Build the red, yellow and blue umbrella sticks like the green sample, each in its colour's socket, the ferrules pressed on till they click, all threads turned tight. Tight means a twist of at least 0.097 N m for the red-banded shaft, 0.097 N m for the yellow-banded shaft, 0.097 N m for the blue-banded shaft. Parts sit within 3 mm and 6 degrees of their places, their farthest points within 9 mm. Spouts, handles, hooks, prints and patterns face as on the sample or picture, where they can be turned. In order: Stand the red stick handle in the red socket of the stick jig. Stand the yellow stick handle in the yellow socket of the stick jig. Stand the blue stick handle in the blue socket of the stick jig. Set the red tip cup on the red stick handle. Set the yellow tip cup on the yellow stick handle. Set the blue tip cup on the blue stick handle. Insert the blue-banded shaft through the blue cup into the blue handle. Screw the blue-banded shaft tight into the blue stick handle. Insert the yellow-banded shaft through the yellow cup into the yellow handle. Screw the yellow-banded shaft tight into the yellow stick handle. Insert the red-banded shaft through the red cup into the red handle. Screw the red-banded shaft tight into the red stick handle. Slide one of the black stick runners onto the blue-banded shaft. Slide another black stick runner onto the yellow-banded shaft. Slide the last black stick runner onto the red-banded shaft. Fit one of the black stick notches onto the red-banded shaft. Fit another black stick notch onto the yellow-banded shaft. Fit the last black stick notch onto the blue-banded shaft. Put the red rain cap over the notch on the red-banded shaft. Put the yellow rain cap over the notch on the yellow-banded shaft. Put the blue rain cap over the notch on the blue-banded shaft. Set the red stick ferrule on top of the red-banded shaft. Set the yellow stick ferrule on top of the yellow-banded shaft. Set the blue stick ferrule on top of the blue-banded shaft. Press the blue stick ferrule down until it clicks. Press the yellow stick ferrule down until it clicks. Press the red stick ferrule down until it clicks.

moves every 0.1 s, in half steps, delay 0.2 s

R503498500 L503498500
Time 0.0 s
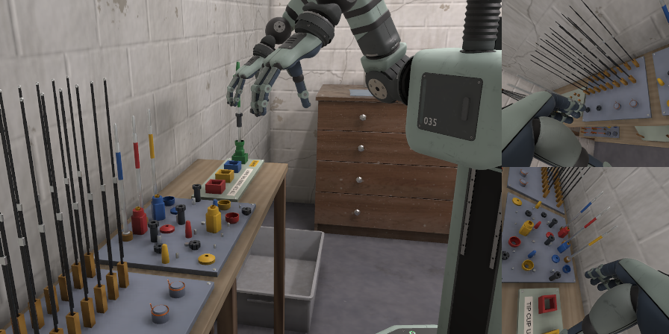C518 R502552559501600500413501450080t513490603i518589604m503590605r489590602e557471533 L515534442500600501587499549081t513510603i518411604m503411605r489410602e602477436

hold
Ri501500500r500491501
Rm501500500r500464495
Ri502500500m502500500r502446473
Rr502455456
Rr502478459
Rr501496477
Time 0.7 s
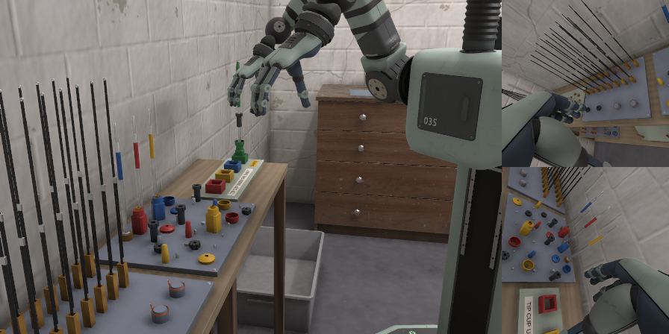C518 R502552559501600500413501450080t513490603i519589604m504590605r489556597e557471533 L515534442500600500587499549081t513510603i518411604m503411605r489410602e602477436

hold
Rr500500497
Re505496504
Re515490513
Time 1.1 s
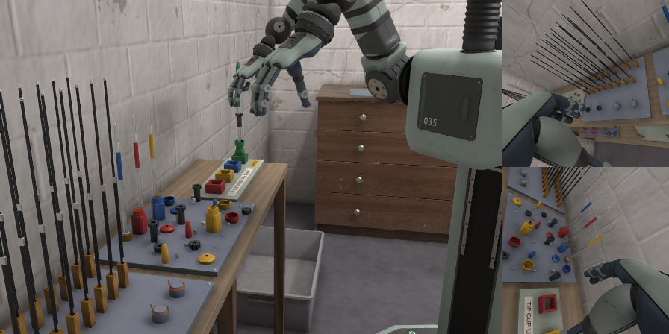C518 R502552559501600500413501450080t513489603i520589604m505590605r492534557e557471533 L515534442500600500587499549081t513510603i518411604m503411605r489410602e602477436

Re523486520
R504498498t500503501i500494501m500497500e521488518 L507500498
R505500494t500507501i500490501m500493500e516490512 L510502495
R506502487500498500500t500510501i500488501m500490500e510494501 L518504489
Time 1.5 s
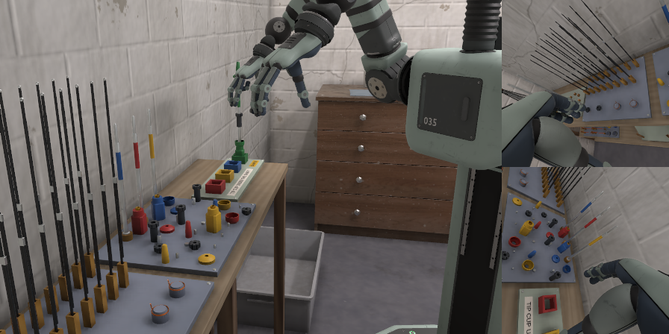C518 R502552559501600500413501450080t513489603i520589604m505590605r491534555e560470535 L515534442500600500587499549081t513510603i518411604m503411605r489410602e602477436

R507502477t500511501i500489500m500489500 L529508485
R511504469500496500500t500511500i500489500m500489500 L538512480
R512508462502494501500t500511500i500489500m500489500 L546516474
R514510456502494501500t500511500i500494500m500488500 L556520469
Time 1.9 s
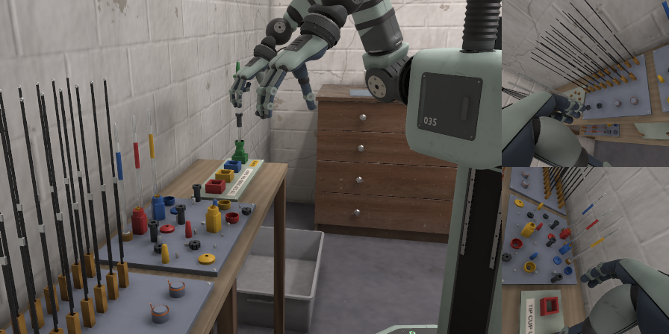C518 R503553556501600500414501449063t513500605i520575606m505578605r491534555e563468535 L519535440500600500587500549081t513510603i518411604m503411605r489410602e606476431

R515510449500494500500t500510500i500496500m500493500 L564524466
R519512442499492502500t500503500i500497500m500495500 L571526461
R518514436499492502500t500503500i500497500m500497500 L576528458
R520514435500492500500t500503499m500497499 L581528456
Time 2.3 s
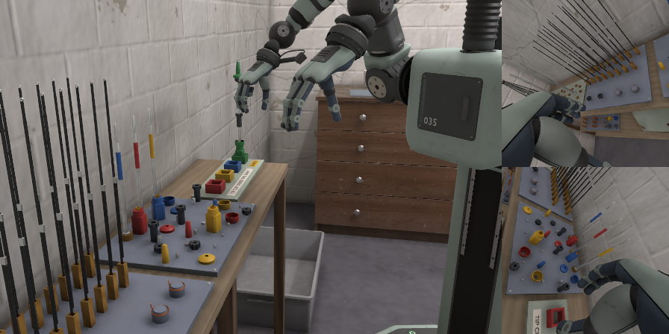C518 R506555547501600500416501445041t513513605i520566606m505567605r491534555e565469528 L530540433500600500587500549081t513510603i518411604m503411605r489410602e615475421

R519516432500490500500t501517497i499491499m500491498r500500498 L585530454
R519516432500490500500t500501500i500499500m500499500r501500500 L586532453e568522440
R519516432499490502500r500500501 L588532454
R519516432499492502500i501504500r500500501 L585532454
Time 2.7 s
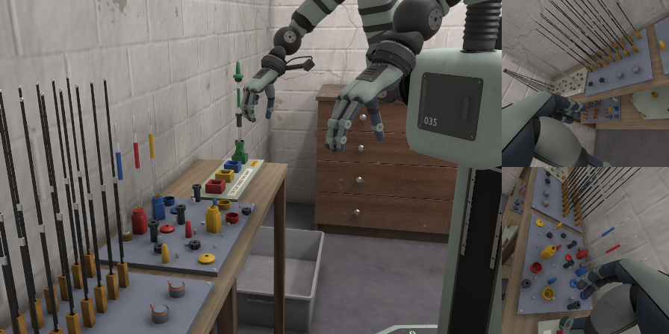C518 R509559534500600500419501441033t513517604i520563605m505563605r491534555e567470521 L545545425500600500587500549081t513510603i518411604m503411605r489410602e626476412

R520516435500492500500e524504473 L583530456
R515512449500492500500e522498490 L578528459e567554444
R508504473e511498499 L572526462e564562447
R502502494 L553520472e549548465
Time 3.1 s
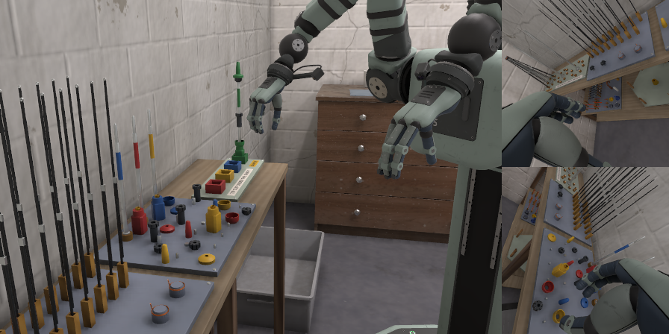C518 R513563518500600501424500435035t513515605i520563605m505563605r492534556e572472513 L564553414500600501587500549081t513510603i518411604m503411605r489410602e645486397

L526508488e523522486
hold
hold
L500498503
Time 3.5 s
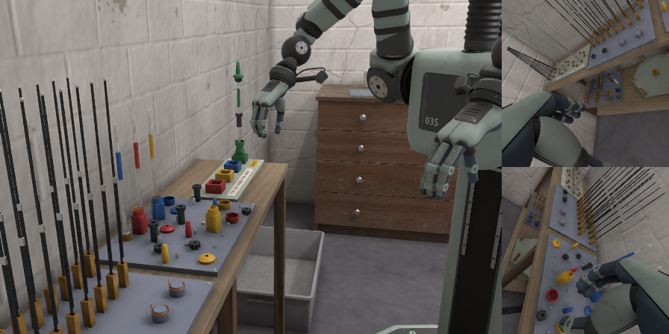C518 R514563516500600500425500434036t513515605i520563605m505563605r492534556e573472512 L573556409500600501587500549081t513510603i518411604m503411605r489410602e652493393

hold
hold
R503498503 L503498503
hold
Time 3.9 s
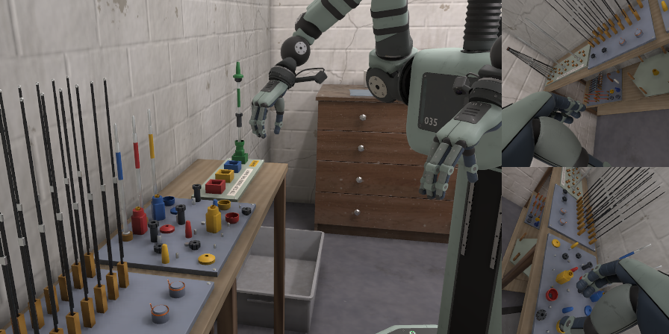C518 R513563516500600500425500434036t513515605i520563605m505563605r492534555e573472513 L573556409500600500587500549081t513510603i518411604m503411605r489410602e652493393

R502498504
hold
hold
R502498501
R502490501e500492500 L503490503e499490502
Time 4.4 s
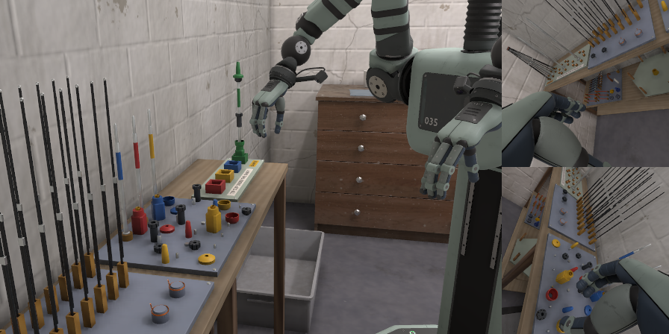C518 R513563517500600500425500434036t513515605i520563605m505563605r492534555e573471513 L573556409500600500587500549081t513510603i518411604m503411605r489410602e652493393

R502476501e500478500 L503474503e499476502
R502460501e500464500 L500460503e499462502
R503450503e504456498 L500448503e499454502
R500448503e504454498 L502446501e500452503
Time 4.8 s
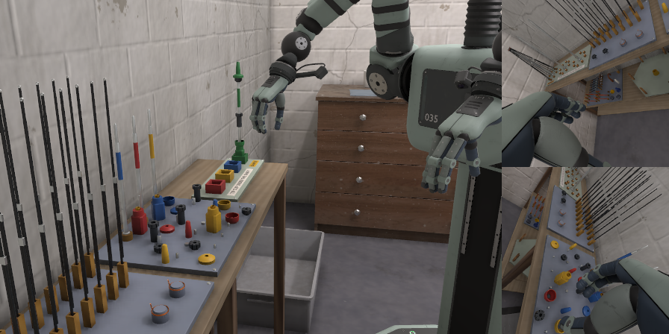C518 R514558516500600500425500434036t513515605i520563605m505563605r492534555e574467513 L573552409500600500587500549081t513510603i518411604m503411605r489410602e653488393

R500450503e501456498 L502448501e499454502
R502454501e500458500 L500454503e497456500
R502458501e498458499 L500458503e497458500
R502460501e497458500 L502460501e497458500
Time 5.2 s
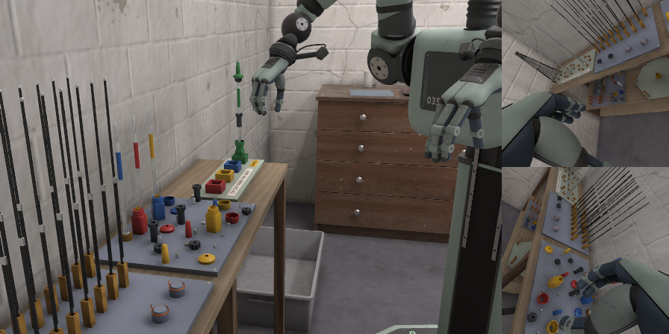C518 R514549517500600500425500434036t513515605i520563605m505563605r492534555e575460513 L573542409500600500587500549081t513510603i518411604m503411605r489410602e653481393

R500460503e496458499 L503458503e498458499
R500466503e490460499 L503464503e494460498
R502480504e489472498 L500480503e493472496
hold
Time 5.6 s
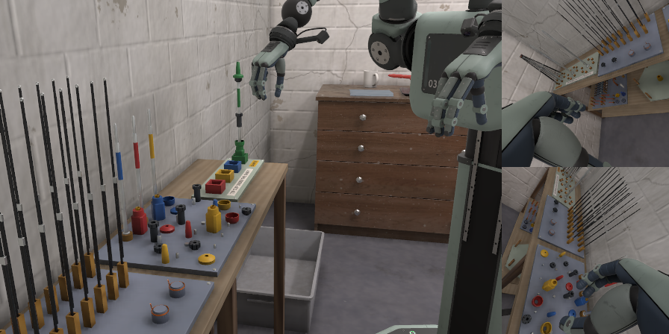C518 R513539516500600500425500434036t513515605i520563605m505563605r492534555e574449513 L574533409500600500587500549081t513510603i518411604m503411605r489410602e653470393

hold
hold
R502496501 L503496503
hold
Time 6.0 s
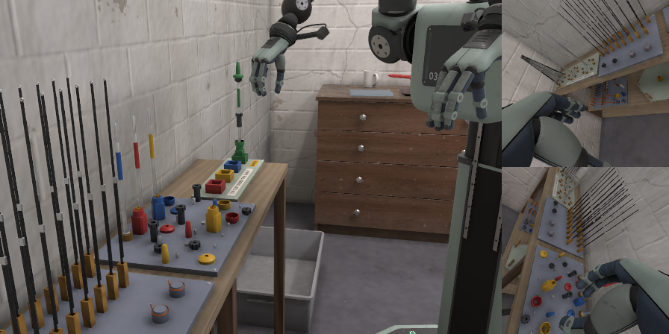C518 R513539517500600500425500434036t513515605i520563605m505563605r492534555e573447513 L573532409500600500587500549081t513510603i518411604m503411605r489410602e652468393

Re502494510
Re506484529
Re509478545
Re509482542
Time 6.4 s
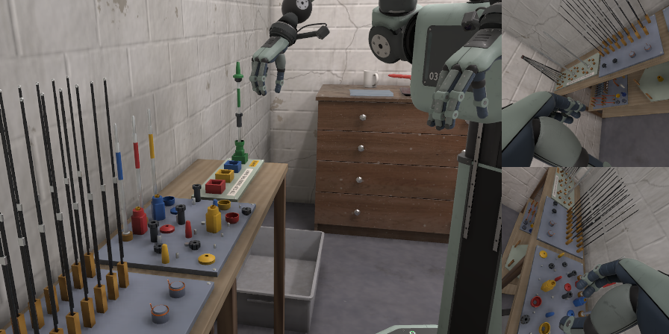C518 R514539516500600500425500434036t513515605i520563605m505563605r492534555e574446516 L573532409500600500587500549081t513510603i518411604m503411605r489410602e652468393

hold
L502498501
hold
hold
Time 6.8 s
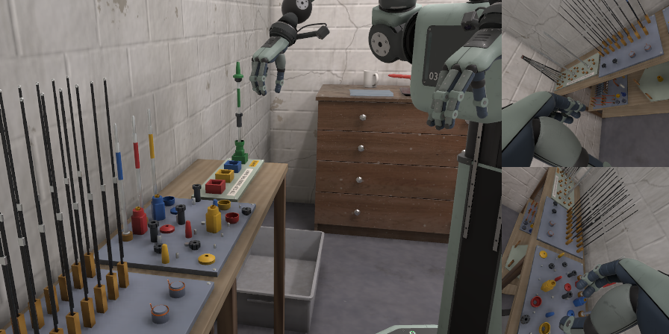C518 R514539517500600500425500434036t513515605i520563605m505563605r492534555e575443521 L573532409500600500587500549081t513510603i518411604m503411605r489410602e652468393

hold
B501500499
B504503493
B510507482
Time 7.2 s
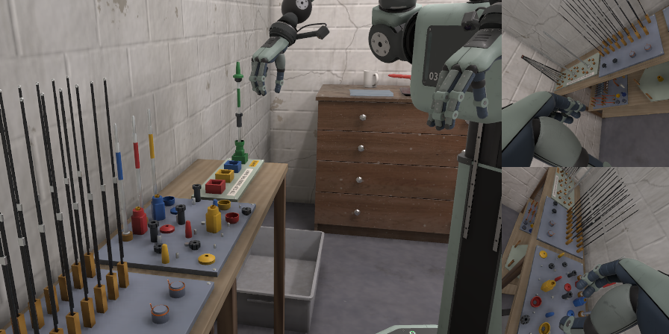C518 R514539517500600500425500434036t513515605i520563605m505563605r492534555e575443521 L573532409500600500587500549081t513510603i518411604m503411605r489410602e652468393

B517511469
B524515458
B530518447
B536521438
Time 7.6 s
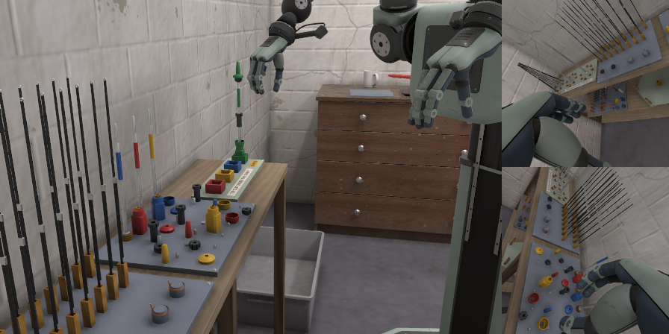C518 R511538520500600500420500440036t513515605i520563605m505563605r492534555e573443519 L562532408500600500591500542081t513510603i518411604m503411605r489410602e639468385

B540523430
B543525425
B545526422
B547527420
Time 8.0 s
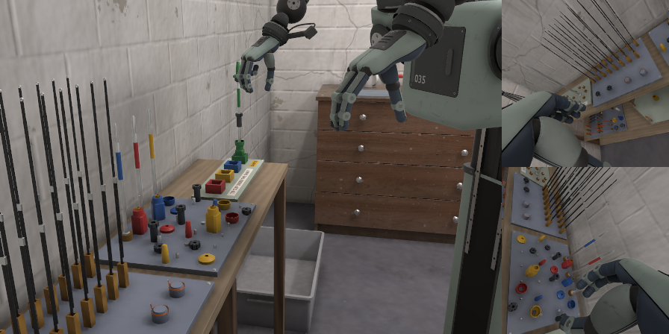C518 R507539526500600500411500455036t513515605i520563605m505563605r492534555e568443515 L538532407500600500596500526081t513510603i518411604m503411605r489410602e615468374

B546526420
B545525423
B542524427
B538522433
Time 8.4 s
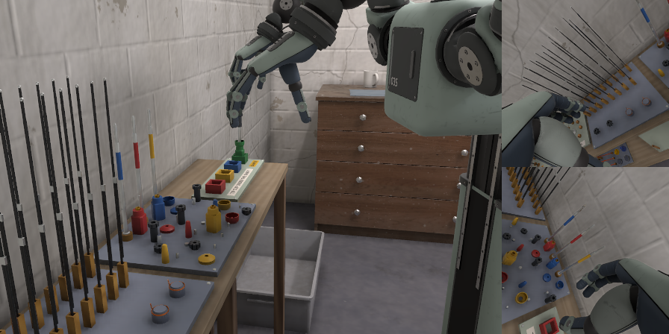C518 R502539535500600500403500477036t513515605i520563605m505563605r492534555e560443511 L505532412500600500600500503081t513510603i518411604m503411605r489410602e573468363

B533519442
B527517452
B521514462
B514509474
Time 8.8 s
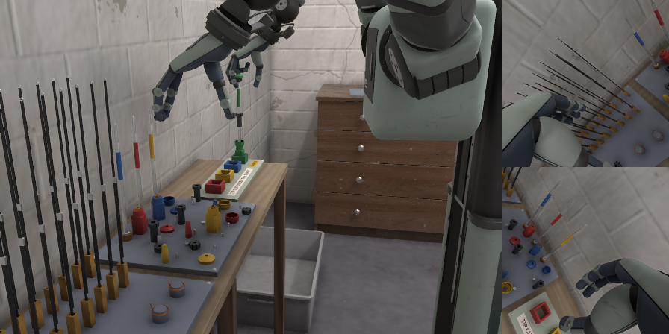C518 R500539545500600500400500497036t513515605i520563605m505563605r492534555e551443510 L478532424501600500599500483081t513510603i518411604m503411605r489410602e529468362

B508504487
hold
hold
hold
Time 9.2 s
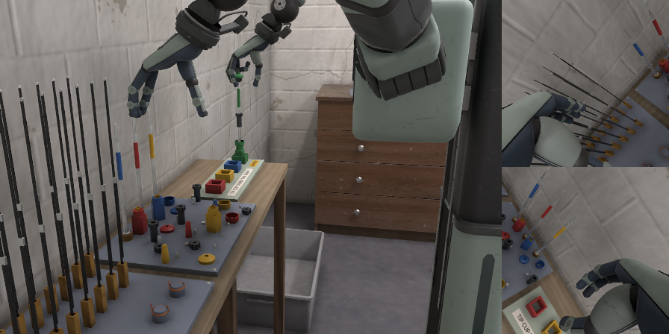C518 R500539548500600500400500502036t513515605i520563605m505563605r492534555e549443510 L472532428501600500598500478081t513510603i518411604m503411605r489410602e520468363

hold
hold
hold
Re520490517
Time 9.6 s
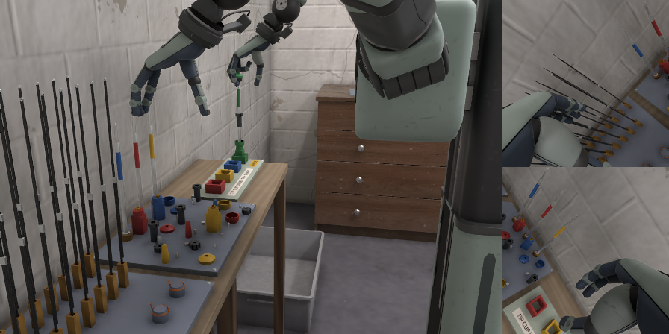C518 R500539548500600500400500502036t513515605i520563605m505563605r492534555e549443510 L472532428500600500598500478081t513510603i518411604m503411605r489410602e520468363

Re538484533
Re545484539
R504502498500500497500e532490528
R497516479500502484500e494502489
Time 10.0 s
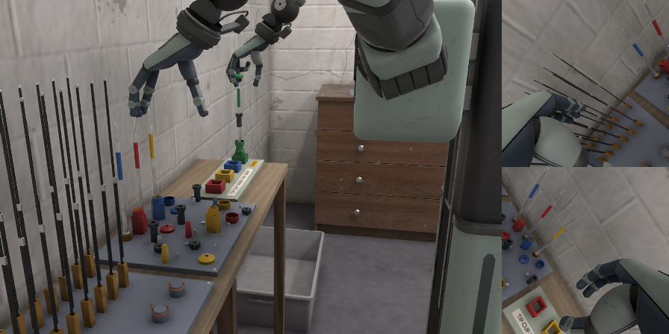C518 R500539548500600500400500502036t513515605i520563605m505563605r492534555e553442513 L472532428500600500598500478081t513510603i518411604m503411605r489410602e520468363

R488532455501506472500e461512456
R479552429501508459500e443524440
R475566412502510452500e443528459
R478574404501510456500e444528488
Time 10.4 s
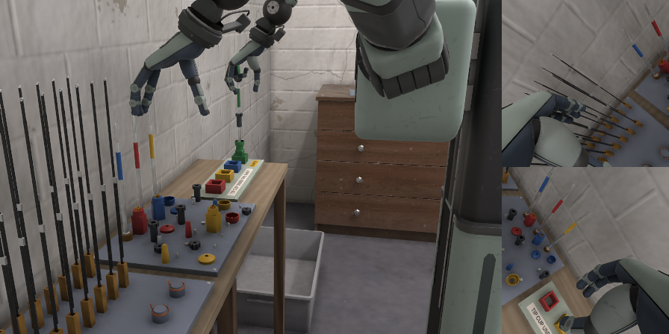C518 R498545540519598500402519505036t513515605i520563605m505563605r492534555e550443509 L472532428500600500598500478081t513510603i518411604m503411605r489410602e520468363

R480574404502510464500e440528514
R480576404500510473500e435534526
R478574404500510482500e428544528
R477574401502510489500e429552512
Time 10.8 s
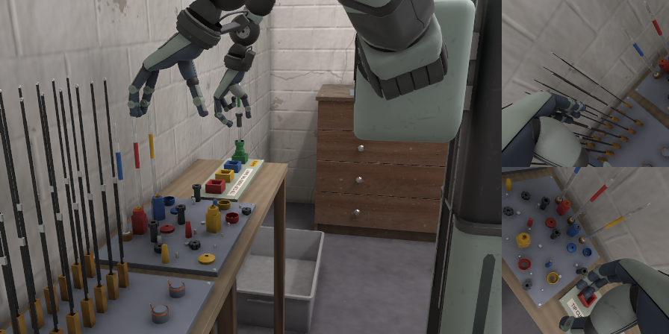C518 R495558522543590499410543511036t513515605i520564605m505563605r492534555e541447508 L472532428500600500598500478081t513510603i518411604m503411605r489410602e520468363

R473572403504510495500e429560494
R462570409505510504500e430570489
R445566420505512512500e429578494
R423556439509512521500e435584496
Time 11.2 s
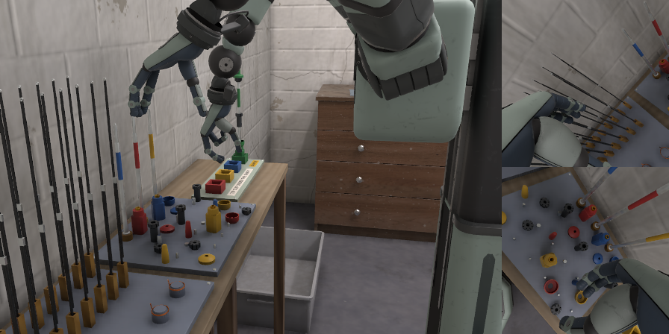C518 R489574501550587497415549519036t513515605i520564605m505563605r492534555e526458511 L472532428500600500598500478081t513510603i518411604m503411605r489410602e520468363

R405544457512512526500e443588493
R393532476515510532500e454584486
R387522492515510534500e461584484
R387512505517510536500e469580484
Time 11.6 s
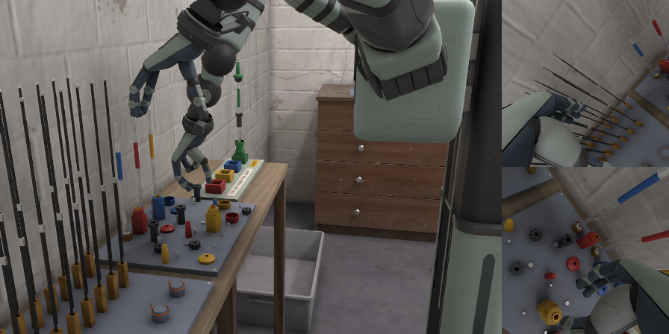C518 R471585489537593500411535529036t513515605i520564605m505563605r492534555e513474509 L472532428500600500598500478081t513510603i518411604m503411605r489410602e520468363

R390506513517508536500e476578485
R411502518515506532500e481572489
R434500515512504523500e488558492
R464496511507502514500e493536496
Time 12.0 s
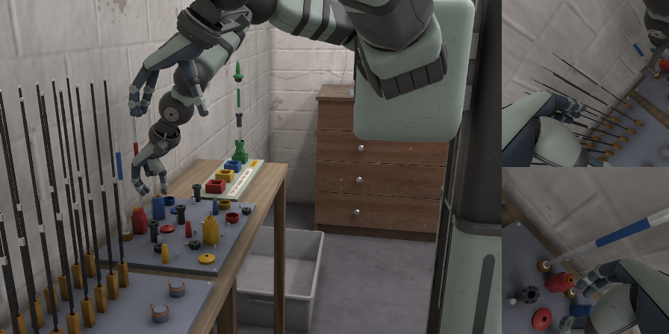C518 R445589491512599510408507539036t513515605i520564605m505563605r492534555e505495506 L472532428500600500598500478081t513510603i518411604m503411605r489410602e520468363

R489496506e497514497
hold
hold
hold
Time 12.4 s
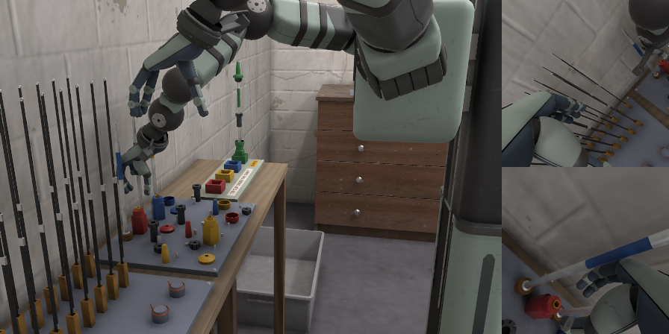C518 R440589492506599513408500540036t513515605i520564605m505563605r492534555e505499505 L472532428500600500598500478081t513510603i518411604m503411605r489410602e520468363

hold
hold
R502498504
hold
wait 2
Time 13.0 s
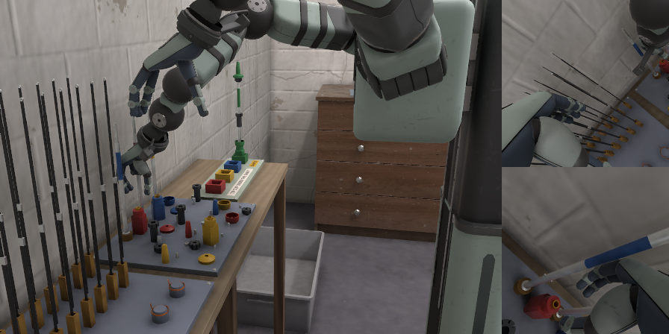C518 R440589492506599513408500539036t513515605i520564605m505563605r492534555e505498505 L472532428500600500598500478081t513510603i518411604m503411605r489410602e520468363

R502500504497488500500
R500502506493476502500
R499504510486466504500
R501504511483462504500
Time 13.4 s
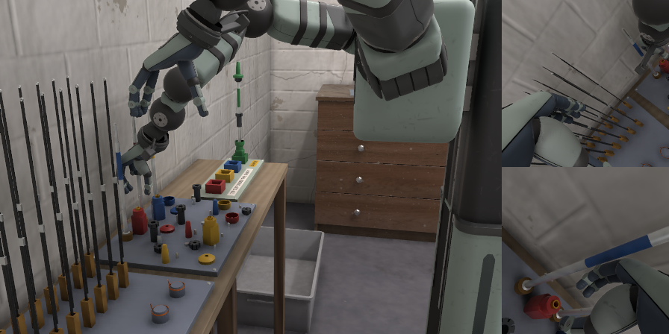C518 R440589493504599511405501532036t513515605i520564605m505563605r492534555e504497509 L472532428500600500598500478081t513510603i518411604m503411605r489410602e520468363

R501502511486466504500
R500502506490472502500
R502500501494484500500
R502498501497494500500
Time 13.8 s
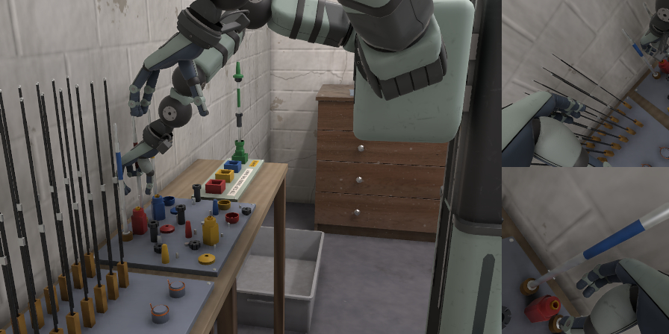C518 R439590494501600502400501508036t513515605i520564605m505563605r492534555e505493521 L472532428500600500598500478081t513510603i518411604m503411605r489410602e520468363

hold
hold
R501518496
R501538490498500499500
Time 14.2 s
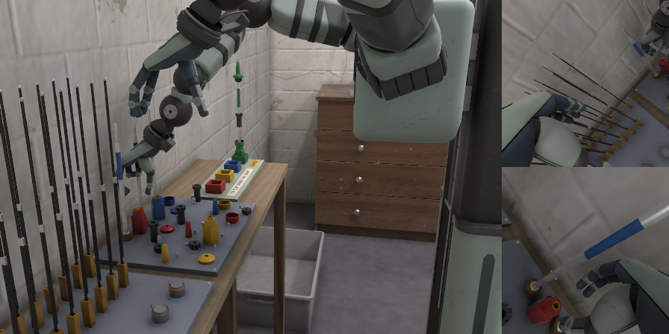C518 R439590494501600501400501505036t513515605i520564605m505563605r492534555e505493523 L472532428500600500598500478081t513510603i518411604m503411605r489410602e520468363

R501548490
R501544496t500503500i500499500m500498500
R503528500t500506500i500495500m500495500
R504510501
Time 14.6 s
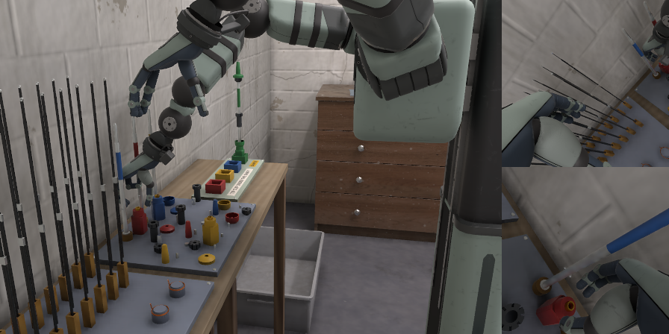C518 R439599492502600500400502505035t513515605i520563605m505563605r492534555e504500520 L472532428500600500598500478081t513510603i518411604m503411605r489410602e520468363

R504502501t500505500i500495500m500495500
Rt500505500i500495500m500495500
R502502501t500505500i500495500m500495500
Ri500495500m500495500
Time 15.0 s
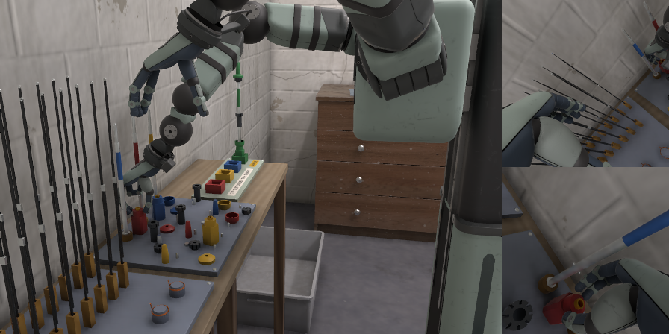C518 R439601492501600500400501505023t513522605i520558605m505557605r492534555e503502520 L472532428500600500598500478081t513510603i518411604m503411605r489410602e520468363

Rt500499500i500495500m501500500
Rt500503499i500499500m500499500
Rt501509498i499498499m500497499r500500499
Rt501513497i499497499m499495498r500500497
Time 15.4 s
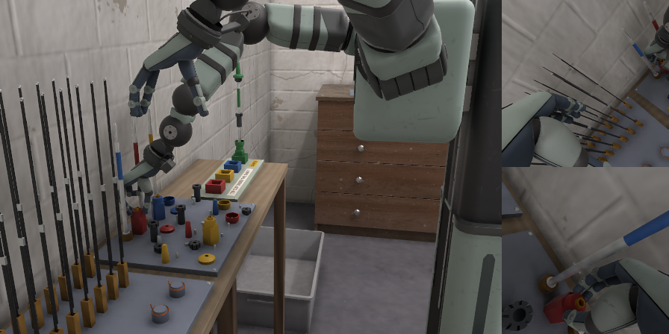C518 R439601492501600500400501505020t513522605i520554606m505555605r492534555e503502520 L472532428500600500598500478081t513510603i518411604m503411605r489410602e520468363

R503496503t501510498i499497499m500496499
R503476503i499496499
R506454502r500500498
R524444503i499495499m500495498r500500498
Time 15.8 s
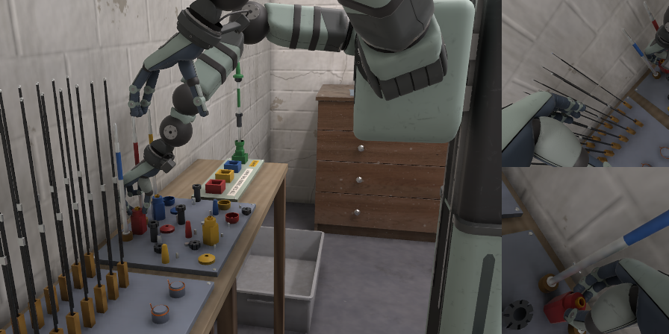C518 R439600492502600500400502505018t513524605i520555605m505555606r492534553e503502520 L472532428500600500598500478081t513510603i518411604m503411605r489410602e520468363

R547446507
R575456520r500500498
R596468539t500509497r500500498e525446556
R601478564t500510497 L503498503
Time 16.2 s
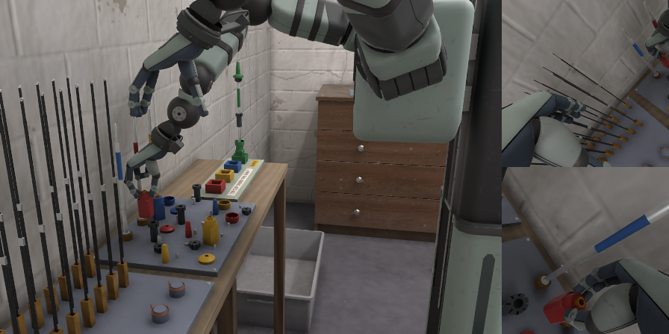C518 R445590493501600500400501505018t513524605i520555606m505554605r492534551e506492523 L472532428500600500598500478081t513510603i518411604m503411605r489410602e520468363

R591484584498498499500t501511497i500494498m500495498r500501498
R577490601t501512497m500494498
R563494610i499494498
R549500617r500501499
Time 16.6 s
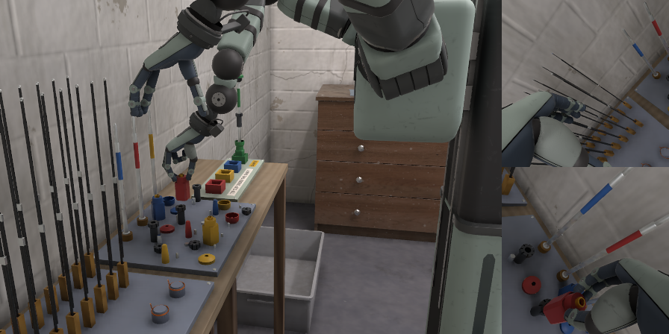C518 R466585510501600500400501504017t513524604i520554605m505554605r492535548e515480542 L472532428500600500598500478081t513510603i518411604m503411605r489410602e520468363

R538502621501498498500
R530504624e575516602
R524506624498498499500e579520592
R518512616e566524570
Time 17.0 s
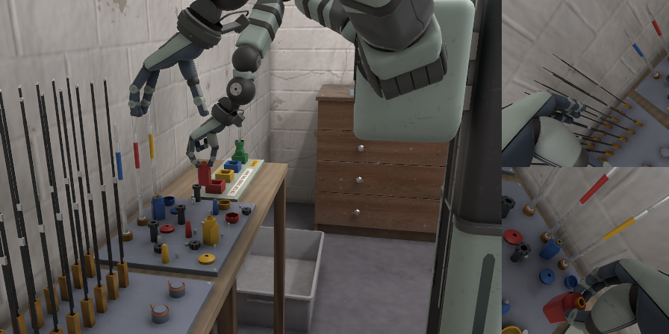C518 R475585535502600500400502504017t513524605i520554605m506554605r492535547e529479563 L472532428500600500598500478081t513510603i518411604m503411605r489410602e520468363

R511518600
R508526568
R505534536
R501524514
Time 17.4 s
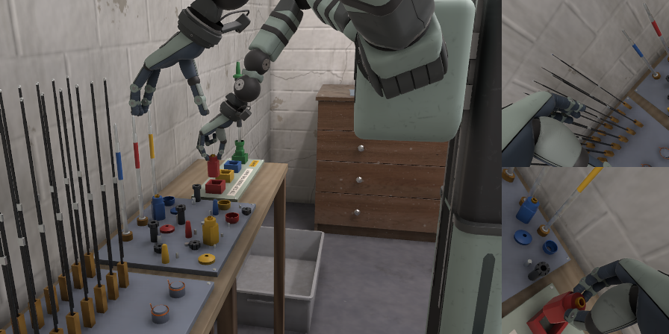C518 R478590555502600499400502503017t513524605i520554605m506554605r492535547e540484575 L472532428500600500598500478081t513510603i518411604m503411605r489410602e520468363

hold
hold
hold
hold
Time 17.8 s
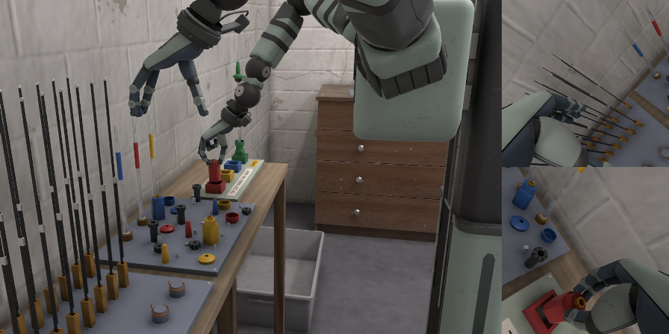C518 R478593557502600499400502503017t513524605i520554605m506554605r492535547e540487576 L472532428500600500598500478081t513510603i518411604m503411605r489410602e520468363

hold
R501498496
hold
hold
hold
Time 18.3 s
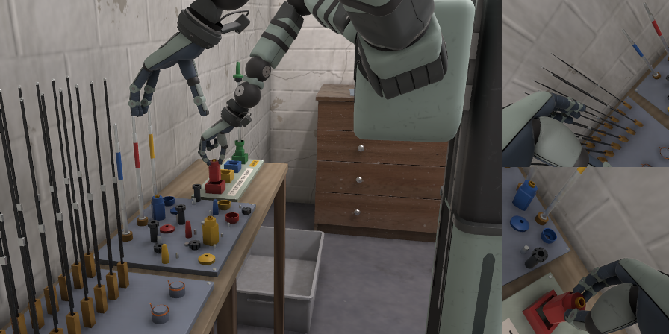C518 R478593557502600499400502503017t513524605i520554605m506554605r492535547e539487576 L472532428500600500598500478081t513510603i518411604m503411605r489410602e520468363

R503498500502498501500
R504498498505496504500
R504500498506496505500
R503504500
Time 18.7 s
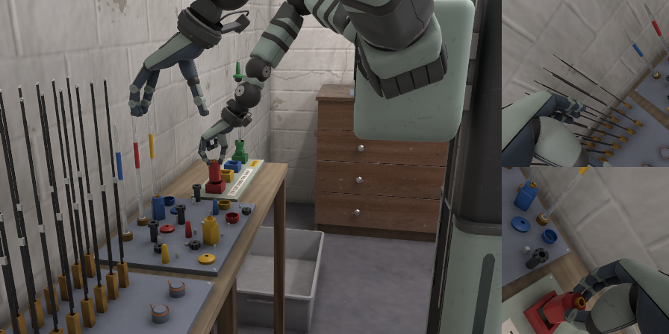C518 R478593557502600500400502502017t513524605i520554605m506554605r492535547e539487576 L472532428500600500598500478081t513510603i518411604m503411605r489410602e520468363

R501508498
R500510500
R500508500
R503508500
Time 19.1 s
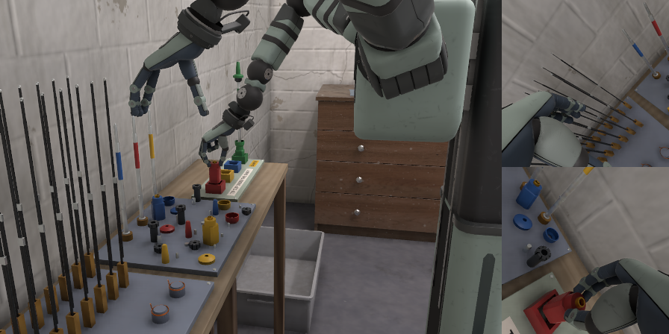C518 R478594557500600502400500501017t513524605i520554605m506554605r492535547e539488576 L472532428500600500598500478081t513510603i518411604m503411605r489410602e520468363

R501508498
R501508498
R501508498
R503508500
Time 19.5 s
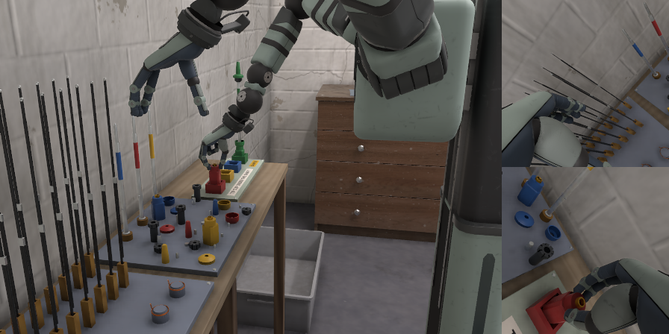C518 R478596557500600502400500501017t513524605i520554605m506554605r492535547e538489576 L472532428500600500598500478081t513510603i518411604m503411605r489410602e520468363

R503510500
R501510498
R501508498
R501508498
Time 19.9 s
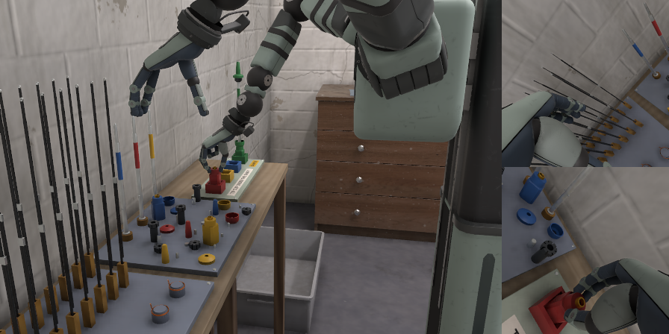C518 R478599557500600502400500501017t513524605i520554605m506554605r492535547e537491576 L472532428500600500598500478081t513510603i518411604m503411605r489410602e520468363

R503508500t502511497m499493497r500501499
R502508501
R502506501
hold
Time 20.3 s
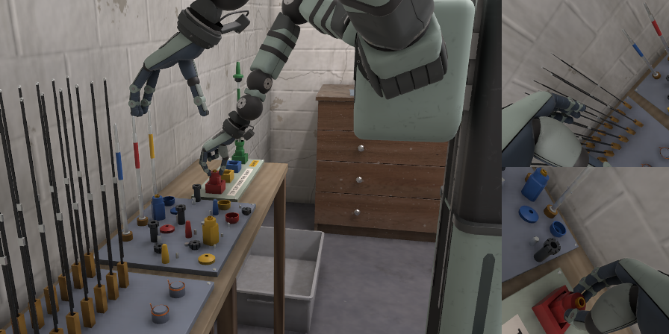C518 R478601557500600502400500501017t513524605i520554605m505554605r492536547e536492576 L472532428500600500598500478081t513510603i518411604m503411605r489410602e520468363

R503498500
hold
hold
Rt501512497i500495499m500495498
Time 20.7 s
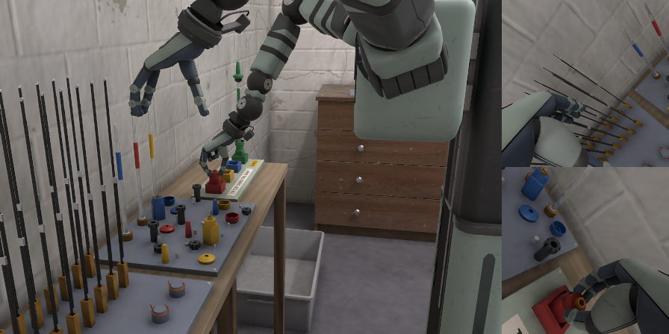C518 R478601557500600502400500501017t513524605i520554605m505553605r492536546e536492576 L472532428500600500598500478081t513510603i518411604m503411605r489410602e520468363

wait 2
Rt500507498i499497499m500497499
R501498498t500501500i499499500m500499500
Rt500499500i499500500m500501500
Rt500499500i500501500
Rt500499500
Rt500499500i500502500m500501500
Rt500496500i500504500m500504500
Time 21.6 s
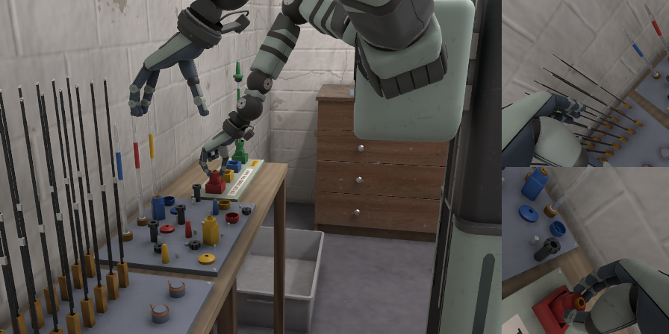C518 R478601557500600502400500501020t513522605i520555606m505555605r492536546e536492576 L472532428500600500598500478081t513510603i518411604m503411605r489410602e520468363

Rt500493500i500507500m500508500r500498503
Rt500494500r500499504
Rt500497500r500499504
Rr500499505
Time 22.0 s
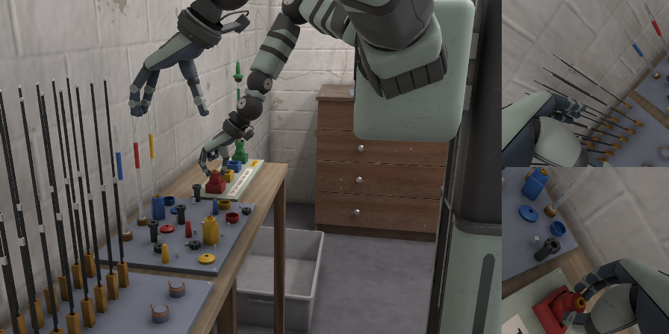C518 R478601557500600502400500501030t513518605i520561606m505560605r492535548e536492576 L472532428500600500598500478081t513510603i518411604m503411605r489410602e520468363

R501492498m501500500r500499504
R503470497r500499504
R502454489t500499500i500501500m500501500
R503456466499498502500m500501500
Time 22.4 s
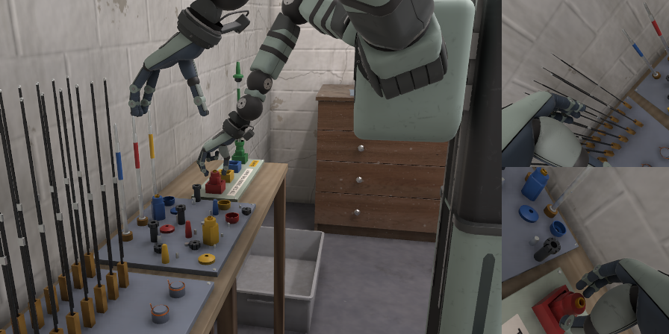C518 R478600557500600502400500501034t513516605i520563606m505563605r492534553e536492576 L472532428500600500598500478081t513510603i518411604m503411605r489410602e520468363

R504470437r500500501
R505484412
R504492392498498499500
R506494383
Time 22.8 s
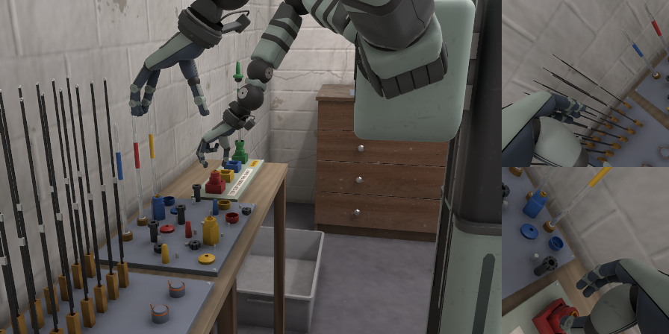C518 R478592548499600502400499500036t513515605i520564606m505564605r492534555e534485571 L472532428500600500598500478081t513510603i518411604m503411605r489410602e520468363

R509494380498498499500
R509494380e434496414
R507496382500498500500
R507494385498498499500
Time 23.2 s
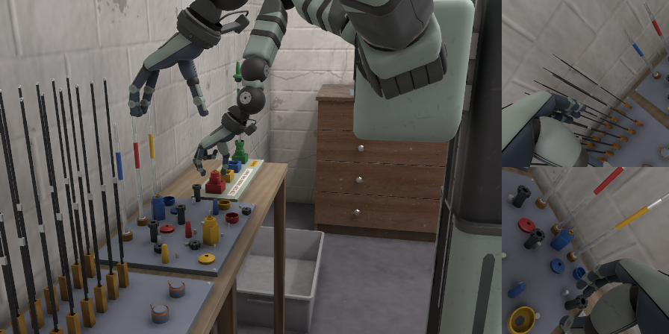C518 R479591527500600501400500499036t513515605i520564606m505564605r492534555e524483560 L472532428500600500598500478081t513510603i518411604m503411605r489410602e520468363

R507494395498498499500
R505496415
R504498440
R504498471
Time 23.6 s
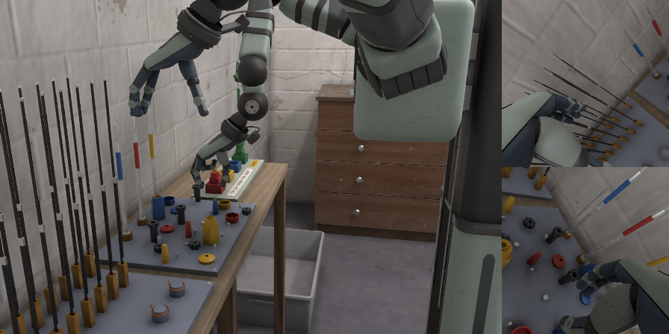C518 R480590500501600501400501497036t513515605i520564606m505564605r492534555e511482535 L472532428500600500598500478081t513510603i518411604m503411605r489410602e520468363

hold
hold
hold
hold
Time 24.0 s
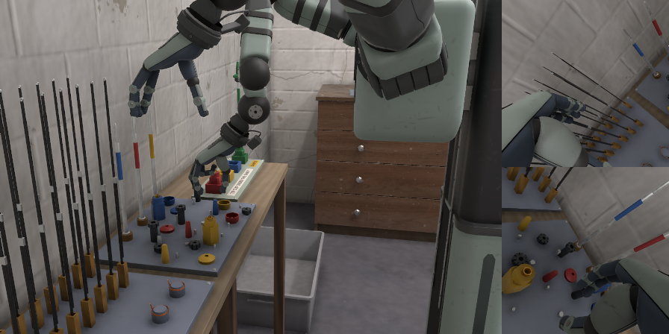C518 R480590495501600501400501497036t513515605i520564606m505564605r492534555e510482531 L472532428500600500598500478081t513510603i518411604m503411605r489410602e520468363

hold
hold
hold
R501500472499498502500
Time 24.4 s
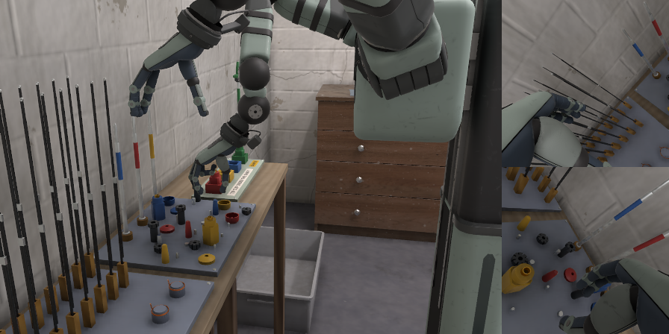C518 R480590495501600500400501497036t513515605i520564606m505564605r492534555e510482531 L472532428500600500598500478081t513510603i518411604m503411605r489410602e520468363

R500500442
R502500428
R501500432
R501498459
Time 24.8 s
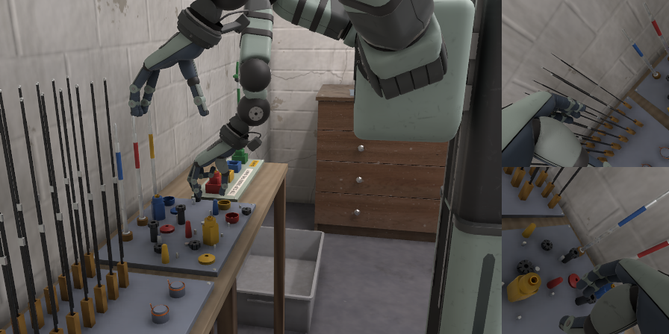C518 R480590489500600500400500496036t513515605i520564606m505564605r492534555e509483525 L472532428500600500598500478081t513510603i518411604m503411605r489410602e520468363

R503498487
hold
hold
hold
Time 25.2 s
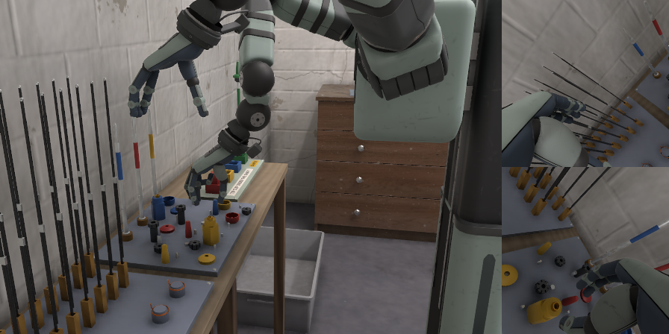C518 R480590479500600500400500496036t513515605i520564606m505564605r492534555e508484516 L472532428500600500598500478081t513510603i518411604m503411605r489410602e520468363

hold
R501518493
R502538489
R502548491501500498500
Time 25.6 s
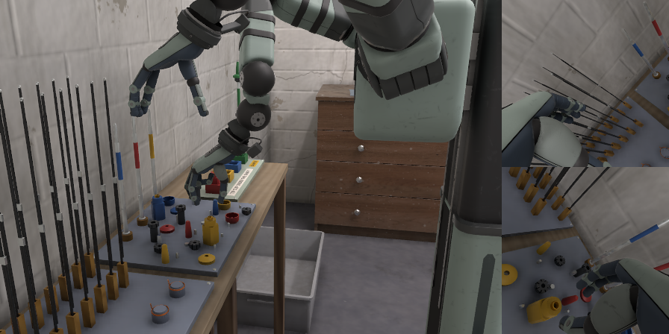C518 R480590479500600500400500496036t513515605i520564606m505564605r492534555e507485516 L472532428500600500598500478081t513510603i518411604m503411605r489410602e520468363

R503544497t500503500i500498500m500498500
R503528500t500506500i500494500m500495500
R502512501m500495500
R502502501t500506500i500494500m500495500e498506509
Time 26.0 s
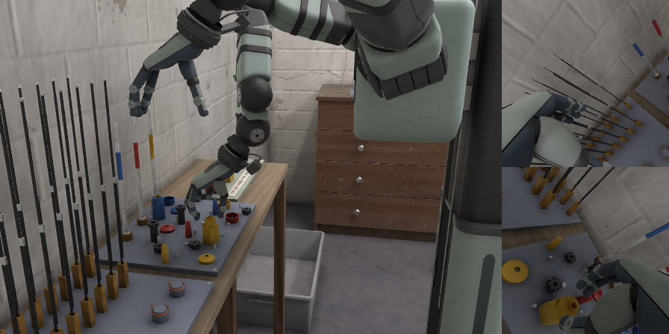C518 R480599478501600501400501496035t513515605i520564606m505564605r492534555e505492513 L472532428500600500598500478081t513510603i518411604m503411605r489410602e520468363

R502500501t500505500i500494500m500495500
R503500503t500505500i500494500m500495500
R503502503t500505500i500494500m500495500
Rt500501500i500498500m500499500
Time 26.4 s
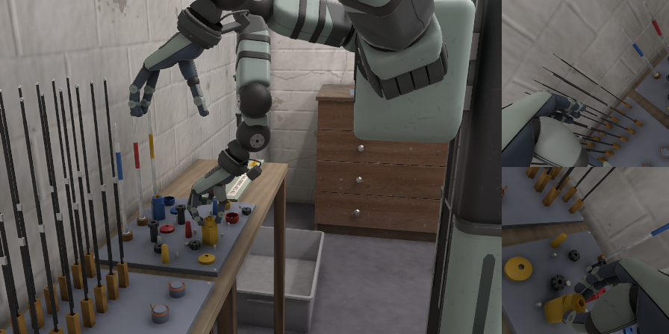C518 R480600478501600501400501496020t513523605i520555606m505557605r492534555e505494513 L472532428500600500598500478081t513510603i518411604m503411605r489410602e520468363

Rt500506498i499497499m500498499
Rt500510497i499496498m500496498r500500498
Rt501513496i499494498m500495498
R502496501r500500497
R502478501i499493498m500494498
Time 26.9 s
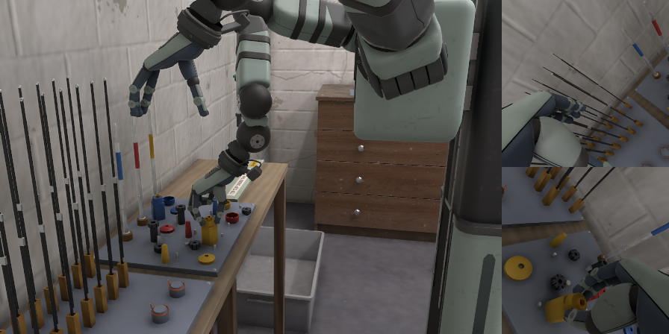C518 R480601478501600501400501496017t513525605i520553605m505555605r492534554e505494513 L472532428500600500598500478081t513510603i518411604m503411605r489410602e520468363

R503458503r500500498
R507448517r500500498
R513450537498498499500
R519462570498494499500r500500498
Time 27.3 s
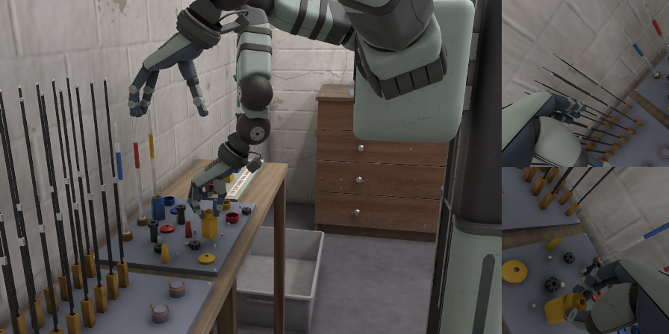C518 R480595478501600501400501496016t513525604i520553605m506555605r492534552e506490514 L472532428500600500598500478081t513510603i518411604m503411605r489410602e520468363

R522474596500492500500
R524482613500490500500r500500498
R522484618500490500500e553490649
R521486619500490500500
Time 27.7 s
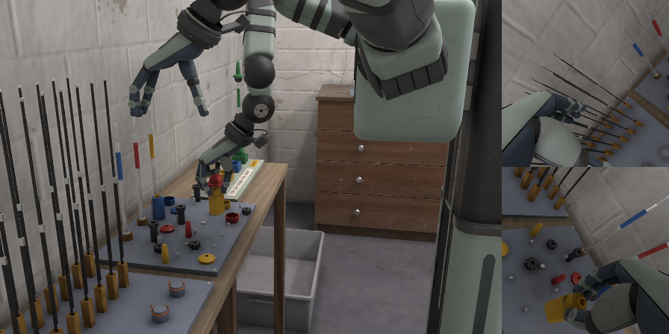C518 R484588494501600501400501492016t513525604i520553605m506555605r492534550e510481528 L472532428500600500598500478081t513510603i518411604m503411605r489410602e520468363

R516488619500490500500r500501498
R511490621500488500500
R509492621500488500500
R504496620500488500500
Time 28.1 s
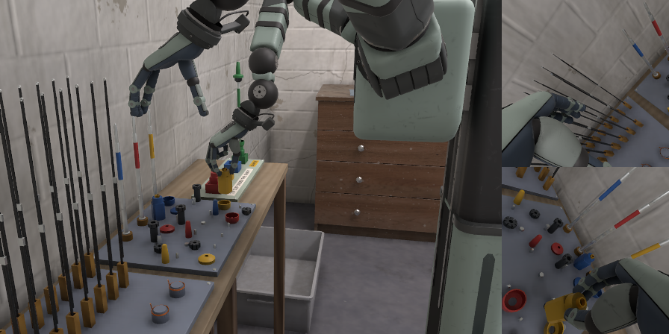C518 R487586518501600500401501485016t513525604i520553605m506555605r492534548e524480559 L472532428500600500598500478081t513510603i518411604m503411605r489410602e520468363

R500498619500490500500m499494498r500501500
R497500619501490498500e581524550
R491502620501490498500e564524537
R489504620500490500500
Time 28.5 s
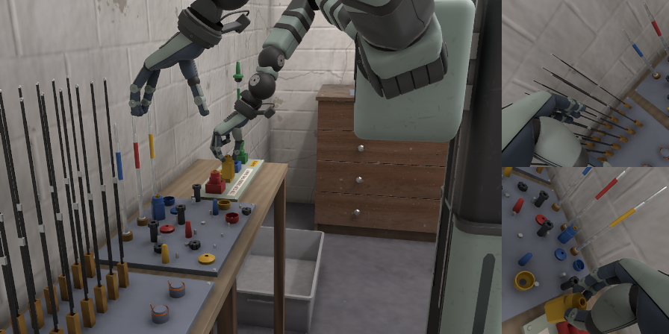C518 R488585547502600500403502476016t513525604i520553605m505555605r492536547e551485581 L472532428500600500598500478081t513510603i518411604m503411605r489410602e520468363

R487506616502490501500
R487512603503490500500
R486518586501492498500
R490526557500496500500
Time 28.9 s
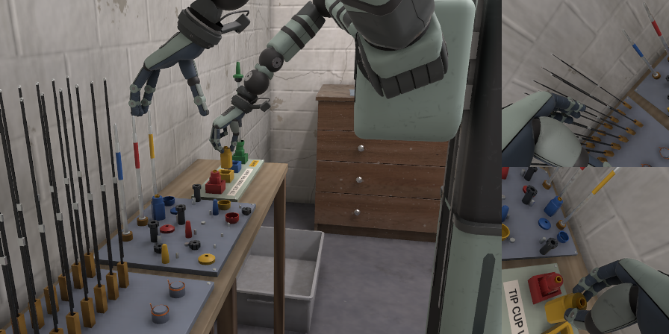C518 R485587571502600500405502469016t513525604i520553605m505555605r492536547e557489585 L472532428500600500598500478081t513510603i518411604m503411605r489410602e520468363

R495532530502498501500
R501522511
hold
R501498498500500500500
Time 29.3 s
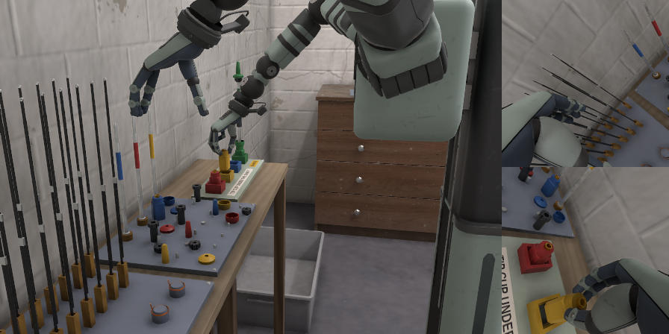C518 R483593579502600500406502467016t513525604i520553605m505555605r492536547e555493585 L472532428500600500598500478081t513510603i518411604m503411605r489410602e520468363

hold
hold
hold
hold
R501496496
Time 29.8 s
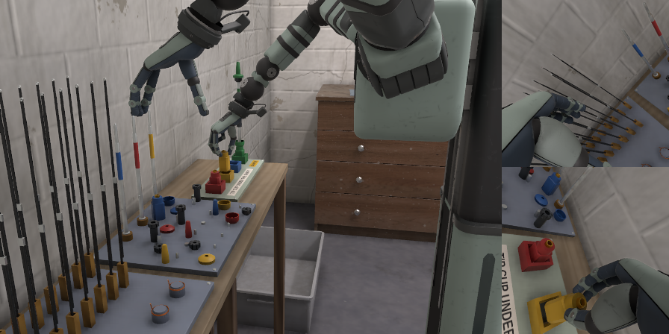C518 R483593580502600500406502467016t513525604i520553605m505555605r492536547e554494585 L472532428500600500598500478081t513510603i518411604m503411605r489410602e520468363

hold
hold
hold
R503498497500498503500
R503498497500498506500
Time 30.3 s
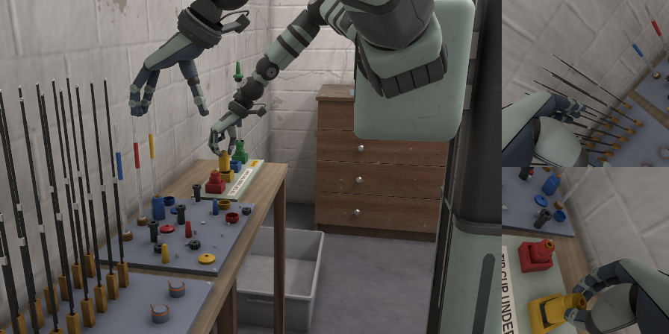C518 R483593579502600500406502467016t513525604i520553605m505555605r492536547e554493585 L472532428500600500598500478081t513510603i518411604m503411605r489410602e520468363

R503500500500498506500
R503504500
R501508498
R501510498
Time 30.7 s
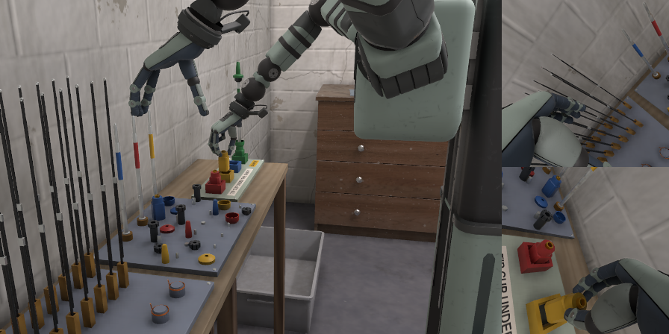C518 R483593579499600500406499466016t513525604i520553605m505555605r492536547e555494585 L472532428500600500598500478081t513510603i518411604m503411605r489410602e520468363

R501508498
R501508498
R501508498
R501508498
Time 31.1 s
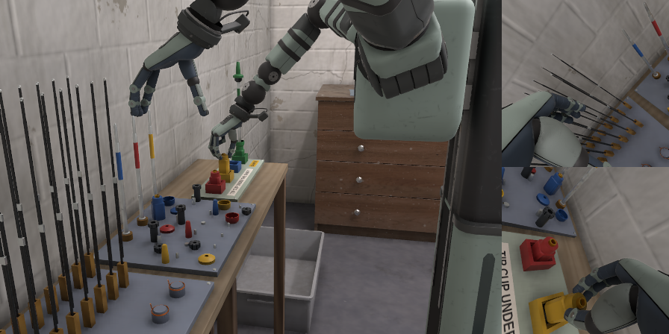C518 R483596579499600501406499466016t513525604i520553605m505555605r492536547e554496585 L472532428500600500598500478081t513510603i518411604m503411605r489410602e520468363

R501508498
R501508498
R501508498
R501508498
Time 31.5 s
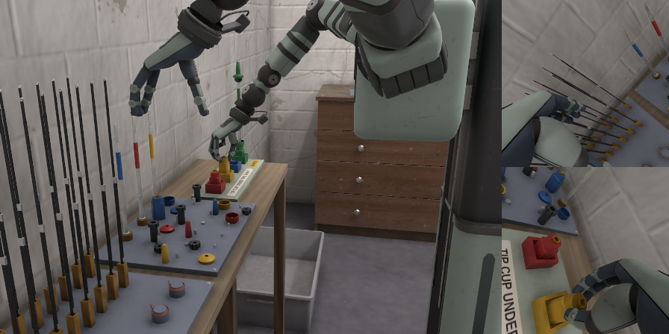C518 R483598579499600501406500466016t513525604i520553605m505555605r492536547e553497585 L472532428500600500598500478081t513510603i518411604m503411605r489410602e520468363

R501508498
R501508498
R503508497
R501508498
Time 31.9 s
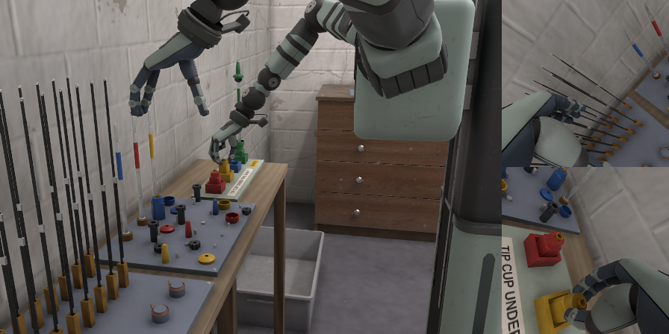C518 R483600579499600500406499466016t513525604i520553605m505555605r492536547e552498585 L472532428500600500598500478081t513510603i518411604m503411605r489410602e520468363

R501506498
R501498498
hold
hold
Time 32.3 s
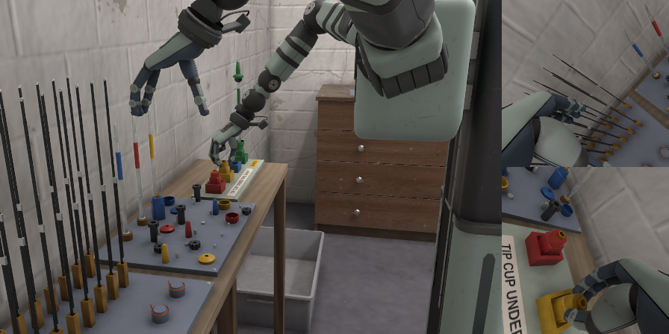C518 R483601579499600501406499466016t513524604i520552605m505554605r492536547e551499585 L472532428500600500598500478081t513510603i518411604m503411605r489410602e520468363

hold
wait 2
R503498500t501511497i499495499m500495498
R503496500t500505499i499498499m500498499
Rt500499500i500500499m500501500
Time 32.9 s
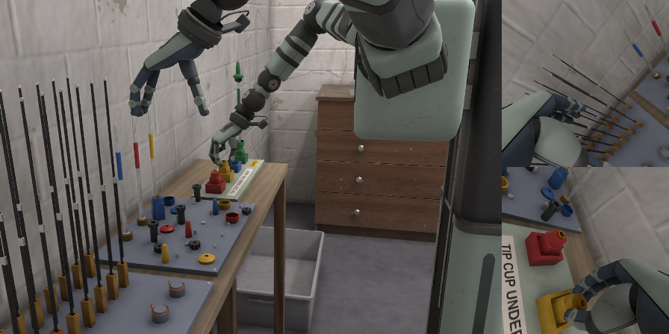C518 R483601579499600501406499466016t513524604i520552605m505554605r492536547e552499585 L472532428500600500598500478081t513510603i518411604m503411605r489410602e520468363

Ri500501500
Rt500499500m500501500
Ri500501500m500501500
Rt500498500i500502500m500502500
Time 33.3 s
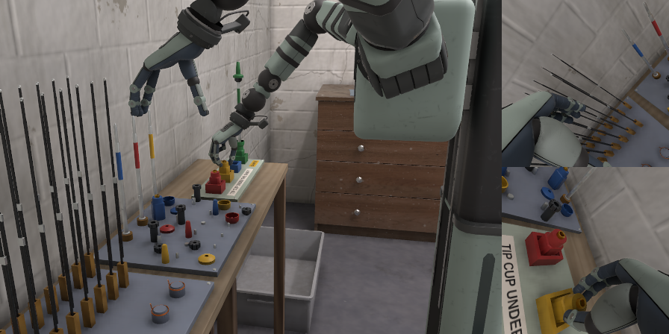C518 R483601579499600500406499466019t513523605i520554605m505556605r492536547e552499585 L472532428500600500598500478081t513510603i518411604m503411605r489410602e520468363

Rt500494500i500506500m500505500r500499501
Rt500493500i500508500m500506500r500499504
Rt500495500
Rr500499505
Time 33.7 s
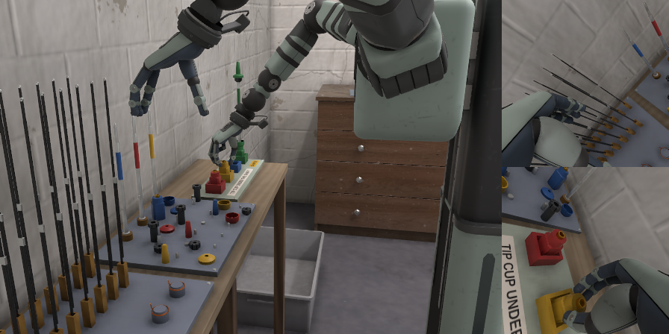C518 R483601579499600500406499466026t513519605i520558605m505559605r492535548e552499585 L472532428500600500598500478081t513510603i518411604m503411605r489410602e520468363

R501494496r500499505
R501474493
R501452487500502500500t500499500m500501500
R499454462500508500500i500501500
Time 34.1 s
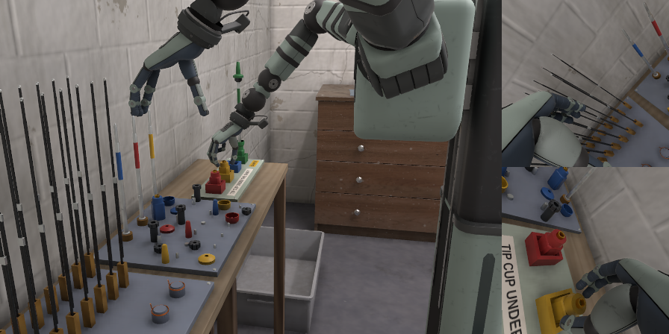C518 R483600579499600500406499466034t512516605i520563605m505562605r492534553e552498585 L472532428500600500598500478081t513510603i518411604m503411605r489410602e520468363

R495470432500512500500
R489484403500516500500
R483490385500522500500
R478494375500524500500
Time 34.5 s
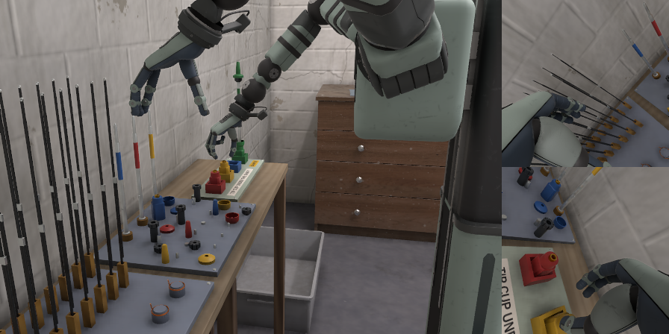C518 R483593572499600500405499470035t512515605i520563605m505563605r492534555e554492585 L472532428500600500598500478081t513510603i518411604m503411605r489410602e520468363

R473496373500524500500e414486449
R464496376500526500500e402490433
R456494380498526499500e395492414
R444494388498528499500e395494395
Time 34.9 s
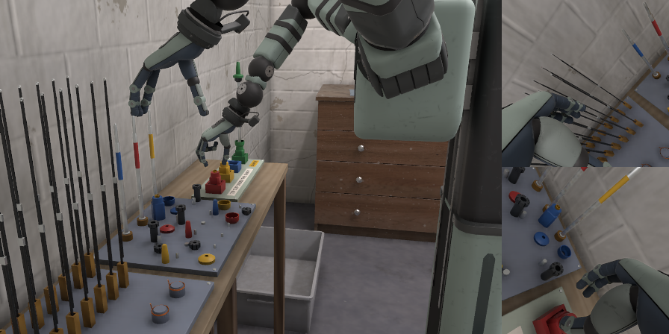C518 R478591547499600501401499486035t512515605i520564605m505563605r492534555e540489577 L472532428500600500598500478081t513510603i518411604m503411605r489410602e520468363

R430494394500530500500e404502385
R416494411500530500500
R407496430497526500500
R415496455497522500500
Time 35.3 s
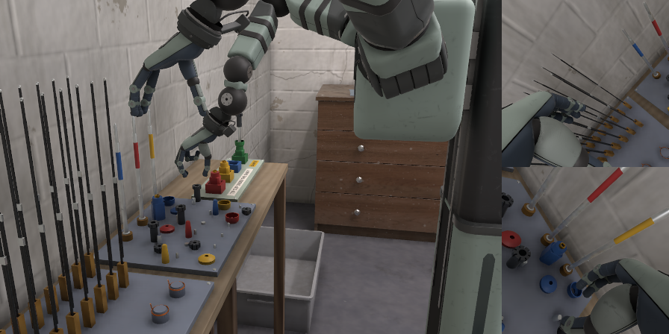C518 R463590521500600501400500508036t512515605i520564605m505563605r492534555e515489551 L472532428500600500598500478081t513510603i518411604m503411605r489410602e520468363

R433496476500516500500
R464496493
R490498499
hold
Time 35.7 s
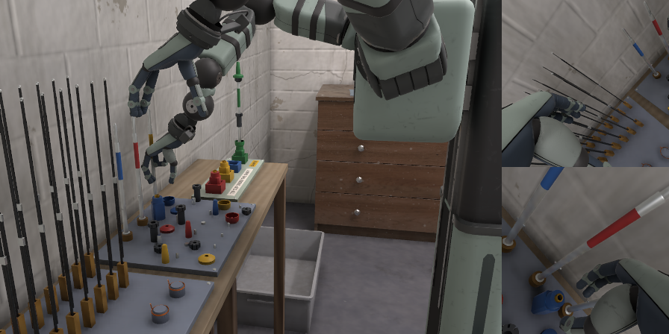C518 R447590512501600500403501523036t512515605i520564605m505563605r492534555e508493539 L472532428500600500598500478081t513510603i518411604m503411605r489410602e520468363

R503498503499500502500
hold
R502502501
R501520496
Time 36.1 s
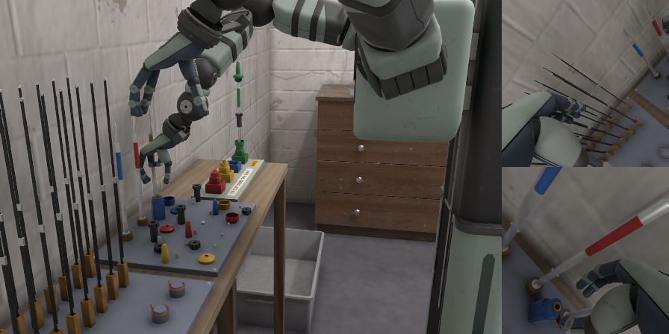C518 R446590512501600500403501523036t512515605i520564605m505563605r492534555e508493539 L472532428500600500598500478081t513510603i518411604m503411605r489410602e520468363

R501538493
R502548494
R501544498t500503500i500498500m500498500
R503528500t500506500i500495500m500495500
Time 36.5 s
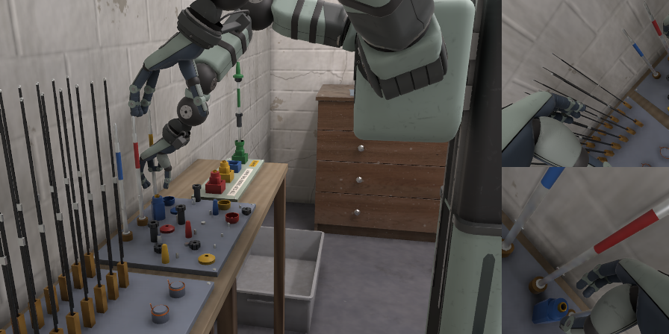C518 R446594511501600500403501523036t512515605i520564605m505563605r492534555e507496537 L472532428500600500598500478081t513510603i518411604m503411605r489410602e520468363

R502510501
R502502501t500505500i500495500m500495500
Rt500505500i500495500m500495500
R502502501t500505500i500495500m500495500
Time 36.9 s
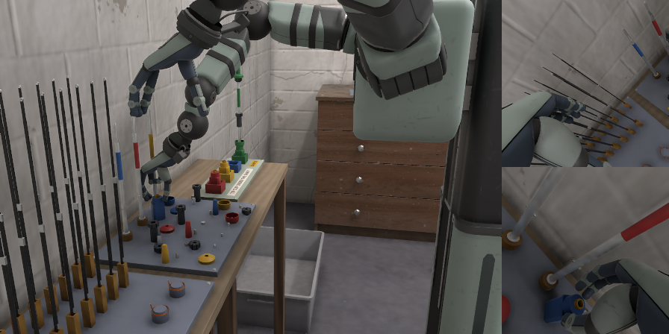C518 R446600511501600500403501523027t513520605i520560605m505560605r492534555e506500536 L472532428500600500598500478081t513510603i518411604m503411605r489410602e520468363

R502502501t500505500i500495500m500495500
Rt500499500m500499500
Rt500505498i499499499m500498499
Rt501510497i499497499m500497498r500500498
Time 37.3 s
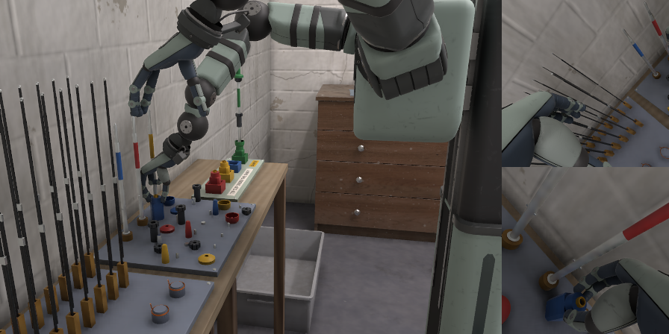C518 R446601511500600500403500523019t512523605i520555606m505555606r492534555e506501536 L472532428500600500598500478081t513510603i518411604m503411605r489410602e520468363

Rt501514496i499496499m500495498
R503496503t501512497i499495499r500500497
R504476501
R506454502500502500500i499494498r500500498
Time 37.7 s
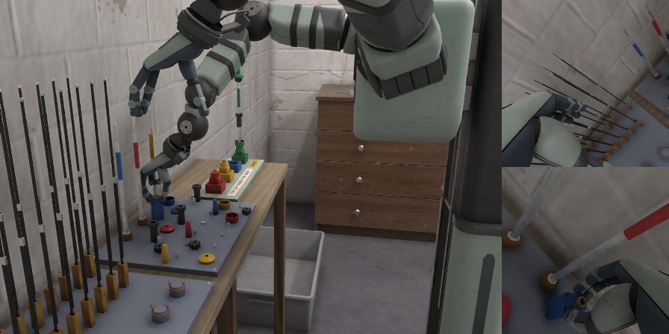C518 R446601511501600500403501523018t513524604i520555605m505554605r492534554e506501536 L472532428500600500598500478081t513510603i518411604m503411605r489410602e520468363

R522442508500504500500t501510497r500500498
R545446518500508500500
R576456534500514500500r500500498
R597466550500518500500e532462552
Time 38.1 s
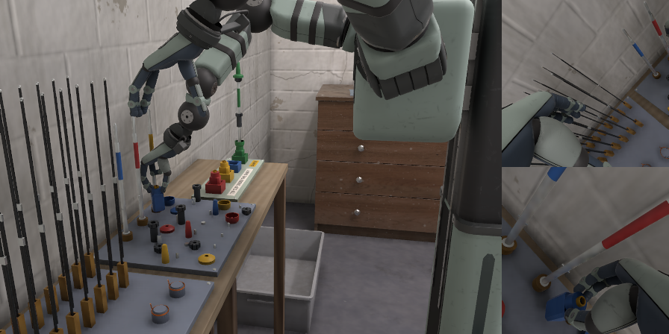C518 R448594512501600500403501524017t513525604i520555605m505555605r492534551e508495538 L472532428500600500598500478081t513510603i518411604m503411605r489410602e520468363

R602474565500520500500r500501498
R599478578500522500500
R589480590500522500500
R578484599500522500500r500501499
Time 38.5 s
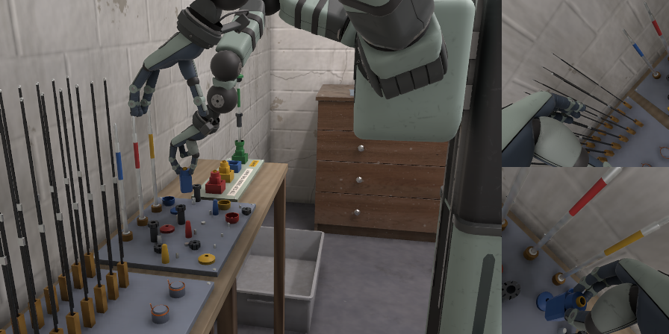C518 R466586521500600500406500535017t513525604i520555605m505554605r492534549e515486548 L472532428500600500598500478081t513510603i518411604m503411605r489410602e520468363

R564488609498522499500
R554492618498522499500e586506590
R540496622500520500500r500501499
R532500625501520498500
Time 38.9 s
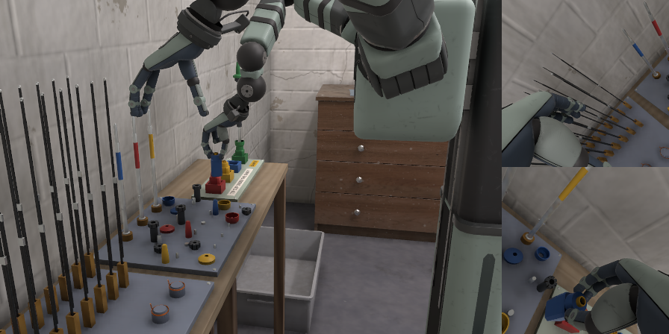C518 R482583541500600500413500550017t513525604i520555605m505554605r492535548e527481563 L472532428500600500598500478081t513510603i518411604m503411605r489410602e520468363

R523502626501520498500
R520504626500520500500
R515508627502520501500e571534540
R507512623502520501500e552534529
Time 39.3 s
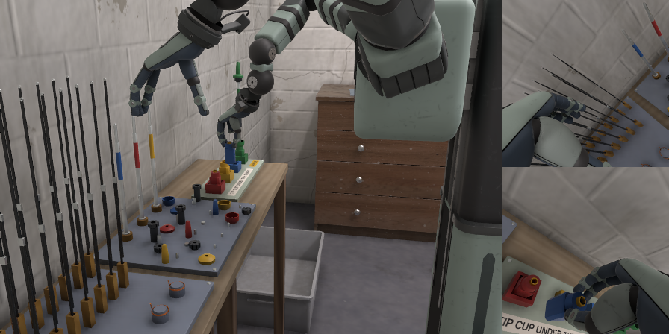C518 R489583567501600500422501562017t513525604i520555605m505554605r492536547e547484579 L472532428500600500598500478081t513510603i518411604m503411605r489410602e520468363

R498520615501518498500
R490526597500516500500
R492536564502510501500
R495538533502506501500
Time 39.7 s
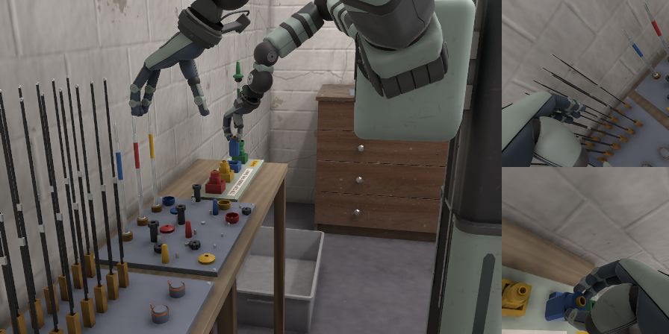C518 R490587596501600499432501573017t513525604i520555605m505554605r492536547e558492586 L472532428500600500598500478081t513510603i518411604m503411605r489410602e520468363

R499524510
hold
hold
R501498498
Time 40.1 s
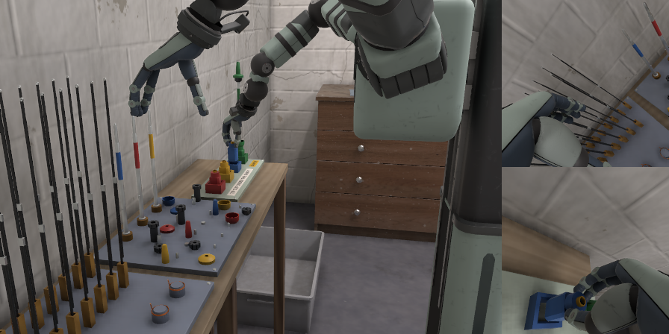C518 R489593603501600500435501576017t513525604i520555605m505554605r492536547e555495586 L472532428500600500598500478081t513510603i518411604m503411605r489410602e520468363

hold
R501498498
R501498496503498500500
R500498494504496501500
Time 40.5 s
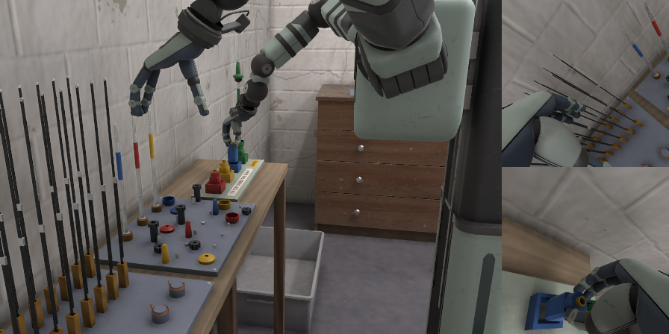C518 R489593603501600500435501576017t513525604i520555605m505554605r492536547e555495586 L472532428500600500598500478081t513510603i518411604m503411605r489410602e520468363

R500502494
R501506496
R501508498
R501508498502500501500
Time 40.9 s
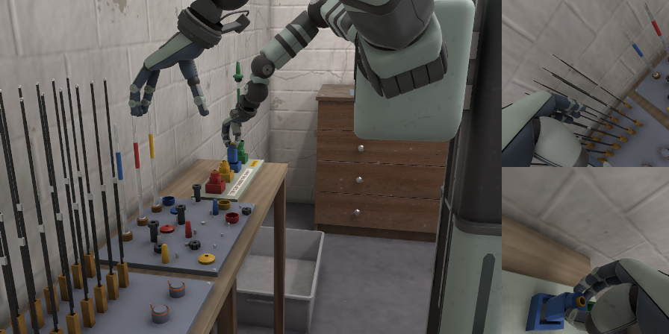C518 R489594602500600501434499575017t513525604i520555605m505554605r492536547e554495585 L472532428500600500598500478081t513510603i518411604m503411605r489410602e520468363

R501508498
R501508498
R503506500
R503506500
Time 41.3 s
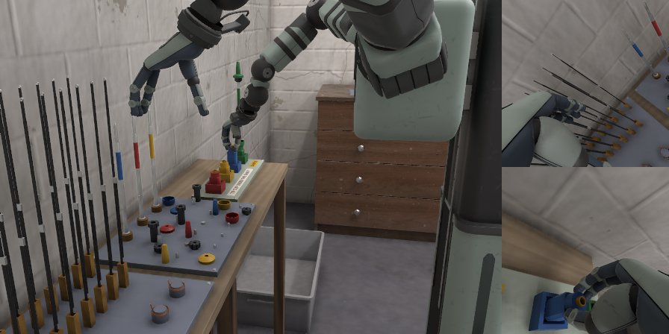C518 R489596602500600502434498575017t513525604i520555605m505554605r492536547e553496585 L472532428500600500598500478081t513510603i518411604m503411605r489410602e520468363

R503508500
R501510498
R501508498
R501508498
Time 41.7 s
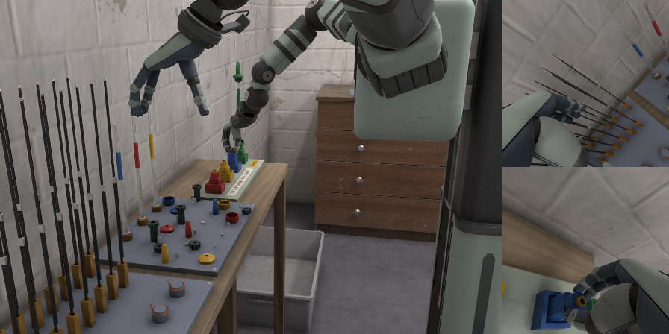C518 R489598602500600502434498575017t513525604i520555605m505554605r492536547e552497585 L472532428500600500598500478081t513510603i518411604m503411605r489410602e520468363

R501508498
R501508498
R501508498
R501508498
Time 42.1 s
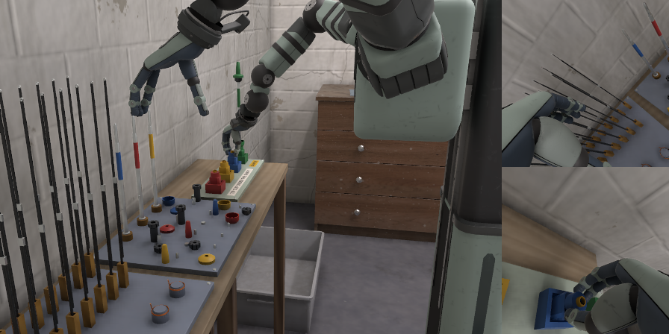C518 R489600602500600502434498575017t513525604i520555605m505554605r492536547e551498585 L472532428500600500598500478081t513510603i518411604m503411605r489410602e520468363

hold
R501498498
hold
hold
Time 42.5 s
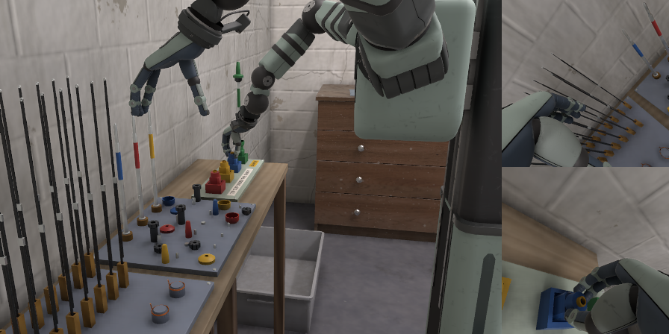C518 R489601602500600502434498575017t512525604i520555605m505554605r492536547e550499585 L472532428500600500598500478081t513510603i518411604m503411605r489410602e520468363

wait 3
R503498500t500507498i500497499m500497498
R503496500t500502500i500499500m500499500
Rt500499500i500501500m500501500
hold
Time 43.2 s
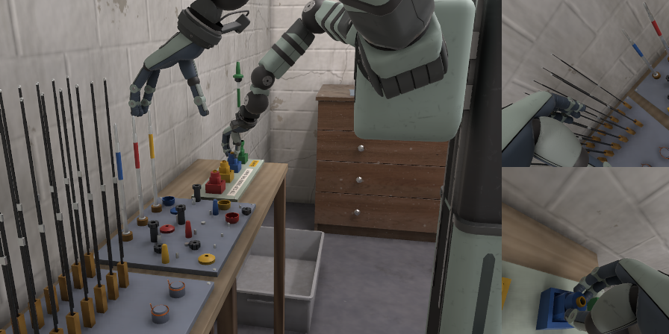C518 R489601602500600502434498575018t512524604i520555605m505554605r492536547e551499585 L472532428500600500598500478081t513510603i518411604m503411605r489410602e520468363

Rt500499500i500501500m500501500
Rt500499500i500501500m500501500
Rt500496500i500504500m500504500
Rt500494500i500506500m500507500r500499503
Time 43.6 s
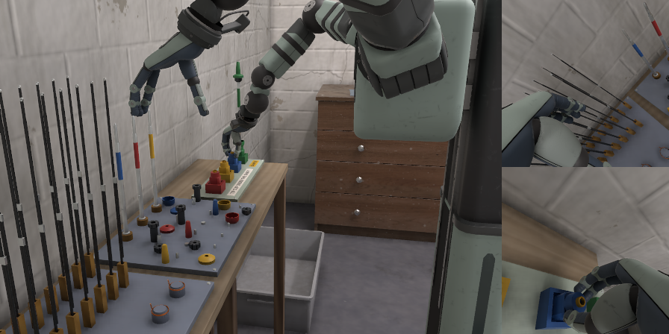C518 R489601602500600502434498575021t512522604i520556605m505556605r492536547e551499585 L472532428500600500598500478081t513510603i518411604m503411605r489410602e520468363

Rr500499504
Rr500499504
R503494497r500499505
R501472493r500499504
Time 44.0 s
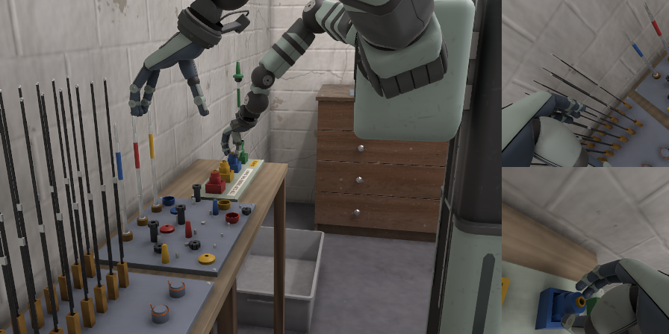C518 R489601602500600502434498575032t512517604i520562605m505562605r492535550e551499585 L472532428500600500598500478081t513510603i518411604m503411605r489410602e520468363

R502452486t500499500i500501500r500499504
R502452462500496500500t500495500i500505500m500504500
R504466432500490500500t500494500i500506500m500505500
R503480402500486500500
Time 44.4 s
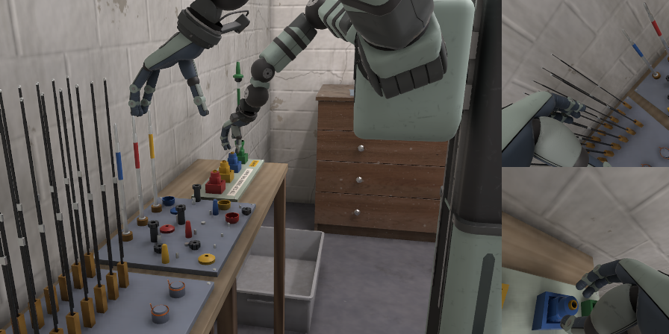C518 R489594599500600502433498574035t512516604i520564605m505564605r492534555e553494585 L472532428500600500598500478081t513510603i518411604m503411605r489410602e520468363

R504488382498484499500
R506496371498484499500e447486473
R505498369500484500500e434488464
R505502369500484500500e417490449
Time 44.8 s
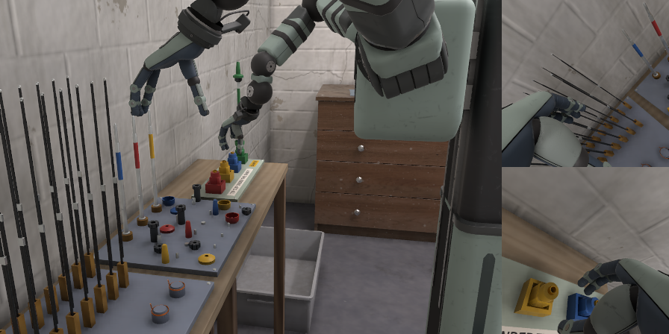C518 R489591579500600501426499567044t512511604i520568605m505568605r492534555e550491583 L472532428500600500598500478081t513510603i518411604m503411605r489410602e520468363

R505506372498482499500e408496436
R506512371498482499500e401504422
R505516372498484499500
R507520373498484499500
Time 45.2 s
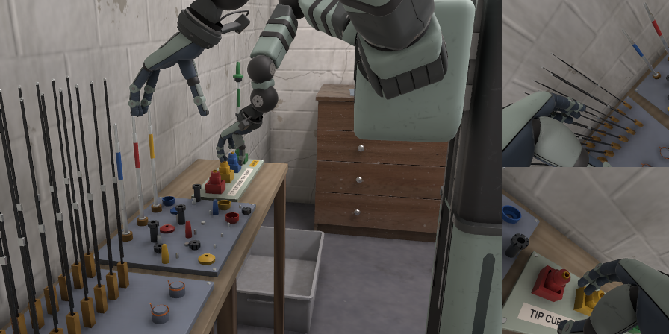C518 R490592552500600501418499558045t512511604i520568605m505568605r492534555e534489573 L472532428500600500598500478081t513510603i518411604m503411605r489410602e520468363

R507522373498484499500
R507522373500484500500
R506524381499484502500
R506522402499486502500e465536409
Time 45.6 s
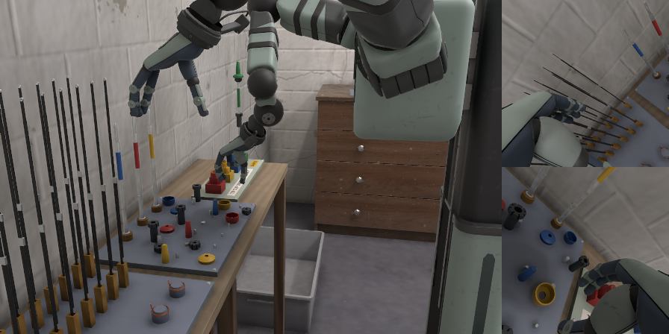C518 R491597522501600501411500546045t512511604i520568605m505568605r492534555e510494543 L472532428500600500598500478081t513510603i518411604m503411605r489410602e520468363

R505518427498490499500
R503510463
R502504489
hold
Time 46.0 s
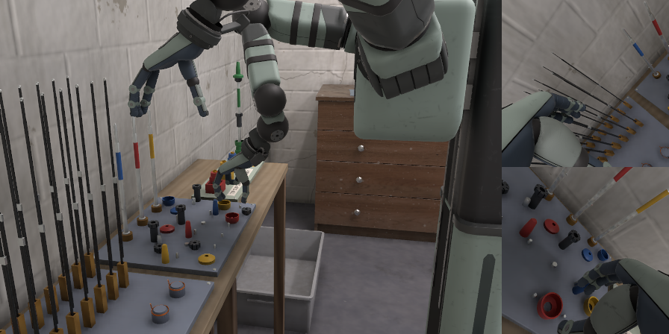C518 R491600506501600500408501539045t512511604i520568605m505568605r492534555e505499529 L472532428500600500598500478081t513510603i518411604m503411605r489410602e520468363

hold
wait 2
R502498504
hold
hold
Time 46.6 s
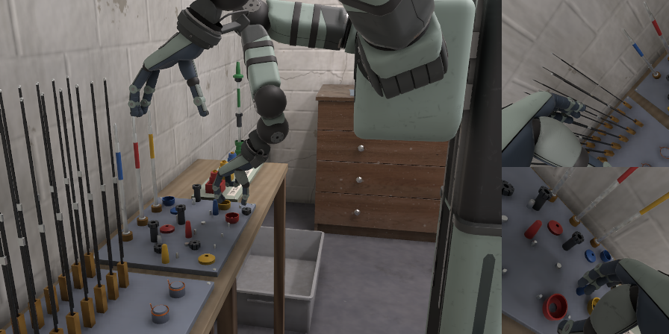C518 R491601506501600500408501539045t512511604i520568605m505568605r492534555e504500528 L472532428500600500598500478081t513510603i518411604m503411605r489410602e520468363

R503500503
hold
hold
R501516496
R498532490
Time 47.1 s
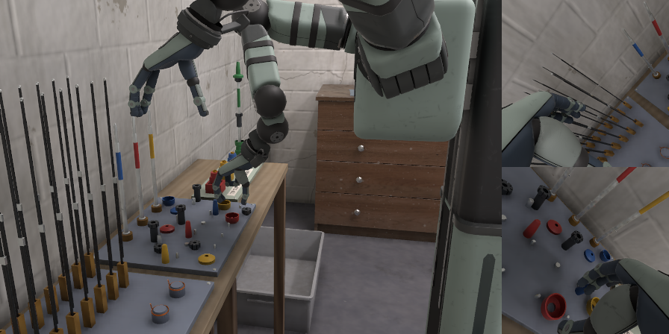C518 R491601506501600500408501539045t512511604i520568605m505568605r492534555e504499528 L472532428500600500598500478081t513510603i518411604m503411605r489410602e520468363

R499540492
R500538497t501502500i500498500m500498500
R502524501t501506500i500495500m500495500
R502510501m500495500
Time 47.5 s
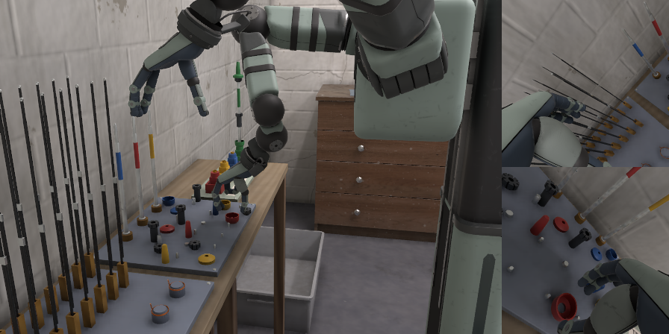C518 R491606505501600500408501539045t512511604i520568605m505568605r492534555e503504526 L472532428500600500598500478081t513510603i518411604m503411605r489410602e520468363

R503502500t500505500i500495500m500495500
R503502500t500504500i500495500m500495500
Rt500504500i500495500m500495500
R502502501t500504500i500495500m500495500
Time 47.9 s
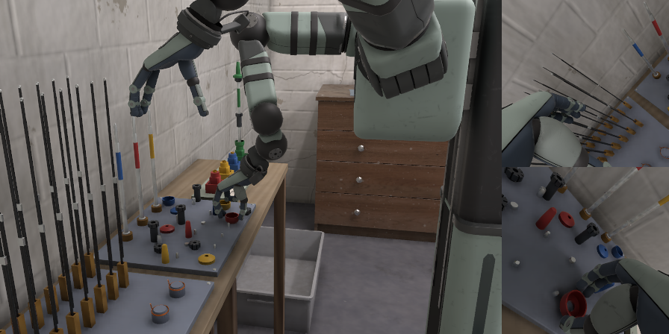C518 R491610505501600500408501539033t513516604i520563605m505562605r492534555e503507526 L472532428500600500598500478081t513510603i518411604m503411605r489410602e520468363

Rt500501500i500495500
Rt500499500i500497500m500500499
Rt500505499i499499500m500498499
Rt501510498i499498499m500496498r500500497
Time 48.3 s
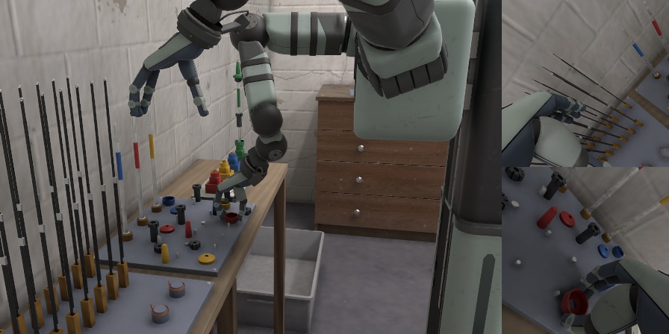C518 R491610505501600500408501539028t513518605i520558605m505559606r492534555e503508526 L472532428500600500598500478081t513510603i518411604m503411605r489410602e520468363

R503496500t500508499i499499500m500497500
R503478503i500498499
R502456504i500497499m500496499r500500498
R497446519r500500498
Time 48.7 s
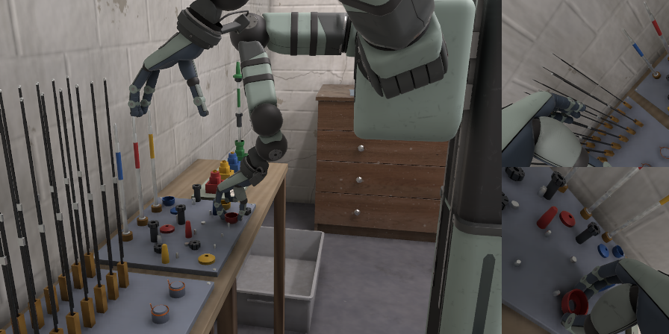C518 R491610505501600500408501539027t513519604i520558605m505558605r492534553e503508526 L472532428500600500598500478081t513510603i518411604m503411605r489410602e520468363

R491448540r500500498e518450558
R485458572499500502500t501507499r500500498e531456593
R479466598r500501498e550460625
R474472612e567464633
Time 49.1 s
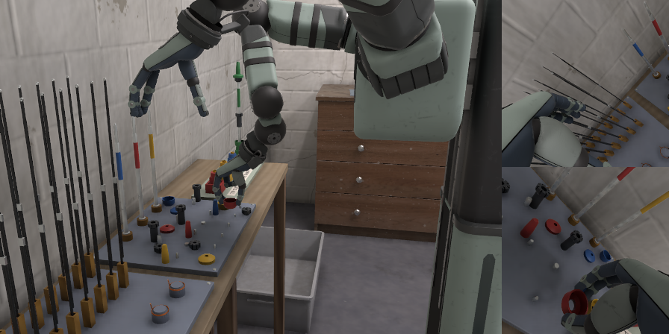C518 R490600509501600500408501539027t513519605i520558605m505558605r492534551e505498531 L472532428500600500598500478081t513510603i518411604m503411605r489410602e520468363

R474472615e581472626
R473472614502498501500r500501499e590480616
R474472612t500508498
R476478604r500501499
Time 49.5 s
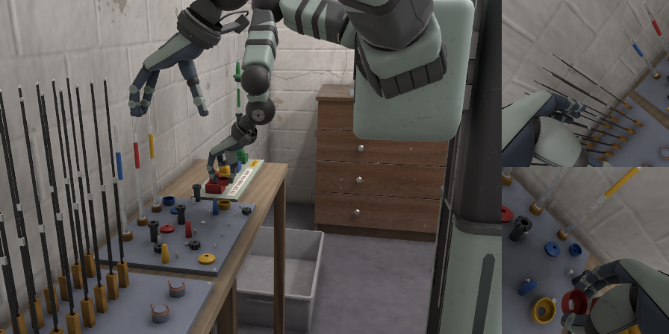C518 R484594531500600500408500540027t513519605i520558605m505558605r492535549e518490557 L472532428500600500598500478081t513510603i518411604m503411605r489410602e520468363

R479488591
R486506565i499496500m500496499r500500499
R493522539
R497518516
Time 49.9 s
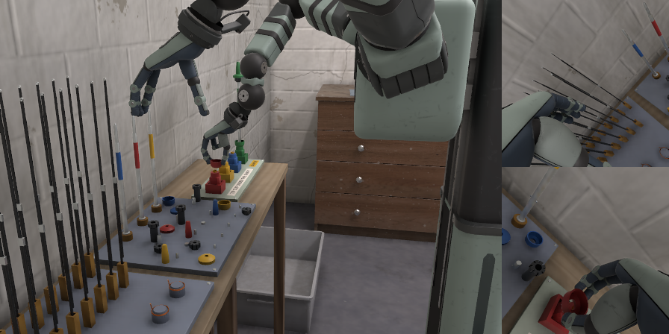C518 R479590552500600500408500539026t513519604i520558605m505558605r492536548e535489574 L472532428500600500598500478081t513510603i518411604m503411605r489410602e520468363

Rt501508499i499496499m500495499
hold
hold
hold
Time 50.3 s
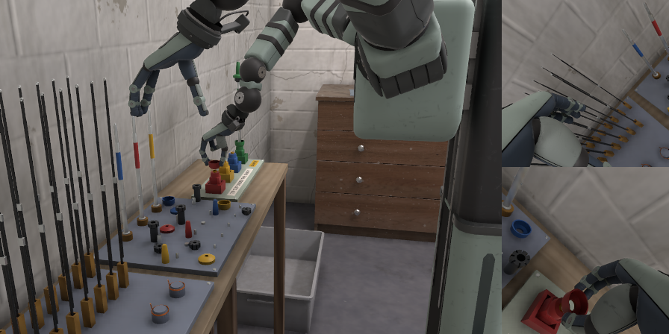C518 R478594557500600500408500539026t513519604i520558606m505558605r492536548e537491576 L472532428500600500598500478081t513510603i518411604m503411605r489410602e520468363

R501500498
R501500496
hold
hold
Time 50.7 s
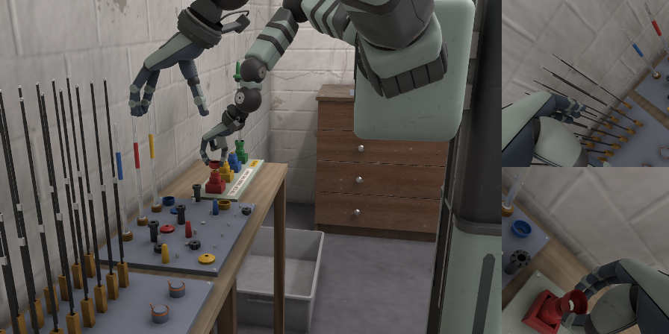C518 R478594557500600500408500539026t513519605i520558605m505558606r492536547e536491576 L472532428500600500598500478081t513510603i518411604m503411605r489410602e520468363

hold
R503500500
R503502500
R502506501t500509498r500501499
R500508500
R501508498
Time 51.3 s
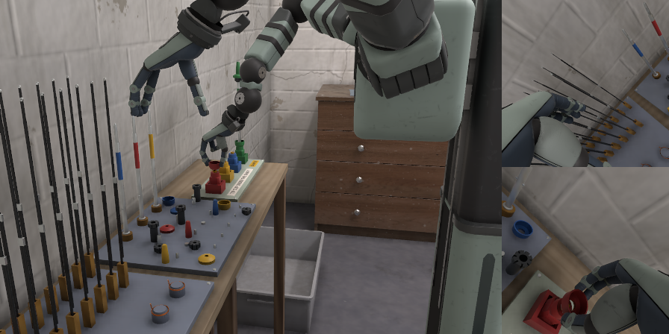C518 R478594557500600500408500539026t513519605i520558605m505558606r492536547e536491575 L472532428500600500598500478081t513510603i518411604m503411605r489410602e520468363

R501508498
R501508498500500503500
R503508500
R503506500
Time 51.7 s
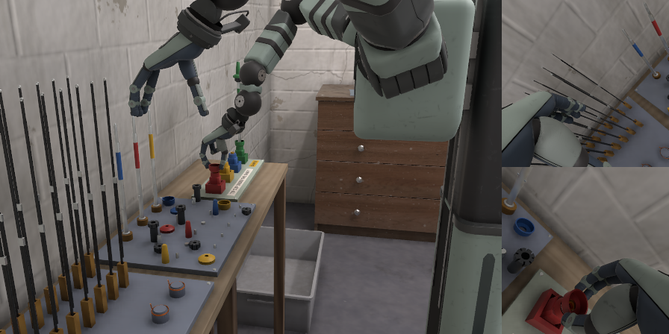C518 R478596557500600500408500539026t513519604i520558605m505558606r492537547e535493575 L472532428500600500598500478081t513510603i518411604m503411605r489410602e520468363

R503498500
hold
hold
hold
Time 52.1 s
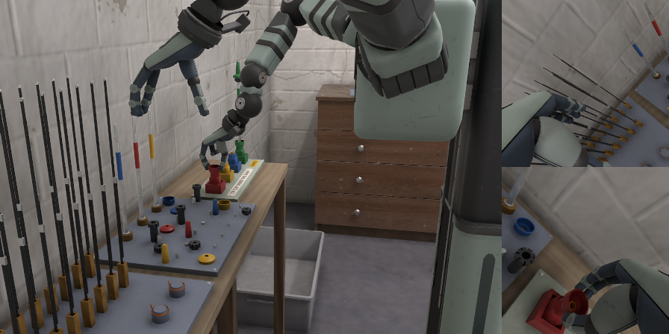C518 R478596557499600501408499539026t513519604i520558605m505558606r492537547e535493575 L472532428500600500598500478081t513510603i518411604m503411605r489410602e520468363

hold
hold
Rt500506499i500497499m500497499
R502496501t500502500i500499500m500499500
Rt500499500i500501500m500501500
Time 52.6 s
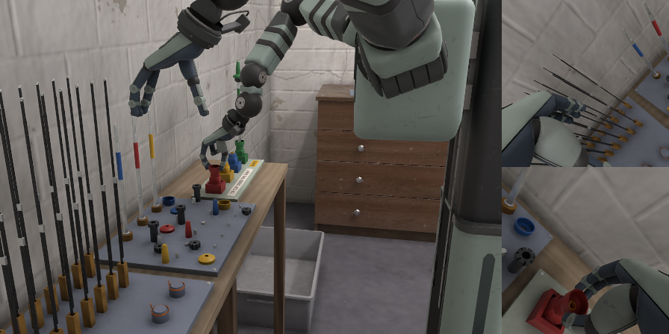C518 R478596557499600500408499539026t513519604i520558605m505558606r492537547e535493575 L472532428500600500598500478081t513510603i518411604m503411605r489410602e520468363

R501498498
Rt500499500i500501500m500501500
Rt500499500i500501500m500501500
Rt500497500i500504500m500504500
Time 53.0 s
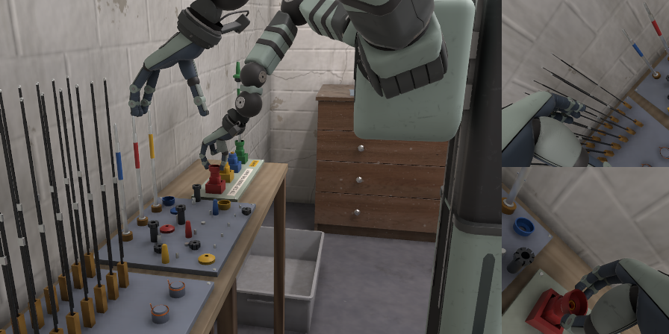C518 R478596557499600500408499539029t513517605i520559605m505559606r492537547e535493575 L472532428500600500598500478081t513510603i518411604m503411605r489410602e520468363

Rt500493500i500507500m500508500r500499503
Rt500494500i500507500r500498505
Rt500497500m500504499r500498506
Rt500499500r500498506
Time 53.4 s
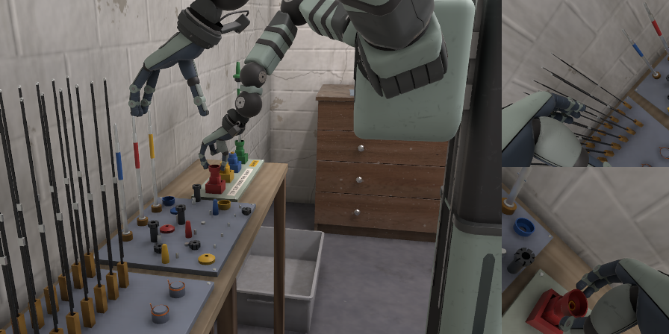C518 R478596557499600500408499539041t513512605i520565606m505566606r492536549e535493575 L472532428500600500598500478081t513510603i518411604m503411605r489410602e520468363

R503496500
R503478497500498500500
R504462490500496500500t500499500i500501500m500501500r500500501
R508464473500486500500
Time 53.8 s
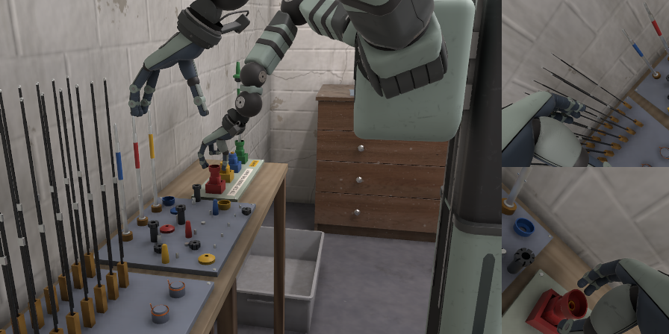C518 R478596557499600500408499539043t513511605i520567605m505567605r492534555e535493575 L472532428500600500598500478081t513510603i518411604m503411605r489410602e520468363

R514480451500476500500
R519502429498462499500
R521520412500452497500
R523536409501446498500
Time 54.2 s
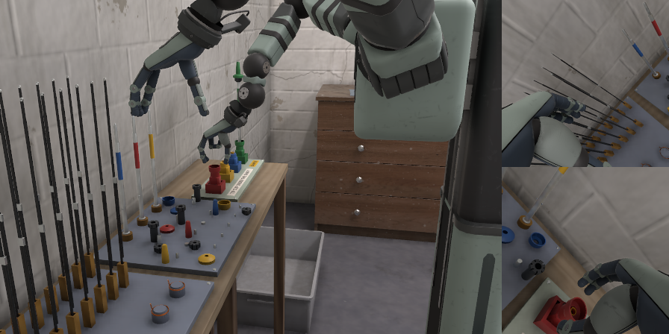C518 R479590549499600500404499527045t513511605i520568605m505568605r492534555e537489575 L472532428500600500598500478081t513510603i518411604m503411605r489410602e520468363

R521542412500448500500e471536491
R518540431498458499500e475540492
R514532451498470499500
R508516475500484500500
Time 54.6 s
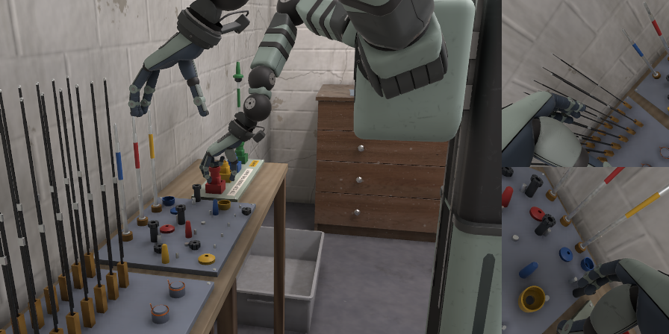C518 R484598531501600500400501490045t513510605i520568605m505568605r492534555e533493573 L472532428500600500598500478081t513510603i518411604m503411605r489410602e520468363

R505504491
hold
hold
hold
hold
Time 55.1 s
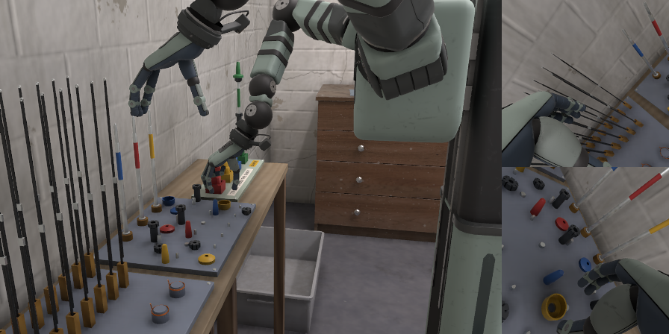C518 R485601526501600500402501480045t513510605i520568605m505568605r492534555e530497572 L472532428500600500598500478081t513510603i518411604m503411605r489410602e520468363

R502500501
hold
R502500501
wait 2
R502512494500490500500
R504526490499480502500
R504538490499484502500
R502540494t500502500i500498500m500499500
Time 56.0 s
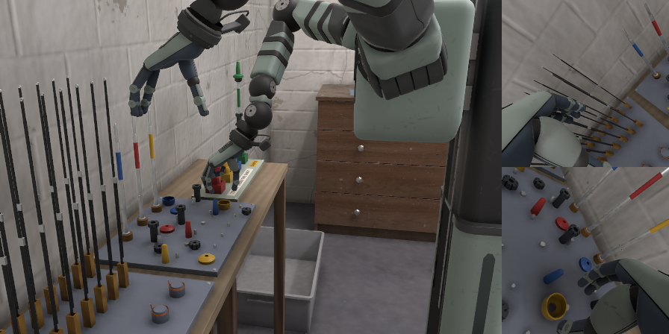C518 R485603526501600500403501476045t513510605i520568605m505568605r492534555e529499572 L472532428500600500598500478081t513510603i518411604m503411605r489410602e520468363

R503528497500498500500t500505500i500495500m500495500
R501512498
Rt500505500i500495500m500495500
R502500501t500505500i500495500m500495500
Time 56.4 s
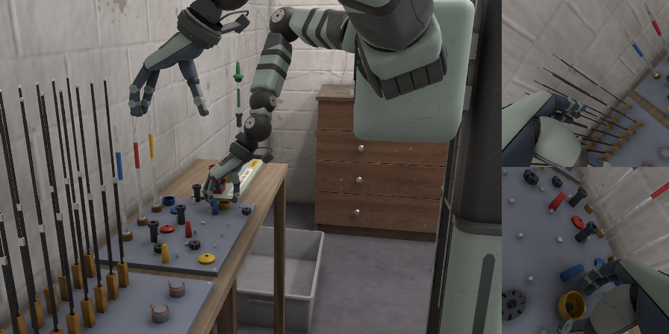C518 R485610525501600500404501471042t513512605i520566605m505567605r492534555e527504572 L472532428500600500598500478081t513510603i518411604m503411605r489410602e520468363

R502502501i500494500m500496500
Rt500504500i500494500m500496500
Rt500504500i500494500m500496500
Rt500500499i500500499m500496500
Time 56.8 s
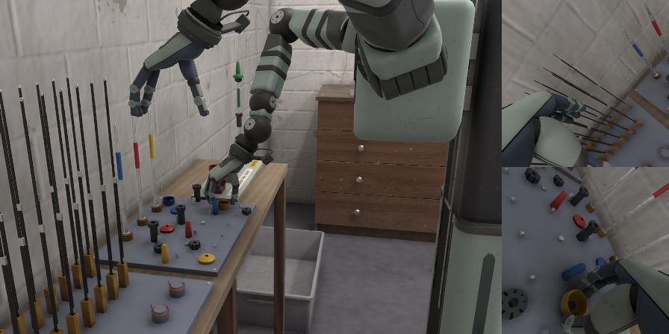C518 R485610525501600500404501470030t513517605i520560606m505560605r492534555e527504572 L472532428500600500598500478081t513510603i518411604m503411605r489410602e520468363

Rt500502499i500498499m501500500
Rt501507499i499496499m500499499
R503496500t501512498i499494499m500498499r500500497
R503476500t501511498m500497499
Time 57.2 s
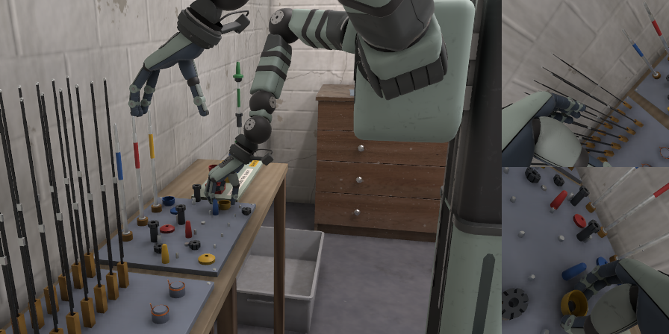C518 R485610525501600500404501470028t512517604i520558605m505558605r492534555e527505571 L472532428500600500598500478081t513510603i518411604m503411605r489410602e520468363

R502454504
R507440519t501509499i499494499m500496499r500500498
R513440540r500500498
R518444571e580464545
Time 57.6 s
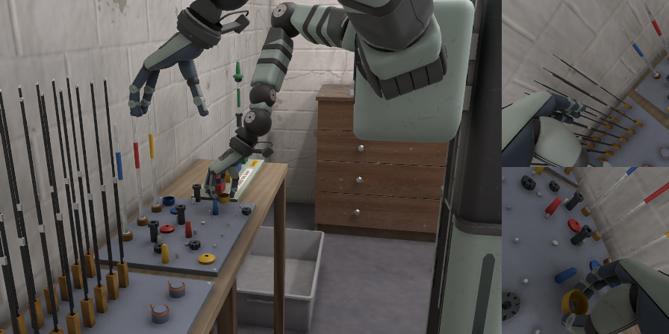C518 R485603527501600500404500470026t513519604i520558605m505558605r492534552e531498573 L472532428500600500598500478081t513510603i518411604m503411605r489410602e520468363

R518450598r500500498
R515458614
R507466620m500497499r500500498
R493474621500500500500
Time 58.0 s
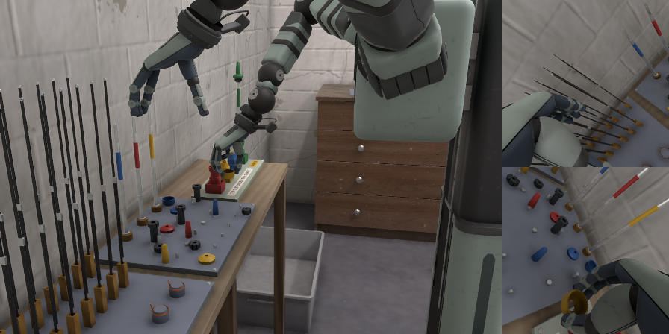C518 R488593542500600500404500470026t513519605i520558606m505558605r492534550e545493581 L472532428500600500598500478081t513510603i518411604m503411605r489410602e520468363

R483482620
R478492611500500500500r500501499e515512507
R476504595
R483520565
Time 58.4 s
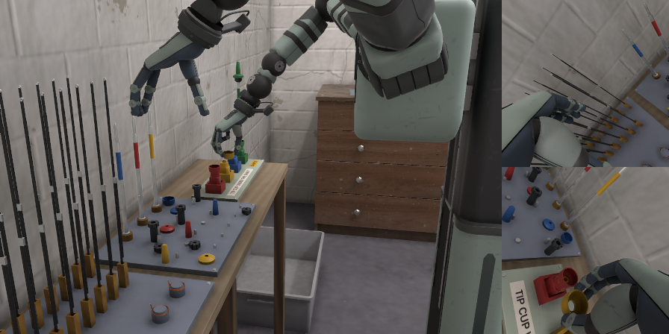C518 R486589570500600499405500470026t513519605i520558606m505558605r492534548e560492586 L472532428500600500598500478081t513510603i518411604m503411605r489410602e520468363

R491530535
R497522513t500509498r500501499
R499508502
hold
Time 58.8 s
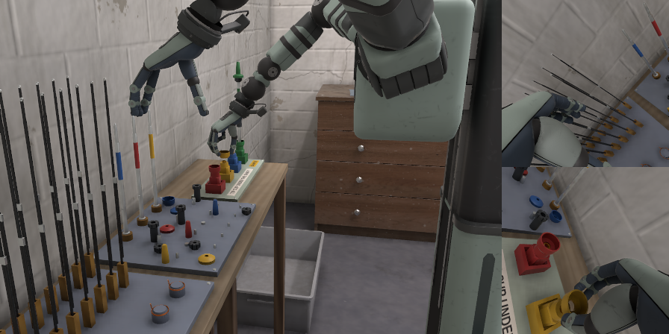C518 R483594580501600499405500470026t513519605i520558606m505558605r492535548e556496586 L472532428500600500598500478081t513510603i518411604m503411605r489410602e520468363

hold
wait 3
R503496497
hold
hold
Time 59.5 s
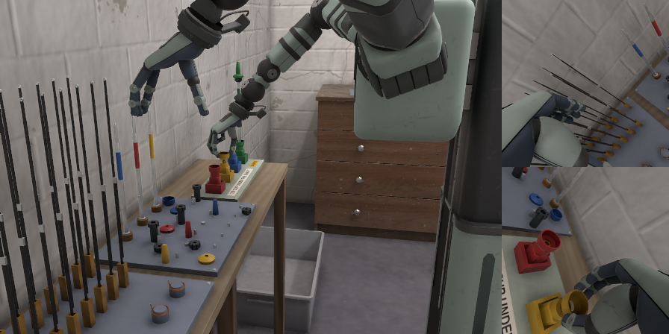C518 R483594580500600499404500470026t512519605i520558606m505558605r492536547e556496586 L472532428500600500598500478081t513510603i518411604m503411605r489410602e520468363

hold
hold
R501498498497500497500
R501500498
R501504498
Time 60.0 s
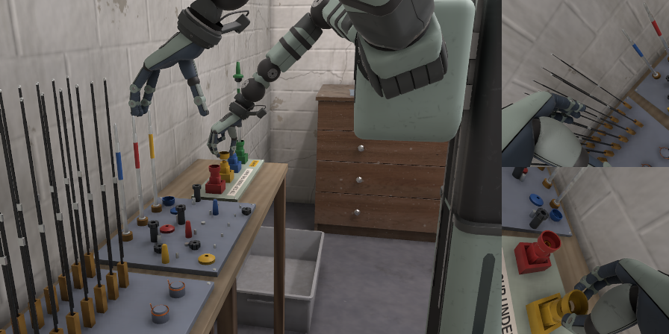C518 R483594579501600499404500470026t512519605i520558606m505558605r492536547e556496586 L472532428500600500598500478081t513510603i518411604m503411605r489410602e520468363

R501506498499500502500
R501508498
R501508498
R501506498
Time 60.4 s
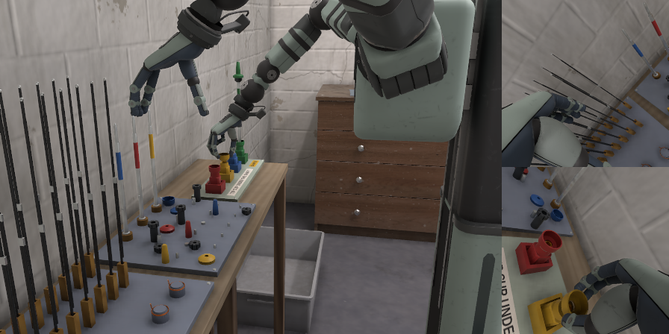C518 R483595579501600497404500470026t512519605i520558606m505558605r492536547e555497586 L472532428500600500598500478081t513510603i518411604m503411605r489410602e520468363

R501506498t502509498
R501506498
R501506498
R501498498
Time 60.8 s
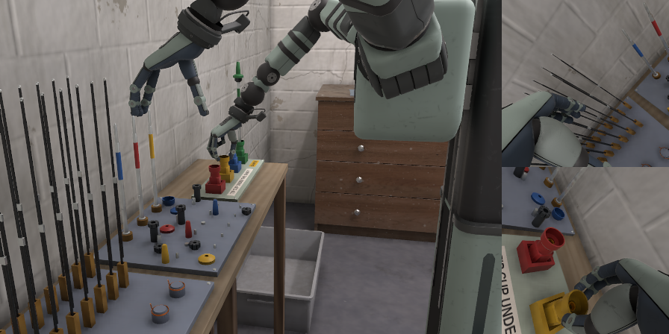C518 R483597579501600497404500470026t513519605i520558606m505558605r492536547e555498586 L472532428500600500598500478081t513510603i518411604m503411605r489410602e520468363

hold
hold
hold
hold
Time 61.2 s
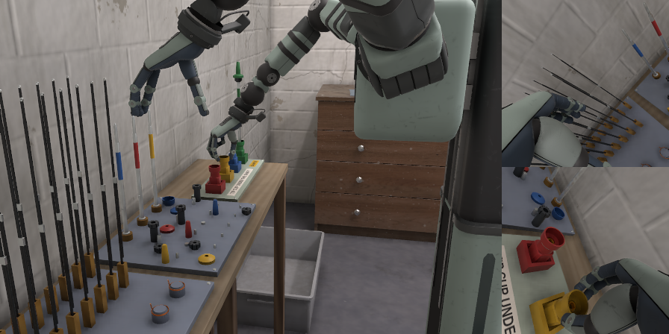C518 R483597579501600497404500470026t513518604i520557606m505557605r492536547e554498586 L472532428500600500598500478081t513510603i518411604m503411605r489410602e520468363

hold
R503498500t500508499i500496499
R503496500t500503500i500498500m500499500
Rt500499500i500501500m500501500
hold
Rt500499500i500501500m500501500
Rt500499500i500501500m500501500
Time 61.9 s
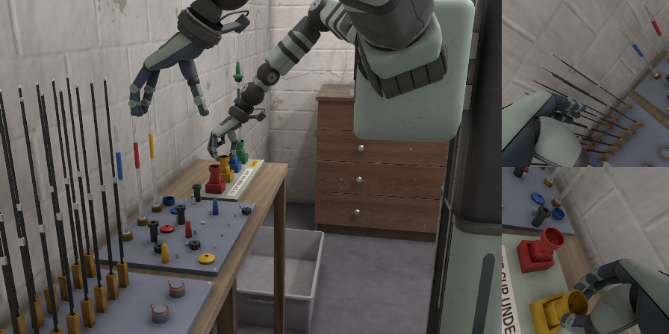C518 R483596579501600497404500470029t513517605i520559606m505559605r492536547e555497586 L472532428500600500598500478081t513510603i518411604m503411605r489410602e520468363

Rt500497500i500503500m500503500
Rt500494500i500508500m500507500r500499502
Rm500507500r500499504
Rt500497499r500500505
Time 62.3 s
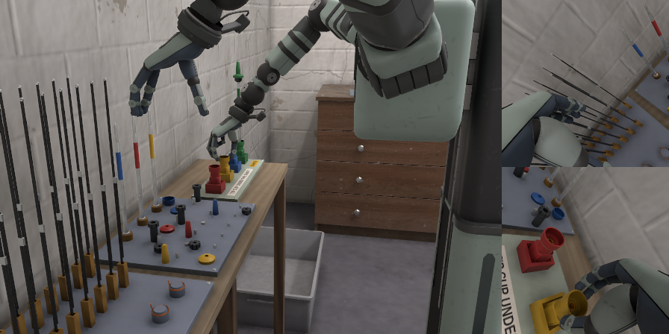C518 R483596579501600497404500470035t513514605i520562606m505562605r492535547e555497586 L472532428500600500598500478081t513510603i518411604m503411605r489410602e520468363

Rt500499499m500503500r500499505
R500494497r500499504
R497474492r500499503
R490454484500502500500i499501499m500501500r500500502
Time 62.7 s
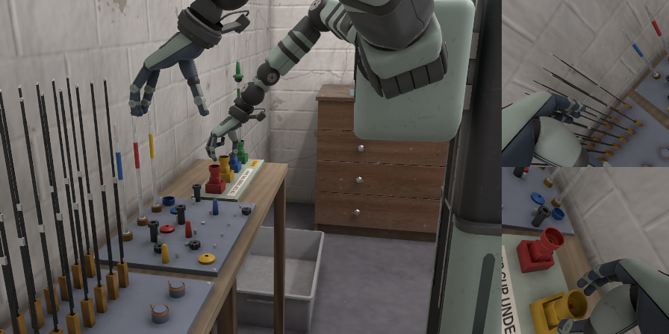C518 R483596579501600497404500470043t513511604i520567606m505567605r492534553e555497586 L472532428500600500598500478081t513510603i518411604m503411605r489410602e520468363

R473456461502508501500
R453470435503512500500t500499501i500501500
R436488412501514498500
R426502402500516500500
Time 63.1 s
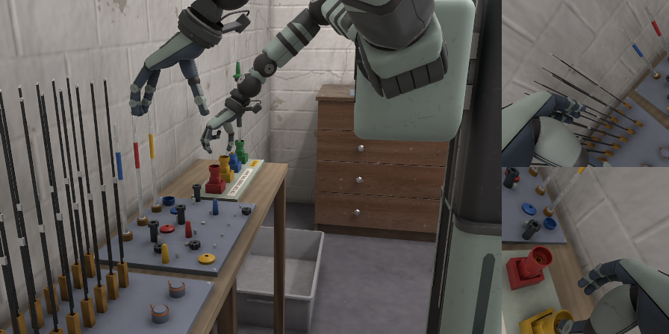C518 R479589574500600497403500474044t513511604i520568605m505568605r492534555e555493585 L473532428500600500598500478081t513510603i518411604m503411605r489410602e520468363

R425518398502516501500
R426528399503516500500
R429538401503516500500e403534432
R434544408502516501500
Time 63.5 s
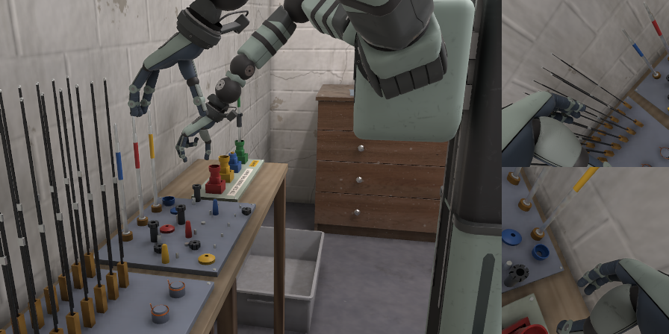C518 R463591554501600499401501485045t513510605i520568606m505568605r492534555e537491576 L472532428500600500598500478081t513510603i518411604m503411605r489410602e520468363

R448542426502514501500
R462532446502510501500
R481516473
hold
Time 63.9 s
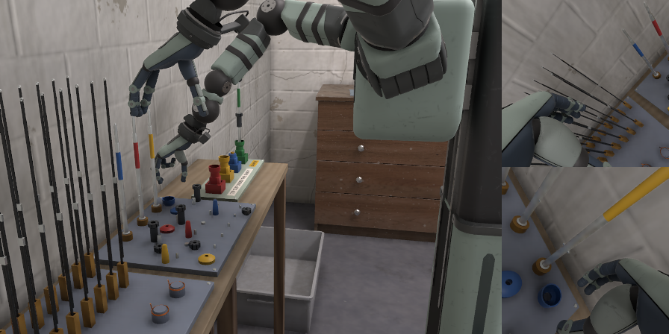C518 R450600537501600500400501496045t513510605i520568606m505568605r492534555e519499562 L472532428500600500598500478081t513510603i518411604m503411605r489410602e520468363

R502498501
hold
R502502501
R503516497
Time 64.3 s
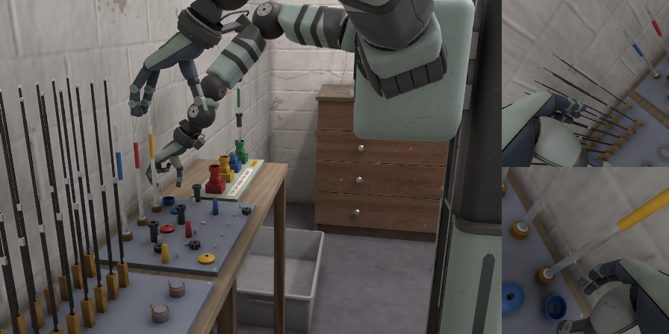C518 R448601535501600500400501497045t513510605i520568606m505568605r492534555e516501558 L472532428500600500598500478081t513510603i518411604m503411605r489410602e520468363

R504532493
R502540494
R503538497t500502500i500498500m500499500
R503524500t500505500i500495500m500495500
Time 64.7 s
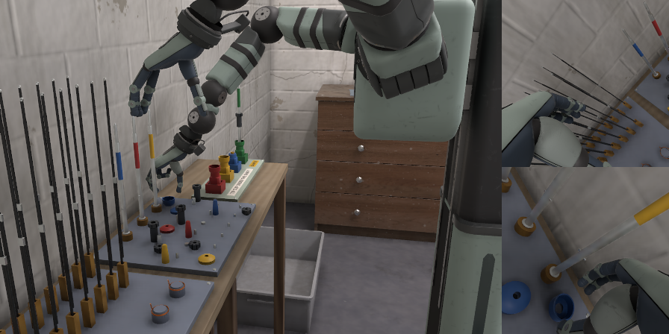C518 R448607534501600500400501497045t513510605i520568606m505568605r492534555e515505557 L472532428500600500598500478081t513510603i518411604m503411605r489410602e520468363

R503510500
R502500501499502502500t500505500i500495500m500495500
R502500501t500505500i500494500m500495500
Ri500494500
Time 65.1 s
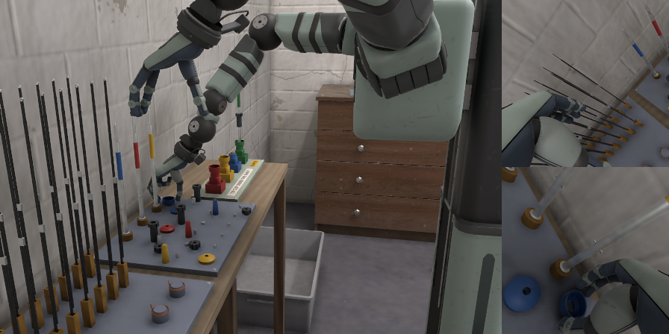C518 R449610534501600500400501497036t513515605i520563606m505563605r492534555e514508556 L472532428500600500598500478081t513510603i518411604m503411605r489410602e520468363

R503502500t500505500i500494500m500495500
Rt500505499i500493499m500495500
R503500500t500500499i500499499
Rt500504499i499497499m500499500
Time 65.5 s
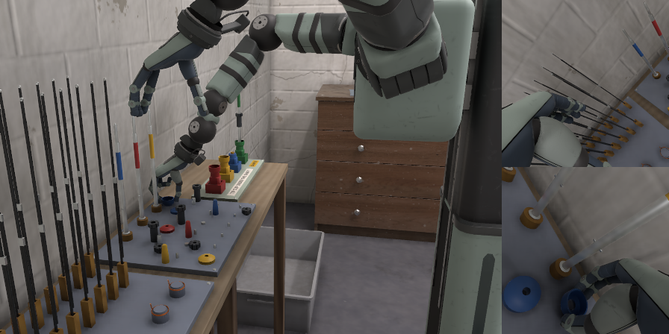C518 R449611534500600500400500498028t513518605i521558606m505558605r492534555e514508556 L472532428500600500598500478081t513510603i518411604m503411605r489410602e520468363

Rt501510498i499496499m500499499r500500498
Rt501512498i499495499m500499499
Rm500498499r500500497
Rt501509499m500497499
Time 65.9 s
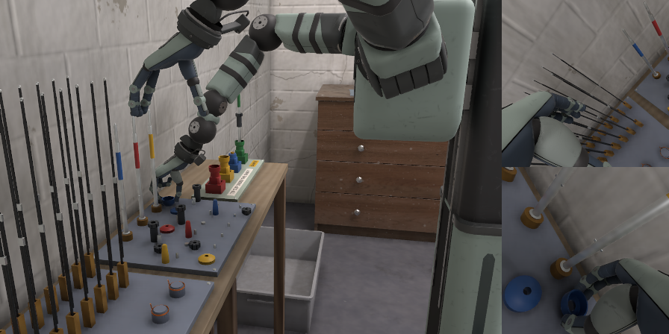C518 R449611534501600500400501498027t513519604i520558605m505558605r492534554e514508556 L472532428500600500598500478081t513510603i518411604m503411605r489410602e520468363

R502500501r500500498
Rr500500498
hold
Rt501509498r500500498
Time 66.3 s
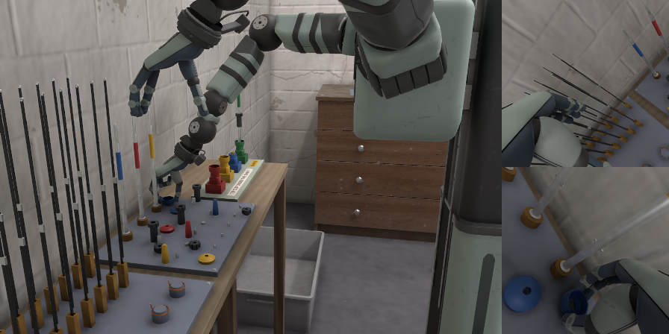C518 R448611534501600500400501498026t512519605i520558605m505558605r492534551e514508556 L472532428500600500598500478081t513510603i518411604m503411605r489410602e520468363

hold
R503488500r500500498
R503466500
R506446511
R516438524r500501499
R530440550
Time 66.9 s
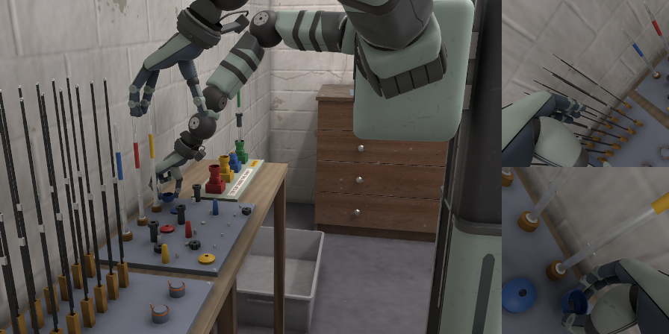C518 R449606534501600500400501497026t512519604i520558605m505558605r492534549e515506557 L472532428500600500598500478081t513510603i518411604m503411605r489410602e520468363

R545448576e559460560
R556456594e574470570
R561462601r499501499
R561464603
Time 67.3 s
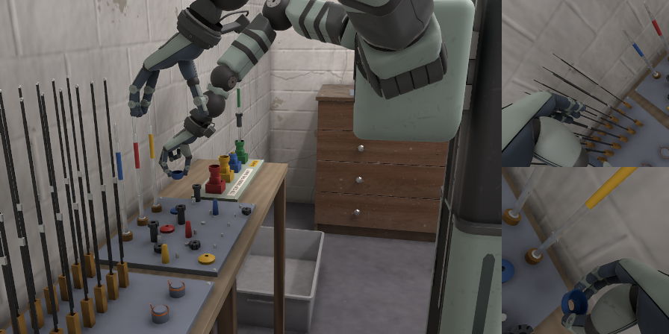C518 R456595546500600500400500498026t512519604i520558605m505558605r492535548e523496566 L472532428500600500598500478081t513510603i518411604m503411605r489410602e520468363

R561470603
R561476603
R561482606499500502500
R563490608e582516537
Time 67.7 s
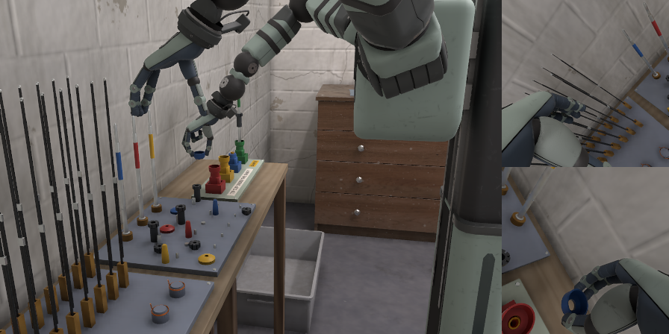C518 R468588567500600499400500497026t512519604i520558605m505558605r491536547e541491579 L472532428500600500598500478081t513510603i518411604m503411605r489410602e520468363

R564498606e574522530
R561506601e558524521
R553512588e542526515
R540524567500500500500e522522508
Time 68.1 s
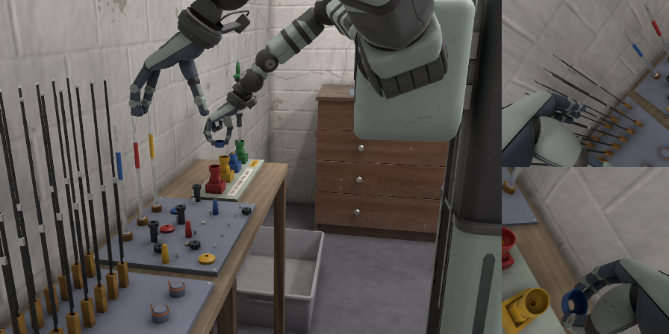C518 R481587590499600499400499497026t512519604i520558605m505558605r491536547e559493586 L472532428500600500598500478081t513510603i518411604m503411605r489410602e520468363

R526532541e502520504
R513530519e490518502
Re492510501
R501502498
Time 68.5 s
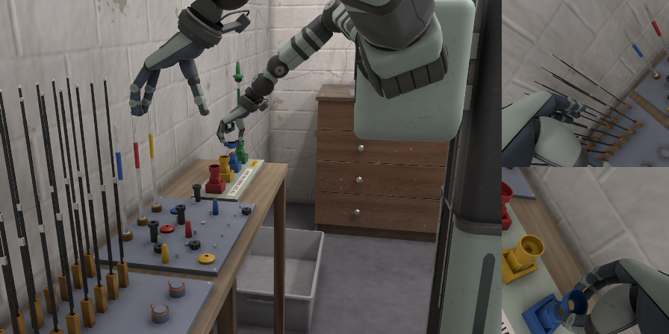C518 R488593602500600498400500497026t512519604i520558605m505558605r491536547e565498589 L472532428500600500598500478081t513510603i518411604m503411605r489410602e520468363

hold
hold
hold
hold
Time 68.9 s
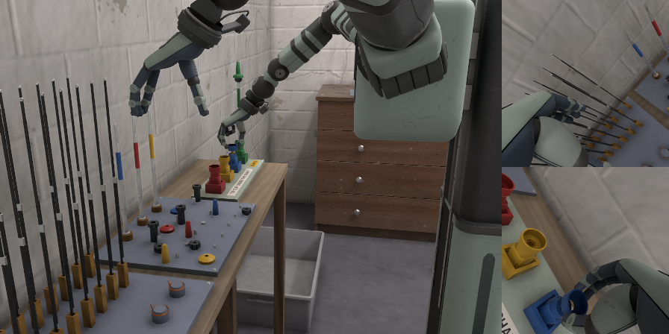C518 R489594603499600498400499497026t512519604i520558605m505558605r491536547e564499589 L472532428500600500598500478081t513510603i518411604m503411605r489410602e520468363

R500496497
hold
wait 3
R500498497497500503500
R500500497
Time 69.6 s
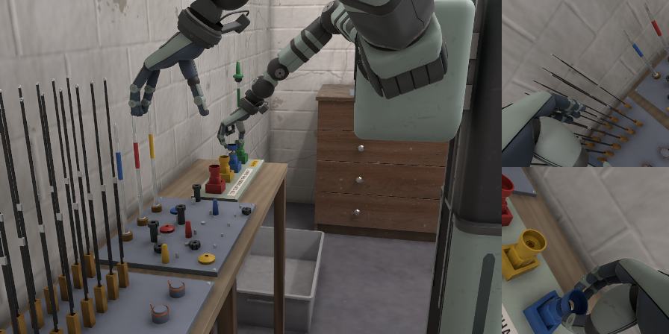C518 R488594603500600498400499497026t512519604i520558605m505558605r491536547e564499589 L472532428500600500598500478081t513510603i518411604m503411605r489410602e520468363

R503506497
R503508497
R501508498
R501508498
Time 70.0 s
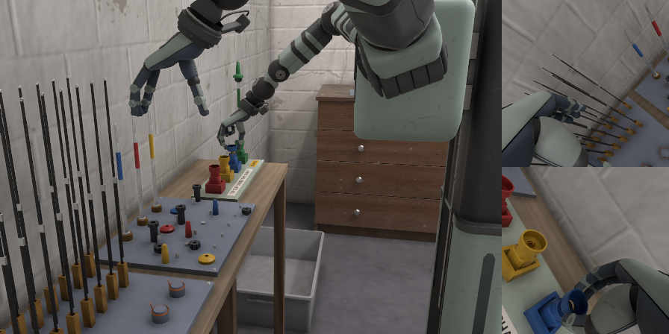C518 R488595602498600497400498497026t512519604i520558605m505558605r491536547e564500589 L472532428500600500598500478081t513510603i518411604m503411605r489410602e520468363

R501508498
R501506498
R501498498
hold
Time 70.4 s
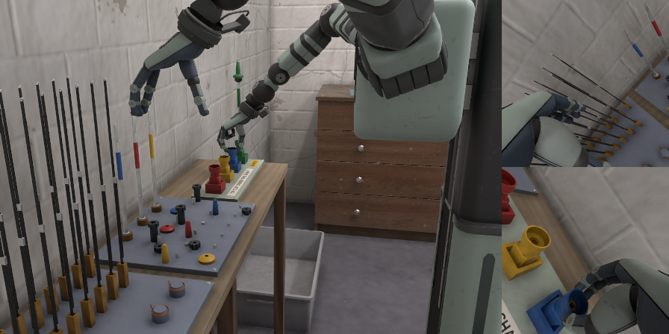C518 R488597602498600497400498497026t512519604i520558605m505558605r491536547e563501589 L472532428500600500598500478081t513510603i518411604m503411605r489410602e520468363

hold
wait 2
Rt502509499m500496499
Rt502508499
Rt501504499i500498499m500498499
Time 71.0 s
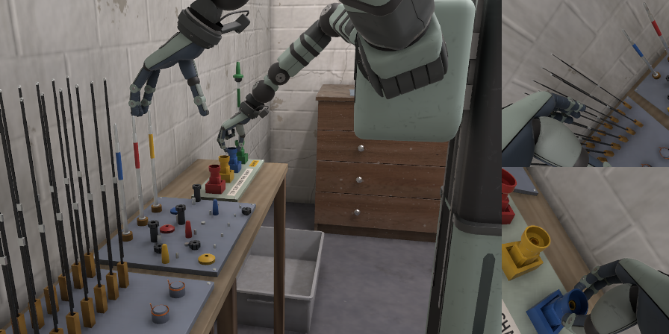C518 R488597602498600497400498497026t512519604i520558605m505558605r491536547e563501589 L472532428500600500598500478081t513510603i518411604m503411605r489410602e520468363

R501496498t499500500i500501500m500501500
hold
Rt500499500i500501500m500501500
Ri500501500m500501500
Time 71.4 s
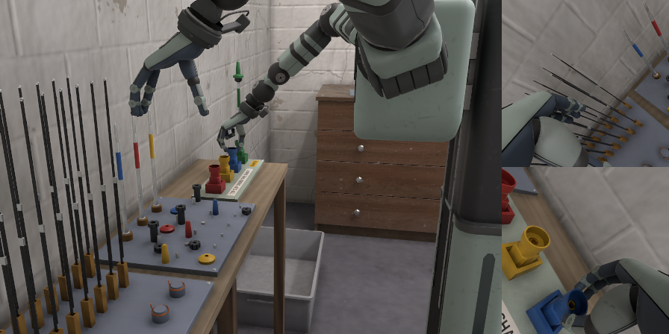C518 R488596602498600497400498497028t512518605i521559605m505559605r491536547e563501589 L472532428500600500598500478081t513510603i518411604m503411605r489410602e520468363

Rt500498500i500502500m500502500
Rt500495500i500506500m500505500r500500501
Rt500494500i500508500m500507500r500499504
Rt500496500
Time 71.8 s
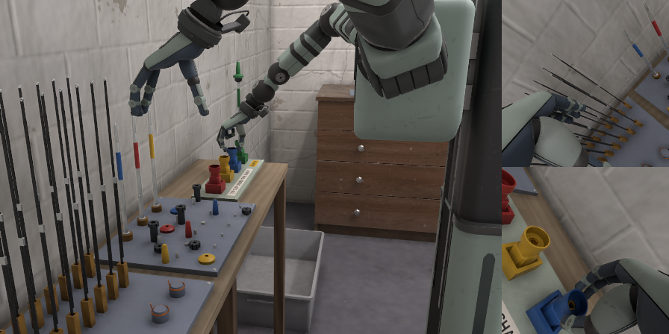C518 R488596602498600497400498497033t512515605i520561605m505561605r491536547e563501589 L472532428500600500598500478081t513510603i518411604m503411605r489410602e520468363

Rr500499504
R503494497r501499504
R502474491499500502500i499500500r501499504
R501458480499502502500t500503500i499498500m500499500r500499504
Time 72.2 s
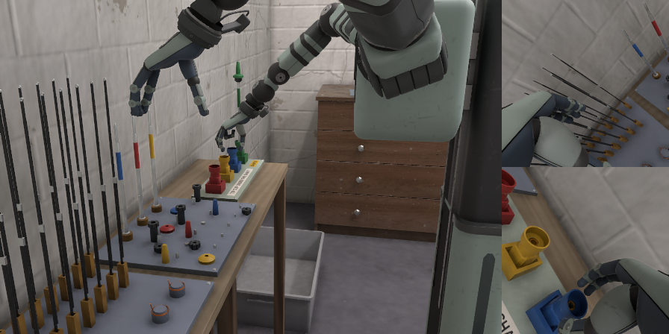C518 R488596602498600497400498497043t512512605i521567605m505567605r491535551e563501589 L472532428500600500598500478081t513510603i518411604m503411605r489410602e520468363

R502462452497508500500t500506500i500494500m500495500
R503478423497512500500i500491500m500492500r500500501
R500492397496516499500t500505500i500495500m500495500
R497496381494520500500t500505500i500495500m500496500
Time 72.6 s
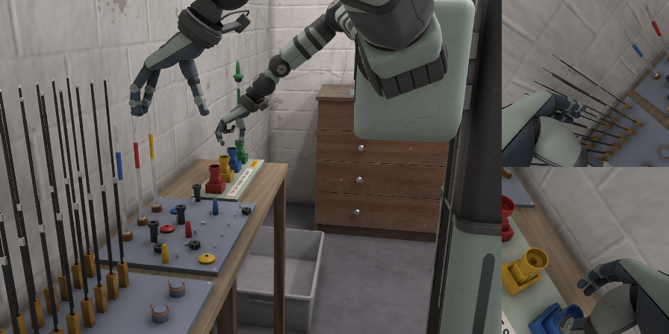C518 R488590593497600495400497502034t512516605i520562605m505563605r491534556e568497589 L472532428500600500598500478081t513510603i518411604m503411605r489410602e520468363

R494498373494522500500i500497500m500497500e467488492
R491498373494520500500t500503499m500498500e444486486
R488498373493520499500t501507498i499495499m500496499r500500498e420478476
R485498373494520500500t501500500i500499500m500501500r499500500e398476462
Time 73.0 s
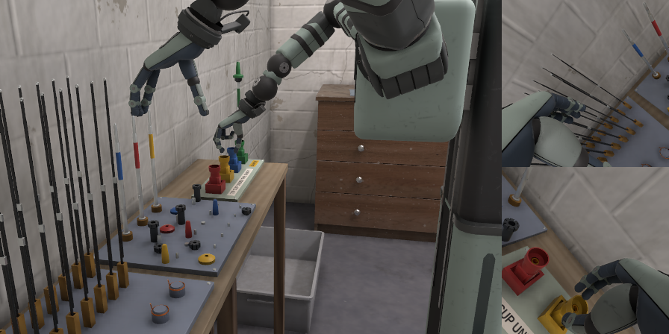C518 R487589568496600492401498517025t512520605i520558605m505558605r492534555e562494587 L472532428500600500598500478081t513510603i518411604m503411605r489410602e520468363

R481498372493522502500t500503500i500498500m500499500r500500499e381478445
R480500374493522502500t500498501i500502501r500500501e371480425
R477500374493522502500e365484402
R476498376493522502500
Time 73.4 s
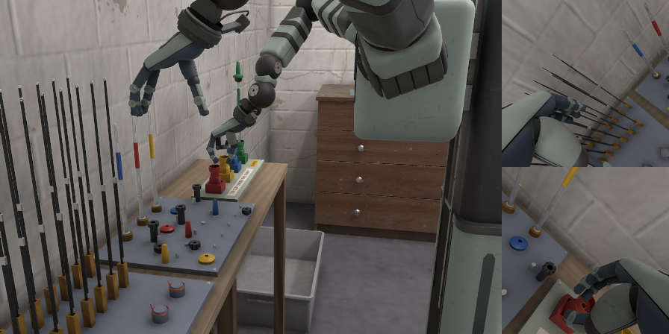C518 R483589545495599489405498530021t513523604i520556605m505558605r491534555e546491581 L472532428500600500598500478081t513510603i518411604m503411605r489410602e520468363

R473498376493522502500
R466500378493524502500
R456504383495526503500
R447506388493526505500
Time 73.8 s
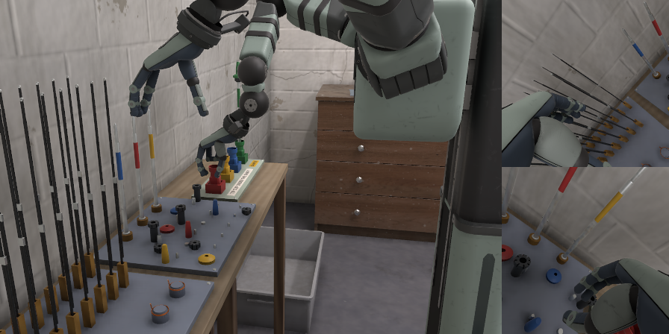C518 R476589516491599485411499546022t513522604i519557606m505557605r492534555e514488549 L472532428500600500598500478081t513510603i518411604m503411605r489410602e520468363

R431510400493528505500
R415514418492528503500
R400520445492528506500
R395522472492526506500
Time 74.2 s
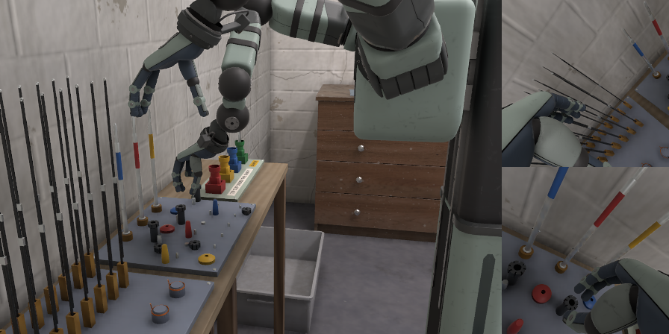C518 R464591496486598484420499561022t513522604i519557606m505557605r492534555e506493529 L472532428500600500598500478081t513510603i518411604m503411605r489410602e520468363

R407520494495520506500
R431514506496514505500
R462506510
hold
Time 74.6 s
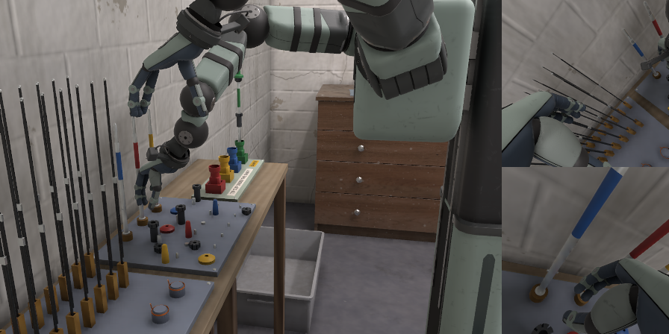C518 R442597491480596482433500574022t513522604i519557606m505557605r492534555e503505514 L472532428500600500598500478081t513510603i518411604m503411605r489410602e520468363

hold
hold
hold
hold
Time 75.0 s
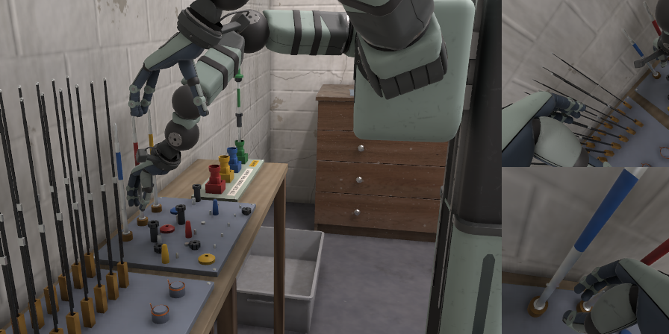C518 R440597491480596482433500574022t513522604i519557606m505557605r492534555e503506514 L472532428500600500598500478081t513510603i518411604m503411605r489410602e520468363

R502498504
hold
R502498504
hold
R503500503
hold
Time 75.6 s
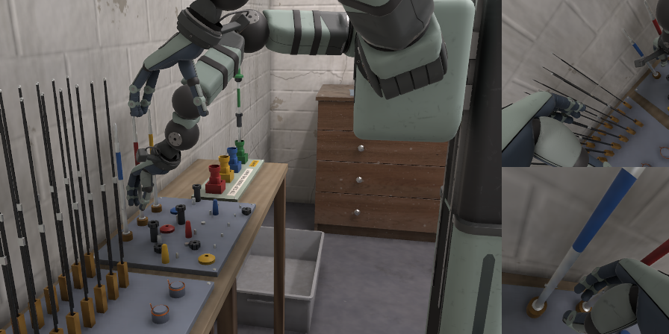C518 R440597492480596482433500574022t513522604i519557606m505557605r492534555e503506515 L472532428500600500598500478081t513510603i518411604m503411605r489410602e520468363

R498500496500502500500
R487502481
R479504469
R475504468
R478502476t500503500i500495499m500498500
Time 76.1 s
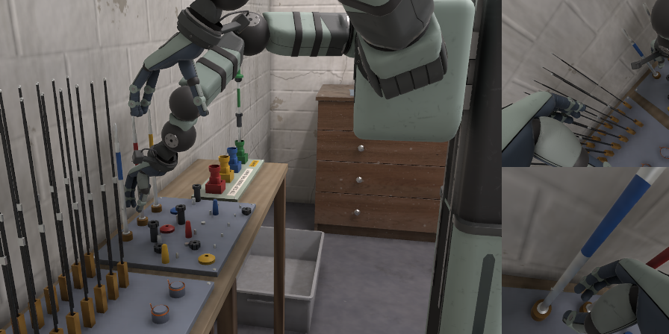C518 R437598488480596482434500575022t513522604i519557606m505557605r492534555e503509510 L472532428500600500598500478081t513510603i518411604m503411605r489410602e520468363

R491502489t500505500i500493499m500496500
R498502499t500505500
Rt500505500i500495500m500496500
Rt500504500i500496500m500496500
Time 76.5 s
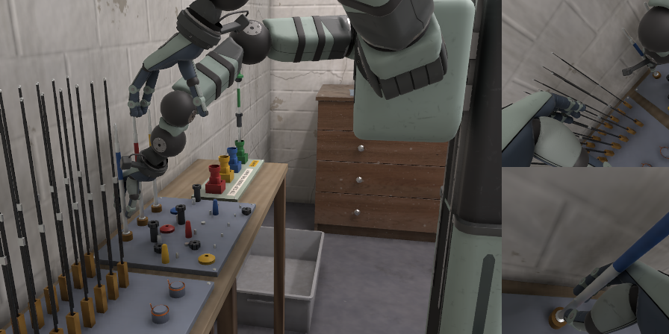C518 R434599485480596482434500575014t513525605i520551605m505554605r492534555e503512506 L472532428500600500598500478081t513510603i518411604m503411605r489410602e520468363

R504502501t500504500i500496500m500496500
Rt500505500i500495500m500496500
Rt499500500i500497500m500496500
Ri500501500m500496501
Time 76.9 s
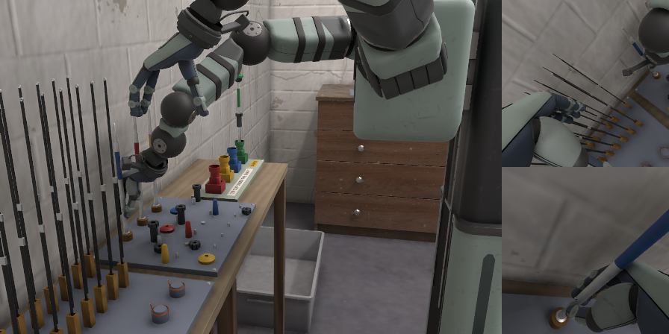C518 R434599485480596482434500575006t513529605i520547605m505549605r492534555e503512506 L472532428500600500598500478081t513510603i518411604m503411605r489410602e520468363

Rm500496500
R502500501m500495500
Rt500505499i500497499m500499499
Rt501510497i499495498m500498498r500500498
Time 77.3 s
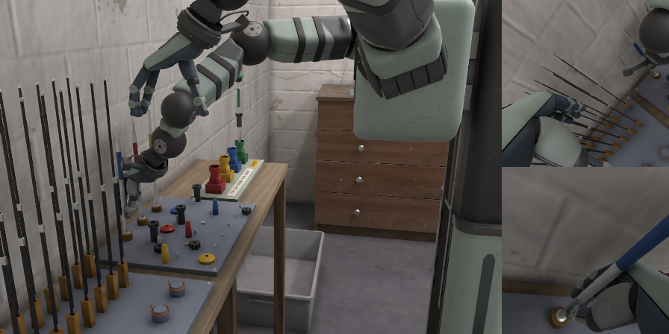C518 R434599485480596482434500575006t512528605i520548605m505545605r492534555e503512506 L472532428500600500598500478081t513510603i518411604m503411605r489410602e520468363

Rt501508498i500496499m500500499
Rt501508497i499496499m500498498r500500497
R503496503t501509497i499495499m500496498
R503476503r500500498
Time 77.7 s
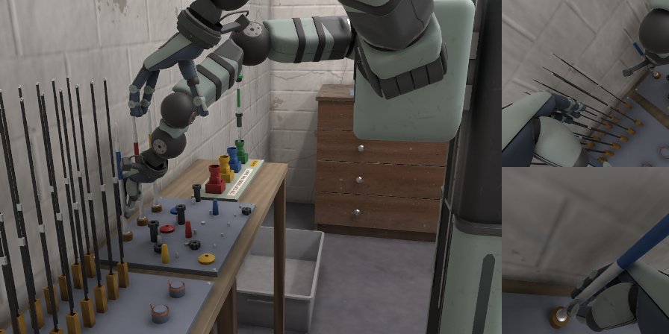C518 R434599485480596482434500575003t513531604i520547605m505546605r492534553e503512505 L472532428500600500598500478081t513510603i518411604m503411605r489410602e520468363

R506452502t501508498r500500498
R522438508r500500498e499452531
R544438520
R567444542r500500498
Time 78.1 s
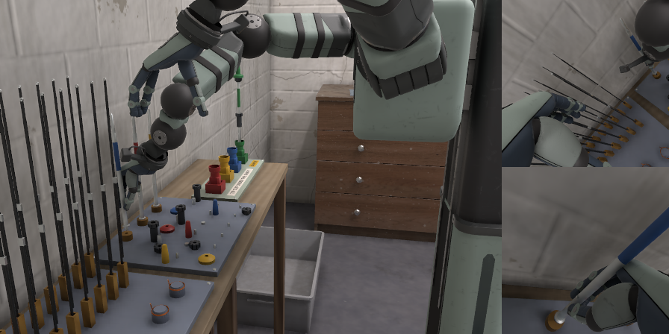C518 R435593485479596482434500575003t513531604i520547606m505546605r492534551e503508507 L472532428500600500598500478081t513510603i518411604m503411605r489410602e520468363

R584452565t501509497i499494498m499495498r500501498
R587462586t501510496i499493497
R581470599t502512496m499495497r500501498
R572476610i498493497
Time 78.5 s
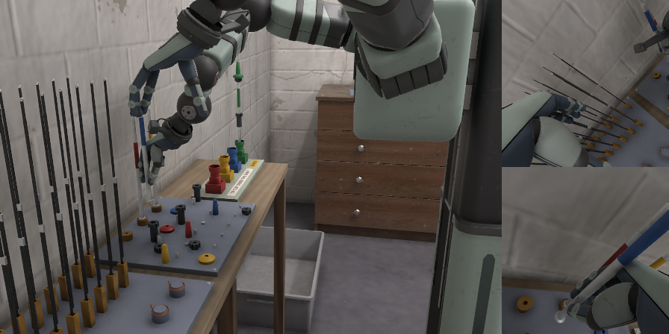C518 R449582495479596482433499575002t512531604i520547606m505545605r492534549e504495520 L472532428500600500598500478081t513510603i518411604m503411605r489410602e520468363

R563480613r500501499
R559484615t502511496m500496498r500501499e555480611
R555486617e568488617
R550488620t501509497m501497499e580496615
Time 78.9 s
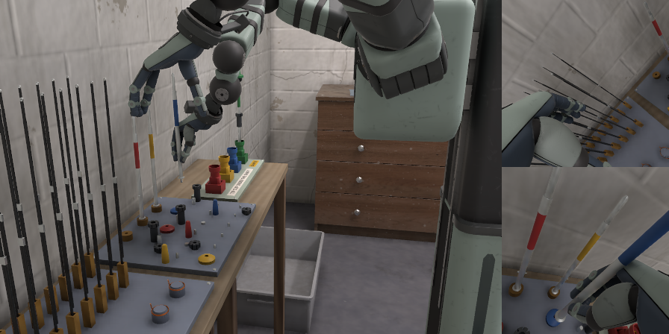C518 R464577520479596482433499575001t513532604i520547605m504545604r492536547e515485548 L472532428500600500598500478081t513510603i518411604m503411605r489410602e520468363

R545490622t501506498i498494498m501498500e594500611
R543492625e610514609
R540492625t501507498m500498499e622526601
R538494623i499493497e628536587
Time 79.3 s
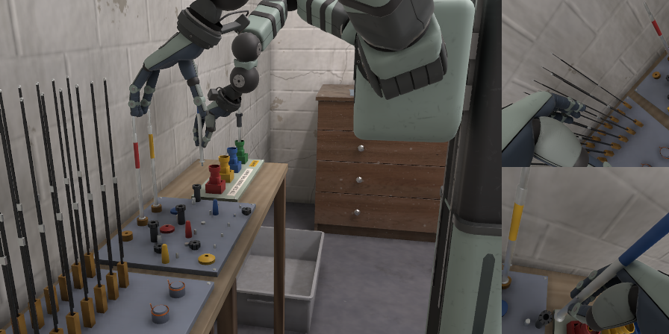C518 R473575542479596482433500575002t513531604i520547606m505545605r492536547e529484566 L472532428500600500598500478081t513510603i518411604m503411605r489410602e520468363

R537494625e630544570
R534496625e621552552
R534496625e613560537
R532498625e598562524
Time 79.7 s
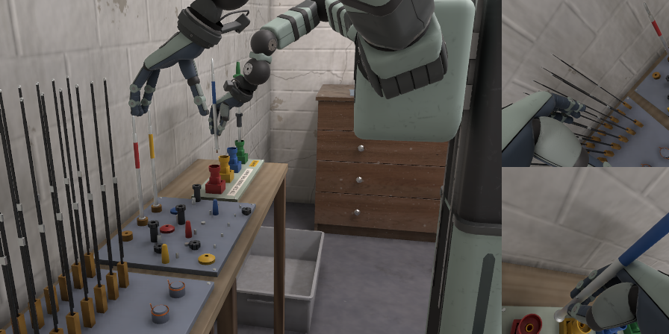C518 R481574568479596482434500575002t513531604i521547605m505545605r492536547e556491585 L472532428500600500598500478081t513510603i518411604m503411605r489410602e520468363

R530500621e576556513
R526512602501500498500t501509497i498492497e547546507
R518524577t502511497m500497499e526530501
R513538546t502509497m500498499e504514501
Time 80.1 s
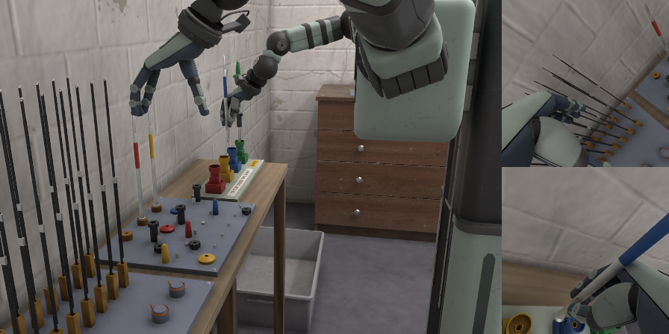C518 R487575596480596481434500575002t513531604i521547605m505545605r492536547e579506591 L472532428500600500598500478081t513510603i518411604m503411605r489410602e520468363

R507542522t501507498i498493498
R503528505
R503510500m500498499
hold
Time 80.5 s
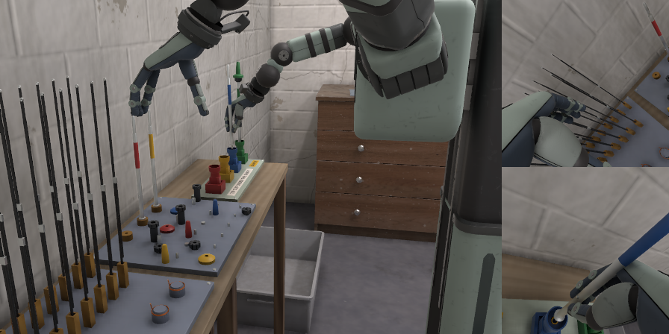C518 R489582603480596482434501575002t513531604i521547606m505545605r492536547e580508591 L472532428500600500598500478081t513510603i518411604m503411605r489410602e520468363

hold
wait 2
R501496496
R500496494
R500496494
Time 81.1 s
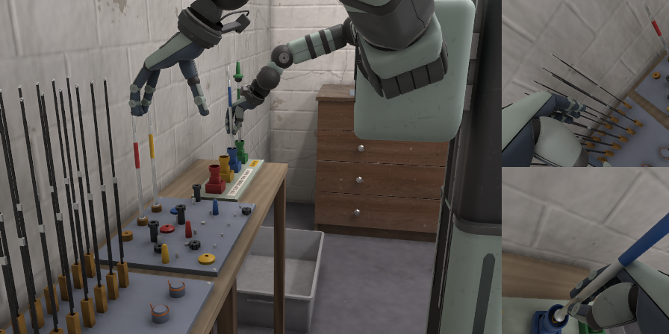C518 R489583603480596482434500575002t513531604i521547606m505545605r492536547e579508591 L472532428500600500598500478081t513510603i518411604m503411605r489410602e520468363

hold
hold
hold
R503496497504500501500t502507498m500499500
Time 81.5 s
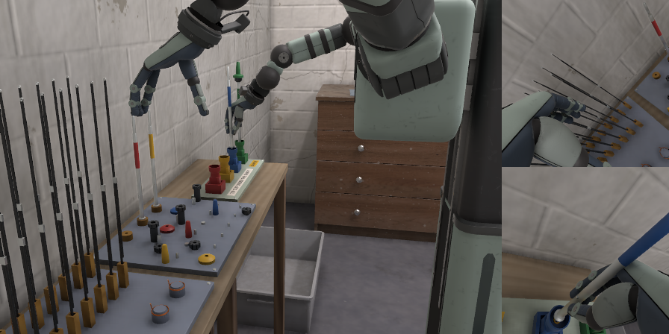C518 R489583603480596482434500575002t513531604i521547606m505545605r492536547e579507591 L472532428500600500598500478081t513510603i518411604m503411605r489410602e520468363

R505496497512500505500
R505500497512500505500
R504504495
R503506497503500500500
R501508498
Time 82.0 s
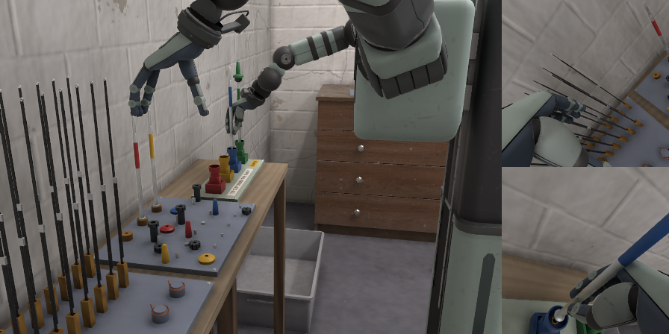C518 R489583603478597488434494575002t513531604i521547606m505545605r492536547e581509591 L472532428500600500598500478081t513510603i518411604m503411605r489410602e520468363

R501508498
R503508500
R501506498
R501506498
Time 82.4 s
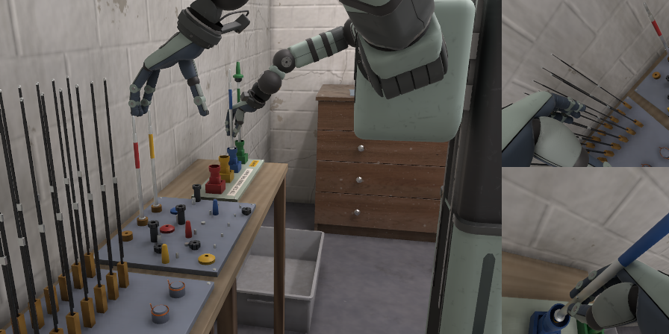C518 R489585602478597488434494575002t513531604i521547606m505545605r492536547e580509591 L472532428500600500598500478081t513510603i518411604m503411605r489410602e520468363

hold
R503498497t503508497i497492496
hold
R501498498
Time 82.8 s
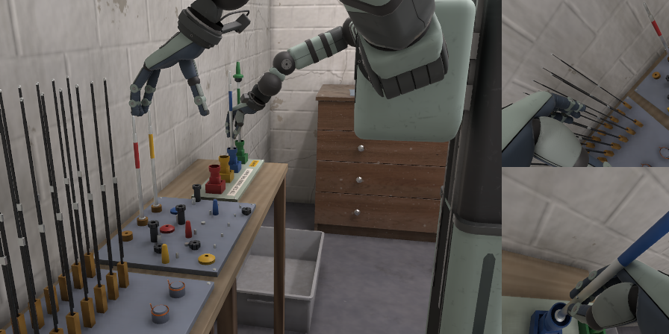C518 R489586602478597488434494575002t513531604i521546606m505545605r492536547e579508591 L472532428500600500598500478081t513510603i518411604m503411605r489410602e520468363

hold
hold
hold
R503498497497522500500t502507498i499493498
R503500497496544499500
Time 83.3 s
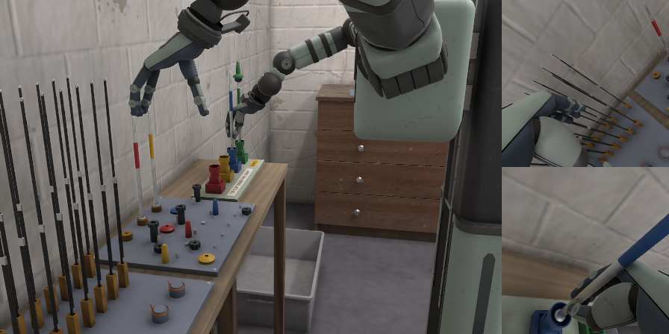C518 R489586602478597488434494575002t513531604i520547605m505545605r492536547e579508591 L472532428500600500598500478081t513510603i518411604m503411605r489410602e520468363

R501500496498554499500
R502500494500558500500
R502500494500558500500t503509497i498492496
R501500496500554500500t503511497m500498499
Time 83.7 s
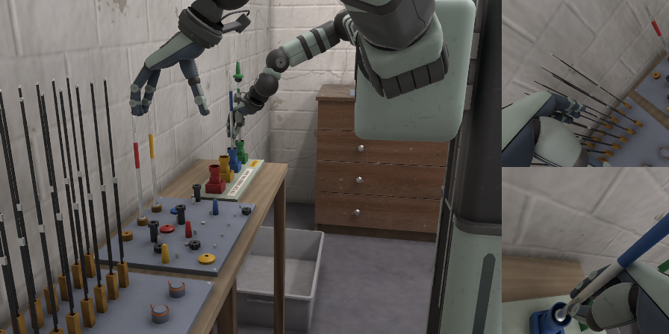C518 R489586602476597492454496589002t513531604i520546606m505545605r492536547e571503590 L472532428500600500598500478081t513510603i518411604m503411605r489410602e520468363

R501500496502536501500t503511496i497491496
hold
R503498500m500497499
Rt503509497i498491497m500498499
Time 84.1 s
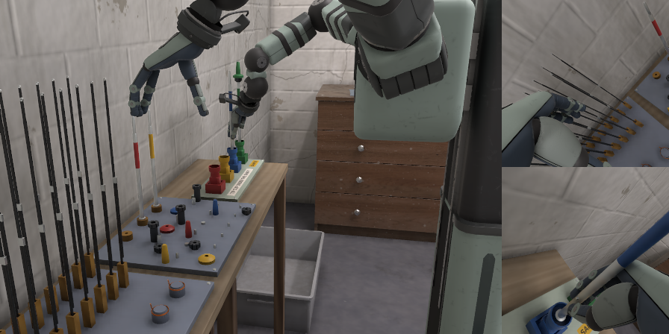C518 R489586602475597503489494599002t513531604i520546605m505545605r492536547e553497586 L472532428500600500598500478081t513510603i518411604m503411605r489410602e520468363

Rt502505499i499494498m500499500
Rt501502500i500498500
R501498498498500499500t500500499i500500499m500501500
Rt500500499i500501500
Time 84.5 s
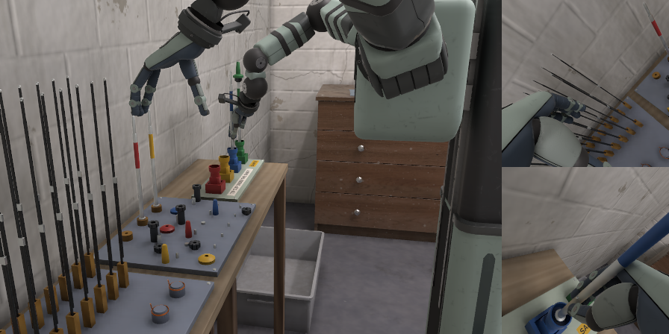C518 R489586602475597503489494599002t513531604i520547606m505545605r492536547e553497586 L472532428500600500598500478081t513510603i518411604m503411605r489410602e520468363

Rt500499500m500502500
Rt500499500i499501500m500502500
Rt500497500i499503499m500504500
Rt500494500i500508499m500509500r500499502
Rt500494500r500498505
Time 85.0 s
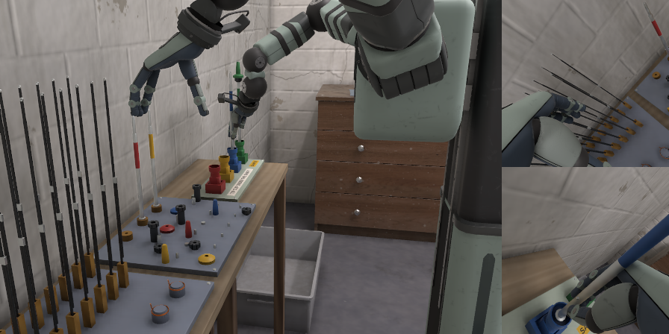C518 R489586602475597502489495599006t512529604i520549606m505547605r492536547e553497586 L472532428500600500598500478081t513510603i518411604m503411605r489410602e520468363

R503498500i500505500r500498506
Rr500499505
R503498500r500500504
hold
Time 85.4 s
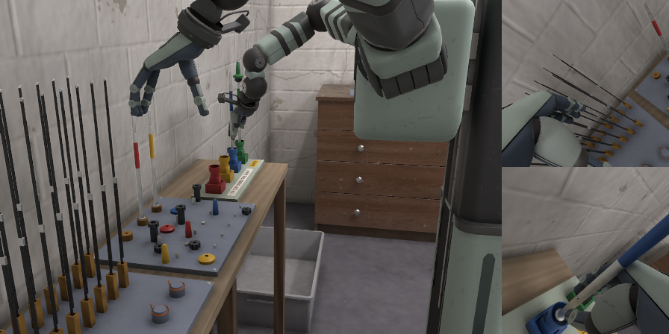C518 R489586602475597502489495599019t512524604i520556605m505555605r492534551e553497586 L472532428500600500598500478081t513510603i518411604m503411605r489410602e520468363

Rr500500502
hold
R500494500498494506500t500499500m500501500
R502486501493482515500
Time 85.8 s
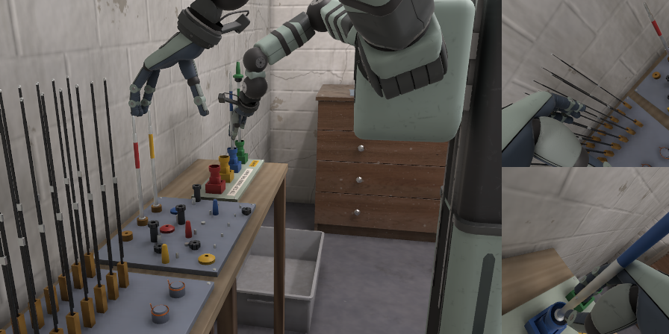C518 R489586602475597502489495599020t512523604i519556605m505556605r492534555e553497586 L472532428500600500598500478081t513510603i518411604m503411605r489410602e520468363

R502466504489474519500
R503442503490468515500
R500412500494464510500
R498386499496460505500
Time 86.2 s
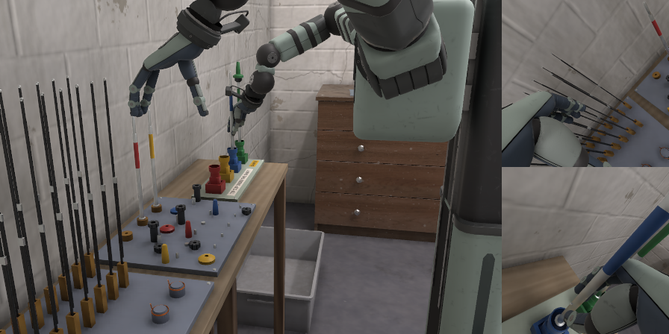C518 R489581603467594492476499597021t512522604i519556605m505557605r492534555e566500589 L472532428500600500598500478081t513510603i518411604m503411605r489410602e520468363

R497384500495458496500
R497402503492456488500
R497430503484452478500i501501500
R495452503478446468500t501504499i500499500m500498499r500500499e435422489
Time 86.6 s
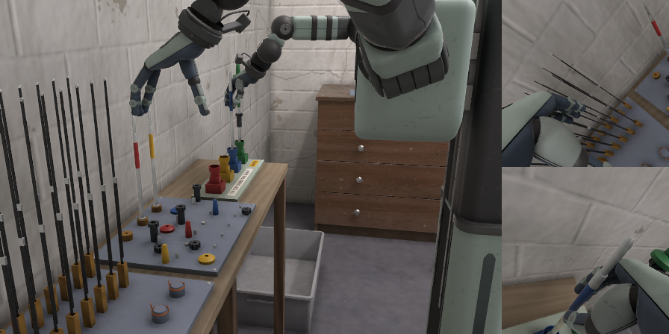C518 R488557603472593477446505584021t512522604i519556605m505557605r492534555e582505590 L472532428500600500598500478081t513510603i518411604m503411605r489410602e520468363

R493466502478448465500t500500501i500500501m500499500r500500501
R493478496484456470500t501501500i500501500m500499500r500500501
R494484495491446479500t501505499i500498499m500497499r500500499
R497492495498418490500t500499500i500499500m500501500r500500499
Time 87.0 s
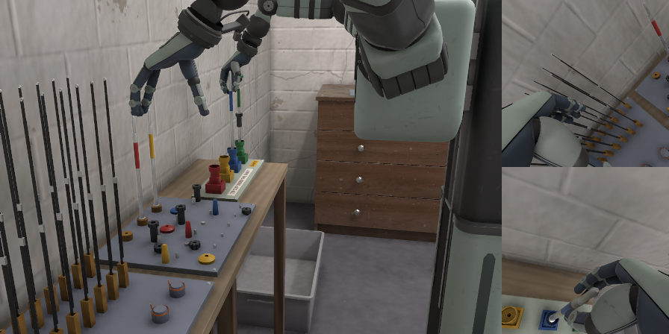C518 R488550603505591459424530558020t512523604i520556605m505556605r492534556e567490587 L472532428500600500598500478081t513510603i518411604m503411605r489410602e520468363

R497496495498396499500t500503500i500497500m500499500
R497498492499390502500t500506499i500496500m500498500r500500498
R496498489500388500500t500499500i501500500m500500501r500500501
R498498487502388501500t500498501
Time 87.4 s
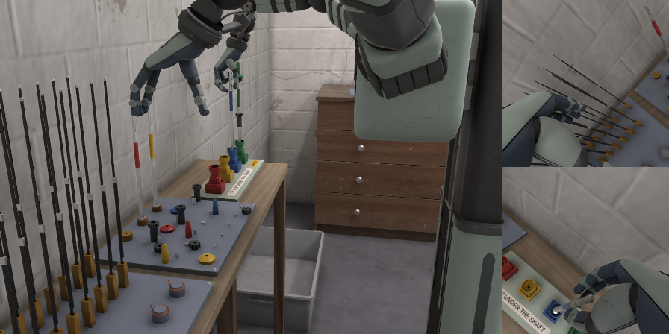C518 R488549603531590468407535508017t513525604i520555605m505555605r492534555e554485582 L472532428500600500598500478081t513510603i518411604m503411605r489410602e520468363

R501496487499386502500t500499501i500499500m500498500
R505496488499386502500t500502501i500496500m500495500
R509498489500388500500t500505500
R509498489500388500500t500505500i500496500m500495500
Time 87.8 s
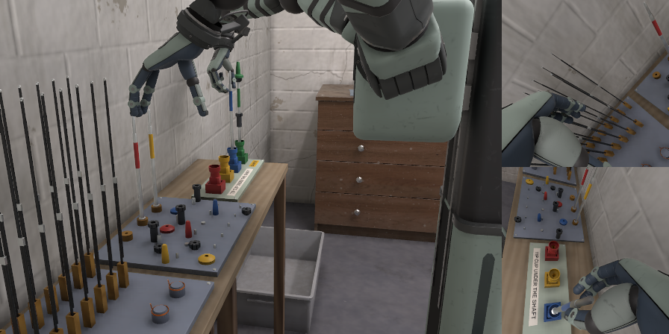C518 R487549602543590504437534430013t513526605i520553605m505552605r492534556e531486569 L472532428500600500598500478081t513510603i518411604m503411605r489410602e520468363

R507500492498412499500t500505500i500496500m500495500
R504500495498456499500t499500500i500496500m500499500
Ri500496500
Rt499500499i500495500m500501499
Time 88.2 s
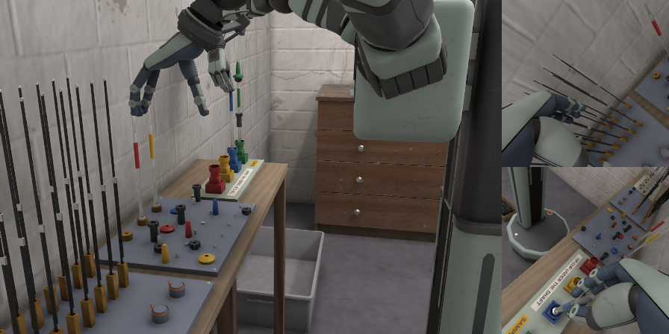C518 R488549602534590527488533406007t513528605i520548605m505549606r492534556e526485564 L472532428500600500598500478081t513510603i518411604m503411605r489410602e520468363

hold
R503498497t500505499i499500500m500498500
R503498497502508501500t501510498i499499499m500496499r500500498
R500498500502548501500t501509498
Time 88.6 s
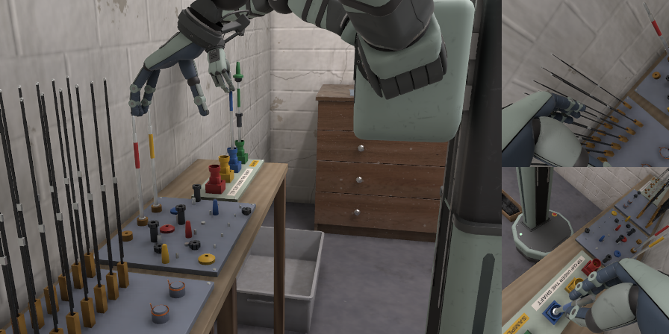C518 R488549602534590527488533406006t512528605i520545606m505549605r492534556e526485564 L472532428500600500598500478081t513510603i518411604m503411605r489410602e520468363

R499500504502592501500i499498499m500495498r500500497e520512526
R499502507502616501500t501509497i499497498m499494497
R502502507502618501500t502510497r500500498
R505500507500618500500r500500498e561492542
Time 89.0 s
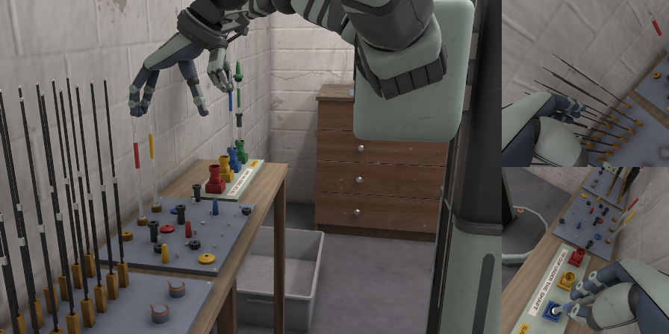C518 R487549602542590511449534421005t512530605i520545605m506549606r492534553e529486567 L472532428500600500598500478081t513510603i518411604m503411605r489410602e520468363

R505500507500618500500t502511497m500494498r500500498
R508500507498618499500r500500498
R509500505501618498500t502512496m500493497r500500498
R509500505501618498500r500500498
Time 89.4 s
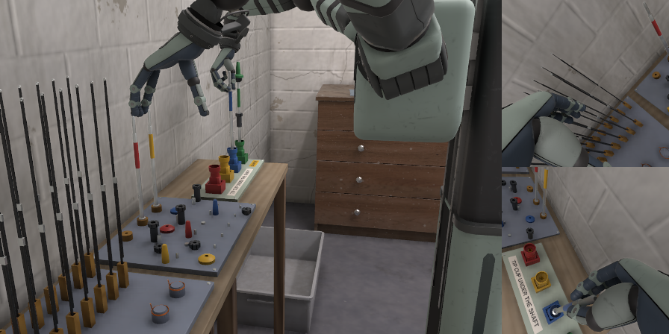C518 R488549602534590472406534497004t512530605i520545604m505549605r492534551e548484579 L472532428500600500598500478081t513510603i518411604m503411605r489410602e520468363

R510500504501618498500t503513495i499497499m499492496r500501498
R509500502500618500500m499491496
R507500498500618500500r500501499
R508500497501618498500r500501499
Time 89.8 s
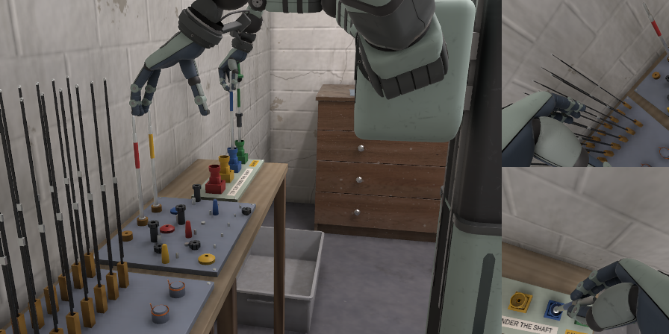C518 R488549603507590457429535561004t512530604i519545604m505550605r492534548e563488586 L472532428500600500598500478081t513510603i518411604m503411605r489410602e520468363

R508500494501616498500e476466485
R507500492500614500500e455436466
R507500492499614502500e434416445
R507500492498616499500e414416428
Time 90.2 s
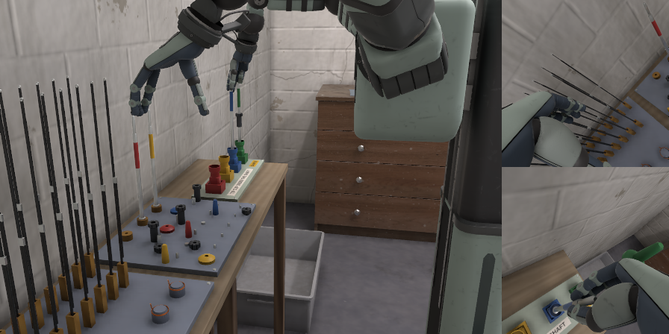C518 R489549603473591467498534594004t512530604i519544604m505549605r492536547e565487586 L472532428500600500598500478081t513510603i518411604m503411605r489410602e520468363

R505500491498618499500t503511497m499492497e399432415
R502500491500620500500t501505499i500499500m500497499e394458411
R502500491500614500500t500499500i500501500m500501500e401482416
R501498496500542503500e458482453
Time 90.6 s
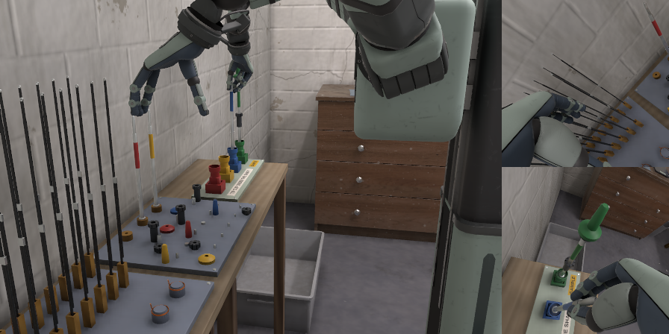C518 R489549602458591503575533557004t512530605i519544604m505549605r492536547e544469567 L472532428500600500598500478081t513510603i518411604m503411605r489410602e520468363

R502498504499450502500t500499500i500501500
R506496508499396502500i500501500m500502500
R505496510499382502500t500498500i500503500m500503500
R499498507499382502500t500495500i500505500m500505500
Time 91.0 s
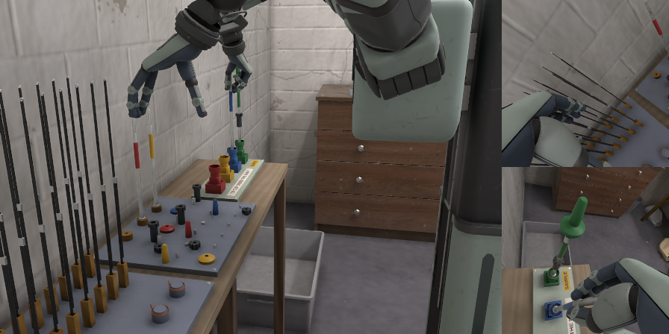C518 R489550602458591501574533559007t512528605i519546604m505550605r492536547e541465562 L472532428501600500598499478081t513510603i518411604m503411605r489410602e520468363

R493500505500382500500t500496500i500505500m500503500r500500501
R492500503502382501500i500505501r500499504
R492498503502382501500t501499500i500504501r500498505
R496498502500380500500t501500500r500498505
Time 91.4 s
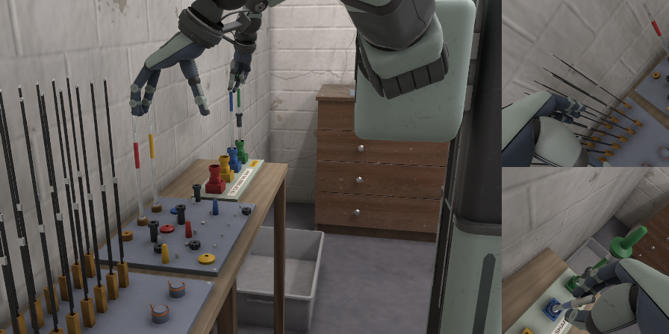C518 R488550603475590465494535594016t512524605i519551605m505555605r492535548e559463570 L472532428500600500598500478081t513510603i518411604m503411605r489410602e520468363

R496498499500380500500r500499504
R494498498502380501500r500500503
R493498496500382503500i501501500
R492498493500382500500
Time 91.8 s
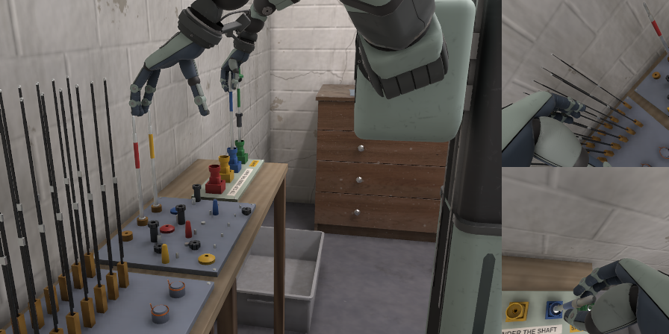C518 R488549603506590457432535564017t512524605i519554605m505555605r492533554e560466573 L472532428500600500598500478081t513510603i518411604m503411605r489410602e520468363

R497498492500382500500r500500501
R498498490500380500500
R499498489499384502500
R501498490500420500500
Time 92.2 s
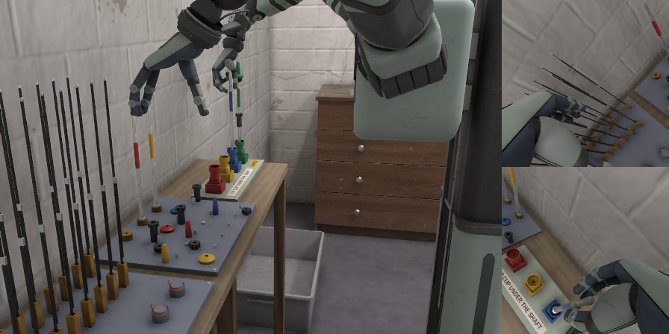C518 R487549603539590479408535480018t512524605i520554605m505555605r492534555e546476574 L472532428500600500598500478081t513510603i518411604m503411605r489410602e520468363

R504498495500466500500
Rt500501500
R505498494499472502500t500504500i500496500m500497500
R504498490500426500500t500505500i500495500m500495500e461526487
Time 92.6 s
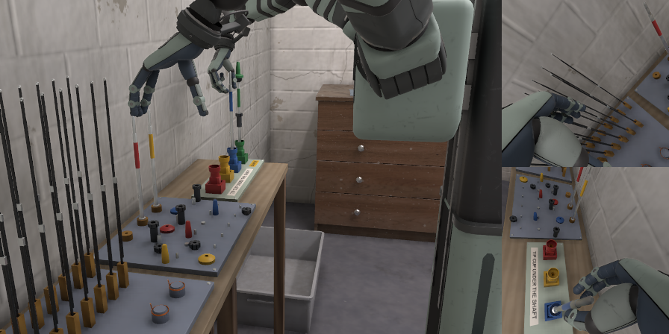C518 R487549602543590494422534448018t512524605i520554605m505555605r492534556e540481573 L472532428500600500598500478081t513510603i518411604m503411605r489410602e520468363

R504500490500394500500t500505500i500495500e447528475
R502500489500384500500t500505500i500494500m500495500
R505498491500412500500t500505500i500495500m500495500
R507496495500456500500t500500499i499494500m500501500
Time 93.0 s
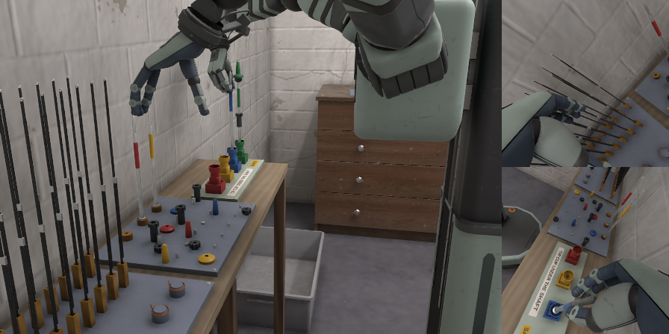C518 R488550602538590521469534411008t513529605i520549606m505550605r492534556e532485569 L472532428500600500598500478081t513510603i518411604m503411605r489410602e520468363

Rt500503499m500499499
Rt500508498i499498499m500496498r500500499
Rt501512497i499497498m500494498r500500497
hold
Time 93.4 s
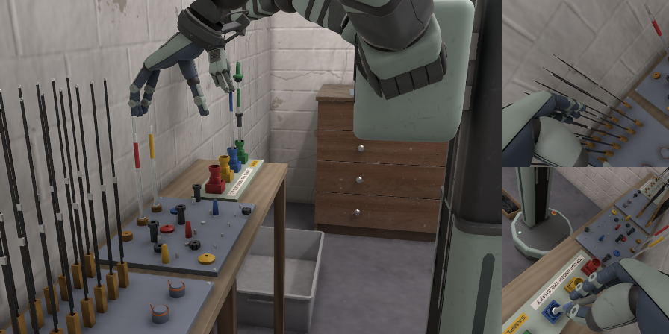C518 R488549602533590528487533407005t513529605i520545606m505550605r492534555e530485568 L472532428500600500598500478081t513510603i518411604m503411605r489410602e520468363

R500500500501530498500t500510497
R499502504501576498500r500500498
R499502507500608500500m499493497r500500498
R501502508500618500500t502510496r500500498
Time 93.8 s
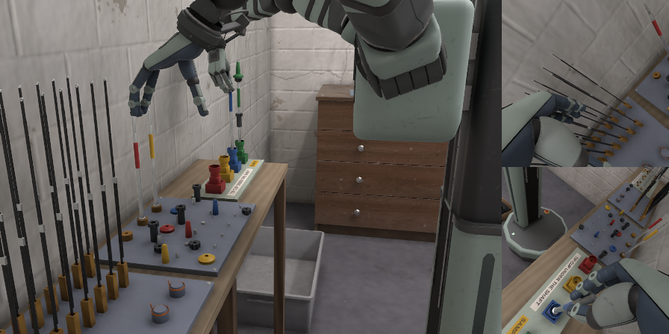C518 R488549602537590523474534410004t512530605i520545605m506550606r492534553e531485568 L472532428500600500598500478081t513510603i518411604m503411605r489410602e520468363

R502502510500620500500t502512496m499492497r500500498
R503500508500618500500t503513496i499497499r500500498
R506500505500618500500t502514495m500492497r500500498
R507502504501618498500r500501498
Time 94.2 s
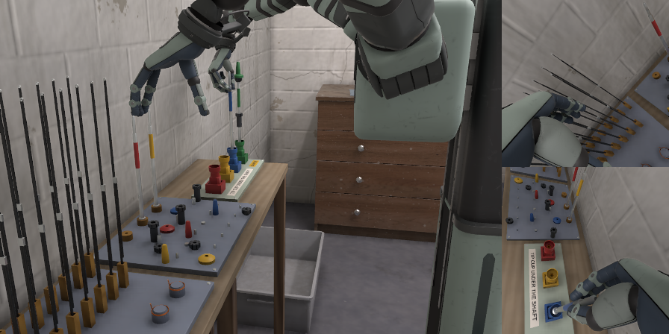C518 R487550603542590487415534460004t512530605i520544605m505550605r492534550e540481574 L472532428500600500598500478081t513510603i518411604m503411605r489410602e520468363

R509502505500618497500
R509502505498618499500t502512496i500498499m499493497e566488515
R509502502500618500500t503514495i500497499m499492497r500501499e556492512
R511500499501618498500e536490502
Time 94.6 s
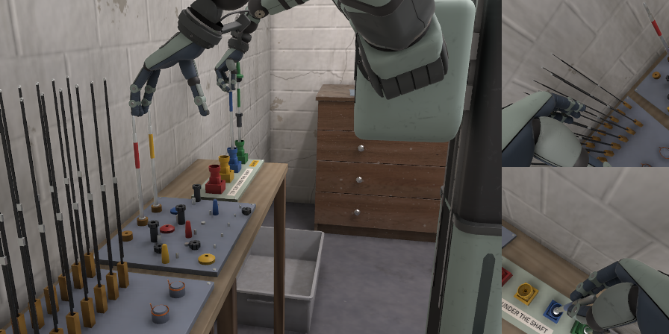C518 R488550603514589458419535547004t512530605i519544605m506550605r492535548e560473578 L472532428500600500598500478081t513510603i518411604m503411605r489410602e520468363

R511502496500618497500i499498499e508488494
R510502495500618497500r500501499
R510502495500618497500
R508502494500618500500
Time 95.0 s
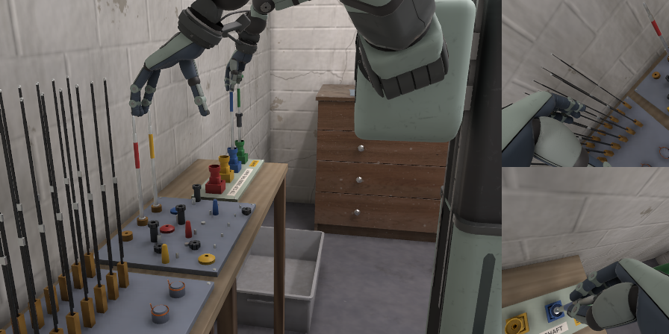C518 R489550603479590462482535592004t512530605i519544605m505550605r492536547e564471577 L472532428500600500598500478081t513510603i518411604m503411605r489410602e520468363

R505502491500620500500
R504502490498620499500t502513496
R501502490498618499500t501506498i500499499m500496498e401502449
R499502489500618500500t500499500i500501500m501500500e399504436
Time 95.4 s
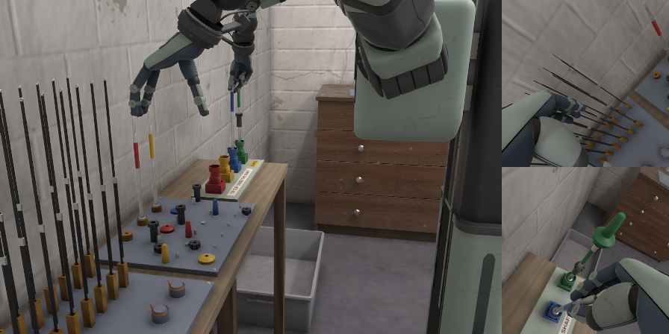C518 R489550603458590492558534574004t512531605i519544605m505550605r492536547e550468571 L472532428500600500598500478081t513510603i518411604m503411605r489410602e520468363

R498500493500560500500m500501500e441492449
R500498500499468502500i500501500
R505496507499404502500t500499500i500501500m499502500
R505498510499384502500i500502500m500503500
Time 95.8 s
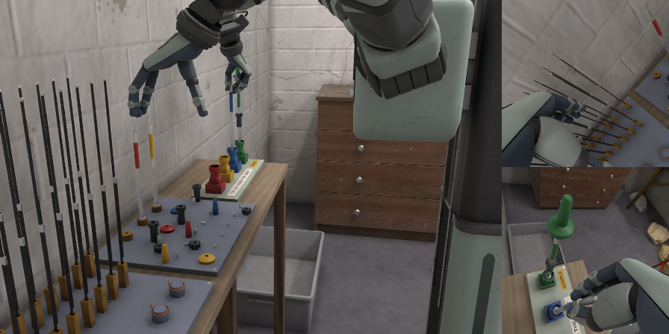C518 R488550602458591508581533548006t512529605i519545605m505550605r492536547e540466563 L471532428501600500598499478081t513510603i518411604m503411605r489410602e520468363

R501498508500380500500t500494500i500507500m500507500r500500501
R495500506500380500500t500495500i500508501m500505500r500499504
R492500503500382500500m500502500r500497505
R492498503500382500500t501499500m500499500r500498506
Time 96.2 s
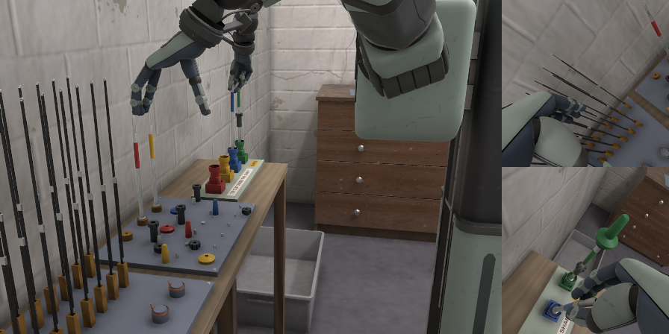C518 R489550603467590473518535592016t512525605i520551605m505556605r492536548e556463569 L473532428500600500598500478081t513510603i518411604m503411605r489410602e520468363

R495498503502380501500r500499505
R494498500500380503500
R494498498500380500500r500500502
R494498495500382500500
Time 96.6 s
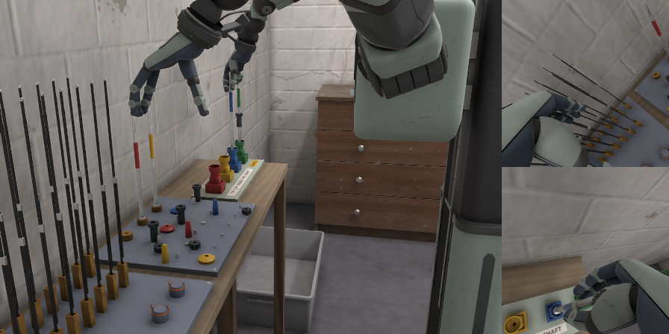C518 R488550603498590456442535573018t513524605i519554606m505555605r492534554e561467574 L472532428500600500598500478081t513510603i518411604m503411605r489410602e520468363

R492498493500382500500r500500501
R495498493500382500500
R498498490500380500500
R501498487499382502500
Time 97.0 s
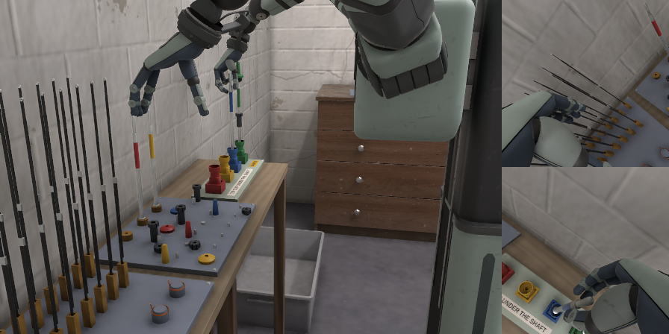C518 R487550603533589469407535504018t513524605i519554606m505555605r492534555e549474574 L472532428500600500598500478081t513510603i518411604m503411605r489410602e520468363

R502498491499412502500
R502498494500458500500
R504498495500490500500
R504498495500478500500t500504500i500496500m500497500
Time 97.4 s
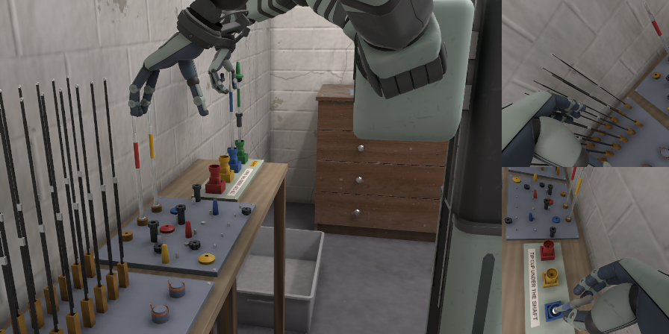C518 R487550603544590493421534450018t513524605i519554606m505555605r492534555e541481574 L472532428500600500598500478081t513510603i518411604m503411605r489410602e520468363

R504498493500434500500t500506500i500494500m500495500e464526487
R504500490500398500500t500506500e449530477
R502498489500386500500t500506500i500494500m500495500
R505498491500404500500t500506500i500494500m500495500
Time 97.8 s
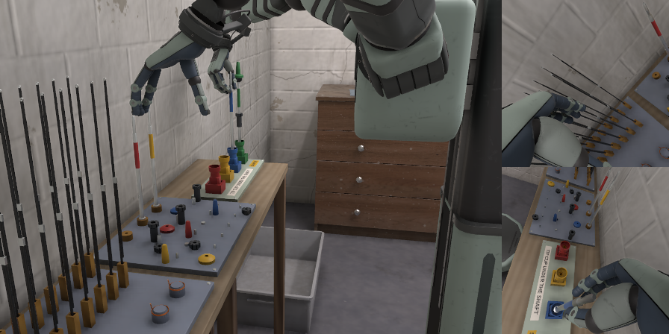C518 R488550602543590511449534421009t513528605i520549606m505551605r492534555e534485571 L472532428500600500598500478081t513510603i518411604m503411605r489410602e520468363

R505498494500448500500t500501500i500494500m501500500
Rt500506498i500497499m500498499
Rt500511496i499496498m500496498r500500498
Rt501514495i499496497m499494497
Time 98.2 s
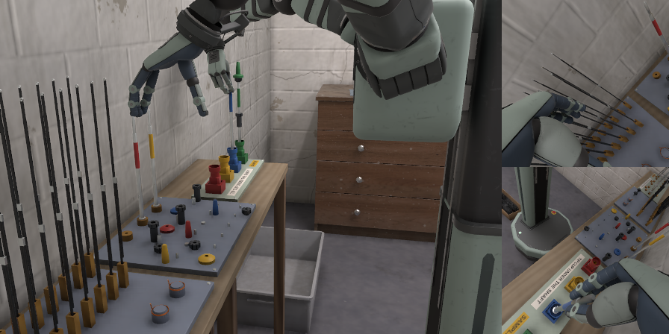C518 R488550602534590528487534407006t513529606i520546607m505550606r492534555e530486568 L472532428500600500598500478081t513510603i518411604m503411605r489410602e520468363

R503498500500522500500t501511496i499498498m500495498r500500497
R502500501500566500500
R500500506499602502500m500494497r500500498
R502500507499616502500t502511496r500500498
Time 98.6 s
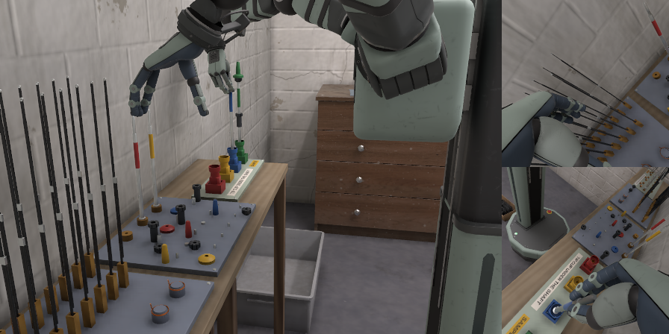C518 R488550602537590524477534409004t512531605i520545605m505550606r492534553e530486569 L472532428500600500598500478081t513510603i518411604m503411605r489410602e520468363

R503500508500620500500r500500498
R505500507501618498500t503511496r500500498
R505500507501618498500t503509497r500500498
R506500505500618500500r500500498
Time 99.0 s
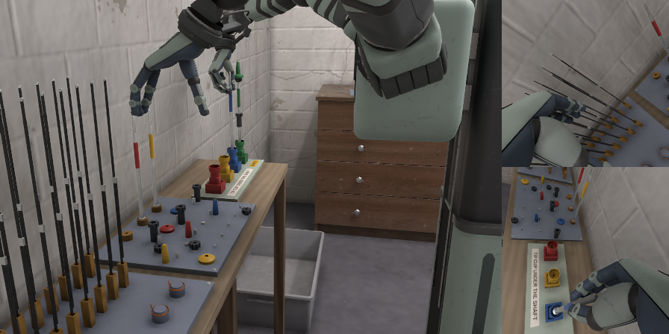C518 R488550603542590488417534456004t512531604i520545605m506551605r492534551e540481574 L472532428500600500598500478081t513510603i518411604m503411605r489410602e520468363

R507500504500618500500r500501498
R510500504501618498500t503509497e569482512
R509500502501618498500
R510500501501618498500
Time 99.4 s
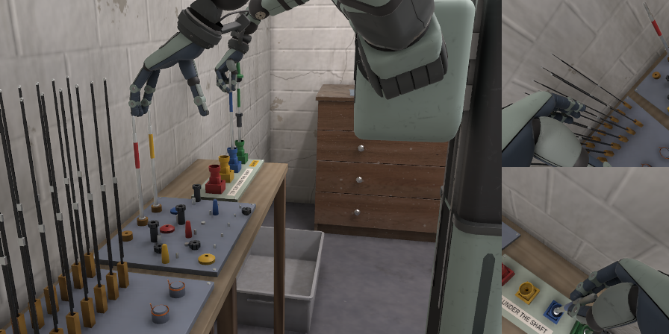C518 R488550603515590458417535544004t512531604i520545605m506551605r492535548e560473577 L472532428500600500598500478081t513510603i518411604m503411605r489410602e520468363

R510500498501618498500t504510497r500501499
R508500497501618498500t504511497m499493498
R508500497500618500500t504512496i499497498m499492497
R508500494500618500500t504513496
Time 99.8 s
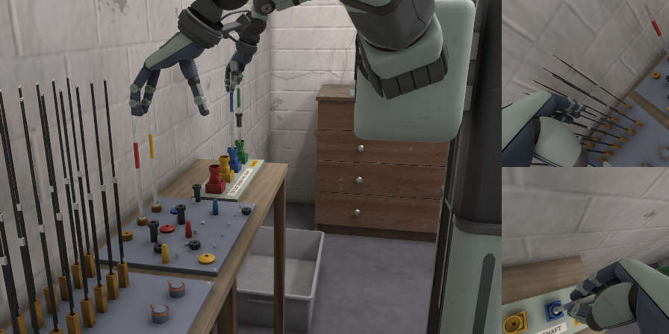C518 R489550603480590462478534591004t513531604i520545605m505551605r492536547e564470577 L472532428500600500598500478081t513510603i518411604m503411605r489410602e520468363

R507500492500618500500i499496498
R505500491500620500500
R504500490499620502500t501507498i500498500m500496499
R501500490499620502500t500501500i500499500m500499500e403510444
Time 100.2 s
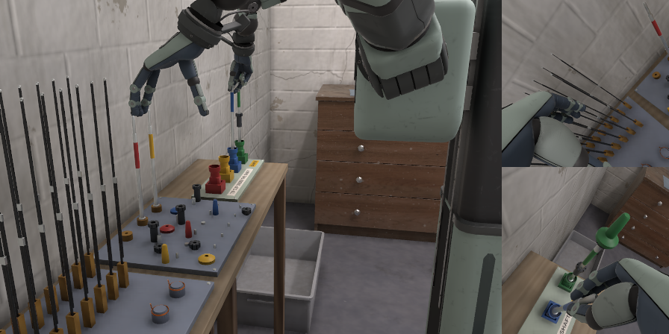C518 R489550603460591486546533582004t514531605i519545605m505550605r492536547e555467572 L472532428500600500598500478081t513510603i518411604m503411605r489410602e520468363

R501500493499576502500t500499500i500501500m500501500e433500452
R500498500500486500500t500499500
R503496508500414500500t500499500i500502500m500502500
R506496511499384502500t500499500m500502500
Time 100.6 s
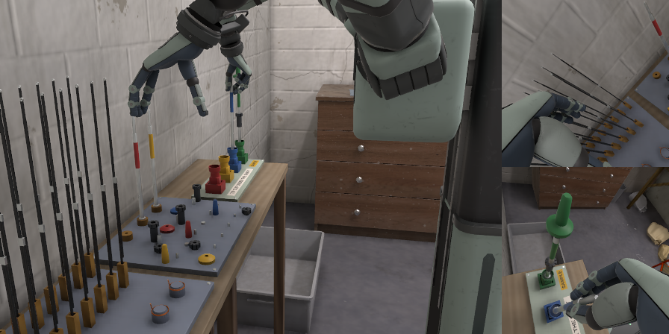C518 R489550602460591513586533539006t513530605i520546605m505551605r492536547e538468563 L472532428500600500598500478081t513510603i518411604m503411605r489410602e520468363

R503496508499380502500t500496500i500505500m500505500
R498498506500382500500t500495500i500506500r500499504
R493500505500382500500i500506500m500502500
R492500503500382500500r500499504
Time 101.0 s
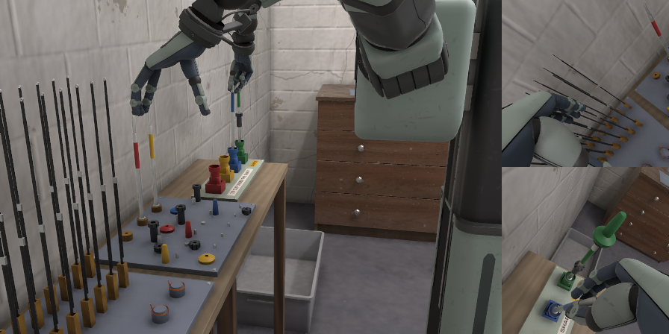C518 R489550603463590478531534589011t513527605i520549605m505554605r492536547e552464568 L473532428500600500598500478081t513510603i518411604m503411605r489410602e520468363

R493498502502380501500i500502500r500499505
R494498500500380503500
R496498499499380502500
R494498498500382500500r500500502
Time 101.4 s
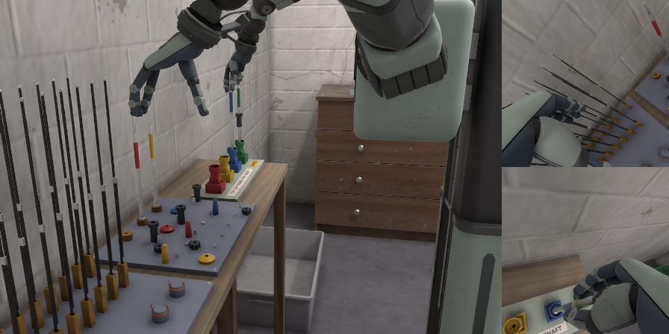C518 R488550603496590456445535576017t513524605i520554605m505555605r492534554e562467574 L472532428500600500598500478081t513510603i518411604m503411605r489410602e520468363

R492498493502382501500i500501500
R495498490502382501500
R498498490500382500500
R499498489500382500500
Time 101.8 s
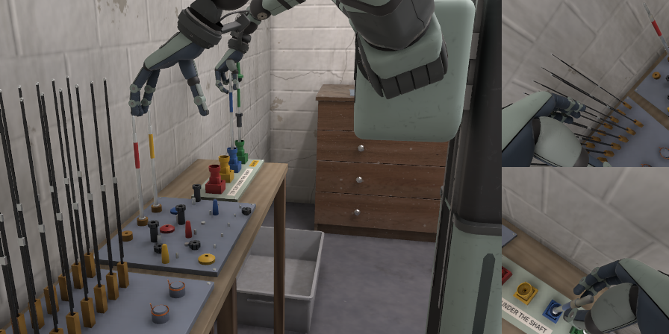C518 R488550603527590465408534518018t513524605i520554605m505555605r492534556e554471575 L472532428500600500598500478081t513510603i518411604m503411605r489410602e520468363

R501500490500402500500
R502498494500448500500
hold
R504496495499486502500t499504499i500499500m500498500
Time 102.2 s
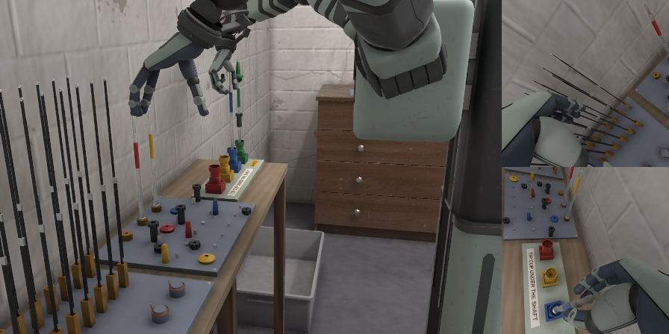C518 R487550603543590493420534450018t513524605i520555605m505555605r492534556e541480574 L472532428500600500598500478081t513510603i518411604m503411605r489410602e520468363

R504498493499444502500t499506499i500496500m500495500e469522489
R504500490500404500500
R501500487500386500500t500504500i500496500m500495500
R504498490501396498500t500503500i500496500m500495500
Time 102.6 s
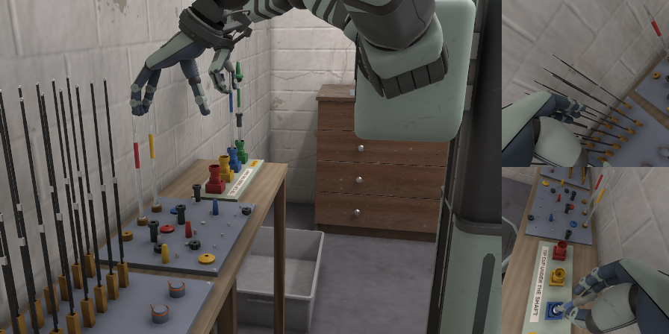C518 R488550602543590504437533430012t512528604i520553605m505552605r492534556e538483573 L473532428500600500598500478081t513510603i518411604m503411605r489410602e520468363

R507498495500438500500t500498500i500496500m501500500
Ri500496500
R506498500500498500500i500496500
Ri500496500m500501500
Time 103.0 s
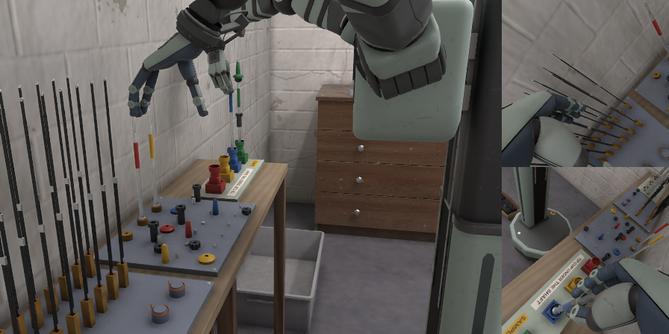C518 R488550602533590527487533406008t513528604i520548605m505550605r492534556e530486569 L472532428500600500598500478081t513510603i518411604m503411605r489410602e520468363

R500500497500516500500i500495500
R498500499500558500500t500502500i500499500m500499500
R499500502500596500500t501507499i499498499m500496499r500500499
R502500507500616500500t501509498r500500497
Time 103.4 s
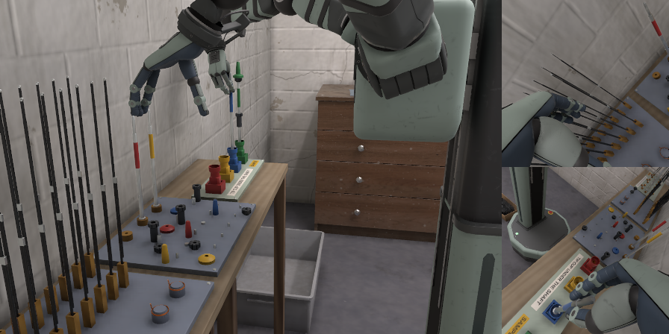C518 R488550602536590524479533408008t512527604i520544606m506551605r492534556e530486569 L472532428500600500598500478081t513510603i518411604m503411605r489410602e520468363

R502498507500618500500i499498498m499496498
R502498507500618500500
R503498505501618498500r500500498
R506498505501618498500r500500498
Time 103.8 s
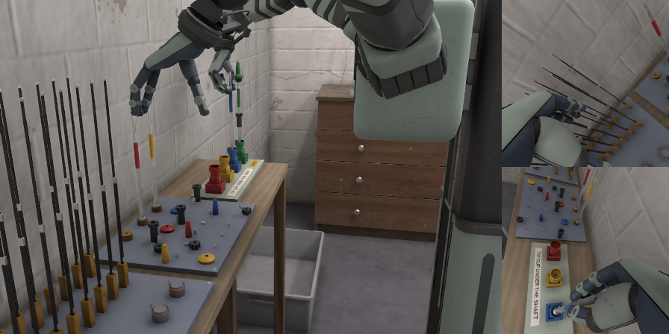C518 R488550602542590486414534462004t512529604i519544604m505550605r492534553e543480574 L472532428500600500598500478081t513510603i518411604m503411605r489410602e520468363

R509498505500618500500t502508498i500498500m500495499r500500498
R509498505500618500500
R509498502501618498500m500495498r500500498
R510500501501618498500
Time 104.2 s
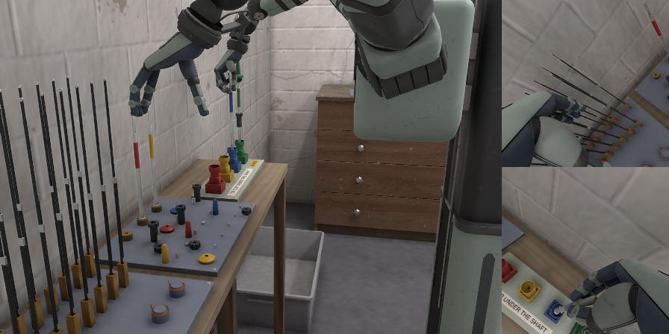C518 R488550602522589461411535530004t512530604i520544604m505550605r492534551e555474577 L472532428500600500598500478081t513510603i518411604m503411605r489410602e520468363

R510500498501618498500
R508500497500618500500r500501498e498490493
R510498495500618500500t501509497i499498499m500494498e473488485
R508498494500620500500t501508497e449486477
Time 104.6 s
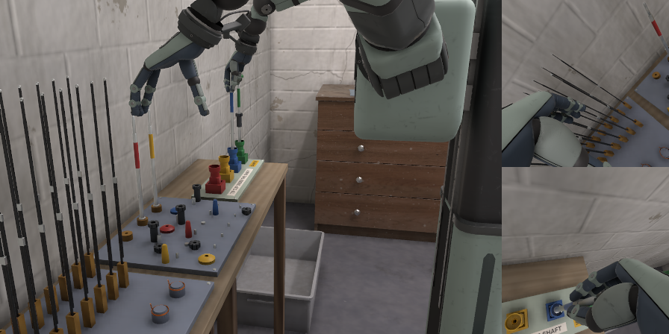C518 R489551603482590460474535590004t512530604i520543605m505550605r492534549e564470576 L472532428500600500598500478081t513510603i518411604m503411605r489410602e520468363

R507500492501620498500r500501499
R505500491500620500500
R504498490500620500500t501505499i500499500m499496499
R502500491500618500500t500501500i501500500m500499500e404512449
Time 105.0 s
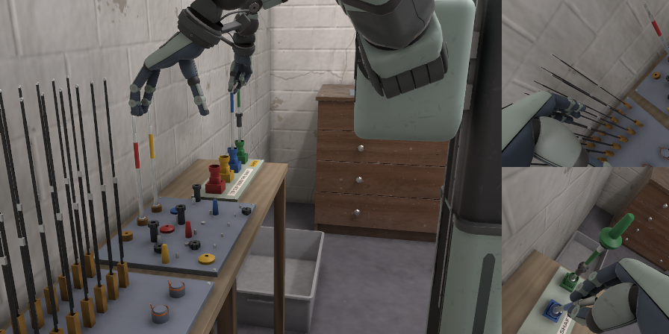C518 R489551602459590488552534579004t511529604i519543604m506550605r492536547e551467571 L472532428500600500598500478081t513510603i518411604m503411605r489410602e520468363

R499500492500590500500t501500500i500501500m500501500r500499501e422506446
R501496498500506500500t501500500
R503496505499424502500t501499500i500502500m500502500
R508496509499386502500i500502500m500502500
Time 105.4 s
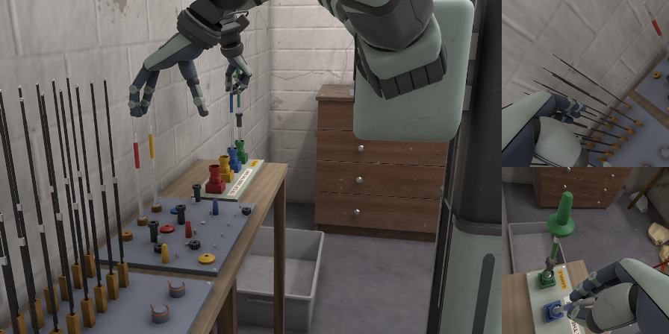C518 R489551602459591511585533542006t511529604i520544605m506551606r492535548e539467563 L472532428501600500598499478081t513510603i518411604m503411605r489410602e520468363

R505498510499382502500t500496500i500504500m500504500
R496498507500382500500t500495500i500508501m500504500r500499502
R493500505500380500500t500497500i500508501m500502500r500499505
R492500503502380501500
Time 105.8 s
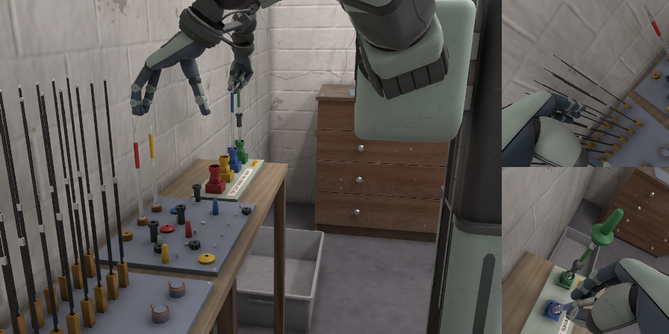C518 R489550603464590476526535590013t512526604i520548605m506554606r492535549e555464569 L473532428500600500598500478081t513510603i518411604m503411605r489410602e520468363

R493498502500382503500t501500500i500503500r500500505
R494498500500382500500
R496498499500380500500
R494498498502380501500r500500501
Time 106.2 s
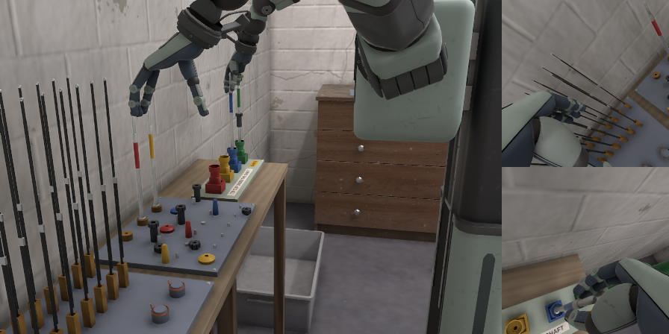C518 R488550603495590456449535578017t512524604i520554605m506555606r492534554e562467574 L472532428500600500598500478081t513510603i518411604m503411605r489410602e520468363

R494498495502382501500
R494498492500382500500
R495498490500382500500
R499498489499382502500
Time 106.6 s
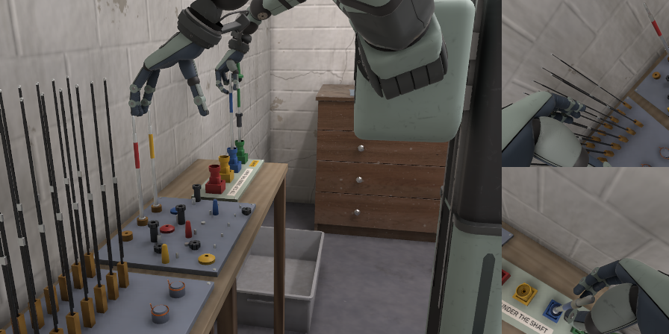C518 R488550603526590464409535522018t513524604i520554605m506555606r492534555e555471575 L472532428500600500598500478081t513510603i518411604m503411605r489410602e520468363

R502498489499396502500
R504498493500438500500
hold
R503498497500490500500t500501500i500499500m500497500
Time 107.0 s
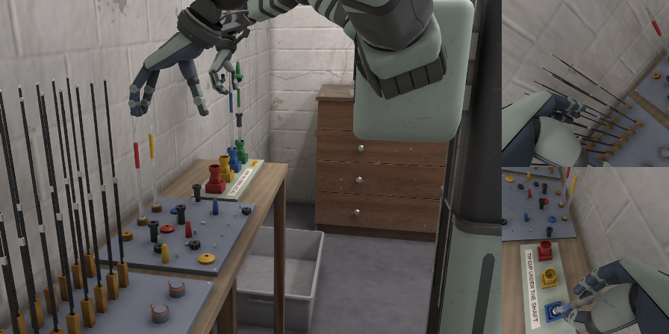C518 R487550602543590492420534451018t513524604i520554605m506555606r492534555e542480574 L472532428500600500598500478081t513510603i518411604m503411605r489410602e520468363

R502498494500454500500t500505500i500495500m500494500
R502498491500410500500e452532482
R504500490500388500500i500495500m500494499e444526473
R505498488500390500500t500504500i500495500m500494500
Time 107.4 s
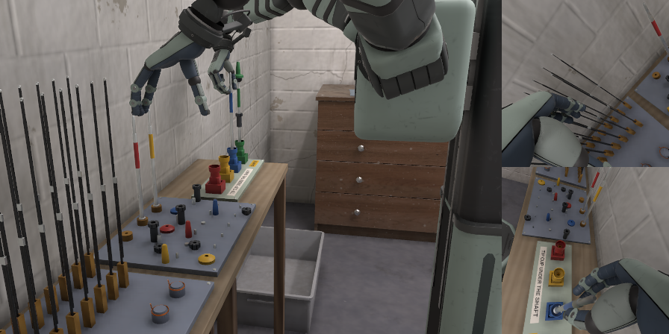C518 R488550602544590503435534432013t513526604i520552605m506551606r492534555e538483573 L473532428500600500598500478081t513510603i518411604m503411605r489410602e520468363

R507498492500428500500t500499500i500495500m500499500
Ri500495500
R506498500500496500500t499502499i500495500m500498499
Rt500508498i499498499m499495498
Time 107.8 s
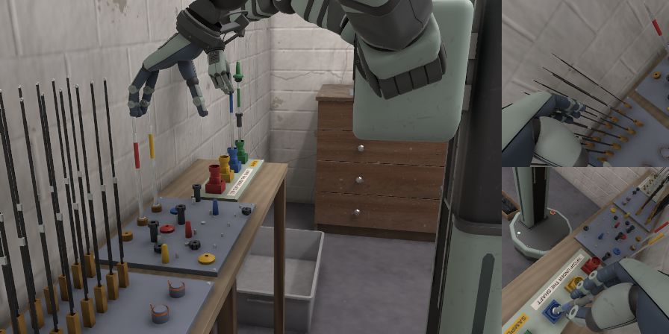C518 R488550602534590528487534407008t513527605i520546606m506548606r492534555e530486568 L472532428500600500598500478081t513510603i518411604m503411605r489410602e520468363

R501498498500508500500t501509498r500500498
R498500499500548500500t501510498m499495498
R497502503500592500500i500499499m500494498r500500497
R499502507500614500500t502511497i500498499m500493497
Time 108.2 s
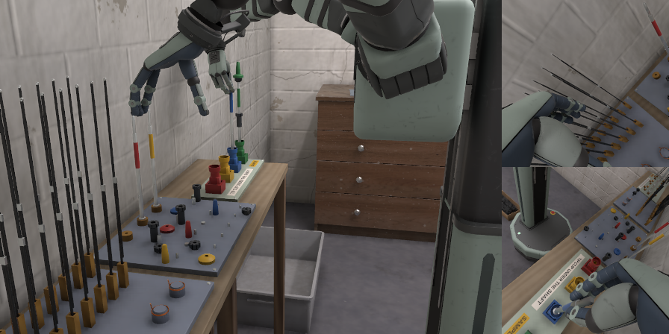C518 R488550602537590523475534409006t512528605i519545605m505548606r492534554e531486569 L472532428500600500598500478081t513510603i518411604m503411605r489410602e520468363

R502500510502618501500t502512496i500497499r500500498
R503500508502620501500t502514496m499492497r500500498
R505500507500620500500t502511497i499498499m499493497r500500498
R506500505500618500500r500500498
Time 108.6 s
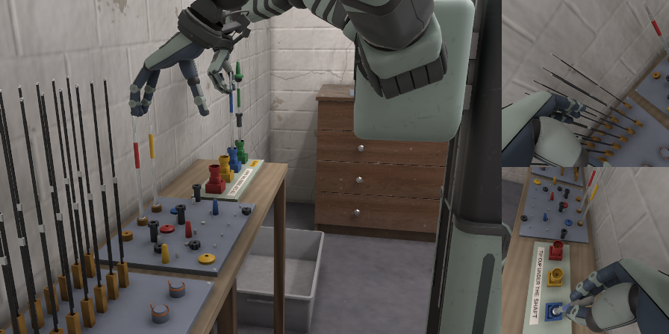C518 R487550602543590493421534449005t512528605i520544605m506548606r492534552e538482573 L472532428500600500598500478081t513510603i518411604m503411605r489410602e520468363

R509502505500618500500t502512496m500492496r500500498
R509502505501616498500t502511497m500493497r500500498e572484518
R510502504501616498500t502512496m500492497r500501498e562492514
R510500501501618498500t502514495m499492496
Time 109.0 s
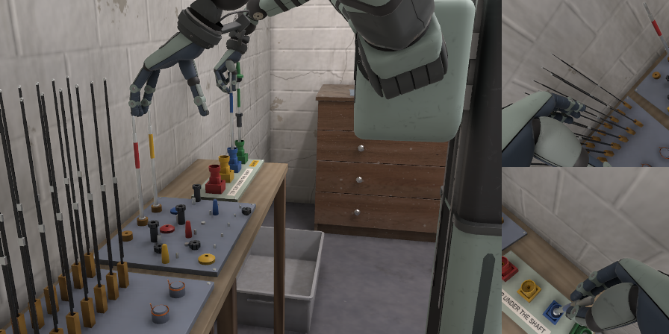C518 R488551603523590462410534527005t512528605i519544605m506548606r492534549e554475577 L472532428500600500598500478081t513510603i518411604m503411605r489410602e520468363

R511500499498620499500t503515495i500497499m499491496
R510500498498618499500r500501499
R510500495501618498500
R508500494501618498500
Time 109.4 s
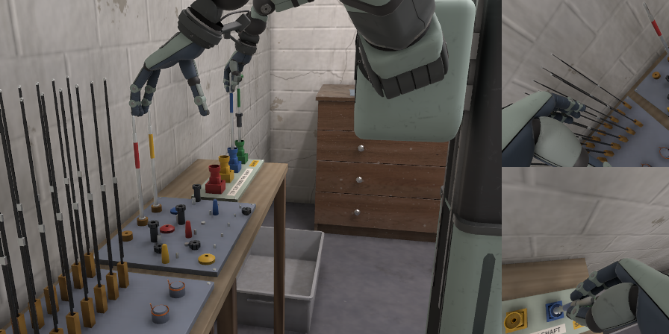C518 R489551603483590459470535589005t512529605i520544605m506548606r492535548e565472578 L472532428500600500598500478081t513510603i518411604m503411605r489410602e520468363

R507500492500620500500
R505502491500620500500t506514495i499498499m498489494r500501500
R504502490498620499500t505510497m498491496
R502500489497620500500t502503500i500499500m500497499r499500500e401502443
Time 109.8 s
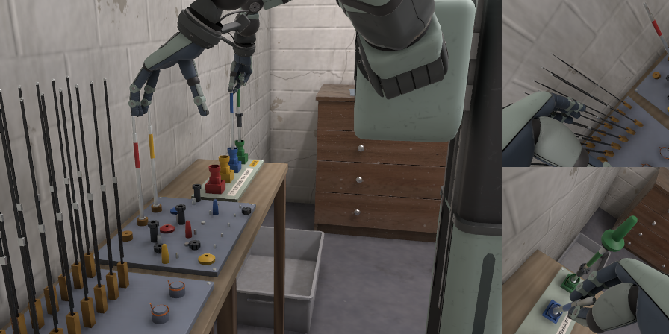C518 R489550603461590482539534586004t510529604i520543604m506549606r492536547e557469574 L472532428500600500598500478081t513510603i518411604m503411605r489410602e520468363

R501500490499612502500t501499500i500501500m501500500r500499500e405504436
R500500494500572500500t502498500m501501500e437506453
R500500497500528500500i500502500
Rt502498500i500502500m500502500
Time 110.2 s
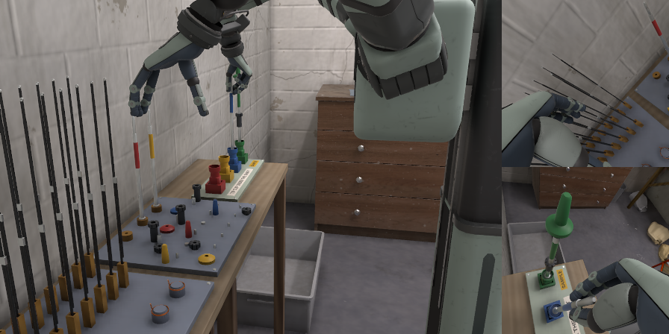C518 R489551602461591517590533529006t508528604i520544604m506549606r492536547e536469562 L472532428500600500598500478081t513510603i518411604m503411605r489410602e520468363

Rt501497500i500504500m500504500
Rt502493500i501510500m500508499r500499502
Ri500511501r500499504
Rt502497500i500508501m499504499r500499506
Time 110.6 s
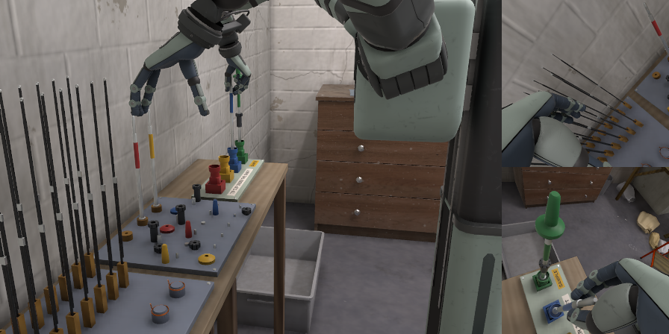C518 R489551602462591518591533527011t510526604i520547604m506552606r492535547e535469561 L472532428500600500598500478081t513510603i518411604m503411605r489410602e520468363

R500498500
Rr500500504
Rr500500503
hold
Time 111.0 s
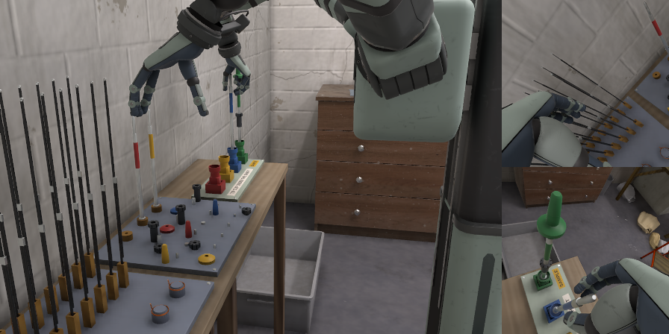C518 R489551602462591518590533527022t512522604i520556605m505557605r492534553e535470561 L472532428500600500598500478081t513510603i518411604m503411605r489410602e520468363

hold
Rt501499501i500502501m500499500
Rt500493502i499510502m499493497
Rt500481502i497522502m499482481
Rt500473499i495528498m499481467
Rt501474497i496523496m501488464
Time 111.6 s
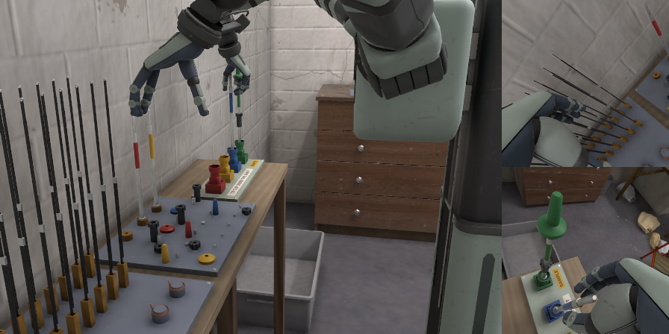C518 R489551602462591518590533527027t512518605i519562607m505553604r492534555e535470561 L472532428500600500598500478081t513510603i518411604m503411605r489410602e520468363

Ri496512496m501497475
Ri497507498m500500489
Rm500500496
hold
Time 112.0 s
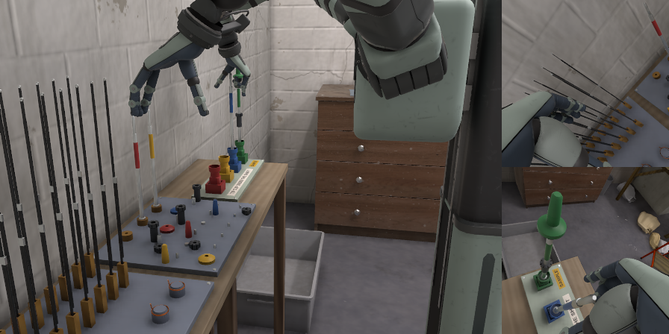C518 R489551602462591518590533527057t513491604i514585605m505537565r492534555e535469561 L472532428500600500598500478081t513510603i518411604m503411605r489410602e520468363

hold
hold
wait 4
R503500500504486495500t500507501i500493501
R503502500511472491500t500511501i500489501
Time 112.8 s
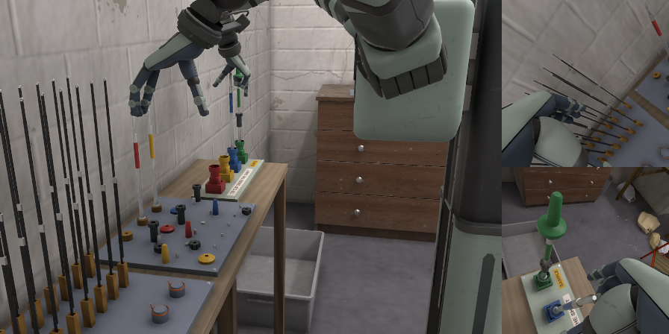C518 R489551602462591518590533527061t513489603i513589604m505537563r492534555e535470561 L472532428500600500598500478081t513510603i518411604m503411605r489410602e520468363

R501504498517456486500t500513501i500487501
R501506498523444486500t500512500i500489500
R503508500527436487500t500512500i500489500
R504510498528434490500t500512500i500489500
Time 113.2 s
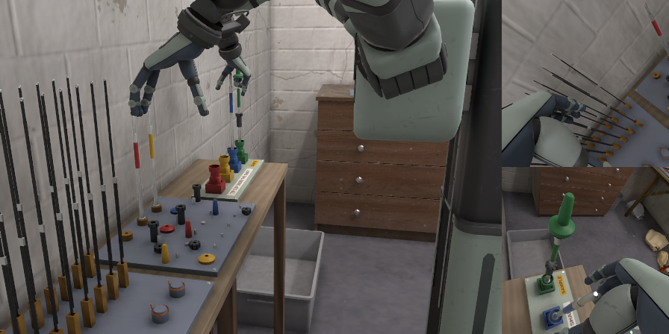C518 R489551602464592517586525545046t513499604i513579605m505537563r492534555e535468560 L472532428500600500598500478081t513510603i518411604m503411605r489410602e520468363

R504518501524430494500t500512500i500488500
R503528503515428497500t500511500i500488500
R503538503508424499500t500508500i500495500
R502546504504422498500t500502500i500496500
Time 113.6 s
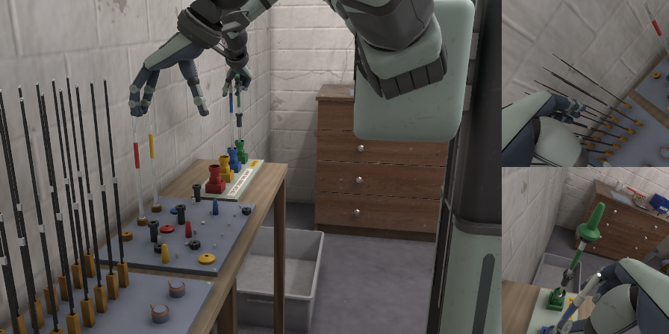C518 R489554602463591516555508583026t513513604i513565605m505537563r492534555e539464559 L472532428500600500598500478081t513510603i518411604m503411605r489410602e520468363

R502548507503422500500t500502500i500497500
R500548506503422500500t499500500i500499500
R502548504503420500500t500505499i500495499m500500499r500500499
R499546504503420500500t500502500i500499500m500499500r500500501
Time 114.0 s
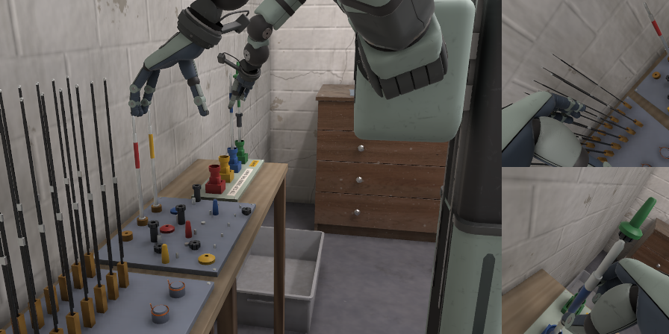C518 R489563602460591498503504600016t513519604i513559605m505537563r492534555e551466570 L472532428500600500598500478081t513510603i518411604m503411605r489410602e520468363

R497546503503420500500t500503500i500498500r500499500
R497546503503420500500t500506499i500494499m500500498r500500499
R499546502503420503500t500501500i499500500m500501500r499500500
R499544502503424503500t500499500r500500501
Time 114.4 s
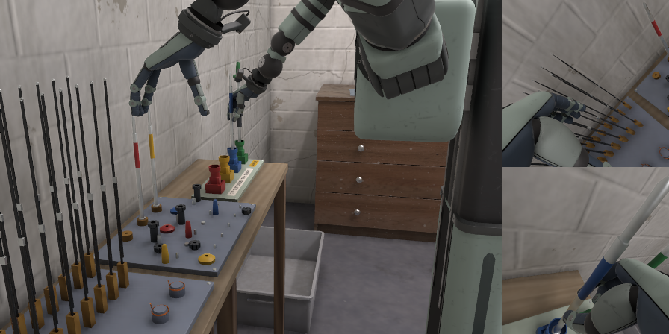C518 R489575603469592475442503582011t513522604i513556605m505536562r492534555e564479582 L472532428500600500598500478081t513510603i518411604m503411605r489410602e520468363

R499534502502440501500m500500501r500500501
R498524499502456501500
R500510497502476501500
hold
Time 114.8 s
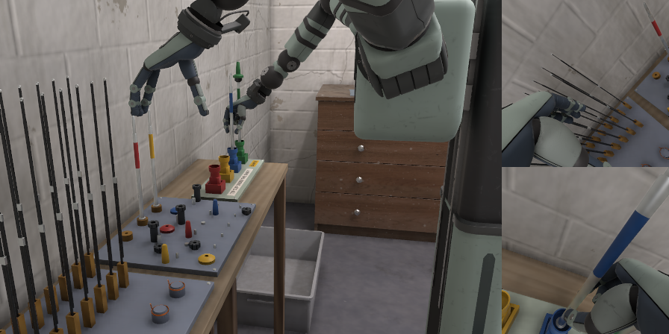C518 R488584603483592464411501545011t513523604i512556605m505537562r492534556e561490586 L472532428500600500598500478081t513510603i518411604m503411605r489410602e520468363

hold
hold
hold
hold
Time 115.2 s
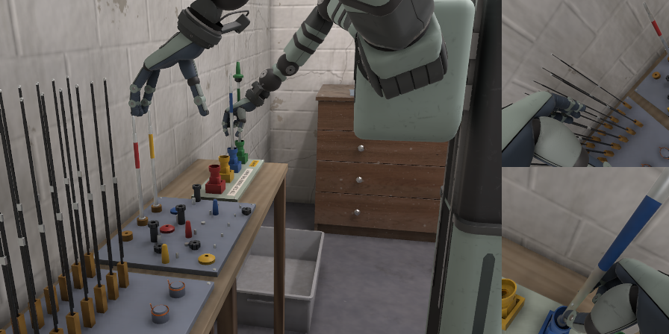C518 R489585603485592463408501539011t513522604i512556605m505537562r492534556e561491586 L472532428500600500598500478081t513510603i518411604m503411605r489410602e520468363

R500498497503488500500t500502500i500499500
R500496497507474498500t501509498i502492498m500500499r500500499
R500494497508466497500t500503500i500498500m500500501r500500499
R497494497507468498500t500499501i500501501m500500501r501500500
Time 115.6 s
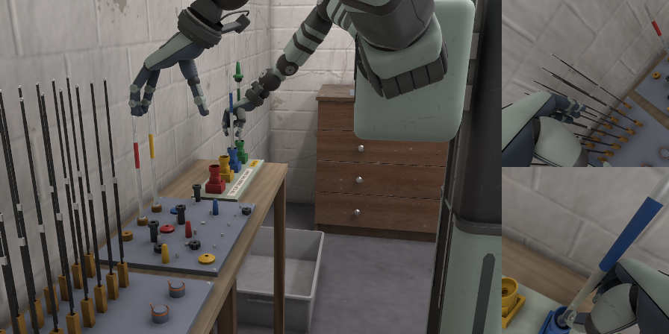C518 R489585603489593464405501531008t513524604i513554605m505537562r492534556e559491586 L472532428500600500598500478081t513510603i518411604m503411605r489410602e520468363

R500496497504480498500i499504501m500500501r500500501
hold
hold
Rt500503500i500498500
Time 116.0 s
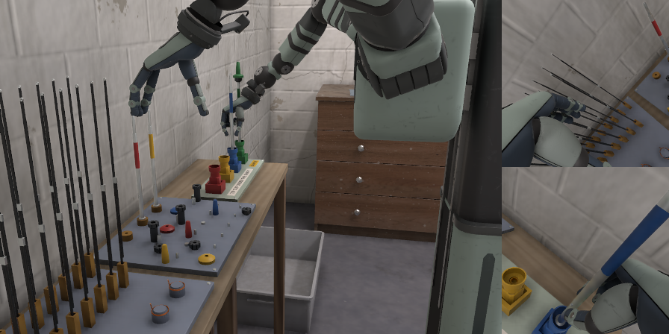C518 R488584603496594466401501516009t513524605i513555605m505536563r492534556e557492585 L472532428500600500598500478081t513510603i518411604m503411605r489410602e520468363

R501498498t500507499i500496500
hold
Rt500506500i500495500
Rt500504500i501496500
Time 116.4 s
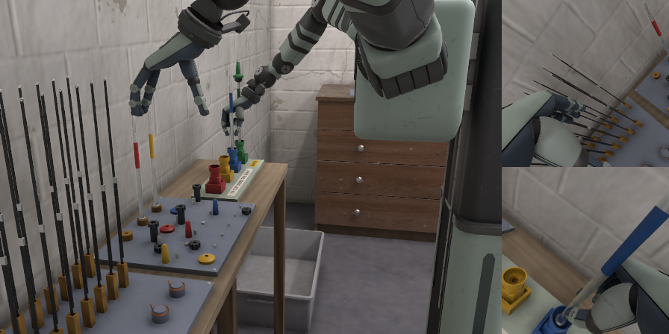C518 R488584603495594466401501516005t513527605i513553605m505537563r492534556e557492585 L472532428500600500598500478081t513510603i518411604m503411605r489410602e520468363

Rt500499500i501495500
Rt501504498i501495498m500500499r500500499
Rt501514495i502487495m500500498r500500498
Rt502523490i503481491m500500497r500500497
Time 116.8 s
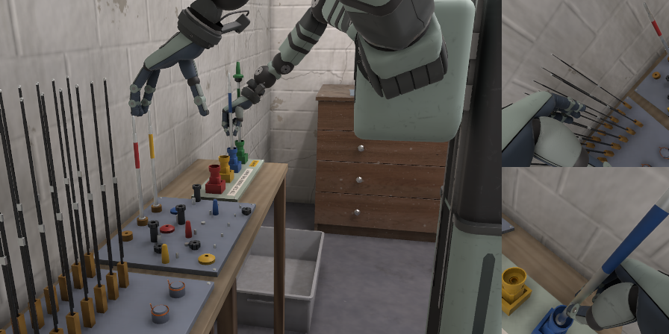C518 R488584603495594466401501516001t513529605i514550606m505537563r492534556e557492585 L472532428500600500598500478081t513510603i518411604m503411605r489410602e520468363

Rt503524489i504480490
Rt503520492i503482492m500500497r500500498
Rt502512496i501489496m500500497r500500498
Rt502509497i501491497r500500498
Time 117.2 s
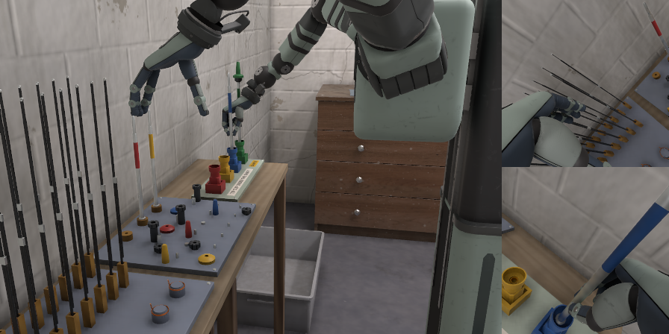C518 R488584603496594466401501516000t512532604i513548605m505537559r492534553e557492585 L472532428500600500598500478081t513510603i518411604m503411605r489410602e520468363

Rm500500497r500500498
Rr500500498
Rm500500497r500500498
hold
Rt502510497m500500498r500501498
R503496497
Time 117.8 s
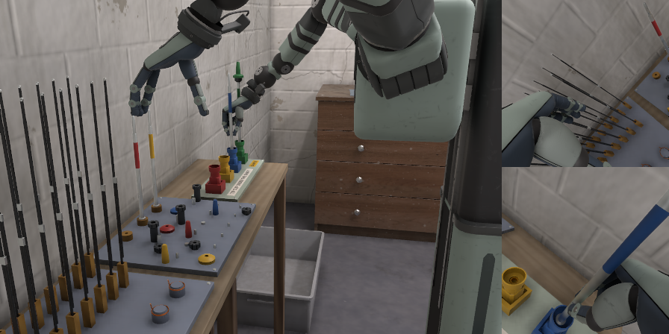C518 R488584603495594466401501516000t512531604i513549605m505537554r492534549e557492585 L472532428500600500598500478081t513510603i518411604m503411605r489410602e520468363

hold
Rm500501499r500501499
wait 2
R503498497499514502500
R503496497499530502500e517488502
R504496495500538500500
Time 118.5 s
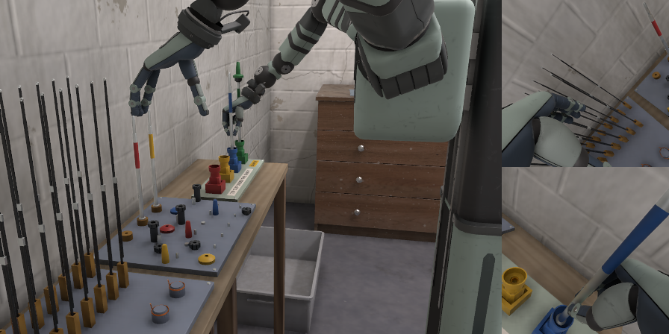C518 R488584603496594466401501516000t512531604i513549605m505538553r492536547e557492585 L472532428500600500598500478081t513510603i518411604m503411605r489410602e520468363

R504496495502538501500t504511496r500501499
R503496497502530501500
R501498498500522500500t506512496i502489496
R503498500500520500500t507514495i502487495
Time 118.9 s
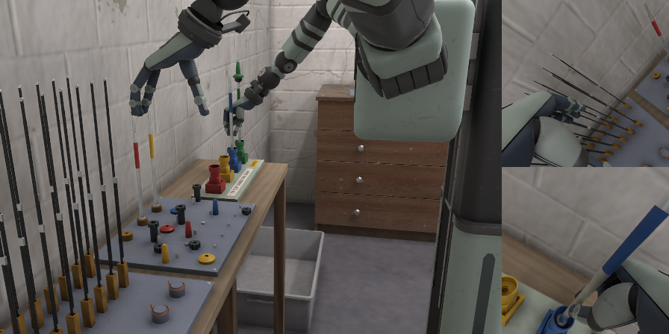C518 R489584603487594468408501539000t510531604i513549605m505538553r492536547e560488585 L472532428500600500598500478081t513510603i518411604m503411605r489410602e520468363

R503496500500520500500t508517494i503485494
R501496498500518500500t508519492i503483492
R503498497500518500500t508521491i503481491
R503496497502520501500t509522490i503478490
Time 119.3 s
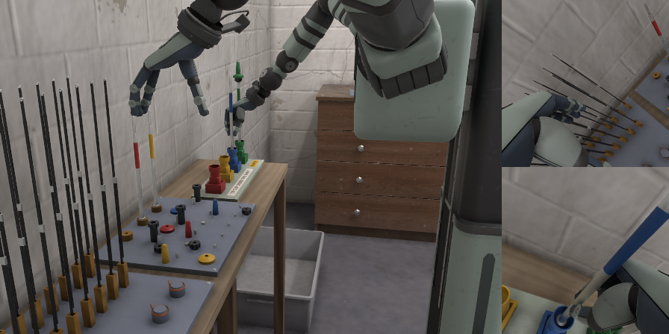C518 R489584603482594470415501553000t510532604i514549605m505538553r492537546e561486585 L472532428500600500598500478081t513510603i518411604m503411605r489410602e520468363

R503496497502520501500
R501496498500518500500t510522490
R501498498500518500500
R503498497500520500500t513523490
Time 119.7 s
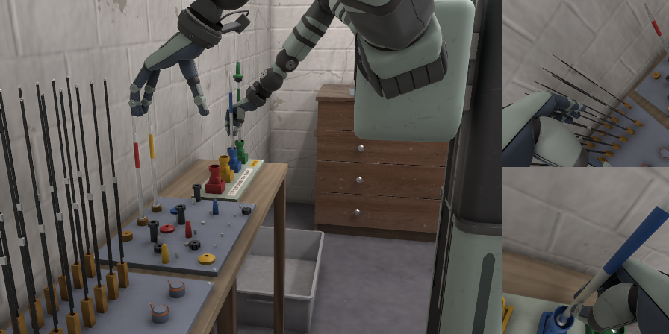C518 R489584602478594473423500564000t509533603i514548605m505538553r492537546e561485584 L472532428500600500598500478081t513510603i518411604m503411605r489410602e520468363

R504498498500520500500
R504498498500520500500
R503498500500520500500
R503498500500520500500t515523489
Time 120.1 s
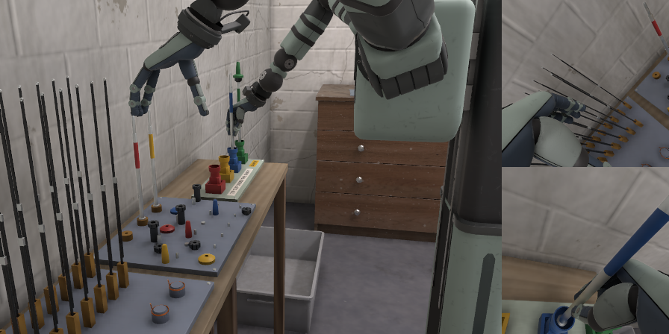C518 R489584602475594476432501574000t508533604i514548605m505538553r492537546e561484584 L472532428500600500598500478081t513510603i518411604m503411605r489410602e520468363

R504498498500518500500e496500499
R504498498500518500500
R504498498502520501500t517524489i504480490
R504498498502520501500
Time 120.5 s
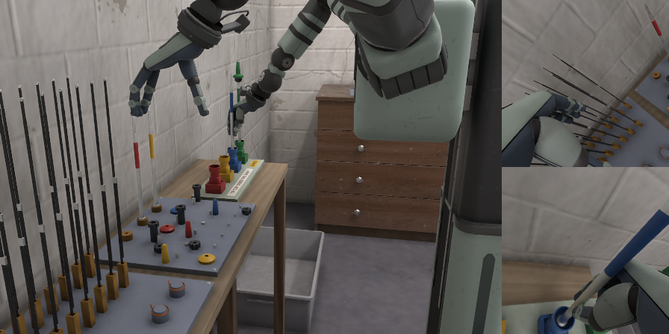C518 R489584602472594480443501582000t507533603i514547605m505538553r492537546e560483583 L472532428500600500598500478081t513510603i518411604m503411605r489410602e520468363

R501498498500520500500
hold
Ri504482491
hold
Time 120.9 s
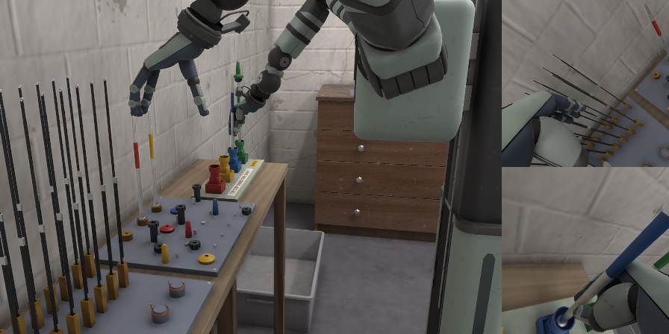C518 R489584602470594484455500589000t505533603i514547605m505538553r492537546e557482582 L472532428500600500598500478081t513510603i518411604m503411605r489410602e520468363

hold
hold
Rt516521491i503485494
Rt516517494i502490497m500499503
R503498500t513500501i500509502m499498517r500499502
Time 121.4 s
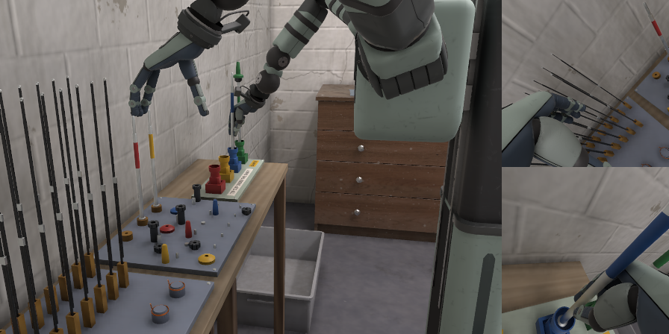C518 R489584602470594484455501589000t505533603i514547605m505538553r492537546e557482582 L472532428500600500598500478081t513510603i518411604m503411605r489410602e520468363

Rt506474504i500528502m499513542r500499504
Rt504459502i503535500m500539548r500499504
Rt501464500m501554535r500498506
Rt500476497i503515497r500498506
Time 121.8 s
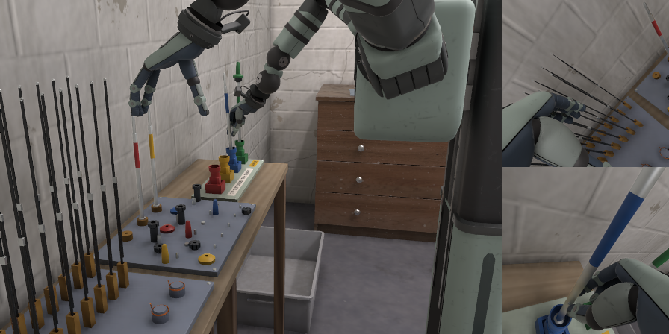C518 R489584602469594484456501590015t513524606i516564608m504538581r492536549e557482582 L472532428500600500598500478081t513510603i518411604m503411605r489410602e520468363

Rt500487497i502509497m501521501r500499504
Rm500507499r500500502
hold
Rm500502500
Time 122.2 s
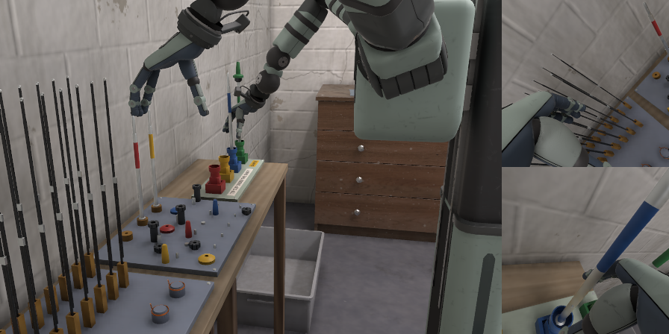C518 R489584602469594484456501590080t513492604i519585606m505588605r492534555e557482582 L472532428500600500598500478081t513510603i518411604m503411605r489410602e520468363

hold
hold
hold
hold
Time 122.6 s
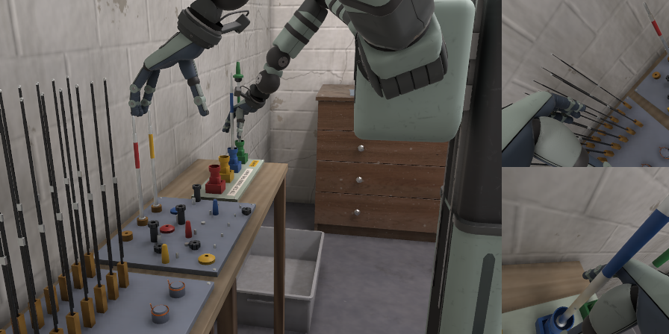C518 R489584602469594484456501590080t513489603i520585606m505590605r492534555e557482582 L472532428500600500598500478081t513510603i518411604m503411605r489410602e520468363

hold
hold
hold
hold
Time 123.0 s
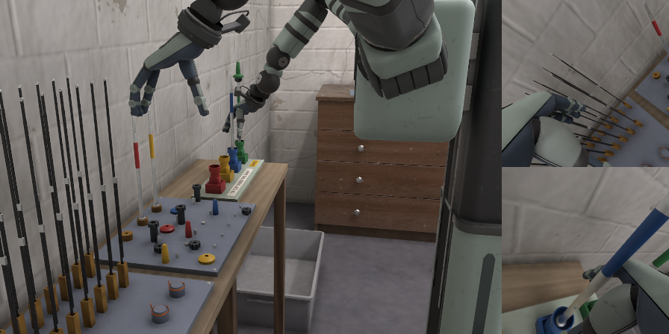C518 R489584602469594484456501590080t513489603i520585606m505590605r492534555e557482582 L472532428500600500598500478081t513510603i518411604m503411605r489410602e520468363

hold
R523490510498502506500t500508501i500499500m500496500
R544482514495502512500t500511501i500495500m500493500
R554480496494502510500t500514501i500492500m500490500
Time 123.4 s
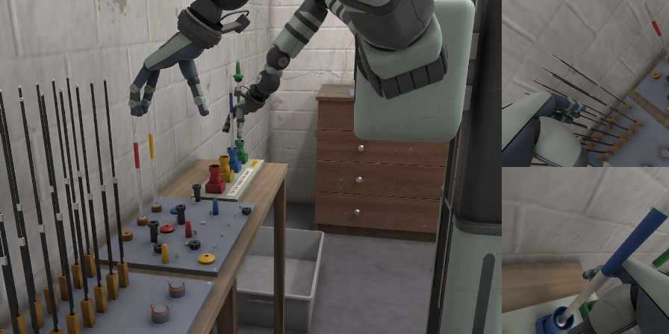C518 R489584603469594484456501590080t513489603i520585606m505590605r492534555e557482582 L472532428500600500598500478081t513510603i518411604m503411605r489410602e520468363

R549482468t500512500i500494499m500489500e528474492
R525490434500500500500t500512500m500489500e485466481
R502498406503500497500t500512500i500496499m500489500
R477508395504500493500t500512500i500494499m500489500
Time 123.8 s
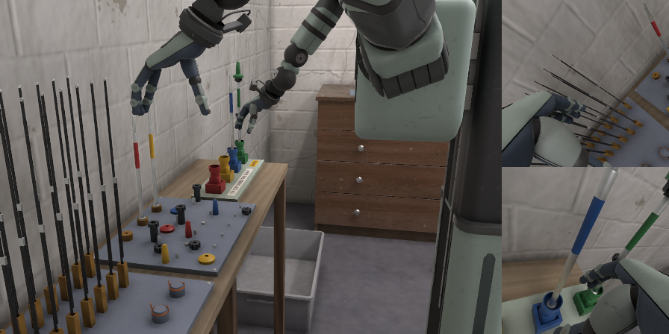C518 R499580600464591482457501590059t513505604i519575606m505578605r492534555e568479583 L473532429500600500598500478081t513510603i518411604m503411605r489410602e520468363

R459512395504498493500t500512500i500491500m500488500
R446518397502498494500t500503500i500489500m500488500
R439520399501500496500t500502500i500489500m500495500
R434522403501500496500t500502500i500495500m500495500
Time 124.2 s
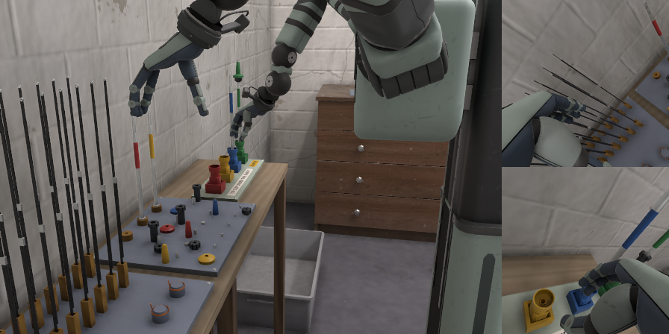C518 R491583576468593484456500590033t513519605i519567606m505563605r492534555e547476575 L472532428500600500598500478081t513510603i518411604m503411605r489410602e520468363

R429522404503500497500i500495500m500497500
R428524409503500497500t500501500i500498500m500498500
R427524410501500496500t501508498i500494499m500495498r500500499
R426524412501500496500t500501500i500499500m500499500r500500501
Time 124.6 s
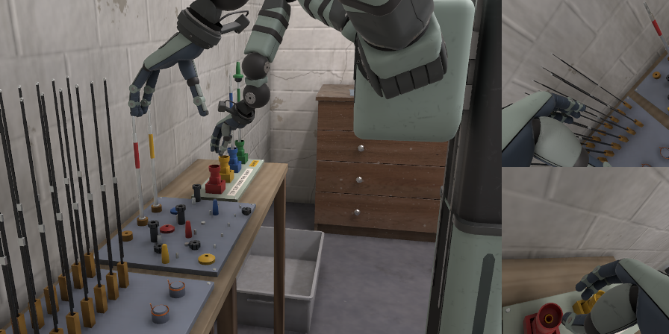C518 R478587559471594485456500590026t513520605i519560606m505558605r492534555e528479562 L472532428500600500598500478081t513510603i518411604m503411605r489410602e520468363

R426524414504500495500t501508498i500495499m500496499r500500499
R426526417503498497500t499498501i500501500m500501501r500500501
R428524421501498496500
R440518438
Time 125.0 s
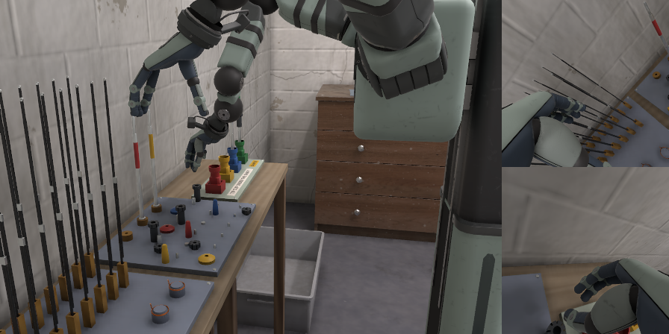C518 R461594539474596487456500590017t513525603i520555605m505555605r492534555e510488539 L472532428500600500598500478081t513510603i518411604m503411605r489410602e520468363

R457512455501500498500t500498500m500501500
R477506478t500499500m500501500
hold
R503500503
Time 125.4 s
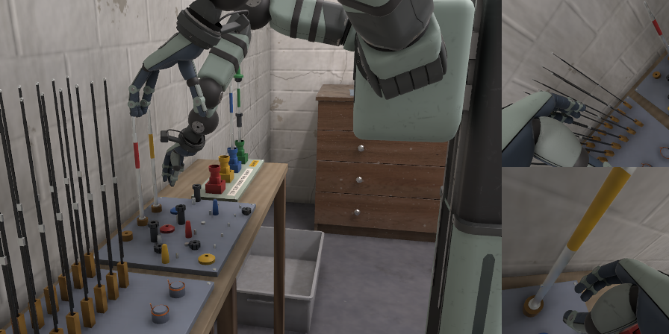C518 R451597529476596488455500589022t512522604i520557605m505557605r492534556e506494530 L472532428500600500598500478081t513510603i518411604m503411605r489410602e520468363

hold
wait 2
R503500503
R502500504
hold
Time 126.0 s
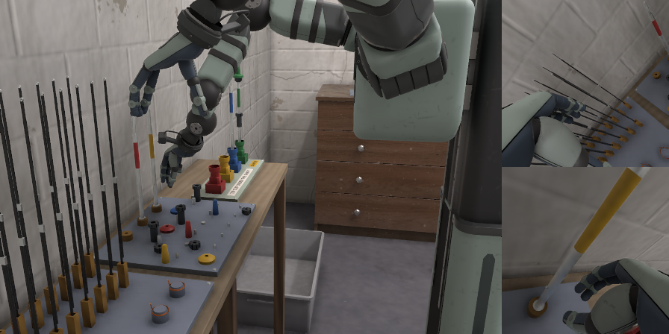C518 R451597528476596488455500589023t512522604i520557605m505557605r492534556e505495529 L472532428500600500598500478081t513510603i518411604m503411605r489410602e520468363

R503498503
hold
hold
R489500488
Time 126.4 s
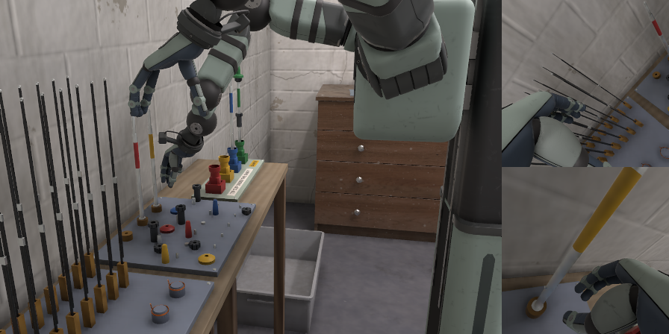C518 R451597529476596488455500589023t512522604i520557605m505557605r492534556e505495529 L472532428500600500598500478081t513510603i518411604m503411605r489410602e520468363

R476502476
R468502472
R469502481t500502500i500499500m500498500
R481502489t500505500i500496500m500495500
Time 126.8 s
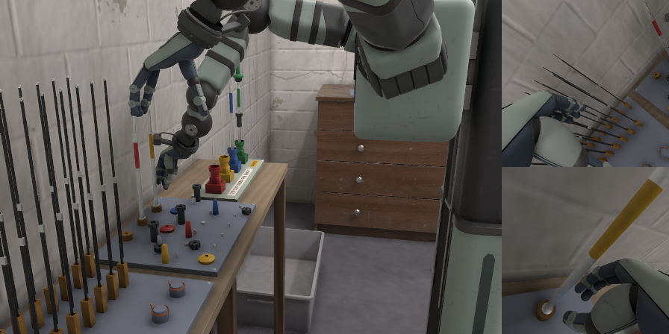C518 R447598526476596488455500589023t512522604i520558605m505557605r492534556e505496527 L472532428500600500598500478081t513510603i518411604m503411605r489410602e520468363

R494502498t500505500m500495500
Rt500505500i500496500m500495500
R503502503t500504500i500496500m500495500
Rt500504500i500496500m500495500
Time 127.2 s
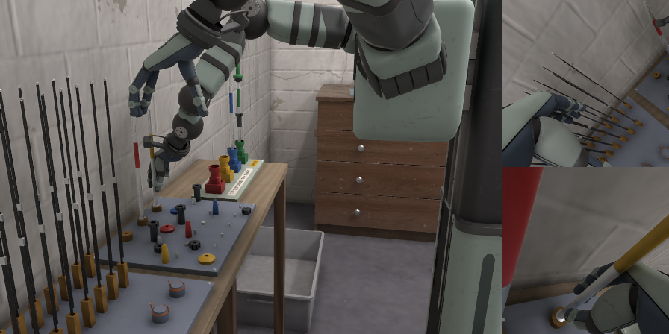C518 R443598524476596488455500589014t513526605i520554605m505552605r492534556e504499523 L472532428500600500598500478081t513510603i518411604m503411605r489410602e520468363

R502502501t500504500i500496500m500495500
Rt500505500i500496500m500495500
Rt500505500i500496500m500495500
Rt500501500i500498500
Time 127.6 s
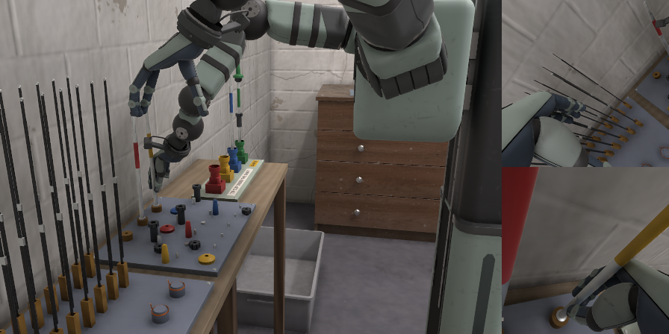C518 R443599524476596488455500589005t513530605i520550605m505547606r492534556e504500523 L472532428500600500598500478081t513510603i518411604m503411605r489410602e520468363

Rt500506498i500498499m500498498r500500499
R503496503t501511496i499497498m499496497r500500497
R503476503t501515494i499495498m499495496
R503452505t501513495m499494497
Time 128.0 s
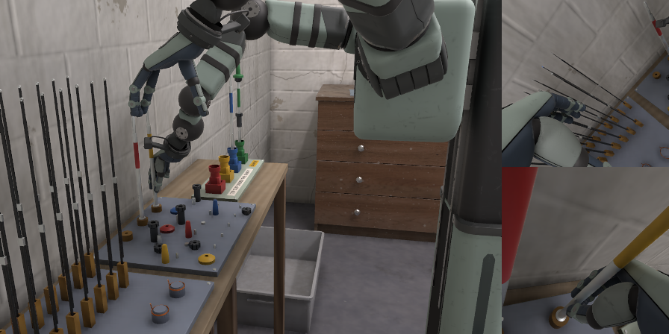C518 R444599524476596488455500589004t513530605i520548605m506546606r492534555e504500523 L472532428500600500598500478081t513510603i518411604m503411605r489410602e520468363

R516442522i499493498m500493497r500500498
R533448544502502501500i498491497m500495498r500500498
R552458571500506503500t501508497i498491497m500499500r500500498
R566466592500508503500t501506498i498492497m500501501r500500498
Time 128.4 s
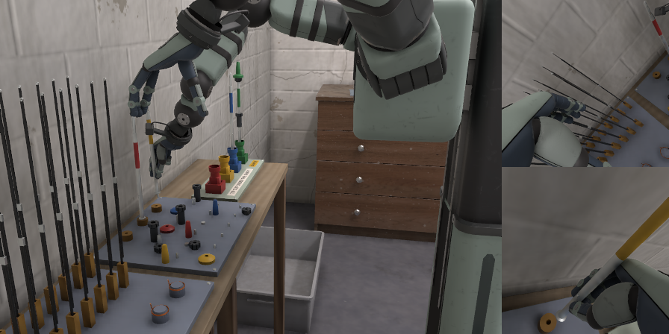C518 R445590527476596488455500590000t512534604i520550606m505542604r492534552e505493526 L472532428500600500598500478081t513510603i518411604m503411605r489410602e520468363

R575472602500510500500r500500498
R580472604500510500500r500500498
R578472602502510501500r500501498
R575470602502510501500
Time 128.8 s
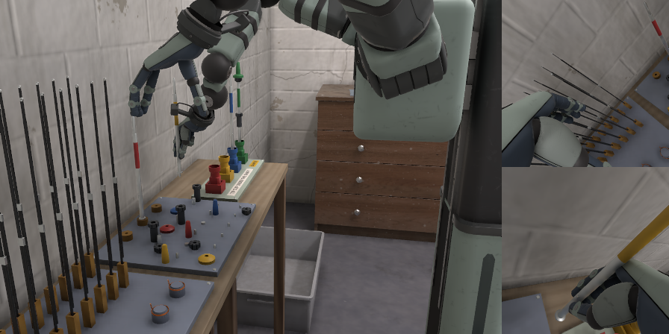C518 R461582548474596490462499592000t512533604i520550605m505542604r492534550e515480544 L472532428500600500598500478081t513510603i518411604m503411605r489410602e520468363

R577470604502510501500
R575474600502508501500m501502501r500501499e579480579
R566490586502508501500
R552508569
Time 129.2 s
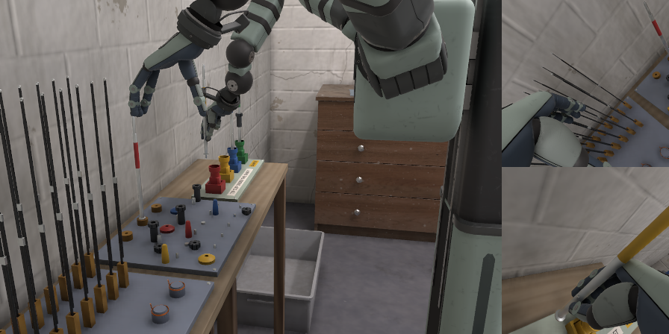C518 R477576569472596493468498595000t512533604i520549605m505542604r492535548e530473560 L472532428500600500598500478081t513510603i518411604m503411605r489410602e520468363

R531528543501504498500
R517538520
R506528505
hold
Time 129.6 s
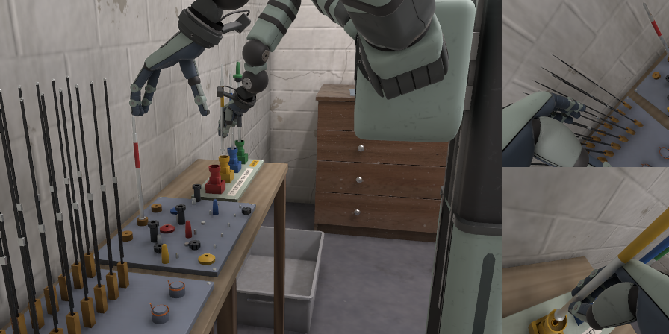C518 R484581580472596494471498596000t513533604i520550606m505542604r492536548e536477568 L472532428500600500598500478081t513510603i518411604m503411605r489410602e520468363

Rt501508497i498491497m500502501r500501499
hold
R503498500
Rt501508497i498490496
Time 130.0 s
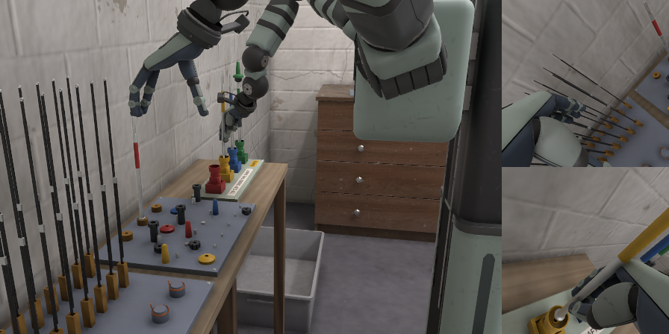C518 R484583580472596494471497596000t513534604i520550606m505542604r492536547e535477568 L472532428500600500598500478081t513510603i518411604m503411605r489410602e520468363

R501498498504500501500
R501498493511500499500
R501500493513500498500
R501504496
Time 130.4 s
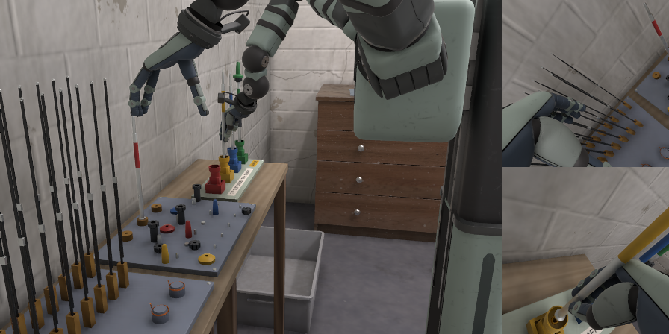C518 R484583580472596496471495596000t513534604i520550605m505542604r492537547e535478568 L472532428500600500598500478081t513510603i518411604m503411605r489410602e520468363

R501506498503500500500
R503508500
R502508501
R503508500
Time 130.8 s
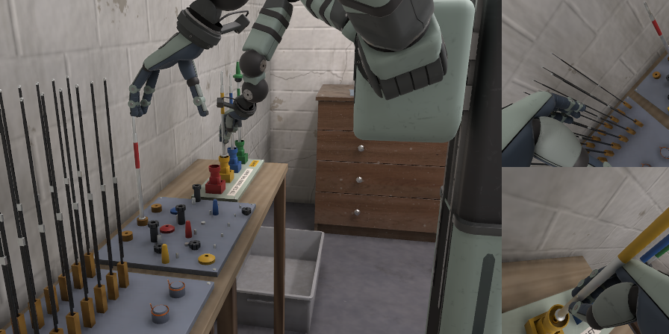C518 R484584579473596501471491595000t513533604i520550605m505542604r492537547e530479564 L472532428500600500598500478081t513510603i518411604m503411605r489410602e520468363

R501508498
R501508498
R501506498
R503498500t501509497m500503502
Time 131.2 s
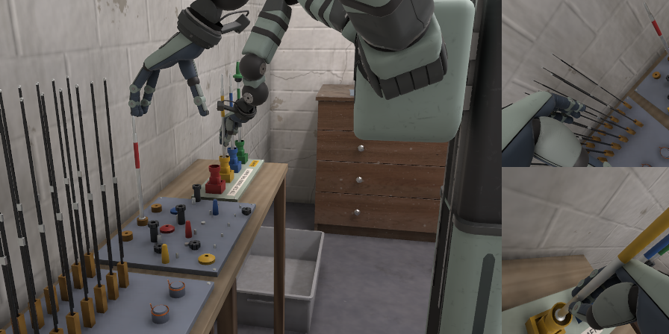C518 R484586579473596501470491595000t513533604i520549605m505542604r492537547e529480564 L472532428500600500598500478081t513510603i518411604m503411605r489410602e520468363

Rt501510497
hold
Ri498489496
hold
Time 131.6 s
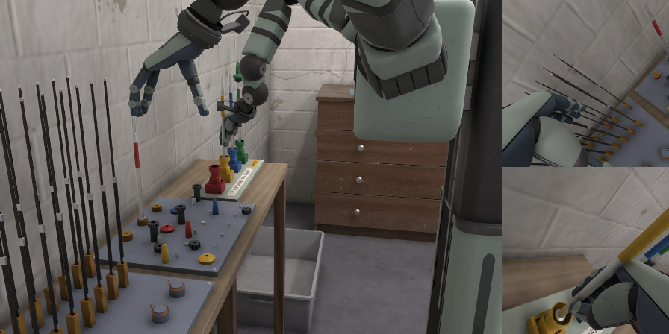C518 R484586579473596501470491595000t512534604i520550605m505542604r492537547e529480564 L472532428500600500598500478081t513510603i518411604m503411605r489410602e520468363

hold
R501500498498522499500t501507497i499491497
R500502497498544499500t501506498
R500502494500556500500t501507498
R500502494500558500500
R500502497500558500500t502508497i497491496m501501500
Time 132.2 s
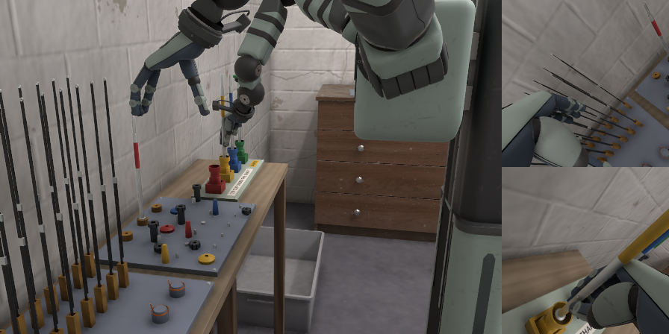C518 R484586579474597504485492599000t512534604i520549605m505542604r492537547e525481560 L472532428500600500598500478081t513510603i518411604m503411605r489410602e520468363

R500502497500554500500t503509496i497490496m500499500
R501502498500534500500t503510496
Ri498490497
R503500500499502502500i498489496
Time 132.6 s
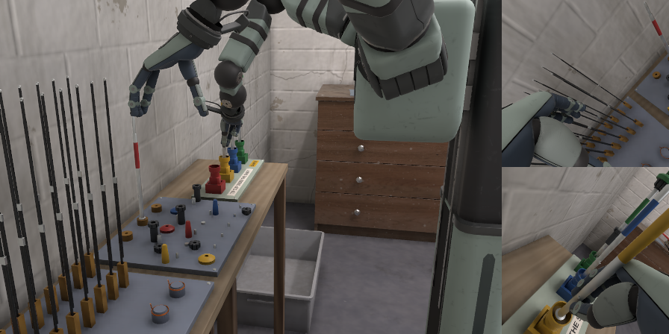C518 R484586579478597514525491596000t512534604i520549605m505543605r492537547e517486552 L472532428500600500598500478081t513510603i518411604m503411605r489410602e520468363

hold
R502502501
Rt502507498i498492497
R500500500t501503499i499497499
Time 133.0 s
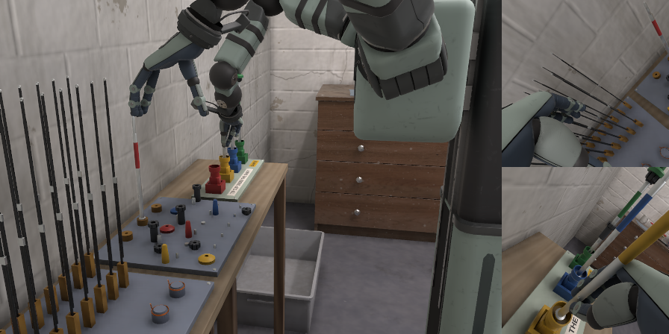C518 R484586579479596516531492595000t512534604i520549605m505543605r492537547e516487552 L472532428500600500598500478081t513510603i518411604m503411605r489410602e520468363

Rt500499500i500501500m500501500
hold
Rt500499500i500501500m500502500
Rt500499500i500501500m500502500
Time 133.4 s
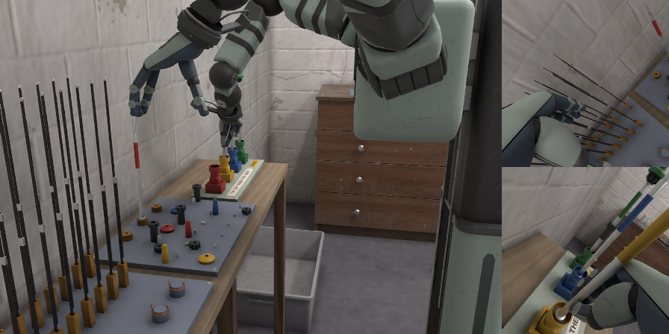C518 R484586579479597515531492595001t512533604i520551606m505543605r492537547e516487551 L472532428500600500598500478081t513510603i518411604m503411605r489410602e520468363

R503498500t500497500i500503500m500505501
Rt500493500i499507499m500511500r500499502
Rt501492500i499508499m500515500r500498505
Ri499505499m500511500r500498506
Ri500500501m501504501r500498506
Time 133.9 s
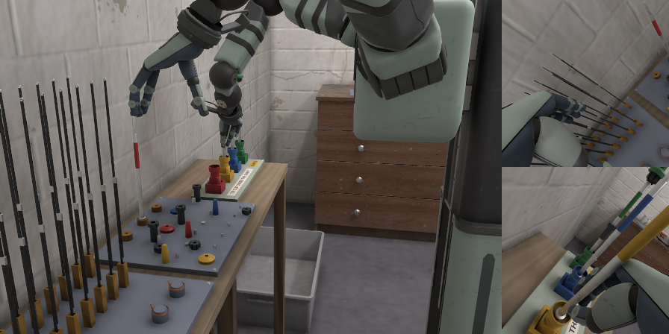C518 R484586578479597515531492595015t512527604i520557605m505553604r492536548e516487552 L472532428500600500598500478081t513510603i518411604m503411605r489410602e520468363

Ri500497501m501499501r500499504
R502498501500498503500t500498500i501498500m501499500r500500503
R503490505496488510500t500498501r500500502
R505478510494474519500
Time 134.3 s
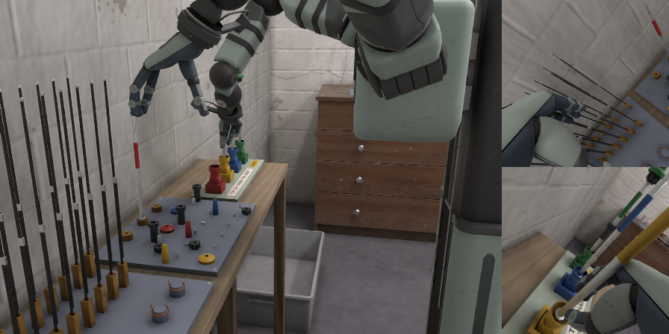C518 R484586579479596515531492595020t512524604i520557606m505557605r492534554e516487552 L472532428500600500598500478081t513510603i518411604m503411605r489410602e520468363

R506458511491458519500
R505438510493446515500
R503414508495434509500
R502400504497424503500
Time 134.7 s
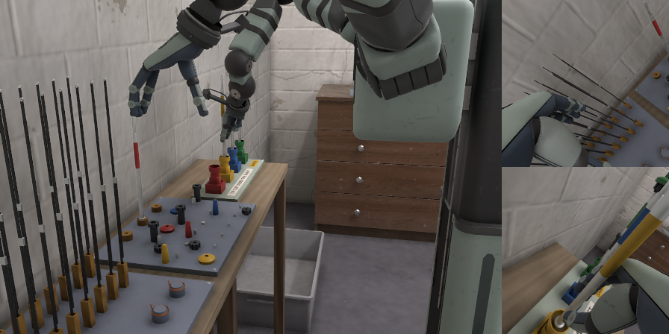C518 R484578580465593502504499600022t512522605i520557605m506557605r492534556e530477563 L472532428500600500598500478081t513510603i518411604m503411605r489410602e520468363

R500398503494418495500e669460559
R496402505488414487500t500501500e646478537
R490420505480418477500t500503499e583490514
R490446502476428466500t500501500
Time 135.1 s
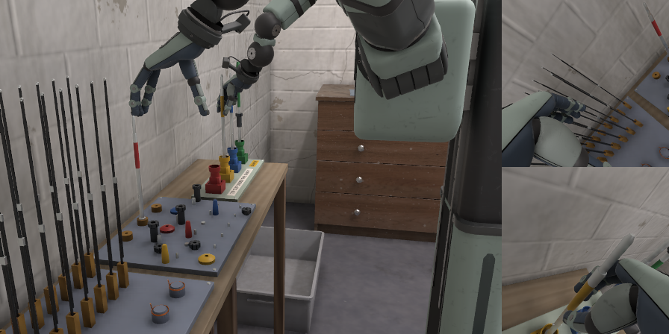C518 R484558580473594477450506586022t512522605i520557605m506557605r492534556e563467575 L473532428500600500598500478081t513510603i518411604m503411605r489410602e520468363

R492468501479444466500i500499501m500499501
R493482499487456473500i499500500m499500500
R495490496493442483500t500501500
R500494494498416493500i500498500m500498500
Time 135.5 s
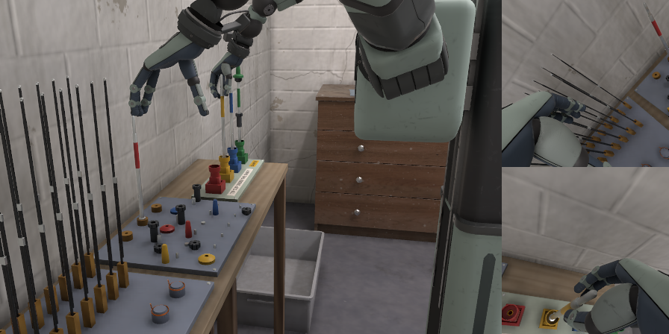C518 R482550581507591459423531556021t512523605i520557606m506556605r492534556e562466573 L472532428501600500598500478081t513510603i518411604m503411605r489410602e520468363

R500498494498398499500
R498498493500392500500
R497500492500392500500
R498500490500392500500t500501500i500498500m500499500
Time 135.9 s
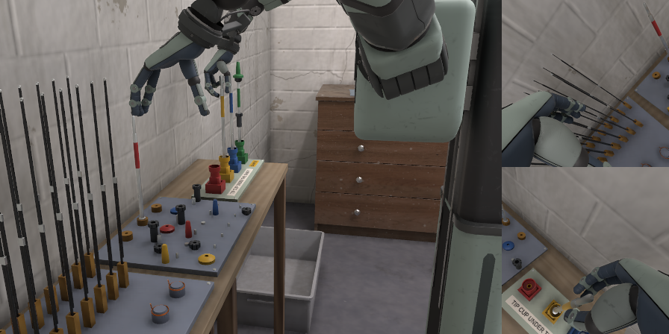C518 R483549580531590469406534504018t512524605i520555606m505555605r492534556e554467572 L473532428500600500598500478081t513510603i518411604m503411605r489410602e520468363

R504498490500392500500t500504500i500495500m500496500
R505498488500392500500t500505500i500494500m500495500
R506498490500392500500t500505500i500494500m500495500
R507498492500394500500t500505500i500494500m500494500
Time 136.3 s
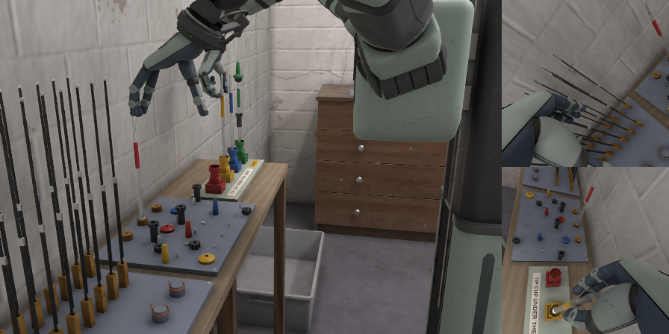C518 R482549580544590500430534437014t513526605i520552606m506553605r492534556e540471567 L472532428500600500598500478081t513510603i518411604m503411605r489410602e520468363

R505498494500422500500t500505500i500494500m500494500
R503498497500466500500t500502499m500499499
Rt500507497i499497498m499498498r500500499
R504500501t501512496i498497498m499496497r500500497
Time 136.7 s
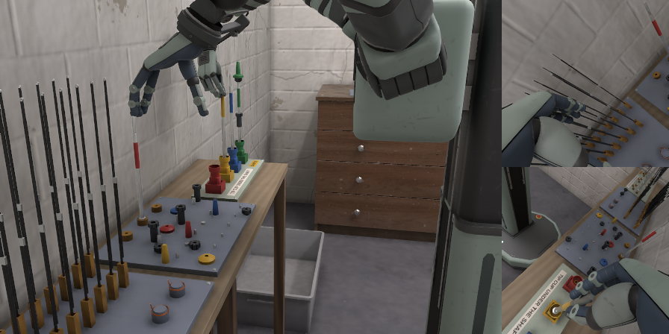C518 R482549579535590526482533407006t513528606i521546606m506548606r492534556e529473559 L472532428500600500598500478081t513510603i518411604m503411605r489410602e520468363

hold
R500500500500534500500i499497499m500494498
R499502504502580501500r500500498
R501502508502610501500r500500498
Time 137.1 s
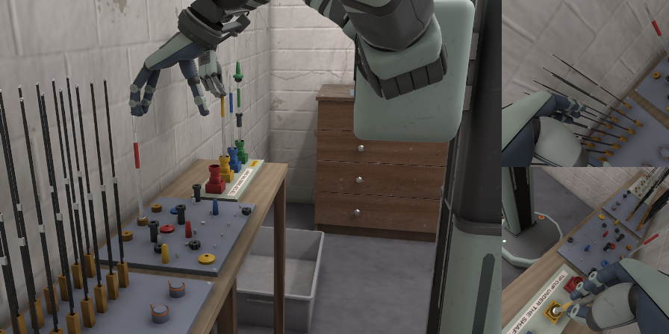C518 R483549579536590525480533408005t512530605i520545605m505549605r492534553e529473559 L472532428500600500598500478081t513510603i518411604m503411605r489410602e520468363

R503502508500618500500t502512496r500500498
R503502508500616500500t502513495i499496498m499493497r500500498
R505502507500616500500t502514495m499492497r500500498e573484535
R505502507500618500500r500500498e574486530
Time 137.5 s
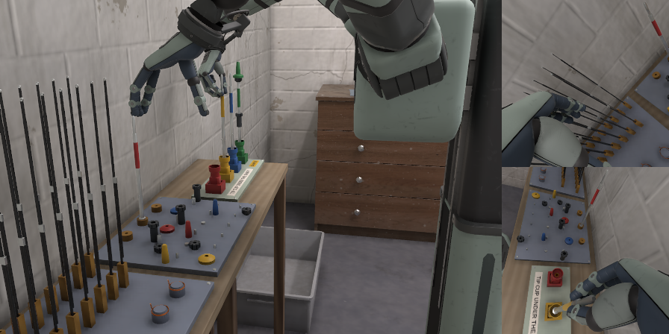C518 R482549580542590489417534456004t512530605i520545605m505549605r492534551e543470568 L472532428500600500598500478081t513510603i518411604m503411605r489410602e520468363

R508502507500616500500r500501498e568488522
R509502505501616498500e556488512
R511502502501616498500
R510502501501616498500
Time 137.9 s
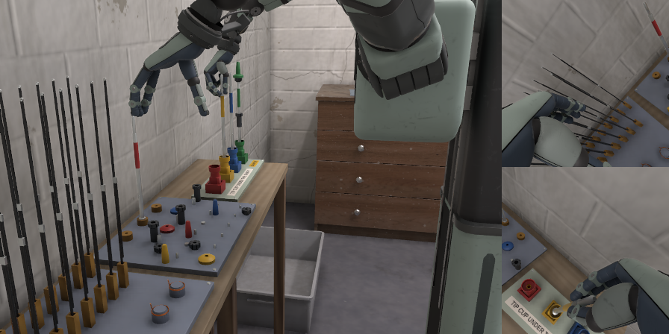C518 R483549580520590461412534533004t512529604i520544605m505549605r492535548e558467572 L472532428500600500598500478081t513510603i518411604m503411605r489410602e520468363

R511502499500616500500r500501499
R511502496498618499500
R510502495498618499500
R508502494500618497500
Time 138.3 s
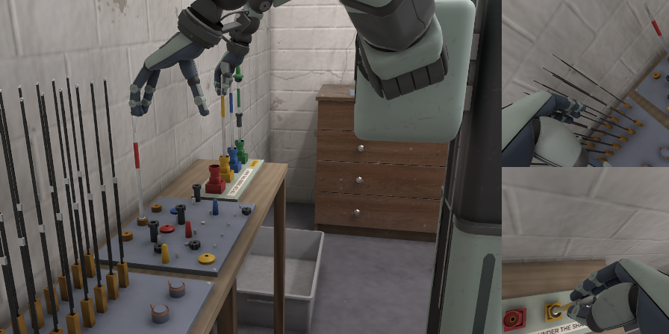C518 R483549580485590459467534588004t511530604i520544605m505549605r492536547e560463570 L472532428500600500598500478081t513510603i518411604m503411605r489410602e520468363

R507502492500618497500
R506502490500616500500
R504502490500616500500t503513496i500498499m500493497
R504502490498618499500t501506499i500499500m500497499
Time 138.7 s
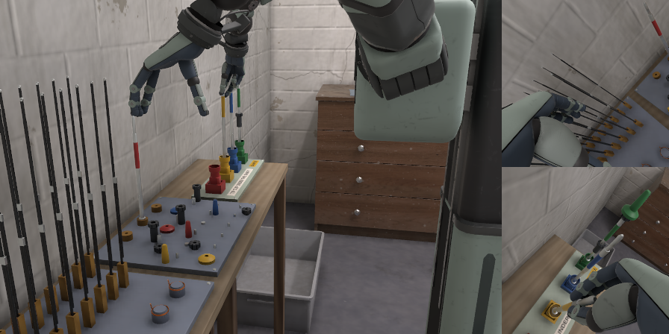C518 R484549580462591480535533588004t511530604i520544605m505549606r492536547e550460563 L472532428500600500598500478081t513510603i518411604m503411605r489410602e520468363

R501502490498614499500t500499500i499500500m499500500e422526456
R500500494500550500500i499500500m500501500e464508471
R502500501499460502500t500499500i500501500m500501500
R505498507499400502500t500499500m500502500
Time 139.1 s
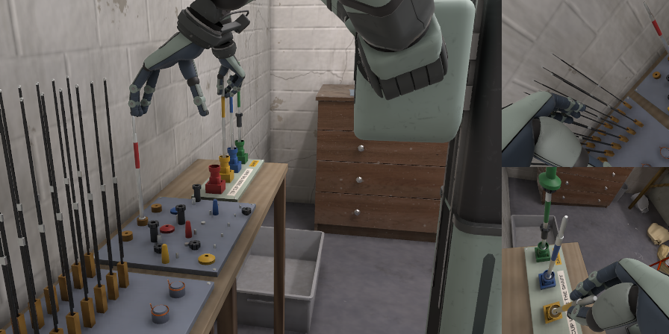C518 R484550580460591513587532538006t511528605i519545605m505549606r492536547e534463553 L472532428500600500598500478081t513510603i518411604m503411605r489410602e520468363

R505498510499384502500t500498500i500503500m500503500
R501498508500382500500t500495500i500507500m500505500r500500501
R495500506500384500500t501496500i500508500r500499504
R493500505500382500500t501498500
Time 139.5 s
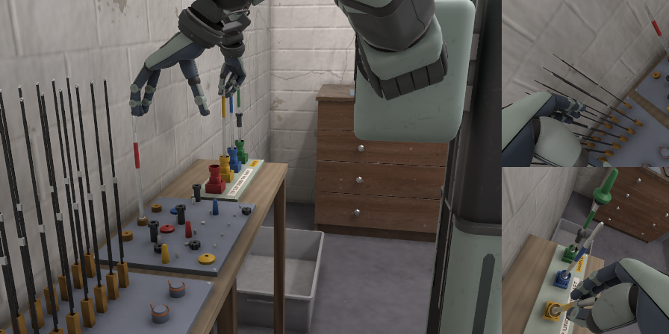C518 R484549580462591481536534587011t511526605i519548605m505552606r492536547e548459560 L473532428500600500598500478081t513510603i518411604m503411605r489410602e520468363

R495498503500382500500t501500500r500499505
R495498503500382500500r500499504
R494498500500384500500t501500500r500499504
R493498499502384501500
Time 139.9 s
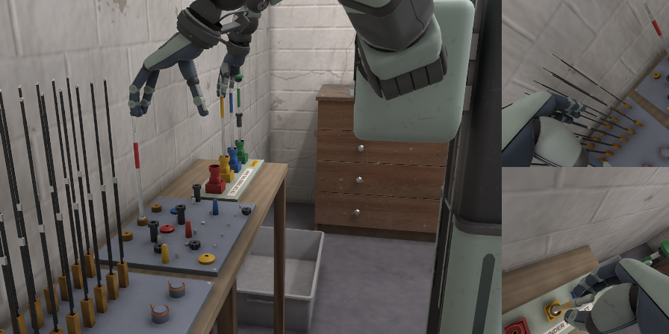C518 R483550580486590459468534588018t512524605i520554605m505555606r492534552e557460566 L472532428500600500598500478081t513510603i518411604m503411605r489410602e520468363

R493498496502382501500
R494500495500382500500
R495498493500382500500
R499498492499384502500
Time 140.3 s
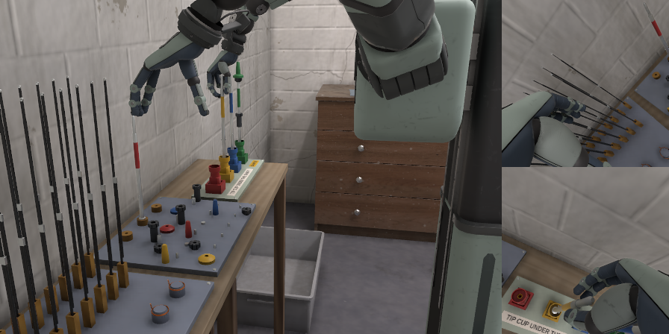C518 R482550580520590462413534535018t513524605i520554605m505555606r492534555e557464570 L472532428500600500598500478081t513510603i518411604m503411605r489410602e520468363

R501498490499384502500t500501500m500499500
R501498490500382500500t500505500i500497501m500495500
R502498489500382500500t500506500i500496500m500494500
R505500488500384500500i500495500m500494500
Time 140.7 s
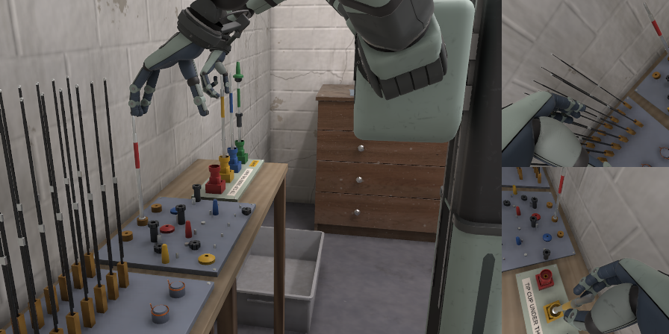C518 R482549580542590489416534457017t513524605i520554605m505555606r492534555e545469568 L472532428500600500598500478081t513510603i518411604m503411605r489410602e520468363

R506500490500386500500t500505500i500493500m500494500
R507498492500418500500t500501500m500499500
R505498497500462500500i500494499m500500499
Rt500504499i500497499m500497499
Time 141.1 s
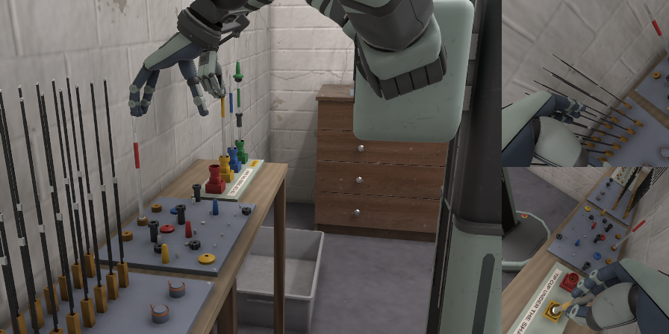C518 R482550579536590524478533408007t513529605i520548606m505548606r492534555e530473559 L472532428500600500598500478081t513510603i518411604m503411605r489410602e520468363

Rt500510497i499497498m500495498r500500499
Rt501512496i499497498m500494498r500500497
R499500502500534500500t501513496
R496500505500580500500m500493497
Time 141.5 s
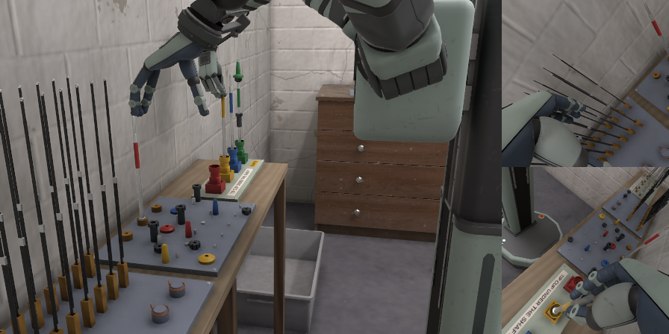C518 R483550579535590526482533407005t513529605i520546605m505548606r492534554e529473559 L472532428500600500598500478081t513510603i518411604m503411605r489410602e520468363

R499500507500610500500r500500498
R502500510500618500500r500500498
R503500508500616500500t502512496i499497499r500500498
R503500505500616500500r500500498
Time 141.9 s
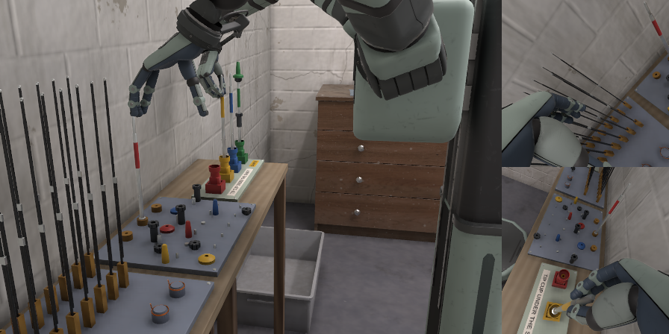C518 R482550580543590498427534440005t512529605i520545605m506548606r492534551e539471566 L472532428500600500598500478081t513510603i518411604m503411605r489410602e520468363

R506500505501616498500t503512496r500500498e570482526
R506500505501616498500r500500498e567484521
R509500505500616500500t503513496i499496499m499492496r500501498e556484512
R510500504500618500500t503514495m499491496e540482500
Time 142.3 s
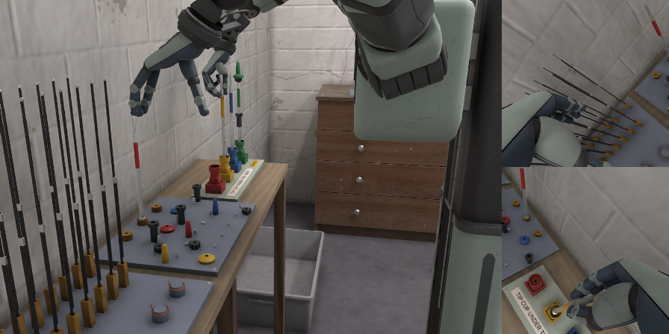C518 R482550580531590469406534504005t512529605i520546605m506548606r492534549e550467570 L472532428500600500598500478081t513510603i518411604m503411605r489410602e520468363

R510500501500618500500e521482491
R508500499501616498500t503515495r500501499e499482483
R508500497500616497500t504515495m499490496
R507500495500616500500
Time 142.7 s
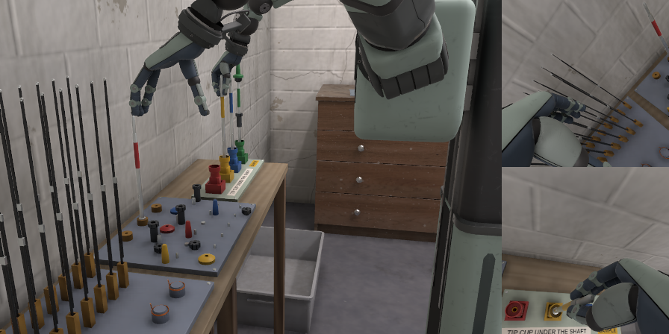C518 R483550580494590457449534579004t512530605i520545605m506548606r492535548e560463570 L472532428500600500598500478081t513510603i518411604m503411605r489410602e520468363

R508500494500618500500m499490495r500501500
R508500494500618500500
R507500492499618502500
R504500490499618502500t503514496m499491496
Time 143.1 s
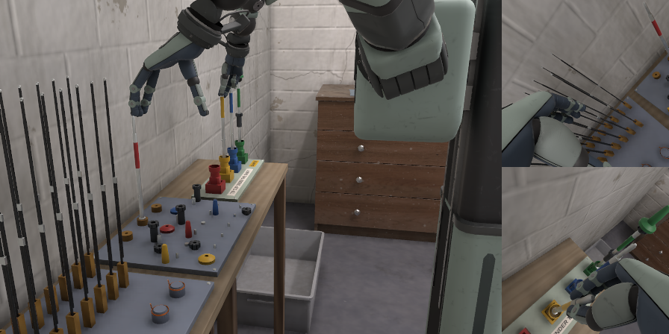C518 R484550580468591473516533593004t512530605i520545605m506548606r492536547e553460564 L472532428500600500598500478081t513510603i518411604m503411605r489410602e520468363

R502500491499618502500t501506498i500498499m499496498
R499500492500614500500t500500499i500501500m500500501
R501500496500550500500t500499500m500501500
R503498503499460502500i500501500
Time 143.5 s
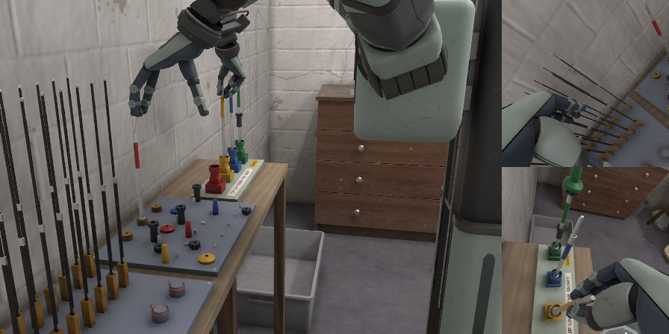C518 R484550580458591507580533550005t512529605i520545605m505548606r492536547e538461555 L472532428500600500598500478081t513510603i518411604m503411605r489410602e520468363

R505496510499400502500t501499500i500501500m500502499
R505496510499384502500t501498500i500503500m500503500
R501498508500382500500t501495500i500507500m500506500r500499501
R496500507500384500500i500507500r500499504
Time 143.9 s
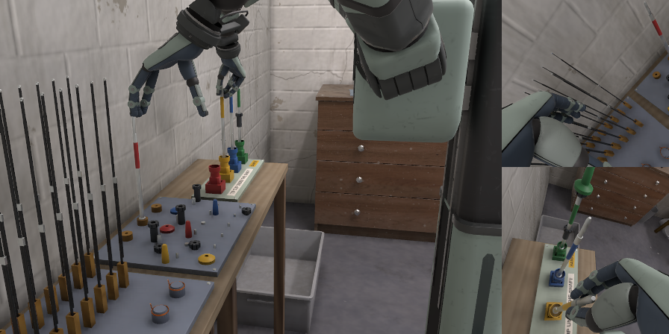C518 R484550580459591489554534577009t512527605i520547605m506550606r492536547e544459558 L473532428500600500598500478081t513510603i518411604m503411605r489410602e520468363

R493500505500384500500t500498500r500498505
R495500503500382500500r500498505
R495498503500382500500r500499504
R494498500500382500500m500500499r500500503e521528534
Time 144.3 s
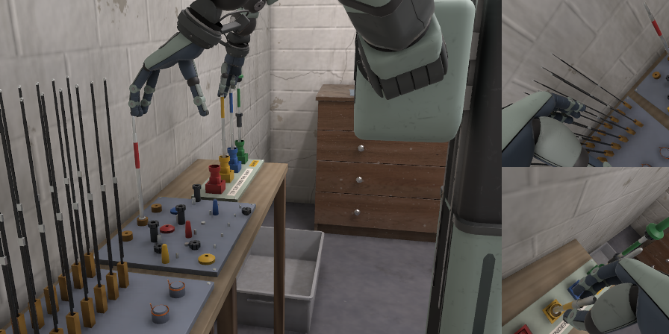C518 R483550580477590464488534593018t513523605i520554605m506555606r492534551e554459564 L472532428500600500598500478081t513510603i518411604m503411605r489410602e520468363

R494498498500382503500
R494500498500384503500r500500502
R495498496500384500500r500500501
R495498493501382498500
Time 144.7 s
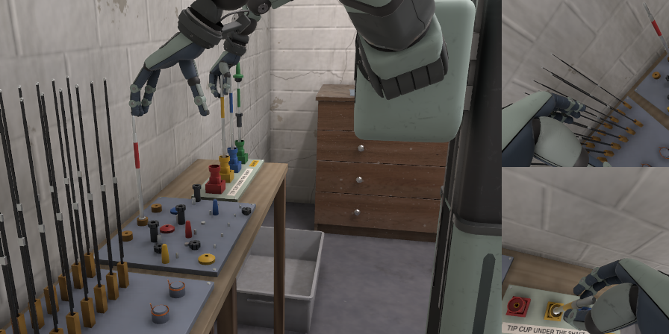C518 R483550580511590458422534552018t513524605i520554605m506555605r492534555e559464571 L472532428500600500598500478081t513510603i518411604m503411605r489410602e520468363

R497498492502382501500
R499498489502384501500t500502499
R502498489500384500500t500506499i500496500m500497500
R504498490500382500500t500506500i500495500m500496501
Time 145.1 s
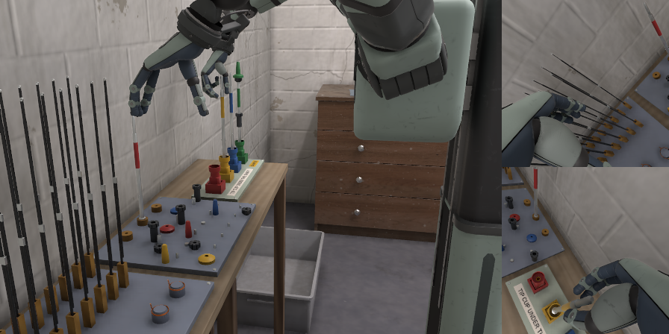C518 R482550580541590485412534467018t513524605i520554605m506555605r492534555e545469568 L472532428500600500598500478081t513510603i518411604m503411605r489410602e520468363

R505500491500384500500t500504500
R506500490500386500500t500503500i500495500m500495500
R505498491498418499500t500504500i500495500m500494500
R504498495498462499500i500495500m500494500
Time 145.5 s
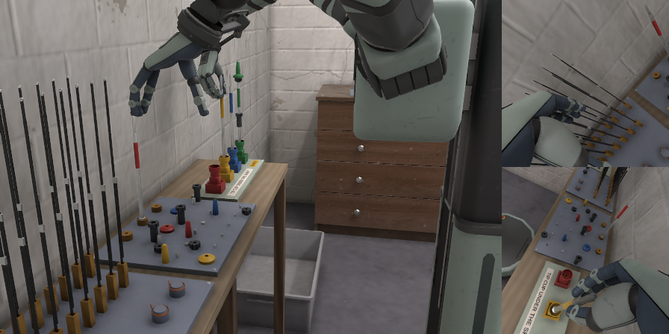C518 R482550580540590516457534416009t513529604i520550605m506552606r492534555e534472563 L472532428500600500598500478081t513510603i518411604m503411605r489410602e520468363

Rt500499500i500494500m500500499
Rt500505498i499498499m499497498
Rt500511496i499497498m499495497r500500498
R502500501502534501500t501513496
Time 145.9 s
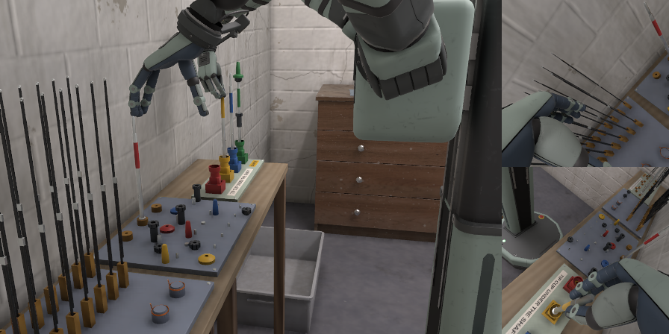C518 R483550579535590525482533407006t513528605i521545606m506549605r492534555e529474559 L472532428500600500598500478081t513510603i518411604m503411605r489410602e520468363

R499500504502580501500t501511497r500500497
R501500508500610500500
R502500510500616500500m500494498r500500498
R503500508500618500500t502511496r500500498
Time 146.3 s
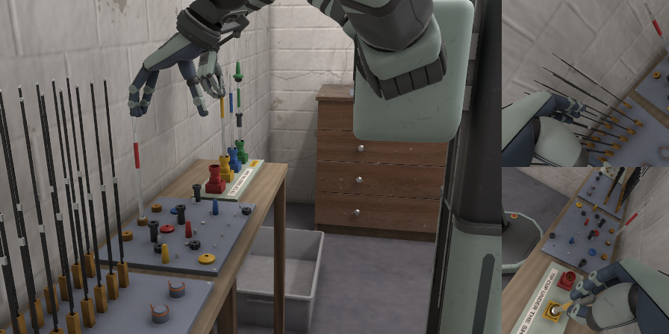C518 R482550579542590512450534420005t512530605i520545605m505549605r492534553e532473562 L472532428500600500598500478081t513510603i518411604m503411605r489410602e520468363

R505500507500618500500r500500498
R506500505500616500500r500500498
R506500505501616498500t502512496i499497499m499493497r500500498e565486520
R507500504501616498500r500500498e555488513
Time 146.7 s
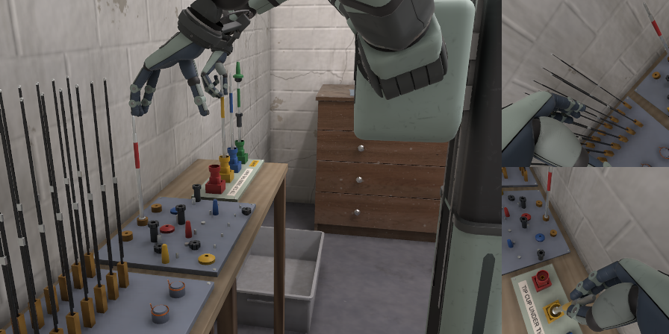C518 R483550580534590473406534495005t512530604i520545605m505549606r492534550e550467570 L472532428500600500598500478081t513510603i518411604m503411605r489410602e520468363

R510500504500616500500r500501498e540486503
R510500501500616500500m500493497e521482491
R508500499500616500500t502514496i499497499e499482483
R510500498498616499500m500492497r500501499
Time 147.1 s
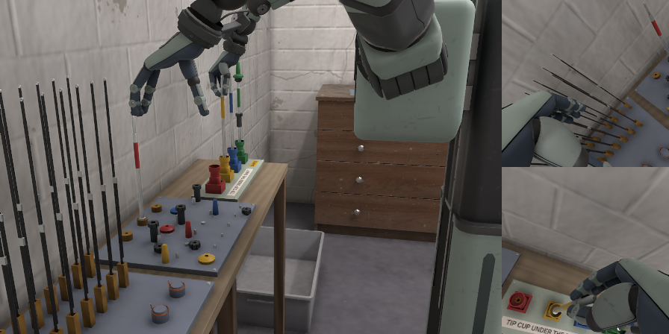C518 R483550580507590457427534559004t512530604i520545605m505549605r492534548e559465571 L472532428500600500598500478081t513510603i518411604m503411605r489410602e520468363

R508500497498618499500t502514495
R508500494500618500500i499496498
R507502492500618500500
R505502491500618500500
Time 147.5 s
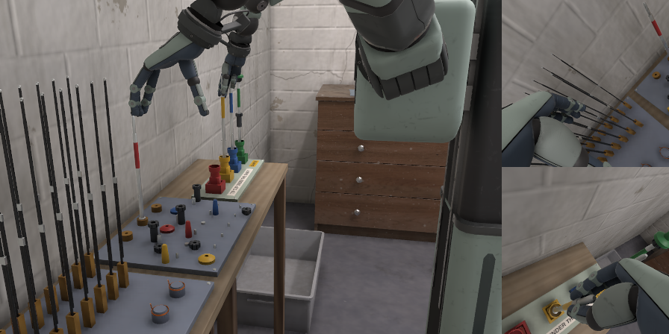C518 R484550580474590466496534594004t512530605i520545605m505550606r492536547e557461567 L472532428500600500598500478081t513510603i518411604m503411605r489410602e520468363

R504500493500618500500t503512496i499497499m500492497
R502500491499618502500t501506499i500499500m500497499
R499500492499614502500t500499500i500501500m500501500
R501500496499550502500
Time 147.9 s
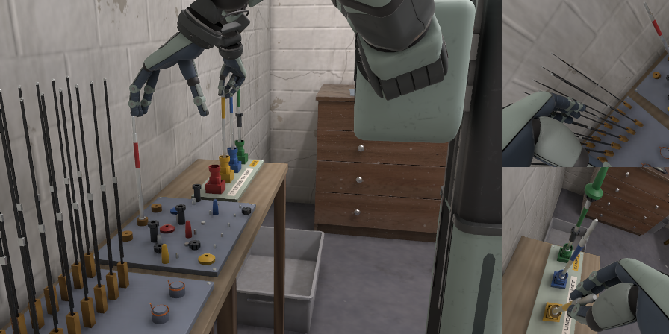C518 R484550580458591503575533558005t512530605i520546605m506549606r492536547e538462555 L472532428500600500598500478081t513510603i518411604m503411605r489410602e520468363

R503500503499460502500i500501500m500501500
R505498510499400502500t500499500i500501500m500501500
R505496510500384500500t500498500i500502500m500503500
R501498508500382500500t500494500i500507500m500506500r500500501
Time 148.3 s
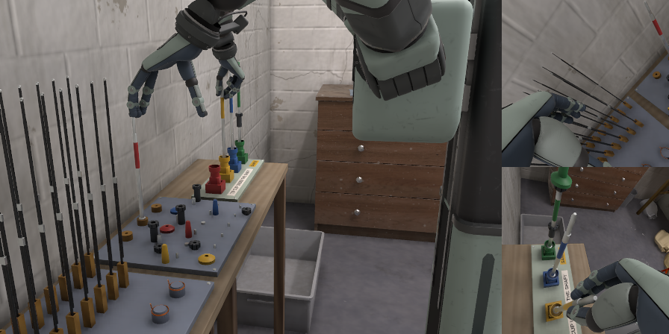C518 R484550580458591498569534564007t512528605i520547605m505551606r492536547e540461556 L472532428500600500598500478081t513510603i518411604m503411605r489410602e520468363

R495500506500382500500t501495500m500505500r500499504e570502550
R493500505500382500500t501497500m500502500
R493498505500384500500i500503501r500499505
R495498503500382500500r500499505
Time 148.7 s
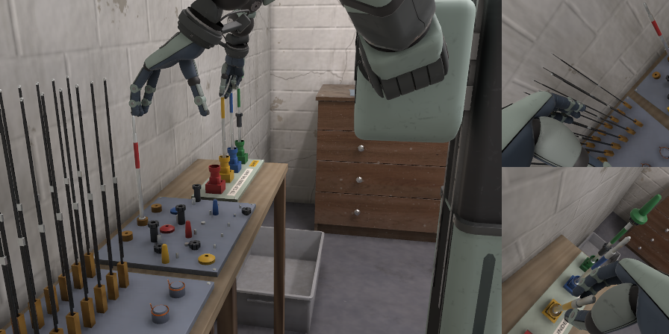C518 R483550580473590466498534594018t512524605i520553605m505556606r492535550e554460565 L472532428500600500598500478081t513510603i518411604m503411605r489410602e520468363

R494498500500382500500i500501500
R496498499502382501500
R495498496502382501500
R494500495500382500500
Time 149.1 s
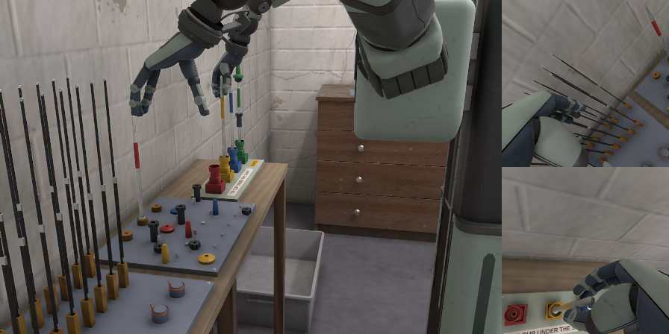C518 R483550580503590456435535568018t513524605i520554605m505555606r492534555e559463570 L472532428500600500598500478081t513510603i518411604m503411605r489410602e520468363

R495500493500384500500
R497498492500384500500
R501498490500382500500t500502500m500499500
R502498489499382502500t500505500i500496500m500495500
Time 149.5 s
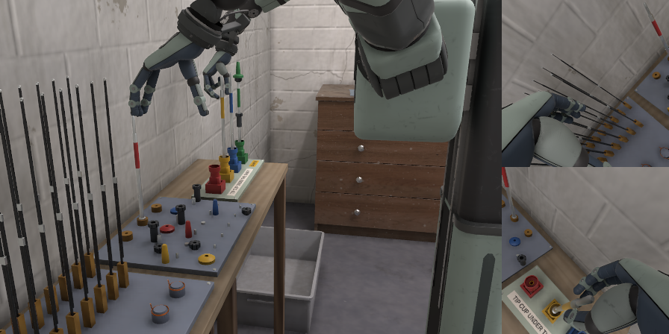C518 R482550580534590473406535496018t513524605i520554605m505555606r492534555e552467570 L472532428500600500598500478081t513510603i518411604m503411605r489410602e520468363

R504498490499384502500t500506500m500494500
R504498490500384500500t500506500i500496500m500494500
R506498490500386500500t500506500i500495500m500494500
R507498492500418500500t500502499i500495500m500499499
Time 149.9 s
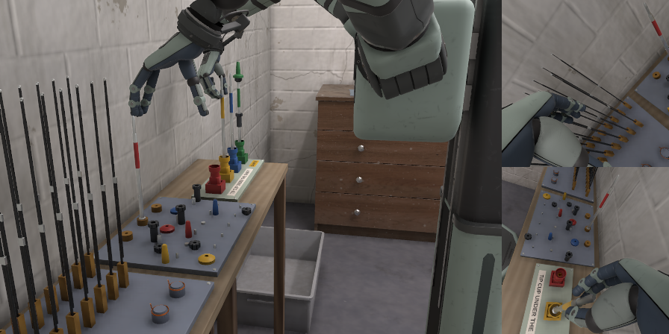C518 R482550580542590511449534421009t513529605i520551605m505550606r492534555e534472563 L472532428500600500598500478081t513510603i518411604m503411605r489410602e520468363

R505498497500462500500t500500499i500495500
Rt500504499i500499500m500497499
Rt500510498i499498499m500495499
R501500498500504500500t501514496i499497498m499494498r500500497
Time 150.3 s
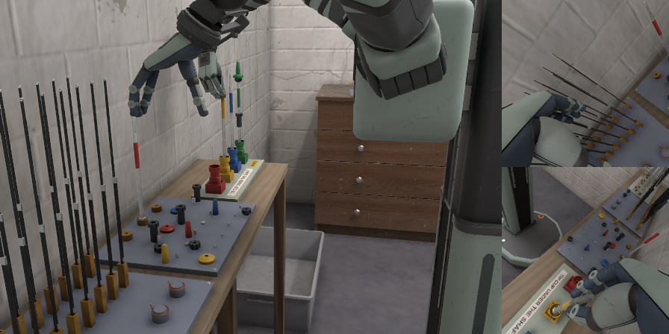C518 R483550579535590526482533407007t513528605i520547606m505549605r492534555e529473559 L472532428500600500598500478081t513510603i518411604m503411605r489410602e520468363

R500500500500536500500t501513496
R497502503500580500500m499493497
R499502507500608500500r500500498
R501502508500616500500t501512496i499496499m500493497r500500498
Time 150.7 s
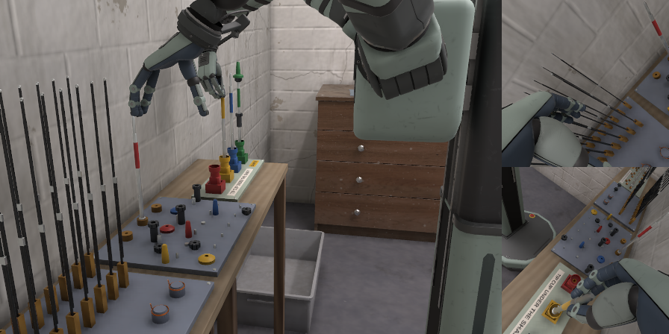C518 R482550579540590516458533416004t513531605i520547605m505548605r492534552e532473562 L472532428500600500598500478081t513510603i518411604m503411605r489410602e520468363

R503502508500616500500t501513496m500493497r500500498
R505502507500616500500t502514495i499495498m500492497r500500498e570484532
R505500507500616500500r500500498e571486528
R508500507501616498500r500500498e567486521
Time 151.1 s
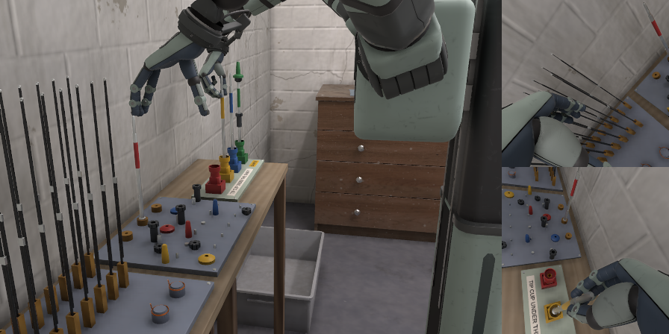C518 R482550580541590484412534466004t513531605i520547605m505547605r492534550e542470567 L472532428500600500598500478081t513510603i518411604m503411605r489410602e520468363

R509502505501618498500r500501498e555486513
R509502502500616500500e540486503
R510502501500616500500
R510502498498616499500
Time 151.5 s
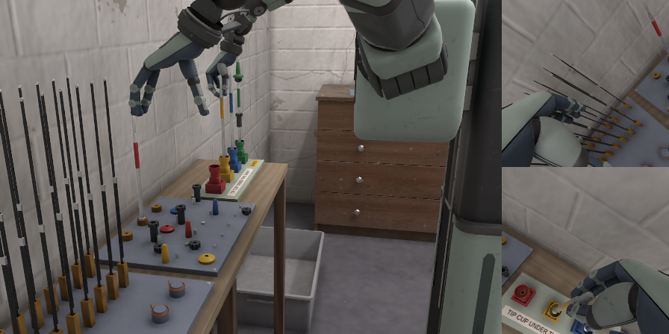C518 R483550580512590458421534551004t513531605i520547605m505547606r492535548e559466572 L472532428500600500598500478081t513510603i518411604m503411605r489410602e520468363

R510502498498618499500t501514495m500493496r499501499
R508500497500618500500
R507500492500618500500
R505500491500616500500
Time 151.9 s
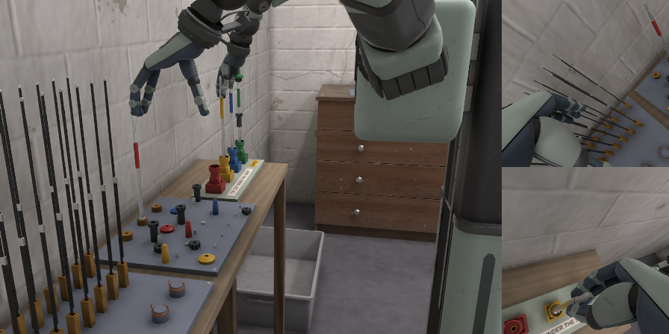C518 R483550580481590461477534591004t513531605i520547605m505547605r492535547e559463569 L472532428500600500598500478081t513510603i518411604m503411605r489410602e520468363

R505500491500616500500
R505500491500618500500t500513496
R502500491500618500500t500506498i499498499m500497498
R501500490500614500500t500499500i500501500m500501500
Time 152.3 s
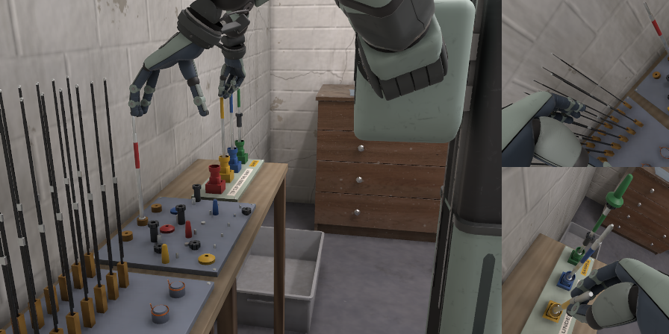C518 R484550580459591489552533578004t513531605i520547605m506548605r491536547e546460560 L472532428500600500598500478081t513510603i518411604m503411605r489410602e520468363

R501500496499550502500e466508475
R502498504499460502500t500499500m500501500
R505498510499400502500t500499500i500501500
R505498510499384502500t500498500i500502500m500503500
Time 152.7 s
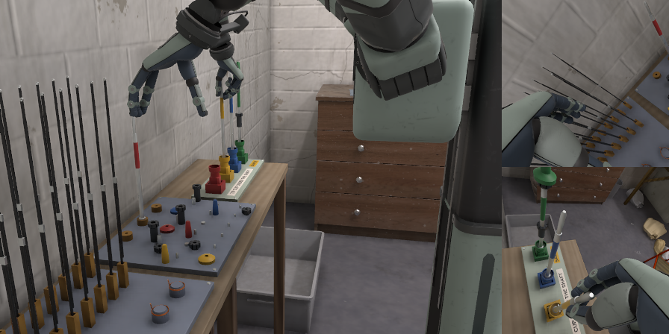C518 R483550580459591507581533549007t513529605i520549605m506548605r491536547e536462553 L472532428501600500598500478081t513510603i518411604m503411605r489410602e520468363

R501498508502382501500t500494499i500506500m500506500r500499501
R496500507502384501500r500499504
R495500506500384500500t500497499
R495498503500382500500t500499500r501499505
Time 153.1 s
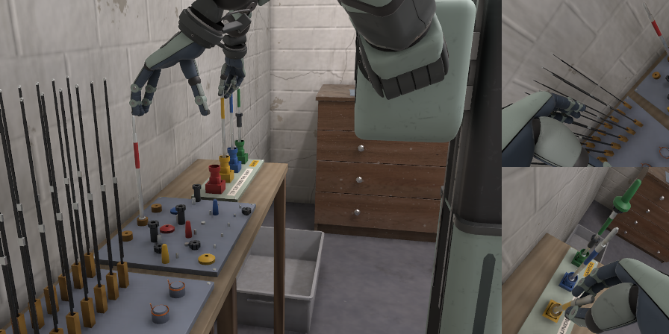C518 R484550580464590477527534590014t513526605i520552605m506552605r491535547e547458559 L473532428500600500598500478081t513510603i518411604m503411605r489410602e520468363

R495498503500382500500r501499505
R494498500500382500500
R494498498500382500500r500500503
R493498496502382501500
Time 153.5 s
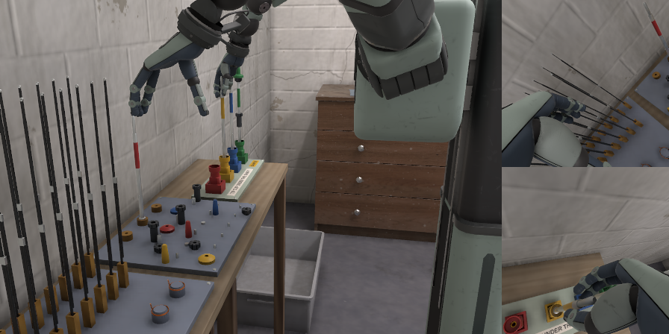C518 R483550580494590457451535580018t513524604i520555605m506555605r492534553e558461567 L472532428500600500598500478081t513510603i518411604m503411605r489410602e520468363

R494500495502384501500
R495498493500384500500
R499498492500382500500
R501498490500382500500m500499500
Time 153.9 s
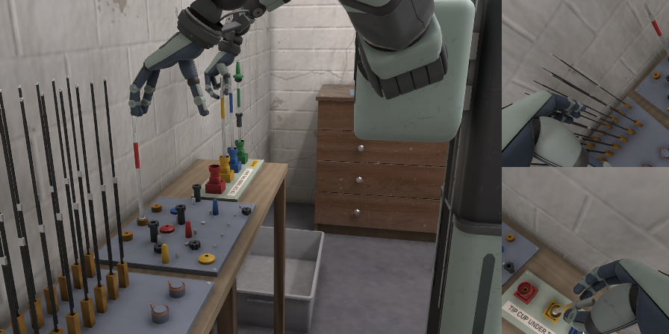C518 R482550580528590466408535516018t513524604i520555605m506555605r492534555e554465570 L472532428500600500598500478081t513510603i518411604m503411605r489410602e520468363

R501500490500384500500t500504500i499497500m500496500
R502498489499384502500t500505500i500496500m500495500
R505498488500384500500m500495500
R508498491500386500500t499504500i500496500m500494500
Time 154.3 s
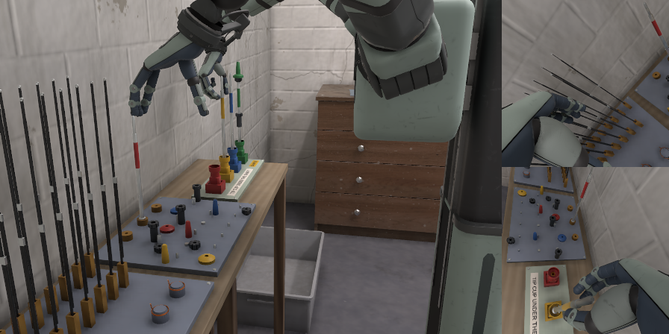C518 R482550580544590498427534441015t513525604i520554605m506553605r492534555e540470566 L472532428500600500598500478081t513510603i518411604m503411605r489410602e520468363

R505500494500418500500t499504500i500496500m500495500
R503500497500462500500t499500500i500496500m500499500
R504498498i500496500
Ri500496500
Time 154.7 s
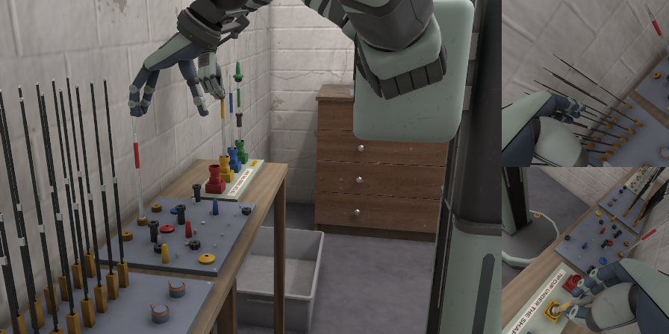C518 R482550579535590526481534408008t513528605i520549605m506548606r492534555e529474559 L472532428500600500598500478081t513510603i518411604m503411605r489410602e520468363

R503500500500504500500i500495500
R500500503500534500500t500502499m500498499
R500500506500580500500t501507498i499499499m499496498
R502500507499608502500t501512497i498498499m499495498r500500497
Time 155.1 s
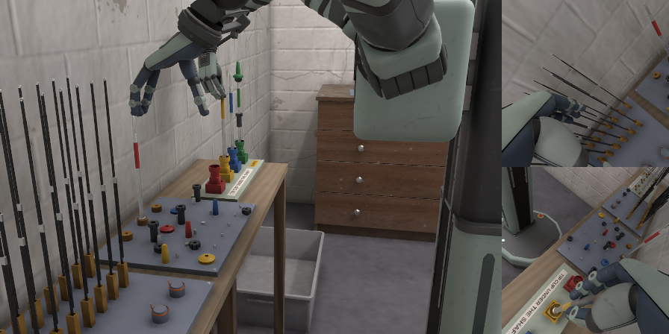C518 R482551579537590523474534410007t512527605i521544606m506548606r492534555e530474560 L472532428500600500598500478081t513510603i518411604m503411605r489410602e520468363

R503500508499616502500
R503500508500616500500t502510497i499498499
R503500508500616500500r500500498
R505500507500616500500m500494497r500500498e571480525
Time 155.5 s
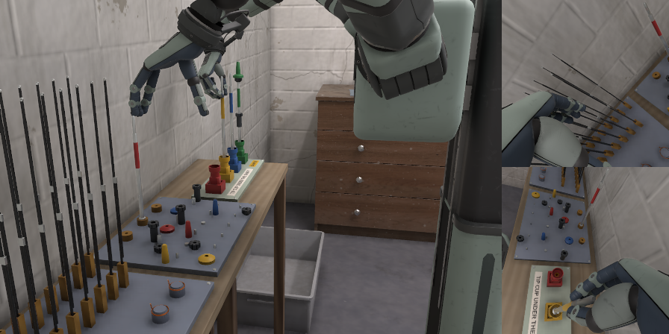C518 R482550580542590489416534457005t512529605i519545605m505548606r492534553e542469567 L472532428500600500598500478081t513510603i518411604m503411605r489410602e520468363

R506500505500616500500r500500498
R509500505500616500500
R510500504500616500500m500494498r500500498
R510500501500618500500
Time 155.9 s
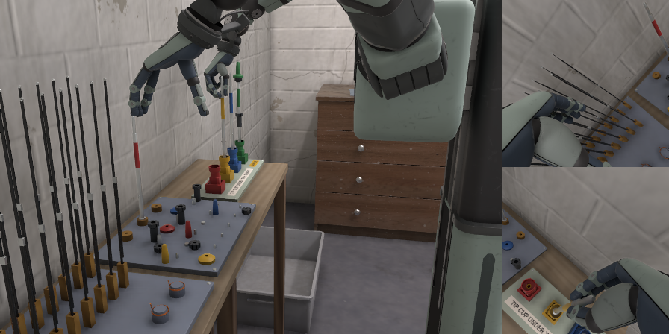C518 R483551580520590461412534534005t512529604i519545605m505548605r492534551e556465571 L472532428500600500598500478081t513510603i518411604m503411605r489410602e520468363

R510500498501618498500t502510497r500500498
R510500498500616497500t502512496i499497498m499493497r500501498
R508500497498616499500t502513496i499496498m499492497
R507500495500618500500
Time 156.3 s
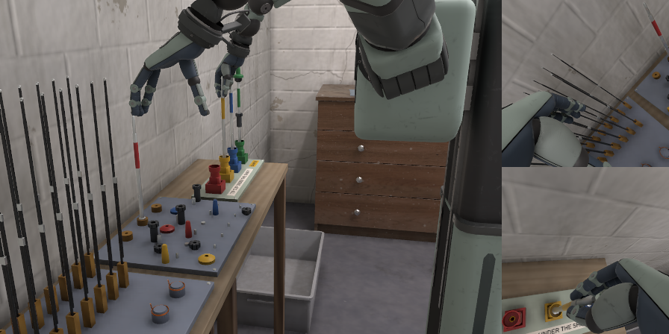C518 R484551580486590460467534588005t512529604i519545605m506548606r492534548e558461567 L472532428500600500598500478081t513510603i518411604m503411605r489410602e520468363

R507500492500618500500t504513496r500501499
R505500491500618500500m499491496
R505500491500618500500t505511497i500498499m499492496
R502500491500618500500t503505499i500499500m500496498
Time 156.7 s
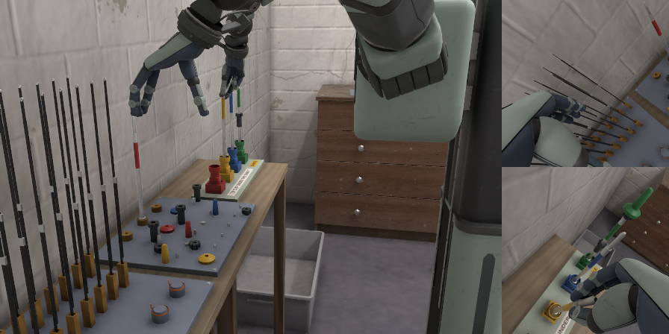C518 R484551580462591481535533588004t509530604i519544604m505549606r492535547e549459560 L472532428500600500598500478081t513510603i518411604m503411605r489410602e520468363

R502500491499616502500t501499500i500501500m501500500r500499501
R501500493499584502500
R503500497500540500500t502497501i500501500m500501500
R503500500t502498500i500502500
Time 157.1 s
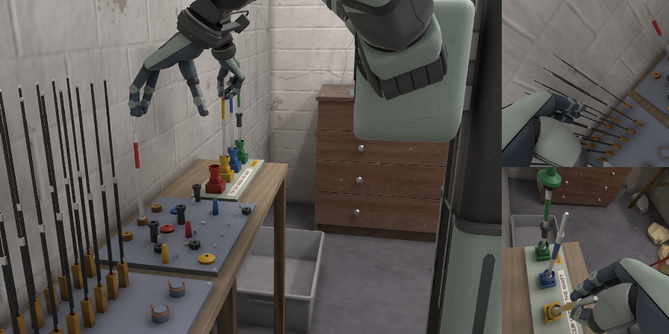C518 R484551580460591515588533534004t507530604i519544604m506550606r492535547e534463553 L472532428500600500598500478081t513510603i518411604m503411605r489410602e520468363

Rt502498500i500503500m499502500
Rt502494500i500509500m499506499r500500501
Rt502494500i500510501m500507499r500499504
Rt502494500i500509501m500505499
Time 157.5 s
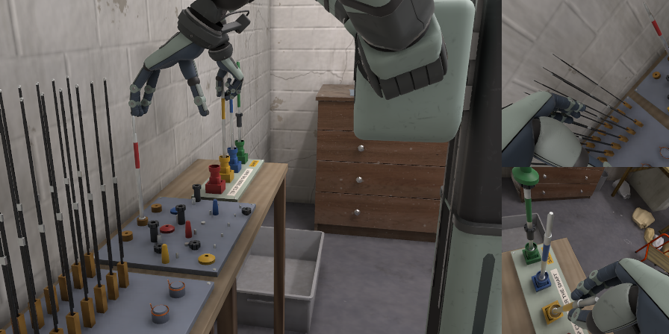C518 R484551579462591518591532526011t510526604i519547604m505552606r492535548e531465551 L472532428500600500598500478081t513510603i518411604m503411605r489410602e520468363

Rt501491502i499513503m500496496
Rt501482502i497522502m499483482r500500502
Rt501473500i497529499m499480468r500500503
Rt502474498i496525497m500487464r500500503
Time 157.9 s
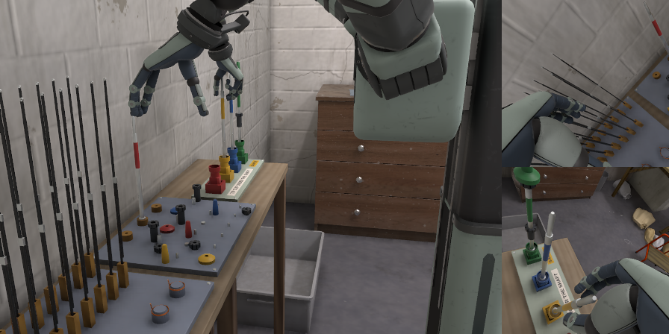C518 R484551579462591518591532526029t511515606i519564607m505550600r492534552e531465551 L472532428500600500598500478081t513510603i518411604m503411605r489410602e520468363

Rt501483497m501495477r500500503
Ri497506498m501500488
hold
Ri498500500m500500497
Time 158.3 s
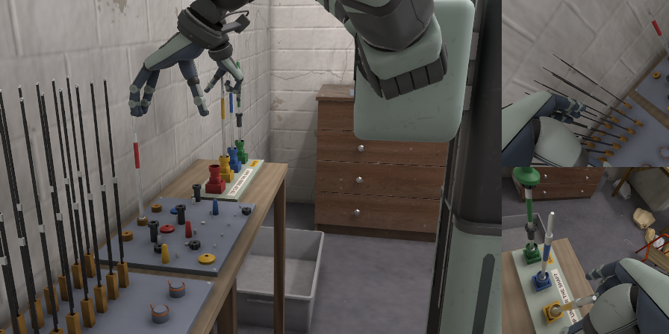C518 R484551579462591518591532526058t513491604i515589604m505536566r492534555e531465551 L472532428500600500598500478081t513510603i518411604m503411605r489410602e520468363

hold
hold
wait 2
R502500501505486497500t500506501i500498500
R502502501509472492500t500510501i500495501
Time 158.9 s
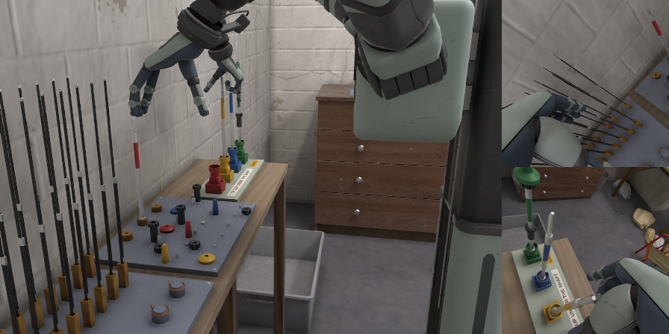C518 R484551580462591518591532526060t512490603i513589604m505536563r492534556e531465551 L472532428500600500598500478081t513510603i518411604m503411605r489410602e520468363

R502504501516456488500t500512501i500492501
R501506498523444486500t500512500i500491501
R501508498527436487500t500512500i500489500
R503510500528434490500t500512500i500489500
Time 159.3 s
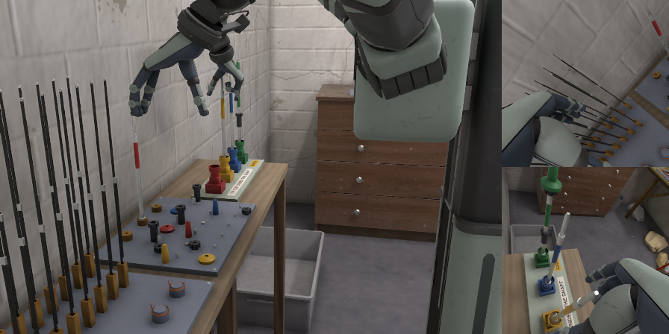C518 R484552580464592517584523550046t513500605i513582605m505536563r492534556e530463549 L472532428500600500598500478081t513510603i518411604m503411605r489410602e520468363

R503518503524432494500t500512500i500489500
R505530504515428497500t500512500i500489500
R503540505507424498500t500509500i500489500
R502546507504422498500t500503500i500492500e536510563
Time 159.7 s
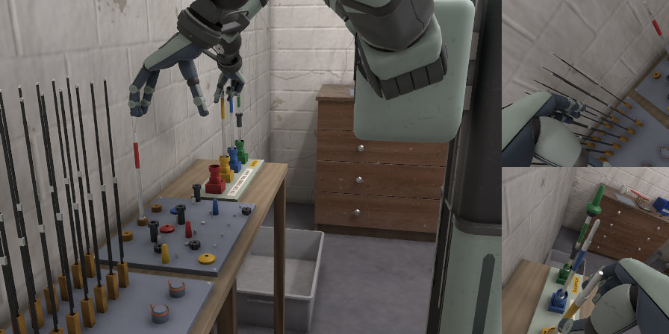C518 R484556580461591514544506590023t513516605i513567605m505536563r492534556e532460546 L472532428500600500598500478081t513510603i518411604m503411605r489410602e520468363

R500548506503422500500t500501499m500500499r500500499
R500548506503422500500t500499500i499500500m500501500r499500500
R500546506503420500500t500502500i500497500r499500500
R499546504503420500500t500501500r500500501
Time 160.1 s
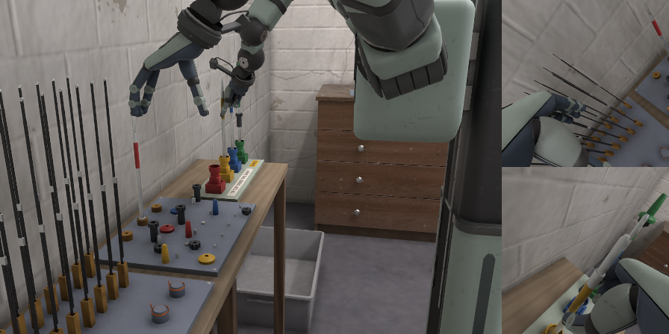C518 R484565580460591495496504600016t513520604i513560605m505536562r492534555e538462556 L472532428500600500598500478081t513510603i518411604m503411605r489410602e520468363

R499548504502420501500t501506499i501492499m500500499r501500499
R498546506502420501500t500501500i500498500m500499500r501500500
R499546504504422501500t500503500i500497500
R497542503504426501500t500506499i500494499m500500499r500500499
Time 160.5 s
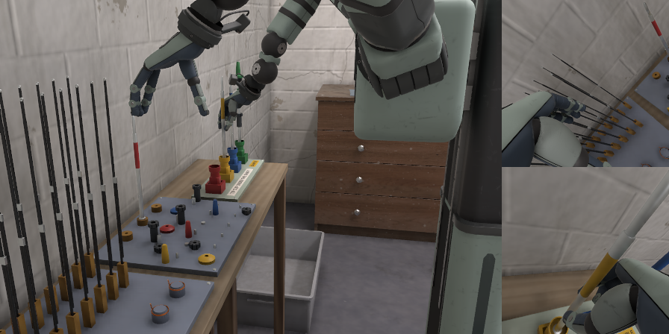C518 R483577580471592473438503578010t513523604i513555605m505537562r492534555e555474577 L472532428500600500598500478081t513510603i518411604m503411605r489410602e520468363

R497534500503440503500t500499500i500501500m500500501r500500501
R498524499502456501500
R501512498502476501500m500500501r500500501
hold
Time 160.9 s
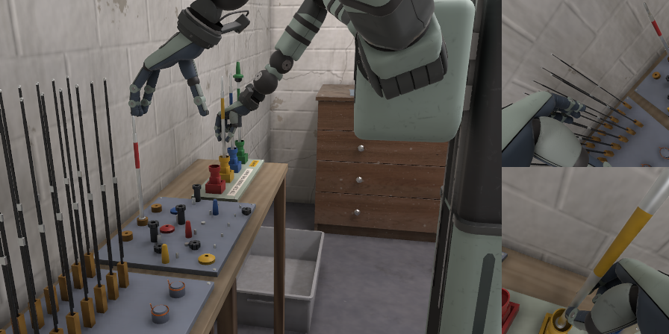C518 R483584580482592465412501547007t513525604i513553605m505536562r492534555e556482581 L472532428500600500598500478081t513510603i518411604m503411605r489410602e520468363

hold
hold
hold
R500498497
R500498494
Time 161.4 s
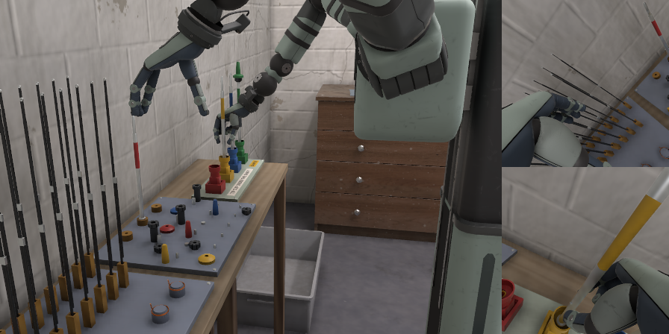C518 R483585581484592464409501541012t513522604i513556605m505536563r492534556e555484582 L472532428500600500598500478081t513510603i518411604m503411605r489410602e520468363

hold
hold
hold
R501498498500498497500
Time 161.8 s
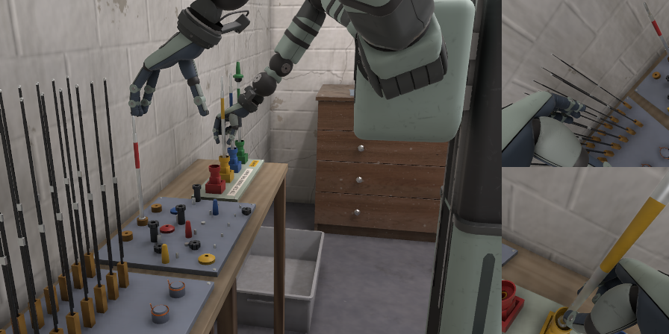C518 R483585580485592464409501541012t513522604i513556605m505536563r492534556e555484582 L472532428500600500598500478081t513510603i518411604m503411605r489410602e520468363

R501496498502498494500t500506499i500494499m500500499r500500499
R501494498504500493500t500500501i499500500m500500499
R501494498505500494500t500505499i500495499
R501496498504498495500t500498501i500502501m500500501
Rm500500501
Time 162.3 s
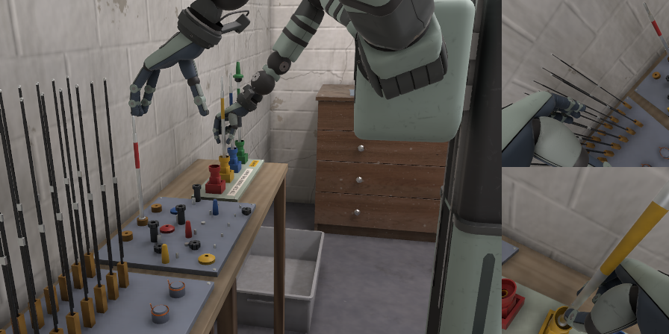C518 R483584580488593465409503541008t513525604i513554605m505536562r492534555e553483581 L472532428500600500598500478081t513510603i518411604m503411605r489410602e520468363

Rr500500501
Rt500501500i500498500
Rt500505500i500494500
Rt500506500
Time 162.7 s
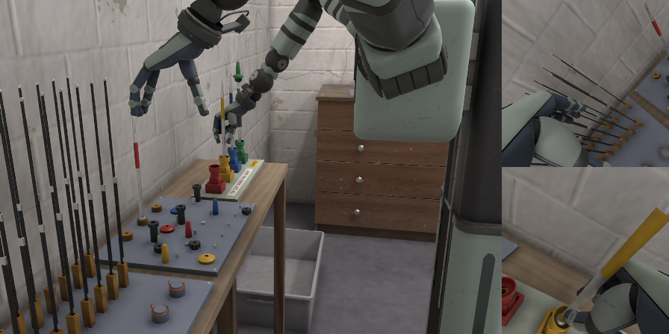C518 R483584580490594467408505540010t513523605i513555606m505536563r492534556e552482580 L472532428500600500598500478081t513510603i518411604m503411605r489410602e520468363

Rt500505500i500494500
Rt500505500i501494500
Rt500505500i501494500
Rt500505498i501494498r500500499
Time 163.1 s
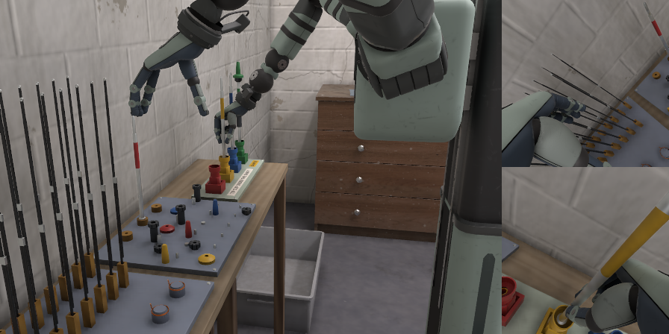C518 R483584580490594467408505540002t513528605i513549606m505536563r492534556e552482580 L472532428500600500598500478081t513510603i518411604m503411605r489410602e520468363

Rt501514494i502486493m500500498r500500498
Rt502522489i504478488m500500497r500500497
Rt503524489i505478488
Rm500500497r500500498
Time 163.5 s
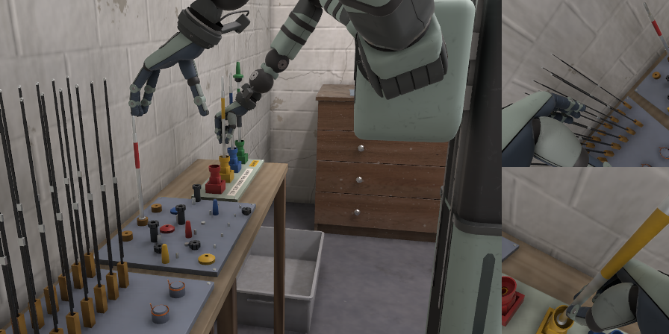C518 R483584580490594467408505540000t512530604i514547605m505537561r492534554e552482580 L472532428500600500598500478081t513510603i518411604m503411605r489410602e520468363

Rt504520492i504481491m500500497r500500498
Rt503513496i502488495r500500498
Rt503510497i502491497m500500497r500500498
Rt502511497r500500498
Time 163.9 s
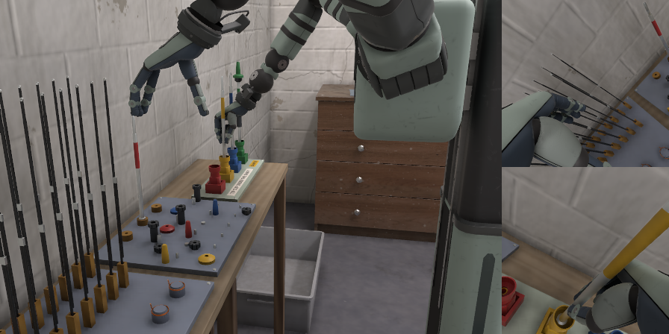C518 R483584580490594467408505540000t512530604i514546605m505537558r492534552e552482580 L472532428500600500598500478081t513510603i518411604m503411605r489410602e520468363

Rm500500497r500500498
Ri501489496r500500498
hold
R501496498500508500500m500501498r500501498
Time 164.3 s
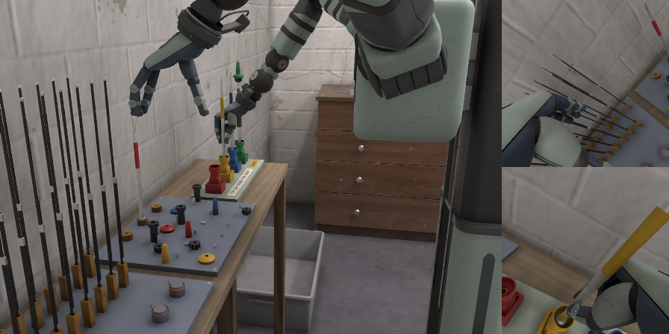C518 R483584580490594467408505540000t513530604i514548606m505537555r492534549e552482580 L472532428500600500598500478081t513510603i518411604m503411605r489410602e520468363

R504496498500522500500
R505496497502534501500
R504496498502538501500
R504496498502536501500t503511496r499501499
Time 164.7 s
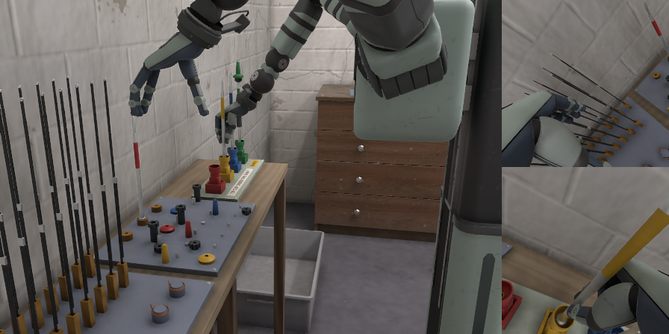C518 R483584580485594469415504552000t512530604i513548606m505538553r492535547e552480579 L472532428500600500598500478081t513510603i518411604m503411605r489410602e520468363

R504498498500528500500
R501498498500522500500
R503498500500520500500t506512496i502487495r500501500
R504498498500520500500t507515495i503485494
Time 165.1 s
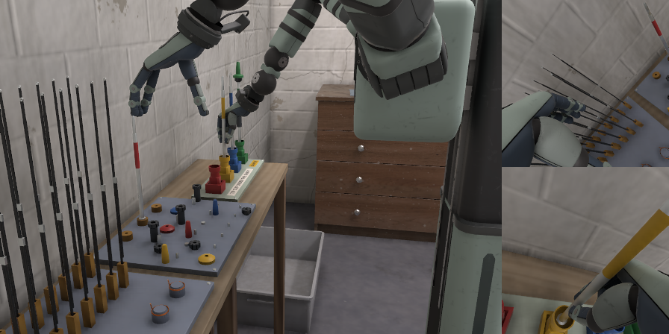C518 R483584580479594473428504569000t510530604i513547606m505538553r491536547e551479578 L472532428500600500598500478081t513510603i518411604m503411605r489410602e520468363

R504498498500520500500t508518493i503483492
R503498497500520500500t508520492i503481491
R501498498500518500500t508520492i502479490
R501498498500518500500
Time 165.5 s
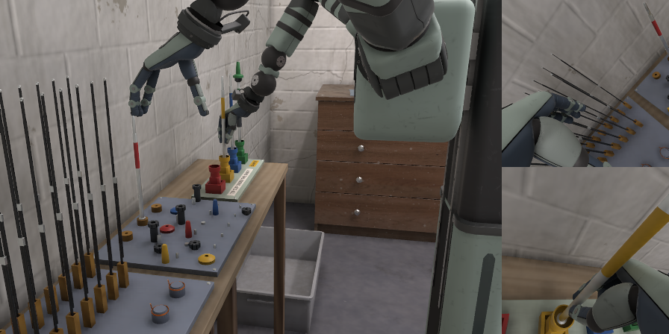C518 R484584580475594476438504579000t511531604i517547606m505538553r491536547e548478576 L472532428500600500598500478081t513510603i518411604m503411605r489410602e520468363

R503498497500520500500t509521491i502478489
R504498498501520498500t511522490
R504498498501520498500
R504498498500520500500t513522490e482502490
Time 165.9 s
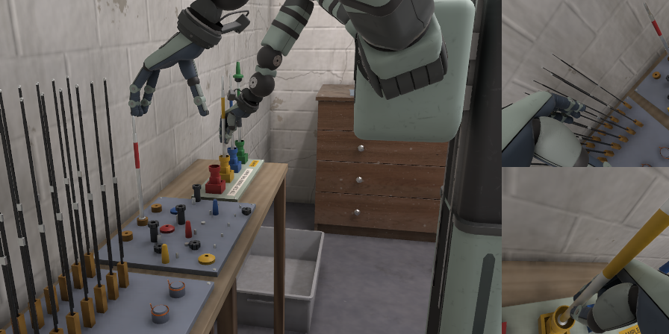C518 R483584580473594479448504585000t508531604i514546605m505538553r491536547e545477574 L472532428500600500598500478081t513510603i518411604m503411605r489410602e520468363

R504498498500520500500
R504498498500520500500
R503498500500520500500
R503498500500520500500
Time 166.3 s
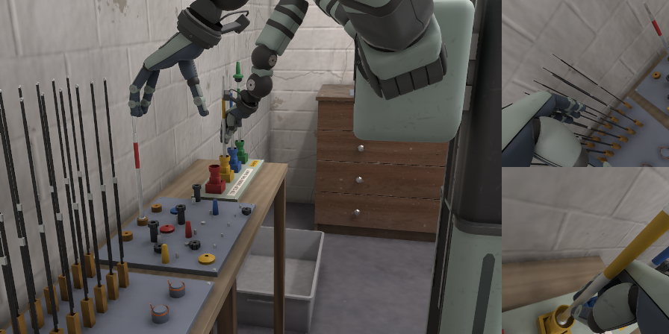C518 R484584580471594483461504592000t508532603i514547605m505538553r491536547e542477572 L472532428500600500598500478081t513510603i518411604m503411605r489410602e520468363

R504498498500520500500t515523490i504477489
R504498498502516501500
R503498500502510501500t517523490
R503500500500504500500
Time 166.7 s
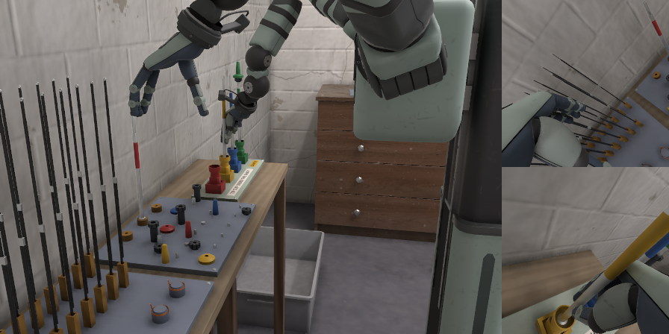C518 R484584580468594488474504597000t506532603i514546605m505538553r491536547e536477568 L472532428500600500598500478081t513510603i518411604m503411605r489410602e520468363

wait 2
Rt512519492i503480490
Rt511514496i501492497m500498507
Rt508494503i500511502m499501526r500499502
Rt503472503i502533501m499524547r500499504
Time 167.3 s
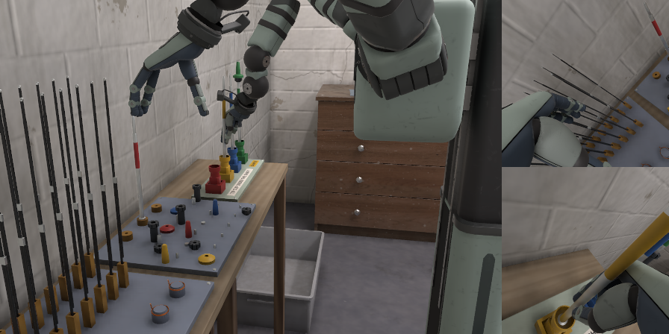C518 R484584580468594488475504597000t506532603i515546606m505538553r491536547e536477568 L472532428500600500598500478081t513510603i518411604m503411605r489410602e520468363

Rt502464501i503536499m500545544r500497506
Rt503466498i504527498m501548527r500498506
Rt503478497i504515497r500499505
Rm501517501
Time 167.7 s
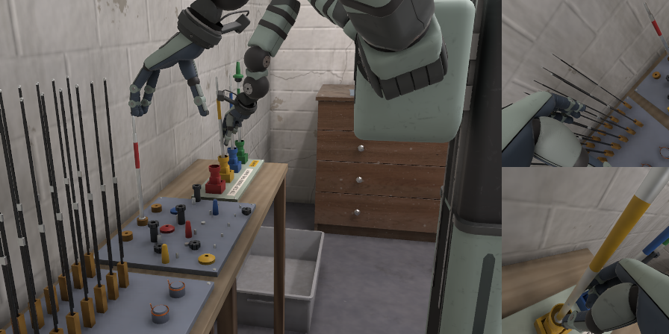C518 R484584580468594488476504597038t510512607i516572608m504553598r491535550e536477568 L472532428500600500598500478081t513510603i518411604m503411605r489410602e520468363

Rt501494499m500508500
Ri500502500
hold
Ri500502500
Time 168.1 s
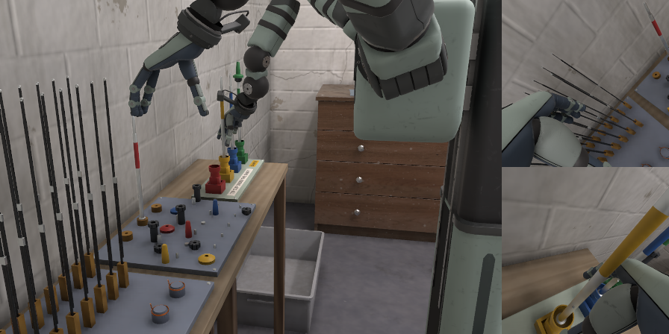C518 R484584580468594488476504597080t513490603i520587605m506589605r491534555e536477568 L472532428500600500598500478081t513510603i518411604m503411605r489410602e520468363

hold
hold
hold
hold
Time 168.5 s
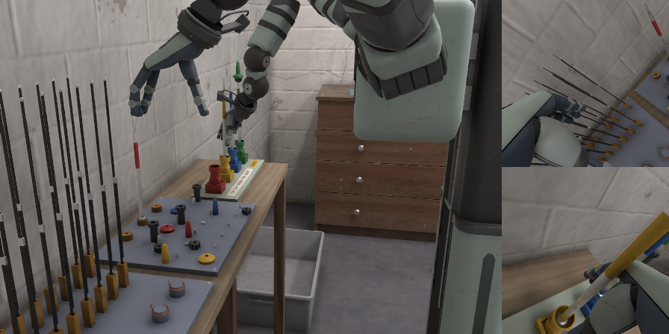C518 R484584580468594488476504597080t513489603i520588605m505589605r491534555e536477568 L472532428500600500598500478081t513510603i518411604m503411605r489410602e520468363

hold
hold
R526488504501500508500t500507501i500498500m500498500
R550482504503500515500t500511501i500494500m500494500
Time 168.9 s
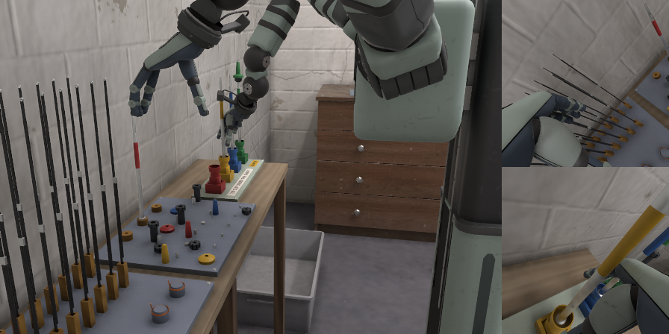C518 R484584580468594488476504597080t513489603i520588605m505589605r491534555e536477568 L472532428500600500598500478081t513510603i518411604m503411605r489410602e520468363

R561488482502500513500t500513501i500491500m500491500
R551500454t500512500i500491499m500489500
R521510421501500498500t500511500i501491499m500489500
R489518397502498494500t500512500i501491500m500489500
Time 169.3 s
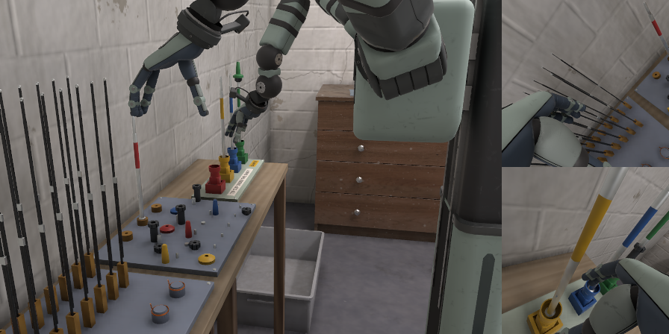C518 R493582578461591490476501597067t513501604i519579606m505582605r491534555e541475570 L473532428500600500598500478081t513510603i518411604m503411605r489410602e520468363

R461522387502498494500t500512500i500490500m500489500
R445522386502498494500t500512500i500489500m500488500
R436520391502498494500t500509500i500488500m500488500
R430520397501498496500t500502500i500495500m500493500
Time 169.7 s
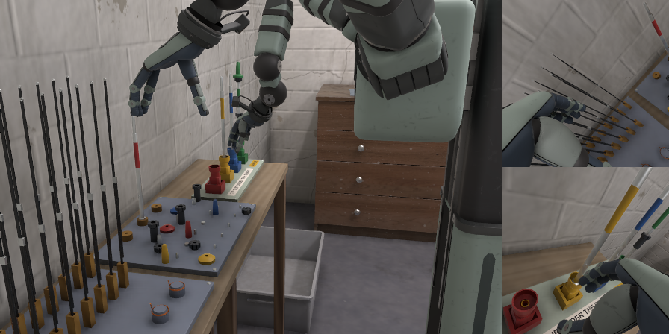C518 R490585560464593490474500597045t513513604i520570605m505571605r491534555e523477555 L472532428500600500598500478081t513510603i518411604m503411605r489410602e520468363

R425520403501498496500t500502500i500496500m500495500
R420520406500498494500i500499500m500499500
R417520407500498494500t501509498i499495499m500496498r500500499
R416520408501498496500t500501500i500498500m500498500r500500501
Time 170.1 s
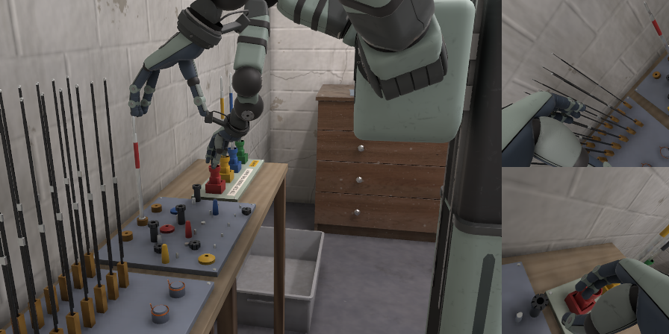C518 R476589538468594491473500596028t513519604i520560605m505560605r491534555e510484533 L472532428500600500598500478081t513510603i518411604m503411605r489410602e520468363

R416520411502498494500t500505499i500498500m500497499r501500500
R419518416501498496500t501511497i500494499m500493499r500500498e484562433
R431512430500498497500t500499500i500501500m500500501r501500500e488562453
R450508451t500495501i500501500m500502501r500500501e492554472
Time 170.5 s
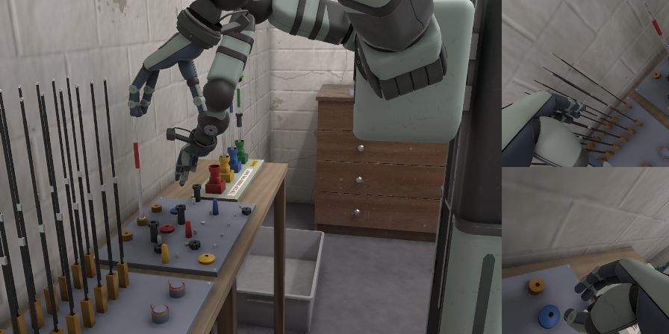C518 R458594519472596492472500596021t513524604i520557605m505557605r491534555e505493517 L472532428500600500598500478081t513510603i518411604m503411605r489410602e520468363

R473504476i500503501e495538485
hold
hold
hold
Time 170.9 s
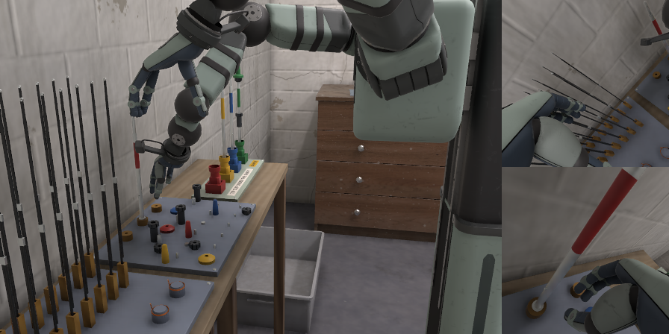C518 R446597508474596492471500596022t513522604i520557605m505557605r492534556e503503510 L472532428500600500598500478081t513510603i518411604m503411605r489410602e520468363

R502498501500500500500
hold
R494500498
R481502489502498501500e499526492
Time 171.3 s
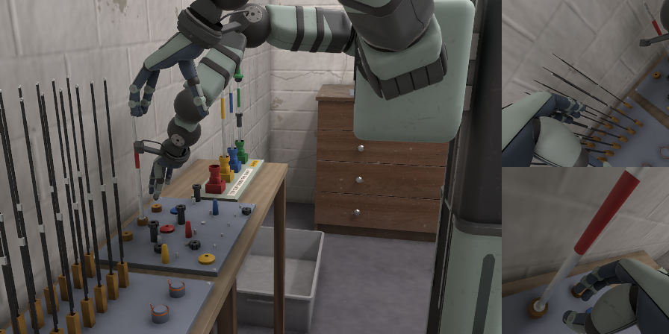C518 R446597508474596492471500596023t513521604i520557605m505557605r492534556e503503510 L472532428500600500598500478081t513510603i518411604m503411605r489410602e520468363

R471504485e499536483
R466504487e500542476
R474502491500500500500t500503500i500497500m500496500e501532480
R490504496t500505500i500495500m500495500
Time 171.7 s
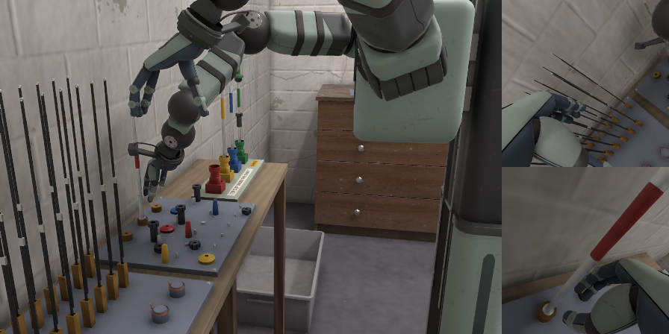C518 R442598505474596493471499596023t513521604i520557605m505557605r492534556e503509507 L472532428500600500598500478081t513510603i518411604m503411605r489410602e520468363

R499502502i500495500m500495500
Rt500504500i500495500m500495500
Rt500504500i500495500m500495500
R503500503i500495500m500495500
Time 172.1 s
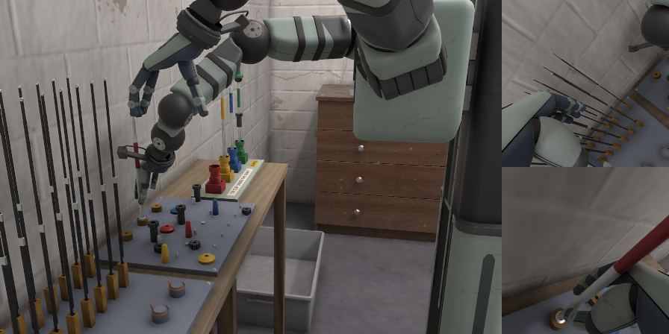C518 R439599504474596493471500596014t513526604i520552605m505553605r492534556e503511505 L472532428500600500598500478081t513510603i518411604m503411605r489410602e520468363

R502502501t500504500i500494500m500495500
Rt500504500i500494500m500495500
Rt499502500i500494500m500495500
R504498501t500503499i499498499m500499499
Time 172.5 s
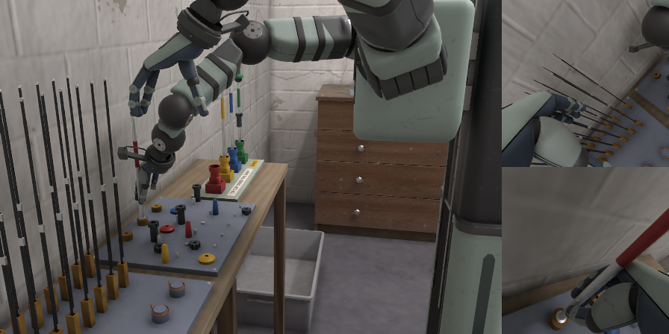C518 R439599504474596493471500596005t513529604i520547606m505547606r492534556e503512505 L472532428500600500598500478081t513510603i518411604m503411605r489410602e520468363

Rt500508497i499497498m500498498r500500498
Rt501514495i498496497m500496497
R503486503r500500497
R503464503i499494498m499493497
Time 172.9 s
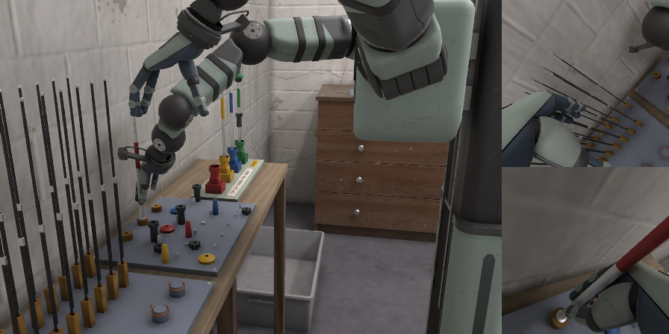C518 R439599504474596493471500596003t513529605i520545606m505546605r492534556e503512505 L472532428500600500598500478081t513510603i518411604m503411605r489410602e520468363

R508446512i499493498r500500498
R522444530r500500498
R541452554r500500498
R561462579
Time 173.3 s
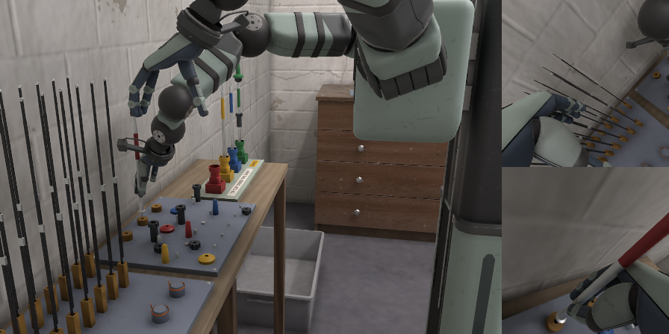C518 R440591506474596493471499596002t513531604i520545605m505546605r492534552e503503510 L472532428500600500598500478081t513510603i518411604m503411605r489410602e520468363

R571468596t502512496r500500498
R575472600500500500500
R578472599502500501500
R578472599r500501498
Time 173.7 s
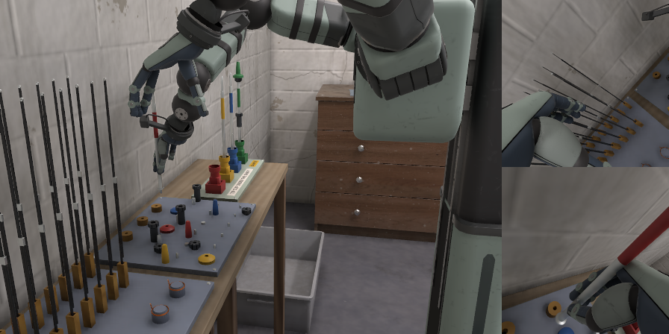C518 R450584520474596492470499596002t513531604i520545606m505545605r492534551e506492525 L472532428500600500598500478081t513510603i518411604m503411605r489410602e520468363

R576472598e552464598
R576472598e561470598
R570482590500500500500
R558498574t501512496r500501499
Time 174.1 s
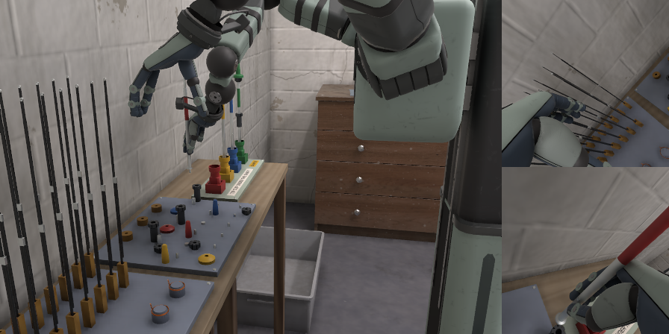C518 R465578540473596493470499595001t513531604i520545606m505545605r492535548e515482545 L472532428500600500598500478081t513510603i518411604m503411605r489410602e520468363

R542520552
R523536528
R511534512
R503518503
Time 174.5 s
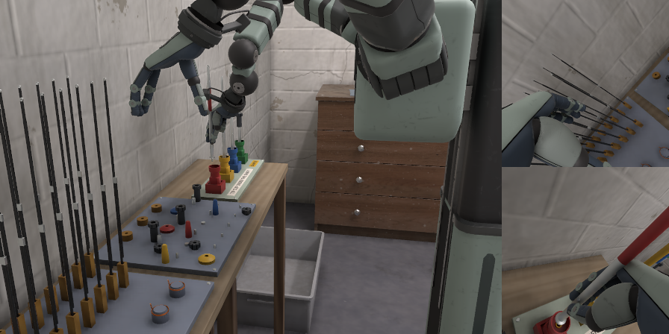C518 R477578556472596493470499595001t513531604i520545606m505545605r492536547e525480560 L472532428500600500598500478081t513510603i518411604m503411605r489410602e520468363

hold
hold
hold
hold
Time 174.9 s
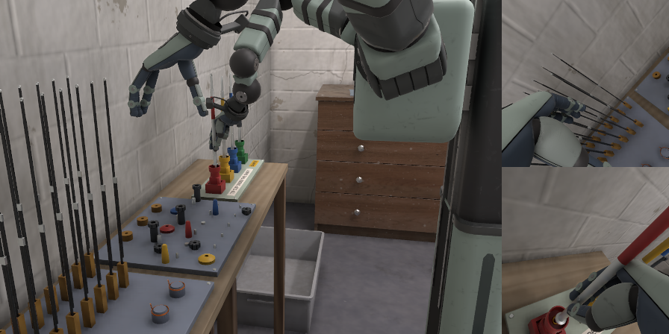C518 R478583557473596493470499595001t513531604i520545606m505545605r492536547e524483561 L472532428500600500598500478081t513510603i518411604m503411605r489410602e520468363

R502498501
hold
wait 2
R501500498506500502500
R498500496513500503500
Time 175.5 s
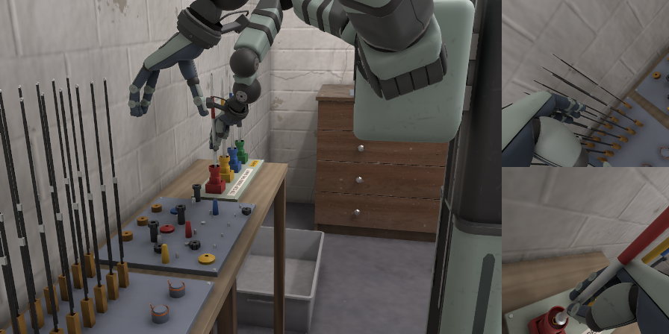C518 R479583558473596493470499595001t513531604i520545606m505545605r492536547e524483561 L472532428500600500598500478081t513510603i518411604m503411605r489410602e520468363

R498500496516500503500
R498502496
R501506498
R503508500
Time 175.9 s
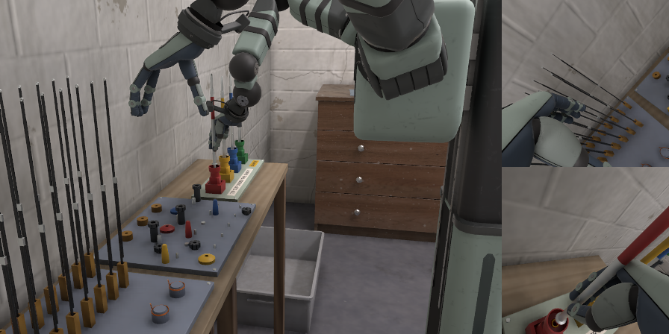C518 R478583557471596500470491595001t513531604i520545606m505545605r492536547e519485555 L472532428500600500598500478081t513510603i518411604m503411605r489410602e520468363

R504508501
R502508501
R502508501
R503508500
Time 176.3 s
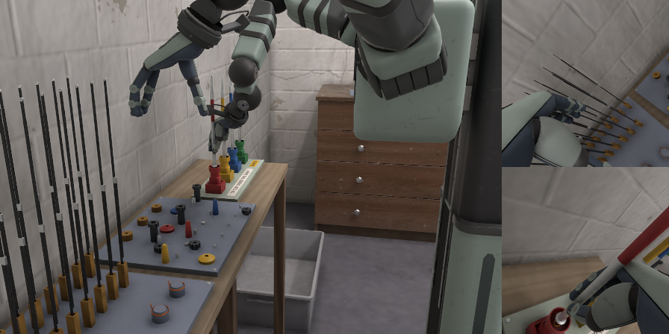C518 R478585557471596501470490595001t513531604i520545606m505545605r492536547e519486555 L472532428500600500598500478081t513510603i518411604m503411605r489410602e520468363

R503506500
R503498500
hold
hold
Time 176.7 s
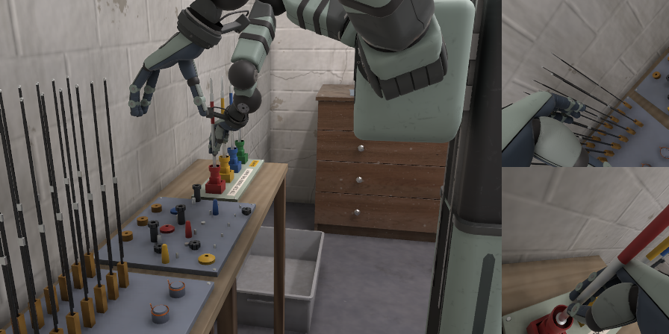C518 R478586557471596501470490595001t513531604i520544605m505545605r492536547e518487555 L472532428500600500598500478081t513510603i518411604m503411605r489410602e520468363

hold
hold
hold
R501500498500522500500
R503502497499544502500e463502433
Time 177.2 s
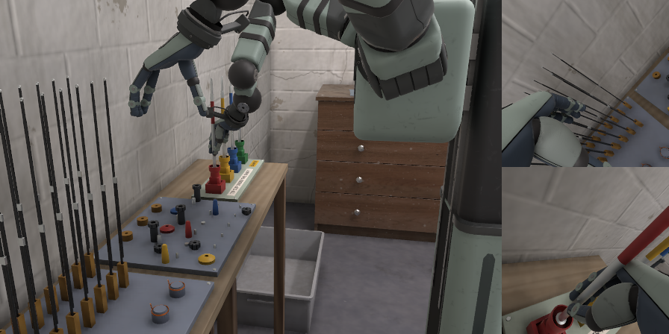C518 R478586557471596501470490595001t513531604i520544605m505546605r492536547e518487555 L472532428500600500598500478081t513510603i518411604m503411605r489410602e520468363

R501502493502556501500e457498412
R500500494500558500500e466500417
R500500497500558500500e474504427
R500500500500552500500e478508436
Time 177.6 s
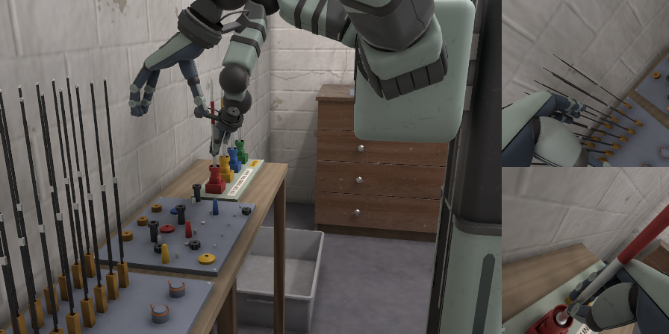C518 R478586557472596510500490599001t513531604i520544605m505546605r492536547e513486544 L472532428500600500598500478081t513510603i518411604m503411605r489410602e520468363

R503500500500534500500
hold
R502500501
hold
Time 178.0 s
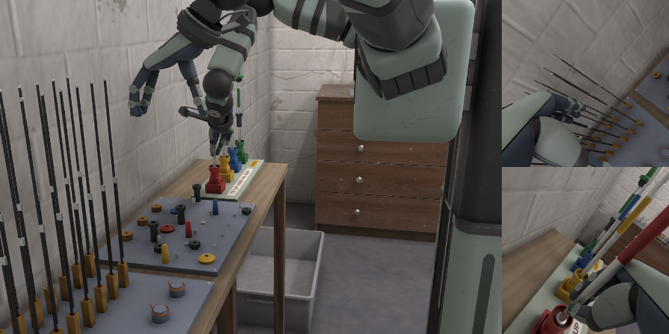C518 R478586557477596518531490595001t513531604i520544605m505546606r492536547e508487532 L472532428500600500598500478081t513510603i518411604m503411605r489410602e520468363

Rt500508497i498495498m500494497
Rt500503499i499498499m500498499
R502498501t500499500i500501500m500501500
hold
Rt500499500i500501500m500501500
Rt500499500i500501500m500501500
Rt500497500i500503500m500504500
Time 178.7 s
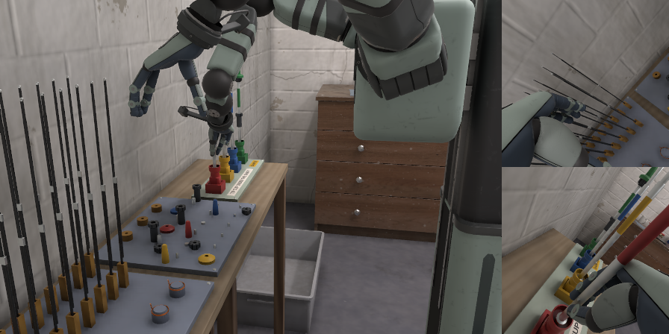C518 R478586557477596518531490595004t513530604i520546606m505547606r492536547e508487532 L472532428500600500598500478081t513510603i518411604m503411605r489410602e520468363

Rt500493500i500509499m500509500r500499502
Ri500511499m500511499r500499504
Ri500508500m500506500r500499504
R504500501t500499500i500503500r500499505
Rm501499500r500499504
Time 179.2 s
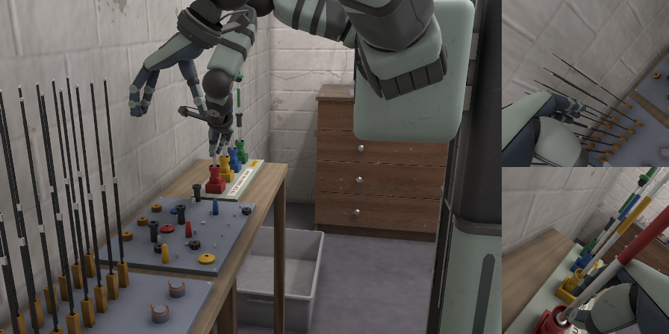C518 R478586557477596518531490595019t512523604i520555605m505556605r492535550e508487532 L472532428500600500598500478081t513510603i518411604m503411605r489410602e520468363

Rr500499504
hold
hold
R505490504495488509500t500499500i500501500
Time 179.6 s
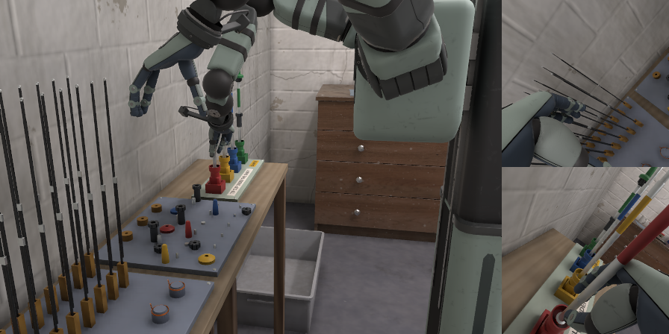C518 R478586557477596518531490595020t513523604i520556605m505556605r492534555e508487532 L472532428500600500598500478081t513510603i518411604m503411605r489410602e520468363

R505478507490474518500m500501500
R506458508487458518500
R505438507490446512500
R503412505493432505500
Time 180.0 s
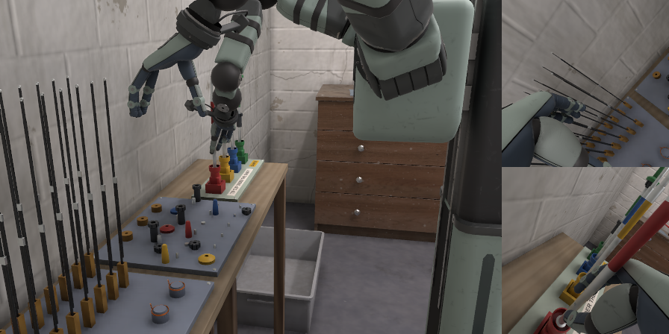C518 R478583557468594510519496598021t513522604i520557605m506556605r492534555e511483536 L472532428500600500598500478081t513510603i518411604m503411605r489410602e520468363

R502396504497422500500e626406580
R500398506495422496500e650428593
R500412506489426491500e653466598
R496430505482428481500t500501500i500499500m500499500
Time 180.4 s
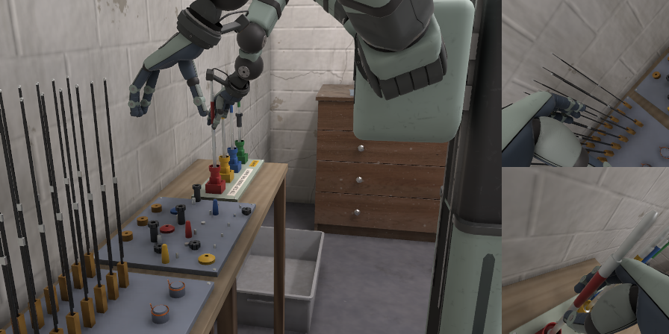C518 R478562558467593485463502593022t512522604i520557605m506557605r492534555e539462556 L472532428500600500598500478081t513510603i518411604m503411605r489410602e520468363

R492450506478432470500t500504500m500498500
R490466505478440465500t500500501i500501500m500499500
R492478501484452470500t500501500i499500500
R497486497491450479500t501505499i499497500m500497499r500500499
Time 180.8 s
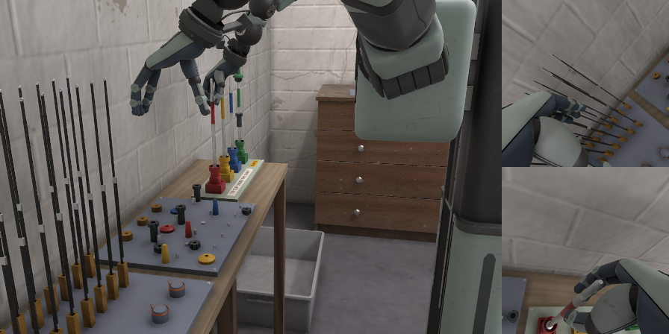C518 R478551558492593463430521568019t513524604i520556605m506556605r492534555e556462567 L473532428500600500598500478081t513510603i518411604m503411605r489410602e520468363

R500494494498428490500t500501500i500498500m500499500r499500500
R498498496500404497500t500503499i500501500
R497500495500392500500t500498501i500500501r500500501
R497500495500390500500t500498500
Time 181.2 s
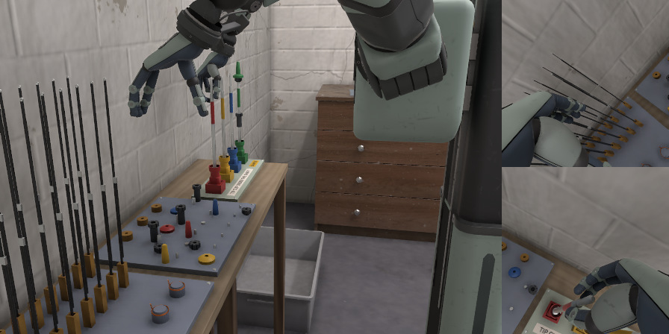C518 R477549557525590464409534521016t513526604i520555605m506554605r491534555e552464567 L472532428500600500598500478081t513510603i518411604m503411605r489410602e520468363

R499500492500390500500i500499500
R501498490500390500500t500502500i500498499m500498500
R504498490500390500500t500504500i500495499m500495500
R506498490500390500500
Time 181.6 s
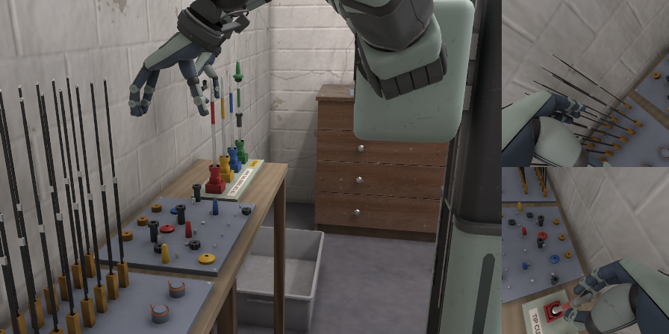C518 R477549557543590488416534457018t513524604i520555606m506555605r492534556e543465564 L472532428500600500598500478081t513510603i518411604m503411605r489410602e520468363

R506498490500390500500t500504500i500496500m500495500
R507498492500408500500t500504500i500496500m500495500
R504500495500448500500t500504500m500495500
R503500500t500499500i500496500m500501500
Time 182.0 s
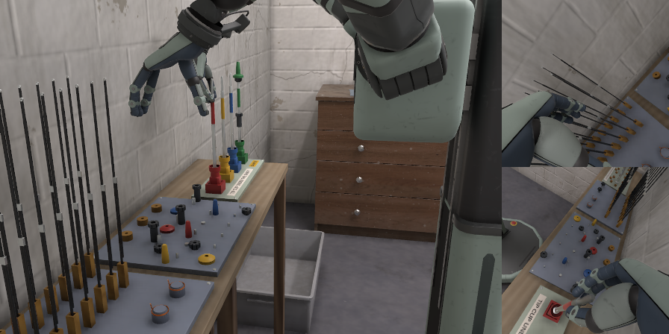C518 R477549557537590524477534409008t513528605i520550605m506549605r492534556e528468551 L472532428500600500598500478081t513510603i518411604m503411605r489410602e520468363

Ri500496500
Ri500496500
Ri500495500
Rt500506498i500500499m500497499
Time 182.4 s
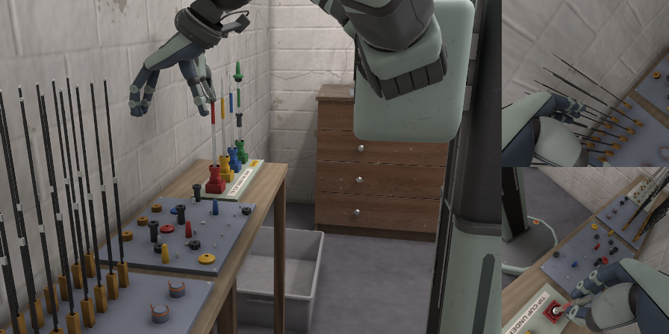C518 R477549557535590527484534407008t513527605i520546605m506550605r492534556e527468550 L472532428500600500598500478081t513510603i518411604m503411605r489410602e520468363

Rt500510498i500499499m499496499r500500498
R503500497
Rt501507498i499498499r500500497
Rt501508498i499497499m500496498
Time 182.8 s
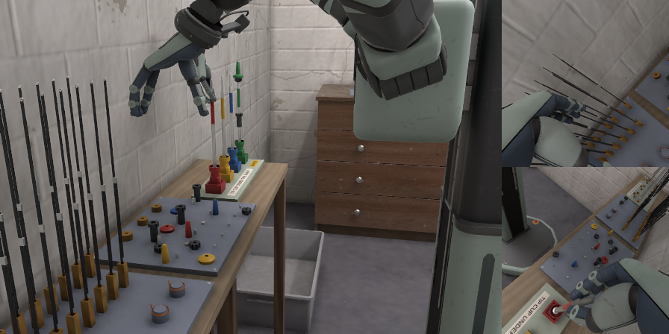C518 R477549557535590527484534407006t513529604i520545605m505549605r492534555e527468550 L472532428500600500598500478081t513510603i518411604m503411605r489410602e520468363

R502500501t502509497m500495498r500500498
R502500501500504500500r500500498
R502500504499538502500r500500498
R502502507500582503500r500500498
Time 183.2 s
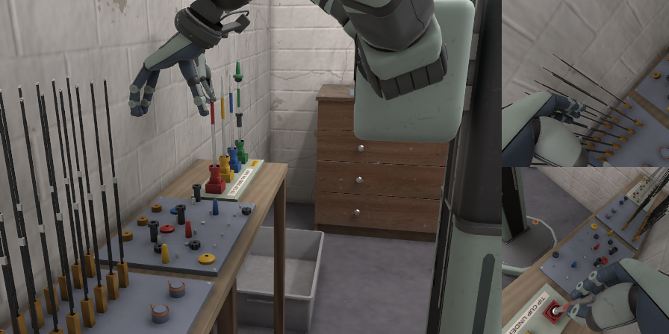C518 R477549556535590526484534407005t513530604i520545605m505549605r492534552e527468550 L472532428500600500598500478081t513510603i518411604m503411605r489410602e520468363

R502502510502610501500t502510497i499497499m500494498r500500498
R502502510500616500500t502509497r500500498
R502502510500618500500t502511496m500494497r500501498e566496552
R503502508500616500500t502512496i499496498m499493497
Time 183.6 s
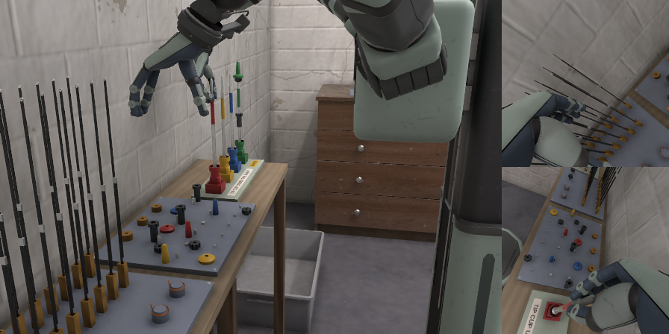C518 R477549557543590498427534440005t513529604i520545605m506549605r492534550e538466560 L472532428500600500598500478081t513510603i518411604m503411605r489410602e520468363

R506502508500616500500t502513496r500501499
R509502505500618500500r500501499
R510502504501618498500
R510502504500618497500
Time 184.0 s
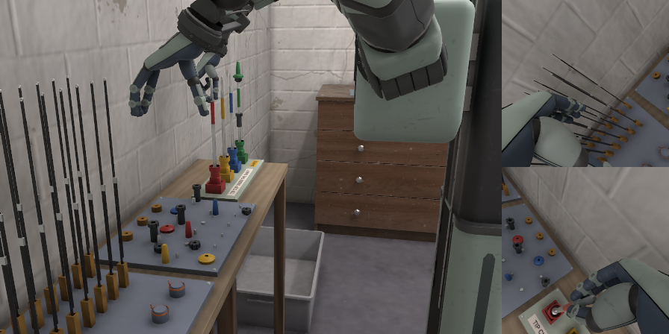C518 R477549558527590466407534515004t512529604i519544604m505549605r492535548e551464568 L472532428500600500598500478081t513510603i518411604m503411605r489410602e520468363

R510502501498618499500
R510502498500616500500
R510502498501616498500
R510502495501618498500
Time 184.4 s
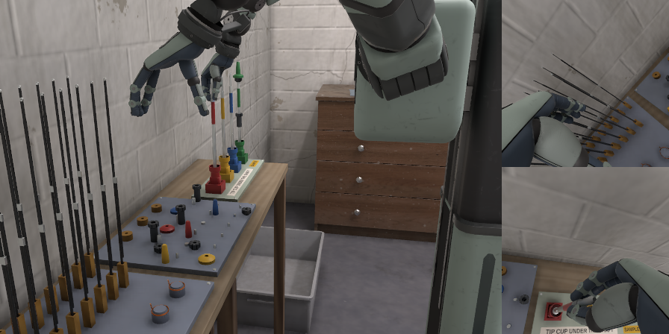C518 R478549558493590457450534579004t512529604i519544604m505549605r492535548e553460564 L472532428500600500598500478081t513510603i518411604m503411605r489410602e520468363

R508502494498618499500
R508502491498618499500
R507502492498618499500
R505502491500618500500t503511496i499498499m500494497r500501499
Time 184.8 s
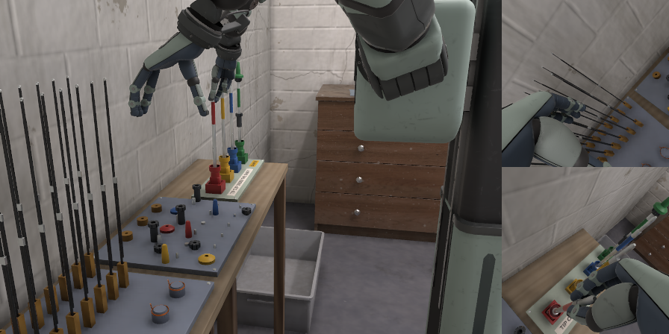C518 R478549558467590473516534593004t512530604i519544604m505549605r492535548e545457555 L472532428500600500598500478081t513510603i518411604m503411605r489410602e520468363

R504502490500618500500t501505499i500499500m500497499
R501502490500612500500t500499500i501500500m500501500r500499500
R501500496500542500500i500501500r500499501e476508476
R502500504497452500500t500499500m500501500
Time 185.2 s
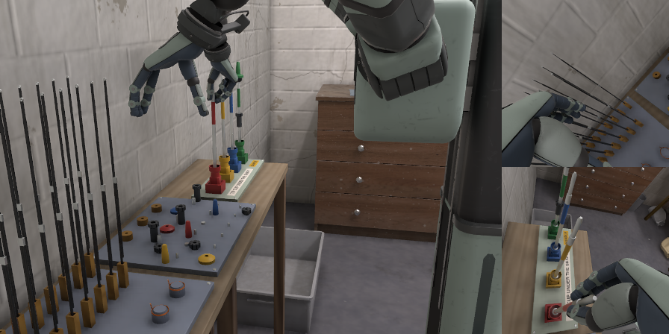C518 R479549557458591508580533549005t512529605i519545605m505549605r492536547e532460545 L472532428500600500598500478081t513510603i518411604m503411605r489410602e520468363

R503496508497398500500t500499500i500502500m500502500
R505498510499384502500t500498500i500503500m500503500
R501498508500382500500t500495500i500506500m500505500r500500501e560486552
R495500506500382500500t500497500i500507501r500499504
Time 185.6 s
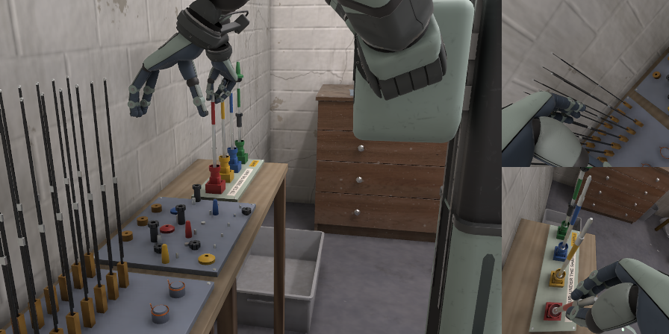C518 R479549558459591488551533579009t512527605i520547604m505551605r492535548e537457547 L472532428500600500598500478081t513510603i518411604m503411605r489410602e520468363

R492500506500382500500i500506501m500502500r500499505
R493500505500382500500r500499505
R496498502500382500500r500500504
R496498502500382500500r500500503
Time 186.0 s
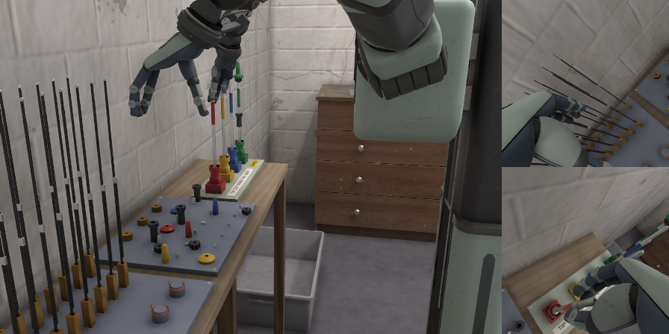C518 R478550558482590461475534591017t512524605i520553605m505555605r492534552e549457559 L472532428500600500598500478081t513510603i518411604m503411605r489410602e520468363

R494498500500382500500i500501500
R494498498500382503500
R494498495500382503500
R495500493500382500500
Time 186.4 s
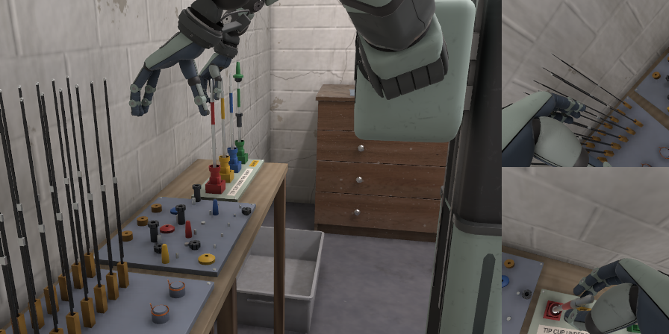C518 R477549558517590460415534540018t512524605i520554605m505554605r492534555e553462566 L472532428500600500598500478081t513510603i518411604m503411605r489410602e520468363

R497500492500382500500
R499498492500382500500t501502500i500499500
R501498490502382501500t501506500i500495500m500496500
R504498490502382501500
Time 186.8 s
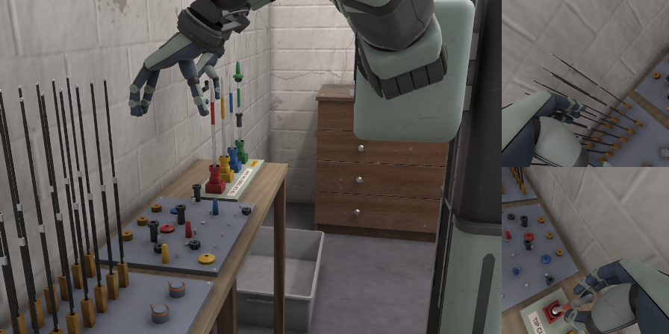C518 R477550557540590482410534472018t512524605i520555605m505554605r492534555e545464564 L472532428500600500598500478081t513510603i518411604m503411605r489410602e520468363

R506498490500382500500t500506500i500495500m500495500
R508498491500386500500t500505500i500495500m500495500
R505500494500422500500t500505500i500495500m500495500
R504500498500466500500t500502499i500497500m500499500
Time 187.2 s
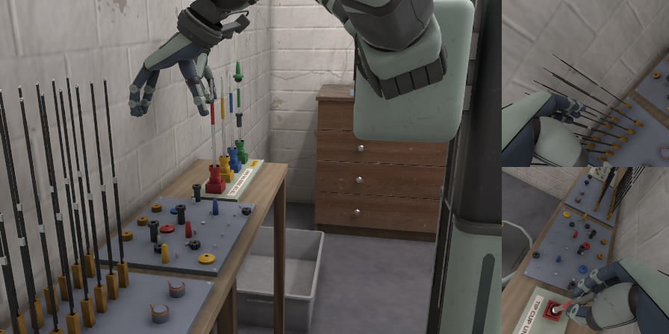C518 R477549557537590521471534410007t513530605i520549606m505550605r492534555e529467552 L472532428500600500598500478081t513510603i518411604m503411605r489410602e520468363

Rt500507498i500498499m500499499
R504500501t500513495i499496498m500497498r500500498
Rt501515494i499495497m500495497
Rm500494497r500500497
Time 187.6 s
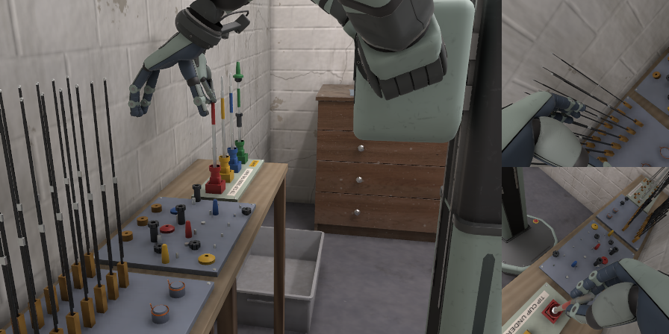C518 R477549557534590527485533407006t513530605i520548606m505549605r492534555e527468550 L472532428500600500598500478081t513510603i518411604m503411605r489410602e520468363

R502500501500520500500
R500500503500564500500t500513495r500500498
R500500506498600499500r500500498
R501500508498616499500
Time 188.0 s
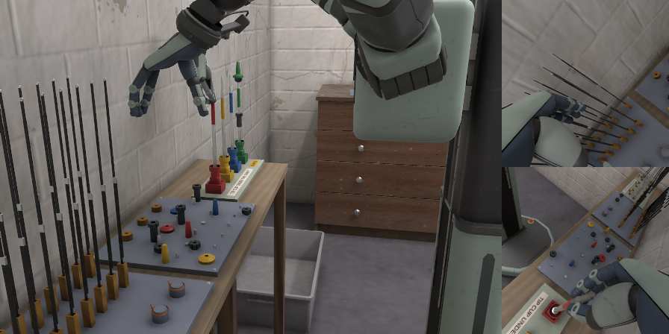C518 R477550556538590520467533412004t513531604i520547605m506550605r492534552e530467553 L472532428500600500598500478081t513510603i518411604m503411605r489410602e520468363

R502500510501618498500t502513496m499493497r500500498e563492552
R503500508501616498500
R505500507500616500500t504513496r500500498
R506500505500616500500
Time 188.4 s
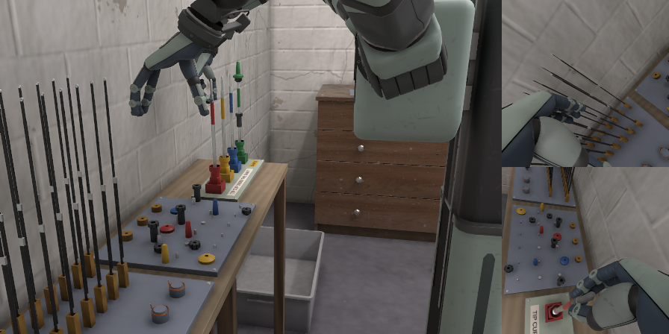C518 R477550557542590488416534457004t511532604i520547605m505550605r492534550e539466561 L472532428500600500598500478081t513510603i518411604m503411605r489410602e520468363

R507500504500618500500
R507500504500618500500r500501499
R509500502500618500500
R510500501500616500500
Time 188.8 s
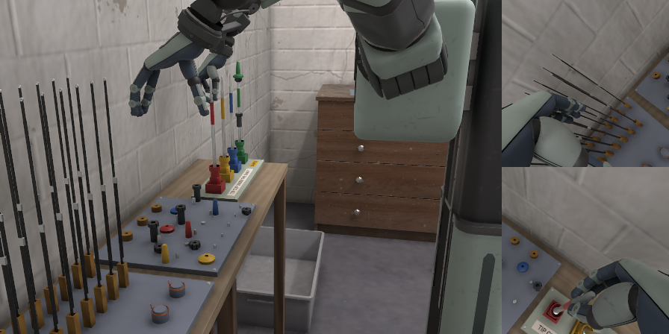C518 R477550557515590459417534544004t513532605i520547605m505550605r492534548e554463567 L472532428500600500598500478081t513510603i518411604m503411605r489410602e520468363

R510500498500616500500
R508500497498618499500r500501499
R507500495498618499500
R508500494500618500500
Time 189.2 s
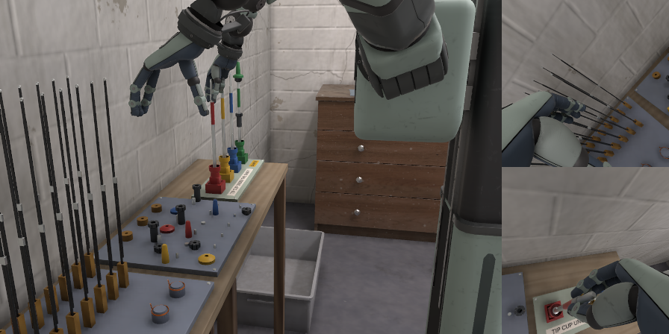C518 R478550558480590462477534591004t513532604i520547605m505550605r492535548e549458559 L472532428500600500598500478081t513510603i518411604m503411605r489410602e520468363

R507500492500618500500
R504500493500620500500
R502500491500620500500t502508497i499497499m500495498
R502500491499618502500t500501500i500499500m500499500
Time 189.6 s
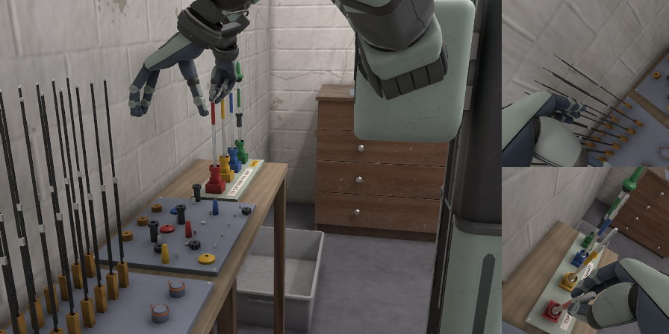C518 R478550557459591490554533577004t513532604i520548605m505550605r492536547e536458547 L472532428500600500598500478081t513510603i518411604m503411605r489410602e520468363

R502500494499582502500t500499500i500501500m500501500
R503498503500494500500
R503498508500418500500t501499500i500501500m500502500
R505496510499388502500i500501500m500502500
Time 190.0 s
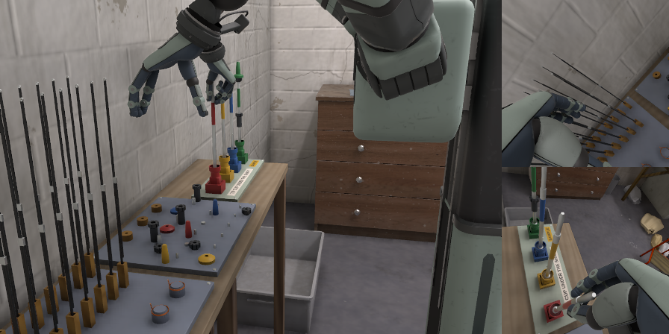C518 R478550557460591513587533537006t512530605i521548605m505550605r492536547e528462542 L472532428500600500598500478081t513510603i518411604m503411605r489410602e520468363

R502498510499384502500t500496500i500504500m500504500
R498498509499382502500t500494500i500505500m500504500r500499503
R495500506500382500500r500499504
R495500506502382501500m500501500r500499504
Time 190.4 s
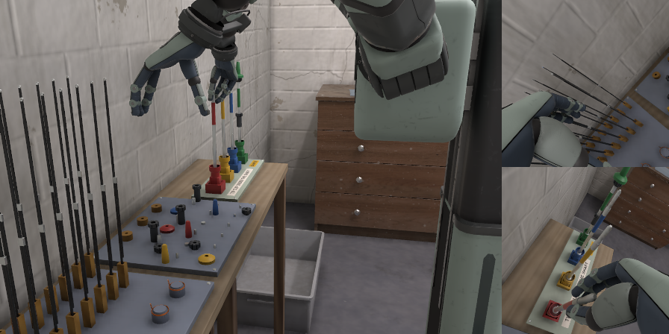C518 R478549557464590476525534591013t513527605i520552605m505554605r492536548e542456551 L472532428500600500598500478081t513510603i518411604m503411605r489410602e520468363

R495498503502382501500r500499505
R496498502500382500500r500499504
R494498500500382500500r500499504
R493498499500382500500
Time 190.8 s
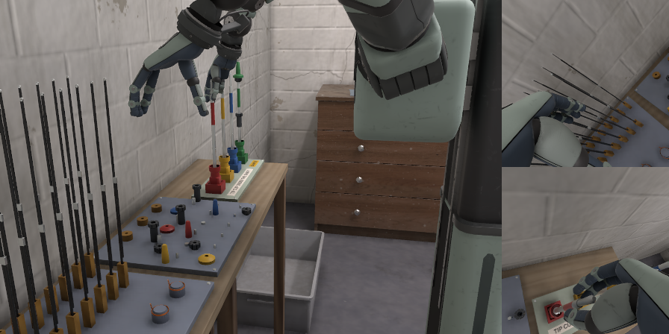C518 R478550557495590457448534578018t513524605i521554605m505555605r492534553e552458562 L472532428500600500598500478081t513510603i518411604m503411605r489410602e520468363

R493500496500382500500
R495500493500382500500
R498498493502382501500
R499498492500382503500
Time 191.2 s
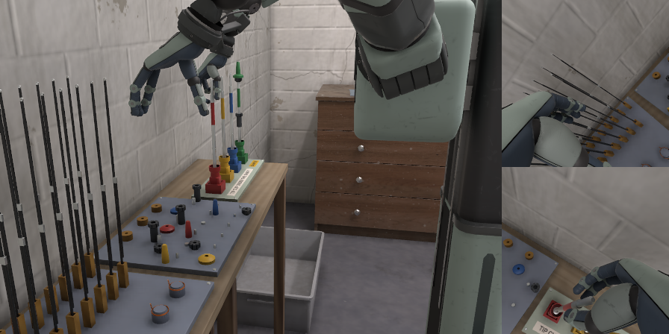C518 R477550557529590466407535513018t513524605i521554605m505555605r492534556e550463565 L472532428500600500598500478081t513510603i518411604m503411605r489410602e520468363

R501498490499382502500t500504500i499498500m500498500
R502500491500382500500t500506500i499496500m500495500
R504500490500382500500
R506500490500382500500t500506500i500496500m500495500
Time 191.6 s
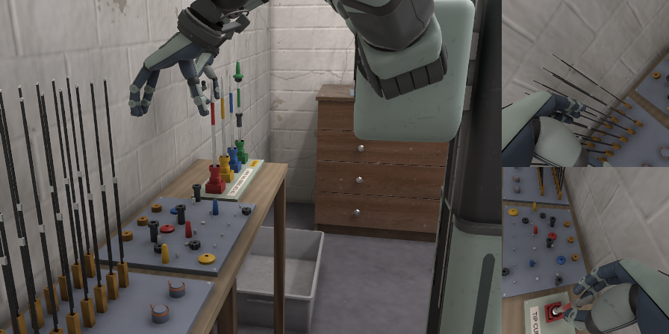C518 R477550557544590499429534438014t513527605i520553605m505554605r492534556e537466559 L472532428500600500598500478081t513510603i518411604m503411605r489410602e520468363

R507498492500400500500t500506500i500496500m500495500
R504498495500444500500t500504500i500496500m500497500
R504498498t500500499i500495500m500500499
Rt500506498i500499500m500498499
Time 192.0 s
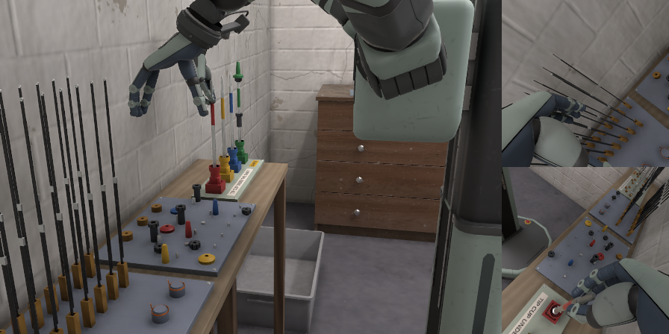C518 R477550556535590526483533407006t513530606i520548605m505550606r492534556e527468550 L472532428500600500598500478081t513510603i518411604m503411605r489410602e520468363

Rt500511497i499498499m500495498r500500499
Rt500514496i499498498m500494498r500500497
R501500498500504500500t501513496i499497498
R500500503500538500500t501512496m500493497
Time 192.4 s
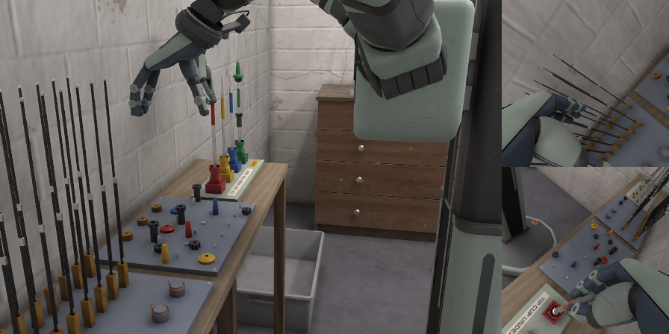C518 R477550556535590526484533407005t513531605i520548605m505550606r492534555e527468550 L472532428500600500598500478081t513510603i518411604m503411605r489410602e520468363

R499502507503582500500r500500498
R501502511502610501500r500500498
R502500510500618500500r500500498
R503500508500618500500t502514495i499497499m499492497r500500498
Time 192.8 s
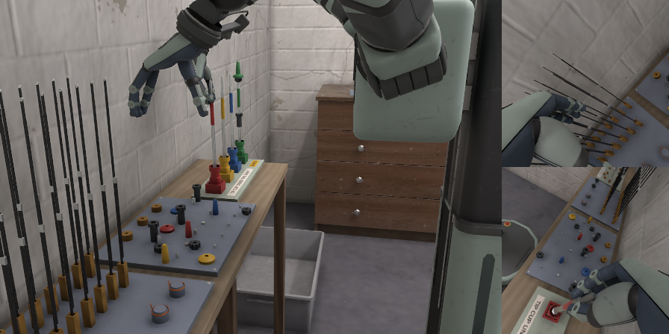C518 R477550556542590512450534420005t513531605i520547605m505550605r492534552e530467554 L472532428500600500598500478081t513510603i518411604m503411605r489410602e520468363

R505500507500616500500t502512496i500498499m499493497r500500498e565490541
R505500507500616500500i500497499r500500498
R508502507501616498500t502513495m500492497r500501498
R509502505501618498500t502512496
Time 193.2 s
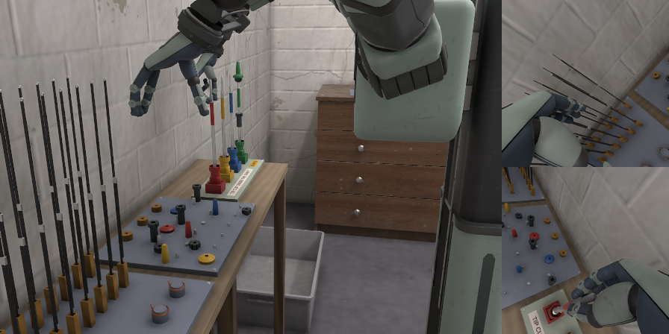C518 R477550557534590473406534495004t512532605i520547604m505551605r492534549e548464565 L472532428500600500598500478081t513510603i518411604m503411605r489410602e520468363

R509502502500618500500t503514495
R510500501500618500500t503515495i499497499m500491497r500501499
R510500498498616499500
R510500498498616499500
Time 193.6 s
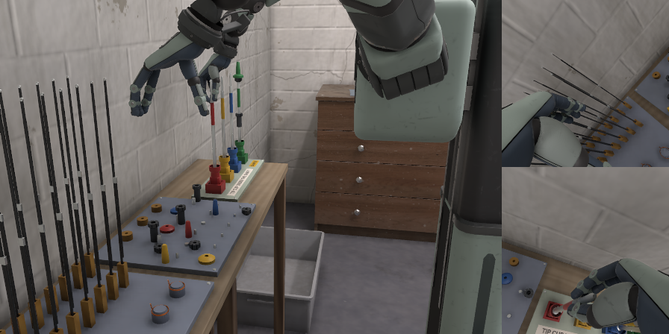C518 R478550558507590457428534560004t512531605i520547604m505551605r492535548e553461566 L472532428500600500598500478081t513510603i518411604m503411605r489410602e520468363

R508502497500618500500i499496499r499501499
R508502494500618500500
R507502492498618499500
R505502491498618499500
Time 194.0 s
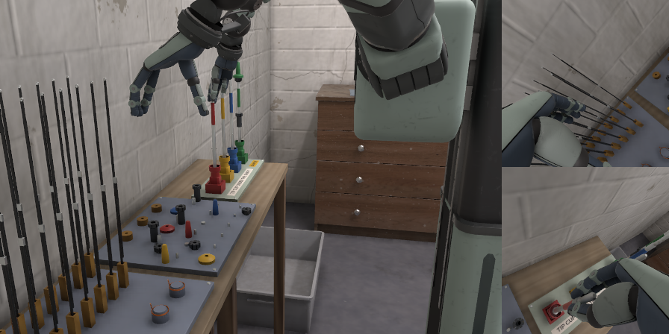C518 R478550558473590467497534594004t512532605i520547605m506551606r491536547e548456557 L472532428500600500598500478081t513510603i518411604m503411605r489410602e520468363

R504502490500620500500t504513496i499497499
R502502491499618502500t502505499i500499500m499496499
R499502492499612502500t500499500i500501500m500501500
R501500496497542500500
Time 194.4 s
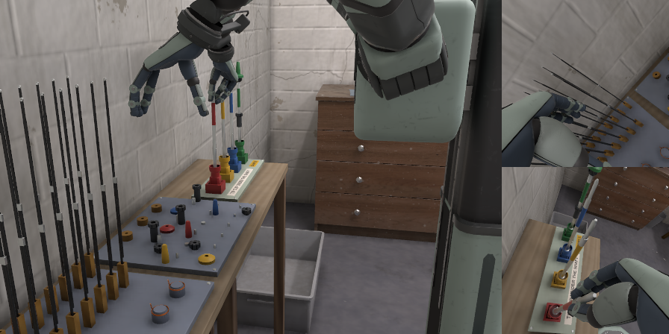C518 R479550557457590504575533557004t512532605i520547605m506551606r491536547e531459543 L472532428500600500598500478081t513510603i518411604m503411605r489410602e520468363

R502500504497452500500i500501500m500502500
R505498510499398502500t500499500i500502500e551474536
R505498510499384502500t500498500i500503500m500503500
R499498510500382500500t500493499i500506500m500506500r500499502
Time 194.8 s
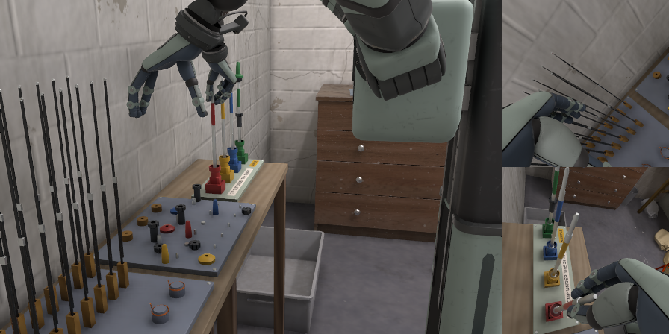C518 R478550557458591502574533559007t512530605i520548605m506552606r491536547e530460543 L472532428501600500598500478081t513510603i518411604m503411605r489410602e520468363

R495498509500382500500i500506500m500504499r501498505
R493500505500382500500t501496499i500504500m500501499r501498506
R495500503500382500500r501498505
R495498503500382500500m499498500r500500504
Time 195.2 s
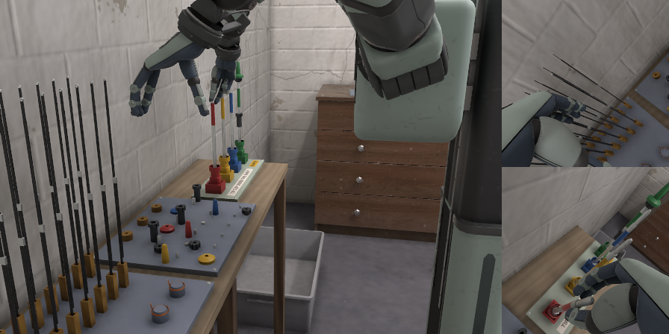C518 R478550558471590469504534594018t512524604i520554605m506557606r491535550e543456553 L472532428500600500598500478081t513510603i518411604m503411605r489410602e520468363

R494498500500382500500r500500503
R493498499500382500500
R494498498500382500500
R495500496500382500500
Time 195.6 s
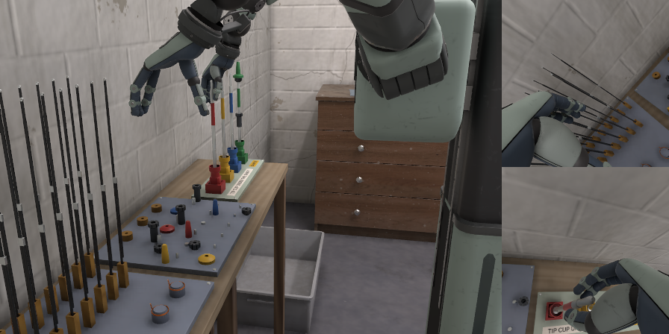C518 R478550557504590456432535565018t513524604i520554605m505555605r492534555e553459563 L472532428500600500598500478081t513510603i518411604m503411605r489410602e520468363

R495500493502382501500
R497498492500382503500
R499498492499382502500m500499500
R502498491500384500500t500503500i500497500m500495500
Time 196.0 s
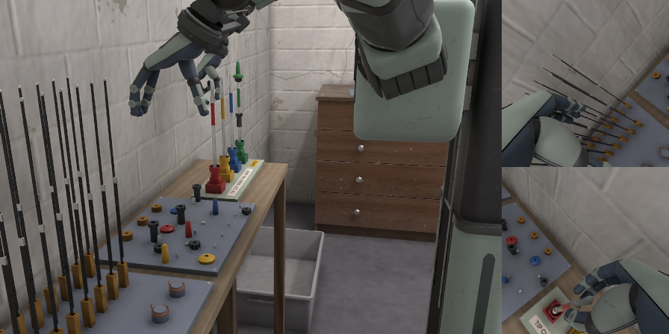C518 R477550557536590474407535492018t513524604i520554605m505555605r492534555e548463565 L472532428500600500598500478081t513510603i518411604m503411605r489410602e520468363

R504500490500384500500t500504500i500496500
R505498488500382500500m500495500
R508498491500386500500t500503500i500496500m500495500
R505498494500420500500t500503500i500496500m500495500
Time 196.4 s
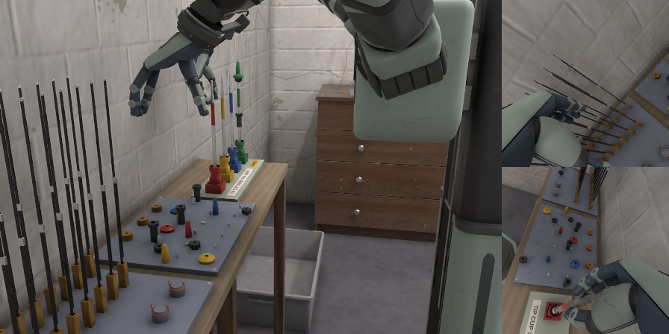C518 R477550557543590508444534424012t513527604i520552605m505551605r492534555e535467558 L472532428500600500598500478081t513510603i518411604m503411605r489410602e520468363

R504500498500466500500t500503500i500496500
Rt500499500i500496500m500500499
Ri500496500
Ri500495500
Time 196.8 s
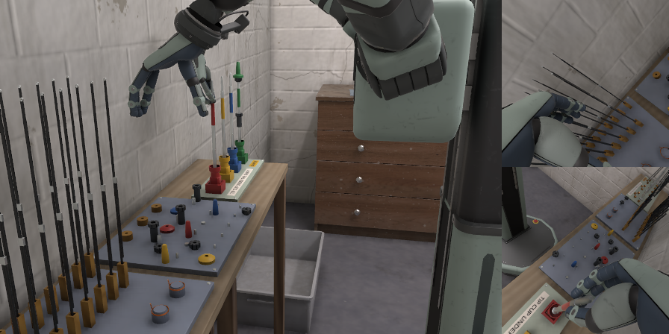C518 R477550556534590527485534407007t513527605i520547605m505547606r492534555e527468550 L472532428500600500598500478081t513510603i518411604m503411605r489410602e520468363

Rt500504500i499500500m500498500
R501500498500518500500t500509498i499499499m500496499r500500499
R500500503500562500500t500508498m500497499r500500497
R499502507500600500500t501508498i500498499m500496499
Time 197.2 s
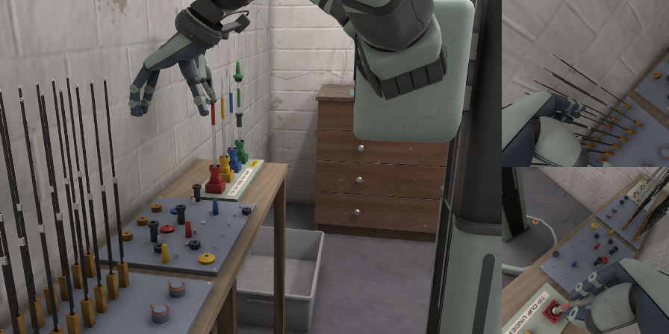C518 R477550556535590526483534407007t513527605i520545606m505547605r492534555e527468550 L472532428500600500598500478081t513510603i518411604m503411605r489410602e520468363

R502502510500616500500t502508498i500497499m500495498
R502500510500618500500t502510497r500500498e568490553
R503500508502618501500t502511497i499497499m499494497r500500498
R505500507500616500500t502509497i499498499r500500498
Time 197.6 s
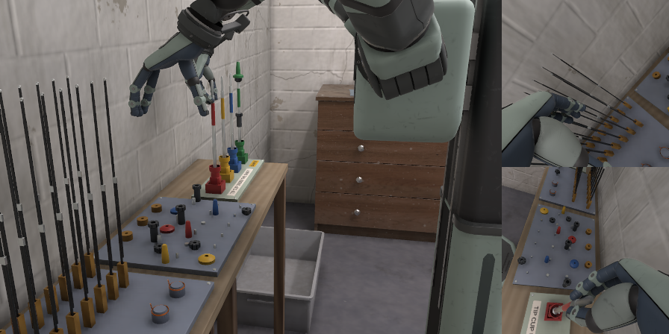C518 R477550557543590493421534449005t512528605i520544605m506547606r492534552e539466561 L472532428500600500598500478081t513510603i518411604m503411605r489410602e520468363

R506500505500616500500t502510497r500500498
R507502504500616500500t502509497r500500498
R510502504500616500500r500500498
R510500504500618500500t502510497r500501498
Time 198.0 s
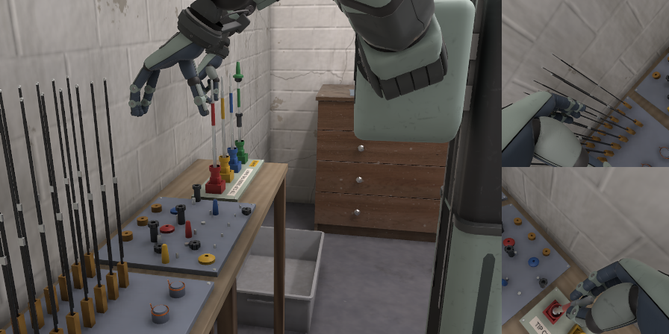C518 R477550557524590463409534525005t512528604i520544605m505547605r492534550e551463567 L472532428500600500598500478081t513510603i518411604m503411605r489410602e520468363

R510500501501618498500t502512496i499497499
R507500498501618498500t502513496m500493497
R508500497500618500500r500501499
R508500494500618500500
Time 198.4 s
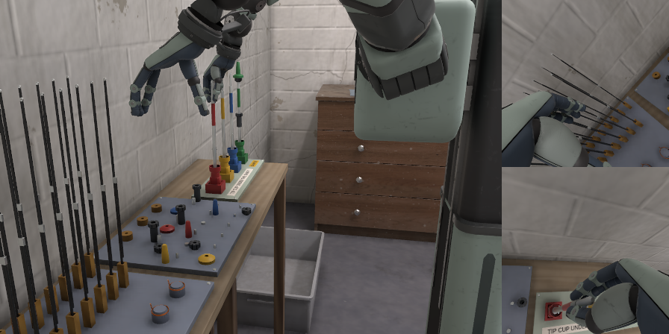C518 R478550558494590458450534580005t513528604i519544605m504547605r492535548e553460564 L472532428500600500598500478081t513510603i518411604m503411605r489410602e520468363

R508500494500618500500
R507502492499618502500
R505502491499618502500
R504500493499618502500t501507498i500498499m500495498
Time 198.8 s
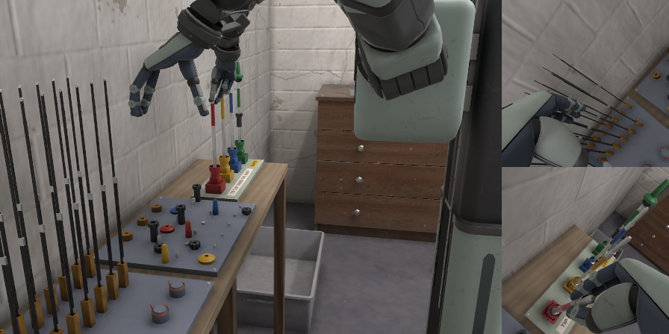C518 R478550557462591481536533587005t513529604i519545605m505547605r492536547e539457549 L472532428500600500598500478081t513510603i518411604m503411605r489410602e520468363

R501500493499618502500t500501500i500499500m500499500
R500500494499584502500t500499500i500501500m500501500
R502500501500496500500
R503498508500420500500t500499500i500502500m500502500
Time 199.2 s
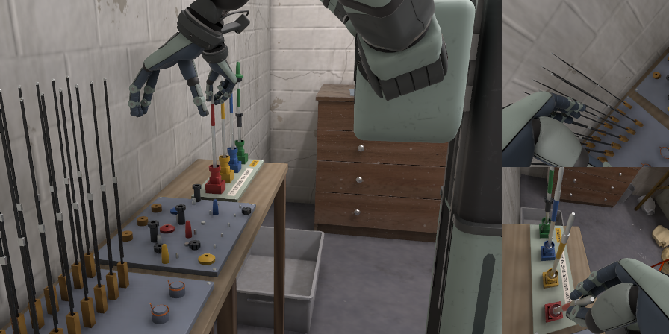C518 R478550557459590512585533541006t512528605i520545605m505548606r492536547e530461543 L472532428500600500598500478081t513510603i518411604m503411605r489410602e520468363

R505496510499386502500i500502500m500502500e557474541
R503498508499382502500t500496500i500505500m500504500
R498500509500382500500i500507500m500505500r500499503
R493500508500382500500t500497500i500507500r500499504
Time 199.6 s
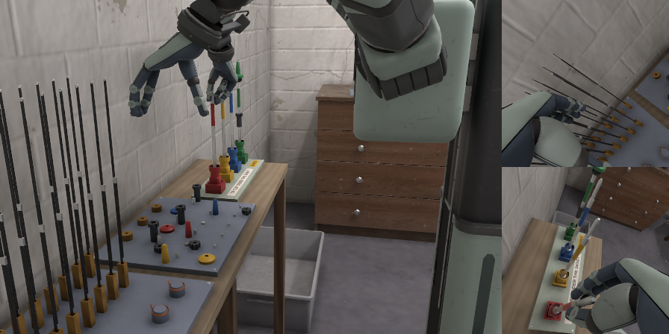C518 R478550557460590484543534584010t512526605i520548605m505550605r492536547e538457549 L473532428500600500598500478081t513510603i518411604m503411605r489410602e520468363

R493500505500382500500t501500500r500499504
R495498503500382500500r500499505
R496498502500382500500r500499505
R494498500500382500500
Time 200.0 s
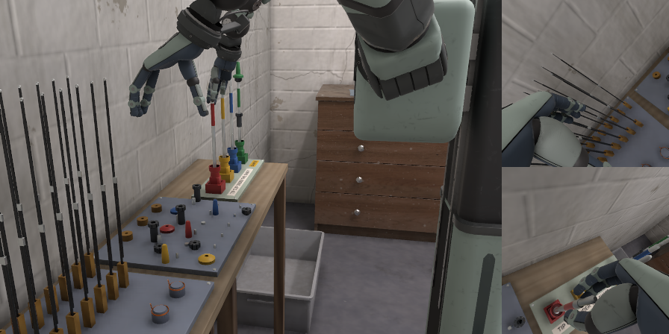C518 R478550557486590459466534587018t513524605i520554605m505554605r492534551e550458560 L472532428500600500598500478081t513510603i518411604m503411605r489410602e520468363

R494500498502382501500
R495500496502382501500
R497498495500382500500m501500500
R495498493500382500500
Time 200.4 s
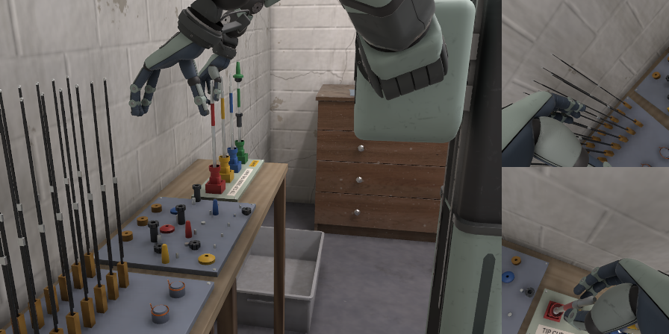C518 R477550557521590462412534532017t513524605i520554605m505554605r492534555e552462566 L472532428500600500598500478081t513510603i518411604m503411605r489410602e520468363

R498498493500382500500
R501498490500382500500t500503500i500499501m500497500
R504498490500382500500t500505500i500496501m500494500
R504500490500382500500t500505500i500496500
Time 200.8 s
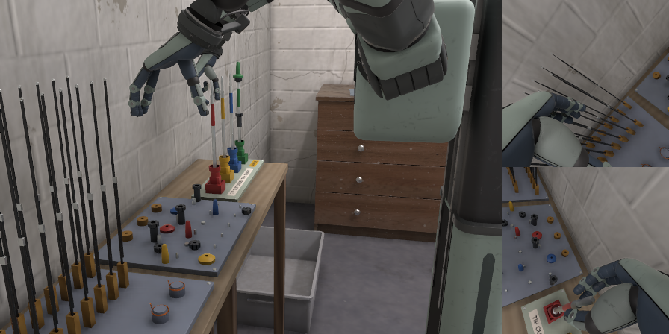C518 R477550557542590486414534463017t513524605i520554605m506554605r492534555e543465563 L472532428500600500598500478081t513510603i518411604m503411605r489410602e520468363

R505500491499384502500t500505500i500493500m500494500
R507498492499402502500i500493500
R507498495500444500500t499500500i500494500m500500499
Ri500493499
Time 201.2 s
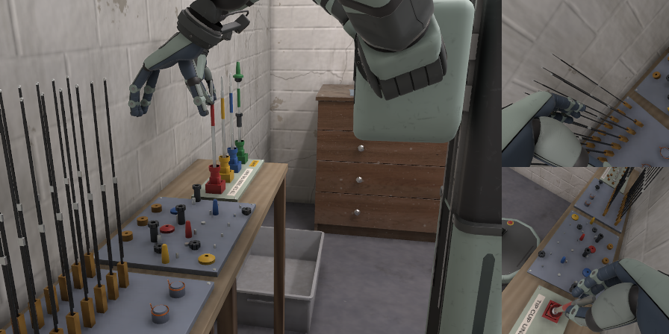C518 R477550556538590521469533411008t513528605i520549606m506549606r492534555e530468554 L472532428500600500598500478081t513510603i518411604m503411605r489410602e520468363

Rt500507498i500497499m499495498
Rt501513496i499497498m499493498r500500498
hold
R502500501500504500500i499499499r500500497
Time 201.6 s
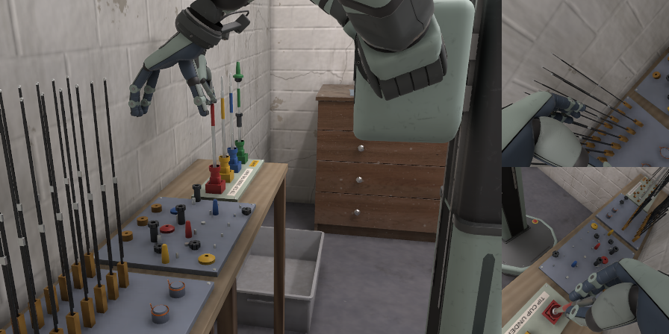C518 R477550556534590526484533407005t513528605i520544605m505548605r492534555e527468550 L472532428500600500598500478081t513510603i518411604m503411605r489410602e520468363

R500502503500538500500t501513496m500493497
R499502507500582500500t501514495i500498499m500492497r500500498
R499502510500610500500t501512496r500500498
R502502510501616498500t502513495r500500498
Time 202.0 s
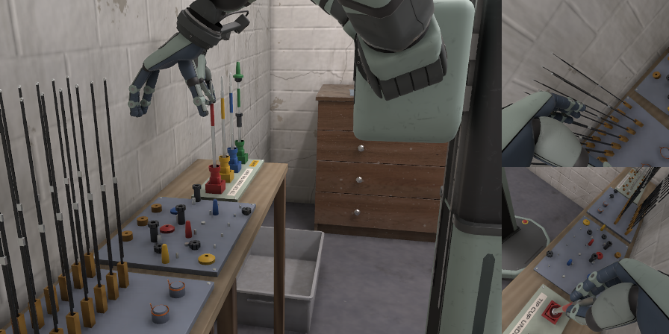C518 R477550556539590520467533412004t513529605i519544605m505548606r492534552e528468552 L472532428500600500598500478081t513510603i518411604m503411605r489410602e520468363

R503502508501618498500t503515495r500500498e566490549
R503502508501618498500r500500498
R506502508500618500500r500500498
R508502507500618500500m499491496r500501498
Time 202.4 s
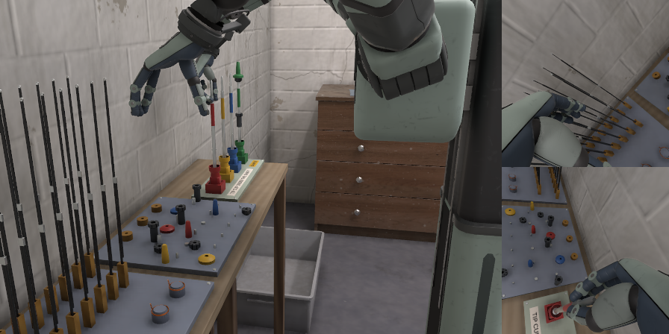C518 R477550557541590484412534466004t512529604i520543604m506549606r492534550e541466562 L472532428500600500598500478081t513510603i518411604m503411605r489410602e520468363

R510502504501616498500
R510502504501616498500
R511502502501616498500
R511502499498616499500r499501499
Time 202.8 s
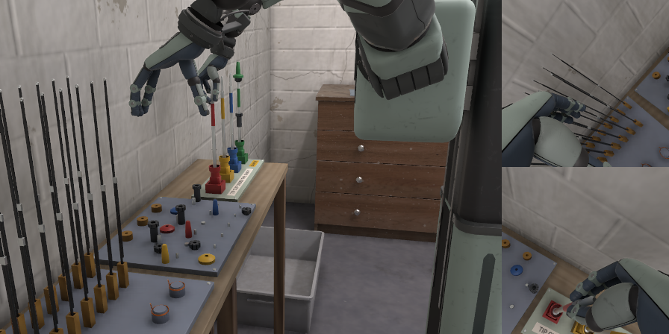C518 R477550558516590459417534543004t512530605i520543604m506549606r492535548e552463567 L472532428500600500598500478081t513510603i518411604m503411605r489410602e520468363

R511502496498618499500
R510502495500618497500
R508502494500618497500
R508502491498618499500
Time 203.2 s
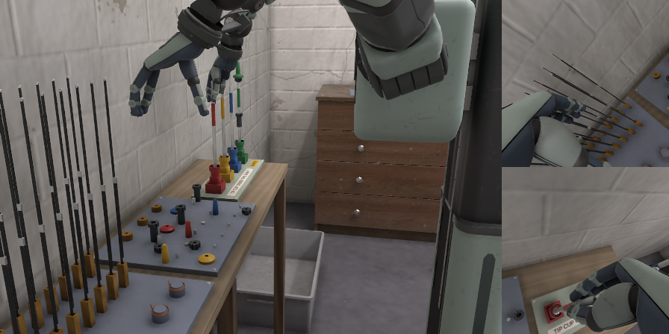C518 R478550558477590464487534593003t511530604i520543604m506549606r491535547e548457558 L472532428500600500598500478081t513510603i518411604m503411605r489410602e520468363

R506502490500620500500t506514495m499489495r500501500
R505502491500618500500t506512496m499491496
R504502490498618499500t503505499i499500500m500496499
R502502489497616500500t500499500i500501500m500499500r500499500
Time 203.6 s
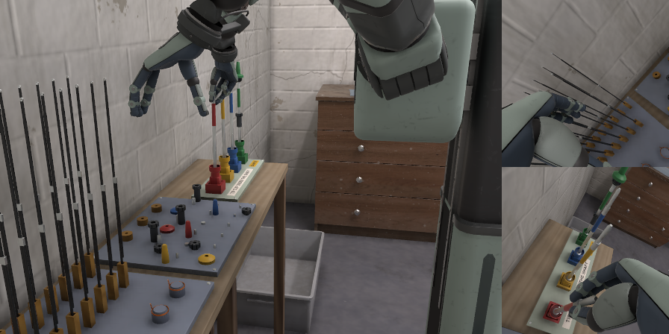C518 R478550558458590490553533578003t510531604i520542604m506550606r491536547e538457549 L472532428500600500598500478081t513510603i518411604m503411605r489410602e520468363

R499502492497580500500m500500499r500499500
R501502496498534499500t502499500i501502500m500501499
Rt502499500
Rt502498500i500503500m500503500
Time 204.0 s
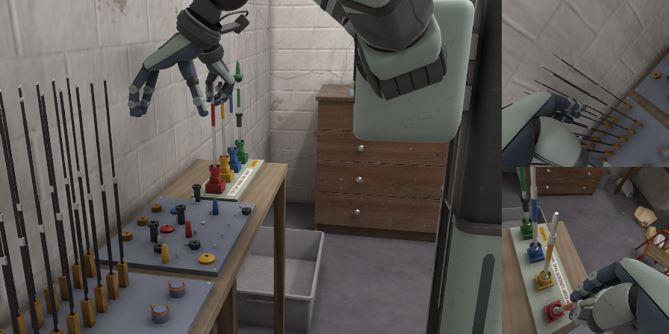C518 R478550557461590518590533528005t508529604i519543604m506551606r491536547e527463542 L472532428500600500598500478081t513510603i518411604m503411605r489410602e520468363

Rt502494500i500509501m499506500r500499502
Rt502493500i500511501r500499504
R500500500i500510501
Rt501492501i500512502m499497498r500500503
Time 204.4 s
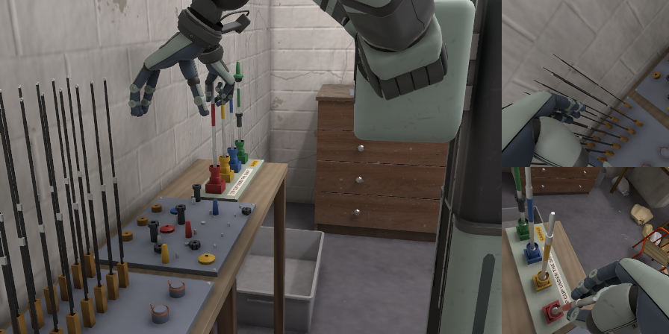C518 R479551557462591518590533527014t511525604i520548604m506555606r491535548e526464542 L472532428500600500598500478081t513510603i518411604m503411605r489410602e520468363

Rt500483502i497521503m499484483r500500502
Rt500474500i496528500m499479468r501499503
Rt501473498i494526497m500485465r501499504
Ri495516496m501495473
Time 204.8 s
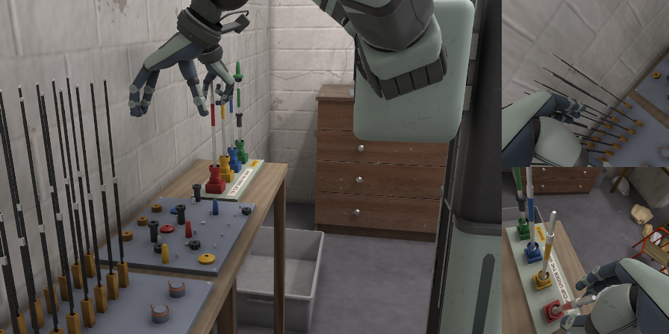C518 R478551557462591518590533527037t512508606i518573608m504542590r491534552e526464542 L472532428500600500598500478081t513510603i518411604m503411605r489410602e520468363

Rm501500487r500500502
Rm501500494
hold
hold
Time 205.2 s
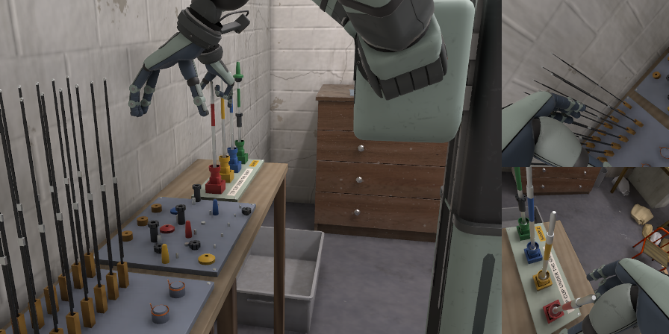C518 R478551557462591518590533527060t513490604i513588604m505537564r492534555e526464542 L472532428500600500598500478081t513510603i518411604m503411605r489410602e520468363

R502500501505488497500t500502501i500492502m500500499
R502502501509472492500t500505501i500489501
R503506500516456488500t500509501i500486501
R503506500523444486500t500511501i500488500
R504508501527438487500t500510500i500489500
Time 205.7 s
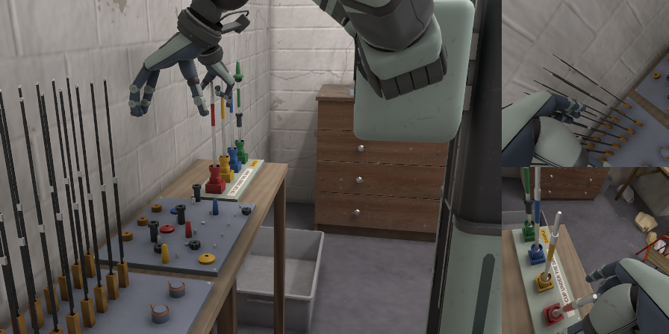C518 R478551557463591517588529537056t513491604i513582605m505537563r492534555e525463540 L472532428500600500598500478081t513510603i518411604m503411605r489410602e520468363

R504510501528436490500i500489500
R503518503524432494500t500505498i500489500
R503528505518426497500t500507499i500489500
R503540505508424499500t500509500i500495500
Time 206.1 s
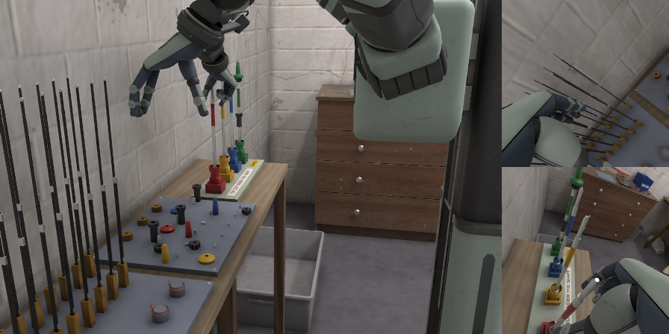C518 R478553557464591518566512574036t513503605i513568605m505537562r492534555e524461532 L472532428500600500598500478081t513510603i518411604m503411605r489410602e520468363

R503546505503422500500t500511500i500495500
R502548507501422498500t500511500
R500548506501422498500t500501500i500499500
R500548506503424500500t500503500i500494499m500500499r500500499
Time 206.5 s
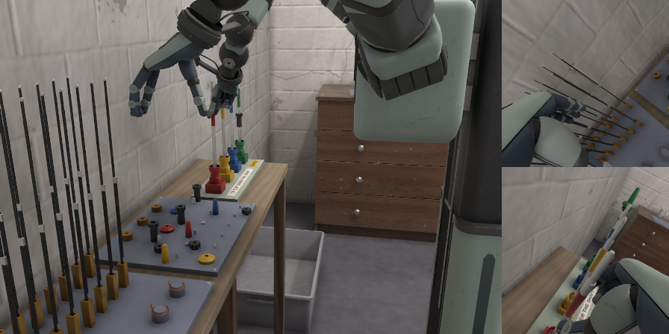C518 R478561557459591503517504598023t513512604i513559605m505537562r492534555e527460536 L472532428500600500598500478081t513510603i518411604m503411605r489410602e520468363

R500546506502424501500t499500500i499500500m499500500r500500501
R499546504502426501500t500504500r500500501e539530587
R498542506503426500500t500505500m500500501r500500501e536532571
R496540505504426501500t500502500i500499500e535544573
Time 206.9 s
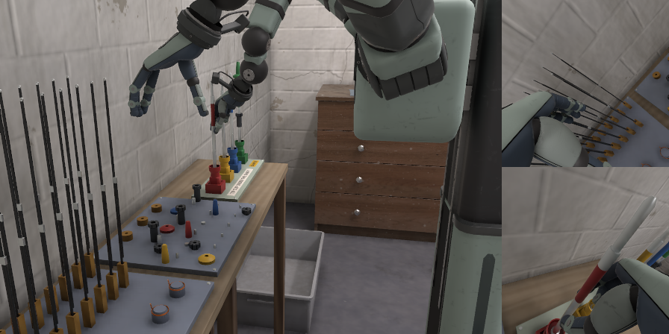C518 R478571557464592482463504593016t513517604i513554605m505537562r492534555e532465553 L472532428500600500598500478081t513510603i518411604m503411605r489410602e520468363

R497542503503426503500t500506499i501493499m500500499r500500498
R497536503503436503500t500501500i500501500m500500499r500500499
R497526503502450501500t500502500i500502500m500499500
R499514502502468501500m500500501r500500501
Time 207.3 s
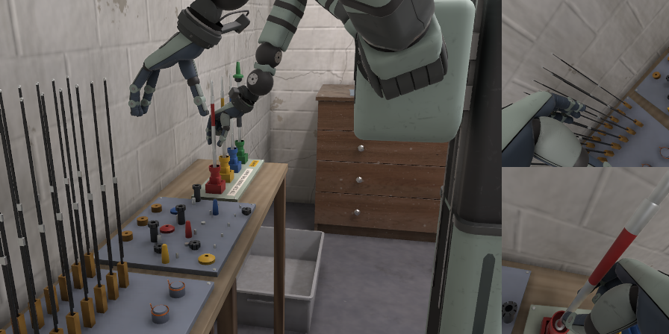C518 R478582558479592467418502557011t513522604i513553605m505537562r492534555e540476571 L472532428500600500598500478081t513510603i518411604m503411605r489410602e520468363

R501506498
hold
hold
R501496498500500497500
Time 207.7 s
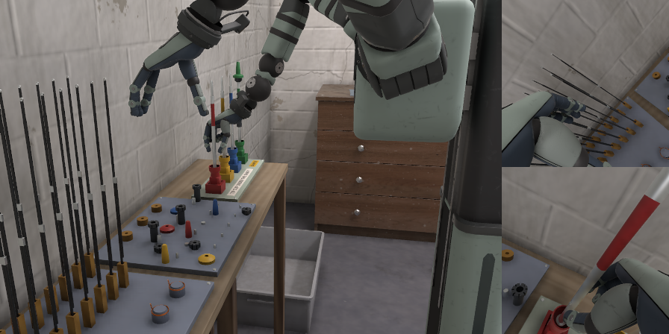C518 R478585558485592464409501541011t513522604i513556605m505537563r492534556e541479573 L472532428500600500598500478081t513510603i518411604m503411605r489410602e520468363

R500496497502500494500t500503500i500498500
R498494496504500493500t501510498i501491498m500500498r500500498
R498494496504500493500t500502500i500498500m500500499r500500499
R500496497504500495500t500498500i500501500r500501500
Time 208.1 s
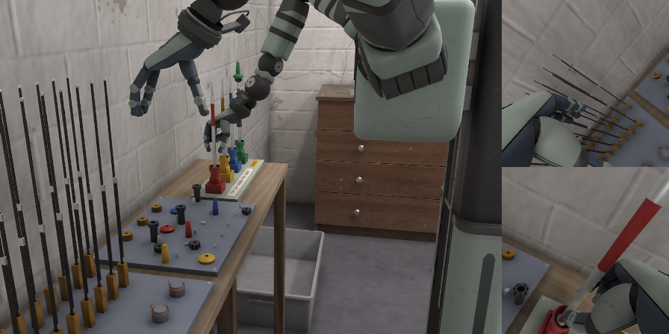C518 R478584558487593465409503541010t513524604i513556605m505537563r492534556e539477571 L472532428500600500598500478081t513510603i518411604m503411605r489410602e520468363

Rm500500501r500500501
hold
Rt500500501i499500500
Rt500504500i500497500
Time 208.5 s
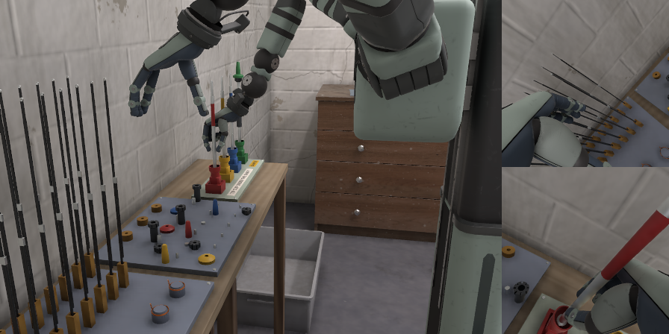C518 R478584557490594467409504541008t513524604i513554605m505537562r492534555e538476569 L472532428500600500598500478081t513510603i518411604m503411605r489410602e520468363

hold
Rt500505500i500496500
Rt500504500i500496500
Rt500504500
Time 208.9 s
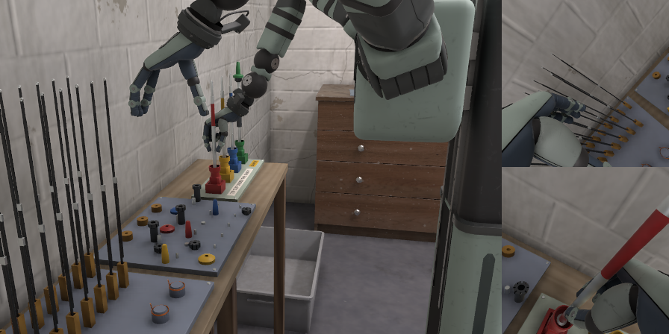C518 R478584557490594467409504541005t513527604i513552605m505537562r492534556e538476569 L472532428500600500598500478081t513510603i518411604m503411605r489410602e520468363

Rt500504500i501496500
Rt500501500i500499500
Rt501508497i502492497m500500499r500500499
Rt502516493i503485493m500500497r500500497
Rt502521491i503481491
Rt502516494i502485494m500500497
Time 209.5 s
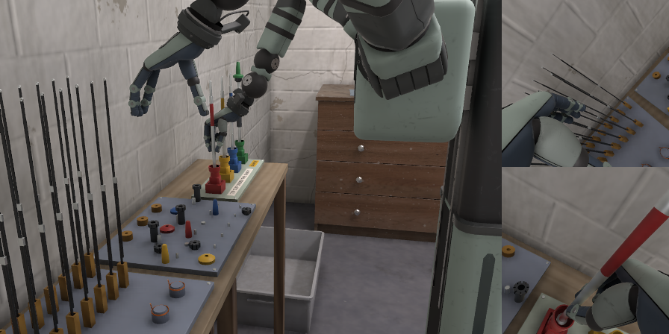C518 R478584557490594467409504541000t513530604i514549605m505537562r492534555e538476569 L472532428500600500598500478081t513510603i518411604m503411605r489410602e520468363

Rt501508497i499492497m500500497r500500498
Rr500500498
Ri499491497m500500497r500500498
Rt502509497r500500498
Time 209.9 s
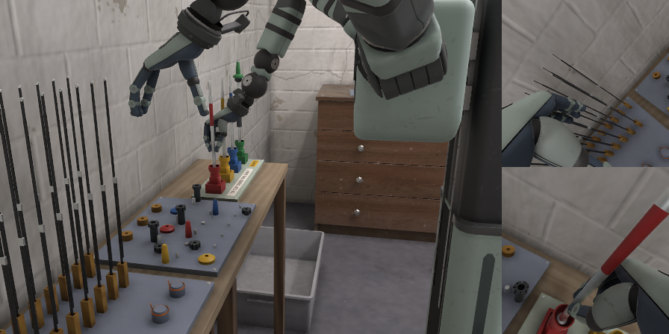C518 R478584557490594467409504541000t513531604i516548605m505537559r492534552e538476569 L472532428500600500598500478081t513510603i518411604m503411605r489410602e520468363

R503498500500502500500
R504498501500514500500m500500498r500500498
R506498500500528500500
R504498498500536500500
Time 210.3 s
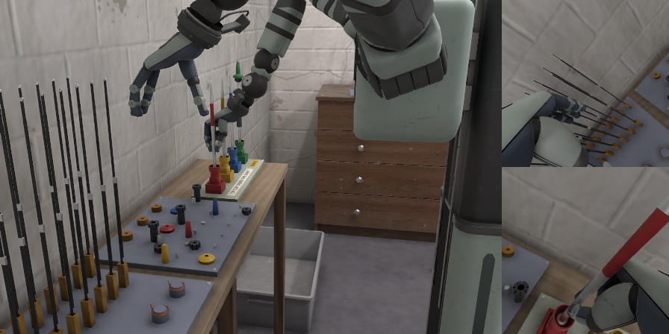C518 R478584557489594467410505544000t512530604i513548605m505537556r492534550e538476569 L472532428500600500598500478081t513510603i518411604m503411605r489410602e520468363

R504498498500536500500m500501498r500501499
R504498498502530501500
R504498498502524501500t505512496i502489496r500501499
R503500500500520500500t506514495i502487495r500501499
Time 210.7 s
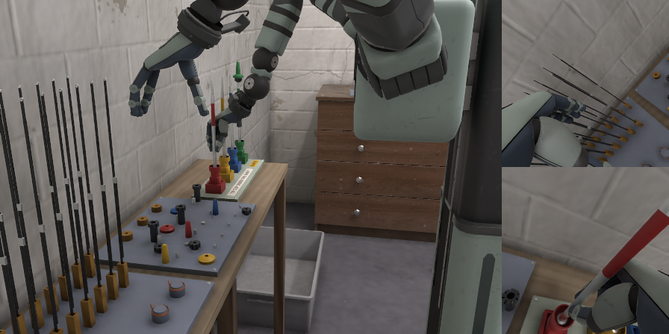C518 R478584557481594471424504564000t510531604i513548605m505538553r492535548e535474565 L472532428500600500598500478081t513510603i518411604m503411605r489410602e520468363

R503500500500518500500t507517494i503485493
R503498500500520500500t508519493i503483492r500501499
R503498500500520500500t508521491i503481491
R503498500500520500500t509522491i503479490
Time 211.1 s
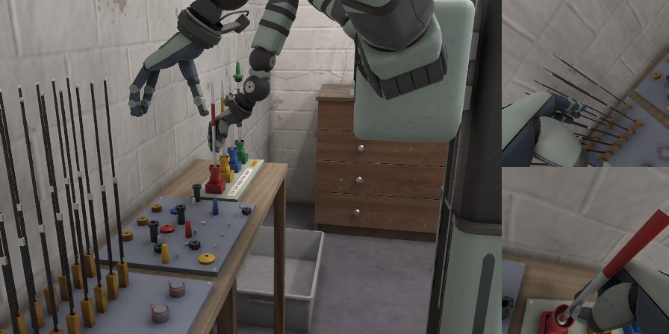C518 R478584557477594474433504575000t510532604i515548605m505538553r492536547e532473561 L472532428500600500598500478081t513510603i518411604m503411605r489410602e520468363

R503498500500518500500
R503498500500518500500
R503500500500520500500t511523490
R503500500500520500500
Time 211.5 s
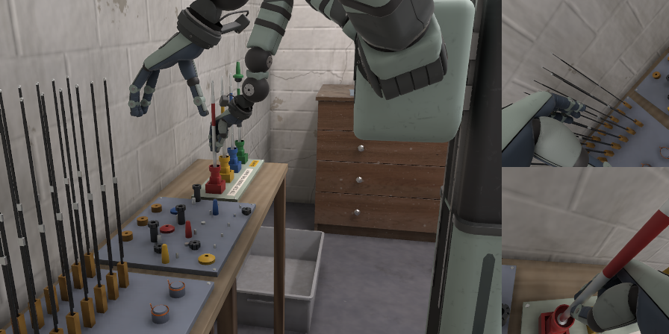C518 R478584557474594477444504583000t508532604i514547605m505538553r492536547e528473557 L472532428500600500598500478081t513510603i518411604m503411605r489410602e520468363

R503500500500520500500
R504500501500520500500
R506500500500520500500t514523490
R503500500501518498500
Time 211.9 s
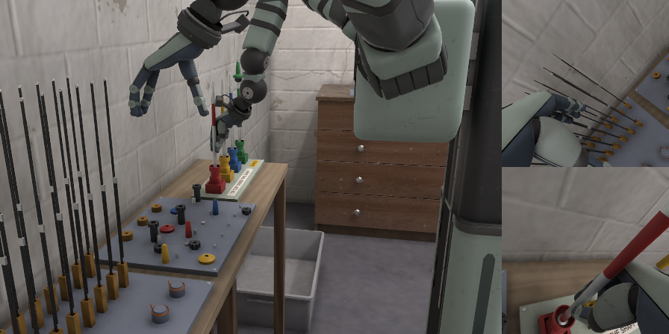C518 R478584557471594481454504589000t507532603i514547605m505538553r492536547e525473553 L472532428500600500598500478081t513510603i518411604m503411605r489410602e520468363

R503500500501520498500
R503500500500520500500t516523489
R504500501500520500500
R504500501500520500500
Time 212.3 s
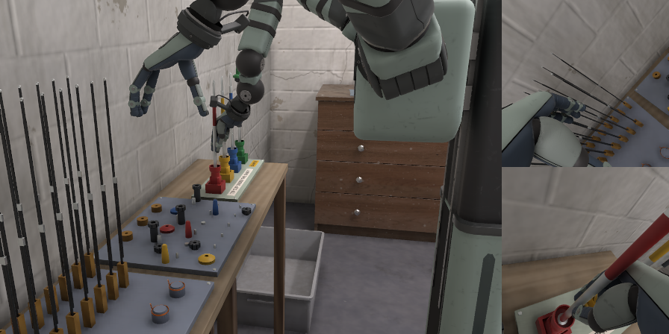C518 R478584557469594486468504595000t507532603i514547605m505538553r492536547e521474547 L472532428500600500598500478081t513510603i518411604m503411605r489410602e520468363

R503500500502518501500
R503500500502512501500
hold
hold
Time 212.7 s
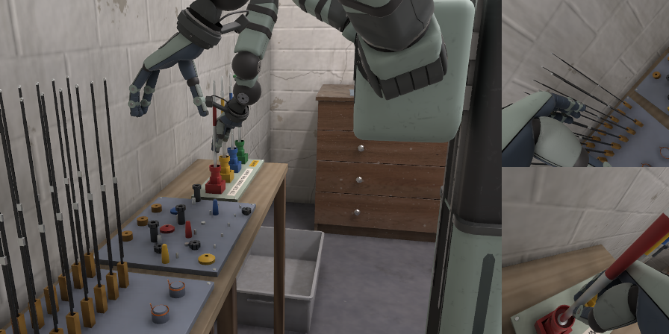C518 R478584557468594490479503598000t506533603i514547605m505538553r492536547e519474544 L472532428500600500598500478081t513510603i518411604m503411605r489410602e520468363

Rt516521491i503484493
Rt515515495i501490497m500499503
R504500501t513499502i500507502m499498517r500500501
Rt508475504i503529503m498513542r500499504
Rt502462501i503534501m499540549r500498506
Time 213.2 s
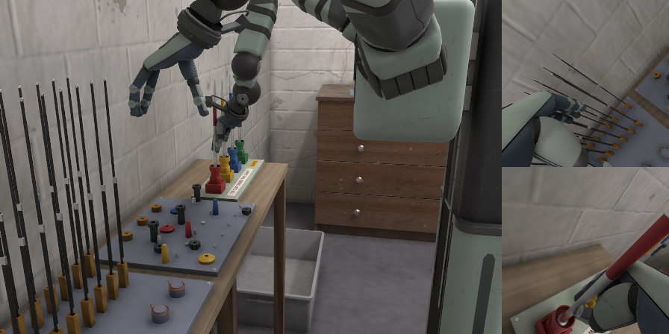C518 R478584557467594490479503598000t505533603i513547605m505538553r492536547e518474543 L472532428500600500598500478081t513510603i518411604m503411605r489410602e520468363

R502498501499502502500t502466500i505531498m500554535r500499505
R500498500t501477497i505519496r500499505
Rt502487497
Rm501507499
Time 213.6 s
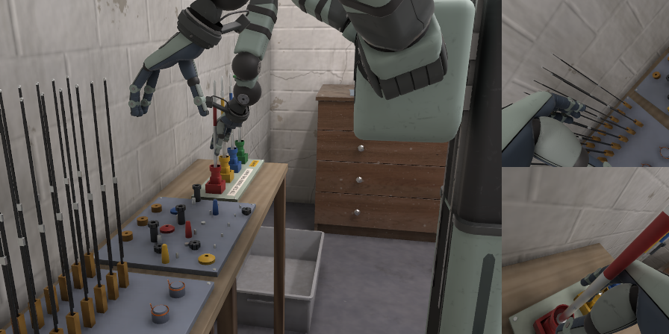C518 R479584557467594490480503598058t510502606i517579607m504567605r492534552e519474544 L472532428500600500598500478081t513510603i518411604m503411605r489410602e520468363

Rr500500501
hold
hold
hold
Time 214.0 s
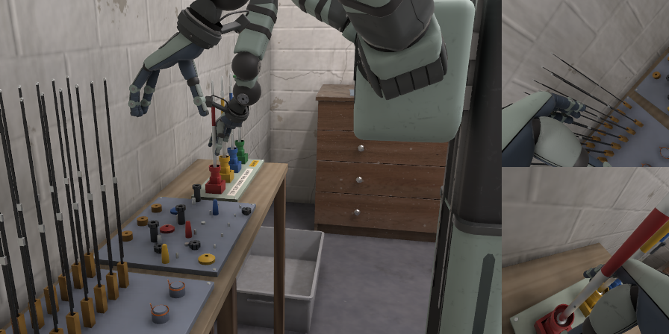C518 R479584557467594490480504598080t513490603i520588605m505589605r492534555e519474544 L472532428500600500598500478081t513510603i518411604m503411605r489410602e520468363

hold
hold
hold
hold
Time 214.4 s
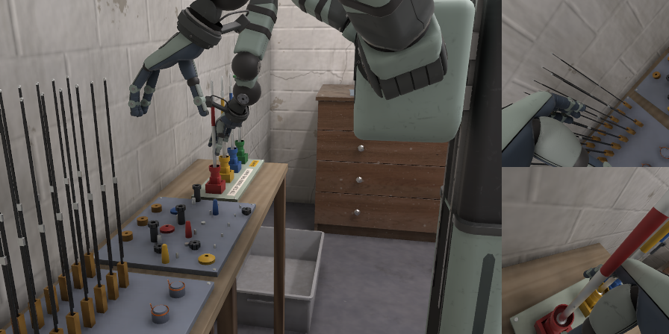C518 R479584557467594490480504598080t512490603i520588605m505589605r492534555e518474544 L472532428500600500598500478081t513510603i518411604m503411605r489410602e520468363

hold
hold
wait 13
R523492504502500507500t500504501i500499500m500499500
R544484504502500513500t500509501i500496500m500496500
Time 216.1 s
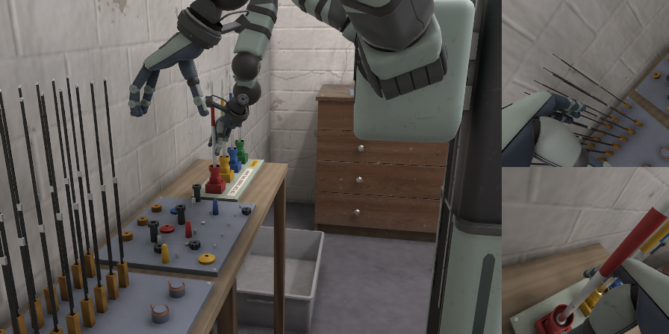C518 R479584557467594490480504598080t512490603i520588605m505589605r492534555e518474544 L472532428500600500598500478081t513510603i518411604m503411605r489410602e520468363

R552484486502500513500t500512501i500493500m500492500
R546490466501498508500t500513501i500492500m500490500
R537502439500496503500t500512500i500493499m500489500
R523514425501494498500t500512500i500493499m500489500
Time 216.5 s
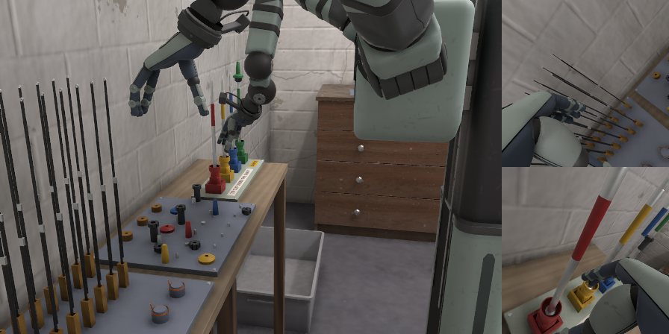C518 R487581555460591491479501598067t513501604i520579606m505582605r492534555e518473541 L472532428500600500598500478081t513510603i518411604m503411605r489410602e520468363

R498526429501494498500t500507500i500492500m500489500
R472538447501492498500t500506500i500490500m500489500
R444548473500492497500t500505500i500495500m500495500
R429552494500492497500i500496500m500495500
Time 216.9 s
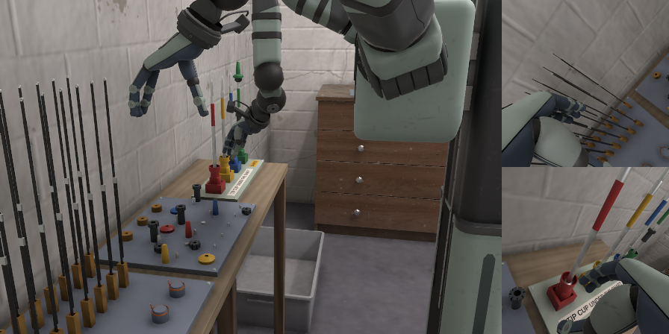C518 R488585542461591490476500597047t513511604i520571606m505571605r492534555e513477529 L472532428500600500598500478081t513510603i518411604m503411605r489410602e520468363

R432542508t500499500m500499500
R450530509500496500500t500505499i500495499m500496499r500500499
R473514506t500499500i500499500m500499500r500500501
Rt500504500i500498500m500498500r499500500
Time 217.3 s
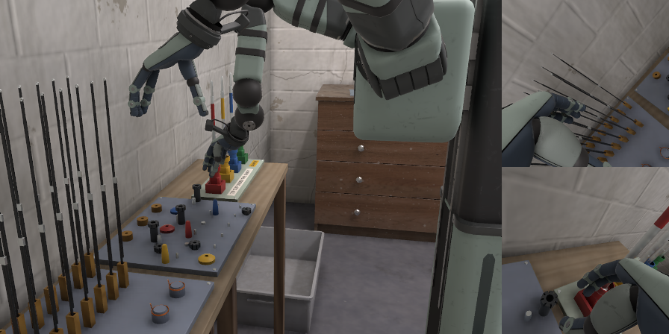C518 R475595540463592489471500596039t513514604i520566606m505565605r492534555e508486528 L472532428500600500598500478081t513510603i518411604m503411605r489410602e520468363

R502498501500500500500t500499500r500500501
hold
hold
hold
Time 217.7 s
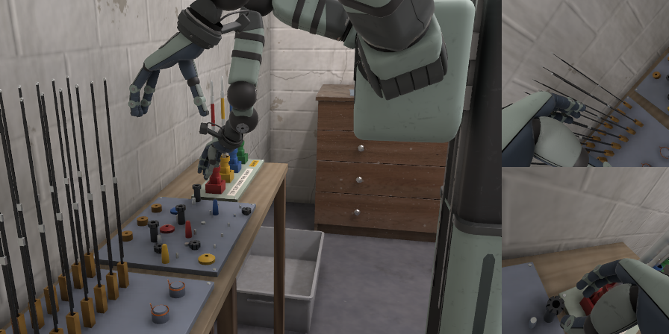C518 R473596541463592488471501596035t513516604i520563605m505563605r492534556e508487529 L472532428500600500598500478081t513510603i518411604m503411605r489410602e520468363

Rm500501500
R496504499
R484516494
R478526492
R480532493
R487526497t500503500i500496500m500497500
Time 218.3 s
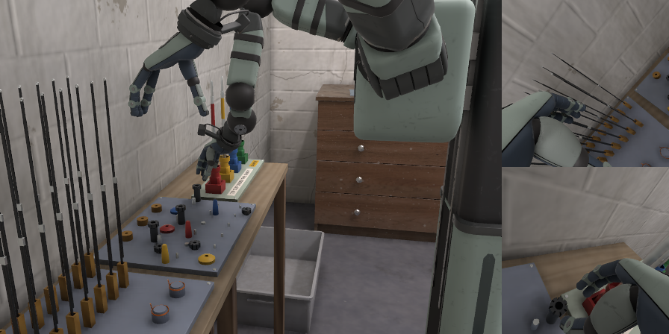C518 R471597540463592488471500596036t512515604i520563605m505564605r492534556e507489529 L472532428500600500598500478081t513510603i518411604m503411605r489410602e520468363

R494514500t500505500i500495500m500495500
R500506500i500495500
Rt500504500i500495500m500495500
R503502500t500503500i500495500m500495500
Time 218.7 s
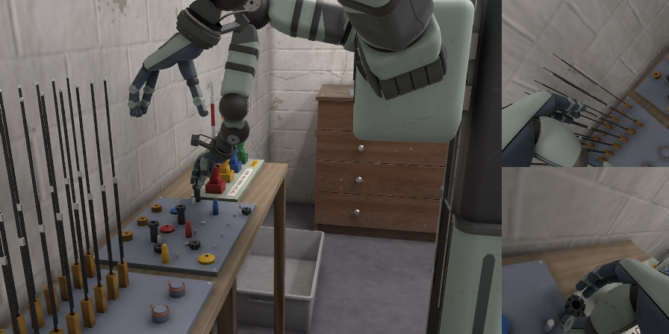C518 R467603539463592488471500596031t513517604i520561605m505562605r492534556e505494528 L472532428500600500598500478081t513510603i518411604m503411605r489410602e520468363

Rt500503500i500495500m500495500
R502502501t500503500i500494500m500495500
Rt500501500i500494500m500495500
Ri500499500m500499500
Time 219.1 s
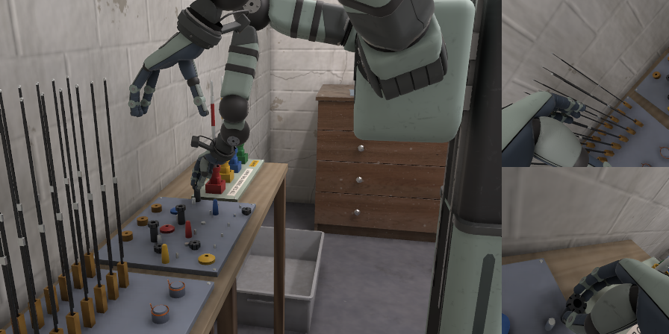C518 R467603539463592488471500596021t513521604i520554606m505555605r492534556e505495527 L472532428500600500598500478081t513510603i518411604m503411605r489410602e520468363

Rt500506499i500498499m500499499r500500499
Rt501510497i499498498m500498498r500500497
R502486501t501509498i499497498
R502464501t501509498i499495499m500495499
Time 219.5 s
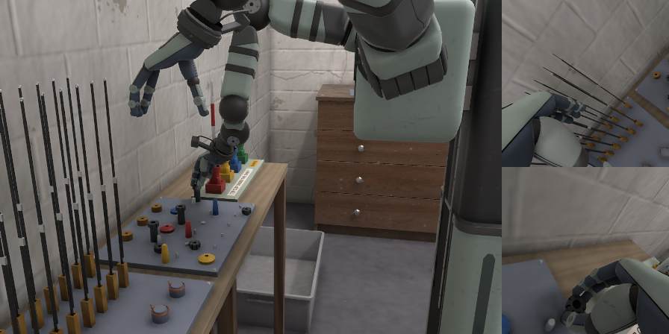C518 R467604539463592488471500596019t513521604i520553606m505554605r492534555e505495527 L472532428500600500598500478081t513510603i518411604m503411605r489410602e520468363

R504434501r500500498
R507408501502498501500r500500498
R510388501502496501500r500500498
R513378501500494500500
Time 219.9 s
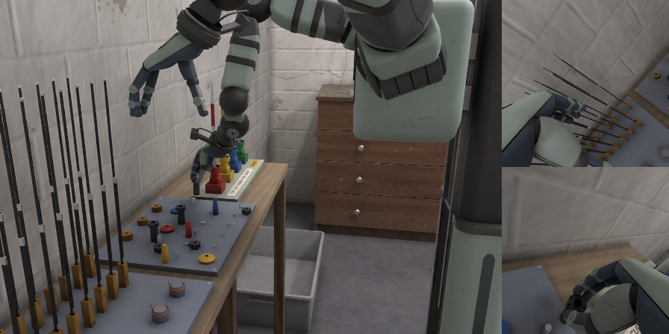C518 R467594539463592488471500596018t513522604i520553606m505554605r492534552e509484528 L472532428500600500598500478081t513510603i518411604m503411605r489410602e520468363

R514374502500492500500t500509498m500496498r500500498
R516374506500492500500e586404529
R518374510500492500500e596414533
R518374513500492500500r500501498e606422534
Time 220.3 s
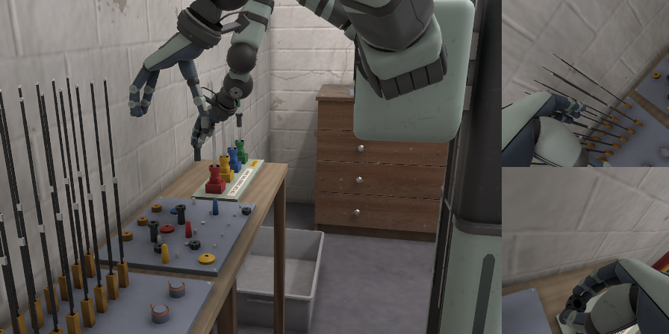C518 R469572539463592487467500594018t513522604i520552606m505553606r492534551e519467531 L472532428500600500598500478081t513510603i518411604m503411605r489410602e520468363

R520374520500490500500
R522376527500490500500
R524382539500490500500
R527390555500490500500r500501499e609482552
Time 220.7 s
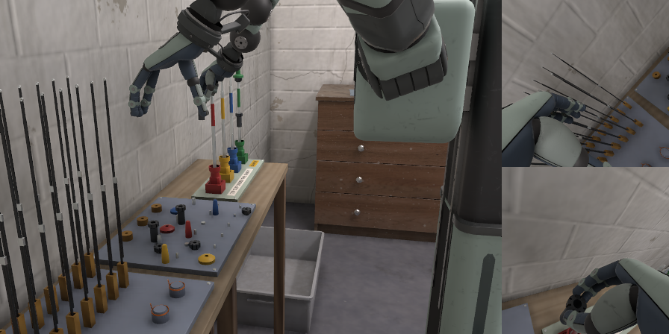C518 R473546542464592485461499592018t513522604i520552606m505553605r492535548e541450537 L472532428500600500598500478081t513510603i518411604m503411605r489410602e520468363

R525410575502490501500e593522597
R527440595502492501500e574570644
R529472613500492500500e558606653
R529490626500492500500e551622634
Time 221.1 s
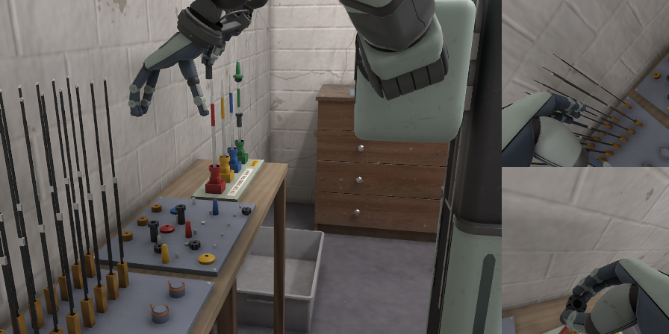C518 R478521555465592483453499588018t513522604i520552606m505553605r492536547e568452559 L472532428500600500598500478081t513510603i518411604m503411605r489410602e520468363

R529500626500492500500e544626605
R529502623502494501500e538618578
R528502617502494501500e529600552
R523504610502494501500e521580534
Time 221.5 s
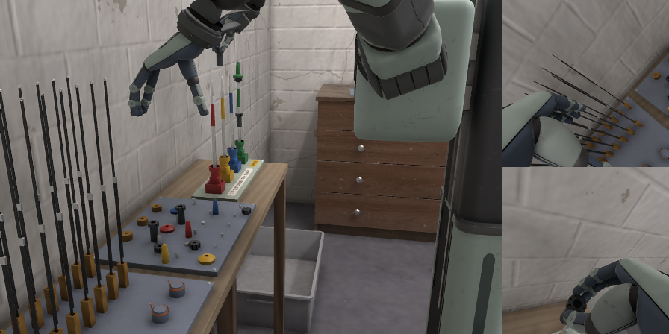C518 R484519581466592480449499586018t513522604i520552606m505553605r492536547e578477582 L472532429500600500598500478081t513510603i518411604m503411605r489410602e520468363

R517514587501494498500e512564523
R511530552501496498500e504550517
R504530522e502534510
R502516504
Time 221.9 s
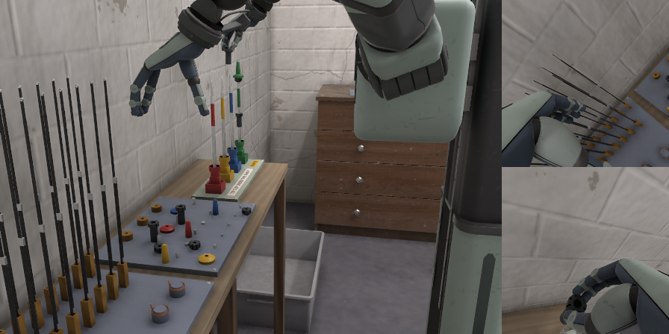C518 R488521600466592479445499584018t513522604i520552606m505553605r492536547e581489587 L472532428500600500598500478081t513510603i518411604m503411605r489410602e520468363

hold
hold
hold
hold
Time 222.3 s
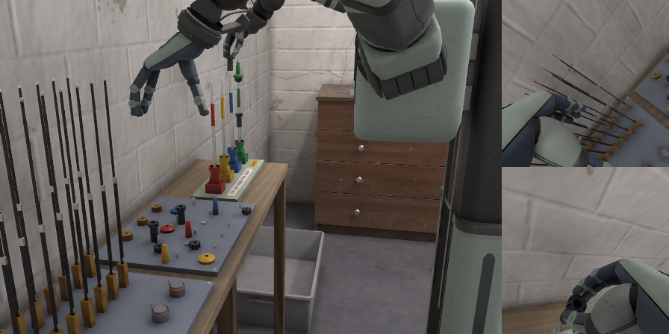C518 R488525603467592479445499583018t513522604i520552606m505553605r492536547e582494588 L472532428500600500598500478081t513510603i518411604m503411605r489410602e520468363

hold
R501496498
hold
hold
hold
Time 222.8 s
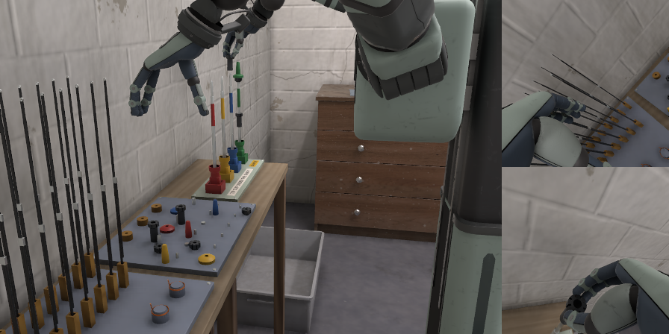C518 R488525603467592479445499583018t513522604i520552606m505553605r492536547e582494588 L472532428500600500598500478081t513510603i518411604m503411605r489410602e520468363

R501498496503500500500
R502498494504500498500
R502500494504500495500
R501504496e490506502
R500508497e496516505
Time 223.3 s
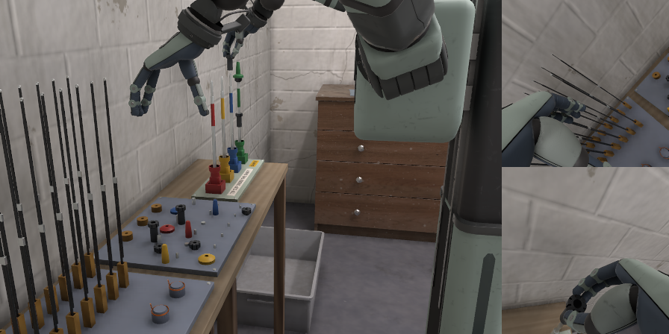C518 R488525603467593481445498583018t513522604i520552606m505553605r492536547e581493588 L472532428500600500598500478081t513510603i518411604m503411605r489410602e520468363

R503512500
R501508498
R503508497t502509498
R503508497
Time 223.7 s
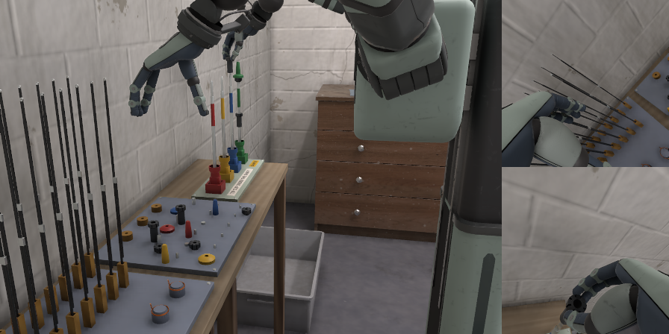C518 R488527603469593481445498583018t513522604i520552606m505553605r492536547e580495589 L472532428500600500598500478081t513510603i518411604m503411605r489410602e520468363

R503510497
R501510498
R501508498
R501508498
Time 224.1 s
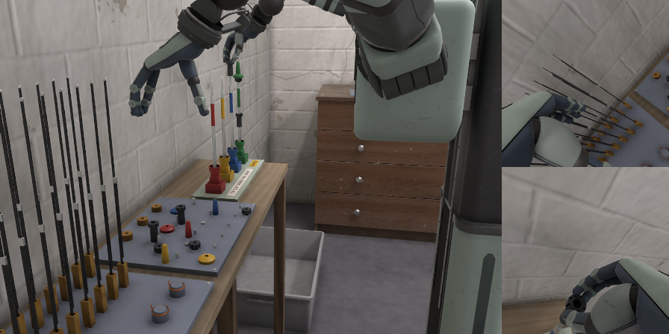C518 R488530603469593481445499583018t514522604i520552606m505553605r492536547e581496589 L472532428500600500598500478081t513510603i518411604m503411605r489410602e520468363

R503508497
R503510497
R503510497
R501508498t500509498
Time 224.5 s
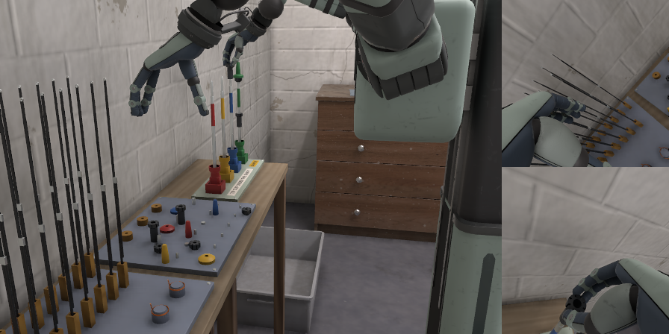C518 R488532603469593481445498583018t514522604i520552606m505553605r492536547e581497589 L472532428500600500598500478081t513510603i518411604m503411605r489410602e520468363

R501508498
R501510498
R503510497
R503508497
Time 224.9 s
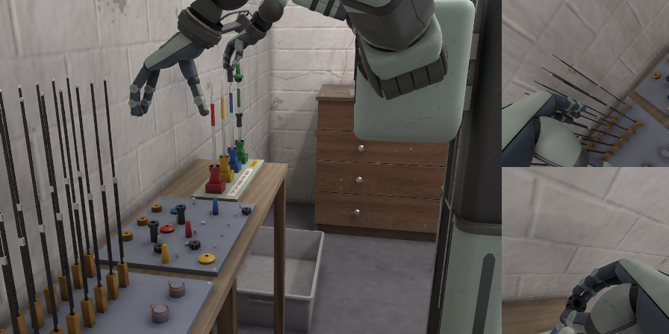C518 R488534603469593481445498583018t513522604i520552606m505553605r492536547e581498589 L472532428500600500598500478081t513510603i518411604m503411605r489410602e520468363

R503508497
R501508498
R501510498
R503510500
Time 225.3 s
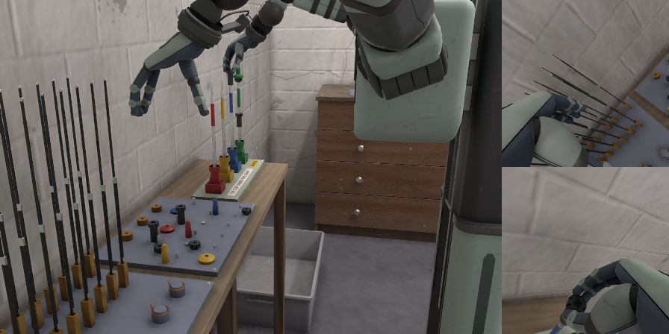C518 R488536603469593481445498583018t513522604i520552606m505553605r492536547e582500590 L472532428500600500598500478081t513510603i518411604m503411605r489410602e520468363

R504508498
R503504497
R501502498
hold
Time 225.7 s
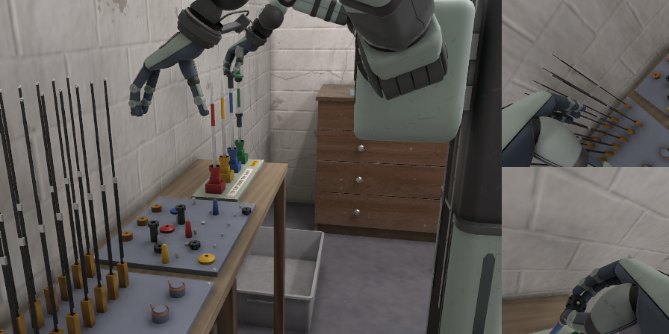C518 R488538603469593481445498583018t513522604i520552606m505553605r492536547e582501590 L472532428500600500598500478081t513510603i518411604m503411605r489410602e520468363

hold
hold
R503520497
R503544497
R503564497499498502500
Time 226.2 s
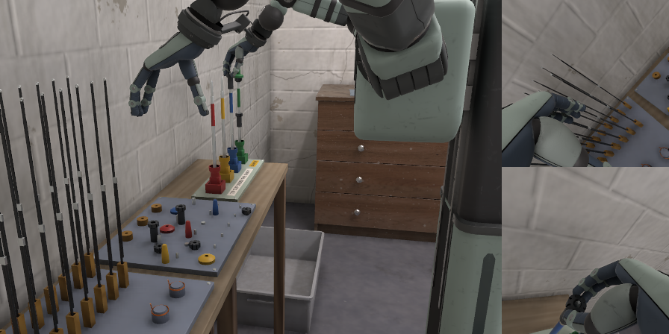C518 R488539603469593481445498583018t513522604i520552606m505553605r492536547e582501590 L472532428500600500598500478081t513510603i518411604m503411605r489410602e520468363

R501568498
R501572498
R501570498
R503570497t499509498
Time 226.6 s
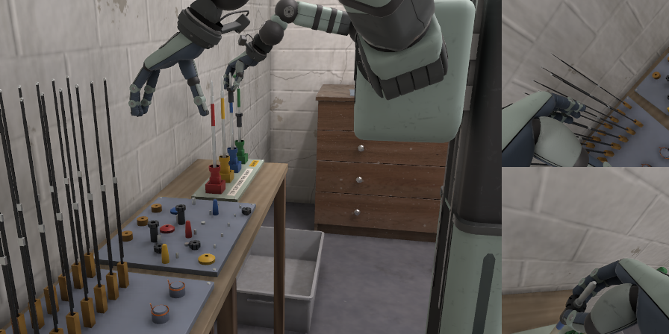C518 R488553603468593480444499583018t513522604i520552606m505553605r492536547e585509590 L472532428500600500598500478081t513510603i518411604m503411605r489410602e520468363

R503568497
R503562500
R503552500t500506499i500496499m500497499
R501530498t501502500i500499500m500499500
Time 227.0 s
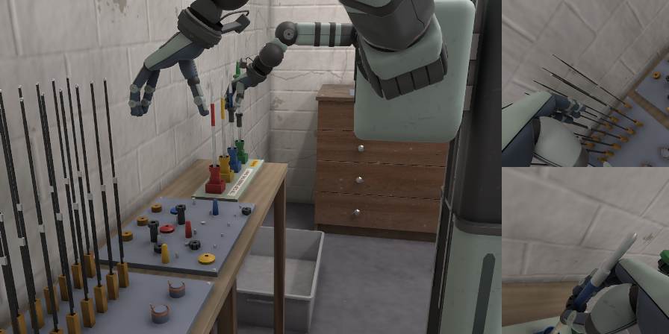C518 R488566602468593480444499583018t512522604i520552606m505553605r492536547e585512590 L472532428500600500598500478081t513510603i518411604m503411605r489410602e520468363

Rt501500500i500501500m500501500
R503496497t501500500
Rt500499500i500501500m500501500
Ri500501500m500501500
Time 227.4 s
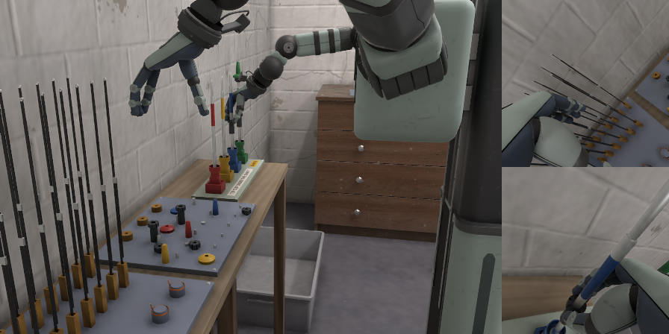C518 R488573603468593480444499583020t513521604i520553606m505554605r492536547e585512590 L472532428500600500598500478081t513510603i518411604m503411605r489410602e520468363

Rt500497500i500503500m500503500
Rt500493500i500508500m500507500r500499502
Rt500494500i500508500r500499504
Rt500497500r500499504
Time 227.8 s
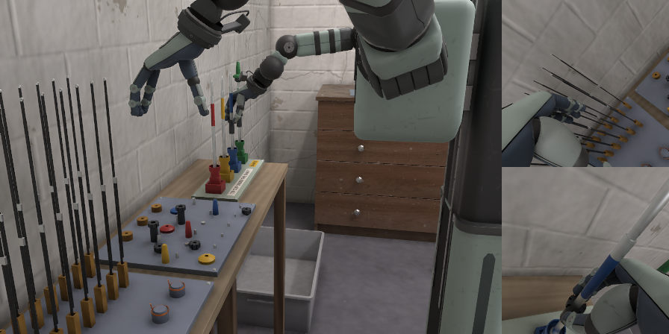C518 R488573603468593480444499583024t513519604i520555606m505557605r492536547e585513590 L472532428500600500598500478081t513510603i518411604m503411605r489410602e520468363

R501498498t500501500m500502500r500499505
R504496501i500501499r500499504
R519484509r500499504
R538472514t500499500m500501500
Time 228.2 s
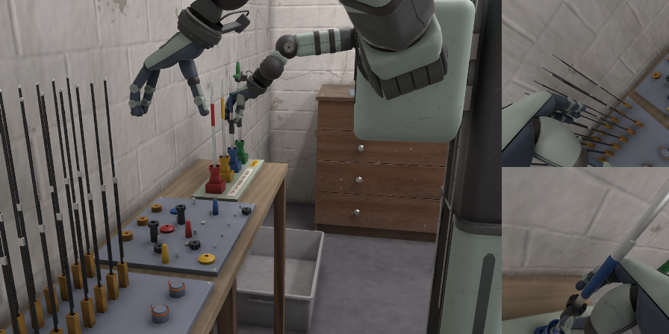C518 R488573603468593480444499583034t513515604i520562606m505562605r492535551e585512590 L472532428500600500598500478081t513510603i518411604m503411605r489410602e520468363

R558476503500502500500t500499500i500501500e553568485
R568488482e554570478
R563504449e548560475
R547516416
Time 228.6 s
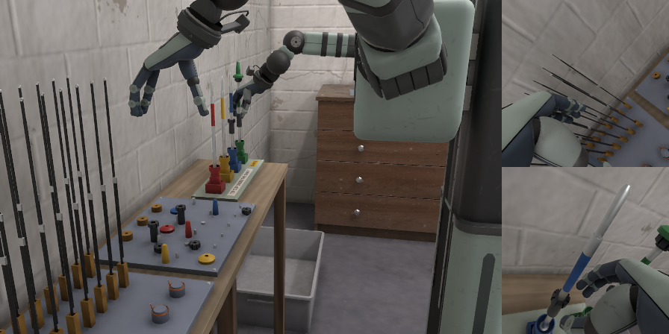C518 R495569604468593480445498583034t513516604i520563605m505563605r492534555e592522588 L472532428500600500598500478081t513510603i518411604m503411605r489410602e520468363

R518524394498502499500
R493528386
R478526394
R475524407
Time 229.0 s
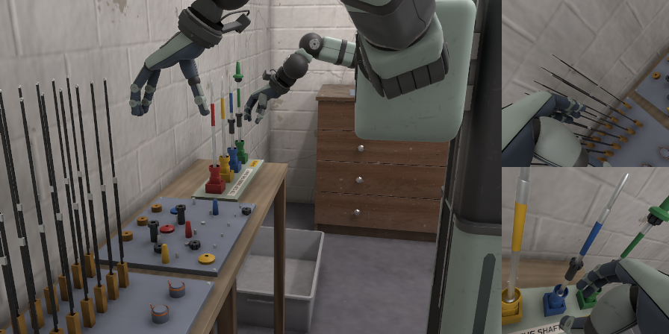C518 R504573586468593481446499584035t513515604i520563605m505563605r492534555e597528586 L472532428500600500598500478081t513510603i518411604m503411605r489410602e520468363

R474522417
R471522417e353378502
R467522413499502502500e331416478
R462524406e312442451
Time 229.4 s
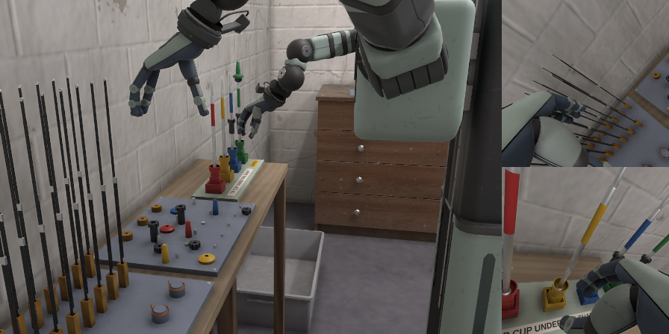C518 R499578568468593481446499584035t513515604i520563605m505563605r492534555e574503590 L472532428500600500598500478081t513510603i518411604m503411605r489410602e520468363

R457524407e309456421
R452524406
R447526399
R446526392497502500500
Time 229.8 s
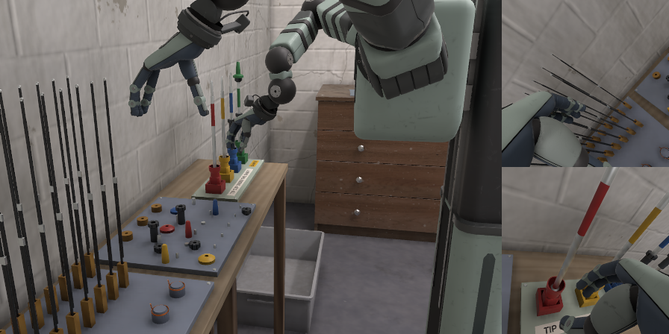C518 R491583551467592480446499584035t513515604i520563605m505563605r492534555e544495581 L472532428500600500598500478081t513510603i518411604m503411605r489410602e520468363

R444528391e392508359
R441528394e416502353
R442528396e440510368
R444526403
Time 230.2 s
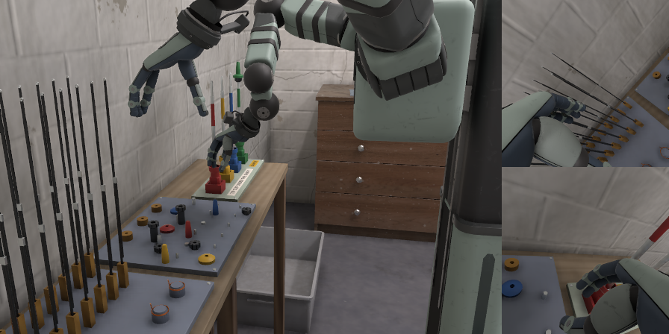C518 R480589530468592479447500585035t513515604i520563605m505563605r492534555e515495554 L472532428500600500598500478081t513510603i518411604m503411605r489410602e520468363

R456520422
R469514447
R485506474
hold
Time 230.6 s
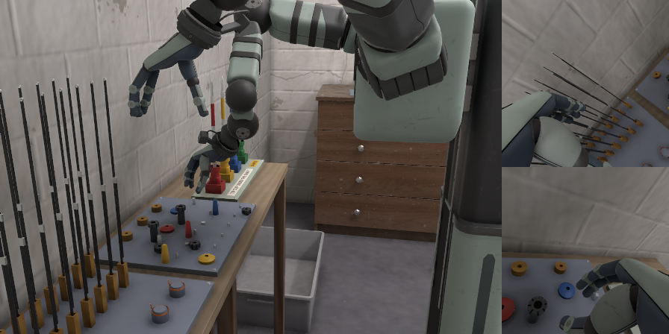C518 R467595508468592480447500585035t513515604i520563605m505563605r492534555e505500529 L472532428500600500598500478081t513510603i518411604m503411605r489410602e520468363

hold
hold
hold
hold
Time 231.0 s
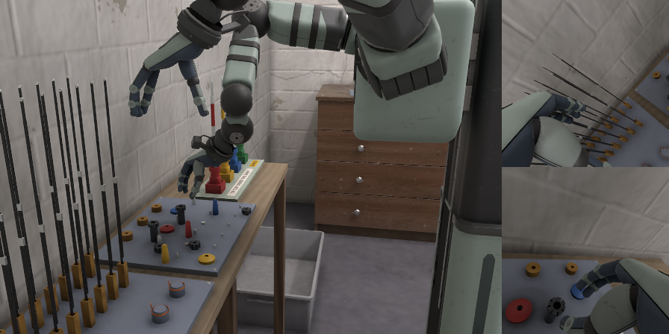C518 R466595506467592479447500585035t513515604i520563605m505563605r492534555e504500528 L472532428500600500598500478081t513510603i518411604m503411605r489410602e520468363

R503500503
R503500505
hold
hold
hold
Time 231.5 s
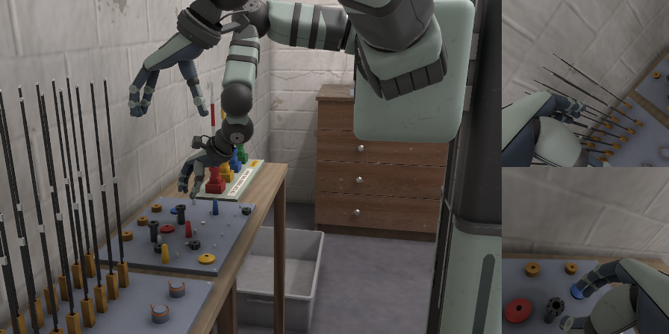C518 R466596507467592479447500585035t513515604i520563605m505563605r492534555e504500528 L472532428500600500598500478081t513510603i518411604m503411605r489410602e520468363

R492512493
R482524487
R481532486
R485532490t500502500i500499500m500498500
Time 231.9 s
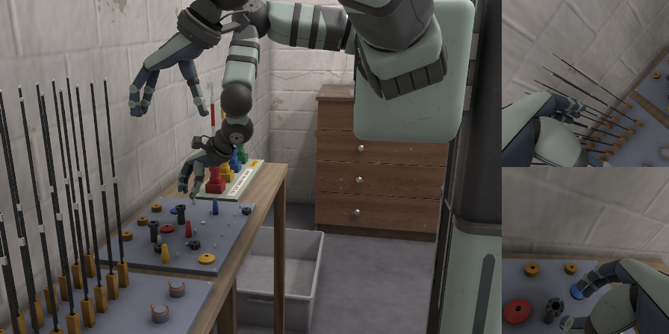C518 R465597506467592479447500585035t513515604i520563605m505563605r492534555e504502527 L472532428500600500598500478081t513510603i518411604m503411605r489410602e520468363

R493522496t500505500i500495500m500495500
R498508499t500505500m500495500
R502500501t500505500i500495500m500495500
R502500501t500504500i500495500m500494500
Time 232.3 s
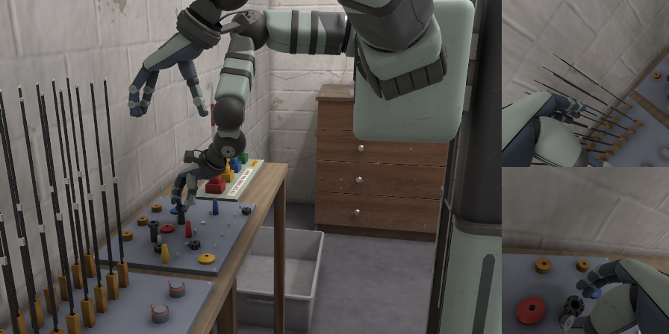C518 R461603504468592480447500585032t513517604i520562605m505561605r492534555e503506525 L472532428500600500598500478081t513510603i518411604m503411605r489410602e520468363

R502502501t500504500i500495500m500495500
Rt500504500i500495500m500494500
Rt500499500i500495500m500499500
Rt500501500i500499500m500499500
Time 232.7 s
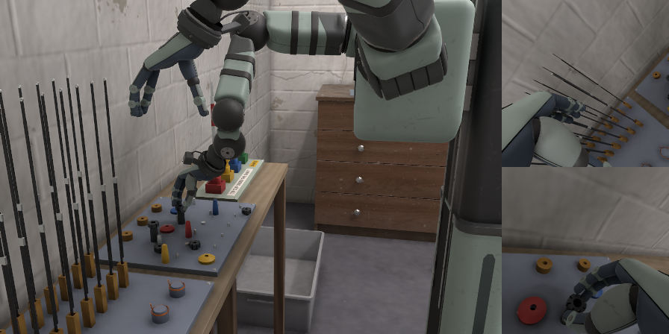C518 R461603504467592480447500585021t513522605i520556605m505555606r492534555e503507525 L472532428500600500598500478081t513510603i518411604m503411605r489410602e520468363

Rt500506498i499499499m500497498
Rt501512497i499498499m500495498r500500498
R503496503
R503476503t500509498i500496499r500500497
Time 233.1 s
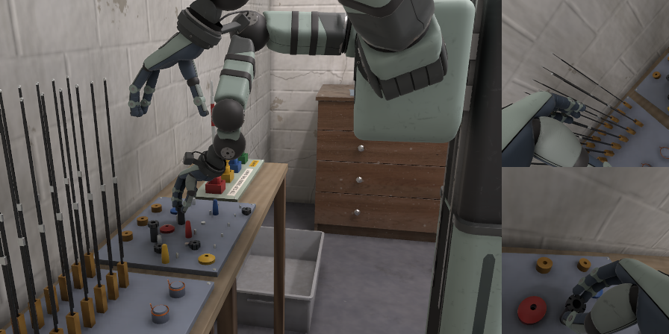C518 R461603504467592480447500585020t513521605i520553605m506554606r492534555e503507525 L472532428500600500598500478081t513510603i518411604m503411605r489410602e520468363

R505450504
R509424514m499495498r500500498
R518404529
R526394544500498500500r500500498
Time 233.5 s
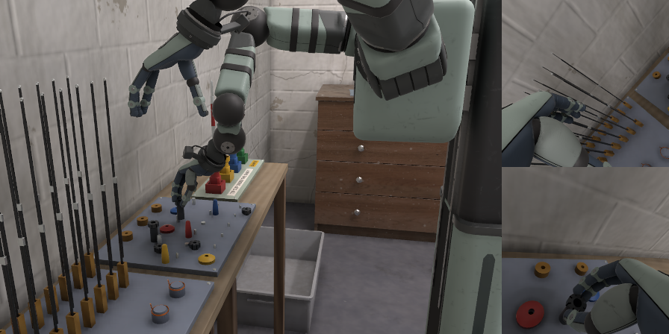C518 R461599504467592479447500585018t513523604i520554605m506554606r492534553e504503526 L472532428500600500598500478081t513510603i518411604m503411605r489410602e520468363

R531390553e549396553
R534390559500498500500
R534390561500498500500r500500498
R534394564500496500500
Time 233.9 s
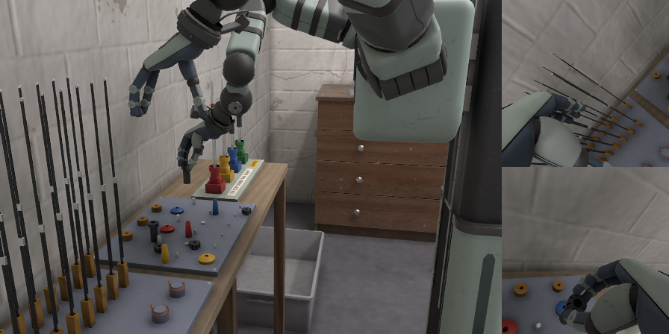C518 R466578512467592479446500584018t513523604i520553605m505554605r492534551e511484535 L472532428500600500598500478081t513510603i518411604m503411605r489410602e520468363

R532396567
R531398572500496500500r500501499
R531400574
R531404580500498500500e615494584
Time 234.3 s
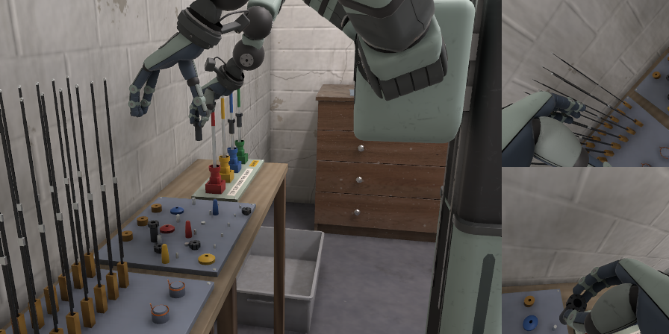C518 R473552527467592478444500583018t513523604i520553605m505554605r492534549e535465556 L472532428500600500598500478081t513510603i518411604m503411605r489410602e520468363

R529408586500498500500r500501499
R525414593500496500500
R523424599
R520436608503496500500e576554556
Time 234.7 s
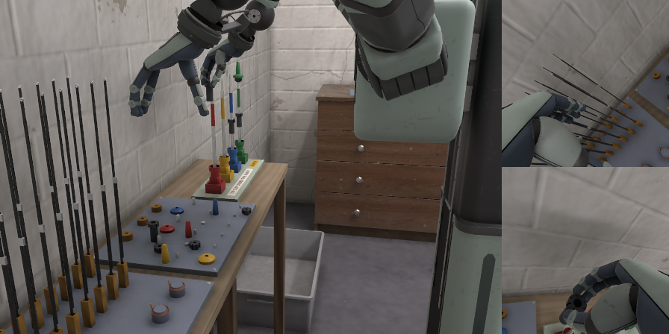C518 R479533545468592477442500582018t513523604i520553605m505554605r492535548e560466572 L472532428500600500598500478081t513510603i518411604m503411605r489410602e520468363

R516452612e559564551
R512476611502498501500e545562539
R507496602500498500500e533552529
R502518571
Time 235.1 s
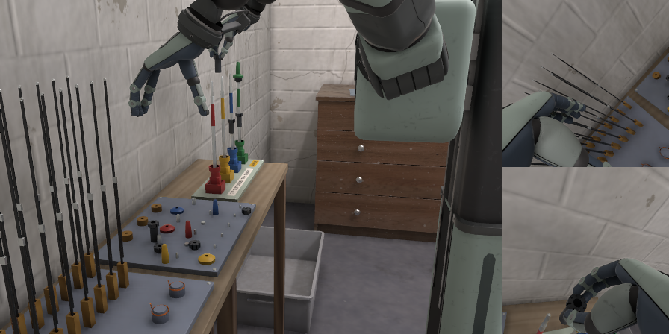C518 R482521564468592477440499580018t513523604i520553605m505554605r492535547e571475581 L472532428500600500598500478081t513510603i518411604m503411605r489410602e520468363

R501530538503498500500
R502524513
hold
hold
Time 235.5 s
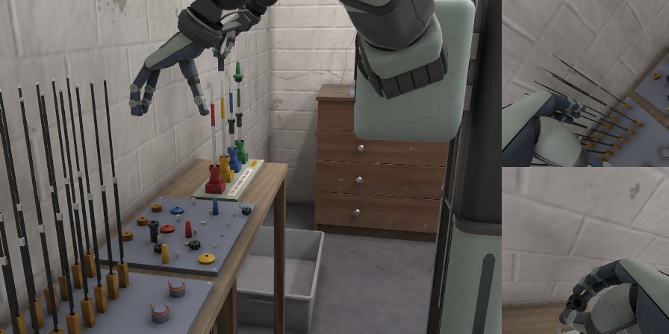C518 R483524580469592477439500579018t513523604i520553605m505554605r492535547e576484586 L472532428500600500598500478081t513510603i518411604m503411605r489410602e520468363

hold
R501498498
hold
hold
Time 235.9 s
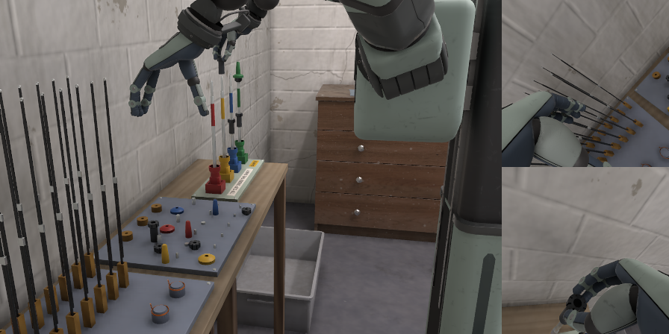C518 R483525581469592477439499579018t513523604i520553605m505554605r492535547e577485586 L472532428500600500598500478081t513510603i518411604m503411605r489410602e520468363

R501498496
hold
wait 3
R503498497504500501500
R504498495507500501500
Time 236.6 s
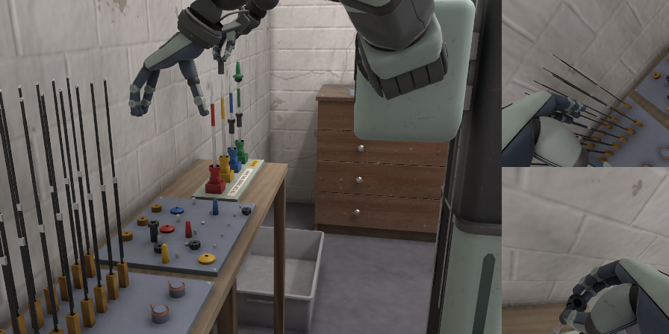C518 R483525580469592477439499579018t513523604i520553605m505554605r492535547e576485586 L472532428500600500598500478081t513510603i518411604m503411605r489410602e520468363

R504502495506500500500
R503506497
R501510498
R501510498
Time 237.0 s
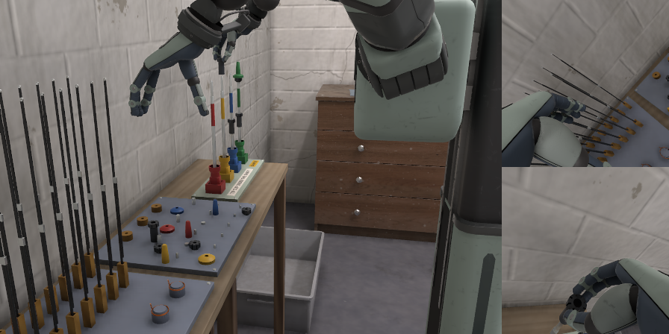C518 R483526580469593480439496579018t513523604i520553605m505554605r492535547e576485586 L472532428500600500598500478081t513510603i518411604m503411605r489410602e520468363

R503510500
R503510500
R501510498
R501508498
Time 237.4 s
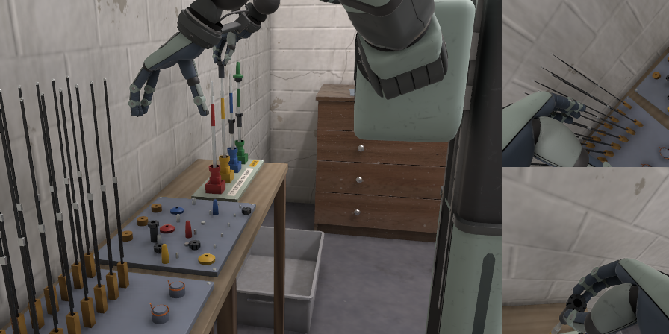C518 R483528580469593480439496579018t513523604i520553605m505554605r492535547e576485586 L472532428500600500598500478081t513510603i518411604m503411605r489410602e520468363

R501508498
R503508497
R503510497
R503510500
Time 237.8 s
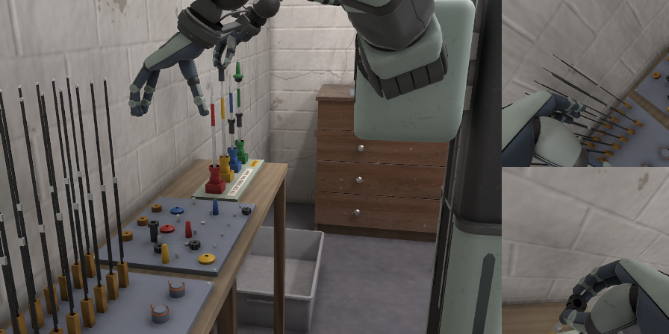C518 R483530580469593480439496579018t513523604i520553605m505554605r492535547e576486586 L472532428500600500598500478081t513510603i518411604m503411605r489410602e520468363

R503508500
R501508498
R503510497
R503510497
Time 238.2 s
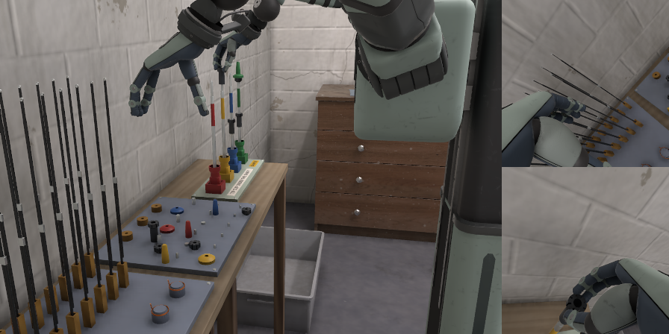C518 R483532580469593480439496579018t513523604i520553605m505554605r492535547e576488587 L472532428500600500598500478081t513510603i518411604m503411605r489410602e520468363

R501508498
R501508498
R503510500
R503510500
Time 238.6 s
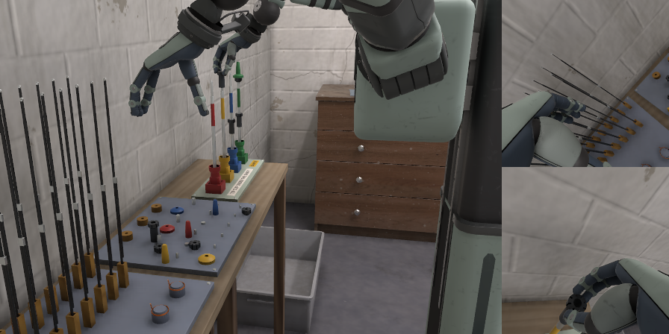C518 R483535580469593480439496579018t513523604i520553605m505554605r492535547e576489587 L472532428500600500598500478081t513510603i518411604m503411605r489410602e520468363

R501508498
R501508498
R503508497
R504508498i498495498r499501499
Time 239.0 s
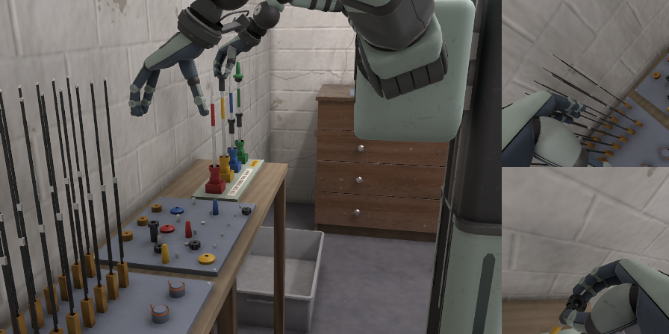C518 R483537580469593480439496579018t513523604i520553605m505554605r492535547e576490587 L472532428500600500598500478081t513510603i518411604m503411605r489410602e520468363

R503506500
R501502498
Ri500496499
hold
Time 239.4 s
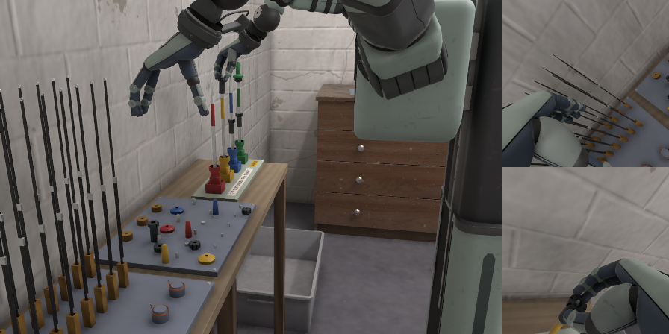C518 R483539580469593480439496579018t513523604i519553605m505554605r491536547e577491588 L472532428500600500598500478081t513510603i518411604m503411605r489410602e520468363

hold
hold
R501520498
R501546498501500498500
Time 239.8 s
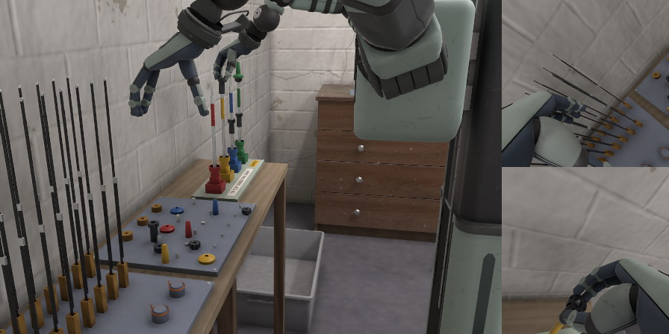C518 R483539580469593480439496579018t513523604i520553605m505554605r491536546e576490588 L472532428500600500598500478081t513510603i518411604m503411605r489410602e520468363

R503564500
R501568498501500498500
R501570498501500498500
R501570498
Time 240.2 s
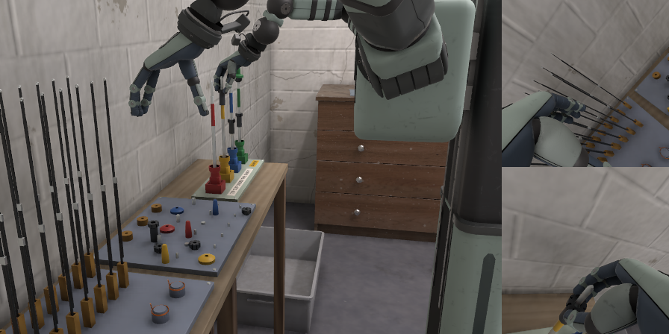C518 R483551580470594481439497579018t513523604i520553605m505554605r491536546e575494589 L472532428500600500598500478081t513510603i518411604m503411605r489410602e520468363

R501570498501500498500
R501568498501500498500
R501564498501498498500
R501554498t500507499i499497500m500497499
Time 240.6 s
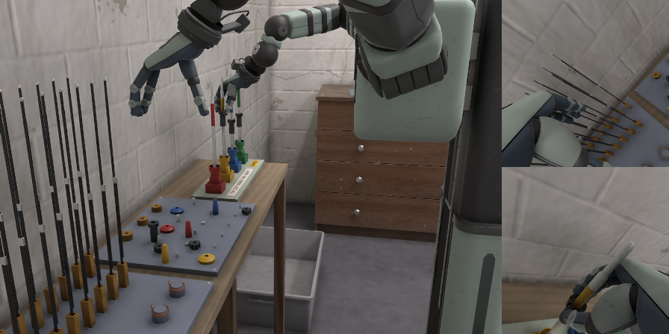C518 R483564580471594482439497579018t513523604i520553605m505554605r491536546e574497589 L472532428500600500598500478081t513510603i518411604m503411605r489410602e520468363

R501528498t500502500i500499500m500499500
Rt500499500i500501500m500501500
hold
Rt500499500i500501500m500501500
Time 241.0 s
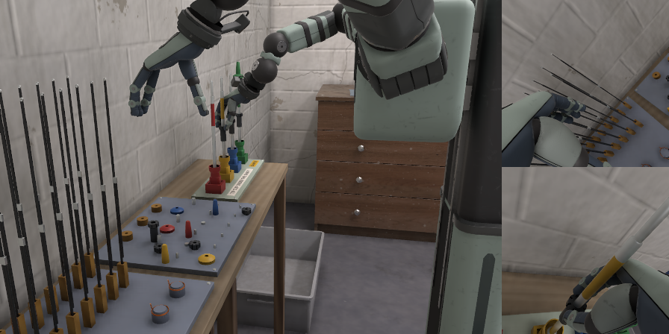C518 R483573580472594482438497579020t513521605i520554605m505554606r491536546e571499589 L472532428500600500598500478081t513510603i518411604m503411605r489410602e520468363

Ri500501500m500501500
Rt500497500i500503500m500503500
Rt500495500i500506500m500507500r500499502
Ri500506500r501498505
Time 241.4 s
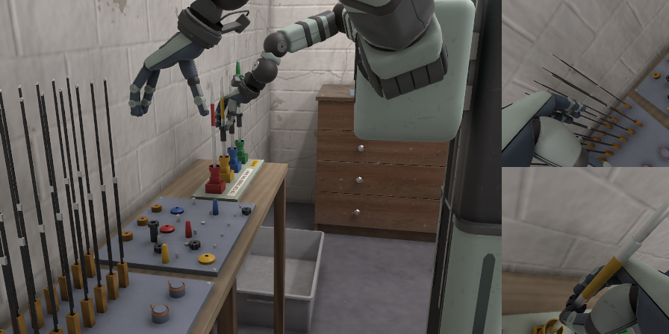C518 R483573580472594482438497579023t512520605i520555605m505556606r491536546e571499589 L472532428500600500598500478081t513510603i518411604m503411605r489410602e520468363

Rt500498500i500505500r501498506
Rr501498506
Rr500499504
R506496500501500498500r500500503
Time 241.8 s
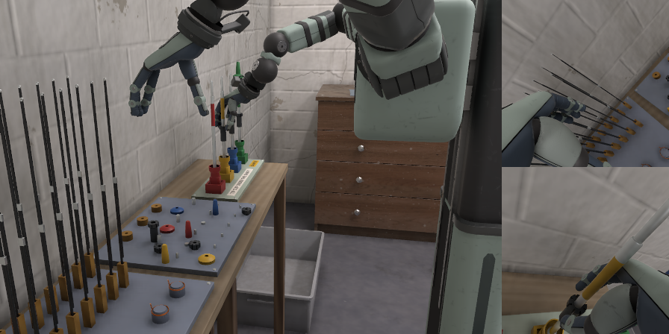C518 R483573580472594482438497579033t512516605i520561605m505562606r492534551e571499589 L472532428500600500598500478081t513510603i518411604m503411605r489410602e520468363

R521484510
R535472517497500497500t500499500i500501500m500501500
R546476511487498491500
R549486498478496483500i500501500
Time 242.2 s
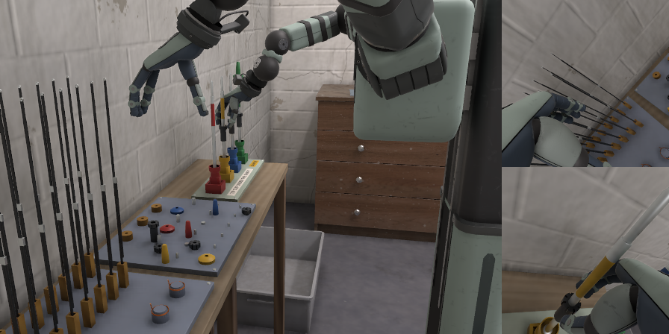C518 R485571581473594482438497579033t512516605i520562605m505562606r492534555e573500590 L472532428500600500598500478081t513510603i518411604m503411605r489410602e520468363

R552500474465492473500
R550510448458490469500
R540520418461490472500
R524526396468492475500
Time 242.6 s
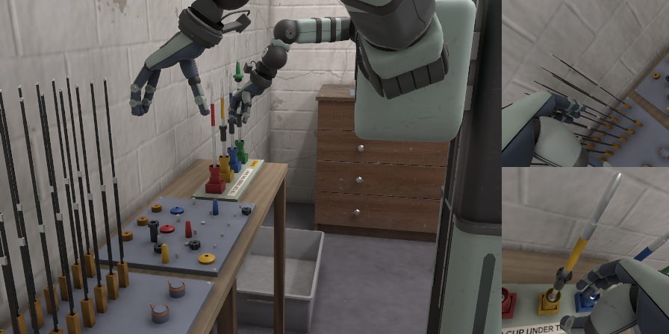C518 R496569578487592462436521574035t512516605i520563605m505563606r492534555e582506590 L472532428500600500598500478081t513510603i518411604m503411605r489410602e520468363

R507530382478492483500e437450493
R493530380487494491500e423452488
R482530381493498496500e404456480
R475528383
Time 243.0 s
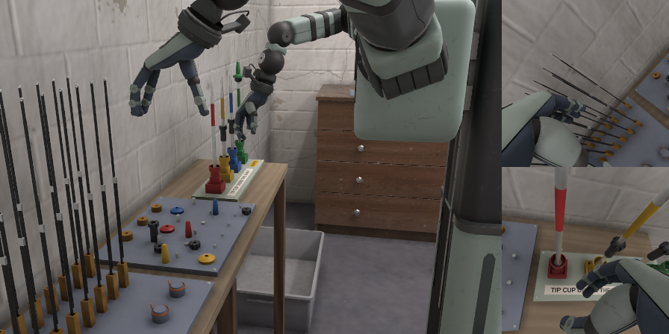C518 R500576553504583444438546563035t512516605i520563605m505563606r492534555e570497589 L472532428500600500598500478081t513510603i518411604m503411605r489410602e520468363

R468530385500500503500
R461528387502498507500
R453528390506500511500
R444528393511502512500
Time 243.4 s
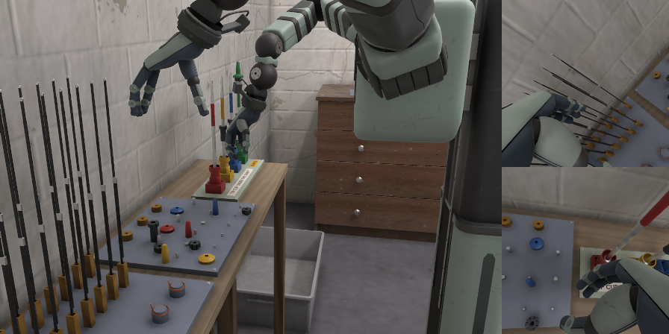C518 R494581532504582443437546563035t512516605i520563605m505563606r492534555e551490583 L472532428500600500598500478081t513510603i518411604m503411605r489410602e520468363

R436526397514502515500e373508384
R432526401515502516500e389518375
R427524407518504519500e404524364
R421524411521506521500e420530354
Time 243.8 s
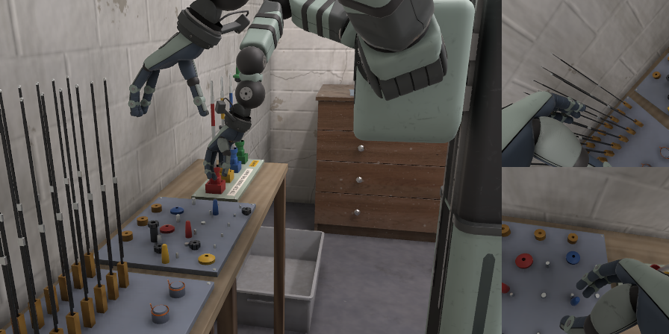C518 R479588508495587452434533567035t512516605i520563605m505563606r492534555e518490557 L472532428500600500598500478081t513510603i518411604m503411605r489410602e520468363

R417522415524506524500
R418522424524504524500
R431516440521504521500
R449512458517504517500
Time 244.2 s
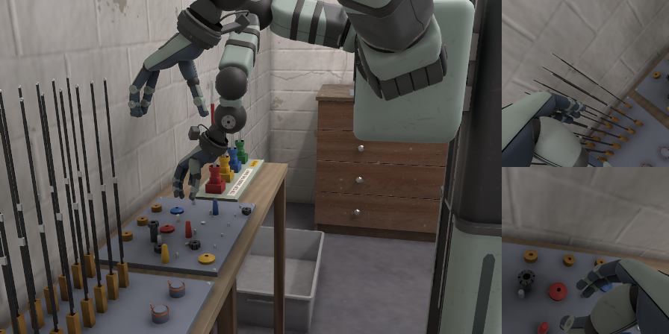C518 R464593492481592465433514573035t512516605i520563605m505563606r492534555e506495534 L472532428500600500598500478081t513510603i518411604m503411605r489410602e520468363

R472504481
R493500496
R502498504
hold
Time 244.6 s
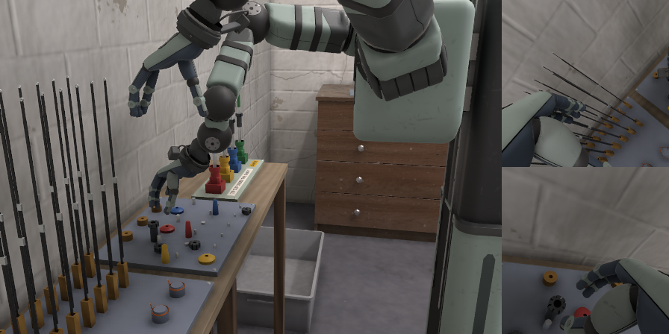C518 R454596485472593474434501575035t512516605i520563605m505563606r492534555e503502515 L472532428500600500598500478081t513510603i518411604m503411605r489410602e520468363

hold
hold
hold
R502500504
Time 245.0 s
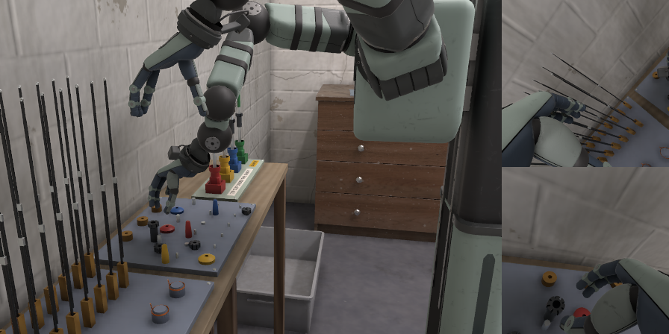C518 R454596485472593474434501575035t512516605i520563605m505563606r492534555e503502515 L472532428500600500598500478081t513510603i518411604m503411605r489410602e520468363

hold
hold
hold
R494510492500500503500
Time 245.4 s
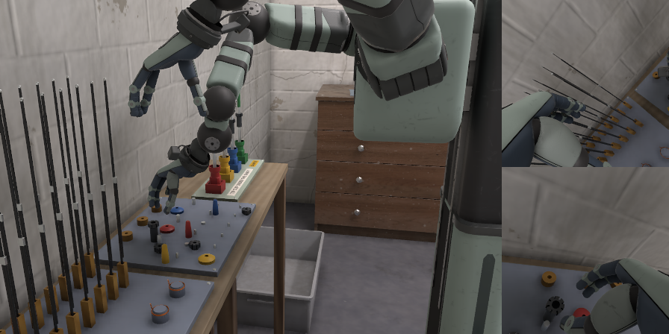C518 R454596485472593474434501575035t512516605i520563605m505563606r492534555e503502515 L472532428500600500598500478081t513510603i518411604m503411605r489410602e520468363

R486522485500498503500
R485532484
R486530488t500503500i500499500m500498500
R492522493t500506500i500496500m500494500
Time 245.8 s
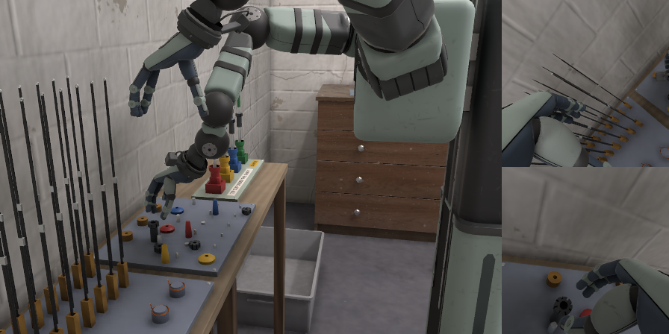C518 R451599483471592474433500574035t512516605i520563605m505563606r492534555e503504513 L472532428500600500598500478081t513510603i518411604m503411605r489410602e520468363

R498508499
R503502500t500505500i500496500m500494500
Rt500505500i500496500m500494500
R503500503t500505500i500496500m500494500
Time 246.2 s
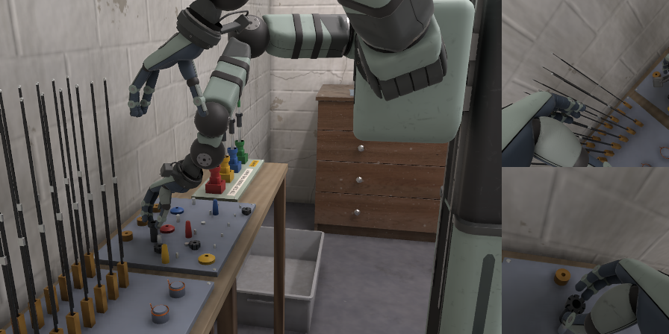C518 R450603482471592474433500574025t512521605i520560605m505558606r492534555e503509511 L472532428500600500598500478081t513510603i518411604m503411605r489410602e520468363

R503502503t500500499i500496500m500499499
Rt500499499i500496500
Ri500495500
Ri500497500
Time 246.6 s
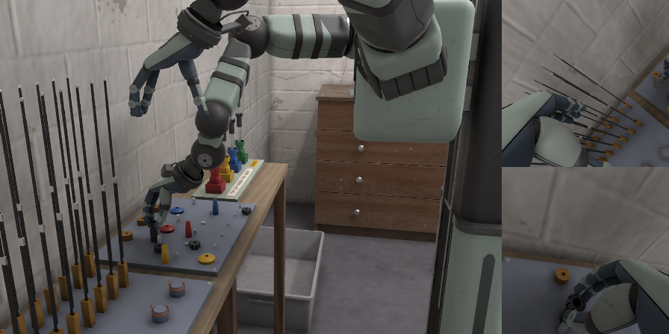C518 R450603482471592474433500574020t513522605i520555605m505555606r492534555e503509511 L472532428500600500598500478081t513510603i518411604m503411605r489410602e520468363

Rt500505500i499500500m500498500
R502494501t501507499r500500498
R502476501t501506499
R503454505i500497499m500497499r500500497
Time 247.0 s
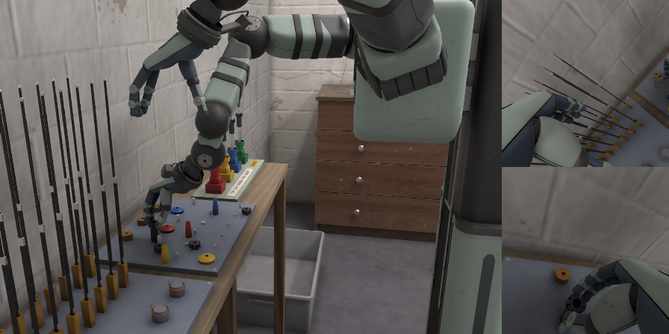C518 R450603482471592474433500574020t513522604i520555606m505555605r492534555e503509511 L472532428500600500598500478081t513510603i518411604m503411605r489410602e520468363

R510432519500502500500t500504499i500496499
R516420540t500505499i500495499m500496499r500500498
R523416562500504500500r500500498
R531416577500506500500t500506499i499497499
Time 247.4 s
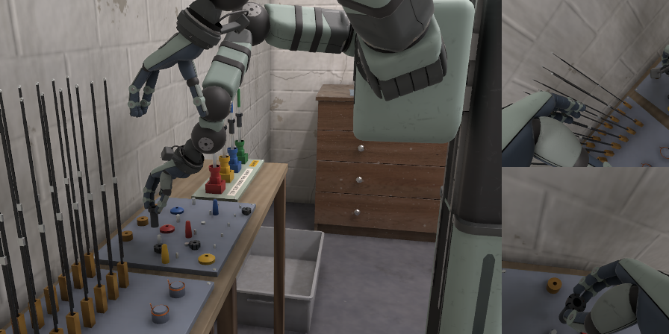C518 R451591486471592474434500575019t513523604i520554605m505554605r492534552e504498516 L472532428500600500598500478081t513510603i518411604m503411605r489410602e520468363

R533416584500506500500r500501498e530432582
R534416585502504501500t500507499
R533416584500504500500t500508498i500496499m500496498
R533416584500506500500t500506499i500497500m500497499r500501499
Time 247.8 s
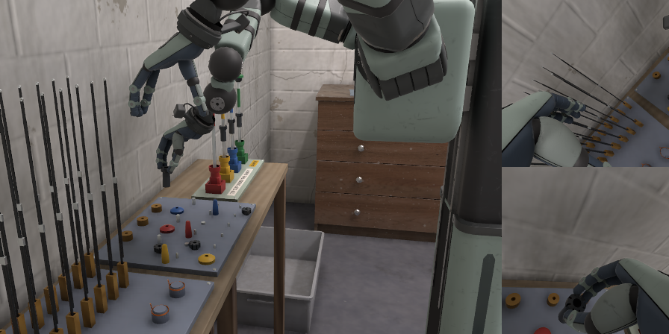C518 R456576500470592475436500577019t513522604i520554605m505554605r492534550e508487528 L472532428500600500598500478081t513510603i518411604m503411605r489410602e520468363

R533416584501506498500
R534418585501506498500i499497499
R534418585500506500500e581464581
R534418585502506501500e586474578
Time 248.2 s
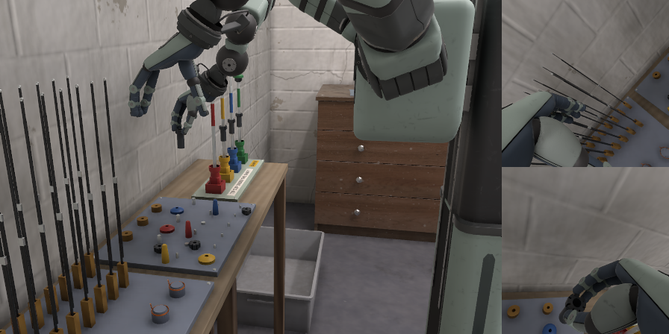C518 R463558518469592477439499579019t513523605i520554606m505554605r492536549e520473545 L472532428500600500598500478081t513510603i518411604m503411605r489410602e520468363

R533418584
R533416584500504500500
R533416584500506500500
R533418581501506498500
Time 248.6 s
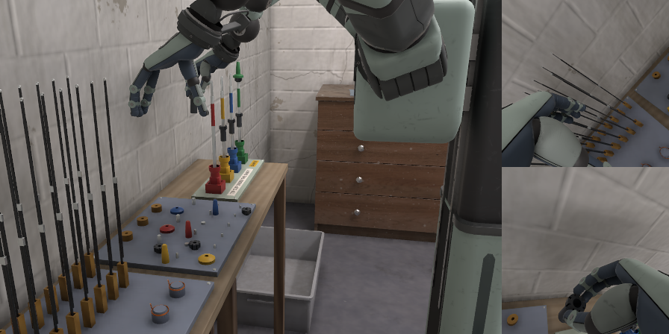C518 R471539538468592479442499582019t513522605i520554605m505554605r492536549e544466565 L472532428500600500598500478081t513510603i518411604m503411605r489410602e520468363

R531430574501506498500
R526446565
R519478545
R510504528502502501500
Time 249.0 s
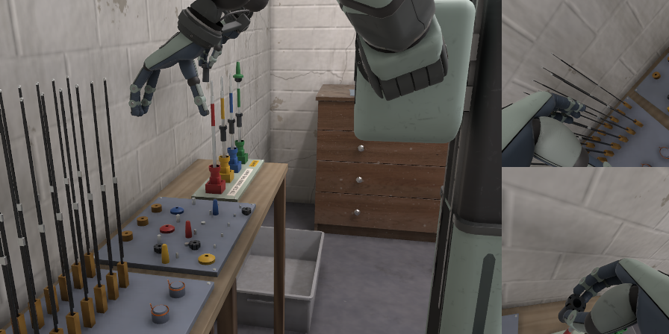C518 R476525552467592480445499584019t513522605i520554605m505554605r492536549e558466571 L472532428500600500598500478081t513510603i518411604m503411605r489410602e520468363

R505510512
hold
R503500497
hold
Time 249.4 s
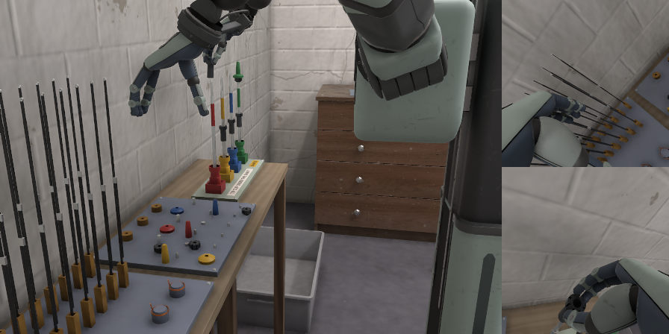C518 R478525558467592481446498584019t513522605i520554605m505554605r492536549e563469575 L472532428500600500598500478081t513510603i518411604m503411605r489410602e520468363

hold
R501498498504500493500
R500498497506500487500
R500502497
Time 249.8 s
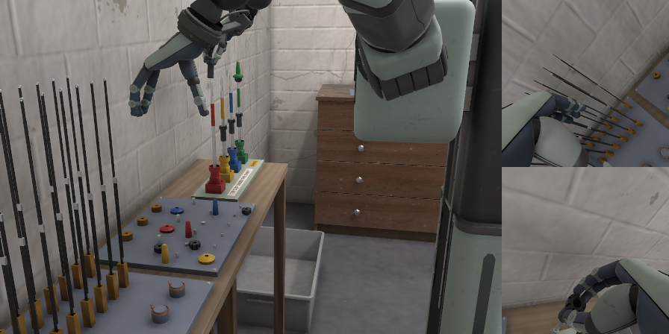C518 R478525558467593481446498584019t513522605i520554605m505554605r492536549e563469575 L472532428500600500598500478081t513510603i518411604m503411605r489410602e520468363

R500506497
R503510500500500500500
R504510501
R503510500e492510506
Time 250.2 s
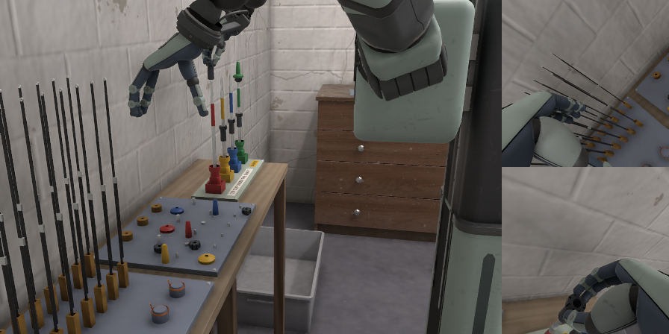C518 R478526557473595484446499584019t513522605i520554605m505554605r492536549e560467573 L472532428500600500598500478081t513510603i518411604m503411605r489410602e520468363

R501510498
R501510498
R503510500
R503510500
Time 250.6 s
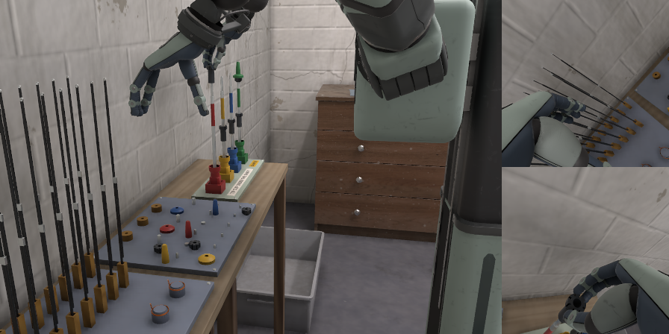C518 R478528557473595483446499584019t513522605i520554605m505554605r492536549e559468574 L472532428500600500598500478081t513510603i518411604m503411605r489410602e520468363

R503510500
R503508500
R501508498
R501510498i500498499m500496498
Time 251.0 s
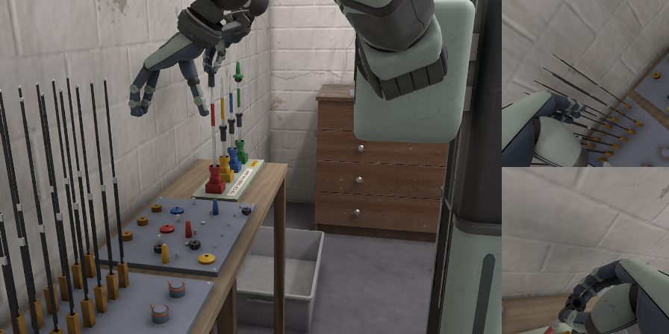C518 R478531558473595483446499584019t513522605i520554605m505554605r492536549e558469574 L472532428500600500598500478081t513510603i518411604m503411605r489410602e520468363

R503510500
R503510500
R503510500
R503510500
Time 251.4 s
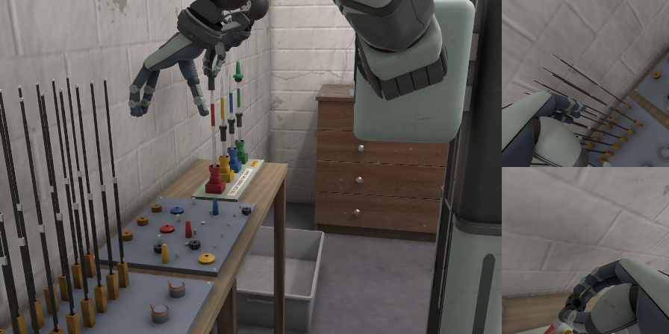C518 R478533557473595483446499584019t513522605i520554605m505553605r492536549e558469574 L472532428500600500598500478081t513510603i518411604m503411605r489410602e520468363

R503510500
R501510498
R501508498
R501508498
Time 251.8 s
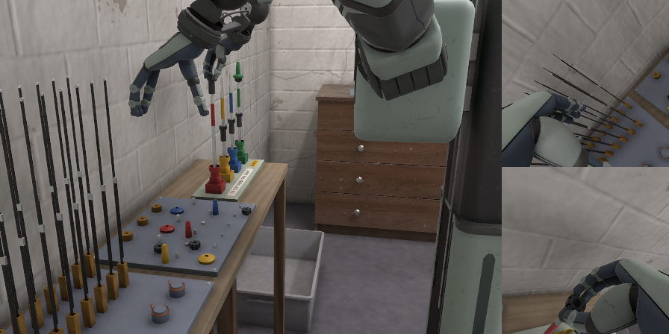C518 R478536557473595483446499584019t513522605i520554605m505553605r492536549e557470575 L472532428500600500598500478081t513510603i518411604m503411605r489410602e520468363

R503510500
R503510500
R503508500
R503504500
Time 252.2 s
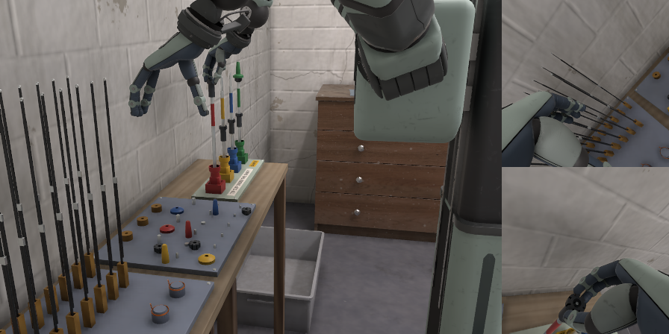C518 R478538557473595483446499584019t513522605i520554605m505553605r492536549e557471575 L472532428500600500598500478081t513510603i518411604m503411605r489410602e520468363

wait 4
R501498498
R503498497
hold
hold
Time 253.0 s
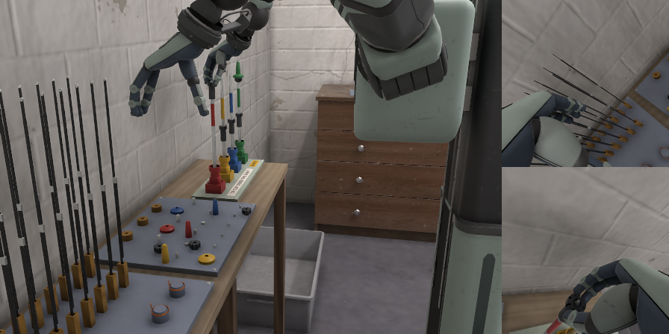C518 R478539557473595483446499584019t513522605i520554605m505553605r492536549e556471575 L472532428500600500598500478081t513510603i518411604m503411605r489410602e520468363

hold
R503522500
R503546500498500499500
R500564500
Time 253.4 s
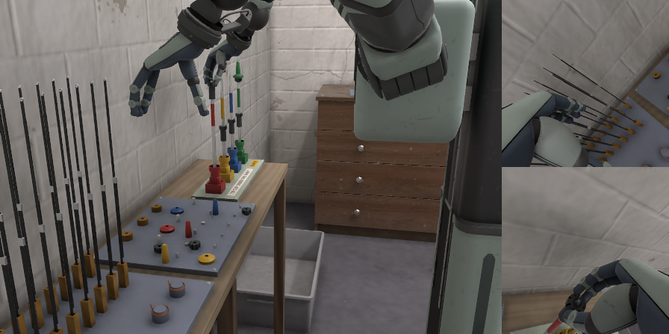C518 R478539557472595483446499584019t513522605i520554605m505553605r492536549e556471575 L472532428500600500598500478081t513510603i518411604m503411605r489410602e520468363

R500570500
R503572500
R503572500498500499500
R503570500e474538509
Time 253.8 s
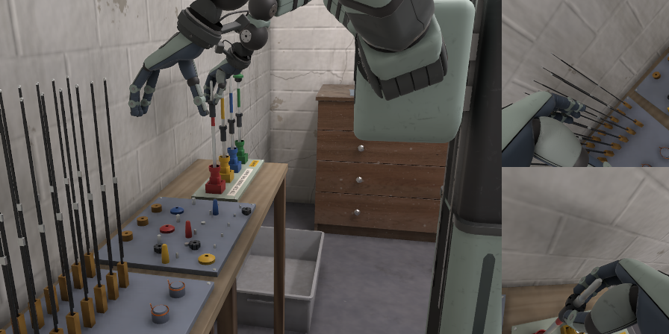C518 R478553557473595483446500584019t513522605i520554605m505553605r492536549e552475576 L472532428500600500598500478081t513510603i518411604m503411605r489410602e520468363

R503568500
R502564501
R502554501t500505499i500499500m500498499
R503530500t500502500m500499500
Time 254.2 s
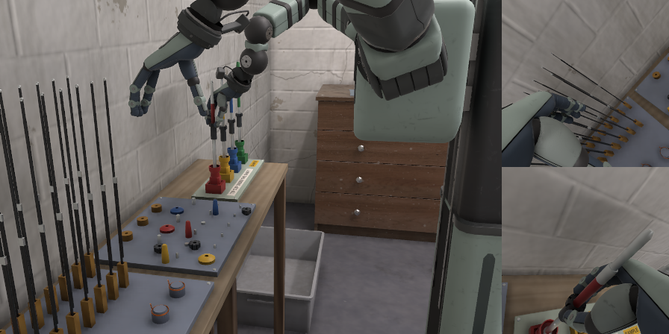C518 R478568557474595482446501584019t513522605i520554605m505553605r492536549e546483578 L472532428500600500598500478081t513510603i518411604m503411605r489410602e520468363

Rt500499500i500501500m500501500
hold
R501498498t500499500i500501500m500501500
Rt500499500i500501500m500501500
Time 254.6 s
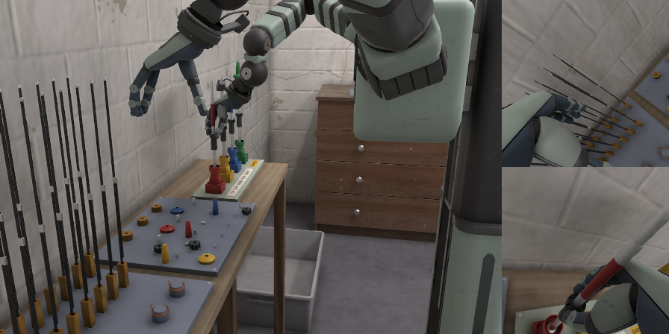C518 R478573557474595482446501584020t513521605i520555605m505555605r492536549e544486578 L472532428500600500598500478081t513510603i518411604m503411605r489410602e520468363

Rt500497500i500503500m500503500
Rt500495500i500506500m500507500r500499502
Rr500499504
Ri500504500r500499505
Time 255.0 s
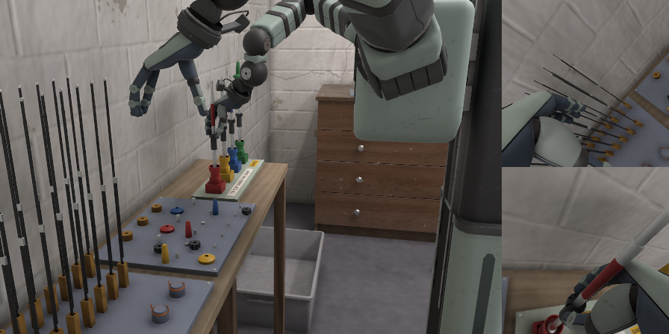C518 R478573557474595482446501584024t512520605i520557605m505557605r492536549e544486578 L472532428500600500598500478081t513510603i518411604m503411605r489410602e520468363

Rr500499504
Ri500501500r500499503
hold
R504496501498500499500
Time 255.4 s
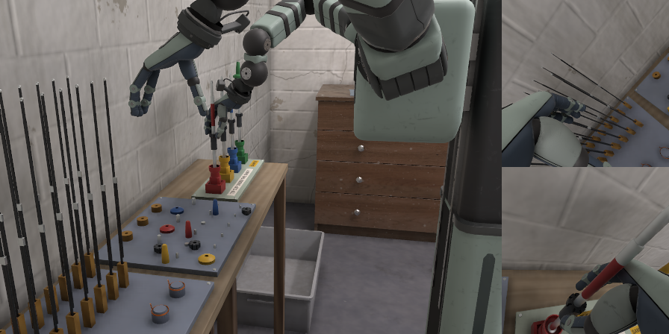C518 R478573557474595482446501584033t512516605i520562605m505562605r492534554e544486578 L472532428500600500598500478081t513510603i518411604m503411605r489410602e520468363

R519484511
R535472517497498497500i500501500m500501500
R550476506489492491500
R560488489483486480500
R568510461482478471500
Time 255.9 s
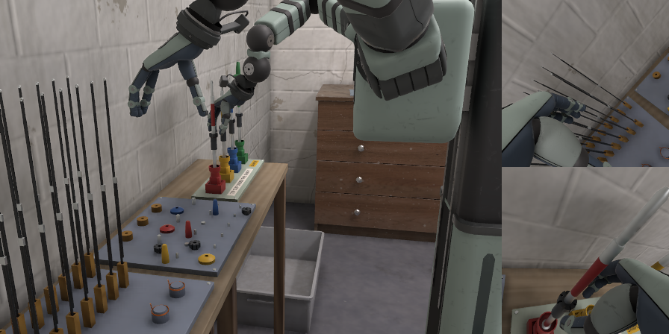C518 R482569559476595480445504583034t512516605i520562605m505563605r492534555e553486582 L472532428500600500598500478081t513510603i518411604m503411605r489410602e520468363

R571528437484472467500
R559548416495470472500e455498485
R543562408509472481500
R524572405519474490500
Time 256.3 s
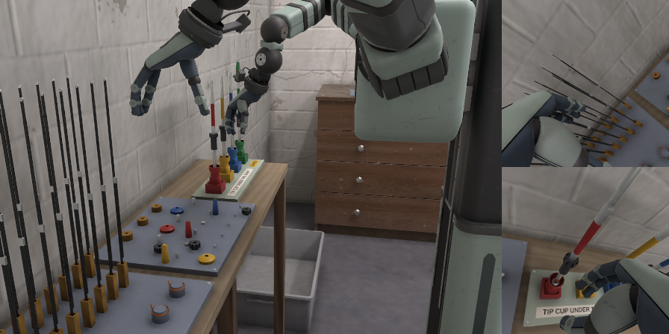C518 R495572552496594467436523574034t512516605i520563605m505563605r492534555e558487584 L472532428500600500598500478081t513510603i518411604m503411605r489410602e520468363

R512576407525476498500e332514391
R502576412527478508500e333544363
R497572418528480514500e351564339
R495562429525484514500e386558327
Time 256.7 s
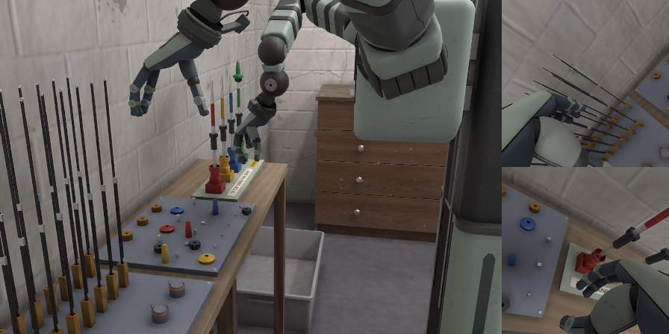C518 R502588531510598482424519562034t512516605i520563605m505563605r492534555e522489562 L472532428500600500598500478081t513510603i518411604m503411605r489410602e520468363

R496550441519488514500e423544327
R496530465512492510500e463524375
R499512486
hold
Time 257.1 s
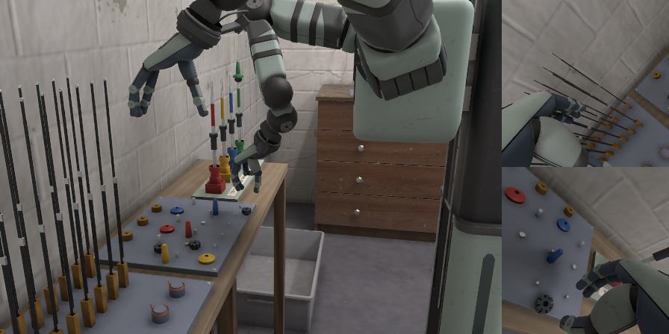C518 R500601518502600499416503555034t512516605i520563605m505563605r492534555e505499528 L472532428500600500598500478081t513510603i518411604m503411605r489410602e520468363

hold
hold
hold
R500514494502500501500e495508475
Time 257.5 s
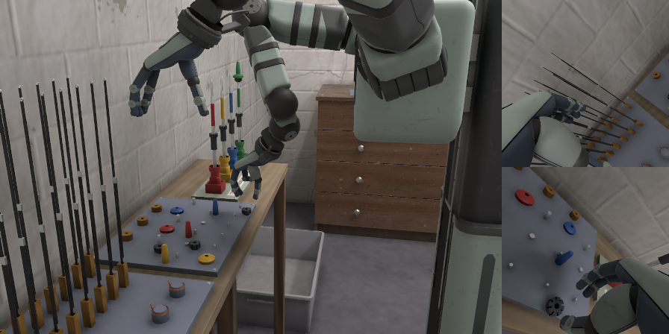C518 R500601517501600499416501554034t512516605i520563605m505563605r492534555e504499527 L472532428500600500598500478081t513510603i518411604m503411605r489410602e520468363

R498530490e493518457
R498540493
R498538499t500503500i500499500m500498500
R502524501t500506500i500496500m500495500
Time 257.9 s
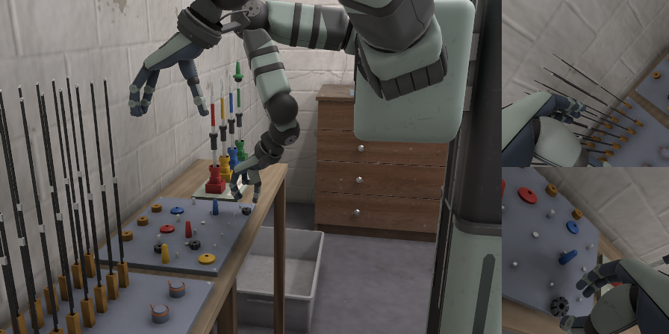C518 R500605516501600500416501554034t512516605i520563605m505563605r492534555e504501523 L472532428500600500598500478081t513510603i518411604m503411605r489410602e520468363

R502510501t500506500
R503502500t500506500i500496500m500495500
R503502500t500505500i500496500m500495500
Rt500505500i500496500m500495500
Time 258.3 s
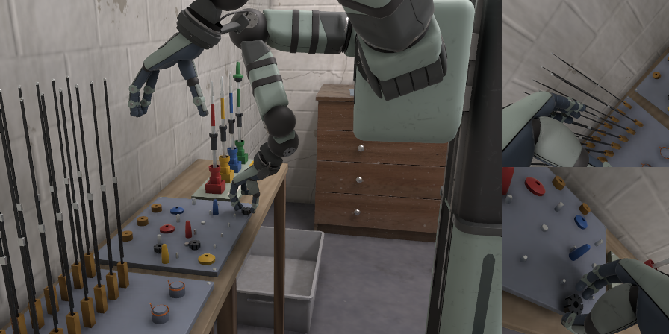C518 R499610516501600500416501555025t512521605i520559605m505559605r492534555e503506521 L472532428500600500598500478081t513510603i518411604m503411605r489410602e520468363

R502502501t500505500i500496500m500495500
Rt500500499i500496501m500501500
Rt500504499i499500500m500498499
Rt501509497i499499499m500496498r500500499
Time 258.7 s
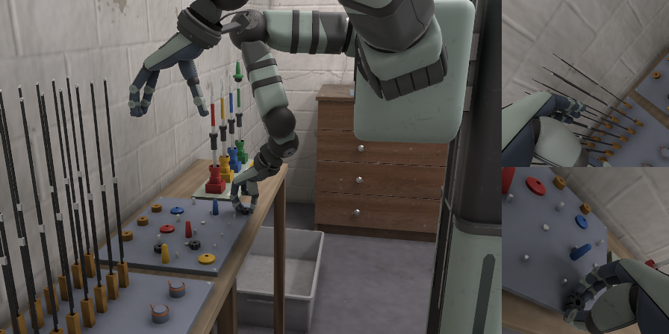C518 R499611516501600500416501554019t513524605i520556605m505555606r492534555e503506521 L472532428500600500598500478081t513510603i518411604m503411605r489410602e520468363

Rt501510498i499498499r500500497
R503496500t501508498i500498499m500497499
R503478500
R503454503m500496499r500500498
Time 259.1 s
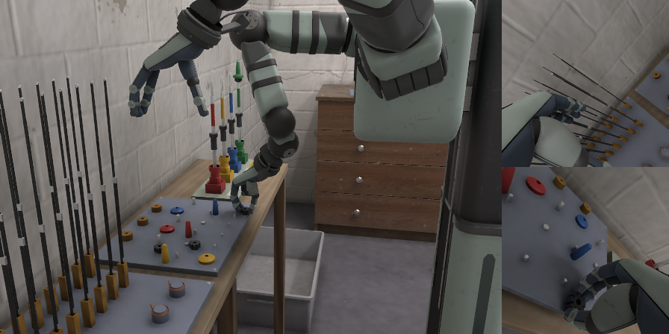C518 R499611516501600500416501555018t513525604i520556605m505555605r492534553e503506521 L472532428500600500598500478081t513510603i518411604m503411605r489410602e520468363

R499426510498498496500t500506499r500500498
R493406518495494490500
R488392526491492486500e565378620
R484386534489490482500t500507498r500501499e593388637
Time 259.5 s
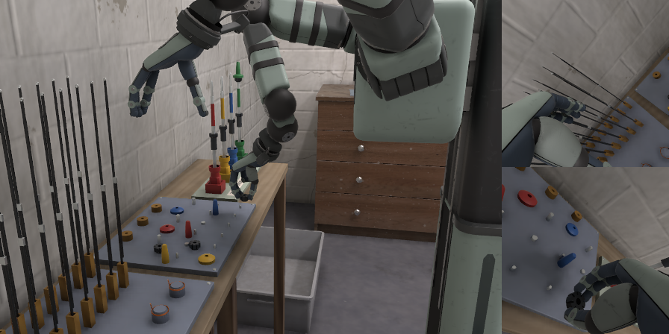C518 R498597517504600499415504553018t513525605i520556605m505556605r492534551e507490528 L472532428500600500598500478081t513510603i518411604m503411605r489410602e520468363

R481384537489490482500e613402630
R481384537489488482500e618424605
R481384537490488484500i499497499r500501499e614444583
R479386540493488483500
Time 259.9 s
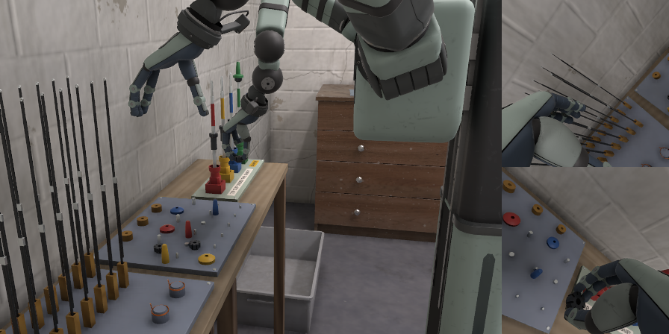C518 R495576524515599493413516547018t513525605i520556605m505556605r492534550e522473549 L472532428500600500598500478081t513510603i518411604m503411605r489410602e520468363

R478388544495488485500
R476390546495488488500
R477392551497488492500
R474396557500486497500
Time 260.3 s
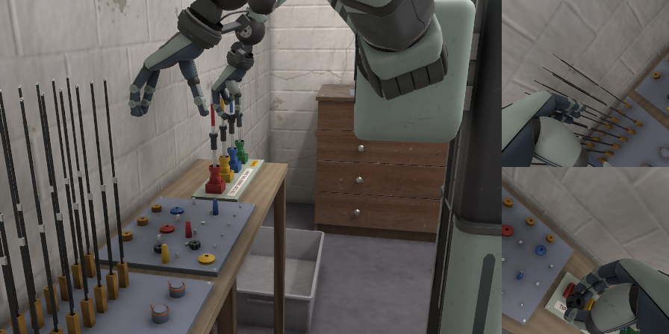C518 R490549533527596489412529538018t513525605i520556605m505556605r492535549e547462563 L472532428500600500598500478081t513510603i518411604m503411605r489410602e520468363

R471406564503486508500
R468422570507488519500
R471454570511490530500e538516533
R475488563513492537500
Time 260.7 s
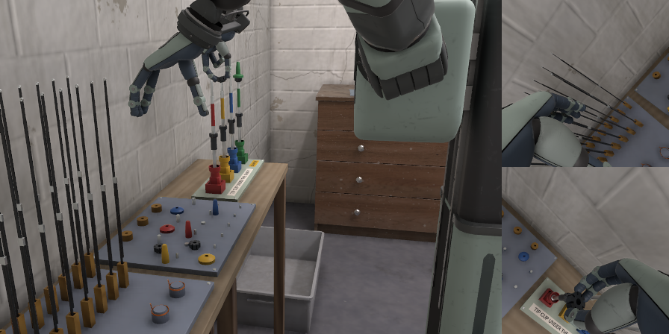C518 R483530547523597492408524530018t513525605i520556605m505556605r492535549e557459565 L472532428500600500598500478081t513510603i518411604m503411605r489410602e520468363

R482518545511496530500
R491532526506498518500
R498524509502498510500
R500508500
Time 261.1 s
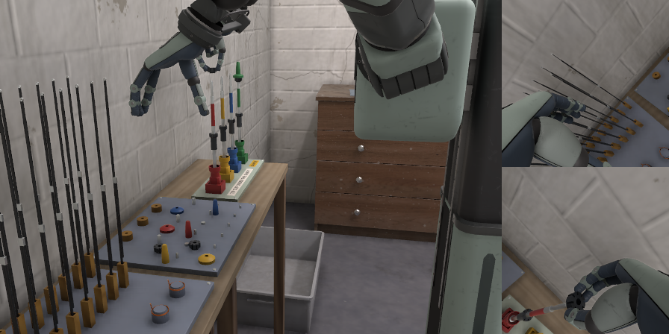C518 R478531557503600499404503527018t513525605i520556605m505556605r492535549e563465573 L472532428500600500598500478081t513510603i518411604m503411605r489410602e520468363

hold
hold
Rt499507498i500497500m500495498r499500499
R501500498503500497500
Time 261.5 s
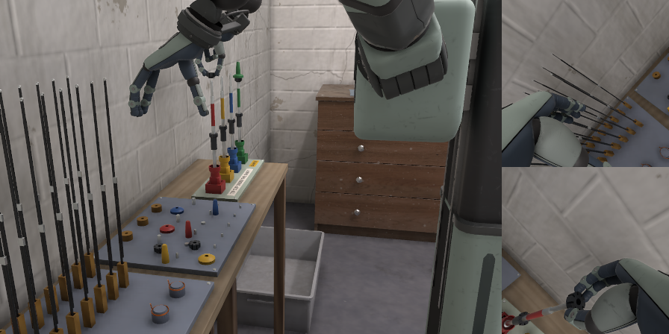C518 R478533557501600500403501526018t513525605i520556605m505556605r492535549e564466574 L472532428500600500598500478081t513510603i518411604m503411605r489410602e520468363

R503500497505500497500
R501502496
R503506497t500508498
R503510500
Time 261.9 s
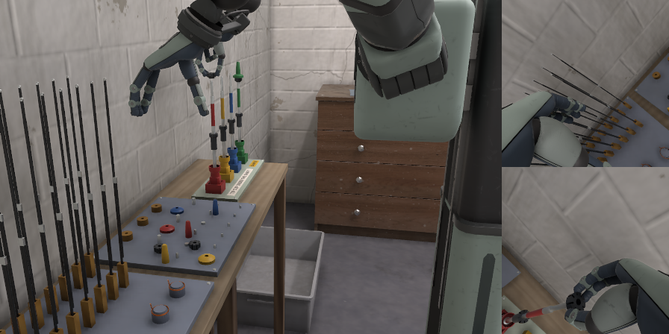C518 R478533557502600502404502526018t512525604i520556605m505555605r491535548e562465572 L472532428500600500598500478081t513510603i518411604m503411605r489410602e520468363

R503510500
R503510500
R503510500r500501499
R503510500
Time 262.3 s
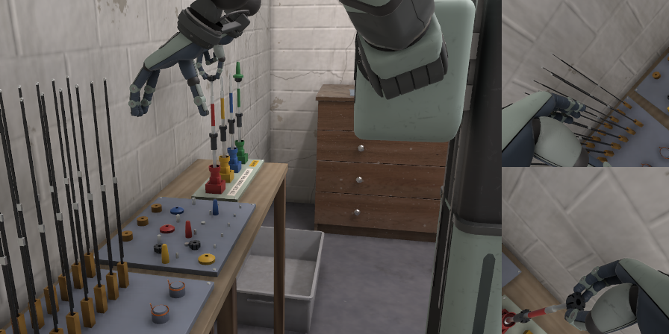C518 R478535557502600502403502526018t512525604i520556605m505555605r491535548e562466573 L472532428500600500598500478081t513510603i518411604m503411605r489410602e520468363

R501508498t501509498
R501508498i499497499
R503510500
R503510500
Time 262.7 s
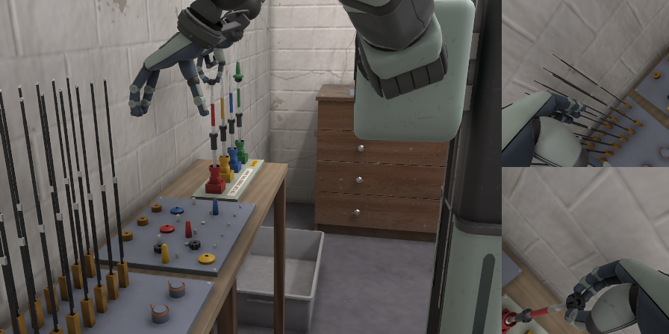C518 R478537557502600502404502526018t512525604i520556605m505555605r491536547e561466573 L472532428500600500598500478081t513510603i518411604m503411605r489410602e520468363

R503510500
R501508498
R501510498
R501510498
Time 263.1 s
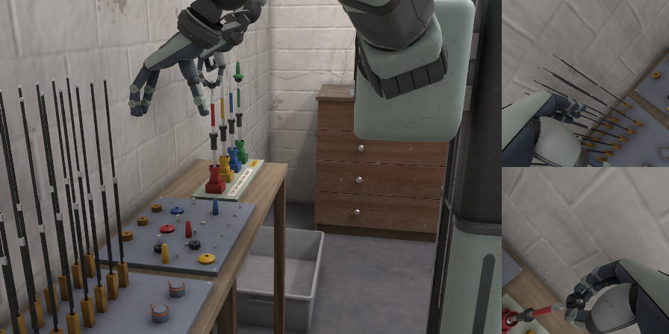C518 R478539557502600502404502526018t512525605i520556605m505555605r491536547e561467574 L472532428500600500598500478081t513510603i518411604m503411605r489410602e520468363

R503508500
R503508500
R503510500
R503510500
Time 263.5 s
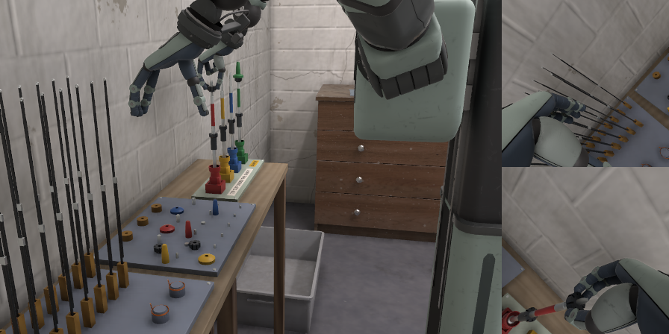C518 R478542557502600502403502526018t512525605i520556605m505555605r491536547e560468574 L472532428500600500598500478081t513510603i518411604m503411605r489410602e520468363

R503510500
R501508498
R501508498
hold
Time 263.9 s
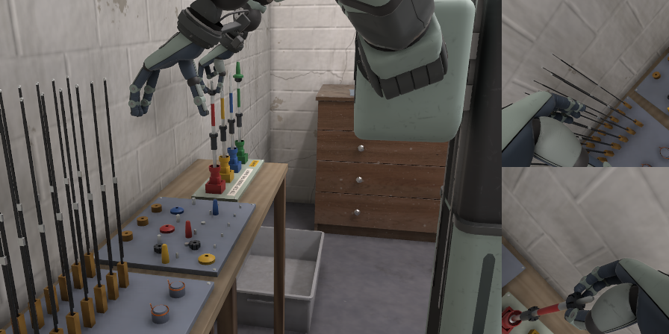C518 R478544557503600502404502526018t512525605i520556605m505555605r491536547e559468574 L472532428500600500598500478081t513510603i518411604m503411605r489410602e520468363

R503498500
hold
hold
hold
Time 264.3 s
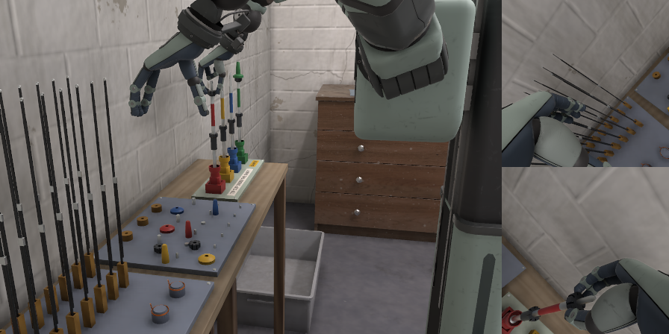C518 R478544557502600502403502526018t512525605i520556605m505555605r491536547e559469574 L472532428500600500598500478081t513510603i518411604m503411605r489410602e520468363

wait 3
Rt500507498m500496499
R503498500t500503500i500499500m500498500
Rt500499500i500501500m500501500
hold
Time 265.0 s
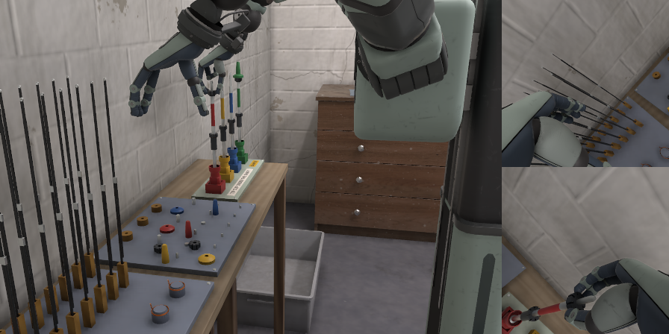C518 R478544557502600502403502526018t512525605i520556605m505555605r491536547e559469574 L472532428500600500598500478081t513510603i518411604m503411605r489410602e520468363

R501498498i500501500
Rt500499500i500501500m500501500
Rt500498500i500503500m500503500
Rt500492500i500506500m500507500r500499502
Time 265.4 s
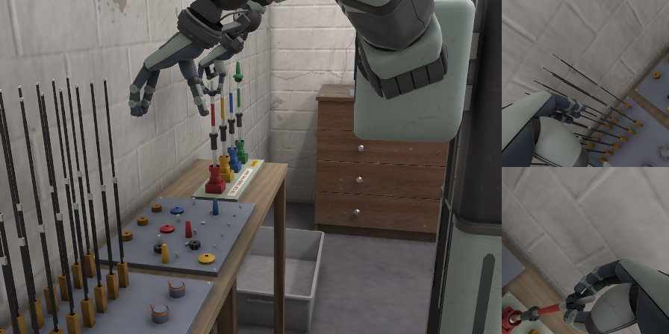C518 R478544557502600502403502526021t512523605i520557605m505557605r491536547e559469574 L472532428500600500598500478081t513510603i518411604m503411605r489410602e520468363

Rt500493500m500505500r500499504
Rr500499504
Ri500501500r500499505
R503488500t501500500i500499500
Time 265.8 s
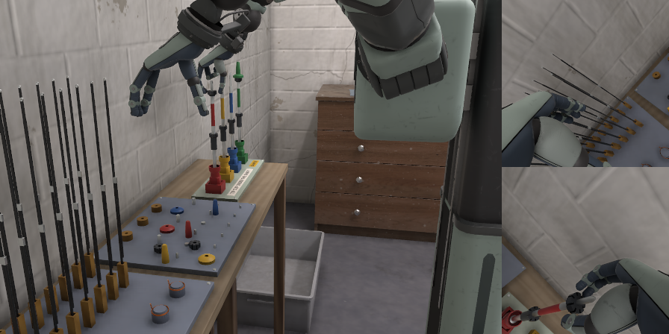C518 R478544557502600502403502526033t512516605i520563605m505562605r491535550e559469574 L472532428500600500598500478081t513510603i518411604m503411605r489410602e520468363

R503464500i500499500r501499504
R501446496
R502446489500498500500
R500468476500496500500i500501500
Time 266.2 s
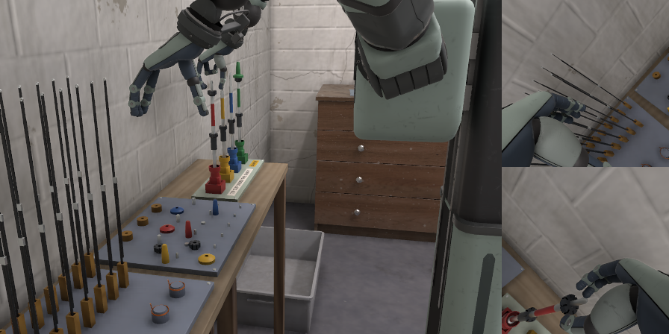C518 R478538557502600502403502526033t513516605i520562605m505562605r492534555e561466573 L472532428500600500598500478081t513510603i518411604m503411605r489410602e520468363

R498506456500492500500t500499500
R497542436500488500500
R496566419499484502500
R495576408499482502500
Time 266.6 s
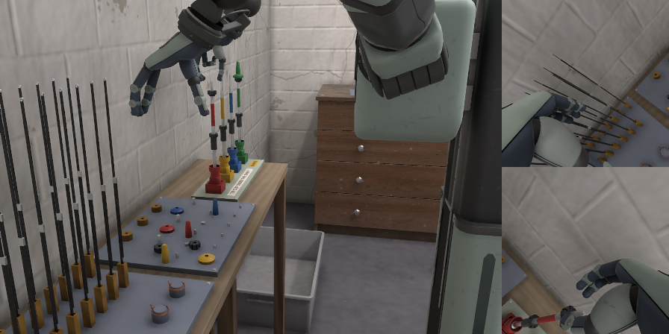C518 R477538548502600502402502521034t513516605i520563605m505562605r492534555e558464570 L472532428500600500598500478081t513510603i518411604m503411605r489410602e520468363

R496580404499482502500
R495580403499482502500e412520464
R496580404499482502500e409528458
R495580405499482502500e410534451
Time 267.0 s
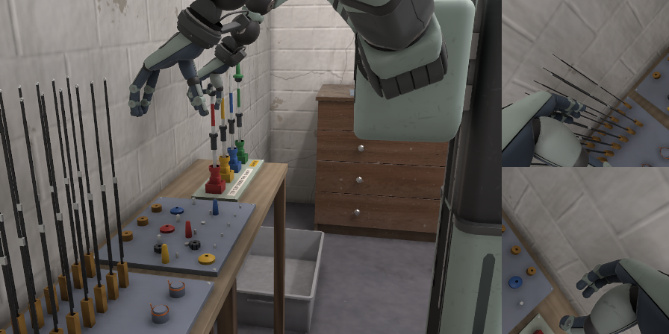C518 R476555529501600502400501508034t513516605i520563605m505562605r492534555e542466564 L472532428500600500598500478081t513510603i518411604m503411605r489410602e520468363

R495580405499482502500
R495580405497482500500
R495578405497480500500
R496578407499480502500
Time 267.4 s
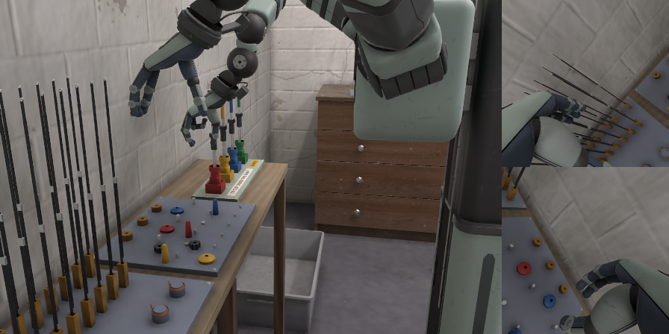C518 R474572509501600501400501495034t513516605i520563605m505562605r492534555e523474552 L472532428500600500598500478081t513510603i518411604m503411605r489410602e520468363

R495578405499482502500
R495578405499482502500
R495578408500482500500
R497572415500484500500
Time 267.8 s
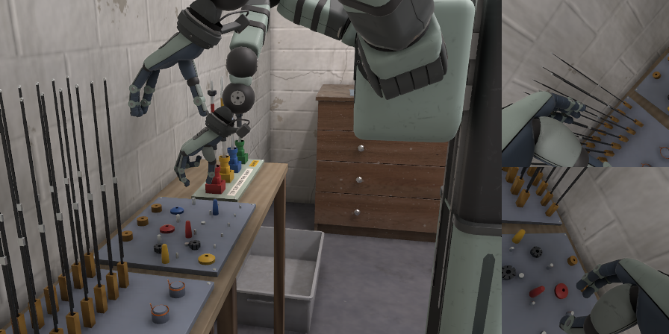C518 R473586491501600500401501483034t513516605i520563605m505562605r492534555e512483540 L472532428500600500598500478081t513510603i518411604m503411605r489410602e520468363

R498558432499486502500e477562453
R500538455499490502500
R500516482
R501502496
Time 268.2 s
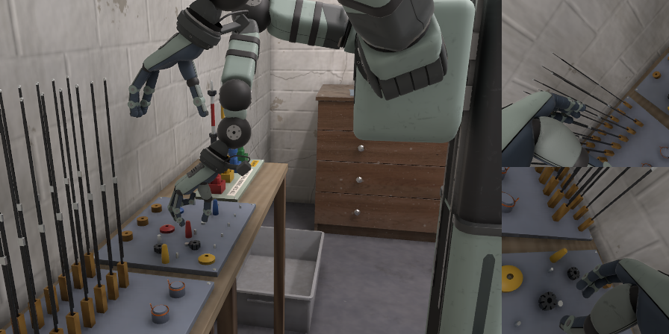C518 R472600475500600501404501472034t513516605i520563605m505562605r492534555e505497526 L472532428500600500598500478081t513510603i518411604m503411605r489410602e520468363

hold
hold
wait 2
R502500504
hold
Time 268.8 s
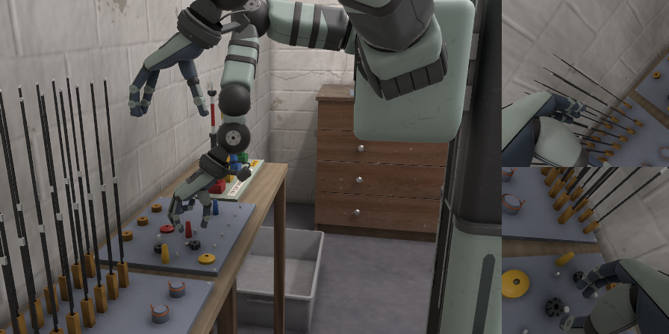C518 R471602473500600500404500471034t513516605i520563605m505562605r492534555e504499524 L472532428500600500598500478081t513510603i518411604m503411605r489410602e520468363

hold
hold
R505514497
R508530491
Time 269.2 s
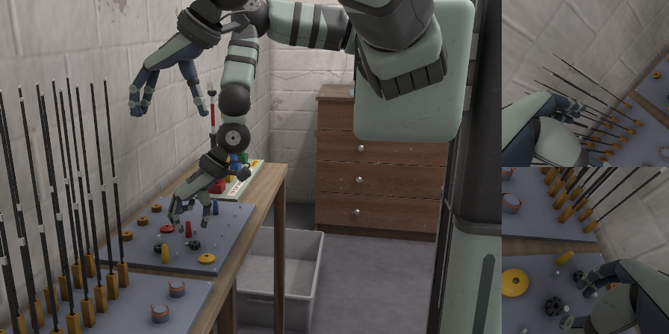C518 R471602473500600500404500471034t513516605i520563605m505562605r492534555e504499525 L472532428500600500598500478081t513510603i518411604m503411605r489410602e520468363

R507540492498500499500
R503536497t500503500i500499500m500498500
R503524500t500506500i500496500m500495500
Rm500495500
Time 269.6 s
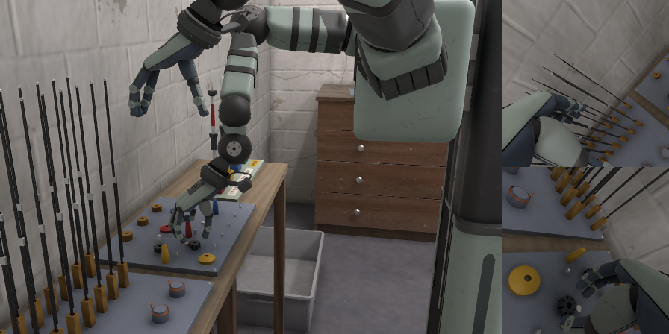C518 R472609472501600500404501471034t513516605i520563605m505562605r492534555e503505523 L472532428500600500598500478081t513510603i518411604m503411605r489410602e520468363

R502502501t500506500i500496500m500495500
Rt500505500i500496500m500495500
R502502501t500505500i500496500m500495500
Rt500505500i500496500m500494500
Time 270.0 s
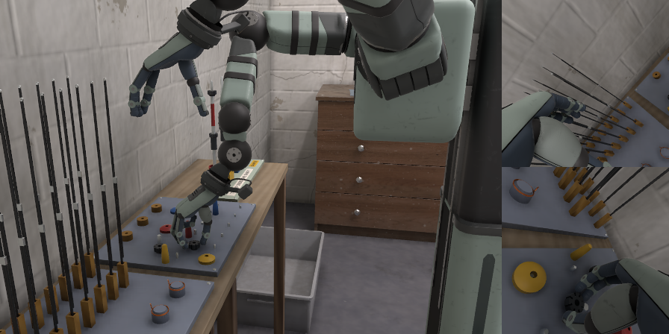C518 R472611472501600500404501471022t513523605i520558605m505556605r492534555e503507522 L472532428500600500598500478081t513510603i518411604m503411605r489410602e520468363

Rt500500499i500495500m500500499
Rt500504499i500499500m500498499
Rt500509497i499498499m500496498r500500499
Rt501511498r500500497
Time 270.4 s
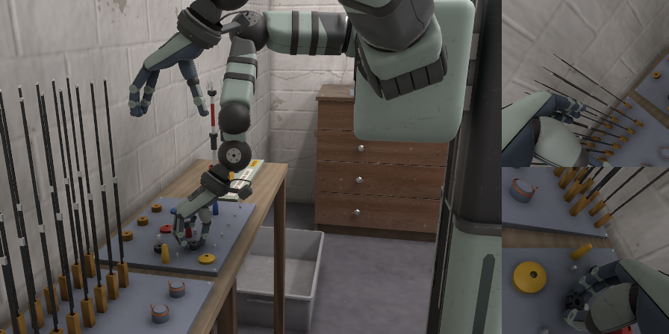C518 R472611472501600500404501471020t513523605i520555606m505555605r492534555e503507522 L472532428500600500598500478081t513510603i518411604m503411605r489410602e520468363

R503496500t500508498
R504478501
R505454504r500500498
R514436517r500500498
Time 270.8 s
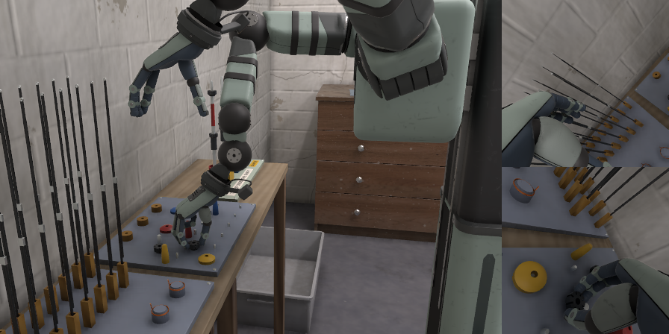C518 R472610472501600500404501471018t513525605i520556605m505555605r492534553e503507522 L472532428500600500598500478081t513510603i518411604m503411605r489410602e520468363

R525430535500498500500
R538430560r500500498e525438566
R547432580500496500500
R549432593t500508498i500496499m500495498r500501498
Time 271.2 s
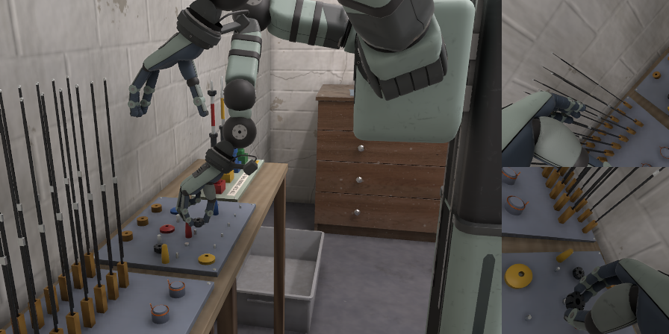C518 R476597477501600500405501470018t513524605i520556605m505555605r492534551e505496527 L472532428500600500598500478081t513510603i518411604m503411605r489410602e520468363

R545430597500496500500t500509498
R541430596r500501498
R537430598501496498500
R533428600r499501499e616468611
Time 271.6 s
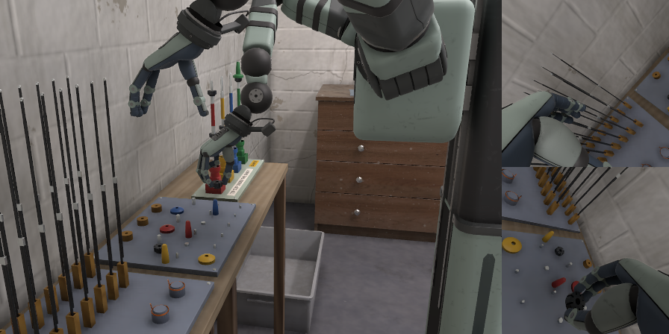C518 R486581498500600500405500468018t513525605i520556605m505554605r492535549e520479552 L472532428500600500598500478081t513510603i518411604m503411605r489410602e520468363

R530428600498496499500e631480603
R527430600498496499500e640490589
R526428602e643504574
R521428601501498498500e638520561
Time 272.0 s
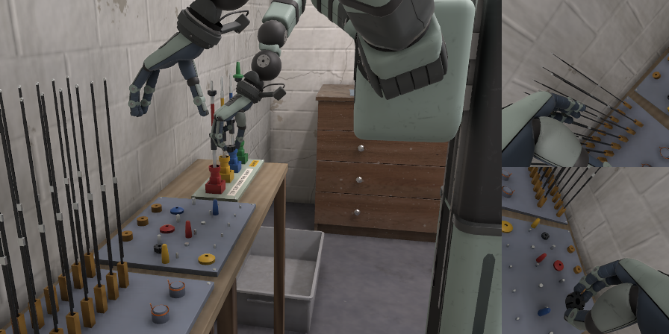C518 R492566519501600499406501465018t513525605i520556605m505554605r491536548e547474573 L472532428500600500598500478081t513510603i518411604m503411605r489410602e520468363

R516430601501496498500e622538548
R509430603501496498500e598564543
R502430605e569578536
R493430605501498498500e539566526
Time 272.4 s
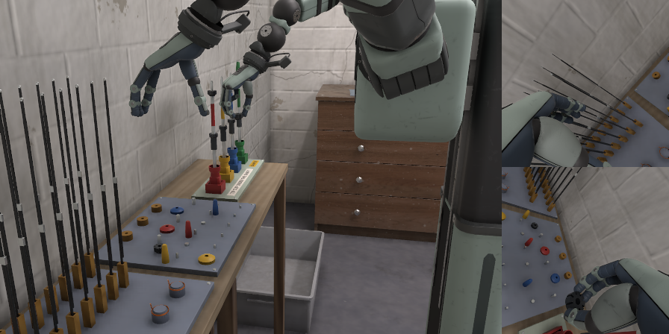C518 R495552540501600499407501462018t513525605i520556605m505554605r491536548e574483585 L472532428500600500598500478081t513510603i518411604m503411605r489410602e520468363

R485430606501498498500e508540512
R475432605501498498500e487506502
R466438600501498498500e474476493
R457448590503496500500
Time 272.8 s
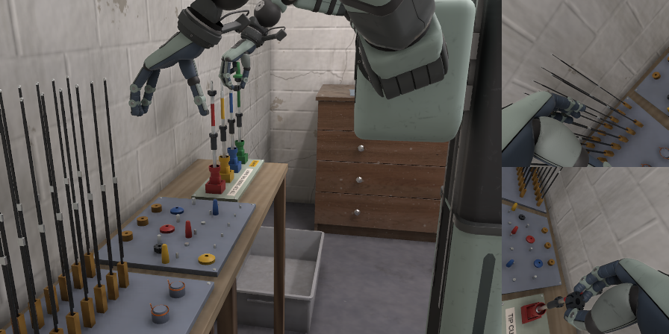C518 R493539560502600499408501461018t513525605i520556605m505554605r491536548e579493588 L472532428500600500598500478081t513510603i518411604m503411605r489410602e520468363

R456462575
R467490553
R482514530
R494516513
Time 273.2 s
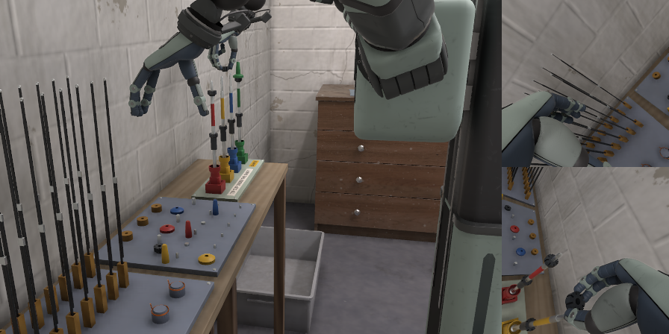C518 R484531578502600499409502459018t513525605i520556605m505554605r491536548e570485586 L472532428500600500598500478081t513510603i518411604m503411605r489410602e520468363

hold
Rt501509497r500500499
hold
hold
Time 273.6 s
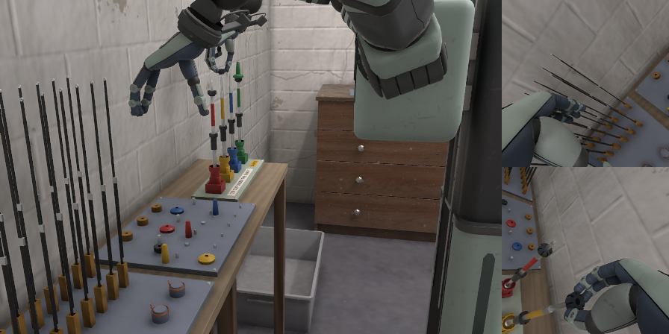C518 R483533580502600500409502459018t513525605i520556605m505554605r491536547e569485586 L472532428500600500598500478081t513510603i518411604m503411605r489410602e520468363

hold
R501500496
R502500494
R502498494
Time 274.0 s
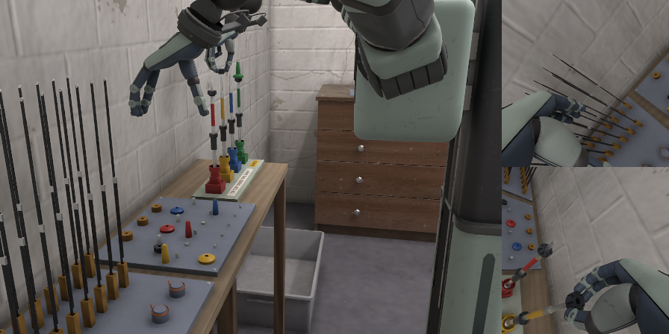C518 R483533580502600500409502459018t513525604i520556605m505554605r491536547e569485586 L472532428500600500598500478081t513510603i518411604m503411605r489410602e520468363

hold
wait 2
R503500500
R503502503499498502500
R503506503
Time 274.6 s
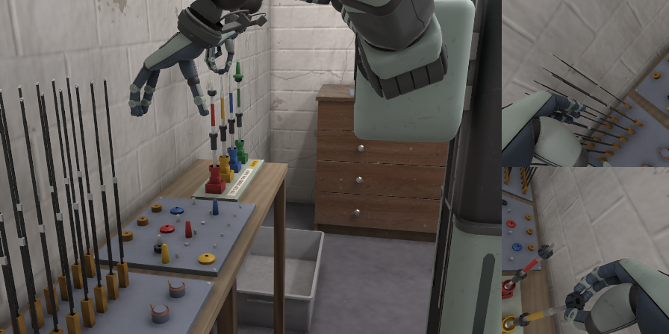C518 R483533580502600500409502459018t513525604i520556605m505554605r491536547e570486586 L472532428500600500598500478081t513510603i518411604m503411605r489410602e520468363

R503508500
R501510498
R501510498
R504508498
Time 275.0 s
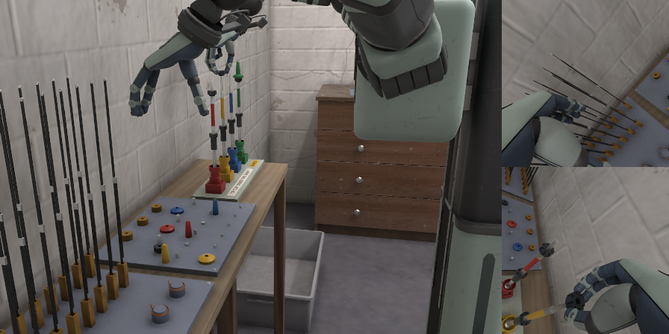C518 R483534580502600499409501458018t513525604i520556605m505554605r491536547e570486586 L472532428500600500598500478081t513510603i518411604m503411605r489410602e520468363

R504508498
R501508498
R501510498
R501510498
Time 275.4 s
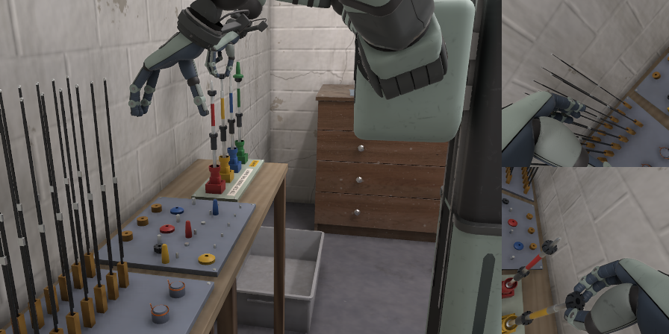C518 R483536580502600499409501458018t513525604i520556605m505554605r491536547e570488586 L472532428500600500598500478081t513510603i518411604m503411605r489410602e520468363

R503510497
R503508497
R501508498
R501510498
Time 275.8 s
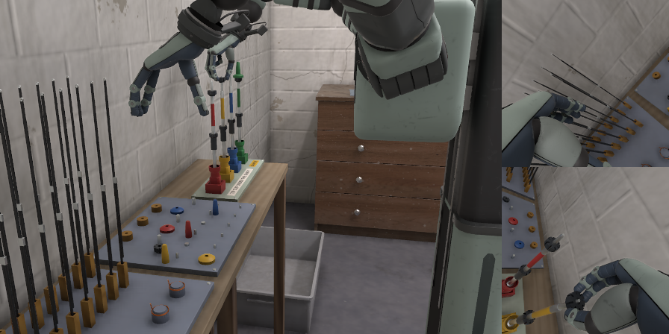C518 R483539580502600499409501458018t513525604i520556605m505554605r491536547e570489587 L472532428500600500598500478081t513510603i518411604m503411605r489410602e520468363

R501510498
R501510498
R503508497
R504510498
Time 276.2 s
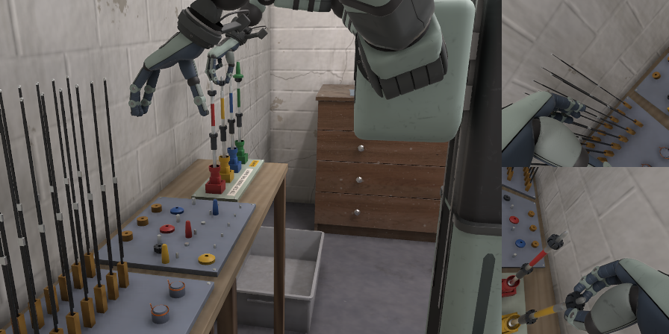C518 R483541580502600499409501458018t513525604i520556605m505554605r491536547e570490587 L472532428500600500598500478081t513510603i518411604m503411605r489410602e520468363

R504510498
R501510498
R501508498
R501506498
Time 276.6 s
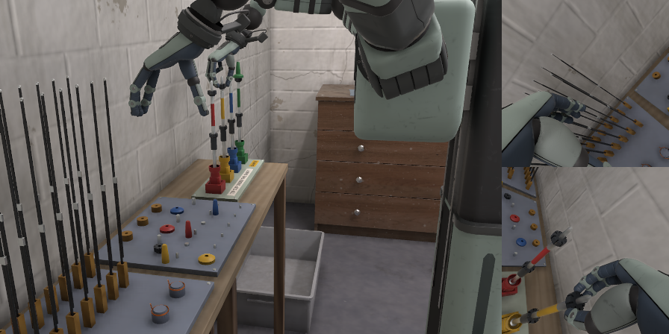C518 R483544580501600499409501458018t513525604i520556605m505554605r491536547e571491588 L472532428500600500598500478081t513510603i518411604m503411605r489410602e520468363

hold
R501498498
hold
hold
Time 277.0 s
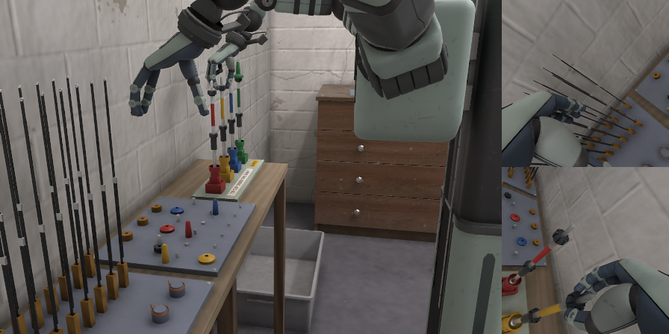C518 R483545580501600499409501458018t513525604i520556605m505554605r491536547e571491588 L472532428500600500598500478081t513510603i518411604m503411605r489410602e520468363

hold
hold
hold
hold
R504498498t500505499i500498499m500497499
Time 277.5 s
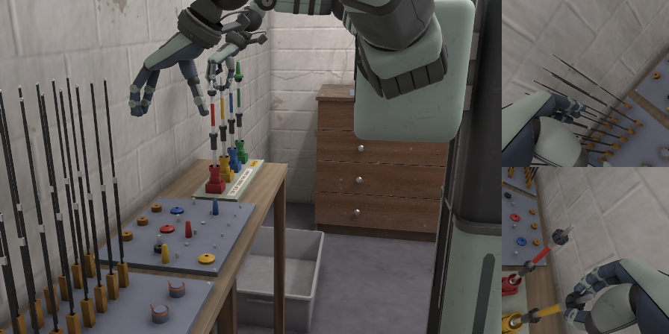C518 R483545580502600499409501458018t513525604i520556605m505554605r491536547e570491588 L472532428500600500598500478081t513510603i518411604m503411605r489410602e520468363

R504496498t500501500i500499500m500499500
R501496498t500499500i500501500m500501500
hold
Rt500499500i500501500m500501500
Ri500502500m500501500
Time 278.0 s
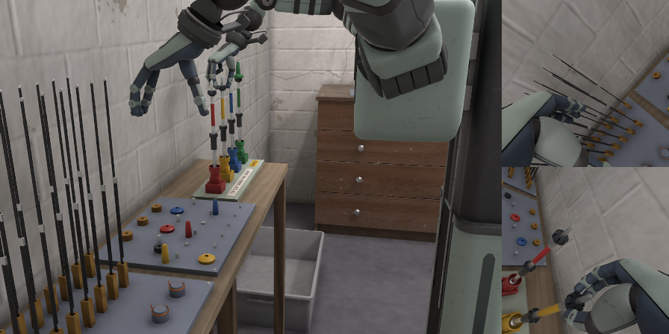C518 R483544580502600499409501458021t513523604i520557605m505555605r491536547e571491588 L472532428500600500598500478081t513510603i518411604m503411605r489410602e520468363

Rt500495500i500505500m500505500
Rt500494500i500505500m500507500r500499504
Rr501498505
Rm500503500r501498507
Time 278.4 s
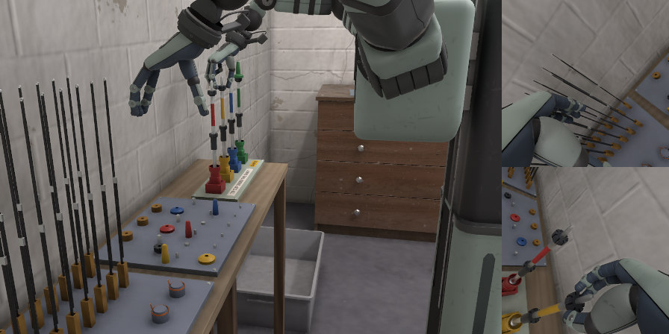C518 R483544580502600499409501458028t513519604i520561605m505560605r491536547e571491588 L472532428500600500598500478081t513510603i518411604m503411605r489410602e520468363

R503494497
R503470497r500500504
R501446496
R497436485502502501500
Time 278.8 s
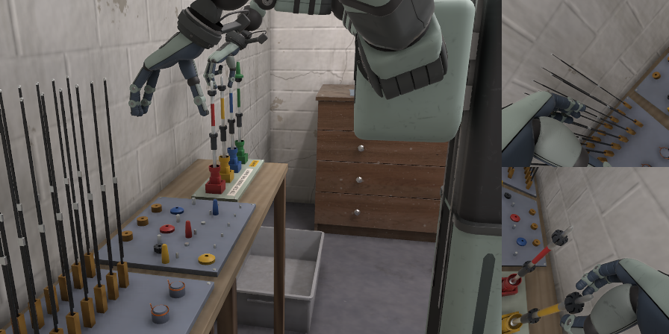C518 R483542580501600499409501458033t513517604i520562605m506563605r492534554e571490587 L472532428500600500598500478081t513510603i518411604m503411605r489410602e520468363

R495440466t500499500
R485460434
R478486407500498500500
R472504386
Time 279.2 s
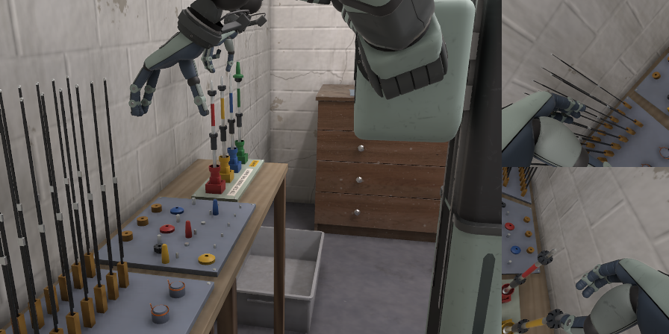C518 R481531573501600500409501459034t513516604i520562605m506563605r492534555e569484585 L472532428500600500598500478081t513510603i518411604m503411605r489410602e520468363

R472516380
R472526380
R472536383e437488477
R472544386499498502500
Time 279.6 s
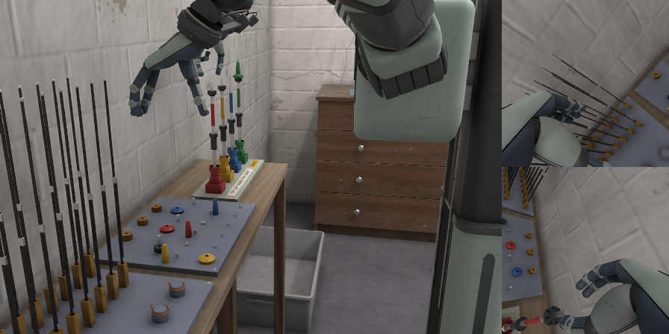C518 R476533553501600500409501458034t513516604i520562605m506563605r492534555e564480583 L472532428500600500598500478081t513510603i518411604m503411605r489410602e520468363

R472552389
R474560393
R476566397
R477572401502498501500
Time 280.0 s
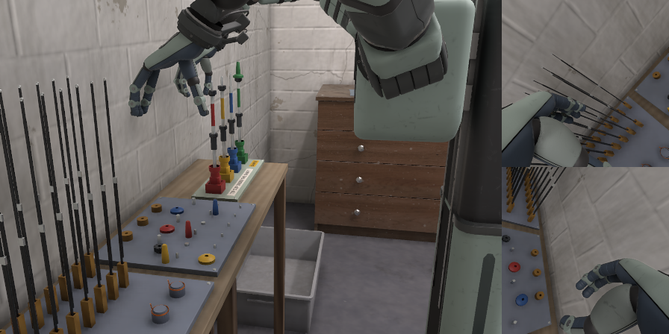C518 R469543529501600500410501457034t513516604i520562605m506563605r492534555e550478577 L472532428500600500598500478081t513510603i518411604m503411605r489410602e520468363

R478574404e412524445
R478578407
R478582409
R480586414
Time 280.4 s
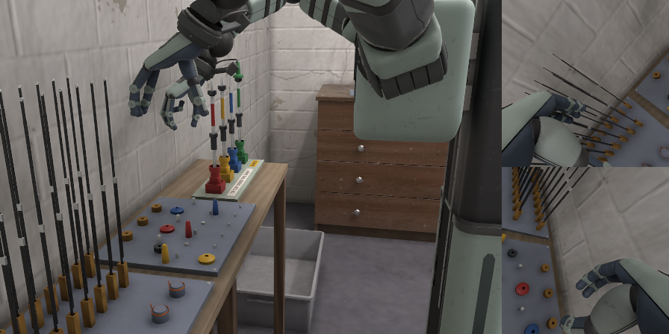C518 R463561506501600501410501457034t513516604i520562605m506563605r492534555e527481563 L472532428500600500598500478081t513510603i518411604m503411605r489410602e520468363

R480588416499498502500
R480590419
R482592420
R482594423e454578425
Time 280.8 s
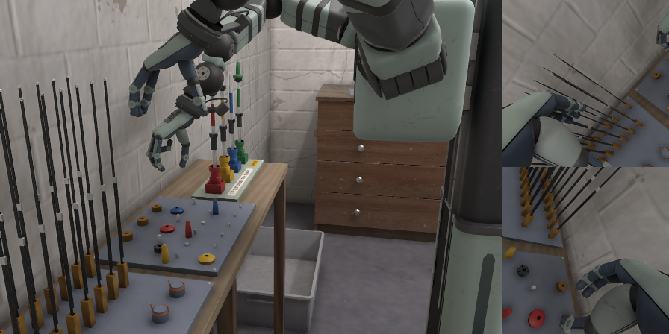C518 R459577490501600500410501456034t513516604i520562605m506563605r492534555e516488552 L472532428500600500598500478081t513510603i518411604m503411605r489410602e520468363

R482590429e464578426
R487574441e476566436
R491554458502498501500e485550450
R497528479
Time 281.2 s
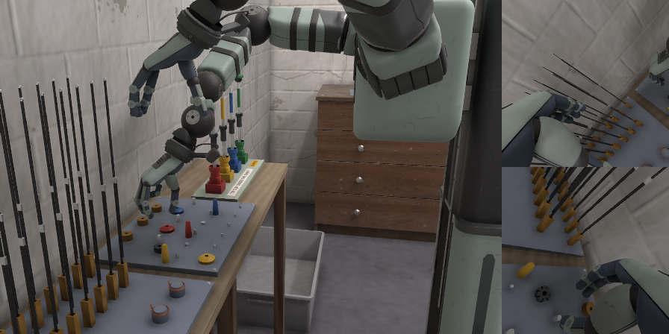C518 R454598472501600500410501456034t513516604i520562605m506563605r492534555e504506532 L472532428500600500598500478081t513510603i518411604m503411605r489410602e520468363

hold
hold
hold
hold
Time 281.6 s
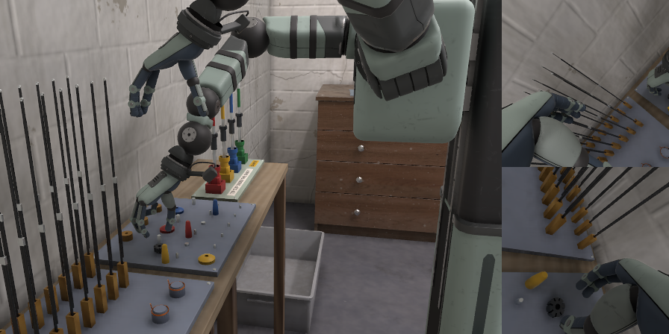C518 R454602469500600501411501455034t513516604i520562605m506563605r492534555e504510529 L472532428500600500598500478081t513510603i518411604m503411605r489410602e520468363

hold
R500498503
R502498504
hold
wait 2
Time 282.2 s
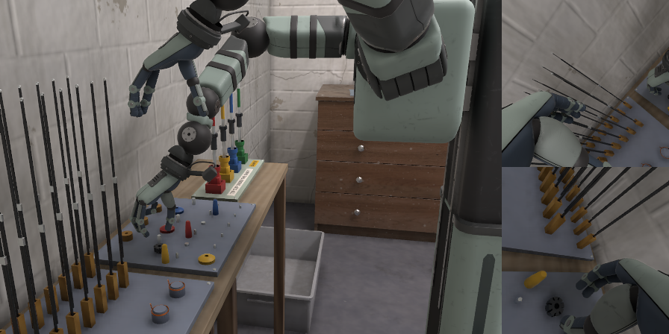C518 R454602470500600501411501455034t513516604i520562605m506563605r492534555e504510529 L472532428500600500598500478081t513510603i518411604m503411605r489410602e520468363

R505516497497500500500
R507532492
R505540494
R503536497t500502500i499499500m500498500
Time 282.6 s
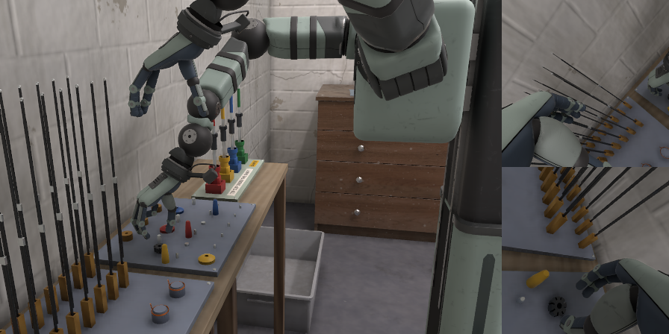C518 R454605469501600500411500455034t513516604i520562605m506563605r492534555e503512529 L472532428500600500598500478081t513510603i518411604m503411605r489410602e520468363

R504524501t500505500i499496500m500495500
R502510501m500495500
Rt500505500i500496500m500495500
R503500500t500504500i500496500m500494500
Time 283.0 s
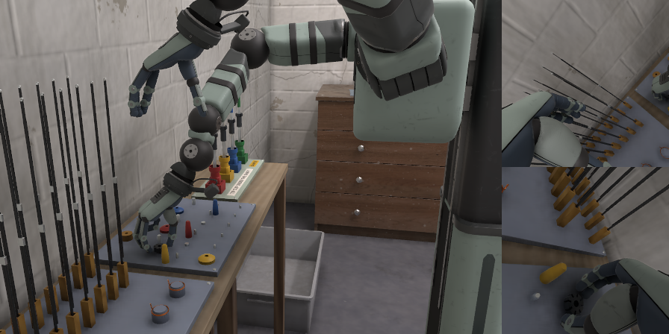C518 R454611469500600500411500455029t513518604i520560605m506560605r492534555e503516527 L472532428500600500598500478081t513510603i518411604m503411605r489410602e520468363

R504500501t500504500i500496500m500495500
R503502503t500504500i500496500m500494500
Rt500499500i500496500m500500499
Rt500502499i501500500m500498499
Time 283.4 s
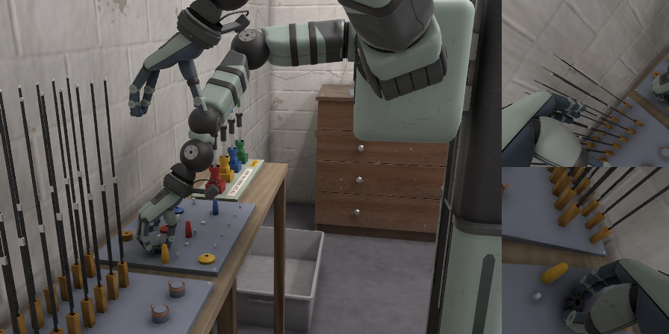C518 R454611468500600500411500455020t513522605i520556605m506554606r492534555e503516527 L472532428500600500598500478081t513510603i518411604m503411605r489410602e520468363

Rt500507498i500499499m500497498r500500499
Rt500509498m500496499r500500497
Rt500506499
hold
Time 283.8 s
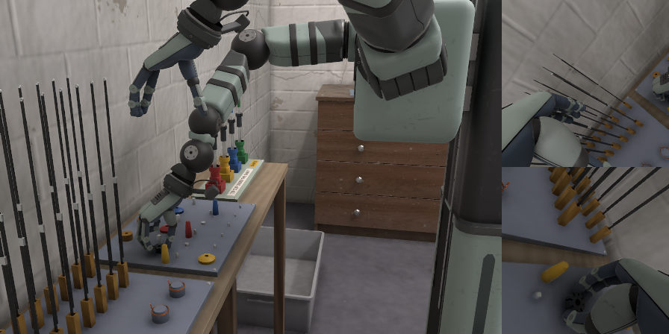C518 R454611469500600500411500455019t513523604i520555605m506554605r492534554e503517527 L472532428500600500598500478081t513510603i518411604m503411605r489410602e520468363

R503486500i499498500r500500498
R503464500t500506499r500500498
R508438509r500500498
R516420527500502500500r500500498e509444542
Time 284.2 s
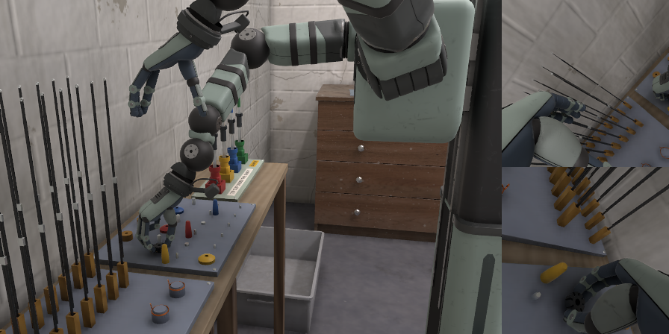C518 R455608469500600500411500455019t513523604i520555605m506554605r492534551e503514528 L472532428500600500598500478081t513510603i518411604m503411605r489410602e520468363

R527410548500504500500i500497499r500501498
R537408564498506499500
R541408575498506499500t501507498m499496498
R542410579500508500500t501508498r500501498
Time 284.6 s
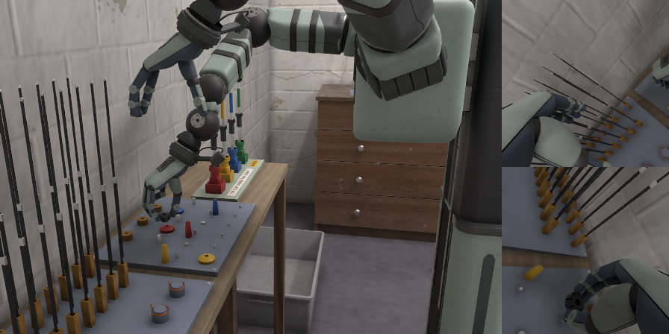C518 R459591477500600499410500457019t513523604i520555605m506554605r492535549e507500539 L472532428500600500598500478081t513510603i518411604m503411605r489410602e520468363

R541412581501508498500t501509498i500497500m500495499
R541412584501506498500t500508498e567444579
R540414585500506500500
R540418588500508500500i499496499m500495498
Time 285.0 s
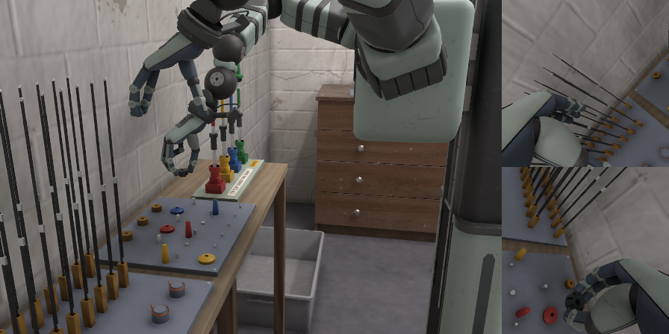C518 R467574492500600500408500462018t514524604i520555605m505553605r492536547e515489551 L472532428500600500598500478081t513510603i518411604m503411605r489410602e520468363

R539422592501508498500
R536422592500508497500
R534424595498506499500
R534428598500506500500e599504557
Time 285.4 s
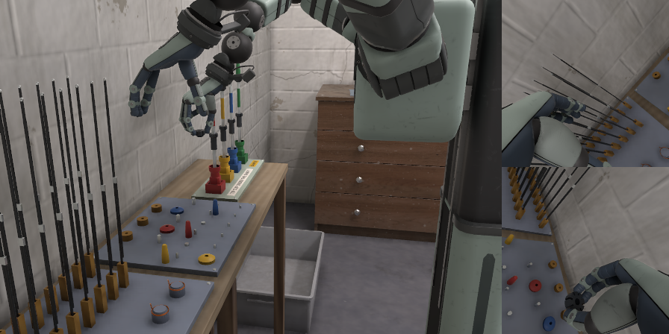C518 R475557511500600500406500467018t513523604i520555605m506553606r492536547e533479567 L472532428500600500598500478081t513510603i518411604m503411605r489410602e520468363

R533434603501508498500e594514550
R529436604501508498500e587520541
R526442607500508500500
R525446609500508500500
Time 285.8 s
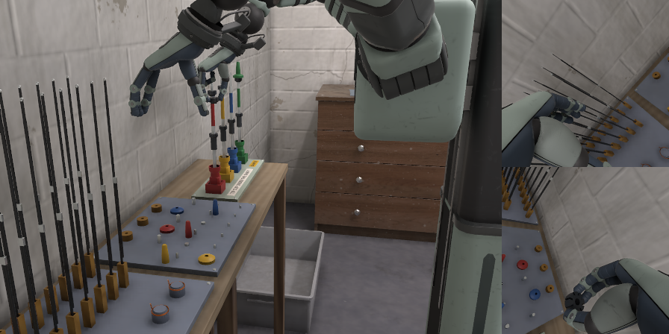C518 R482541534501600499404500472018t513523604i520555605m506553606r492536547e559480582 L472532428500600500598500478081t513510603i518411604m503411605r489410602e520468363

R524452613501508498500
R520458618501508498500
R515464617501508498500
R513472620501508498500
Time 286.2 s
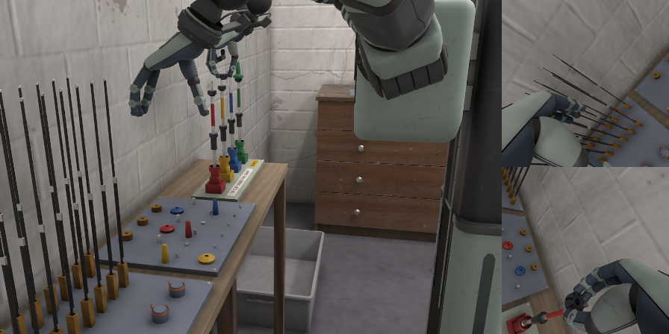C518 R486532555501600499403501477018t513523604i520555605m506553606r492536547e570485586 L472532428500600500598500478081t513510603i518411604m503411605r489410602e520468363

R509480621502508501500
R506488624502508501500
R504498617501506498500
R500506606501506498500
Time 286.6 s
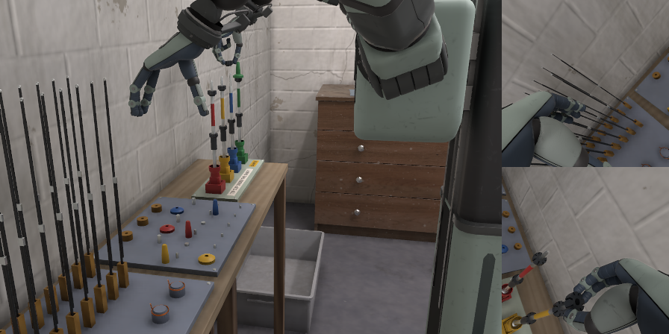C518 R488527584501600498401500483018t513523604i520555605m506553606r492536547e576489587 L472532428500600500598500478081t513510603i518411604m503411605r489410602e520468363

R497520582
R498532551502504501500
R502528523
R502514507
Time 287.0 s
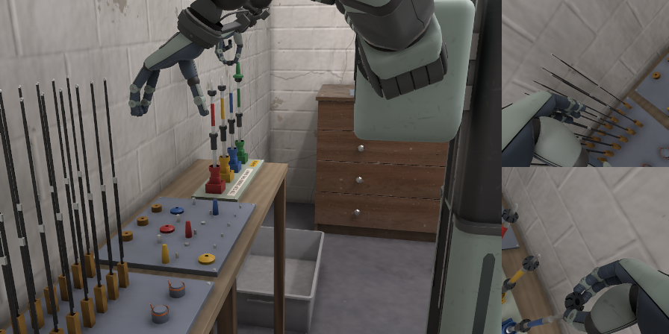C518 R488531602502600498401501486018t513523604i520555605m506553606r492536547e573488587 L472532428500600500598500478081t513510603i518411604m503411605r489410602e520468363

hold
hold
hold
hold
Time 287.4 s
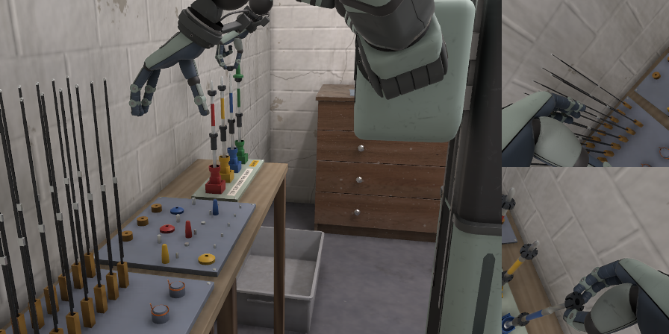C518 R488533603501600498401501487018t513523604i520555605m506553606r492536547e573489587 L472532428500600500598500478081t513510603i518411604m503411605r489410602e520468363

hold
R502496494
hold
R502498494
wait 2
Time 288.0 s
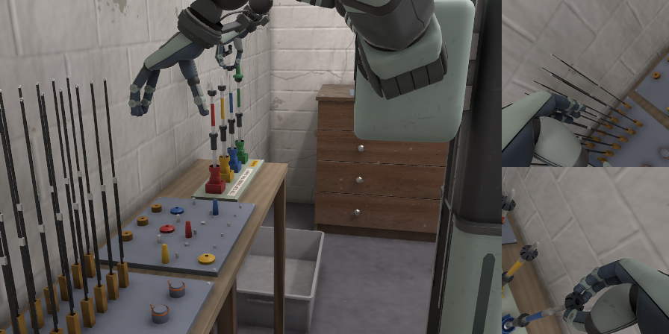C518 R488533603501600498401501487018t513523604i520555605m506553606r492536547e573489587 L472532428500600500598500478081t513510603i518411604m503411605r489410602e520468363

hold
R503500500503500500500
R503504500
R503506500503500500500
R503508500
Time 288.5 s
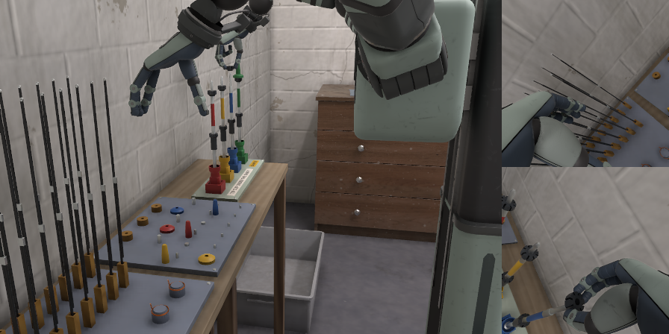C518 R488533603501600499401501487018t513523604i520555605m506553606r492536547e573489587 L472532428500600500598500478081t513510603i518411604m503411605r489410602e520468363

R503510497
R503510497
R503508497
R501508498
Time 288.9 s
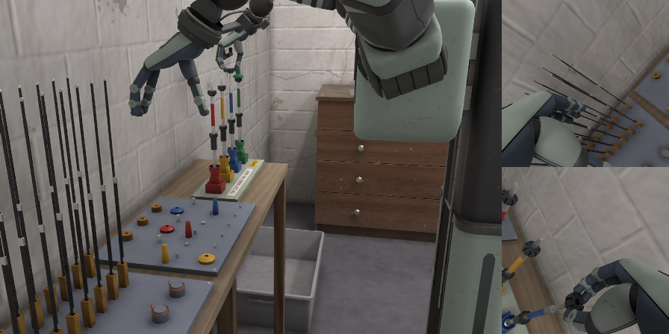C518 R488536603501600500401501487018t513523604i520555605m506553606r492536547e574491588 L472532428500600500598500478081t513510603i518411604m503411605r489410602e520468363

R501510498
R503510497
R503508497
R501508498
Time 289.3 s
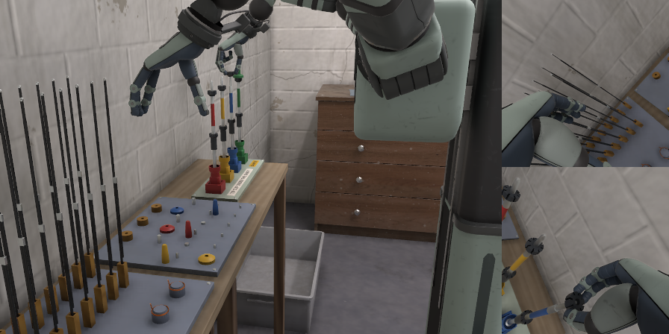C518 R488538603501600500401501487018t513523604i520555605m506553606r492536547e574491588 L472532428500600500598500478081t513510603i518411604m503411605r489410602e520468363

R501508498
R503508497
R503508497
R503510497
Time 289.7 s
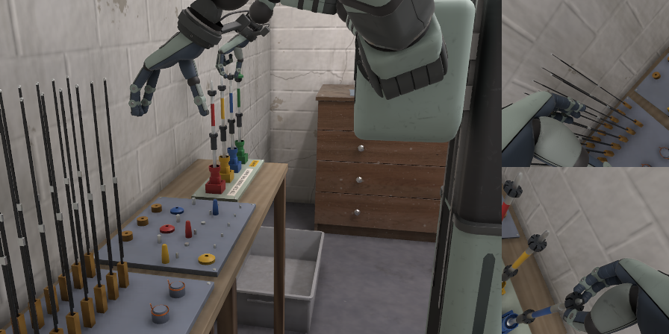C518 R488540603501600500401501487018t513523604i520555605m506553606r492536547e574493588 L472532428500600500598500478081t513510603i518411604m503411605r489410602e520468363

R503510497
R501510498
R501508498
R501508498
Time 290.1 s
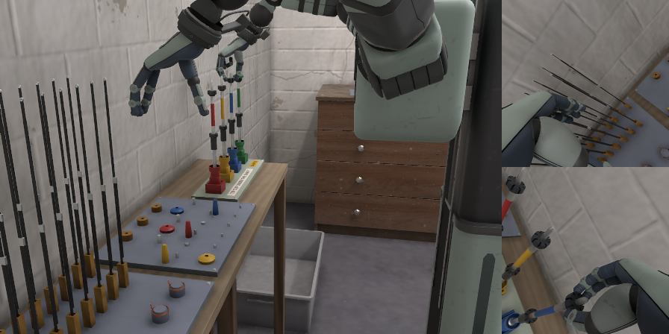C518 R488542603501600500401501487018t513523604i520555605m506553606r492536547e575494589 L472532428500600500598500478081t513510603i518411604m503411605r489410602e520468363

R503508497
R503508497
hold
R501498498
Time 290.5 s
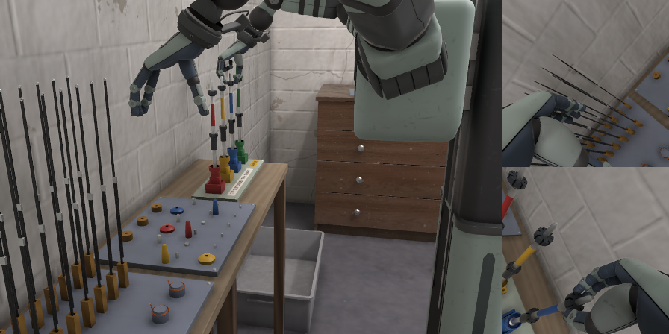C518 R488544603501600500401501487018t513523604i520555605m506553606r492536547e575495589 L472532428500600500598500478081t513510603i518411604m503411605r489410602e520468363

hold
R501498498
hold
hold
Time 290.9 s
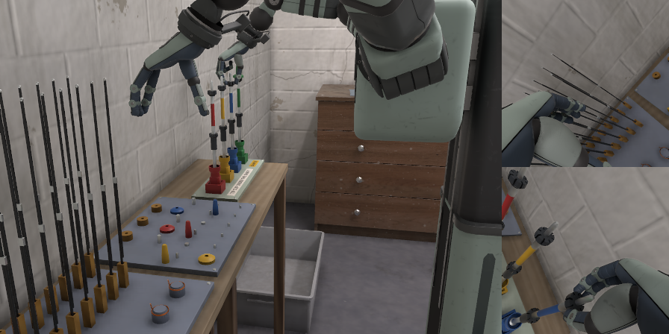C518 R488545603501600500401501487018t513523604i520555605m506553605r492536547e575495589 L472532428500600500598500478081t513510603i518411604m503411605r489410602e520468363

hold
Rt499506499m500497499
R501496498t500502500i500499500m500499500
Rt500499500i500501500m500501500
hold
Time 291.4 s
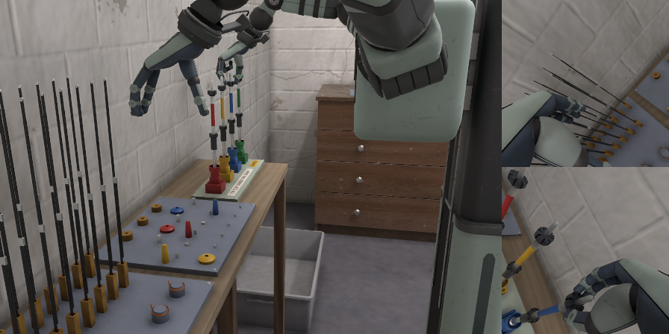C518 R488545603501600500401501487018t513523604i520555605m506553605r492536547e575495589 L472532428500600500598500478081t513510603i518411604m503411605r489410602e520468363

Rt500499500i500501500m500501500
Ri500501500m500501500
R503498497t500497500i500503500m500503500
Rt500494500i500506500m500508500r500499502
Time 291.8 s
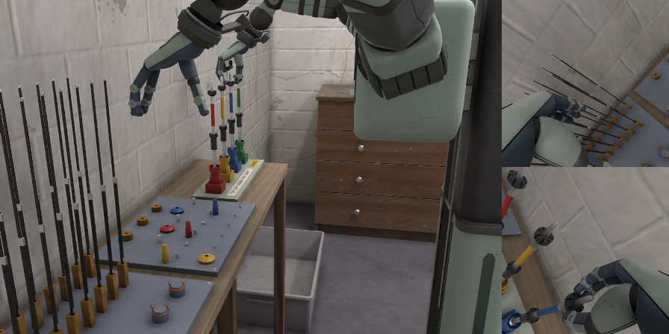C518 R488544603501600500401501487022t513521605i520556605m506555606r492536547e575494589 L472532428500600500598500478081t513510603i518411604m503411605r489410602e520468363

R503484497t500495500r500499504
R503466497t500497500r500498505
R503448497r500499505
R503438497r500499504
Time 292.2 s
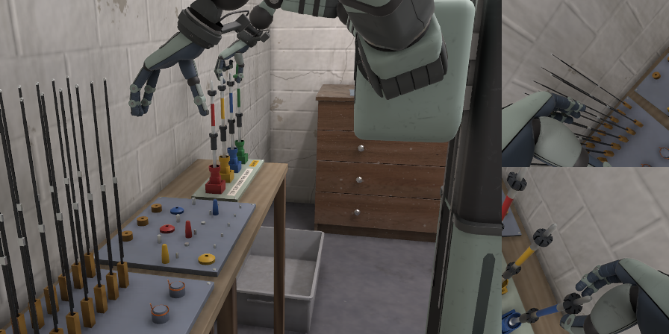C518 R488541603501600500401501487033t513516605i520562605m506562606r492534551e575493588 L472532428500600500598500478081t513510603i518411604m503411605r489410602e520468363

R501438496r500500503
R501450496
R501468498
hold
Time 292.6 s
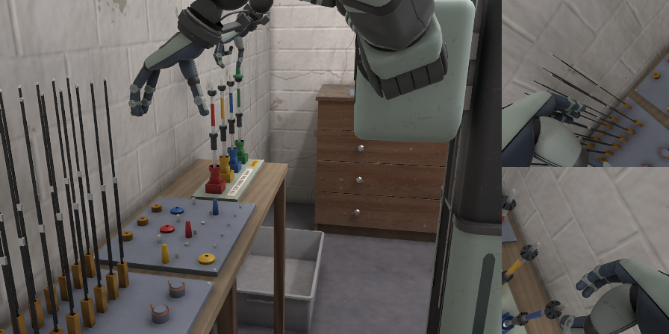C518 R488530602501600500401501487034t513516605i520562605m506563606r492534555e573487587 L472532428500600500598500478081t513510603i518411604m503411605r489410602e520468363

R503496500
hold
hold
Rt500499500i500502500m499498499
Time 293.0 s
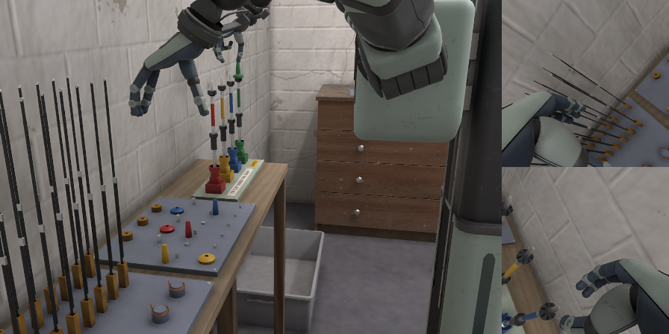C518 R488528603501600500401501487034t513516605i520562605m506563606r492534555e573486586 L472532428500600500598500478081t513510603i518411604m503411605r489410602e520468363

Rt499492501i498510502m499490494
Rt500483501i496519501m499478479
Rt500477499i494522499m500476464
Rt501480498i495517497m501484466
Rt500488497i496509497m501495480
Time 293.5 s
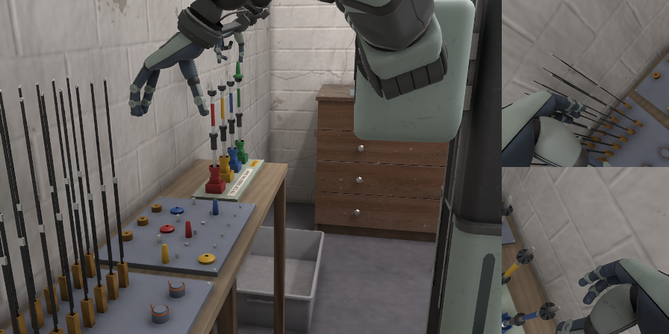C518 R488528603501600500401501487043t512505606i518576607m503546593r492534555e573486586 L472532428500600500598500478081t513510603i518411604m503411605r489410602e520468363

Rm500500490
hold
hold
Ri500503499
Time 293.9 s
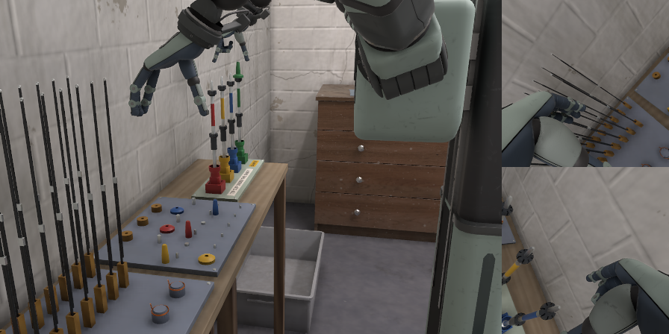C518 R488528603501600500401501487059t513490603i513586605m505537564r492534555e573486586 L472532428500600500598500478081t513510603i518411604m503411605r489410602e520468363

hold
hold
hold
hold
hold
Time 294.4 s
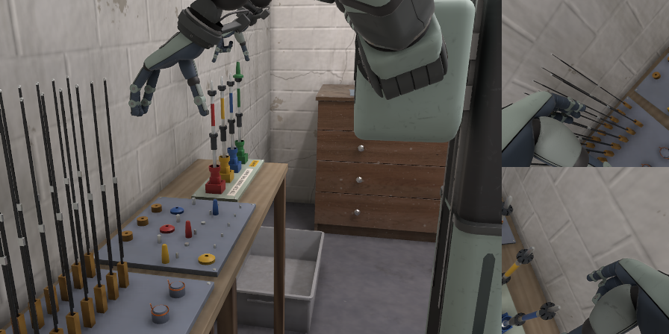C518 R488528603501600500401501487060t512489603i513588604m505537563r492534555e573486586 L472532428500600500598500478081t513510603i518411604m503411605r489410602e520468363

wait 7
R494498471t500509501i500496501
R485498444t500512497i500493501
R476498415t500515491i500490496
R469498396t500512488i500491491
R465498385499500502500t500510490i500493489
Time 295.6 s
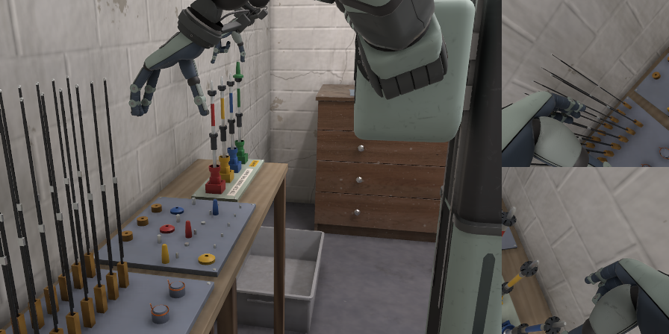C518 R485528593501600500401501487044t513501601i513580606m505537563r492534555e573486586 L472532428500600500598500478081t513510603i518411604m503411605r489410602e520468363

R466498383t500505494i500495488
R466498383i500497494
R466502383t500501499i500496496e452472479
R466514386t500503500m500500499e446476477
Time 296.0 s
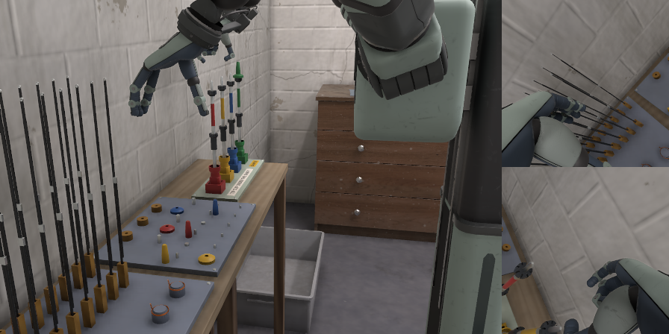C518 R477528569501600500401501487031t513510591i513570593m505537563r492534555e567481583 L472532428500600500598500478081t513510603i518411604m503411605r489410602e520468363

R467528389t500501500i500499499e439478473
R468544393t500501500i500499500
R470558400t500499500
R472568407m500500501
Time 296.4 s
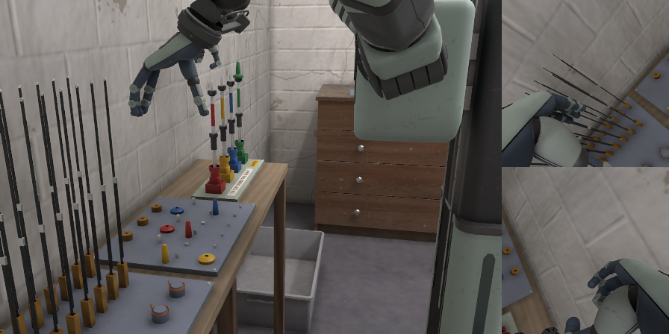C518 R470534546501600500401501487028t513512591i513568591m505537562r492534555e555476578 L472532428500600500598500478081t513510603i518411604m503411605r489410602e520468363

R474576414
R477584419
R478588425499502502500
R481592430e422538459
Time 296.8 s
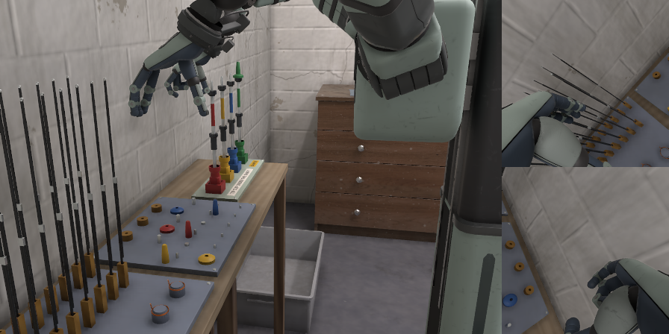C518 R465547530501600500401501487028t513511591i513568592m505537563r492534555e543476572 L472532428500600500598500478081t513510603i518411604m503411605r489410602e520468363

R481596433e423548457
R483600437e426558454
R485602442
R483602446
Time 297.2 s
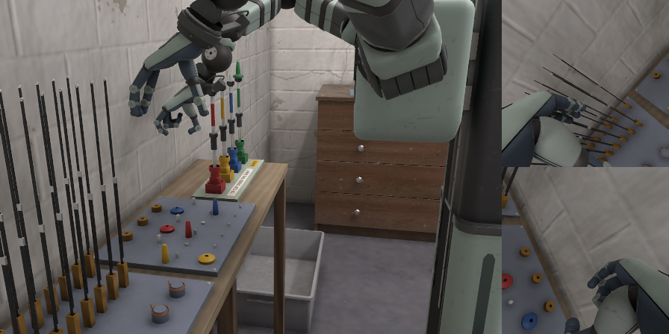C518 R459570513501600500401501488028t513511591i513568592m505537563r492534555e523486561 L472532428500600500598500478081t513510603i518411604m503411605r489410602e520468363

R485602447
R485602450
R487600454
R492582464
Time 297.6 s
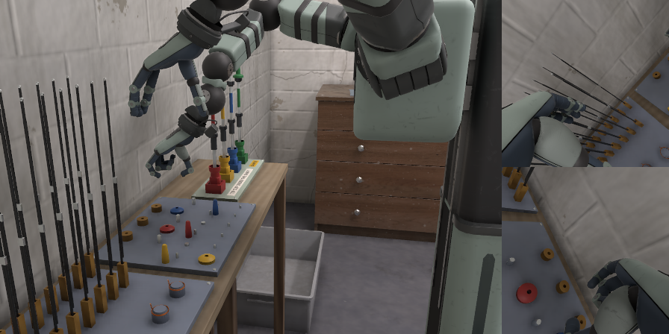C518 R456589503501600500401501488028t513511591i513568592m505537563r492534555e514496553 L472532428500600500598500478081t513510603i518411604m503411605r489410602e520468363

R495560475e482554471
R498530487
R500510497
R502498501
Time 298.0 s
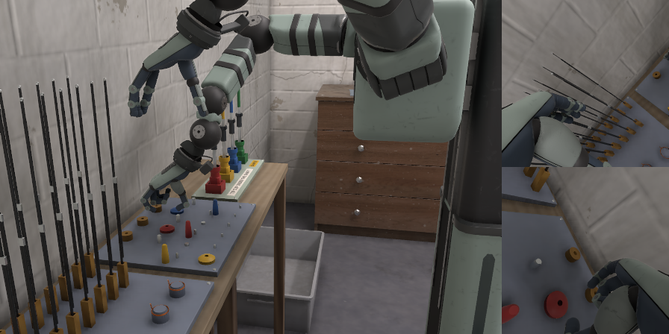C518 R454606496501600500401501488028t513511591i513568592m505537563r492534555e508509544 L472532428500600500598500478081t513510603i518411604m503411605r489410602e520468363

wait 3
R502498504
hold
hold
R503500503
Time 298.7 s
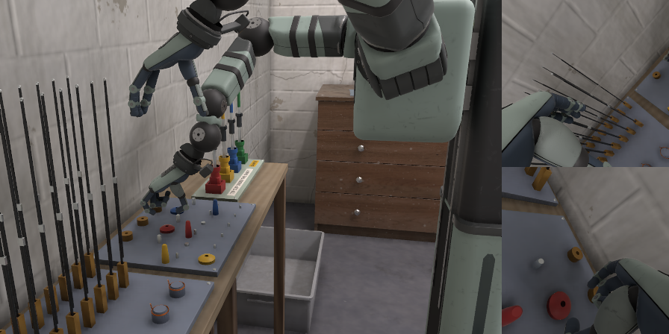C518 R454606496500600500401500488028t513511591i513568592m505537563r492534555e507510543 L472532428500600500598500478081t513510603i518411604m503411605r489410602e520468363

hold
hold
R504514495
R504532490
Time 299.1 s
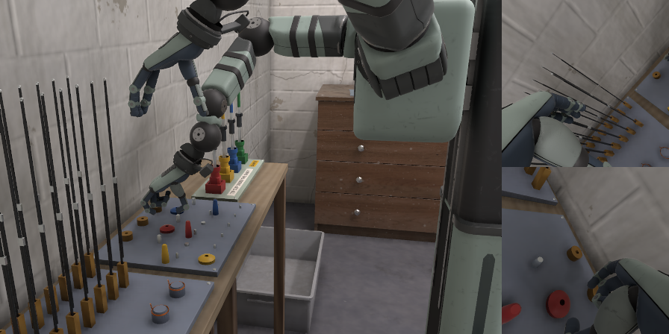C518 R454606496500600500401500488028t513511591i513568592m505537563r492534555e508510544 L472532428500600500598500478081t513510603i518411604m503411605r489410602e520468363

R504542490503500500500
R503538497t500502500i500498500
R503524500t501506500i501495500
R502510501
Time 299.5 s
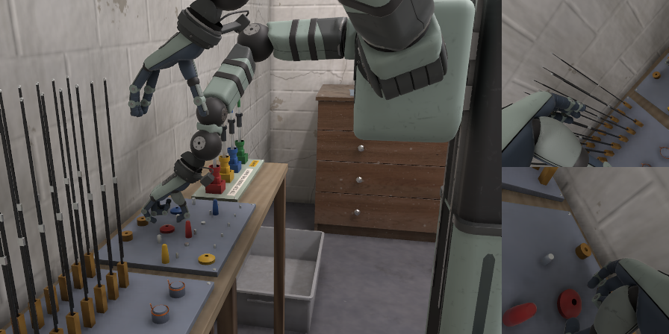C518 R454612495501600500401501488028t513511591i513568592m505537563r492534555e507514541 L472532428500600500598500478081t513510603i518411604m503411605r489410602e520468363

Ri501495500
R503502503i500495500
Ri500495500
R502502501t500501500i500495500
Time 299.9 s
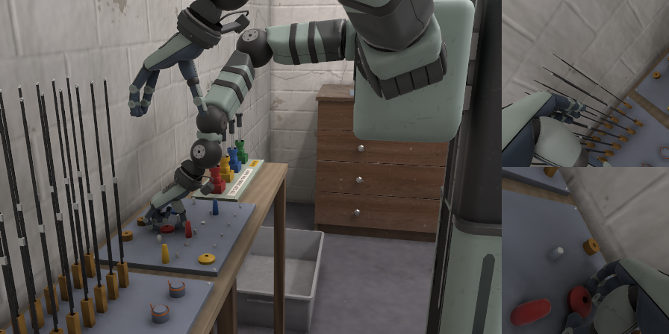C518 R454615495501600501401501488021t514516591i514563592m505537563r492534555e506517540 L472532428500600500598500478081t513510603i518411604m503411605r489410602e520468363

Rt499498500i500499500
R503500500t500501499i501498499m500500498r500500499
Rt500503499i500497499m500500497r500500497
Rt501505499i501496499
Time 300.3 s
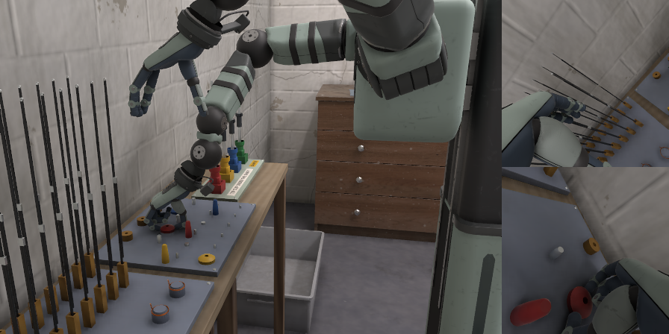C518 R454615495500600501401501488019t513516591i514559592m505537563r492534555e506517540 L472532428500600500598500478081t513510603i518411604m503411605r489410602e520468363

Ri500496499m500500497
Ri501495499m500500497r500500498
R502486501r500500498
R503464503m500500497r500500498
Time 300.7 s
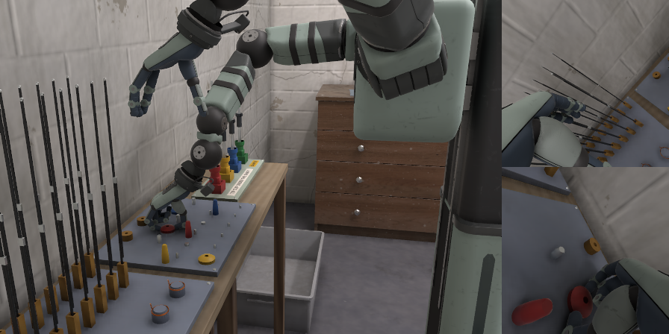C518 R454616495501600501401501488017t514518590i514558591m505537560r492534552e506517540 L472532428500600500598500478081t513510603i518411604m503411605r489410602e520468363

R505436512
R510414528m500500497r500501498e516440540
R519400545e530432560
R524396561
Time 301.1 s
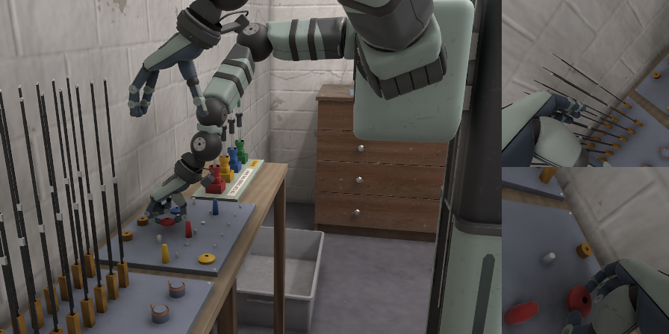C518 R455606496501600501401501488017t514518591i514558592m505537556r492534550e508508544 L472532428500600500598500478081t513510603i518411604m503411605r489410602e520468363

R526394570
R528396572
R529396573
R528396572
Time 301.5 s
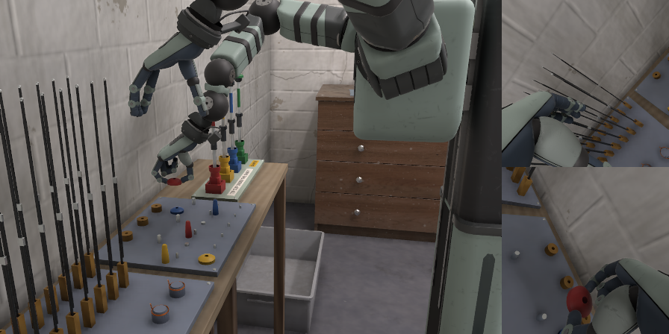C518 R459588507500600501401500488017t514518591i514558592m505537554r492535549e515496555 L472532428500600500598500478081t513510603i518411604m503411605r489410602e520468363

R528396572e582452555
R529396573e584460549
R528396575e585468545
R528398575e582474537
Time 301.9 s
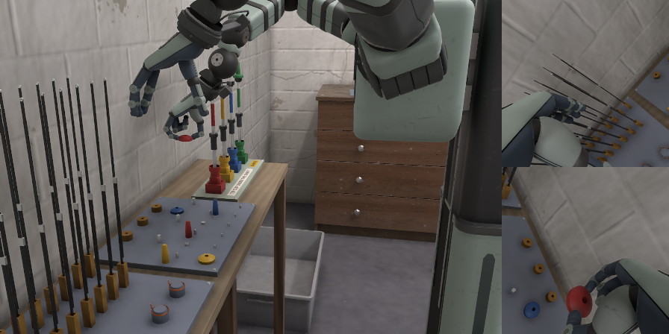C518 R464566522500600501401500488017t514518591i514558592m505537554r492535549e531483568 L472532428500600500598500478081t513510603i518411604m503411605r489410602e520468363

R529400576e579482531
R531402577e574488525
R529412573e562494520
R527430566
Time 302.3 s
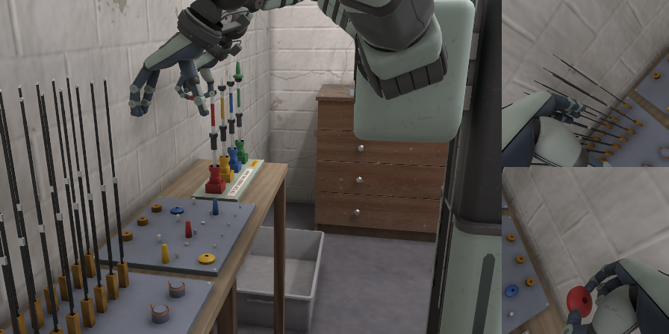C518 R470545538500600501401500488017t514518591i514558592m505537554r492535549e550477577 L472532428500600500598500478081t513510603i518411604m503411605r489410602e520468363

R522460557
R517494547
R512522535503500500500
R510540522
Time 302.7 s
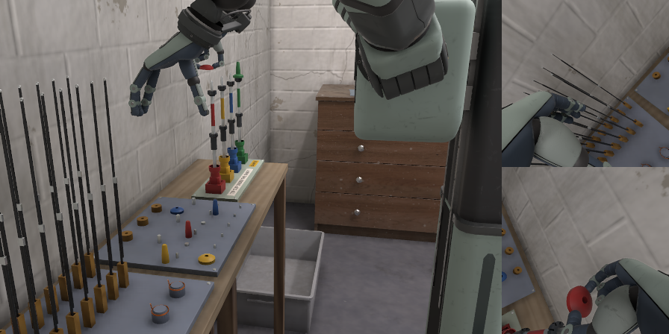C518 R475530552500600500401500488017t514518591i514558592m505537554r492535549e562477581 L472532428500600500598500478081t513510603i518411604m503411605r489410602e520468363

R506536511
R503518503
hold
hold
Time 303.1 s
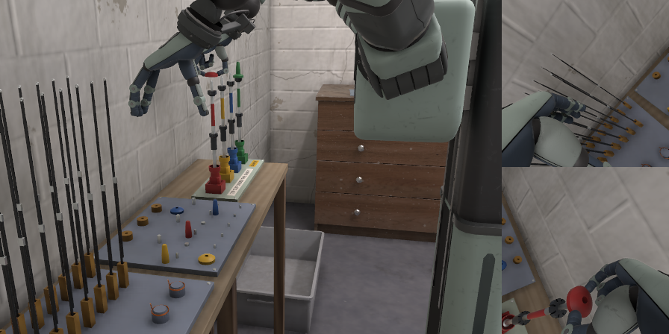C518 R477536558500600501401501488017t514518591i514558592m505537554r492535549e565482583 L472532428500600500598500478081t513510603i518411604m503411605r489410602e520468363

hold
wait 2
R503500497
hold
R503498497
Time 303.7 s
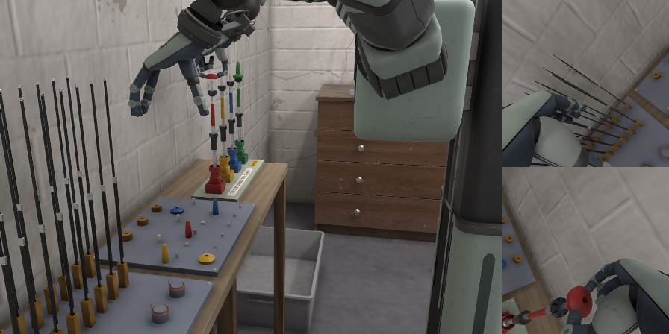C518 R477537558500600502401501488017t514518591i514558592m505537554r492535549e565482584 L472532428500600500598500478081t513510603i518411604m503411605r489410602e520468363

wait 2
R503498500497500497500
R502498501494500492500
R499502502494502492500
R500506500
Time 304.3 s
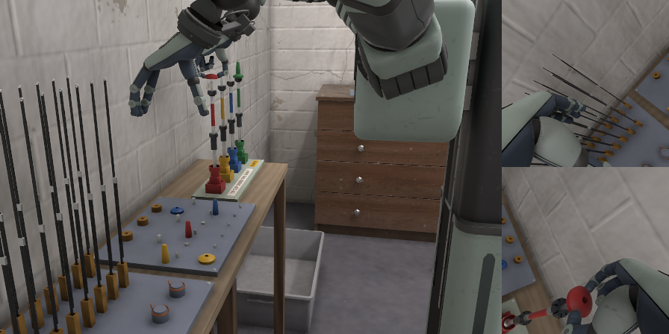C518 R477537557501600501401501488017t514518591i514558592m505537554r492535549e565482583 L472532428500600500598500478081t513510603i518411604m503411605r489410602e520468363

R501508498
R504508498
R504508498
R503510500
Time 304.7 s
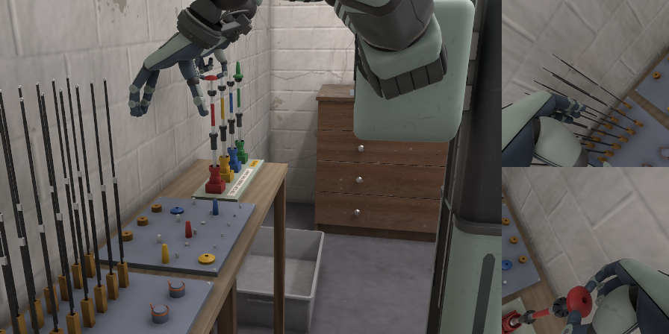C518 R477539558505600498401504489017t514518591i514558592m505537554r492535549e563482583 L472532428500600500598500478081t513510603i518411604m503411605r489410602e520468363

R501510498
R501510498
R501508498
R503508500
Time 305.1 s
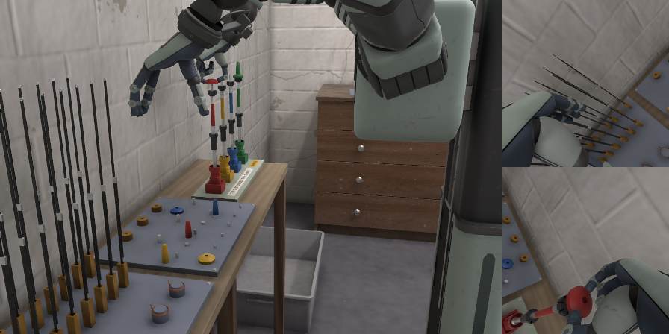C518 R477541558505600498401504489017t514518591i514558592m505537554r492535549e563482583 L472532428500600500598500478081t513510603i518411604m503411605r489410602e520468363

R503508500
R501508498
R501510498
R501510498
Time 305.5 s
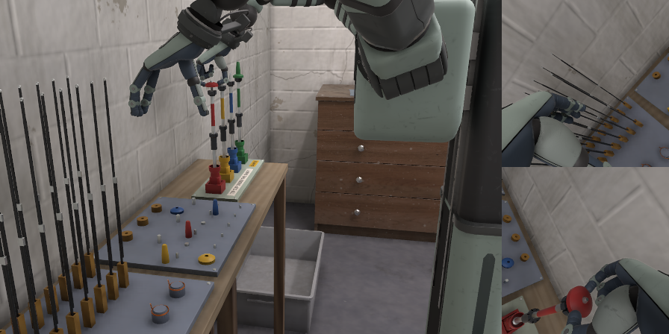C518 R477543558505600498401504488017t514518591i514558592m505537554r492535549e563483584 L472532428500600500598500478081t513510603i518411604m503411605r489410602e520468363

R503510500
R503508500
R504506498
R503498500
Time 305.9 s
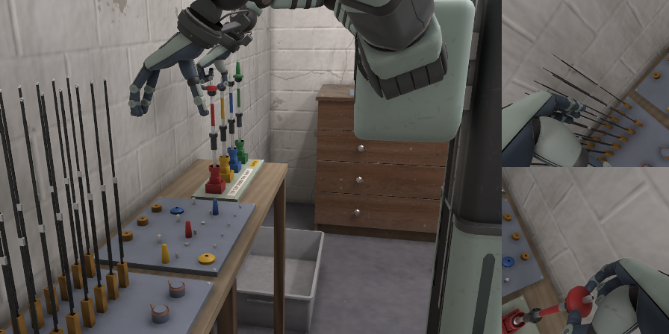C518 R477545558505600498401504489017t514518591i514558592m505537554r492535549e563484584 L472532428500600500598500478081t513510603i518411604m503411605r489410602e520468363

hold
R500498500
hold
hold
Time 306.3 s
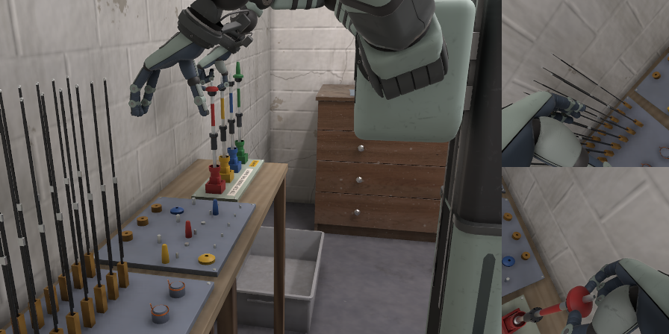C518 R477545558505600498401504489017t514518591i514558592m505537554r492535549e563484584 L472532428500600500598500478081t513510603i518411604m503411605r489410602e520468363

hold
hold
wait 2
R503498497i500497500r500501500
R503496497t500501500i500499500r500501500
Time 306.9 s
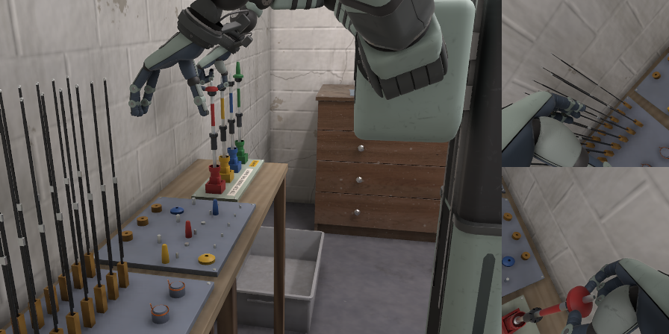C518 R477545558505600498401504489017t514518591i514558592m505537554r492535549e563484584 L472532428500600500598500478081t513510603i518411604m503411605r489410602e520468363

Rt500499500i500500499r500499500
Ri500500499r500499500
Rt500498500i500501500
Ri500501500
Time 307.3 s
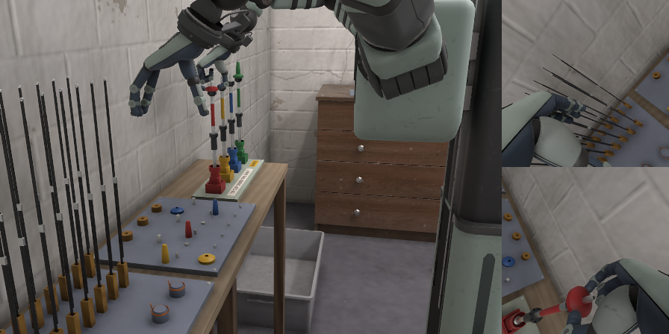C518 R477545557505600498401504489018t514517591i514559591m505537554r492535549e563484584 L472532428500600500598500478081t513510603i518411604m503411605r489410602e520468363

Rt500496500i500503500
Rt498494500i499507500m500500502r500500502
Ri499507500m500500505r500499504
Rt499497499m500500505r500499505
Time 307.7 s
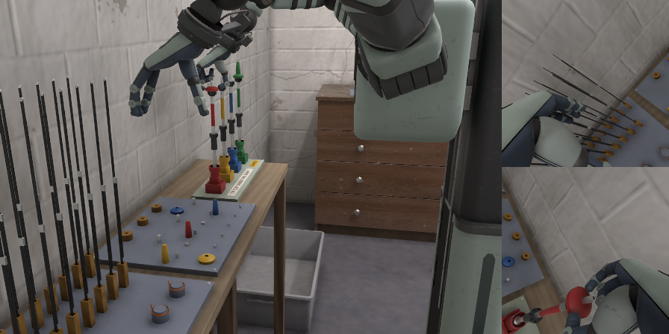C518 R477545557505600498401504489021t514515591i514561592m505537554r492535549e563484584 L472532428500600500598500478081t513510603i518411604m503411605r489410602e520468363

R503494500m500500505r500500504
R503472500m500500504r500500503
R501450498i500501500
R502446483
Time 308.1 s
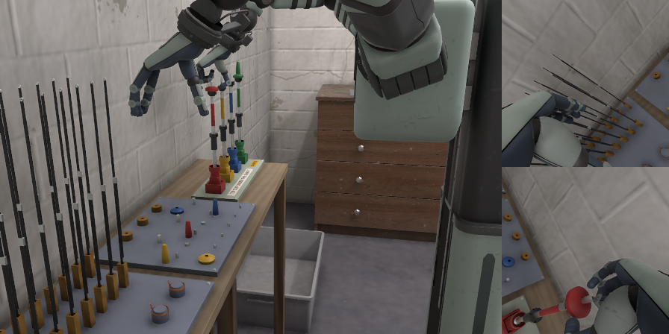C518 R477544558505600498401504488028t513511591i513567592m505537560r492534554e563484584 L472532428500600500598500478081t513510603i518411604m503411605r489410602e520468363

R502460464r500500501
R503490442
R502522425
R504548410
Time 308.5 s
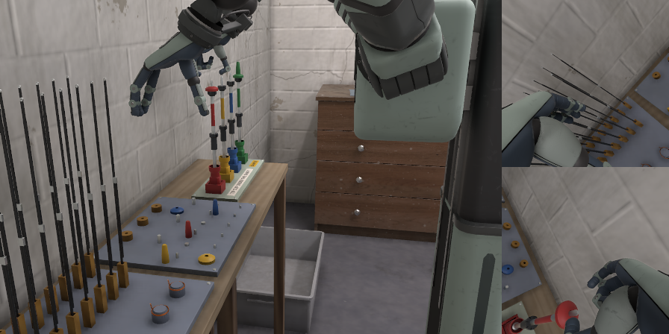C518 R477535553504600498401504489029t513511590i513568592m505537562r492534555e563479582 L472532428500600500598500478081t513510603i518411604m503411605r489410602e520468363

R505562403500498503500
R504568400
R506570402e422500464
R506572402
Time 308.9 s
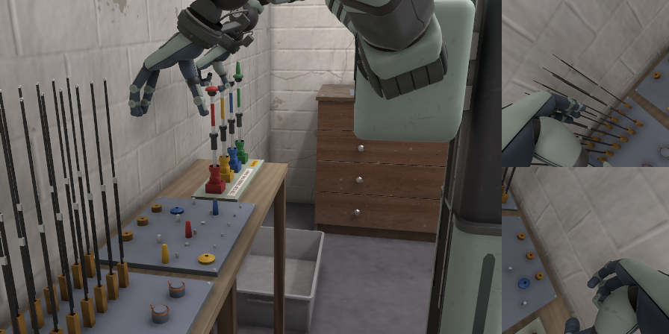C518 R478547532504600499401503488029t513511590i513568592m505537562r492534556e551476576 L472532428500600500598500478081t513510603i518411604m503411605r489410602e520468363

R505574403500500503500
R506576405
R506576405
R505576406
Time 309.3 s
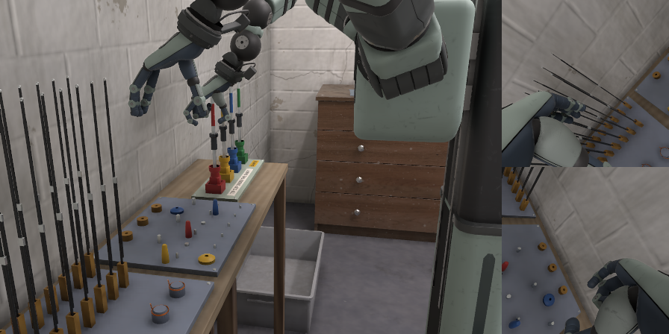C518 R478563511503600499401503488029t513511590i513568592m505537562r492534556e532476564 L472532428500600500598500478081t513510603i518411604m503411605r489410602e520468363

R503576408500500503500e413544406
R505576406e422554401
R506576407e433560397
R505576409e446564395
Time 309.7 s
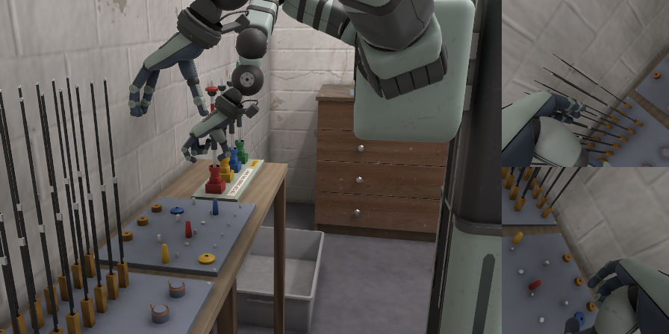C518 R479579491502600499401502488029t513511590i513568592m505537562r492534556e513484544 L472532428500600500598500478081t513510603i518411604m503411605r489410602e520468363

R505576409500500503500e457570397
R505576412e470572400
R505572415e481574406
R504560432e490562426
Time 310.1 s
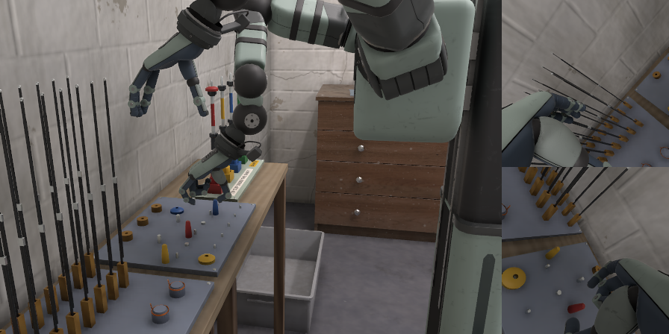C518 R479594474501600499401501488029t513511591i513568592m505537562r492534556e505495527 L472532428500600500598500478081t513510603i518411604m503411605r489410602e520468363

R504544450e496546446
R503522476e498526475
R504506493
hold
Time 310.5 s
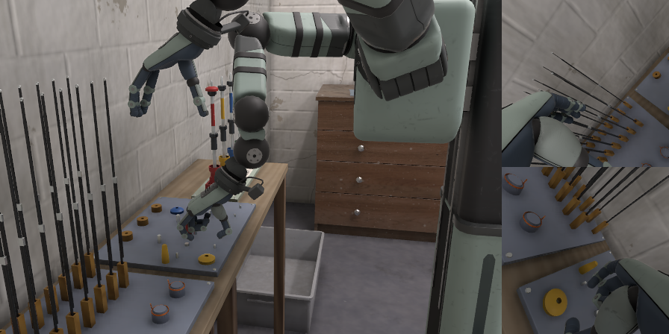C518 R479606460501600500401501488029t513511590i513568592m505537562r492534556e503508510 L472532428500600500598500478081t513510603i518411604m503411605r489410602e520468363

R502498501
R502500501502500501500
R501514496
R504530490e501536493
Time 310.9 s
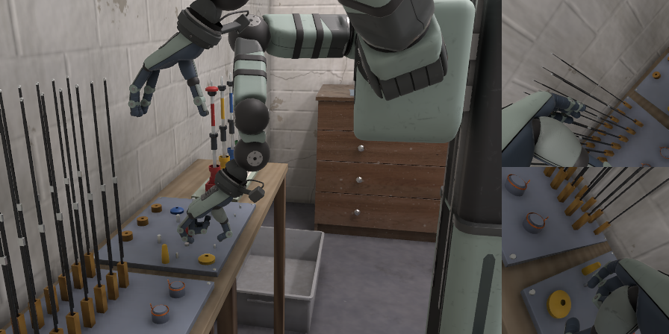C518 R479606460501600500401501488029t513511590i513568592m505537562r492534556e503509510 L472532428500600500598500478081t513510603i518411604m503411605r489410602e520468363

R504540493e499550504
R503538500t500502500i500498500e503546505
R502524501t500505500i500495500
R502510501
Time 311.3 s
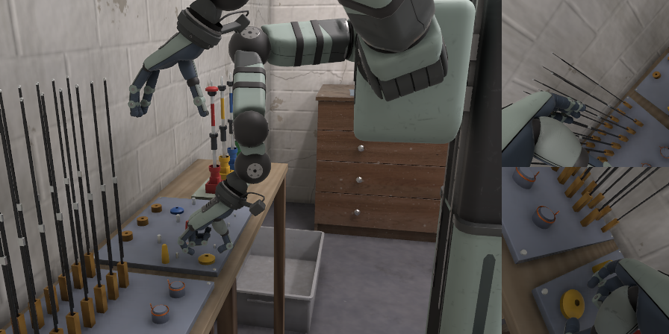C518 R480613459501600500401501488028t513511591i513568592m505537562r492534556e503517510 L472532428500600500598500478081t513510603i518411604m503411605r489410602e520468363

R503502500t501504500i501495500
R503502500t501503500i501495500
R502502501i501495500
Ri500495500
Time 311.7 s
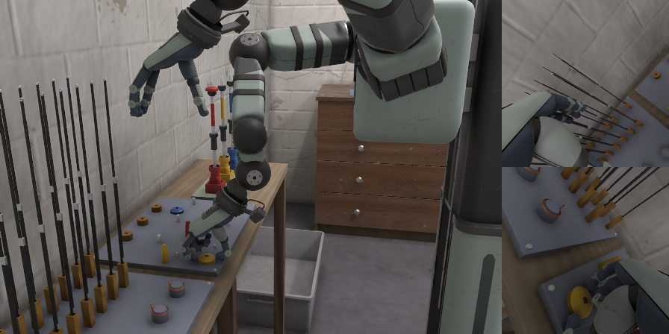C518 R480615459501600500401501488021t513516591i514562592m505537562r492534556e503518509 L472532428500600500598500478081t513510603i518411604m503411605r489410602e520468363

Rt500502500i500495500
Rt500499500i500499500
Rt500502499i501497498m500500498r500500498
Rm500500497
Rt500505499i501495498r500500497
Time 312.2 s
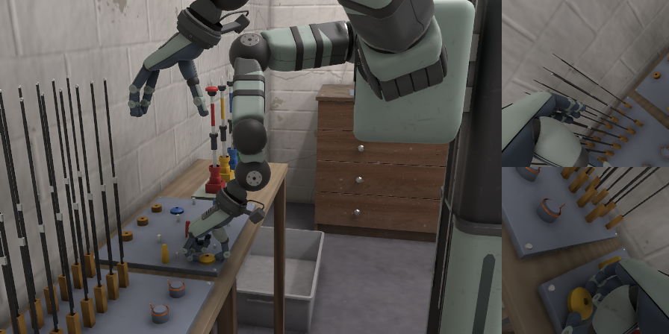C518 R480615459500600500401500488018t514517591i514558592m505537562r492534555e503518509 L472532428500600500598500478081t513510603i518411604m503411605r489410602e520468363

Rm500500497
R503500503i500495499m500500497r500500498
Rt500503499r500500498
Rm500500497r500500498
R503500503
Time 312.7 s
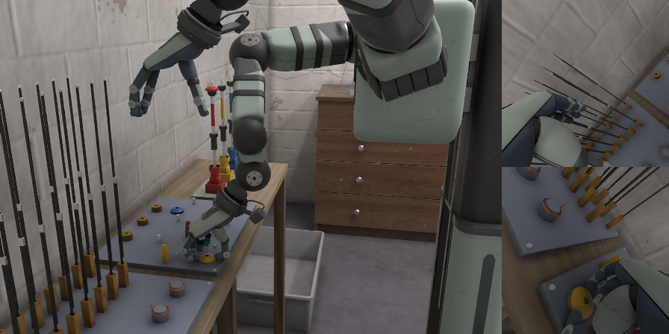C518 R480615459501600500401501488016t514519591i514558591m505537557r492534552e503518509 L472532428500600500598500478081t513510603i518411604m503411605r489410602e520468363

Rm500500498r500501498
hold
R503488503
R502464504
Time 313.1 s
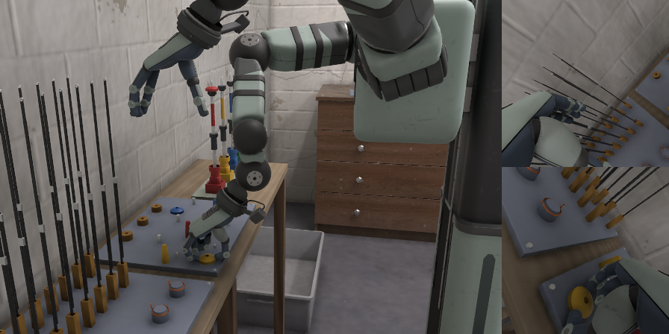C518 R480615459501600500401501488016t514519590i514558592m505537555r492534550e503518509 L472532428500600500598500478081t513510603i518411604m503411605r489410602e520468363

R503438515t499502499i501494498m500501499r500501499
R504420535
R503414561
R503412582e509426587
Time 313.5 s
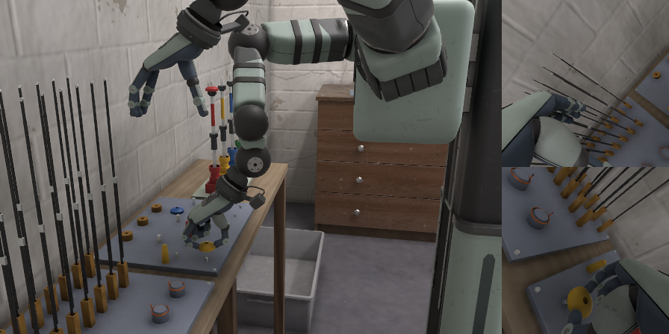C518 R480607461500600500401500488016t514519591i514559592m505537554r492535549e503513511 L472532428500600500598500478081t513510603i518411604m503411605r489410602e520468363

R504412593e520428602
R504414599e535426610
R504414599e549430611
R505414597e562438612
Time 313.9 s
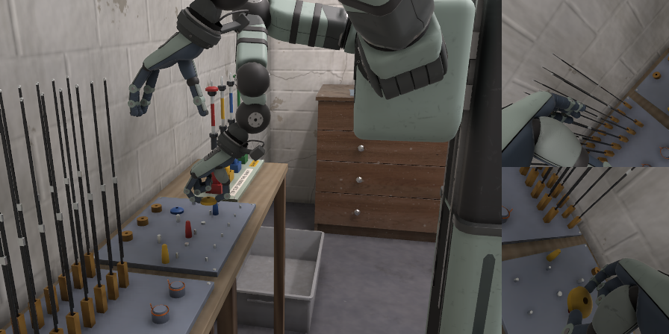C518 R480588478500600500401500488016t514519591i514559592m505538554r492536548e505498528 L472532428500600500598500478081t513510603i518411604m503411605r489410602e520468363

R505414597e575448612
R504416599e588458609
R504416602e599468602
R504418602e606480595
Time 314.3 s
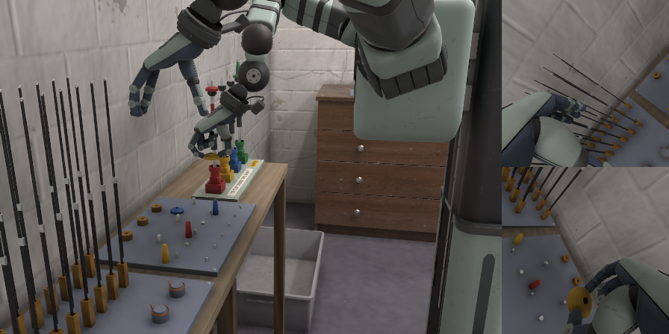C518 R481570499500600500401500488016t514519591i514559592m505538554r492536548e517484552 L472532428500600500598500478081t513510603i518411604m503411605r489410602e520468363

R504418602502500501500e608492583
R504420602
R503420603
R503422606
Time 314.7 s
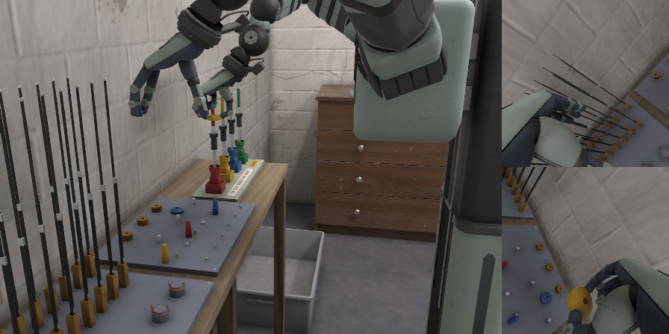C518 R481554520499600500401499488016t514519591i514558592m505538554r492536548e540479572 L472532428500600500598500478081t513510603i518411604m503411605r489410602e520468363

R503424606
R505428607
R503432609501500498500
R504436612
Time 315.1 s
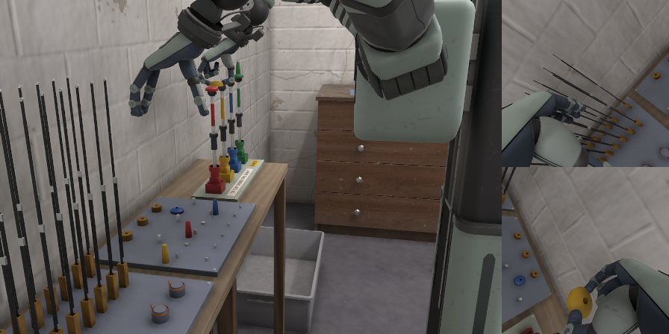C518 R482538542499600500401499488016t514519591i514559592m505538554r492536548e560482582 L472532428500600500598500478081t513510603i518411604m503411605r489410602e520468363

R504450612
R505472610e516518509
R504502593
R503534569
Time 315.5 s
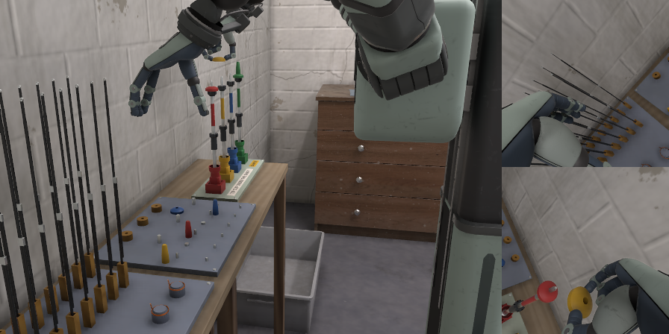C518 R482526569500600500401500488016t514519591i514559592m505538554r492536548e570486586 L472532428500600500598500478081t513510603i518411604m503411605r489410602e520468363

R503552545
R503554524
R502538510
R502516501
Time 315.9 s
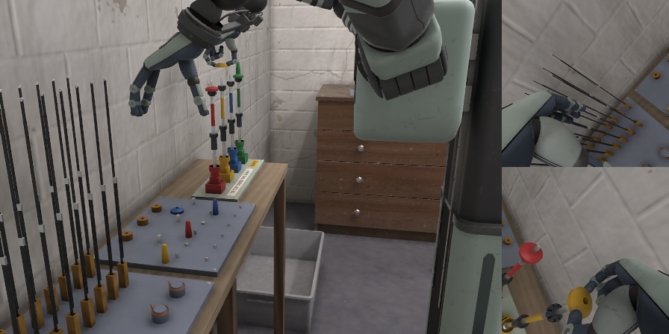C518 R483535580500600500401501488016t514519591i514559592m505538554r492536548e572492588 L472532428500600500598500478081t513510603i518411604m503411605r489410602e520468363

hold
hold
hold
hold
hold
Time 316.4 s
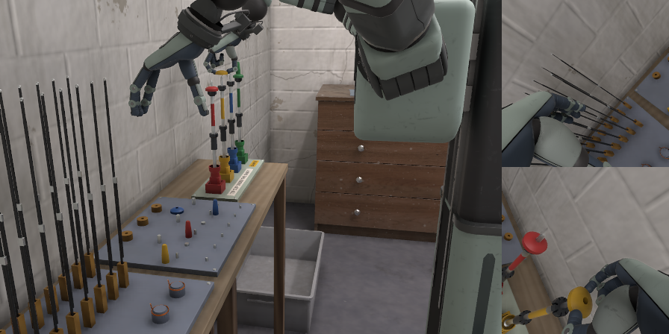C518 R483537580500600501401500488016t514519591i514559592m505538554r492536548e572493588 L472532428500600500598500478081t513510603i518411604m503411605r489410602e520468363

R501498496
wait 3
R501500498
R501502496501500498500
R501506496
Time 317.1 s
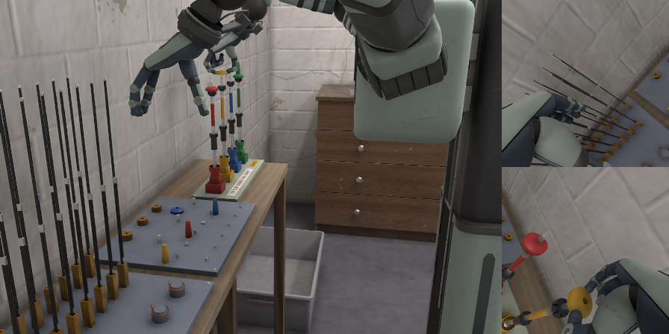C518 R483537580500600501401500488016t514519591i514559592m505538554r492536548e572493588 L472532428500600500598500478081t513510603i518411604m503411605r489410602e520468363

R500508497
R501510498
R501508498
R503508497
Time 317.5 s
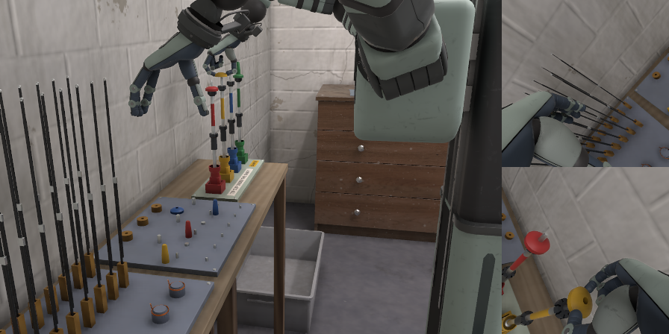C518 R482539580501600501401501488016t514519591i514559592m505538554r492536548e572493588 L472532428500600500598500478081t513510603i518411604m503411605r489410602e520468363

R503510497
R501510498t498502499
R501508498
R503508500
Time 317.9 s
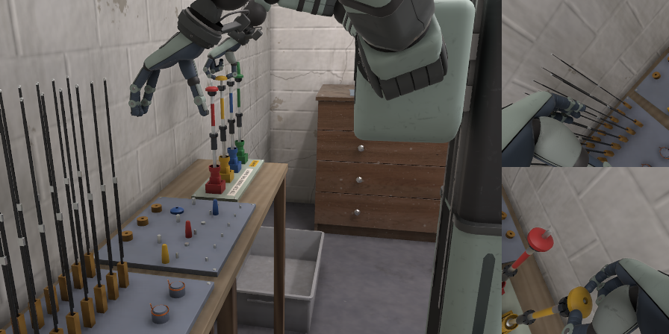C518 R482541580501600501401501488016t514519591i514559592m505538554r492536548e572494588 L472532428500600500598500478081t513510603i518411604m503411605r489410602e520468363

R503510500
R501510498
R501508498
R503508497
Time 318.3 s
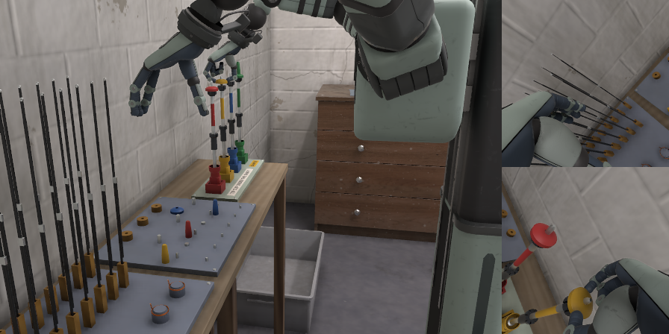C518 R483543580501600501401501488016t513519591i514559592m505538554r492536548e572495589 L472532428500600500598500478081t513510603i518411604m503411605r489410602e520468363

R503510497
R503508497
R501498498
hold
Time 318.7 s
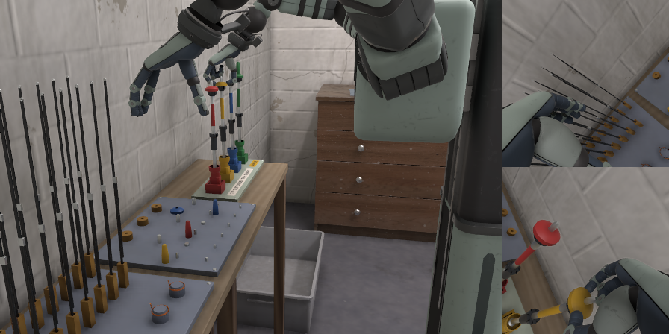C518 R482545580501600501401501488016t513519591i514558592m505538554r492536548e572495589 L472532428500600500598500478081t513510603i518411604m503411605r489410602e520468363

hold
hold
R504498498
hold
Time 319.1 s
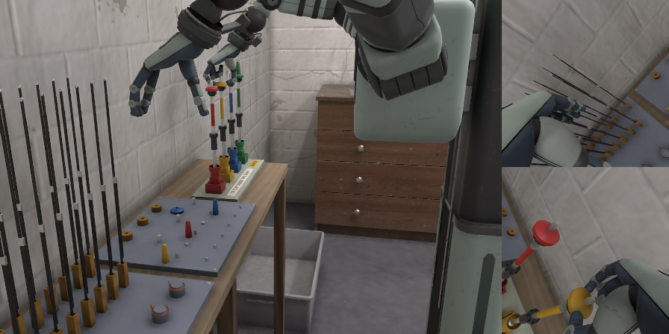C518 R482545580501600501401501488016t513519591i514558592m505538554r492536548e572495589 L472532428500600500598500478081t513510603i518411604m503411605r489410602e520468363

hold
hold
hold
hold
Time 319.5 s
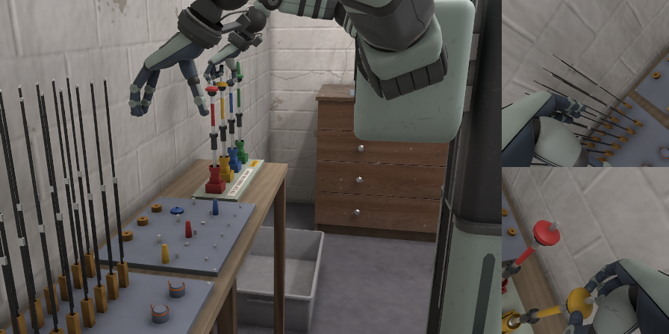C518 R483545580501600501401501488016t513519591i514558592m505538554r492536548e572495589 L472532428500600500598500478081t513510603i518411604m503411605r489410602e520468363

Rt501502499i501496499
R501496498t500501500i500498500
Rt500499500i500501500
hold
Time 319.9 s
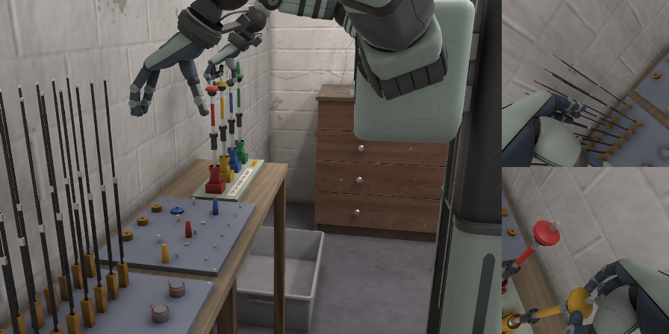C518 R483545580501600501401501488016t513519591i514558592m505538554r492536548e572495589 L472532428500600500598500478081t513510603i518411604m503411605r489410602e520468363

Rt500499500
Rt500498500i500502500
Rt499496500i499503500
Rt499493500i499507500m500499503r500499502
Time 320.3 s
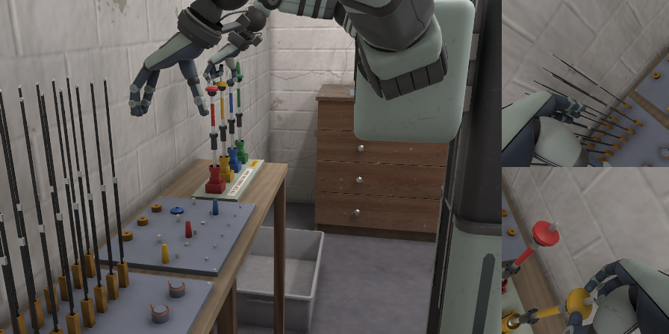C518 R482545580501600501401501488018t513518591i514560592m505538554r492536548e572495589 L472532428500600500598500478081t513510603i518411604m503411605r489410602e520468363

Ri499507500m500500505r500499504
Rt500497500m500500505r500498505
R501494498t501499500m500500505r500499504
R503470497m500499504r500499503
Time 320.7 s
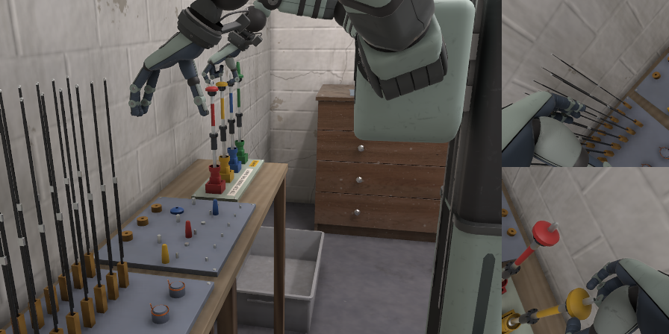C518 R482545580501600501401501488028t512511591i513566592m505537557r492535551e572495589 L472532428500600500598500478081t513510603i518411604m503411605r489410602e520468363

R503448497r500500502
R504446495
R505458488m500500501
R500476466
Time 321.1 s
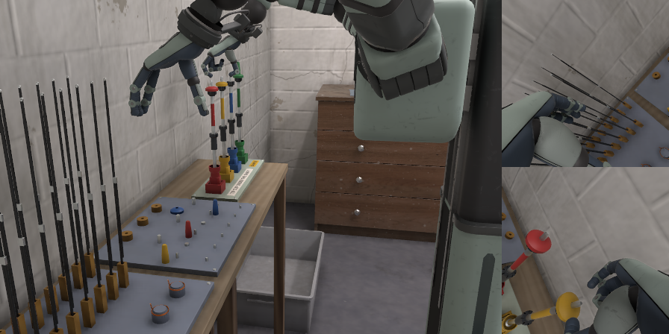C518 R483538580501600501401501488028t513511591i513568592m505536562r492534555e572493588 L472532428500600500598500478081t513510603i518411604m503411605r489410602e520468363

R493490438500498500500
R484498409
R476502387500498500500
R472518383499496502500
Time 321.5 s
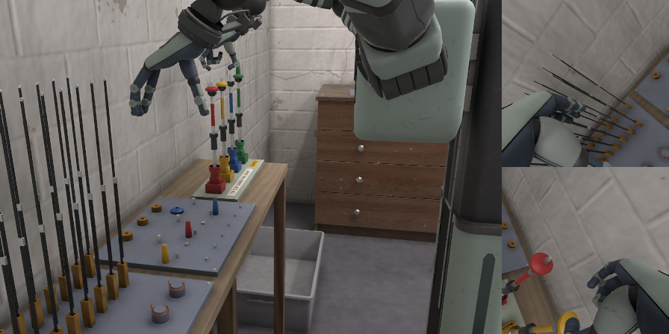C518 R482534571501600501401501487028t513511591i513568592m505536562r492534555e571489587 L472532428500600500598500478081t513510603i518411604m503411605r489410602e520468363

R470540392499496502500
R467568407e430496479
R465590422500496500500e424512481
R466604436
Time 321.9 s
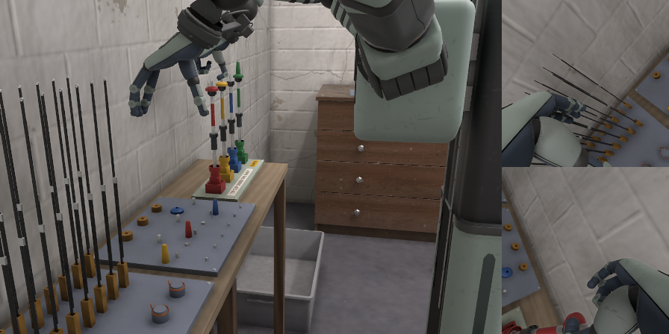C518 R475540548501600501401501485028t513511591i513568592m505536562r492534555e560483583 L472532428500600500598500478081t513510603i518411604m503411605r489410602e520468363

R468610446499496502500
R467614453
R469616457499498502500
R469618462499498502500
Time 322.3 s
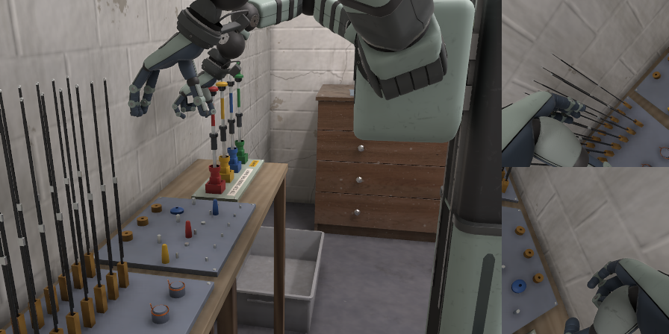C518 R467562535501600501402501483028t513511591i513568592m505536562r492534555e544486578 L472532428500600500598500478081t513510603i518411604m503411605r489410602e520468363

R469620468499496502500e436572471
R470618471e441578467
R473614474e449574464
R477594478500498503500e458566466
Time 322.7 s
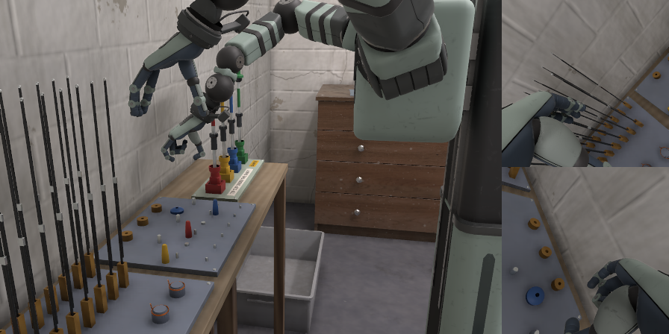C518 R460590526501600500402501481028t513511591i513568592m505536562r492534555e527502571 L472532428500600500598500478081t513510603i518411604m503411605r489410602e520468363

R483570486
R492536493500498500500
R500510497
hold
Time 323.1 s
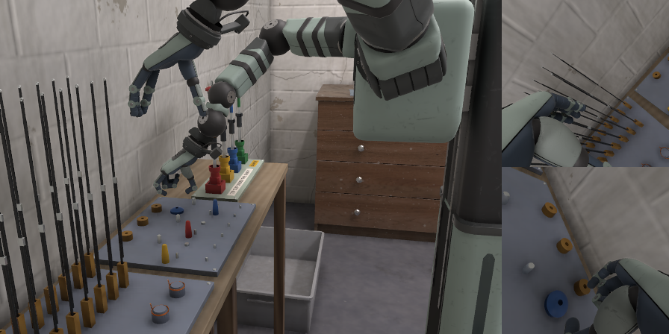C518 R456606523501600500402501479028t513511591i513568592m505536562r492534555e520512565 L472532428500600500598500478081t513510603i518411604m503411605r489410602e520468363

R503498500
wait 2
R502500501
R500500503
hold
R502498501
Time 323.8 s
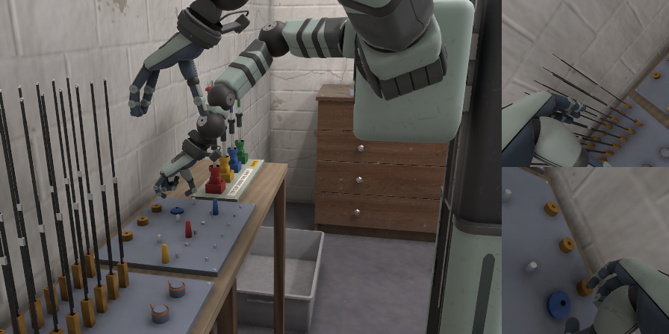C518 R456606523501600500402501479028t513511591i513568592m505536562r492534555e520512565 L472532428500600500598500478081t513510603i518411604m503411605r489410602e520468363

hold
hold
R505514494
R506530490
R506540490
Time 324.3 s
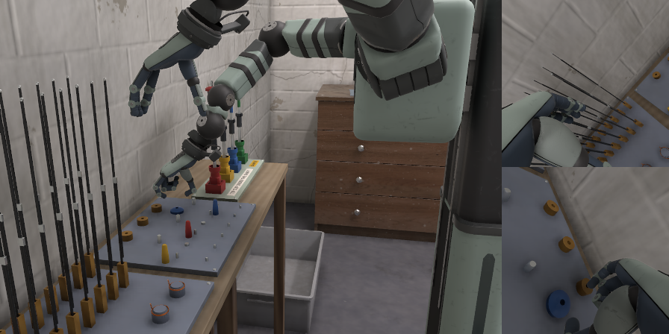C518 R456607522501600500402501479028t513511591i513568592m505536562r492534555e520513565 L472532428500600500598500478081t513510603i518411604m503411605r489410602e520468363

R504538495t500502500i500498500
R501526498t501506500i501495500
hold
R502500501i501495500
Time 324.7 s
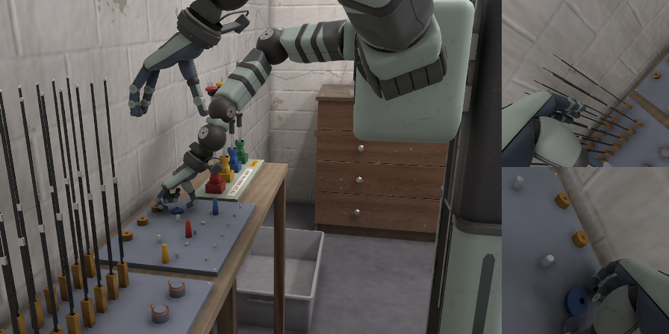C518 R456614521501600500402501479027t513512591i513567592m505536562r492534555e519517563 L472532428500600500598500478081t513510603i518411604m503411605r489410602e520468363

R502500501i500495500
R503502500i500495500
hold
R503502500t499499499i500498499m500500499
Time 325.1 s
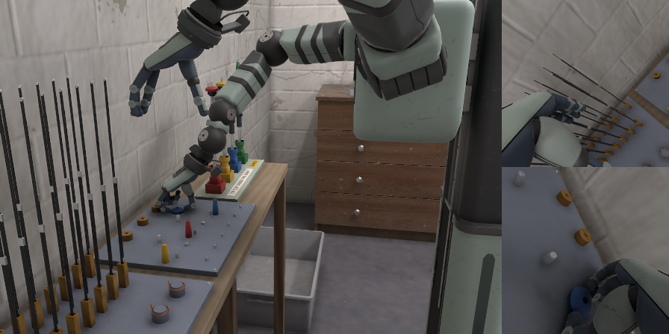C518 R456615521501600500402501479019t514517591i514561592m505536562r492534555e519518562 L472532428500600500598500478081t513510603i518411604m503411605r489410602e520468363

Rt500502499i501497498m500500497r500500498
hold
Rt501505499i501496499m500500497r500500497
R502496501m500500497
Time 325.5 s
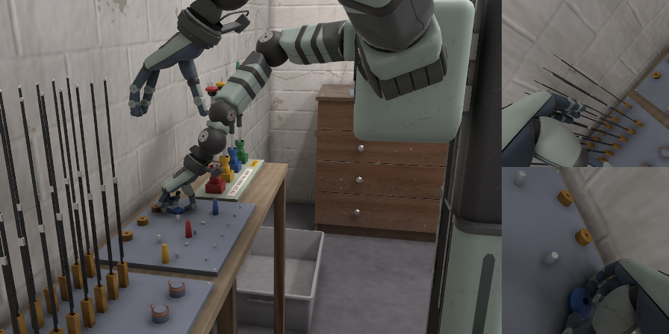C518 R456615521501600500402501479019t513516590i514559591m505537561r492534554e518518562 L472532428500600500598500478081t513510603i518411604m503411605r489410602e520468363

R502476501i500495499r500500498
R502450501m500500497r500500498
R503420505r500500498e514454523
R508398512
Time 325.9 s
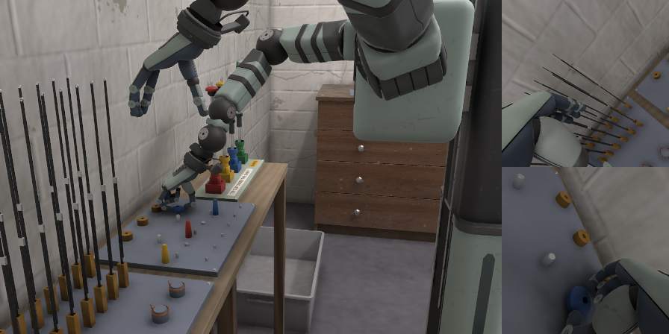C518 R456611521501600500402501479017t514518591i514559591m505537557r492534551e519515563 L472532428500600500598500478081t513510603i518411604m503411605r489410602e520468363

R511384520t499501499i500496499m500501499r500501499
R512378526i500497499
R512378529m500500501
R512376532t500502499i501496499m500500501e549440526
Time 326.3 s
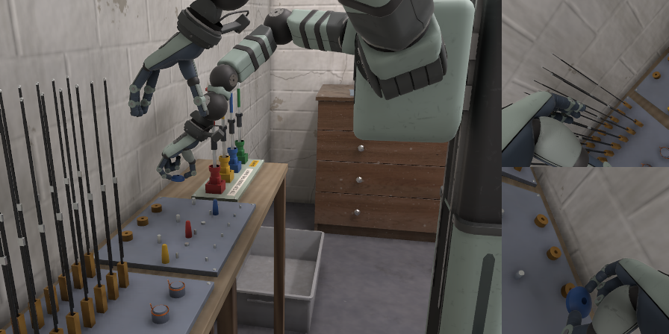C518 R458588525500600500402500479018t514518591i514559591m505537555r492534550e526501570 L472532428500600500598500478081t513510603i518411604m503411605r489410602e520468363

R515378534
R517380539t501503499i501495499m500500499
R519382543t500503499r500501499
R520384547
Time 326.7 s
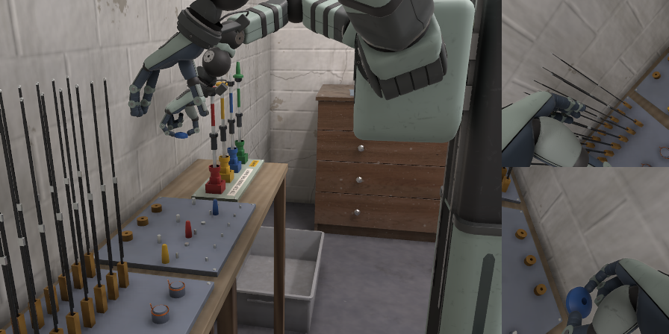C518 R460563532500600500402500479018t514518591i514559591m505537556r492535549e537488575 L472532428500600500598500478081t513510603i518411604m503411605r489410602e520468363

R524388555t500502499i500496499m500500499
R524392564t500501499i500497500m500500501
R529404576i500497499r500499501e553486515
R536418587e551498518
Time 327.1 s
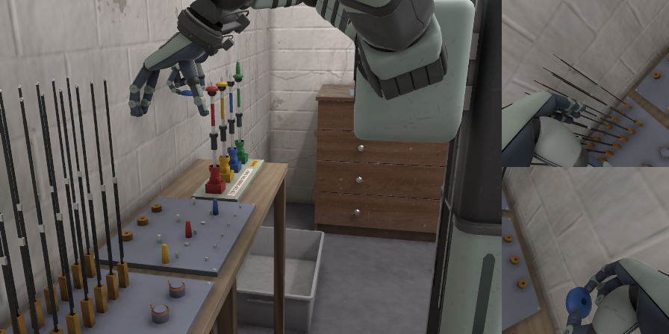C518 R465539544500600500402500479017t514518591i514559592m505537555r492536549e550480578 L472532428500600500598500478081t513510603i518411604m503411605r489410602e520468363

R541446602m500500501r500499502
R545470610
R547492617500502497500
R547500617
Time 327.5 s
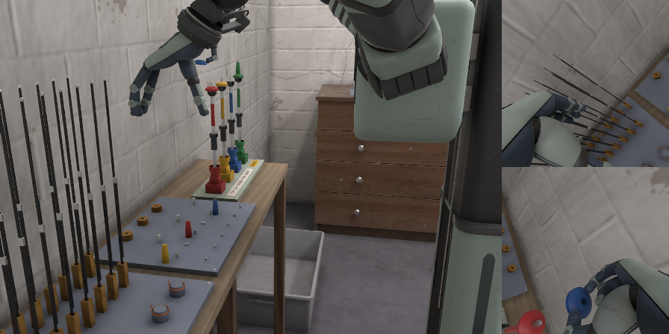C518 R473527564500600500402500479018t514517591i514558592m505537556r492535550e562481583 L472532428500600500598500478081t513510603i518411604m503411605r489410602e520468363

R545508616
R545512613
R543520603t500502498
R537528588t500503498r500500499
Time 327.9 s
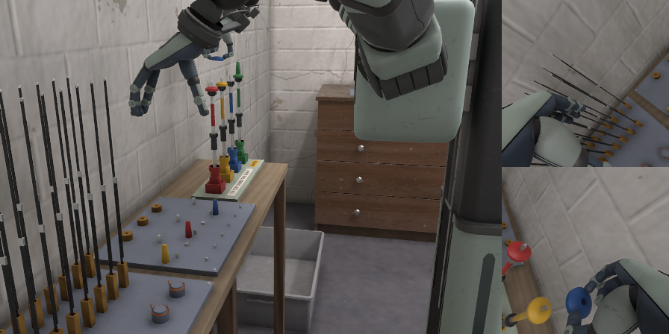C518 R482528589502600499402501480018t514517591i514558592m505537557r492535551e569486586 L472532428500600500598500478081t513510603i518411604m503411605r489410602e520468363

R524538558i500496499m500500499
R512540529r500501498
R505526510t500502499m500500498
Rt500500499i500497499m500500499
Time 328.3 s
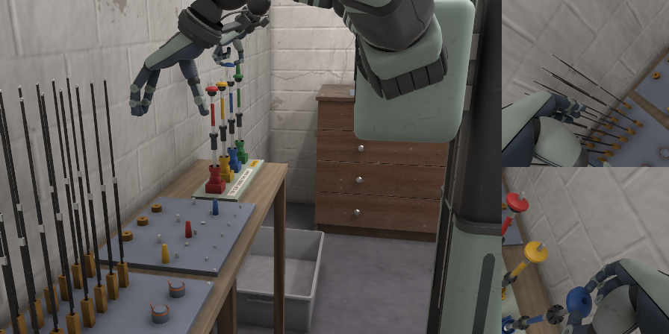C518 R488536603502600499402501480017t514518591i514559592m505537556r492535550e572490587 L472532428500600500598500478081t513510603i518411604m503411605r489410602e520468363

Rm500500501r500500501
Rt500501499
hold
hold
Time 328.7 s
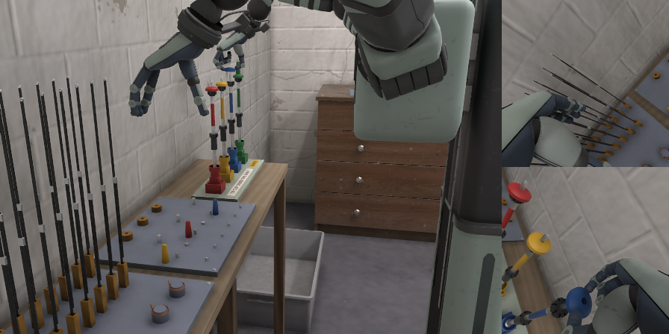C518 R488537603502600500402502480018t514517590i514559592m505537556r492535549e572491588 L472532428500600500598500478081t513510603i518411604m503411605r489410602e520468363

R501498496
R502498494
hold
hold
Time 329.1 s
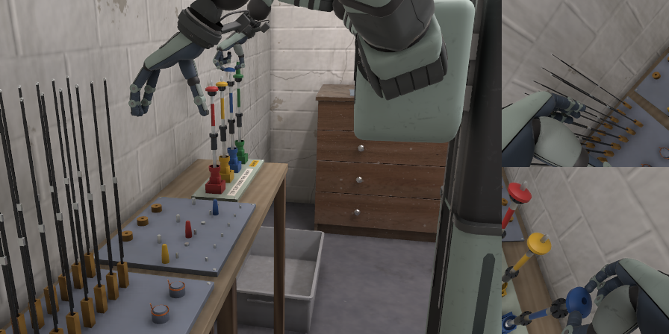C518 R488537603502600500402502480018t514518591i514559592m505537556r492535550e572491588 L472532428500600500598500478081t513510603i518411604m503411605r489410602e520468363

hold
R501498498500500497500
R501498498497500492500
R501500498497500492500
R501504498500500494500
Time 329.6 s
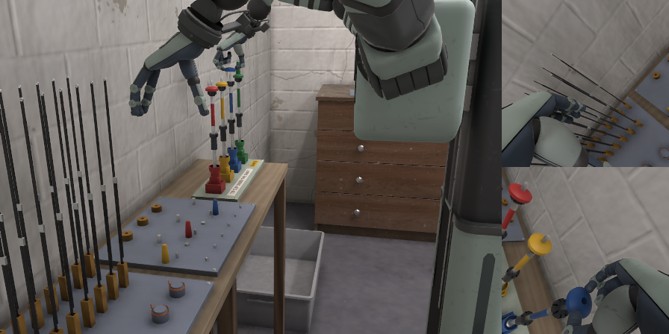C518 R488537603504600498402504480018t514518591i514559592m505537556r492535550e570489587 L472532428500600500598500478081t513510603i518411604m503411605r489410602e520468363

R503508497
R503510497500500500500
R503510497
R501510498
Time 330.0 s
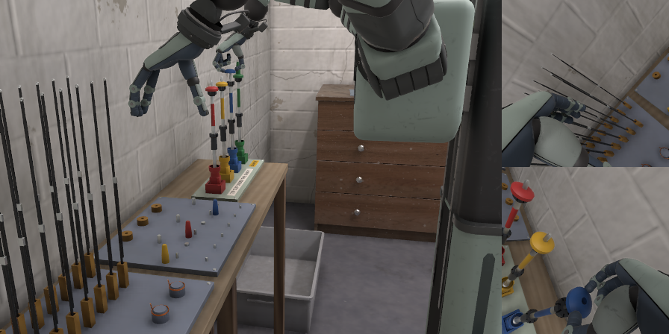C518 R488539603507600498402507480018t514518591i514559592m505537556r492535550e569489587 L472532428500600500598500478081t513510603i518411604m503411605r489410602e520468363

R501510498
R503510497
R503508497
R503508497
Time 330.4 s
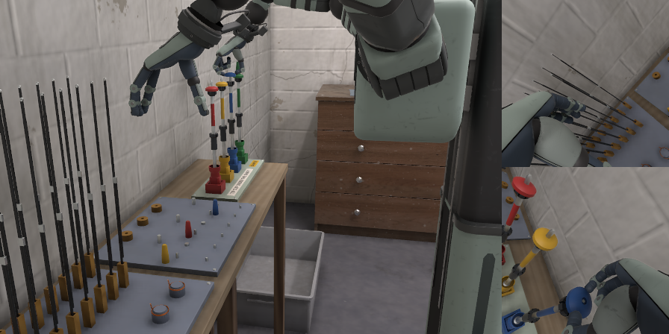C518 R488541603507600498402506480018t514518591i514559592m505537556r492535550e569490587 L472532428500600500598500478081t513510603i518411604m503411605r489410602e520468363

R501510498
R501510498
R503510497
R503508497
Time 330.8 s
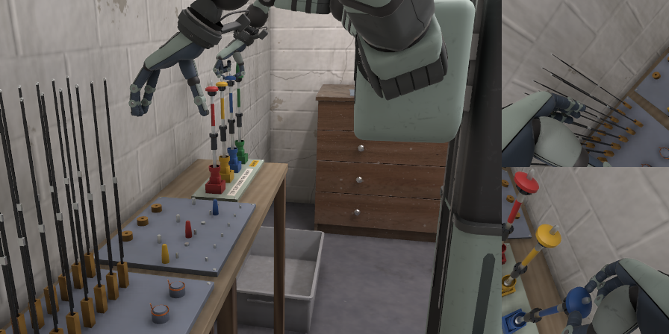C518 R488544603507600498402506480018t514518591i514559592m505537556r492535550e570491588 L472532428500600500598500478081t513510603i518411604m503411605r489410602e520468363

R501506498
R503498497
hold
R501498498
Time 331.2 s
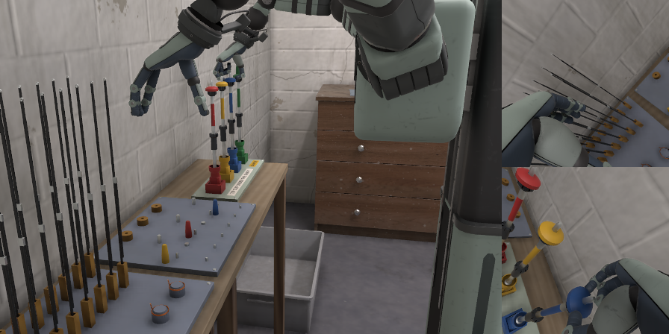C518 R488545602507600498402506480018t514518590i514559592m505537556r492535550e570492588 L472532428500600500598500478081t513510603i518411604m503411605r489410602e520468363

hold
hold
hold
hold
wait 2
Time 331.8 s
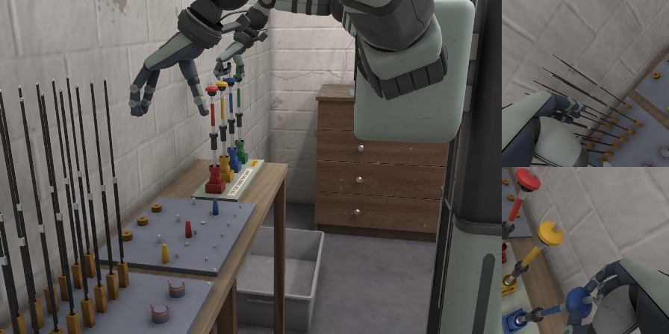C518 R488545602507600498402506480018t514518591i514559592m505537556r492535550e570492588 L472532428500600500598500478081t513510603i518411604m503411605r489410602e520468363

hold
R501496498t500501500i500498500
Rt500501500i500499500
Rt500499500i500501500
hold
Rt500498500i500501500
Rt500498500i500502500
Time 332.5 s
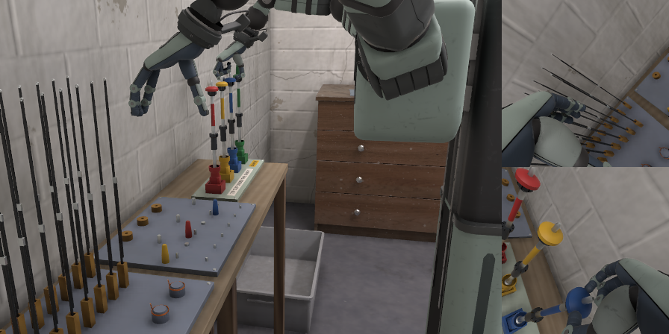C518 R488545603507600498402506480018t514517591i514560592m505537556r492535550e570492588 L472532428500600500598500478081t513510603i518411604m503411605r489410602e520468363

Rt499495500i499506500m500500502r500499501
Rt498495500i499507500m500500504r500499503
R503480497t499496500m500500504r500499504
R503454497m500500504r500499504
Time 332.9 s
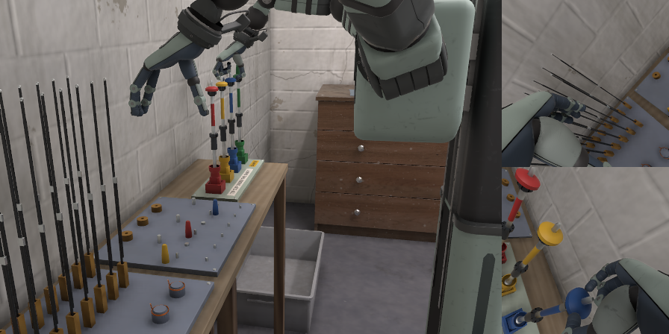C518 R488545603507600498402506480024t513514591i513563592m505537557r492535550e570492588 L472532428500600500598500478081t513510603i518411604m503411605r489410602e520468363

R503436497
R503432497r500500502
R503450497
R503476497
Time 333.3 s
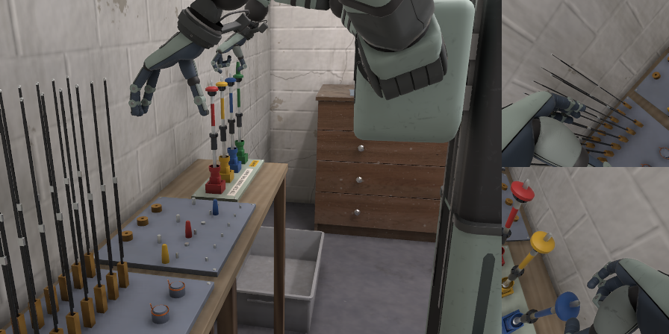C518 R488537603507600498402506480028t513511591i513567592m505537562r492534554e569488586 L472532428500600500598500478081t513510603i518411604m503411605r489410602e520468363

hold
hold
hold
hold
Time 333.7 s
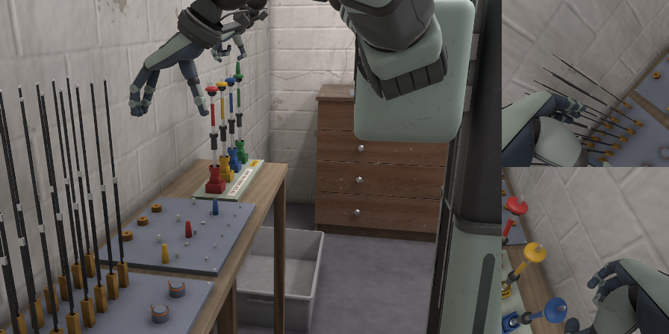C518 R488531602507600498402506480029t513511591i513567592m505537562r492534555e568485585 L472532428500600500598500478081t513510603i518411604m503411605r489410602e520468363

Rt500500501i500501502m500500502
Rt501496507i501506508m499501512
Rt502489512i503514512m499514531
Rt502482511i503519510m499534539
Rt501484506i506512505m501546530
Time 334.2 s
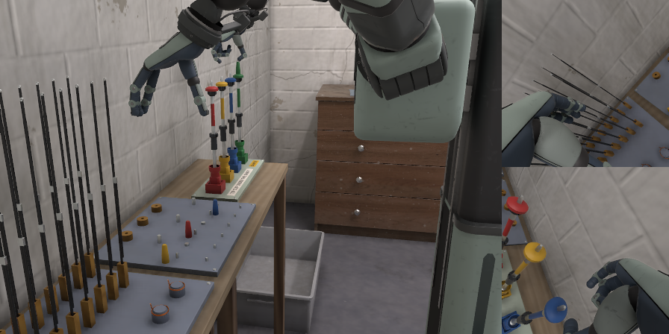C518 R488531602507600498402506480036t514507597i514574600m504538575r492534555e568485585 L472532428500600500598500478081t513510603i518411604m503411605r489410602e520468363

Rt500489501i504504501m501537514
Rt498495500i504502500m501523502
Rm500512500
hold
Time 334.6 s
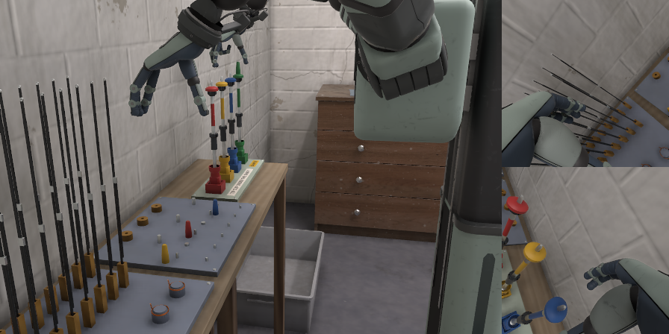C518 R488531602507600498402506480080t514490603i519587605m505583605r492534555e568485585 L472532428500600500598500478081t513510603i518411604m503411605r489410602e520468363

hold
R501498493t500503501m500499500
R497498470t500507501i500497501m500495500
R492498442499502502500t500511501i500493501m500492500
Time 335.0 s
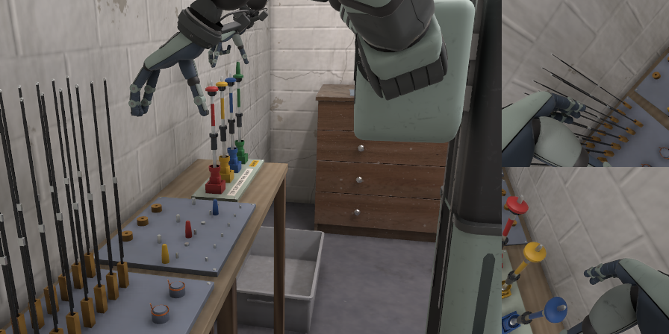C518 R488531602507600498402506480080t513490603i520589604m505589605r492534555e568485585 L472532428500600500598500478081t513510603i518411604m503411605r489410602e520468363

R486496409500504503500t500512500i500490501m500490500
R482496386502506501500t500511500i500489500m500489500
R481498375502506501500t500510500i500490500m500489500
R481498372500506503500t500511500i500490500m500489500
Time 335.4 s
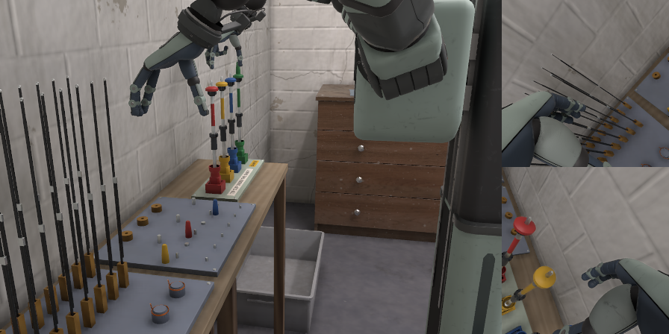C518 R485531589506600498402505482066t513502605i520580606m505580605r492534555e570486586 L472532428500600500598500478081t513510603i518411604m503411605r489410602e520468363

R480500374499506502500t500512500i500489500m500489500
R480502374499506502500t500511500i500489500m500488500e459474483
R480512377499506502500t500504500i500489500m500490500
R481526378500508503500t500503500i500495500m500495500
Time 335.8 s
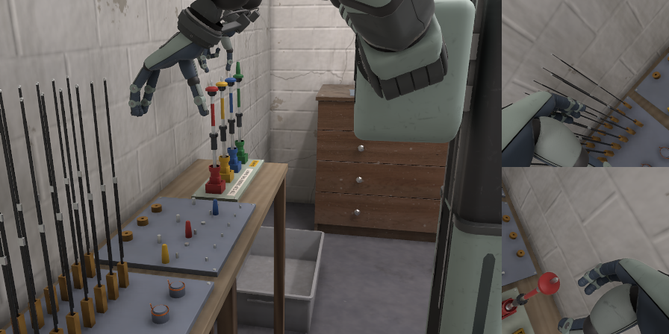C518 R481531563505600498401505486040t513514605i520568606m505567605r492534555e568483584 L472532428500600500598500478081t513510603i518411604m503411605r489410602e520468363

R480540382500508503500t499500500
R482550386500506503500t500504499i500498499m500498499r500500499
R484562393499506502500t500501500i500498500m500499500r499500500
R484572399499508502500t500501500e410496448
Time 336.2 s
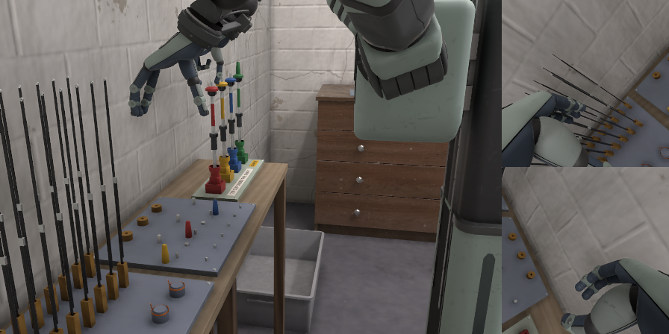C518 R476539535503600499400503492028t512519605i520560605m505560605r492534555e552475576 L472532428500600500598500478081t513510603i518411604m503411605r489410602e520468363

R486580406499508502500t500504500i500497500m500498500r500500499e402508439
R488586410500506503500t500501500i500499500m501500500r501500500e402516433
R488592416500506503500e404526427
R489596421500506503500i500501500r500500501e407540422
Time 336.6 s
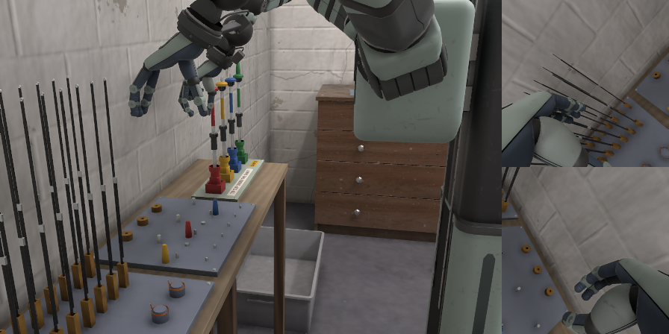C518 R472555515502600499400502497023t513522604i520557605m505558605r492534555e533475564 L472532428500600500598500478081t513510603i518411604m503411605r489410602e520468363

R489598427500506503500e414552420
R489600430500506503500e422562419
R491602434502508501500e432572417
R491598440502506501500
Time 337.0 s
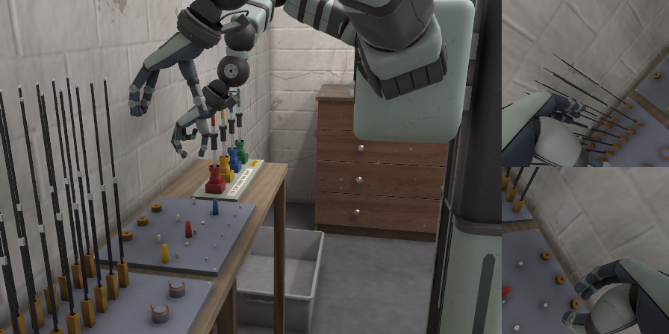C518 R470574500501600499400501501025t513521604i520558605m506559605r492534555e519482552 L472532428500600500598500478081t513510603i518411604m503411605r489410602e520468363

R494582452500504503500
R496562468500504503500
R500532484
R501510496
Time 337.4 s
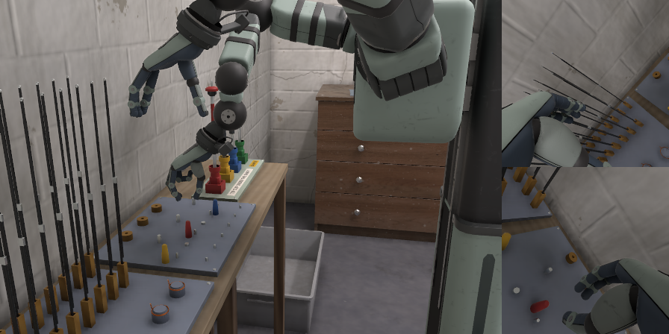C518 R467594488500600500400500505025t513521604i520558605m506559605r492534556e506499533 L472532428500600500598500478081t513510603i518411604m503411605r489410602e520468363

hold
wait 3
R502498504
R503498505
hold
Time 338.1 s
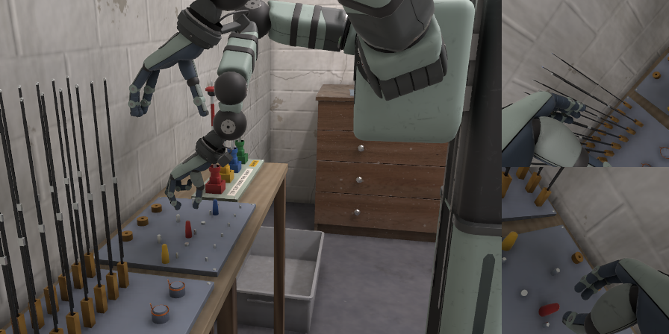C518 R467596487500600500400500505025t513521604i520558605m506559605r492534556e505500532 L472532428500600500598500478081t513510603i518411604m503411605r489410602e520468363

hold
hold
R501524496498500499500
R501548490
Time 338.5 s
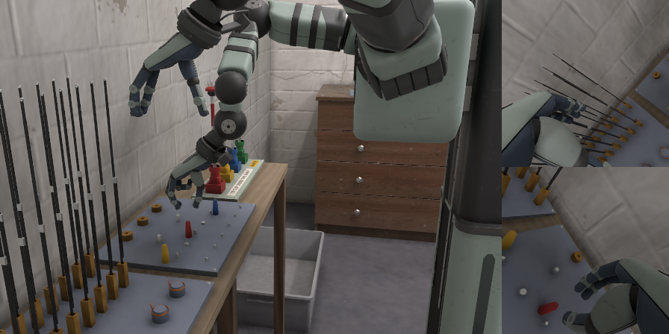C518 R467596488500600500400500505025t513521604i520558605m506559605r492534556e505500533 L472532428500600500598500478081t513510603i518411604m503411605r489410602e520468363

R502558491
R501554496t500502500i500498500m500498500
R503534500t500505500i500495500m500495500
R504514501i500495500
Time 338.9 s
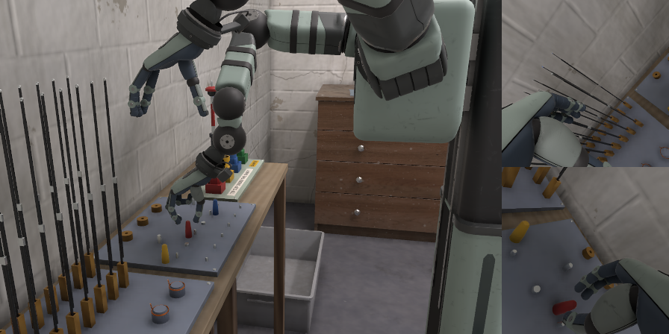C518 R467605486501600500400501505025t513521604i520558605m506559605r492534556e504506530 L472532428500600500598500478081t513510603i518411604m503411605r489410602e520468363

R502502501t500504500i500495500m500495500
R502502501t500504500i500495500m500495500
Rt500504500i500495500m500495500
R503502500t500504500i500494500m500495500
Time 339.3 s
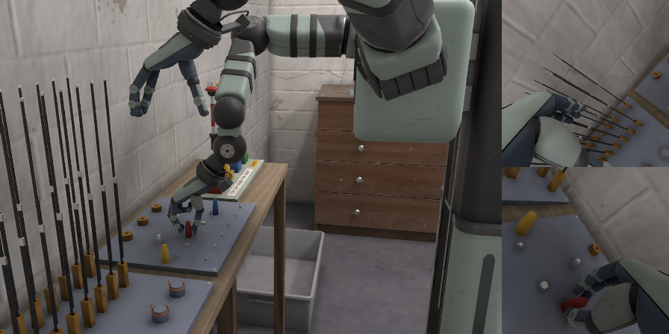C518 R467608486501600500400501506015t513526604i520553605m506553605r492534556e504509529 L472532428500600500598500478081t513510603i518411604m503411605r489410602e520468363

Rt500504500i500494500m500495500
Rt500501500i500499500m500499500
Rt501505498i499498499m499499499r500500499
R503500503t501510497i499497498m499497498r500500497
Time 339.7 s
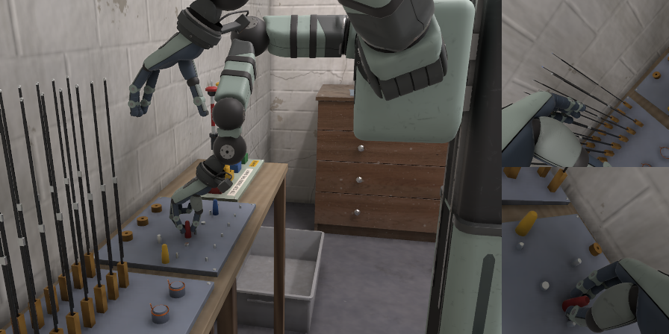C518 R467609486500600500400500505008t512528605i521548606m506548606r492534556e504509529 L472532428500600500598500478081t513510603i518411604m503411605r489410602e520468363

R503496503i499496498
R502476501i499495498m500496498
R500450506r500500498e504472517
R503426524i499494498r500500498
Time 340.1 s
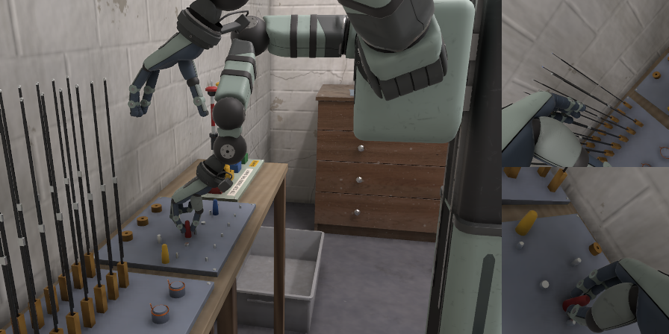C518 R468608486501600500400501505006t513530604i520548605m505549605r492534553e504509529 L472532428500600500598500478081t513510603i518411604m503411605r489410602e520468363

R509412548r500500498
R512406569
R514406581r500500498
R516408588
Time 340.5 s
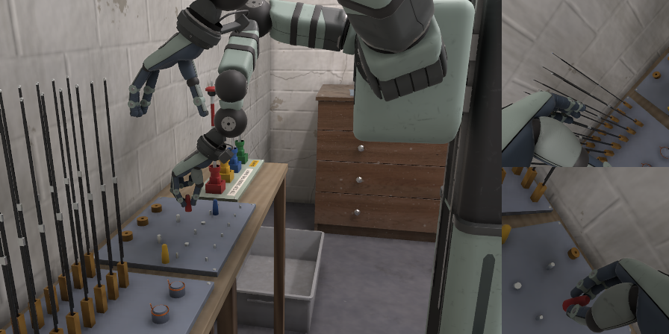C518 R468593492500600500400500505006t513529604i521548605m505548605r492534551e506499536 L472532428500600500598500478081t513510603i518411604m503411605r489410602e520468363

R515406590
R515406590r500501498e583452591
R515406590
R515408590
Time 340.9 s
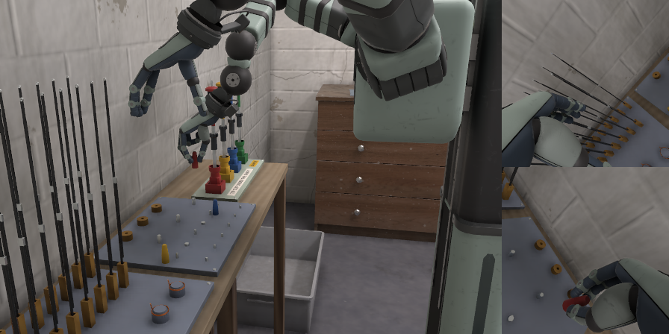C518 R471573510500600500400500505006t513529604i521548605m505548605r492534549e519484554 L472532428500600500598500478081t513510603i518411604m503411605r489410602e520468363

R515408590502500501500
R515408590r500501499
R515408590
R513408588500500500500
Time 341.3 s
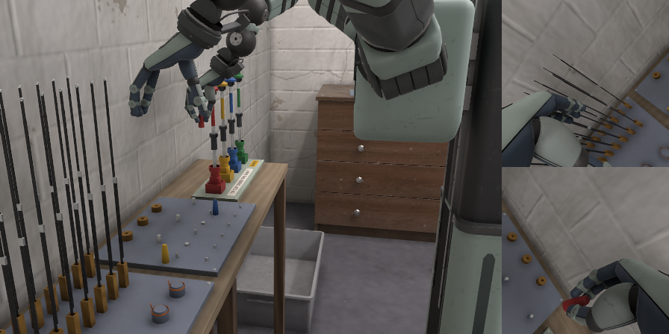C518 R474554529499600500400499505006t513529604i521548605m505548605r492535548e539476570 L472532428500600500598500478081t513510603i518411604m503411605r489410602e520468363

R515410587e572508530
R514420581
R512434569
R508468549
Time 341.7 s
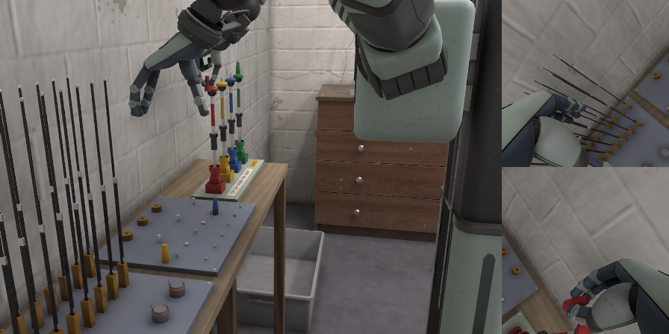C518 R476535548499600500400499505006t513529604i521548605m505548605r492536547e558476579 L472532428500600500598500478081t513510603i518411604m503411605r489410602e520468363

R506500529
R504510514
hold
hold
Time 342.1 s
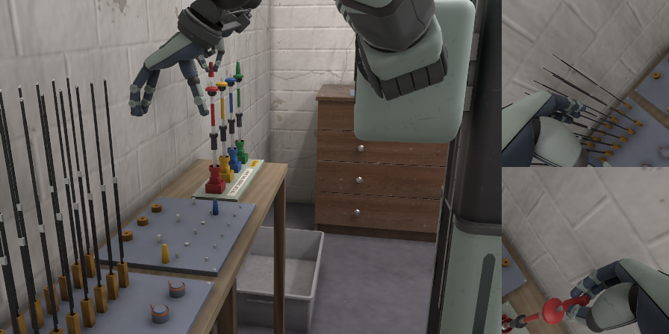C518 R478530557500600500400500505006t513529604i521548605m505548605r492536547e564478581 L472532428500600500598500478081t513510603i518411604m503411605r489410602e520468363

hold
hold
R501498498
hold
R501498496
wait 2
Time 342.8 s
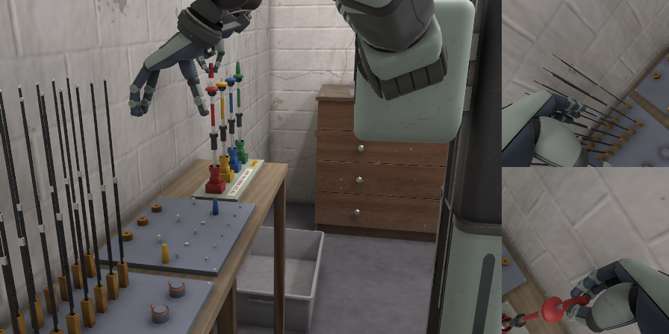C518 R478531558500600500400500505006t513529604i521548605m505548605r492536547e565478582 L472532428500600500598500478081t513510603i518411604m503411605r489410602e520468363

hold
hold
R503502500500500503500
R504504498
R504506498500500503500
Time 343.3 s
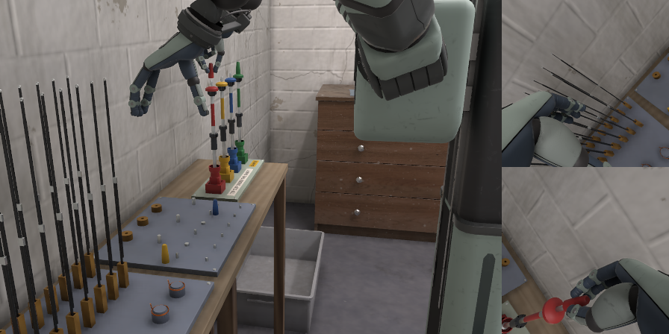C518 R478531557499600500400499505006t513529604i521548605m505548605r492536547e565478582 L472532428500600500598500478081t513510603i518411604m503411605r489410602e520468363

R503508500
R503510500
R501510498
R501508498
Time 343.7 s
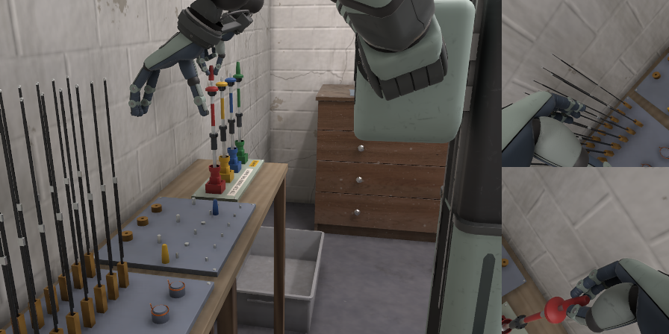C518 R478532557498600500400498505006t513529604i521548605m505548605r492536547e565479582 L472532428500600500598500478081t513510603i518411604m503411605r489410602e520468363

R501508498
R503508500
R503508500
hold
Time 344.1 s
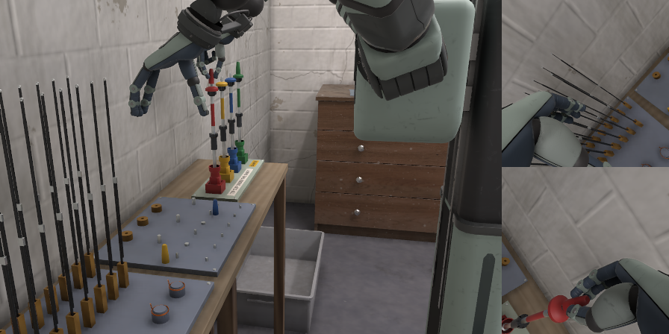C518 R478535557498600500400498505006t513529604i521548605m505548605r492536547e565480583 L472532428500600500598500478081t513510603i518411604m503411605r489410602e520468363

hold
hold
Rt501505499i499497499m500499500
R501496498t500501500i500499500m500499500
Rt500499500i500501500m500501500
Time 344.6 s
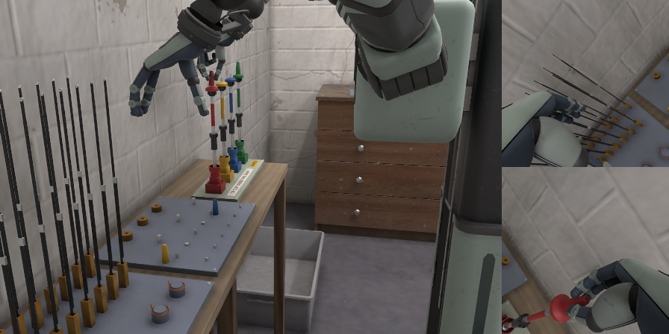C518 R478535557498600500400498505006t513529604i521548605m505548605r492536547e565481583 L472532428500600500598500478081t513510603i518411604m503411605r489410602e520468363

Ri500501500
Rt500499500i500501500m500501500
Rt500499500i500502500m500502500
Rt500495500i500505500m500505500
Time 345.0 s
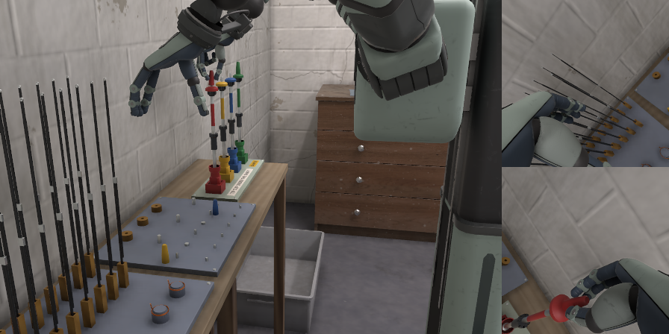C518 R478535557498600500400498505009t513527605i521549606m505549605r492536547e565481583 L472532428500600500598500478081t513510603i518411604m503411605r489410602e520468363

Rt500494500i500507500m500507500r500499504
Ri499506500
Rr500500505
Rr500499505
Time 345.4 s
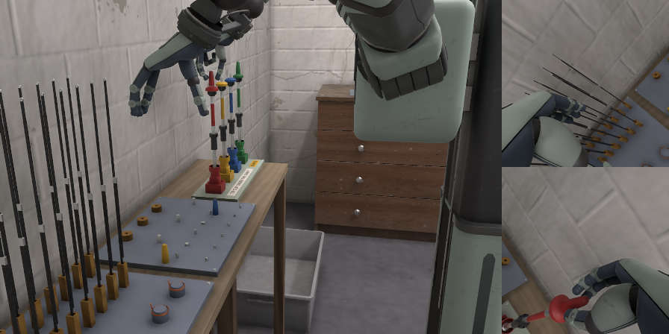C518 R478535557498600500400498505019t512523605i521555606m505555605r492535549e565481583 L472532428500600500598500478081t513510603i518411604m503411605r489410602e520468363

R503494500
R503474500r500499503
R501454496
R500458484
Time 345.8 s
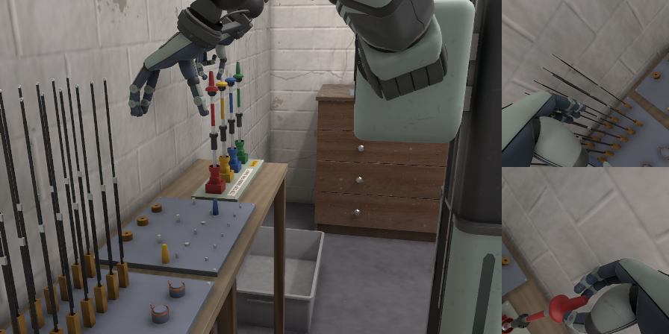C518 R478534557498600500400498505023t512521605i520557606m505557605r492534554e565481583 L472532428500600500598500478081t513510603i518411604m503411605r489410602e520468363

R498478469500498500500t500499500i500501500m500501500
R492512448500496500500
R488540431500494500500
R486560416500494500500
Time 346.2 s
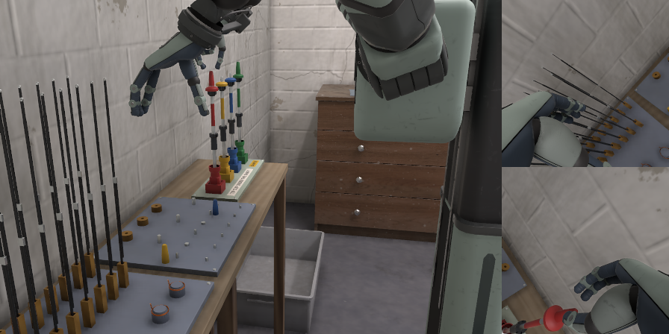C518 R477528553498600500400498504023t512521605i520557606m505557605r492534555e564476581 L472532428500600500598500478081t513510603i518411604m503411605r489410602e520468363

R483566406500492500500e429494472
R483570401500492500500e418498463
R485570402500492500500e415500455
R485570402498492499500e411502447
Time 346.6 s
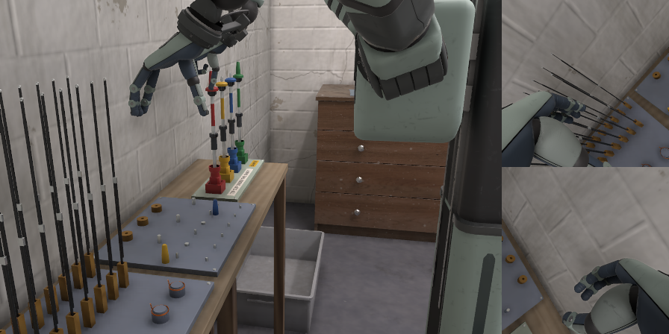C518 R473541535498600500400498499025t512520605i520558606m505558605r492534555e553474576 L472532428500600500598500478081t513510603i518411604m503411605r489410602e520468363

R485568402498492499500e409508440
R483568403500494500500e410518433
R483568403500492500500
R483570403500492500500
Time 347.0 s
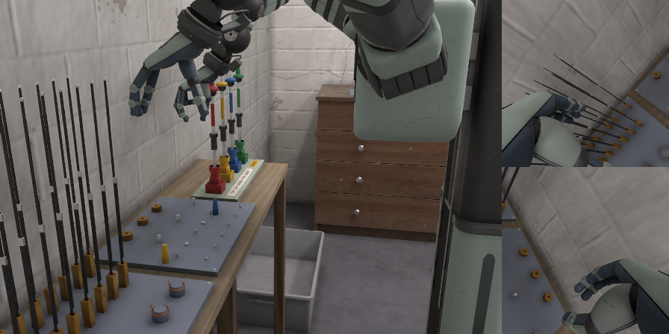C518 R470555515499600500400499494025t512520605i520558606m505558605r492534555e535474565 L472532428500600500598500478081t513510603i518411604m503411605r489410602e520468363

R483568403500492500500
R485568405500492500500
R485568405500492500500
R483568406500494500500e449560416
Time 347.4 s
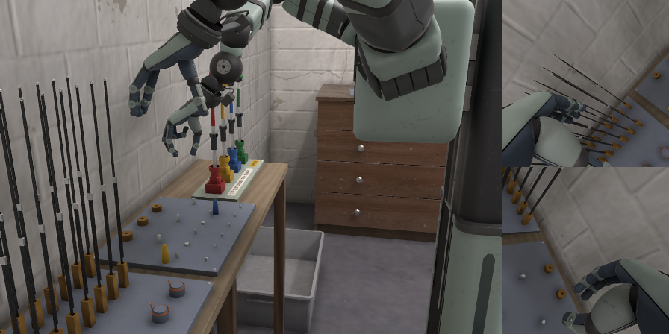C518 R465570494500600500401500488025t512520605i520558606m505558605r492534555e518480548 L472532428500600500598500478081t513510603i518411604m503411605r489410602e520468363

R483568406500494500500
R483568406499492502500
R485566410499492502500
R489552427500494500500
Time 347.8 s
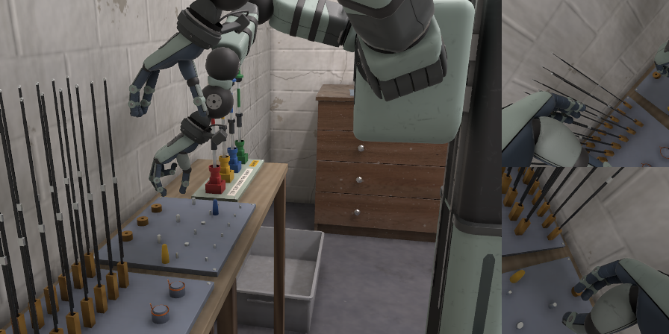C518 R462585474501600501401501483025t512520605i520558606m505558605r492534555e507492530 L472532428500600500598500478081t513510603i518411604m503411605r489410602e520468363

R492538448500496500500
R497520473
hold
hold
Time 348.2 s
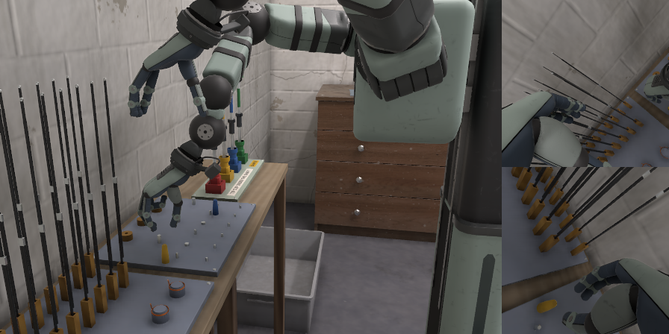C518 R459596459501600501402501480025t512520605i520558606m505558605r492534555e503503514 L472532428500600500598500478081t513510603i518411604m503411605r489410602e520468363

hold
hold
hold
hold
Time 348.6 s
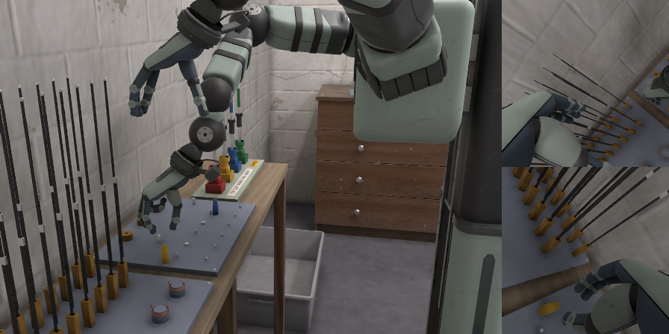C518 R459596459500600500402501480025t512520605i520558606m505558605r492534555e503503514 L472532428500600500598500478081t513510603i518411604m503411605r489410602e520468363

R502498504
hold
hold
hold
R504522495
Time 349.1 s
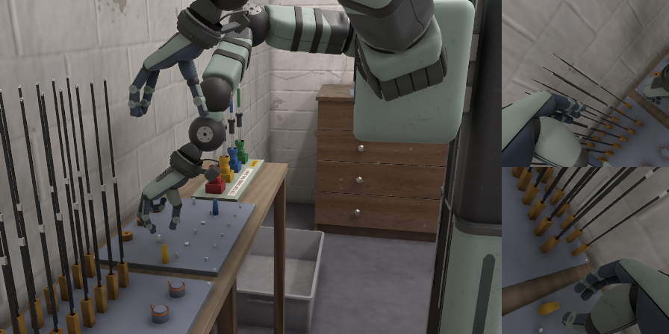C518 R459596460500600500402501480025t512520605i520558606m505558605r492534555e503503514 L472532428500600500598500478081t513510603i518411604m503411605r489410602e520468363

R505546491
R505558491
R503552497t500503500i500497500m500498500
R503534500t500506500i500494500m500495500
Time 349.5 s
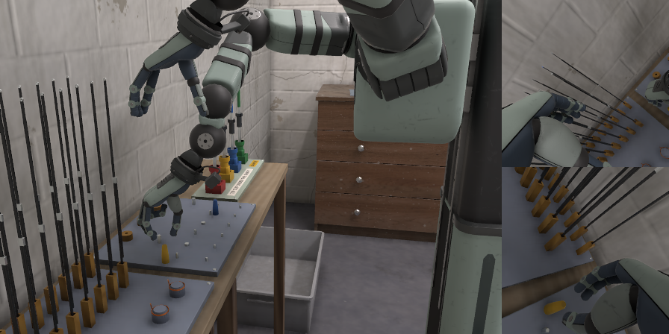C518 R459601459501600500402501480025t512520605i520558606m505558605r492534555e503506512 L472532428500600500598500478081t513510603i518411604m503411605r489410602e520468363

R503514503t500506500
Rt500506500i500494500m500495500
R502500501t500506500i500494500m500495500
R503502500t500505500i500494500m500495500
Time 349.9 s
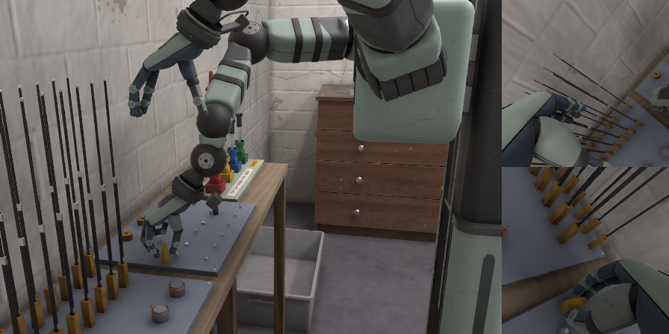C518 R459608458501600500402501480016t512525605i520553606m505554605r492534555e503512510 L472532428500600500598500478081t513510603i518411604m503411605r489410602e520468363

Ri500493500m500495500
Rt501500499i500499499m500495500
Rt501504499i499496499m500499500
Rt501509498i499495498m500498499r500500499
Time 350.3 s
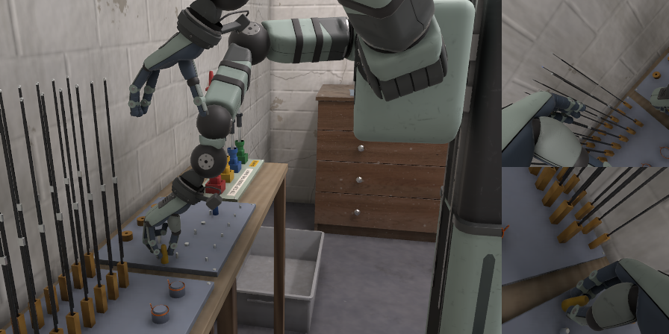C518 R459609458500600500402500480007t512529605i521549607m505549606r492534555e503512510 L472532428500600500598500478081t513510603i518411604m503411605r489410602e520468363

Rt501513496i499494498m500498498r500500497
R503496503
R502478501i498494498m499497498e496492510
R502454504t502510497i498493498m499495498r500500498 Le497500500
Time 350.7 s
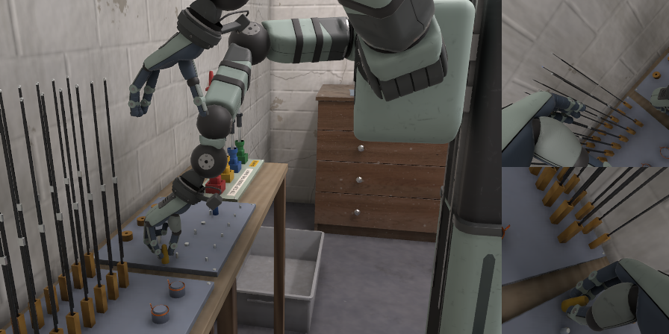C518 R459609458500600500402501480006t512529605i521547606m506548606r492534554e503512510 L472532428500600500598500478081t513510603i518411604m503411605r489410602e520468363

R510434522r500500498
R520426544
R529422567r500500498
R537428588
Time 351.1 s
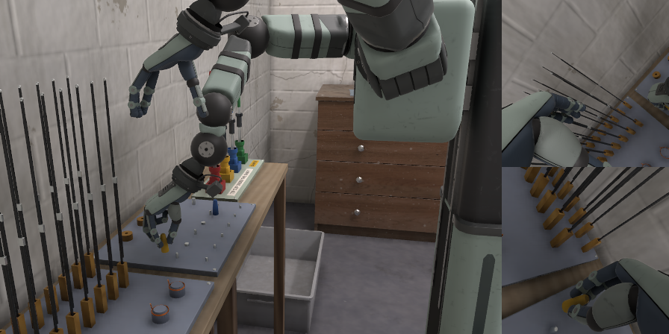C518 R460599461500600500402500480005t511530604i521547606m505548605r492534551e503503517 L472532428500600500598500478081t513510603i518411604m503411605r489410602e520468363

R541428596
R541428596t503510497m500496498r500501498
R541428596
R540430598
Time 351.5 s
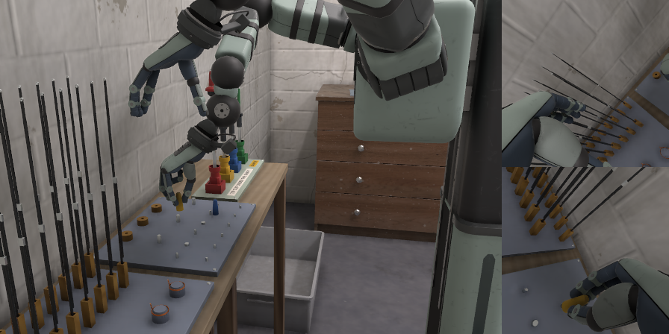C518 R467585476500600500402500480005t511530605i521547606m505548605r492534549e507492531 L472532428500600500598500478081t513510603i518411604m503411605r489410602e520468363

R538430599
R538430599t503510497r500501499e588466606
R538428599
R535430600
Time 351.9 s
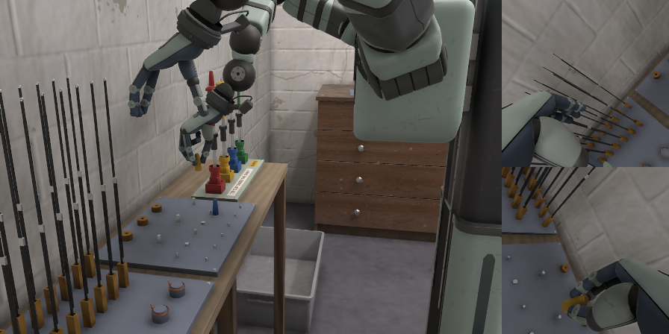C518 R475569499500600500402500479005t511530605i521547606m505548605r492535548e525478558 L472532428500600500598500478081t513510603i518411604m503411605r489410602e520468363

R535430600500500500500
R533432600
R531432601
R530432603
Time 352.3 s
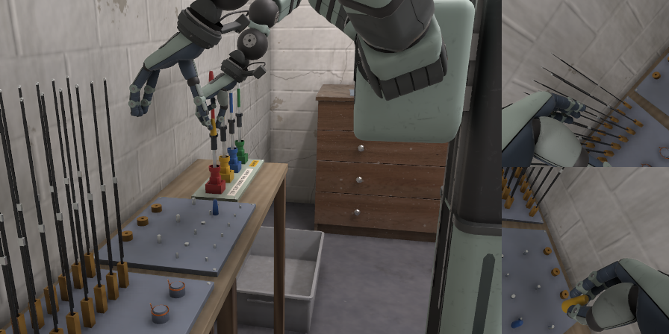C518 R482556517500600500402500479005t512530605i521547606m505548605r492536547e543476572 L472532428500600500598500478081t513510603i518411604m503411605r489410602e520468363

R526432605e594544544
R523434605e577546533
R519436606
R513438607e542532515
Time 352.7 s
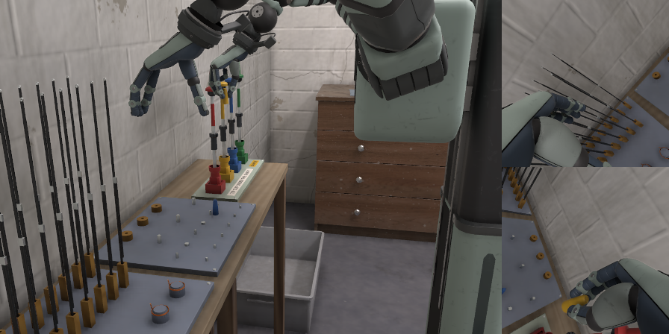C518 R488540542500600500402500479005t512530605i521547606m505548605r492536547e570485585 L472532428500600500598500478081t513510603i518411604m503411605r489410602e520468363

R503442609500500500500e519522509
R492452610
R473474598
R460494579
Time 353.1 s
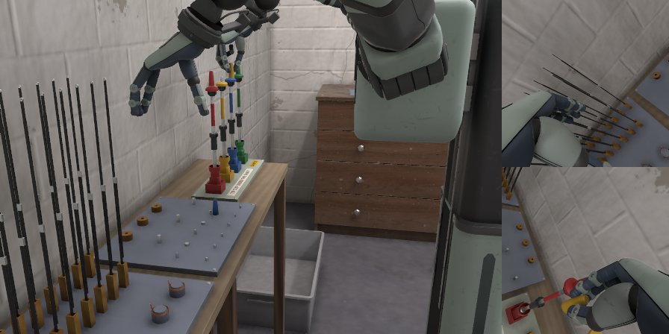C518 R490528565500600499402499479005t512530605i521547606m505548605r492536547e576489587 L472532428500600500598500478081t513510603i518411604m503411605r489410602e520468363

R467518551
R479530527
R494522510
Rt504510497i498492497
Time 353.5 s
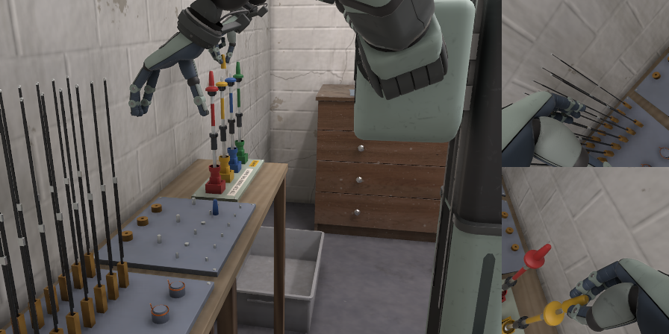C518 R483529579500600499402500479005t512530605i521547606m505548605r492536547e572488587 L472532428500600500598500478081t513510603i518411604m503411605r489410602e520468363

R503500497
hold
hold
R503498497498500506500
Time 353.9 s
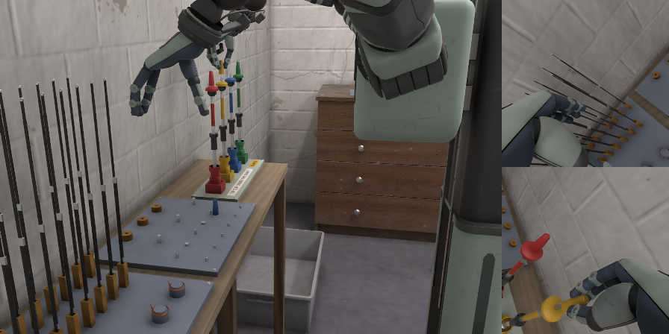C518 R483531580500600499402500479005t512530605i521547606m505548605r492536547e572488587 L472532428500600500598500478081t513510603i518411604m503411605r489410602e520468363

R505498494494500510500
R507502495
R503506497
R501510498
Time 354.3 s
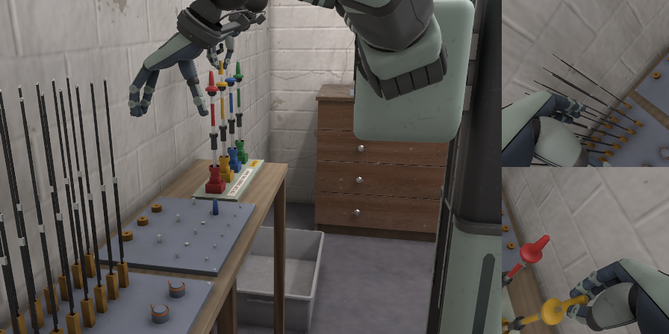C518 R483531580497600497402496479005t512530605i521547606m505548605r492536547e574490588 L472532428500600500598500478081t513510603i518411604m503411605r489410602e520468363

R500510497
R501510498
R503510497
R504510498
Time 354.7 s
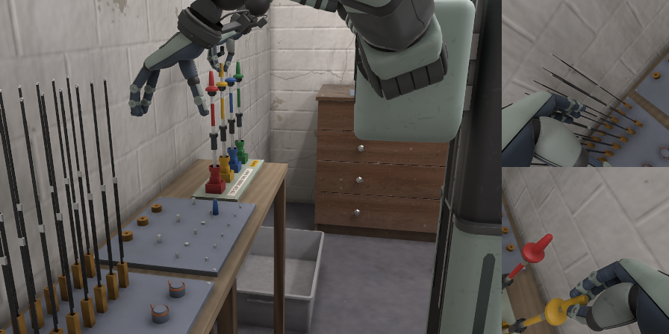C518 R483533580496600496402495479005t512530605i521547606m505548605r492536547e575492588 L472532428500600500598500478081t513510603i518411604m503411605r489410602e520468363

R503510500
hold
hold
R503498497
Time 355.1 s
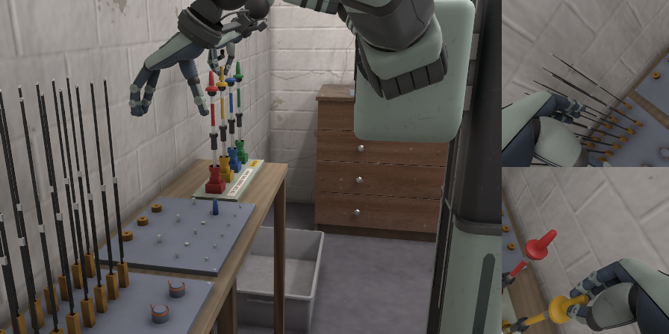C518 R483535580495600496402495479005t512530605i521547606m505548605r492536547e575493588 L472532428500600500598500478081t513510603i518411604m503411605r489410602e520468363

hold
Rt502507498i498494498m500497499
R501498498t501502499i499498499m500499499
R501496498t500499500i500501500m500501500
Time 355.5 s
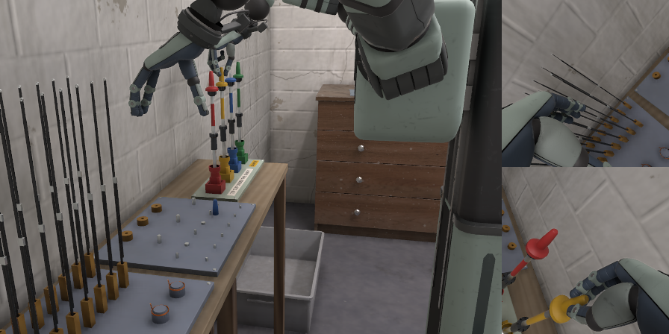C518 R483535580496600496402495479005t512530605i521547606m505548605r492536547e575493588 L472532428500600500598500478081t513510603i518411604m503411605r489410602e520468363

hold
Ri500501500m500501500
Rt500499500i500501500m500501500
Rt500497500i500503500m500504500
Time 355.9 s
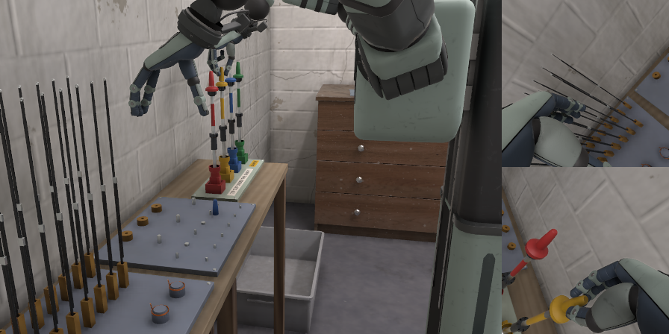C518 R483535580496600496402495479008t512528605i521549606m505549605r492536547e575493588 L472532428500600500598500478081t513510603i518411604m503411605r489410602e520468363

Rt500493500i500508499m500507500r500499502
Ri499509499m500508500r500498505
R501498496i499506499m500505500r500498506
R502498494t501499500r500499505
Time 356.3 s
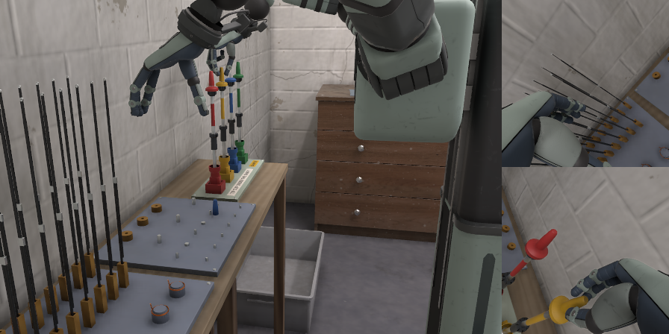C518 R483535580496600496402495479017t512524605i521553606m505554605r492535548e575493588 L472532428500600500598500478081t513510603i518411604m503411605r489410602e520468363

Rr500500504
hold
Rr500500502
hold
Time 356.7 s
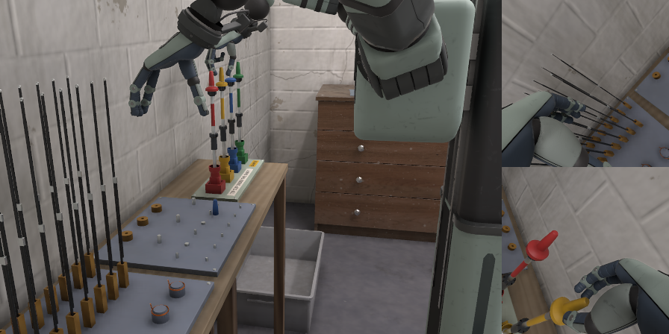C518 R483535579496600496402495479023t513522605i520557605m505557605r492534555e575493588 L472532428500600500598500478081t513510603i518411604m503411605r489410602e520468363

R503484500
R502458501
R500444500t500499500i500501500m500501500
R501452496
R503470479500506500500
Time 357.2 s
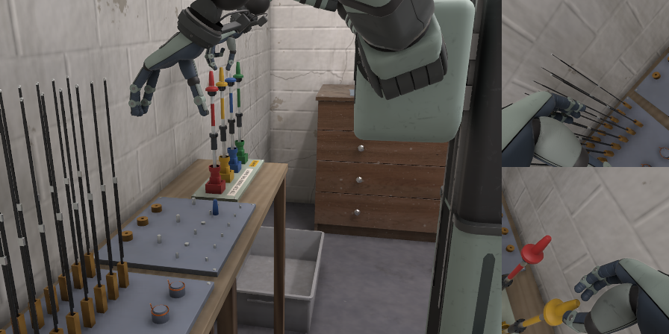C518 R483528580495600496402495479023t513522605i520558605m505557605r492534555e574490587 L472532428500600500598500478081t513510603i518411604m503411605r489410602e520468363

R501486453500514500500
R500494421500524500500
R499498391501532498500
R500508378501538498500
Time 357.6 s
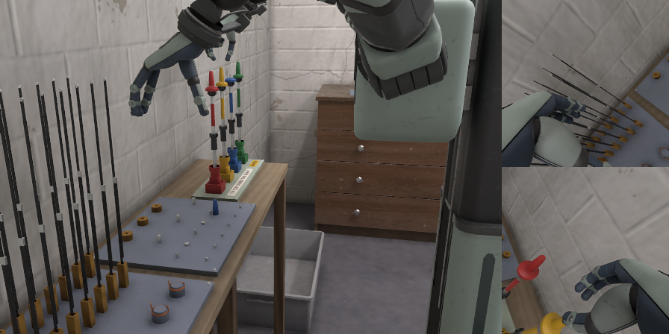C518 R483525571495600497401495489025t513521605i520558605m505558605r492534555e574487586 L472532428500600500598500478081t513510603i518411604m503411605r489410602e520468363

R499526380501540498500e444444467
R498552392501544498500e423444457
R499578406498546499500
R500596421498546499500
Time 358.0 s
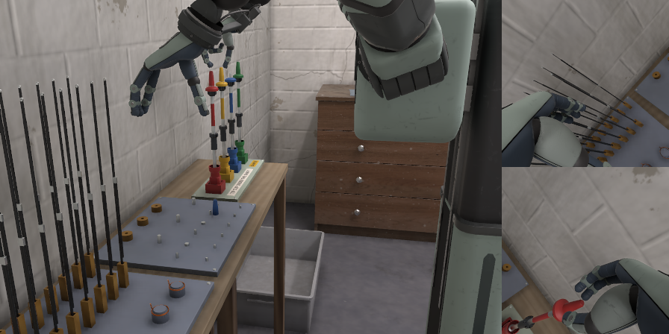C518 R482530547496600501402496517025t513521605i520558605m505558605r492534555e563475580 L472532428500600500598500478081t513510603i518411604m503411605r489410602e520468363

R501606432498546499500e376460408
R501612440498546499500e370474387
R502614446498544499500e372496373
R499616452498542499500e379522368
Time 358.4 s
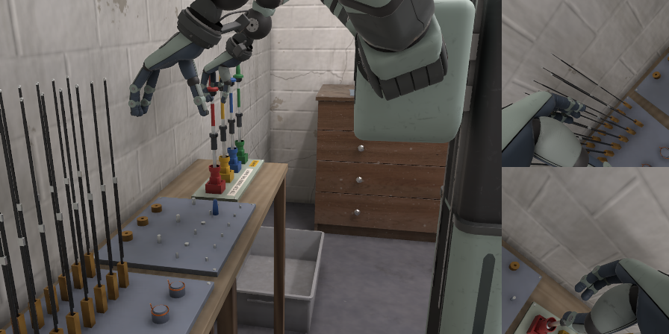C518 R482549534497600501410497544025t513521605i520558605m505558605r492534555e545468567 L472532428500600500598500478081t513510603i518411604m503411605r489410602e520468363

R500618457498542499500e389550377
R502618462498542499500e406566379
R502618464498540499500e425582395
R501604469499534502500
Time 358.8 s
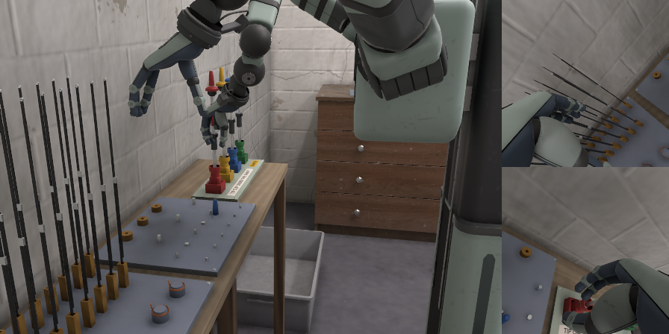C518 R482574524500600501428499569025t513521605i520558605m505558605r492534555e519472541 L472532428500600500598500478081t513510603i518411604m503411605r489410602e520468363

R503582476499526502500
R503552487500518500500
R504524495
hold
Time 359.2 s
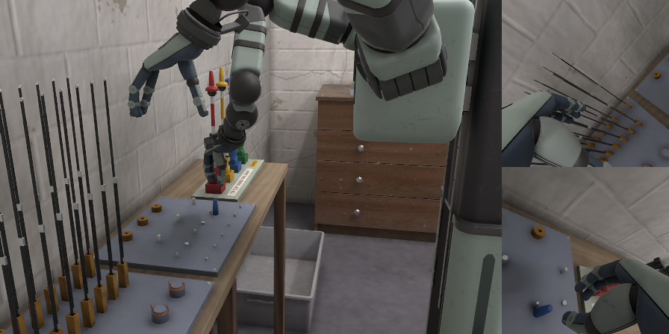C518 R482595517500600501446499584025t513521605i520558605m505558605r492534555e506491522 L472532428500600500598500478081t513510603i518411604m503411605r489410602e520468363

R502498501
hold
R497510500
R491534498497500500500
R493552496
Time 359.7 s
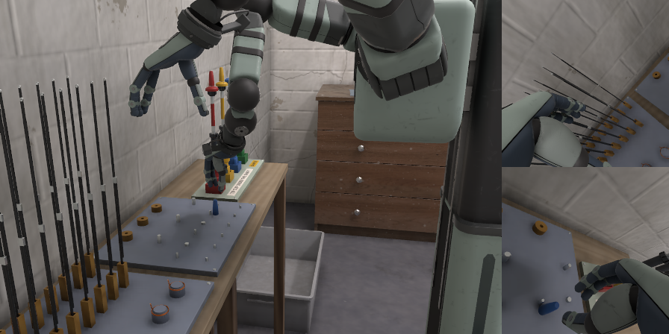C518 R482596517500600501447499585025t513521605i520558605m505558605r492534555e505492521 L472532428500600500598500478081t513510603i518411604m503411605r489410602e520468363

R496558499
R500546500t500505500i500497500m500497500
Rt500506500i500496500m500495500
R503506500t500506500i500496500
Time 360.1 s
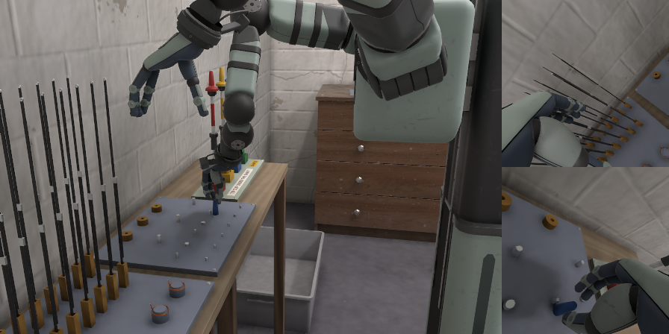C518 R480605517501600500447500585025t513521605i520558605m505558605r492534555e504500519 L472532428500600500598500478081t513510603i518411604m503411605r489410602e520468363

Rt500506500i500496500m500495500
R503502503t500506500i500496500m500495500
Rt500506500i500496500m500495500
R502502501t500506499i500495500m500495500
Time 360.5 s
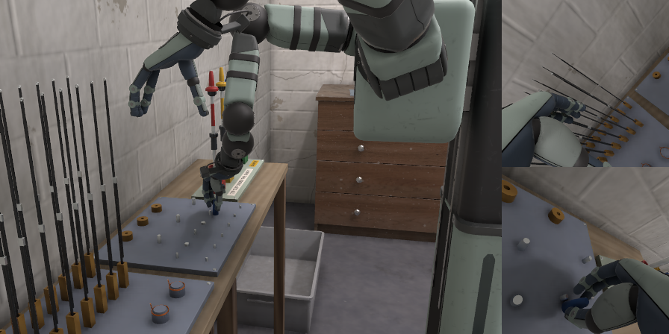C518 R480608516501600500447500585014t513527605i520554605m505553605r492534555e503503519 L472532428500600500598500478081t513510603i518411604m503411605r489410602e520468363

Rt500501499i500495500m500500499
Ri500495500m500500499
Rt500505499i499499500m500497499
Rt501511497i499499499m500494499r500500498
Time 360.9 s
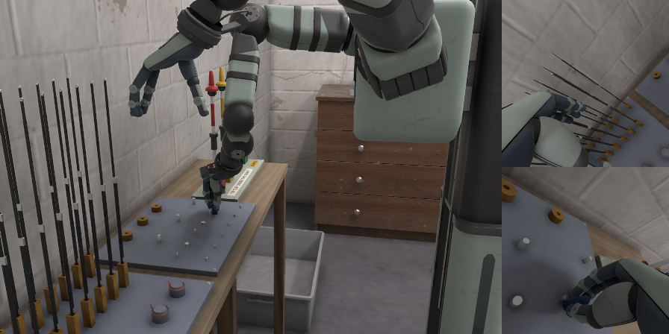C518 R480609517500600500447500585007t513530605i520549606m505551606r492534555e503503519 L472532428500600500598500478081t513510603i518411604m503411605r489410602e520468363

Rt501510498m500495499
R503496503t501510497i499498499r500500497
R503478503t501510497i499497499m499494498
R505456504t500508498m499495498r500500498
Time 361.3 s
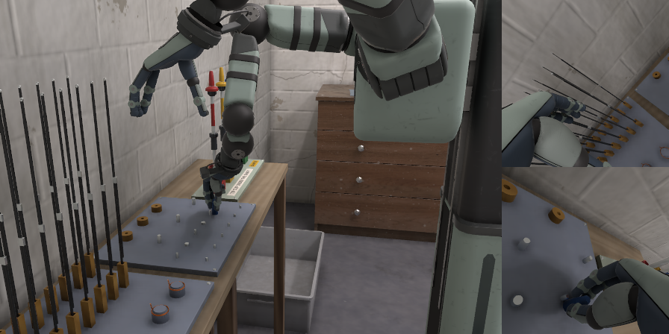C518 R480609516501600500447500585006t513531605i520549605m506550606r492534554e503503519 L472532428500600500598500478081t513510603i518411604m503411605r489410602e520468363

R514438515i500497499r500500498
R526428528m500495498r500500498
R540426551r500501498e525432559
R546424569500500497500e537430577
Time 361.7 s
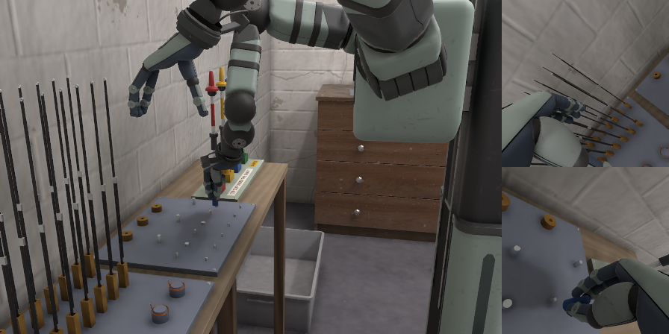C518 R481601518500600500447500585006t513531605i520550605m505550606r492534552e504496521 L472532428500600500598500478081t513510603i518411604m503411605r489410602e520468363

R547424580
R543422585t500509497r500501499
R537422585i499497499
R533420587t500510496i499496498m500494497r500501498
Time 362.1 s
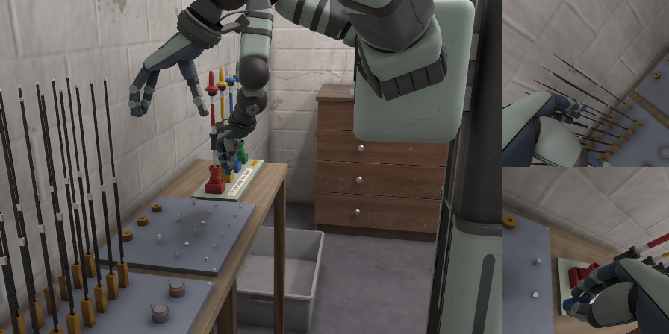C518 R490585531501600500447501585006t513531605i520549605m505550606r492535550e512481535 L472532428500600500598500478081t513510603i518411604m503411605r489410602e520468363

R530420587501500498500
R526420589i499496499e617462591
R523422589r500500499e622478585
R519422591t499509497i499497499m500495498e621490574
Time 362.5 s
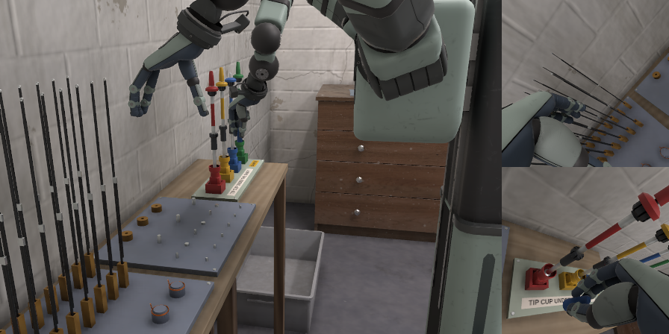C518 R496568549502600500447501585005t513531605i520549605m505550606r492536548e531466554 L472532428500600500598500478081t513510603i518411604m503411605r489410602e520468363

R514420591501500498500m500494498e613500559
R505420592t499510497
R497422592t500510497
R488424590501500498500
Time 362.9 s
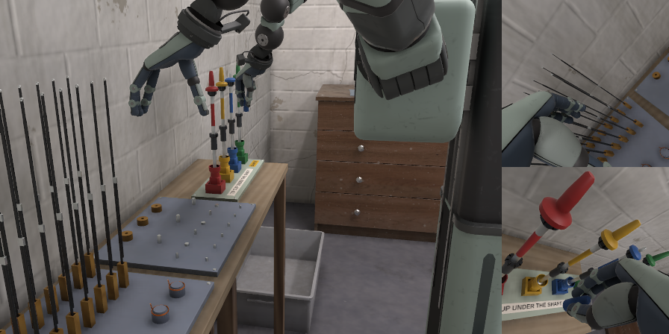C518 R500550570502600500447501585006t513531605i520549605m505550606r492536547e563464572 L472532428500600500598500478081t513510603i518411604m503411605r489410602e520468363

R477426591
R466430587t500508497i500497499
R460442579t500507498m499495497r500500501
R459460565
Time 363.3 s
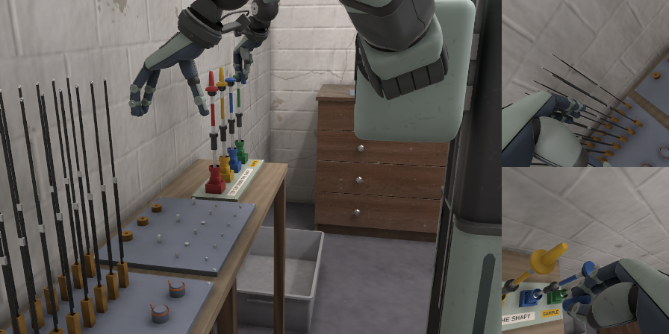C518 R497536587503600500447502585006t513531605i520549605m506550606r492536547e570465574 L472532428500600500598500478081t513510603i518411604m503411605r489410602e520468363

R470488543503500500500i499498500
R482512524r500499501
R494516510
hold
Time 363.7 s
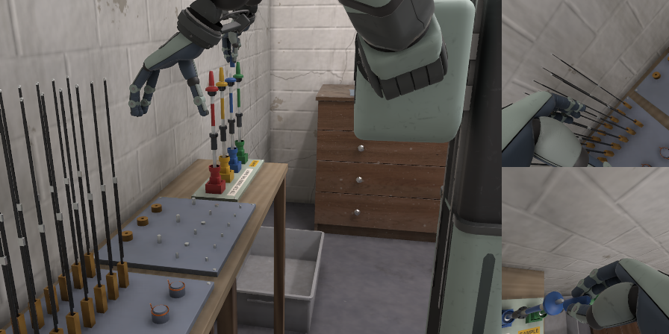C518 R489528601504600500447502585006t513531605i520549605m505550605r492536548e565464573 L472532428500600500598500478081t513510603i518411604m503411605r489410602e520468363

hold
hold
hold
R504498495502500507500
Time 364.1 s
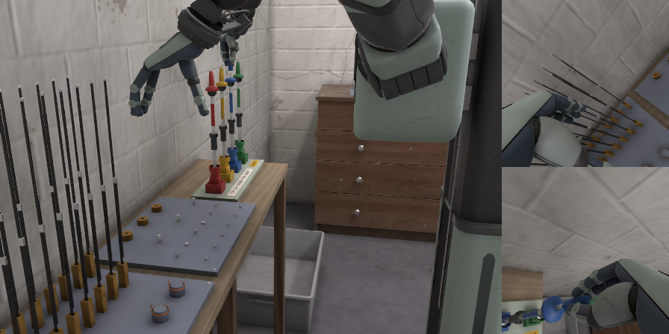C518 R488531603504600501447501585006t513531605i519550606m505550605r492535549e564465573 L472532428500600500598500478081t513510603i518411604m503411605r489410602e520468363

R504500493504500514500
R504504493
R503506497
R501510498
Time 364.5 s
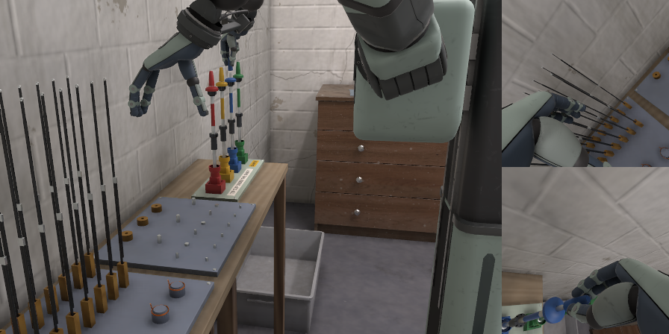C518 R488531602499600502447498585006t513531605i519550606m505550605r492535549e567466574 L472532428500600500598500478081t513510603i518411604m503411605r489410602e520468363

R501510498
R501510498
R503510500
R503510500
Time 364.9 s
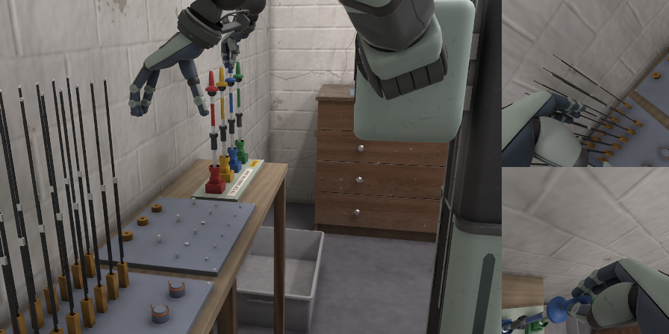C518 R488533602498600502447497585006t513531605i519550606m505550605r492535549e567467575 L472532428500600500598500478081t513510603i518411604m503411605r489410602e520468363

R501508498
R501504498t499507498i500497499m501496499
hold
hold
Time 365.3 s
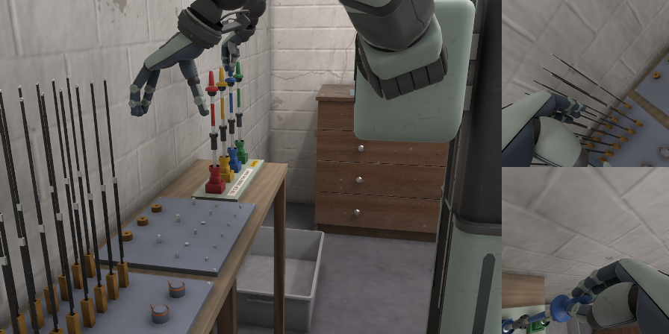C518 R488535602498600502447497585006t513531605i520550606m505550605r492535549e567468576 L472532428500600500598500478081t513510603i518411604m503411605r489410602e520468363

hold
Rt500504499i500499499m500497499
R503496497t501500500i500501500m499500500
Rt500499500
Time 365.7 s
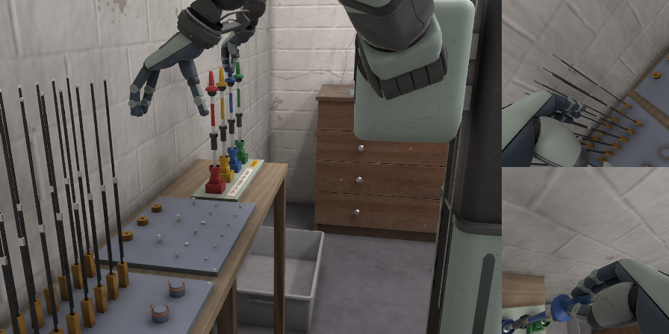C518 R488535602498600502447497585006t512531605i520549605m506551606r492535549e567468576 L472532428500600500598500478081t513510603i518411604m503411605r489410602e520468363

Rm500501500
Rt500499500i500501500m500501500
Rt500499500i500502500m500502500
Rt500495500i500506500m500505499
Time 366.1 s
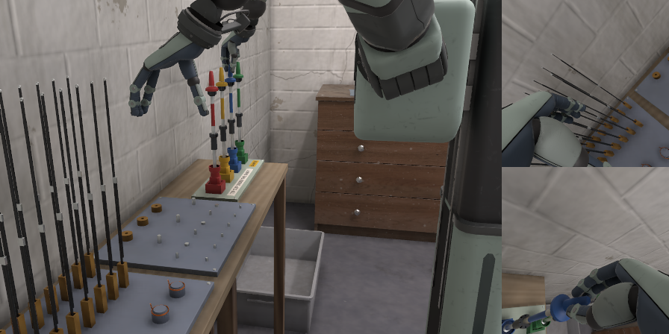C518 R488535602498600502447497585009t512529605i520550605m505552606r492535549e567468576 L472532428500600500598500478081t513510603i518411604m503411605r489410602e520468363

Rt500492499i500508500m500507499r500499503
R503486500i500505500m500504499r500499505
R502462501e504494495
R500440500r500500504
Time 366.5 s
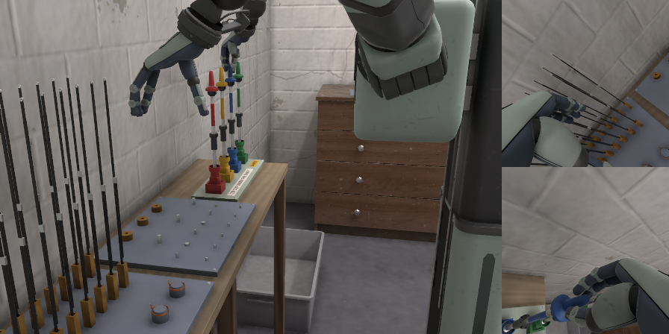C518 R488535602498600502447497585020t512524605i520556605m505557605r492534550e567468575 L472532428500600500598500478081t513510603i518411604m503411605r489410602e520468363

R501434498
R501446498
R501472498r500500501
hold
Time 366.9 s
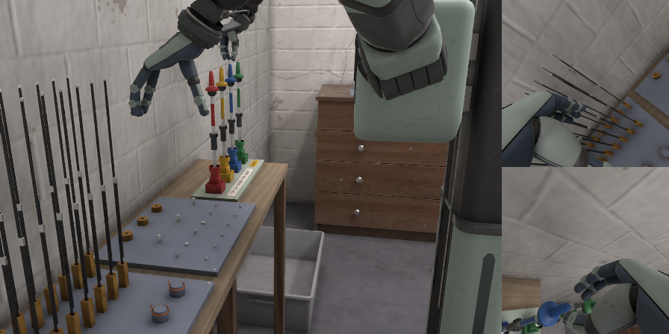C518 R488524602497600502447497585024t512521604i520557605m505558605r492534555e568464573 L472532428500600500598500478081t513510603i518411604m503411605r489410602e520468363

R503500500
hold
Rt503501501i500503500
Rt521510499i501516501m500509502r500499504
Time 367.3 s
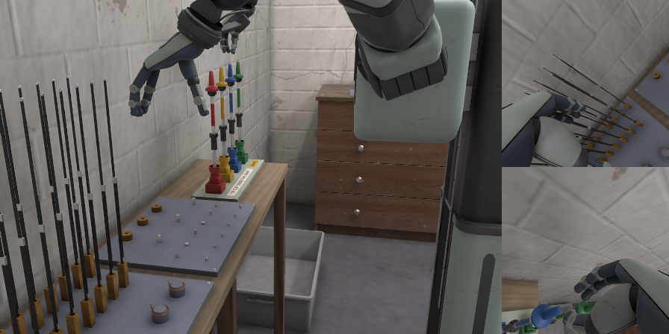C518 R488522602498600502447497585024t512521604i520557605m505558605r492534555e568464572 L472532428500600500598500478081t513510603i518411604m503411605r489410602e520468363

Rt538527489i502538494m500530503r499505525
Rt541542475i502552483m499555493r496537545
Rt523551464i501543480m498554485r494575532
Rt498546466i500526483m498543477r495579506
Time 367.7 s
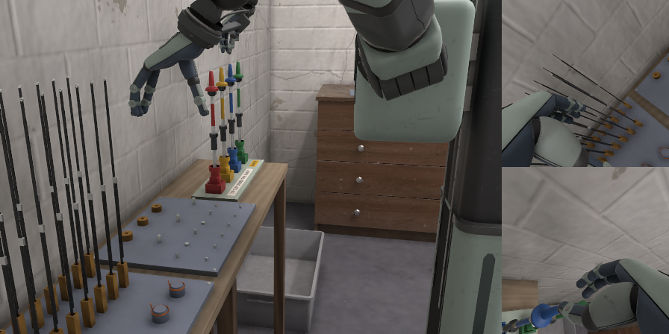C518 R488522602498600502447497585028t531529604i521573606m505567608r491533562e568464572 L472532428500600500598500478081t513510603i518411604m503411605r489410602e520468363

Rt489529478i500512489r496554486
Rt493512490i500507493m500509492
Rt494503499m500503497r500508493
R500502497503494503500t497501500r500506494
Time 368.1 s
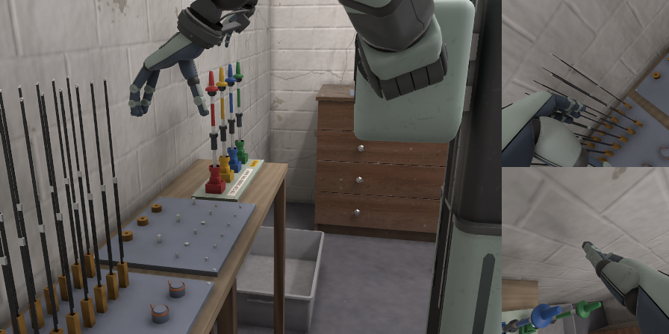C518 R488522602498600502447497585024t550585563i522617584m503627587r485615589e568464572 L472532428500600500598500478081t513510603i518411604m503411605r489410602e520468363

R494514498509480508500t497501500
R491526498515466513500e537546540
R487538497520454517500e551590563
R483542496521446521500e558634574
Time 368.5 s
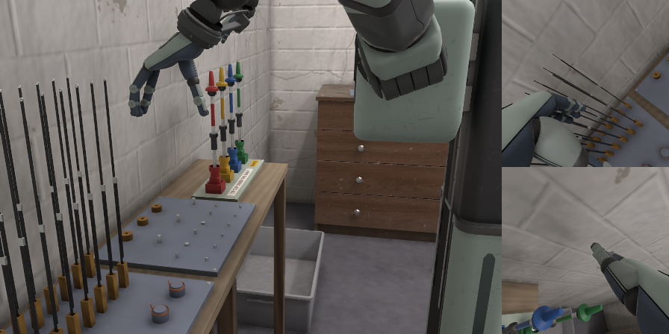C518 R487524602494600506440491579025t547587563i522620581m504629586r485622582e572468576 L472532428500600500598500478081t513510603i518411604m503411605r489410602e520468363

R483544496519446524500e556666567
R483542496516448527500e550682546
R484542497515448526500e541678523
R487542497512454523500e531644501
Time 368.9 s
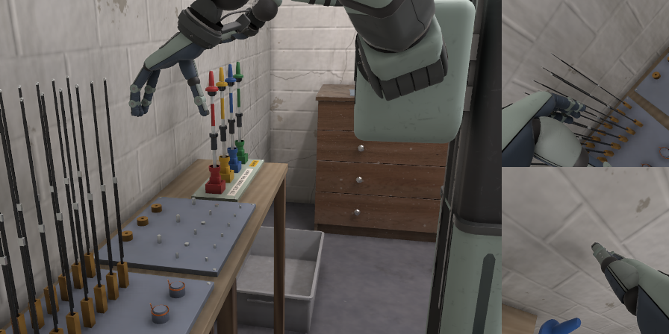C518 R483531601477596514420474554025t547587562i522620581m504629586r485622582e581490587 L472532428500600500598500478081t513510603i518411604m503411605r489410602e520468363

R493550499508468518500e526594491
R496550499505480512500e526552491
R500544497502490507500e518516494
R501534498
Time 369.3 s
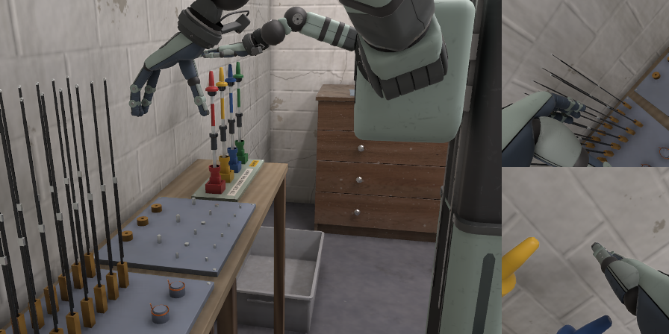C518 R479541601458590511413456524025t547587562i522620581m504629586r485622582e589520589 L472532428500600500598500478081t513510603i518411604m503411605r489410602e520468363

R501526498
R503522500
R503526500500500497500
R504534501
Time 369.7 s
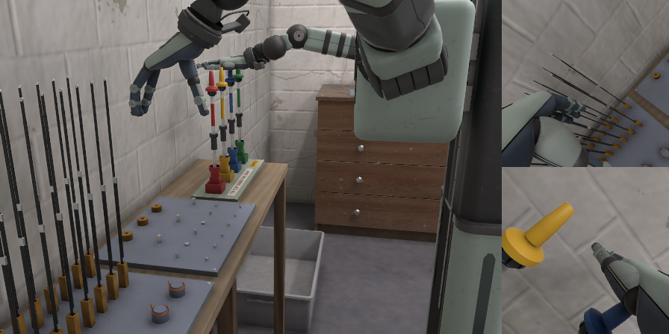C518 R479548601454588510414453520025t547587562i522620581m504629586r485622582e592523588 L472532428500600500598500478081t513510603i518411604m503411605r489410602e520468363

R503540503
R503546505
R503548505
hold
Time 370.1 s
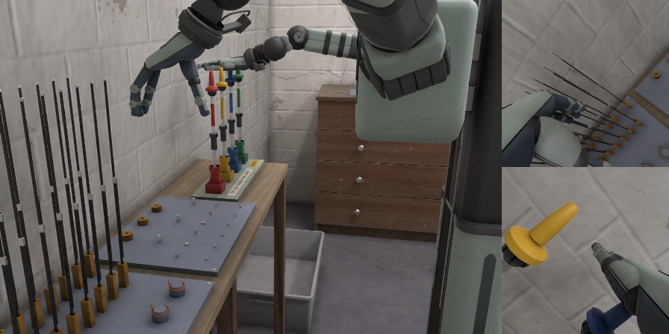C518 R479548601454588511414453520025t547587562i522620581m504629586r485622582e591523589 L473532427500600500598500478081t513510603i518411604m503411605r489410602e520468363

hold
hold
hold
R504524501496500499500
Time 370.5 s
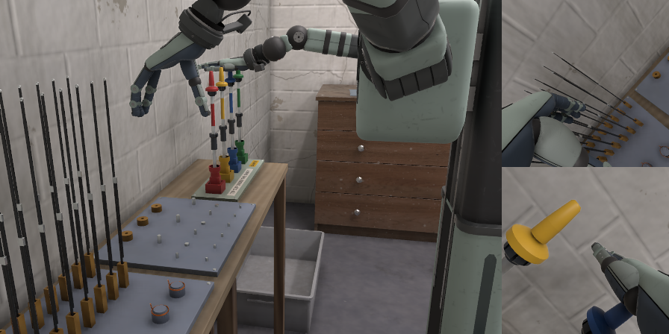C518 R479549601455589511414454520025t547587562i522620581m504629586r485622582e591522589 L473532427500600500598500478081t513510603i518411604m503411605r489410602e520468363

R503504500
R500476500496500502500
R500452494e497478503
R501448474
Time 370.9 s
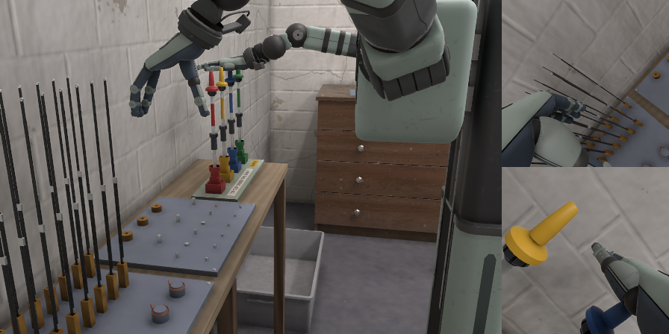C518 R479547601457590509413456521025t547587562i522620581m504629586r485622582e591521589 L472532428500600500598500478081t513510603i518411604m503411605r489410602e520469363

R501464453
R493478425
R485492407
R481500412
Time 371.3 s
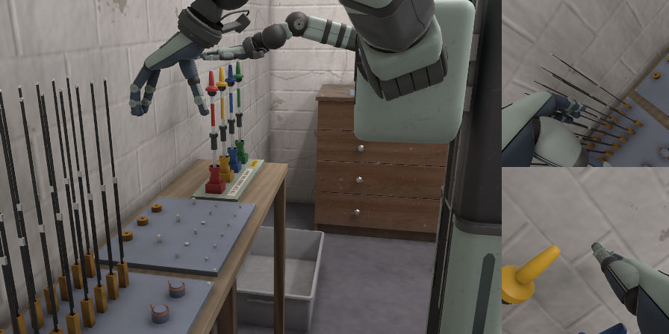C518 R478540593455589509413455521025t547587562i522620581m504629586r485622582e589517590 L473532428500600500598500478081t513510603i518411604m503411605r489410602e520468363

R484502430
R489512461
R493526483
R497536497
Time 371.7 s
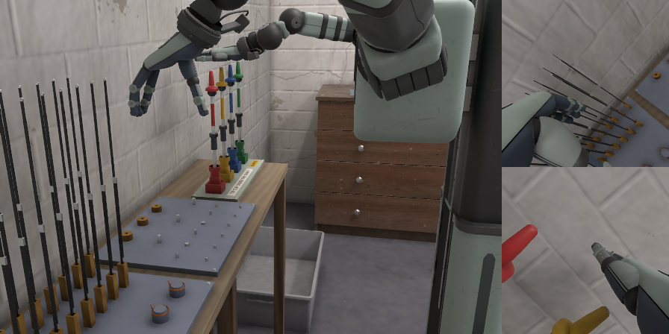C518 R475540579455589509413455521025t547587562i522620581m504629586r485622582e585510590 L472532428500600500598500478081t513510603i518411604m503411605r489410602e520468363

R500538500
R502530501
R503524503
R504522501
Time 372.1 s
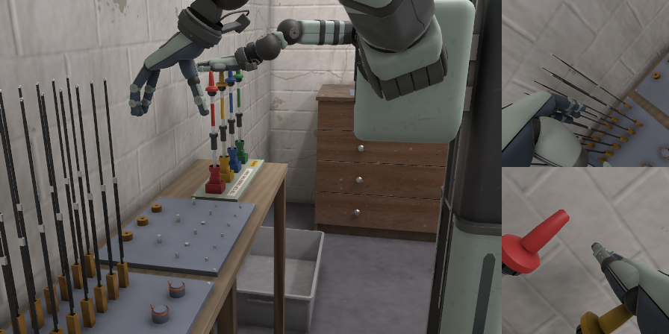C518 R474548578455589509413454521025t547587562i522620581m504629586r485622582e584510590 L472532428500600500598500478081t513510603i518411604m503411605r489410602e520468363

R505530504
R503538505
R505544507
R505544507
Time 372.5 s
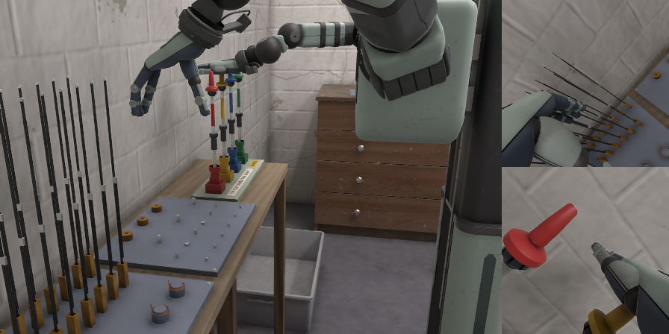C518 R474548578455589509414454521025t547587562i522620581m504629586r485622582e584511590 L473532428500600500598500478081t513510603i518411604m503411605r489410602e520468363

R505544507497498497500
hold
hold
R503524503
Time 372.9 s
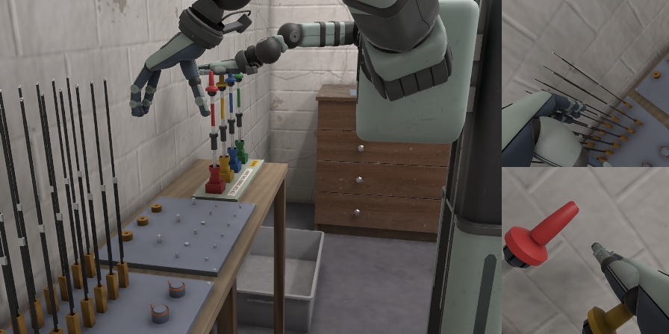C518 R474549578456589509413455520025t547587562i522620581m504629586r485622582e584510590 L473532427500600501598500478081t513510603i518411604m503411605r489410602e520468363

R502504501
R498478499
R500454494499500504500
R503448479
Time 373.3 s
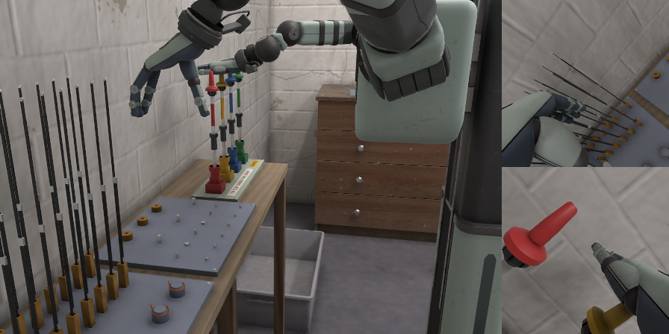C518 R474548579457590509412457521025t547587562i522620581m504629586r485622582e584510590 L472532428500600500598500478081t513510603i518411604m503411605r489410602e520469363

R504460459
R494478431
R484492412
R482500411
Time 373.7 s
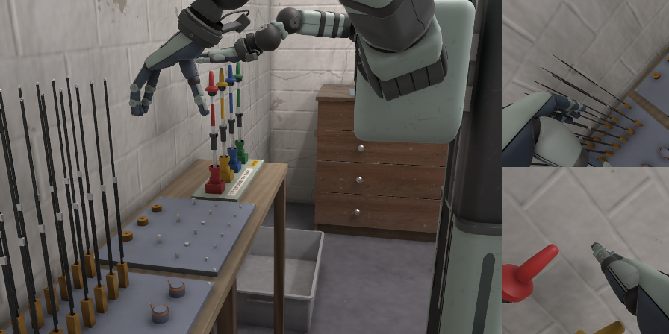C518 R474540573456589509413455521025t547587562i522620581m504629586r485622582e582506590 L473532428500600500598500478081t513510603i518411604m503411605r489410602e520468363

R484502427
R488508455
R493518481
R498532496
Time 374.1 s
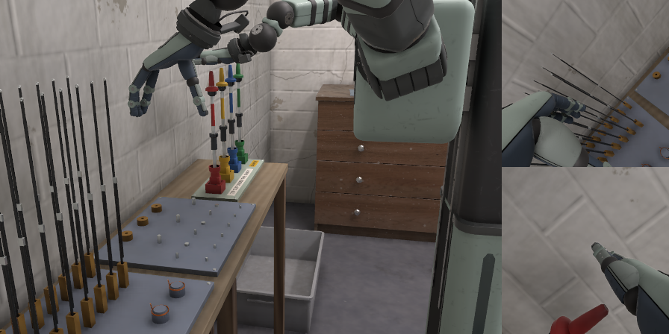C518 R469540556456589509413455521025t547587562i522620581m504629586r485622582e567490587 L472532428500600500598500478081t513510603i518411604m503411605r489410602e520468363

R500540503
R500536503
R502524501
R504520501
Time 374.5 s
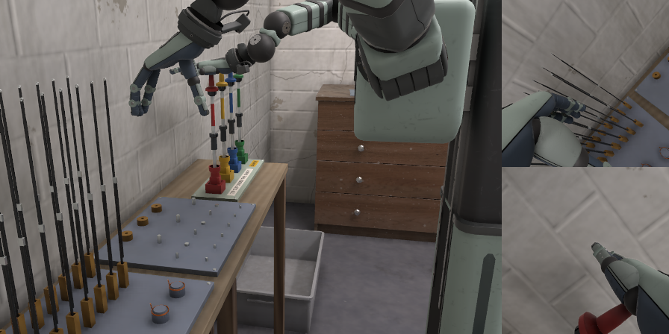C518 R468548556456589509413455521025t547587562i522620581m504629586r485622582e565493587 L472532428500600500598500478081t513510603i518411604m503411605r489410602e520468363

R504526501
R505534504
R503540505
R503540505
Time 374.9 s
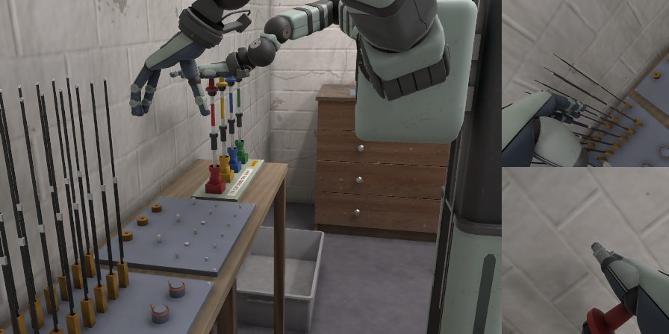C518 R469548556455589509414454521025t547587562i522620581m504629586r485622582e565493588 L473532428500600500598500478081t513510603i518411604m503411605r489410602e520468363

hold
hold
hold
R502520501
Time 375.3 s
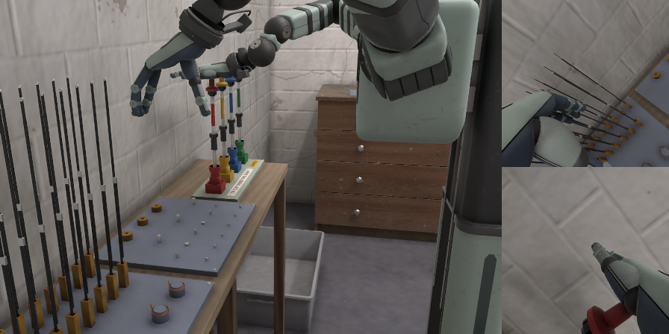C518 R469549556456589509413455521025t547587562i522620581m504629586r485622582e565493587 L473532427500600500598500478081t513510603i518411604m503411605r489410602e520468363

R501500498502498501500
R498476496
R501454490500500506500
R508446470499510504500
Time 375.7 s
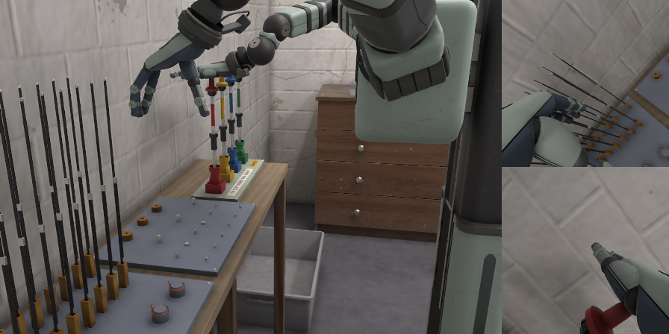C518 R469548556457590510412456520025t547587562i522620581m504629586r485622582e565492587 L472532428500600500598500478081t513510603i518411604m503411605r489410602e520469363

R514454451500522503500
R513468440502528501500
R508478438502528501500e385392373
R509484441503530500500e391414357
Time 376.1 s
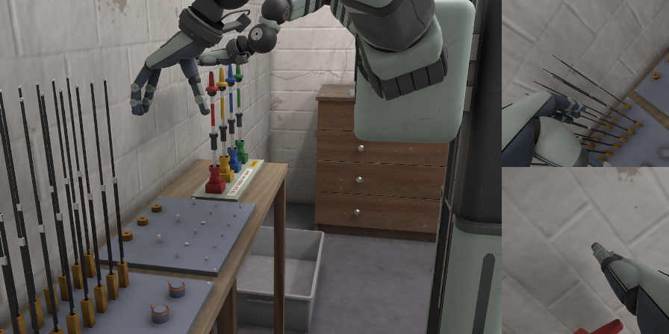C518 R470539550457589513416455529025t547587562i522620581m504629586r485622582e558480581 L473532428500600500598500478081t513510603i518411604m503411605r489410602e520468363

R511486441502532501500e404434348
R514482435502534501500e430442328
R515480428502538501500e459446316
R516482427502538501500e484462327
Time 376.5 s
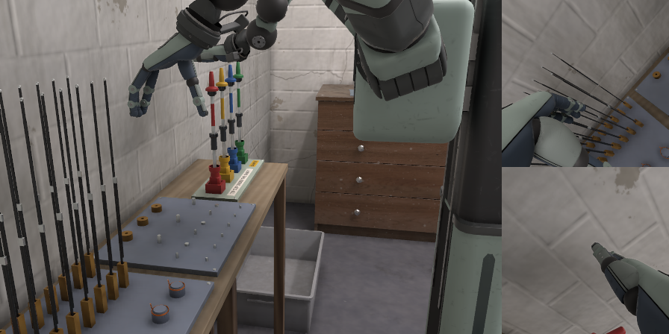C518 R471536537460589523424454545025t547587562i522620581m504629586r485622582e537461553 L472532428500600500598500478081t513510603i518411604m503411605r489410602e520468363

R514484432502534501500e497482357
R512488447500528500500e504494398
R508496473e503500447
hold
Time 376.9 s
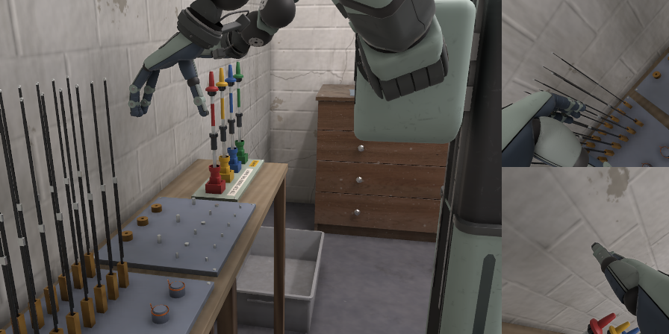C518 R474532523467588534438453562025t547587562i522620581m504629586r485622582e532453518 L472532427500600500598500478081t513510603i518411604m503411605r489410602e520468363

hold
R502500504500500500500
hold
R503498500
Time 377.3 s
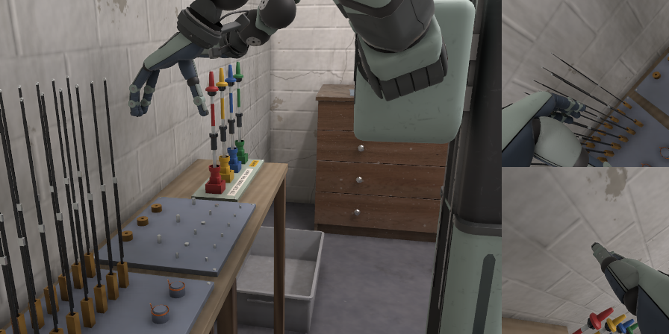C518 R475532521468588534440453565025t547587562i522620581m504629586r485622582e532453512 L472532428500600500598500478081t513510603i518411604m503411605r489410602e520468363

hold
hold
hold
hold
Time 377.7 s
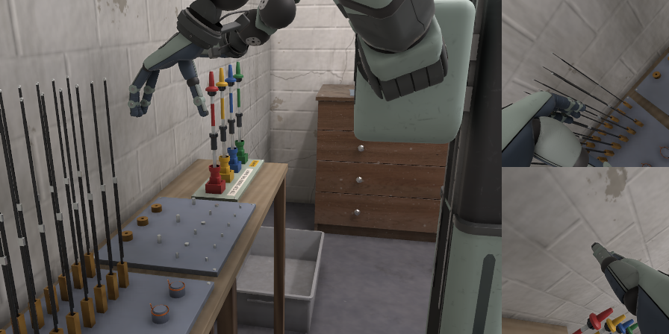C518 R474532521468588535440453565025t547587562i522620581m504629586r485622582e532453512 L472532428500600500598500478081t513510603i518411604m503411605r489410602e520468363

hold
hold
hold
hold
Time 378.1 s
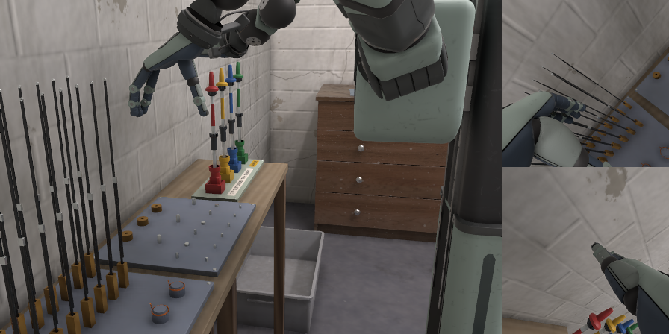C518 R474532521468588535440453565025t547587562i522620581m504629586r485622582e532453512 L472532428500600500598500478081t513510603i518411604m503411605r489410602e520468363

hold
hold
hold
hold
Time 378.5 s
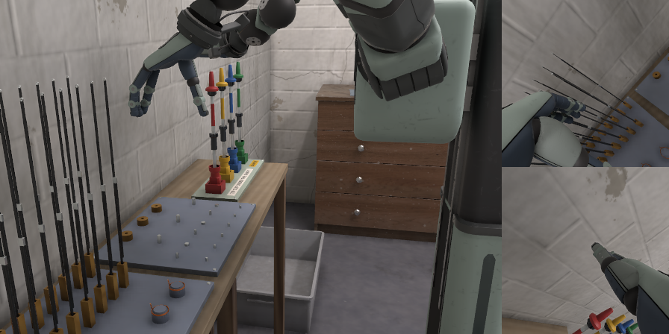C518 R474532521468588535440453565025t547587562i522620581m504629586r485622582e532453512 L472532428500600500598500478081t513510603i518411604m503411605r489410602e520468363

done
